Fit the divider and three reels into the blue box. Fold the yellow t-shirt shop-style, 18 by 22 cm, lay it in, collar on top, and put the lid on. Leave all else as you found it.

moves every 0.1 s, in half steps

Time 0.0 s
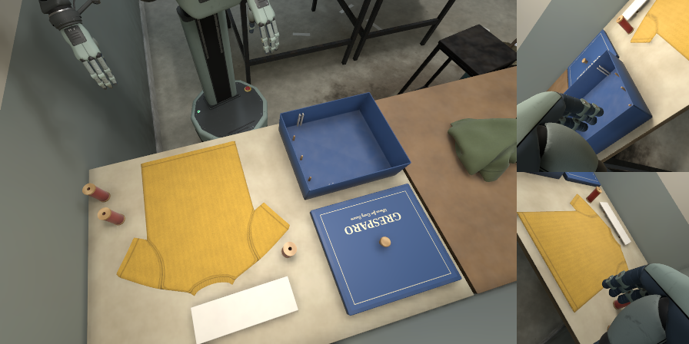C567 R394620381500600501549501413081t513490603i518589604m503590605r489590602e420542439 L499620408500600501451499587081t513510603i518411604m503411605r489410602e513544486

R500498503 L500498503
Rt500499500i500502500
Rt500493497i500508496m500505498r500502499
Rt499486493i500515491m500512493r500508496
Rt500483489i500518487m500516489r500515490
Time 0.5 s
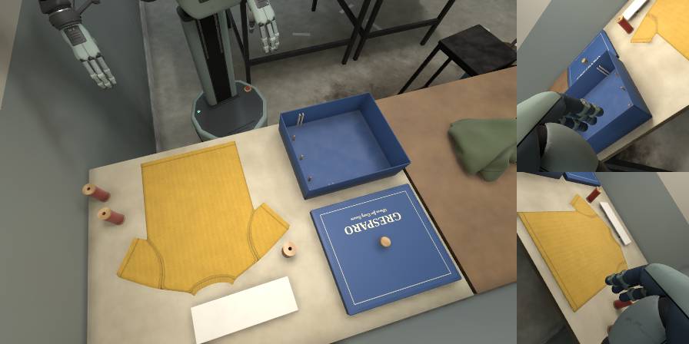C567 R394620381500600501549501413081t512480599i518598600m503598601r489595600e420542439 L499620407500600501451499587081t513510603i518411604m503411605r489410602e513544486

Rt500486489i500515489m500515489r500516489
Rt500492492i500511490m500510492r500510492
Ri500504496r500507494
Rt500499498
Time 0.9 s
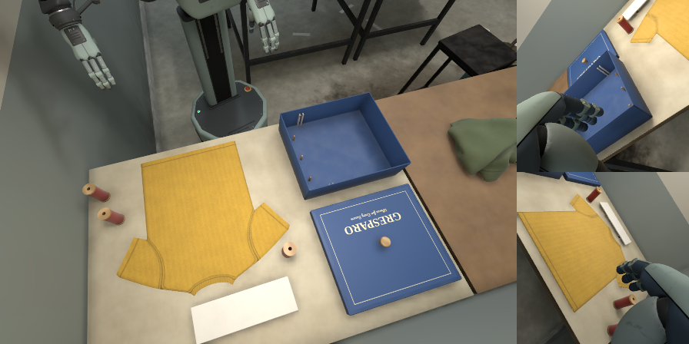C567 R394620381500600501549501413081t512469590i518611590m503610591r489609589e420542439 L499620407500600501451499587081t513510603i518411604m503411605r489410602e513544486

hold
B502500499
B507500497
B515500495
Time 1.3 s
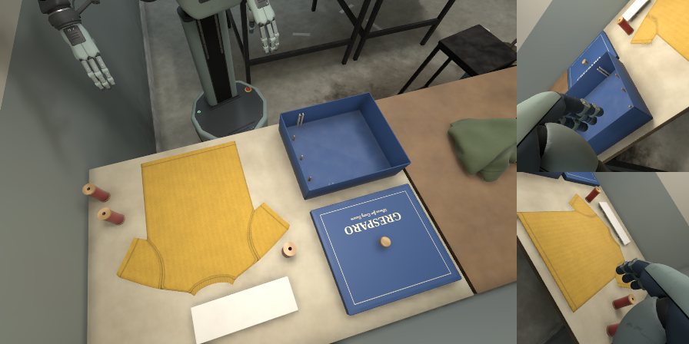C567 R394620380500600500549500413081t513469589i518610590m503610591r489611588e420542438 L499619406500600501452499588081t513510603i518411604m503411605r489410602e514544485

B523499492
B530499489
B536499487
B542499485
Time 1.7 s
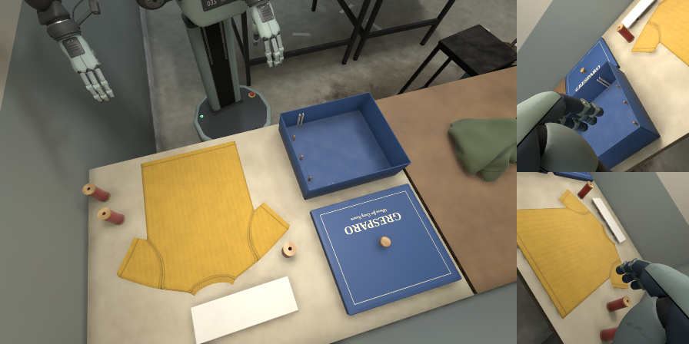C567 R396620369500600501546501411081t513469589i518610590m503610591r489611588e423542428 L502620392500600501455499589081t513510603i518411604m503411605r489410602e518544472

B547498483
B551498481
B555498480
B557498479
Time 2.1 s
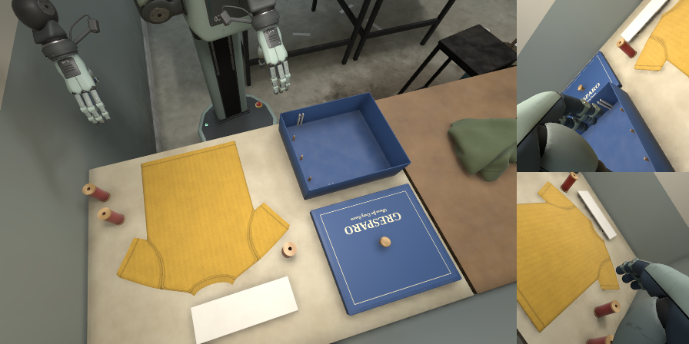C567 R399620352500600501541501409081t513469589i518610590m503610591r489611588e429542410 L505620368500600501460499592081t513510603i518411604m503411605r489410602e526544449

B559498478
B560498478
B560498478
B557498479
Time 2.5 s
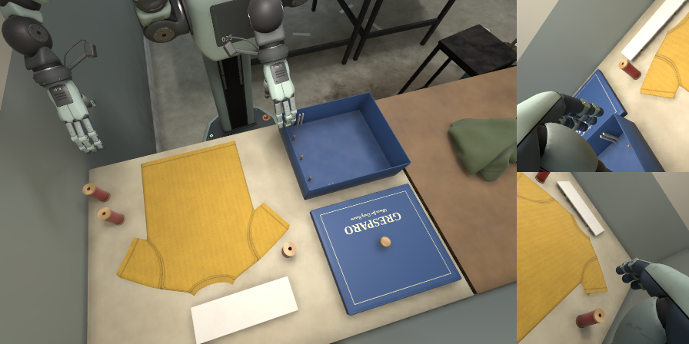C567 R400620333500600501534501406081t513469589i518610590m503610591r489611588e434542388 L508620342500600501466499594081t513510603i518411604m503411605r489410602e533544421

B556498480
L501498506 B553498481
B549499482
B544499484
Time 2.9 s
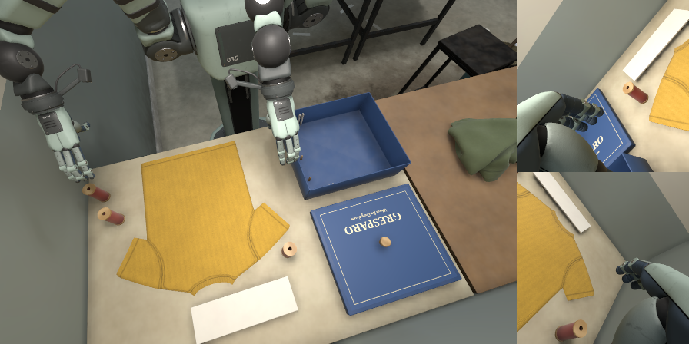C567 R400620316500600501529501404081t513469589i518610590m503610591r489611588e437542369 L508620319500600501472499596081t513510603i518411604m503411605r489410602e538544396

B537499486
B531499488
B525499491
B518500493
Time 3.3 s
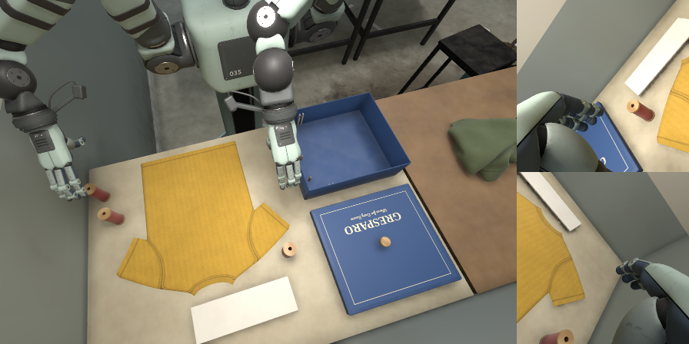C567 R400620307500600501526501404081t513469589i518610590m503610591r489611588e438542357 L508620307500600501474499597081t513510603i518411604m503411605r489410602e541544380

B510500496
hold
hold
hold
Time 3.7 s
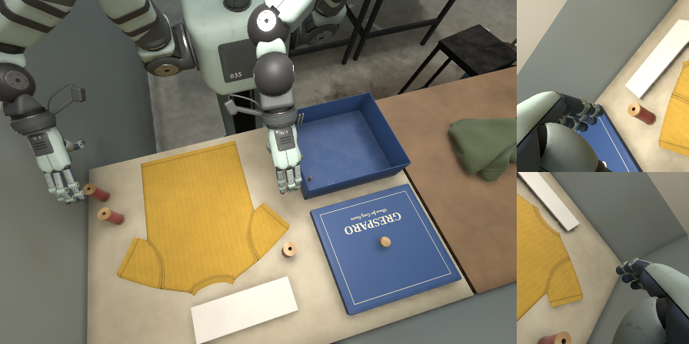C567 R399620306500600500526500403081t513469589i518610590m503610591r489611588e439542355 L508619305500600501475499597081t513510603i518411604m503411605r489410602e541544377

hold
hold
hold
hold
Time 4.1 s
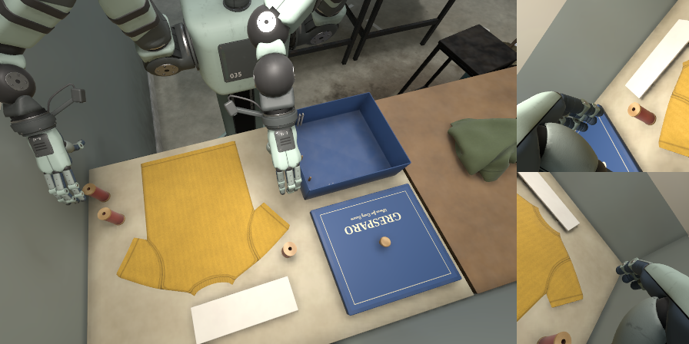C567 R400620305500600501526501403081t513469589i518610590m503610591r489611588e439542355 L508620304500600501475499597081t513510603i518411604m503411605r489410602e541544377

hold
R511502498t500501501i500498501m500499501r500499501 L504496505497504500500t500499500i500501500m500501500r500501500
R524506488t500504504i500495504m500495504r500496504 L508496503496508502500t500496501i500504501m500504500r500505500
R542512474t500508507i500492507m500492507r500493506 L515496503493514502500t500493501i500507501m500508500r500508500
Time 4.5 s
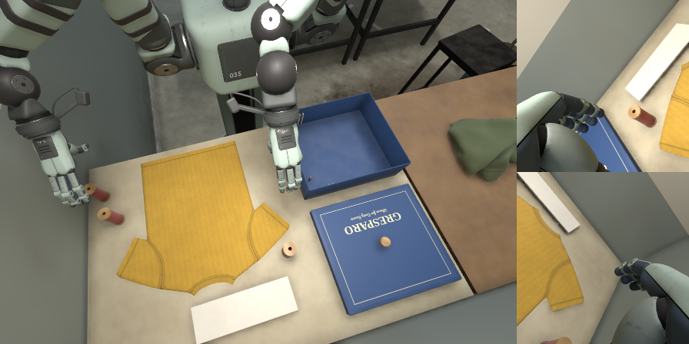C567 R403621303500600501526501403081t512471591i518607593m503607594r489608590e440542354 L508619304499600499479501598081t513508604i518414605m503413605r489413602e543544378

R557518463t500510508i500490508m500490508r500490508 L521494505490518503500t500491501i500509501m500510500r500510500
R566522457t500508506i500495504m500495504r500495504 L525490506488522503500t500489500i500510500m500511500r500510500
R570524455i500495503m500495503r500494504 L525490506488522503500t500489500i500510500m500511500r500510500
R572524453t500503501i500493503m500496501 L522490507488524503500t500489500i500511500m500511500r500510500
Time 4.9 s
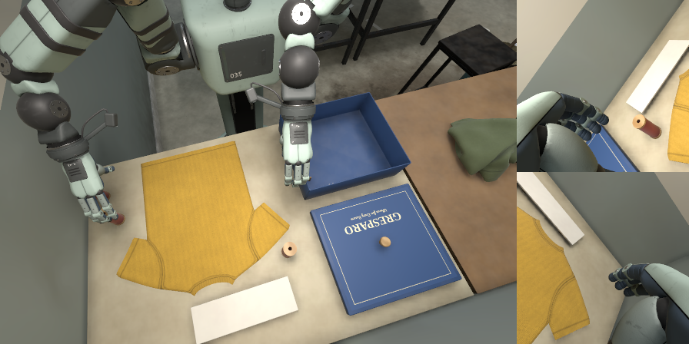C567 R417627293500600501526501403081t513481599i518599599m503599600r489600597e450546349 L513618305496599491495509599055t513495605i518427606m503427605r490426602e553544381

R570524452t500494496i500498501m500498501r500498501 L522490507488524503500t500498500i500501500m500501500r500506500
R573524452t500496498r500499500 L522490507488524503500t500487499i500506500m500503500r500506500
R573524452498498499500t500501501 L522490507488524503500t500499500i500501500r500501500
R572526453t500511505i500493503m500497501e524512495 L524492505486524505500t500497500i500504500m500505500r500503500
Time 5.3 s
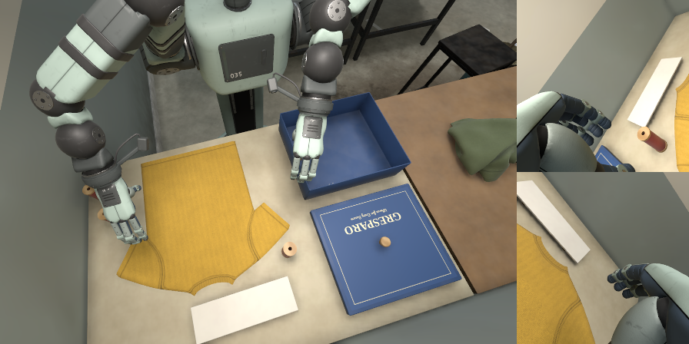C567 R430632283500600501526501403081t513478597i518597600m503598600r489598597e460552346 L517616305492598483511518598043t513486604i518432606m503431605r490432602e566546386

R569526454t500501500i501500500m500499500e504498505 L525492506486524505500t500492499i500505499
R570522452t500502500i500499500m500499500e495496504 L522490507488524503500t502476495i500513498m500506499
R570524452t500498499i500504498m500501500e491500496 L522490507488524503500t500499500i500502500m500501500
R570524452e485502487 L524492505488524503500t499509501i500497501
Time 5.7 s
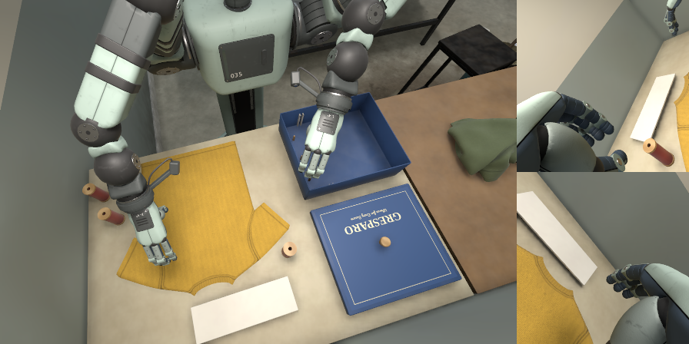C567 R448638271500600501526501403081t513483599i518596600m503597601r489598597e460551346 L522614306484595475530529591027t513477603i518439605m503435605r490434602e580552390

R570524452e491510478 L524492505488524503500i500494501
R570524452t500499500e496518472 L522492504488524503500
R570526452e506528468 L522492504488524503500
R567526453499498502500e509532464 L522492504488524503500
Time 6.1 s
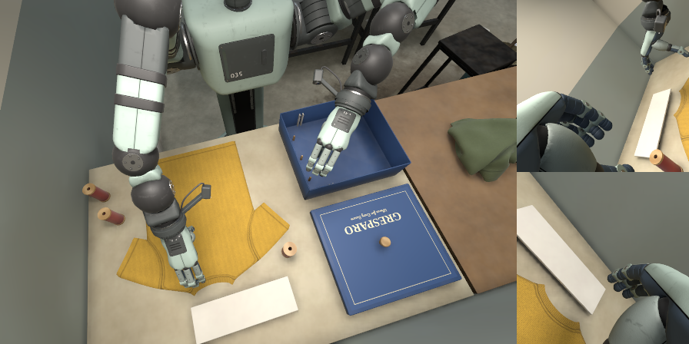C567 R463643260500600501526501403081t512482599i518597599m503598601r489598597e459555341 L527612306477592469545538581040t512487604i518435606m503434605r490434602e591560394

R568526451e509536464 L521492505488524503500
R568524451 L522492504488524503500
R567526453498500499500 L522492504488524503500
R563526455 L519492504489524505500
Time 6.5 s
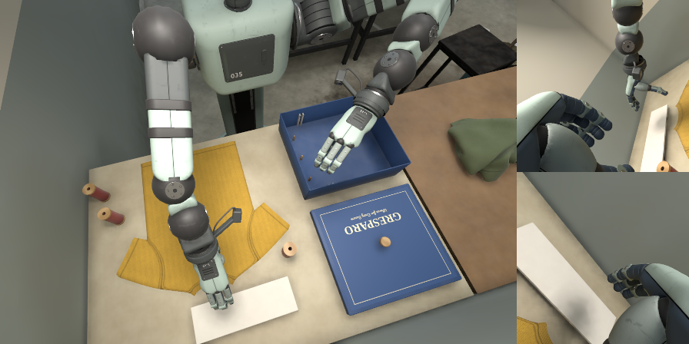C567 R476648251500600500527501404081t512482599i518597599m503598601r489598597e462563334 L531610306469589466556546569040t512487604i518435606m503434605r490434602e599569397

R557528460 L516492505489524505500
R544532468 L512494501490526507500
R533534475 L506496499493526510500
R524536478 L504496498495526511500
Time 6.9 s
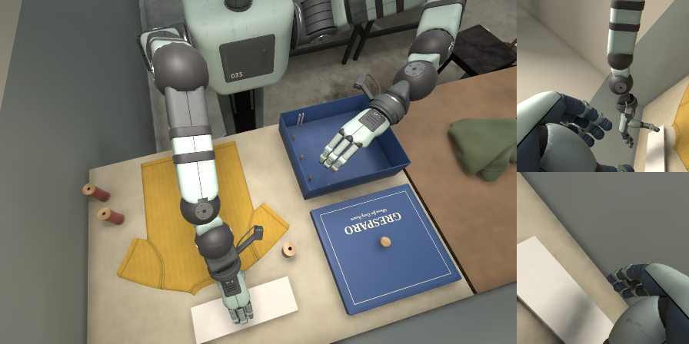C567 R488656242500600500527500404081t512482599i518597599m503598601r489598597e466573328 L534609306457584467565555552040t512487604i518435606m503434605r490434602e603575397

R519538481 L503496500493526512500
R517538483 L501498498493526512500
R517536483 L501498498493526512500
R517538483 L501496498493526512500
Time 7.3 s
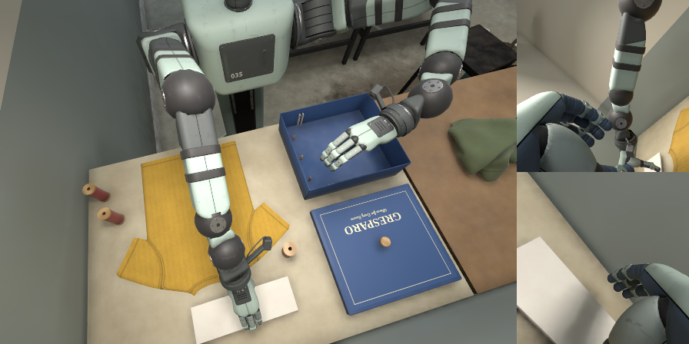C567 R492665238500600500527500404081t512482599i518597599m503598601r489598597e467582323 L535608306443578473569563536040t512487604i518435606m503434605r490434602e604580393

R517538483 L501496498493526512500
R516536485 L501498498495526511500
R515532486 L501498498495522511500
R510522490 L500498500497516508500
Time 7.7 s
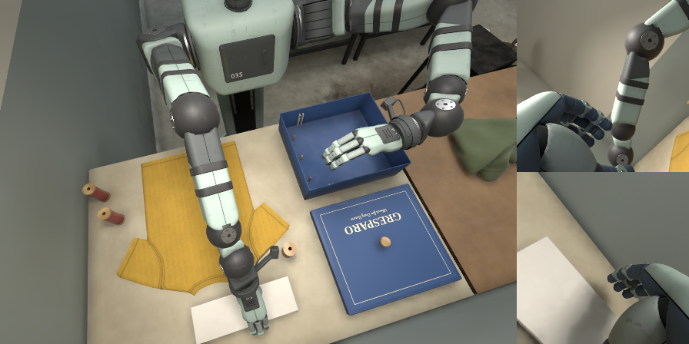C567 R497672234500600500527500404081t512482599i518597599m503598601r489598597e467593320 L536608305433572480569570521040t512487604i518435606m503434605r490434602e604585387

R506514495 L499498502496512505500
hold
hold
hold
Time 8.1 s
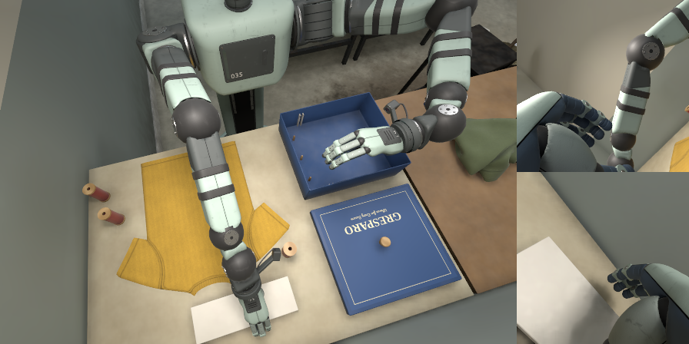C567 R497674234500600500527500404081t512482599i518597599m503598601r489598597e467596319 L536608306432571482569571517040t512487604i518435606m503434605r490434602e604586384

hold
hold
hold
L496498502
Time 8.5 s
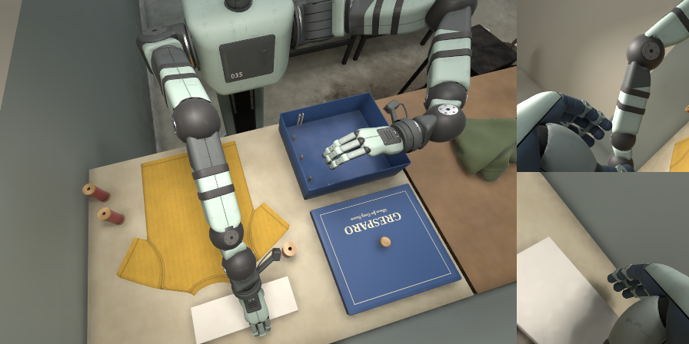C567 R497674234500600500527500404081t512482599i518597599m503598601r489598597e467596319 L536608305432571482568571518040t512487604i518435606m503434605r490434602e604586384

R496498505 L495496504
hold
L496498502
hold
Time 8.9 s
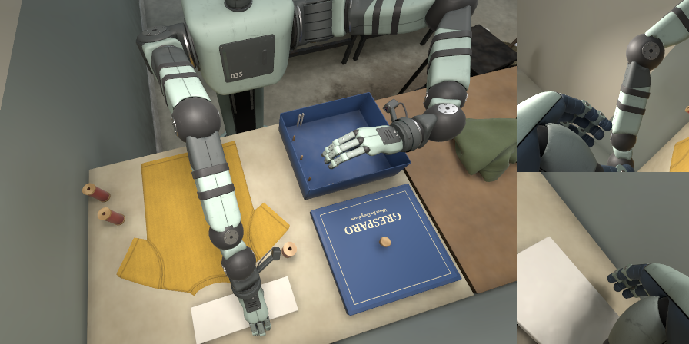C567 R497673234500600500527500404081t512482599i518597599m503598601r489598597e467595319 L536607306432571482568571518040t512487604i518435606m503434605r490434602e604586384

hold
R499502502
R500506500
R503510500
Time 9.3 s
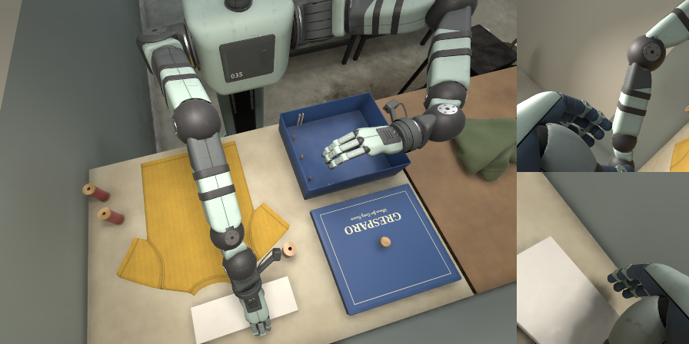C567 R498674234500600500527500404081t512482599i518597599m503598601r489598597e467596319 L536607306432571482568571518040t512487604i518435606m503434605r490434602e604586384

R506516499
R504520501
R502520501
R499514502
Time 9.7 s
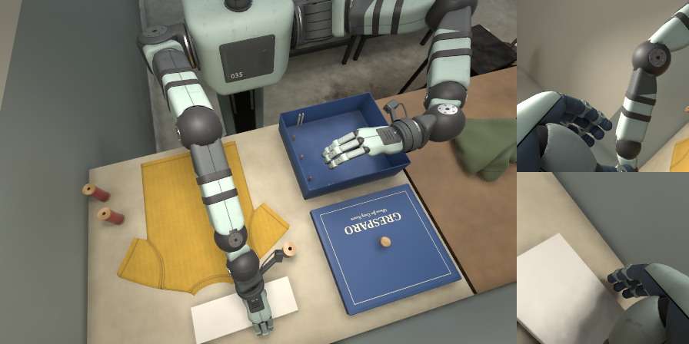C567 R499678233500600500527500404081t512482599i518597599m503598601r489598597e467601318 L536608305432571482568571518040t512487604i518435606m503434605r490434602e604586384

R496510502
hold
hold
hold
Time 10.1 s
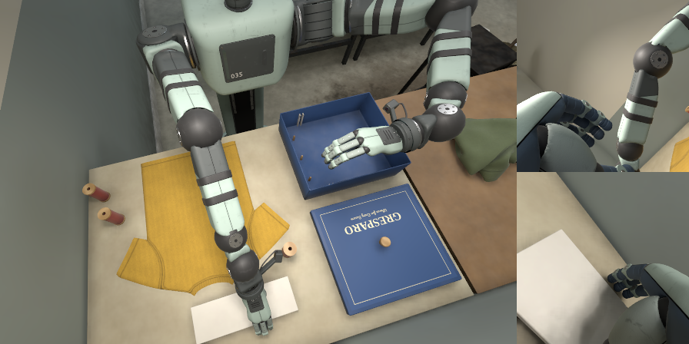C567 R499680233500600500527500404081t512482599i518597599m503598601r489598597e467602318 L536607306432571482568571518040t512487604i518435606m503434605r490434602e604586384

R498498503t500504502i500497502m500497502r500498502
Rt500505503i500495503m500495503r500496503
Ri500495503m500495503r500496503
Rt500503502i500495503m500495503r500495503
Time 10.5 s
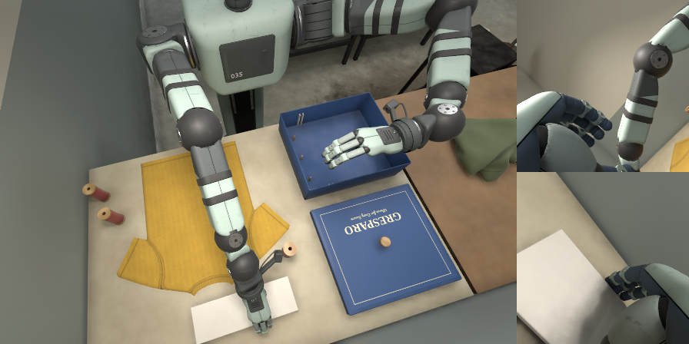C567 R499680233500600500527500404081t512486602i518593602m503593604r490594600e467602318 L536607306432571482568571518040t512487604i518435606m503434605r490434602e604586384

Rt500505502i500495503m500495502r500494502
Rt500507502i500494502m500494501r500494501
Rt500506502i500495502m500495500r500495501
Rt501500500i500501500m500495500r500495500
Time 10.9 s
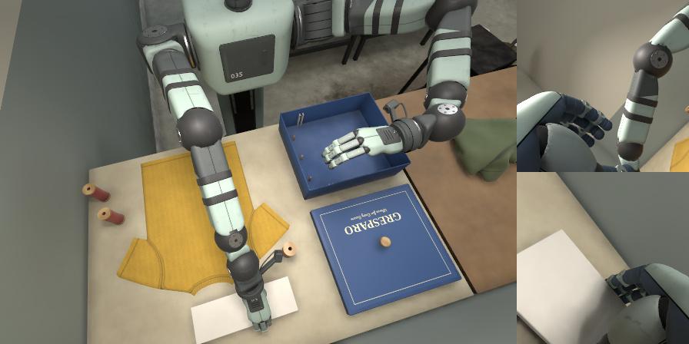C567 R499680233500600500527500404081t512489603i518589604m503586605r490587602e467602318 L536607306432571482568571518040t512487604i518435606m503434605r490434602e604586384

Rt500499500m500495500r500494500
Rt500511503i500494502m500498501r500499500
Rt500526504i499487503m500496500r500497501
Rt500537503i499483503m500493500r500496501
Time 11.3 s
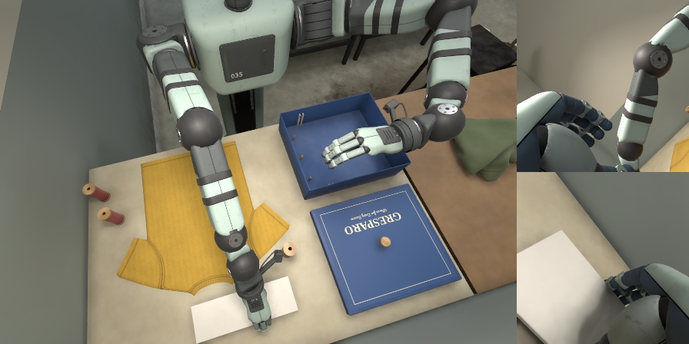C567 R499680233500600500527500404081t513490603i517588604m503585605r489585602e467602318 L536607306432571482568571518040t512487604i518435606m503434605r490434602e604586384

Rm500492500
Rm500492500
Rt500533502
R496502502499498502500
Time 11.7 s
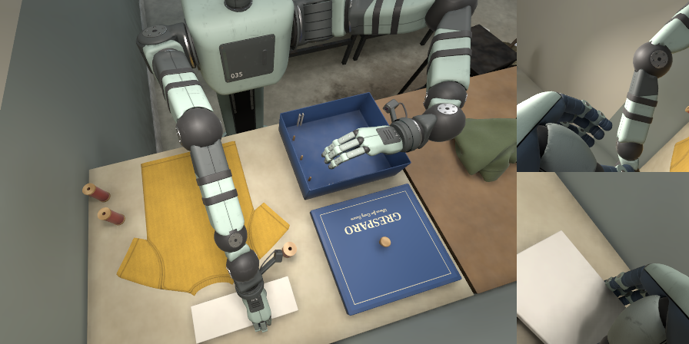C567 R499679233500600500527500404081t512490603i517588604m503584605r489585602e467602318 L536607306432571482568571518040t512487604i518435606m503434605r490434602e604586384

hold
hold
R498498503
R498494503
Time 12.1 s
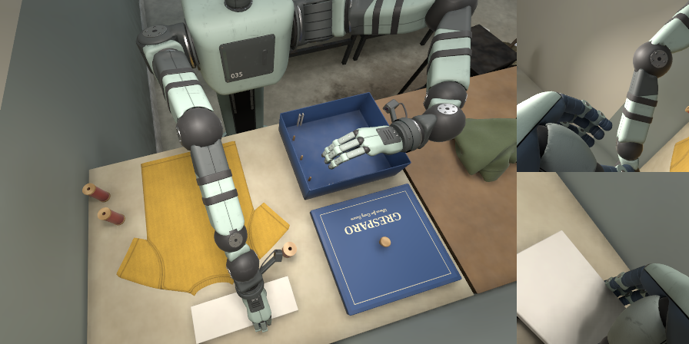C567 R499679233500600500528500404081t513490603i517588604m503584605r489585602e467602318 L536608306432571482568571518040t512487604i518435606m503434605r490434602e604586384

R498486503
R496476505
R497464508
R496456512
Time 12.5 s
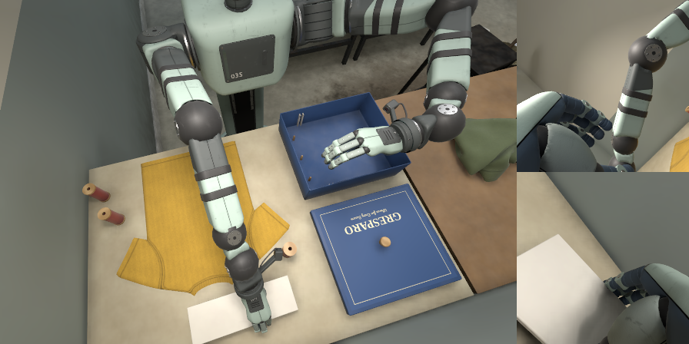C567 R499674234500600499528500404081t512490603i517588605m503584605r489585602e468597319 L536608305432571482568571518040t512487604i518435606m503434605r490434602e604586384

R495454516
R495454516
R495462514
R496474509
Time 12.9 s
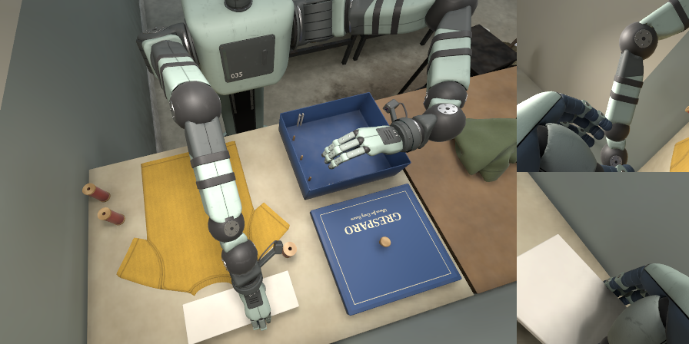C567 R498666237500600499528499404081t512490603i517588605m503584605r489585602e469588322 L536607306432571482568571518040t512487604i518435606m503434605r490434602e604586384

R496488505
hold
hold
R495492506
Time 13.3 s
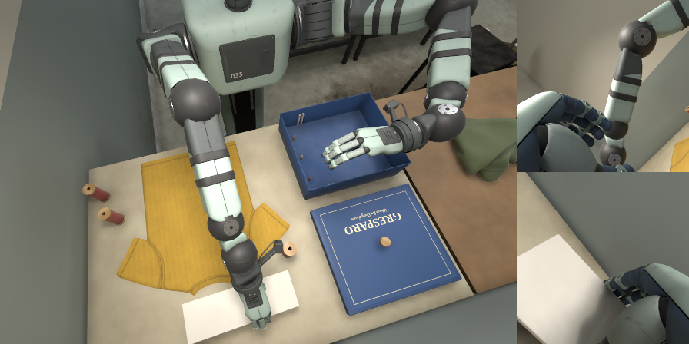C567 R498665237500600500528500404081t512490603i517588605m503584605r489585602e469587322 L536608305432571482568571518040t512487604i518435606m503434605r490434602e604586384

R495482511498500499500t499533502i500485503m501492500r501495501
R494470518497498498500
R494460525497496498500
R492450531497494498500
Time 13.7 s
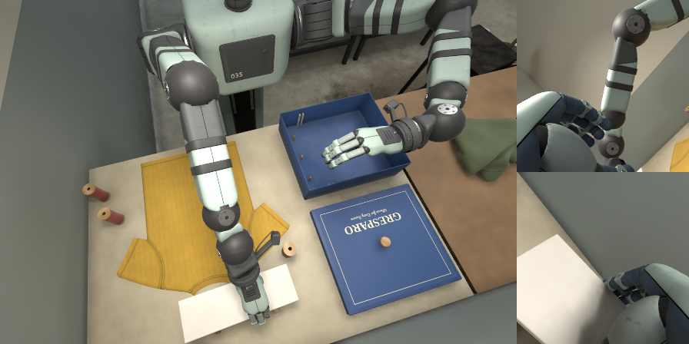C567 R497658241501600497529497404081t511490603i518588605m503584605r490585602e469580326 L536607306432571482568571518040t512487604i518435606m503434605r490434602e604586384

R490444537497492498500e487442525
R490444540494490498500e474440525
R491448543494486498500e471444526
R494458545494482495500
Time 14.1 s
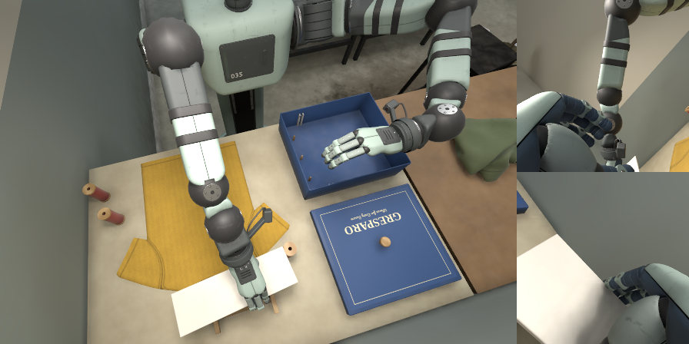C567 R495647249503600493538493408081t511490603i518588605m503584605r490585602e465566332 L536607306432571482568571518040t512487604i518435606m503434605r490434602e604586384

R497466545493480492500
R497476545493478492500
R498480543492476494500t501534502r500495501
R498482543492476494500
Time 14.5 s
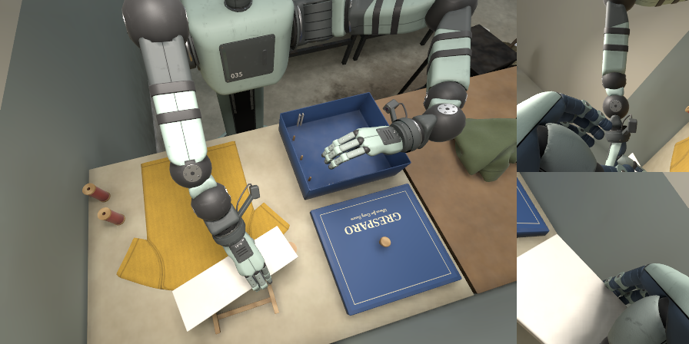C567 R496642258509599488553485416081t511491603i518588605m503584605r490586602e460558337 L536608306432571482568571518040t512487604i518435606m503434605r490434602e604586384

R498482546493476492500
R498484546492476491500
R497484545492474491500
R498482543492474494500
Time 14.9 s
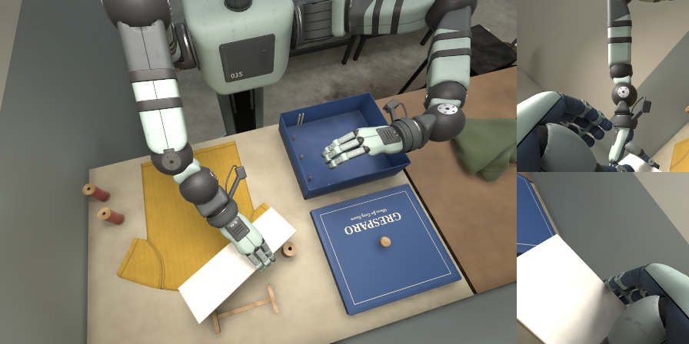C567 R496639268517597485566477429081t511491603i518588605m503584605r490586602e455554340 L536607306432571482568571518040t512487604i518435606m503434605r490434602e604586384

R498482543492476494500t502534502
R497484545492476491500
R497484545492476491500
R499484542493476492500
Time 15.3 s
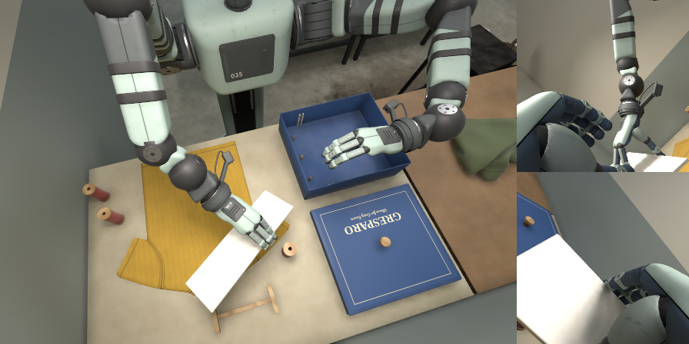C567 R496636277525595483576469443081t513491603i518588605m503584605r490585602e449550342 L536607306432571482568571518040t512487604i518435606m503434605r490434602e604586384

R502486541494474491500
R504488542494474491500
R505490541495476489500
R509492539497476488500
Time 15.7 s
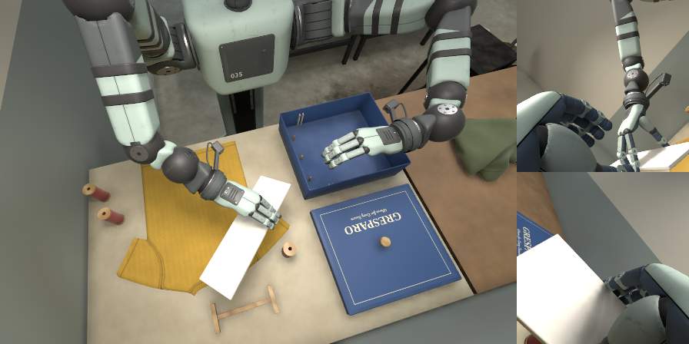C567 R498633285535592485583461460081t513491603i518588605m503584605r490585602e443550341 L536607306432571482568571518040t512487604i518435606m503434605r490434602e604586384

R510494537498476486500
R510494537498478486500
R512494538498476486500
R512494538498476486500
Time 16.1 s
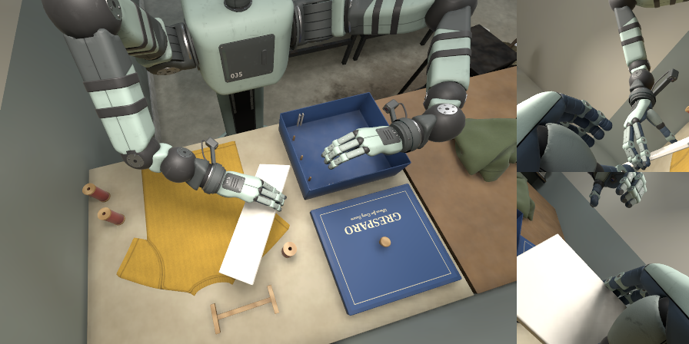C567 R501632293547588491585452476081t513491603i518588605m503584605r489585602e437553338 L536608306432571482569571518040t512487604i518435606m503434605r490434602e604586384

R513494537498476486500
R513494537499478487500
R511494535499478487500
R512496538498476486500
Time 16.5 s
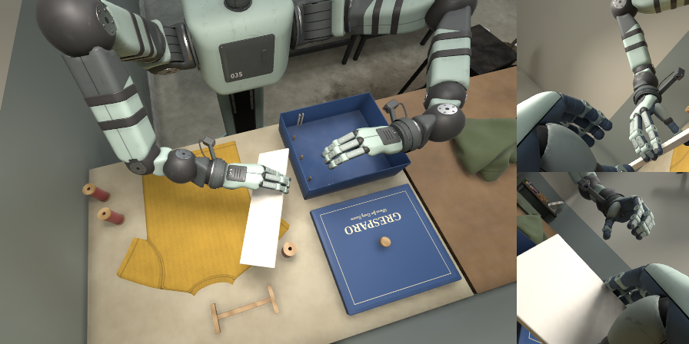C567 R504631301556583499582444491081t513491603i518588605m503584605r489585602e434556334 L536608306432571482569571518040t512487604i518435606m503434605r490434602e604586384

R513494537498476486500
R513494537498476486500
R513494537498476486500
R511496535498478486500e481530476
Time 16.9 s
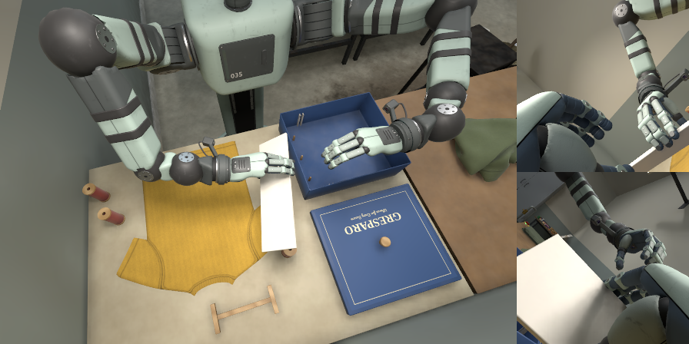C567 R507630309564577508577436506081t513491603i518588605m503584605r489585602e432561329 L536607306432571482569571518040t512487604i518435606m503434605r490434602e604586384

R511496533498478486500e479530477
R509494529498480489500e489526482
R508496523499484492500e492520484
R506496519500490493500e489516487
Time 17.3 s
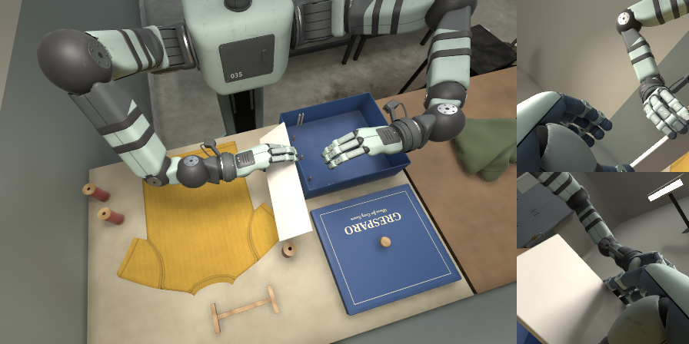C567 R509629314567572516570431516081t513491603i518588605m503584605r489585602e429565326 L536607305432571482569571518040t512487604i518435606m503434605r490434602e604586384

R503496512501494496500e489514492
R500498507
hold
hold
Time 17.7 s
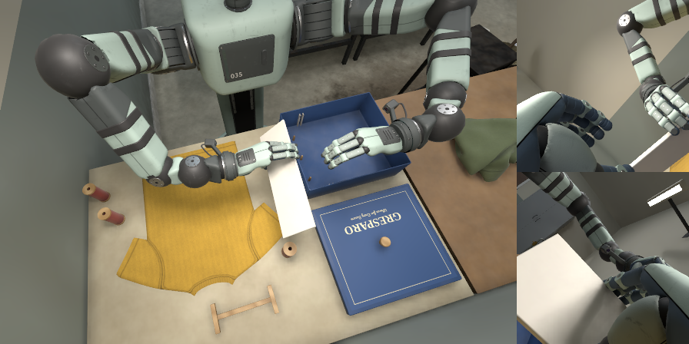C567 R510629316568571518569429517081t513491603i518588605m503584605r489585602e427567325 L536607306432571482569571518040t512487604i518435606m503434605r490434602e604586384

hold
Rt500534502i499486503 L494502501500502500500
L487506501
L477514498497504500500
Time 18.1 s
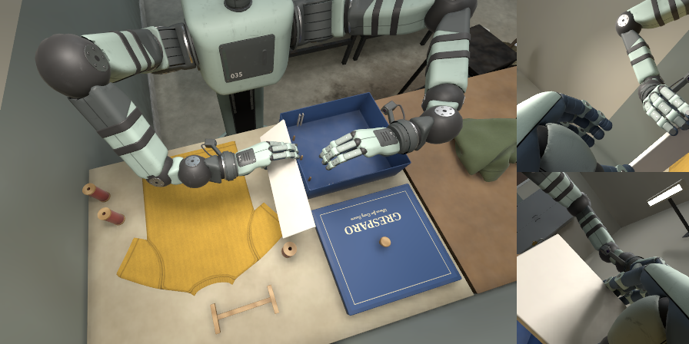C567 R510629316568571518569429517081t513491603i518588605m503584605r489585602e427567325 L534608305431571483569571517040t512487604i518435606m503434605r490434602e603586383

L471520496496506499500
L466522495496508499500
L465522494496508499500
L463526493496506499500
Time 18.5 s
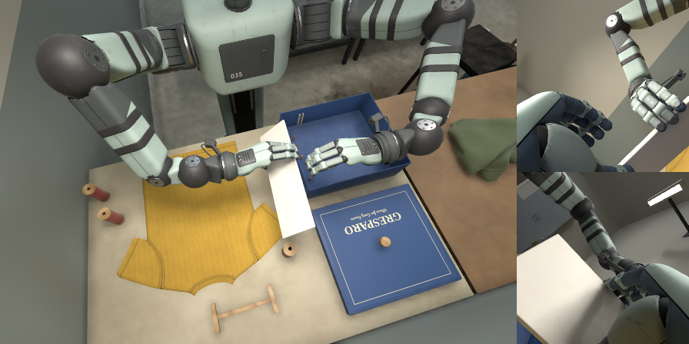C567 R510629316568571518569429517081t513491603i518588605m503584605r489585602e427567325 L527614304431570484570571511040t512487604i518435606m503434605r490434602e601588378

L465526494496504499500
L465528497497504500500
L468528496
L471526496
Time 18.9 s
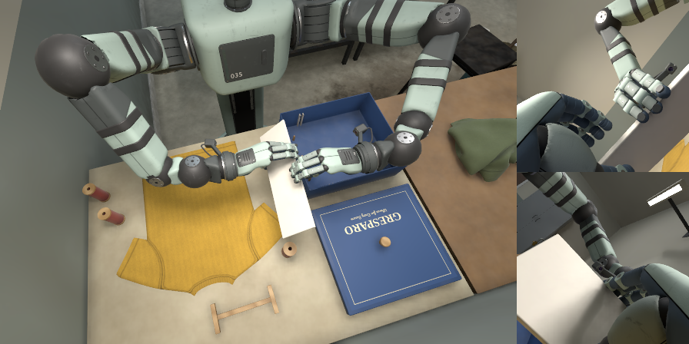C567 R510629316568571518569429517081t513491603i518588605m503584605r489585602e427567325 L520620302430570485570571508040t512487604i518435606m503434605r490434602e598589372

L472524497
Rt499534502r501495501 L478520499
L486512499
hold
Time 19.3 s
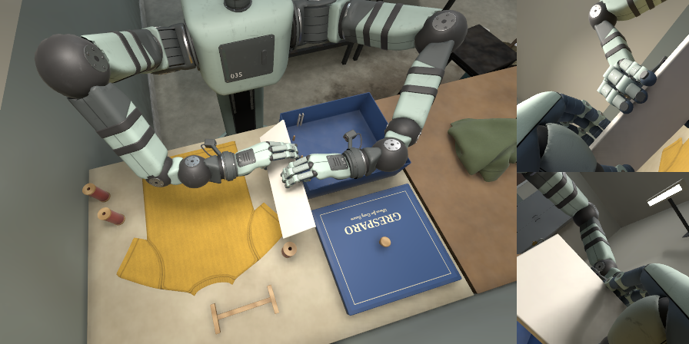C567 R510629316568571518569429517081t512491603i518588605m503584605r490586602e427567325 L517623301430570485570571508040t512487604i518435606m503434605r490434602e596590369

hold
hold
hold
hold
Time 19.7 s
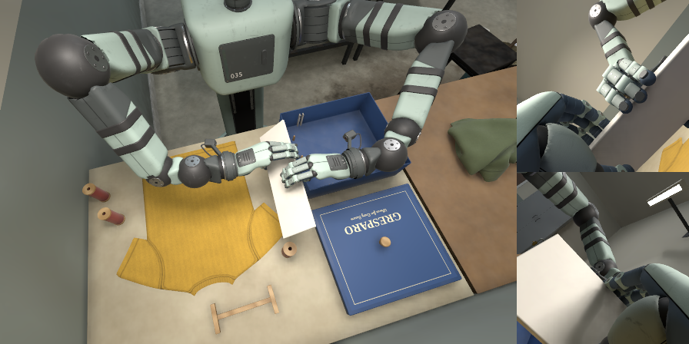C567 R510629316568571518569429517081t512491603i518588605m503584605r490586602e427567325 L517623301430570485570571508040t512487604i518435606m503434605r490434602e596590369

L500500503
hold
hold
hold
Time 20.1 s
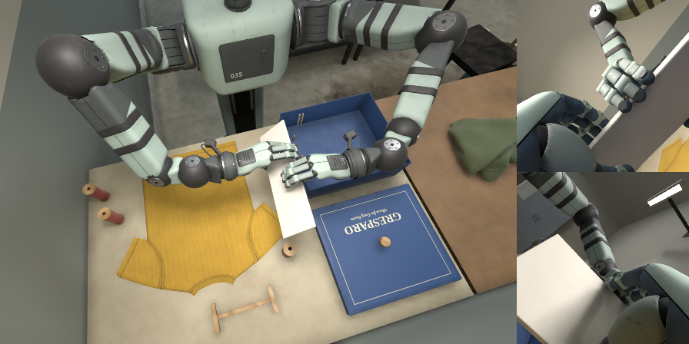C567 R510629316568571518569429517081t512491603i518588605m503584605r490586602e427567325 L517624301430570485570571508040t512487604i518435606m503434605r490434602e596590369

Lt501496500i500504500m500504500r500504500
Lt501494500i500506500m500505500r500505500
Lm500505500r500505500
Lt500496500i500506500m500505500r500505500
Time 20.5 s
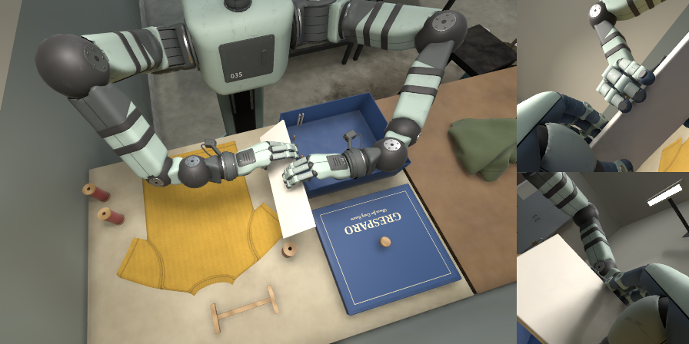C567 R510629316568571518569429517081t512491603i518588605m503584605r490586602e427567325 L517624301430570485570571508029t513482604i518440606m503439605r490439602e596590369

Lt500496500i500506500m500505500r500505500
Lt500496500i500506500m500505500r500505500
Lt500496500i500506500m500505500r500505500
Lt500496500i500506500m500505500r500505500
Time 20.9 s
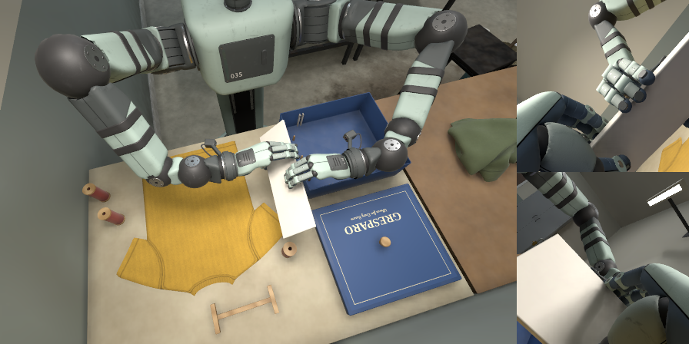C567 R510629316568571518569429517081t512491603i518588605m503584605r490586602e427567325 L517624301430570485570571508018t513477604i518448606m504446605r490446602e596590369

Lt500496500i500506500m500505500r500505500
Lt500496500i500506500m500505500r500505500
Lt500495500i500507500m500505500r500505500
Lt500495500i500506499m500505500r500505500
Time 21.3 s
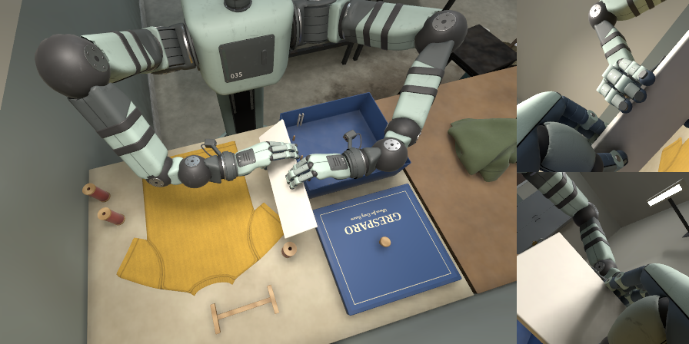C567 R510629316568571518569429517081t512491603i518588605m503584605r490585602e427567325 L517624301430570485570571508006t513472605i518454606m504452606r490452602e596590369

Lt500495500i500502499m500506500r500505500
R499498502498500499500 Lt499500500m500506500r500505500
Rt501534502i500487503r500495501 Lt501485494i499512495m500503497r500507500
Lt504470484i498521490m500507494
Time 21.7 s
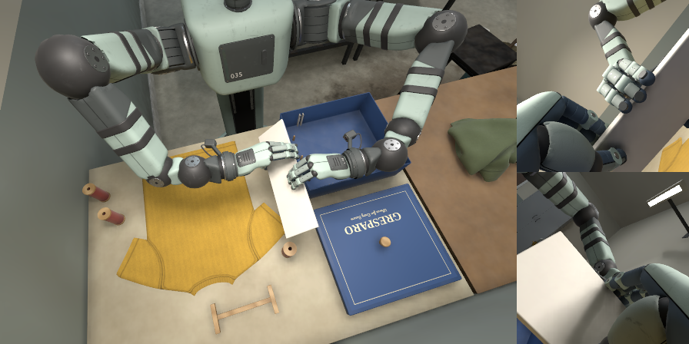C567 R510629316569571518568429518081t512491603i518588604m503584605r490585602e427567325 L517624301430570485570571508001t513470604i518456605m503456605r489457603e596590369

Lt506460474i497526486m501510493r501507496
Lm501509495r502509495
Li497526485m500509495
Lr502508496
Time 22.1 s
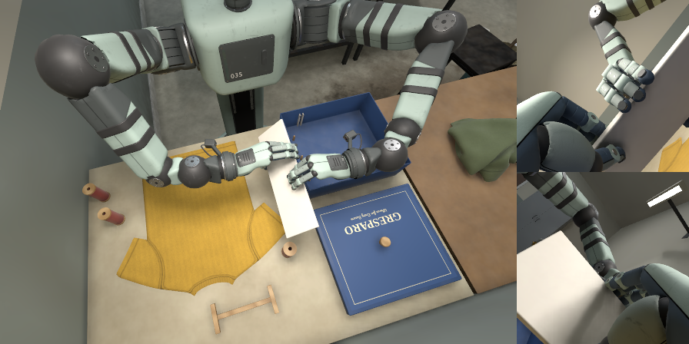C567 R510629316569571518568429518081t512491603i518588604m504584605r490585602e427567325 L517624301430570485570571508000t513469604i518457606m504457604r489458603e596590369

hold
hold
R500500503t500517503i500494502m500496500r500498500
Rt500499500i500501500m500499500r500499500
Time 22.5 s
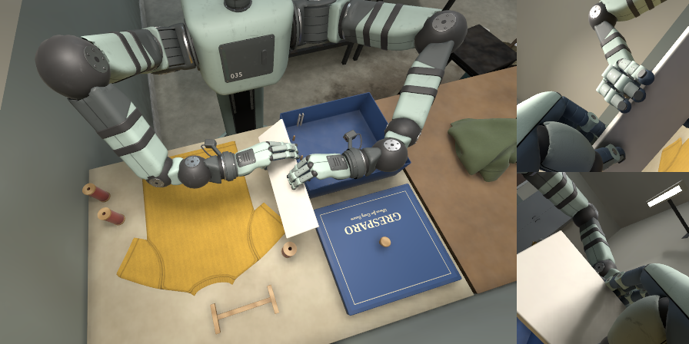C567 R510629316569571518568429518081t512490603i518588604m504585605r490586602e427567325 L517624301430570485570571508000t513469604i518457606m502457604r490458603e596590369

Rm500501500r500501500
hold
Rt500501500i500501499m500502500r500501500
Ri500502499r500502500
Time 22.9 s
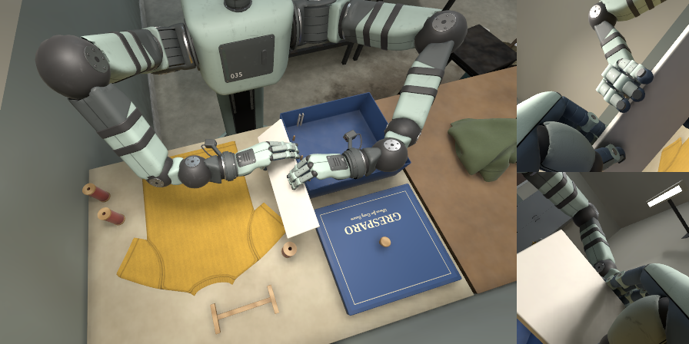C567 R510629316569571518568429518081t512487602i518589604m504586605r490587602e427567325 L517624301430570485570571508000t513469604i518457606m502457604r490458603e596590369

Rt500497499i500506497m500505499r500505499
Rt501494497i500512493m500508497r500508497
Rt500491495i500515490m500511495r500510495
Rt500492494m500510494r500509495
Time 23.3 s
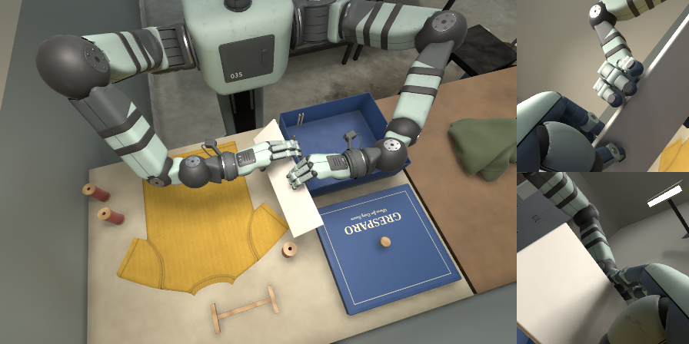C567 R510629316569571517568429518081t512479598i518601598m503596602r489597598e428567325 L517624301430570485570571508000t514468604i518456606m502458604r490460602e596590369

Rt499496497i500503496r500506496 Li497528483m502507496r501506497
Rt500499499i500499500
Rt501501500i500497502
hold
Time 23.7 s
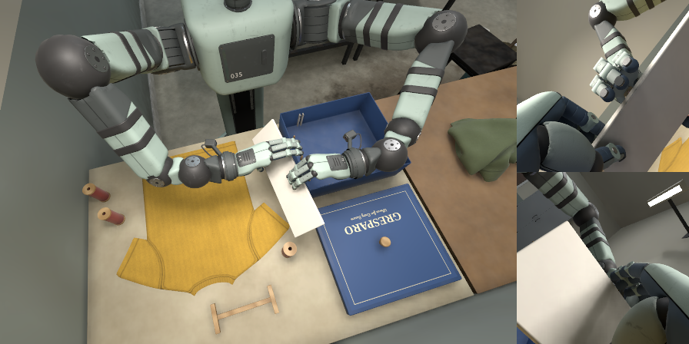C567 R510629316569571517568429518081t512478597i518601597m503601598r489601595e428567325 L517624301430570485570571508000t514468604i518456606m503457604r490460602e596590369

Ri500499501
hold
Lt503463475
hold
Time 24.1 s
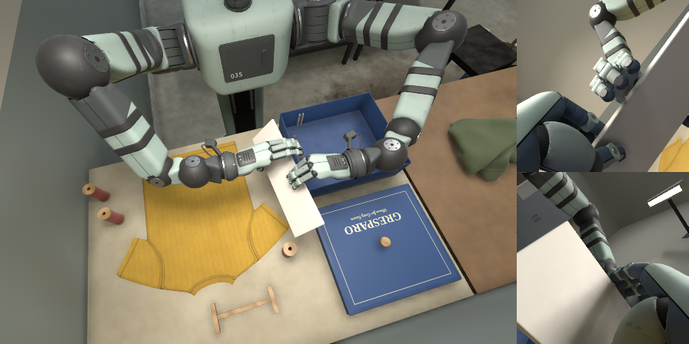C567 R510629316569571517568429518081t513478597i518600597m503601598r489601595e428567325 L517624301430570485570571508000t514468604i518456606m503457604r490460602e596590369

hold
R494494501
R490488500
R481482499
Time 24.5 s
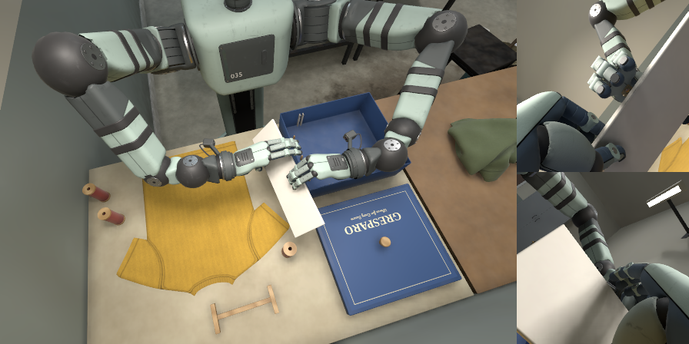C567 R509628316569571517568429518081t513478597i518600597m503601598r489601595e427566326 L517624301430570485570571508000t514468604i518456606m503457604r490460602e596590369

R475476497
R474472495 Lt503463476i497529483m501506497
R475472497
R481478499
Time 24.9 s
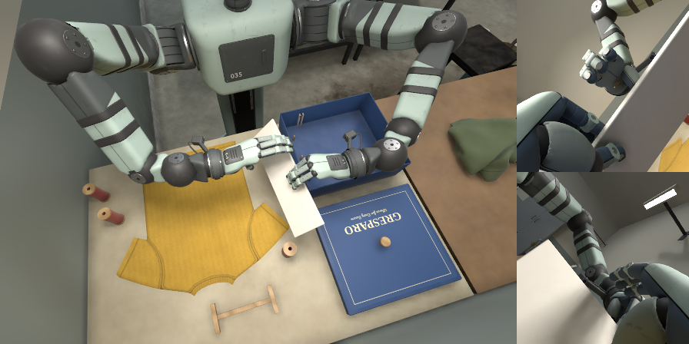C567 R503622314568571517569429518081t513478597i518600597m503601598r489601595e422563329 L517624301430570485570571508000t514468604i518456606m503457604r490460602e596590369

R487486501 L500498503
R493494500
hold
hold
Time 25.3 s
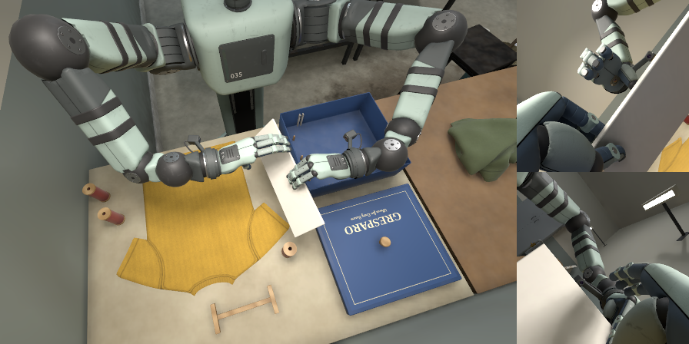C567 R502621314568571517569429518081t513478597i518600597m503601598r489601595e420563330 L517624301430570485570571508000t514468604i518456606m503457604r490460602e596590369

hold
hold
hold
hold
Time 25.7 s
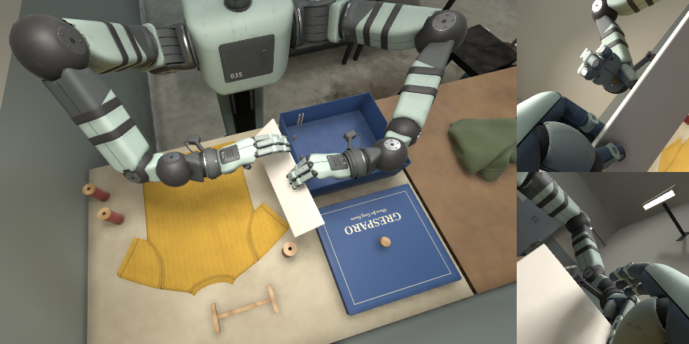C567 R502621314568571517569429518081t513478597i518600597m503601598r489601595e421563330 L517624301430570485570571508000t514468604i518456606m503457604r490460602e596590369

R500498503
hold
Lt502463476m501506497
R499500504
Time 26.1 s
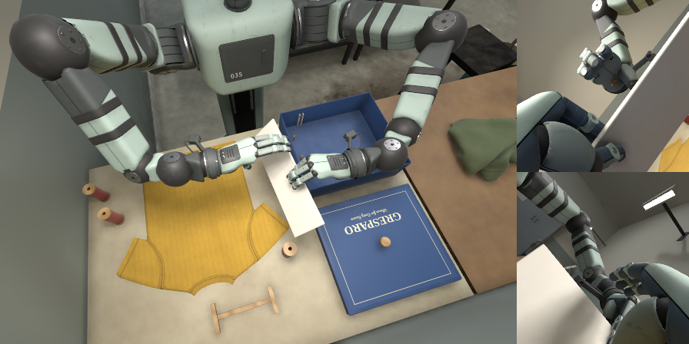C567 R502621314568571517569429518081t513478597i518600597m503601598r489601595e421562330 L517624301430570485570571508000t514468604i518456606m504457604r490460602e596590369

R498500503t500501501i500498501m500499501r500499501
R493498502500502503500t500505503i500495503m500496503r500496503 L500498503
R487496501499504504500t500508505i500492505m500492505r500492505 L502498504
R479494502500510507500t500511506i500490506m500490506r500490506 L507498508
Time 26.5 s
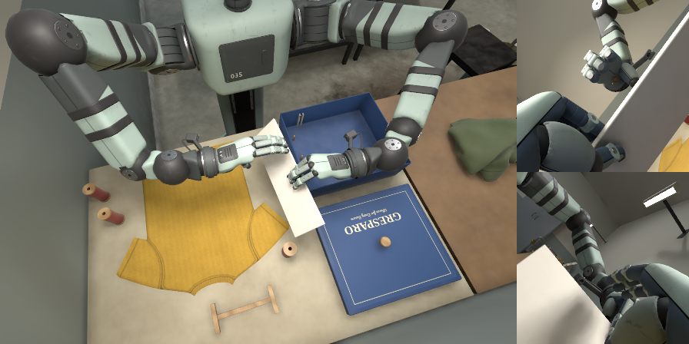C567 R501621314567572516571431516081t513484601i518595601m503595602r489595599e420561331 L517624301430570485570571508000t514468604i518456606m504457604r490460602e596590369

R470492500500514510500i500489505m500489504r500489504 L508498509
R461488499498518513500t500507503i500489503m500489502r500489502 L512498511t502463476i497530482m500505498
R454488498498520516500t500507501i500490501m500489500r500489500 L513498512
R451486499500522517500t500509501m500489500r500489500 L513498512e511508513
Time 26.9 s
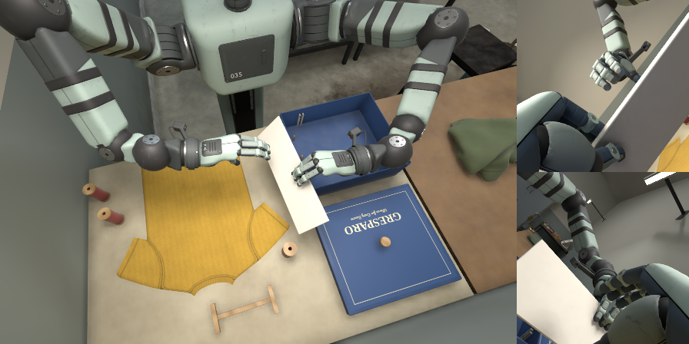C567 R492619313561579506579439506074t513494604i518580605m503581605r489581602e416554340 L520623303430570485570571508000t514468604i518456606m504457605r490459602e598590371

R452488497500522517500i500495500m500495500r500496500 L513500512
R452490497500522517500t500506500i500495500m500496500r500496500 L515500513500500497500
R452492497500522517500t500505500r500498500 L515500516501500496500
R451496496501522516500 L514498518503502492500
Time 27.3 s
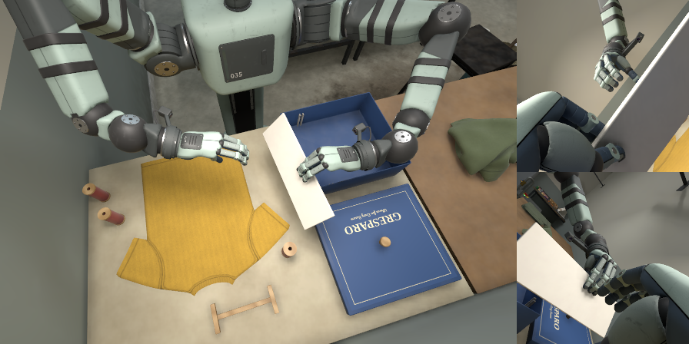C567 R481617311551586496586449492061t513502604i517575605m504576605r490576602e414546353 L523624306432571485571570508000t514468604i518456606m504457605r490459602e600590375

R451500496503524512500t500512500i500493500m500496500e506478542 L513500522503502490500
R452504494506524512500t500502500i500499500m500499500e536476529 L514502525503502485500
R452506494506526512500t500499500i500502500e557476520 L514504525503504482500
R454508496506526512500e558482513 L515502526504504481500
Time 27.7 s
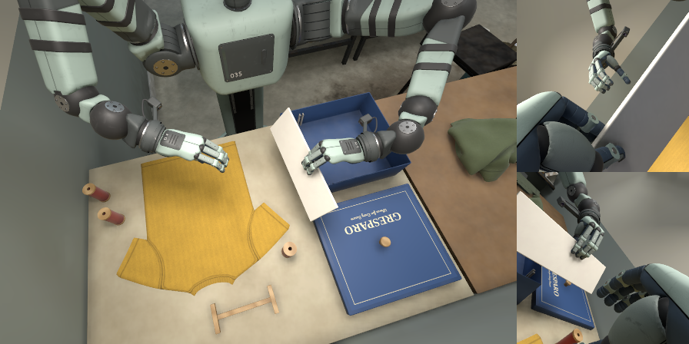C567 R470619310542590491586457473056t513505605i518574605m504574605r490575602e420541361 L527625311440579488579561508000t514468604i518456606m504457605r490459602e601585379

R452508494507526510500m500501500e547488510 L514502528507502480500
R452508494507524510500e540492510 L513502529506502482500
R450508493507524510500e536494509 L511504528504504481500
R452508494506526512500e532494506 L513502527504504481500t501463477r501507496
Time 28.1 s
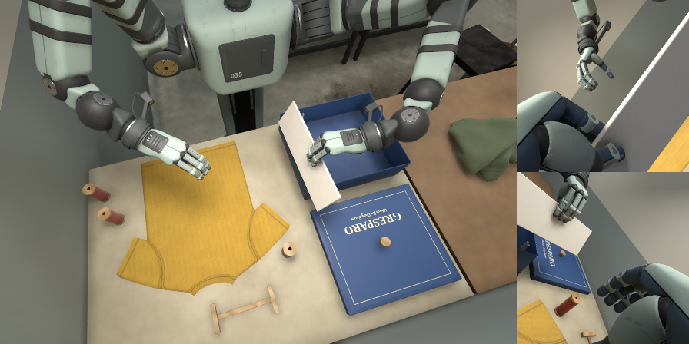C567 R460620308533594489582466455058t513504605i518575605m504575605r490575602e429539364 L530626317451587493587549509000t514468604i518456606m504457605r490459602e600579383

R451510496507526510500e534496500 L511502528505504479500
R451508496507526510500e539500494 L513504529505504479500
R450508493507526510500e542502491 L511504528506504482500
R450508493506526512500e539504487 L513502527506502482500
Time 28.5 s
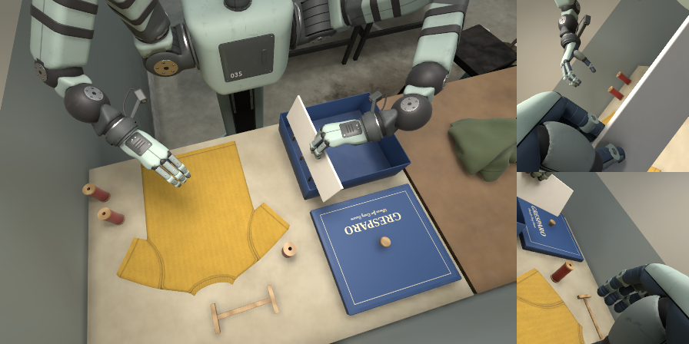C567 R449622306523597488574475438058t513504605i518575605m504575605r490575602e437539363 L533627323464593497593536508000t513469604i518456606m504457605r489460602e598572387

R452510494506524512500e533504489 L513504527504502481500
R452510494506526512500e531506488 L513502527504504481500
R450510493507526510500e533510482 L511502528504504481500
R450508493507526510500e527510483 L511504528504504481500
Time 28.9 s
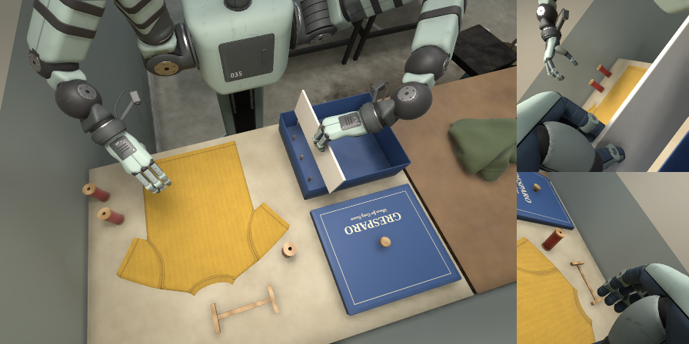C567 R438625304513599490563484424058t513504605i518575605m504575605r490575602e443540361 L537629328477597501597523507000t513469604i518456606m504457605r489460602e595566390

R450510493507526510500e518508489 L511506528506504482500
R446512493506526509500e508506486 L513506527505502484500
R440516491506526509500e507514470 L511508525503502485500
R434522489505526506500e503520455 L509512522503502490500
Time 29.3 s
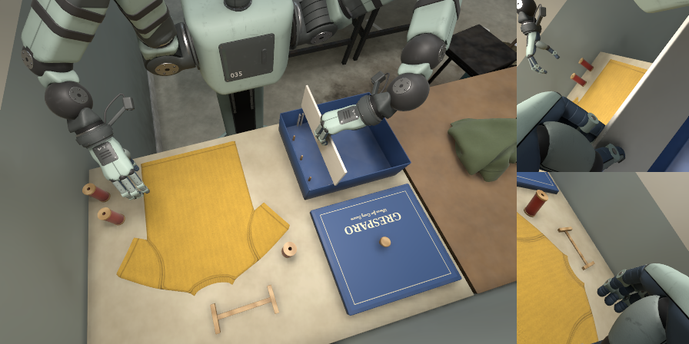C567 R426628302505600492547491412058t513504605i518575605m504575605r490575602e446542357 L540631334488599504599511506000t513469604i518456606m504457605r489460602e592561393

R431526486506526505500e489520455 L509516519502502494500
R426530486506526505500 L508520516
R421534486505526504500 L507520518501500498500
R421534486506526502500 L507522518
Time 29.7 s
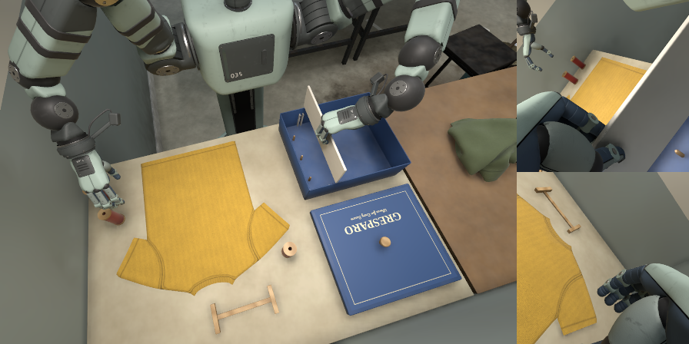C567 R410635299502600496529496405058t513504605i518575605m504575605r490575602e440545348 L542635337490599505599509506000t513469604i518456606m504457605r489460602e592561395

R423532486506526502500 L505520516
R432528487503522502500 L507518515
R445524490503518502500 L506514512
R460516493502514501500 L506510509
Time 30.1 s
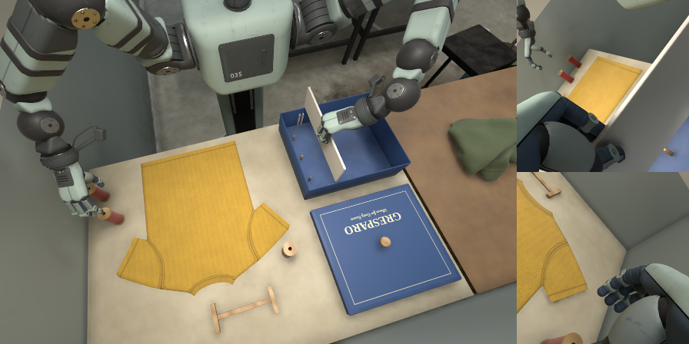C567 R397640296501600500514500401058t513504605i518575605m504575605r490575602e432549342 L543639339490599505599509506000t513469604i518456606m504457605r489460602e594562396

R475510497502508501500 L502506507i497530481m500504498r503508496
R487504501500504503500
L500500503
Lt501463476r501506496
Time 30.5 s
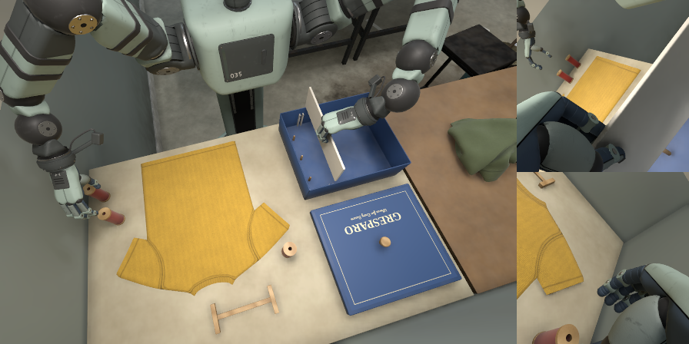C567 R394642295500600500511500401058t513504605i518575605m504575605r490575602e431550341 L543640340490599505599509506000t513469604i518457606m503457605r491459602e594562396

hold
hold
hold
L499500502
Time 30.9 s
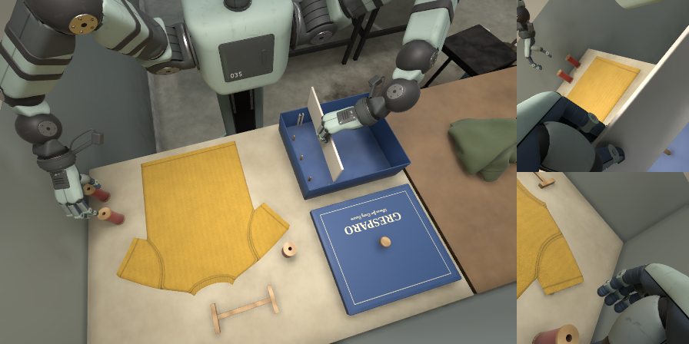C567 R394641295499600500511500401058t513504605i518575605m504575605r490575602e431550341 L543640340490599506599509506000t513469604i518457606m503457605r491458602e594562396

L499502502500498500500
L498506503499496502500
L499508504498496503500
L499508504498494503500
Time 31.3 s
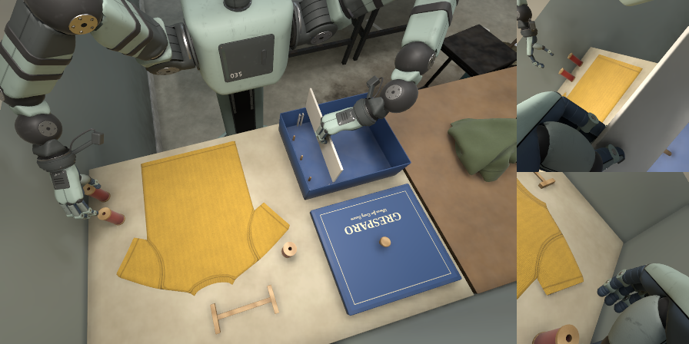C567 R394641295499600500512500401058t513504605i518575605m504575605r490575602e431550341 L543641340489599504599511508000t513469604i518457606m503457605r491458602e595563396

L499508502499494502500
L499506502
L498504503500498500500
hold
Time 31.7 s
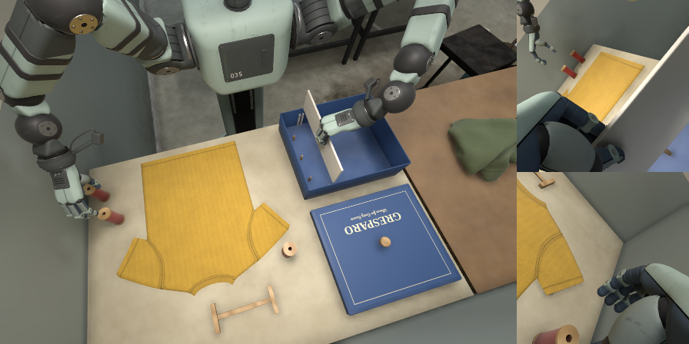C567 R394641295499600500512500401058t513504605i518575605m504575605r490575602e431550341 L542643340488599504599512511000t513469604i518457606m503457605r491458602e595564396

hold
hold
hold
hold
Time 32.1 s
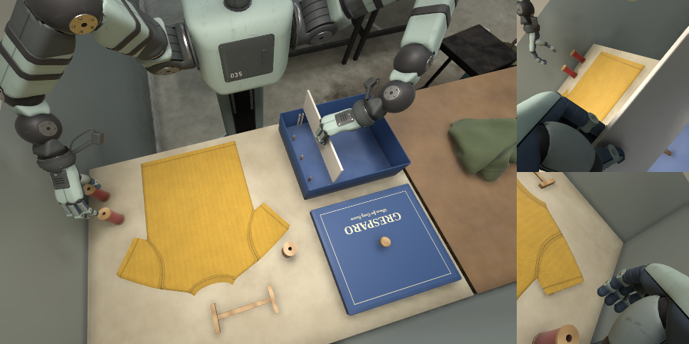C567 R394641295499600500512500401058t513504605i518575605m504575605r490575602e431550341 L542643340488599504599511511000t513469604i518457606m503457605r491458602e595564396

hold
hold
hold
hold
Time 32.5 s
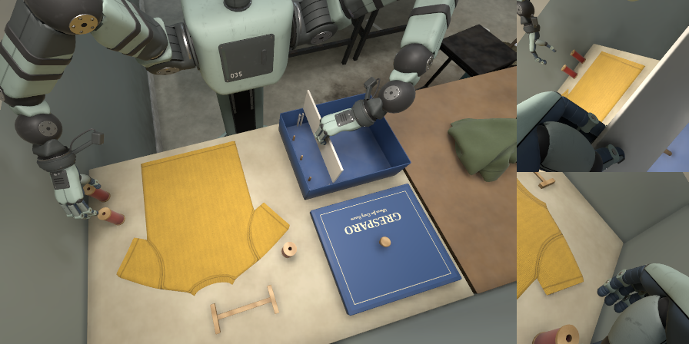C567 R394641295499600500512500401058t513504605i518575605m504575605r490575602e431550341 L542643340488599504599511511000t513469604i518457606m503457605r491458602e595564396

hold
hold
Lt503463476r500506496
hold
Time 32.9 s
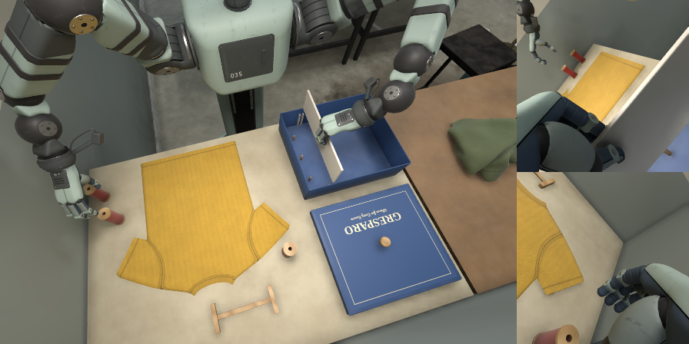C567 R394641295499600500512500401058t513504605i518575605m504575605r490575602e431550341 L542643340488599504599511511000t513469604i518457606m503457605r490458602e595564396

hold
L500500503
L500504503
L500508503500498500500
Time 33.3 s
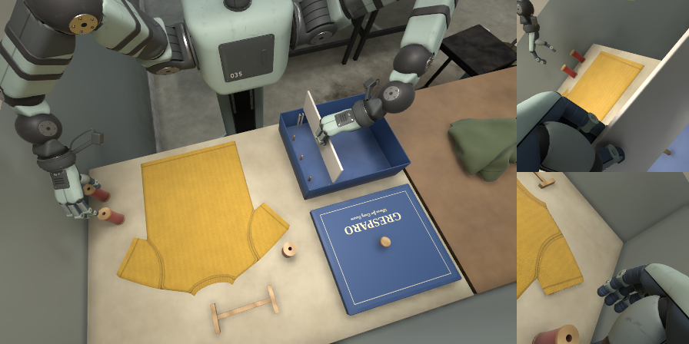C567 R394641295499600500512500401058t513504605i518575605m504575605r490575602e431550341 L542643340488599504599511511000t513469604i518457606m503457605r489458601e596564396

L500510503
L499510502
L499512502500498500500
L500512503r501505497
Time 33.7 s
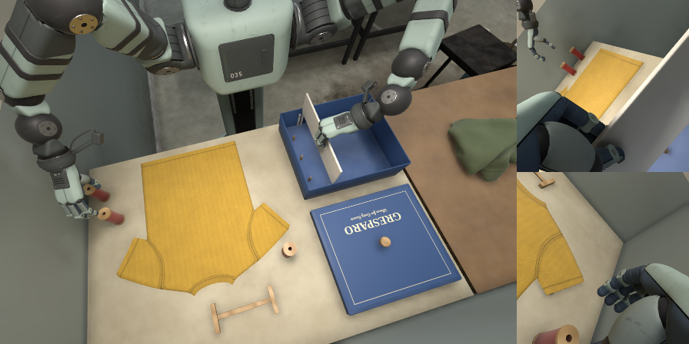C567 R394641295499600500512500401058t513504605i518575605m504575605r490575602e431550341 L542646340488599504599511512000t513469604i518457606m503457605r489458601e596565395

L500512503
L500510503
L499506502498498499500
L499504502
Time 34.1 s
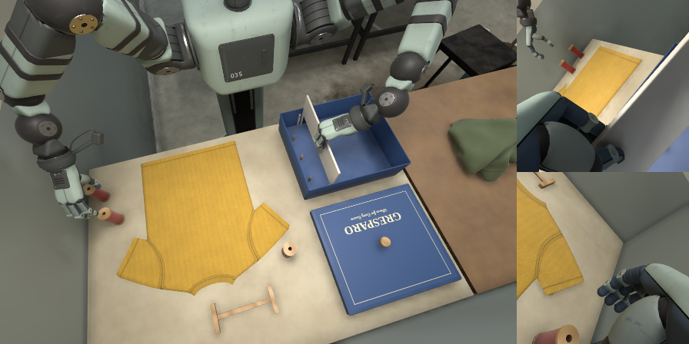C567 R394641295499600500512500401058t513504605i518575605m504575605r490575602e431550341 L542648340488599503598511513000t512469604i518457606m503456605r489457601e596566394

hold
hold
hold
hold
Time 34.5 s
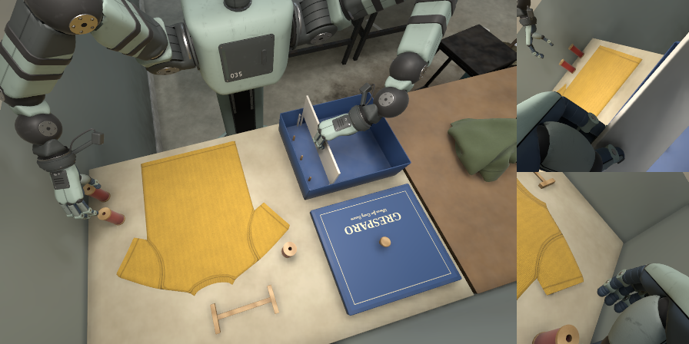C567 R394641295499600500512500401058t513504605i518575605m504575605r490575602e431550341 L542648340488599503598511514000t512469604i518457606m503456605r489457601e596566394

L500500503502498501500
hold
L500498500500498500500
L500498500500496500500
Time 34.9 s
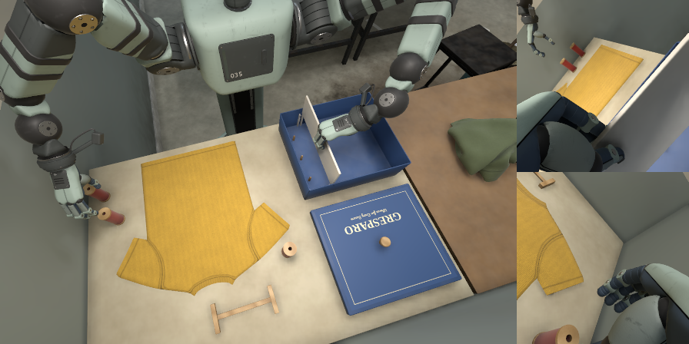C567 R394641295499600500512500401058t513504605i518575605m504575605r490575602e431550341 L542648340488599504598512515000t512469604i518457606m503456605r489457602e596566394

L500498500502496501500
hold
L500498503500498500500
hold
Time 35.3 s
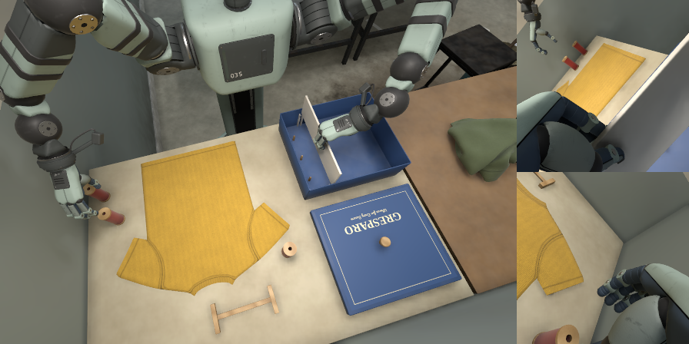C567 R394641295499600500512500401058t513504605i518575605m504575605r490575602e431550341 L542648340487599504598512517000t512469604i518457606m503456605r489457602e597566395

hold
L499500502
L499502502
L499504502
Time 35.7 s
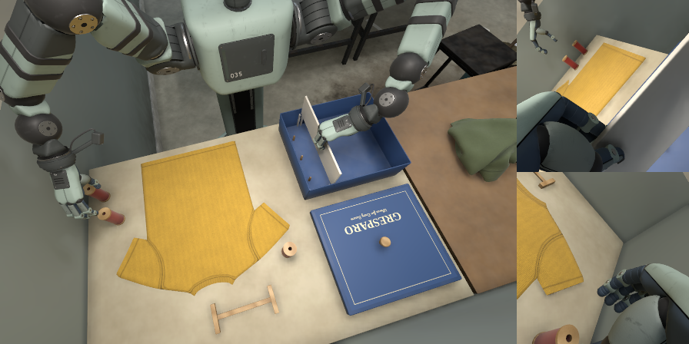C567 R394641295499600500512500401058t513504605i518575605m504575605r490575602e431550341 L542649340487599504598512517000t512469604i518457606m503456605r489457602e597566394

L500506503500498500500
L499508504
L499510504
L499510502
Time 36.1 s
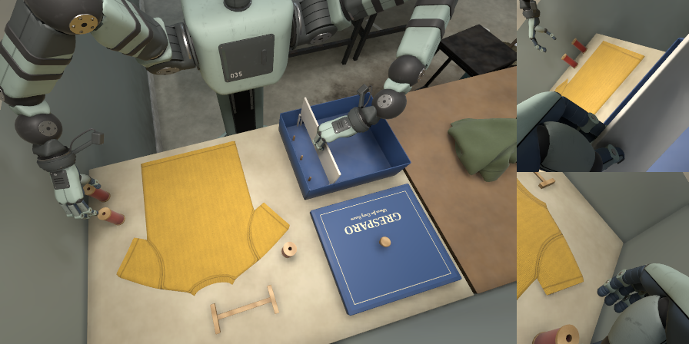C567 R394641295499600500512500401058t513504605i518575605m504575605r490575602e431550341 L542651340487599504598512518000t512469604i518457606m503456605r489457602e597567394

L500508500
L499506502
L500504503
hold
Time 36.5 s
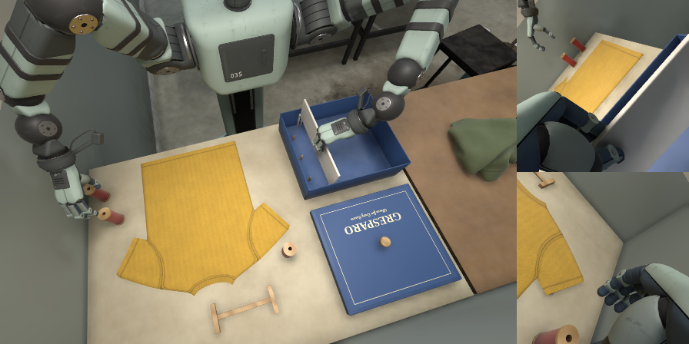C567 R394641295499600500512500401058t513504605i518575605m504575605r490575602e431550341 L542652340487599504598512518000t512469604i518457606m503456605r489457602e597568393

Lt504463477i497530481r501505498
hold
hold
L499502502
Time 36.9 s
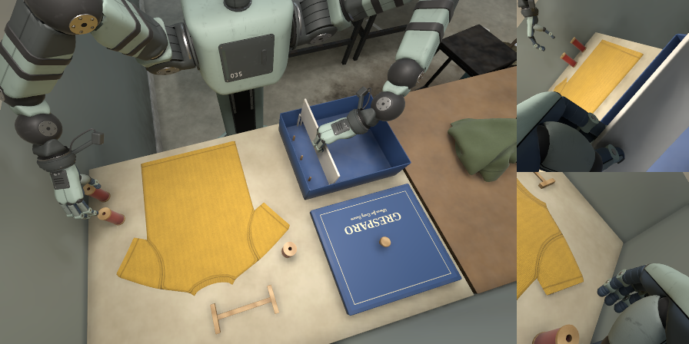C567 R394641295499600500512500401058t513504605i518575605m504575605r490575602e431550341 L542652340487599504598512518000t512469604i518457606m503456605r489457602e597568393

L499508502
L499514502i497530480r502506497
L500518503
L500522503498500499500
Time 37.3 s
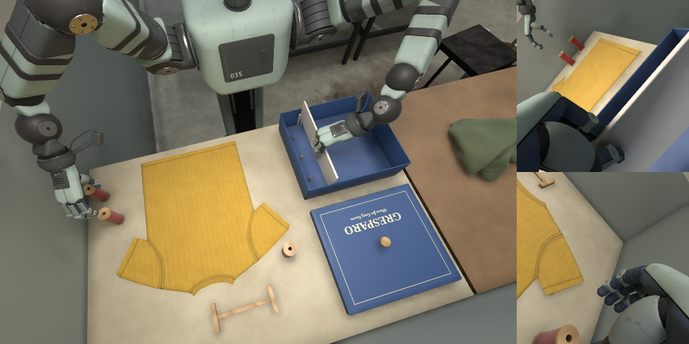C567 R394641295499600500512500401058t513504605i518575605m504575605r490575602e431550341 L542656340487599504598512518000t512469604i518457606m503456605r490457602e597569391

L500524503
L499526504
L498524503
L499524502
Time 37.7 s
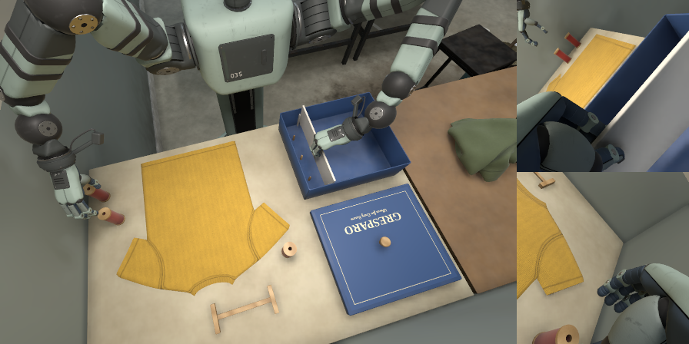C567 R394641295499600500512500401058t513504605i518575605m504575605r490575602e431550341 L542661340488599503598512518000t512469604i518457606m503456605r490457602e598571388

L499522502
L500520503
L500516503
L500512503
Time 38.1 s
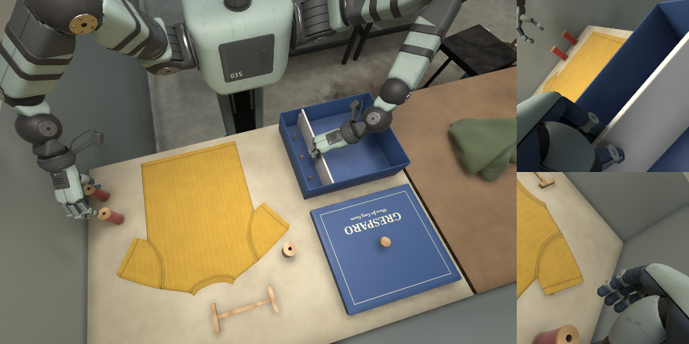C567 R394641295499600500512500401058t513504605i518575605m504575605r490575602e431550341 L542666340487599503598512518000t512469604i518457606m503456605r490457602e598573385

L499508502
L502506501
L502508501
Lt505463476
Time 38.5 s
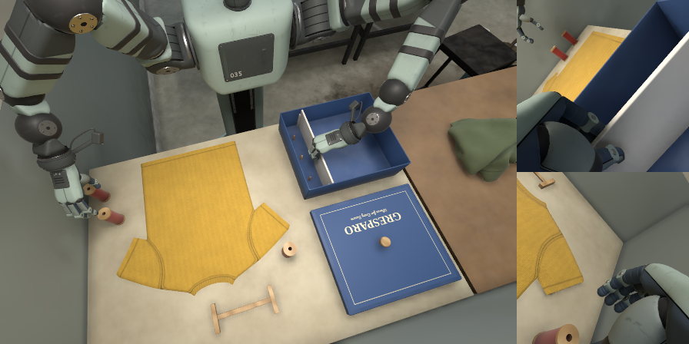C567 R394641295500600500512500401058t513504605i518575605m504575605r490575602e431550341 L542666340487599503598512518000t512469604i518457606m503456605r490457602e598574385

hold
hold
L500506503
L500502503
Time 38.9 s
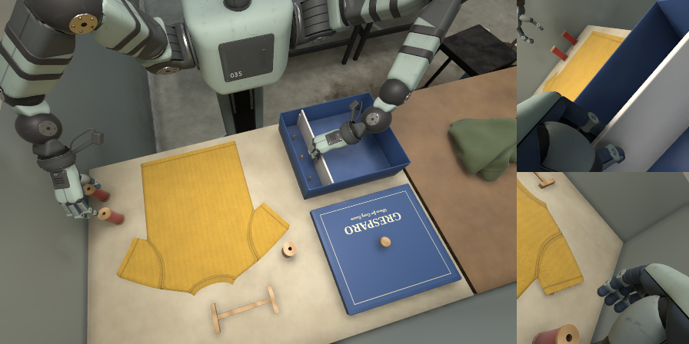C567 R394641295500600500512500401058t513504605i518575605m504575605r490575602e431551340 L542666340487599503598512518000t513469604i518457606m503456605r490457602e598574385

L500498503
L500496503
L500494503
L499492502
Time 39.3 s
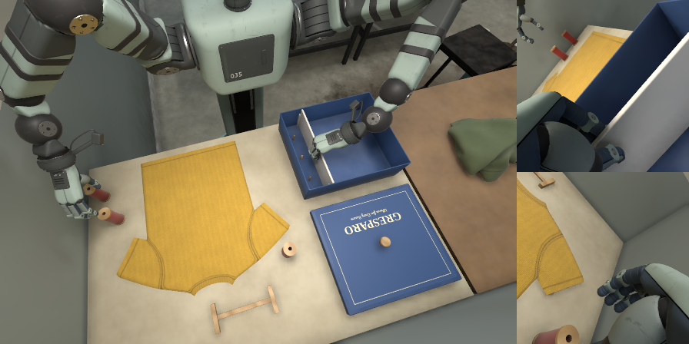C567 R394641295499600500512500401058t513504605i518575605m504575605r490575602e431550341 L542665340488599503598512518000t513469604i518457606m503456605r490457602e598573385

hold
hold
hold
hold
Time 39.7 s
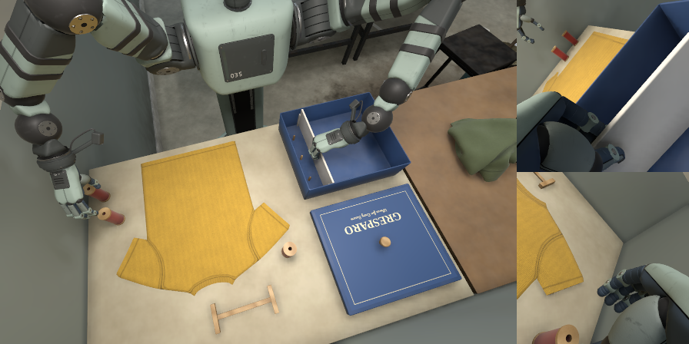C567 R394641295499600500512500401058t513504605i518575605m504575605r490575602e431550341 L542665340487599503598512518000t513469604i518457606m503456605r490457602e598573385

L500502503
L500504503
L500506503
L500506503e504510495
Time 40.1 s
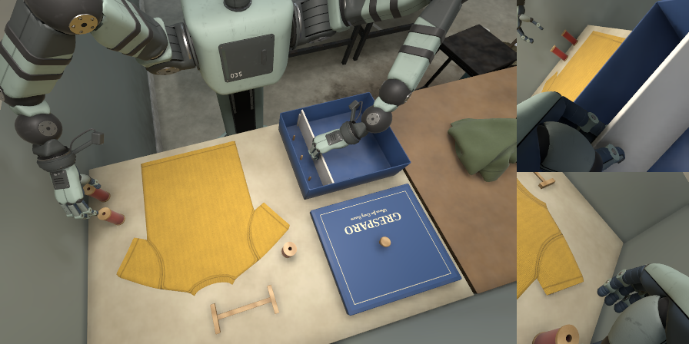C567 R394641295499600500512500401058t513504605i518575605m504575605r490575602e431550341 L542666340487599503598512518000t513469604i518457606m503456605r490457602e598573385

L499508502e504510495
hold
L500508503
L502510501
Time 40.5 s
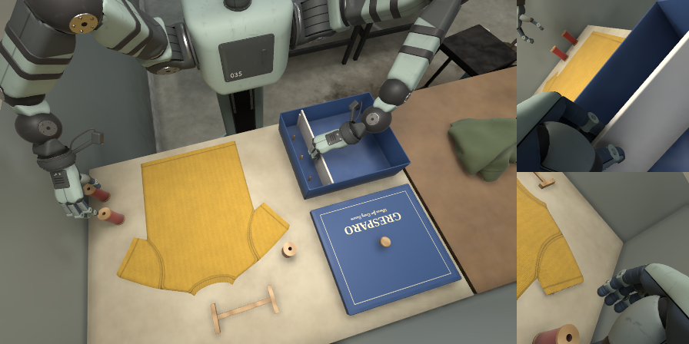C567 R394641295500600500512500401058t513504605i518575605m504575605r490575602e431551341 L542666340487599503598512518000t513469604i518457606m503456605r490457602e598574385

hold
hold
L500508503t503471486i497524487m501503499r500504498
Lt501489497i499509497m500501500r500501499
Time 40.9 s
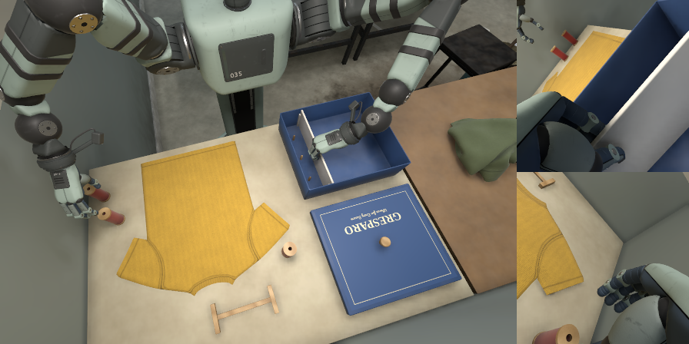C567 R394641295500600500512500401058t513504605i518575605m504575605r490575602e431551341 L542666340487599503598512518000t513469604i518457606m504456605r490457602e598574385

L500506503t500501500i499500500m499500500r500499500
L500504503i500499500m500499500
L500502503t500500499r500499500
R500498503 L500500503t500500499i500499499m500499499r500499500
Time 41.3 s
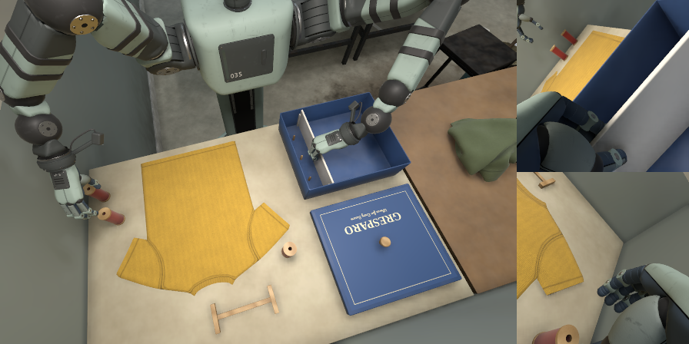C567 R394642295499600500512500401058t513504605i518575605m504575605r490575602e431551341 L542666339487599503598512518004t513471604i518455606m503455605r490456602e598574385

Lt500502499i500497499m500497499r500497500
Lt500505500i500491499m500493500r500492500
Lt500509501i500488499m500490501r500491500
Lt500510501i500488500m500488501r500491500
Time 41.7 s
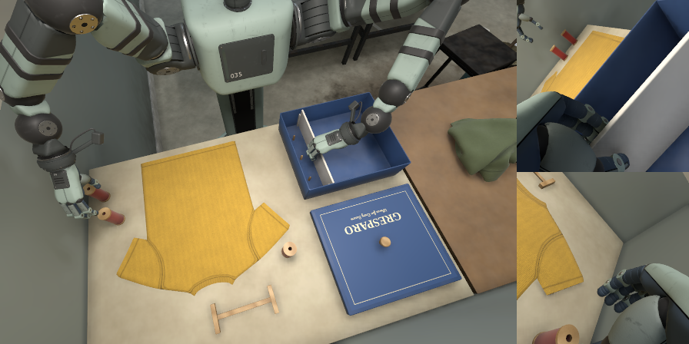C567 R394641295499600500512500401058t513504605i518575605m504575605r490575602e431550341 L542666340487599503598512518020t513478604i518445605m503447605r490447602e598574385

Lt500506500r500491500
Lt500502500i500497501
hold
hold
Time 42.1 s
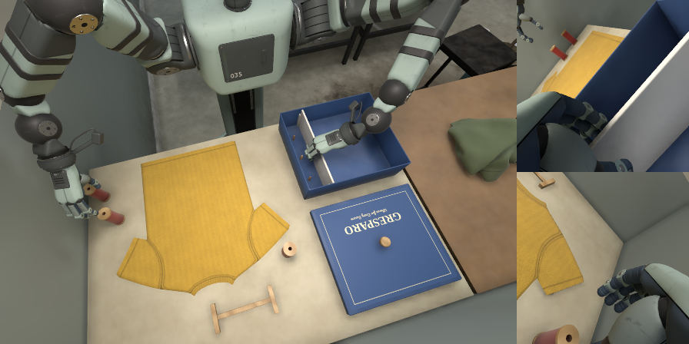C567 R394641295499600500512500401058t513504605i518575605m504575605r490575602e431550341 L542666340487599503598512518029t513482604i518440606m503440605r490440602e598574385

L500494503
L502488501
L499478502
L499470502
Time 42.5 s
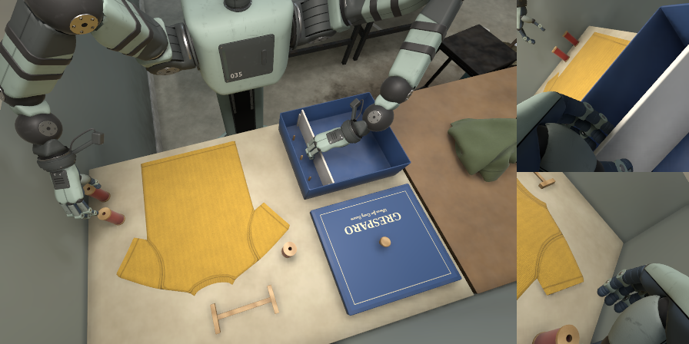C567 R394641295499600500512500401058t513504605i518575605m504575605r490575602e431550341 L542663340488599503598512518029t513482604i518440606m503440605r490440602e598573386

L497462498
L496458492501496498500
L493458482500490497500
L490458473500484497500
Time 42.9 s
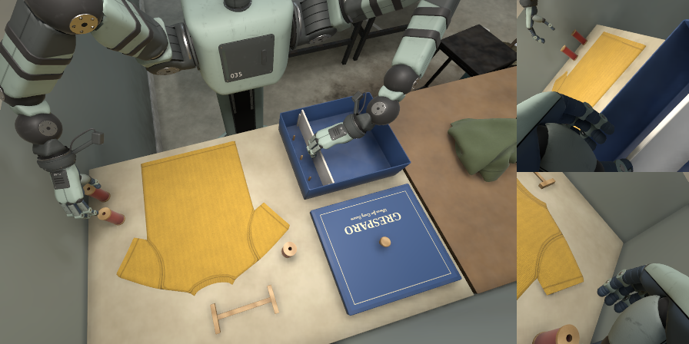C567 R394641295499600500512500401058t513504605i518575605m504575605r490575602e431550341 L541654337489599503597510523029t513482604i518440606m503440605r490440602e597569390

L486458462499480494500
L482458454499476494500
L480458450499474494500
L481458449498472493500
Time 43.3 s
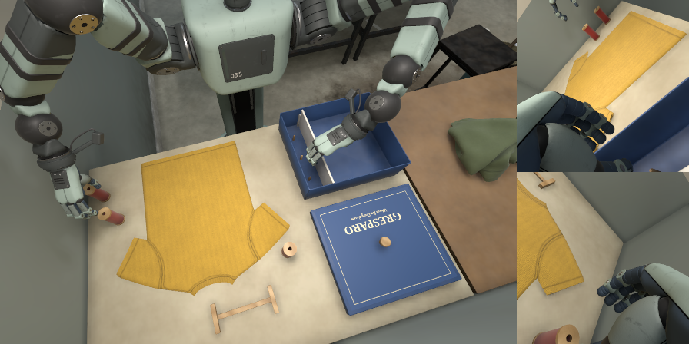C567 R394641295499600500512500401058t513504605i518575605m504575605r490575602e431550341 L537646327493600501591506540029t513482604i518440606m503440605r490440602e592564388

L481458449498472493500
L481458451499472494500
L480462450499472494500
L481468449499474494500
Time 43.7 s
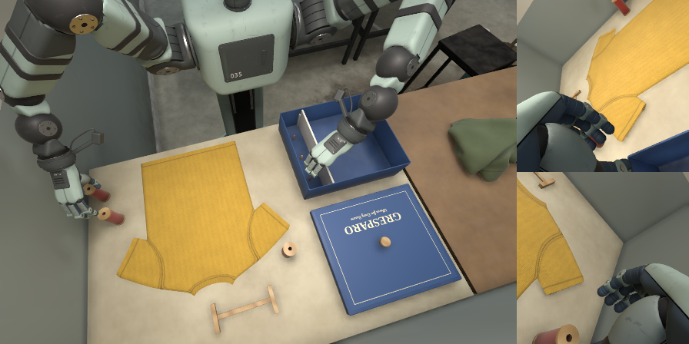C567 R394641295499600500512500401058t513504605i518575605m504575605r490575602e431550341 L533637315498600500581502558029t513482604i518440606m503440605r490440602e585559385

L481478449499474494500
L481488449498472496500
L481498449498472499500
L482506450499472502500
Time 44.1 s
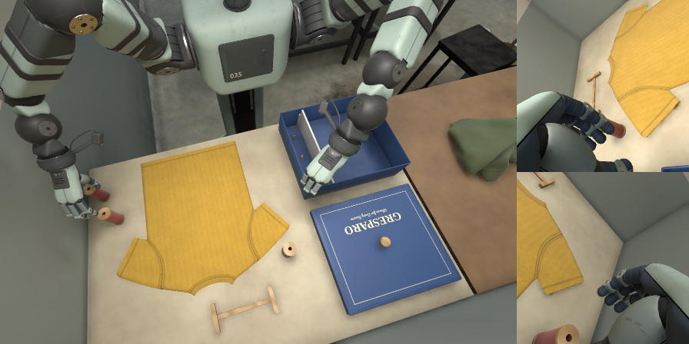C567 R394642295499600500512500401058t513504605i518575605m504575605r490575602e431550341 L529636304500600500567500574029t513482604i518440606m503440605r490440602e577556378

L482510450499472502500
L482512447498472499500
L482510447498472499500e464512454
L481510449498472499500
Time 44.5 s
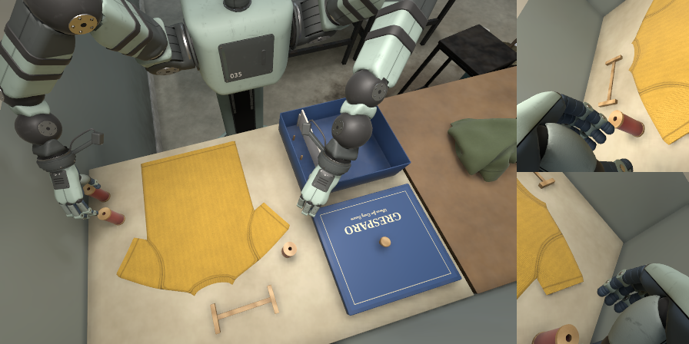C567 R394641295500600500511500401058t513504605i518575605m504575605r490575602e431550341 L525638292500600500550500586029t513482604i518440606m503440605r490440602e570558369

L481510449499472502500
L482510450499474502500
L485510457497476500500
L487508463498478499500
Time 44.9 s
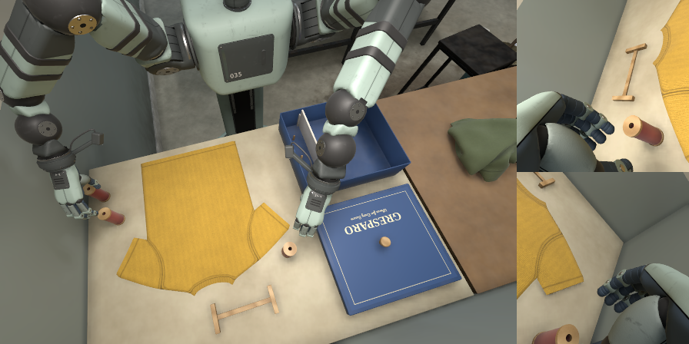C567 R394642295500600500512500401058t513504605i518575605m504575605r490575602e431550341 L521641281500600500533500594029t513482604i518440606m503440605r490440602e561561361

L490504473498484499500
L493504485500490500500
L499500494
hold
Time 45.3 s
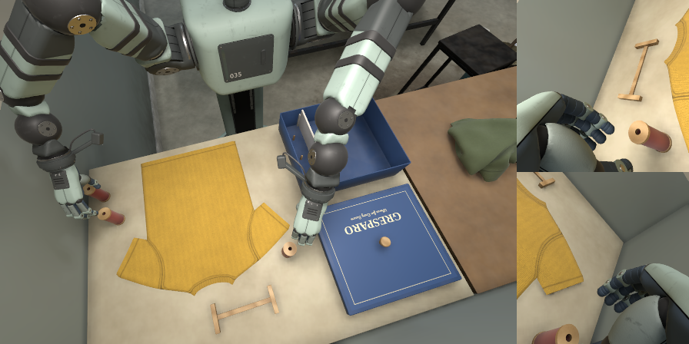C567 R394642295500600500512500401058t513504605i518575605m504575605r490575602e431550341 L520641277500600500526500596029t513482604i518440606m503440605r490440602e556562357

hold
hold
hold
hold
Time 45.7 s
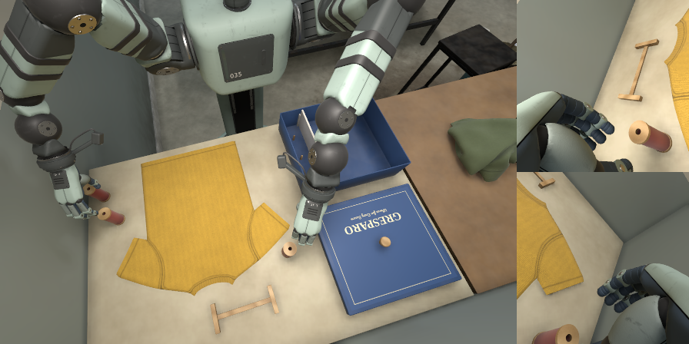C567 R394642295500600500512500401058t513504605i518575605m504575605r490575602e431550341 L520641277500600500527500596029t513482604i518440606m503440605r490440602e556562357

hold
L503500502
hold
hold
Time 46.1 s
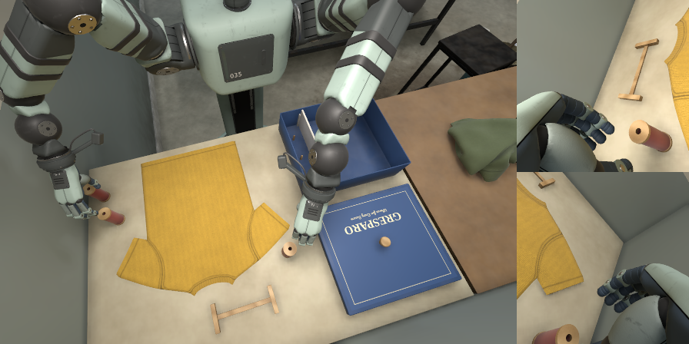C567 R394642295500600500512500401058t513504605i518575605m504575605r490575602e431550341 L520641277500600500527500596029t513482604i518440606m503440605r490440602e557562357

hold
Li500499500
Lt499506501i500491501m500495501r500504499
Lt499517501i501483501m501486501r500515489
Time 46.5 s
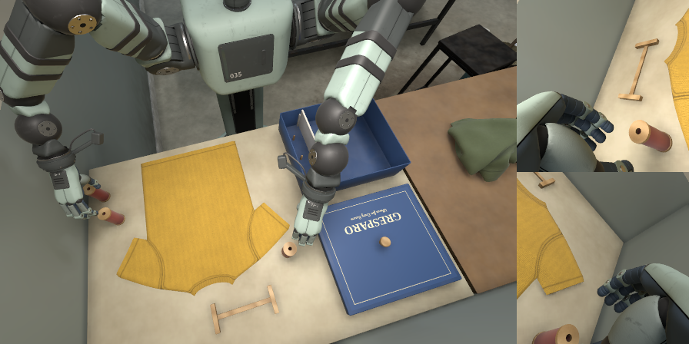C567 R394642295500600500512500401058t513504605i518575605m504575605r490575602e431550341 L520641277500600500527500596037t512485605i518435607m503437606r490443601e557562357

Lt500524500i502475499m502477501r501525472
Lt501522498i502482498m502476499r502521461
Li501488497r501509468
Lt500506498r500500485
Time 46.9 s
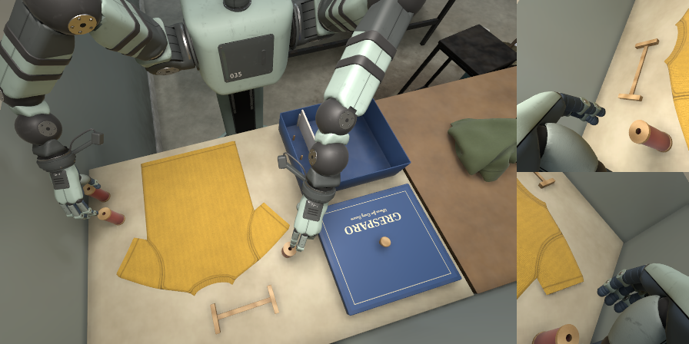C567 R394642295500600500512500401058t513504605i518575605m504575605r490575602e431550341 L520641277500600500527500596081t513509604i520412605m505411606r491466560e557562357

Lr500501495
Lr500500497
hold
hold
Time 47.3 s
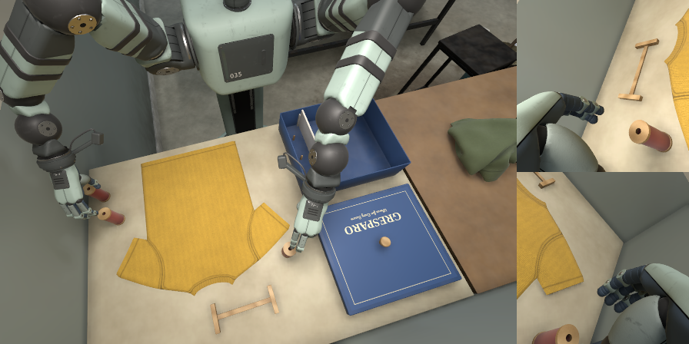C567 R394642295500600500512500401058t513504605i518575605m504575605r490575602e431550341 L520641277500600500527500596081t513510603i520410604m505410605r491466556e557562357

Rt500499500i500501500
Rt500495500i501505500m500503500r500491499
Rt500490500i502509501m501509501r500472489
Rt500488499i502509500m501512500r502461469
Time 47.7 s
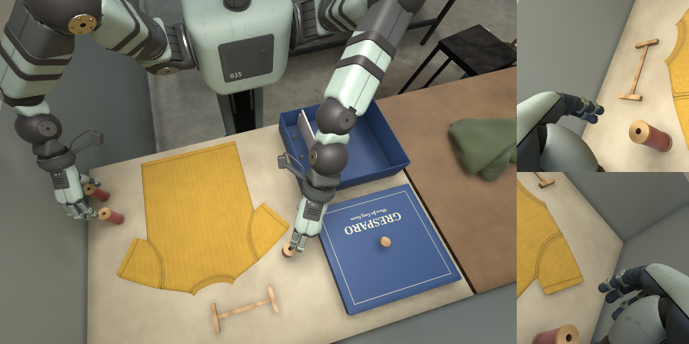C567 R394642295500600500512500401073t513497605i519584606m504581606r489554596e431550341 L520641277500600500527500596081t513510603i520410604m505410605r491466556e557562357

Rt500490499i501508499m502511500r502471458
Rr502488467
hold
Rt500499500m500501500r500500495
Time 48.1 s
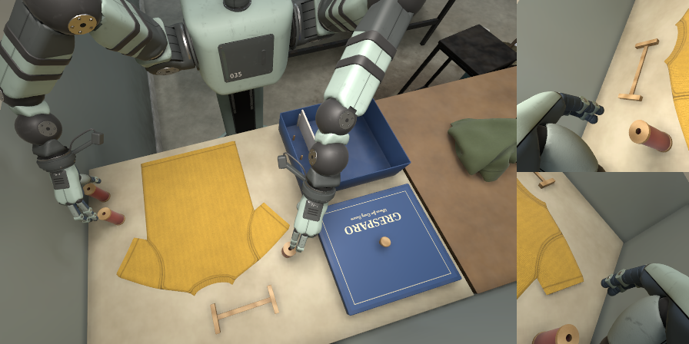C567 R394642295500600500512500401081t513490603i520589604m506589606r492534557e431550341 L520641277500600500527500596081t513510603i520410604m505410605r491466556e557562357

hold
hold
hold
hold
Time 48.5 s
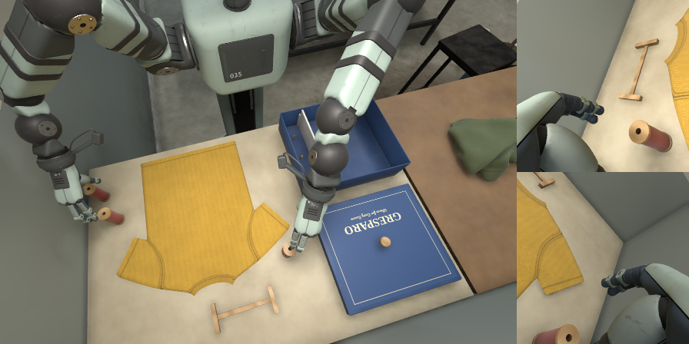C567 R394642295500600500512500401081t513489603i520589604m505589606r491534556e431550341 L520641277500600500527500596081t513510603i520410604m505410605r491466556e557562357

hold
hold
hold
hold
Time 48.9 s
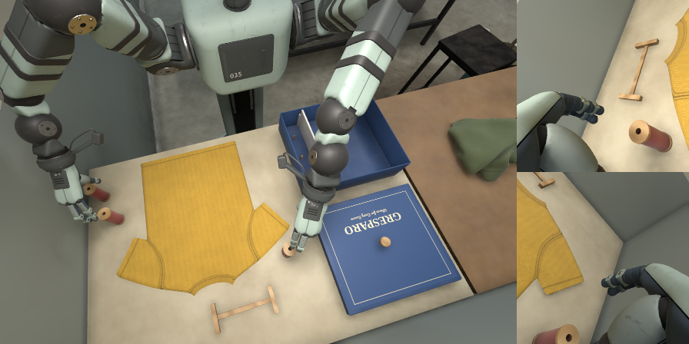C567 R394642295500600500512500401081t513490603i520589604m505589606r491534556e431550341 L520641277500600500527500596081t513510603i520410604m505410605r491466556e557562357

hold
hold
hold
hold
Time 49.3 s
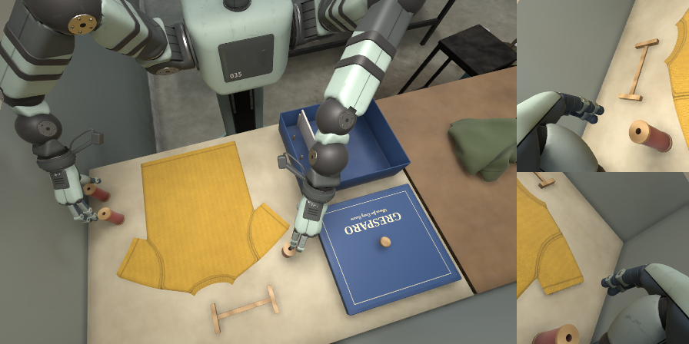C567 R394642295500600500512500401081t513490603i520589604m505589606r491534556e431550341 L520641277500600500527500596081t513510603i520410604m505410605r491466556e557562357

hold
hold
hold
hold
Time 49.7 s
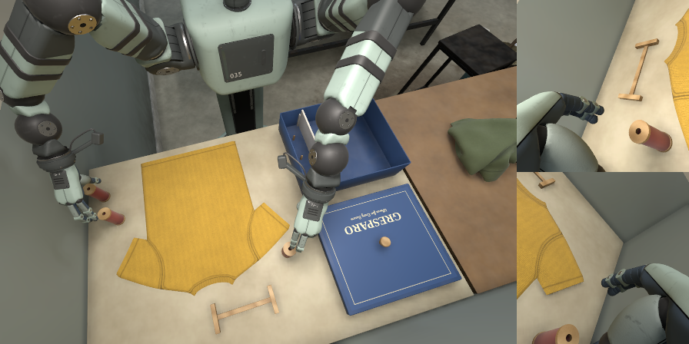C567 R394642295500600500512500401081t513490603i520589604m505589606r491534556e431550341 L520641277500600500527500596081t513510603i520410604m505410605r491466556e557562357

hold
hold
hold
hold
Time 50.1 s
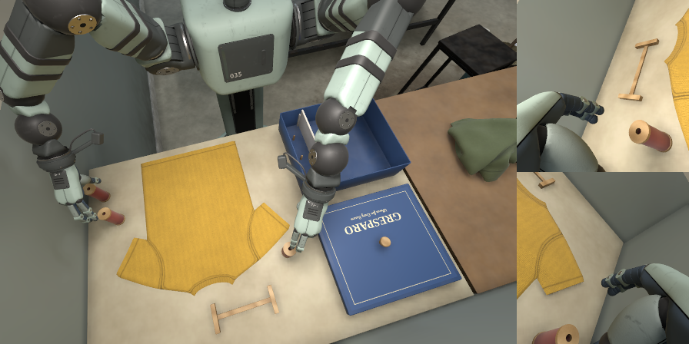C567 R394642295500600500512500401081t513490603i520589604m505589606r491534556e431550341 L520641277500600500527500596081t513510603i520410604m505410605r491466556e557562357

hold
hold
hold
hold
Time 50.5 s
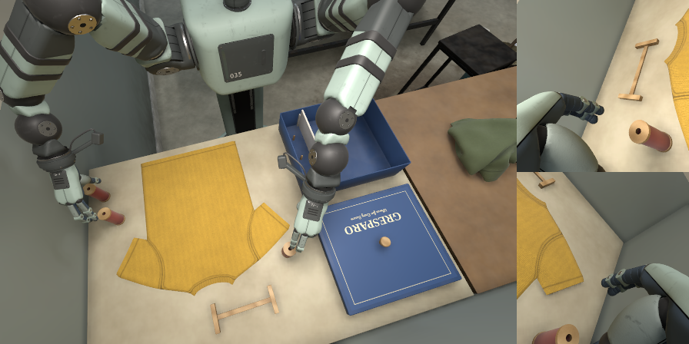C567 R394642295500600500512500401081t513490603i520589604m505589606r491534556e431550341 L520641277500600500527500596081t513510603i520410604m505410605r491466556e557562357

hold
hold
hold
hold
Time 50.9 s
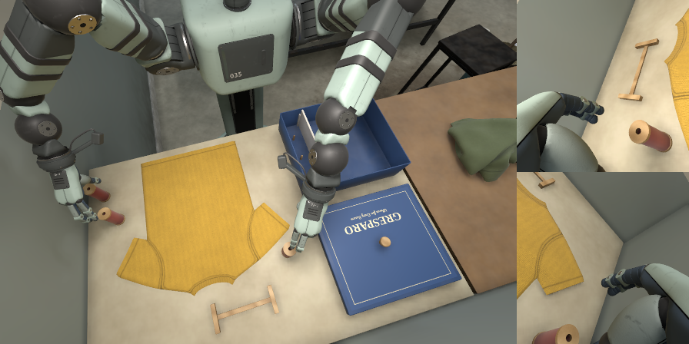C567 R394642295500600500512500401081t513490603i520589604m505589606r491534556e431550341 L520641277500600500527500596081t513510603i520410604m505410605r491466556e557562357

hold
hold
hold
hold
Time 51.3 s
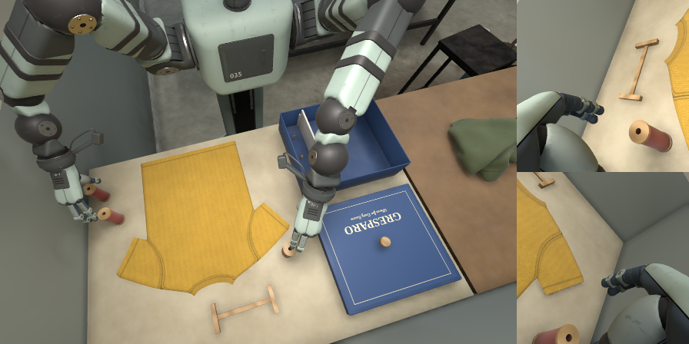C567 R394642295500600500512500401081t513490603i520589604m505589606r491534556e431550341 L520641277500600500527500596081t513510603i520410604m505410605r491466556e557562357

hold
hold
hold
hold
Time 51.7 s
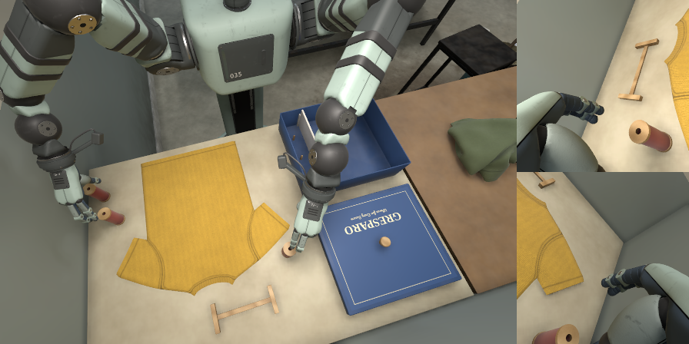C567 R394642295500600500512500401081t513490603i520589604m505589606r491534556e431550341 L520641277500600500527500596081t513510603i520410604m505410605r491466556e557562357

hold
hold
hold
hold
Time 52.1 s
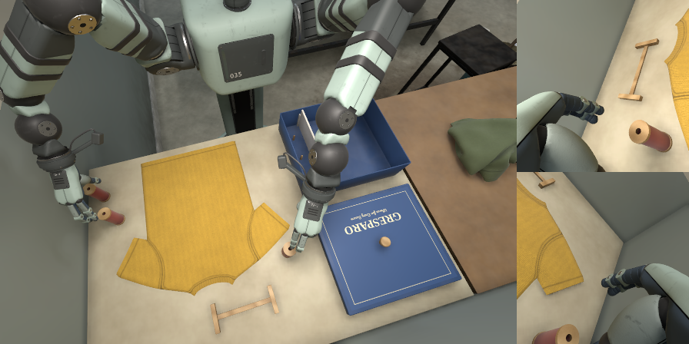C567 R394642295500600500512500401081t513490603i520589604m505589606r491534556e431550341 L520641277500600500527500596081t513510603i520410604m505410605r491466556e557562357

hold
hold
hold
hold
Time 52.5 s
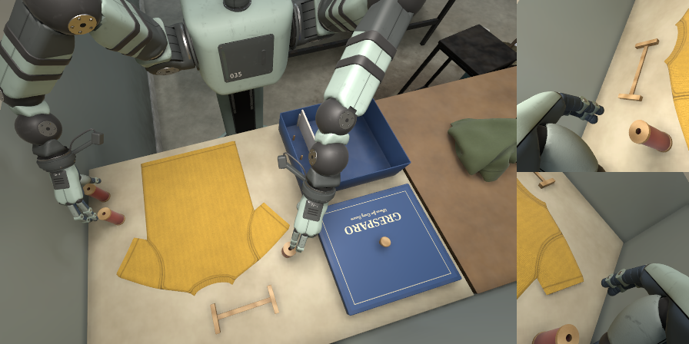C567 R394642295500600500512500401081t513490603i520589604m505589606r491534556e431550341 L520641277500600500527500596081t513510603i520410604m505410605r491466556e557562357

hold
hold
hold
hold
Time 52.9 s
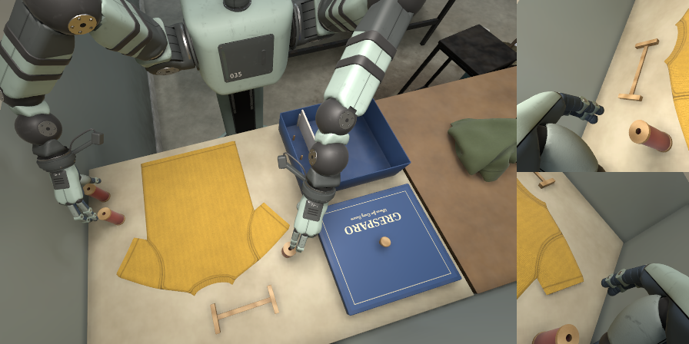C567 R394642295500600500512500401081t513490603i520589604m505589606r491534556e431550341 L520641277500600500527500596081t513510603i520410604m505410605r491466556e557562357

hold
hold
R499504502t500503501i500494501m500497500 L500504497t500491502i500508502m500503500
R496514499t500506501i500492501m500493500 L498514493t500490502i500509502m500507500
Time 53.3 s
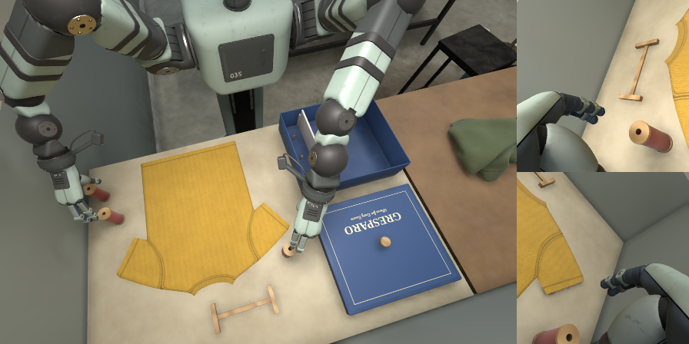C567 R394642295500600500512500401081t513491604i519585605m505588606r491534556e430550340 L520642277500600500527500596080t513506604i520415605m505412605r491466556e556563357

R488526496t500509501i500493501m500490500 L493526482t500491501i500508501m500510500
R483536493t500506500i500495500m500496500e474528471 L491536476t500495500i500504500m500505500
R482542491t500505500i500496500m500496500 L489542472499502502500i500503500m500505500
R480544493501500498500i500499500 L488544469500502503500t500496500i500501500
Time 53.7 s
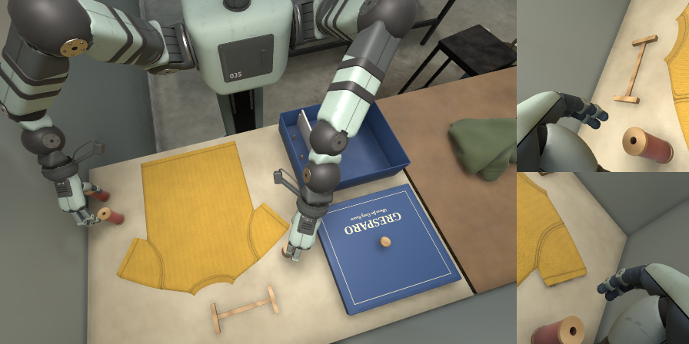C567 R391649293500600500512500401068t513499604i519578605m505581606r491534556e425555335 L518649272500600500527500596066t513499605i520421606m505420605r491466556e554569352

R484542495t500513501i500495501m500492500r500500498 L492544474t500486500i500506500m500508499r500500498
R488540496t500501500i501499500m500498500r500500499 L493542482t500501500i500501500m500501500r501500500
R493538500t500507500i500497500m500498500 L497538490t500504500
R499536502t500495499i500502499m500502499r500500501 L500536497r500500501
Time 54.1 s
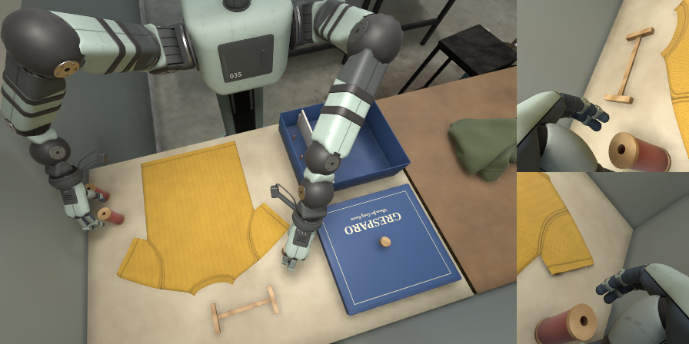C567 R388660291501600501512500401057t513506605i520575606m505576606r491534555e419561331 L516659267499600501528499596062t513497605i520423606m505423605r492466555e551576346

R500532503m500501500 L502534501
R500528503 L500530503
R500520503t500498500 L500522503
R500514503 L500512503
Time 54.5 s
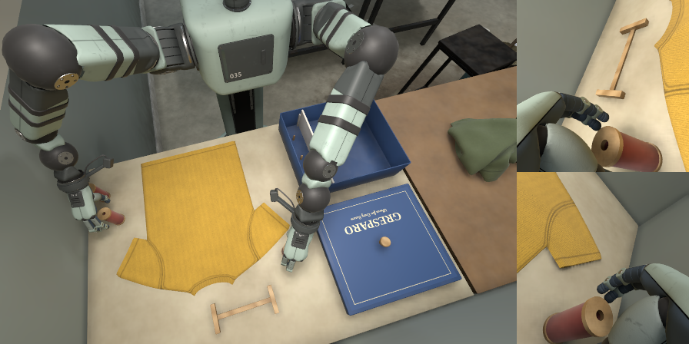C567 R388666291501600500512500401063t513501604i520577605m505577605r491534556e416565329 L516665266499600501527500596063t513498605i520423606m505422605r492466555e550580344

hold
hold
hold
hold
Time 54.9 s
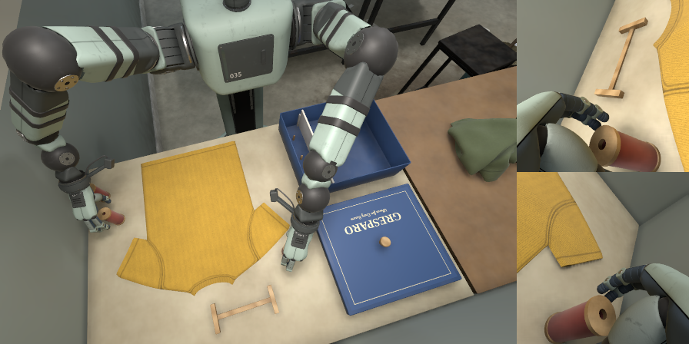C567 R388666291501600500512500401064t513501604i520577605m505577605r491534556e416566329 L516666267499600501527500596063t513498605i520423606m505422605r492466555e550581344

L502500501
R503496502
hold
L502498504
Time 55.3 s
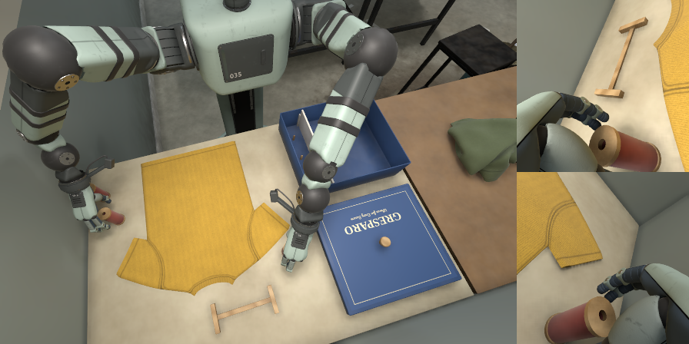C567 R388666291501600500512500401064t513501604i520577605m505577605r491534556e416566329 L516666266499600501527500596063t513498605i520423606m505422605r492466555e550581344

hold
hold
Rt500502500i500497500m500498500 Lt500499500m500502500
Rt500505500i500494500m500495500 Lt500496500i500503500m500505500
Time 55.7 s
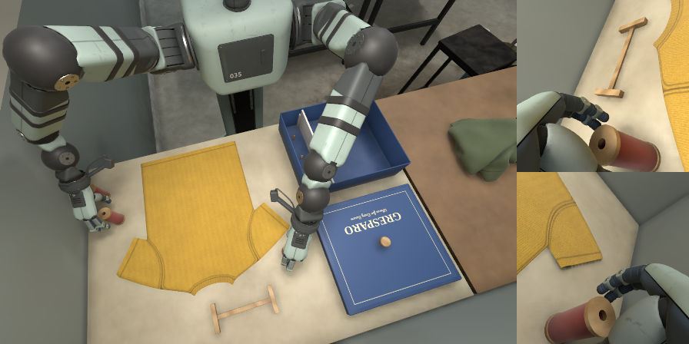C567 R388666291501600500512500401061t513502604i520576605m505576606r491534556e416566329 L516666266499600501527500596062t513498605i520423606m505423605r492466555e550581344

Rt500505500i500494500
Rt500505500i500494500m500495500 Lt500496500i500503500m500505500
Rt500505500i500494500m500495500 Lt500496500i500503500m500505500
Rt500505500i500495500m500495500 L500498503t500496500i500503500m500505500
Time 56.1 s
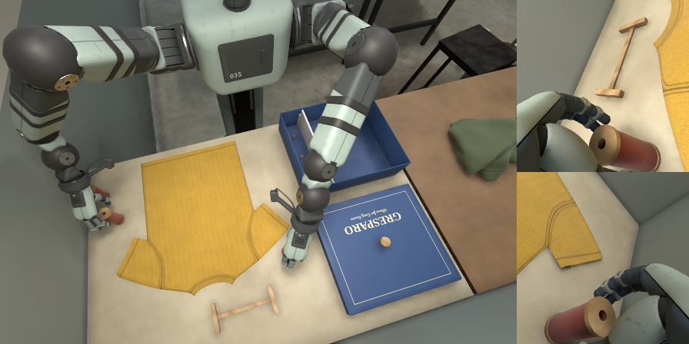C567 R388666291501600500512500401048t513508604i520568605m505570606r491534556e416566329 L516666266499600501527500596052t513493605i520427606m505430605r492466555e550581344

Rt500505500i500495500m500495500 Lt500496500i500503500m500505500
Rt500505500i500495500m500495500 Lt500496500i500503500m500505500
Rt500504500i500495500m500494500 Lt500496500i500504500m500505500
Rt500504500i500496500m500494500 Lt500496500i500504500m500505500
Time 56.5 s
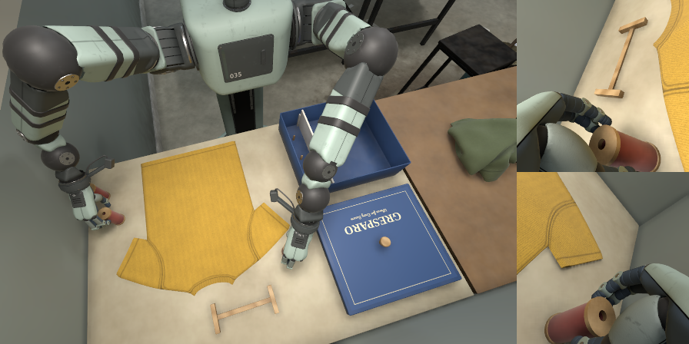C567 R388666291501600500512500401036t513514604i520562605m505563606r491534556e416566329 L516666266499600501527500596042t513488605i519431606m505436605r492466555e550581344

Rt500504500i500496500m500494500 Lt500496500i500504500m500505500
Rt500504500i500496500m500494500 Lt500496500i500505500m500505500
Rt500499500i500496500m500499499 Lt500496500i500505500m500505500
Rt500501500i500501500m500498499 Lt500496500i500506500m500505500
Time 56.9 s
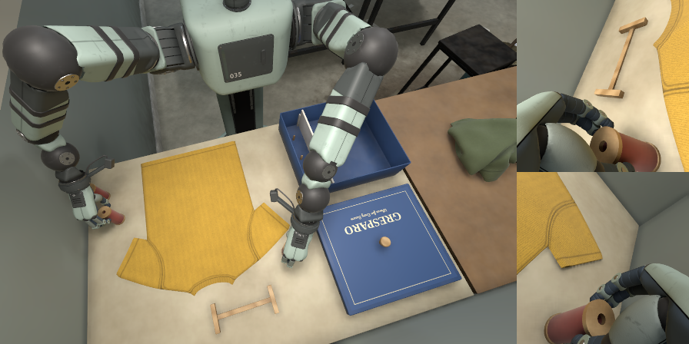C567 R388666291501600500512500401032t513514605i520558605m505559605r491534556e416566329 L516666266499600501527500596033t513485605i519437606m505441606r492466555e550581344

Rt500509499i500498500m500496499r500500499 Lt500501500i500506500m500500499
Rt501516497i500495499m500493498r500500497 Lt500501500i500506500
Rt501518496i499492498m500491497 Li500506500
hold
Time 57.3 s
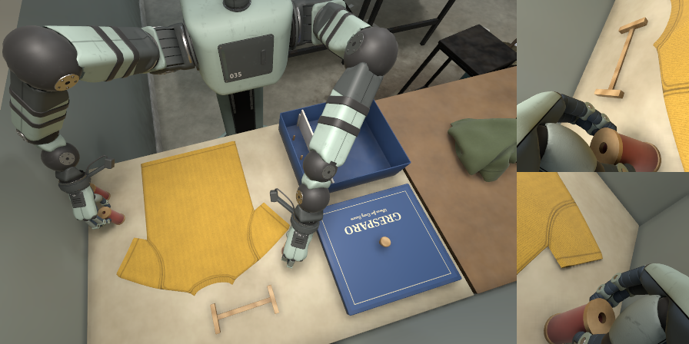C567 R388666291501600500512500401029t513517604i520558605m506559605r491534553e416566329 L516666266499600501527500596032t513487605i520443606m505441605r492466555e550581344

Rt501517496i499491498m499489497r500500498 Lt500492499i500503499m500502500
Rr500500498 Lt501488498i500503499m500503500r500500497
Rr500500498
Lt501490498i499505498m500504499
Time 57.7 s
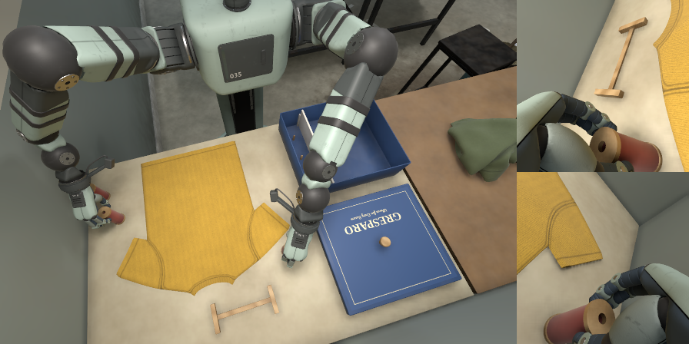C567 R388666291501600500512500401028t513517604i520558605m505558606r491534551e416566329 L516666266499600501527500596029t513483604i520442606m505441605r492466553e550581344

Rt501518496r500500498 Lt501489498i499507498m500506498r500500498
Lt501489498r500500498
Lr500500498
Rr500501498 Lr500500498
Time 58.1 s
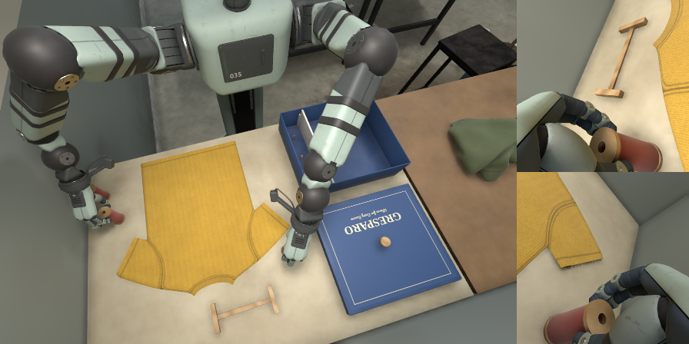C567 R388666291501600500512500401028t513517605i520557605m505558606r492534549e416566329 L516666266499600501527500596029t513483604i520443605m505442605r492466551e550581344

Lr500500498
hold
R502494501 L500492503t501488498r500499498
R502486501r500501499 L500486503
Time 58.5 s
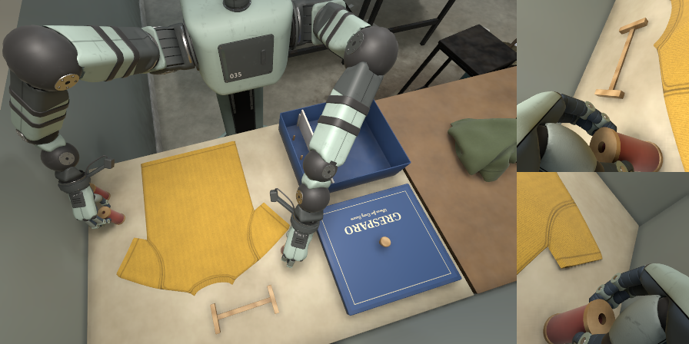C567 R388665291501600501512500401028t513517605i520557605m505558606r491535547e416565329 L516665266499600501527500596029t513483604i520443605m505442605r492465548e550581344

R502476504 L503478502
R503468502 L503468502
R506460499 L504458505r500499499
R508454496500498500500 L506454509500498500500
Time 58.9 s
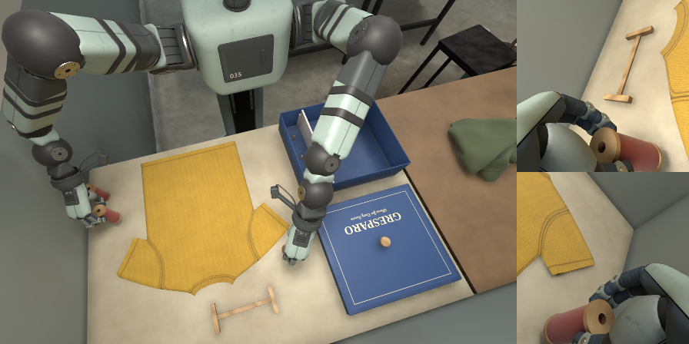C567 R388658291501600500512500401028t513517605i520557605m505558606r491536547e419562331 L517658267499600501527500596029t513483604i520443605m505442605r492464547e551577346

R516448492500496500500 L509450512500496500500
R521446485499496502500 L514448515498494499500
R527446483499494502500 L517446517498492499500
R533446479500494500500 L519446521500490500500
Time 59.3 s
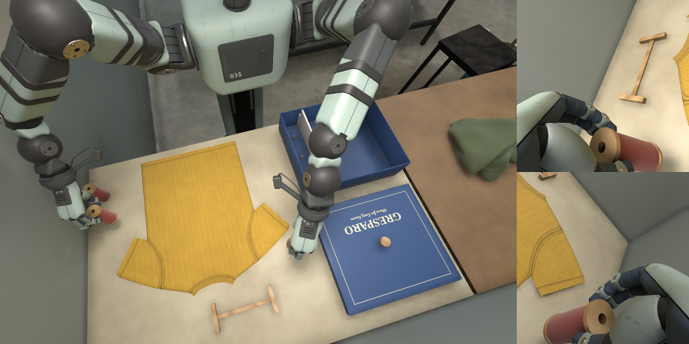C567 R393647288500600500516500401028t513517605i520557605m505558606r491536547e426556335 L519647270500600500522500597029t513483604i520443605m505442605r492464547e552569351

R536452474498494499500e538488508 L521452525500492500500e517472525
R540460472498494499500 L523460527500492497500e518476523
R547470470500494500500 L526470529500492500500e518478523
R551478468500494500500 L526478532500492500500e518478523
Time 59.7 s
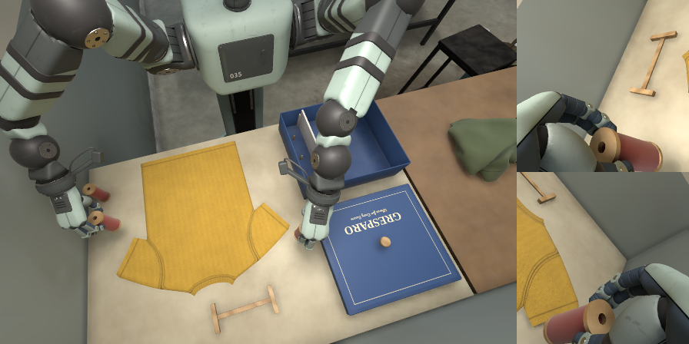C567 R402640281500600500520500402028t513517605i520557605m505558606r491536547e434553337 L524640275500600500516500599029t513483604i520443605m505442605r492464547e556563357

R553486465500494500500 L530486534500492500500
R553490465498494499500 L527490535500492500500
R550492470498494499500 L525492533500494500500
R542492474500496500500 L521492528500496500500
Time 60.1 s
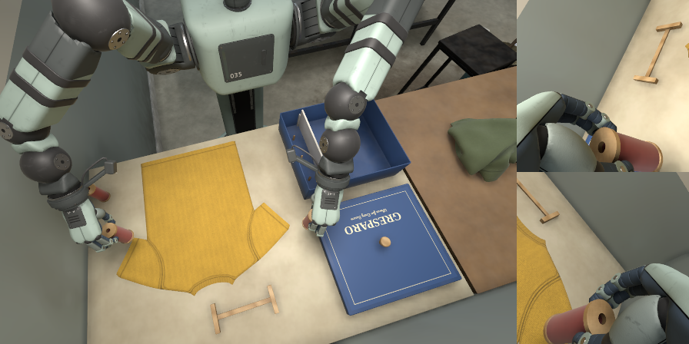C567 R413638273500600500524500403028t513517605i520557605m505558606r491536547e440554336 L529638282500600500511500599029t513483604i520443605m505442605r492464547e560559362

R530494482 L517494520500496500500
R520496490500498500500 L511496513
R511496495 L504498508
R503498500
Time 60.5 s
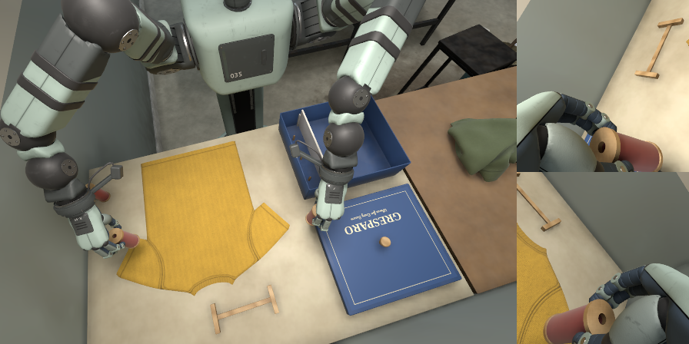C567 R417638271500600500525500403028t513517605i520557605m505558606r491536547e443554336 L531638284500600500510500600029t513483604i520443605m505442605r492464547e562557364

hold
hold
Lt502488498m500506498 B499500500
B492504500
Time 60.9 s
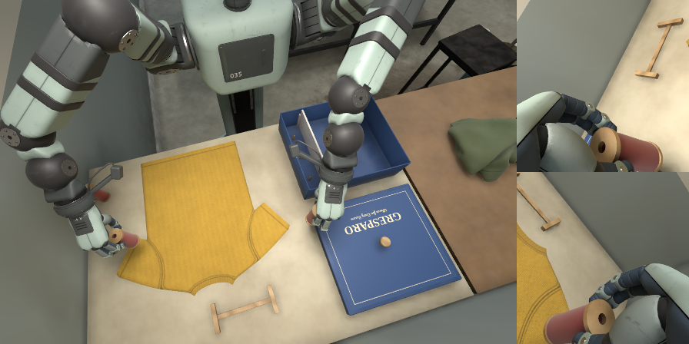C567 R416638271500600500525500403028t513517605i520557605m505558606r491536547e443554336 L531638284500600500510500600029t513483605i520443605m505442605r492464547e562557365

B480510500
B467516500
B456521500
R503490512497500500500 B450525499
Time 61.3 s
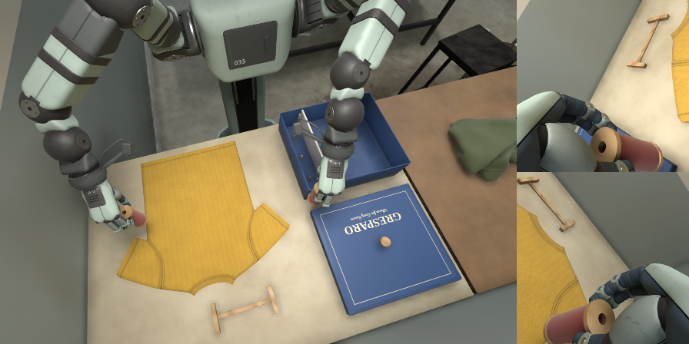C567 R420637288500600500525500403028t513517605i520557605m505558606r491536547e446554350 L534637301500600500510500600029t514483605i520443605m505442605r492464547e565557379

R501496506 B449525499
B454522500
B464517500
B477512500
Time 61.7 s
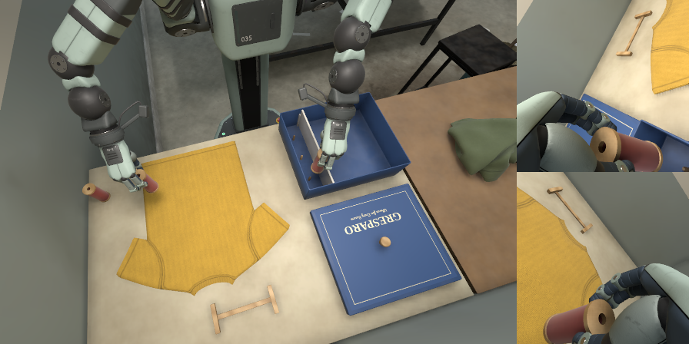C567 R424637309500600499525499403028t513517605i520557605m505558606r491536547e450555371 L539637322500600499510501599029t514483605i520443605m505442605r492464547e569557399

B490505500
hold
hold
hold
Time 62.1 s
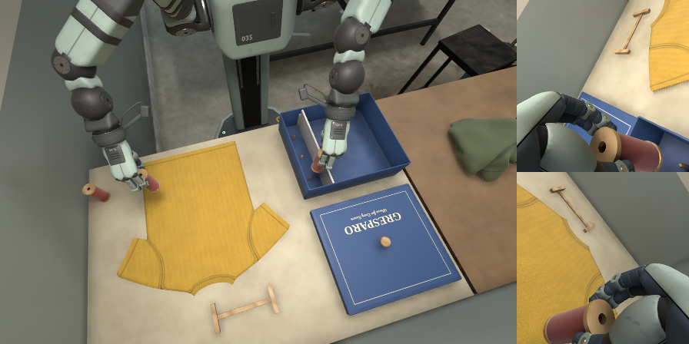C567 R424638308500600500525500403028t513517605i520557605m505558606r491536547e451555374 L539638321500600500510500599029t514483605i520443605m505442605r492464547e570558402

hold
hold
hold
hold
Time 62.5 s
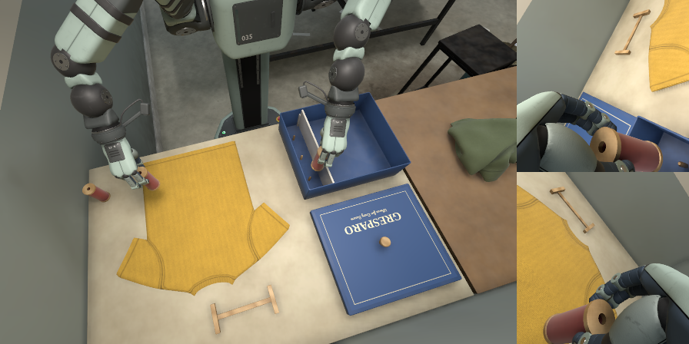C567 R424637309500600500525500403028t513517605i520557605m505558606r491536547e451554374 L539637322500600500510500599029t514483605i520443605m505442605r492464547e570557402

hold
hold
L499502504
L499506504501500498500
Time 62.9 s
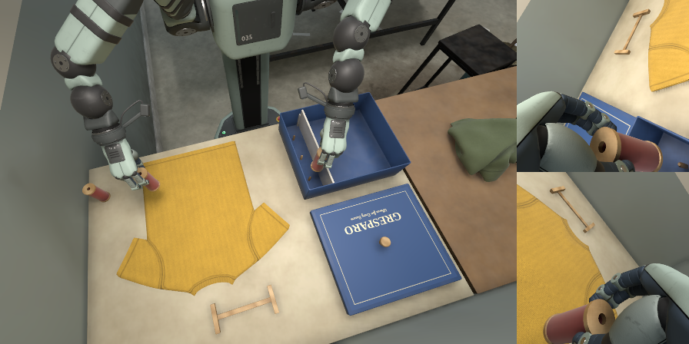C567 R424638309500600500525500403028t513517605i520557605m505558606r491536547e451554374 L538638322500600500510500599029t514483605i520443605m505442605r492464547e570557402

L498512503502500497500
L496518502502500497500
L494524501502500497500
L496528502502500497500t500488498
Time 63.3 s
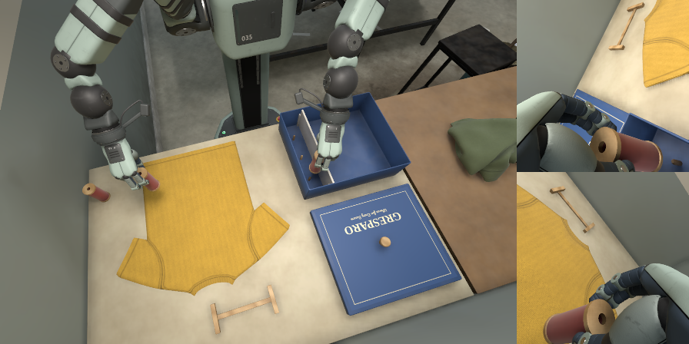C567 R424638309500600500525500403028t513517605i520557605m505558606r491536547e451554374 L537643322503600502510498599029t514483605i520443605m505442605r492464547e568559400

L498530503
L499536504
L500538503
L500536503
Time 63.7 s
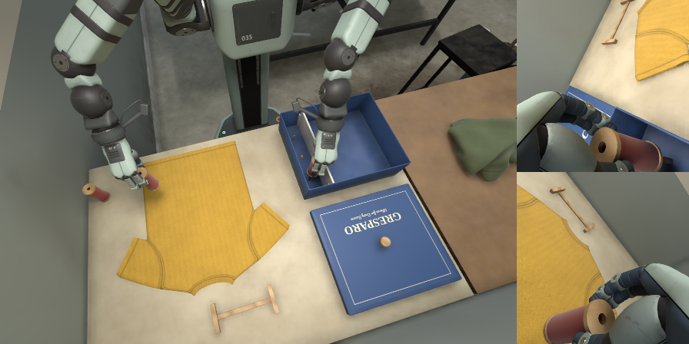C567 R424638309500600500525500403028t513517605i520557605m505558606r491536547e451554374 L537651322503600503510497599029t513484605i520443605m505442605r492464547e567562396

L500534503
L500534503
L500524503
L500514503
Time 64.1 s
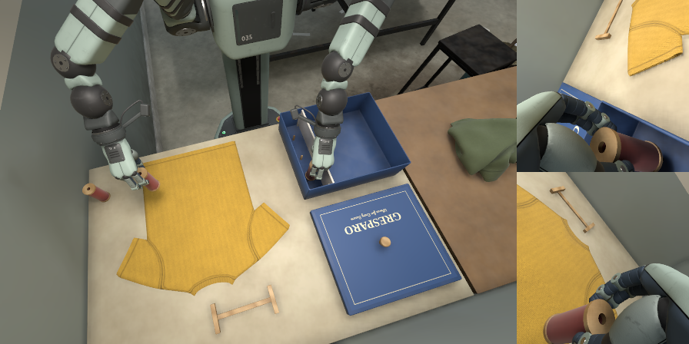C567 R424638309500600500525500403028t513517605i520557605m505558606r491536547e451554374 L537657322503600503510497599029t513484605i520443605m505442605r492464547e567565393

L500506503
hold
hold
hold
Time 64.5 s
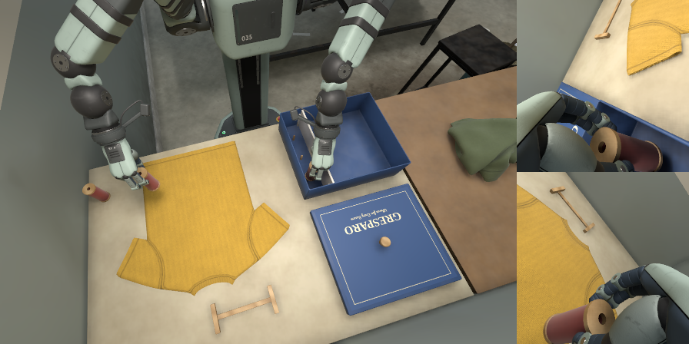C567 R424638309500600500525500403028t513517605i520557605m505558606r491536547e451554374 L537658322503600502510497599029t513484605i520443605m505442605r492464547e567566393

L502500501
L502502501
L503504502
L503508502
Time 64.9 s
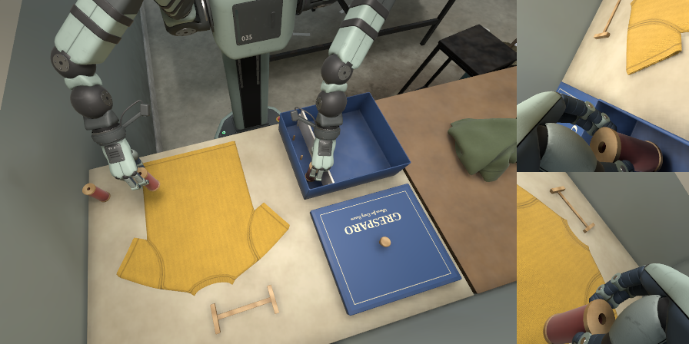C567 R424638309500600500525500403028t513517605i520557605m505558606r491536547e451554374 L537658322503600502510497599029t513484605i520443605m505442605r492464547e567566393

L500510503
L500512503
L502514501
L502516501
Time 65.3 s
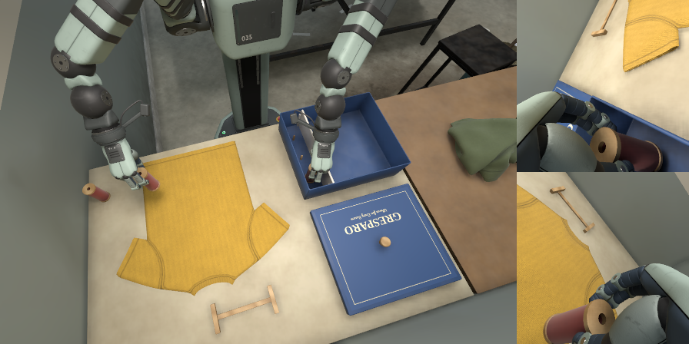C567 R424638309500600500525500403028t513517605i520557605m505558606r491536547e451554374 L537662322503600502510497599029t513484605i520443605m505442605r492464547e567568391

L500516503
L500516503
L500512503
L502510504
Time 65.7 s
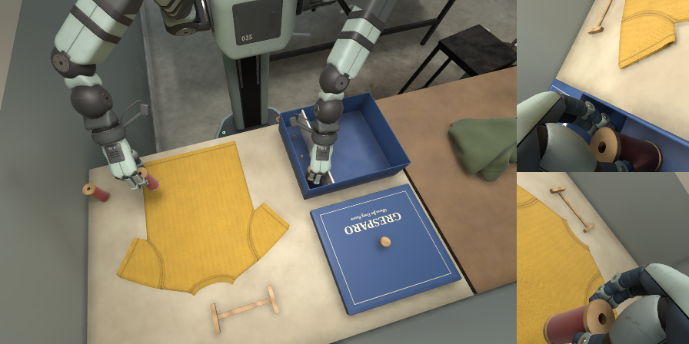C567 R424638309500600500525500403028t513517605i520557605m505558606r491536547e451554374 L537665322503600502510497599029t513484605i520443605m505442605r492464547e566570390

L502506504
L500504503
Lt501487497i499507498m500507497
Ri498491498m501490497 Lt501485497i499508498m500508497
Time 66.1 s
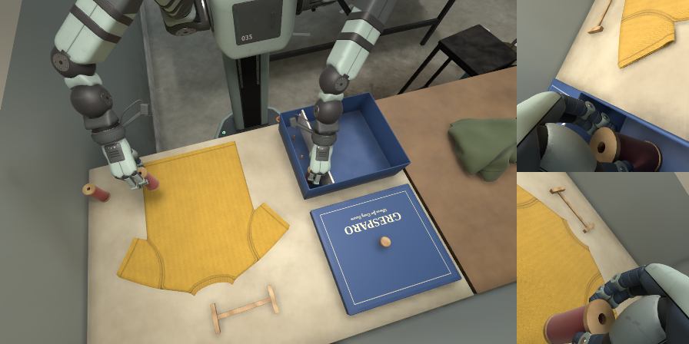C567 R424638309500600500525500403028t513517605i520557605m505558606r491536547e451554374 L537666322503600502510498599028t513484604i520443605m506442604r492464547e566571390

Lt501483496
hold
Lt501487498i499506499m500506498
Lt500496499i500502499m500502499
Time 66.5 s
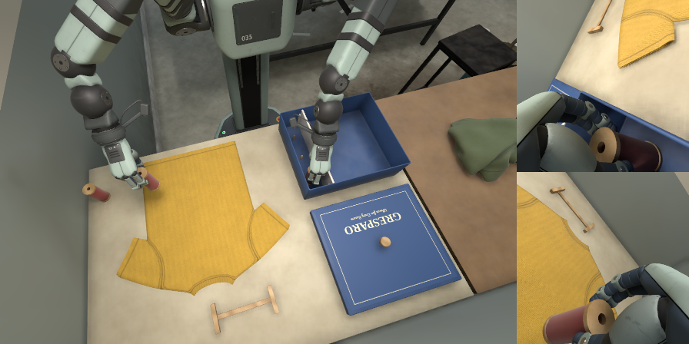C567 R424638309500600500525500403028t513517605i519557605m506558606r491536547e451554374 L537666322503600502510498599028t513484605i520443605m506442604r492464547e566571390

Lt500501500i500499500m500499500
hold
Lt500501500i500499500m500499500
Li500499500m500499500
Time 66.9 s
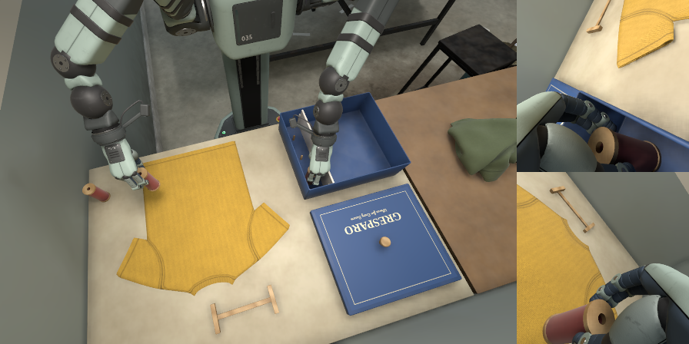C567 R424638309500600500525500403028t513517605i519557605m506558606r491536547e451554374 L537666322503600502510497599032t513486604i520442605m506440604r492464547e566571389

L502498504t500503500i500497500m500497500
Lt500506500i500492500m500493500r500501502
Lt500504500i500492500m500493501r500502505
Lt500501500r500502505
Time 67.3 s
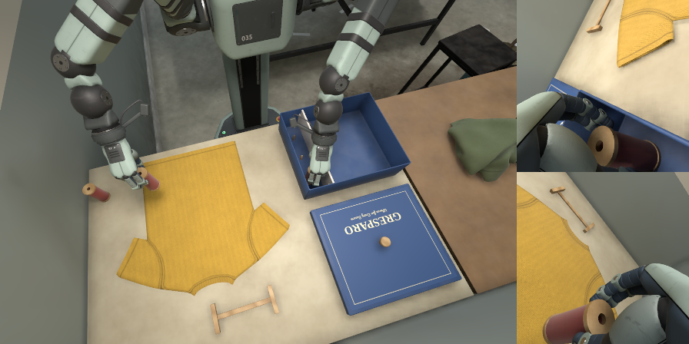C567 R424638309500600500525500403028t513517605i519557605m506558606r491536547e451554374 L537666322503600503510497599044t513490604i520434605m506434605r492466550e566571390

Lr500501505
Lr500500504
hold
hold
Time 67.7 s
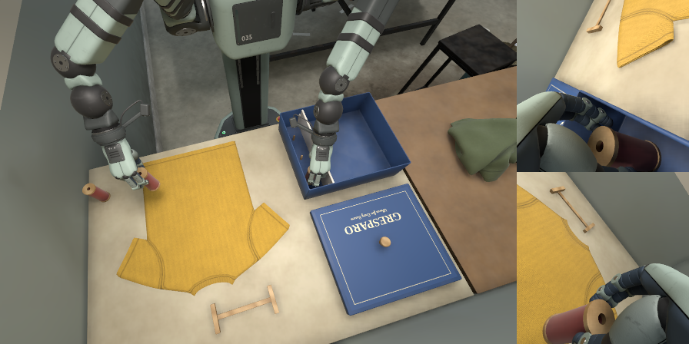C567 R424638309500600500525500403028t513517605i519557605m506558606r491536547e451554374 L537666322503600502510497599044t513489604i520433605m506433605r492466555e566571390

L500496503
hold
hold
hold
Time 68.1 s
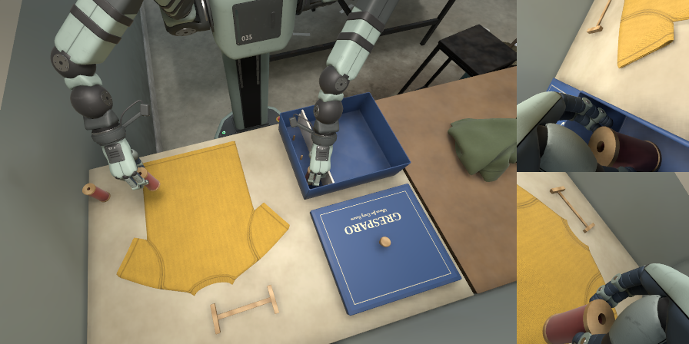C567 R424638309500600500525500403028t513517605i519557605m506558606r491536547e451554374 L537666322503600502510497599044t513489604i520433605m506433605r492466555e566571390

hold
hold
hold
hold
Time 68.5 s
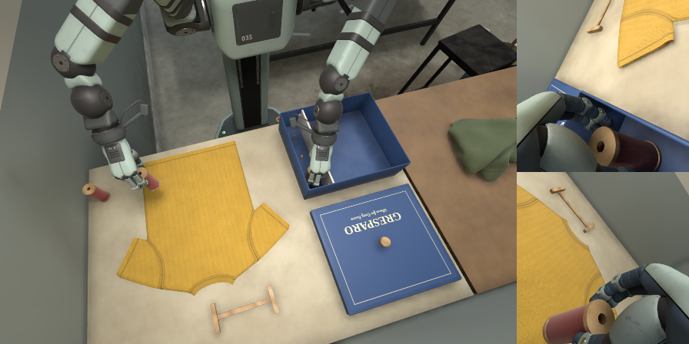C567 R424638309500600500525500403028t513517605i519557605m506558606r491536547e451554374 L537666322503600502510497599044t513489604i520433605m506433605r492466555e566571390

Le491498498
Le470486500
Le453480500
Le444480501
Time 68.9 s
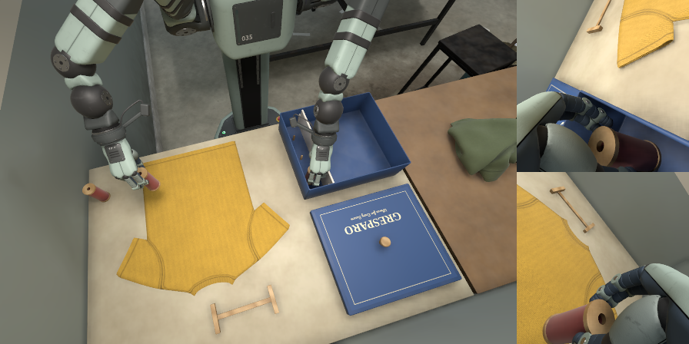C567 R424638309500600500525500403028t513517605i519557605m506558606r491536547e451554374 L537666322503600503510497599044t513489604i520433605m506433605r492466555e561568390

Le442484502
L502496501e452488502
R505496504 L502490501e473492503
R509498502500498500500 L502484501
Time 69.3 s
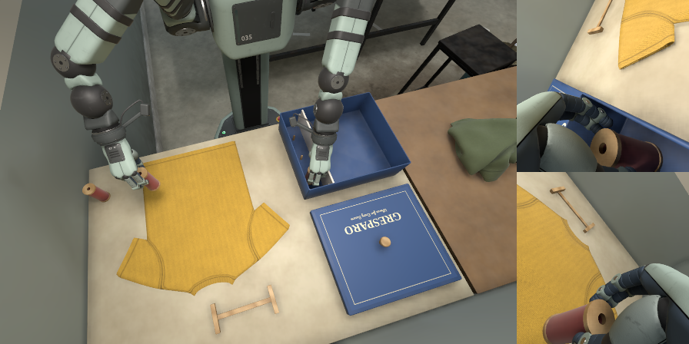C567 R424638309500600500525500403028t513517605i519557605m506558606r491536547e451554374 L537665322503600503510497599044t513489604i520433605m506433605r492466555e551564391

R513498502 L503476502
R515498503500498500500 L503468502
R519496504500496500500 L502460504
R528496503500494500500 L505458506
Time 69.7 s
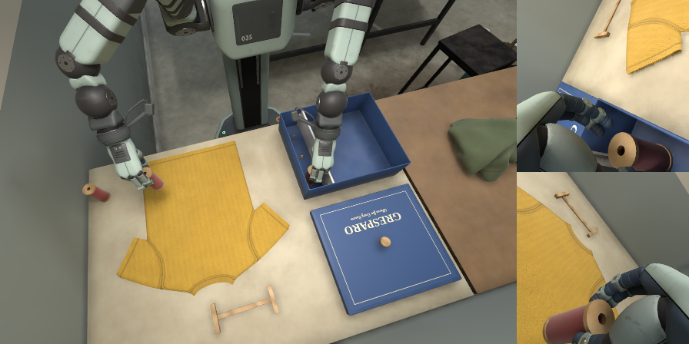C567 R427638309500600500528500404028t513517605i519557605m506558606r491536547e452554374 L538658322503600503510497600044t513489604i520433605m506433605r492466555e551561394

R538498503500494500500 L515456511
R550498502499494502500 L527458517499500502500
R565498503499494502500 L537460524499498502500
R572496503500492500500 L543464529499498502500
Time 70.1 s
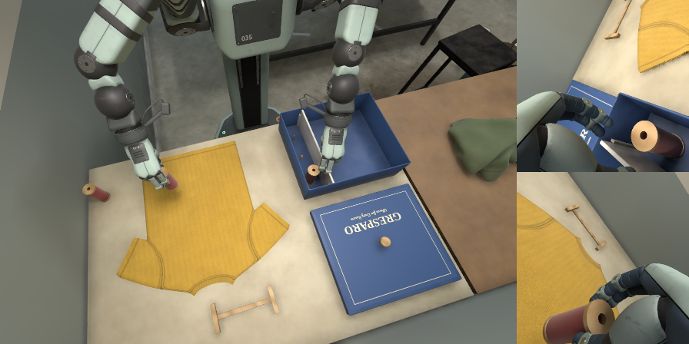C567 R439638309500600500532500405028t513517605i519557605m506558606r491536547e459554376 L543649326503600502509498600044t513489604i520433605m506433605r492466555e555555400

R576496504501492498500 L546462532499498502500
R578498502500492500500e534498518 L548462533499496502500
R576498501498492499500e519490521 L548464533499496502500
R576498504498490499500e508486523 L547464534499498502500
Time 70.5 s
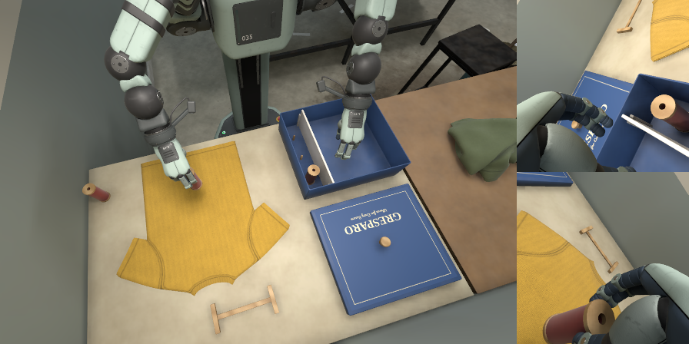C567 R455638309500600500538500407028t513517605i519557605m506558606r491536547e466553381 L553642332501600501507499600044t513489604i520433605m506433605r492466555e561549409

R576498508500490500500e505486524 L547468537499498502500
R576498511500492500500e502486524 L549474541
R575498516500492500500e501486523 L551480545500498500500
R573498522500490500500t502518496i499492498m499490496e499486522 L554486547500496500500
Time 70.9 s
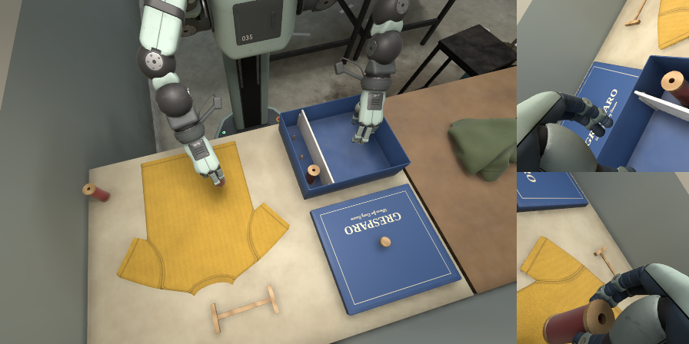C567 R472638312500600500544500410028t513517605i519557605m506558606r491536547e467549386 L564637341500600500506500600044t513489604i520433605m506433605r492466555e568545420

R573498526500490500500e496486522 L555492550
R571498528500492500500e494488518 L554494552500498500500
R571496528500492500500e494490515 L554494555500498500500
R567496527498492499500e493492510 L551494552
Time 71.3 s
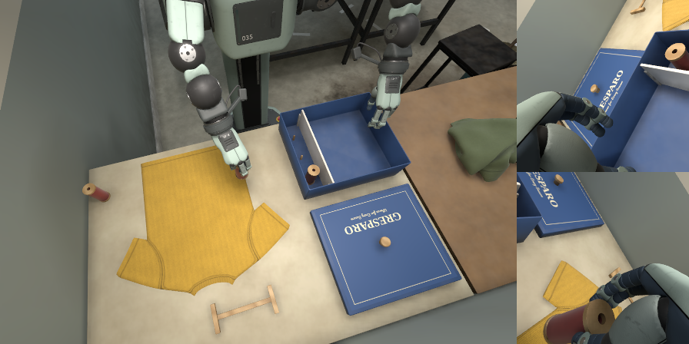C567 R487637317500600500550500413028t513517605i519557605m505558606r491536547e466546391 L576636352500600500504500600044t513489604i520433605m506433605r492466555e575544431

R553498522498492499500e494496505 L541496542501498498500
R543498516500494500500e496498499 L531498532e506498522
R538500516500494500500e496500499 L528500530e447480488
R549498518500494500500e498500499 L537496537500498500500e427474478
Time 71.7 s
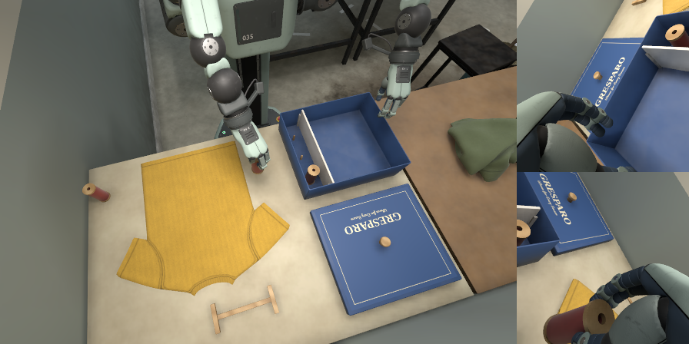C567 R497637321499600500553500415028t513517605i519557605m505558606r491536547e465545393 L583636358500600500503500600044t513489604i520433605m506433605r492466555e574542435

R559498524501492498500e506502499 L544490548e447484488
R567498530501492498500e505502496 L551490555500498500500e472492497
R572500533500492500500e500504493 L555494557e484496498
R570500534498492499500e498504489 L550498557500498500500e494498498
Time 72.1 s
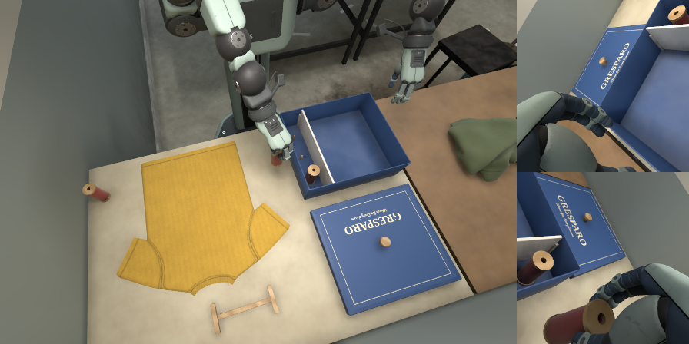C567 R511638326500600500558500418028t513517605i519557605m505558606r491536547e465546392 L593634369500600500502500600044t513489604i520433605m506433605r492466555e566539434

R564500537498492499500e505506494 L543498559e500500500
R561500542500494500500e511506495 L539498561501498498500e502500504
R560502547500494500500e510508493 L535498563e504500505
R554500542500494500500e508508489 L532498558e508500503
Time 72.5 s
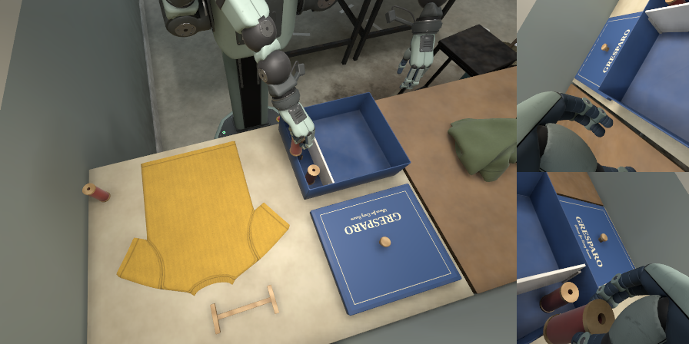C567 R526638336500600500562500422028t513517605i519557605m505558606r491536547e467546392 L603634383500600499501501600044t513489604i520433605m506433605r492466555e566539436

R544500538500496500500e508508489 L525498551e508502499
R531502528e507508490 L518498536e506504495
R520502517498498499500e504508491 L511498525e504504491
R510500510 L505498514
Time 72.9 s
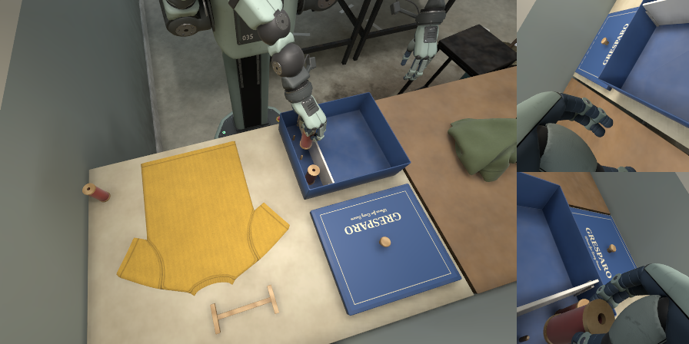C567 R533639341500600500564500423028t513517605i519557605m505558606r491536547e468548390 L607634390500600499501501600044t513489604i520433605m506433605r492466555e567540436

hold
hold
hold
hold
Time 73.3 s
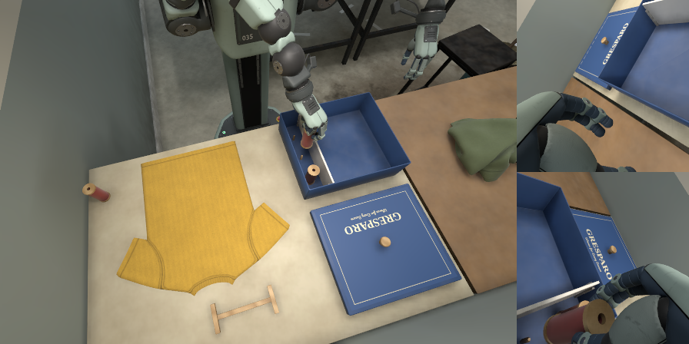C567 R533639341500600500564500423028t513517605i519557605m505558606r491536547e468548390 L607634390500600500501500600044t513489604i520433605m506433605r492466555e567540435

R494498501t500518496
R493498500 L494498501
hold
hold
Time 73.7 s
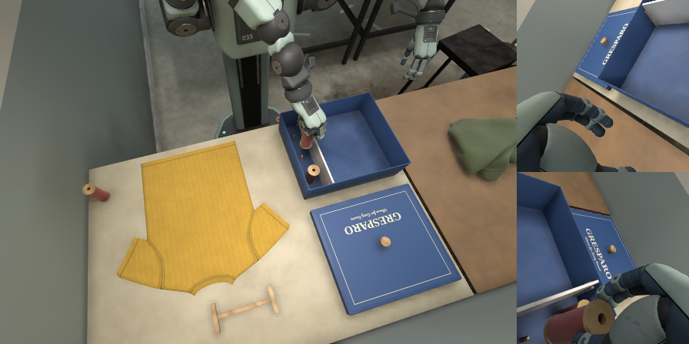C567 R533639341500600499564500423028t513517605i519557605m505558606r491536547e468548390 L607634390500600500501500600044t513489604i520433605m506433605r492466555e566539435

hold
R499502502502500501500
R500508503
R500514503500500503500
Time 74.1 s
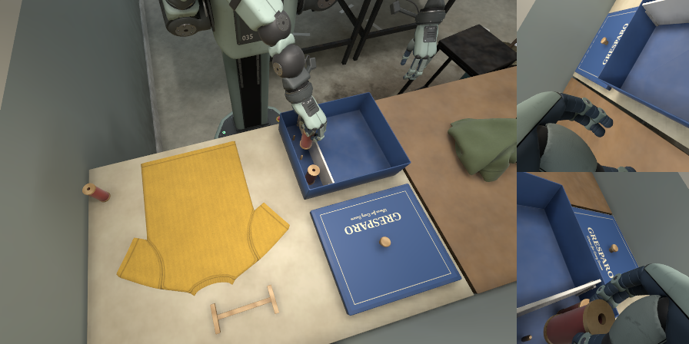C567 R533640341499600500564501423028t513517605i519557605m505558606r491536547e468548389 L607634390500600500501500600044t513489604i520433605m506433605r492466555e566539435

R500518503502500504500
R500522503
R500528503502500501500
R500532503
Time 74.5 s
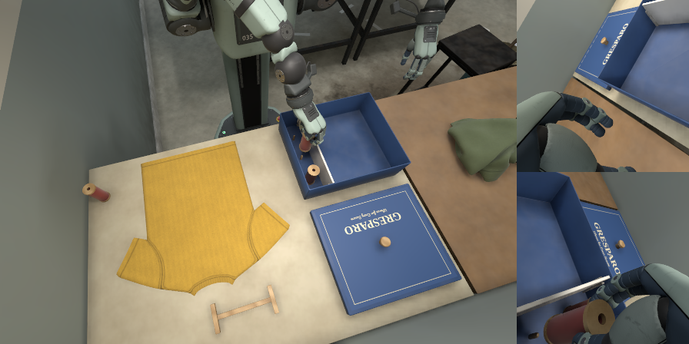C567 R534646341497600502564503423028t513517605i519557605m505558606r491536547e471551388 L607634390500600500501500600044t513489604i520433605m506433605r492466555e566539435

R499534502
R498536503e509522474
R496536502e502526467
R496534502e504524471
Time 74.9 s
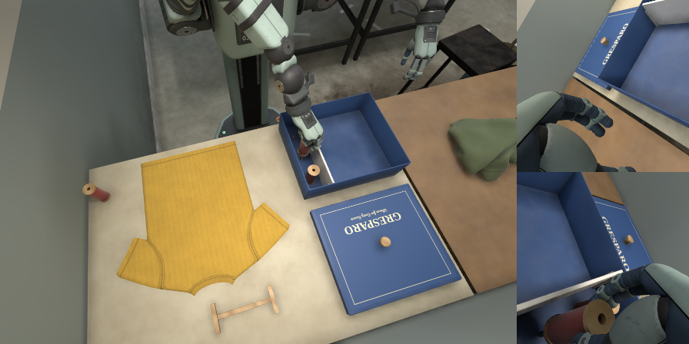C567 R534654341497600502564503423028t513517605i519557605m505558606r491536547e473555383 L607634390500600500501500600044t513489604i520433605m506433605r492466555e566540435

R497530500499500502500e510520480
R498524503e512516487
R498520503500500500500e509514492
R497514500
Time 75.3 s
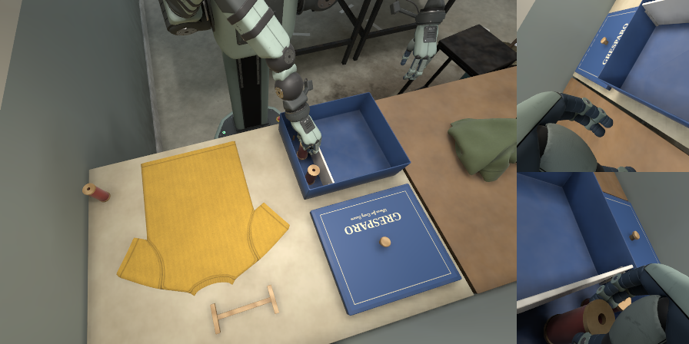C567 R534659342496600502564504423028t513517605i519557605m505558606r491536547e475558380 L607635390500600500501500600044t513489604i520433605m506433605r492466555e566539435

R497510500
R497506500
hold
R499500502
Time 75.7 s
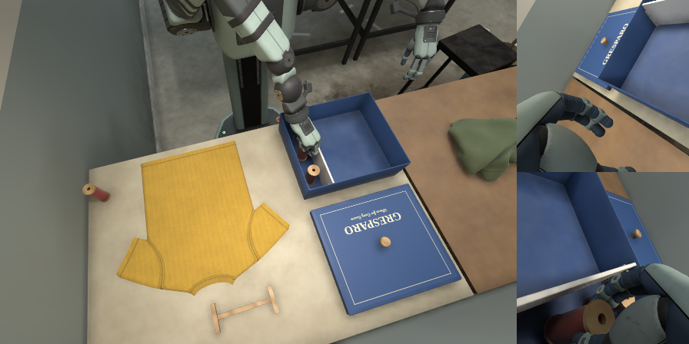C567 R534661341497600502564503423028t513517605i519557605m505558606r491536547e475559379 L607634390500600500501500600044t513489604i520433605m506433605r492466555e566540435

hold
hold
hold
R498502503
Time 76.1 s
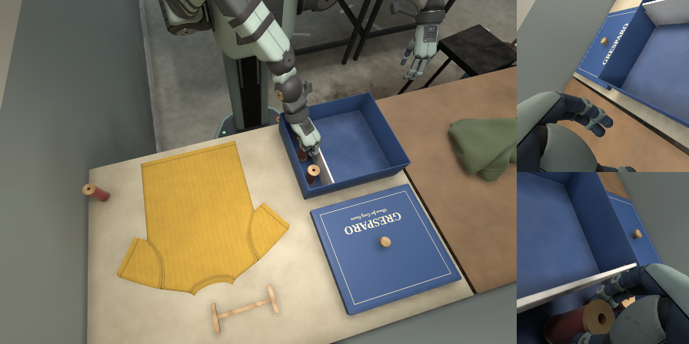C567 R534661341497600502564503423028t513517605i519557605m505558606r491536547e476559379 L607634390500600500501500600044t513489604i520433605m506433605r492466555e566540435

R496506502e496508485
R497510500e494514478
R497512500e497516480
R499514502e501514488
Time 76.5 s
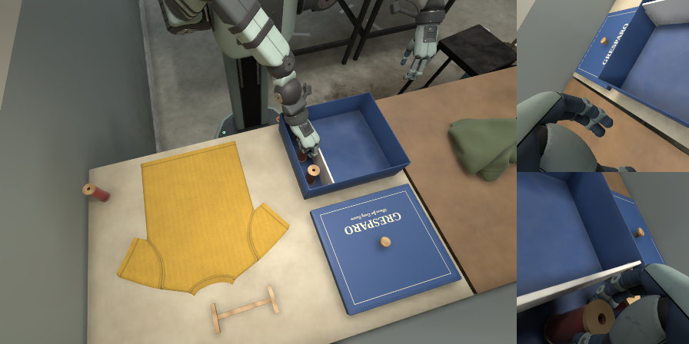C567 R534663341497600502564504423028t513517605i519557605m505558606r491536547e475561376 L607634390500600500501500600044t513489604i520433605m506433605r492466555e566539435

R498514503e504512491
R499510502
R497508500
R497506500
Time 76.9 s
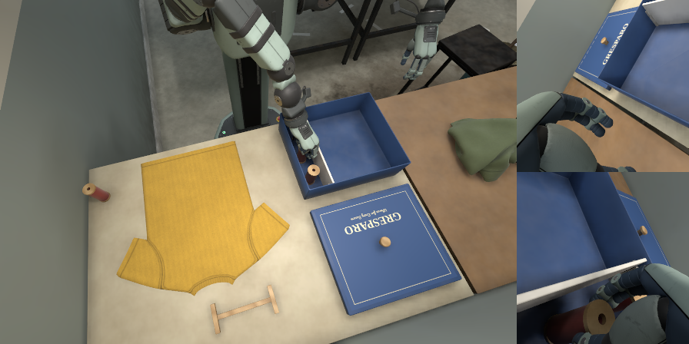C567 R534666341497600502564503423028t513517605i519557605m505558606r491536547e475563375 L607634390500600500501500600044t513489604i520433605m506433605r492466555e566539435

R496504502
hold
hold
Rt501509498i500496499m500495499
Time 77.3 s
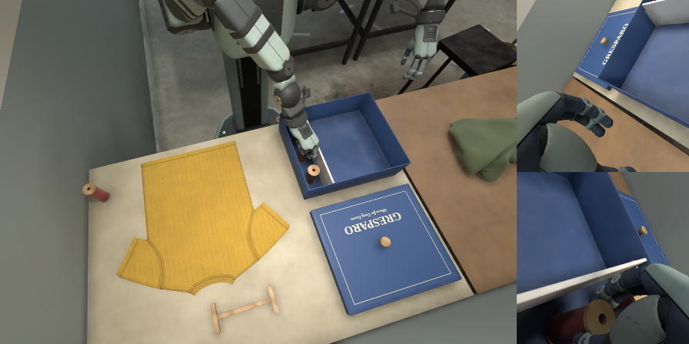C567 R534666341497600501564503423028t513517605i519557605m505558606r491536547e475563374 L607634390500600500501500600044t513489604i520433605m506433605r492466555e566539435

Rt501500500i500500501m500499500
Rt500499500i500501500m500501500
R498502503
Rt499500500i500501500m500501500
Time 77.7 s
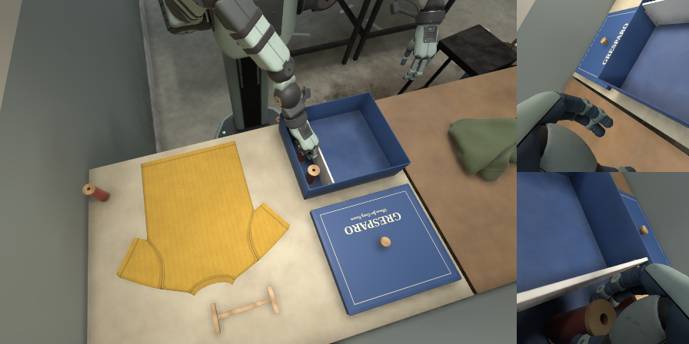C567 R534666341497600502564503423032t513515605i520559606m505559606r491536547e476564374 L607634390500600500501500600044t513489604i520433605m506433605r492466555e566539435

Rt500499500i500501500m500501500
Rt500495500i500505500m500505500
Rt500494499i500508499m500510499r500499504
Rt500496500i500507500m500507500r500499505
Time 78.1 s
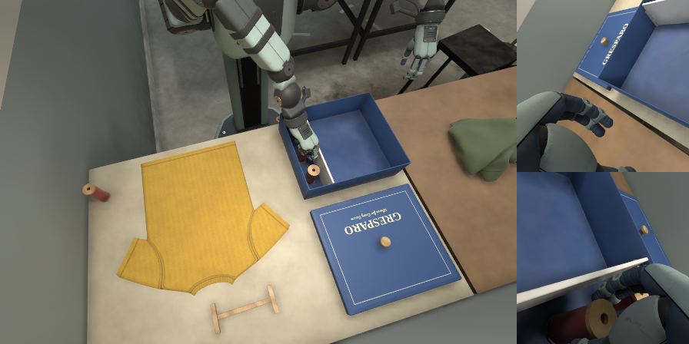C567 R534666342497600502564503423043t513510604i520565605m505567605r492535549e476564374 L607634390500600500501500600044t513489604i520433605m506433605r492466555e566539435

Rt500499500m500503500r500500505
Rt500501500r500499505
hold
Rt500501500
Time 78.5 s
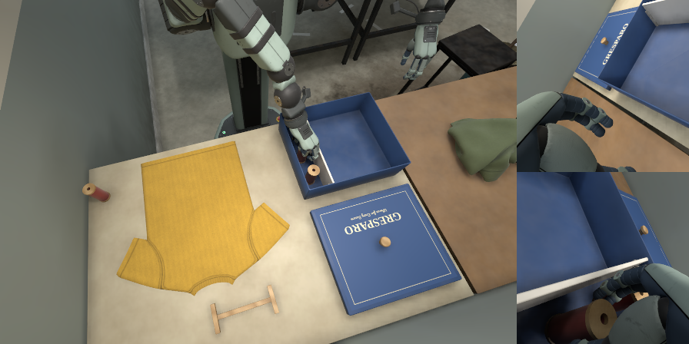C567 R534666342497600502564503423045t513510604i520567606m505568606r492534554e476564374 L607634390500600500501500600044t513489604i520433605m506433605r492466555e566539435

R497498500r500500501
R497496500r500500501
hold
hold
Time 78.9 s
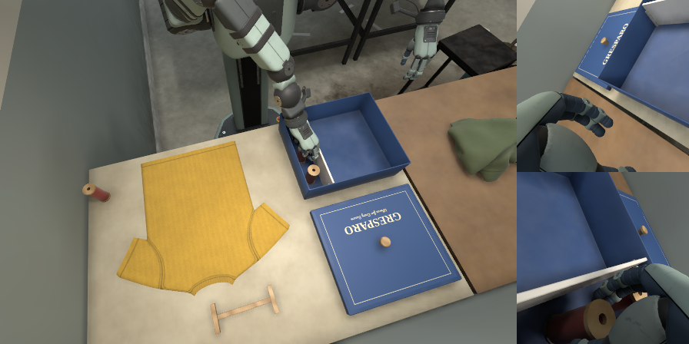C567 R534666341497600502564503423044t513511604i520567606m505568606r492534555e475563374 L607634390500600500501500600044t513489604i520433605m506433605r492466555e566539435

hold
hold
hold
hold
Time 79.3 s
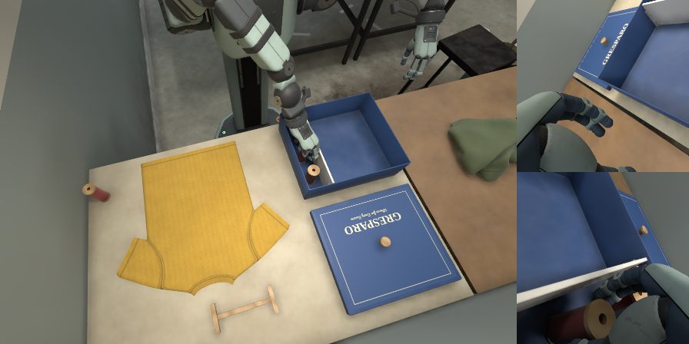C567 R534666341497600502564503423044t513511604i520567606m505568606r492534555e475563374 L607634390500600500501500600044t513489604i520433605m506433605r492466555e566539435

hold
R499494502
R499486502
R499476502
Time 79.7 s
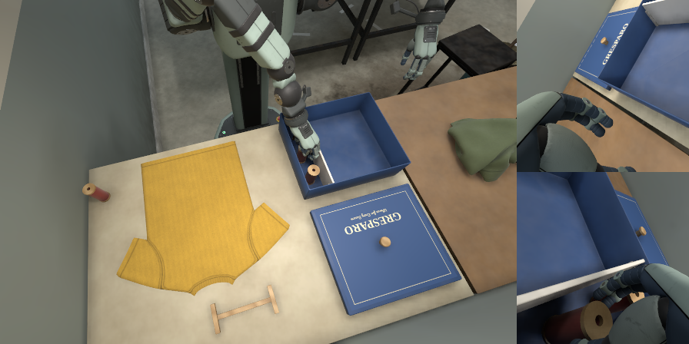C567 R534665341497600502564503423044t513511604i520567606m505568606r492534555e475563375 L607634390500600500501500600044t513489604i520433605m506433605r492466555e566539435

R496468502
R494462501
R490458497
R478460489500502500500
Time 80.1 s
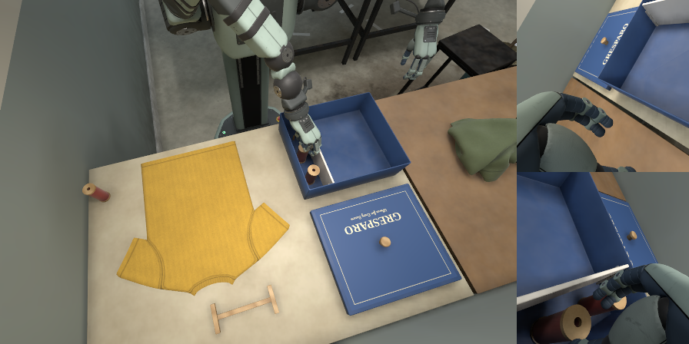C567 R533657341497600502564503423044t513511604i520567606m505568606r492534555e472558378 L607634390500600500501500600044t513489604i520433605m506433605r492466555e566539435

R463464483498504499500
R446466473500506497500
R432468465500506497500
R424472462498506499500
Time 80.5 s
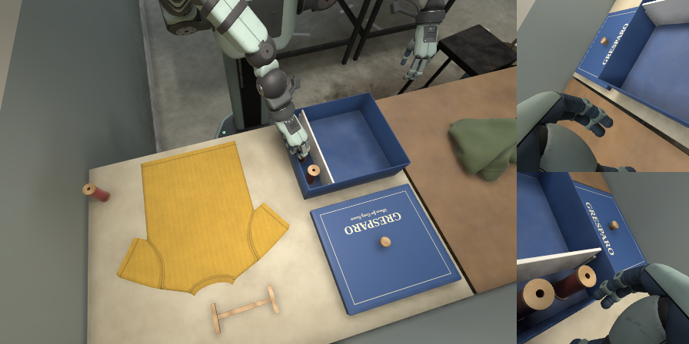C567 R521649334498600501561502420044t513511604i520567606m505568606r492534555e461553378 L607634390500600500501500600044t513489604i520433605m506433605r492466555e566539435

R422474460498508499500
R423478463498508499500
R419482465498508499500
R416488468498508499500
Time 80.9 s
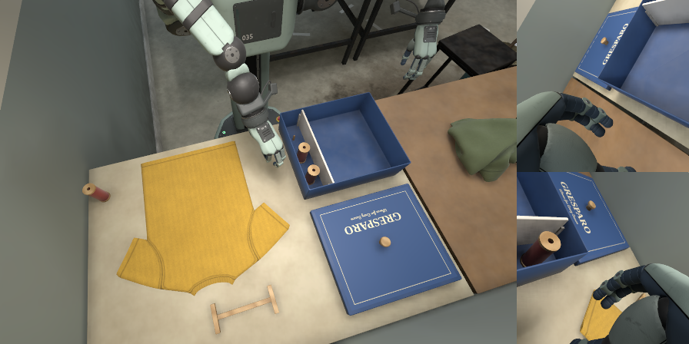C567 R504645326500600500556500417044t513511604i520567606m505568606r492534555e448551378 L607634390500600500501500600044t513489604i520433605m506433605r492466555e567539435

R415494470498510499500
R413498470500510500500
R413500473500510500500
R415500474500510500500
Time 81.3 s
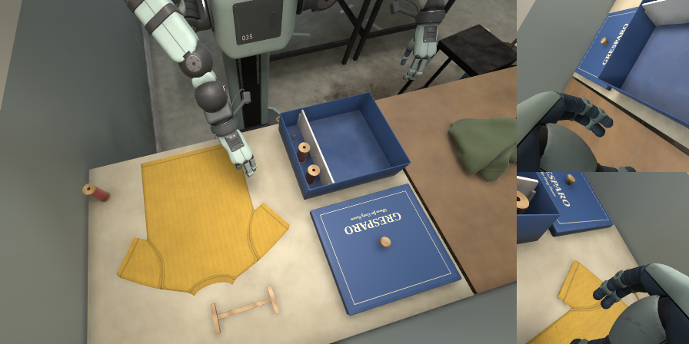C567 R486644319500600500550500413044t513511604i520567606m505568606r492534555e435551378 L607634390500600500501500600044t513489604i520433605m506433605r492466555e567539435

R413500473500510500500
R413498473500508500500e440514503
R412500475500508500500e444516506
R413500476500510500500e450514508
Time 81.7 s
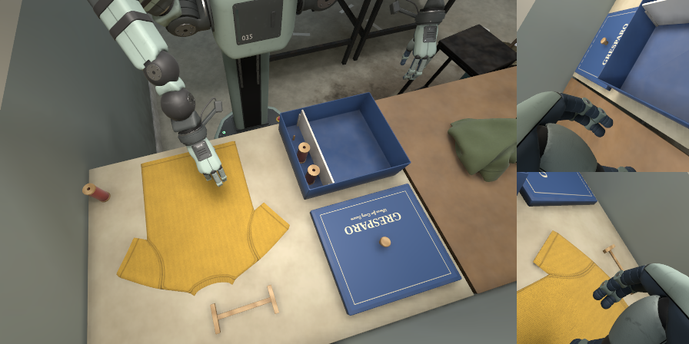C567 R469644314500600500545500411044t513511604i520567606m505568606r492534555e422553380 L607634390500600500501500600044t513489604i520433605m506433605r492466555e567539435

R413500476500510500500e454514508
R414500479500510503500e457514511
R412500485500512503500
R412502492500512500500
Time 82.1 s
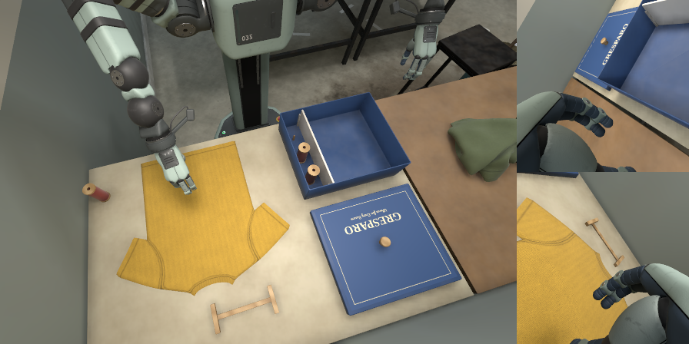C567 R448645309500600500536500407044t513511604i520567606m505568606r492534555e412556383 L607634390500600500501500600044t513489604i520433605m506433605r492466555e566540435

R412502498500512500500
R410504501500512500500
R409504503500512500500
R412504502499512502500
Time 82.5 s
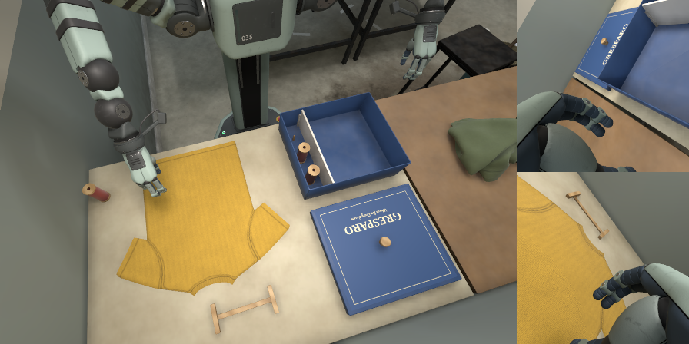C567 R429645309500600500528500404044t513511604i520567606m505568606r492534555e402559388 L607634390500600500501500600044t513489604i520433605m506433605r492466555e566540435

R412506502499512502500
R410504504500512500500
R410504504502512501500
R410504504502512501500e490504507
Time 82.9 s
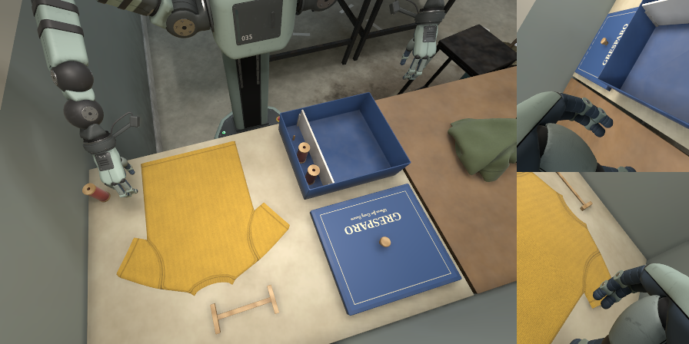C567 R409647309500600500520500402044t513511604i520567606m505568606r492534555e396562392 L607634390500600500501500600044t513489604i520433605m506433605r492466555e566540435

R412504502500512500500e507494498
R413504503499512502500e514492491
R415506504499512502500e512498487
R423508503500512500500e509504482
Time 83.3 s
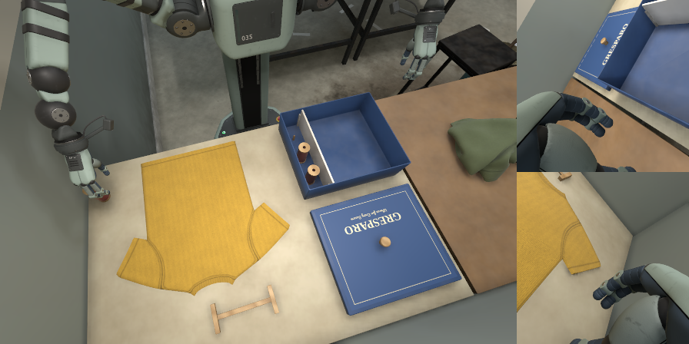C567 R391648309500600500511500401044t513511604i520567606m505568606r492534555e397561391 L607634390500600500501500600044t513489604i520433605m506433605r492466555e566540435

R432512505500510500500e507508478
R444516506500508500500e504512478
R454520506500506500500e500516480
R459522505499506502500e491520486
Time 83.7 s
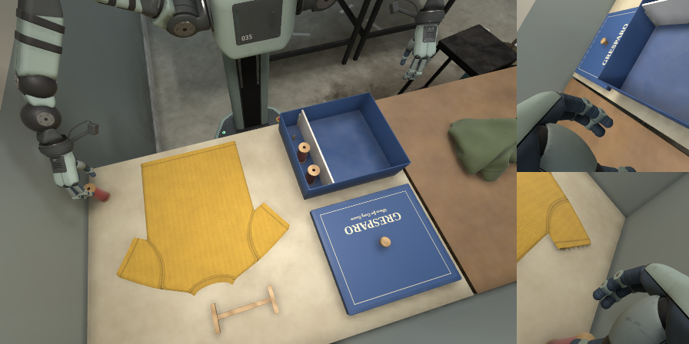C567 R379652309500600500505500400044t513511604i520567606m505568606r492534555e398563387 L607634390500600500501500600044t513489604i520433605m506433605r492466555e566540435

R462522504499506502500e484522491
R468520506500506500500e485522494
R474516505
R482510504500502500500
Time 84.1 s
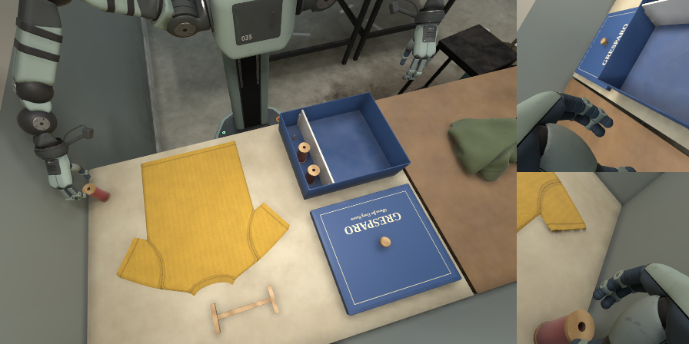C567 R372656310500600500502500400044t513511604i520567606m505568606r492534555e395567386 L607634390500600500501500600044t513489604i520433605m506433605r492466555e566540435

R488506503499502502500
hold
R499500502
hold
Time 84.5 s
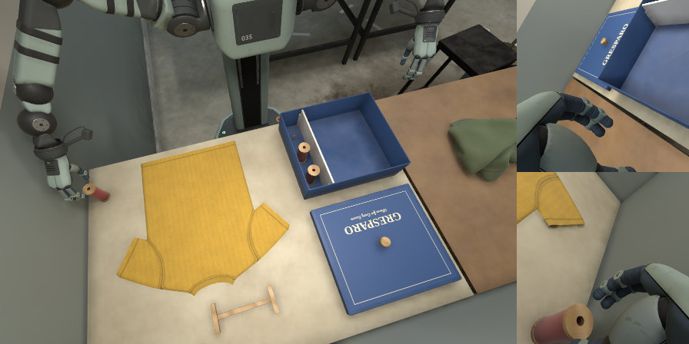C567 R371657310500600500501500400044t513511604i520567606m505568606r492534555e394569386 L607634390500600500501500600044t513489604i520433605m506433605r492466555e566540435

hold
hold
hold
R505496504
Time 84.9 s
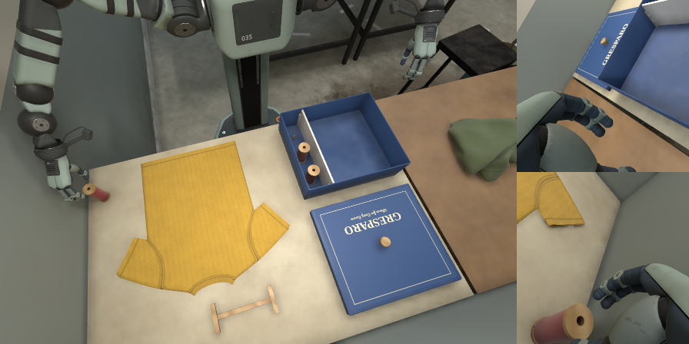C567 R371657310500600500501500400044t513511604i520567606m505568606r492534555e394569386 L607634390500600500501500600044t513489604i520433605m506433605r492466555e566540435

hold
R505496504
hold
hold
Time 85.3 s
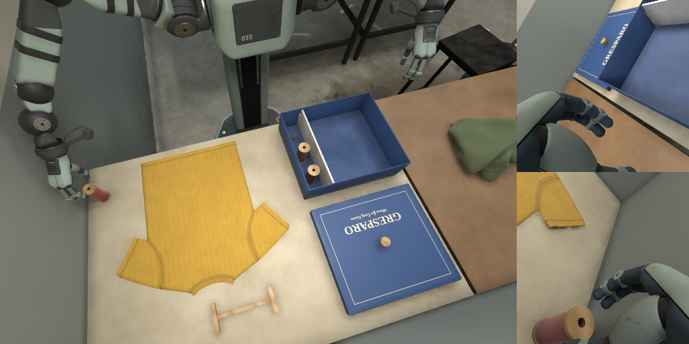C567 R372657310499600500501500400044t513511604i520567606m505568606r492534555e395568386 L607634390500600500501500600044t513489604i520433605m506433605r492466555e566540435

hold
R500500503t500497500i500503500m500503500
R500502503t500494500i500507500m500506500
R499504502500500497500t500492500i500508500m500508500
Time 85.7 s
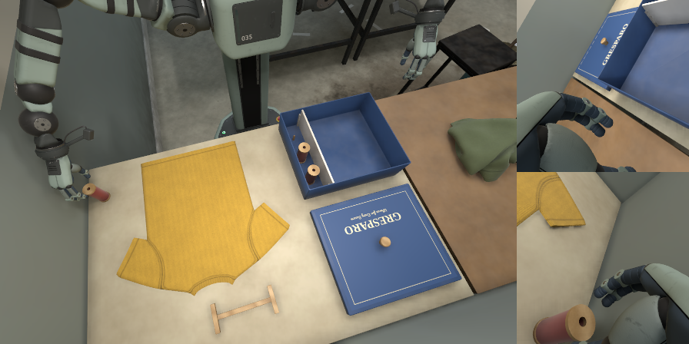C567 R371658310500600500501500400052t513507604i520572606m506572606r492534555e394568386 L607634390500600500501500600044t513489604i520433605m506433605r492466555e566540435

R500506500
R499508502
R500510503
R502514501
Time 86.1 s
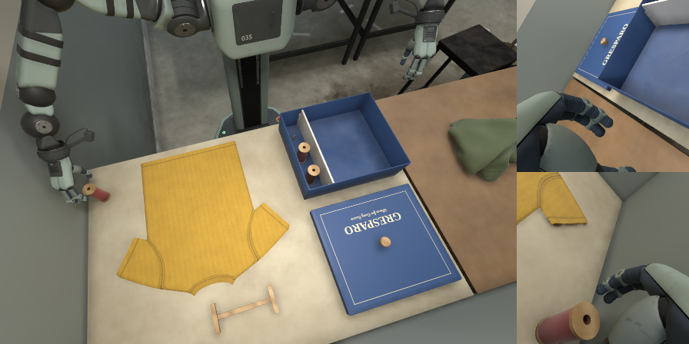C567 R371660310501600500501500400061t513503604i520576606m506576606r492534555e393570385 L607634390500600500501500600044t513489604i520433605m506433605r492466555e566540435

R502518501
R500520503
R500518503
R502512504
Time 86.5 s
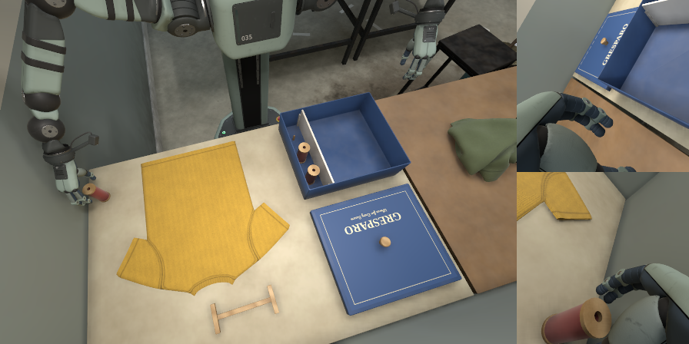C567 R371665310501600500501500400061t513502604i520576606m506576606r492534555e392573384 L607634390500600500501500600044t513489604i520433605m506433605r492466555e566540435

R502508504
hold
hold
hold
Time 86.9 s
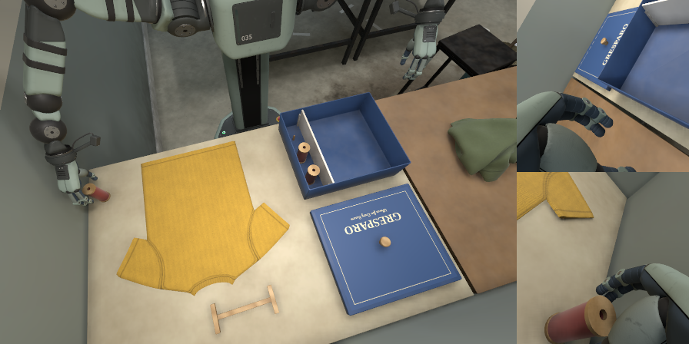C567 R371666310501600500501500400061t513502604i520576606m506576606r492534555e392573384 L607634390500600500501500600044t513489604i520433605m506433605r492466555e566540435

Rt500504500i500498500m500497500
Rt500505500i500497500m500495500
Rt500505500i500497500
Rt500505500i500497500m500495500
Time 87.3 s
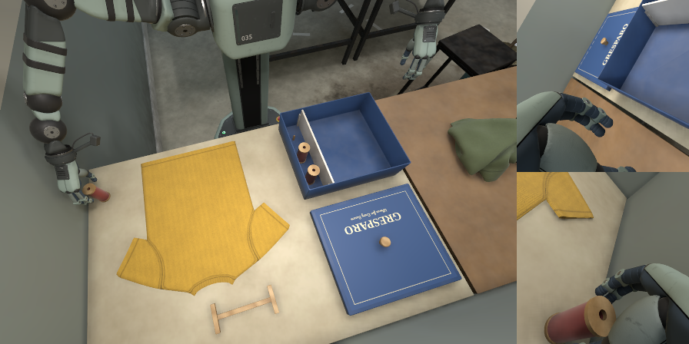C567 R371665310501600500501500400052t513507604i520573606m505572606r492534555e392573384 L607634390500600500501500600044t513489604i520433605m506433605r492466555e566540435

Rt500505500i500497500m500495500
Rt500504500i500497500m500495500
Rt500504500i500496500m500494500
Rt500504500i500496500m500494500
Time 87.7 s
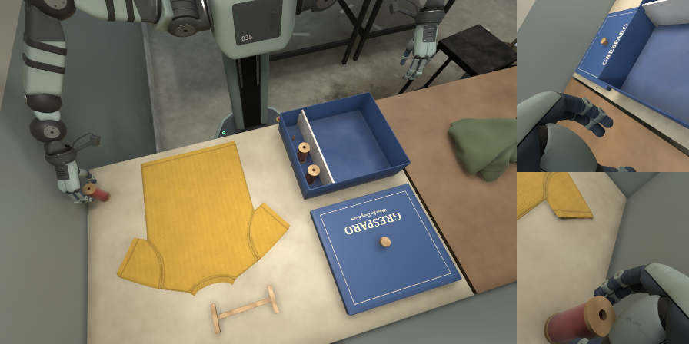C567 R371665310501600500501500400042t513512604i520569606m505565606r492534555e392573384 L607634390500600500501500600044t513489604i520433605m506433605r492466555e566540435

Rt500504500i500496500m500494500
Rt500504500i500495500m500494500
Rt500504500i500495500m500494500
Rt500504500i500494500m500494500
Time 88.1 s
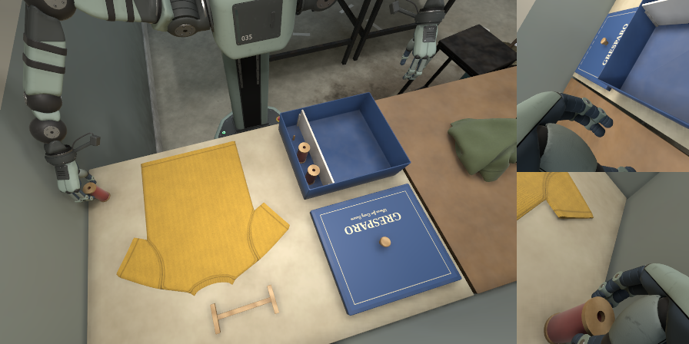C567 R371665310501600500501500400032t513516605i520563606m505559606r492534555e392573384 L607634390500600500501500600044t513489604i520433605m506433605r492466555e566540435

Rt500499500i500494500m500499499
Ri500494500
Ri500493500
Rt500506499i500498499m500497499
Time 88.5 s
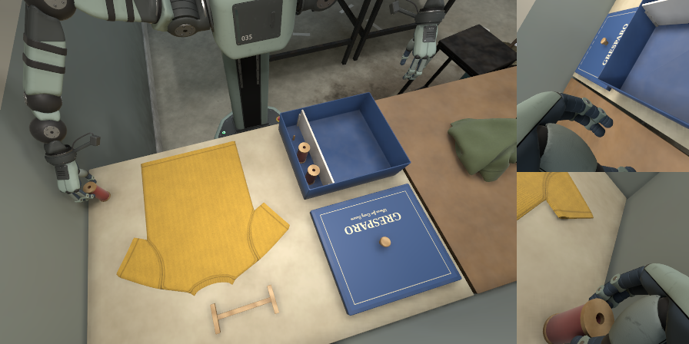C567 R371665310501600500501500400032t513513605i520557606m505558605r492534555e392573384 L607634390500600500501500600044t513489604i520433605m506433605r492466555e566540435

Rt501514498i499496499m500494499r500500498
Rt502520496i499493498m500491498
Ri499492497m499491497r500500497
Rt501512498i499493498m499494498
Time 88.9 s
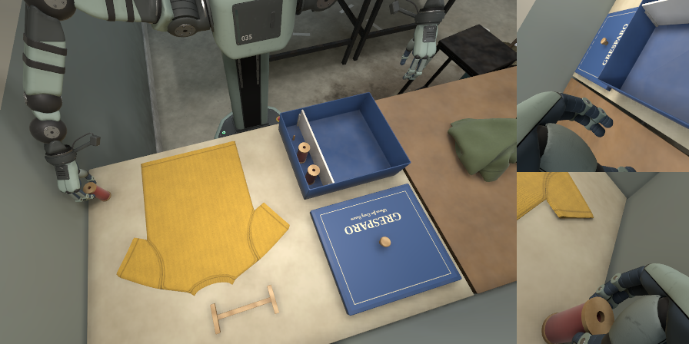C567 R371665310501600500501500400028t513517604i520558605m505557605r492534553e392573384 L607634390500600500501500600044t513489604i520433605m506433605r492466555e566540435

Rr500500498
Ri499494499m500494498r500500498
Rr500500498
hold
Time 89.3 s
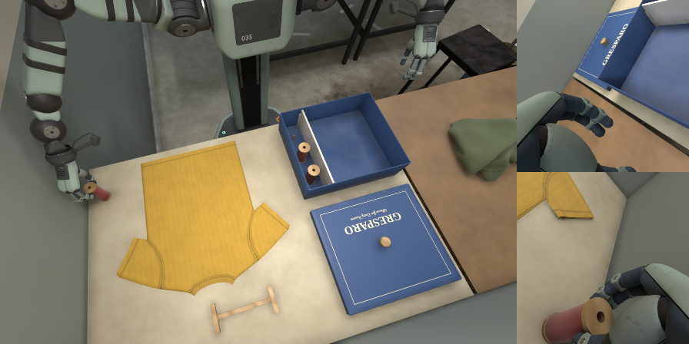C567 R371665310501600500501500400028t513516605i520558606m505557605r492534550e392573384 L607634390500600500501500600044t513489604i520433605m506433605r492466555e566540435

Rr500500498
R502496501
R502490501
R503482502t500512498r500501498
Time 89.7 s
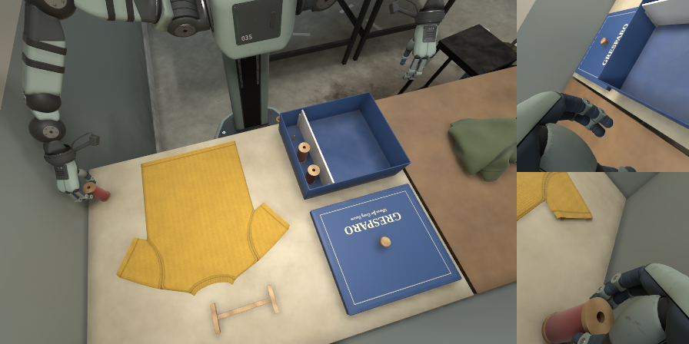C567 R371664310501600500501500400028t513516605i520558606m505557605r492534549e392573384 L607634390500600500501500600044t513489604i520433605m506433605r492466555e566540435

R505472504
R512466504
R523460502500498500500
R537458500500496500500r500501499
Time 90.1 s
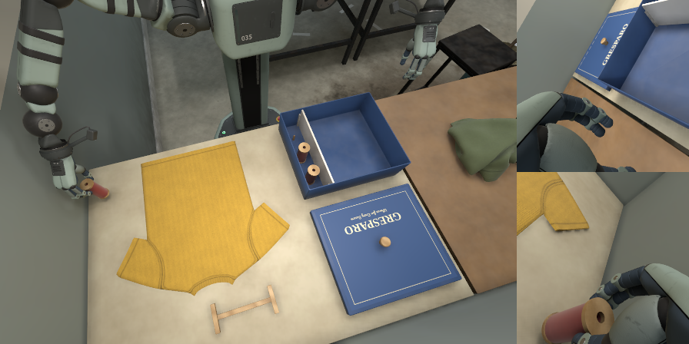C567 R375657310501600500502500400029t513516605i520558606m505557605r492535547e395568385 L607634390500600500501500600044t513489604i520433605m506433605r492466555e566540435

R553458499500494500500
R566462499500492500500e545460493
R573464499499490502500e552460491
R577468500500490500500
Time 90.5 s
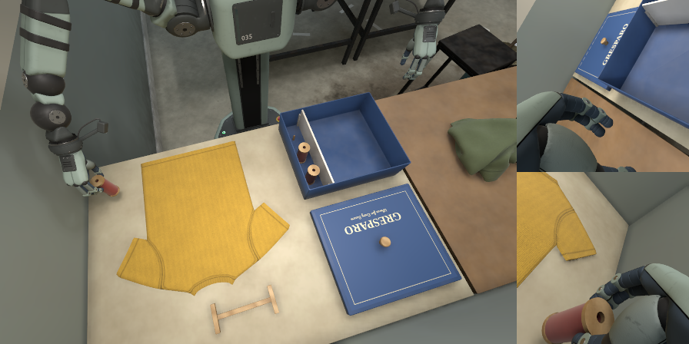C567 R389650310500600500509500400029t513516605i520558606m505557605r492536546e403560385 L607634390500600500501500600044t513489604i520433605m506433605r492466555e566539435

R582470500500490500500
R583476502500488500500
R582482503500488500500
R584486504500488500500
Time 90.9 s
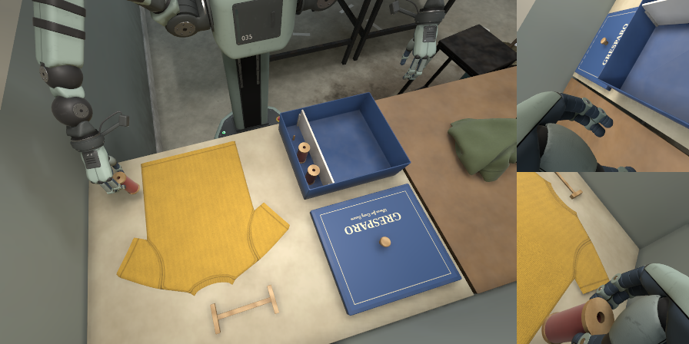C567 R406646310500600500517500401029t513516605i520558606m505557605r492536546e412554386 L607634390500600500501500600044t513489604i520433605m506433605r492466555e566540435

R584488504500488500500
R585488503501488498500
R584488504500488497500
R584488504498488499500
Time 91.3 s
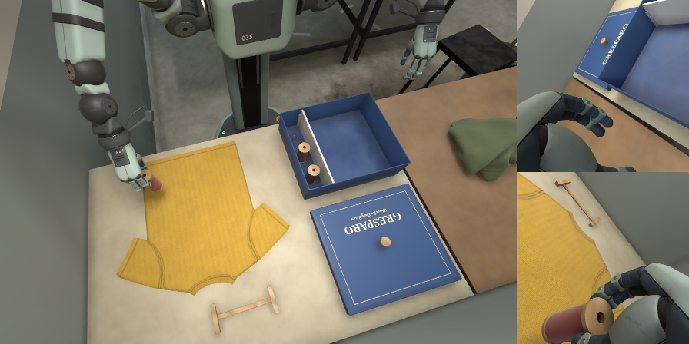C567 R423644310500600500524500403029t513516605i520558606m505557605r492536546e420550386 L607634390500600500501500600044t513489604i520433605m506433605r492466555e566540435

R584488504500488500500
R582488506500488500500
R582488506500488500500
R584488507500488500500
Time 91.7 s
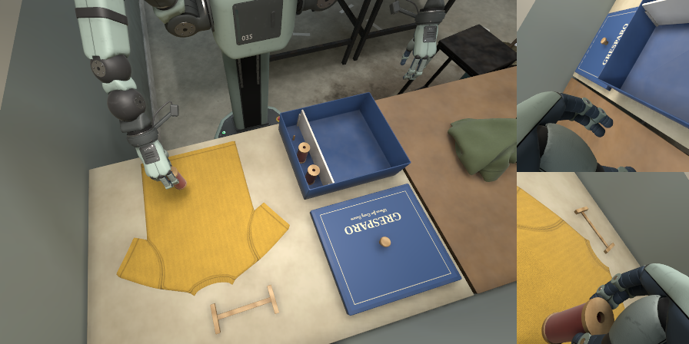C567 R440642311500600500533500406029t513516605i520558606m505557605r492536546e429547386 L607634390500600500501500600044t513489604i520433605m506433605r492466555e566540435

R582490510498488499500
R580492516500488497500
R579492524501490498500
R577492530500490500500
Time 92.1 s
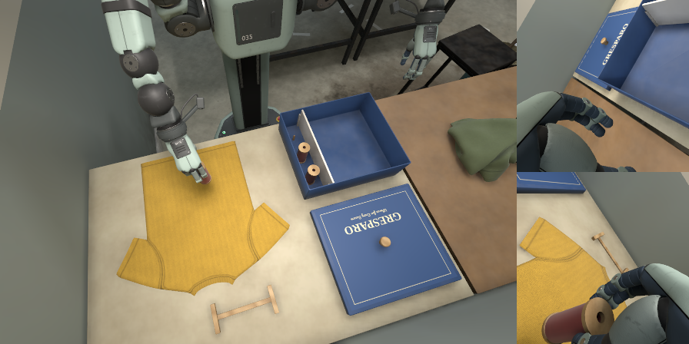C567 R460640315500600500541500409029t513516605i520558606m505557605r492536546e438545387 L607634390500600500501500600044t513489604i520433605m506433605r492466555e566540435

R577494534500490500500
R576494536498490499500
R576494536498490499500e532492514
R576494536500490500500e526494512
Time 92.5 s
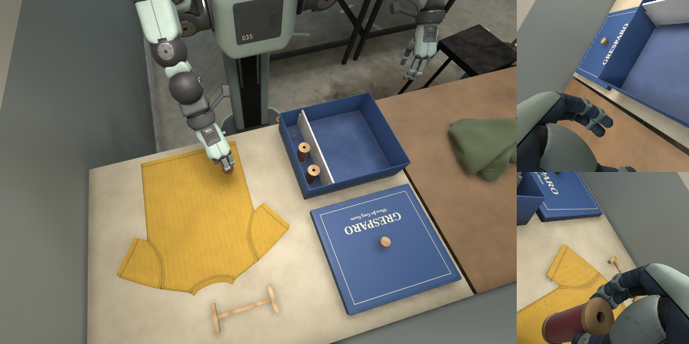C567 R477639322500600500548500412029t513516605i520558606m505557605r492536546e446543390 L607634390500600500501500600044t513489604i520433605m506433605r492466555e566539435

R576494536500490500500
R574494537501490498500
R577494537501490498500
R576494536500490500500
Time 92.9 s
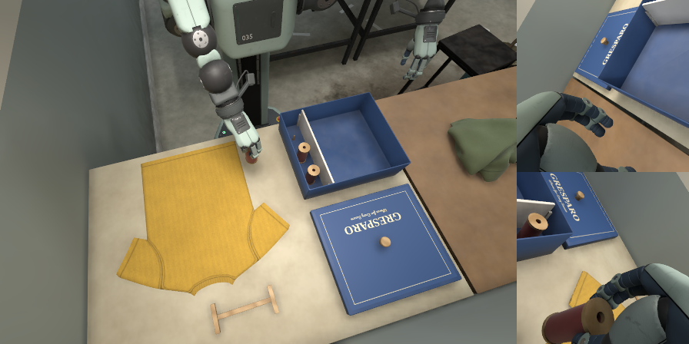C567 R494639330500600500554500416029t513516605i520558606m505557605r492536546e454542394 L607634390500600500501500600044t513489604i520433605m506433605r492466555e567539435

R574494537500490500500
R571496542500490497500
R566496546500492497500e524502515
R561498552500494500500e508500509
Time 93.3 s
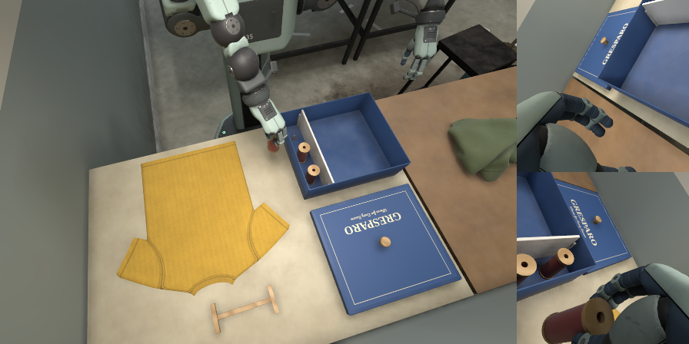C567 R509638339500600500560500420029t513516605i520558606m505557605r492536546e461542398 L607634390500600500501500600044t513489604i520433605m506433605r492466555e566539435

R556498559500494500500e499500502
R555500563e498500499
R553500563500496500500e502502497
R548500563500496500500e505504494
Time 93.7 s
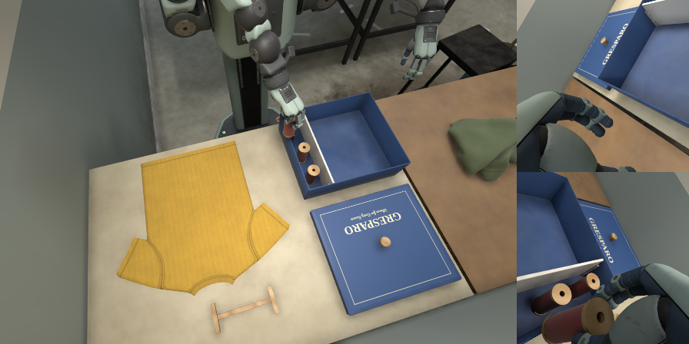C567 R521639352500600500562500422029t513516605i520558606m505557605r492536546e461542399 L607634390500600500501500600044t513489604i520433605m506433605r492466555e566540435

R543500556500496500500m500493497e505506486
R532500544e505506484
R520498530500498500500e504506488
R510498517m500494498e502504494
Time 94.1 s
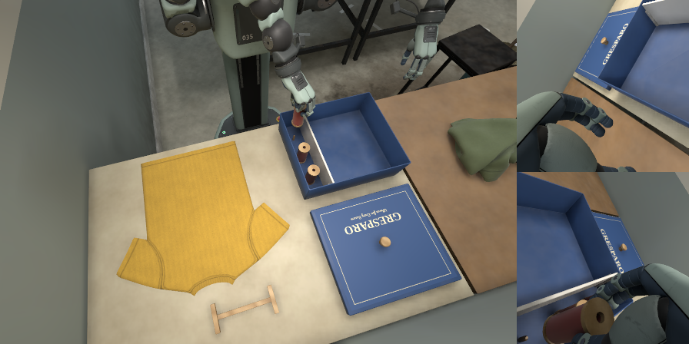C567 R528639360499600500564500423028t513516605i520558606m505556605r492536546e462543397 L607634390500600500501500600044t513489604i520433605m506433605r492466555e566540435

Re502502497
hold
hold
R499500502
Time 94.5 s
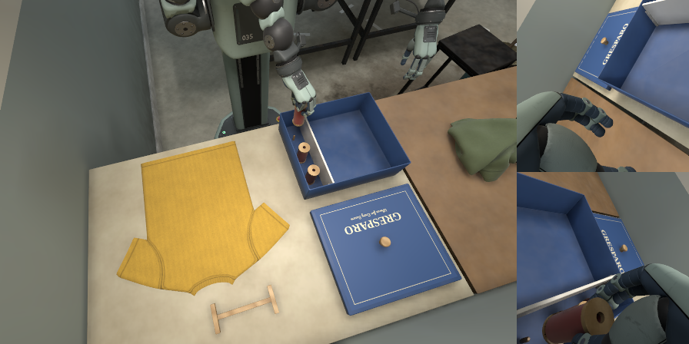C567 R528639360499600500564500423028t513516605i520558606m505556605r492536546e463543396 L607634390500600500501500600044t513489604i520433605m506433605r492466555e566539435

R499500502
R499504502e498506486
R497510500502500501500e498510476
R497516498e502512474
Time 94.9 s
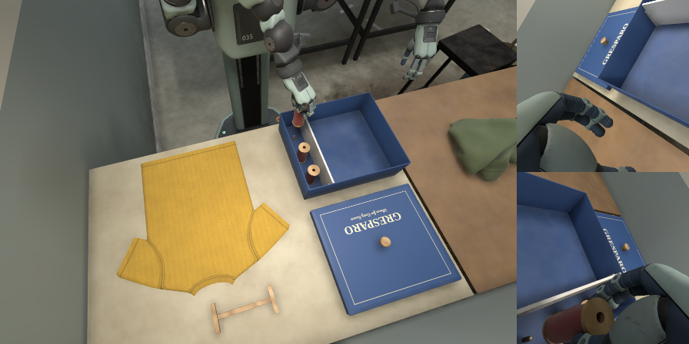C567 R528641360499600501564501423028t513516605i520558606m505556605r492536546e462544394 L607634390500600500501500600044t513489604i520433605m506433605r492466555e566540435

R498520499503500502500e508512476
R497526500
R496530502502500501500
R496534502
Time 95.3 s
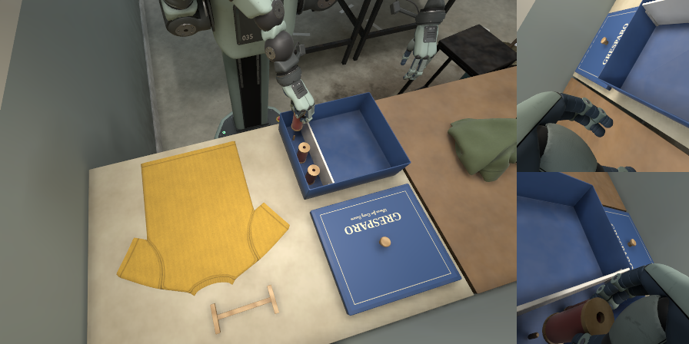C567 R528647360498600502564503423028t513516605i520558606m505556605r492536546e465547390 L607634390500600500501500600044t513489604i520433605m506433605r492466555e566539435

R497536500
R497536500
R499536502
R498536503
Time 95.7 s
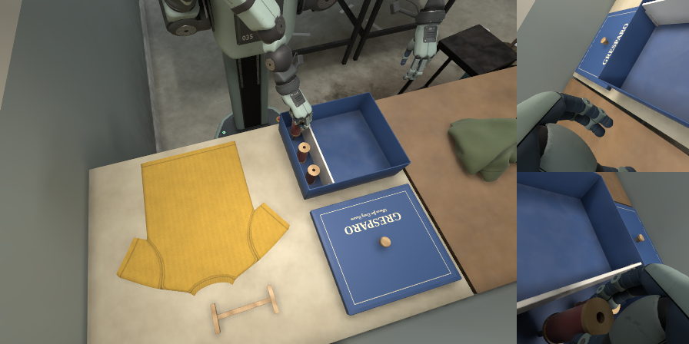C567 R528654360498600502564503423028t513516605i520558606m505556605r492536546e470551386 L607634390500600500501500600044t513489604i520433605m506433605r492466555e566539435

R496528502
R496522502
R499516502
R499512502
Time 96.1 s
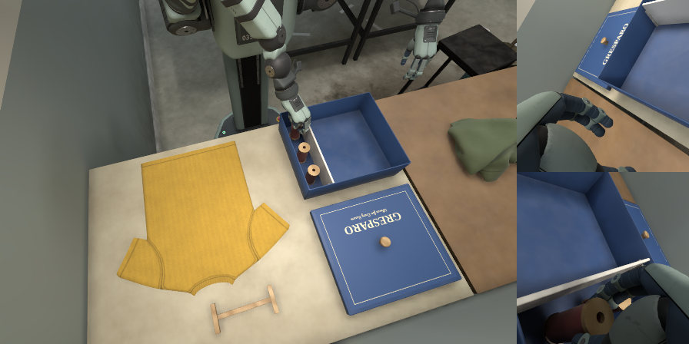C567 R528660360498600502564503423028t513516605i520558606m505556605r492536546e473553384 L607634390500600500501500600044t513489604i520433605m506433605r492466555e566539435

R497508500
R497506500
hold
hold
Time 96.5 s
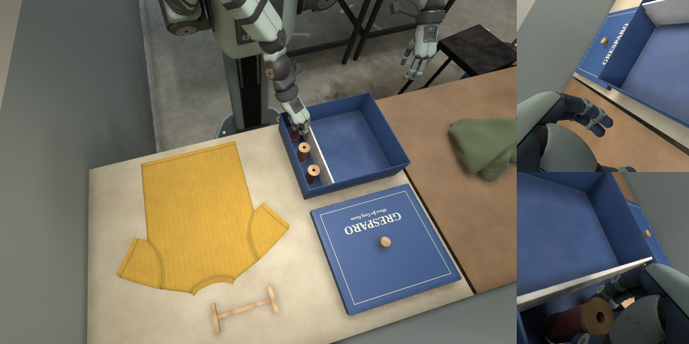C567 R528661360498600502564503423028t513516605i520558606m505556605r492536546e474554383 L607634390500600500501500600044t513489604i520433605m506433605r492466555e566539435

hold
hold
hold
R494500501
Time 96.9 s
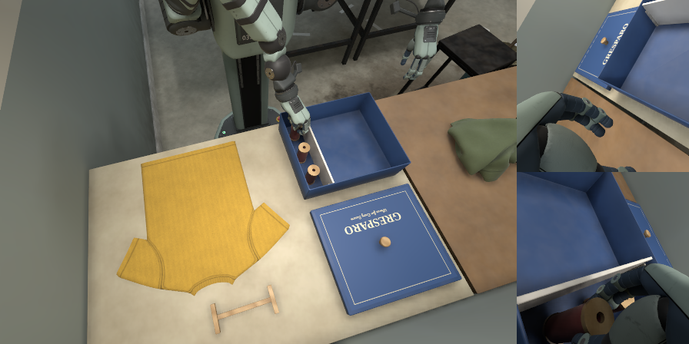C567 R528661360498600502564503423028t513516605i520558606m505556605r492536546e474554383 L607634390500600500501500600044t513489604i520433605m506433605r492466555e566539435

hold
hold
hold
R498502503
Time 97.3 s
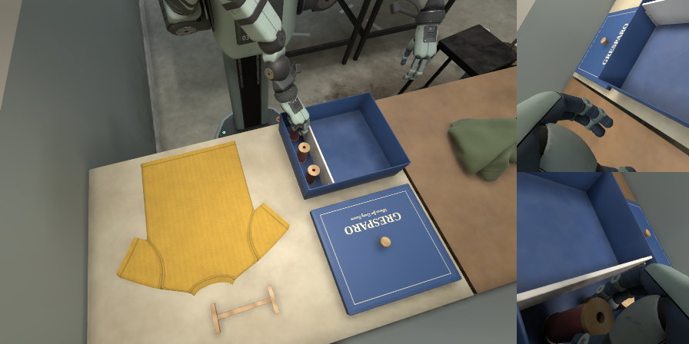C567 R528661360498600502564503423028t513516605i520558606m505556605r492536546e474554383 L607634390500600500501500600044t513489604i520433605m506433605r492466555e566539435

R498506503
R496510502
R497512500
R497514500
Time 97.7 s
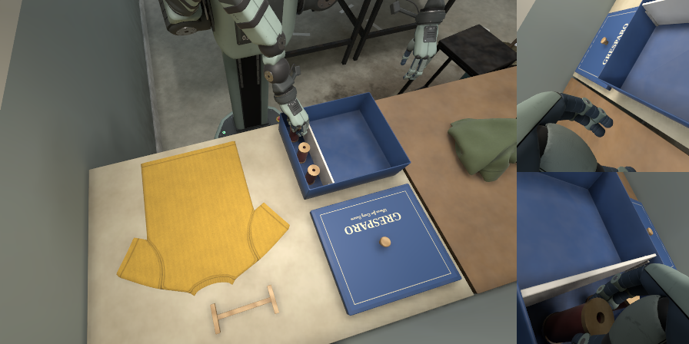C567 R528664360498600502564503423028t513516605i520558606m505556605r492536546e475556382 L607634390500600500501500600044t513489604i520433605m506433605r492466555e566539435

R499514502
R499512502
R499508502
R497506500e500508490
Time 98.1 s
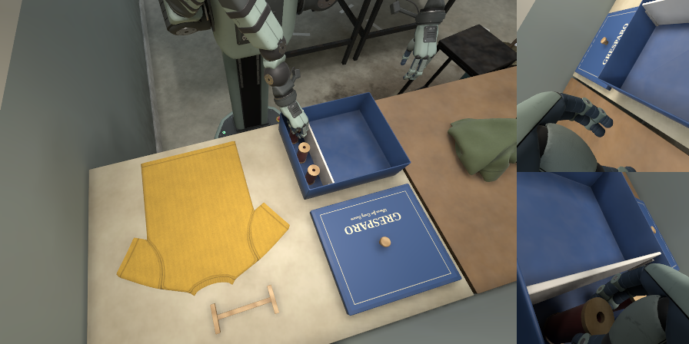C567 R528666360498600502564503423028t513516605i520558606m505556605r492536546e476558381 L607634390500600500501500600044t513489604i520433605m506433605r492466555e566539435

R496504502e493510485
Rt499514497m500493497
Rt500515497i499493498
Rt500517496i499492498m500492497
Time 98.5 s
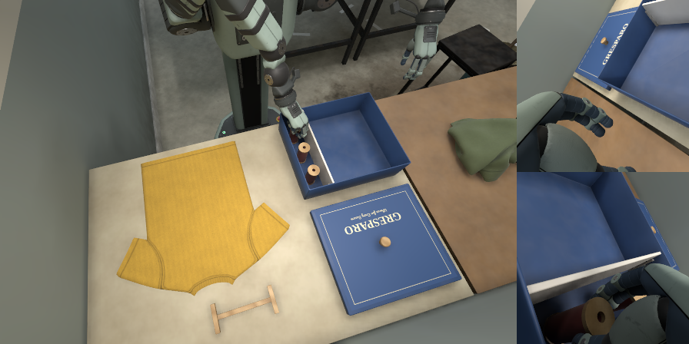C567 R528666360498600502564503423028t512516605i520558605m505556605r492536546e475559380 L607634390500600500501500600044t513489604i520433605m506433605r492466555e566540435

Rt500518496
Rt500514498i499494499m500494498
Rt500504499i500498499m500498499
Rt500499500i500501500m500501500
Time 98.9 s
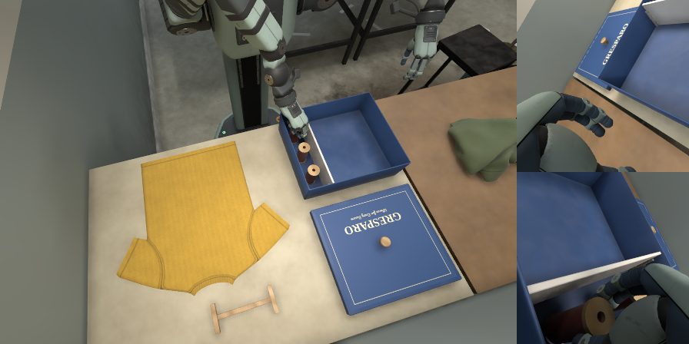C567 R528666360498600502564503423029t512515605i520558605m505557605r492536546e475559380 L607634390500600500501500600044t513489604i520433605m506433605r492466555e566540435

hold
Rt500499500i500501500m500501500
Ri500501500m500501500
Rt500497500i500503500m500503500
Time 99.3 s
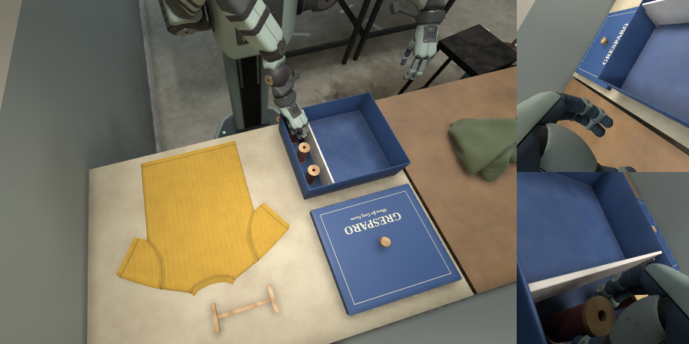C567 R528667360498600502564503423032t512514605i520560605m505558605r492536546e476559380 L607634390500600500501500600044t513489604i520433605m506433605r492466555e566540435

Rt500494500i500508500m500508500r500499503
Rt500496500m500508501r500499504
Rt501499500r500500505
Rm500503500r500499505
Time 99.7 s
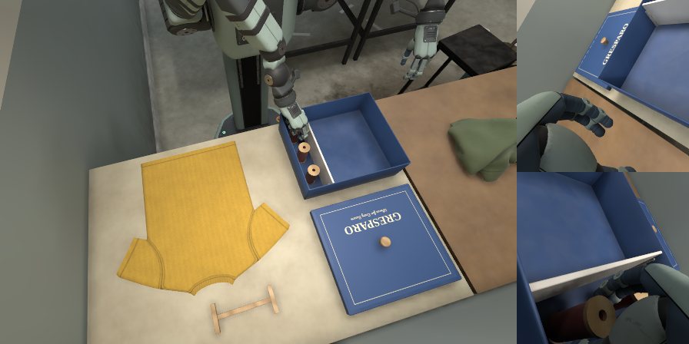C567 R528667360498600502564503423044t512510605i520567605m505566605r492535551e476559380 L607634390500600500501500600044t513489604i520433605m506433605r492466555e566540435

Rr500499504
Rr500499503
R497496500
Rr500500501
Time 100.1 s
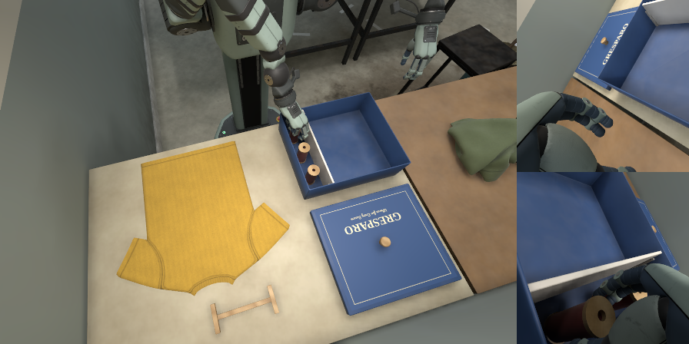C567 R527667360498600502564503423044t513511605i520568605m505568605r492534555e475559380 L607634390500600500501500600044t513489604i520433605m506433605r492466555e566540435

Rr500500501
R499498502
hold
hold
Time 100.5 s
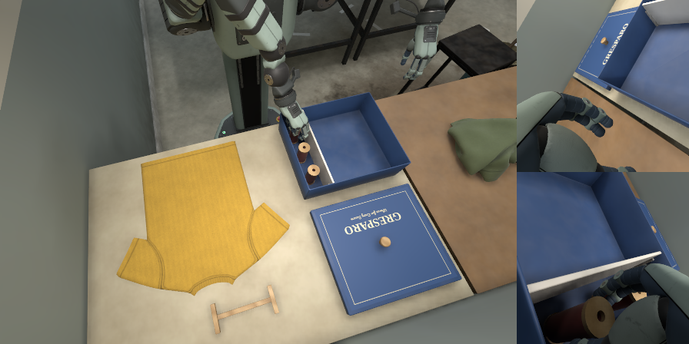C567 R528666360498600502564503423044t513511605i520568605m505568605r492534555e475559380 L607634390500600500501500600044t513489604i520433605m506433605r492466555e566540435

hold
hold
hold
R497496500 L498496503
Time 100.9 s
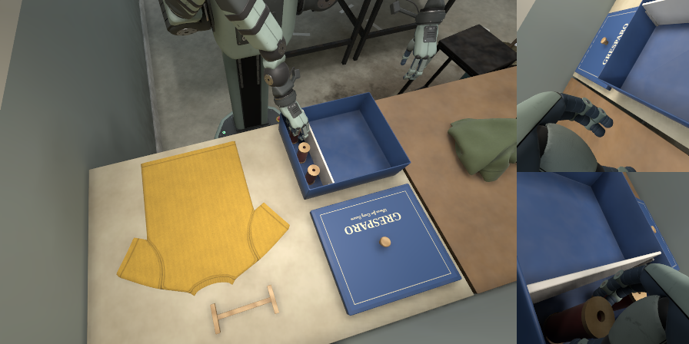C567 R528666360498600502564503423044t513511605i520568605m505568605r492534555e475559380 L607634390500600500501500600044t513489604i520433605m506433605r492466555e566540435

R499486502e500488497 L498486503e502486497
R498470503e502472497 L497470500e504472495
R496458502e501460498 L497458500e502460497
R497450500e496454502 L496448502e497458500
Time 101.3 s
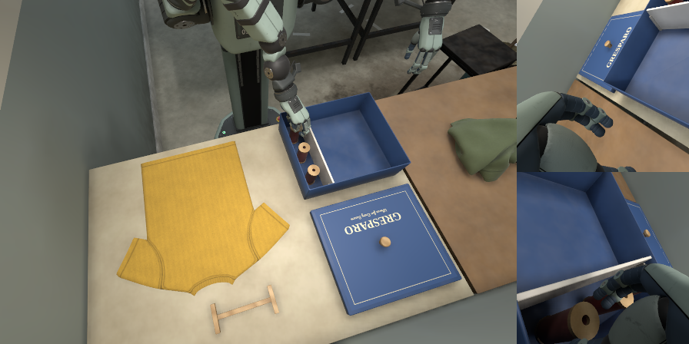C567 R527659360498600502564503423044t513511605i520568605m505568605r492534555e475553380 L607628390500600500501500600044t513489604i520433605m506433605r492466555e566534435

R499448502e496454502 L498448503e496458502
R499454502e498458499 L499454502e500460500
R497460500e501462498 L497458500e504462498
R497460500e501460498 L497458500e504460498
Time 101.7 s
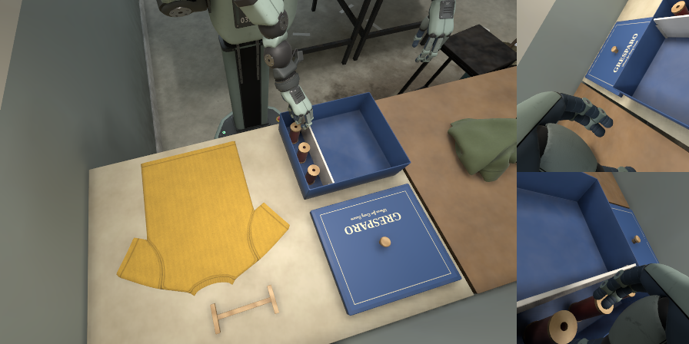C567 R528650360498600502564503423044t513511605i520568605m505568605r492534555e474543380 L607618390500600500501500600044t513489604i520433605m506433605r492466555e565525436

R497456500e500458500 L497456500e501458498
R498458503e501460498 L497456500e504460498
R498458503e500460497 L498456503e502460497
R498458503e500460497 L498458503e502460497
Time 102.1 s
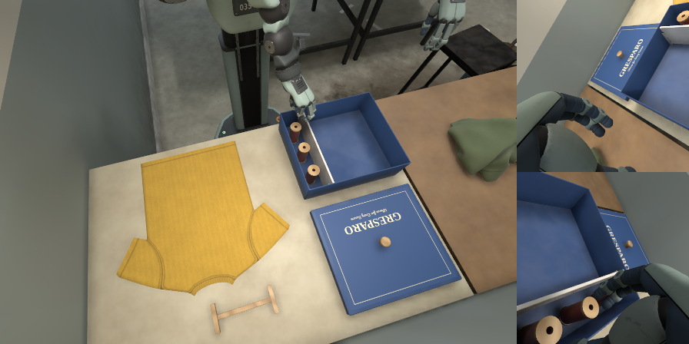C567 R528640360498600502564503423044t513511605i520568605m505568605r492534555e474534380 L607608390500600500501500600044t513489604i520433605m506433605r492466555e565516436

R497458500e501460498 L496460502e504460498
R497464500e505462496 L497462500e507460498
R497474500e508472493 L497472500e510466493
R499486502e505486494 L499486502e508482493
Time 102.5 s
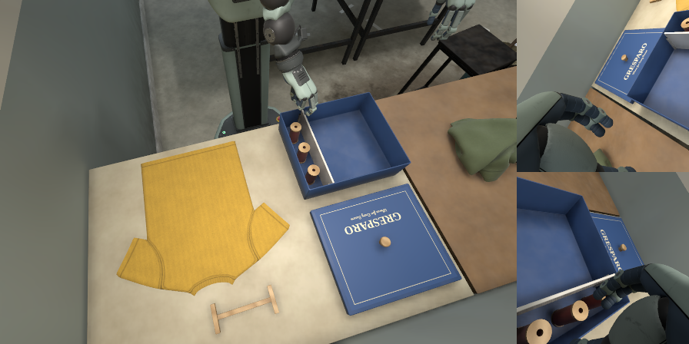C567 R528634360498600502564503423044t513511605i520568605m505568605r492534555e475526380 L607602390500600500501500600044t513489604i520433605m506433605r492466555e566508435

Re501496498
hold
R496498502 L496496502
hold
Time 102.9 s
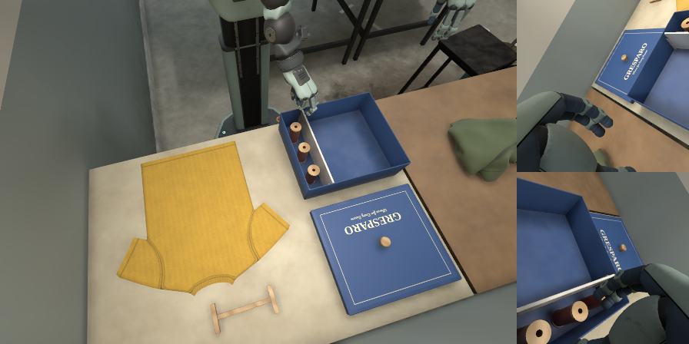C567 R528634360498600502564503423044t513511605i520568605m505568605r492534555e475526380 L607602390500600500501500600044t513489604i520433605m506433605r492466555e566507435

hold
B502493500
B506481500
B511467501
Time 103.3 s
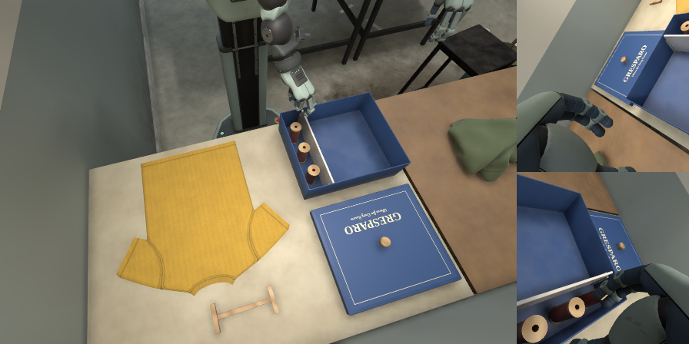C567 R524634358497600502564503423044t513511605i520568605m505568605r492534555e472526378 L604602388499600499501501600044t513489604i520433605m506433605r492466555e563507433

B514455501
B517447500
B518444500
B517446501
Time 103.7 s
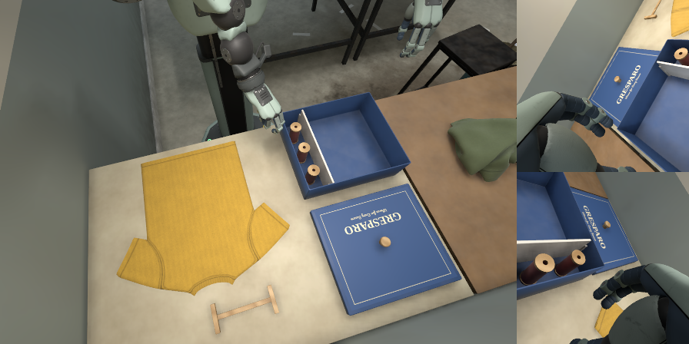C567 R502634344498600503564503423044t513511605i520568605m505568605r492534555e453526365 L581601374501600500501500600044t513489604i520433605m506433605r492466555e544507421

B515453501
B512463501
B508476500
B503490500
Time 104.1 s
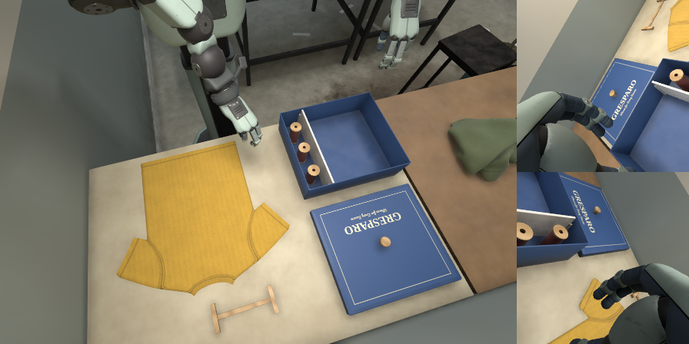C567 R490634336498600503564503423044t513511605i520568605m505568605r492534555e439526356 L570602367500600500500500600044t513489604i520433605m506433605r492466555e530507412

hold
hold
hold
hold
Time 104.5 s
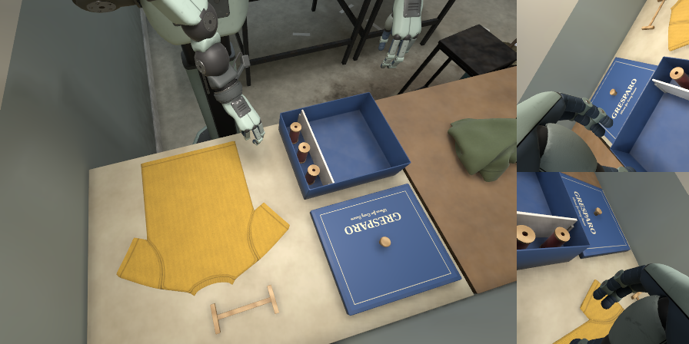C567 R492634337497600502564503423044t513511605i520568605m505568605r492534555e439526356 L571602368500600499500501600044t513489604i520433605m506433605r492466555e530507412

hold
hold
hold
hold
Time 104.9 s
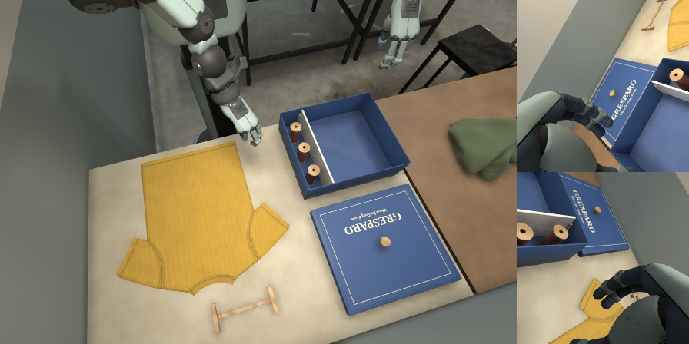C567 R491634336498600502564503423044t513511605i520568605m505568605r492534555e439526356 L570602367500600500500500600044t513489604i520433605m506433605r492466555e529507412

hold
hold
Lt500502500i499496500m499498500r500501501
Lt500508501i499489501m499493501r500502512
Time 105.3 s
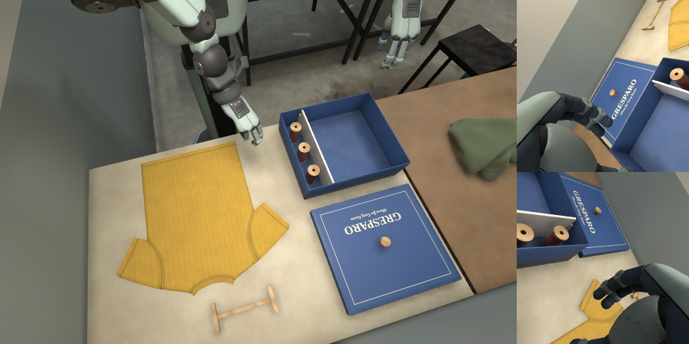C567 R491634337498600502564503423044t513511605i520568605m505568605r492534555e439526356 L570602367500600500500500600047t513490605i520431605m505431605r492467556e529507412

Lt500516500i498483500m499485501r499494532
Lt500518499i498484499m498482500r498463544
Lt500513498i498489498m498485499r498448534
Lm499492499r499456514
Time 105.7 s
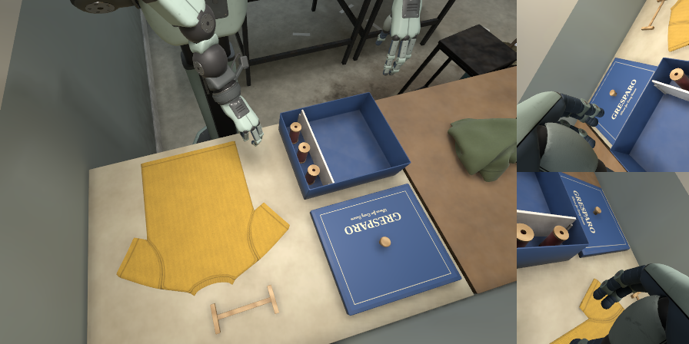C567 R491634337498600502564503423044t513511605i520568605m505568605r492534555e439526356 L570602367500600500500500600081t513509604i518412604m503412606r490427604e529507412

Lr500477500
Lr500489498
hold
Rt500498500i500503500m500501500r500500501
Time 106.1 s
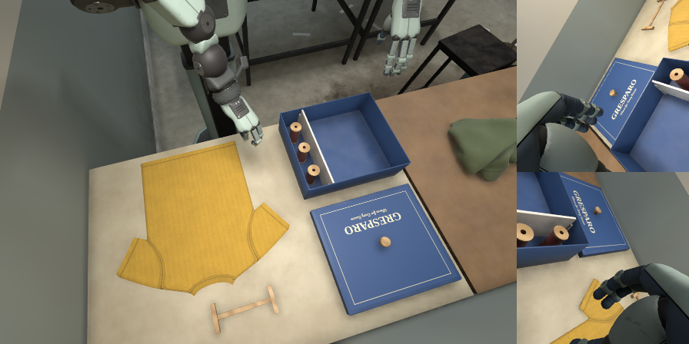C567 R491634337498600502564503423044t513511605i520568605m505568605r492534556e439526356 L570602367500600500500500600081t513510603i517411604m503411605r489411603e529507412

Rt500492501i499510501m500507501r500499511
Rt500484500i498514500m499515501r499507532
Rt500482498i498517498m498518500r498537544
Rt500487498i499512498m498515499r498551534
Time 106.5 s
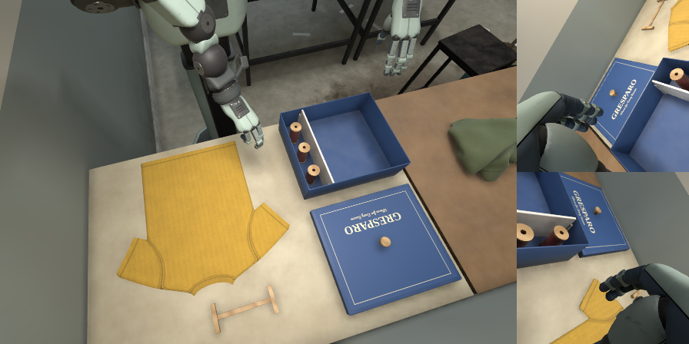C567 R491634337498600502564503423078t513494604i518585605m504584606r490553598e439526356 L570602367500600500500500600081t513510603i517411604m503411605r489411602e529507412

Rm499508499r499543513
Rr500524500
Rr500511498
Rt500506501i500498500m500498500r500501499 L496500502t500499501i500502501m500502500r500501500
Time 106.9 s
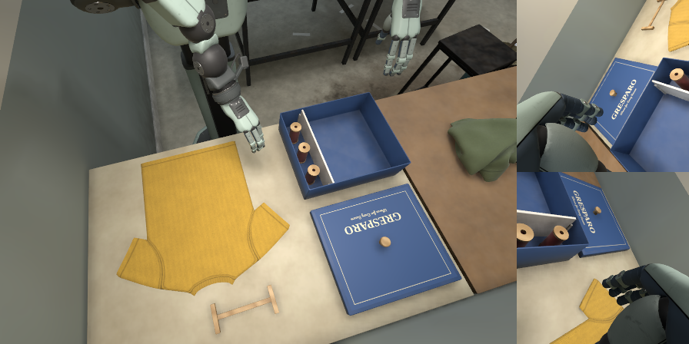C567 R491634337498600502564503423081t513490603i518589604m503589605r489588603e439526356 L570602367500600500500500600081t513510603i517411604m503411605r489411602e529507412

R500502497t500509501i500495501m500494500r500494499 L488504499500502500500t500495501i500505501m500505500r500505500
R500504493t500511501i500492501m500491500r500490500 L479512495500504500500t500492501i500508501m500508500r500508500e496506472
R501508486t500511500i500491500m500490500r500490500 L467524488500506500500t500489501i500509500m500510500r500510500e490512446
R502510477498498499500t500511500i500490500m500490500r500490500 L453534480500510500500t500490501i500510500m500511500r500510500e487518426
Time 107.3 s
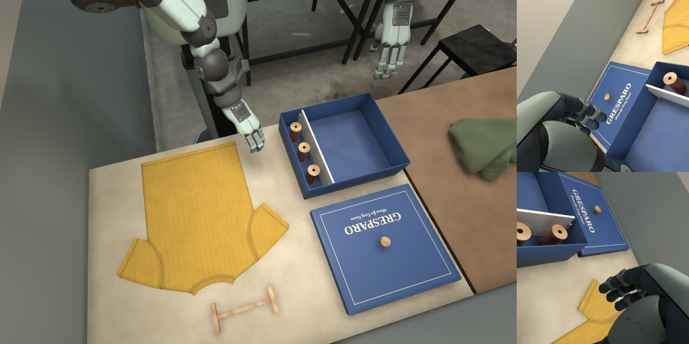C567 R492635334498600502564503423063t513503605i518579605m504579605r490577602e439527355 L565606365500600500504500600068t513502605i517421605m503421605r489421603e528508406

R505514469t500511500i500490500m500489500r500490500 L440544473500512500500i500510500m500511500r500510500e484528414
R508516466498498499500t500507500i500490500m500489500r500489500 L433550473500514500500t500497499i500510500m500511500r500510500e486530425
R508516466498498499500t500506500i500489500m500489500r500495500 L430554473500516500500t500497498i500510500m500511500r500511500
R506516468498498499500t500504500i500495500m500495500r500495500 L430554473500514500500t500494499i500505500m500505500r500505500
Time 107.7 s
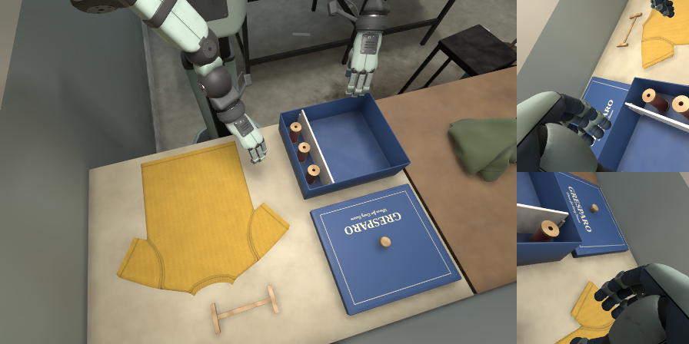C567 R494639326499600501565502424040t513513605i518566605m504565605r490566602e439531351 L552617359500600500514500599048t513494605i517434605m503434606r490434603e525514391

R509516467498498499500t500503500i500495500m500496500r500497500 L430554473500514500500t500491500i500505500m500505500r500505500
R508516466498498499500t499500500i500499500m500499500 L430552473500514500500t500495500i500501500m500501500
R508516466498498499500t500506499i500496499m500497499 L430552473500516500500t500496500i500504500m500503500
R509518464498498499500t500502500i500499500m500499500 L429552475500516500500t499500500i500502500m500501500e492534457
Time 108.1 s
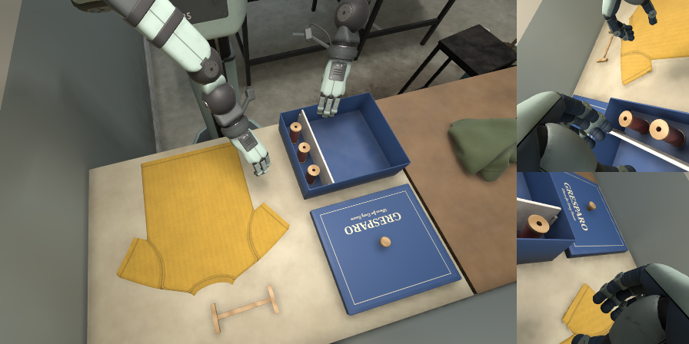C567 R496643319499600500567501426033t513517604i518562605m504563605r490563602e440536347 L537629353500600501525499597038t513488605i517438605m503437605r490437603e523520381

R509520464498496499500t500505499i500497500m500498500 L427550481499514502500t500497500e488536456
R510522465t500499500i500500501m500500501 L423548486497512500500t500497500i500501500m500501500e477538453
R512524464500496497500 L422546495498512499500t501490498i500505499m500503499e468538456
R513528462i500501500 L420544501500514500500t500498500i501499500m500500499e462540460
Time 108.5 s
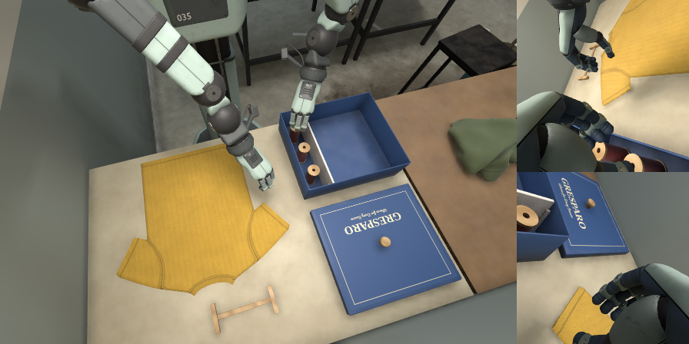C567 R499648311500600500569500428032t513517604i518562606m504562606r490563602e440543343 L521639350500600500534500594029t513482604i517441605m503439605r490437603e518528371

R516530462500496500500 L418542504500514500500m500499500e472536467
R516532462 L418542507500512500500e491528478
R518530461498496499500 L420542508499512502500i500499500e493528480
R518530461498496499500e501554481 L421542506499512502500e491532478
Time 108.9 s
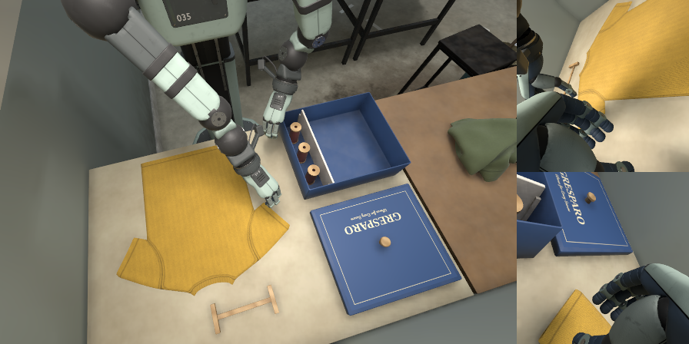C567 R504655302500600500571500430033t513517604i518562605m504562606r490563602e443552339 L504649351500600500543500590034t513484605i518438605m503438605r490437603e514535366

R517530463500496500500e497558478 L418542504500512500500e493532480
R514532461500496500500e500560483 L418542504500512500500e494536478
R513532462498496499500 L419542505500512500500e488542476
R515532466498496499500 L425542507499512502500e483546475
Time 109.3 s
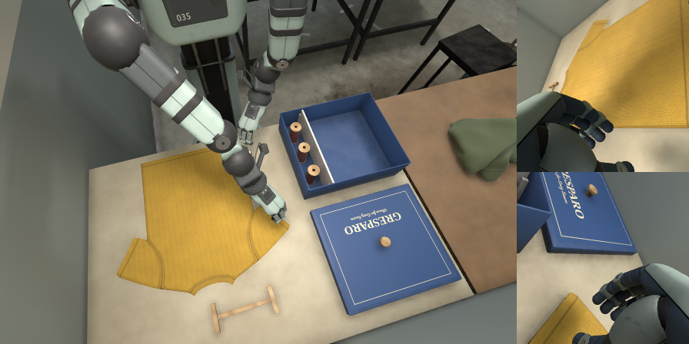C567 R507662293500600500573500432033t513517604i518562605m504562606r490563602e443564336 L487658351500600500551500586034t513484605i518438605m503438605r490437603e512542361

R516532472 L433544510499510502500e493552475
R514534478500496500500 L445544511500508500500e509558477
R512536484 L456544510500506500500e515562479
R510536490499496502500 L465544511500506500500e516564482
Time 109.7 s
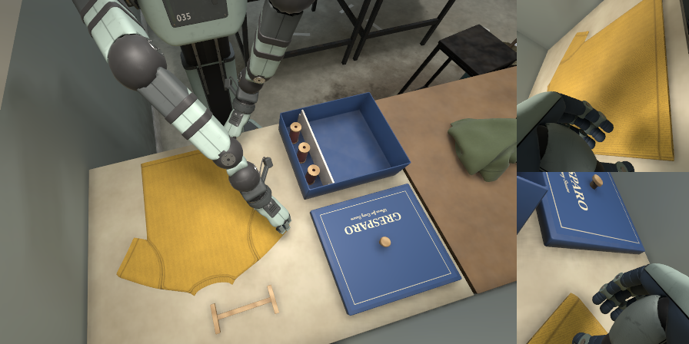C567 R511670288500600501575500434033t513517604i518562605m504562606r490563602e446576336 L476668353500600500555500583034t513484605i518438605m503438605r490437603e512554356

R509532494 L472542511500506500500e516558485
R505528494498498499500 L478534509e505546489
R504520498 L482524507500502500500e495530494
R500512500 L488516506e495520496
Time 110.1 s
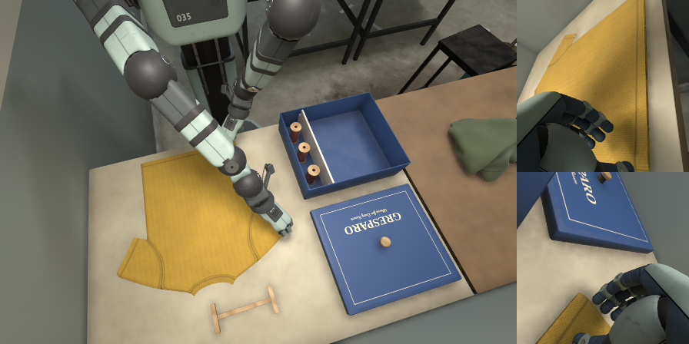C567 R512675287500600500576500435033t513517604i518562605m504562606r490563602e447584338 L472675354500600500557500582034t513484605i518438605m503438605r490437603e513565353

R499504502 L492508504
R499500502
hold
hold
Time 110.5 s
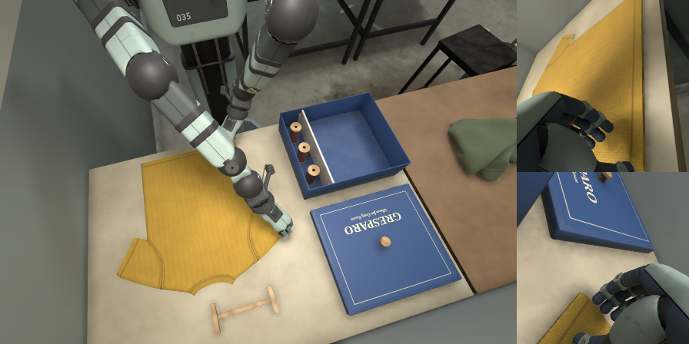C567 R512676287500600500576500435033t513517604i518562605m504562606r490563602e448586338 L472676355500600500557500582034t513484605i518438605m503438605r490437603e512566353

R499502502500498500500 L499502502500502500500
R500508503 L499508502
R502514504 L500516500499502502500
R501516506498500499500 L500520500
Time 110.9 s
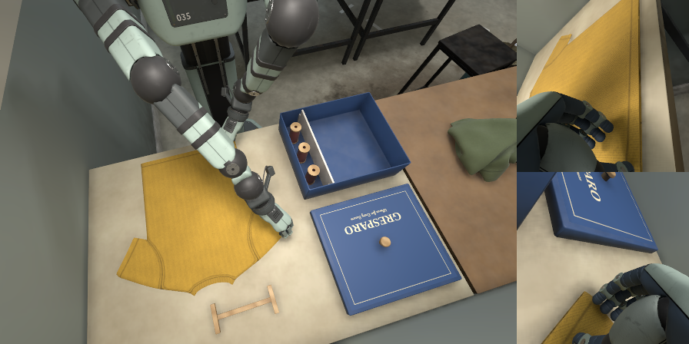C567 R513678287500600500576500436033t513517604i518562605m504562606r490563602e448588339 L471678354500600500559500581034t513484605i518438605m503438605r490437603e513568353

R501514506 L499516502
R500510503 L496512502
R498506503 L499508502
R498504503 L499504502
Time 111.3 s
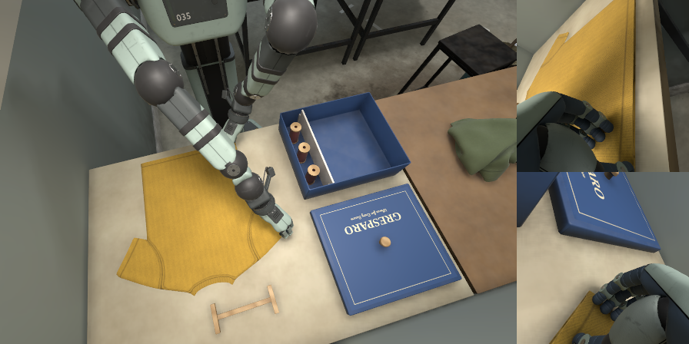C567 R513680287501600499576499436033t513516604i518562605m504562605r490563602e448591340 L471681354499600500559501581034t513484605i518438605m503438605r490437603e513571353

hold
hold
R496502505t500501501i500499501m500498500r500498500 L498502499t500498500i500502500m500502500r500503500
Rt500504500i500496500m500495500r500495500 L497502498t500494500i500505500m500505500r500506500
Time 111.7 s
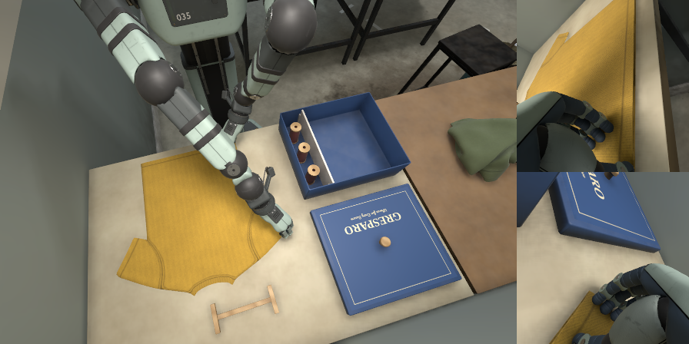C567 R513680287501600499576499436032t512517604i518562606m504561605r490562602e448592340 L471681354499600500559501581032t513484605i518439605m503439605r490438603e513571353

R495502504t500505500i500495500r500495500 L497500498r500506500
R494502505t500505500i500493500m500495500r500495500 L497502498t500494500i500505500m500505500r500506500
Rt500505500m500495500r500495500 L497502498t500495500i500505500m500505500r500506499
R498496499502500501500t501504500i500494500m500495500r500495500 L500498503t500495500i500505500m500505500r500506499
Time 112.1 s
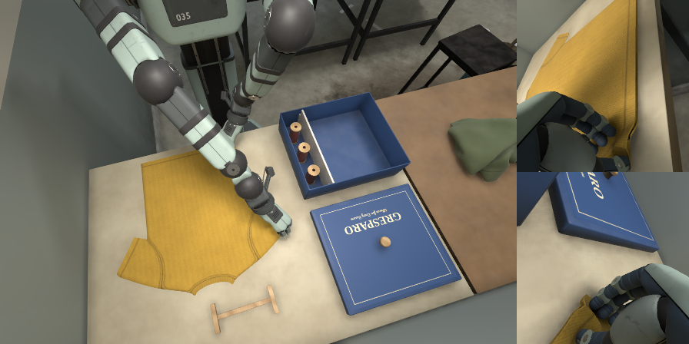C567 R513680287501600498576498435020t512522604i518555606m504554605r490555602e448591340 L471681353499600500559501581020t513477605i518445605m503445605r490446602e512571353

Rt501504500i500493500m500495500r500495500 Lt500495500i500505500m500505500r500506500
Rt501504500i500493500m500495500r500495500 Lt500495500i500506500m500505500
Rt501505500i500493500m500495500r500494500 Lt500495500i500506500m500505500r500505500
Rt500505500i500493500m500495500r500494500 Lt500494500i500506500m500505500r500506500
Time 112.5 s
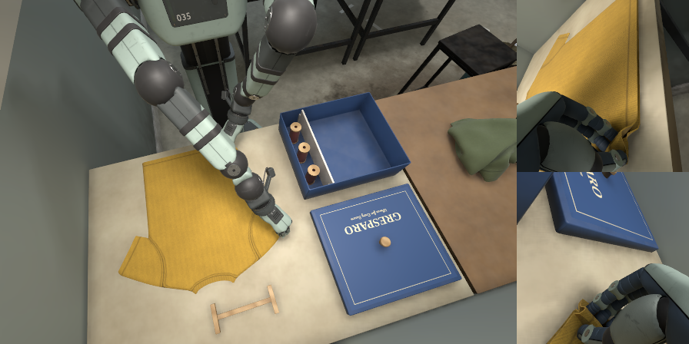C567 R513680286501600498576498435009t512526605i518547606m504548605r490549602e448591340 L471681354499600500559501581008t513471605i518451606m503451605r490453602e512571353

Rt500505500i500493499m500495500r500494500 Lt500494500i500506500m500505500r500505500
Rt500506500i500493498m500495500r500494500 Lt500494500i500507500m500506500r500505500
Rt500506500i500494498m500494500r500494500 Lt500494500i500507499m500506500r500506500
Rt500507500m500494500r500494500 Lt500492499i500508498m500506499
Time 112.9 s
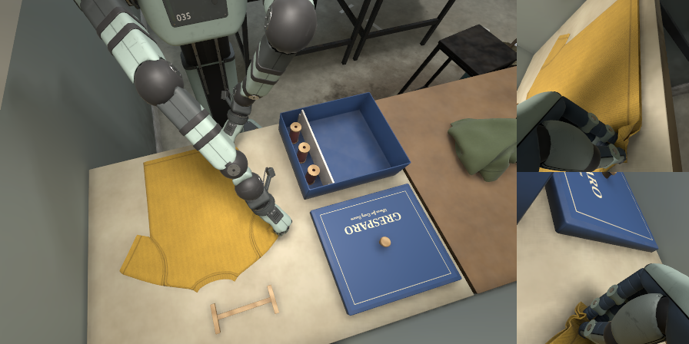C567 R513680286501600498576498435001t512529605i518541605m504543606r490542603e448591340 L471680354499600500559501581001t512469606i518455606m503455606r489458603e512571353

Rt500505499i499499500m500498499 Lt500494499m500507499
Rt502516494i498492497m500495497 Lt501483494i498510496m500505497
Rt503527488i498485493m501491495 Lt503471489i497515494m501508496
Rt504533484i498482491m501489494 Lt504463483i497519491m501510494
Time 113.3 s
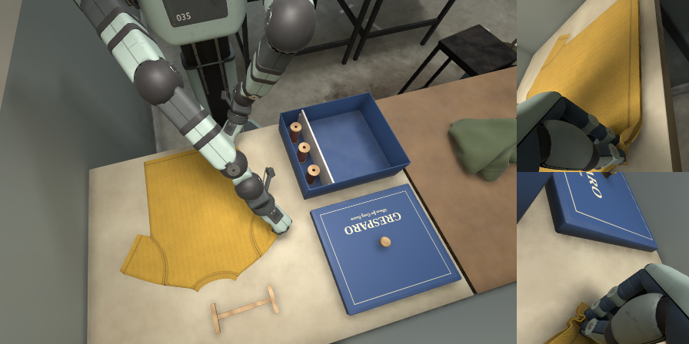C567 R513680286501600498576498435000t512530605i517541605m504542606r490538603e448591340 L471680354499600500559501581000t512469606i518459605m503457606r489461603e512571353

hold
hold
hold
hold
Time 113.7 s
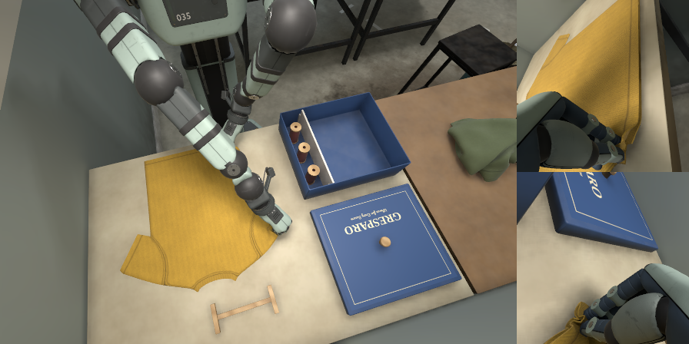C567 R513680286501600498576498435000t512530605i518541605m504542606r490538603e448591340 L471680354499600500559501581000t511468606i518458605m501458606r489461603e512571353

R496494502500500497500 Lt505465483e508500499
R493486502501500496500 L499498502500500497500e513500499
R492476501502500494500 L496494502502500494500e512498501
R488468499503500490500 L494490501503500492500e506494502
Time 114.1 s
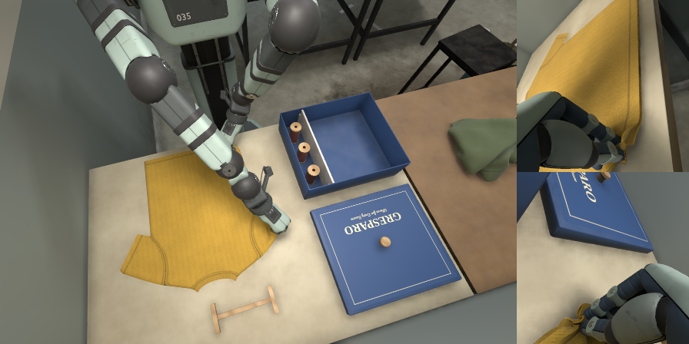C567 R512676286504600499576496435000t512531605i518541605m504542606r490538603e446587338 L471680354502600501559498581000t511467606i518458605m501458606r489461603e514571353

R484464498504500488500 L493488500503500492500e492486501
R478464499504500488500 L493488500502500491500e484484501
R475464497503500490500 L492488501502500491500e487488501
R472468497503500490500 L492490501500500493500e490494500
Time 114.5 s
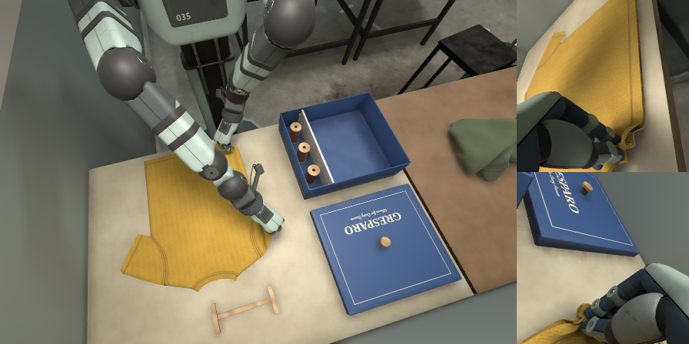C567 R508669285513599501576491435000t512531605i518541605m504542606r490538603e440579333 L470678354508600502558493581000t511467606i518458605m501458606r489461603e512568353

R471470496503500490500 L490490500500500493500e497496500
R468474496503500490500 L490490500503500492500e497498500
R466476495503500490500 L490492500503500492500e497498500
R465478497503500490500 L488492499500500493500e493502500
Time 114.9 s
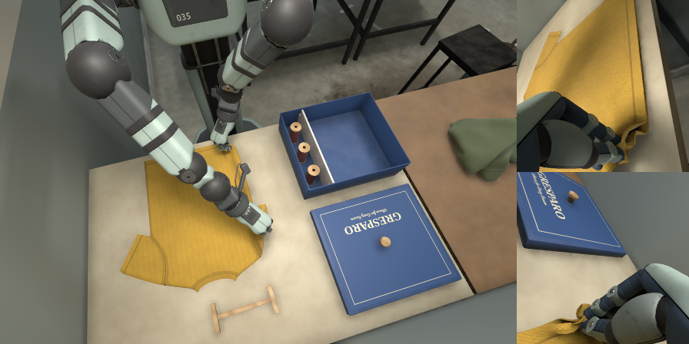C567 R501664284520598503575487435000t512531605i518541605m504542606r490538603e432573330 L468676353513599504558489581000t511467606i518458605m501458606r489461603e511568353

R464482496502500491500 L487492501500500493500e493504500
R462484494502500491500 L490492500500500493500e496506499
R462486494503500492500 L490494500502500494500e497502500
R464486496503500492500 L490494500502500494500e496506499
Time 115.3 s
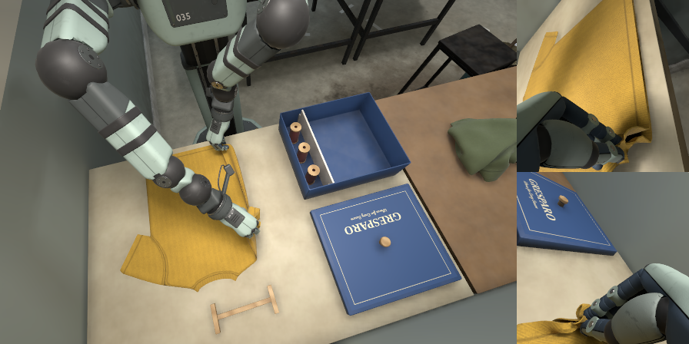C567 R493661282526596505574483435000t512531605i518541605m504542606r490538603e424571328 L466675353518598505557485581000t511467606i518458605m501458606r489461603e509568353

R464488496502500491500 L489496502502500494500e493506500
R462490494502500491500 L489496502502500494500e493506500
R462492494503500492500 L490496500502500494500e496508499
R465494497502500494500 L490496500502500494500e500510500
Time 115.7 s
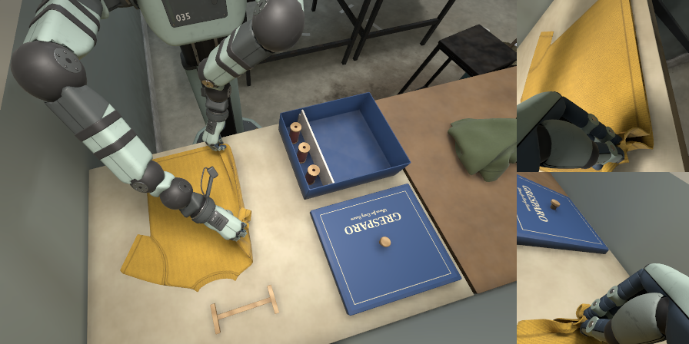C567 R485659281532594506573480434000t512531605i518541605m504542606r490538603e416570326 L464674352523597506556481580000t511467606i518458605m501458606r489461603e507570353

R475496497501500496500 L492496501e504514498
R486496499501500496500 L496498502500500497500e504514498
R493498502 Le504510498
hold
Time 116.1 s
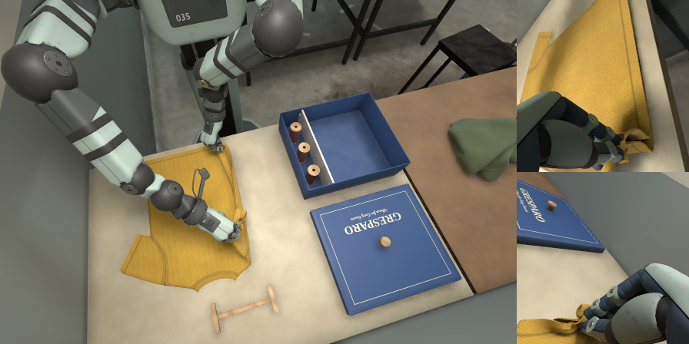C567 R482659280534594507572478434000t512531605i518541605m504542606r490538603e412570326 L463674352525597506556480580000t511467606i518458605m501458606r489461603e507572352

hold
hold
hold
hold
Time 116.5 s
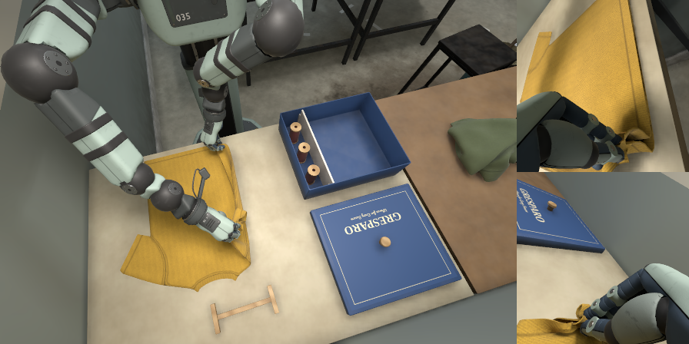C567 R482659280534594507572478434000t512531605i518541605m504542606r490538603e412570326 L463674352525597506556480580000t511467606i518458605m501458606r489461603e507572352

R503498502 L503498502
R505498504
L502498504
hold
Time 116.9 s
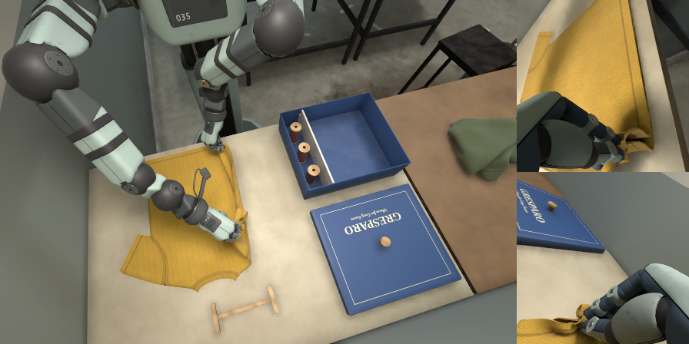C567 R483659280534594507572478434000t512531605i518541605m504542606r490538603e412570326 L463674352524597506556480580000t511467606i518458605m501458606r489461603e508572352

hold
hold
hold
R496498502
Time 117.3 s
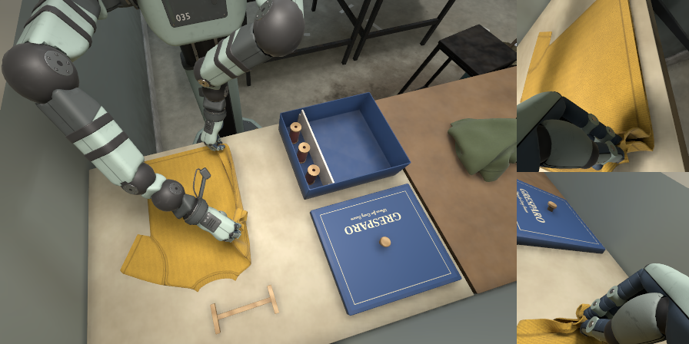C567 R483659280534594507572478434000t512531605i518541605m504542606r490538603e412570326 L463674352524597506556481580000t511467606i518458605m501458606r489461603e508572352

R490498500501500498500 L499500502501500498500
R480500497501500496500 L494500501501500496500
R472502497501500496500 L492498501501500496500
R466502495502500494500 L492498501501500496500e493506500
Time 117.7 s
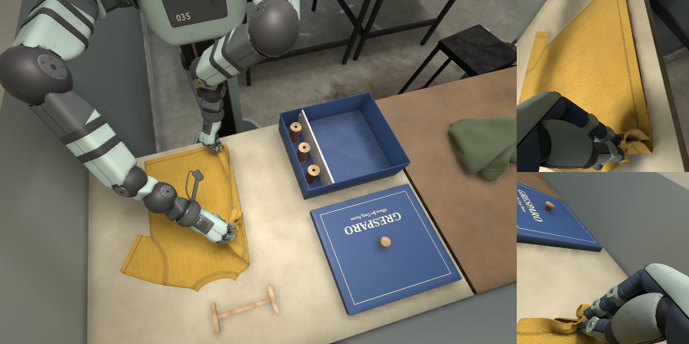C567 R478659279537593508572477434000t512531605i518541605m504542606r490538603e409571326 L462674352527596507556479580000t511467606i518458605m501458606r489461603e505572353

R465500497503500492500 L492498501501500496500e497514498
R466502495500500493500 L492498501502500494500e494514498
R468506496500500493500 L492498501502500494500e494514498
R468506496502500491500 L492500501501500496500e494512501
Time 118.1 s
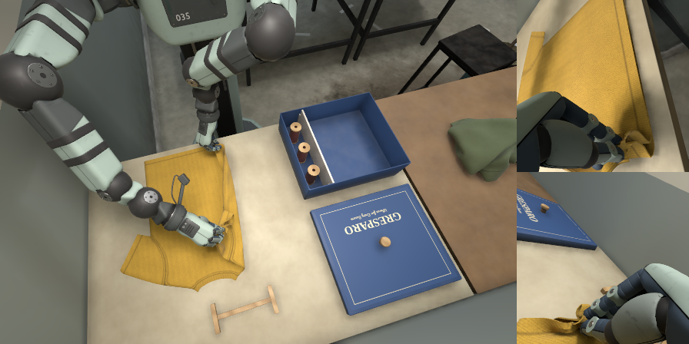C567 R471660278542590509570474434000t512531605i518541605m504542606r490538603e403574325 L460673352531595508555475580000t511467606i518458605m501458606r489461603e504575353

R466508495503500492500 L492500501501500496500e496516499
R468510496503500492500 L492500501500500493500e493520500
R468510496502500491500 L493502500500500493500e493520500
R470512498500500493500 L493502500502500494500e493514500
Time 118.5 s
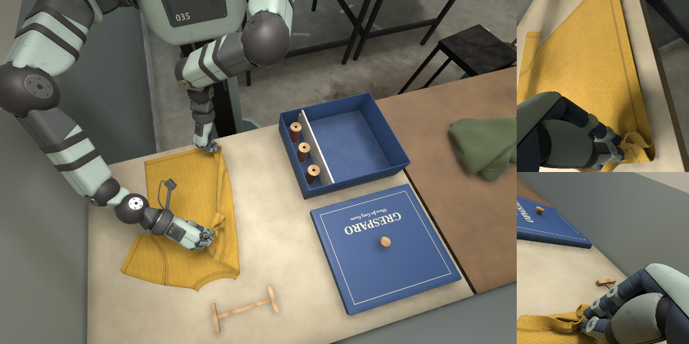C567 R464662276548587511568471433000t512531605i518541605m504542606r490538603e397579326 L458674351535593509554472580000t511467606i518458605m501458606r489461603e502578353

R471516499503500492500 L493504502502500494500e493516500
R471516496502500491500 L493502502500500493500e489518502
R472520497502500491500 L493504502500500493500e490518500
R475522497502500491500 L494504501502500494500
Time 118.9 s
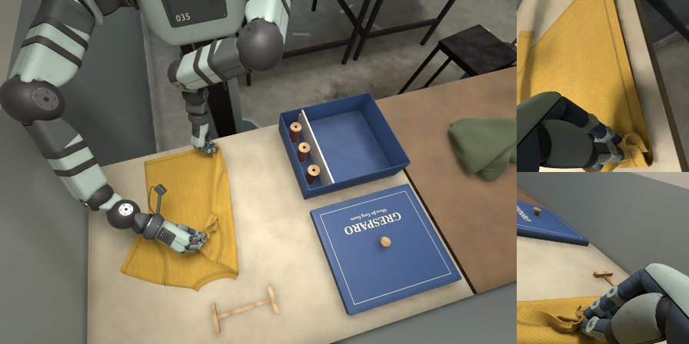C567 R458667275553584512567468433000t512531605i518541605m504542606r490538603e393587327 L457675351540591510552469579000t511467606i518458606m501458606r489461603e500582353

R480522497503500490500 L494504501502500494500
R481526499503502490500 L496506502502500491500
R483528500503502490500 L496508502502500491500
R487528501500500490500 L496508502503500492500
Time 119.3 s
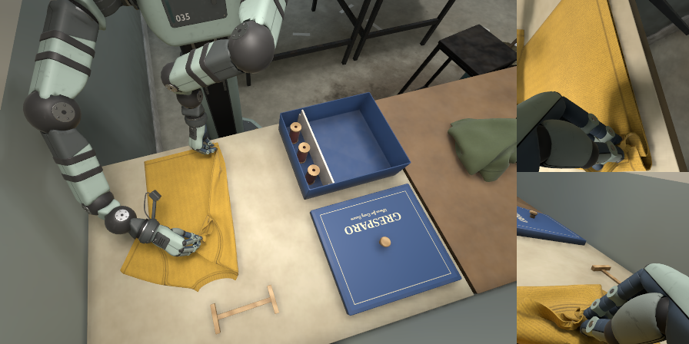C567 R454673274559579514564464432000t512531605i518541605m504542606r490538603e392599330 L456676351545589512550464579000t511467606i518458606m501458606r489461603e495583354

R493526502502500491500 L499506502502500494500
R496520502500500493500 L499504502501500496500
R498512503501500496500 L500504503501500496500
R499504504
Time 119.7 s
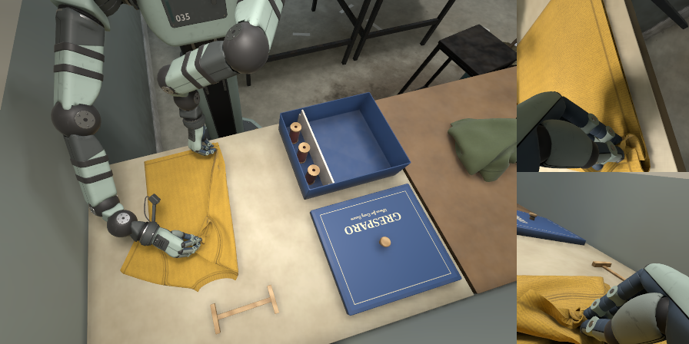C567 R453677274563576515562462432000t512531605i518541605m504542606r490538603e394611335 L456677351548587513549462578000t511467606i518458606m501458606r489461603e492584355

hold
L502498501
hold
hold
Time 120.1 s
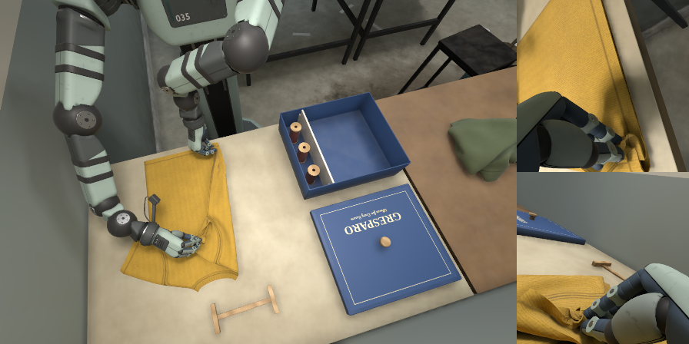C567 R453677274563576515562462432000t512531605i518541605m504542606r490538603e394612335 L456678351548587513549462578000t511467606i518458606m501458606r489461603e492584355

hold
R501496506
hold
R501494506
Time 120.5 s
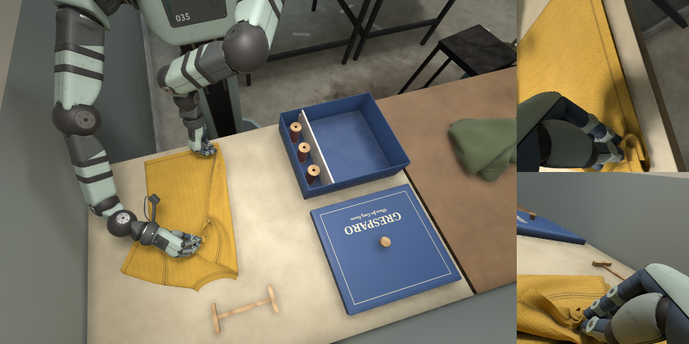C567 R453677274563576515562462432000t512531605i518541605m504542606r490538603e394612335 L456677351548587513549462578000t511467606i518458606m501458606r489461603e492584355

hold
R502496504
hold
R504496505 L500498503
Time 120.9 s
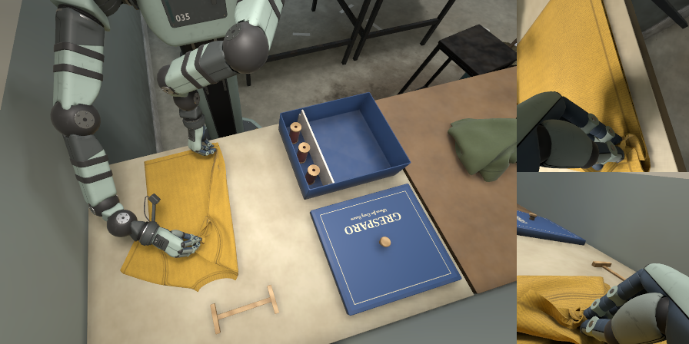C567 R453677274563576515562462432000t512531605i518541605m504542606r490538603e394611335 L456677351548587513549462578000t511467606i518458606m501458606r489461603e492584355

R502492504 L500498503499500502500
R503486502 L499496502498500503500
R507482500 L497492500499500504500
R511478498 L493492500498500506500
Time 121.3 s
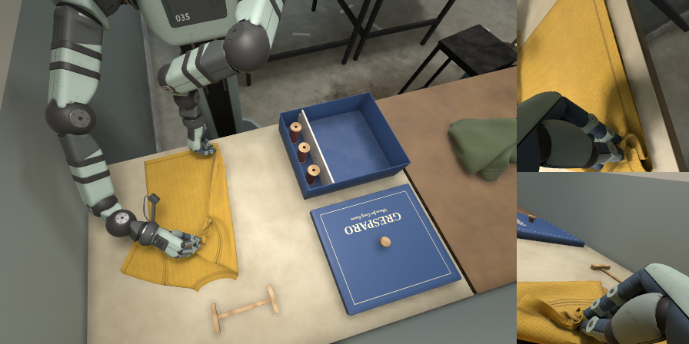C567 R454674273563576515562462432000t512531605i518541605m504542606r490538603e393609334 L455677351546588512550463579000t511467606i518458606m501458606r489461603e493584355

R514480498 L490492500498500506500
R515484496 L487494498500500507500
R519492494 L484498495498500509500
R520498493 L485500497497500508500
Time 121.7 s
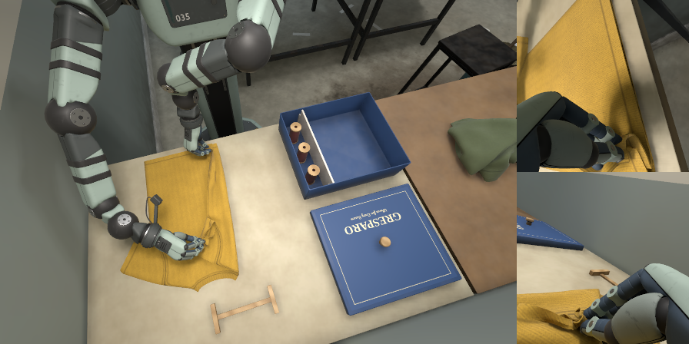C567 R457672271563576515562462432000t512531605i518541605m504542606r490538603e395607333 L451676349541591511552467579000t511467606i518458606m501458606r489461603e494583354

R518508496 L486504499498500506500
R517512497 L488506499498500506500e504512501
R513516499 L492506501498500506500e513518499
R506514502 L496504502498500506500e514520501
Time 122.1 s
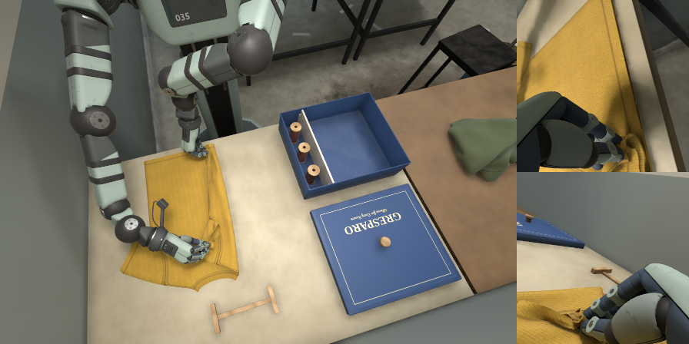C567 R460676270563576515562462431000t512531605i518541605m504541606r490538603e401615336 L449677349537592509553471579000t511467606i518458606m501458606r489461603e495586354

R502510504 L499504502e516520499
R502504504 L499502502e510516500
Le506506499
hold
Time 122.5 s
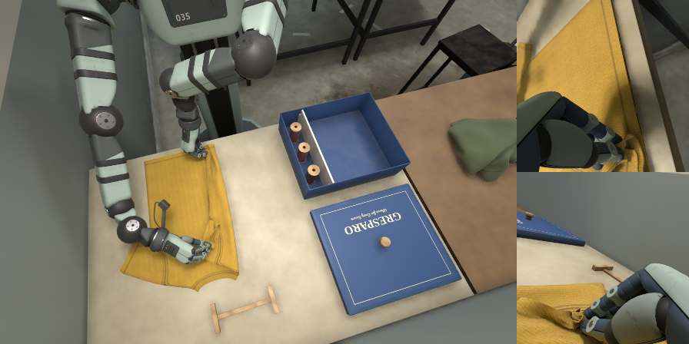C567 R460677270563576515562462431000t512531605i518541605m504541606r490538603e403618338 L448678349536593509554471579000t511467606i518458606m501458606r489461603e496589355

hold
hold
Rt504528487i498486493m500493496r500502500 Lt504469486i498516492m503507495r500499500
Rt502512495i500500499m499503499r499507500 Lt503487495i499503498m502498498r499490501
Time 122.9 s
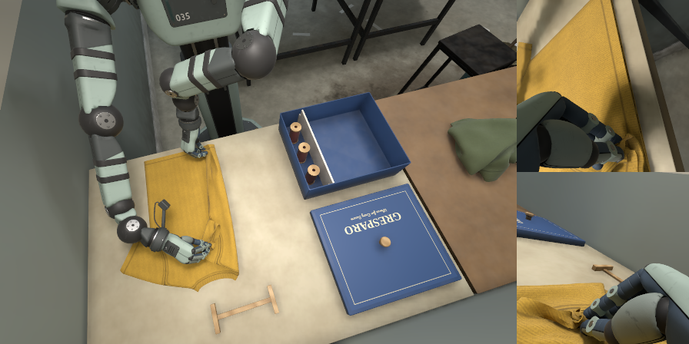C567 R460677270563576515562462431000t512531605i518541605m504542606r490539602e403618338 L448678349536593509554471579000t512466606i518457606m502456606r489460603e496589354

Rt501493499i500515501m499513500r499520501 Lt501508499i500487501m500486500r499482501
Rt500485500i500519500m500516500r499521500 Lt501517499i500483500m501486499r500481501
Rt500482500i499518499m500515499r500515500 L503498502t501520499i500482499m501484500r501489499
Rt500490500i499509499m500510499r501507499 Lt500512500i500491499m501492500r501493499
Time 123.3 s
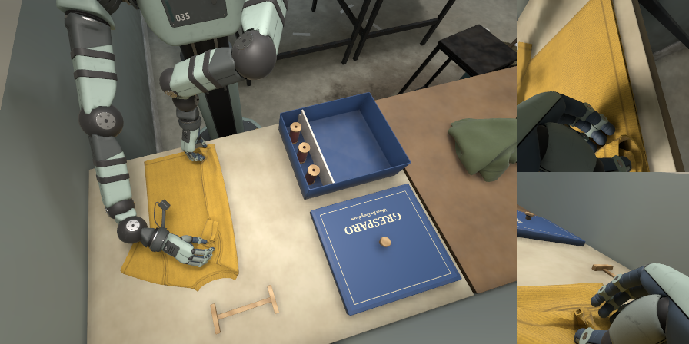C567 R460677270563576515562462431028t513519604i518561605m503559605r489560603e403618338 L449678349536593509554471579030t513482605i518439606m503439605r489442603e496589354

Rt500496500m500505500
Rt500498500 Lt499500500
Rt499498500r500501500 Lt500499500i500501500
hold
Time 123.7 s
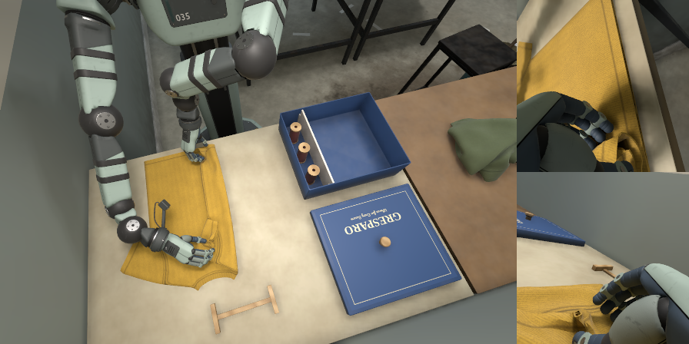C567 R460677270563576515562462431032t513517604i517562605m503562605r489562602e403618338 L449678349536593509554471579032t512483605i518438605m504438605r490439603e496588354

R501494506
R500492507
R500492507 L503498502
R500492507 L505498504
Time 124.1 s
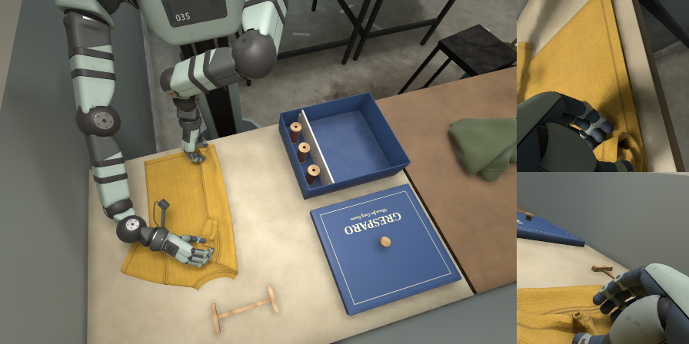C567 R460676270563576515562462431033t512517604i517562605m503562605r489562602e402617337 L449678349536593509554471579032t512483605i518439605m504438605r490439603e497588354

R500492507499500502500 L502498501499500504500
R495492506499500504500t500501500 L497498498498500506500
R488492506498500509500t500501500 L492498494498500509500
R481492506496500512500 L486498492497498510500
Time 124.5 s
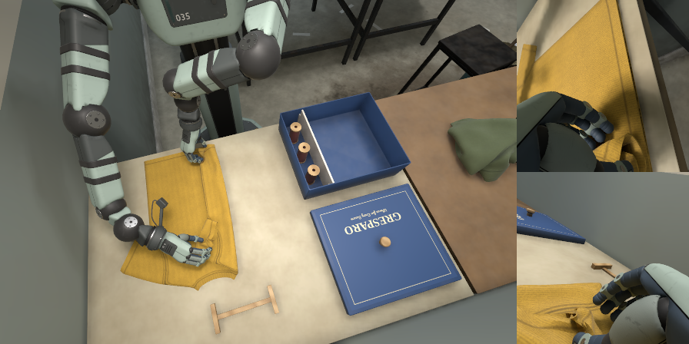C567 R458676270559579514564464432032t513517604i517562605m503562605r489562602e399612335 L447678347531595508555475580032t512483605i518439605m504438605r490439603e498588354

R475494507495500514500 L483498490495498514500
R475494507497500515500 L481498489497500515500
R478492506498500516500 L484498491498502513500
R478488503497504518500 L487494491498502513500
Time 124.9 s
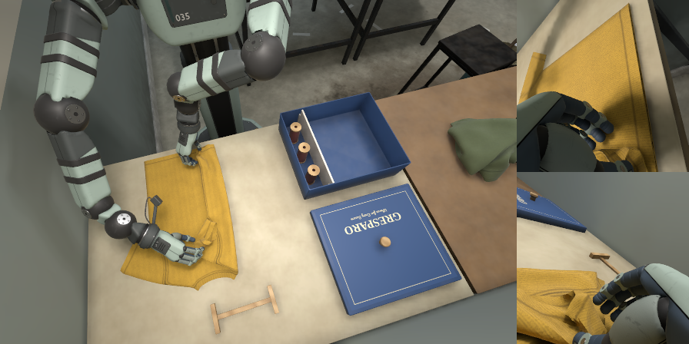C567 R452675271550586511567470432032t513517604i517562605m503562605r489562602e395601330 L443678345522597506557482580032t512483605i518439605m504438605r490439603e501589354

R479484505499508519500 L490488493499504512500
R480480503499512522500 L494482498498506509500
R480476503499514524500e516420485 L497480500500506507500
R483474503498514526500e523422489 L500478500501506508500
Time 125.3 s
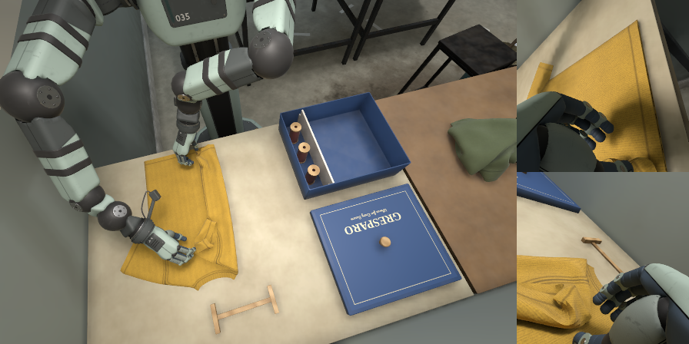C567 R447671270536593506565480426032t513517604i517562605m503562605r489562602e396584326 L441674344516599505561486578032t512483605i518439605m504438605r490439603e505587353

R483474500498514526500 L500478500502508507500
R483474503499514524500 L499480502502508507500e523494499
R482476501499514524500 L497480500501506506500
R482474501498516526500 L498478499500506507500
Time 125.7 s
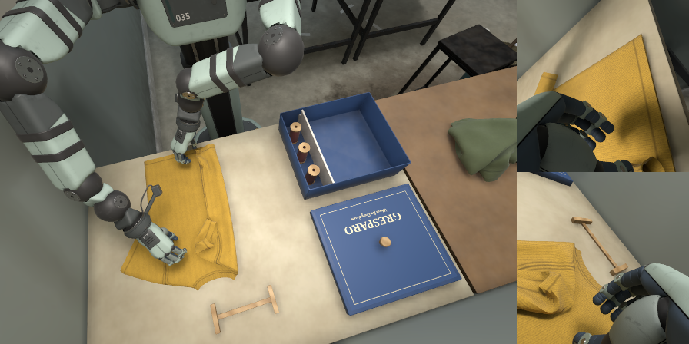C567 R442667270519598502559490420032t513517604i517562605m503562605r489562602e399569326 L440670343511599505566489574032t512483605i518439605m504438605r490439603e509585353

R484474501498516526500 L498480499502508507500
R484476501499514524500 L499480502502508507500
R486480502500512520500 L500482500501506506500
R489484502501508516500 L500488500
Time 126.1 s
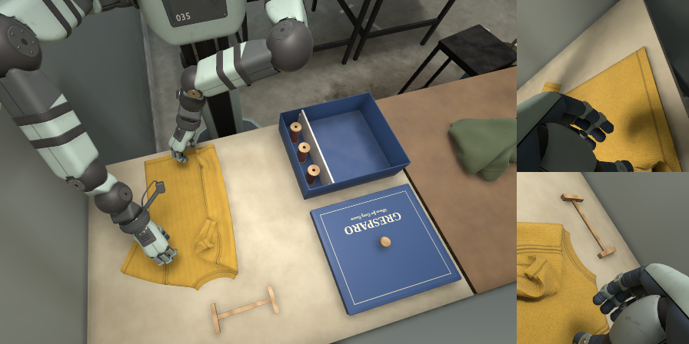C567 R438662269504600500551498414032t513517604i517562605m503562605r489562602e405559327 L440666343507600506570491571032t512483605i518439605m504438605r490439603e513582353

R494490501500504510500 L499492502500502503500
R499494502499502504500
R500498503
hold
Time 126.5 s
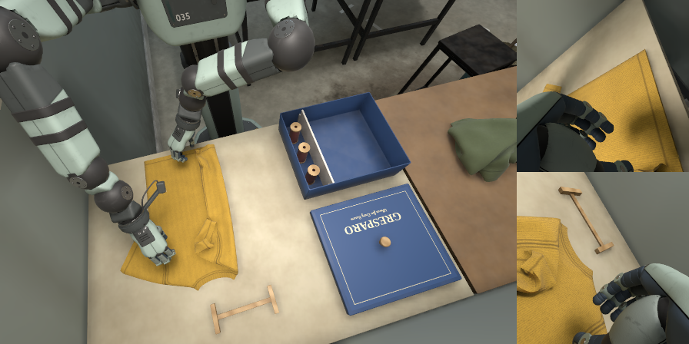C567 R437662269500600500550500413032t513517604i517562605m503562605r489562602e407557328 L440665343506600506571491570032t512483605i518439605m504438605r490439603e514582353

hold
hold
hold
R503500502
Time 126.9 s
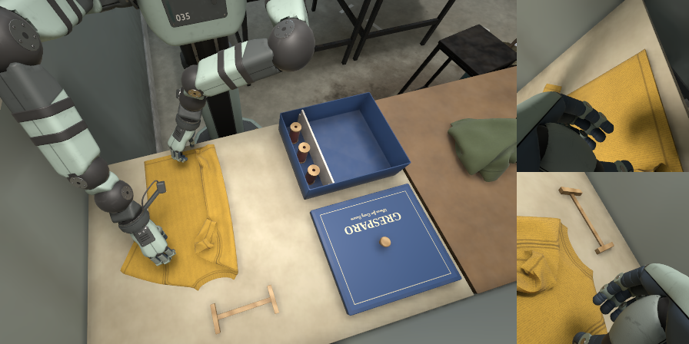C567 R437662269500600500550500413032t513517604i517562605m503562605r489562602e407557328 L440665343506600506571491570032t512483605i518439605m504438605r490439603e514582353

hold
R502500501
hold
hold
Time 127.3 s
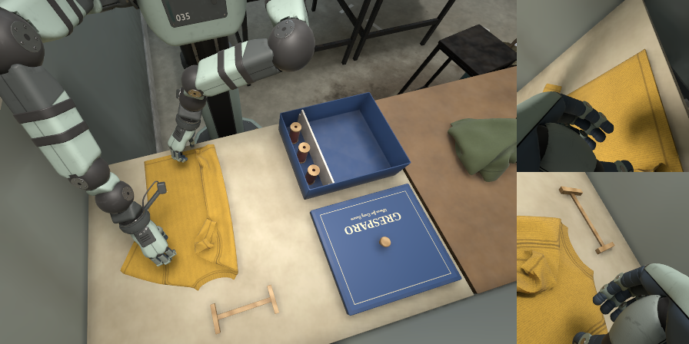C567 R437662269500600500550500413032t513517604i517562605m503562605r489562602e407557328 L440666343506600506571491570032t512483605i518439605m504438605r490439603e514582353

B500499500
B504491500
B511478500
B517466500
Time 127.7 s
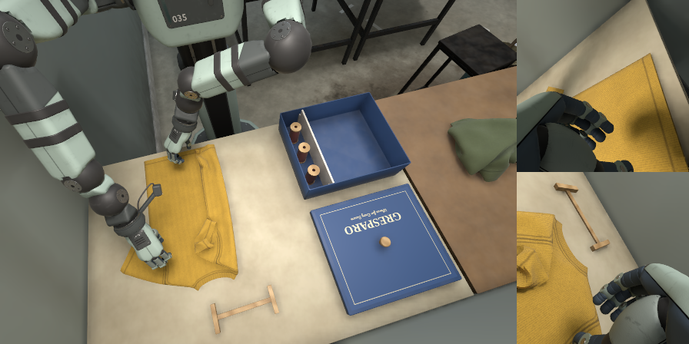C567 R434661266500600500550500413032t513517604i517562605m503562605r489562602e404557325 L436665339506600506571492570032t512483605i518439605m504438605r490439603e511582350

B520461500
B519463500
B513474500
hold
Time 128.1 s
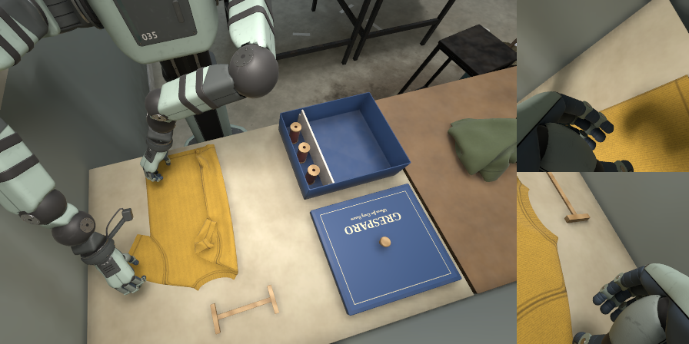C567 R419663253501600501550500413032t513517604i517562605m503562605r489562602e391557314 L422666327507600507571490570032t512483605i518439605m504438605r490438603e498582339

hold
hold
hold
hold
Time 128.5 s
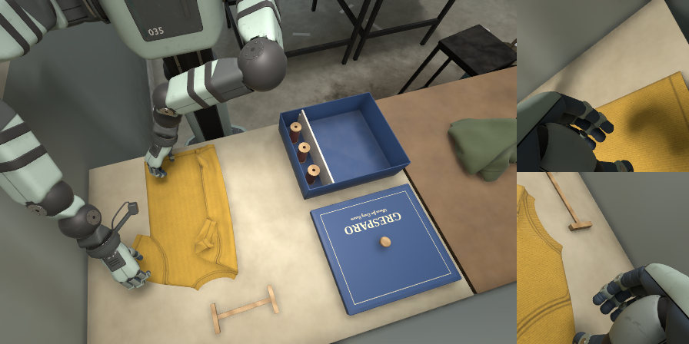C567 R423661256500600500550500413032t513517604i517562605m503562605r489562602e392557314 L425665330506600506571492570032t512483605i518439605m504438605r490438603e499582339

R489506495
hold
hold
hold
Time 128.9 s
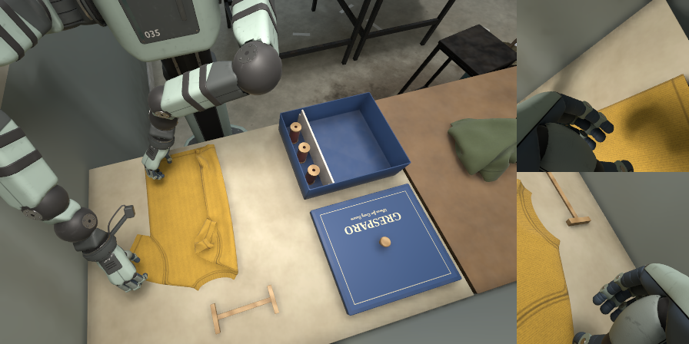C567 R421662255500600500550500413032t513517604i517562605m503562605r489562602e391557314 L424665329506600506571491570032t512483605i518439605m504438605r490438603e498582339

hold
R496500502500504500500t500502500i500499500m500498500r500498500 L498500503500502500500t500498500i500502500m500502500r500501500
R490502503500510500500i501500500m500499500 L491502506t500495499
R486504505500516500500t501511498i500495499m500497499 L486504509499504502500t500499500i500501500
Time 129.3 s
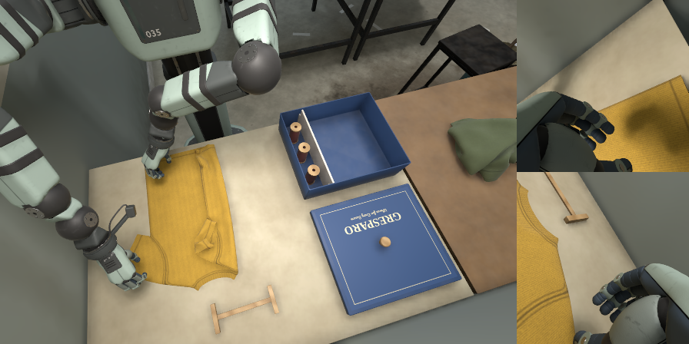C567 R420662255500600500546500411029t513519604i518561605m503561605r489560602e391557314 L423666329506600506572491569027t513480604i518440605m504440605r490439603e498582339

R484504508500522500500t500501500i500498500m500499500 L483504513498506503500
R483506510500526500500t500505499i500498500m500498499 L482504514498508503500
R480506507499528502500t499495501i500501501m500500501 L481504516498510503500
R477508508499530502500 L478506516498510503500
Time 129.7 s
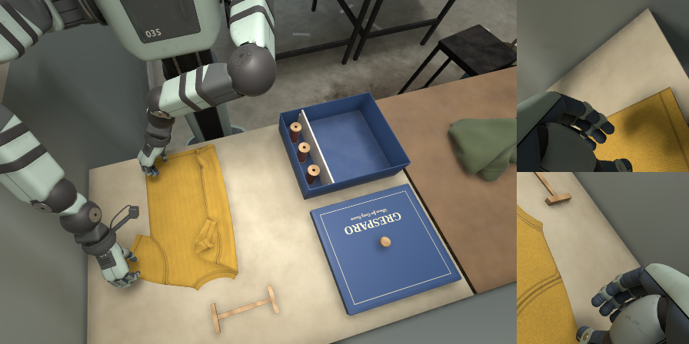C567 R416664256500600500527500404025t513522604i518559605m503559605r489560602e391557314 L418667332504600504576494565028t512481605i518440605m504440605r490439603e495583339

R478508509500530500500t500496501 L478506516498508503500
R480508507500530500500 L478506516498508503500
R477506508499530502500 L479506515496508502500
R478506509499530502500 L479506515498508503500
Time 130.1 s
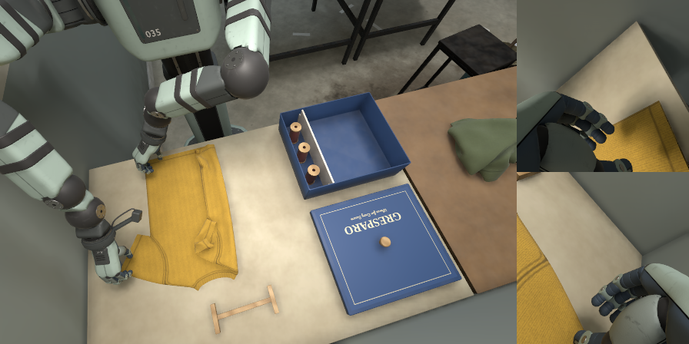C567 R411666258500600500504500400028t513519605i518560605m503560606r489560602e392557314 L413669335503600502580497560028t512481605i518440605m504440605r490439603e492585339

R480506507500528500500 L479504515498508503500
R480508507502528501500 L479506515498508503500
R480510507499528502500 L479508515498510503500
R481514509499524502500 L481512516498508503500e490516503
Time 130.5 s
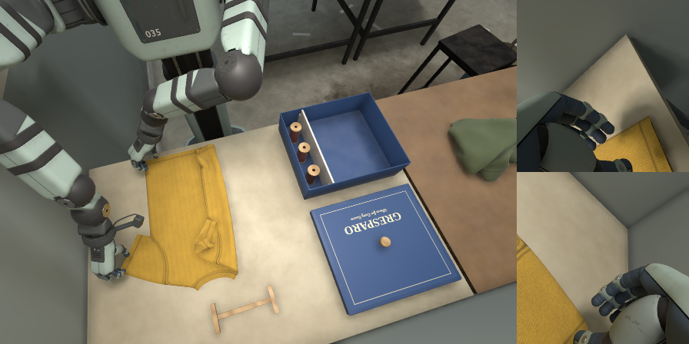C567 R406669259500600500483500401028t513519605i518560605m503560606r489560602e393559313 L408671337500600500584500554028t512481605i518440605m504440605r490439603e489587339

R481518509500520500500 L482514514499508502500e492522504
R484522508500516500500 L483516513500508500500e488516503
R487522508500514500500 L486516509500506500500e488512503
R491516506500510500500 L490514510500504500500
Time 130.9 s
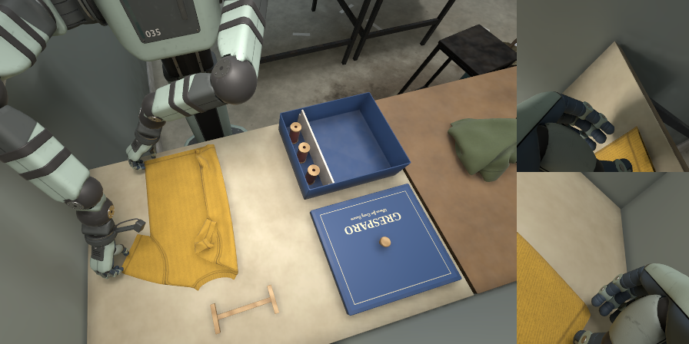C567 R403674260500600500472500404028t513519605i518560605m503560606r489560602e393564313 L405674339500600500586500550028t512481605i518440605m504440605r490439603e486591340

R495510504500506500500 L495510506
R498504503
hold
L500498503
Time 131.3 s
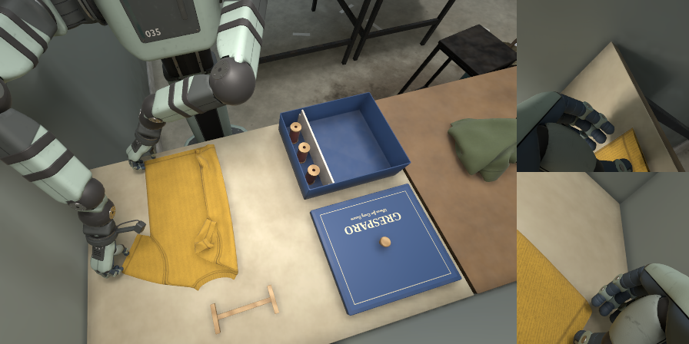C567 R402675260500600500470500405028t513519605i518560605m503560606r489560602e393565312 L404675339500600500587500550028t512481605i518440605m504440605r490439603e485592340

hold
hold
hold
hold
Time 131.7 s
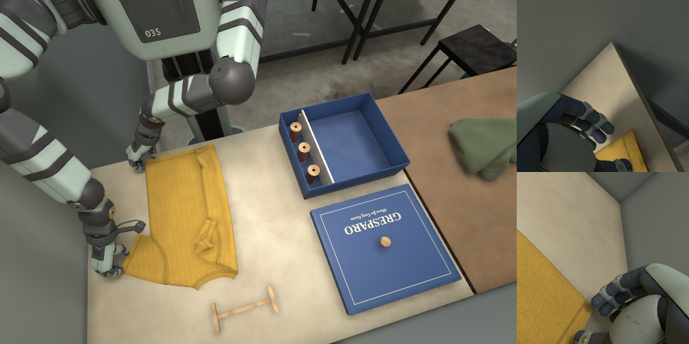C567 R402675260500600500470500405028t513519605i518560605m503560606r489560602e393565312 L404675339500600500587500550028t512481605i518440605m504440605r490439603e485592340

R499496502
hold
R500498503
hold
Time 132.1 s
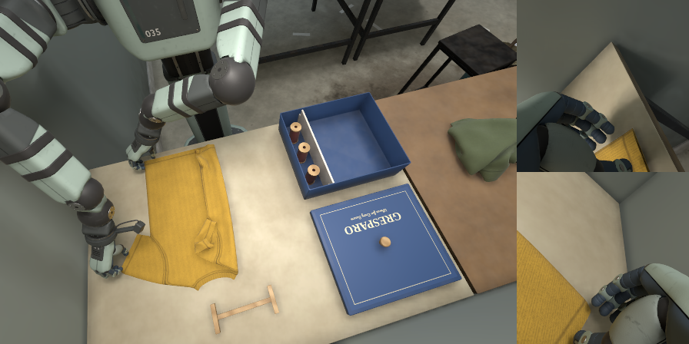C567 R402675260500600500470500405028t513519605i518560605m503560606r489560602e393565312 L404675340500600500587500550028t512481605i518440605m504440605r490439603e485592340

hold
R503502502499500502500 L503502502499502502500
R502506504 L503506502
R502512504 L505512504
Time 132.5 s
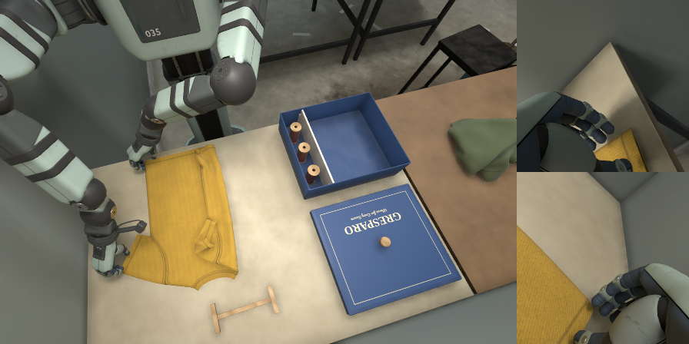C567 R402676260500600500470500405028t513519605i518560605m503560606r489560602e394566312 L404676339499600500587501549028t512481605i518440605m504440605r490439603e486592340

R503516502497500500500 L505516504
R505516504 L503516502
R504514505 L503514502499502502500
R502508504 L503510502e508516503
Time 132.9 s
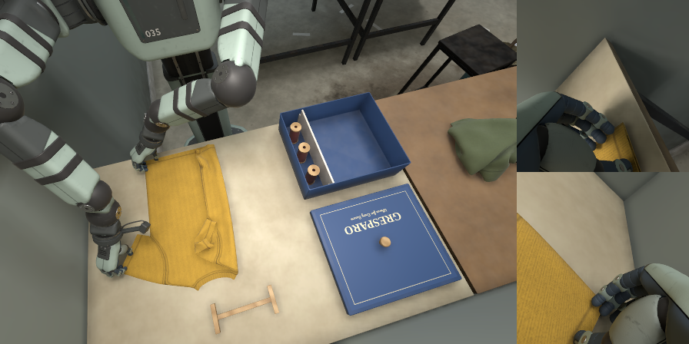C567 R402680260500600499470499405028t513519605i518560605m503560606r489560602e395569312 L405680340499600500588501548028t512481605i518440605m504440605r490439603e486594341

R500506503 L503506502e512520504
R502504501 L502504501e509520504
Le508514503
Rm500501500
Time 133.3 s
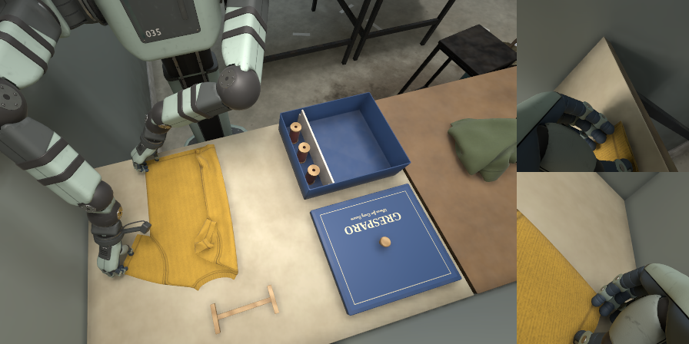C567 R402680260499600499470498405028t513519605i518560605m503559606r489560602e395571312 L405681340499600499588501548028t512481605i518440605m504440605r490439603e488598342

R500502503
Rm500501499
hold
Rt500502500i500498500m500498500r500498500 Lt500498500i500502500m500502500r500503500
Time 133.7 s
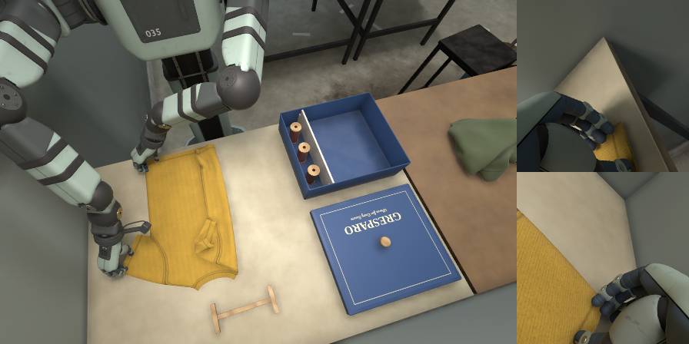C567 R402680260500600499470499405028t513519605i517560605m503560605r489560602e395571312 L405681340499600500588501548028t512481605i518440605m504440605r490440603e488598342

Rt500505500i500495500m500496501r500495500 Lt500495500i500505500m500505500r500506500
Ri500495500 Lm500505500r500506500
Rt500505500i500495500m500495500r500495500 Lt500494500i500505500m500505500r500506500
Rt500505500i500495500m500495500r500495500 Lt500495500i500505500m500505500r500506500
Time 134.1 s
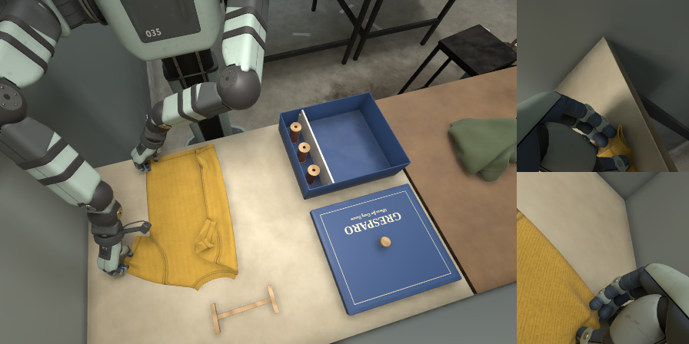C567 R402680260500600499470499405018t512523605i517554605m503554605r489554602e395571312 L405681340499600500588501548018t512477605i518446605m504446605r490447603e488598342

Rt500505500i500494500m500495500r500495500 L500502503t500494500i500505500m500505500r500506499
Rt500505500i500494500m500495500r500495500 Lt500494500i500505500m500505500r500506499
Rt500506500i500494500m500495500r500495500 Lt500494500i500505500m500506500r500506500
Rt500506500i500494500m500495500r500495500 Lt501493500i500506500m500506500r500505500
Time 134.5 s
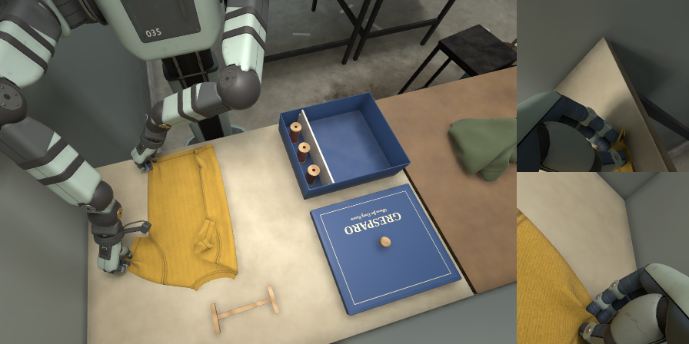C567 R403680260500600499470499405007t512528605i518547606m503548605r489548602e395571312 L405681340499600499588501548006t512471605i518452606m504453606r489454602e488598342

Rt500506500i500494500m500495500r500495500 Lt501493500i500506500m500506500r500505500
Rt500507500i500493499m500495500r500495500 Lt501492499i500506499m500506499r500506500
Rt500508499i500493498m500495500r500495500 Li500507498m500506499r500505500
Rt500506499m500494500r500495500 Li500504499m500502499r500504500
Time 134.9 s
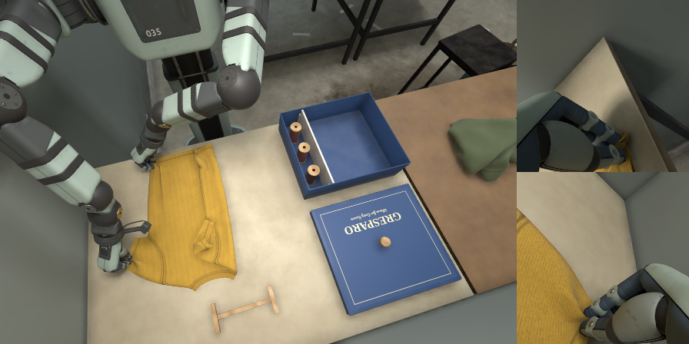C567 R403680260500600499470499405000t512530606i518542606m503543606r489542602e395571312 L405680340499600499588502548000t512470606i518456606m503457606r489460603e488598342

Ri500497499m500496499r500496500 Lt502482494i499509497m500504498
Rt501518495i499491497m500496498 Lt503472488i498515494m501507496
Rt503529489i498486494m501494496 Lt504466483i497519491m501509494
Rt504536483i497482491m501492495
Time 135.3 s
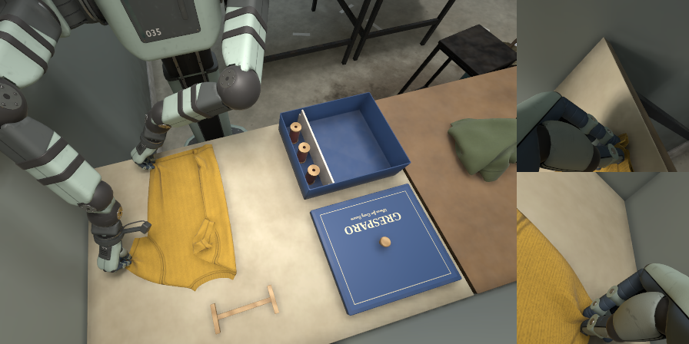C567 R403680260500600499470499405000t512532606i518542605m503542606r489539602e395571312 L405681340499600499588502548000t511468606i516456606m504457606r489461603e488598342

Lm500509495
Rm501491495 L502502501
Ri497482491
hold
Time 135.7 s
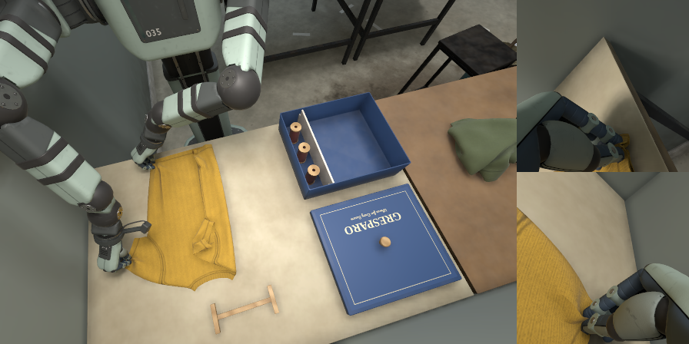C567 R403680260500600499470499405000t512533606i518541605m505542606r489538602e395571312 L405681340499600499588502548000t512467605i519457606m505457606r489461603e488598342

hold
R500502503
hold
hold
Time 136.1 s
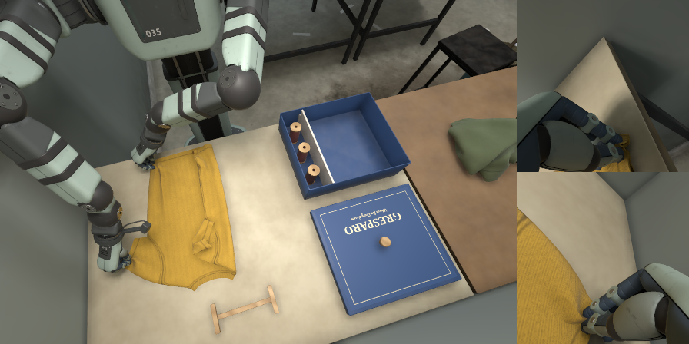C567 R402680260500600499470499405000t512533606i519541605m505542606r489538602e395571312 L405681340499600499588502548000t512467605i519457606m505457606r489461603e488598342

hold
hold
hold
hold
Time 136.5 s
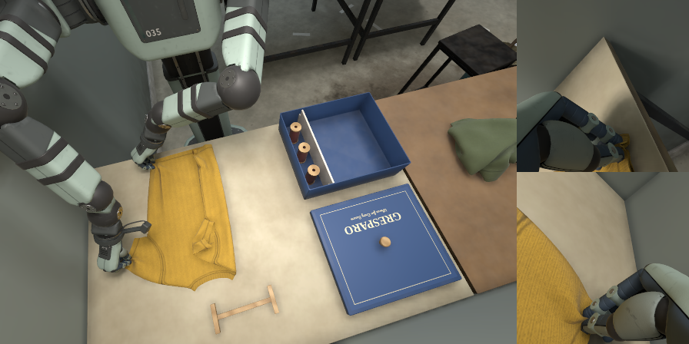C567 R403680260500600499470499405000t512533606i519541605m505542606r489538602e395571312 L405681340499600499588502548000t512467605i519457606m505457606r489461603e488598342

hold
hold
hold
hold
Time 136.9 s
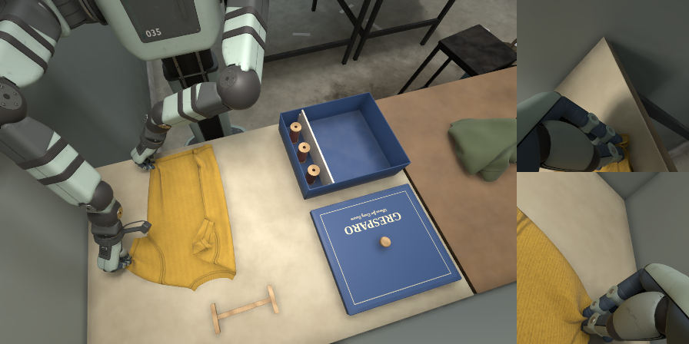C567 R403680260500600499470499405000t512533606i519541605m505542606r489538602e395571312 L405681340499600499588502548000t512467605i519457606m505457606r489461603e488598342

hold
hold
hold
hold
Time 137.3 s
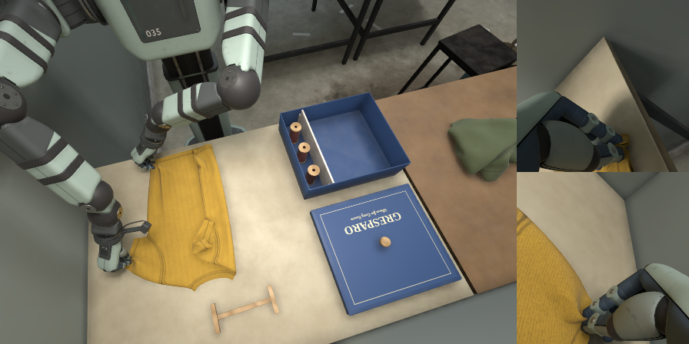C567 R403680260500600499470499405000t512533606i519541605m505542606r489538602e395571312 L405681340499600499588502548000t512467605i519457606m505457606r489461603e488598342

hold
hold
hold
hold
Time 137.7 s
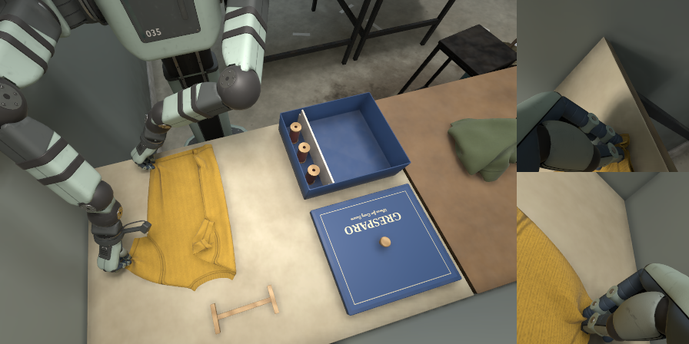C567 R403680260500600499470499405000t512533606i519541605m505542606r489538602e395571312 L405681340499600499588502548000t512467605i519457606m505457606r489461603e488598342

hold
hold
hold
hold
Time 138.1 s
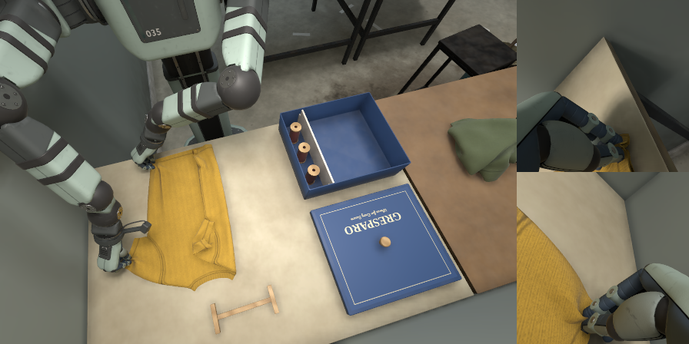C567 R403680260500600499470499405000t512533606i519541605m505542606r489538602e395571312 L405681340499600499588502548000t512467605i519457606m505457606r489461603e488598342

hold
hold
hold
hold
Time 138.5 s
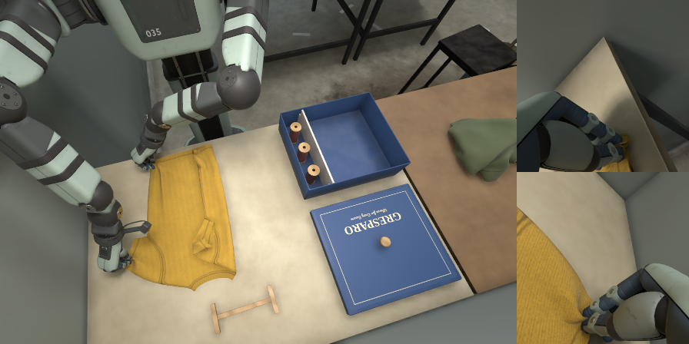C567 R403680260500600499470499405000t512533606i519541605m505542606r489538602e395571312 L405681340499600499588502548000t512467605i519457606m505457606r489461603e488598342

hold
hold
hold
hold
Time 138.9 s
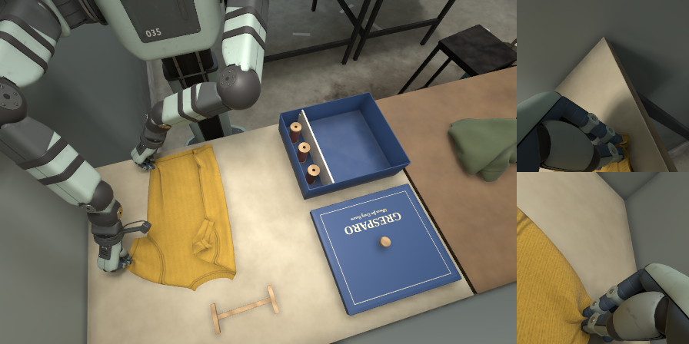C567 R403680260500600499470499405000t512533606i519541605m505542606r489538602e395571312 L405681340499600499588502548000t512467605i519457606m505457606r489461603e488598342

hold
hold
hold
hold
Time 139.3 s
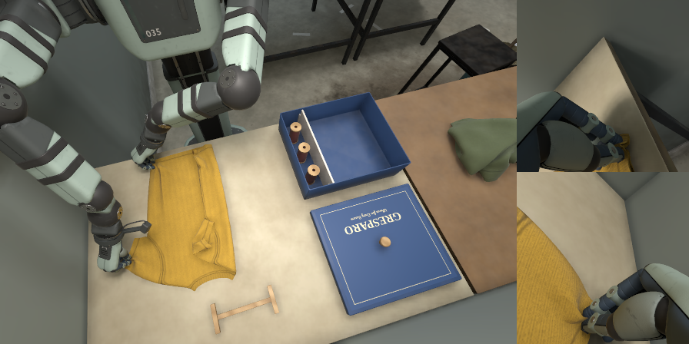C567 R403680260500600499470499405000t512533606i519541605m505542606r489538602e395571312 L405681340499600499588502548000t512467605i519457606m505457606r489461603e488598342

hold
hold
hold
hold
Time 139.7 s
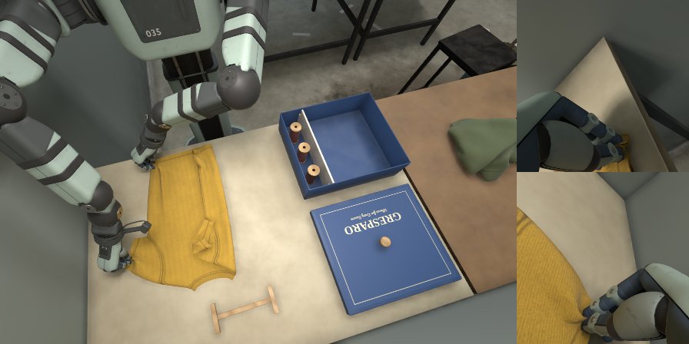C567 R403680260500600499470499405000t512533606i519541605m505542606r489538602e395571312 L405681340499600499588502548000t512467605i519457606m505457606r489461603e488598342

hold
hold
hold
hold
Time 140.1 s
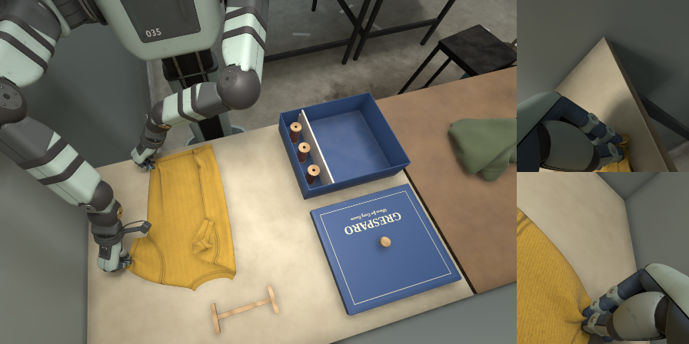C567 R403680260500600499470499405000t512533606i519541605m505542606r489538602e395571312 L405681340499600499588502548000t512467605i519457606m505457606r489461603e488598342

Re493506500
Re470516498
Re450522498
Re443526500
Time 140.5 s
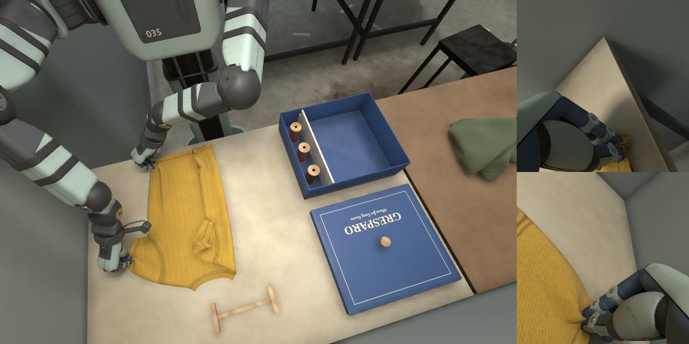C567 R403680260500600499470499405000t512534606i519541605m505542606r489538602e389572312 L405680340499600499588501548000t512467605i519457606m505457606r489461603e488598342

Re444532501
Re446536505 Le500504500
Re450536508
Re450540510
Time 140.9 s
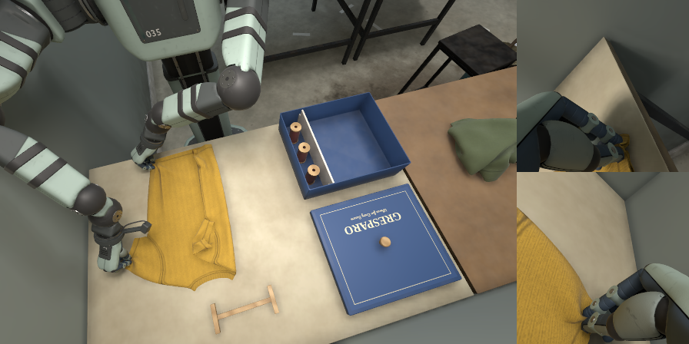C567 R403680260500600499470499404000t513534606i519542605m505542606r489538602e377578313 L405681340499600499588502548000t512467605i519458606m505457606r489461603e488598342

Re456542512
R499502502499500502500e461542513
Re467544515
R500498500500500500500 L499500502
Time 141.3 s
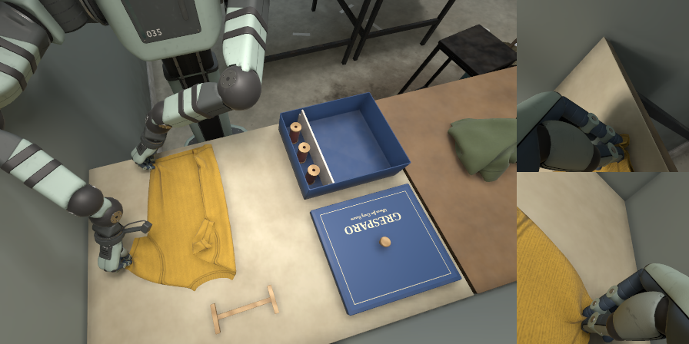C567 R403680260500600499470499404000t513534606i519542605m505542606r489538602e371583314 L405681340499600499588502548000t512467605i519458606m505457606r489461603e488598342

hold
hold
hold
hold
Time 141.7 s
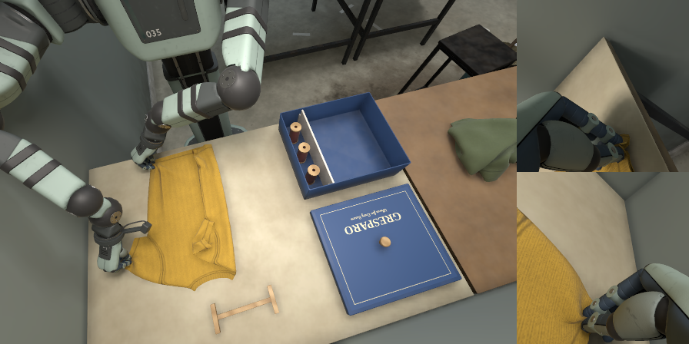C567 R403680260500600499470499405000t513534606i519542605m505543606r489538602e371583314 L405680340499600499588501548000t512467605i519458606m505457606r489461603e488598342

hold
hold
hold
hold
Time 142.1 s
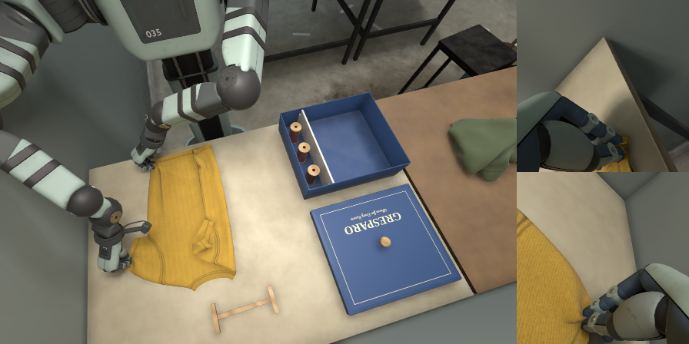C567 R403680260500600499470499405000t513534606i519542605m505543606r489538602e371583314 L405680340499600499588501548000t512467605i519458606m505457606r489461603e488598342

hold
hold
R502500501e522488494
R503500502e541472488
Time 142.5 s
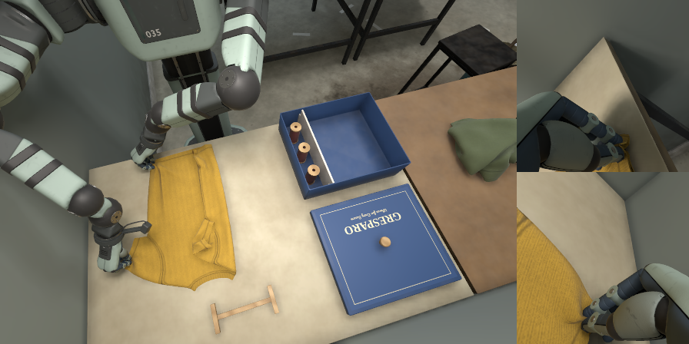C567 R403680260500600499470499405000t513534606i519542605m505543606r489538602e373582314 L405680340499600499588501548000t512467605i519458606m505457606r489461603e488598342

Re547468487
Re550470492 Le500498500
Re556474491 L502500501
Re557474497
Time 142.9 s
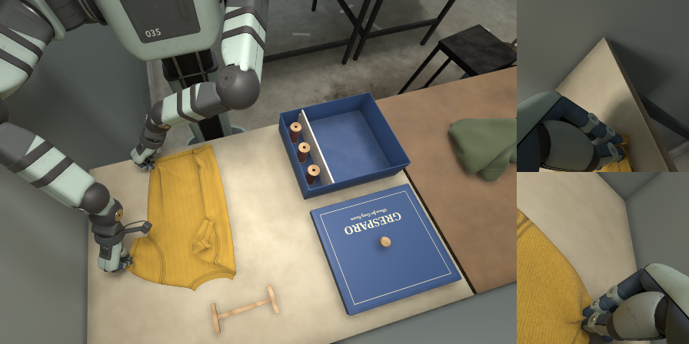C567 R403680260500600499470499405000t513534606i519542605m505543606r489538602e383575312 L405680340499600499588501548000t512467605i519458606m505457606r489461603e488597342

Re558480498
Re562484501
Re566486504
Re567490507
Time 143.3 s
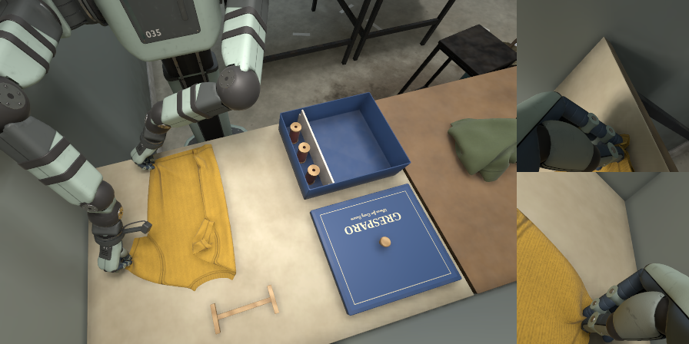C567 R403680260499600499470499405000t513534606i519542605m505543606r489538602e396570312 L405680339499600499588501548000t512467605i519458606m505457606r489461603e488597342

Re563496509
Re541498508
hold
R499500502498500499500
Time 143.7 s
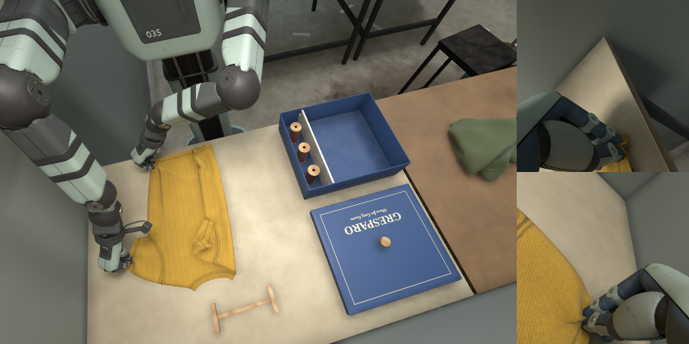C567 R403680260499600499470499405000t513534606i519542605m505543606r489538602e405569313 L405680339499600499588501548000t512467605i519458606m505457606r489461603e488597342

hold
hold
R503494502500496500500 L502498501499500502500
R506488502500494500500 L503496502499500504500
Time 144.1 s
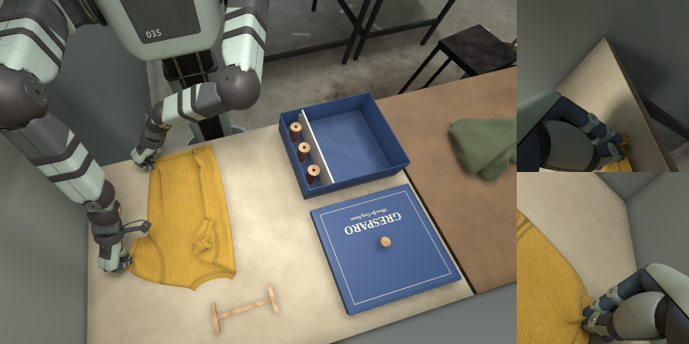C567 R403679260500600498472498404000t513534606i519542605m505543606r489538602e405569313 L405680339498600499588502548000t512467605i519458606m505457606r489461603e488597342

R506478502500490500500 L505494504498500506500
R510470503500486500500 L505492504497500508500
R514466505500484500500 L505490504498500509500
R518466506500482500500 L506488505498500509500
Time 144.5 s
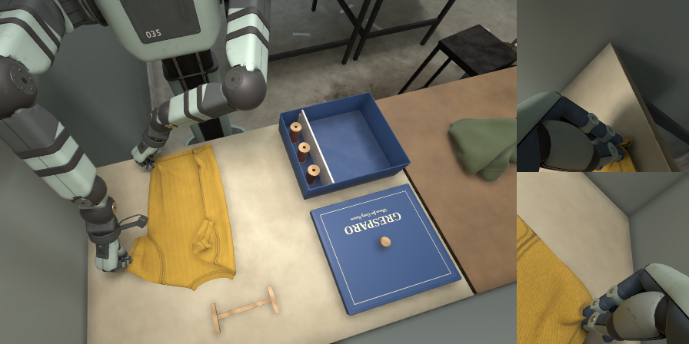C567 R405674261500600499482499402000t513534606i519542605m505543606r489538602e404563314 L405679340492600498587508548000t512467605i519458606m505456606r489461603e491597341

R521466505500482500500 L509490504497500510500
R524468505500484500500 L509490504497500510500
R528472506500486500500 L510492503497500508500
R530474507500486500500 L510492503497500508500
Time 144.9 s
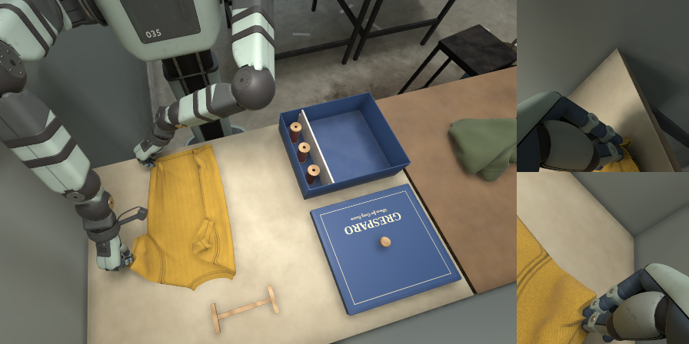C567 R410668261500600499494499400000t513534606i519542605m505543606r489538602e405557316 L407677340486599496587514548000t512467605i519458606m505456606r489461603e496597341

R531476505500486500500e514484508 L509492504497500508500e525508503
R532478506501486498500e514486508 L511492505498500509500
R532480506500486500500 L511494505500500507500
R532482506500486500500 L511496505498500506500
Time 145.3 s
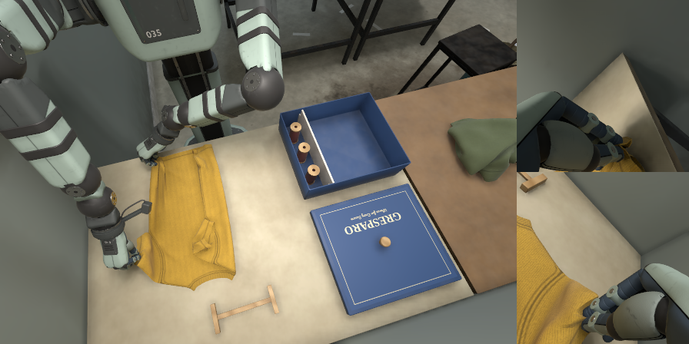C567 R417663262500600499504499400000t513534606i519542605m505543606r489538602e408553317 L409675340480598495586520548000t512467605i519458606m505456606r489461603e500599342

R534482508500486500500 L511496505497500508500
R536484509498488499500 L511496505498500509500
R536486509500488500500 L511494505500500507500
R537488507500488500500 L512496504498500506500
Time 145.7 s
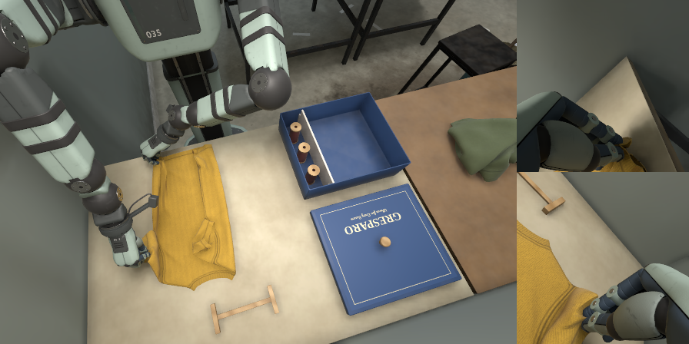C567 R424660264500600499514499401000t513534606i519542605m505543606r489538602e411551319 L411674341475597494584525547000t512467605i519458606m505456606r489461603e504599343

R537488507500486500500 L512496504498500506500
R537490507500488500500 L511498505498500506500
R537492507500488500500 L511498505498500506500
R537494507500488500500 L511498505498500506500
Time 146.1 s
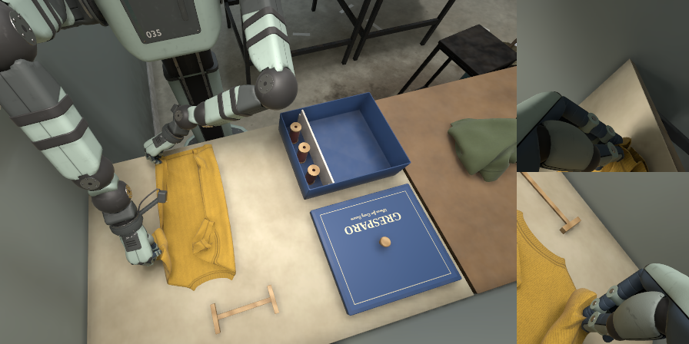C567 R432659265500600499523499403000t513534606i519542605m505543606r489538602e414549321 L413674341470595492583530547000t512466605i519458606m505456606r489461603e508600344

R537494507498488499500 L512498504497500508500
R536496509498488499500 L512498504498500509500
R534498508500488500500 L511498505500500507500
R532498506500490500500 L509500504499500504500
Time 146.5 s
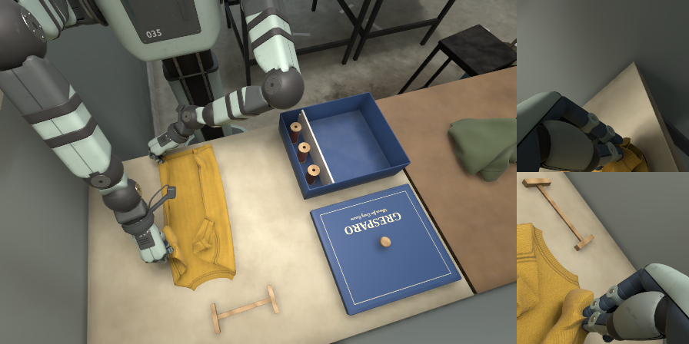C567 R440658266501600499531499405000t513534606i519542605m505543606r489538602e417550322 L415673342466593491581535547000t512466605i519458606m505456606r489461603e511602345

R524498505500492500500 L506500505499500504500
R515500506500494500500
L502500504
L500500503
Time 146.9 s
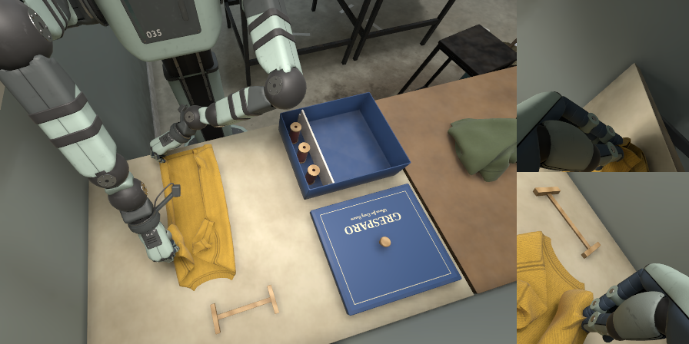C567 R443659267501600499534499406000t513534606i519542605m505543606r489538602e418550322 L416674342464593491581536546000t512466605i519458606m505456606r489461603e513603346

hold
hold
hold
hold
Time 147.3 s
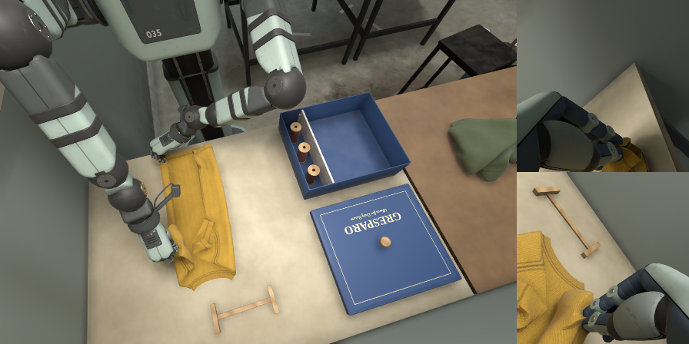C567 R442659267501600499534499406000t513534606i519542605m505543606r489538602e418550322 L416674342464593491581536546000t512466605i519458606m505456606r489461603e513603346

hold
R506498502500498500500 L502498501499500502500
R510500503500496500500 L503500502
R518502506500494500500 L505502504498500503500
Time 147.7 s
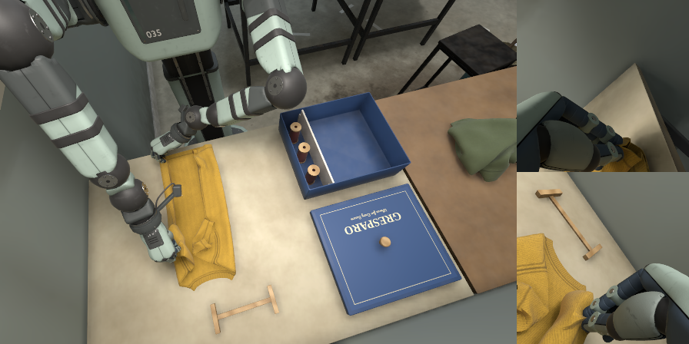C567 R444659267501600499536499407000t513534606i519542605m505543606r489538602e418550322 L416674342463592490581537546000t512466605i519458606m505456606r489461603e513603346

R522504507500490500500 L506500505498500506500
R527504507500488500500 L509500504498500506500
R530506507500488500500 L511502505498500506500
R531506505498490499500 L509502504498500506500
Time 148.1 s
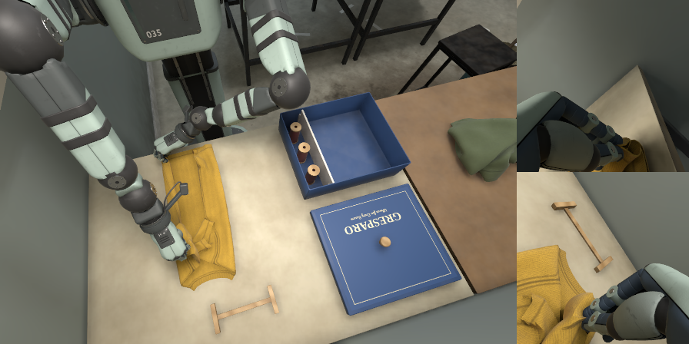C567 R450660268501600499543499410000t513535606i519541605m505543606r489538602e420552322 L418674343459591489579541546000t512466605i519458606m505456606r489462603e515605347

R530510507498488499500 L508502506500500507500
R527510507500488500500 L506504505500500507500
R525512506500488500500 L508506503498500506500
R525514506500486500500 L508504503497500508500e514518515
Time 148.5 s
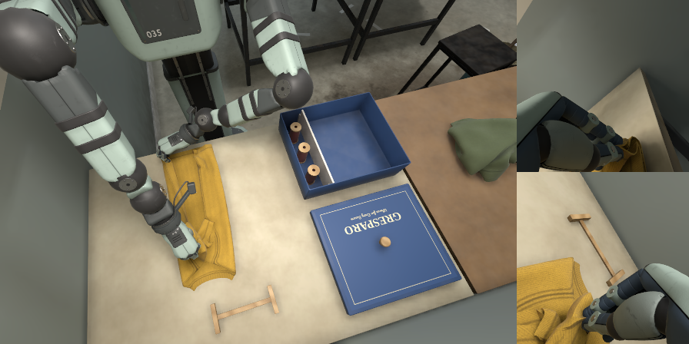C567 R456663269501600499551499414000t513535605i519541605m505543606r489538602e422555322 L420675343455588488577546545000t512466605i519458605m505456606r489462603e518607349

R525518506500486500500 L506504505497500508500
R524518505500486500500e497528490 L506506505497500508500
R521522505500484500500e488530486 L506508505498500509500
R515522503498484499500e488532486 L505508504498500509500
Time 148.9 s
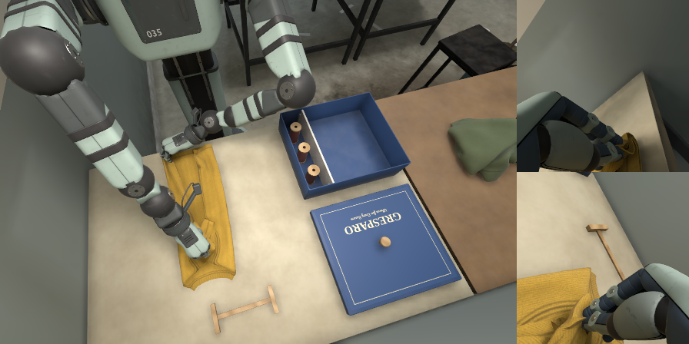C567 R461668270501600500561499421000t513535605i519541605m505543606r489538602e422561320 L421676343449585486574551545000t512466605i519458605m505456606r489462603e520611352

R512524504498484499500 L505508504498500509500
R509526504500486500500 L503508502498500509500
R508524503500486500500 L502506504497500508500
R505516504500488500500 L500506503498500506500
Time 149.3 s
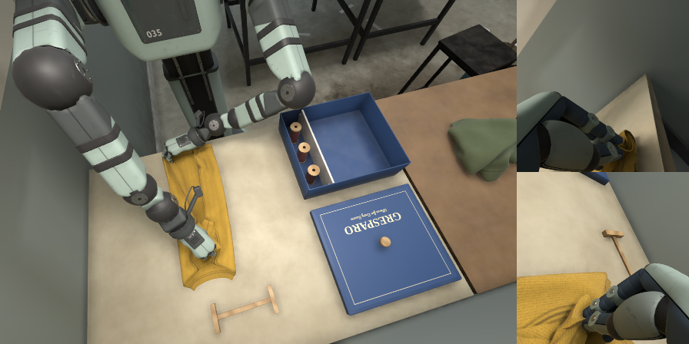C567 R463673270501600500569499428000t513535605i519541605m505543606r489538602e422567319 L422678344444582485570556543000t512466605i519458605m505456606r489462603e521614355

R502510501500492500500 L500504503
hold
R499502502
hold
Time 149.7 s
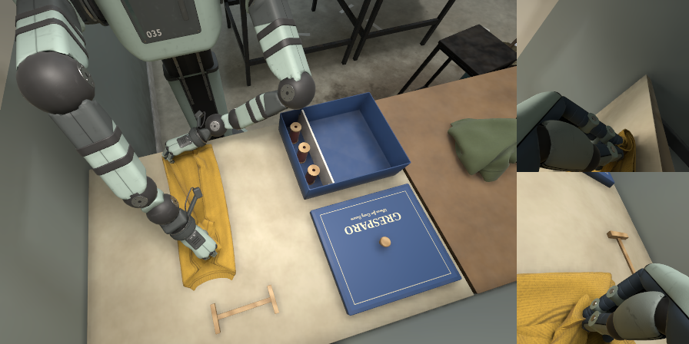C567 R463674270501600500571499429000t513535605i519541605m505543606r489538602e422569319 L422678344443581485570557544000t512466605i519458605m505456606r489462603e521615355

hold
hold
Rt504531484 L499500502500500497500t505469484i497516492
R497498500t502521491i498491496m499497497r499506501 L499500502500500493500t503480491i498508496m498504497r499494500
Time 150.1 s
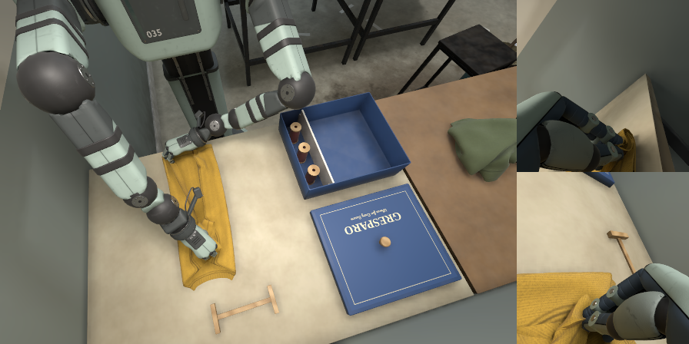C567 R463674270501600500571499429000t513535605i519541605m505543606r489539602e422569319 L422678344445582485571556543000t512466605i519458605m505456606r489461603e521615355

R493498500t501499498i499509501m498509499r499513501 L499498502504500488500t502500498i499492500m499492499r499486501
R491498498t500484499i500518500m499518500r499519501 L497498500506500482500t501515500i500483501m499487500r500480500
R490498500t501481499i499519500m500515499r500516499 L497496500505500479500t502519500i500482500m500485500r500482500
R492498501t500482500i499514499m500510500r501510499 L497496500504500481500t501517500i500486499m499488500r501490499
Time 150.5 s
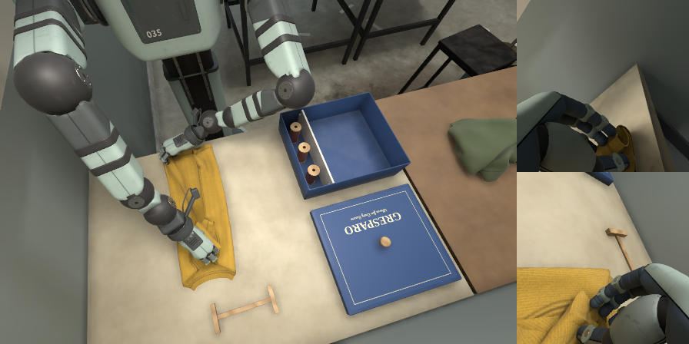C567 R462674270501600500571499429026t513521604i518559606m504560605r488558603e421569318 L422678344456589488577544545025t513479605i518441606m504442606r489441603e519610351

R492496501t500492500i499506500r501506499 L500496500504500481500t500507500i500494499m500494500r501495499
R492494501t500498500i500501500 L504496501504500481500t500503500i500499500m500498500
R493492502t500501500 L512496501503500482500r500499500
R495488504 L518498503503500485500t499500500
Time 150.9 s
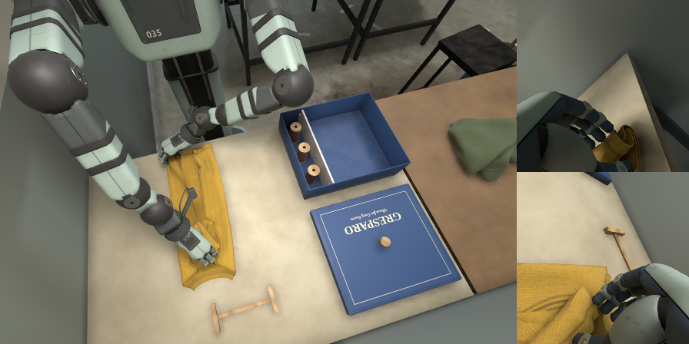C567 R460673269501600500571499429032t513517604i518562606m503562605r489562602e420567318 L424678344468594491582532547033t513483604i518438605m504438605r489438602e517603347

R496486505 L522498504503500485500t500499500
R498484503 L525498503504500488500
R496482505 L523496502504498488500
R495480506 L524494505502496487500
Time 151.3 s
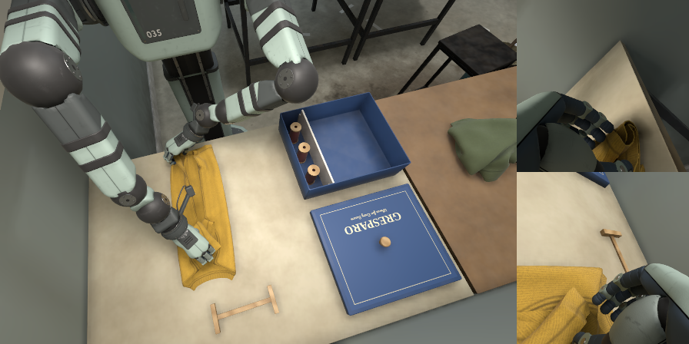C567 R460670270501600500571499429032t513517604i518562606m503562605r489562602e420564318 L429677344477597494584523548032t513482604i518439605m504438605r489438602e518598346

R492474507500502500500 L522484504501492488500
R490468507 L523476502503488490500
R488462509500502500500 L523468502503484490500e514470498
R489460512502502501500 L523464502503482490500e507468498
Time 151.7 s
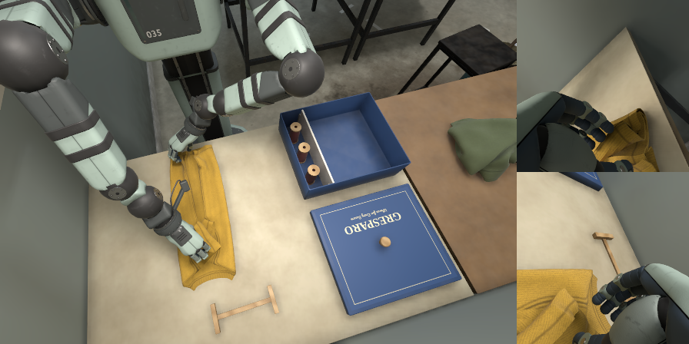C567 R458664271501600500570499428032t513517604i518562606m503562605r489562602e419558320 L434673345485599494582516555032t513482604i518439605m504438605r489438602e520592345

R490460510502504501500 L522464504502480491500
R488462509 L519466504502482491500
R490470507 L515474503500486493500
R494480505500502503500 L510482503499490494500
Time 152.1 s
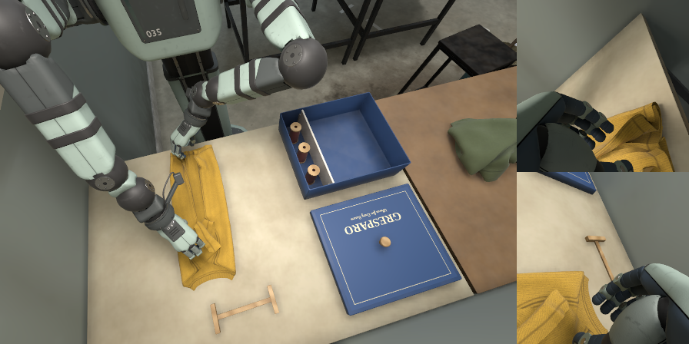C567 R455656273500600500568500427032t513517604i518562606m503562605r489562602e418550322 L439666345492600494574510566032t513482604i518439605m504438605r489438602e519584343

R496490505
R500496503500500500500 L502496501
hold
hold
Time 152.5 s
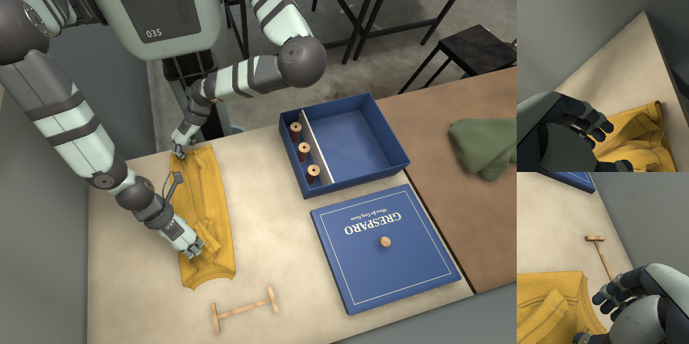C567 R455656273500600501568500427032t513517604i518562606m503562605r489562602e418549322 L439665345493600493573509567032t513482604i518439605m504438605r489438602e518583343

L499500502
hold
B497503500
B487510500
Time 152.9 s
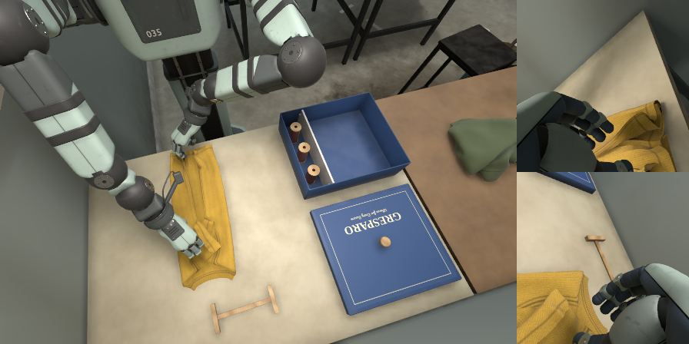C567 R455656273500600501568501427032t513517604i518562606m503562605r489562602e418549323 L439666346494600494573509567032t513482604i518439605m504438605r489438602e519583344

B475520499
B465528499
B462531499
L504498508500500500500 B465529499
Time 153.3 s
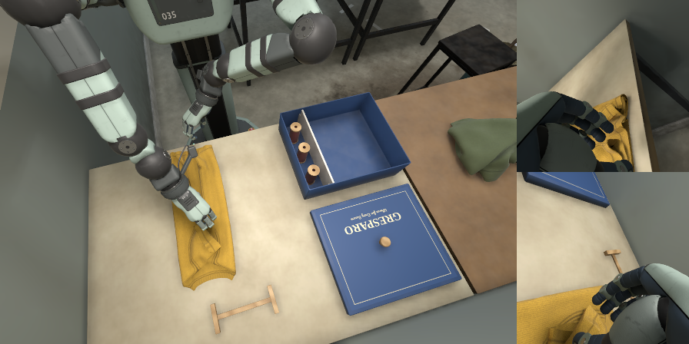C567 R463655292500600500568500427032t513517604i518562606m503562605r489562602e425548339 L447665364493600493574510567032t513482604i518439605m504438605r489438602e525583359

B474521499
B487510499
hold
hold
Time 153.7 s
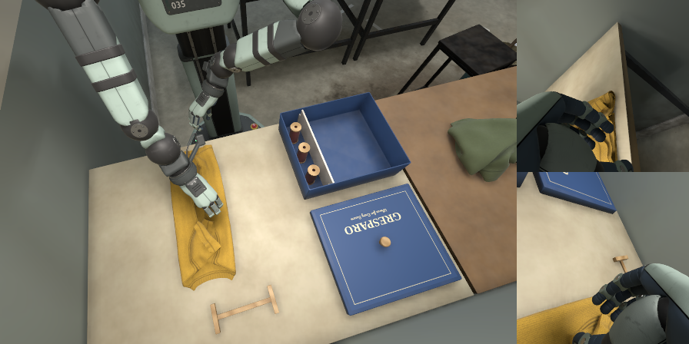C567 R465656297500600500568500426032t513517604i518562606m503562605r489562602e428549346 L450666369493600494574509567032t513482604i518439605m504438605r489438602e529583367

hold
hold
hold
hold
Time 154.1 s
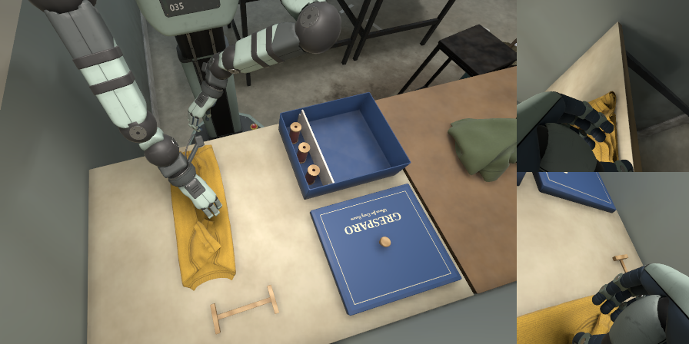C567 R465655297500600500568500426032t513517604i518562606m503562605r489562602e428549346 L450665369494600494574509567032t513482604i518439605m504438605r489438602e529583366

hold
hold
hold
R491500508t500499500i500501500m500501500r500501500 L500498500500498500500t500501500i500499500r500499500
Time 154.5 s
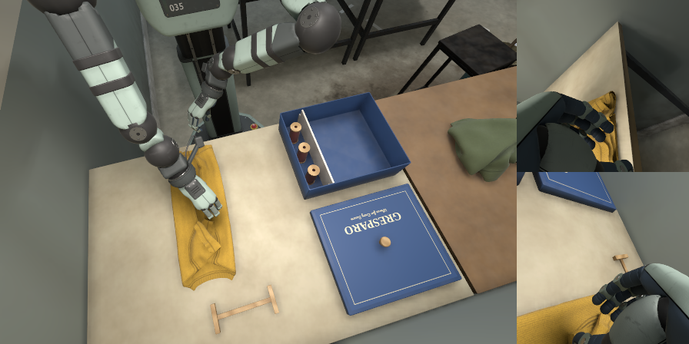C567 R465656296500600501568500426032t513517604i518562606m503562605r489562602e428549346 L450666369494600494574509567032t513482604i518439605m504438605r489438602e529583366

R483500520500502500500t500498500r500502500 L501498496501494498500t500502500i500498500m500499500
R468502531500504500500m500501500 L500500490501490498500
R453506540500506500500 L502500484502486497500r500499500
R446508547500506500500 L504500478504484498500
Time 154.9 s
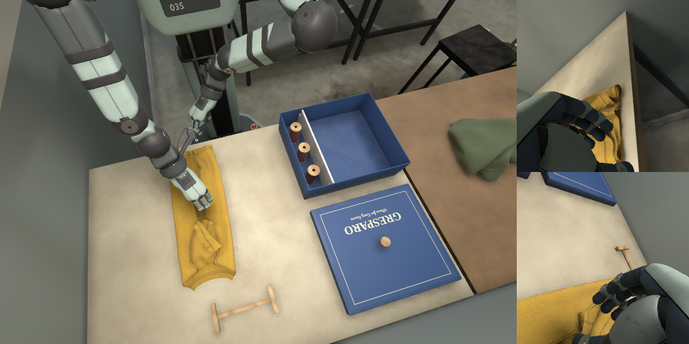C567 R459657302500600501566501424035t512516604i518563606m503563605r489564602e426546347 L450666367495600495569507572035t513484604i518437605m504437605r489437602e526582366

R444508549500506500500 L502500477504484498500
R443508550500506500500 L504500478502482497500
R440510551500506500500 L504500478502482497500
R442510552500506500500 L504500478504482495500
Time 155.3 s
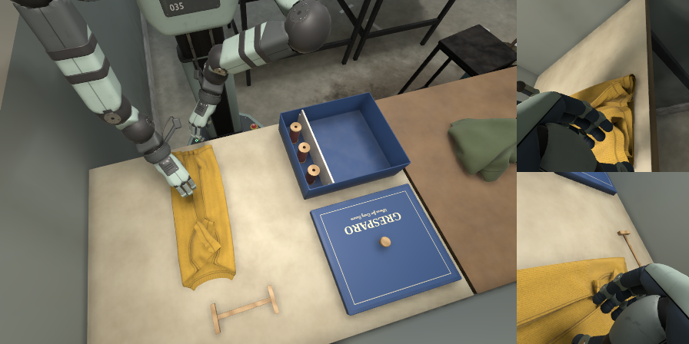C567 R444659313500600500562500421035t512515604i518563606m503563605r489564602e420544346 L451666361498600498558503582035t513484604i518437605m504437605r489436602e523581364

R445510551500506500500 L504500478504482498500
R452514552500506500500 L504504478502482497500
R458518554500506500500 L501506481501484498500
R465522554499504502500 L500508483500484500500
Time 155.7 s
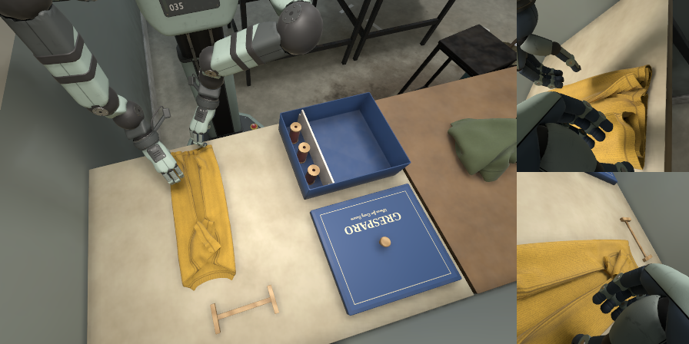C567 R434663324500600500558500419035t512515604i518563606m503563605r489564602e414546343 L452667356500600500547500588035t513484604i518437605m504437605r489436602e519581364

R473524554499504502500 L502510484500484500500
R474524555502506501500 L502512484500486500500
R474524555502506501500 L502512484500486500500
R474524553500504500500 L502512487498486499500
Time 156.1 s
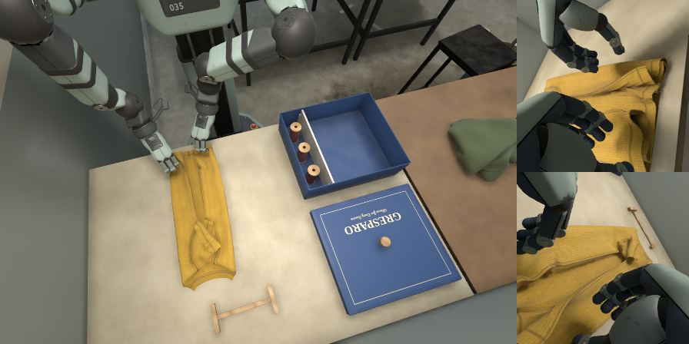C567 R429668336500600500555500417035t512515604i518563606m503563605r489564602e410553340 L452670352500600500536500593035t513484604i518437605m504437605r489436602e516584363

R477522548500504500500 L502510487498486499500
R481516536 L500506490500490500500
R487510525500502500500 L499504494500494500500
R495504514
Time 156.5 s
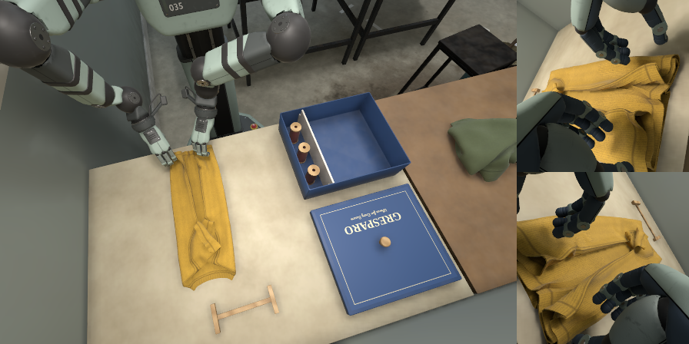C567 R425672342500600500554500416035t512515604i518563606m503563605r489564602e403562337 L452672349500600500530500595035t513484604i518437605m504437605r489436602e514586363

hold
L503498502
hold
hold
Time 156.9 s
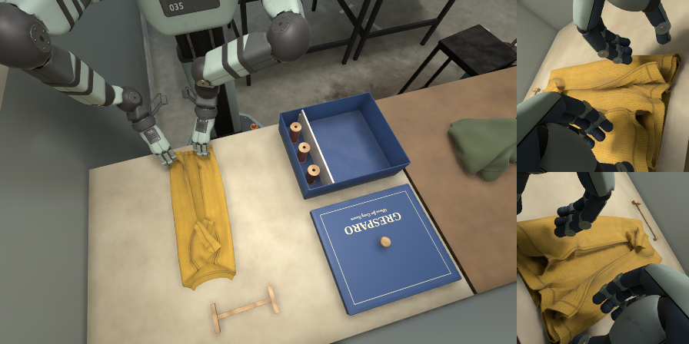C567 R425672342500600500554500416035t512515604i518563606m503563605r489564602e403562337 L452672349501600500530500595035t513484604i518437605m504437605r489436602e514586363

hold
R500504503 L502502501
R503508502 L500506500499500502500
R504514501497498500500 L501514498
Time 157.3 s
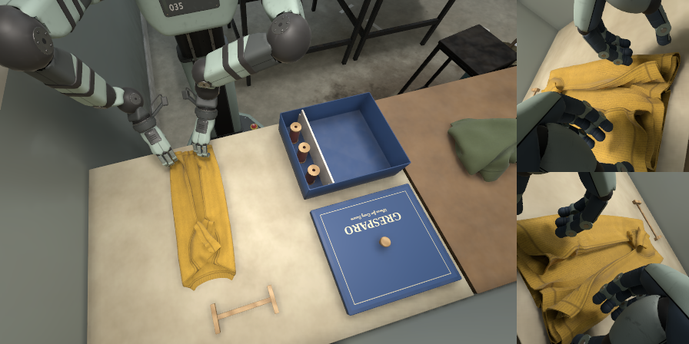C567 R426673342500600500554500416035t512515604i518563606m503563605r489564602e403563337 L452673349500600500530500595035t513484604i518437605m504437605r489436602e514586363

R506518499 L502518497
R504518501 L502518497499498502500
R503516502 L501514498
R502512501 L503512500
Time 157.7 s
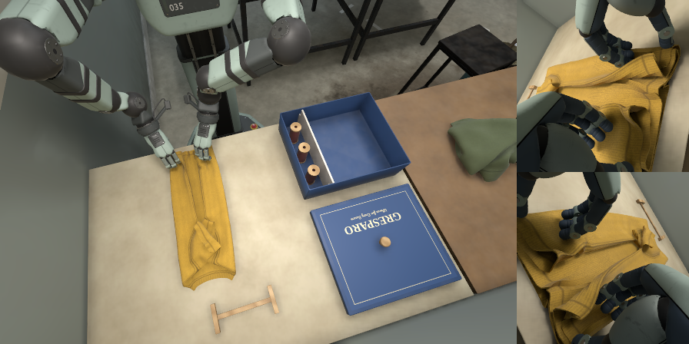C567 R427677341500600499555499416035t512515604i518563606m503563605r489564602e404567336 L453677348499600499529501596035t513484604i518437605m504437605r489436602e515588364

R502510501 L502510501
R500508503 L500508503
R500508503 L500508503
R500508503 L500508503
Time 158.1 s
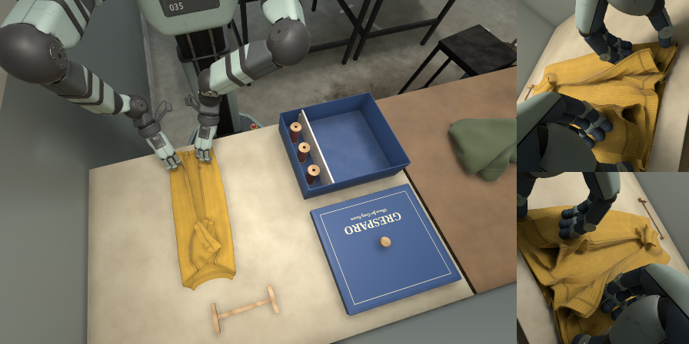C567 R427679341500600499554499416035t512515604i518563606m503563605r489564602e404570336 L453679348499600499530501596035t513484604i518437605m504437605r489436602e514589364

R500508503 L500508503
R500506503 L500506503
R500504503 L500504503
R500502503500498500500
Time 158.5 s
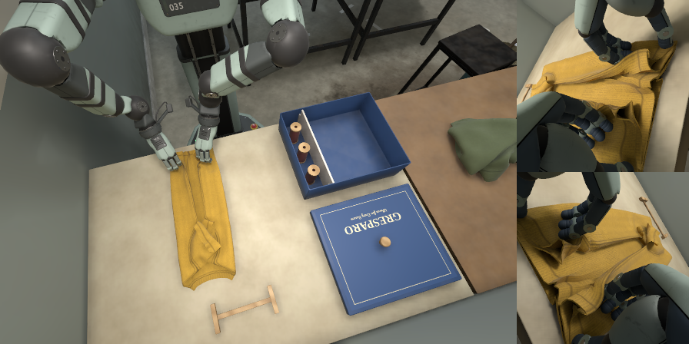C567 R427680341500600499555499416035t512515604i518563606m503563605r489564602e405571336 L452680348499600499529501596035t513484604i518437605m504437605r489436602e514590364

Ri500501500
Rr501500500
Lm500499500
hold
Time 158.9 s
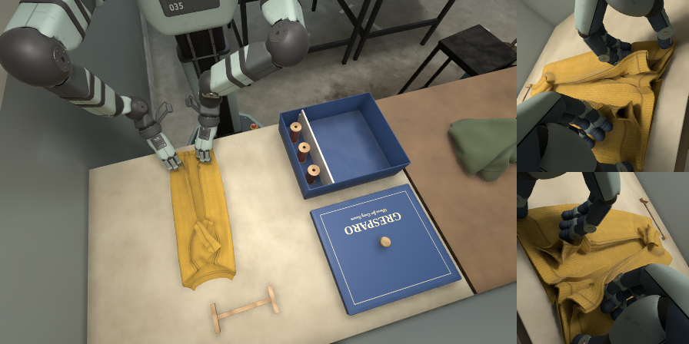C567 R427680341501600499555499417035t512515604i517563605m503563605r490564602e405571336 L452680348499600499529501596035t513484604i518437605m504437605r489436602e514590364

Rm500501500
Rt500502500i500498500m500498500r500498500 Lt500498500i500503500m500502500r500502500
Rt500505500i500495500m500495500r499495500 Lt500495500i500505500m500505500r500505500
R498502503i500495500 L502502501i500505500m500505500
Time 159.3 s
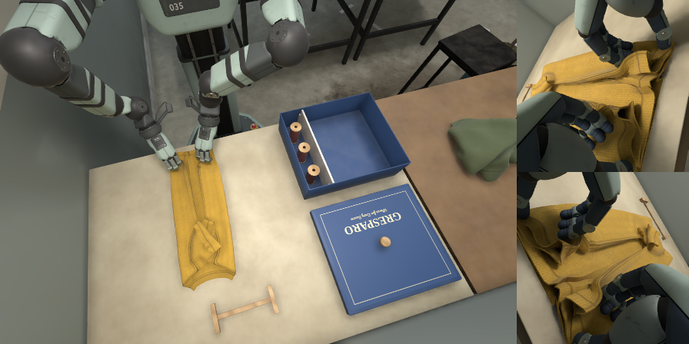C567 R427680341501600499555499417031t512517604i517561605m503561605r490562602e405571336 L452680348499600499529501596031t513482604i518439606m504439605r489438602e514590364

Rt500505500i500494500m500495500r500495500 Lt500496500i500506500m500505500r500505500
Rt500504500i500494500m500495500r500495500 Lt500496500i500506500m500505500r500505500
Rt500504500i500494500m500495500r500495500 Lt500496500i500506500m500505500r500505500
Rt500504500i500494500m500495500r500495500 Lt500496500i500506500m500505500r500505500
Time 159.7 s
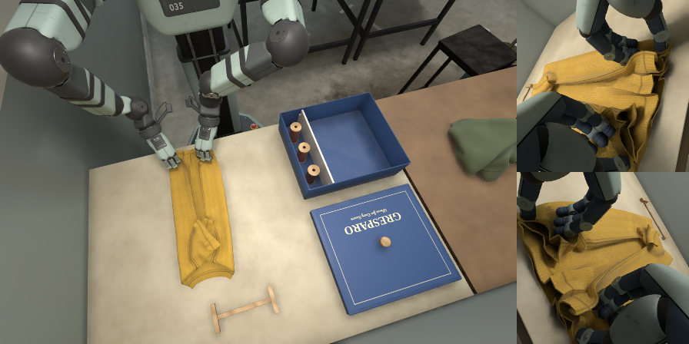C567 R427680341501600499555499417019t512522605i517554606m503555605r489555602e404572336 L452680348499600499529501596019t513477605i518445606m504446605r489446602e514590364

Rt500504500i500493500m500495500r500495500 Lt500496500i500507500m500505500r500505500
Rt500505500i500493500m500495500r500495500 Lt500496500i500507500m500505500r500505500
Rt500505500i500493499m500495500r500495500 Lt500495500i500507499m500505500r500505500
Rt500505500i500492499m500495500r500495500 Lt500495500i500508499m500505500r500505500
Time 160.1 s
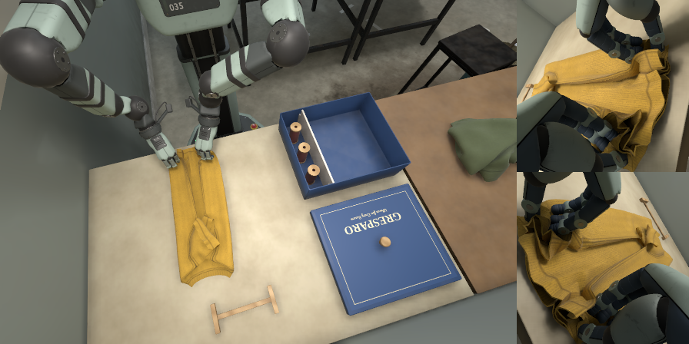C567 R427680341501600499555499417009t512526605i517547606m503549606r489548602e404571336 L452680348499600499529501596008t513473605i518452606m504451606r489452602e514590364

Rt500506500i500493499m500494500r500495500 Lt500495500i500507499m500506500r500505500
Rt500506500i500494499m500494500r500495500 Lt500494500i500506500m500506500r500506500
Rt500508499i500494498m500494499r500495500 Lt500493499i500506498m500506499r500506500
R500502503t500504499m500493499r500495500 Lt500492499i499506498m500507499r500506500
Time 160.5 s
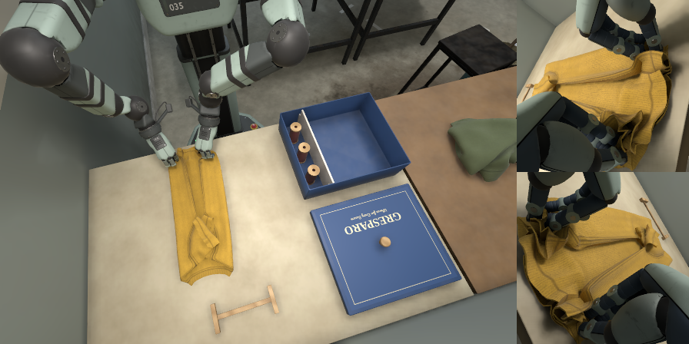C567 R427680341501600499555499417002t513528606i518542605m503544606r489543602e404571336 L453680348499600499529501596002t513471606i518458605m503456606r489458603e514590364

Rm500493499r500495500 Lt500494499i499503499m500502499
R500502503500500500500t501513496i499496498m500497498 Lt501482494i499509496m500505497
Rt502524491i499490496m501495496 Lt503471488i498515493m501508495
Rt504533485i498485493m501493495 Lt504466483i497519490m501510494
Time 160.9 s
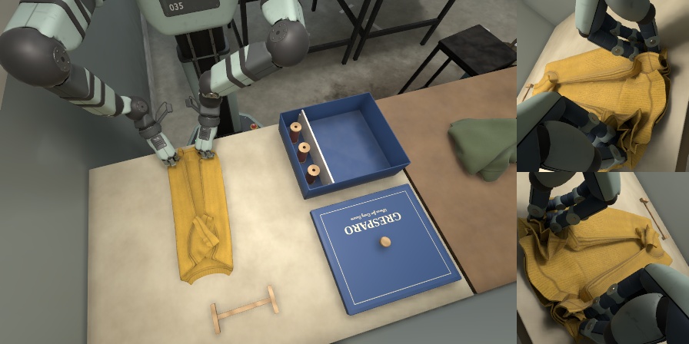C567 R427680341501600499555499416000t513530605i519542605m503543606r489539603e405571336 L453680348499600499529501596000t513470606i519458606m503457606r489461603e514590364

Rt504532485i497483492 Lm501510495
Rt503532484m501491495
R499502502
Ri497482491
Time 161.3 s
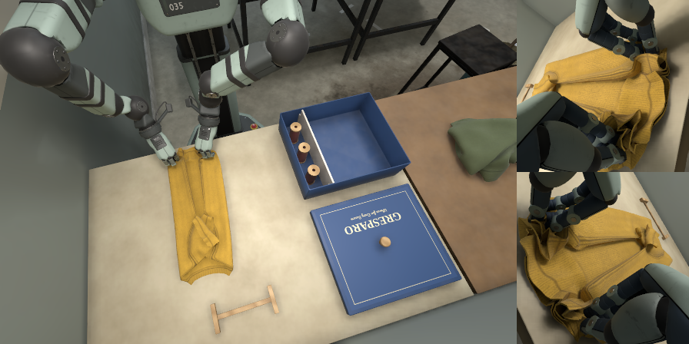C567 R427680341501600499555499416000t513532605i519543606m503543606r489538602e404571336 L452680348499600499529501596000t513469606i518458606m503458606r489461603e514590364

Rt503531485
hold
Rt503530485
hold
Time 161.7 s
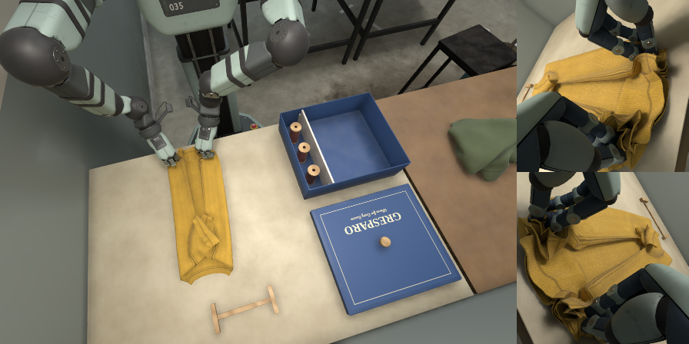C567 R427680341501600499555499416000t513532605i518544606m503544606r489538602e404571336 L452680348499600499529501596000t513469606i518458606m503458606r489461603e514590364

hold
hold
hold
hold
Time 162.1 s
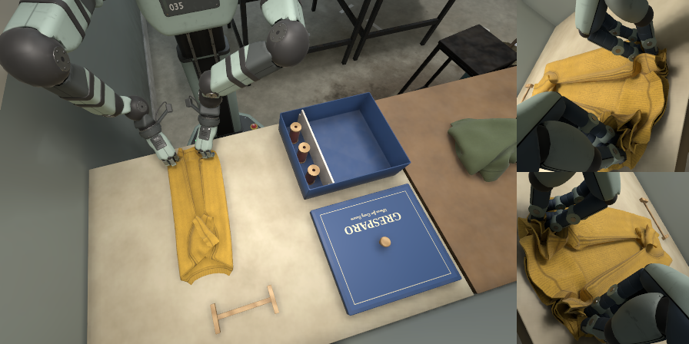C567 R427680341501600499555499416000t513533605i518544606m503544606r489538602e404571336 L452680348499600499529501596000t513469606i518458606m503458606r489461603e514590364

hold
hold
hold
hold
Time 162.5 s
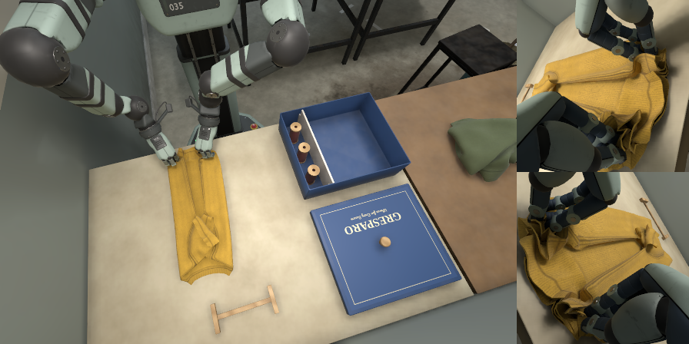C567 R427680341501600499555499416000t513533605i518544606m503544606r489538602e404571336 L452680348499600499529501596000t513469606i518458606m503458606r489461603e514590364

hold
hold
R499498502 L502498501502500501500
R500494500502500501500 L503494500
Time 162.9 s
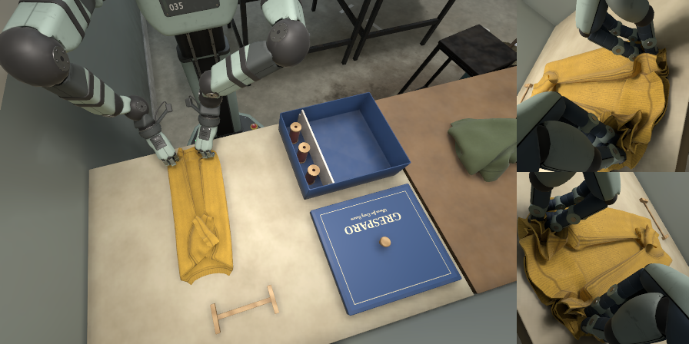C567 R427680341501600499555499416000t513533605i518544606m503543606r489538602e404571336 L453680348498600500529501596000t513469605i518458606m503458606r489461603e514590364

R502488497 L504488498503500500500
R504482495504500501500 L502480497504500501500
R502476494504500501500 L502474494504500501500e513486499
R502470491504500501500 L505470489504500501500
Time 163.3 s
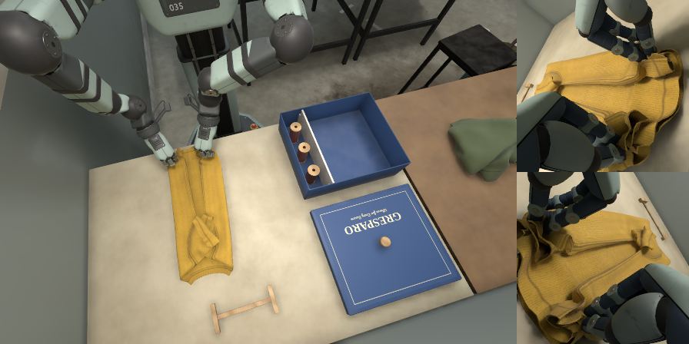C567 R427676340500600502555502416000t513533605i518544606m503543606r489538602e406565336 L453676346498600503530498595000t513469605i518458606m503458605r489461602e516587364

R505466486506500502500 L506468485506500502500
R506466482508500503500 L506466482508500503500
R504464481506500502500 L507464480508500503500
R504464481507500500500 L507462480506500502500t504468484
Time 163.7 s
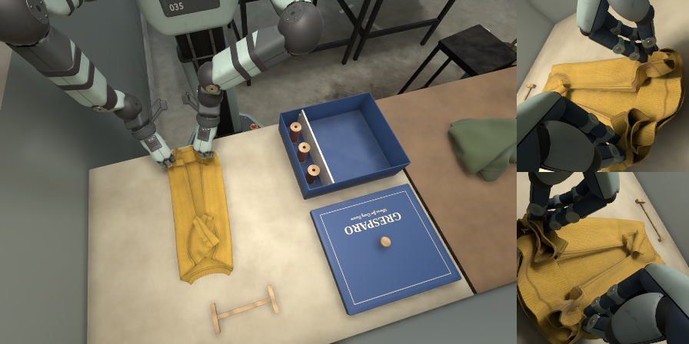C567 R428669336498600507555507417000t513533605i518544606m503543606r489538602e408553340 L454668342496600508530493595000t513469605i518458606m503458605r489461602e519581364

R505464479509500502500 L507466480506500502500
R506464475508500503500 L508466476506500502500
R507466470506500502500 L510468470507500500500
R508470469506500502500 L511468468507500500500
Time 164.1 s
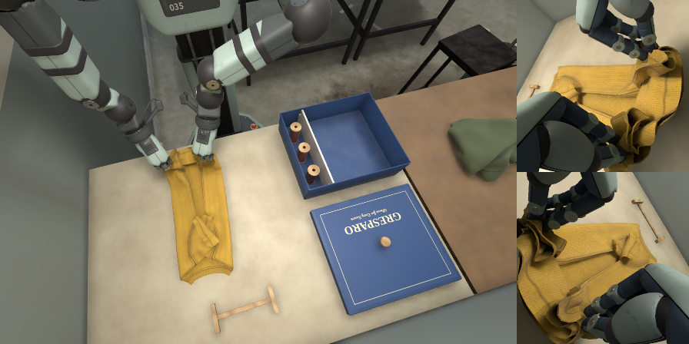C567 R429661330497599513554512417000t513533605i518544606m503543606r489538602e411543344 L456661336496599513530489595000t513469605i518458606m503458605r489462602e522575364

R509472467506500502500 L509470467506500502500
R509470467506500502500 L509472467506500502500
R509470467507500500500 L511472468506500502500e510494503
R507474470 L510474473506500502500e506492502
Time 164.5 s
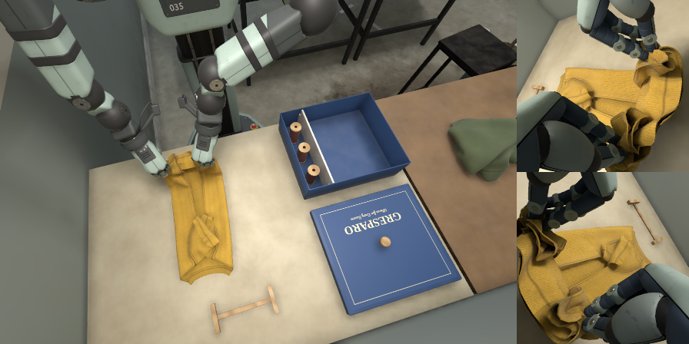C567 R430655322496598518554517418000t513533605i518544606m503543606r489538602e412537348 L458655329494598518530485594000t513469605i518458606m503458605r489462602e524572365

R505482479504500501500 L507482480e500492500
R504488488 L504488488503500500500e502498501
R502492494 L502494494e502502501
hold
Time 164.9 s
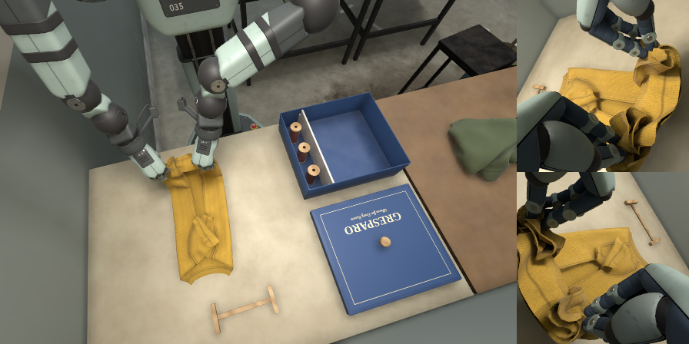C567 R431653320495598519554519418000t513533605i518544606m503543606r489538602e412535349 L458653326494598520530483594000t513469605i518458606m503458605r489462602e524571365

hold
L500498503
hold
hold
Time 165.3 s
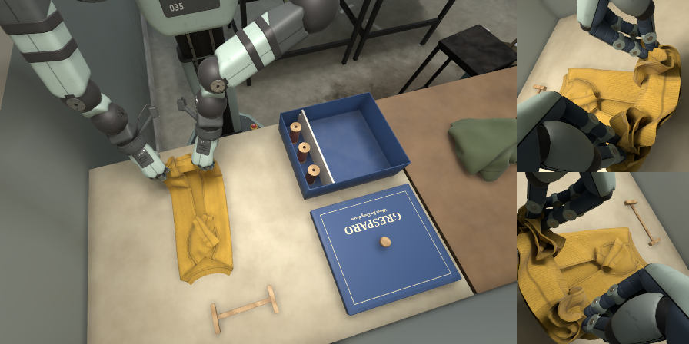C567 R431653320496598519554519418000t513533605i518544606m503543606r489538602e412535349 L458653326494598520530483594000t513469605i518458606m503458605r489462602e524571365

R503500502
R503502502
hold
hold
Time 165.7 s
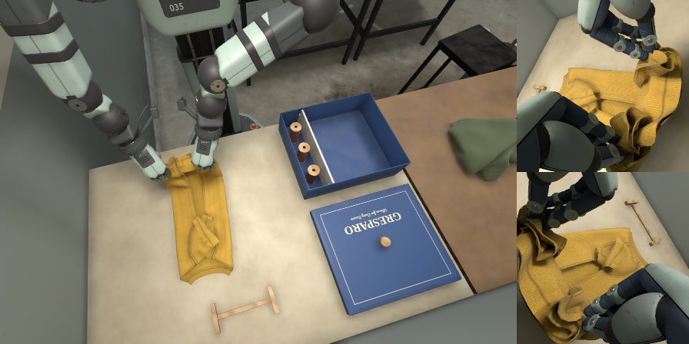C567 R431654320496598520554519418000t513533605i518544606m503543606r489538602e412536349 L458653326494598520530483594000t513469605i518458606m503458605r489462602e524571365

hold
hold
B502500500
R500498503 B510499500
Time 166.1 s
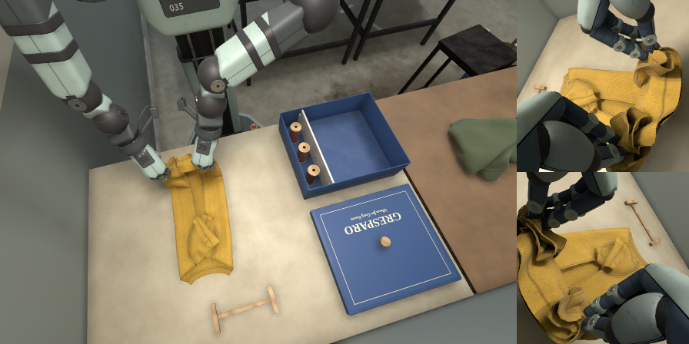C567 R431653319496598519554519418000t513533605i518544606m503543606r489538602e413536349 L458653326494598520530483594000t513469605i518458606m503458605r489462602e524571365

B520499500
B530498500
B538498500
B544497499
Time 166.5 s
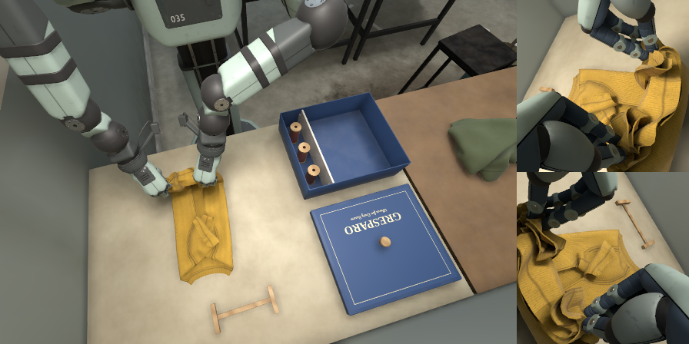C567 R434654305496598519554519418000t513533605i518544606m503543606r489538602e415536337 L461653312494598520530483594000t513469605i518458606m503458605r489462602e526571353

B547497499
B547497500
B545498500
B540498500
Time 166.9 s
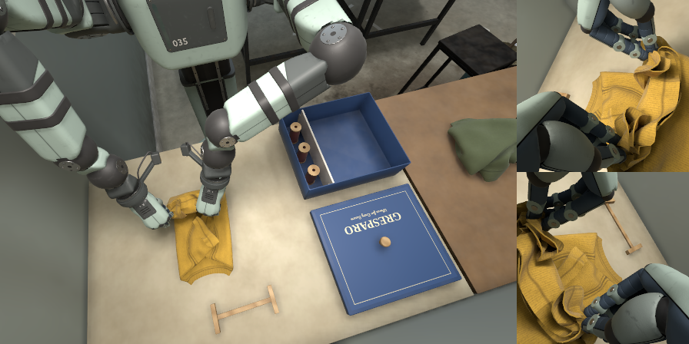C567 R437654286496598520554519418000t513533605i518544606m503543606r489538602e418536318 L465653293494598520531483594000t513469605i518458606m503458605r489462602e530571333

B532498499
B523499500
B514499500
hold
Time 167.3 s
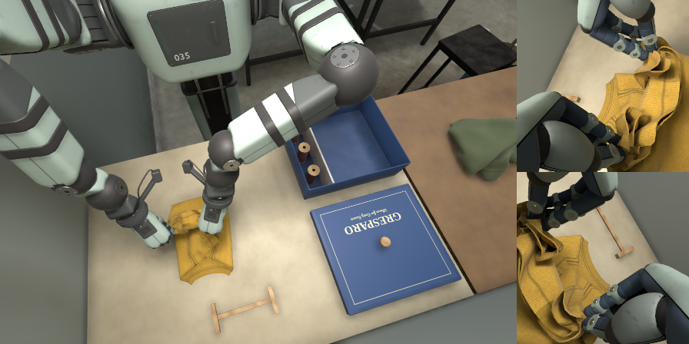C567 R439654277496598520554519418000t513533605i518544606m503543606r489538602e420535307 L466653284494598520531483594000t513469605i518458606m503458605r489462602e532570323

hold
hold
hold
hold
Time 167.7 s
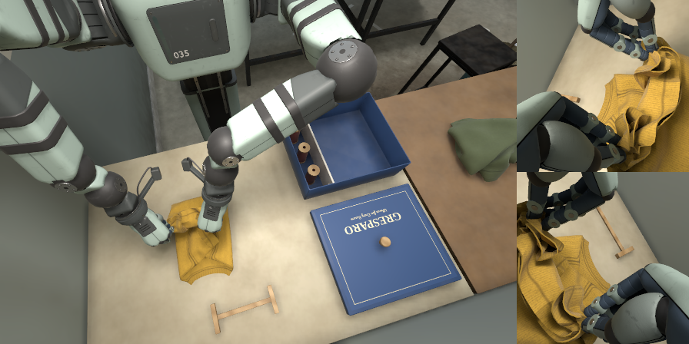C567 R439653278496598519554519418000t513533605i518544606m503543606r489538602e420536307 L466653285494598520531483594000t513469605i518458606m503458605r489462602e532571323

hold
hold
hold
hold
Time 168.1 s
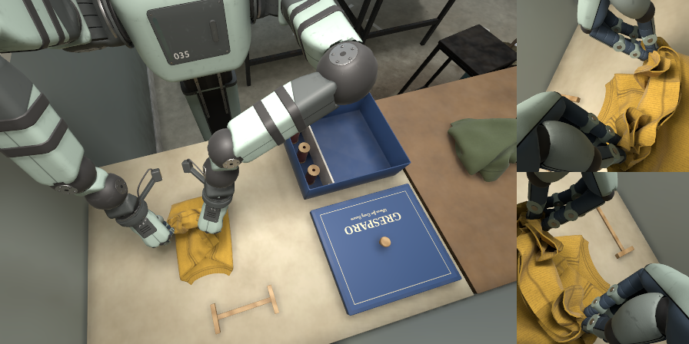C567 R439654278496598519554519418000t513533605i518544606m503543606r489538602e420536307 L466653284494598520531483594000t513469605i518458606m503458605r489462602e532571323

hold
hold
R502502497502500501500 L502502497502500501500
R504506491504500501500 L504506491504500501500
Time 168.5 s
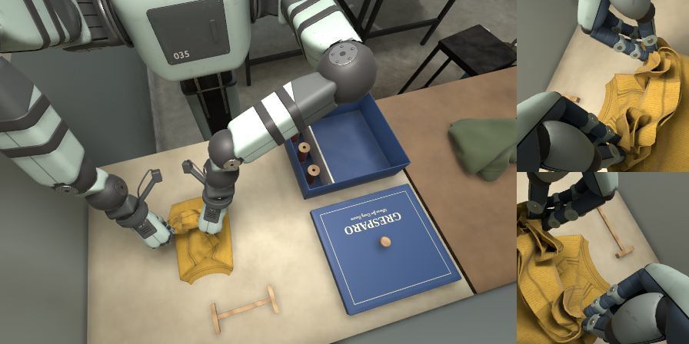C567 R439654277495598520554520418000t513533605i518544606m503543606r489538602e421536307 L466653284494598521531482594000t513469605i518458606m503459605r489462602e532571323

R506512482509500502500 L507512483509500502500
R506516475512500504500 L508518476512500504500
R506520468514500505500 L509524472514500505500
R508522466515498503500 L510524470514500505500
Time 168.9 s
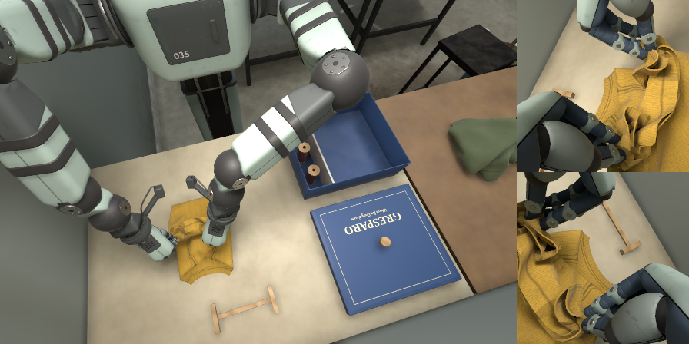C567 R441658271493595529553529420000t513533605i518544606m503543606r489538602e422541304 L468658278491595529531475592000t513469605i518458606m503459605r489462602e530574322

R508522469513498502500 L510524470512498504500
R507522470510500503500 L509524472512498504500
R505524476510500503500 L507524478510500503500
R504524481510500503500 L507524480509500502500
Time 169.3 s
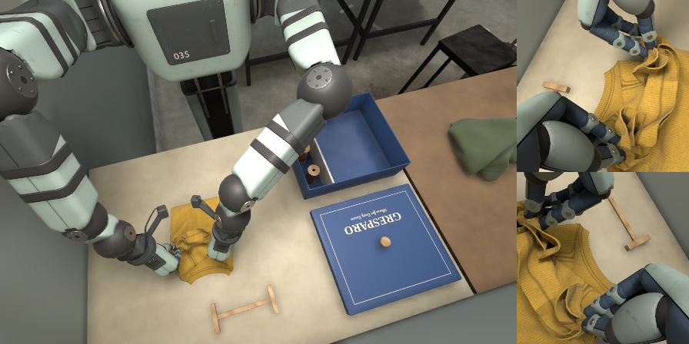C567 R442663265491592538553537424000t513533605i518544606m503543606r489538602e422549300 L469663272489592538532468589000t513469605i518458606m503459605r489462602e525579321

R505524484508500503500 L507524483509500502500
R505526484508500503500 L506526485509500502500
R505526484508500503500 L506524485508500503500
R503524485506500502500 L506526485508500503500
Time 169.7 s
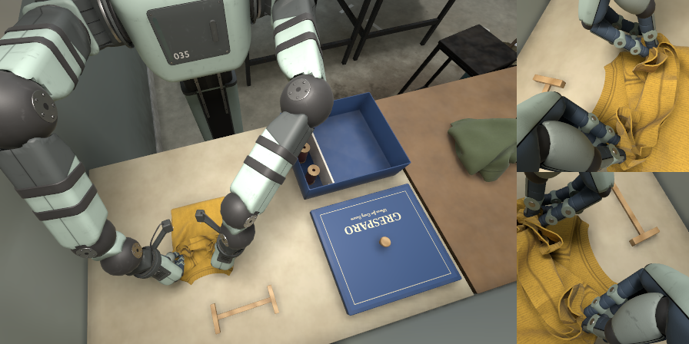C567 R443669261489589543552543426000t513534605i518544606m503543606r489538602e423557297 L471669268487589544532462587000t513469605i518458606m503459605r489462602e519584320

R503522485506500502500 L506524485507500500500
R504522488506500502500 L505520489507500500500
R502516491506500502500 L503514492
R501510496 L502508497502500501500
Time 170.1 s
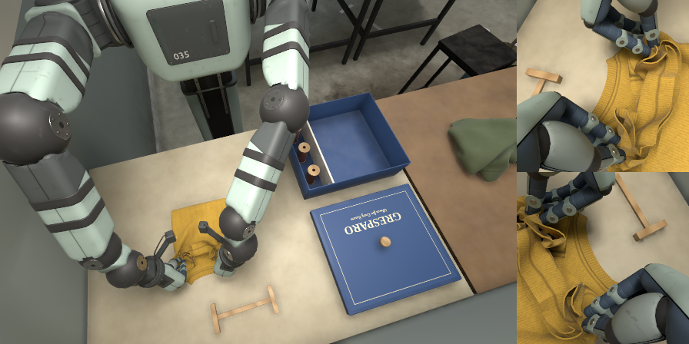C567 R443673258488587548552547428000t513534605i518544606m503543606r489538602e422564296 L471673265486587547532459585000t513469605i518458605m503459605r489462602e510589321

R503502500
R503498502500500500500 L504500505
hold
L502498504
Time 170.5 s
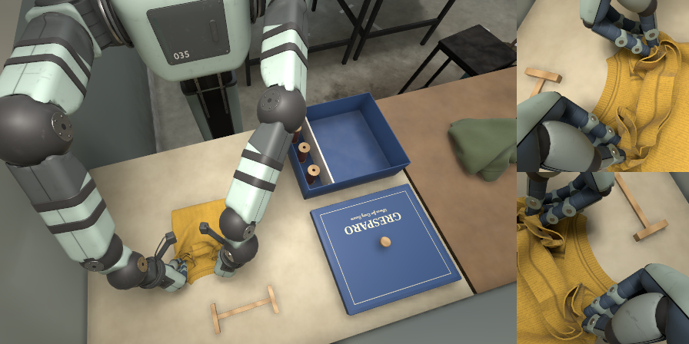C567 R443673258488587548552547428000t513534605i518544606m503543606r489538602e422565296 L472673265486587548533458585000t513469605i518458605m503459605r489462602e508590321

hold
hold
hold
hold
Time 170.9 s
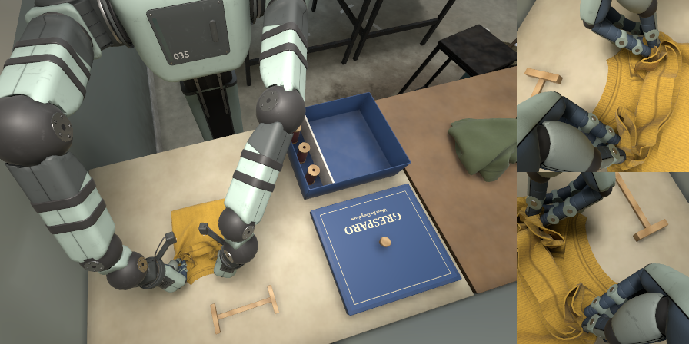C567 R443673258488587548552547428000t513534605i518544606m503543606r489538602e422565296 L471673264486587548533458585000t513469605i518458605m503459605r489462602e508590321

L502498507
L504496508
hold
hold
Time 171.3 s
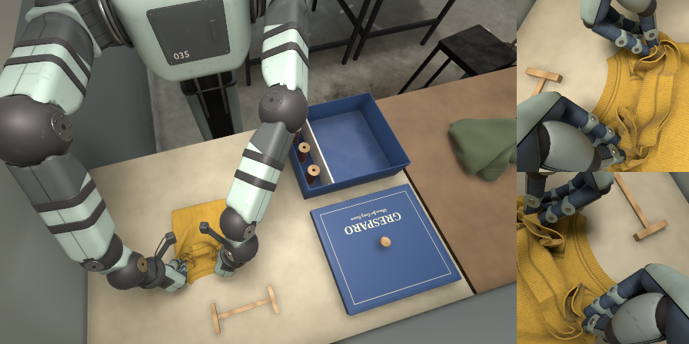C567 R443673258488587548552547428000t513534605i518544606m503543606r489538602e422565296 L472673265486587548533459585000t513469605i518458605m503459605r489462602e509590321

hold
R500496503t503525488i498484493m501494496r500502500 Lt503472487i498516493m501505497r500498500
R500496503498500499500t501508496i499499498m500505499r499513501 Lt501489495i499501499m500494500r500492500
R502494504496500499500t500487500i500515501m500516500r498523501 L502496507496500499500t500510499i500484501m500485500r499480501
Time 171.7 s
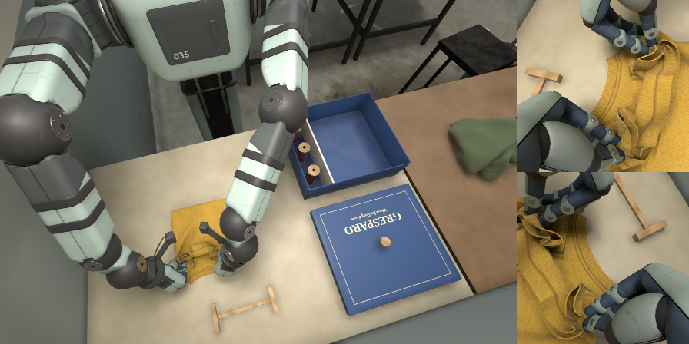C567 R443673258488587547552546428000t512534604i518546606m503546605r489546603e422565296 L472673265486587547533459585000t512468605i517456606m503455605r489457602e509590321

R502494504494500498500t500479500i500519500m500518500r499522500 L502494507494500498500t501518499i500477500m500481500r500478501
R502492504493500500500t500477500i500520498m500516500r501514499 L504492505493500500500t501521500i500478498m501485500r501485500
R500494503493500500500t500488500i500510499m500510500r502508499 L502494504493500500500t500512500i500488498m500489500r501491499
R501494498491500498500t500496500m500504500 L504494498490500497500r500495499
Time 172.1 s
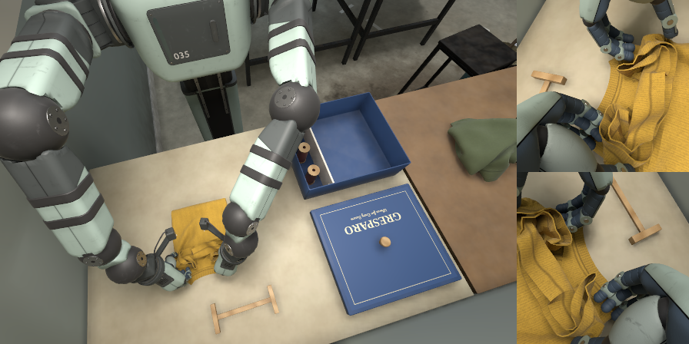C567 R444672258489590543552542426040t512513604i518566605m503565605r489565602e423562296 L472672265487590543532463587039t513487604i518434605m503436605r489437603e514588321

R502496491488500496500 L505494494488500496500i500500501m500497500
R501496486485500497500 L508496489487500498500i500501501
R501496481485500497500 L509498484485500497500t500499500i500501500r500499500
R503498480484500495500 L510498483484500495500
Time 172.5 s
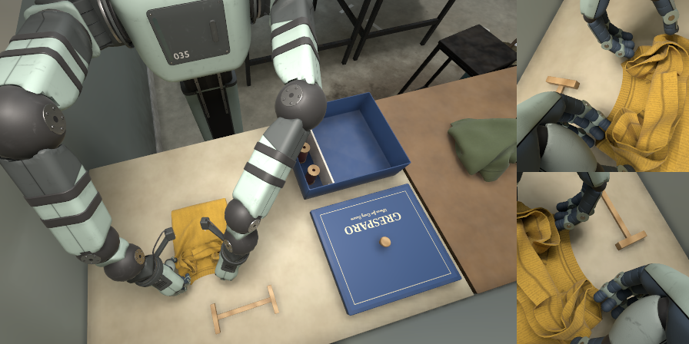C567 R444672254492594533554532422040t512513605i518566606m503565605r490566602e422561296 L473672261490594533531471591040t513487604i518435605m503434605r489434602e517587321

R503498480484500495500 L510498483484500495500
R501498481484500495500 L510498483484500495500
R503494482482500497500 L510494483484500495500e509506502
R501486486482500497500 L508484489482500497500e519498501
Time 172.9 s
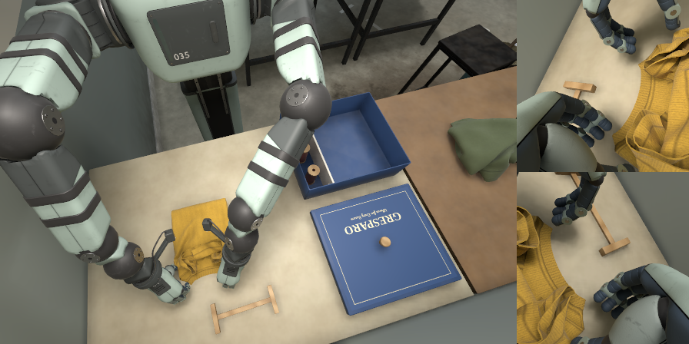C567 R444671249495598521555520419040t512513605i518566606m503565605r490566602e422562296 L475672256493597521530482593039t513487604i518435605m503434605r489434602e519586321

R500474490484500495500 L509474494482500497500e524488501
R498464499485500497500 L507464500484500495500e524480501
R495460506485500497500 L506460509485500497500
R491460518487500498500 L502460521487500498500
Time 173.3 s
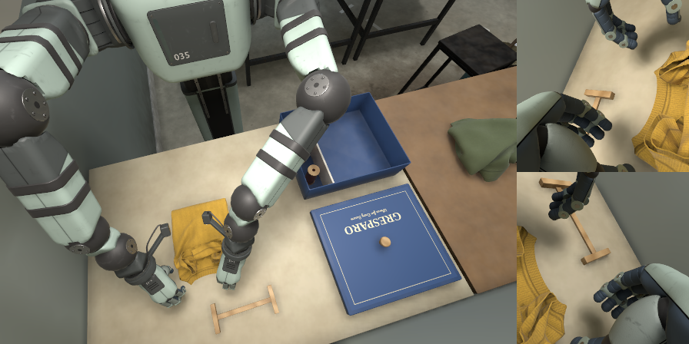C567 R443664248498600510555509417040t512513605i518566606m503565605r490566602e421556298 L477664256496599510530492595039t513487604i518435605m503434605r489434602e526582321

R486464532490500497500 L500464534490500497500
R484468545490500497500 L497468548491500498500
R481470553492500497500 L494470555491500498500
R480472555494500498500 L493472560492500497500
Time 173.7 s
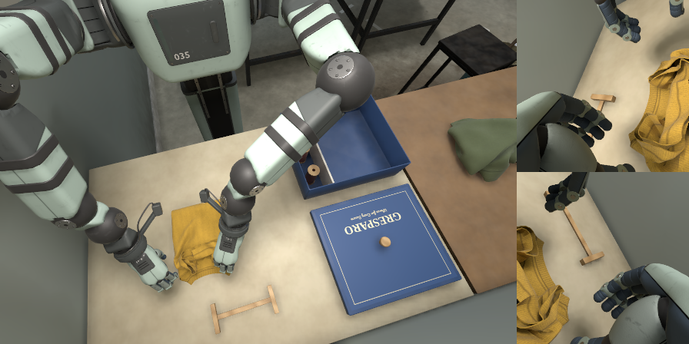C567 R440658257500600503555503417040t512513605i518566606m503565605r490566602e418546301 L476658266497600503530498595039t513487604i518435605m503434605r489434602e533575323

R482474551494500498500 L494474555494500498500
R485480541496500499500 L495480544496500499500
R490486527497500500500 L499488529
R495494514 L499492514498500499500
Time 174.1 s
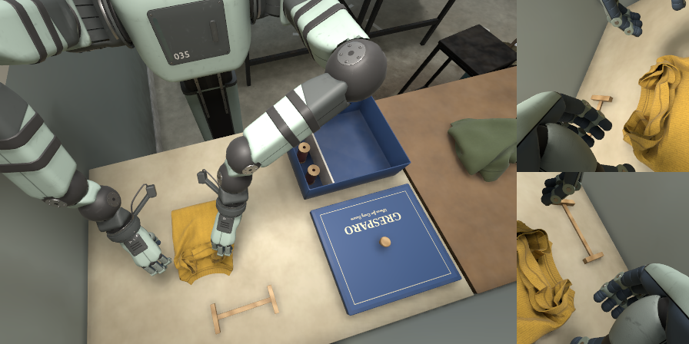C567 R437654264500600500555500417040t512513605i518566606m503565605r490566602e416541303 L475654274499600500530501596039t513487604i518435605m503434605r489434602e536571324

R499498504
hold
hold
hold
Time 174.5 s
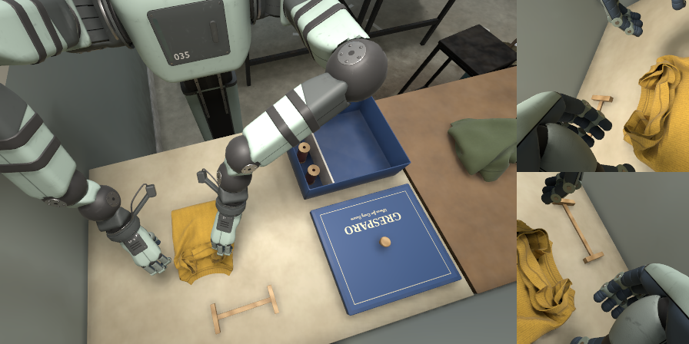C567 R437654264500600500555500417040t512513605i518566606m503565605r490566602e416541304 L475654274499600499530501596039t513487604i518435605m503434605r489434602e536571324

R500498503498500499500
L499500502
R500498503
L499500502
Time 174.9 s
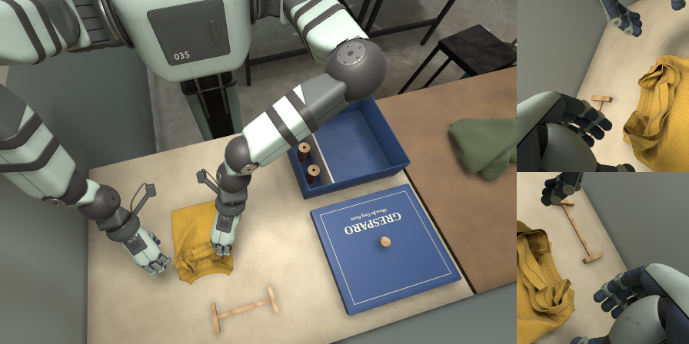C567 R437654264501600499555499417040t512513605i518566606m503565605r490566602e415541303 L474654274499600500530501596039t513487604i518435605m503434605r489434602e536571324

hold
hold
R496498505 L498500503500504500500t500502500i500498500m500498500r500498500
R492500507 L495500504500508500500t500505500i500495500m500495500r500495500
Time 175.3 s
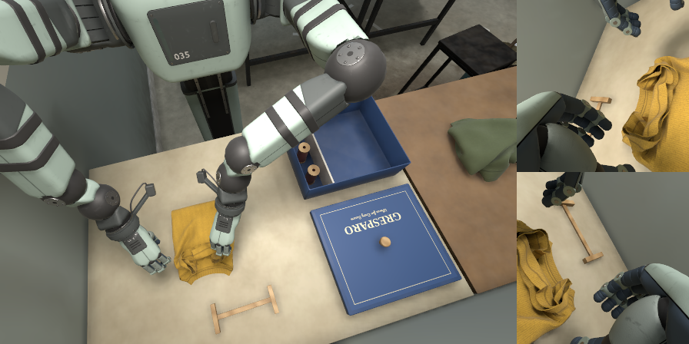C567 R436654265501600499555499417040t512513605i518566606m503565605r490566602e415541303 L474655274499600500531501595041t513487604i518434605m503433605r489433602e536571324

R485500511 L491500506498516499500t500509500i500491500m500492500r500492500e506506502
R478502513502500501500 L488502509500522497500t500511500i500490500m500490500r500490500e504506501
R474502515 L485504511500526497500t500511500i500489500m500489500r500489500e503504502
R473502517 L485504511498526496500t500511500i500490500m500489500r500489500e502506501
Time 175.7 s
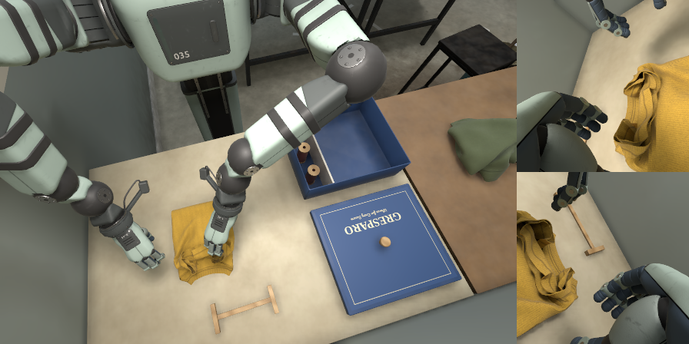C567 R431655267500600500555500417040t512513605i518566606m503565605r490566602e412541303 L471655275501600499547501588067t513500605i518421605m503421606r489420603e536572324

R473500517 L485502511498528496500t500511499i500493500m500489500r500489500e497502498
R473500517 L483502510500528497500t500509499i500492499m500491500r500491500
R473502517 L483504510498528499500
R474502515 L483504510497528498500
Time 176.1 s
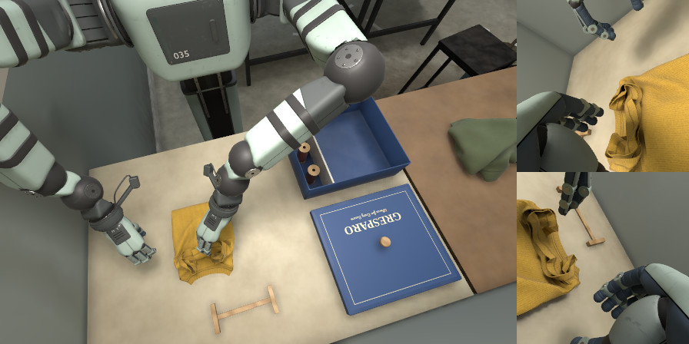C567 R425655270500600500555500417040t512513605i518566606m503565605r490566602e407541303 L467656277503600497564501577081t513510603i518411604m503411606r489410603e536572324

R479502515 L482506511497528498500
R483502513 L480508510498528499500
R491500508502500501500 L480514507497526500500
R495500506 L478516506497526500500
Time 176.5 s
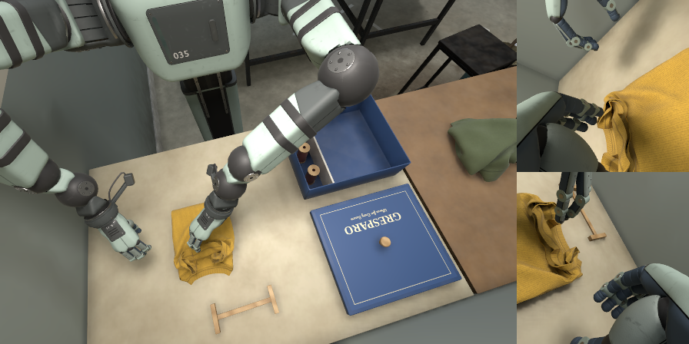C567 R422656272500600501555500417040t512513605i518566606m503565605r490566602e404541303 L463659278503600494579501562081t513511603i518411604m503410606r489410603e534572323

R498500503 L478518506496528499500
R498502503 L478518506494528501500
R498502503 L475518507496528502500
R496500505e501504498 L475518507497528500500e484524495
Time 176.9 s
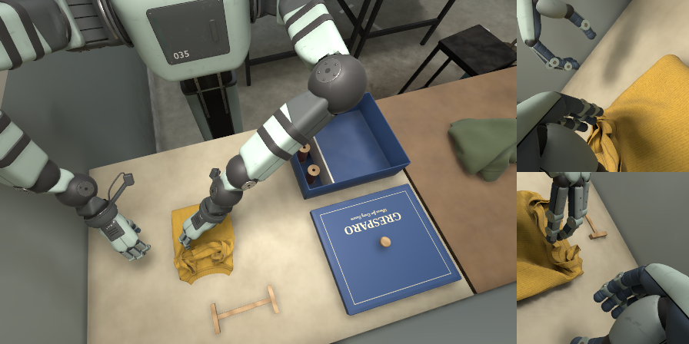C567 R421657272500600501555501417040t512513605i518566606m503565605r490566602e404542302 L457663279501600491590503544081t513511603i518411604m503410606r489410603e530575322

Re498504499 L481520506497524500500
R499500504 L484522505497520500500
L489526505497514500500
L494528505499508502500
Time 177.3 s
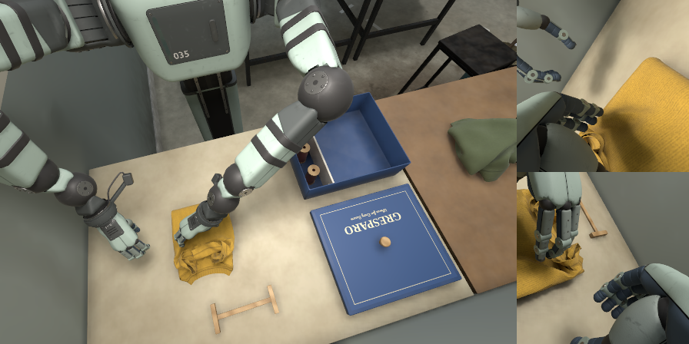C567 R421657272500600501555501417040t512513605i518566606m503565605r490566602e403542302 L454668279499599489595504531081t513511603i518411604m503410606r489410603e526580321

L498524503499504502500
L500516503
L500506503
hold
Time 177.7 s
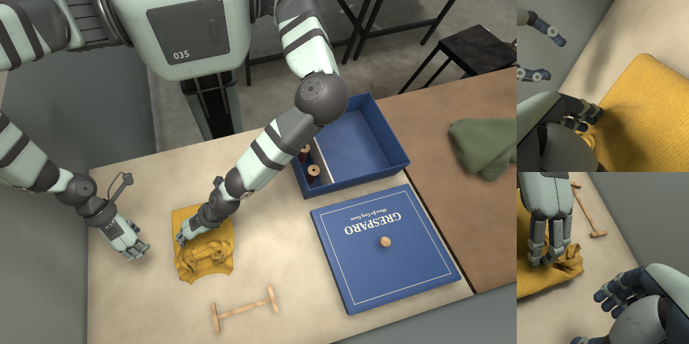C567 R421657272500600501555501417040t512513605i518566606m503565605r490566602e403542302 L454672279499599489595504530081t513511603i518411604m503410606r489410603e525583321

hold
L503502500
L504506495
L505510489
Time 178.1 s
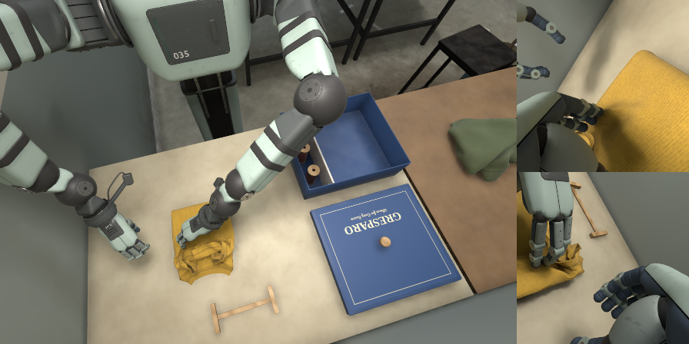C567 R421657272500600501555501417040t512513605i518566606m503565605r490566602e403542302 L454673278499599489595505530081t513511603i518411604m503410606r489410603e525584321

L506510482498500499500
L509506474496500499500
L510502470494500498500
L512498467492498497500
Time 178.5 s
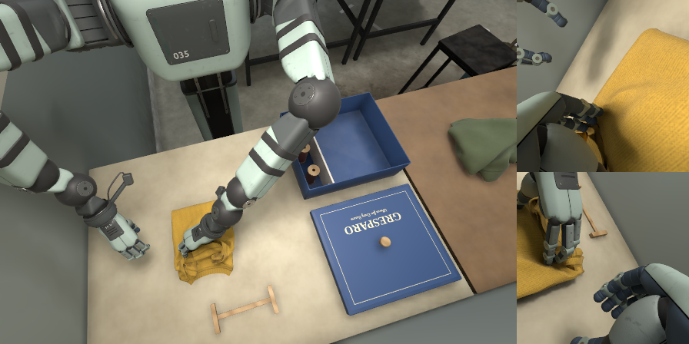C567 R421657272500600501555501417040t512513605i518566606m503565605r490566602e403542302 L456674272500599486595504530081t513511603i518411604m503410606r489410603e523586321

L510496465490500497500
L510496465488500496500
L511498468488500496500
L509498474490498497500
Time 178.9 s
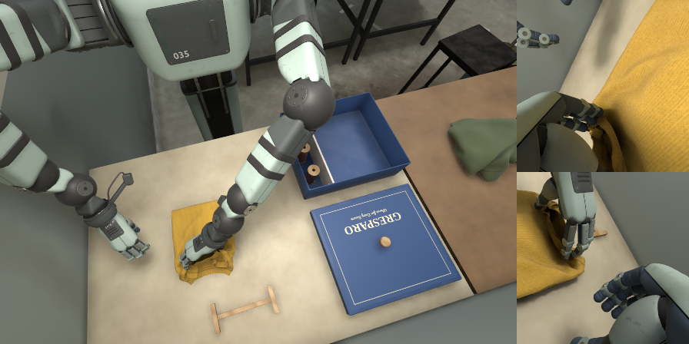C567 R421657272500600501555501417040t512513605i518566606m503565605r490566602e403542302 L458674264503598478595504530081t513511603i518411604m503410606r489410603e520586321

L506498482
L504496491496500499500
hold
hold
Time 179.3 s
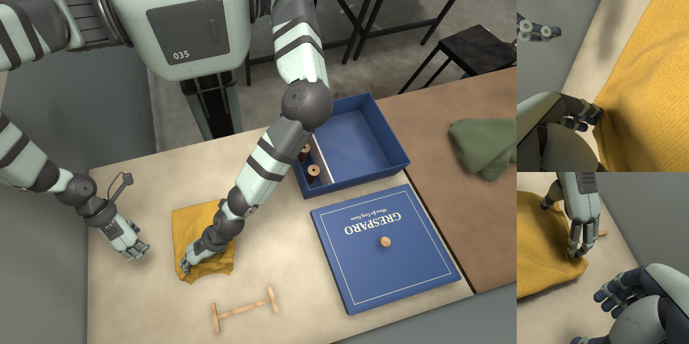C567 R421657272500600501555501417040t512513605i518566606m503565605r490566602e403542302 L458674262503597476595504530081t513511603i518411604m503410606r489410603e520586321

hold
hold
hold
hold
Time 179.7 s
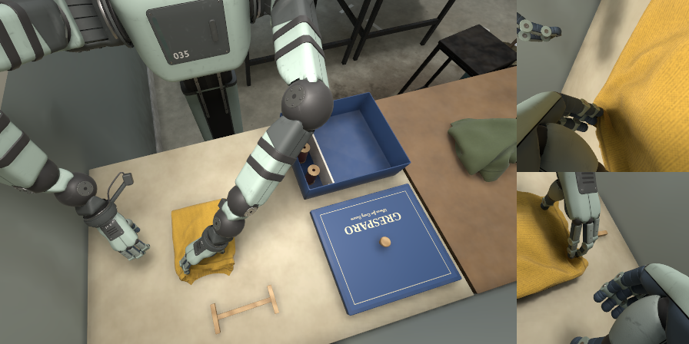C567 R421657272500600501555501417040t512513605i518566606m503565605r490566602e403542302 L458674262503597476595504530081t513511603i518411604m503410606r489410603e520586321

L504496498498500499500t500495501i500501500m500501499r500501500
L506492492496498499500t500491501i500504501m500504499r500505500
L507482488494494498500t500489501i500507501m500507500r500508500
L511472485496490499500t500489500i500509500m500509500r500509499
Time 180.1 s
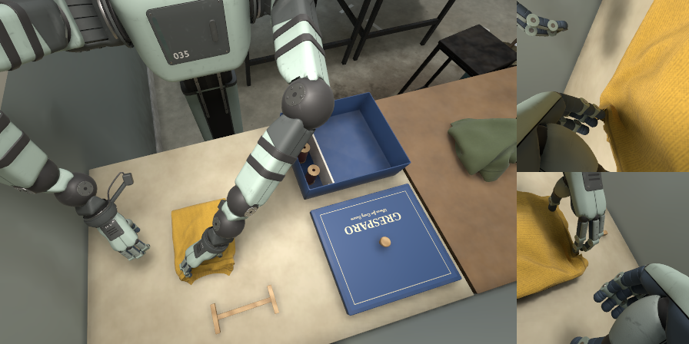C567 R421657272500600501555501417040t512513605i518566606m503565605r490566602e403542302 L459671259505596473594504533072t513501604i518417605m503416605r489416603e520585321

L514462491497482500500t500489500i500510500m500511500r500510499e519482501
L517460497498476503500t500489500i500510500m500511500r500510500
L518466503501474506500t500493500i500510500m500511500r500510500
L518474506502472507500t500493500i500510500m500511500r500511500
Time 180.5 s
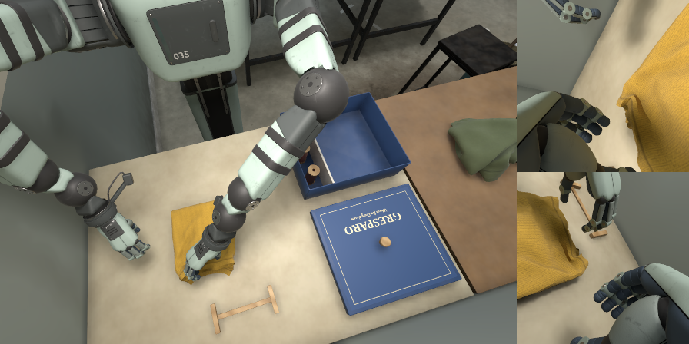C567 R421657273500600501555501417040t512513605i518566606m503565605r490566602e403542303 L463664258507596474587507549046t513489604i518430605m503430605r489429602e525581321

L519486511502472507500i500505500m500505500r500505500
L516492512501472508500t500501500i500501500r500504500
L518494513501472508500t500494500i500504500m500501500
L518496513501474508500t499500500i500501500
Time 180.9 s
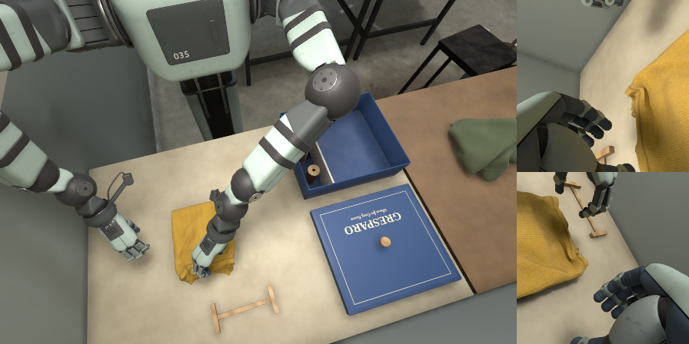C567 R421657272500600501555501417040t512513605i518566606m503565605r490566602e403542303 L466662260506597477574511566038t513485604i518435605m503434605r489435602e529580322

L518494513500474510500t500495500i500503500m500502500
L518494513500474510500t500501500i500501500
L518496513501472508500
L518496513503472510500
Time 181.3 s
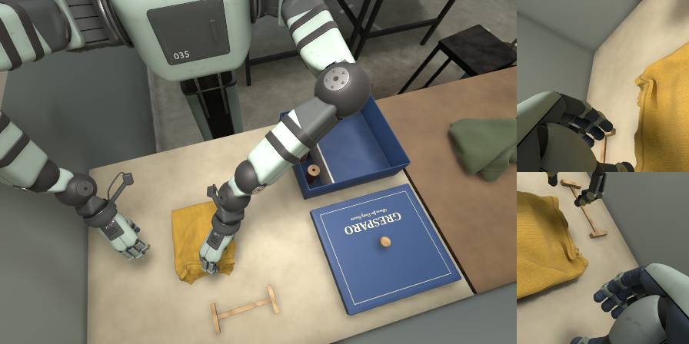C567 R421657272500600501555501417040t512513605i518566606m503565605r490566602e403542303 L470662263504598479558515580036t512485604i518437605m503435605r489435602e533580323

L518494513503474510500i500499500
L517494515501474508500e518512506
L516494512501472508500
L518494513501472508500
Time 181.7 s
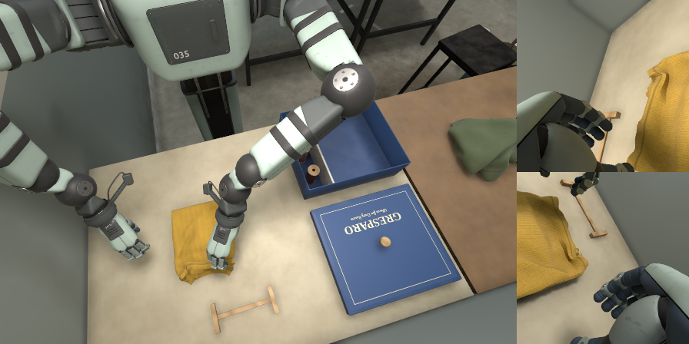C567 R421657272500600501555501417040t512513605i518566606m503565605r490566602e403542302 L473661265501598481540517590037t512485604i518436605m503435605r489435602e537582324

L518494513501472508500
L516494512501474508500
L516496512501474508500
L515496511501476508500
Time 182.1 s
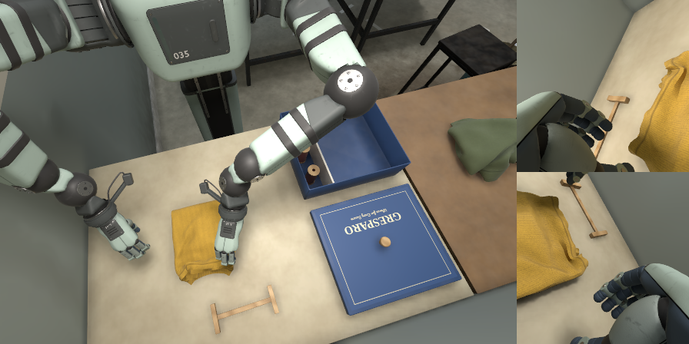C567 R421657272500600501555501417040t512513605i518566606m503565605r490566602e403542302 L476660267499598482520517596037t512485604i518436605m503435605r489435602e539584325

L510496510501482506500
L507496508500490503500
hold
L502498504500498500500
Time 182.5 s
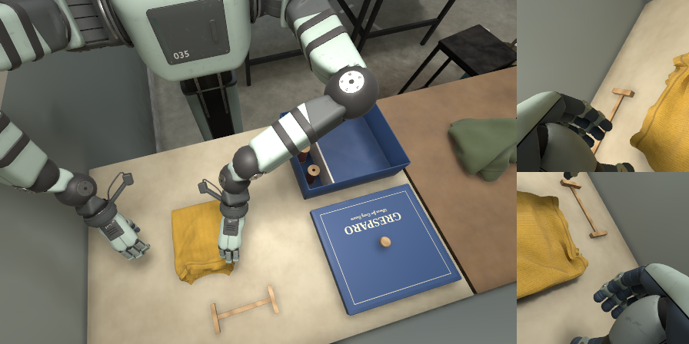C567 R421657272500600501555501417040t512513605i518566606m503565605r490566602e403542302 L477660268498598483513517598037t512485604i518436605m503435605r489435602e539585325

hold
hold
B499500500
B492500500
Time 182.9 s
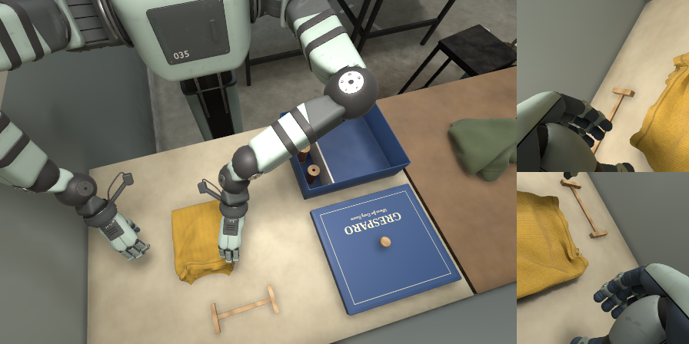C567 R421657273500600501555501417040t512513605i518566606m503565605r490566602e403542303 L477660268498599483513517598037t512485604i518436605m503435605r489435602e539585325

B478501500
B463501501
B451502501
B444502501
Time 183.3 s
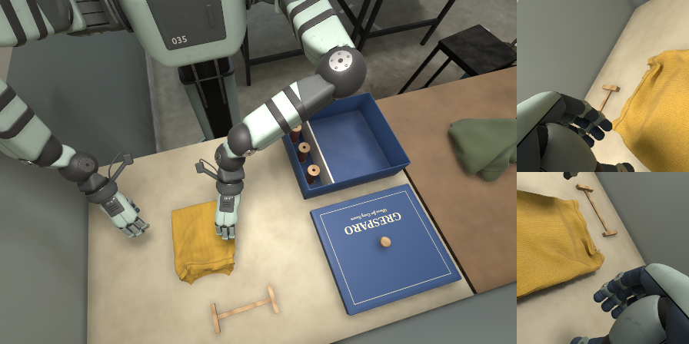C567 R417657289500600501555501417040t512513605i518566606m503565605r490566602e400542316 L474660285498599483513517598037t512485604i518436605m503435605r489435602e536585339

B443502501
B446502501
B453502501
B465501501
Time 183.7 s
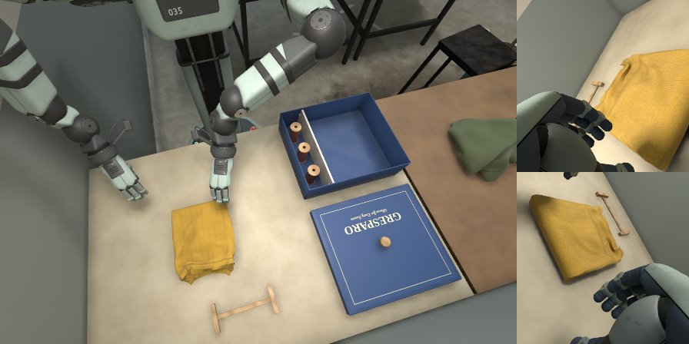C567 R413657311500600500556500417040t512513605i518566606m503565605r490566602e396542339 L470659307498598483512517598037t512485604i518436605m503435605r489435602e531585362

L502502497 B480501500
hold
hold
hold
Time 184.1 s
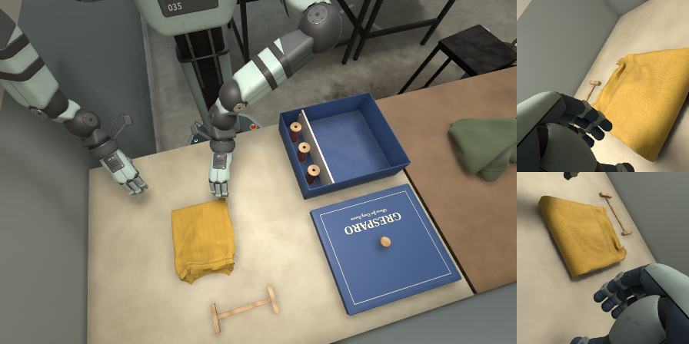C567 R413657313500600501556501417040t512513605i518566606m503565605r490566602e395542344 L469660309498599483512517598037t512485604i518436605m503435605r489435602e530585367

hold
hold
hold
hold
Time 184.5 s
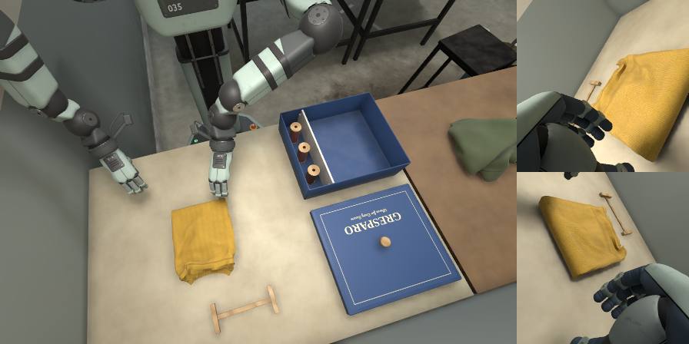C567 R412657314500600501556500417040t512513605i518566606m503565605r490566602e394542344 L469659310498598483512517598037t512485604i518436605m503435605r489435602e530585367

hold
hold
hold
R510502497498500499500t500505500i500496500m500497500r500497500 L499500502t500497500i500503500m500503500r500503500
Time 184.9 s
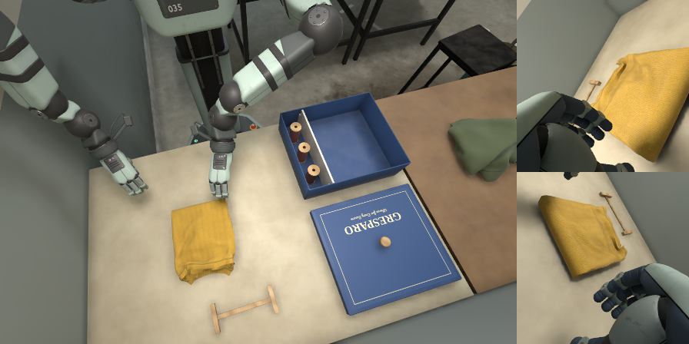C567 R412657313500600501556501417040t512513605i518566606m503565605r490566602e394542343 L469660309498599483512517598037t512485604i518436605m503435605r489435602e530585367

R520506490497500498500t500504500i500498500m500499500r500494500 L497500500i500502500m500501500r500505500
R535514479492500497500t501513498i500493499m500497499r500495500 L498504496503500500500t501488498i500506499m500503499
R550520470491500496500t500502500i500497500m500497500r500499500 L496510492506498499500t500498500i500502500m500502500r500502500
R557524463489500495500t500505499i500496499r500499500 L493512490506498499500t500494499i500504500m500502500
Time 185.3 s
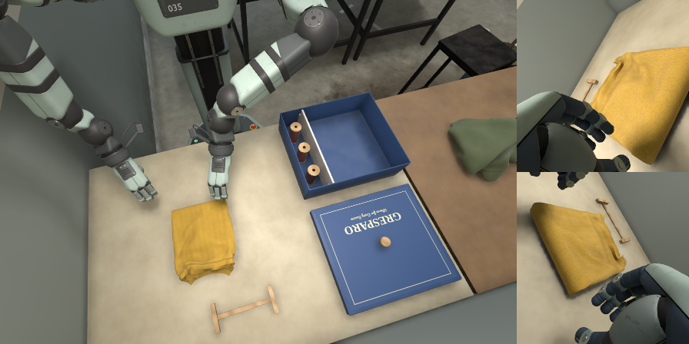C567 R421661308503600495556495417027t513521604i518560605m503561605r490562602e398546341 L468661308499599485512515598026t513478604i518440605m504439605r489439602e528585366

R558526461489500495500t501513497i500491498m500495499 L492514491504498501500t501487496i500508498m500505499
R552530466492500494500t500498500i500501500m500499500 L492520491t500503500i500499500m500501500
R543532472494500495500i500503501 L492528491503500500500
R534532478t499491502 L492534491t499510502
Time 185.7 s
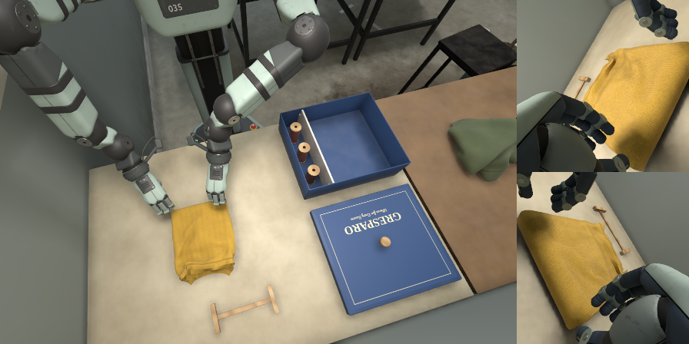C567 R432668300507599490555488418026t513521604i518559605m503560605r490561602e404555338 L466667305499599488511512599026t513479604i518441605m504440605r489439602e524588365

R526530482 L490534493
R518524489 L495528494
R510514493 L497518498
R506504499
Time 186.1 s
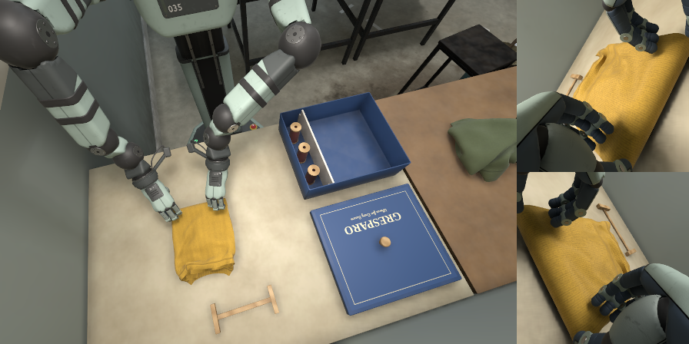C567 R435672297507599490555488417029t512518605i518560605m503560605r490560602e407561337 L465672304499599488511512599029t512481604i518440605m504440605r489439602e520592365

L500500503
R500498503
hold
hold
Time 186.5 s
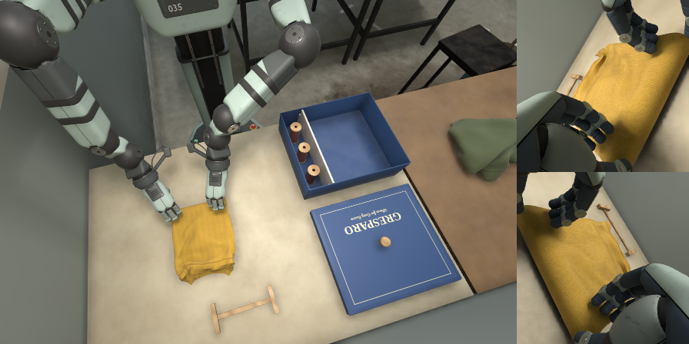C567 R435672297507599490555488418029t512518605i518560605m503560605r490560602e407561337 L465672304499599488511512599029t512481604i518440605m504440605r489439602e520592365

hold
hold
R502506501 L502504501
R504514501 L501512498
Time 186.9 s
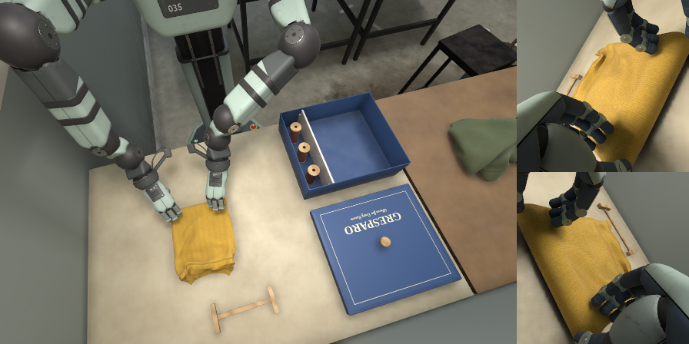C567 R435673297507599490555488417029t512518605i518560605m503560605r490560602e407562336 L465673303499599488511512599029t512481604i518440605m504440605r489439602e520592365

R507522498 L500520497
R507526498 L500524497
R503524500 L500524500
R502518501 L502518501
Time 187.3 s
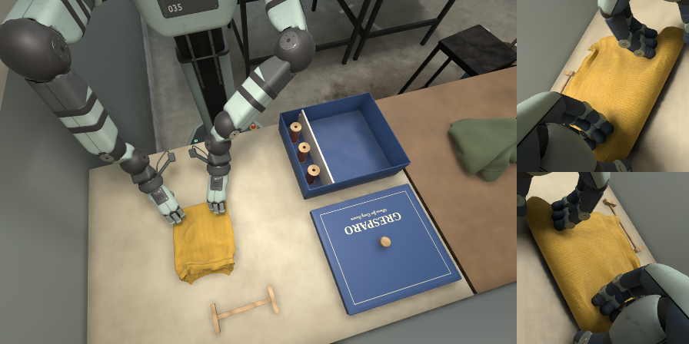C567 R436679296507599490555488418029t512518605i518560605m503560605r490560602e408567336 L464678302499599488511512599029t512481604i518440605m504440605r489439602e518595365

R502512501 L502512504
R500508503 L502508504
hold
R499504502i500501500 Lm500500501
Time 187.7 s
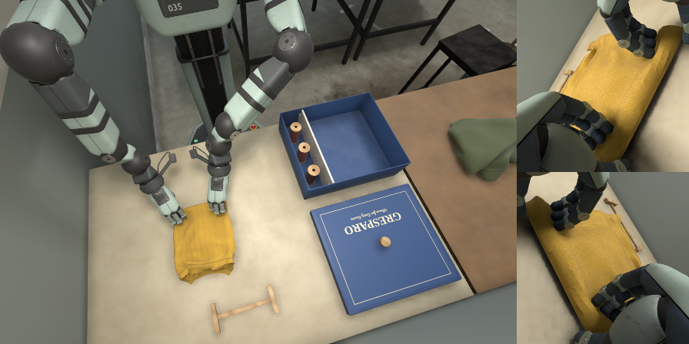C567 R437680296507599490555487418029t512518605i518560605m503560605r490560602e408569335 L465679302499599488511512599029t512481604i518439605m504440605r489440602e517596365

Li500501500
hold
Rm500501501r499501500 Lr501500500
hold
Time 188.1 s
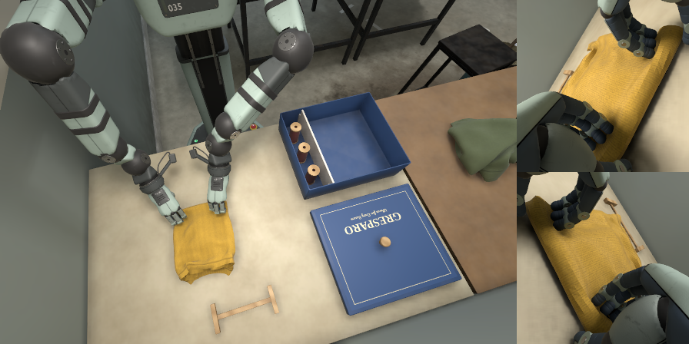C567 R437680296507599490555487418029t512518605i518560605m503560605r489561602e408569335 L465679302499599487511513599029t512482604i518440605m504440605r490440602e517596365

Rt500503500i500499500m500499501r500498500 Lt500499500i500501500m500501500r500501500
Rt500506500i500496500m500496500r500495500 Lt500496500i500504500m500505500r500505500
Ri500496500m500495500r500495500
Rt500505500i500496500m500495500r500495500 Lt500496500i500505500m500505500r500505500
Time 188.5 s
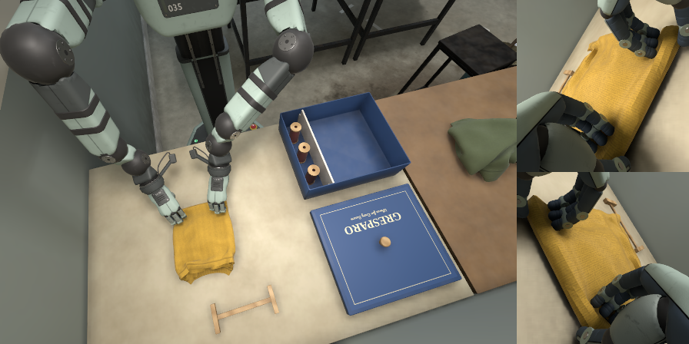C567 R437680296507599489555487418021t513524605i518557605m503557605r489556602e408569335 L465679302499599487511513599023t513478604i518442605m504443605r490444602e517596365

Rt500504500i500495500m500496500r500495500 Lt500497500i500505500m500505500r500505500
Rt500505500i500495500m500495500r500495500 Lt500497500i500505500m500505500r500505500
Rt500505500i500495500r500494500 Lt500497500i500506500m500505500r500505500
R498504506t500506500i500494500m500495500r500494500 Lt500496500i500506500m500506500r500505500
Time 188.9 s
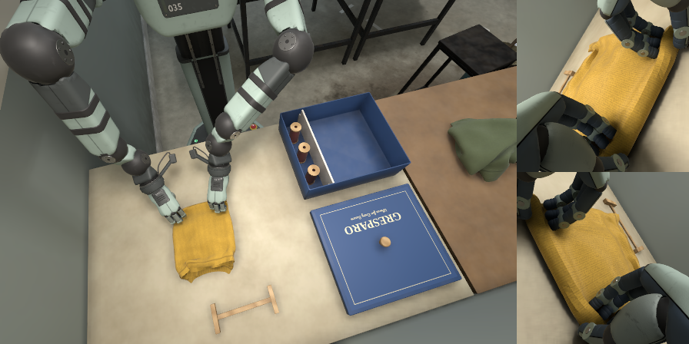C567 R437680296507599489555487418014t513527605i518553606m503554605r489550603e408569335 L465679302499599487511513599016t513476604i518447606m504448606r490450602e518596365

Rt500506500i500493500m500495500r500494500 Lt500496500i500507499r500505500
Rt500507499i500492499m500495500r500494500 Lt500496500i500507499m500506499r500505500
Rt500508499i500491499m500494500r500493499 Lt500495500i500507499m500506499r500505500
Ri499496499m500494499r500493499 Lt500494500i500506500m500506500r500505500
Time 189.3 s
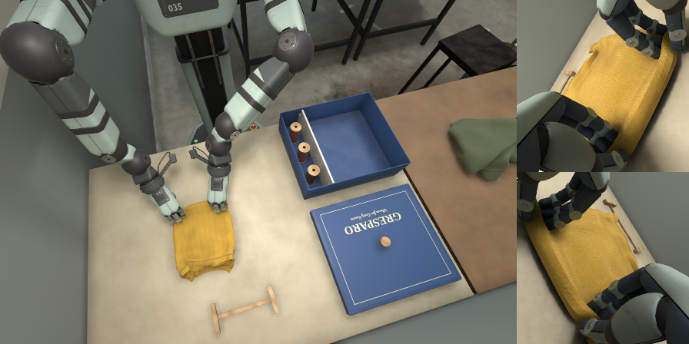C567 R437679296507599489555487418008t513530606i518550607m503551606r489544603e408569335 L465679302499599487511513599010t513474605i518451606m504451606r490455602e517596365

Rt500515495i499490497m500496498r501498499 Lt500493499i500507499m500501499r500506500
Rt502526489i498484493m501492496r501498500 Lt500495499i500508498m500500499r500506500
Rt503533484i498479491m501490496 Lt500491498i499506498m500504499r500503499
Rm501490496 Lt501481493i498512495m500508497r500502499
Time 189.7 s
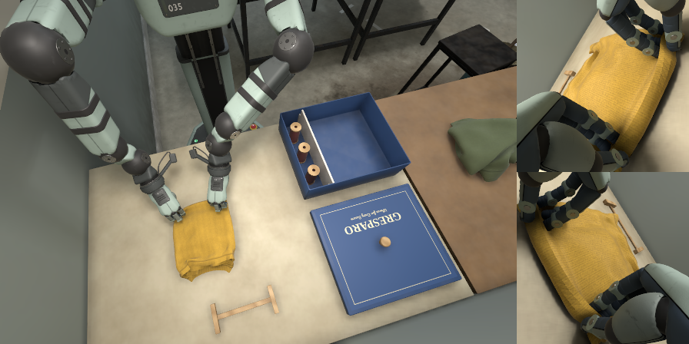C567 R437679296508599489555487418003t513533605i517549606m504549605r489542603e408569335 L465679302499599487511513599008t513473606i518454606m504452606r490460603e518596365

Rr500498499 Lt503471487i498517492m500510496
Lt503469485i499519491m501509495
Lt503471486m501508496
hold
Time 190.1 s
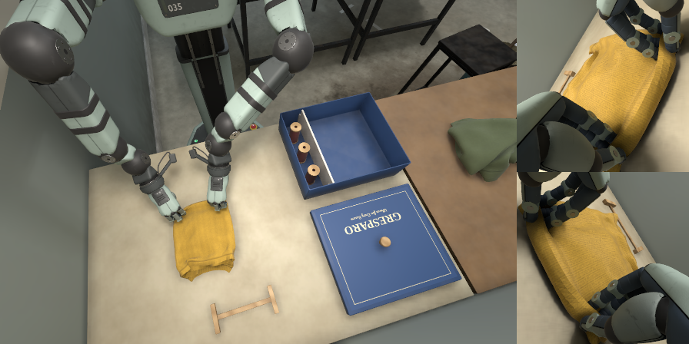C567 R437679296507599489555487418002t515534605i520548607m504549606r489542603e408569335 L464679302498599487511513599002t513470605i516454606m504456604r489461602e517596365

R496506505
L502504504e500510503
hold
hold
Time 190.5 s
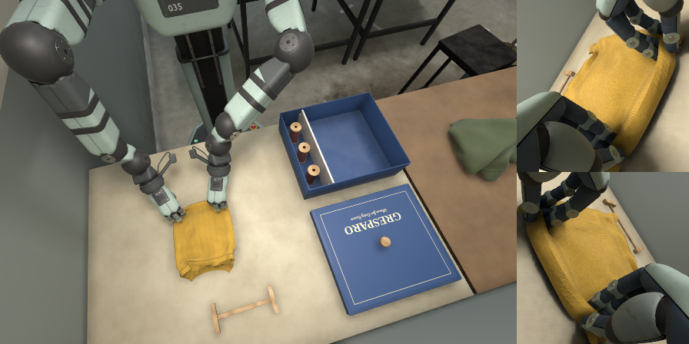C567 R437679296507599489555487418002t515534605i520548607m504549606r489542603e408569335 L464679302498599487511513599002t513470605i516454606m504456605r489461602e518596365

hold
hold
hold
hold
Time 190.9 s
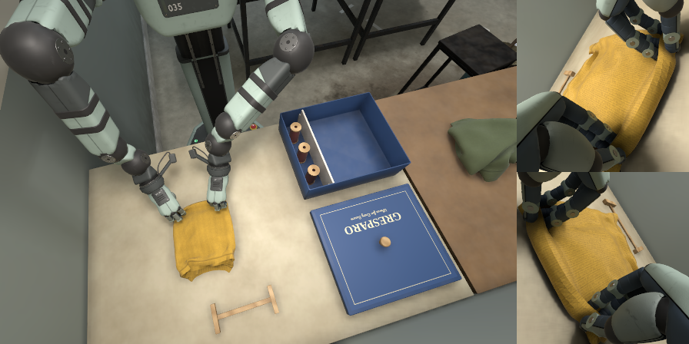C567 R437679296507599489555487418002t515534605i520548607m504549606r489542603e408569335 L464679302498599487511513599002t513470605i516454606m504456605r489461602e518596365

hold
hold
hold
hold
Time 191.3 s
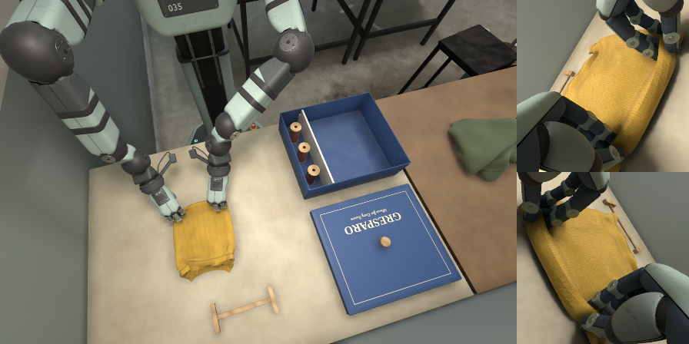C567 R437679296507599489555487418002t515534605i520548607m504549606r489542603e408569335 L464679302498599487511513599002t513470605i516454606m504456605r489461602e518596365

hold
hold
R496500505 L503500502
R498496503 L503494502500500500500
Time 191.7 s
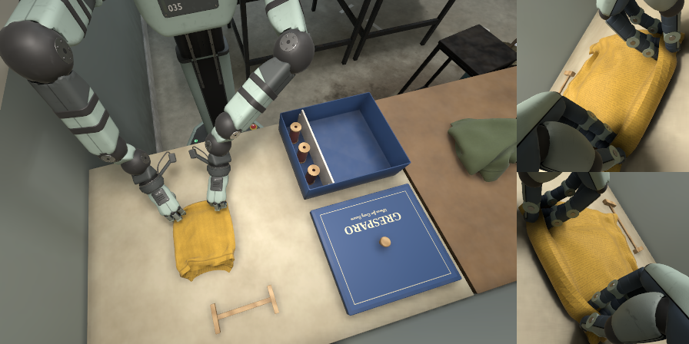C567 R437679296507599490555487418002t515534605i520548607m504549606r489542603e408568335 L464679302498599488511513599002t513470605i516454606m504456605r489461602e518596365

R499490502500500500500 L503488502
R500482500497500500500 L503480502497500500500
R500474497 L503472500
R502466497497500498500 L502466497497500500500
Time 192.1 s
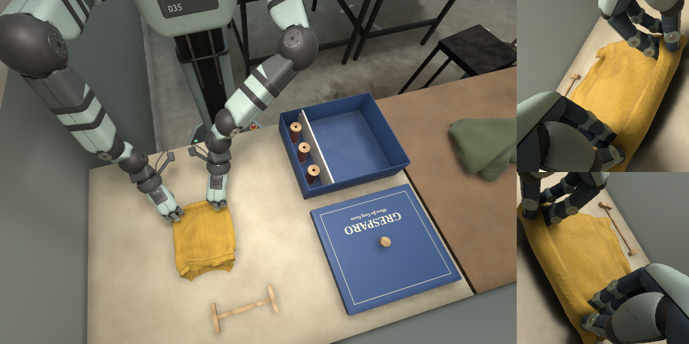C567 R437675295507599488555486418002t515534605i520549607m504548606r489541603e408565336 L465674302498599486511514598002t513469605i516454606m504456605r489461602e520594365

R504460495 L505462494497500500500
R503458492497500498500 L505460494497500500500
R503458492 L504458491497500500500
R503460492498500499500 L503460492497500500500
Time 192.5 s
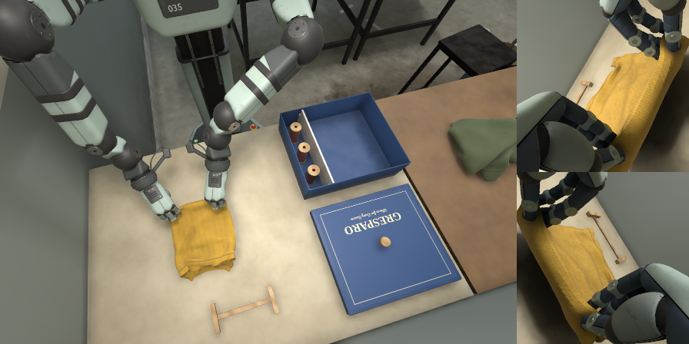C567 R437666293509599486555484418002t515534605i520549607m504548606r489541603e407559337 L465666300498599484511516598002t513469605i516454606m504456605r489461602e521589365

R502466494498500499500 L504466495
R502476497 L504476498497500500500
R503486500 L501486498
hold
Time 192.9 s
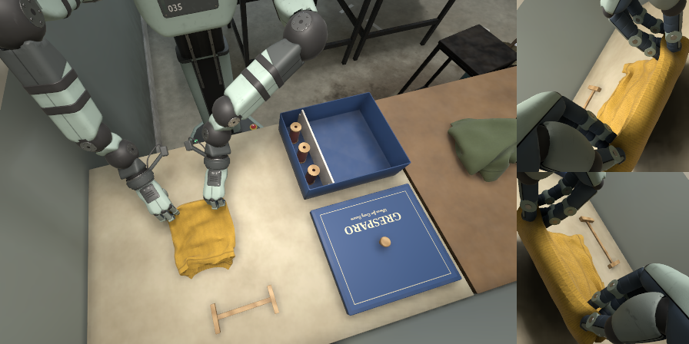C567 R438662292509599486555483418002t515534605i520549607m504548606r489541603e407554338 L466662299498598483511517598002t513469604i516454606m504456605r489461602e523586364

hold
hold
hold
R502492501498500499500 L500490503
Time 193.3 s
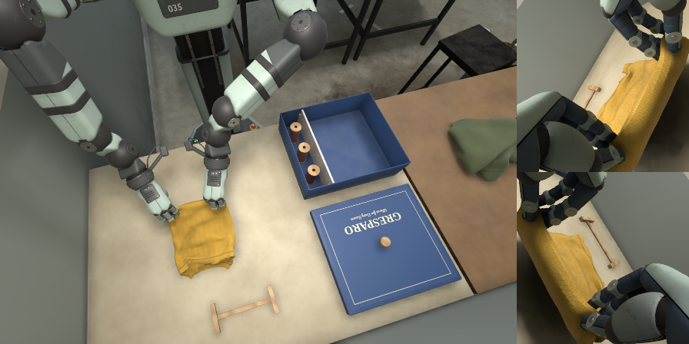C567 R438662292509599486555483418002t515534605i520549607m504548606r489541603e407554338 L466662299498599483511517598002t513469604i516454606m504456605r489461602e522586364

R501482498 L503482500e504498501
R501468496 L504468495e504492501
R503458492 L505458494498498499500
R506450492 L504450491
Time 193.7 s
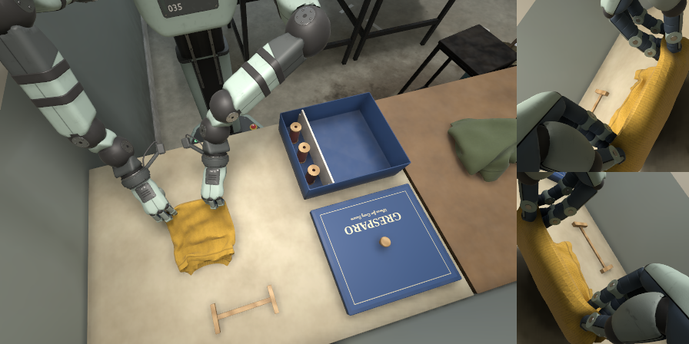C567 R438655290510598485555482418002t515534605i520549607m504548606r489541603e406550340 L466654297498598482511518598002t513469604i516454606m504456605r489461602e523583364

R506446492498500499500 L505448489
R505446489 L507446490
R504446491 L504446491499500502500
R505446494 L503446492
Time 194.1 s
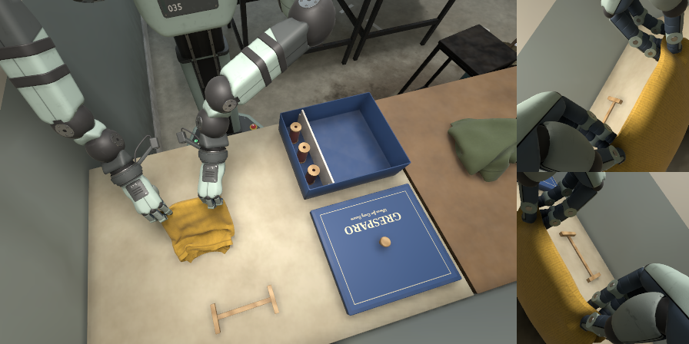C567 R439644288510598485554482418002t515534605i520549607m504548606r489541603e406541344 L467643294498598482511518598002t513469604i516454606m504456605r489461602e524577364

R504444495 L505444494
R504446498498500499500 L506444499498500499500e505478504
R504444501 L505444504
R504444505 L504446505
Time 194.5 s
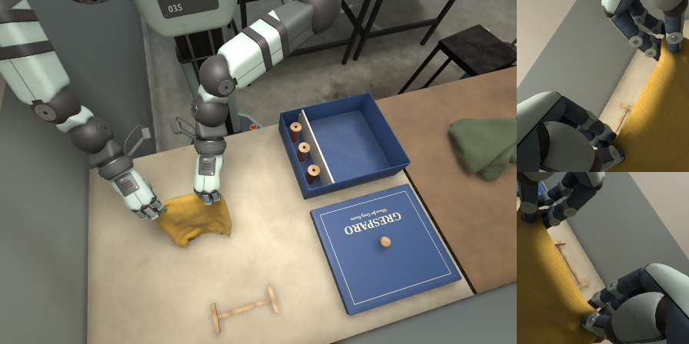C567 R440632287511598484554481418002t515534605i520549607m504548606r489541603e405533349 L468631294498598481511519598002t513469604i516454606m504456605r489461602e525571365

R505444506 L504446505
R505448506 L504448505
R504452505 L504452505
R502464504 L502464504
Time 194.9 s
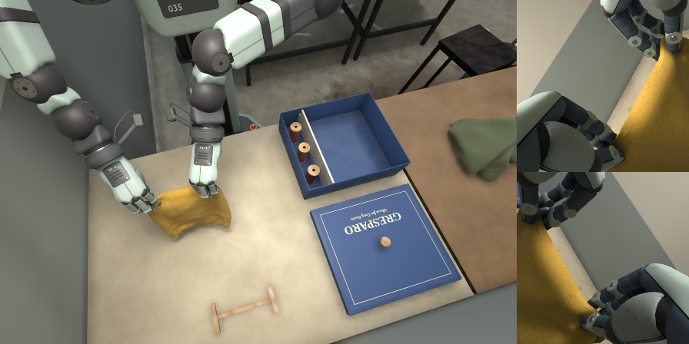C567 R440622288511598484554481418002t515534605i520549607m504548606r489541603e405526355 L468621295498598481511519598002t513469604i516454606m504456605r489461602e526565366

R502476504 L502474504
hold
R502496501
hold
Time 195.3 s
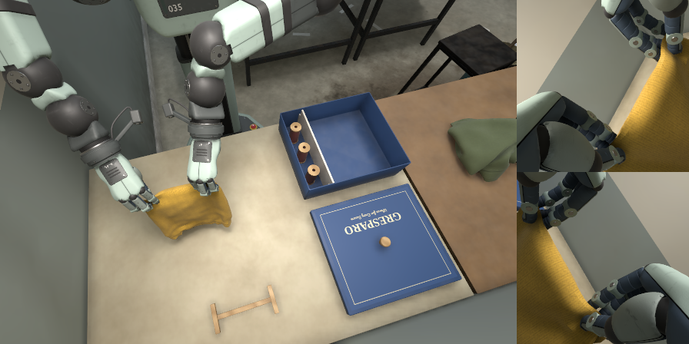C567 R440620288511598484554481418002t515534605i520549607m504548606r489541603e405524357 L468619295498598481511519598002t513469604i516454606m504456605r489461602e526563366

L500498503
hold
hold
L500498503
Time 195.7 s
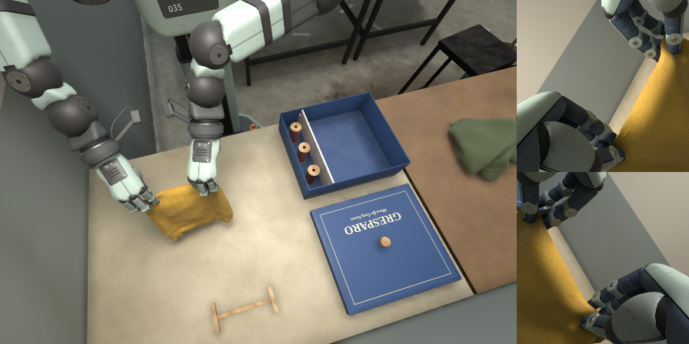C567 R440620288511598484554481418002t515534605i520549607m504548606r489541603e405524357 L468619295498598481511519598002t513469604i516454606m504456605r489461602e526563366

hold
hold
hold
hold
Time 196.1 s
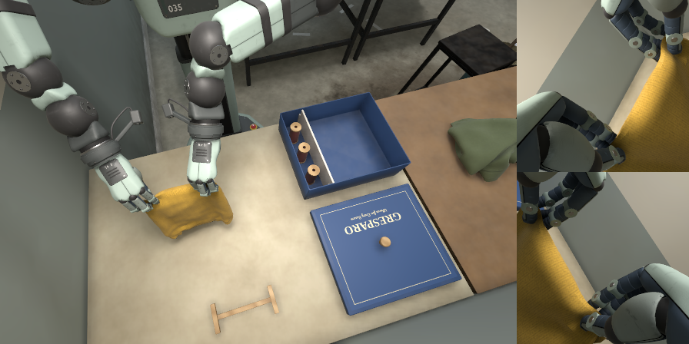C567 R440620288511598484554481418002t515534605i520549607m504548606r489541603e405524357 L468619295498598481511519598002t513469604i516454606m504456605r489461602e526563366

hold
hold
hold
hold
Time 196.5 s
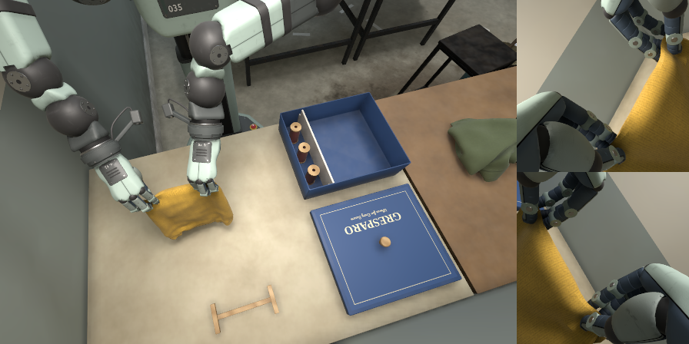C567 R440620288511598484554481418002t515534605i520549607m504548606r489541603e405524357 L468619295498598481511519598002t513469604i516454606m504456605r489461602e526563366

hold
hold
hold
hold
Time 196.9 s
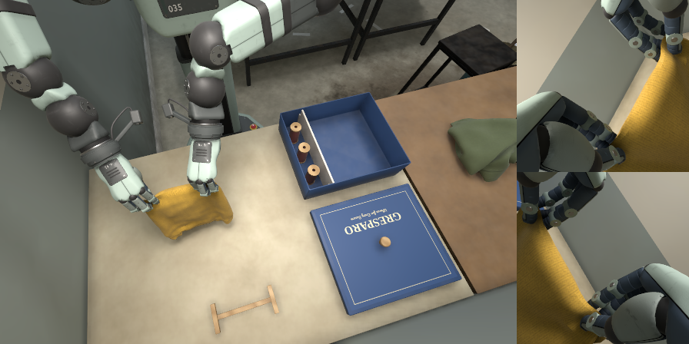C567 R440620288511598484554481418002t515534605i520549607m504548606r489541603e405524357 L468619295498598481511519598002t513469604i516454606m504456605r489461602e526563366

R506498512 L506500512
R512500521 L512500521
R523502537502498501500 L522500534502500501500
R532502548503498502500 L530502547504498501500
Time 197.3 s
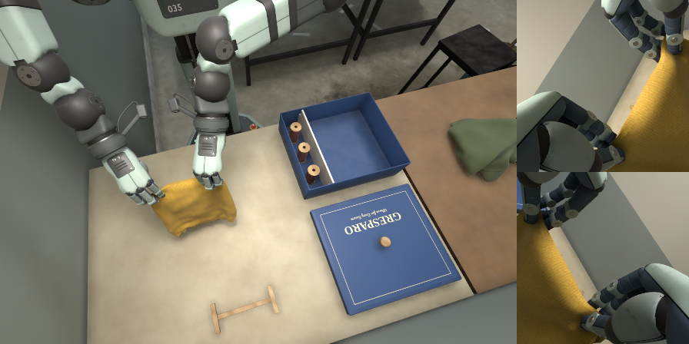C567 R443620293510598485555482418002t515534605i520549607m504548606r489541603e406523358 L471620299498598482511518598002t513469604i516454606m504456605r489461602e529562368

R536504556503498502500 L536504556e543506516
R539504558503498502500 L536506559503498500500r500501500
R536506559503498502500 L535506560
R535506560503498502500 L532506561504500501500
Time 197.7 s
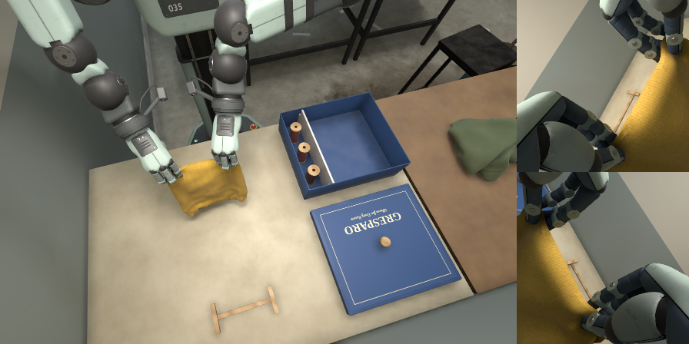C567 R451622305509599488556485419002t515534605i520549607m504548606r489541603e413520363 L479621312498599484509516598002t512469605i516454606m504456605r489461602e538562372

R534506562 L532506561
R532504561502500501500 L532504561503500500500
R531504560502500501500 L531504560504500498500
R527504555503500502500 L527504555
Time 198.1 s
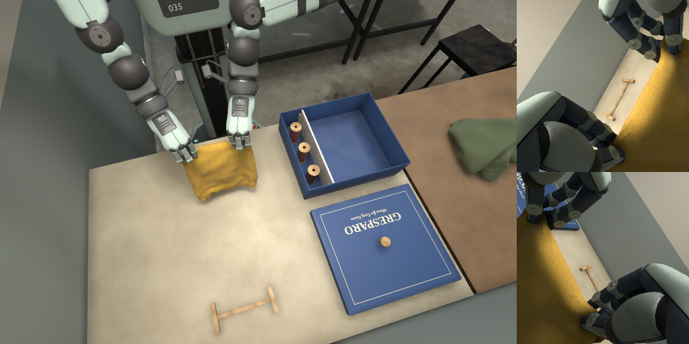C567 R458624318507599489556487418002t515534605i520549607m504548606r489541603e421517369 L486623325499599487509513599002t512469605i516454606m504456605r489462602e546561377

R520504540 L520504540503500500500e520488520
R513502527e506500505 L511502525e512486514
R505500514e495500496 L503500512e505492506
hold
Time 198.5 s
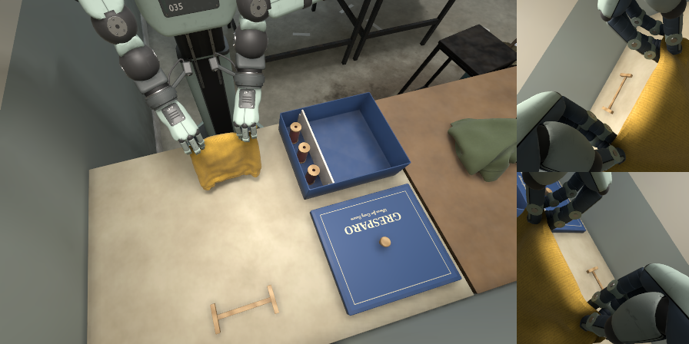C567 R460624323507599490556488418002t515534605i520549607m504548606r489541603e424517372 L489624329499599487509513599002t512469605i516454606m504456605r489462602e549559380

hold
hold
hold
hold
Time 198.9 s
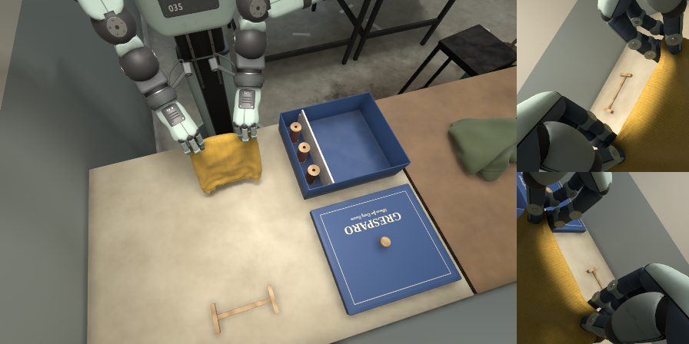C567 R460624322507599490556488418002t515534605i520549607m504548606r489541603e424517372 L489624329499599488509512599002t512469605i516454606m504456605r489462602e549559380

hold
L496498502
hold
hold
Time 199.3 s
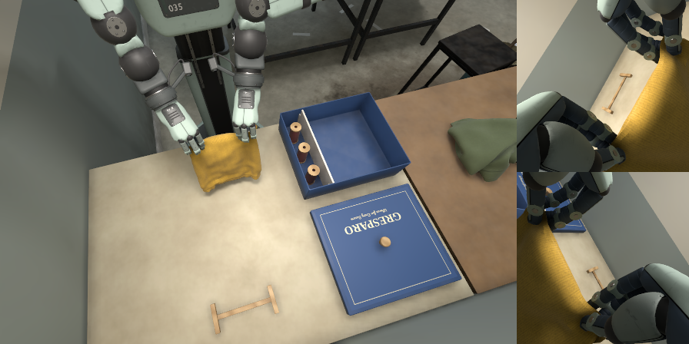C567 R460624322507599490556488418002t515534605i520549607m504548606r489541603e424517372 L488624329499599488509512599002t512469605i516454606m504456605r489462602e549559380

hold
hold
hold
B497501500
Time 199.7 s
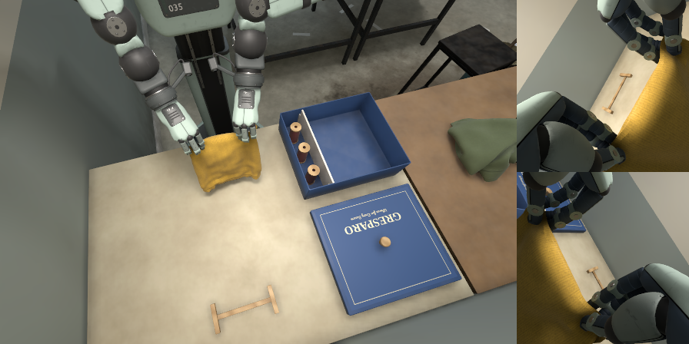C567 R460624322507599490556488418002t515534605i520549607m504548606r489541603e424517372 L488624329499599488509512599002t512469605i516454606m504456605r489462602e549559380

B489505500
B477511500
B465516500
B455521500
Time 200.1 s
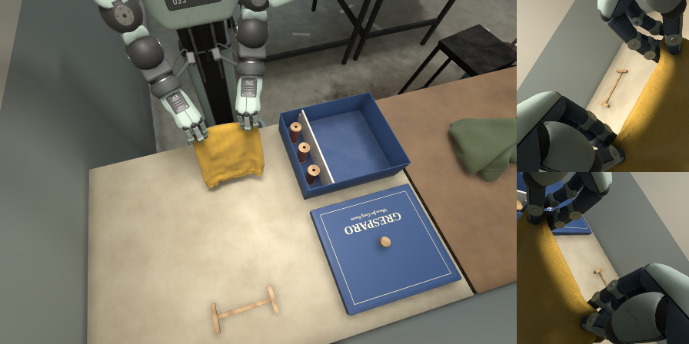C567 R462624334507599490556488418002t515534605i520549607m504548606r489541603e425516382 L490624340499599488509512599002t512469605i516454606m504456605r489462602e551558390

B449524500
B444526500
B442527500
B445526500
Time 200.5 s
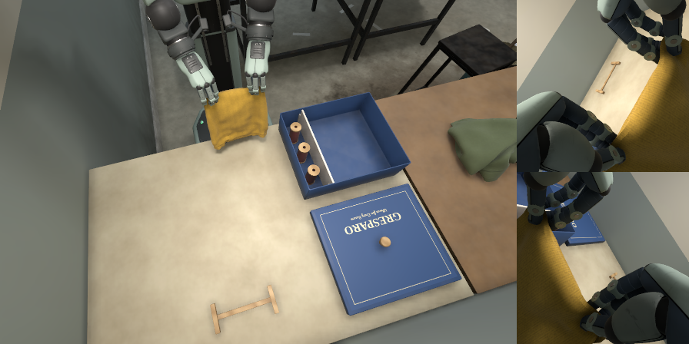C567 R467624361507599490556488418002t515534605i520549607m504548606r489541603e430517407 L495623368499599487510513599002t512469605i516454606m504456605r489462602e556558415

B449524500
B456520500
B465516500
B476511500
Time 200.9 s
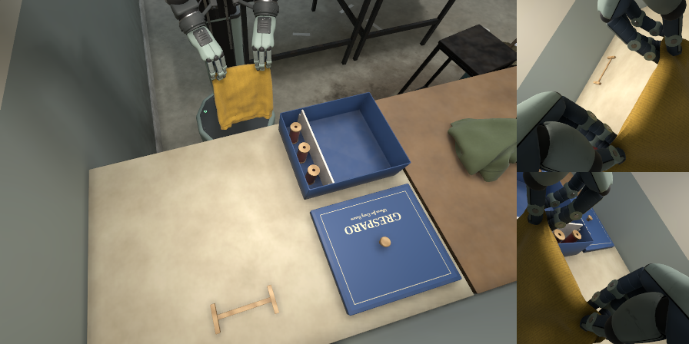C567 R471624381507599489556488418002t515534605i520549607m504548606r489541603e434517428 L499623387499599487509513599002t512469605i516454606m504456605r489462602e559559436

B488505500
B497504500
B501511500
B501522500
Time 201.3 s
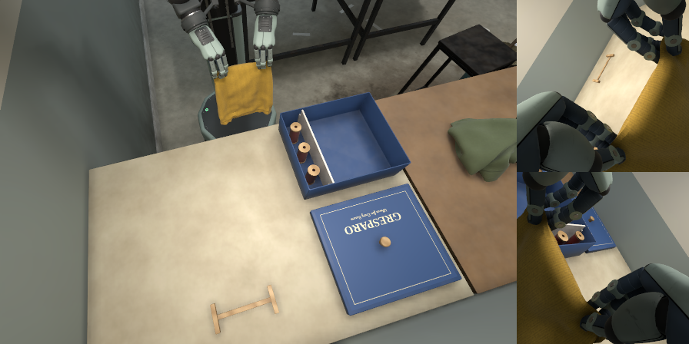C567 R473625381507599490556488418002t515534605i520549607m504548606r489541603e436517431 L501624388499599488510512599002t512469605i516454606m504456605r489462602e562559440

B500532500
B500541500
B500548500
B500554499
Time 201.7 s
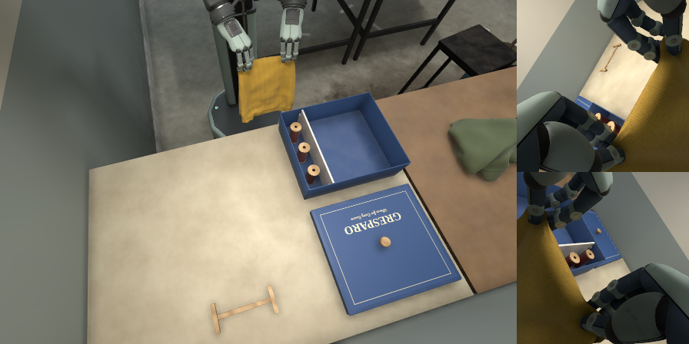C567 R492624388507599490556488418002t515534605i520549607m504548606r489541603e453517436 L520623394499599487509513599002t512469605i516454606m504456605r489462602e578559444

B500558499
B501561499
B501561500
B501561500
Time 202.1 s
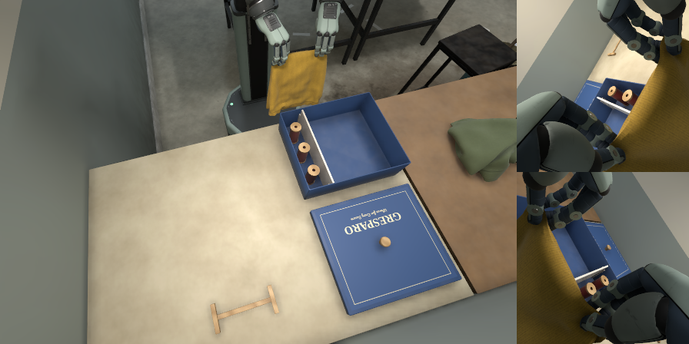C567 R517624393507599490556488418002t515534605i520549607m504548606r489541603e477517442 L545624400499599488510512599002t512469605i516454606m504456605r489462602e603559450

B500557500
B500552499
L494498501 B500546499
B500539500
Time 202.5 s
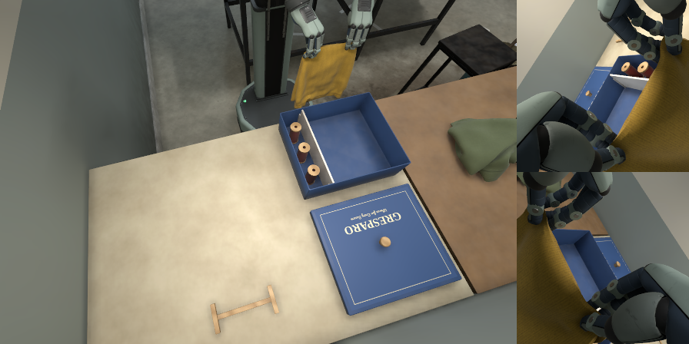C567 R538624399506599490556488418002t515534605i520549607m504548606r489541603e499517448 L566623405498599488510513599002t512469605i516454606m504456605r489462602e625559455

B500530500
B500520500
B500510500
hold
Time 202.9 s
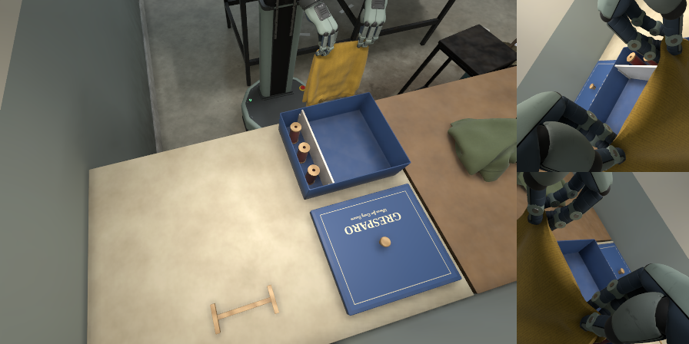C567 R546624401506599490556488418002t515534605i520549607m504548606r489541603e508517450 L574624407498599488510512599002t512469605i516454606m504456605r489462602e634558457

hold
hold
hold
hold
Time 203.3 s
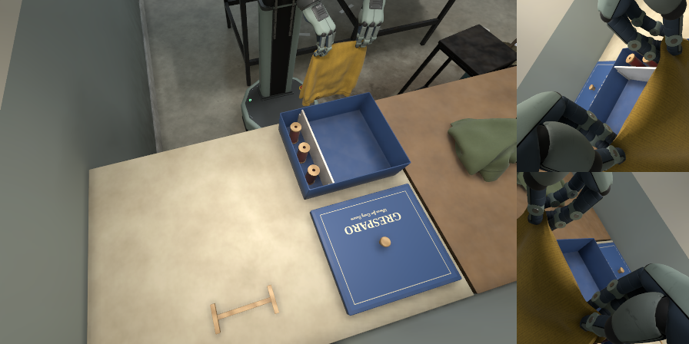C567 R545624400507599490556488418002t515534605i520549607m504548606r489541603e508517450 L573623407499599488510512599002t512469605i516454606m504456605r489462602e634559458

hold
hold
L496498502
hold
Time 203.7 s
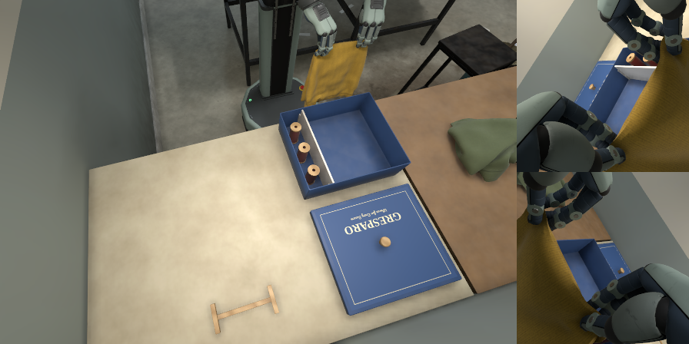C567 R545624400507599490556488418002t515534605i520549607m504548606r489541603e508517450 L573624407499599488510512599002t512469605i516454606m504456605r489462602e634559458

hold
hold
hold
hold
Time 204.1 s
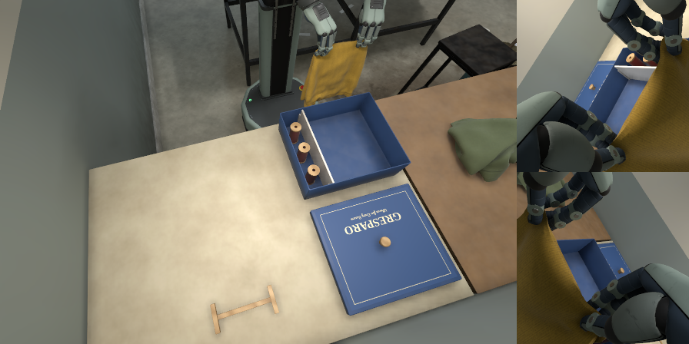C567 R545624400507599490556488418002t515534605i520549607m504548606r489541603e508517450 L573624407499599488510512599002t512469605i516454606m504456605r489462602e634559458

hold
hold
hold
hold
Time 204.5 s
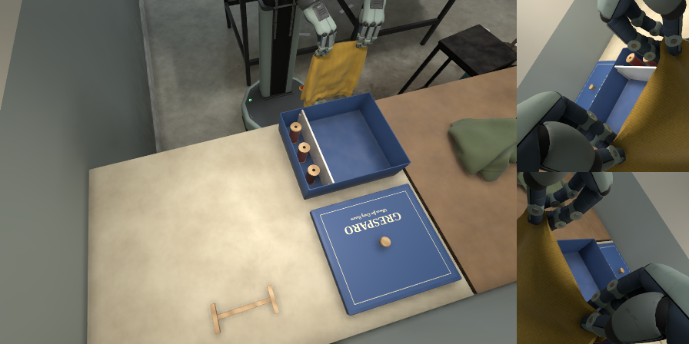C567 R545624400507599490556488418002t515534605i520549607m504548606r489541603e508517450 L573623407499599488510512599002t512469605i516454606m504456605r489462602e634559458

hold
hold
hold
hold
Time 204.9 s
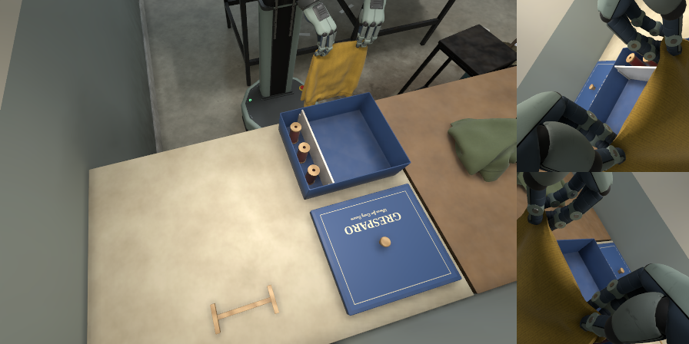C567 R545624400507599490556488418002t515534605i520549607m504548606r489541603e508517450 L573623407499599488510512599002t512469605i516454606m504456605r489462602e634559458

hold
hold
B506500500
B516500500
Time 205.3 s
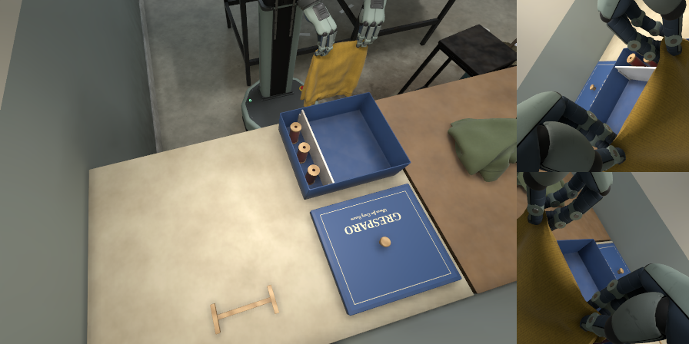C567 R545624400507599489556487418002t515534605i520549607m504548606r489541603e509517449 L573623406499599487510513599002t512469605i516454606m504456605r489462602e634559457

B528500501
B537500502
B543500502
B545500501
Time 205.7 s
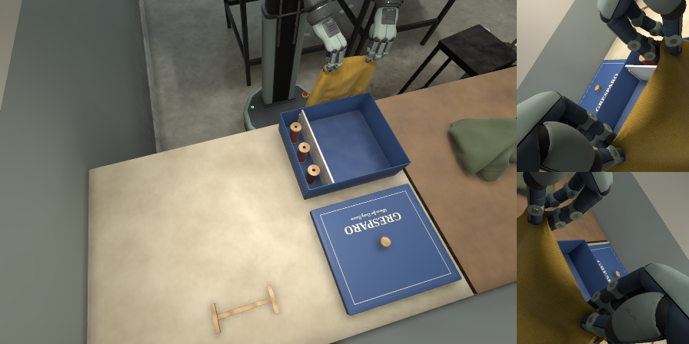C567 R549624385507599490556488418002t515534605i520549607m504548606r489541603e513517435 L577624392499599488509512599002t512469605i516454606m504456605r489462602e638559443

B543500501
B536500501
B526500501
B514500501
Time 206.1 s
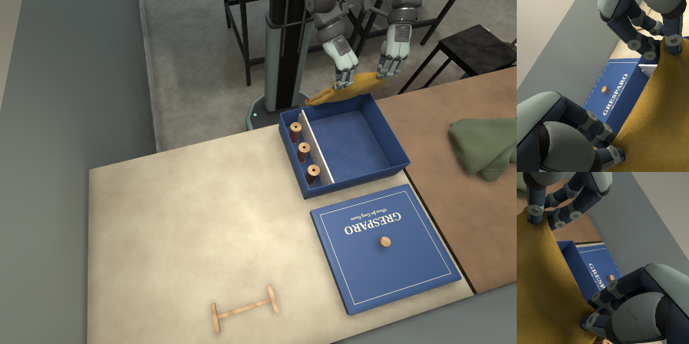C567 R554624369507599490556488418002t515534605i520549607m504548606r489541603e517517420 L582624376499599488509512599002t512469605i516454606m504456605r489462602e642558428

hold
hold
hold
hold
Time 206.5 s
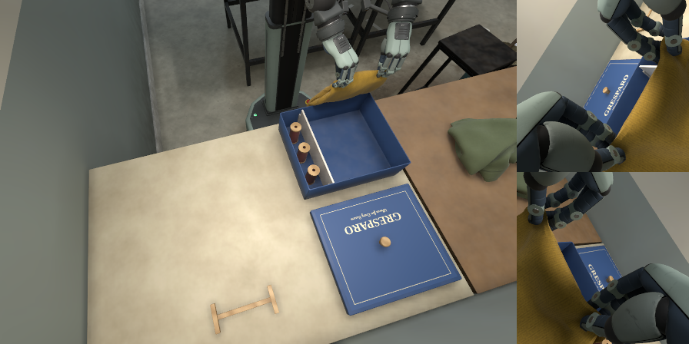C567 R554624370507599490557488418002t515534605i520549607m504548606r489541603e517517419 L581623377499599487509513599002t512469605i516454606m504456605r489462602e642558428

hold
hold
hold
hold
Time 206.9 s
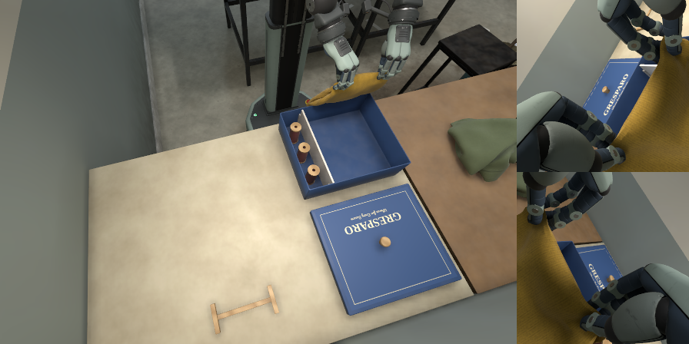C567 R554624369507599490557488418002t515534605i520549607m504548606r489541603e517517419 L582624376499599488509512599002t512469605i516454606m504456605r489462602e642559427

hold
hold
hold
hold
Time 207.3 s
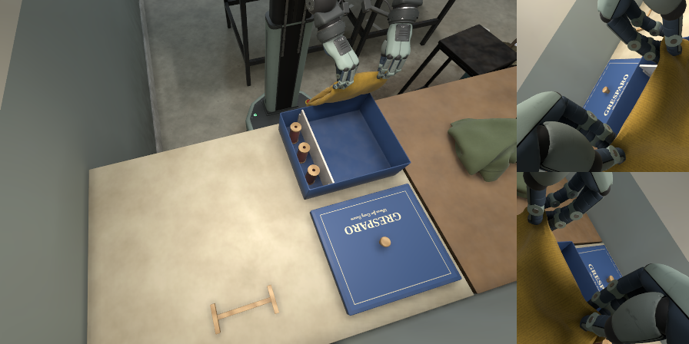C567 R554624369507599490557488418002t515534605i520549607m504548606r489541603e517517419 L582623376499599488509512599002t512469605i516454606m504456605r489462602e642559427

hold
hold
hold
hold
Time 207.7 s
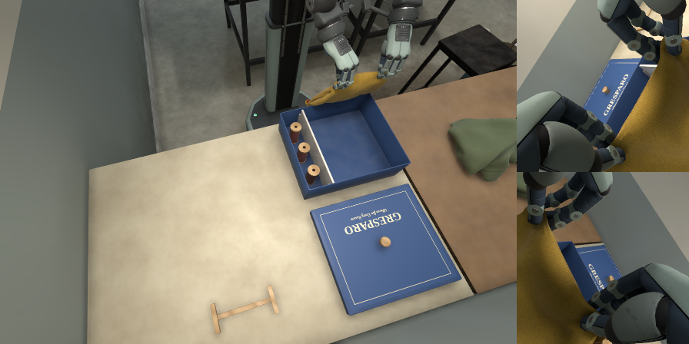C567 R554624369507599490557488418002t515534605i520549607m504548606r489541603e517517419 L582623376499599488509512599002t512469605i516454606m504456605r489462602e642559427

hold
hold
hold
hold
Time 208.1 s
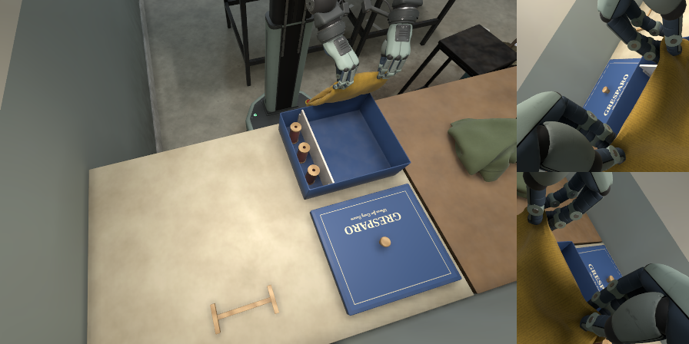C567 R554624369507599490557488418002t515534605i520549607m504548606r489541603e517517419 L582624376499599488509512599002t512469605i516454606m504456605r489462602e642559427

R500502497 L500502497
R499508492 L500508493
R500514483502500501500 L502516484503500500500
R503520475 L503520475
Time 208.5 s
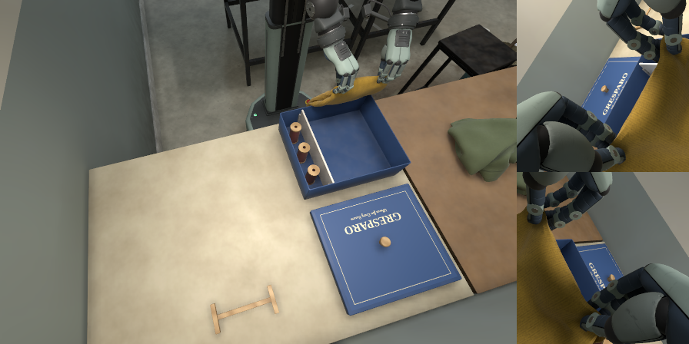C567 R554626367506599491557489418002t515534605i520549607m504548606r489541603e517518416 L582626373499599489509511599002t512469605i516454606m504456605r489462602e643560427

R504524471502500501500 L504524471503500500500
R504526468503500502500 L504526471503500500500
R502526470 L504528471503500500500
R503528472502500501500 L505530474503500500500
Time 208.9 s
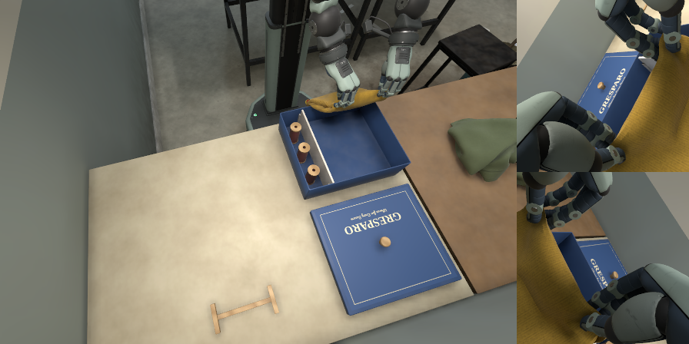C567 R556632360505600493557491418002t515534605i520548607m504548606r489541603e518524410 L584632366499600491509509599002t512470605i516454606m504456605r489462602e642564425

R502530474502500501500 L503530475503500500500t504471486
R503532475502500501500 L503532475503500500500
R503532475502500501500 L505532476503500500500e494528491
R503534475502500501500 L505534476503500500500e493530490
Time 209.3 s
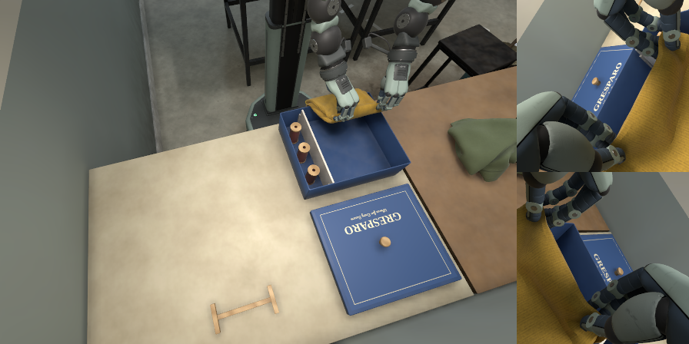C567 R557640354504600494557493418002t515534605i520548607m504548606r489541603e520531404 L585639361499600494509506599002t513469605i516454606m504456605r489462602e641569424

R504534478502500501500 L504534478e493528490
R503534480502502501500 L504534481501500498500
R501536481 L503536482
R502538484 L501536486
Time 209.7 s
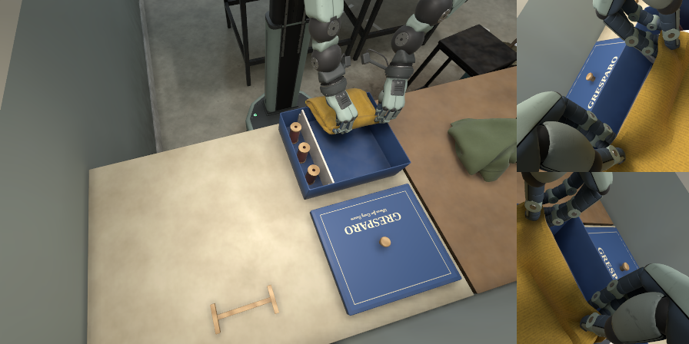C567 R558648349503600496556494418002t515534605i520548607m504548606r489541603e521538398 L586647356500600495509505599002t513469605i516454606m504456605r489462602e639574422

R502536487 L501536488
R501532488 L503532490500500500500
R500524493 L503524492
R500516497 L501516496
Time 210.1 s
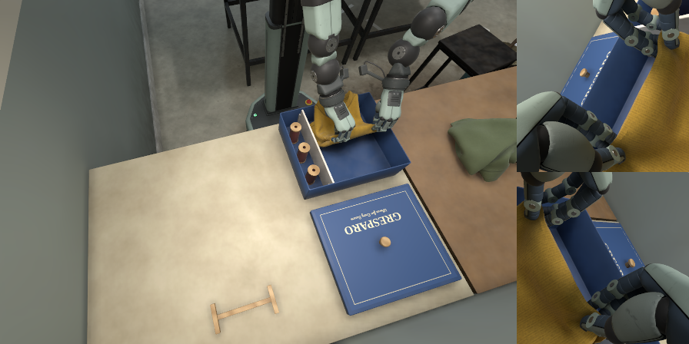C567 R558654346504600495556494418002t515534605i520548607m504548606r489541603e522545395 L586653353500600495510505599002t513469605i516454606m504456605r489462602e637578421

R498506499
hold
hold
hold
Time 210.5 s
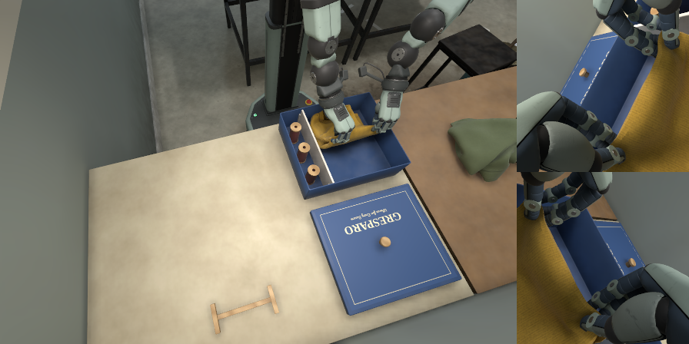C567 R558655346504600495556494418002t515534605i520548607m504548606r489541603e522546394 L586654353500600495510505599002t513469605i516454606m504456605r489462602e637579421

hold
hold
hold
R497498500
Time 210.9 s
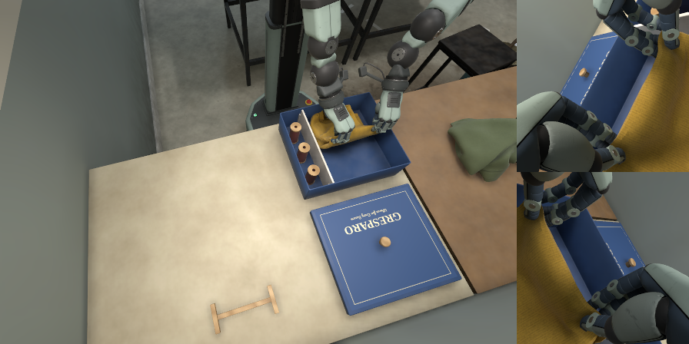C567 R558655346504600495556494418002t515534605i520548607m504548606r489541603e522546394 L586654353500600495510505599002t513469605i516454606m504456605r489462602e637579421

hold
hold
hold
hold
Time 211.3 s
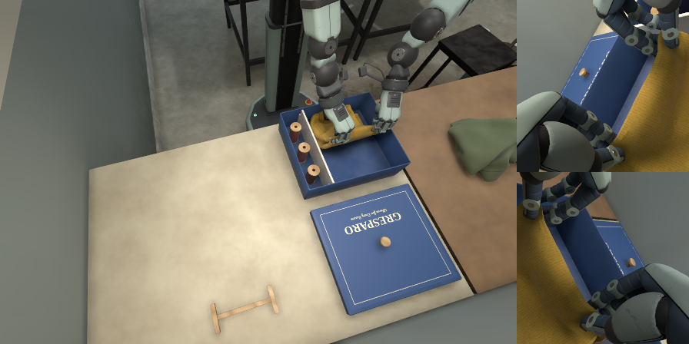C567 R558655346504600495556494418002t515534605i520548607m504548606r489541603e522546394 L586654353500600495510505599002t513469605i516454606m504456605r489462602e637579421

R498502499 L501502498
R500508493 L502508494
R502516487 L502516487
R504522481498500499500 L504522481497500500500
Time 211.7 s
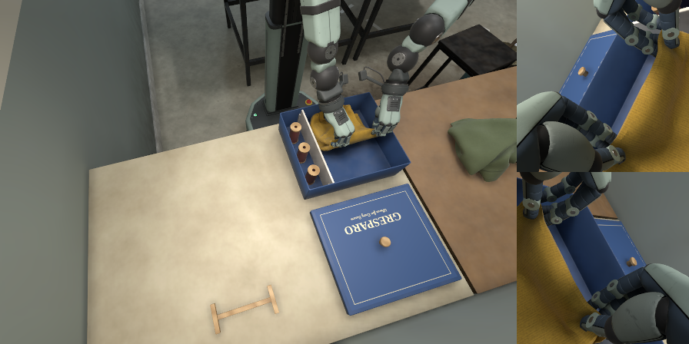C567 R559657344504600495556494418002t515534605i520548607m504548606r489541603e522548393 L587657351500600494510506599002t513469605i516454606m504456605r489462602e636580420

R505524476496500499500 L507526478
R505526474496500499500 L508528476496500499500e491526496
R505528474497500498500 L506526475494500501500e488530496
R505528476495500496500 L505528476494498501500
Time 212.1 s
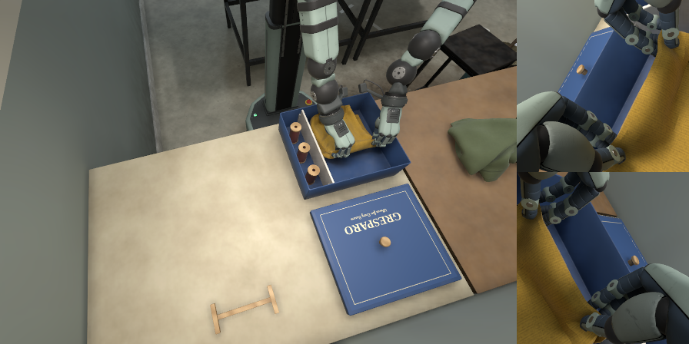C567 R560663337505600493556491418002t515534605i520548607m504548606r489541603e522556390 L588663344499600491510509599002t513469605i516454606m504456605r489462602e634585419

R504528478494500495500 L507528478493498500500
R502530477494500495500 L507530478493500500500
R502530477492500497500 L507530478492500501500
R504530478492500497500 L505530479492500501500
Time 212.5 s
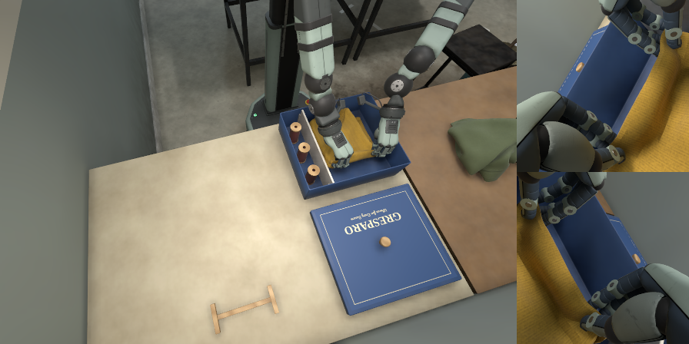C567 R561670332508599488556486418002t515534605i520549607m504548606r489541603e522565388 L590670339499599486509514599002t513469605i516454606m504456605r489462602e631590419

R505528479492500494500 L506528482490500500500
R503526482492500494500 L505526484490500500500
R501520488494500495500 L504518488492500501500
R500512493495500496500 L502512494494500501500m500508496
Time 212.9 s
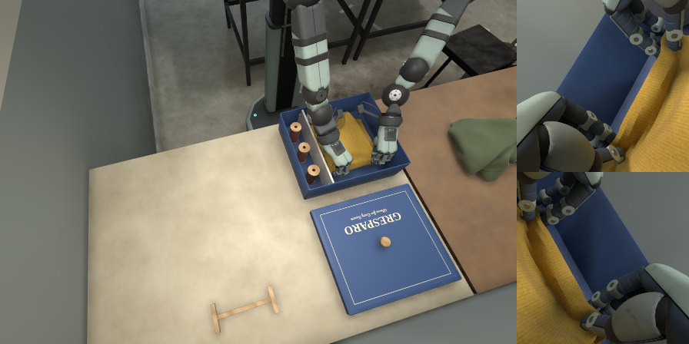C567 R563675328512598484555480419002t515534605i520549607m504549606r489541603e521574387 L591675335498598480509520598002t513469605i516454606m504456605r489462602e629594418

R500504497 L501504498
Li500520491
hold
hold
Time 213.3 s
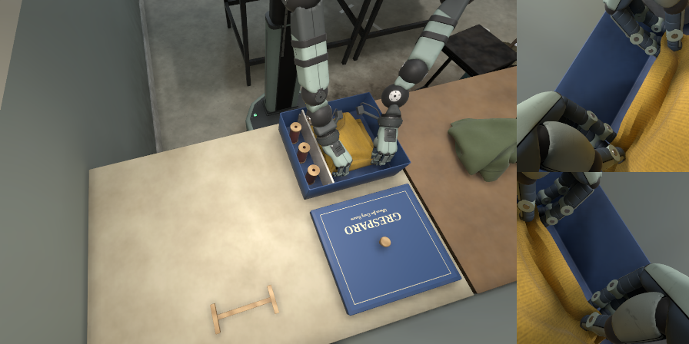C567 R563675328512598483555479419002t515534605i520549607m504549606r489541603e521575387 L591675335498598479509521597002t513469605i517454606m503456605r489461602e629595418

hold
hold
L500500500
hold
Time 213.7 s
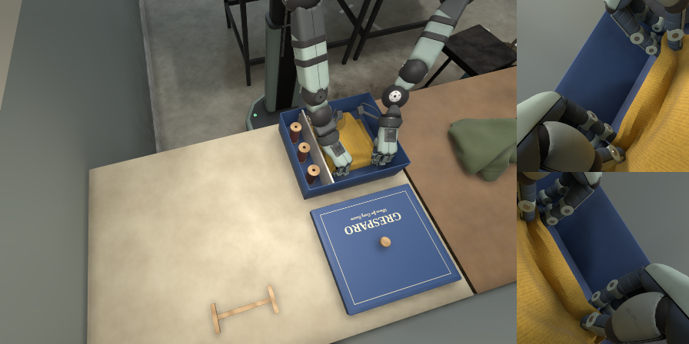C567 R563675328512598483555479419002t515534605i520549607m504549606r489541603e521575387 L591675334498598479509521597002t513469605i517454606m503456605r489461602e628595418

hold
hold
hold
R498500499t501526487i496482492m500492496r500501500 L500500500t503474488i499517493m501506497r500498500
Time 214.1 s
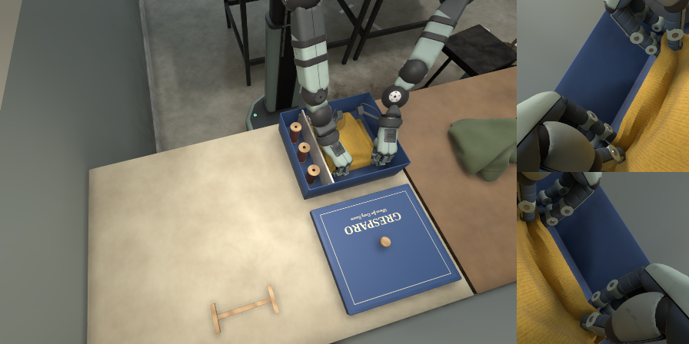C567 R563675328512598483555479419002t515534605i520549607m504549606r489541603e521575387 L591675334498598479509521597002t513469605i517454606m503456605r489461602e628595418

R500502497t499510495i497493496m499500498r500508500 L501502498t501489495i500505497m500498499r500492500
R501502496t498491499i498506499m499508499r500512500 L501502498t500506499i499490500m500488500r499484500
R501498496t498484500i498510499m499510500r500514500 L501500498t499512500i498486499m500486500r500485500
Rt498483500i499510499m500510500r501509499 L501496498t499514500i499487498m500488500r501491500
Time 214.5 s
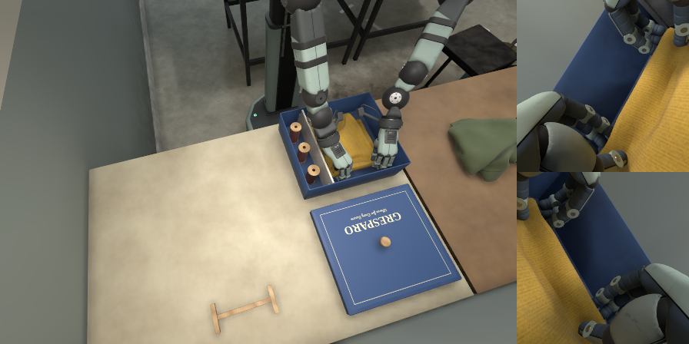C567 R563676327512598483555479419019t513525604i518557606m503557605r489555603e521576387 L591676334498598479509521597020t513476604i518444606m503443605r489446602e628596418

R500496500t498486500i499507499m500505500r500508500 Lt499512500i500493499m500494500r501492500
R500494500t499490500i500502500 L500492500t499508500i500498500m500499500
R500490500t499494499 L500490500t499505500
R499486502i500499500 L500486500t500502500
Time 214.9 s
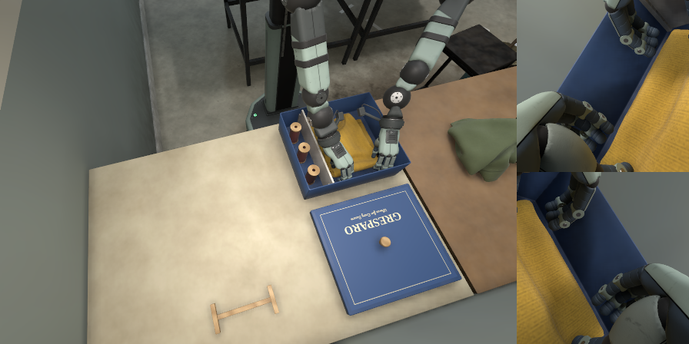C567 R563675326512598483555479419034t512514604i518560606m503560605r489560602e521575387 L591674333498598479509521597033t512485604i517440605m503440605r490440602e628595418

R500480503t500501500 L499482502t500497500i500501500
R500472503t501504501 L499472502t500496501
R500466503t501505501 L499464502e509488502
R499456504 L499456504
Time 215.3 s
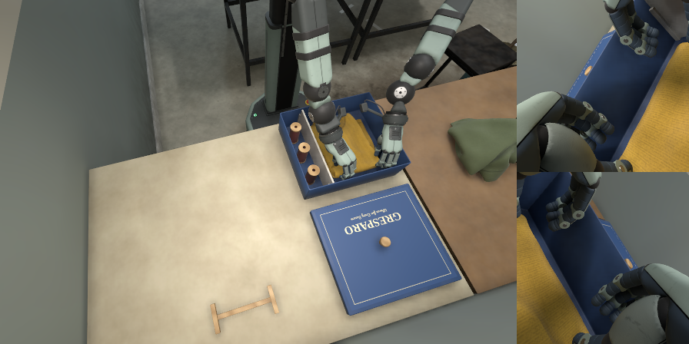C567 R563669326512598483555479419030t513517604i518560605m503560605r489560602e521570387 L591668333498598479509521597029t512482605i517440605m503440605r490440602e630592418

R499448504 L499450504
R499448504 L498446503
R498454506 L498452506
R498462506 L498462506
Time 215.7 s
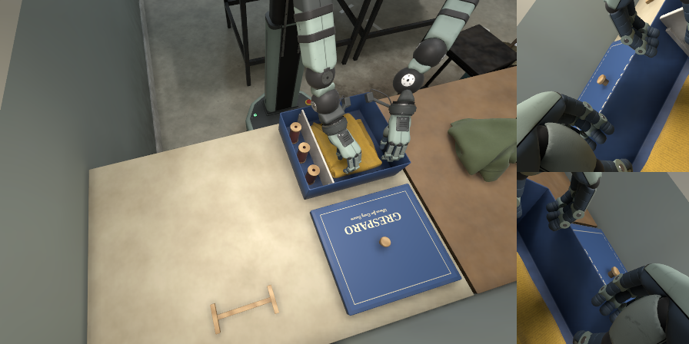C567 R563658327512598483555479419029t513519605i518560605m503560605r489560602e521560388 L591658334498598479509521597028t512481605i517440605m503440605r490440602e633586419

R499472504 L499472504
R499484502 L499484502
R499494502
hold
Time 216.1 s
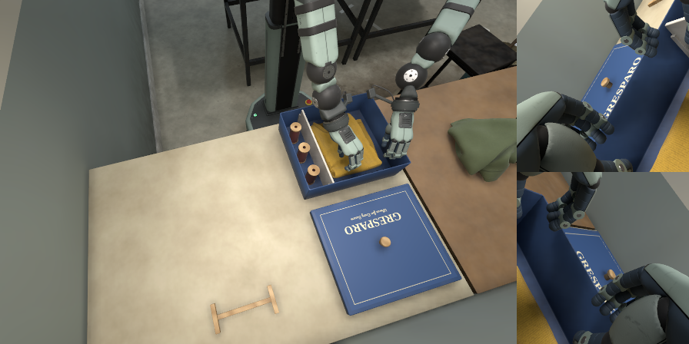C567 R563656327512598483555479419029t513519605i518560605m503560605r489560602e520557389 L591655334498598479509521597028t512481605i517440605m503440605r490440602e634583419

hold
R492488507t500498500i500502500m500502500r500502500 L504492505500498500500t500501500i500498500m500498500r500498500
R485476514500498500500t500494500i500506500m500505500r500506500 L511482508503494500500t500505500i500495500m500495500r500495500
R473460520500496500500t500491500i500509500m500508500r500509500 L522470514506490499500t500508500i500492500m500492500r500492500
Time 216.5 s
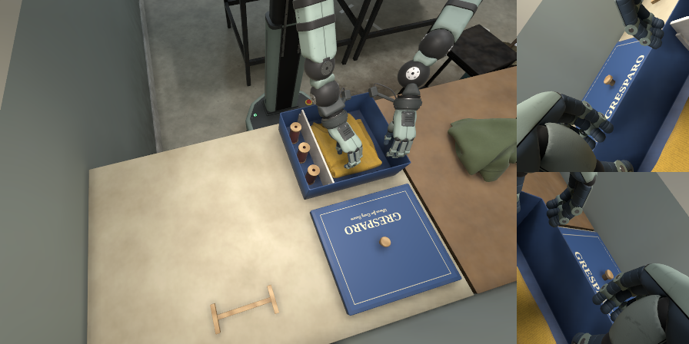C567 R561653329512598483556479420036t513515605i518564605m503564605r489564603e520554390 L593653335499598481506519598034t512484605i517437605m503437605r490436602e634582419

R460450528500494500500t500490500i500510500m500510500r500510500 L529464519508488499500t500511500i500490500m500490500r500490500
R450450538500494500500m500507500 L535464523510486500500t500511500i500489500m500489500r500489500
R442458545502494501500 L540472527510486500500t500509500i500491500m500491500r500491500e522486511
R439466549503492502500 L544482532509486502500
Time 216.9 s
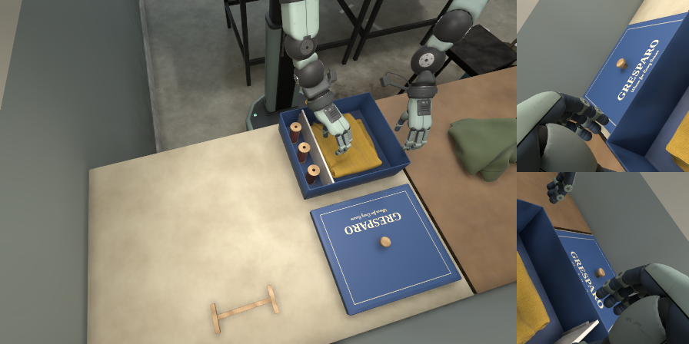C567 R549643337512598484560480423052t513507605i518572605m503572605r489573603e514542393 L601647340500599488496512599059t512496605i518425605m503425605r490424603e639577422

R437474553503490502500 L546492536509488502500
R434478556503490502500 L546494536507488500500
R431480556503490502500 L546496539508488499500
R434480556503490502500 L544496538507488500500
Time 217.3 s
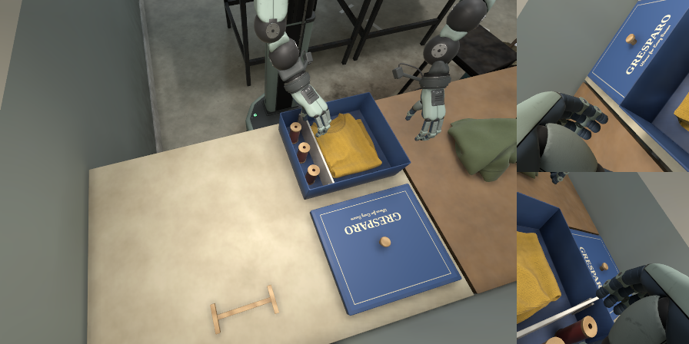C567 R535639348511598487566482427053t513507605i518572605m503572605r489573603e504534396 L611646348501600494487506599062t512498605i518424605m503424605r490423602e645575427

R434480556503490502500 L544496538507488500500
R438482554503492502500 L543496536507490500500
R444484549503492502500 L541496532507492500500e522502521
R458488536503494502500 L531498525506492502500
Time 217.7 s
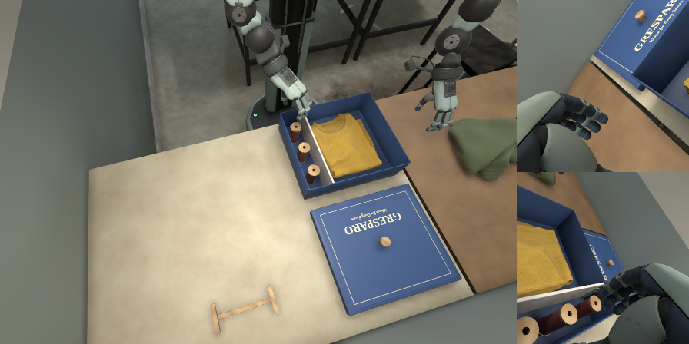C567 R522635359511599489571485431053t513507605i518572605m503572605r489573603e493529399 L620646355500600499480501598062t512498605i518424605m503424605r490423602e651574432

R472492524502496501500 L520498517504494501500
R485496511502498501500
hold
hold
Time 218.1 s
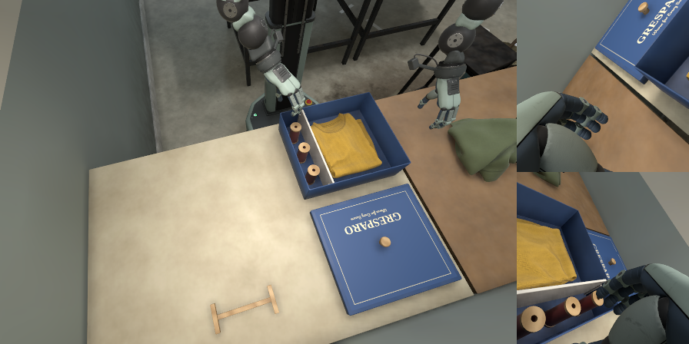C567 R520634361510599490572486432053t513507605i518572605m503572605r489573603e490527401 L622646356500600500478500598062t512498605i518424605m503424605r490423602e652574434

R500498503 L500498503
Rt508492500i500506500m500507500r500508500
Rt510488500i500502501m500512500r501510499
Rt510484498i500501501m500512500r501509499
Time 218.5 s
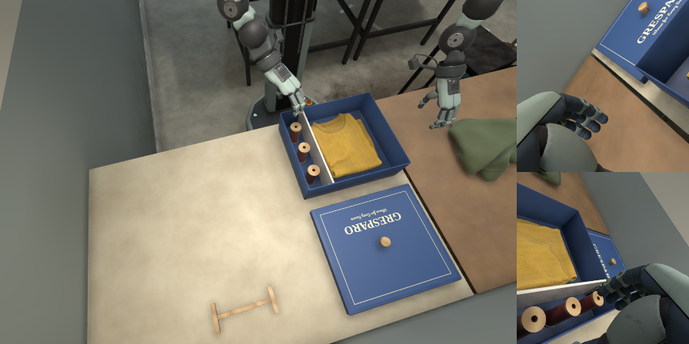C567 R520634361510599490572486432068t521497605i518575606m503581605r490581602e490527401 L622646356500600500478500598062t512498605i518424605m503424605r490423602e652573434

Rt510483495i500501500m500510499r500506500 L499500502
Rt510483493i500503500m500507500r500504500
Rt509485492r500504500
Rt508491494r500504500
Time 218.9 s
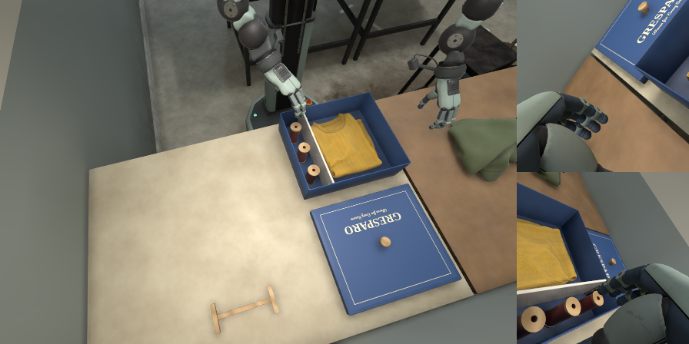C567 R520634361510599490572486432081t532478597i518578606m503590605r490587602e490527401 L622646356500600500478500598062t512498605i518424605m503424605r490423602e652574434

Rt509496496i500502500
Rt508499497i500502500r500503500
Rt509499497i500502500
Rt509499496i500502500
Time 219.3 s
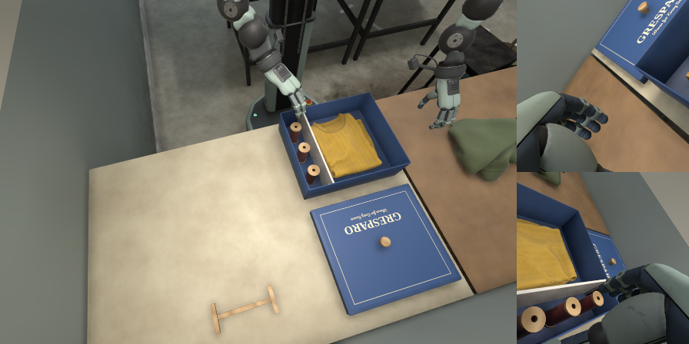C567 R520634361510599490572486432081t544478594i518580606m503590605r490590602e490527401 L622646356500600500478500598062t512498605i518424605m503424605r490423602e652574434

Rt509500496i500502500
Rt510499495i500503500
Ri500503500
R506500502501496498500t507500496i500504499
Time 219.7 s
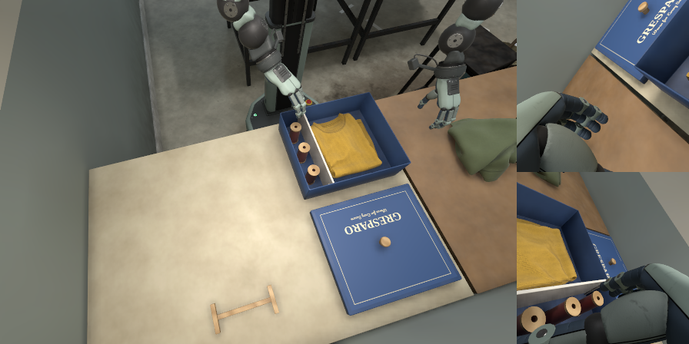C567 R520634361510599490572486432081t555479590i518585606m503590605r490591602e490527401 L622646356500600500478500598062t512498605i518424605m503424605r490423602e652574434

R516502505501490498500t510499493i500505498
R531506505500484497500t510499493
R542510506500478497500t508501495
R550510507501476498500t509501493
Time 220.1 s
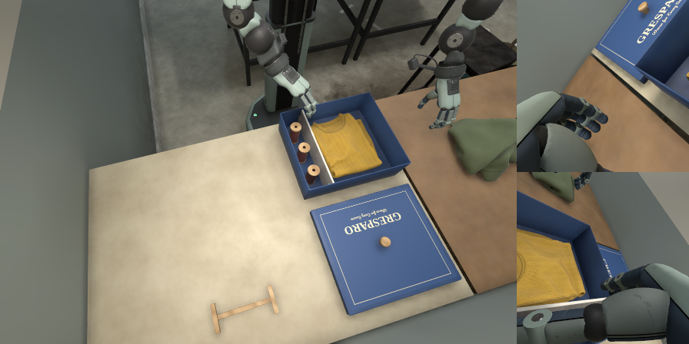C567 R528636362513599492580485442081t566481583i518586605m503590605r490591602e491529399 L622646356500600500478500598062t512498605i518424605m503424605r490423602e652574434

R554510507502474497500t510500492
R556510509501472496500t509501492
R556512509501472496500t508500491
R554510507501472496500t508499489
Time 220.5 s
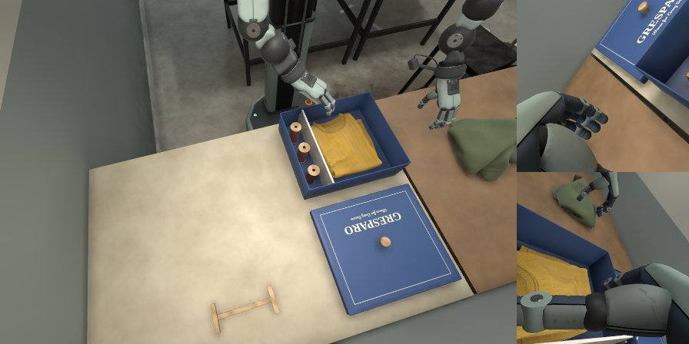C567 R540639363516599497590484460081t578483574i518586605m503590605r490591602e496534395 L622646356500600500478500598062t512498605i518424605m503424605r490423602e652574434

R554510507502472497500t508501491
R553512509502472497500t506502494
R552514511502472497500t505501493
R550514510503472500500t506500490
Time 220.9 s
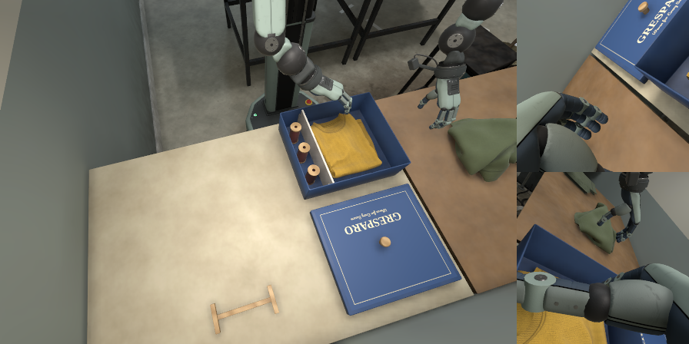C567 R551642365518598502596483479081t587488565i518586605m503590605r490591602e502539392 L622646356500600500478500598062t512498605i518424605m503424605r490423602e652574434

R548516508503472500500t506501489
R547516510503472500500t506502491
R547516510503474500500t505503491
R547516510504474498500t504502491
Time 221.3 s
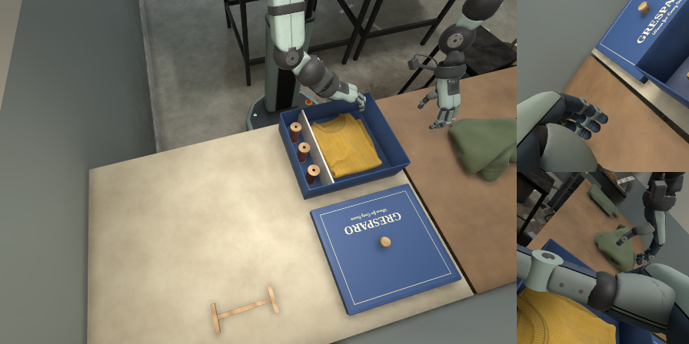C567 R561645367517598508599484497081t594494556i518586605m503590605r490591602e508546390 L622646356500600500478500598062t512498605i518424605m503424605r490423602e652574434

R547516510504472498500t505501488
R547518510504472501500t504502490
R547518510504472501500t503502491
R547518510503474500500t503502489
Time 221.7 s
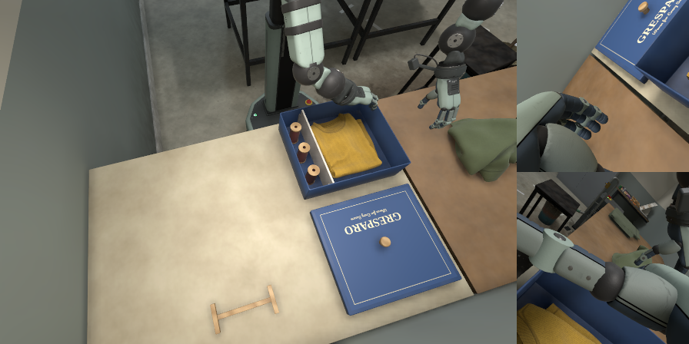C567 R573649369514598515597483519078t600498543i518586605m503590605r490591602e514555388 L622646356500600500478500598062t512498605i518424605m503424605r490423602e652574434

R543520509503476500500t503503489
R534524508503480500500t502504491
R522528507501486498500t502503491
R511524505
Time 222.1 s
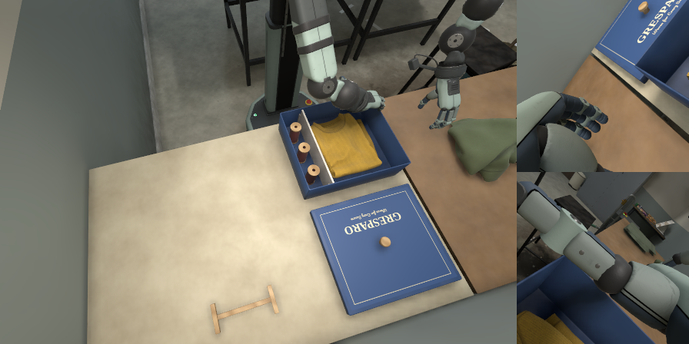C567 R579655370512598519593483531070t603505532i518586605m503590605r490591602e518566386 L622646356500600500478500598062t512498605i518424605m503424605r490423602e652574434

R503516502500498500500
R499508502
hold
hold
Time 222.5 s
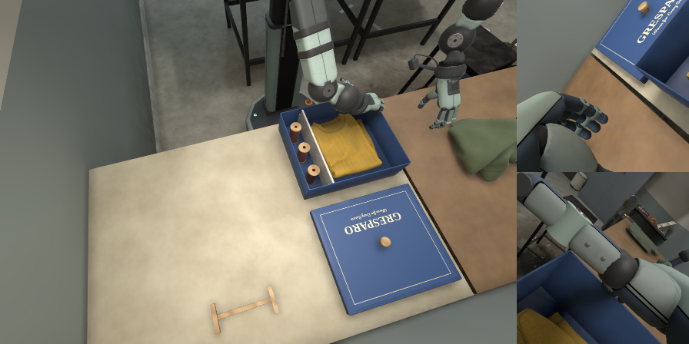C567 R580657370512598519593483532070t603506530i518587605m503590605r490591602e519569386 L622646356500600500478500598062t512498605i518424605m503424605r490423602e652574434

hold
Rt500510505
Rt499515507
Rt498520509
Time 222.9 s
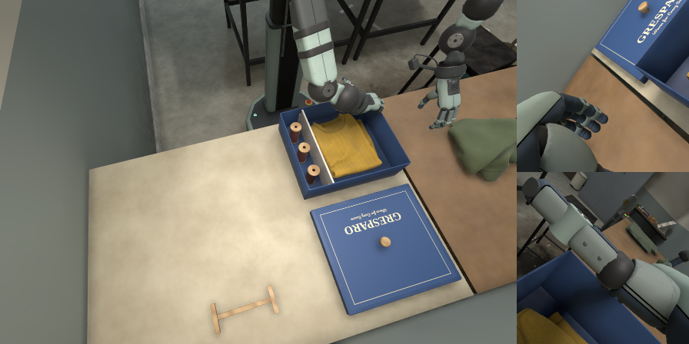C567 R580657370512598519593483531059t603516535i518587605m503590605r490591602e519569386 L622646356500600500478500598062t512498605i518424605m503424605r490423602e652574434

Rt496517508
Rt496514506
Rt496511505
Rt496508504
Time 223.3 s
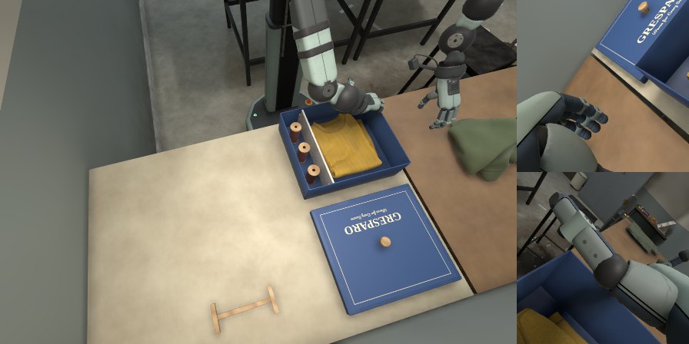C567 R580657370512598519593483531042t599534542i518587605m503590605r490591602e519569386 L622646356500600500478500598062t512498605i518424605m503424605r490423602e652574434

Rt497506503
Rt498504500
hold
hold
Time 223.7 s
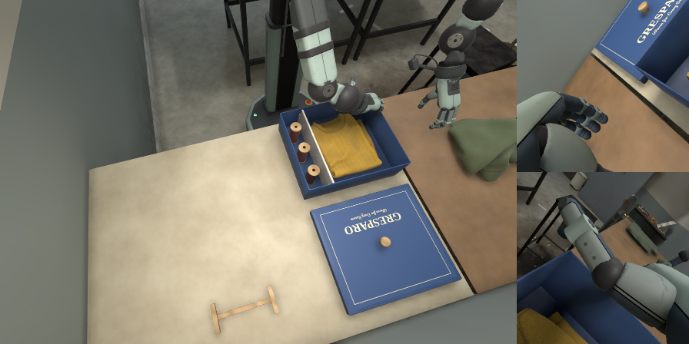C567 R580657370512598519593483531037t596539543i518587605m503590605r490591602e519569386 L622646356500600500478500598062t512498605i518424605m503424605r490423602e652574434

R501502496494504498500t499501499
R505506486488508499500t499501499
R508510476484512498500t499501499
R509512467478514496500t500501499
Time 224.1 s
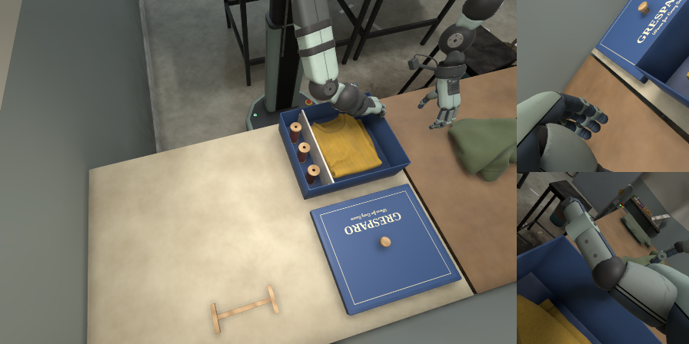C567 R581659365514599509595484527036t595540542i518588605m503590605r490591602e520568387 L622646356500600500478500598062t512498605i518424605m503424605r490423602e652574434

R510514465475516497500t500501499
R509516467477516498500t500501499
R507526473481512499500
R507536480488508499500t500501499
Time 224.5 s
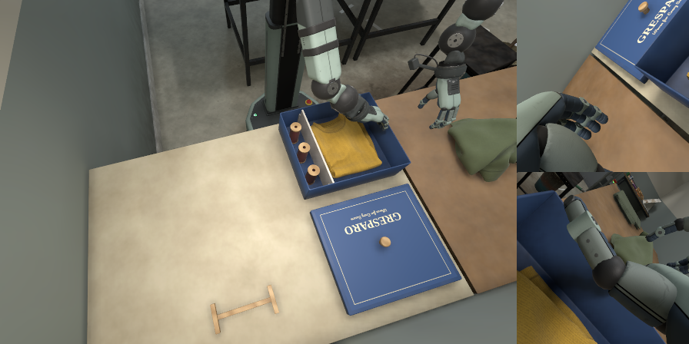C567 R584664358516598493597486519035t595541541i518588605m503590605r490591602e522569388 L622646356500600500478500598062t512498605i518424605m503424605r490423602e652574434

R505546486493504500500t500501499
R504550491t500500499
R502548494
R500544497
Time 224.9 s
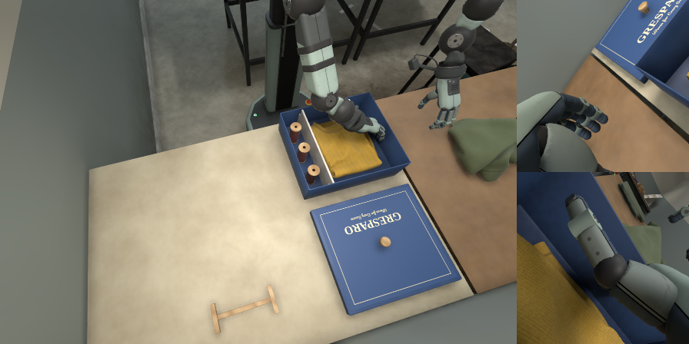C567 R585674356516598491597486519035t595541540i518588605m503590605r490591602e523580387 L622646356500600500478500598062t512498605i518424605m503424605r490423602e652574434

R497538500
R497532500
R499524502
R498518503t501500499
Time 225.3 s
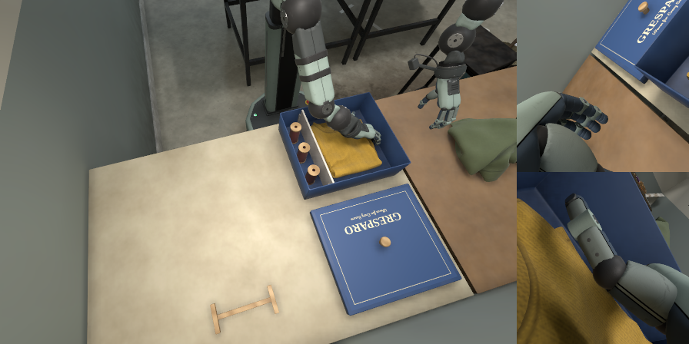C567 R586681355516598490597486519035t595541540i518588605m503590605r490591602e522588388 L622646356500600500478500598062t512498605i518424605m503424605r490423602e652574434

R498508503
hold
Rt500499500
Ri500502499
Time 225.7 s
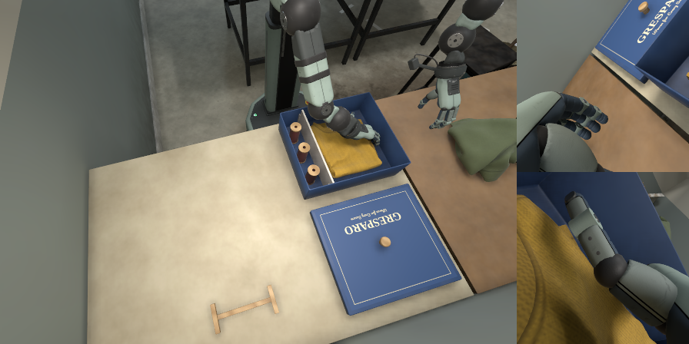C567 R586682355516598490597486519036t596541539i518588604m503590605r490591602e522590388 L622646356500600500478500598062t512498605i518424605m503424605r490423602e652574434

Rt500500501i500503499
R494498501t499501501i500504498
R490498500i500505498
R487498501i500501500
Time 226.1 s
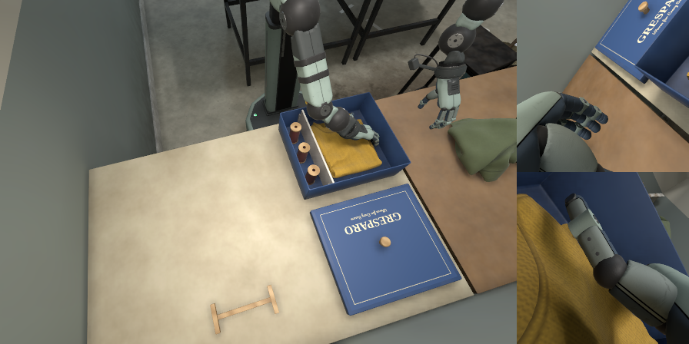C567 R584682355516598490597486519037t595541540i518591604m503590605r490591602e522590388 L622646356500600500478500598062t512498605i518424605m503424605r490423602e652574434

R486498499m501499500
R481498499i500498501
R481498499
R482498497m499500500
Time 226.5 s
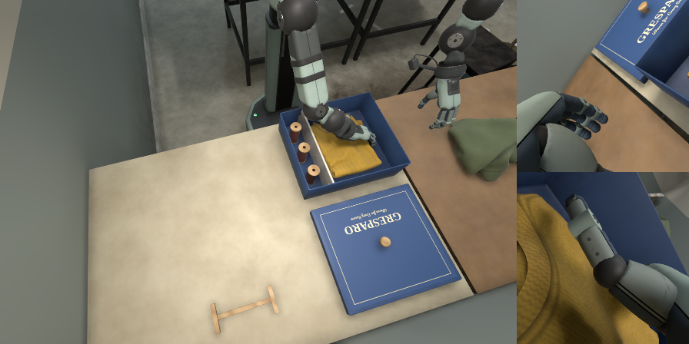C567 R581682354516598490597486519036t595541540i518590604m504589605r490591602e520589387 L622646356500600500478500598062t512498605i518424605m503424605r490423602e652574434

R482498497t501500500m499500500
R486498499t501500499
R489498502t501499499
hold
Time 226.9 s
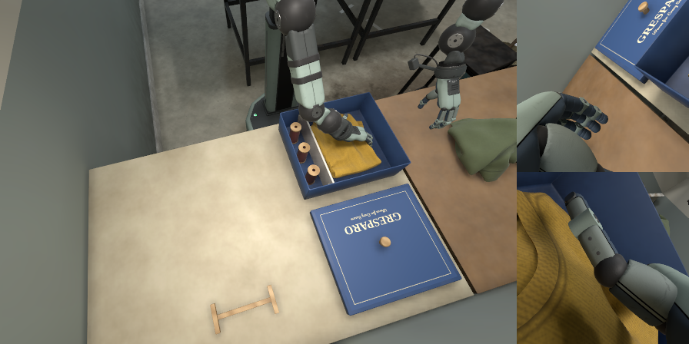C567 R579682354516598490597486519036t596541539i518590604m503589605r490591602e519588387 L622646356500600500478500598062t512498605i518424605m503424605r490423602e652574434

Rt500499500
Rt500500501
hold
Rt503492496
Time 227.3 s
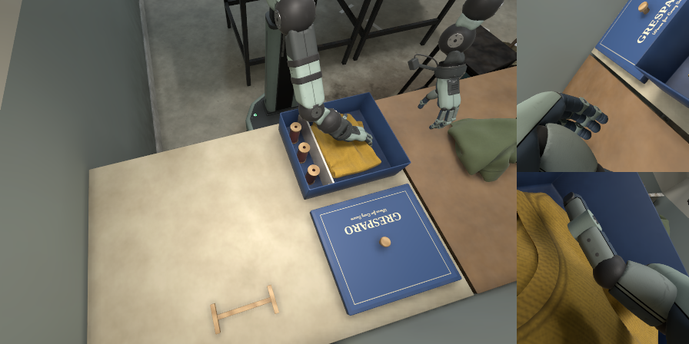C567 R579682354516598490597486519037t596540540i518590604m503589605r490591602e519588387 L622646356500600500478500598062t512498605i518424605m503424605r490423602e652574434

Rt499502500
Rt493516506
Rt489521508
Rt483522509
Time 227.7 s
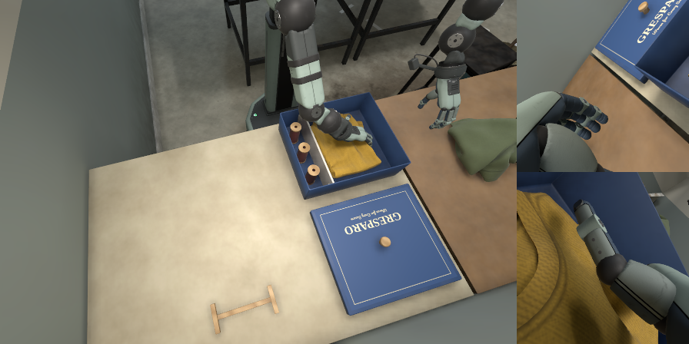C567 R579682354516598490597486519023t590554545i518589604m503589605r490591602e519588387 L622646356500600500478500598062t512498605i518424605m503424605r490423602e652574434

Rt480520508
Rt478518507
Rt478514505
Rt482508503
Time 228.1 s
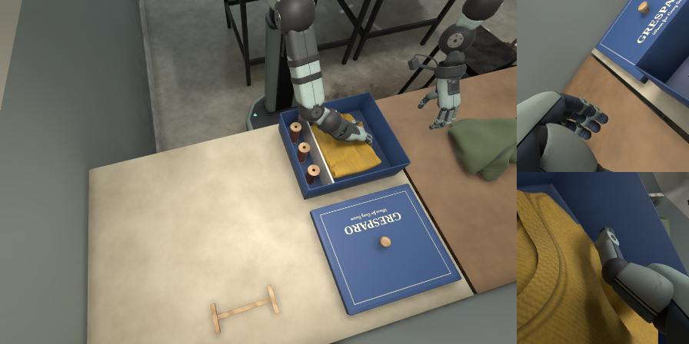C567 R579682354516598490597486519002t564575553i518589604m503589605r490591602e519588387 L622646356500600500478500598062t512498605i518424605m503424605r490423602e652574434

Rt487503502
Rt490501502
Rt491500502
Rt492500501
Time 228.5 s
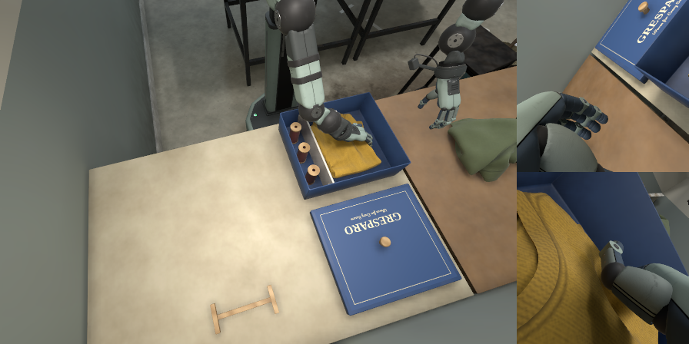C567 R579682354516598490597486519000t550577556i518589604m503589605r490591602e519588387 L622646356500600500478500598062t512498605i518424605m503424605r490423602e652574434

Rt495499501
R502498504t497499502
R508496506
R516492509t499499502
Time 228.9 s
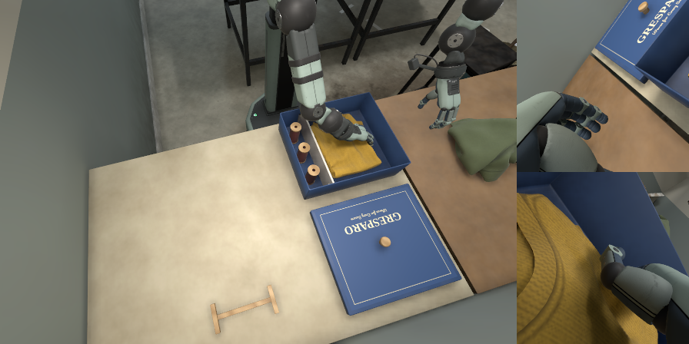C567 R580681354516598490597486519001t546576558i518589604m503589605r490591602e519588387 L622646356500600500478500598062t512498605i518424605m503424605r490423602e652574434

R519486511t499499502
R517478517t499499502
R511470523503498500500
R502474534510494500500
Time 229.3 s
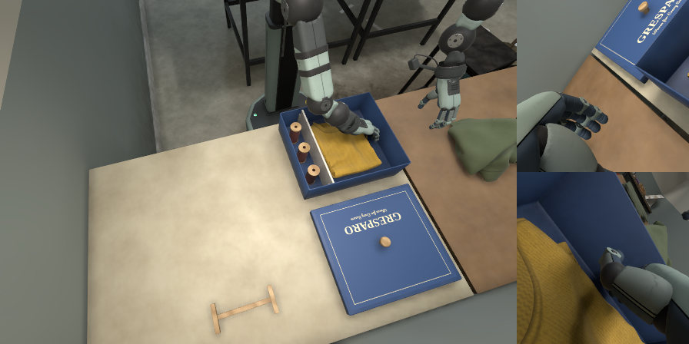C567 R584677358516598492597486519002t545575560i518589604m503589605r490591602e522583387 L622646356500600500478500598062t512498605i518424605m503424605r490423602e652574434

R498482540514490501500
R494490535516488502500
R494496528514490501500
R495498516
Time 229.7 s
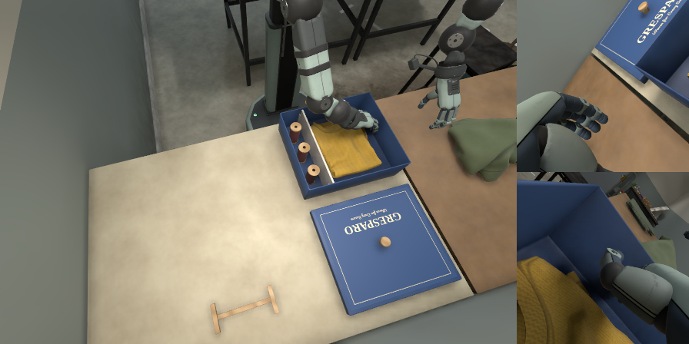C567 R583676365515599504596485525002t545575560i518589604m503589605r490591602e522582387 L622646356500600500478500598062t512498605i518424605m503424605r490423602e652574434

hold
hold
R498498503
hold
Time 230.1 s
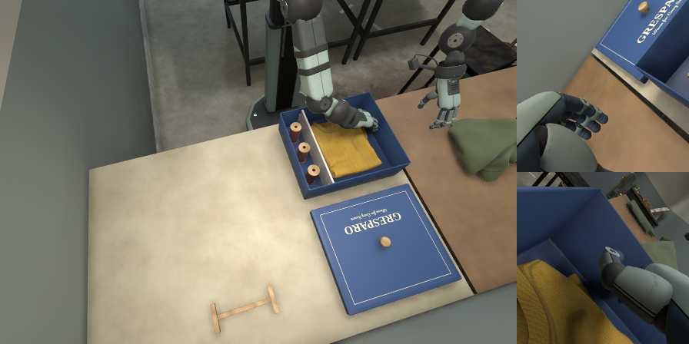C567 R583675365515599504596484525002t545574560i518589604m503589605r490591602e522582387 L622646356500600500478500598062t512498605i518424605m503424605r490423602e652574434

R497500508504496501500
R495504514509490502500
R495508521513484502500
R492510524518482503500
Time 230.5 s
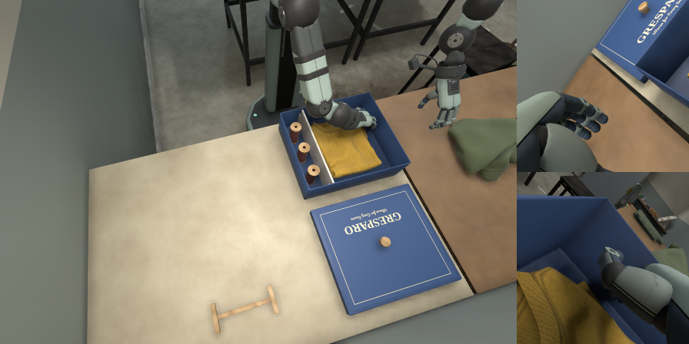C567 R582677368513598513593484532002t545575560i518589604m503589605r490591602e521586387 L622646356500600500478500598062t512498605i518424605m503424605r490423602e652574434

R492514521514486501500
R491518516509490502500
R492518511
R491514506
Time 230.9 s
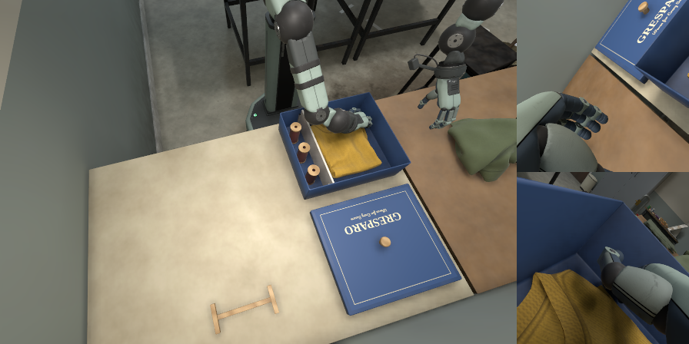C567 R581681371511598519591483537002t545575560i518589604m503589605r490591602e519595388 L622646356500600500478500598062t512498605i518424605m503424605r490423602e652574434

R487508501
R483502500
R480498497
R480498497
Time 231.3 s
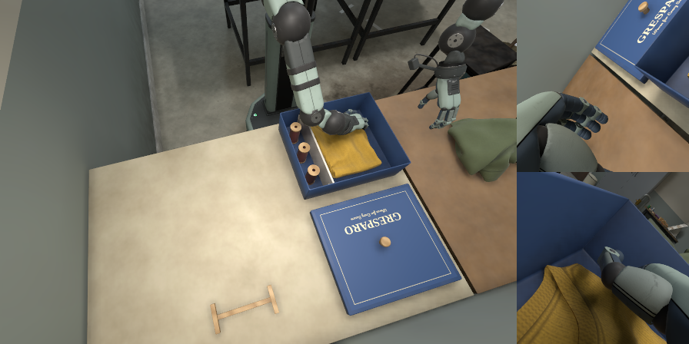C567 R577682370511598519592483536002t545575560i518589604m503590605r490591602e517596388 L622646356500600500478500598062t512498605i518424605m503424605r490423602e652574434

R480498500
R480498500
R484498498
R487498501
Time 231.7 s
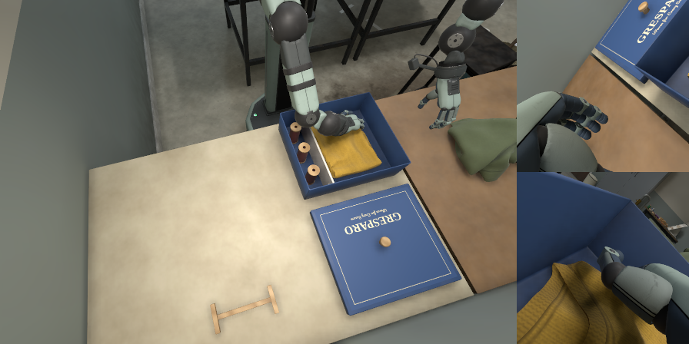C567 R574682369511598519591483537002t545574560i518589604m503590605r490591602e516595387 L622646356500600500478500598062t512498605i518424605m503424605r490423602e652574434

hold
R496498502
hold
hold
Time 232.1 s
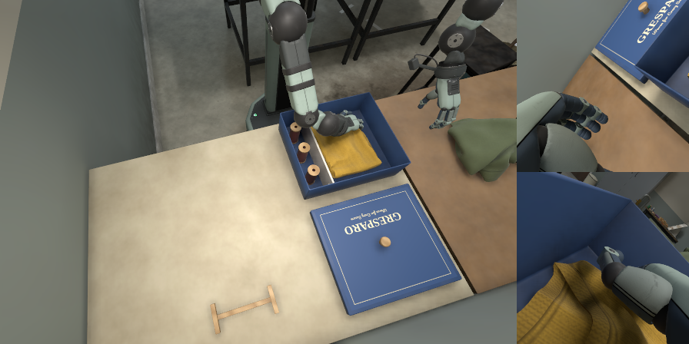C567 R574682369511598519591483537002t545575560i518589604m503590605r490591602e515595387 L622646356500600500478500598062t512498605i518424605m503424605r490423602e652574434

hold
hold
hold
R498498506t499500500
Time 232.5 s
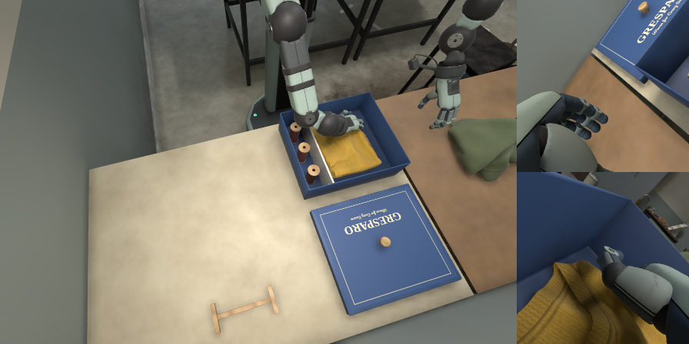C567 R574682369511598519591483536002t545575560i518589604m503590605r490591602e515595387 L622646356500600500478500598062t512498605i518424605m503424605r490423602e652574434

hold
hold
hold
R502496504t499500499
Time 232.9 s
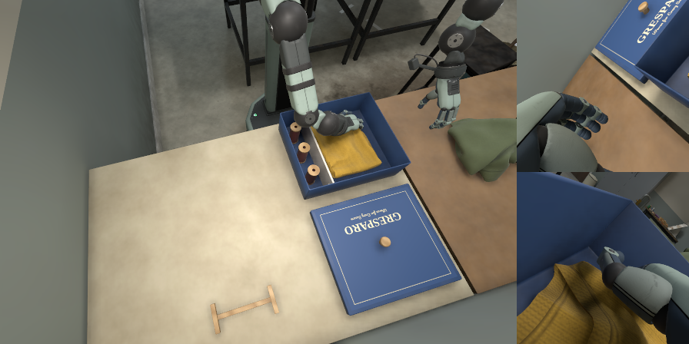C567 R574682370511598519591483537002t544575560i518589604m503590605r490591602e515595387 L622646356500600500478500598062t512498605i518424605m503424605r490423602e652574434

R509494504t500499500
R517492507t501500501
R520486507
R516470505
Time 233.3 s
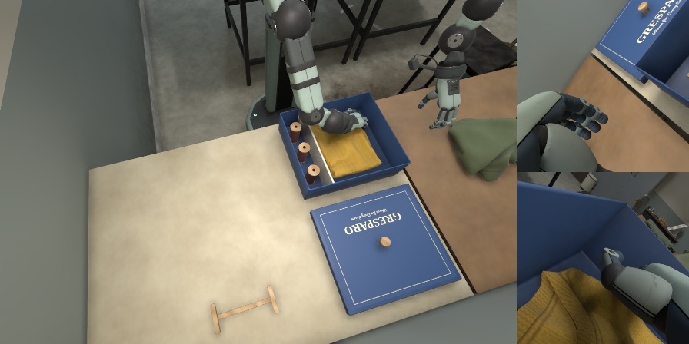C567 R578680370511598519592483537002t544574561i518589604m503590605r490591602e517594387 L622646356500600500478500598062t512498605i518424605m503424605r490423602e652574434

R512452501500502500500
R506436499498506499500
R500424497495512496500
R492416497492516497500
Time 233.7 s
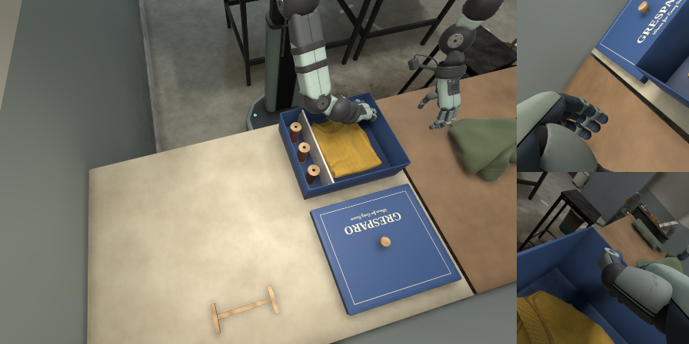C567 R579666369513598516593483531002t545575561i518589604m503590605r490591602e519579386 L622646356500600500478500598062t512498605i518424605m503424605r490423602e652574434

R491412498490518497500
R493428500492516497500
R494448498494512498500
R496472499498506499500
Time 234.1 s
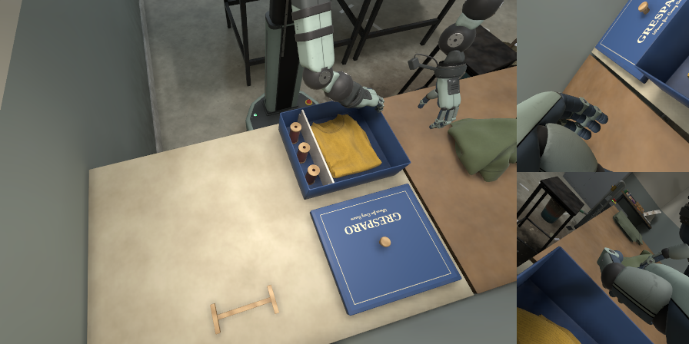C567 R578652368516598508596483522002t545575561i518589604m503590605r490591602e520560388 L622646357500600500478500598062t512498605i518424605m503424605r490423602e652574434

R497490500500502500500
hold
hold
R492494501500504500500t507494506i500491502m500486500r500485500
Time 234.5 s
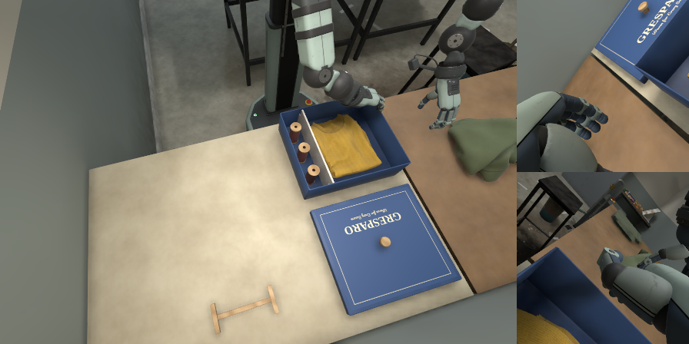C567 R577652368516598509596483521002t545574561i518589604m503589605r490590602e520558389 L622646356500600500478500598062t512498605i518424605m503424605r490423602e652574434

R482486501500508500500t512476522i500491501m500489500r500489500
R468478499500516500500t500454537m500495500r500495500
R460472498499522502500t470436537
R454466496499524502500t463447522i500501500
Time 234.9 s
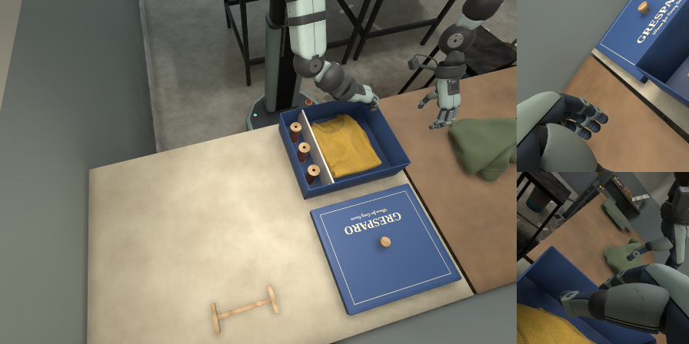C567 R571647367516599506598484509047t538520604i518580605m503581605r490581603e517552390 L622646356500600500478500598062t512498605i518424605m503424605r490423602e652574434

R449464495497526500500t466467506
R446468495499528502500t483485499
R442472495499528502500t492494499
R436478493499528502500
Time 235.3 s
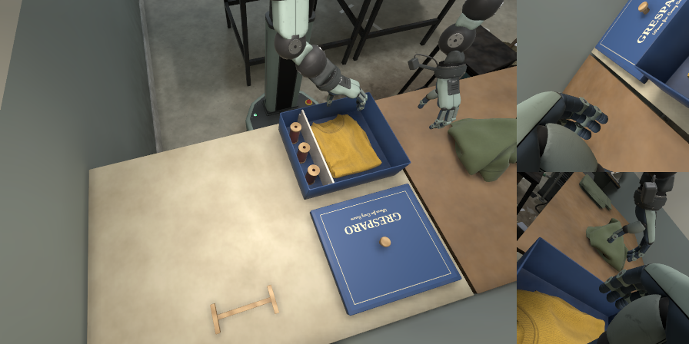C567 R559641366516599501598484488070t513498605i518581605m503581605r490581603e511541393 L622646356500600500478500598062t512498605i518424605m503424605r490423602e652574434

R432484492499528502500
R429488492499528502500
R428490494499528502500
R426490493499528502500
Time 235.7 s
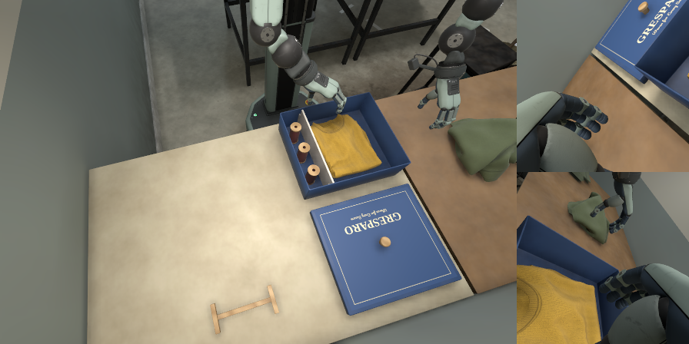C567 R544638363515599497593485468070t513498605i518581605m503581605r490581603e503535395 L622646356500600500478500598062t512498605i518424605m503424605r490423602e652574434

R426490493499526502500
R426490493499526502500
R428490494500528503500
R428490494500528503500
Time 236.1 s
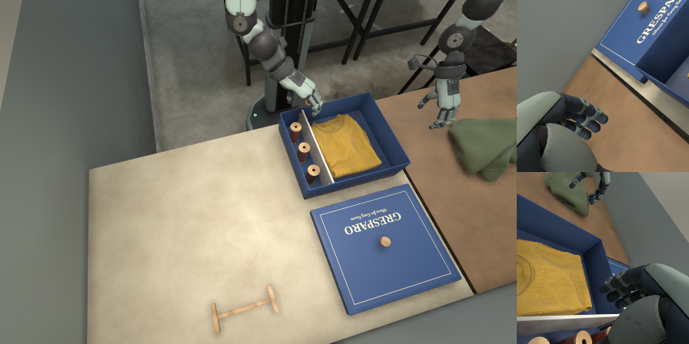C567 R528636361513599494585486450070t513498605i518581605m503581605r490581603e494532397 L622646356500600500478500598062t512498605i518424605m503424605r490423602e652574434

R428492494499528502500
R430492493499526502500
R438492494499524502500
R454492496499518502500
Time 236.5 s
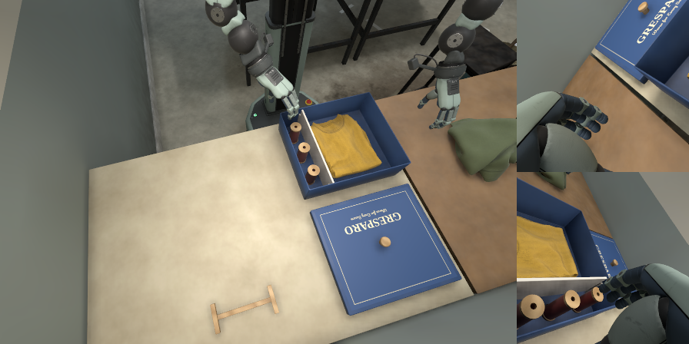C567 R514635359511599491574486435070t513498605i518581605m503581605r490581603e486529399 L622646356500600500478500598062t512498605i518424605m503424605r490423602e652574434

R470494498499512502500
R486498499
R496500502
hold
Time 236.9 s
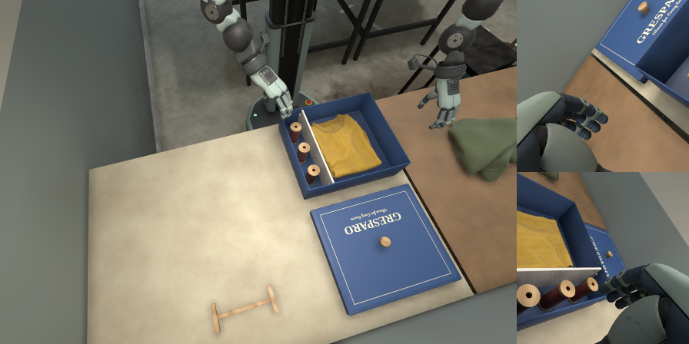C567 R511634359510599490572486432070t513498605i518581605m503581605r490581603e485528400 L622646356500600500478500598062t512498605i518424605m503424605r490423602e652574434

hold
hold
hold
hold
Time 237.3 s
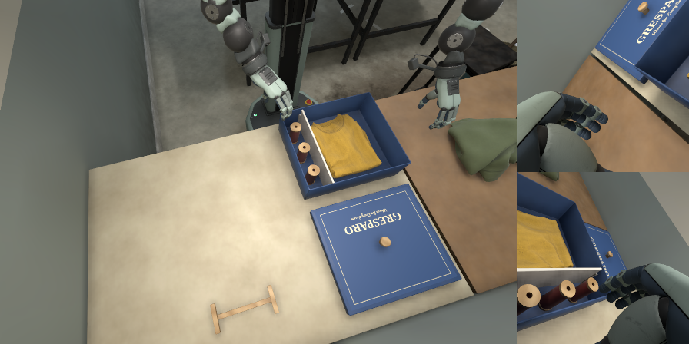C567 R511634359510599490572486432070t513498605i518581605m503581605r490581603e485528400 L622646356500600500478500598062t512498605i518424605m503424605r490423602e652574434

R502498501
hold
hold
hold
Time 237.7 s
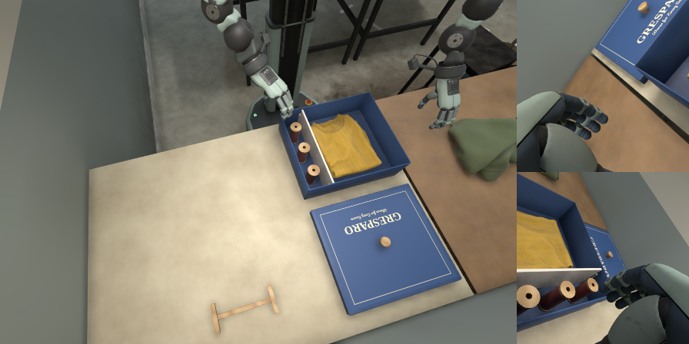C567 R512634359510599490572486432070t513498605i518581605m503581605r490581603e485528400 L622646356500600500478500598062t512498605i518424605m503424605r490423602e652574434

Li500499500
Lt500503500i501496501m500498501r500506499
Lt500508499i501492500m501494500r500525492
Lt501511499i502492500m502490500r501540473
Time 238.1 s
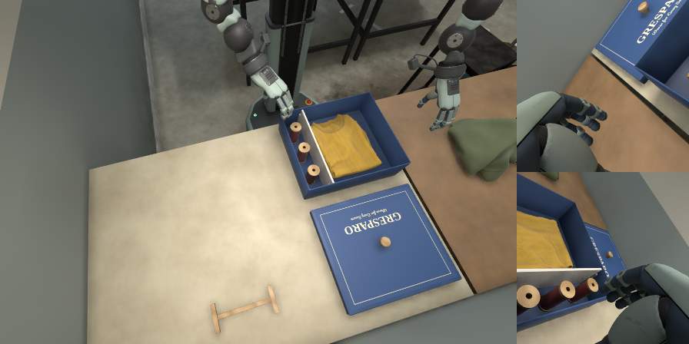C567 R512634359510599490572486432070t513498605i518581605m503581605r490581603e485528400 L622646356500600500478500598072t512503605i518417606m504419606r490441598e652574434

Lt501510499i502492499m502489500r502534460
Lm501493500r502516464
hold
hold
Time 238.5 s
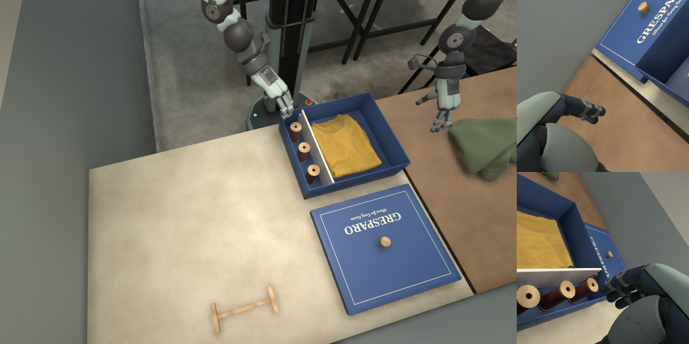C567 R512634359510599490572486432070t513498605i518581605m503581605r490581603e485528400 L622646356500600500478500598081t513510603i520413605m505411606r492466557e652574434

Lr500500498
B502498500
B507493500
B515485500
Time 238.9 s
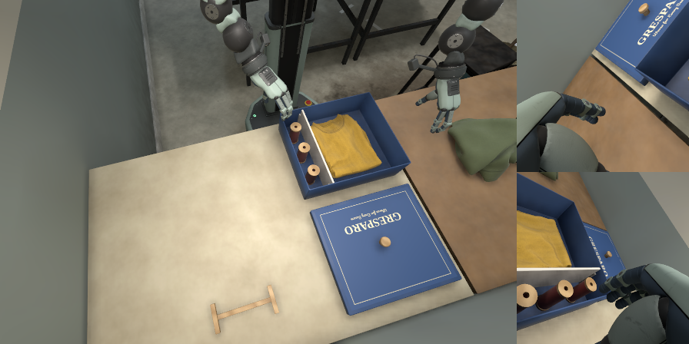C567 R511634357510599490572486432070t513498605i518581605m503581605r490581603e484528399 L621645355500600500478500598081t513511603i520413605m505411606r492466556e651574432

B524477500
B531470500
B537464500
B541459500
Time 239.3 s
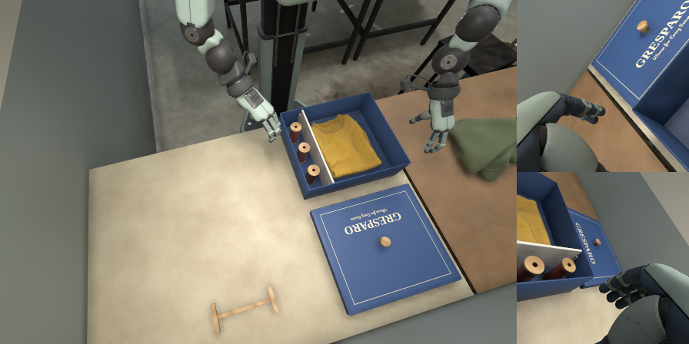C567 R501635339510599490572486432070t513498605i518581605m503581605r490581603e476529383 L611646337500600500478500598081t513511603i520412605m505411606r492466556e642574417

B545455500
B547454501
B547454501
B546454500
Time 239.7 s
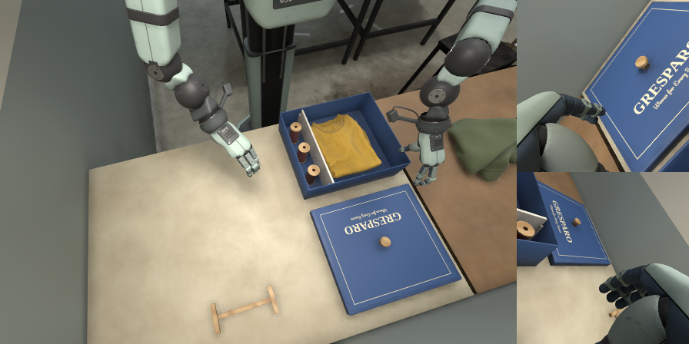C567 R487634315510599490572486432070t513498605i518581605m503581605r490581603e462528359 L597646312500600500478500598081t513511603i520412605m505411606r492466556e629574393

B544456500
B541460500
B536465500
B529471500
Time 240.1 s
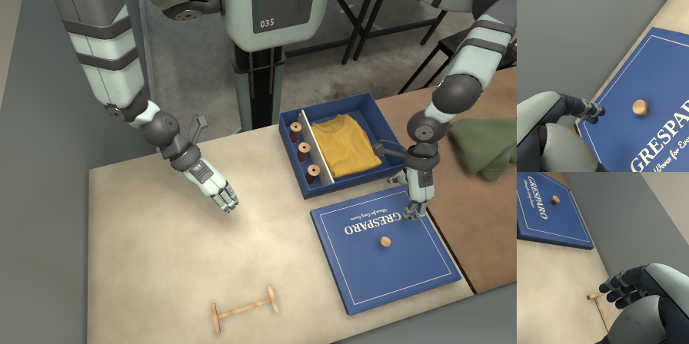C567 R476635296510599490572486432070t513498605i518581605m503581605r490581603e449528338 L586646294500600500478500598081t513511603i520412605m505411606r492466556e616573371

B522479500
B514486500
R504496508 B506494500
hold
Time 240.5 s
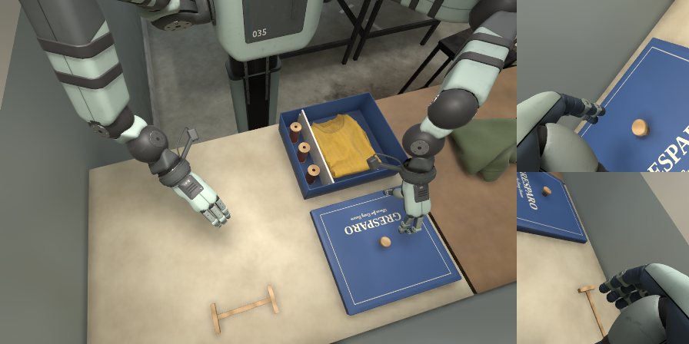C567 R471635288510599490572486432070t513498605i518581605m503581605r490581603e445528330 L581646286500600500478500598081t513511603i520412605m505411606r492466556e612573364

hold
hold
hold
hold
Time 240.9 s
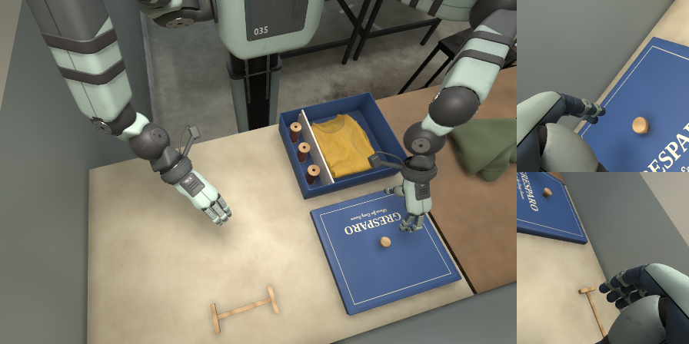C567 R472634288510599490572486432070t513498605i518581605m503581605r490581603e445528330 L582646286500600500478500598081t513511603i520412605m505411606r492466556e612574363

hold
hold
hold
hold
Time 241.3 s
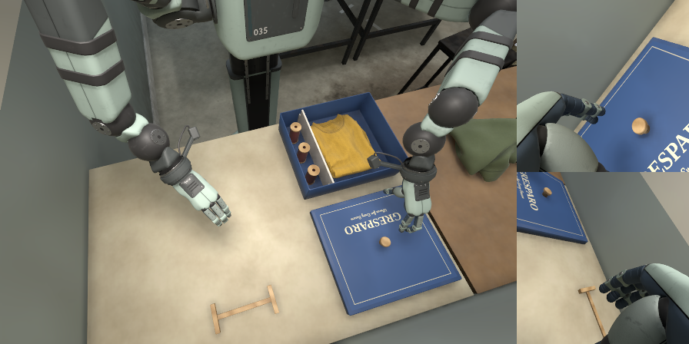C567 R472634288510599490572486432070t513498605i518581605m503581605r490581603e445528330 L582646286500600500478500598081t513511603i520412605m505411606r492466556e612574363

hold
hold
hold
hold
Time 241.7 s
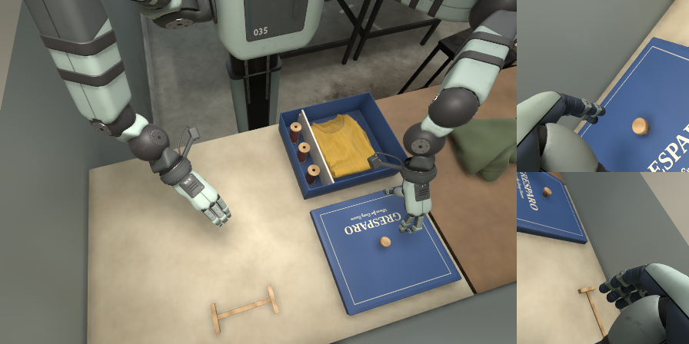C567 R472634288510599490572486432070t513498605i518581605m503581605r490581603e445528330 L582646286500600500478500598081t513511603i520412605m505411606r492466556e612574363

hold
hold
hold
hold
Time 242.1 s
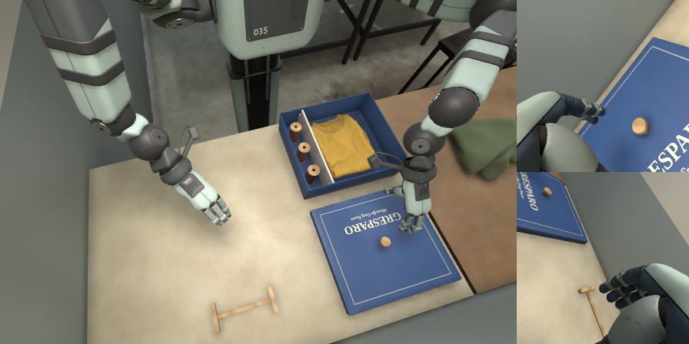C567 R472634288510599490572486432070t513498605i518581605m503581605r490581603e445528330 L582646286500600500478500598081t513511603i520412605m505411606r492466556e612574363

hold
hold
hold
hold
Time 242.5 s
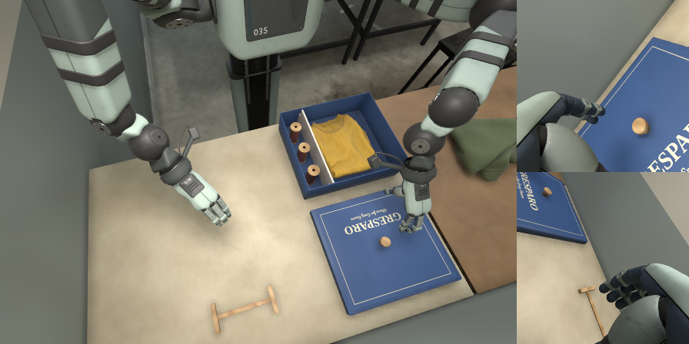C567 R472634288510599490572486432070t513498605i518581605m503581605r490581603e445528330 L582646286500600500478500598081t513511603i520412605m505411606r492466556e612574363

hold
hold
hold
hold
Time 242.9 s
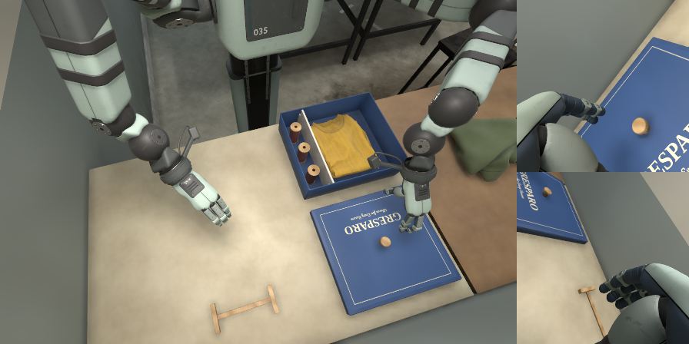C567 R472634288510599490572486432070t513498605i518581605m503581605r490581603e445528330 L582646286500600500478500598081t513511603i520412605m505411606r492466556e612574363

hold
L500510493t499493501i500502500m500502499
L503522480500498500500t499490501i500506500m500505499
L504538464t500488501i500508500m500508500
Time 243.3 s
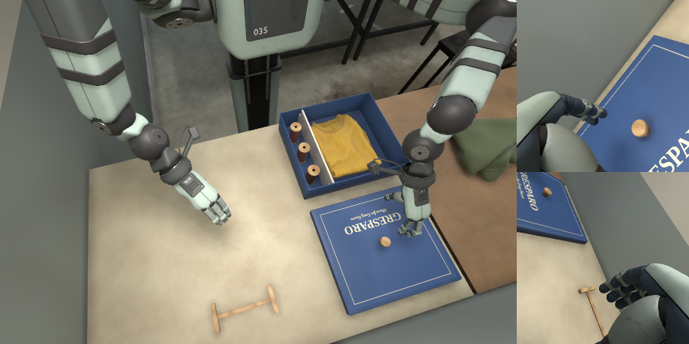C567 R472634288510599490572486432070t513498605i518581605m503581605r490581603e445528330 L582649283500600500477500597074t513503604i520418606m505414605r492466556e610575362

L504550454499498502500t500489500i500509499m500510500
L506556455499498502500t500489500i500509499m500511500
L506554462499498502500t500495500i500505500m500511500
L505548474t500496500i500505500m500505500
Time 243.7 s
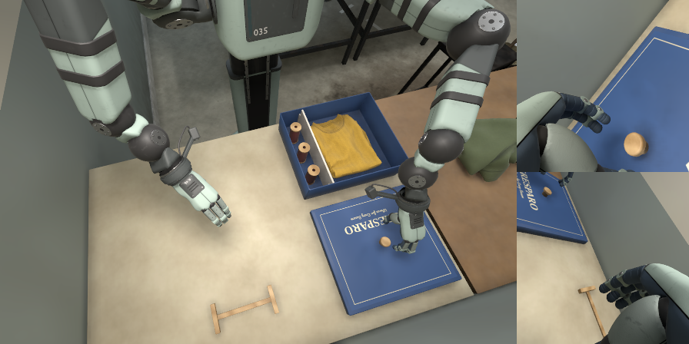C567 R472635288510599490572486432070t513498605i518581605m503581605r490581603e445528330 L583659274499600500476500597053t513492604i520427605m505426605r492466556e604581355

L503546485i500504500m500505500
L503540492t500492500m500501500r500500499
L501536498t500499500m500501500
L499534502t500497500i500502500m500502500
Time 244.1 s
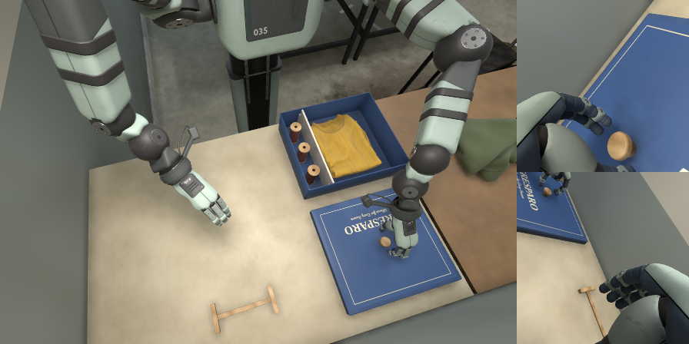C567 R472634288510599490572486432070t513498605i518581605m503581605r490581603e445528330 L584670271499600500476500597045t513488604i520431605m505430605r492466555e600587353

L499530502t500502500i500501500
L500522503t500502500e491524498
L500512503
L500506503
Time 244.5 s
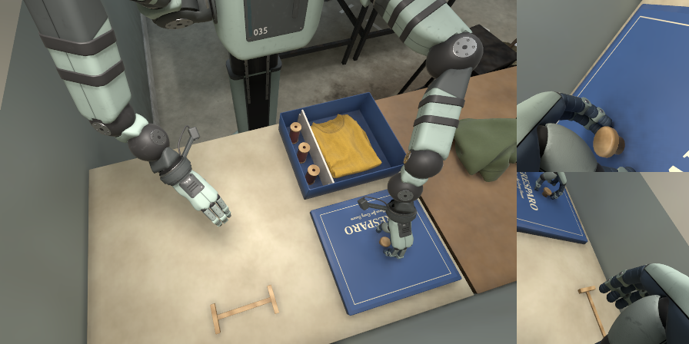C567 R472634288510599490572486432070t513498605i518581605m503581605r490581603e445528330 L584674271499600500476500597045t513490604i520432605m505432605r492466555e598591353

hold
hold
hold
L502498501t500497500i500504500m500503500
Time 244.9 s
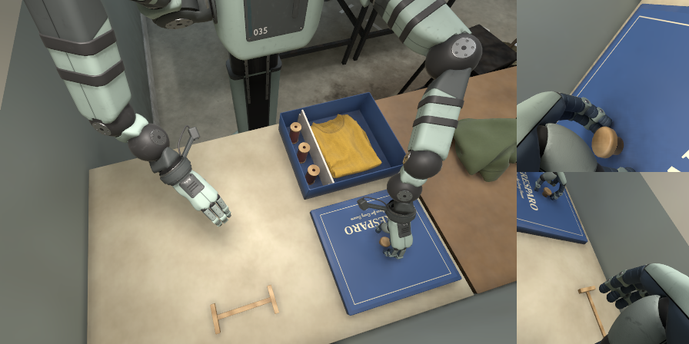C567 R472634288510599490572486432070t513498605i518581605m503581605r490581603e445528330 L584674271499600500476500597045t513490604i520432605m505432605r492466555e598591353

L503498500t500495500i500505500m500505500
Li500505500
Lt500496500i500505500m500505500
Lt500496500i500504500m500505500
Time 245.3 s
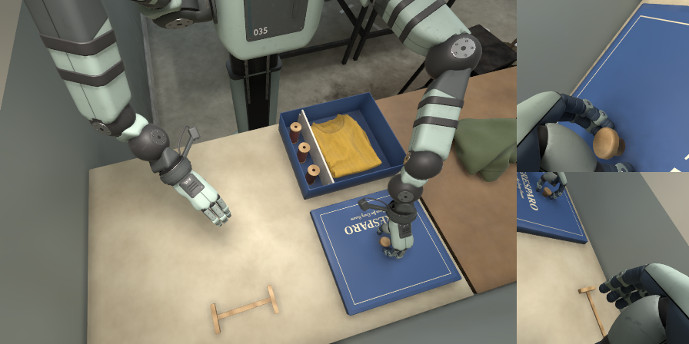C567 R472634288510599490572486432070t513498605i518581605m503581605r490581603e445528330 L584674270499600500476500597034t513485604i520438605m505438605r492466555e598591353

Lt500496500i500504500m500505500
Lt500496500i500504500m500505500
Lt500496500i500504500m500505500
Lt500496500i500504500m500505500
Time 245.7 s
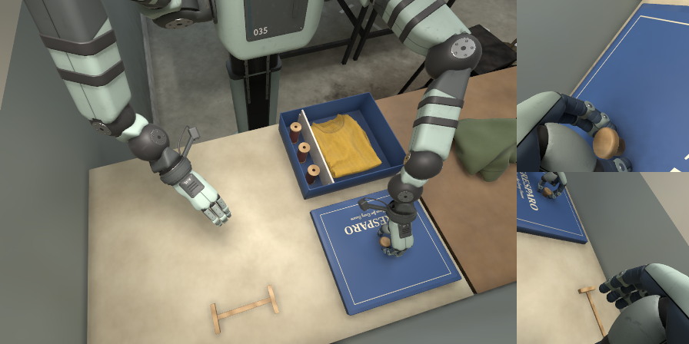C567 R472634288510599490572486432070t513498605i518581605m503581605r490581603e445528330 L584674270499600500476500597024t513480605i520443605m505444605r492466555e598591353

Lt500495500i500504500m500505500
Lt500495500i500504500m500505500
Lt500495500i500504500m500505500
Lt500495500i500502500m500501500
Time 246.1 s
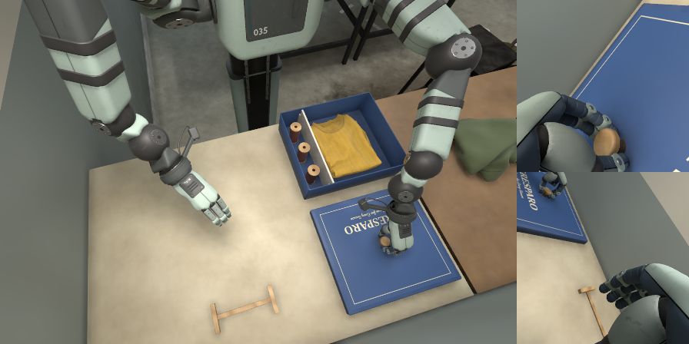C567 R472634288510599490572486432070t513498605i518581605m503581605r490581603e445528330 L584674270499600499476500597016t513476605i520447605m505449606r492466555e598591353

L500498503t500493498i499503499m500503498
Lt502480493i498509497m500509496r500500498
Lt504470485i498515494m499515492
Lt504469484i498517493m499516492r500500498
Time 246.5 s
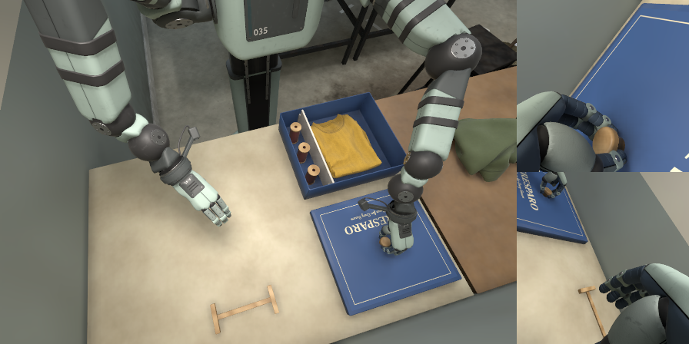C567 R472634288510599490572486432070t513498605i518581605m503581605r490581603e445528330 L584674270499600499476500597010t513471603i520447605m504450604r492466553e598591353

Li497517493m500516492r500500498
Lt503472486i496518493m501513493r500500498
L499496502i496517493r500500498
L498492503t498474488i498516494m497511494r500500498
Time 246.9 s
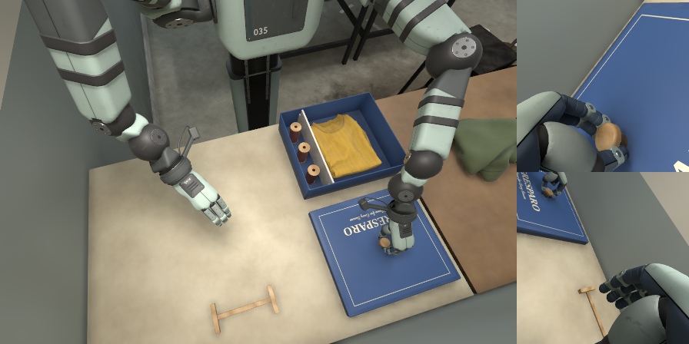C567 R472634288510599490572486432070t513498605i518581605m503581605r490581603e445528330 L585674270499600499476501597009t517471603i520446605m507452604r492466551e598591353

L498484503t498473487i497519493r500500498
L500476503t499472486i497520492m498513493r500500498
L502466501i497522491m500509495r500500498
L500462503r500499498
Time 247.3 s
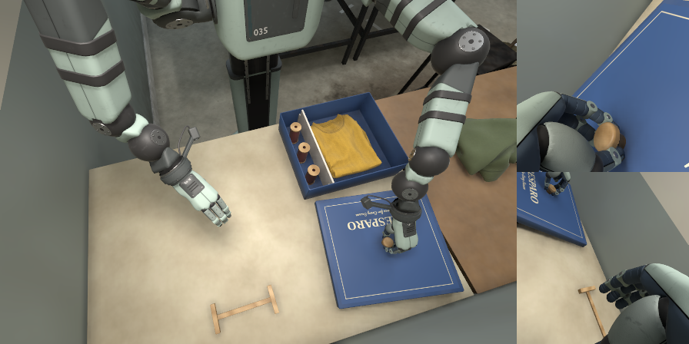C567 R472635288510599490572486432070t513498605i518581605m503581605r490581603e445528330 L584670270499600499476500597005t514469603i523446605m504457602r492466549e599588353

L499464502t502474487m501505498
L500472503
L500482503
Lt505475487i489520491m499504498r500499499
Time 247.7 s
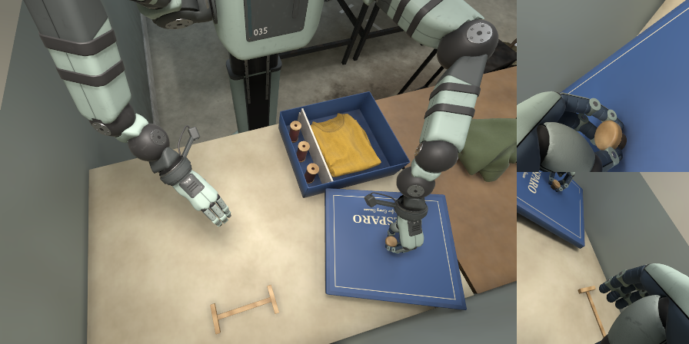C567 R472634288510599490572486432070t513498605i518581605m503581605r490581603e445528330 L585664270499600499475500597002t512467602i528448605m505457602r492465548e601585353

hold
Lt506476488i491520492
Lt505479490i496521493m501501500
L499500502499498502500t503482492i498519494m501498502
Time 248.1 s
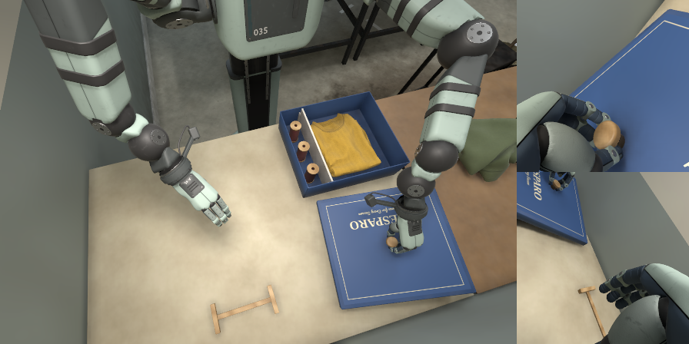C567 R472634288510599490572486432070t513498605i518581605m503581605r490581603e445528330 L585664270499600500476500597004t513467602i521444605m504458602r492464547e601585353

L499504504498494503500t503485494i497518495m501497502
L501510506496492505500t503487495i496517494
L501514506496490505500t502489496i496517495m501497502
L502516507495488504500i495516495m501497501
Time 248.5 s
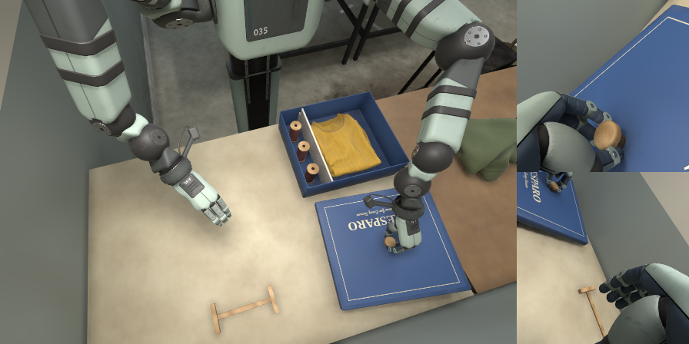C567 R472634288510599490572486432070t513498605i518581605m503581605r490581603e445528330 L585667270495600497469501595005t513468603i522444606m505457603r492464547e601587354

L501514506494488505500t502490496m501496502
L501516506495488506500m501495502
L501514506495488506500i497515495
L501512506496492505500t501491497m501494503
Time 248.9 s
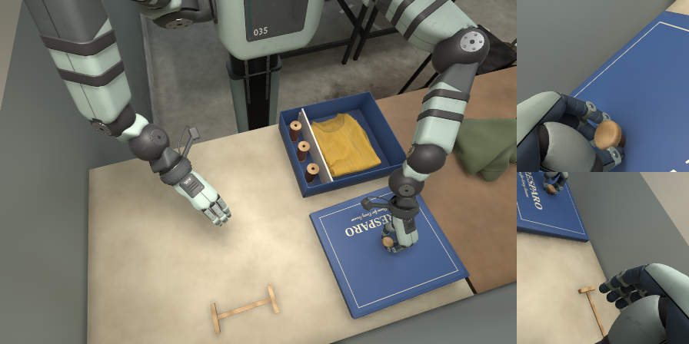C567 R472634288510599490572486432070t513498605i518581605m503581605r490581603e445528330 L585671271491599493461503592005t514468603i521444606m505457603r492464547e601590355

L501508506498494503500
hold
L500498503
Lt502491497
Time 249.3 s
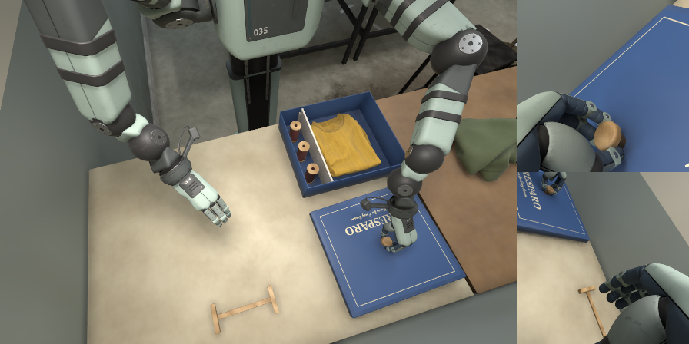C567 R472634288510599490572486432070t513498605i518581605m503581605r490581603e445528330 L585672271491599492459503591006t513468603i522444605m505457603r492464547e601591355

hold
hold
L499494502499500502500
L499488502
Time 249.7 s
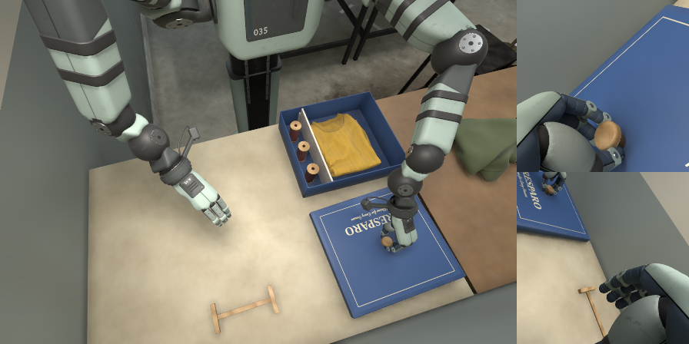C567 R472634288510599490572486432070t513498605i518581605m503581605r490581603e445528330 L585672271490599492459503591006t513469603i522444605m505457603r492464547e602591355

L500480503499502502500
L500476503
L500470503499502502500e510494507
L498466503499502502500e511492508
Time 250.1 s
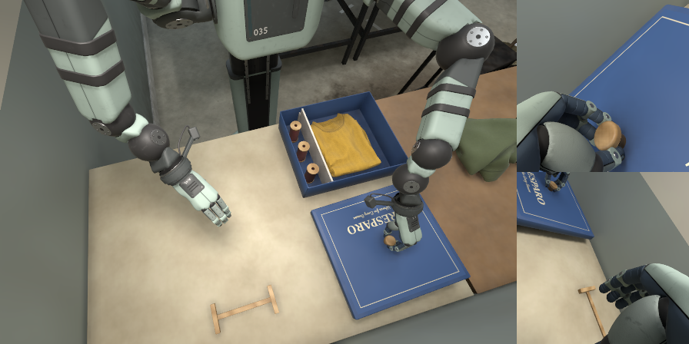C567 R472634288510599490572486432070t513498605i518581605m503581605r490581603e445528330 L585666271489599491460503592006t514469603i522444605m505456603r492464547e604589356

L499462504499502502500e509484504
L498456503
L499450504500502500500
L498448503
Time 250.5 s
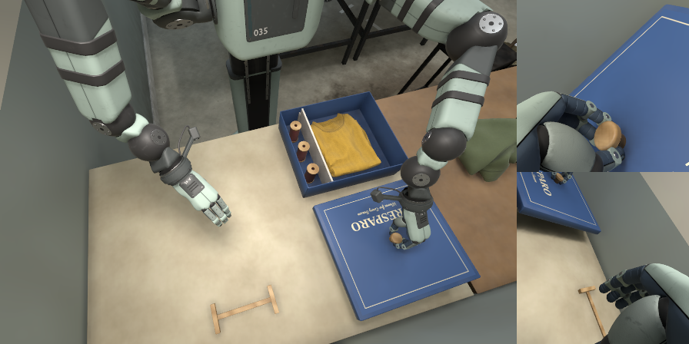C567 R472634288510599490572486432070t513498605i518581605m503581605r490581603e445528330 L584657272488599492462503592006t514469603i522444605m505456603r492464547e606584358

L498448503500502500500
L499448504
L499450504500502500500
L498456503
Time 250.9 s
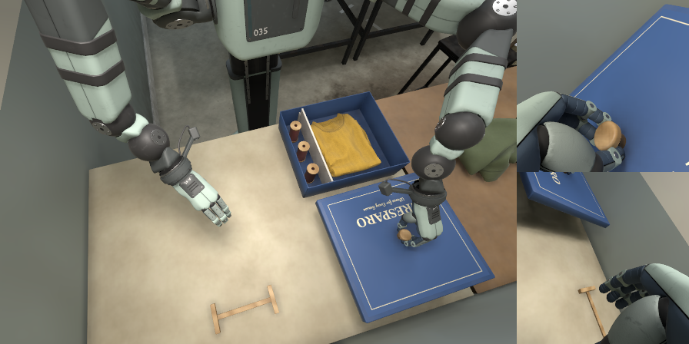C567 R472634288510599490572486432070t513498605i518581605m503581605r490581603e445528330 L584647272488599492463503593006t514469603i522444605m505456603r492464547e608578359

L498468503
L498476503
hold
L500494503
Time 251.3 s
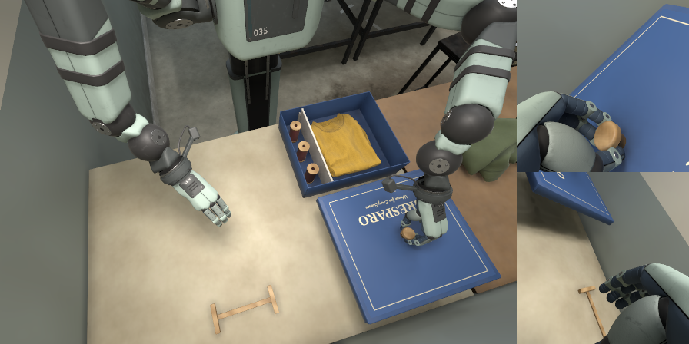C567 R472634288510599490572486432070t513498605i518581605m503581605r490581603e445528330 L584643272488599492463503593006t514469603i522444605m505456603r492464547e608576359

hold
hold
B499500500
B492500500
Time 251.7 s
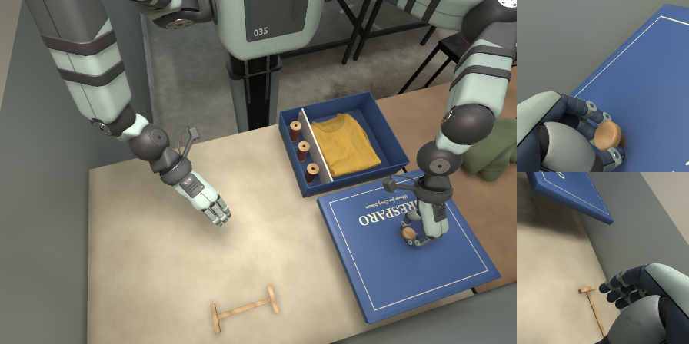C567 R472635288510599490572486432070t513498605i518581605m503581605r490581603e445528330 L584643272488599492463503593006t514469603i522444605m505456603r492464547e608576359

B479500499
B464499499
B452499499
B444499499
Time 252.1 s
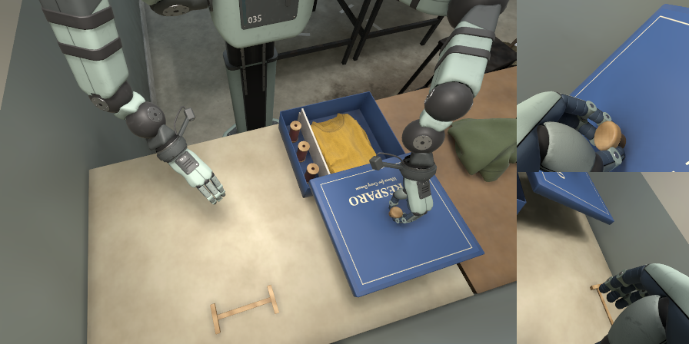C567 R468635301510599490572486432070t513498605i518581605m503581605r490581603e441528344 L580644285488599492463503593006t514469603i522444605m505456603r492464547e605575373

B441499498
B442499498
B446499499
B455499499
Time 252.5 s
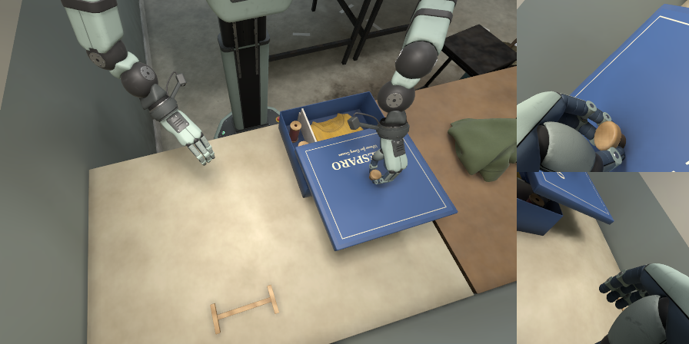C567 R460634326510599490572486432070t513498605i518581605m503581605r490581603e434528367 L572643309488599492464503593006t514469603i522444605m505456603r492464547e597576395

B468500499
B482500500
hold
hold
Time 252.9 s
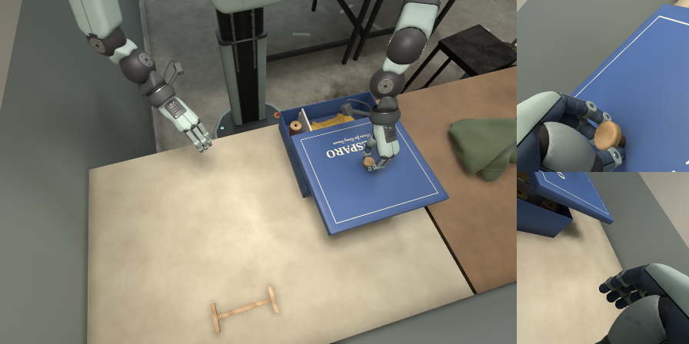C567 R458634335510599490572486432070t513498605i518581605m503581605r490581603e432529376 L570643318488599492464503593006t514469603i522444605m505456603r492464547e594576404

hold
hold
hold
hold
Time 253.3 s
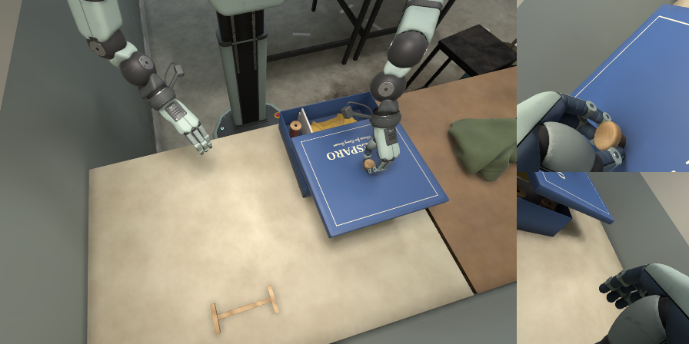C567 R458634334510599490572486432070t513498605i518581605m503581605r490581603e431528376 L570643318488599492464503593006t514469603i522444605m505456603r492464547e595576404

hold
Lt501492498
hold
hold
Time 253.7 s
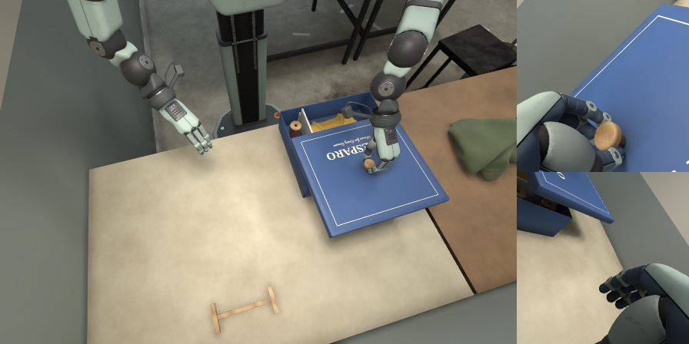C567 R458635334510599490572486432070t513498605i518581605m503581605r490581603e431528376 L570644317488599492464503593007t514469603i522444605m505456603r492464547e595576404

L498496513
L495496526
L492498541500502500500
L488500551501502498500
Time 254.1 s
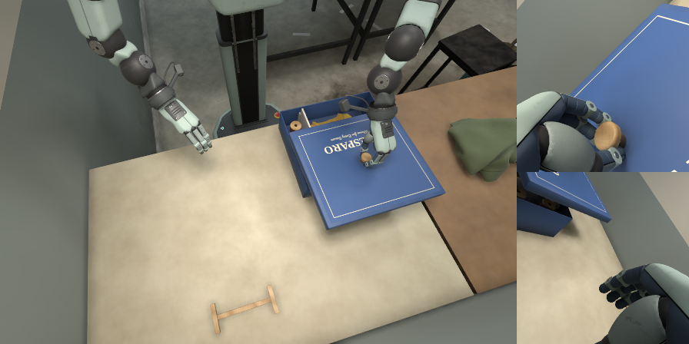C567 R458634334510599490572486432070t513498605i518581605m503581605r490581603e431528376 L569644323488599492465503594007t514469603i522444605m505456604r492464547e597575407

L489502556501502498500
L486502559501502498500
L485502561501502498500
L485500561501504498500e519506524
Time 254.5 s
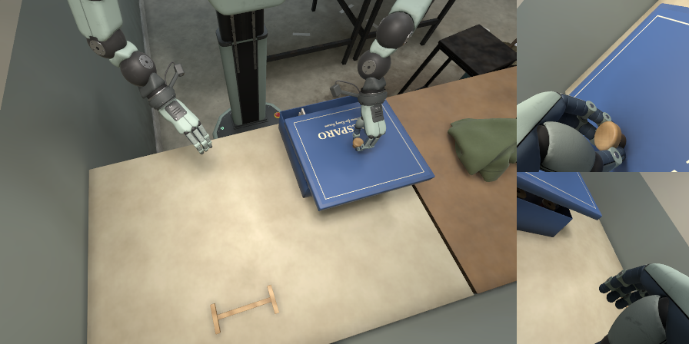C567 R458634334510599490572486432070t513498605i518581605m503581605r490581603e431528376 L566645336490599493466503594007t514469604i522444605m505456604r492464547e602574412

L486502559
L487502558501502498500
L489506549501502498500
L490510537
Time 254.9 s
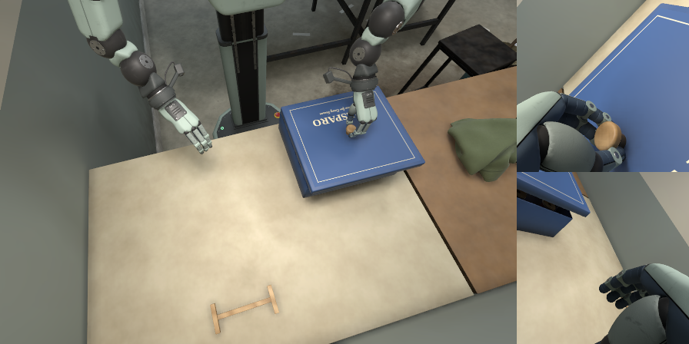C567 R458634334510599490572486432070t513498605i518581605m503581605r490581603e431528376 L564646347491599494468503595007t514469604i522444605m505456604r492464547e605575417

L493512527
L496512519
L498510513500502500500
L497508510
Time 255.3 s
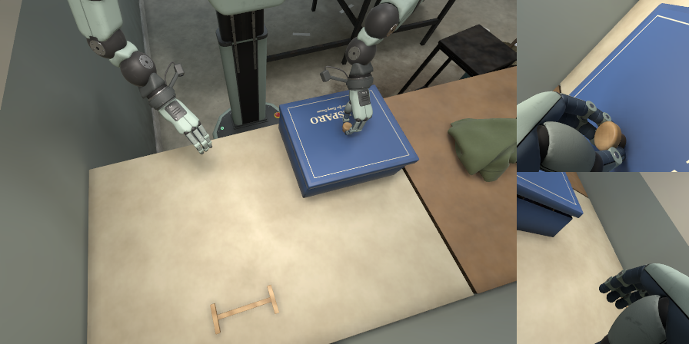C567 R458634334510599490572486432070t513498605i518581605m503581605r490581603e431528376 L563649350491599494468502595007t514469604i522444605m505456604r492464547e606576418

hold
hold
hold
hold
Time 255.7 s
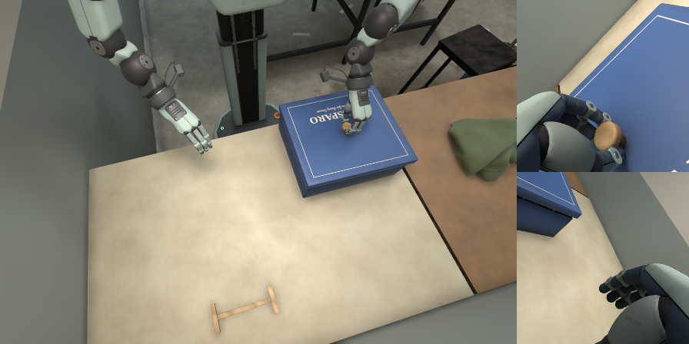C567 R458634334510599490572486432070t513498605i518581605m503581605r490581603e431528376 L563650351491599494468502595007t514469604i522444605m505456604r492464547e606577418

L499500502501498498500
L499504502
L499504502
L499504504
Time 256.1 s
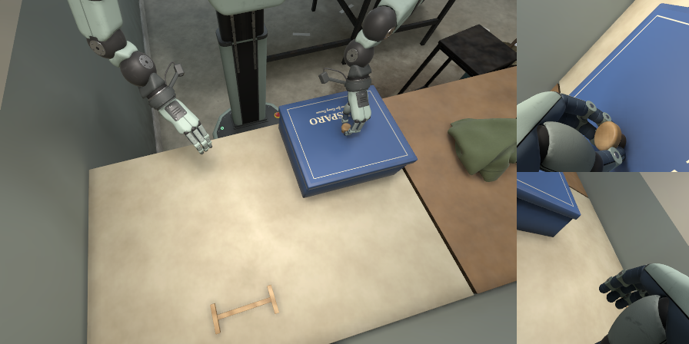C567 R458634334510599490572486432070t513498605i518581605m503581605r490581603e431528376 L563651351491600495468502595007t514469604i522444605m505456604r492464547e606577417

L499504504
L500506503
L500508503
L498508503
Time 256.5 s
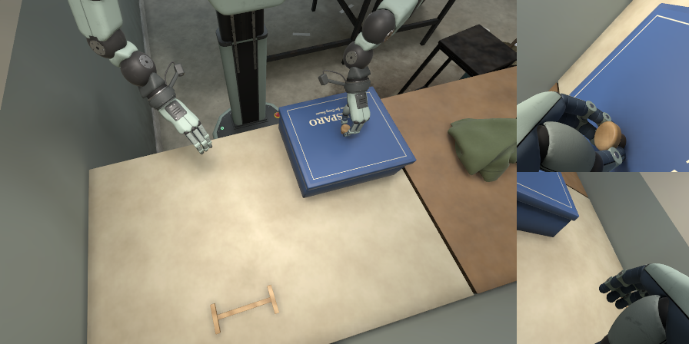C567 R458634334510599490572486432070t513498605i518581605m503581605r490581603e431528376 L563652351491600495468502595007t514469604i522444605m505456604r492464547e606578418

L499508502
L499508502
hold
hold
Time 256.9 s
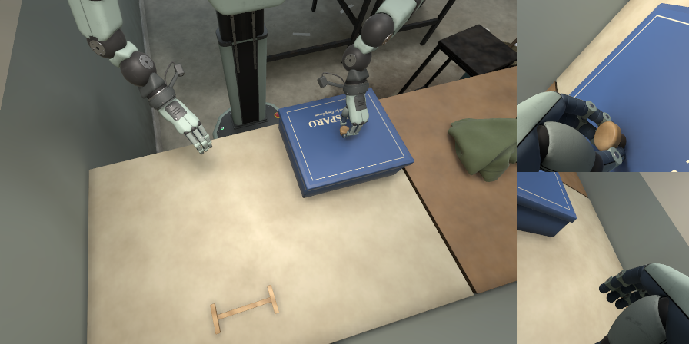C567 R458634334510599490572486432070t513498605i518581605m503581605r490581603e431528376 L563654351491600495468502595007t514469604i522444605m505456604r492464547e606579417

hold
hold
L500502503
L500506503
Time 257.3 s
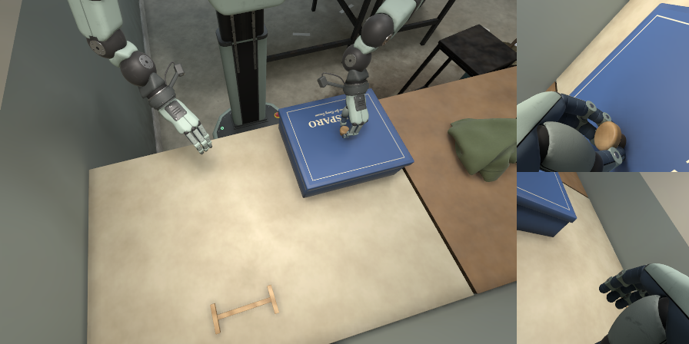C567 R458634334510599490572486432070t513498605i518581605m503581605r490581603e431528376 L563655351491600495468502595007t514469604i522444605m505456604r492464547e606579417

L500508503
L499506502
L499506502
L500504503
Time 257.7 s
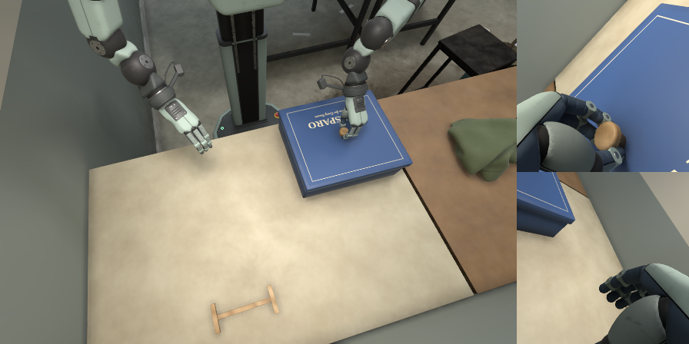C567 R458634334510599490572486432070t513498605i518581605m503581605r490581603e431528376 L563656351491599495468502595007t514469604i522444605m505456604r492464547e606580417

L499506504
L499508504
L500510503
L500510503
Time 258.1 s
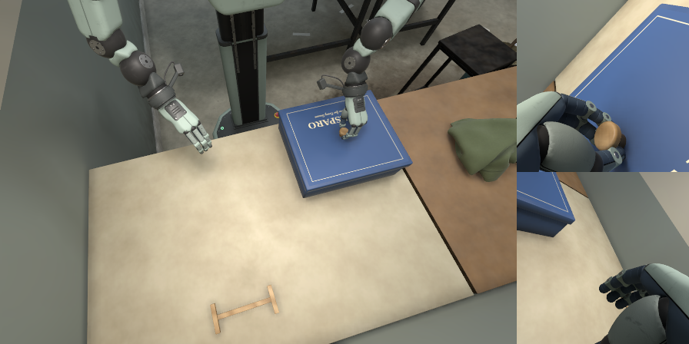C567 R458634334510599490572486432070t513498605i518581605m503581605r490581603e431528376 L563656351491599494468502595007t514469603i522444605m505456604r492464547e606580417

hold
hold
L499512504
L499514504
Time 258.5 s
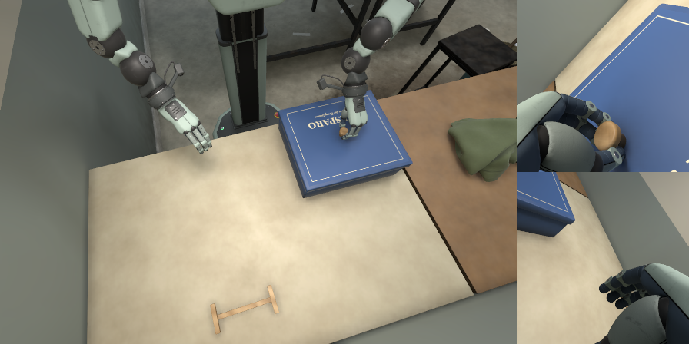C567 R458634334510599490572486432070t513498605i518581605m503581605r490581603e431529376 L563656351491599494467502595007t514469603i522444605m505456604r492464547e606580417

L499516504
L501518506503500500500
hold
hold
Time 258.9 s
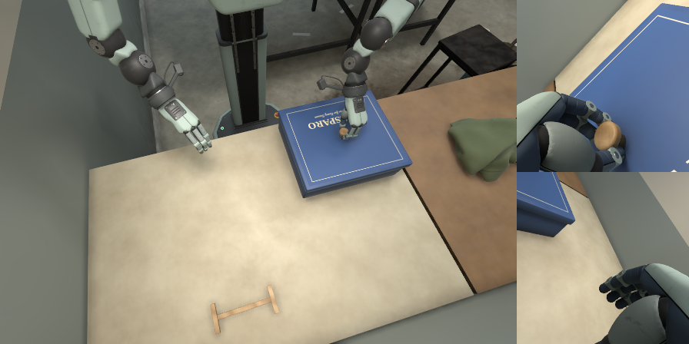C567 R458634335510599490572486432070t513498605i518581605m503581605r490581603e432529376 L563656350491599495467502594007t514469603i522444605m505456604r492464547e605580417

L501518506t500489495i497511497m500502498
hold
hold
L500512507t501488496m500500499
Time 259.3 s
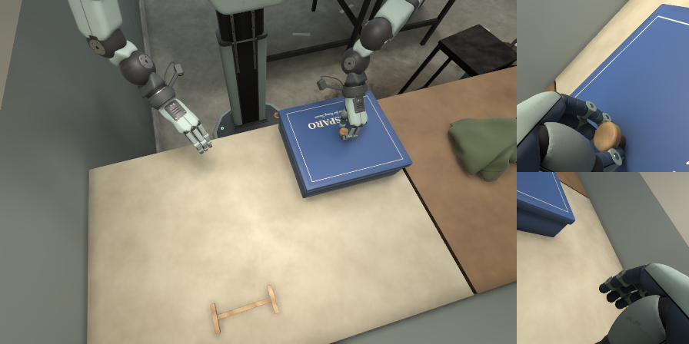C567 R458634334510599490572486432070t513498605i518581605m503581605r490581603e432529376 L563656350491599494467503594007t513470603i521445605m505456602r492464547e605580417

L500508507
L501504506
L501500506
L501498506
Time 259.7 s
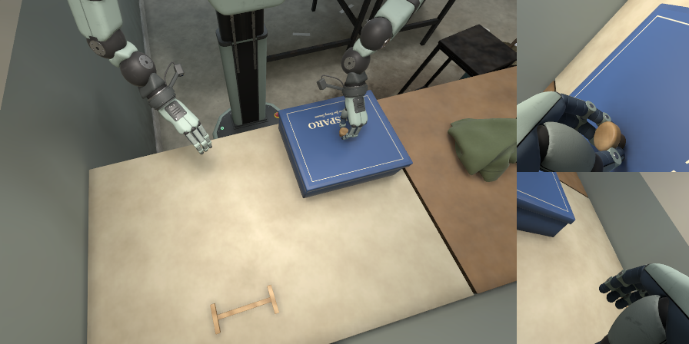C567 R458635334510599490572486432070t513498605i518581605m503581605r490581603e431529376 L563656350491599495467502595007t513469603i521444605m504456602r492464547e605580417

L501496506
hold
L500496503
hold
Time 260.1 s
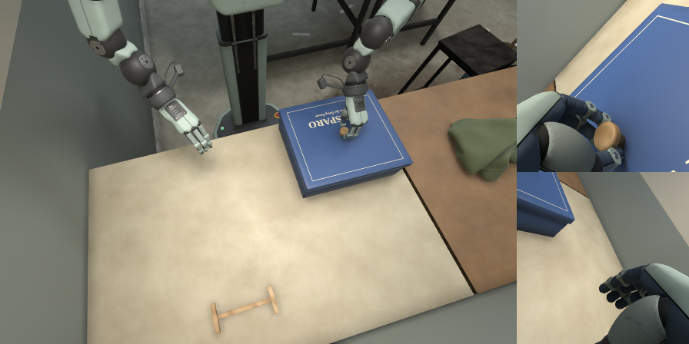C567 R458634334510599490572486432070t513498605i518581605m503581605r490581603e431528376 L563656351491600495468502595007t513469603i521444605m504456602r492464547e606579417

L499496502
hold
hold
L498500503e500510500
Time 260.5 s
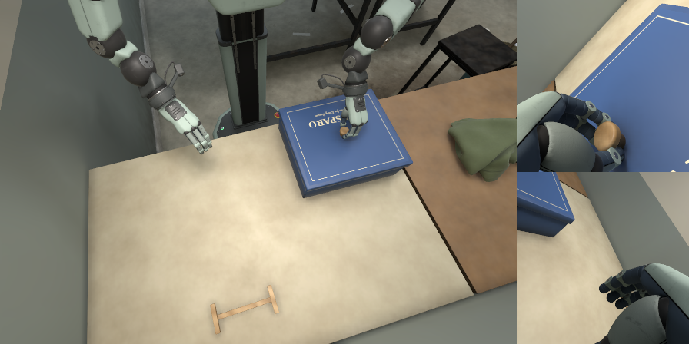C567 R458634334510599490572486432070t513498605i518581605m503581605r490581603e431528376 L563656351491600495467501595007t513469603i521444605m504456602r492464547e605579417

L498502503498500499500m501500501e499514502
L499506504e503508500
L499506504
L499508504500500500500
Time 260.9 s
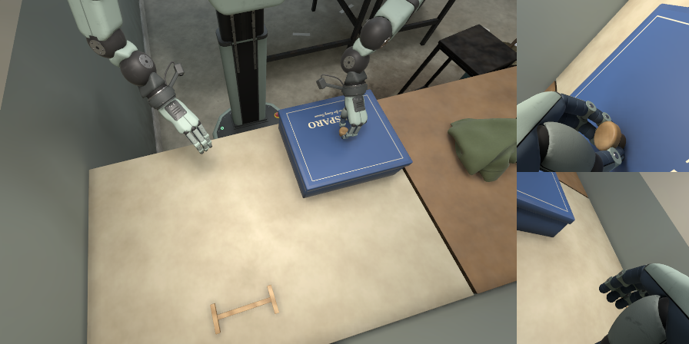C567 R458634334510599490572486432070t513498605i518581605m503581605r490581603e431528376 L563656351492599494467503594007t513469603i521444605m505456603r492464547e606581418

L499510504
hold
L500510503
hold
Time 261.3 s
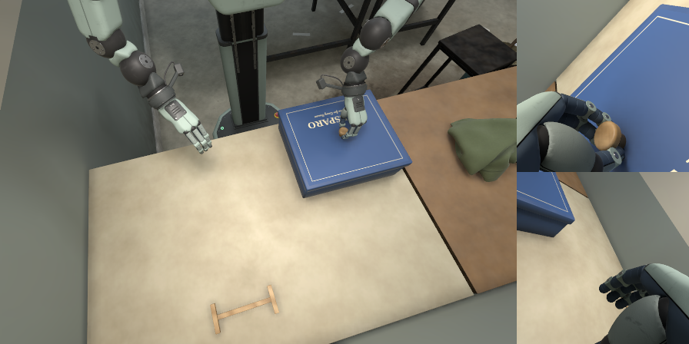C567 R458634334510599490572486432070t513498605i518581605m503581605r490581603e431528376 L563656351492599494467503594006t514469603i521444605m505456603r492464547e606581418

hold
L500508503t501492497i498509498
L500504503t500497499i499503499
L500502503t500501500i500499500
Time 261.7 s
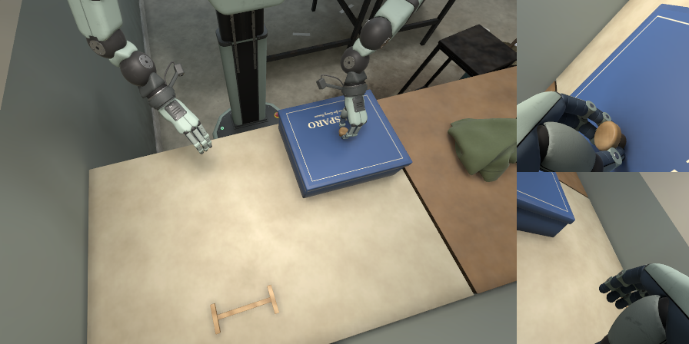C567 R458634334510599490572486432070t513498605i518581605m503581605r490581603e431529376 L563656351492599494467503594007t514469603i522444605m505456603r492464547e606581418

L500500503m500499500
Lt500501500i500499500m500498500
Lt500501500i500499500
L498498503t499504500i500496500m500496500
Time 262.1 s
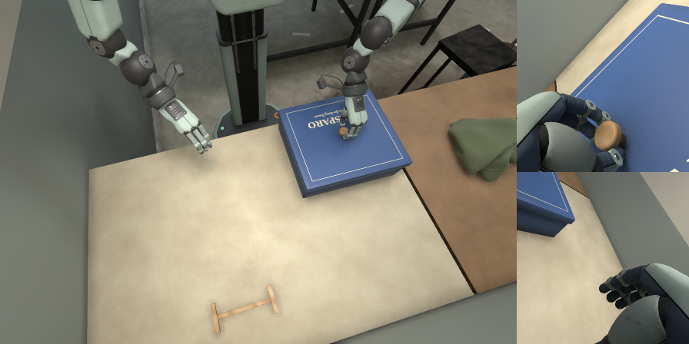C567 R458634334510599490572486432070t513498605i518581605m503581605r490581603e431528376 L563656351492599494467503594009t514470603i522442605m505455603r492464547e606580418

Lt499510501i499492500m500488501r500501502
L499498502t499516501i499489500m500479502r500502505
Lt499520501i498489500m500475501r500502506
L500498503t499523500i499491500m500484501r500501505
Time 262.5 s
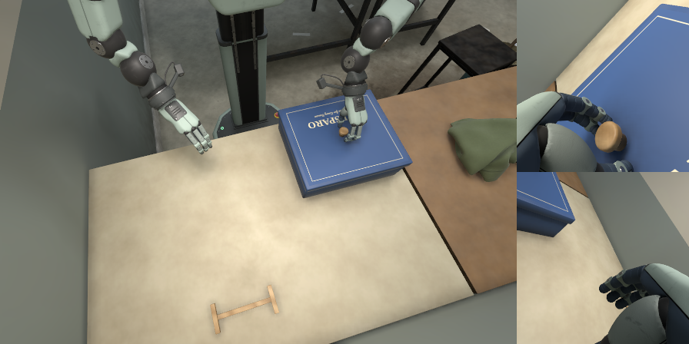C567 R458634334510599490572486432070t513498605i518581605m503581605r490581603e431528376 L563656351492600494467503595044t513487604i520430605m505431604r492466552e606580418

Lt499523499i499491500m500491501r500500504
L499498502t500522497i500491500m500493501
L499496502t500515497i500490500m500492500
L499492502t500504501i500490500m500488500
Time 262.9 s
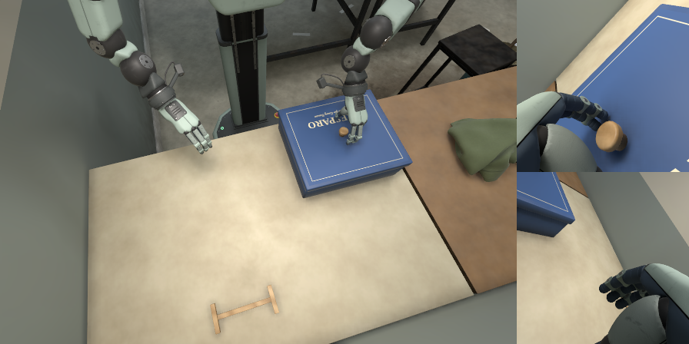C567 R458634334510599490572486432070t513498605i518581605m503581605r490581603e431528376 L563655351492600495467503595080t512511602i520417605m505421605r492466555e606580418

L499488502i500492499m500489500
L499480502t500499501m500491500
L500472503
L499464502
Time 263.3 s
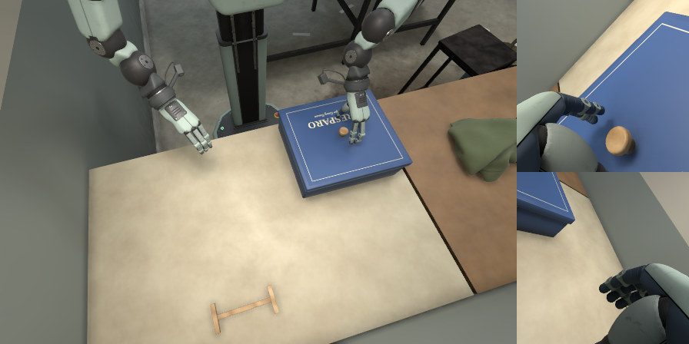C567 R458634334510599490572486432070t513498605i518581605m503581605r490581603e431528376 L563651351492600494467503594081t512510603i520411604m505411605r492466555e606578418

L500460500
L499472502
hold
L499498502
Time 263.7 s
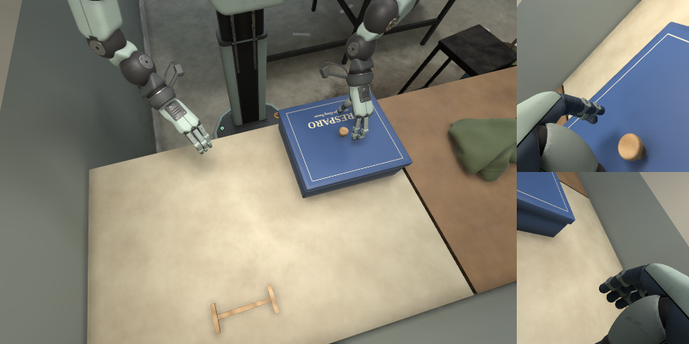C567 R458634334510599490572486432070t513498605i518581605m503581605r490581603e431528376 L563646351492600494467503594081t512511603i520411604m505410605r492466555e606575418

hold
L500496503
L502488504500502497500
L504476505499504492500
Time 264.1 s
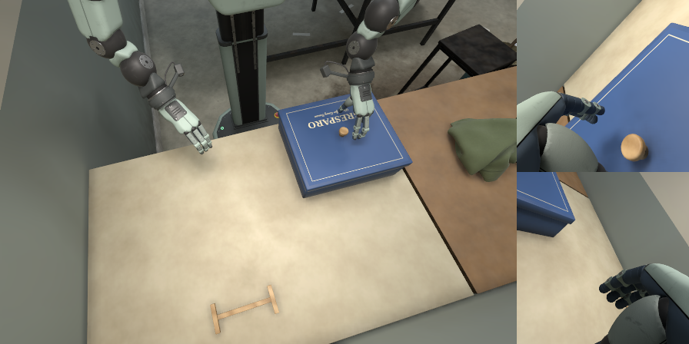C567 R458634334510599490572486432070t513498605i518581605m503581605r490581603e431528376 L563645351493600494468503595081t512511603i520411604m505410605r492466555e606574418

L504458508501506486500
L506444512503510482500
L512438521501510486500e503468512
L518438530499510492500e515468533
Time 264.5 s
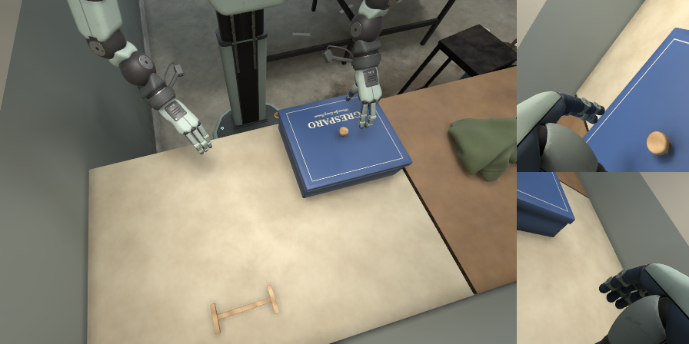C567 R458635334510599490572486432070t513498605i518581605m503581605r490581603e431528376 L565634355503600495475506597081t512511603i520411604m505410605r492466555e606567418

L523440537497512498500e524466555
L525444541496512502500
L520456534496508505500
L512470524498506503500
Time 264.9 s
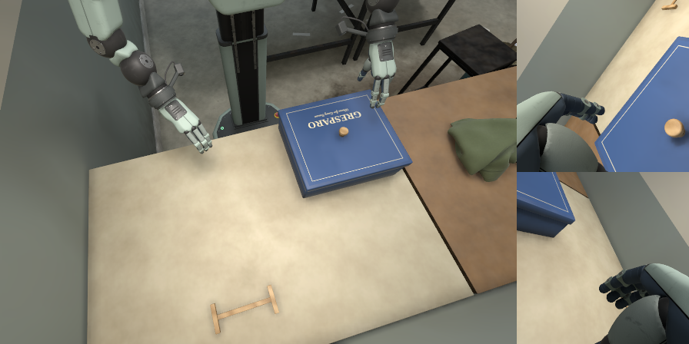C567 R458634335510599490572486432070t513498605i518581605m503581605r490581603e431528376 L570623362502600492482509598081t512511603i520411604m505410605r492466555e611562432

L505484511
hold
hold
hold
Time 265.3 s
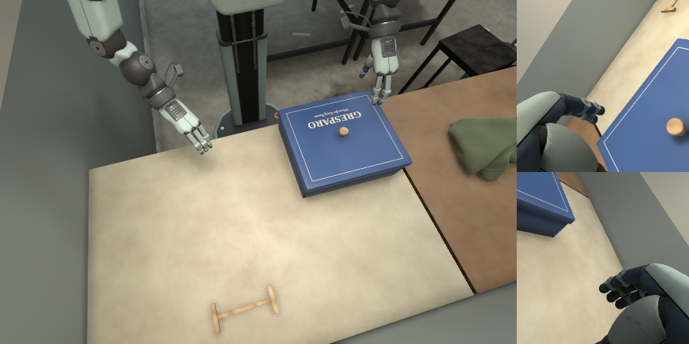C567 R458635334510599490572486432070t513498605i518581605m503581605r490581603e431528376 L570622362501600492483508598081t512511603i520411604m505410605r492466555e612562434

hold
hold
hold
hold
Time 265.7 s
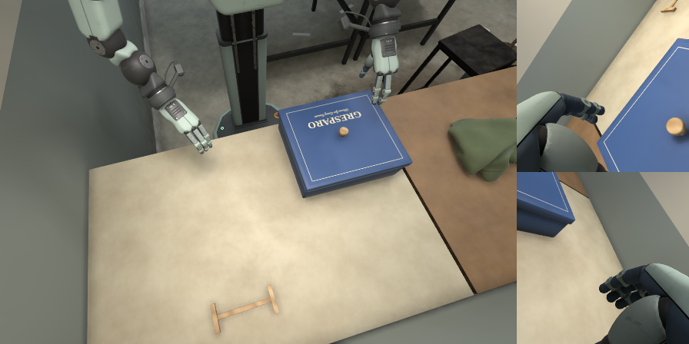C567 R458634334510599490572486432070t513498605i518581605m503581605r490581603e431528376 L570622363501600492483508598081t512511603i520411604m505410605r492466555e612562434

hold
hold
hold
hold
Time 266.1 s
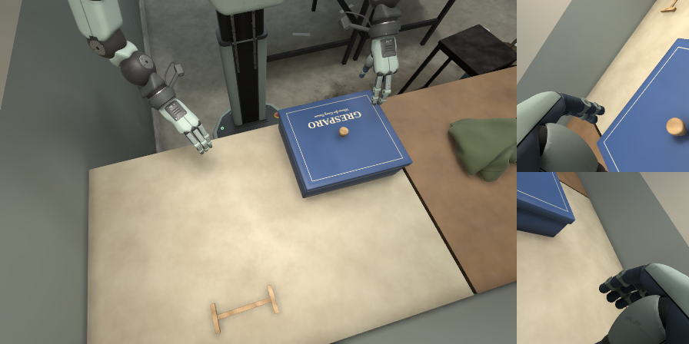C567 R458634334510599490572486432070t513498605i518581605m503581605r490581603e431528376 L570622362501600492483508598081t512511603i520411604m505410605r492466555e612562434

hold
hold
hold
hold
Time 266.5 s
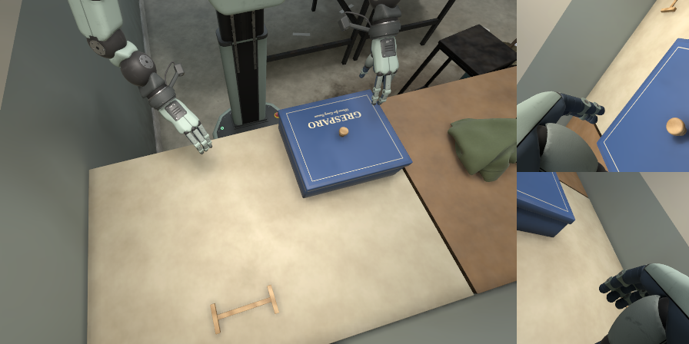C567 R458634334510599490572486432070t513498605i518581605m503581605r490581603e431528376 L570622362501600492483508598081t512511603i520411604m505410605r492466555e612562434

done
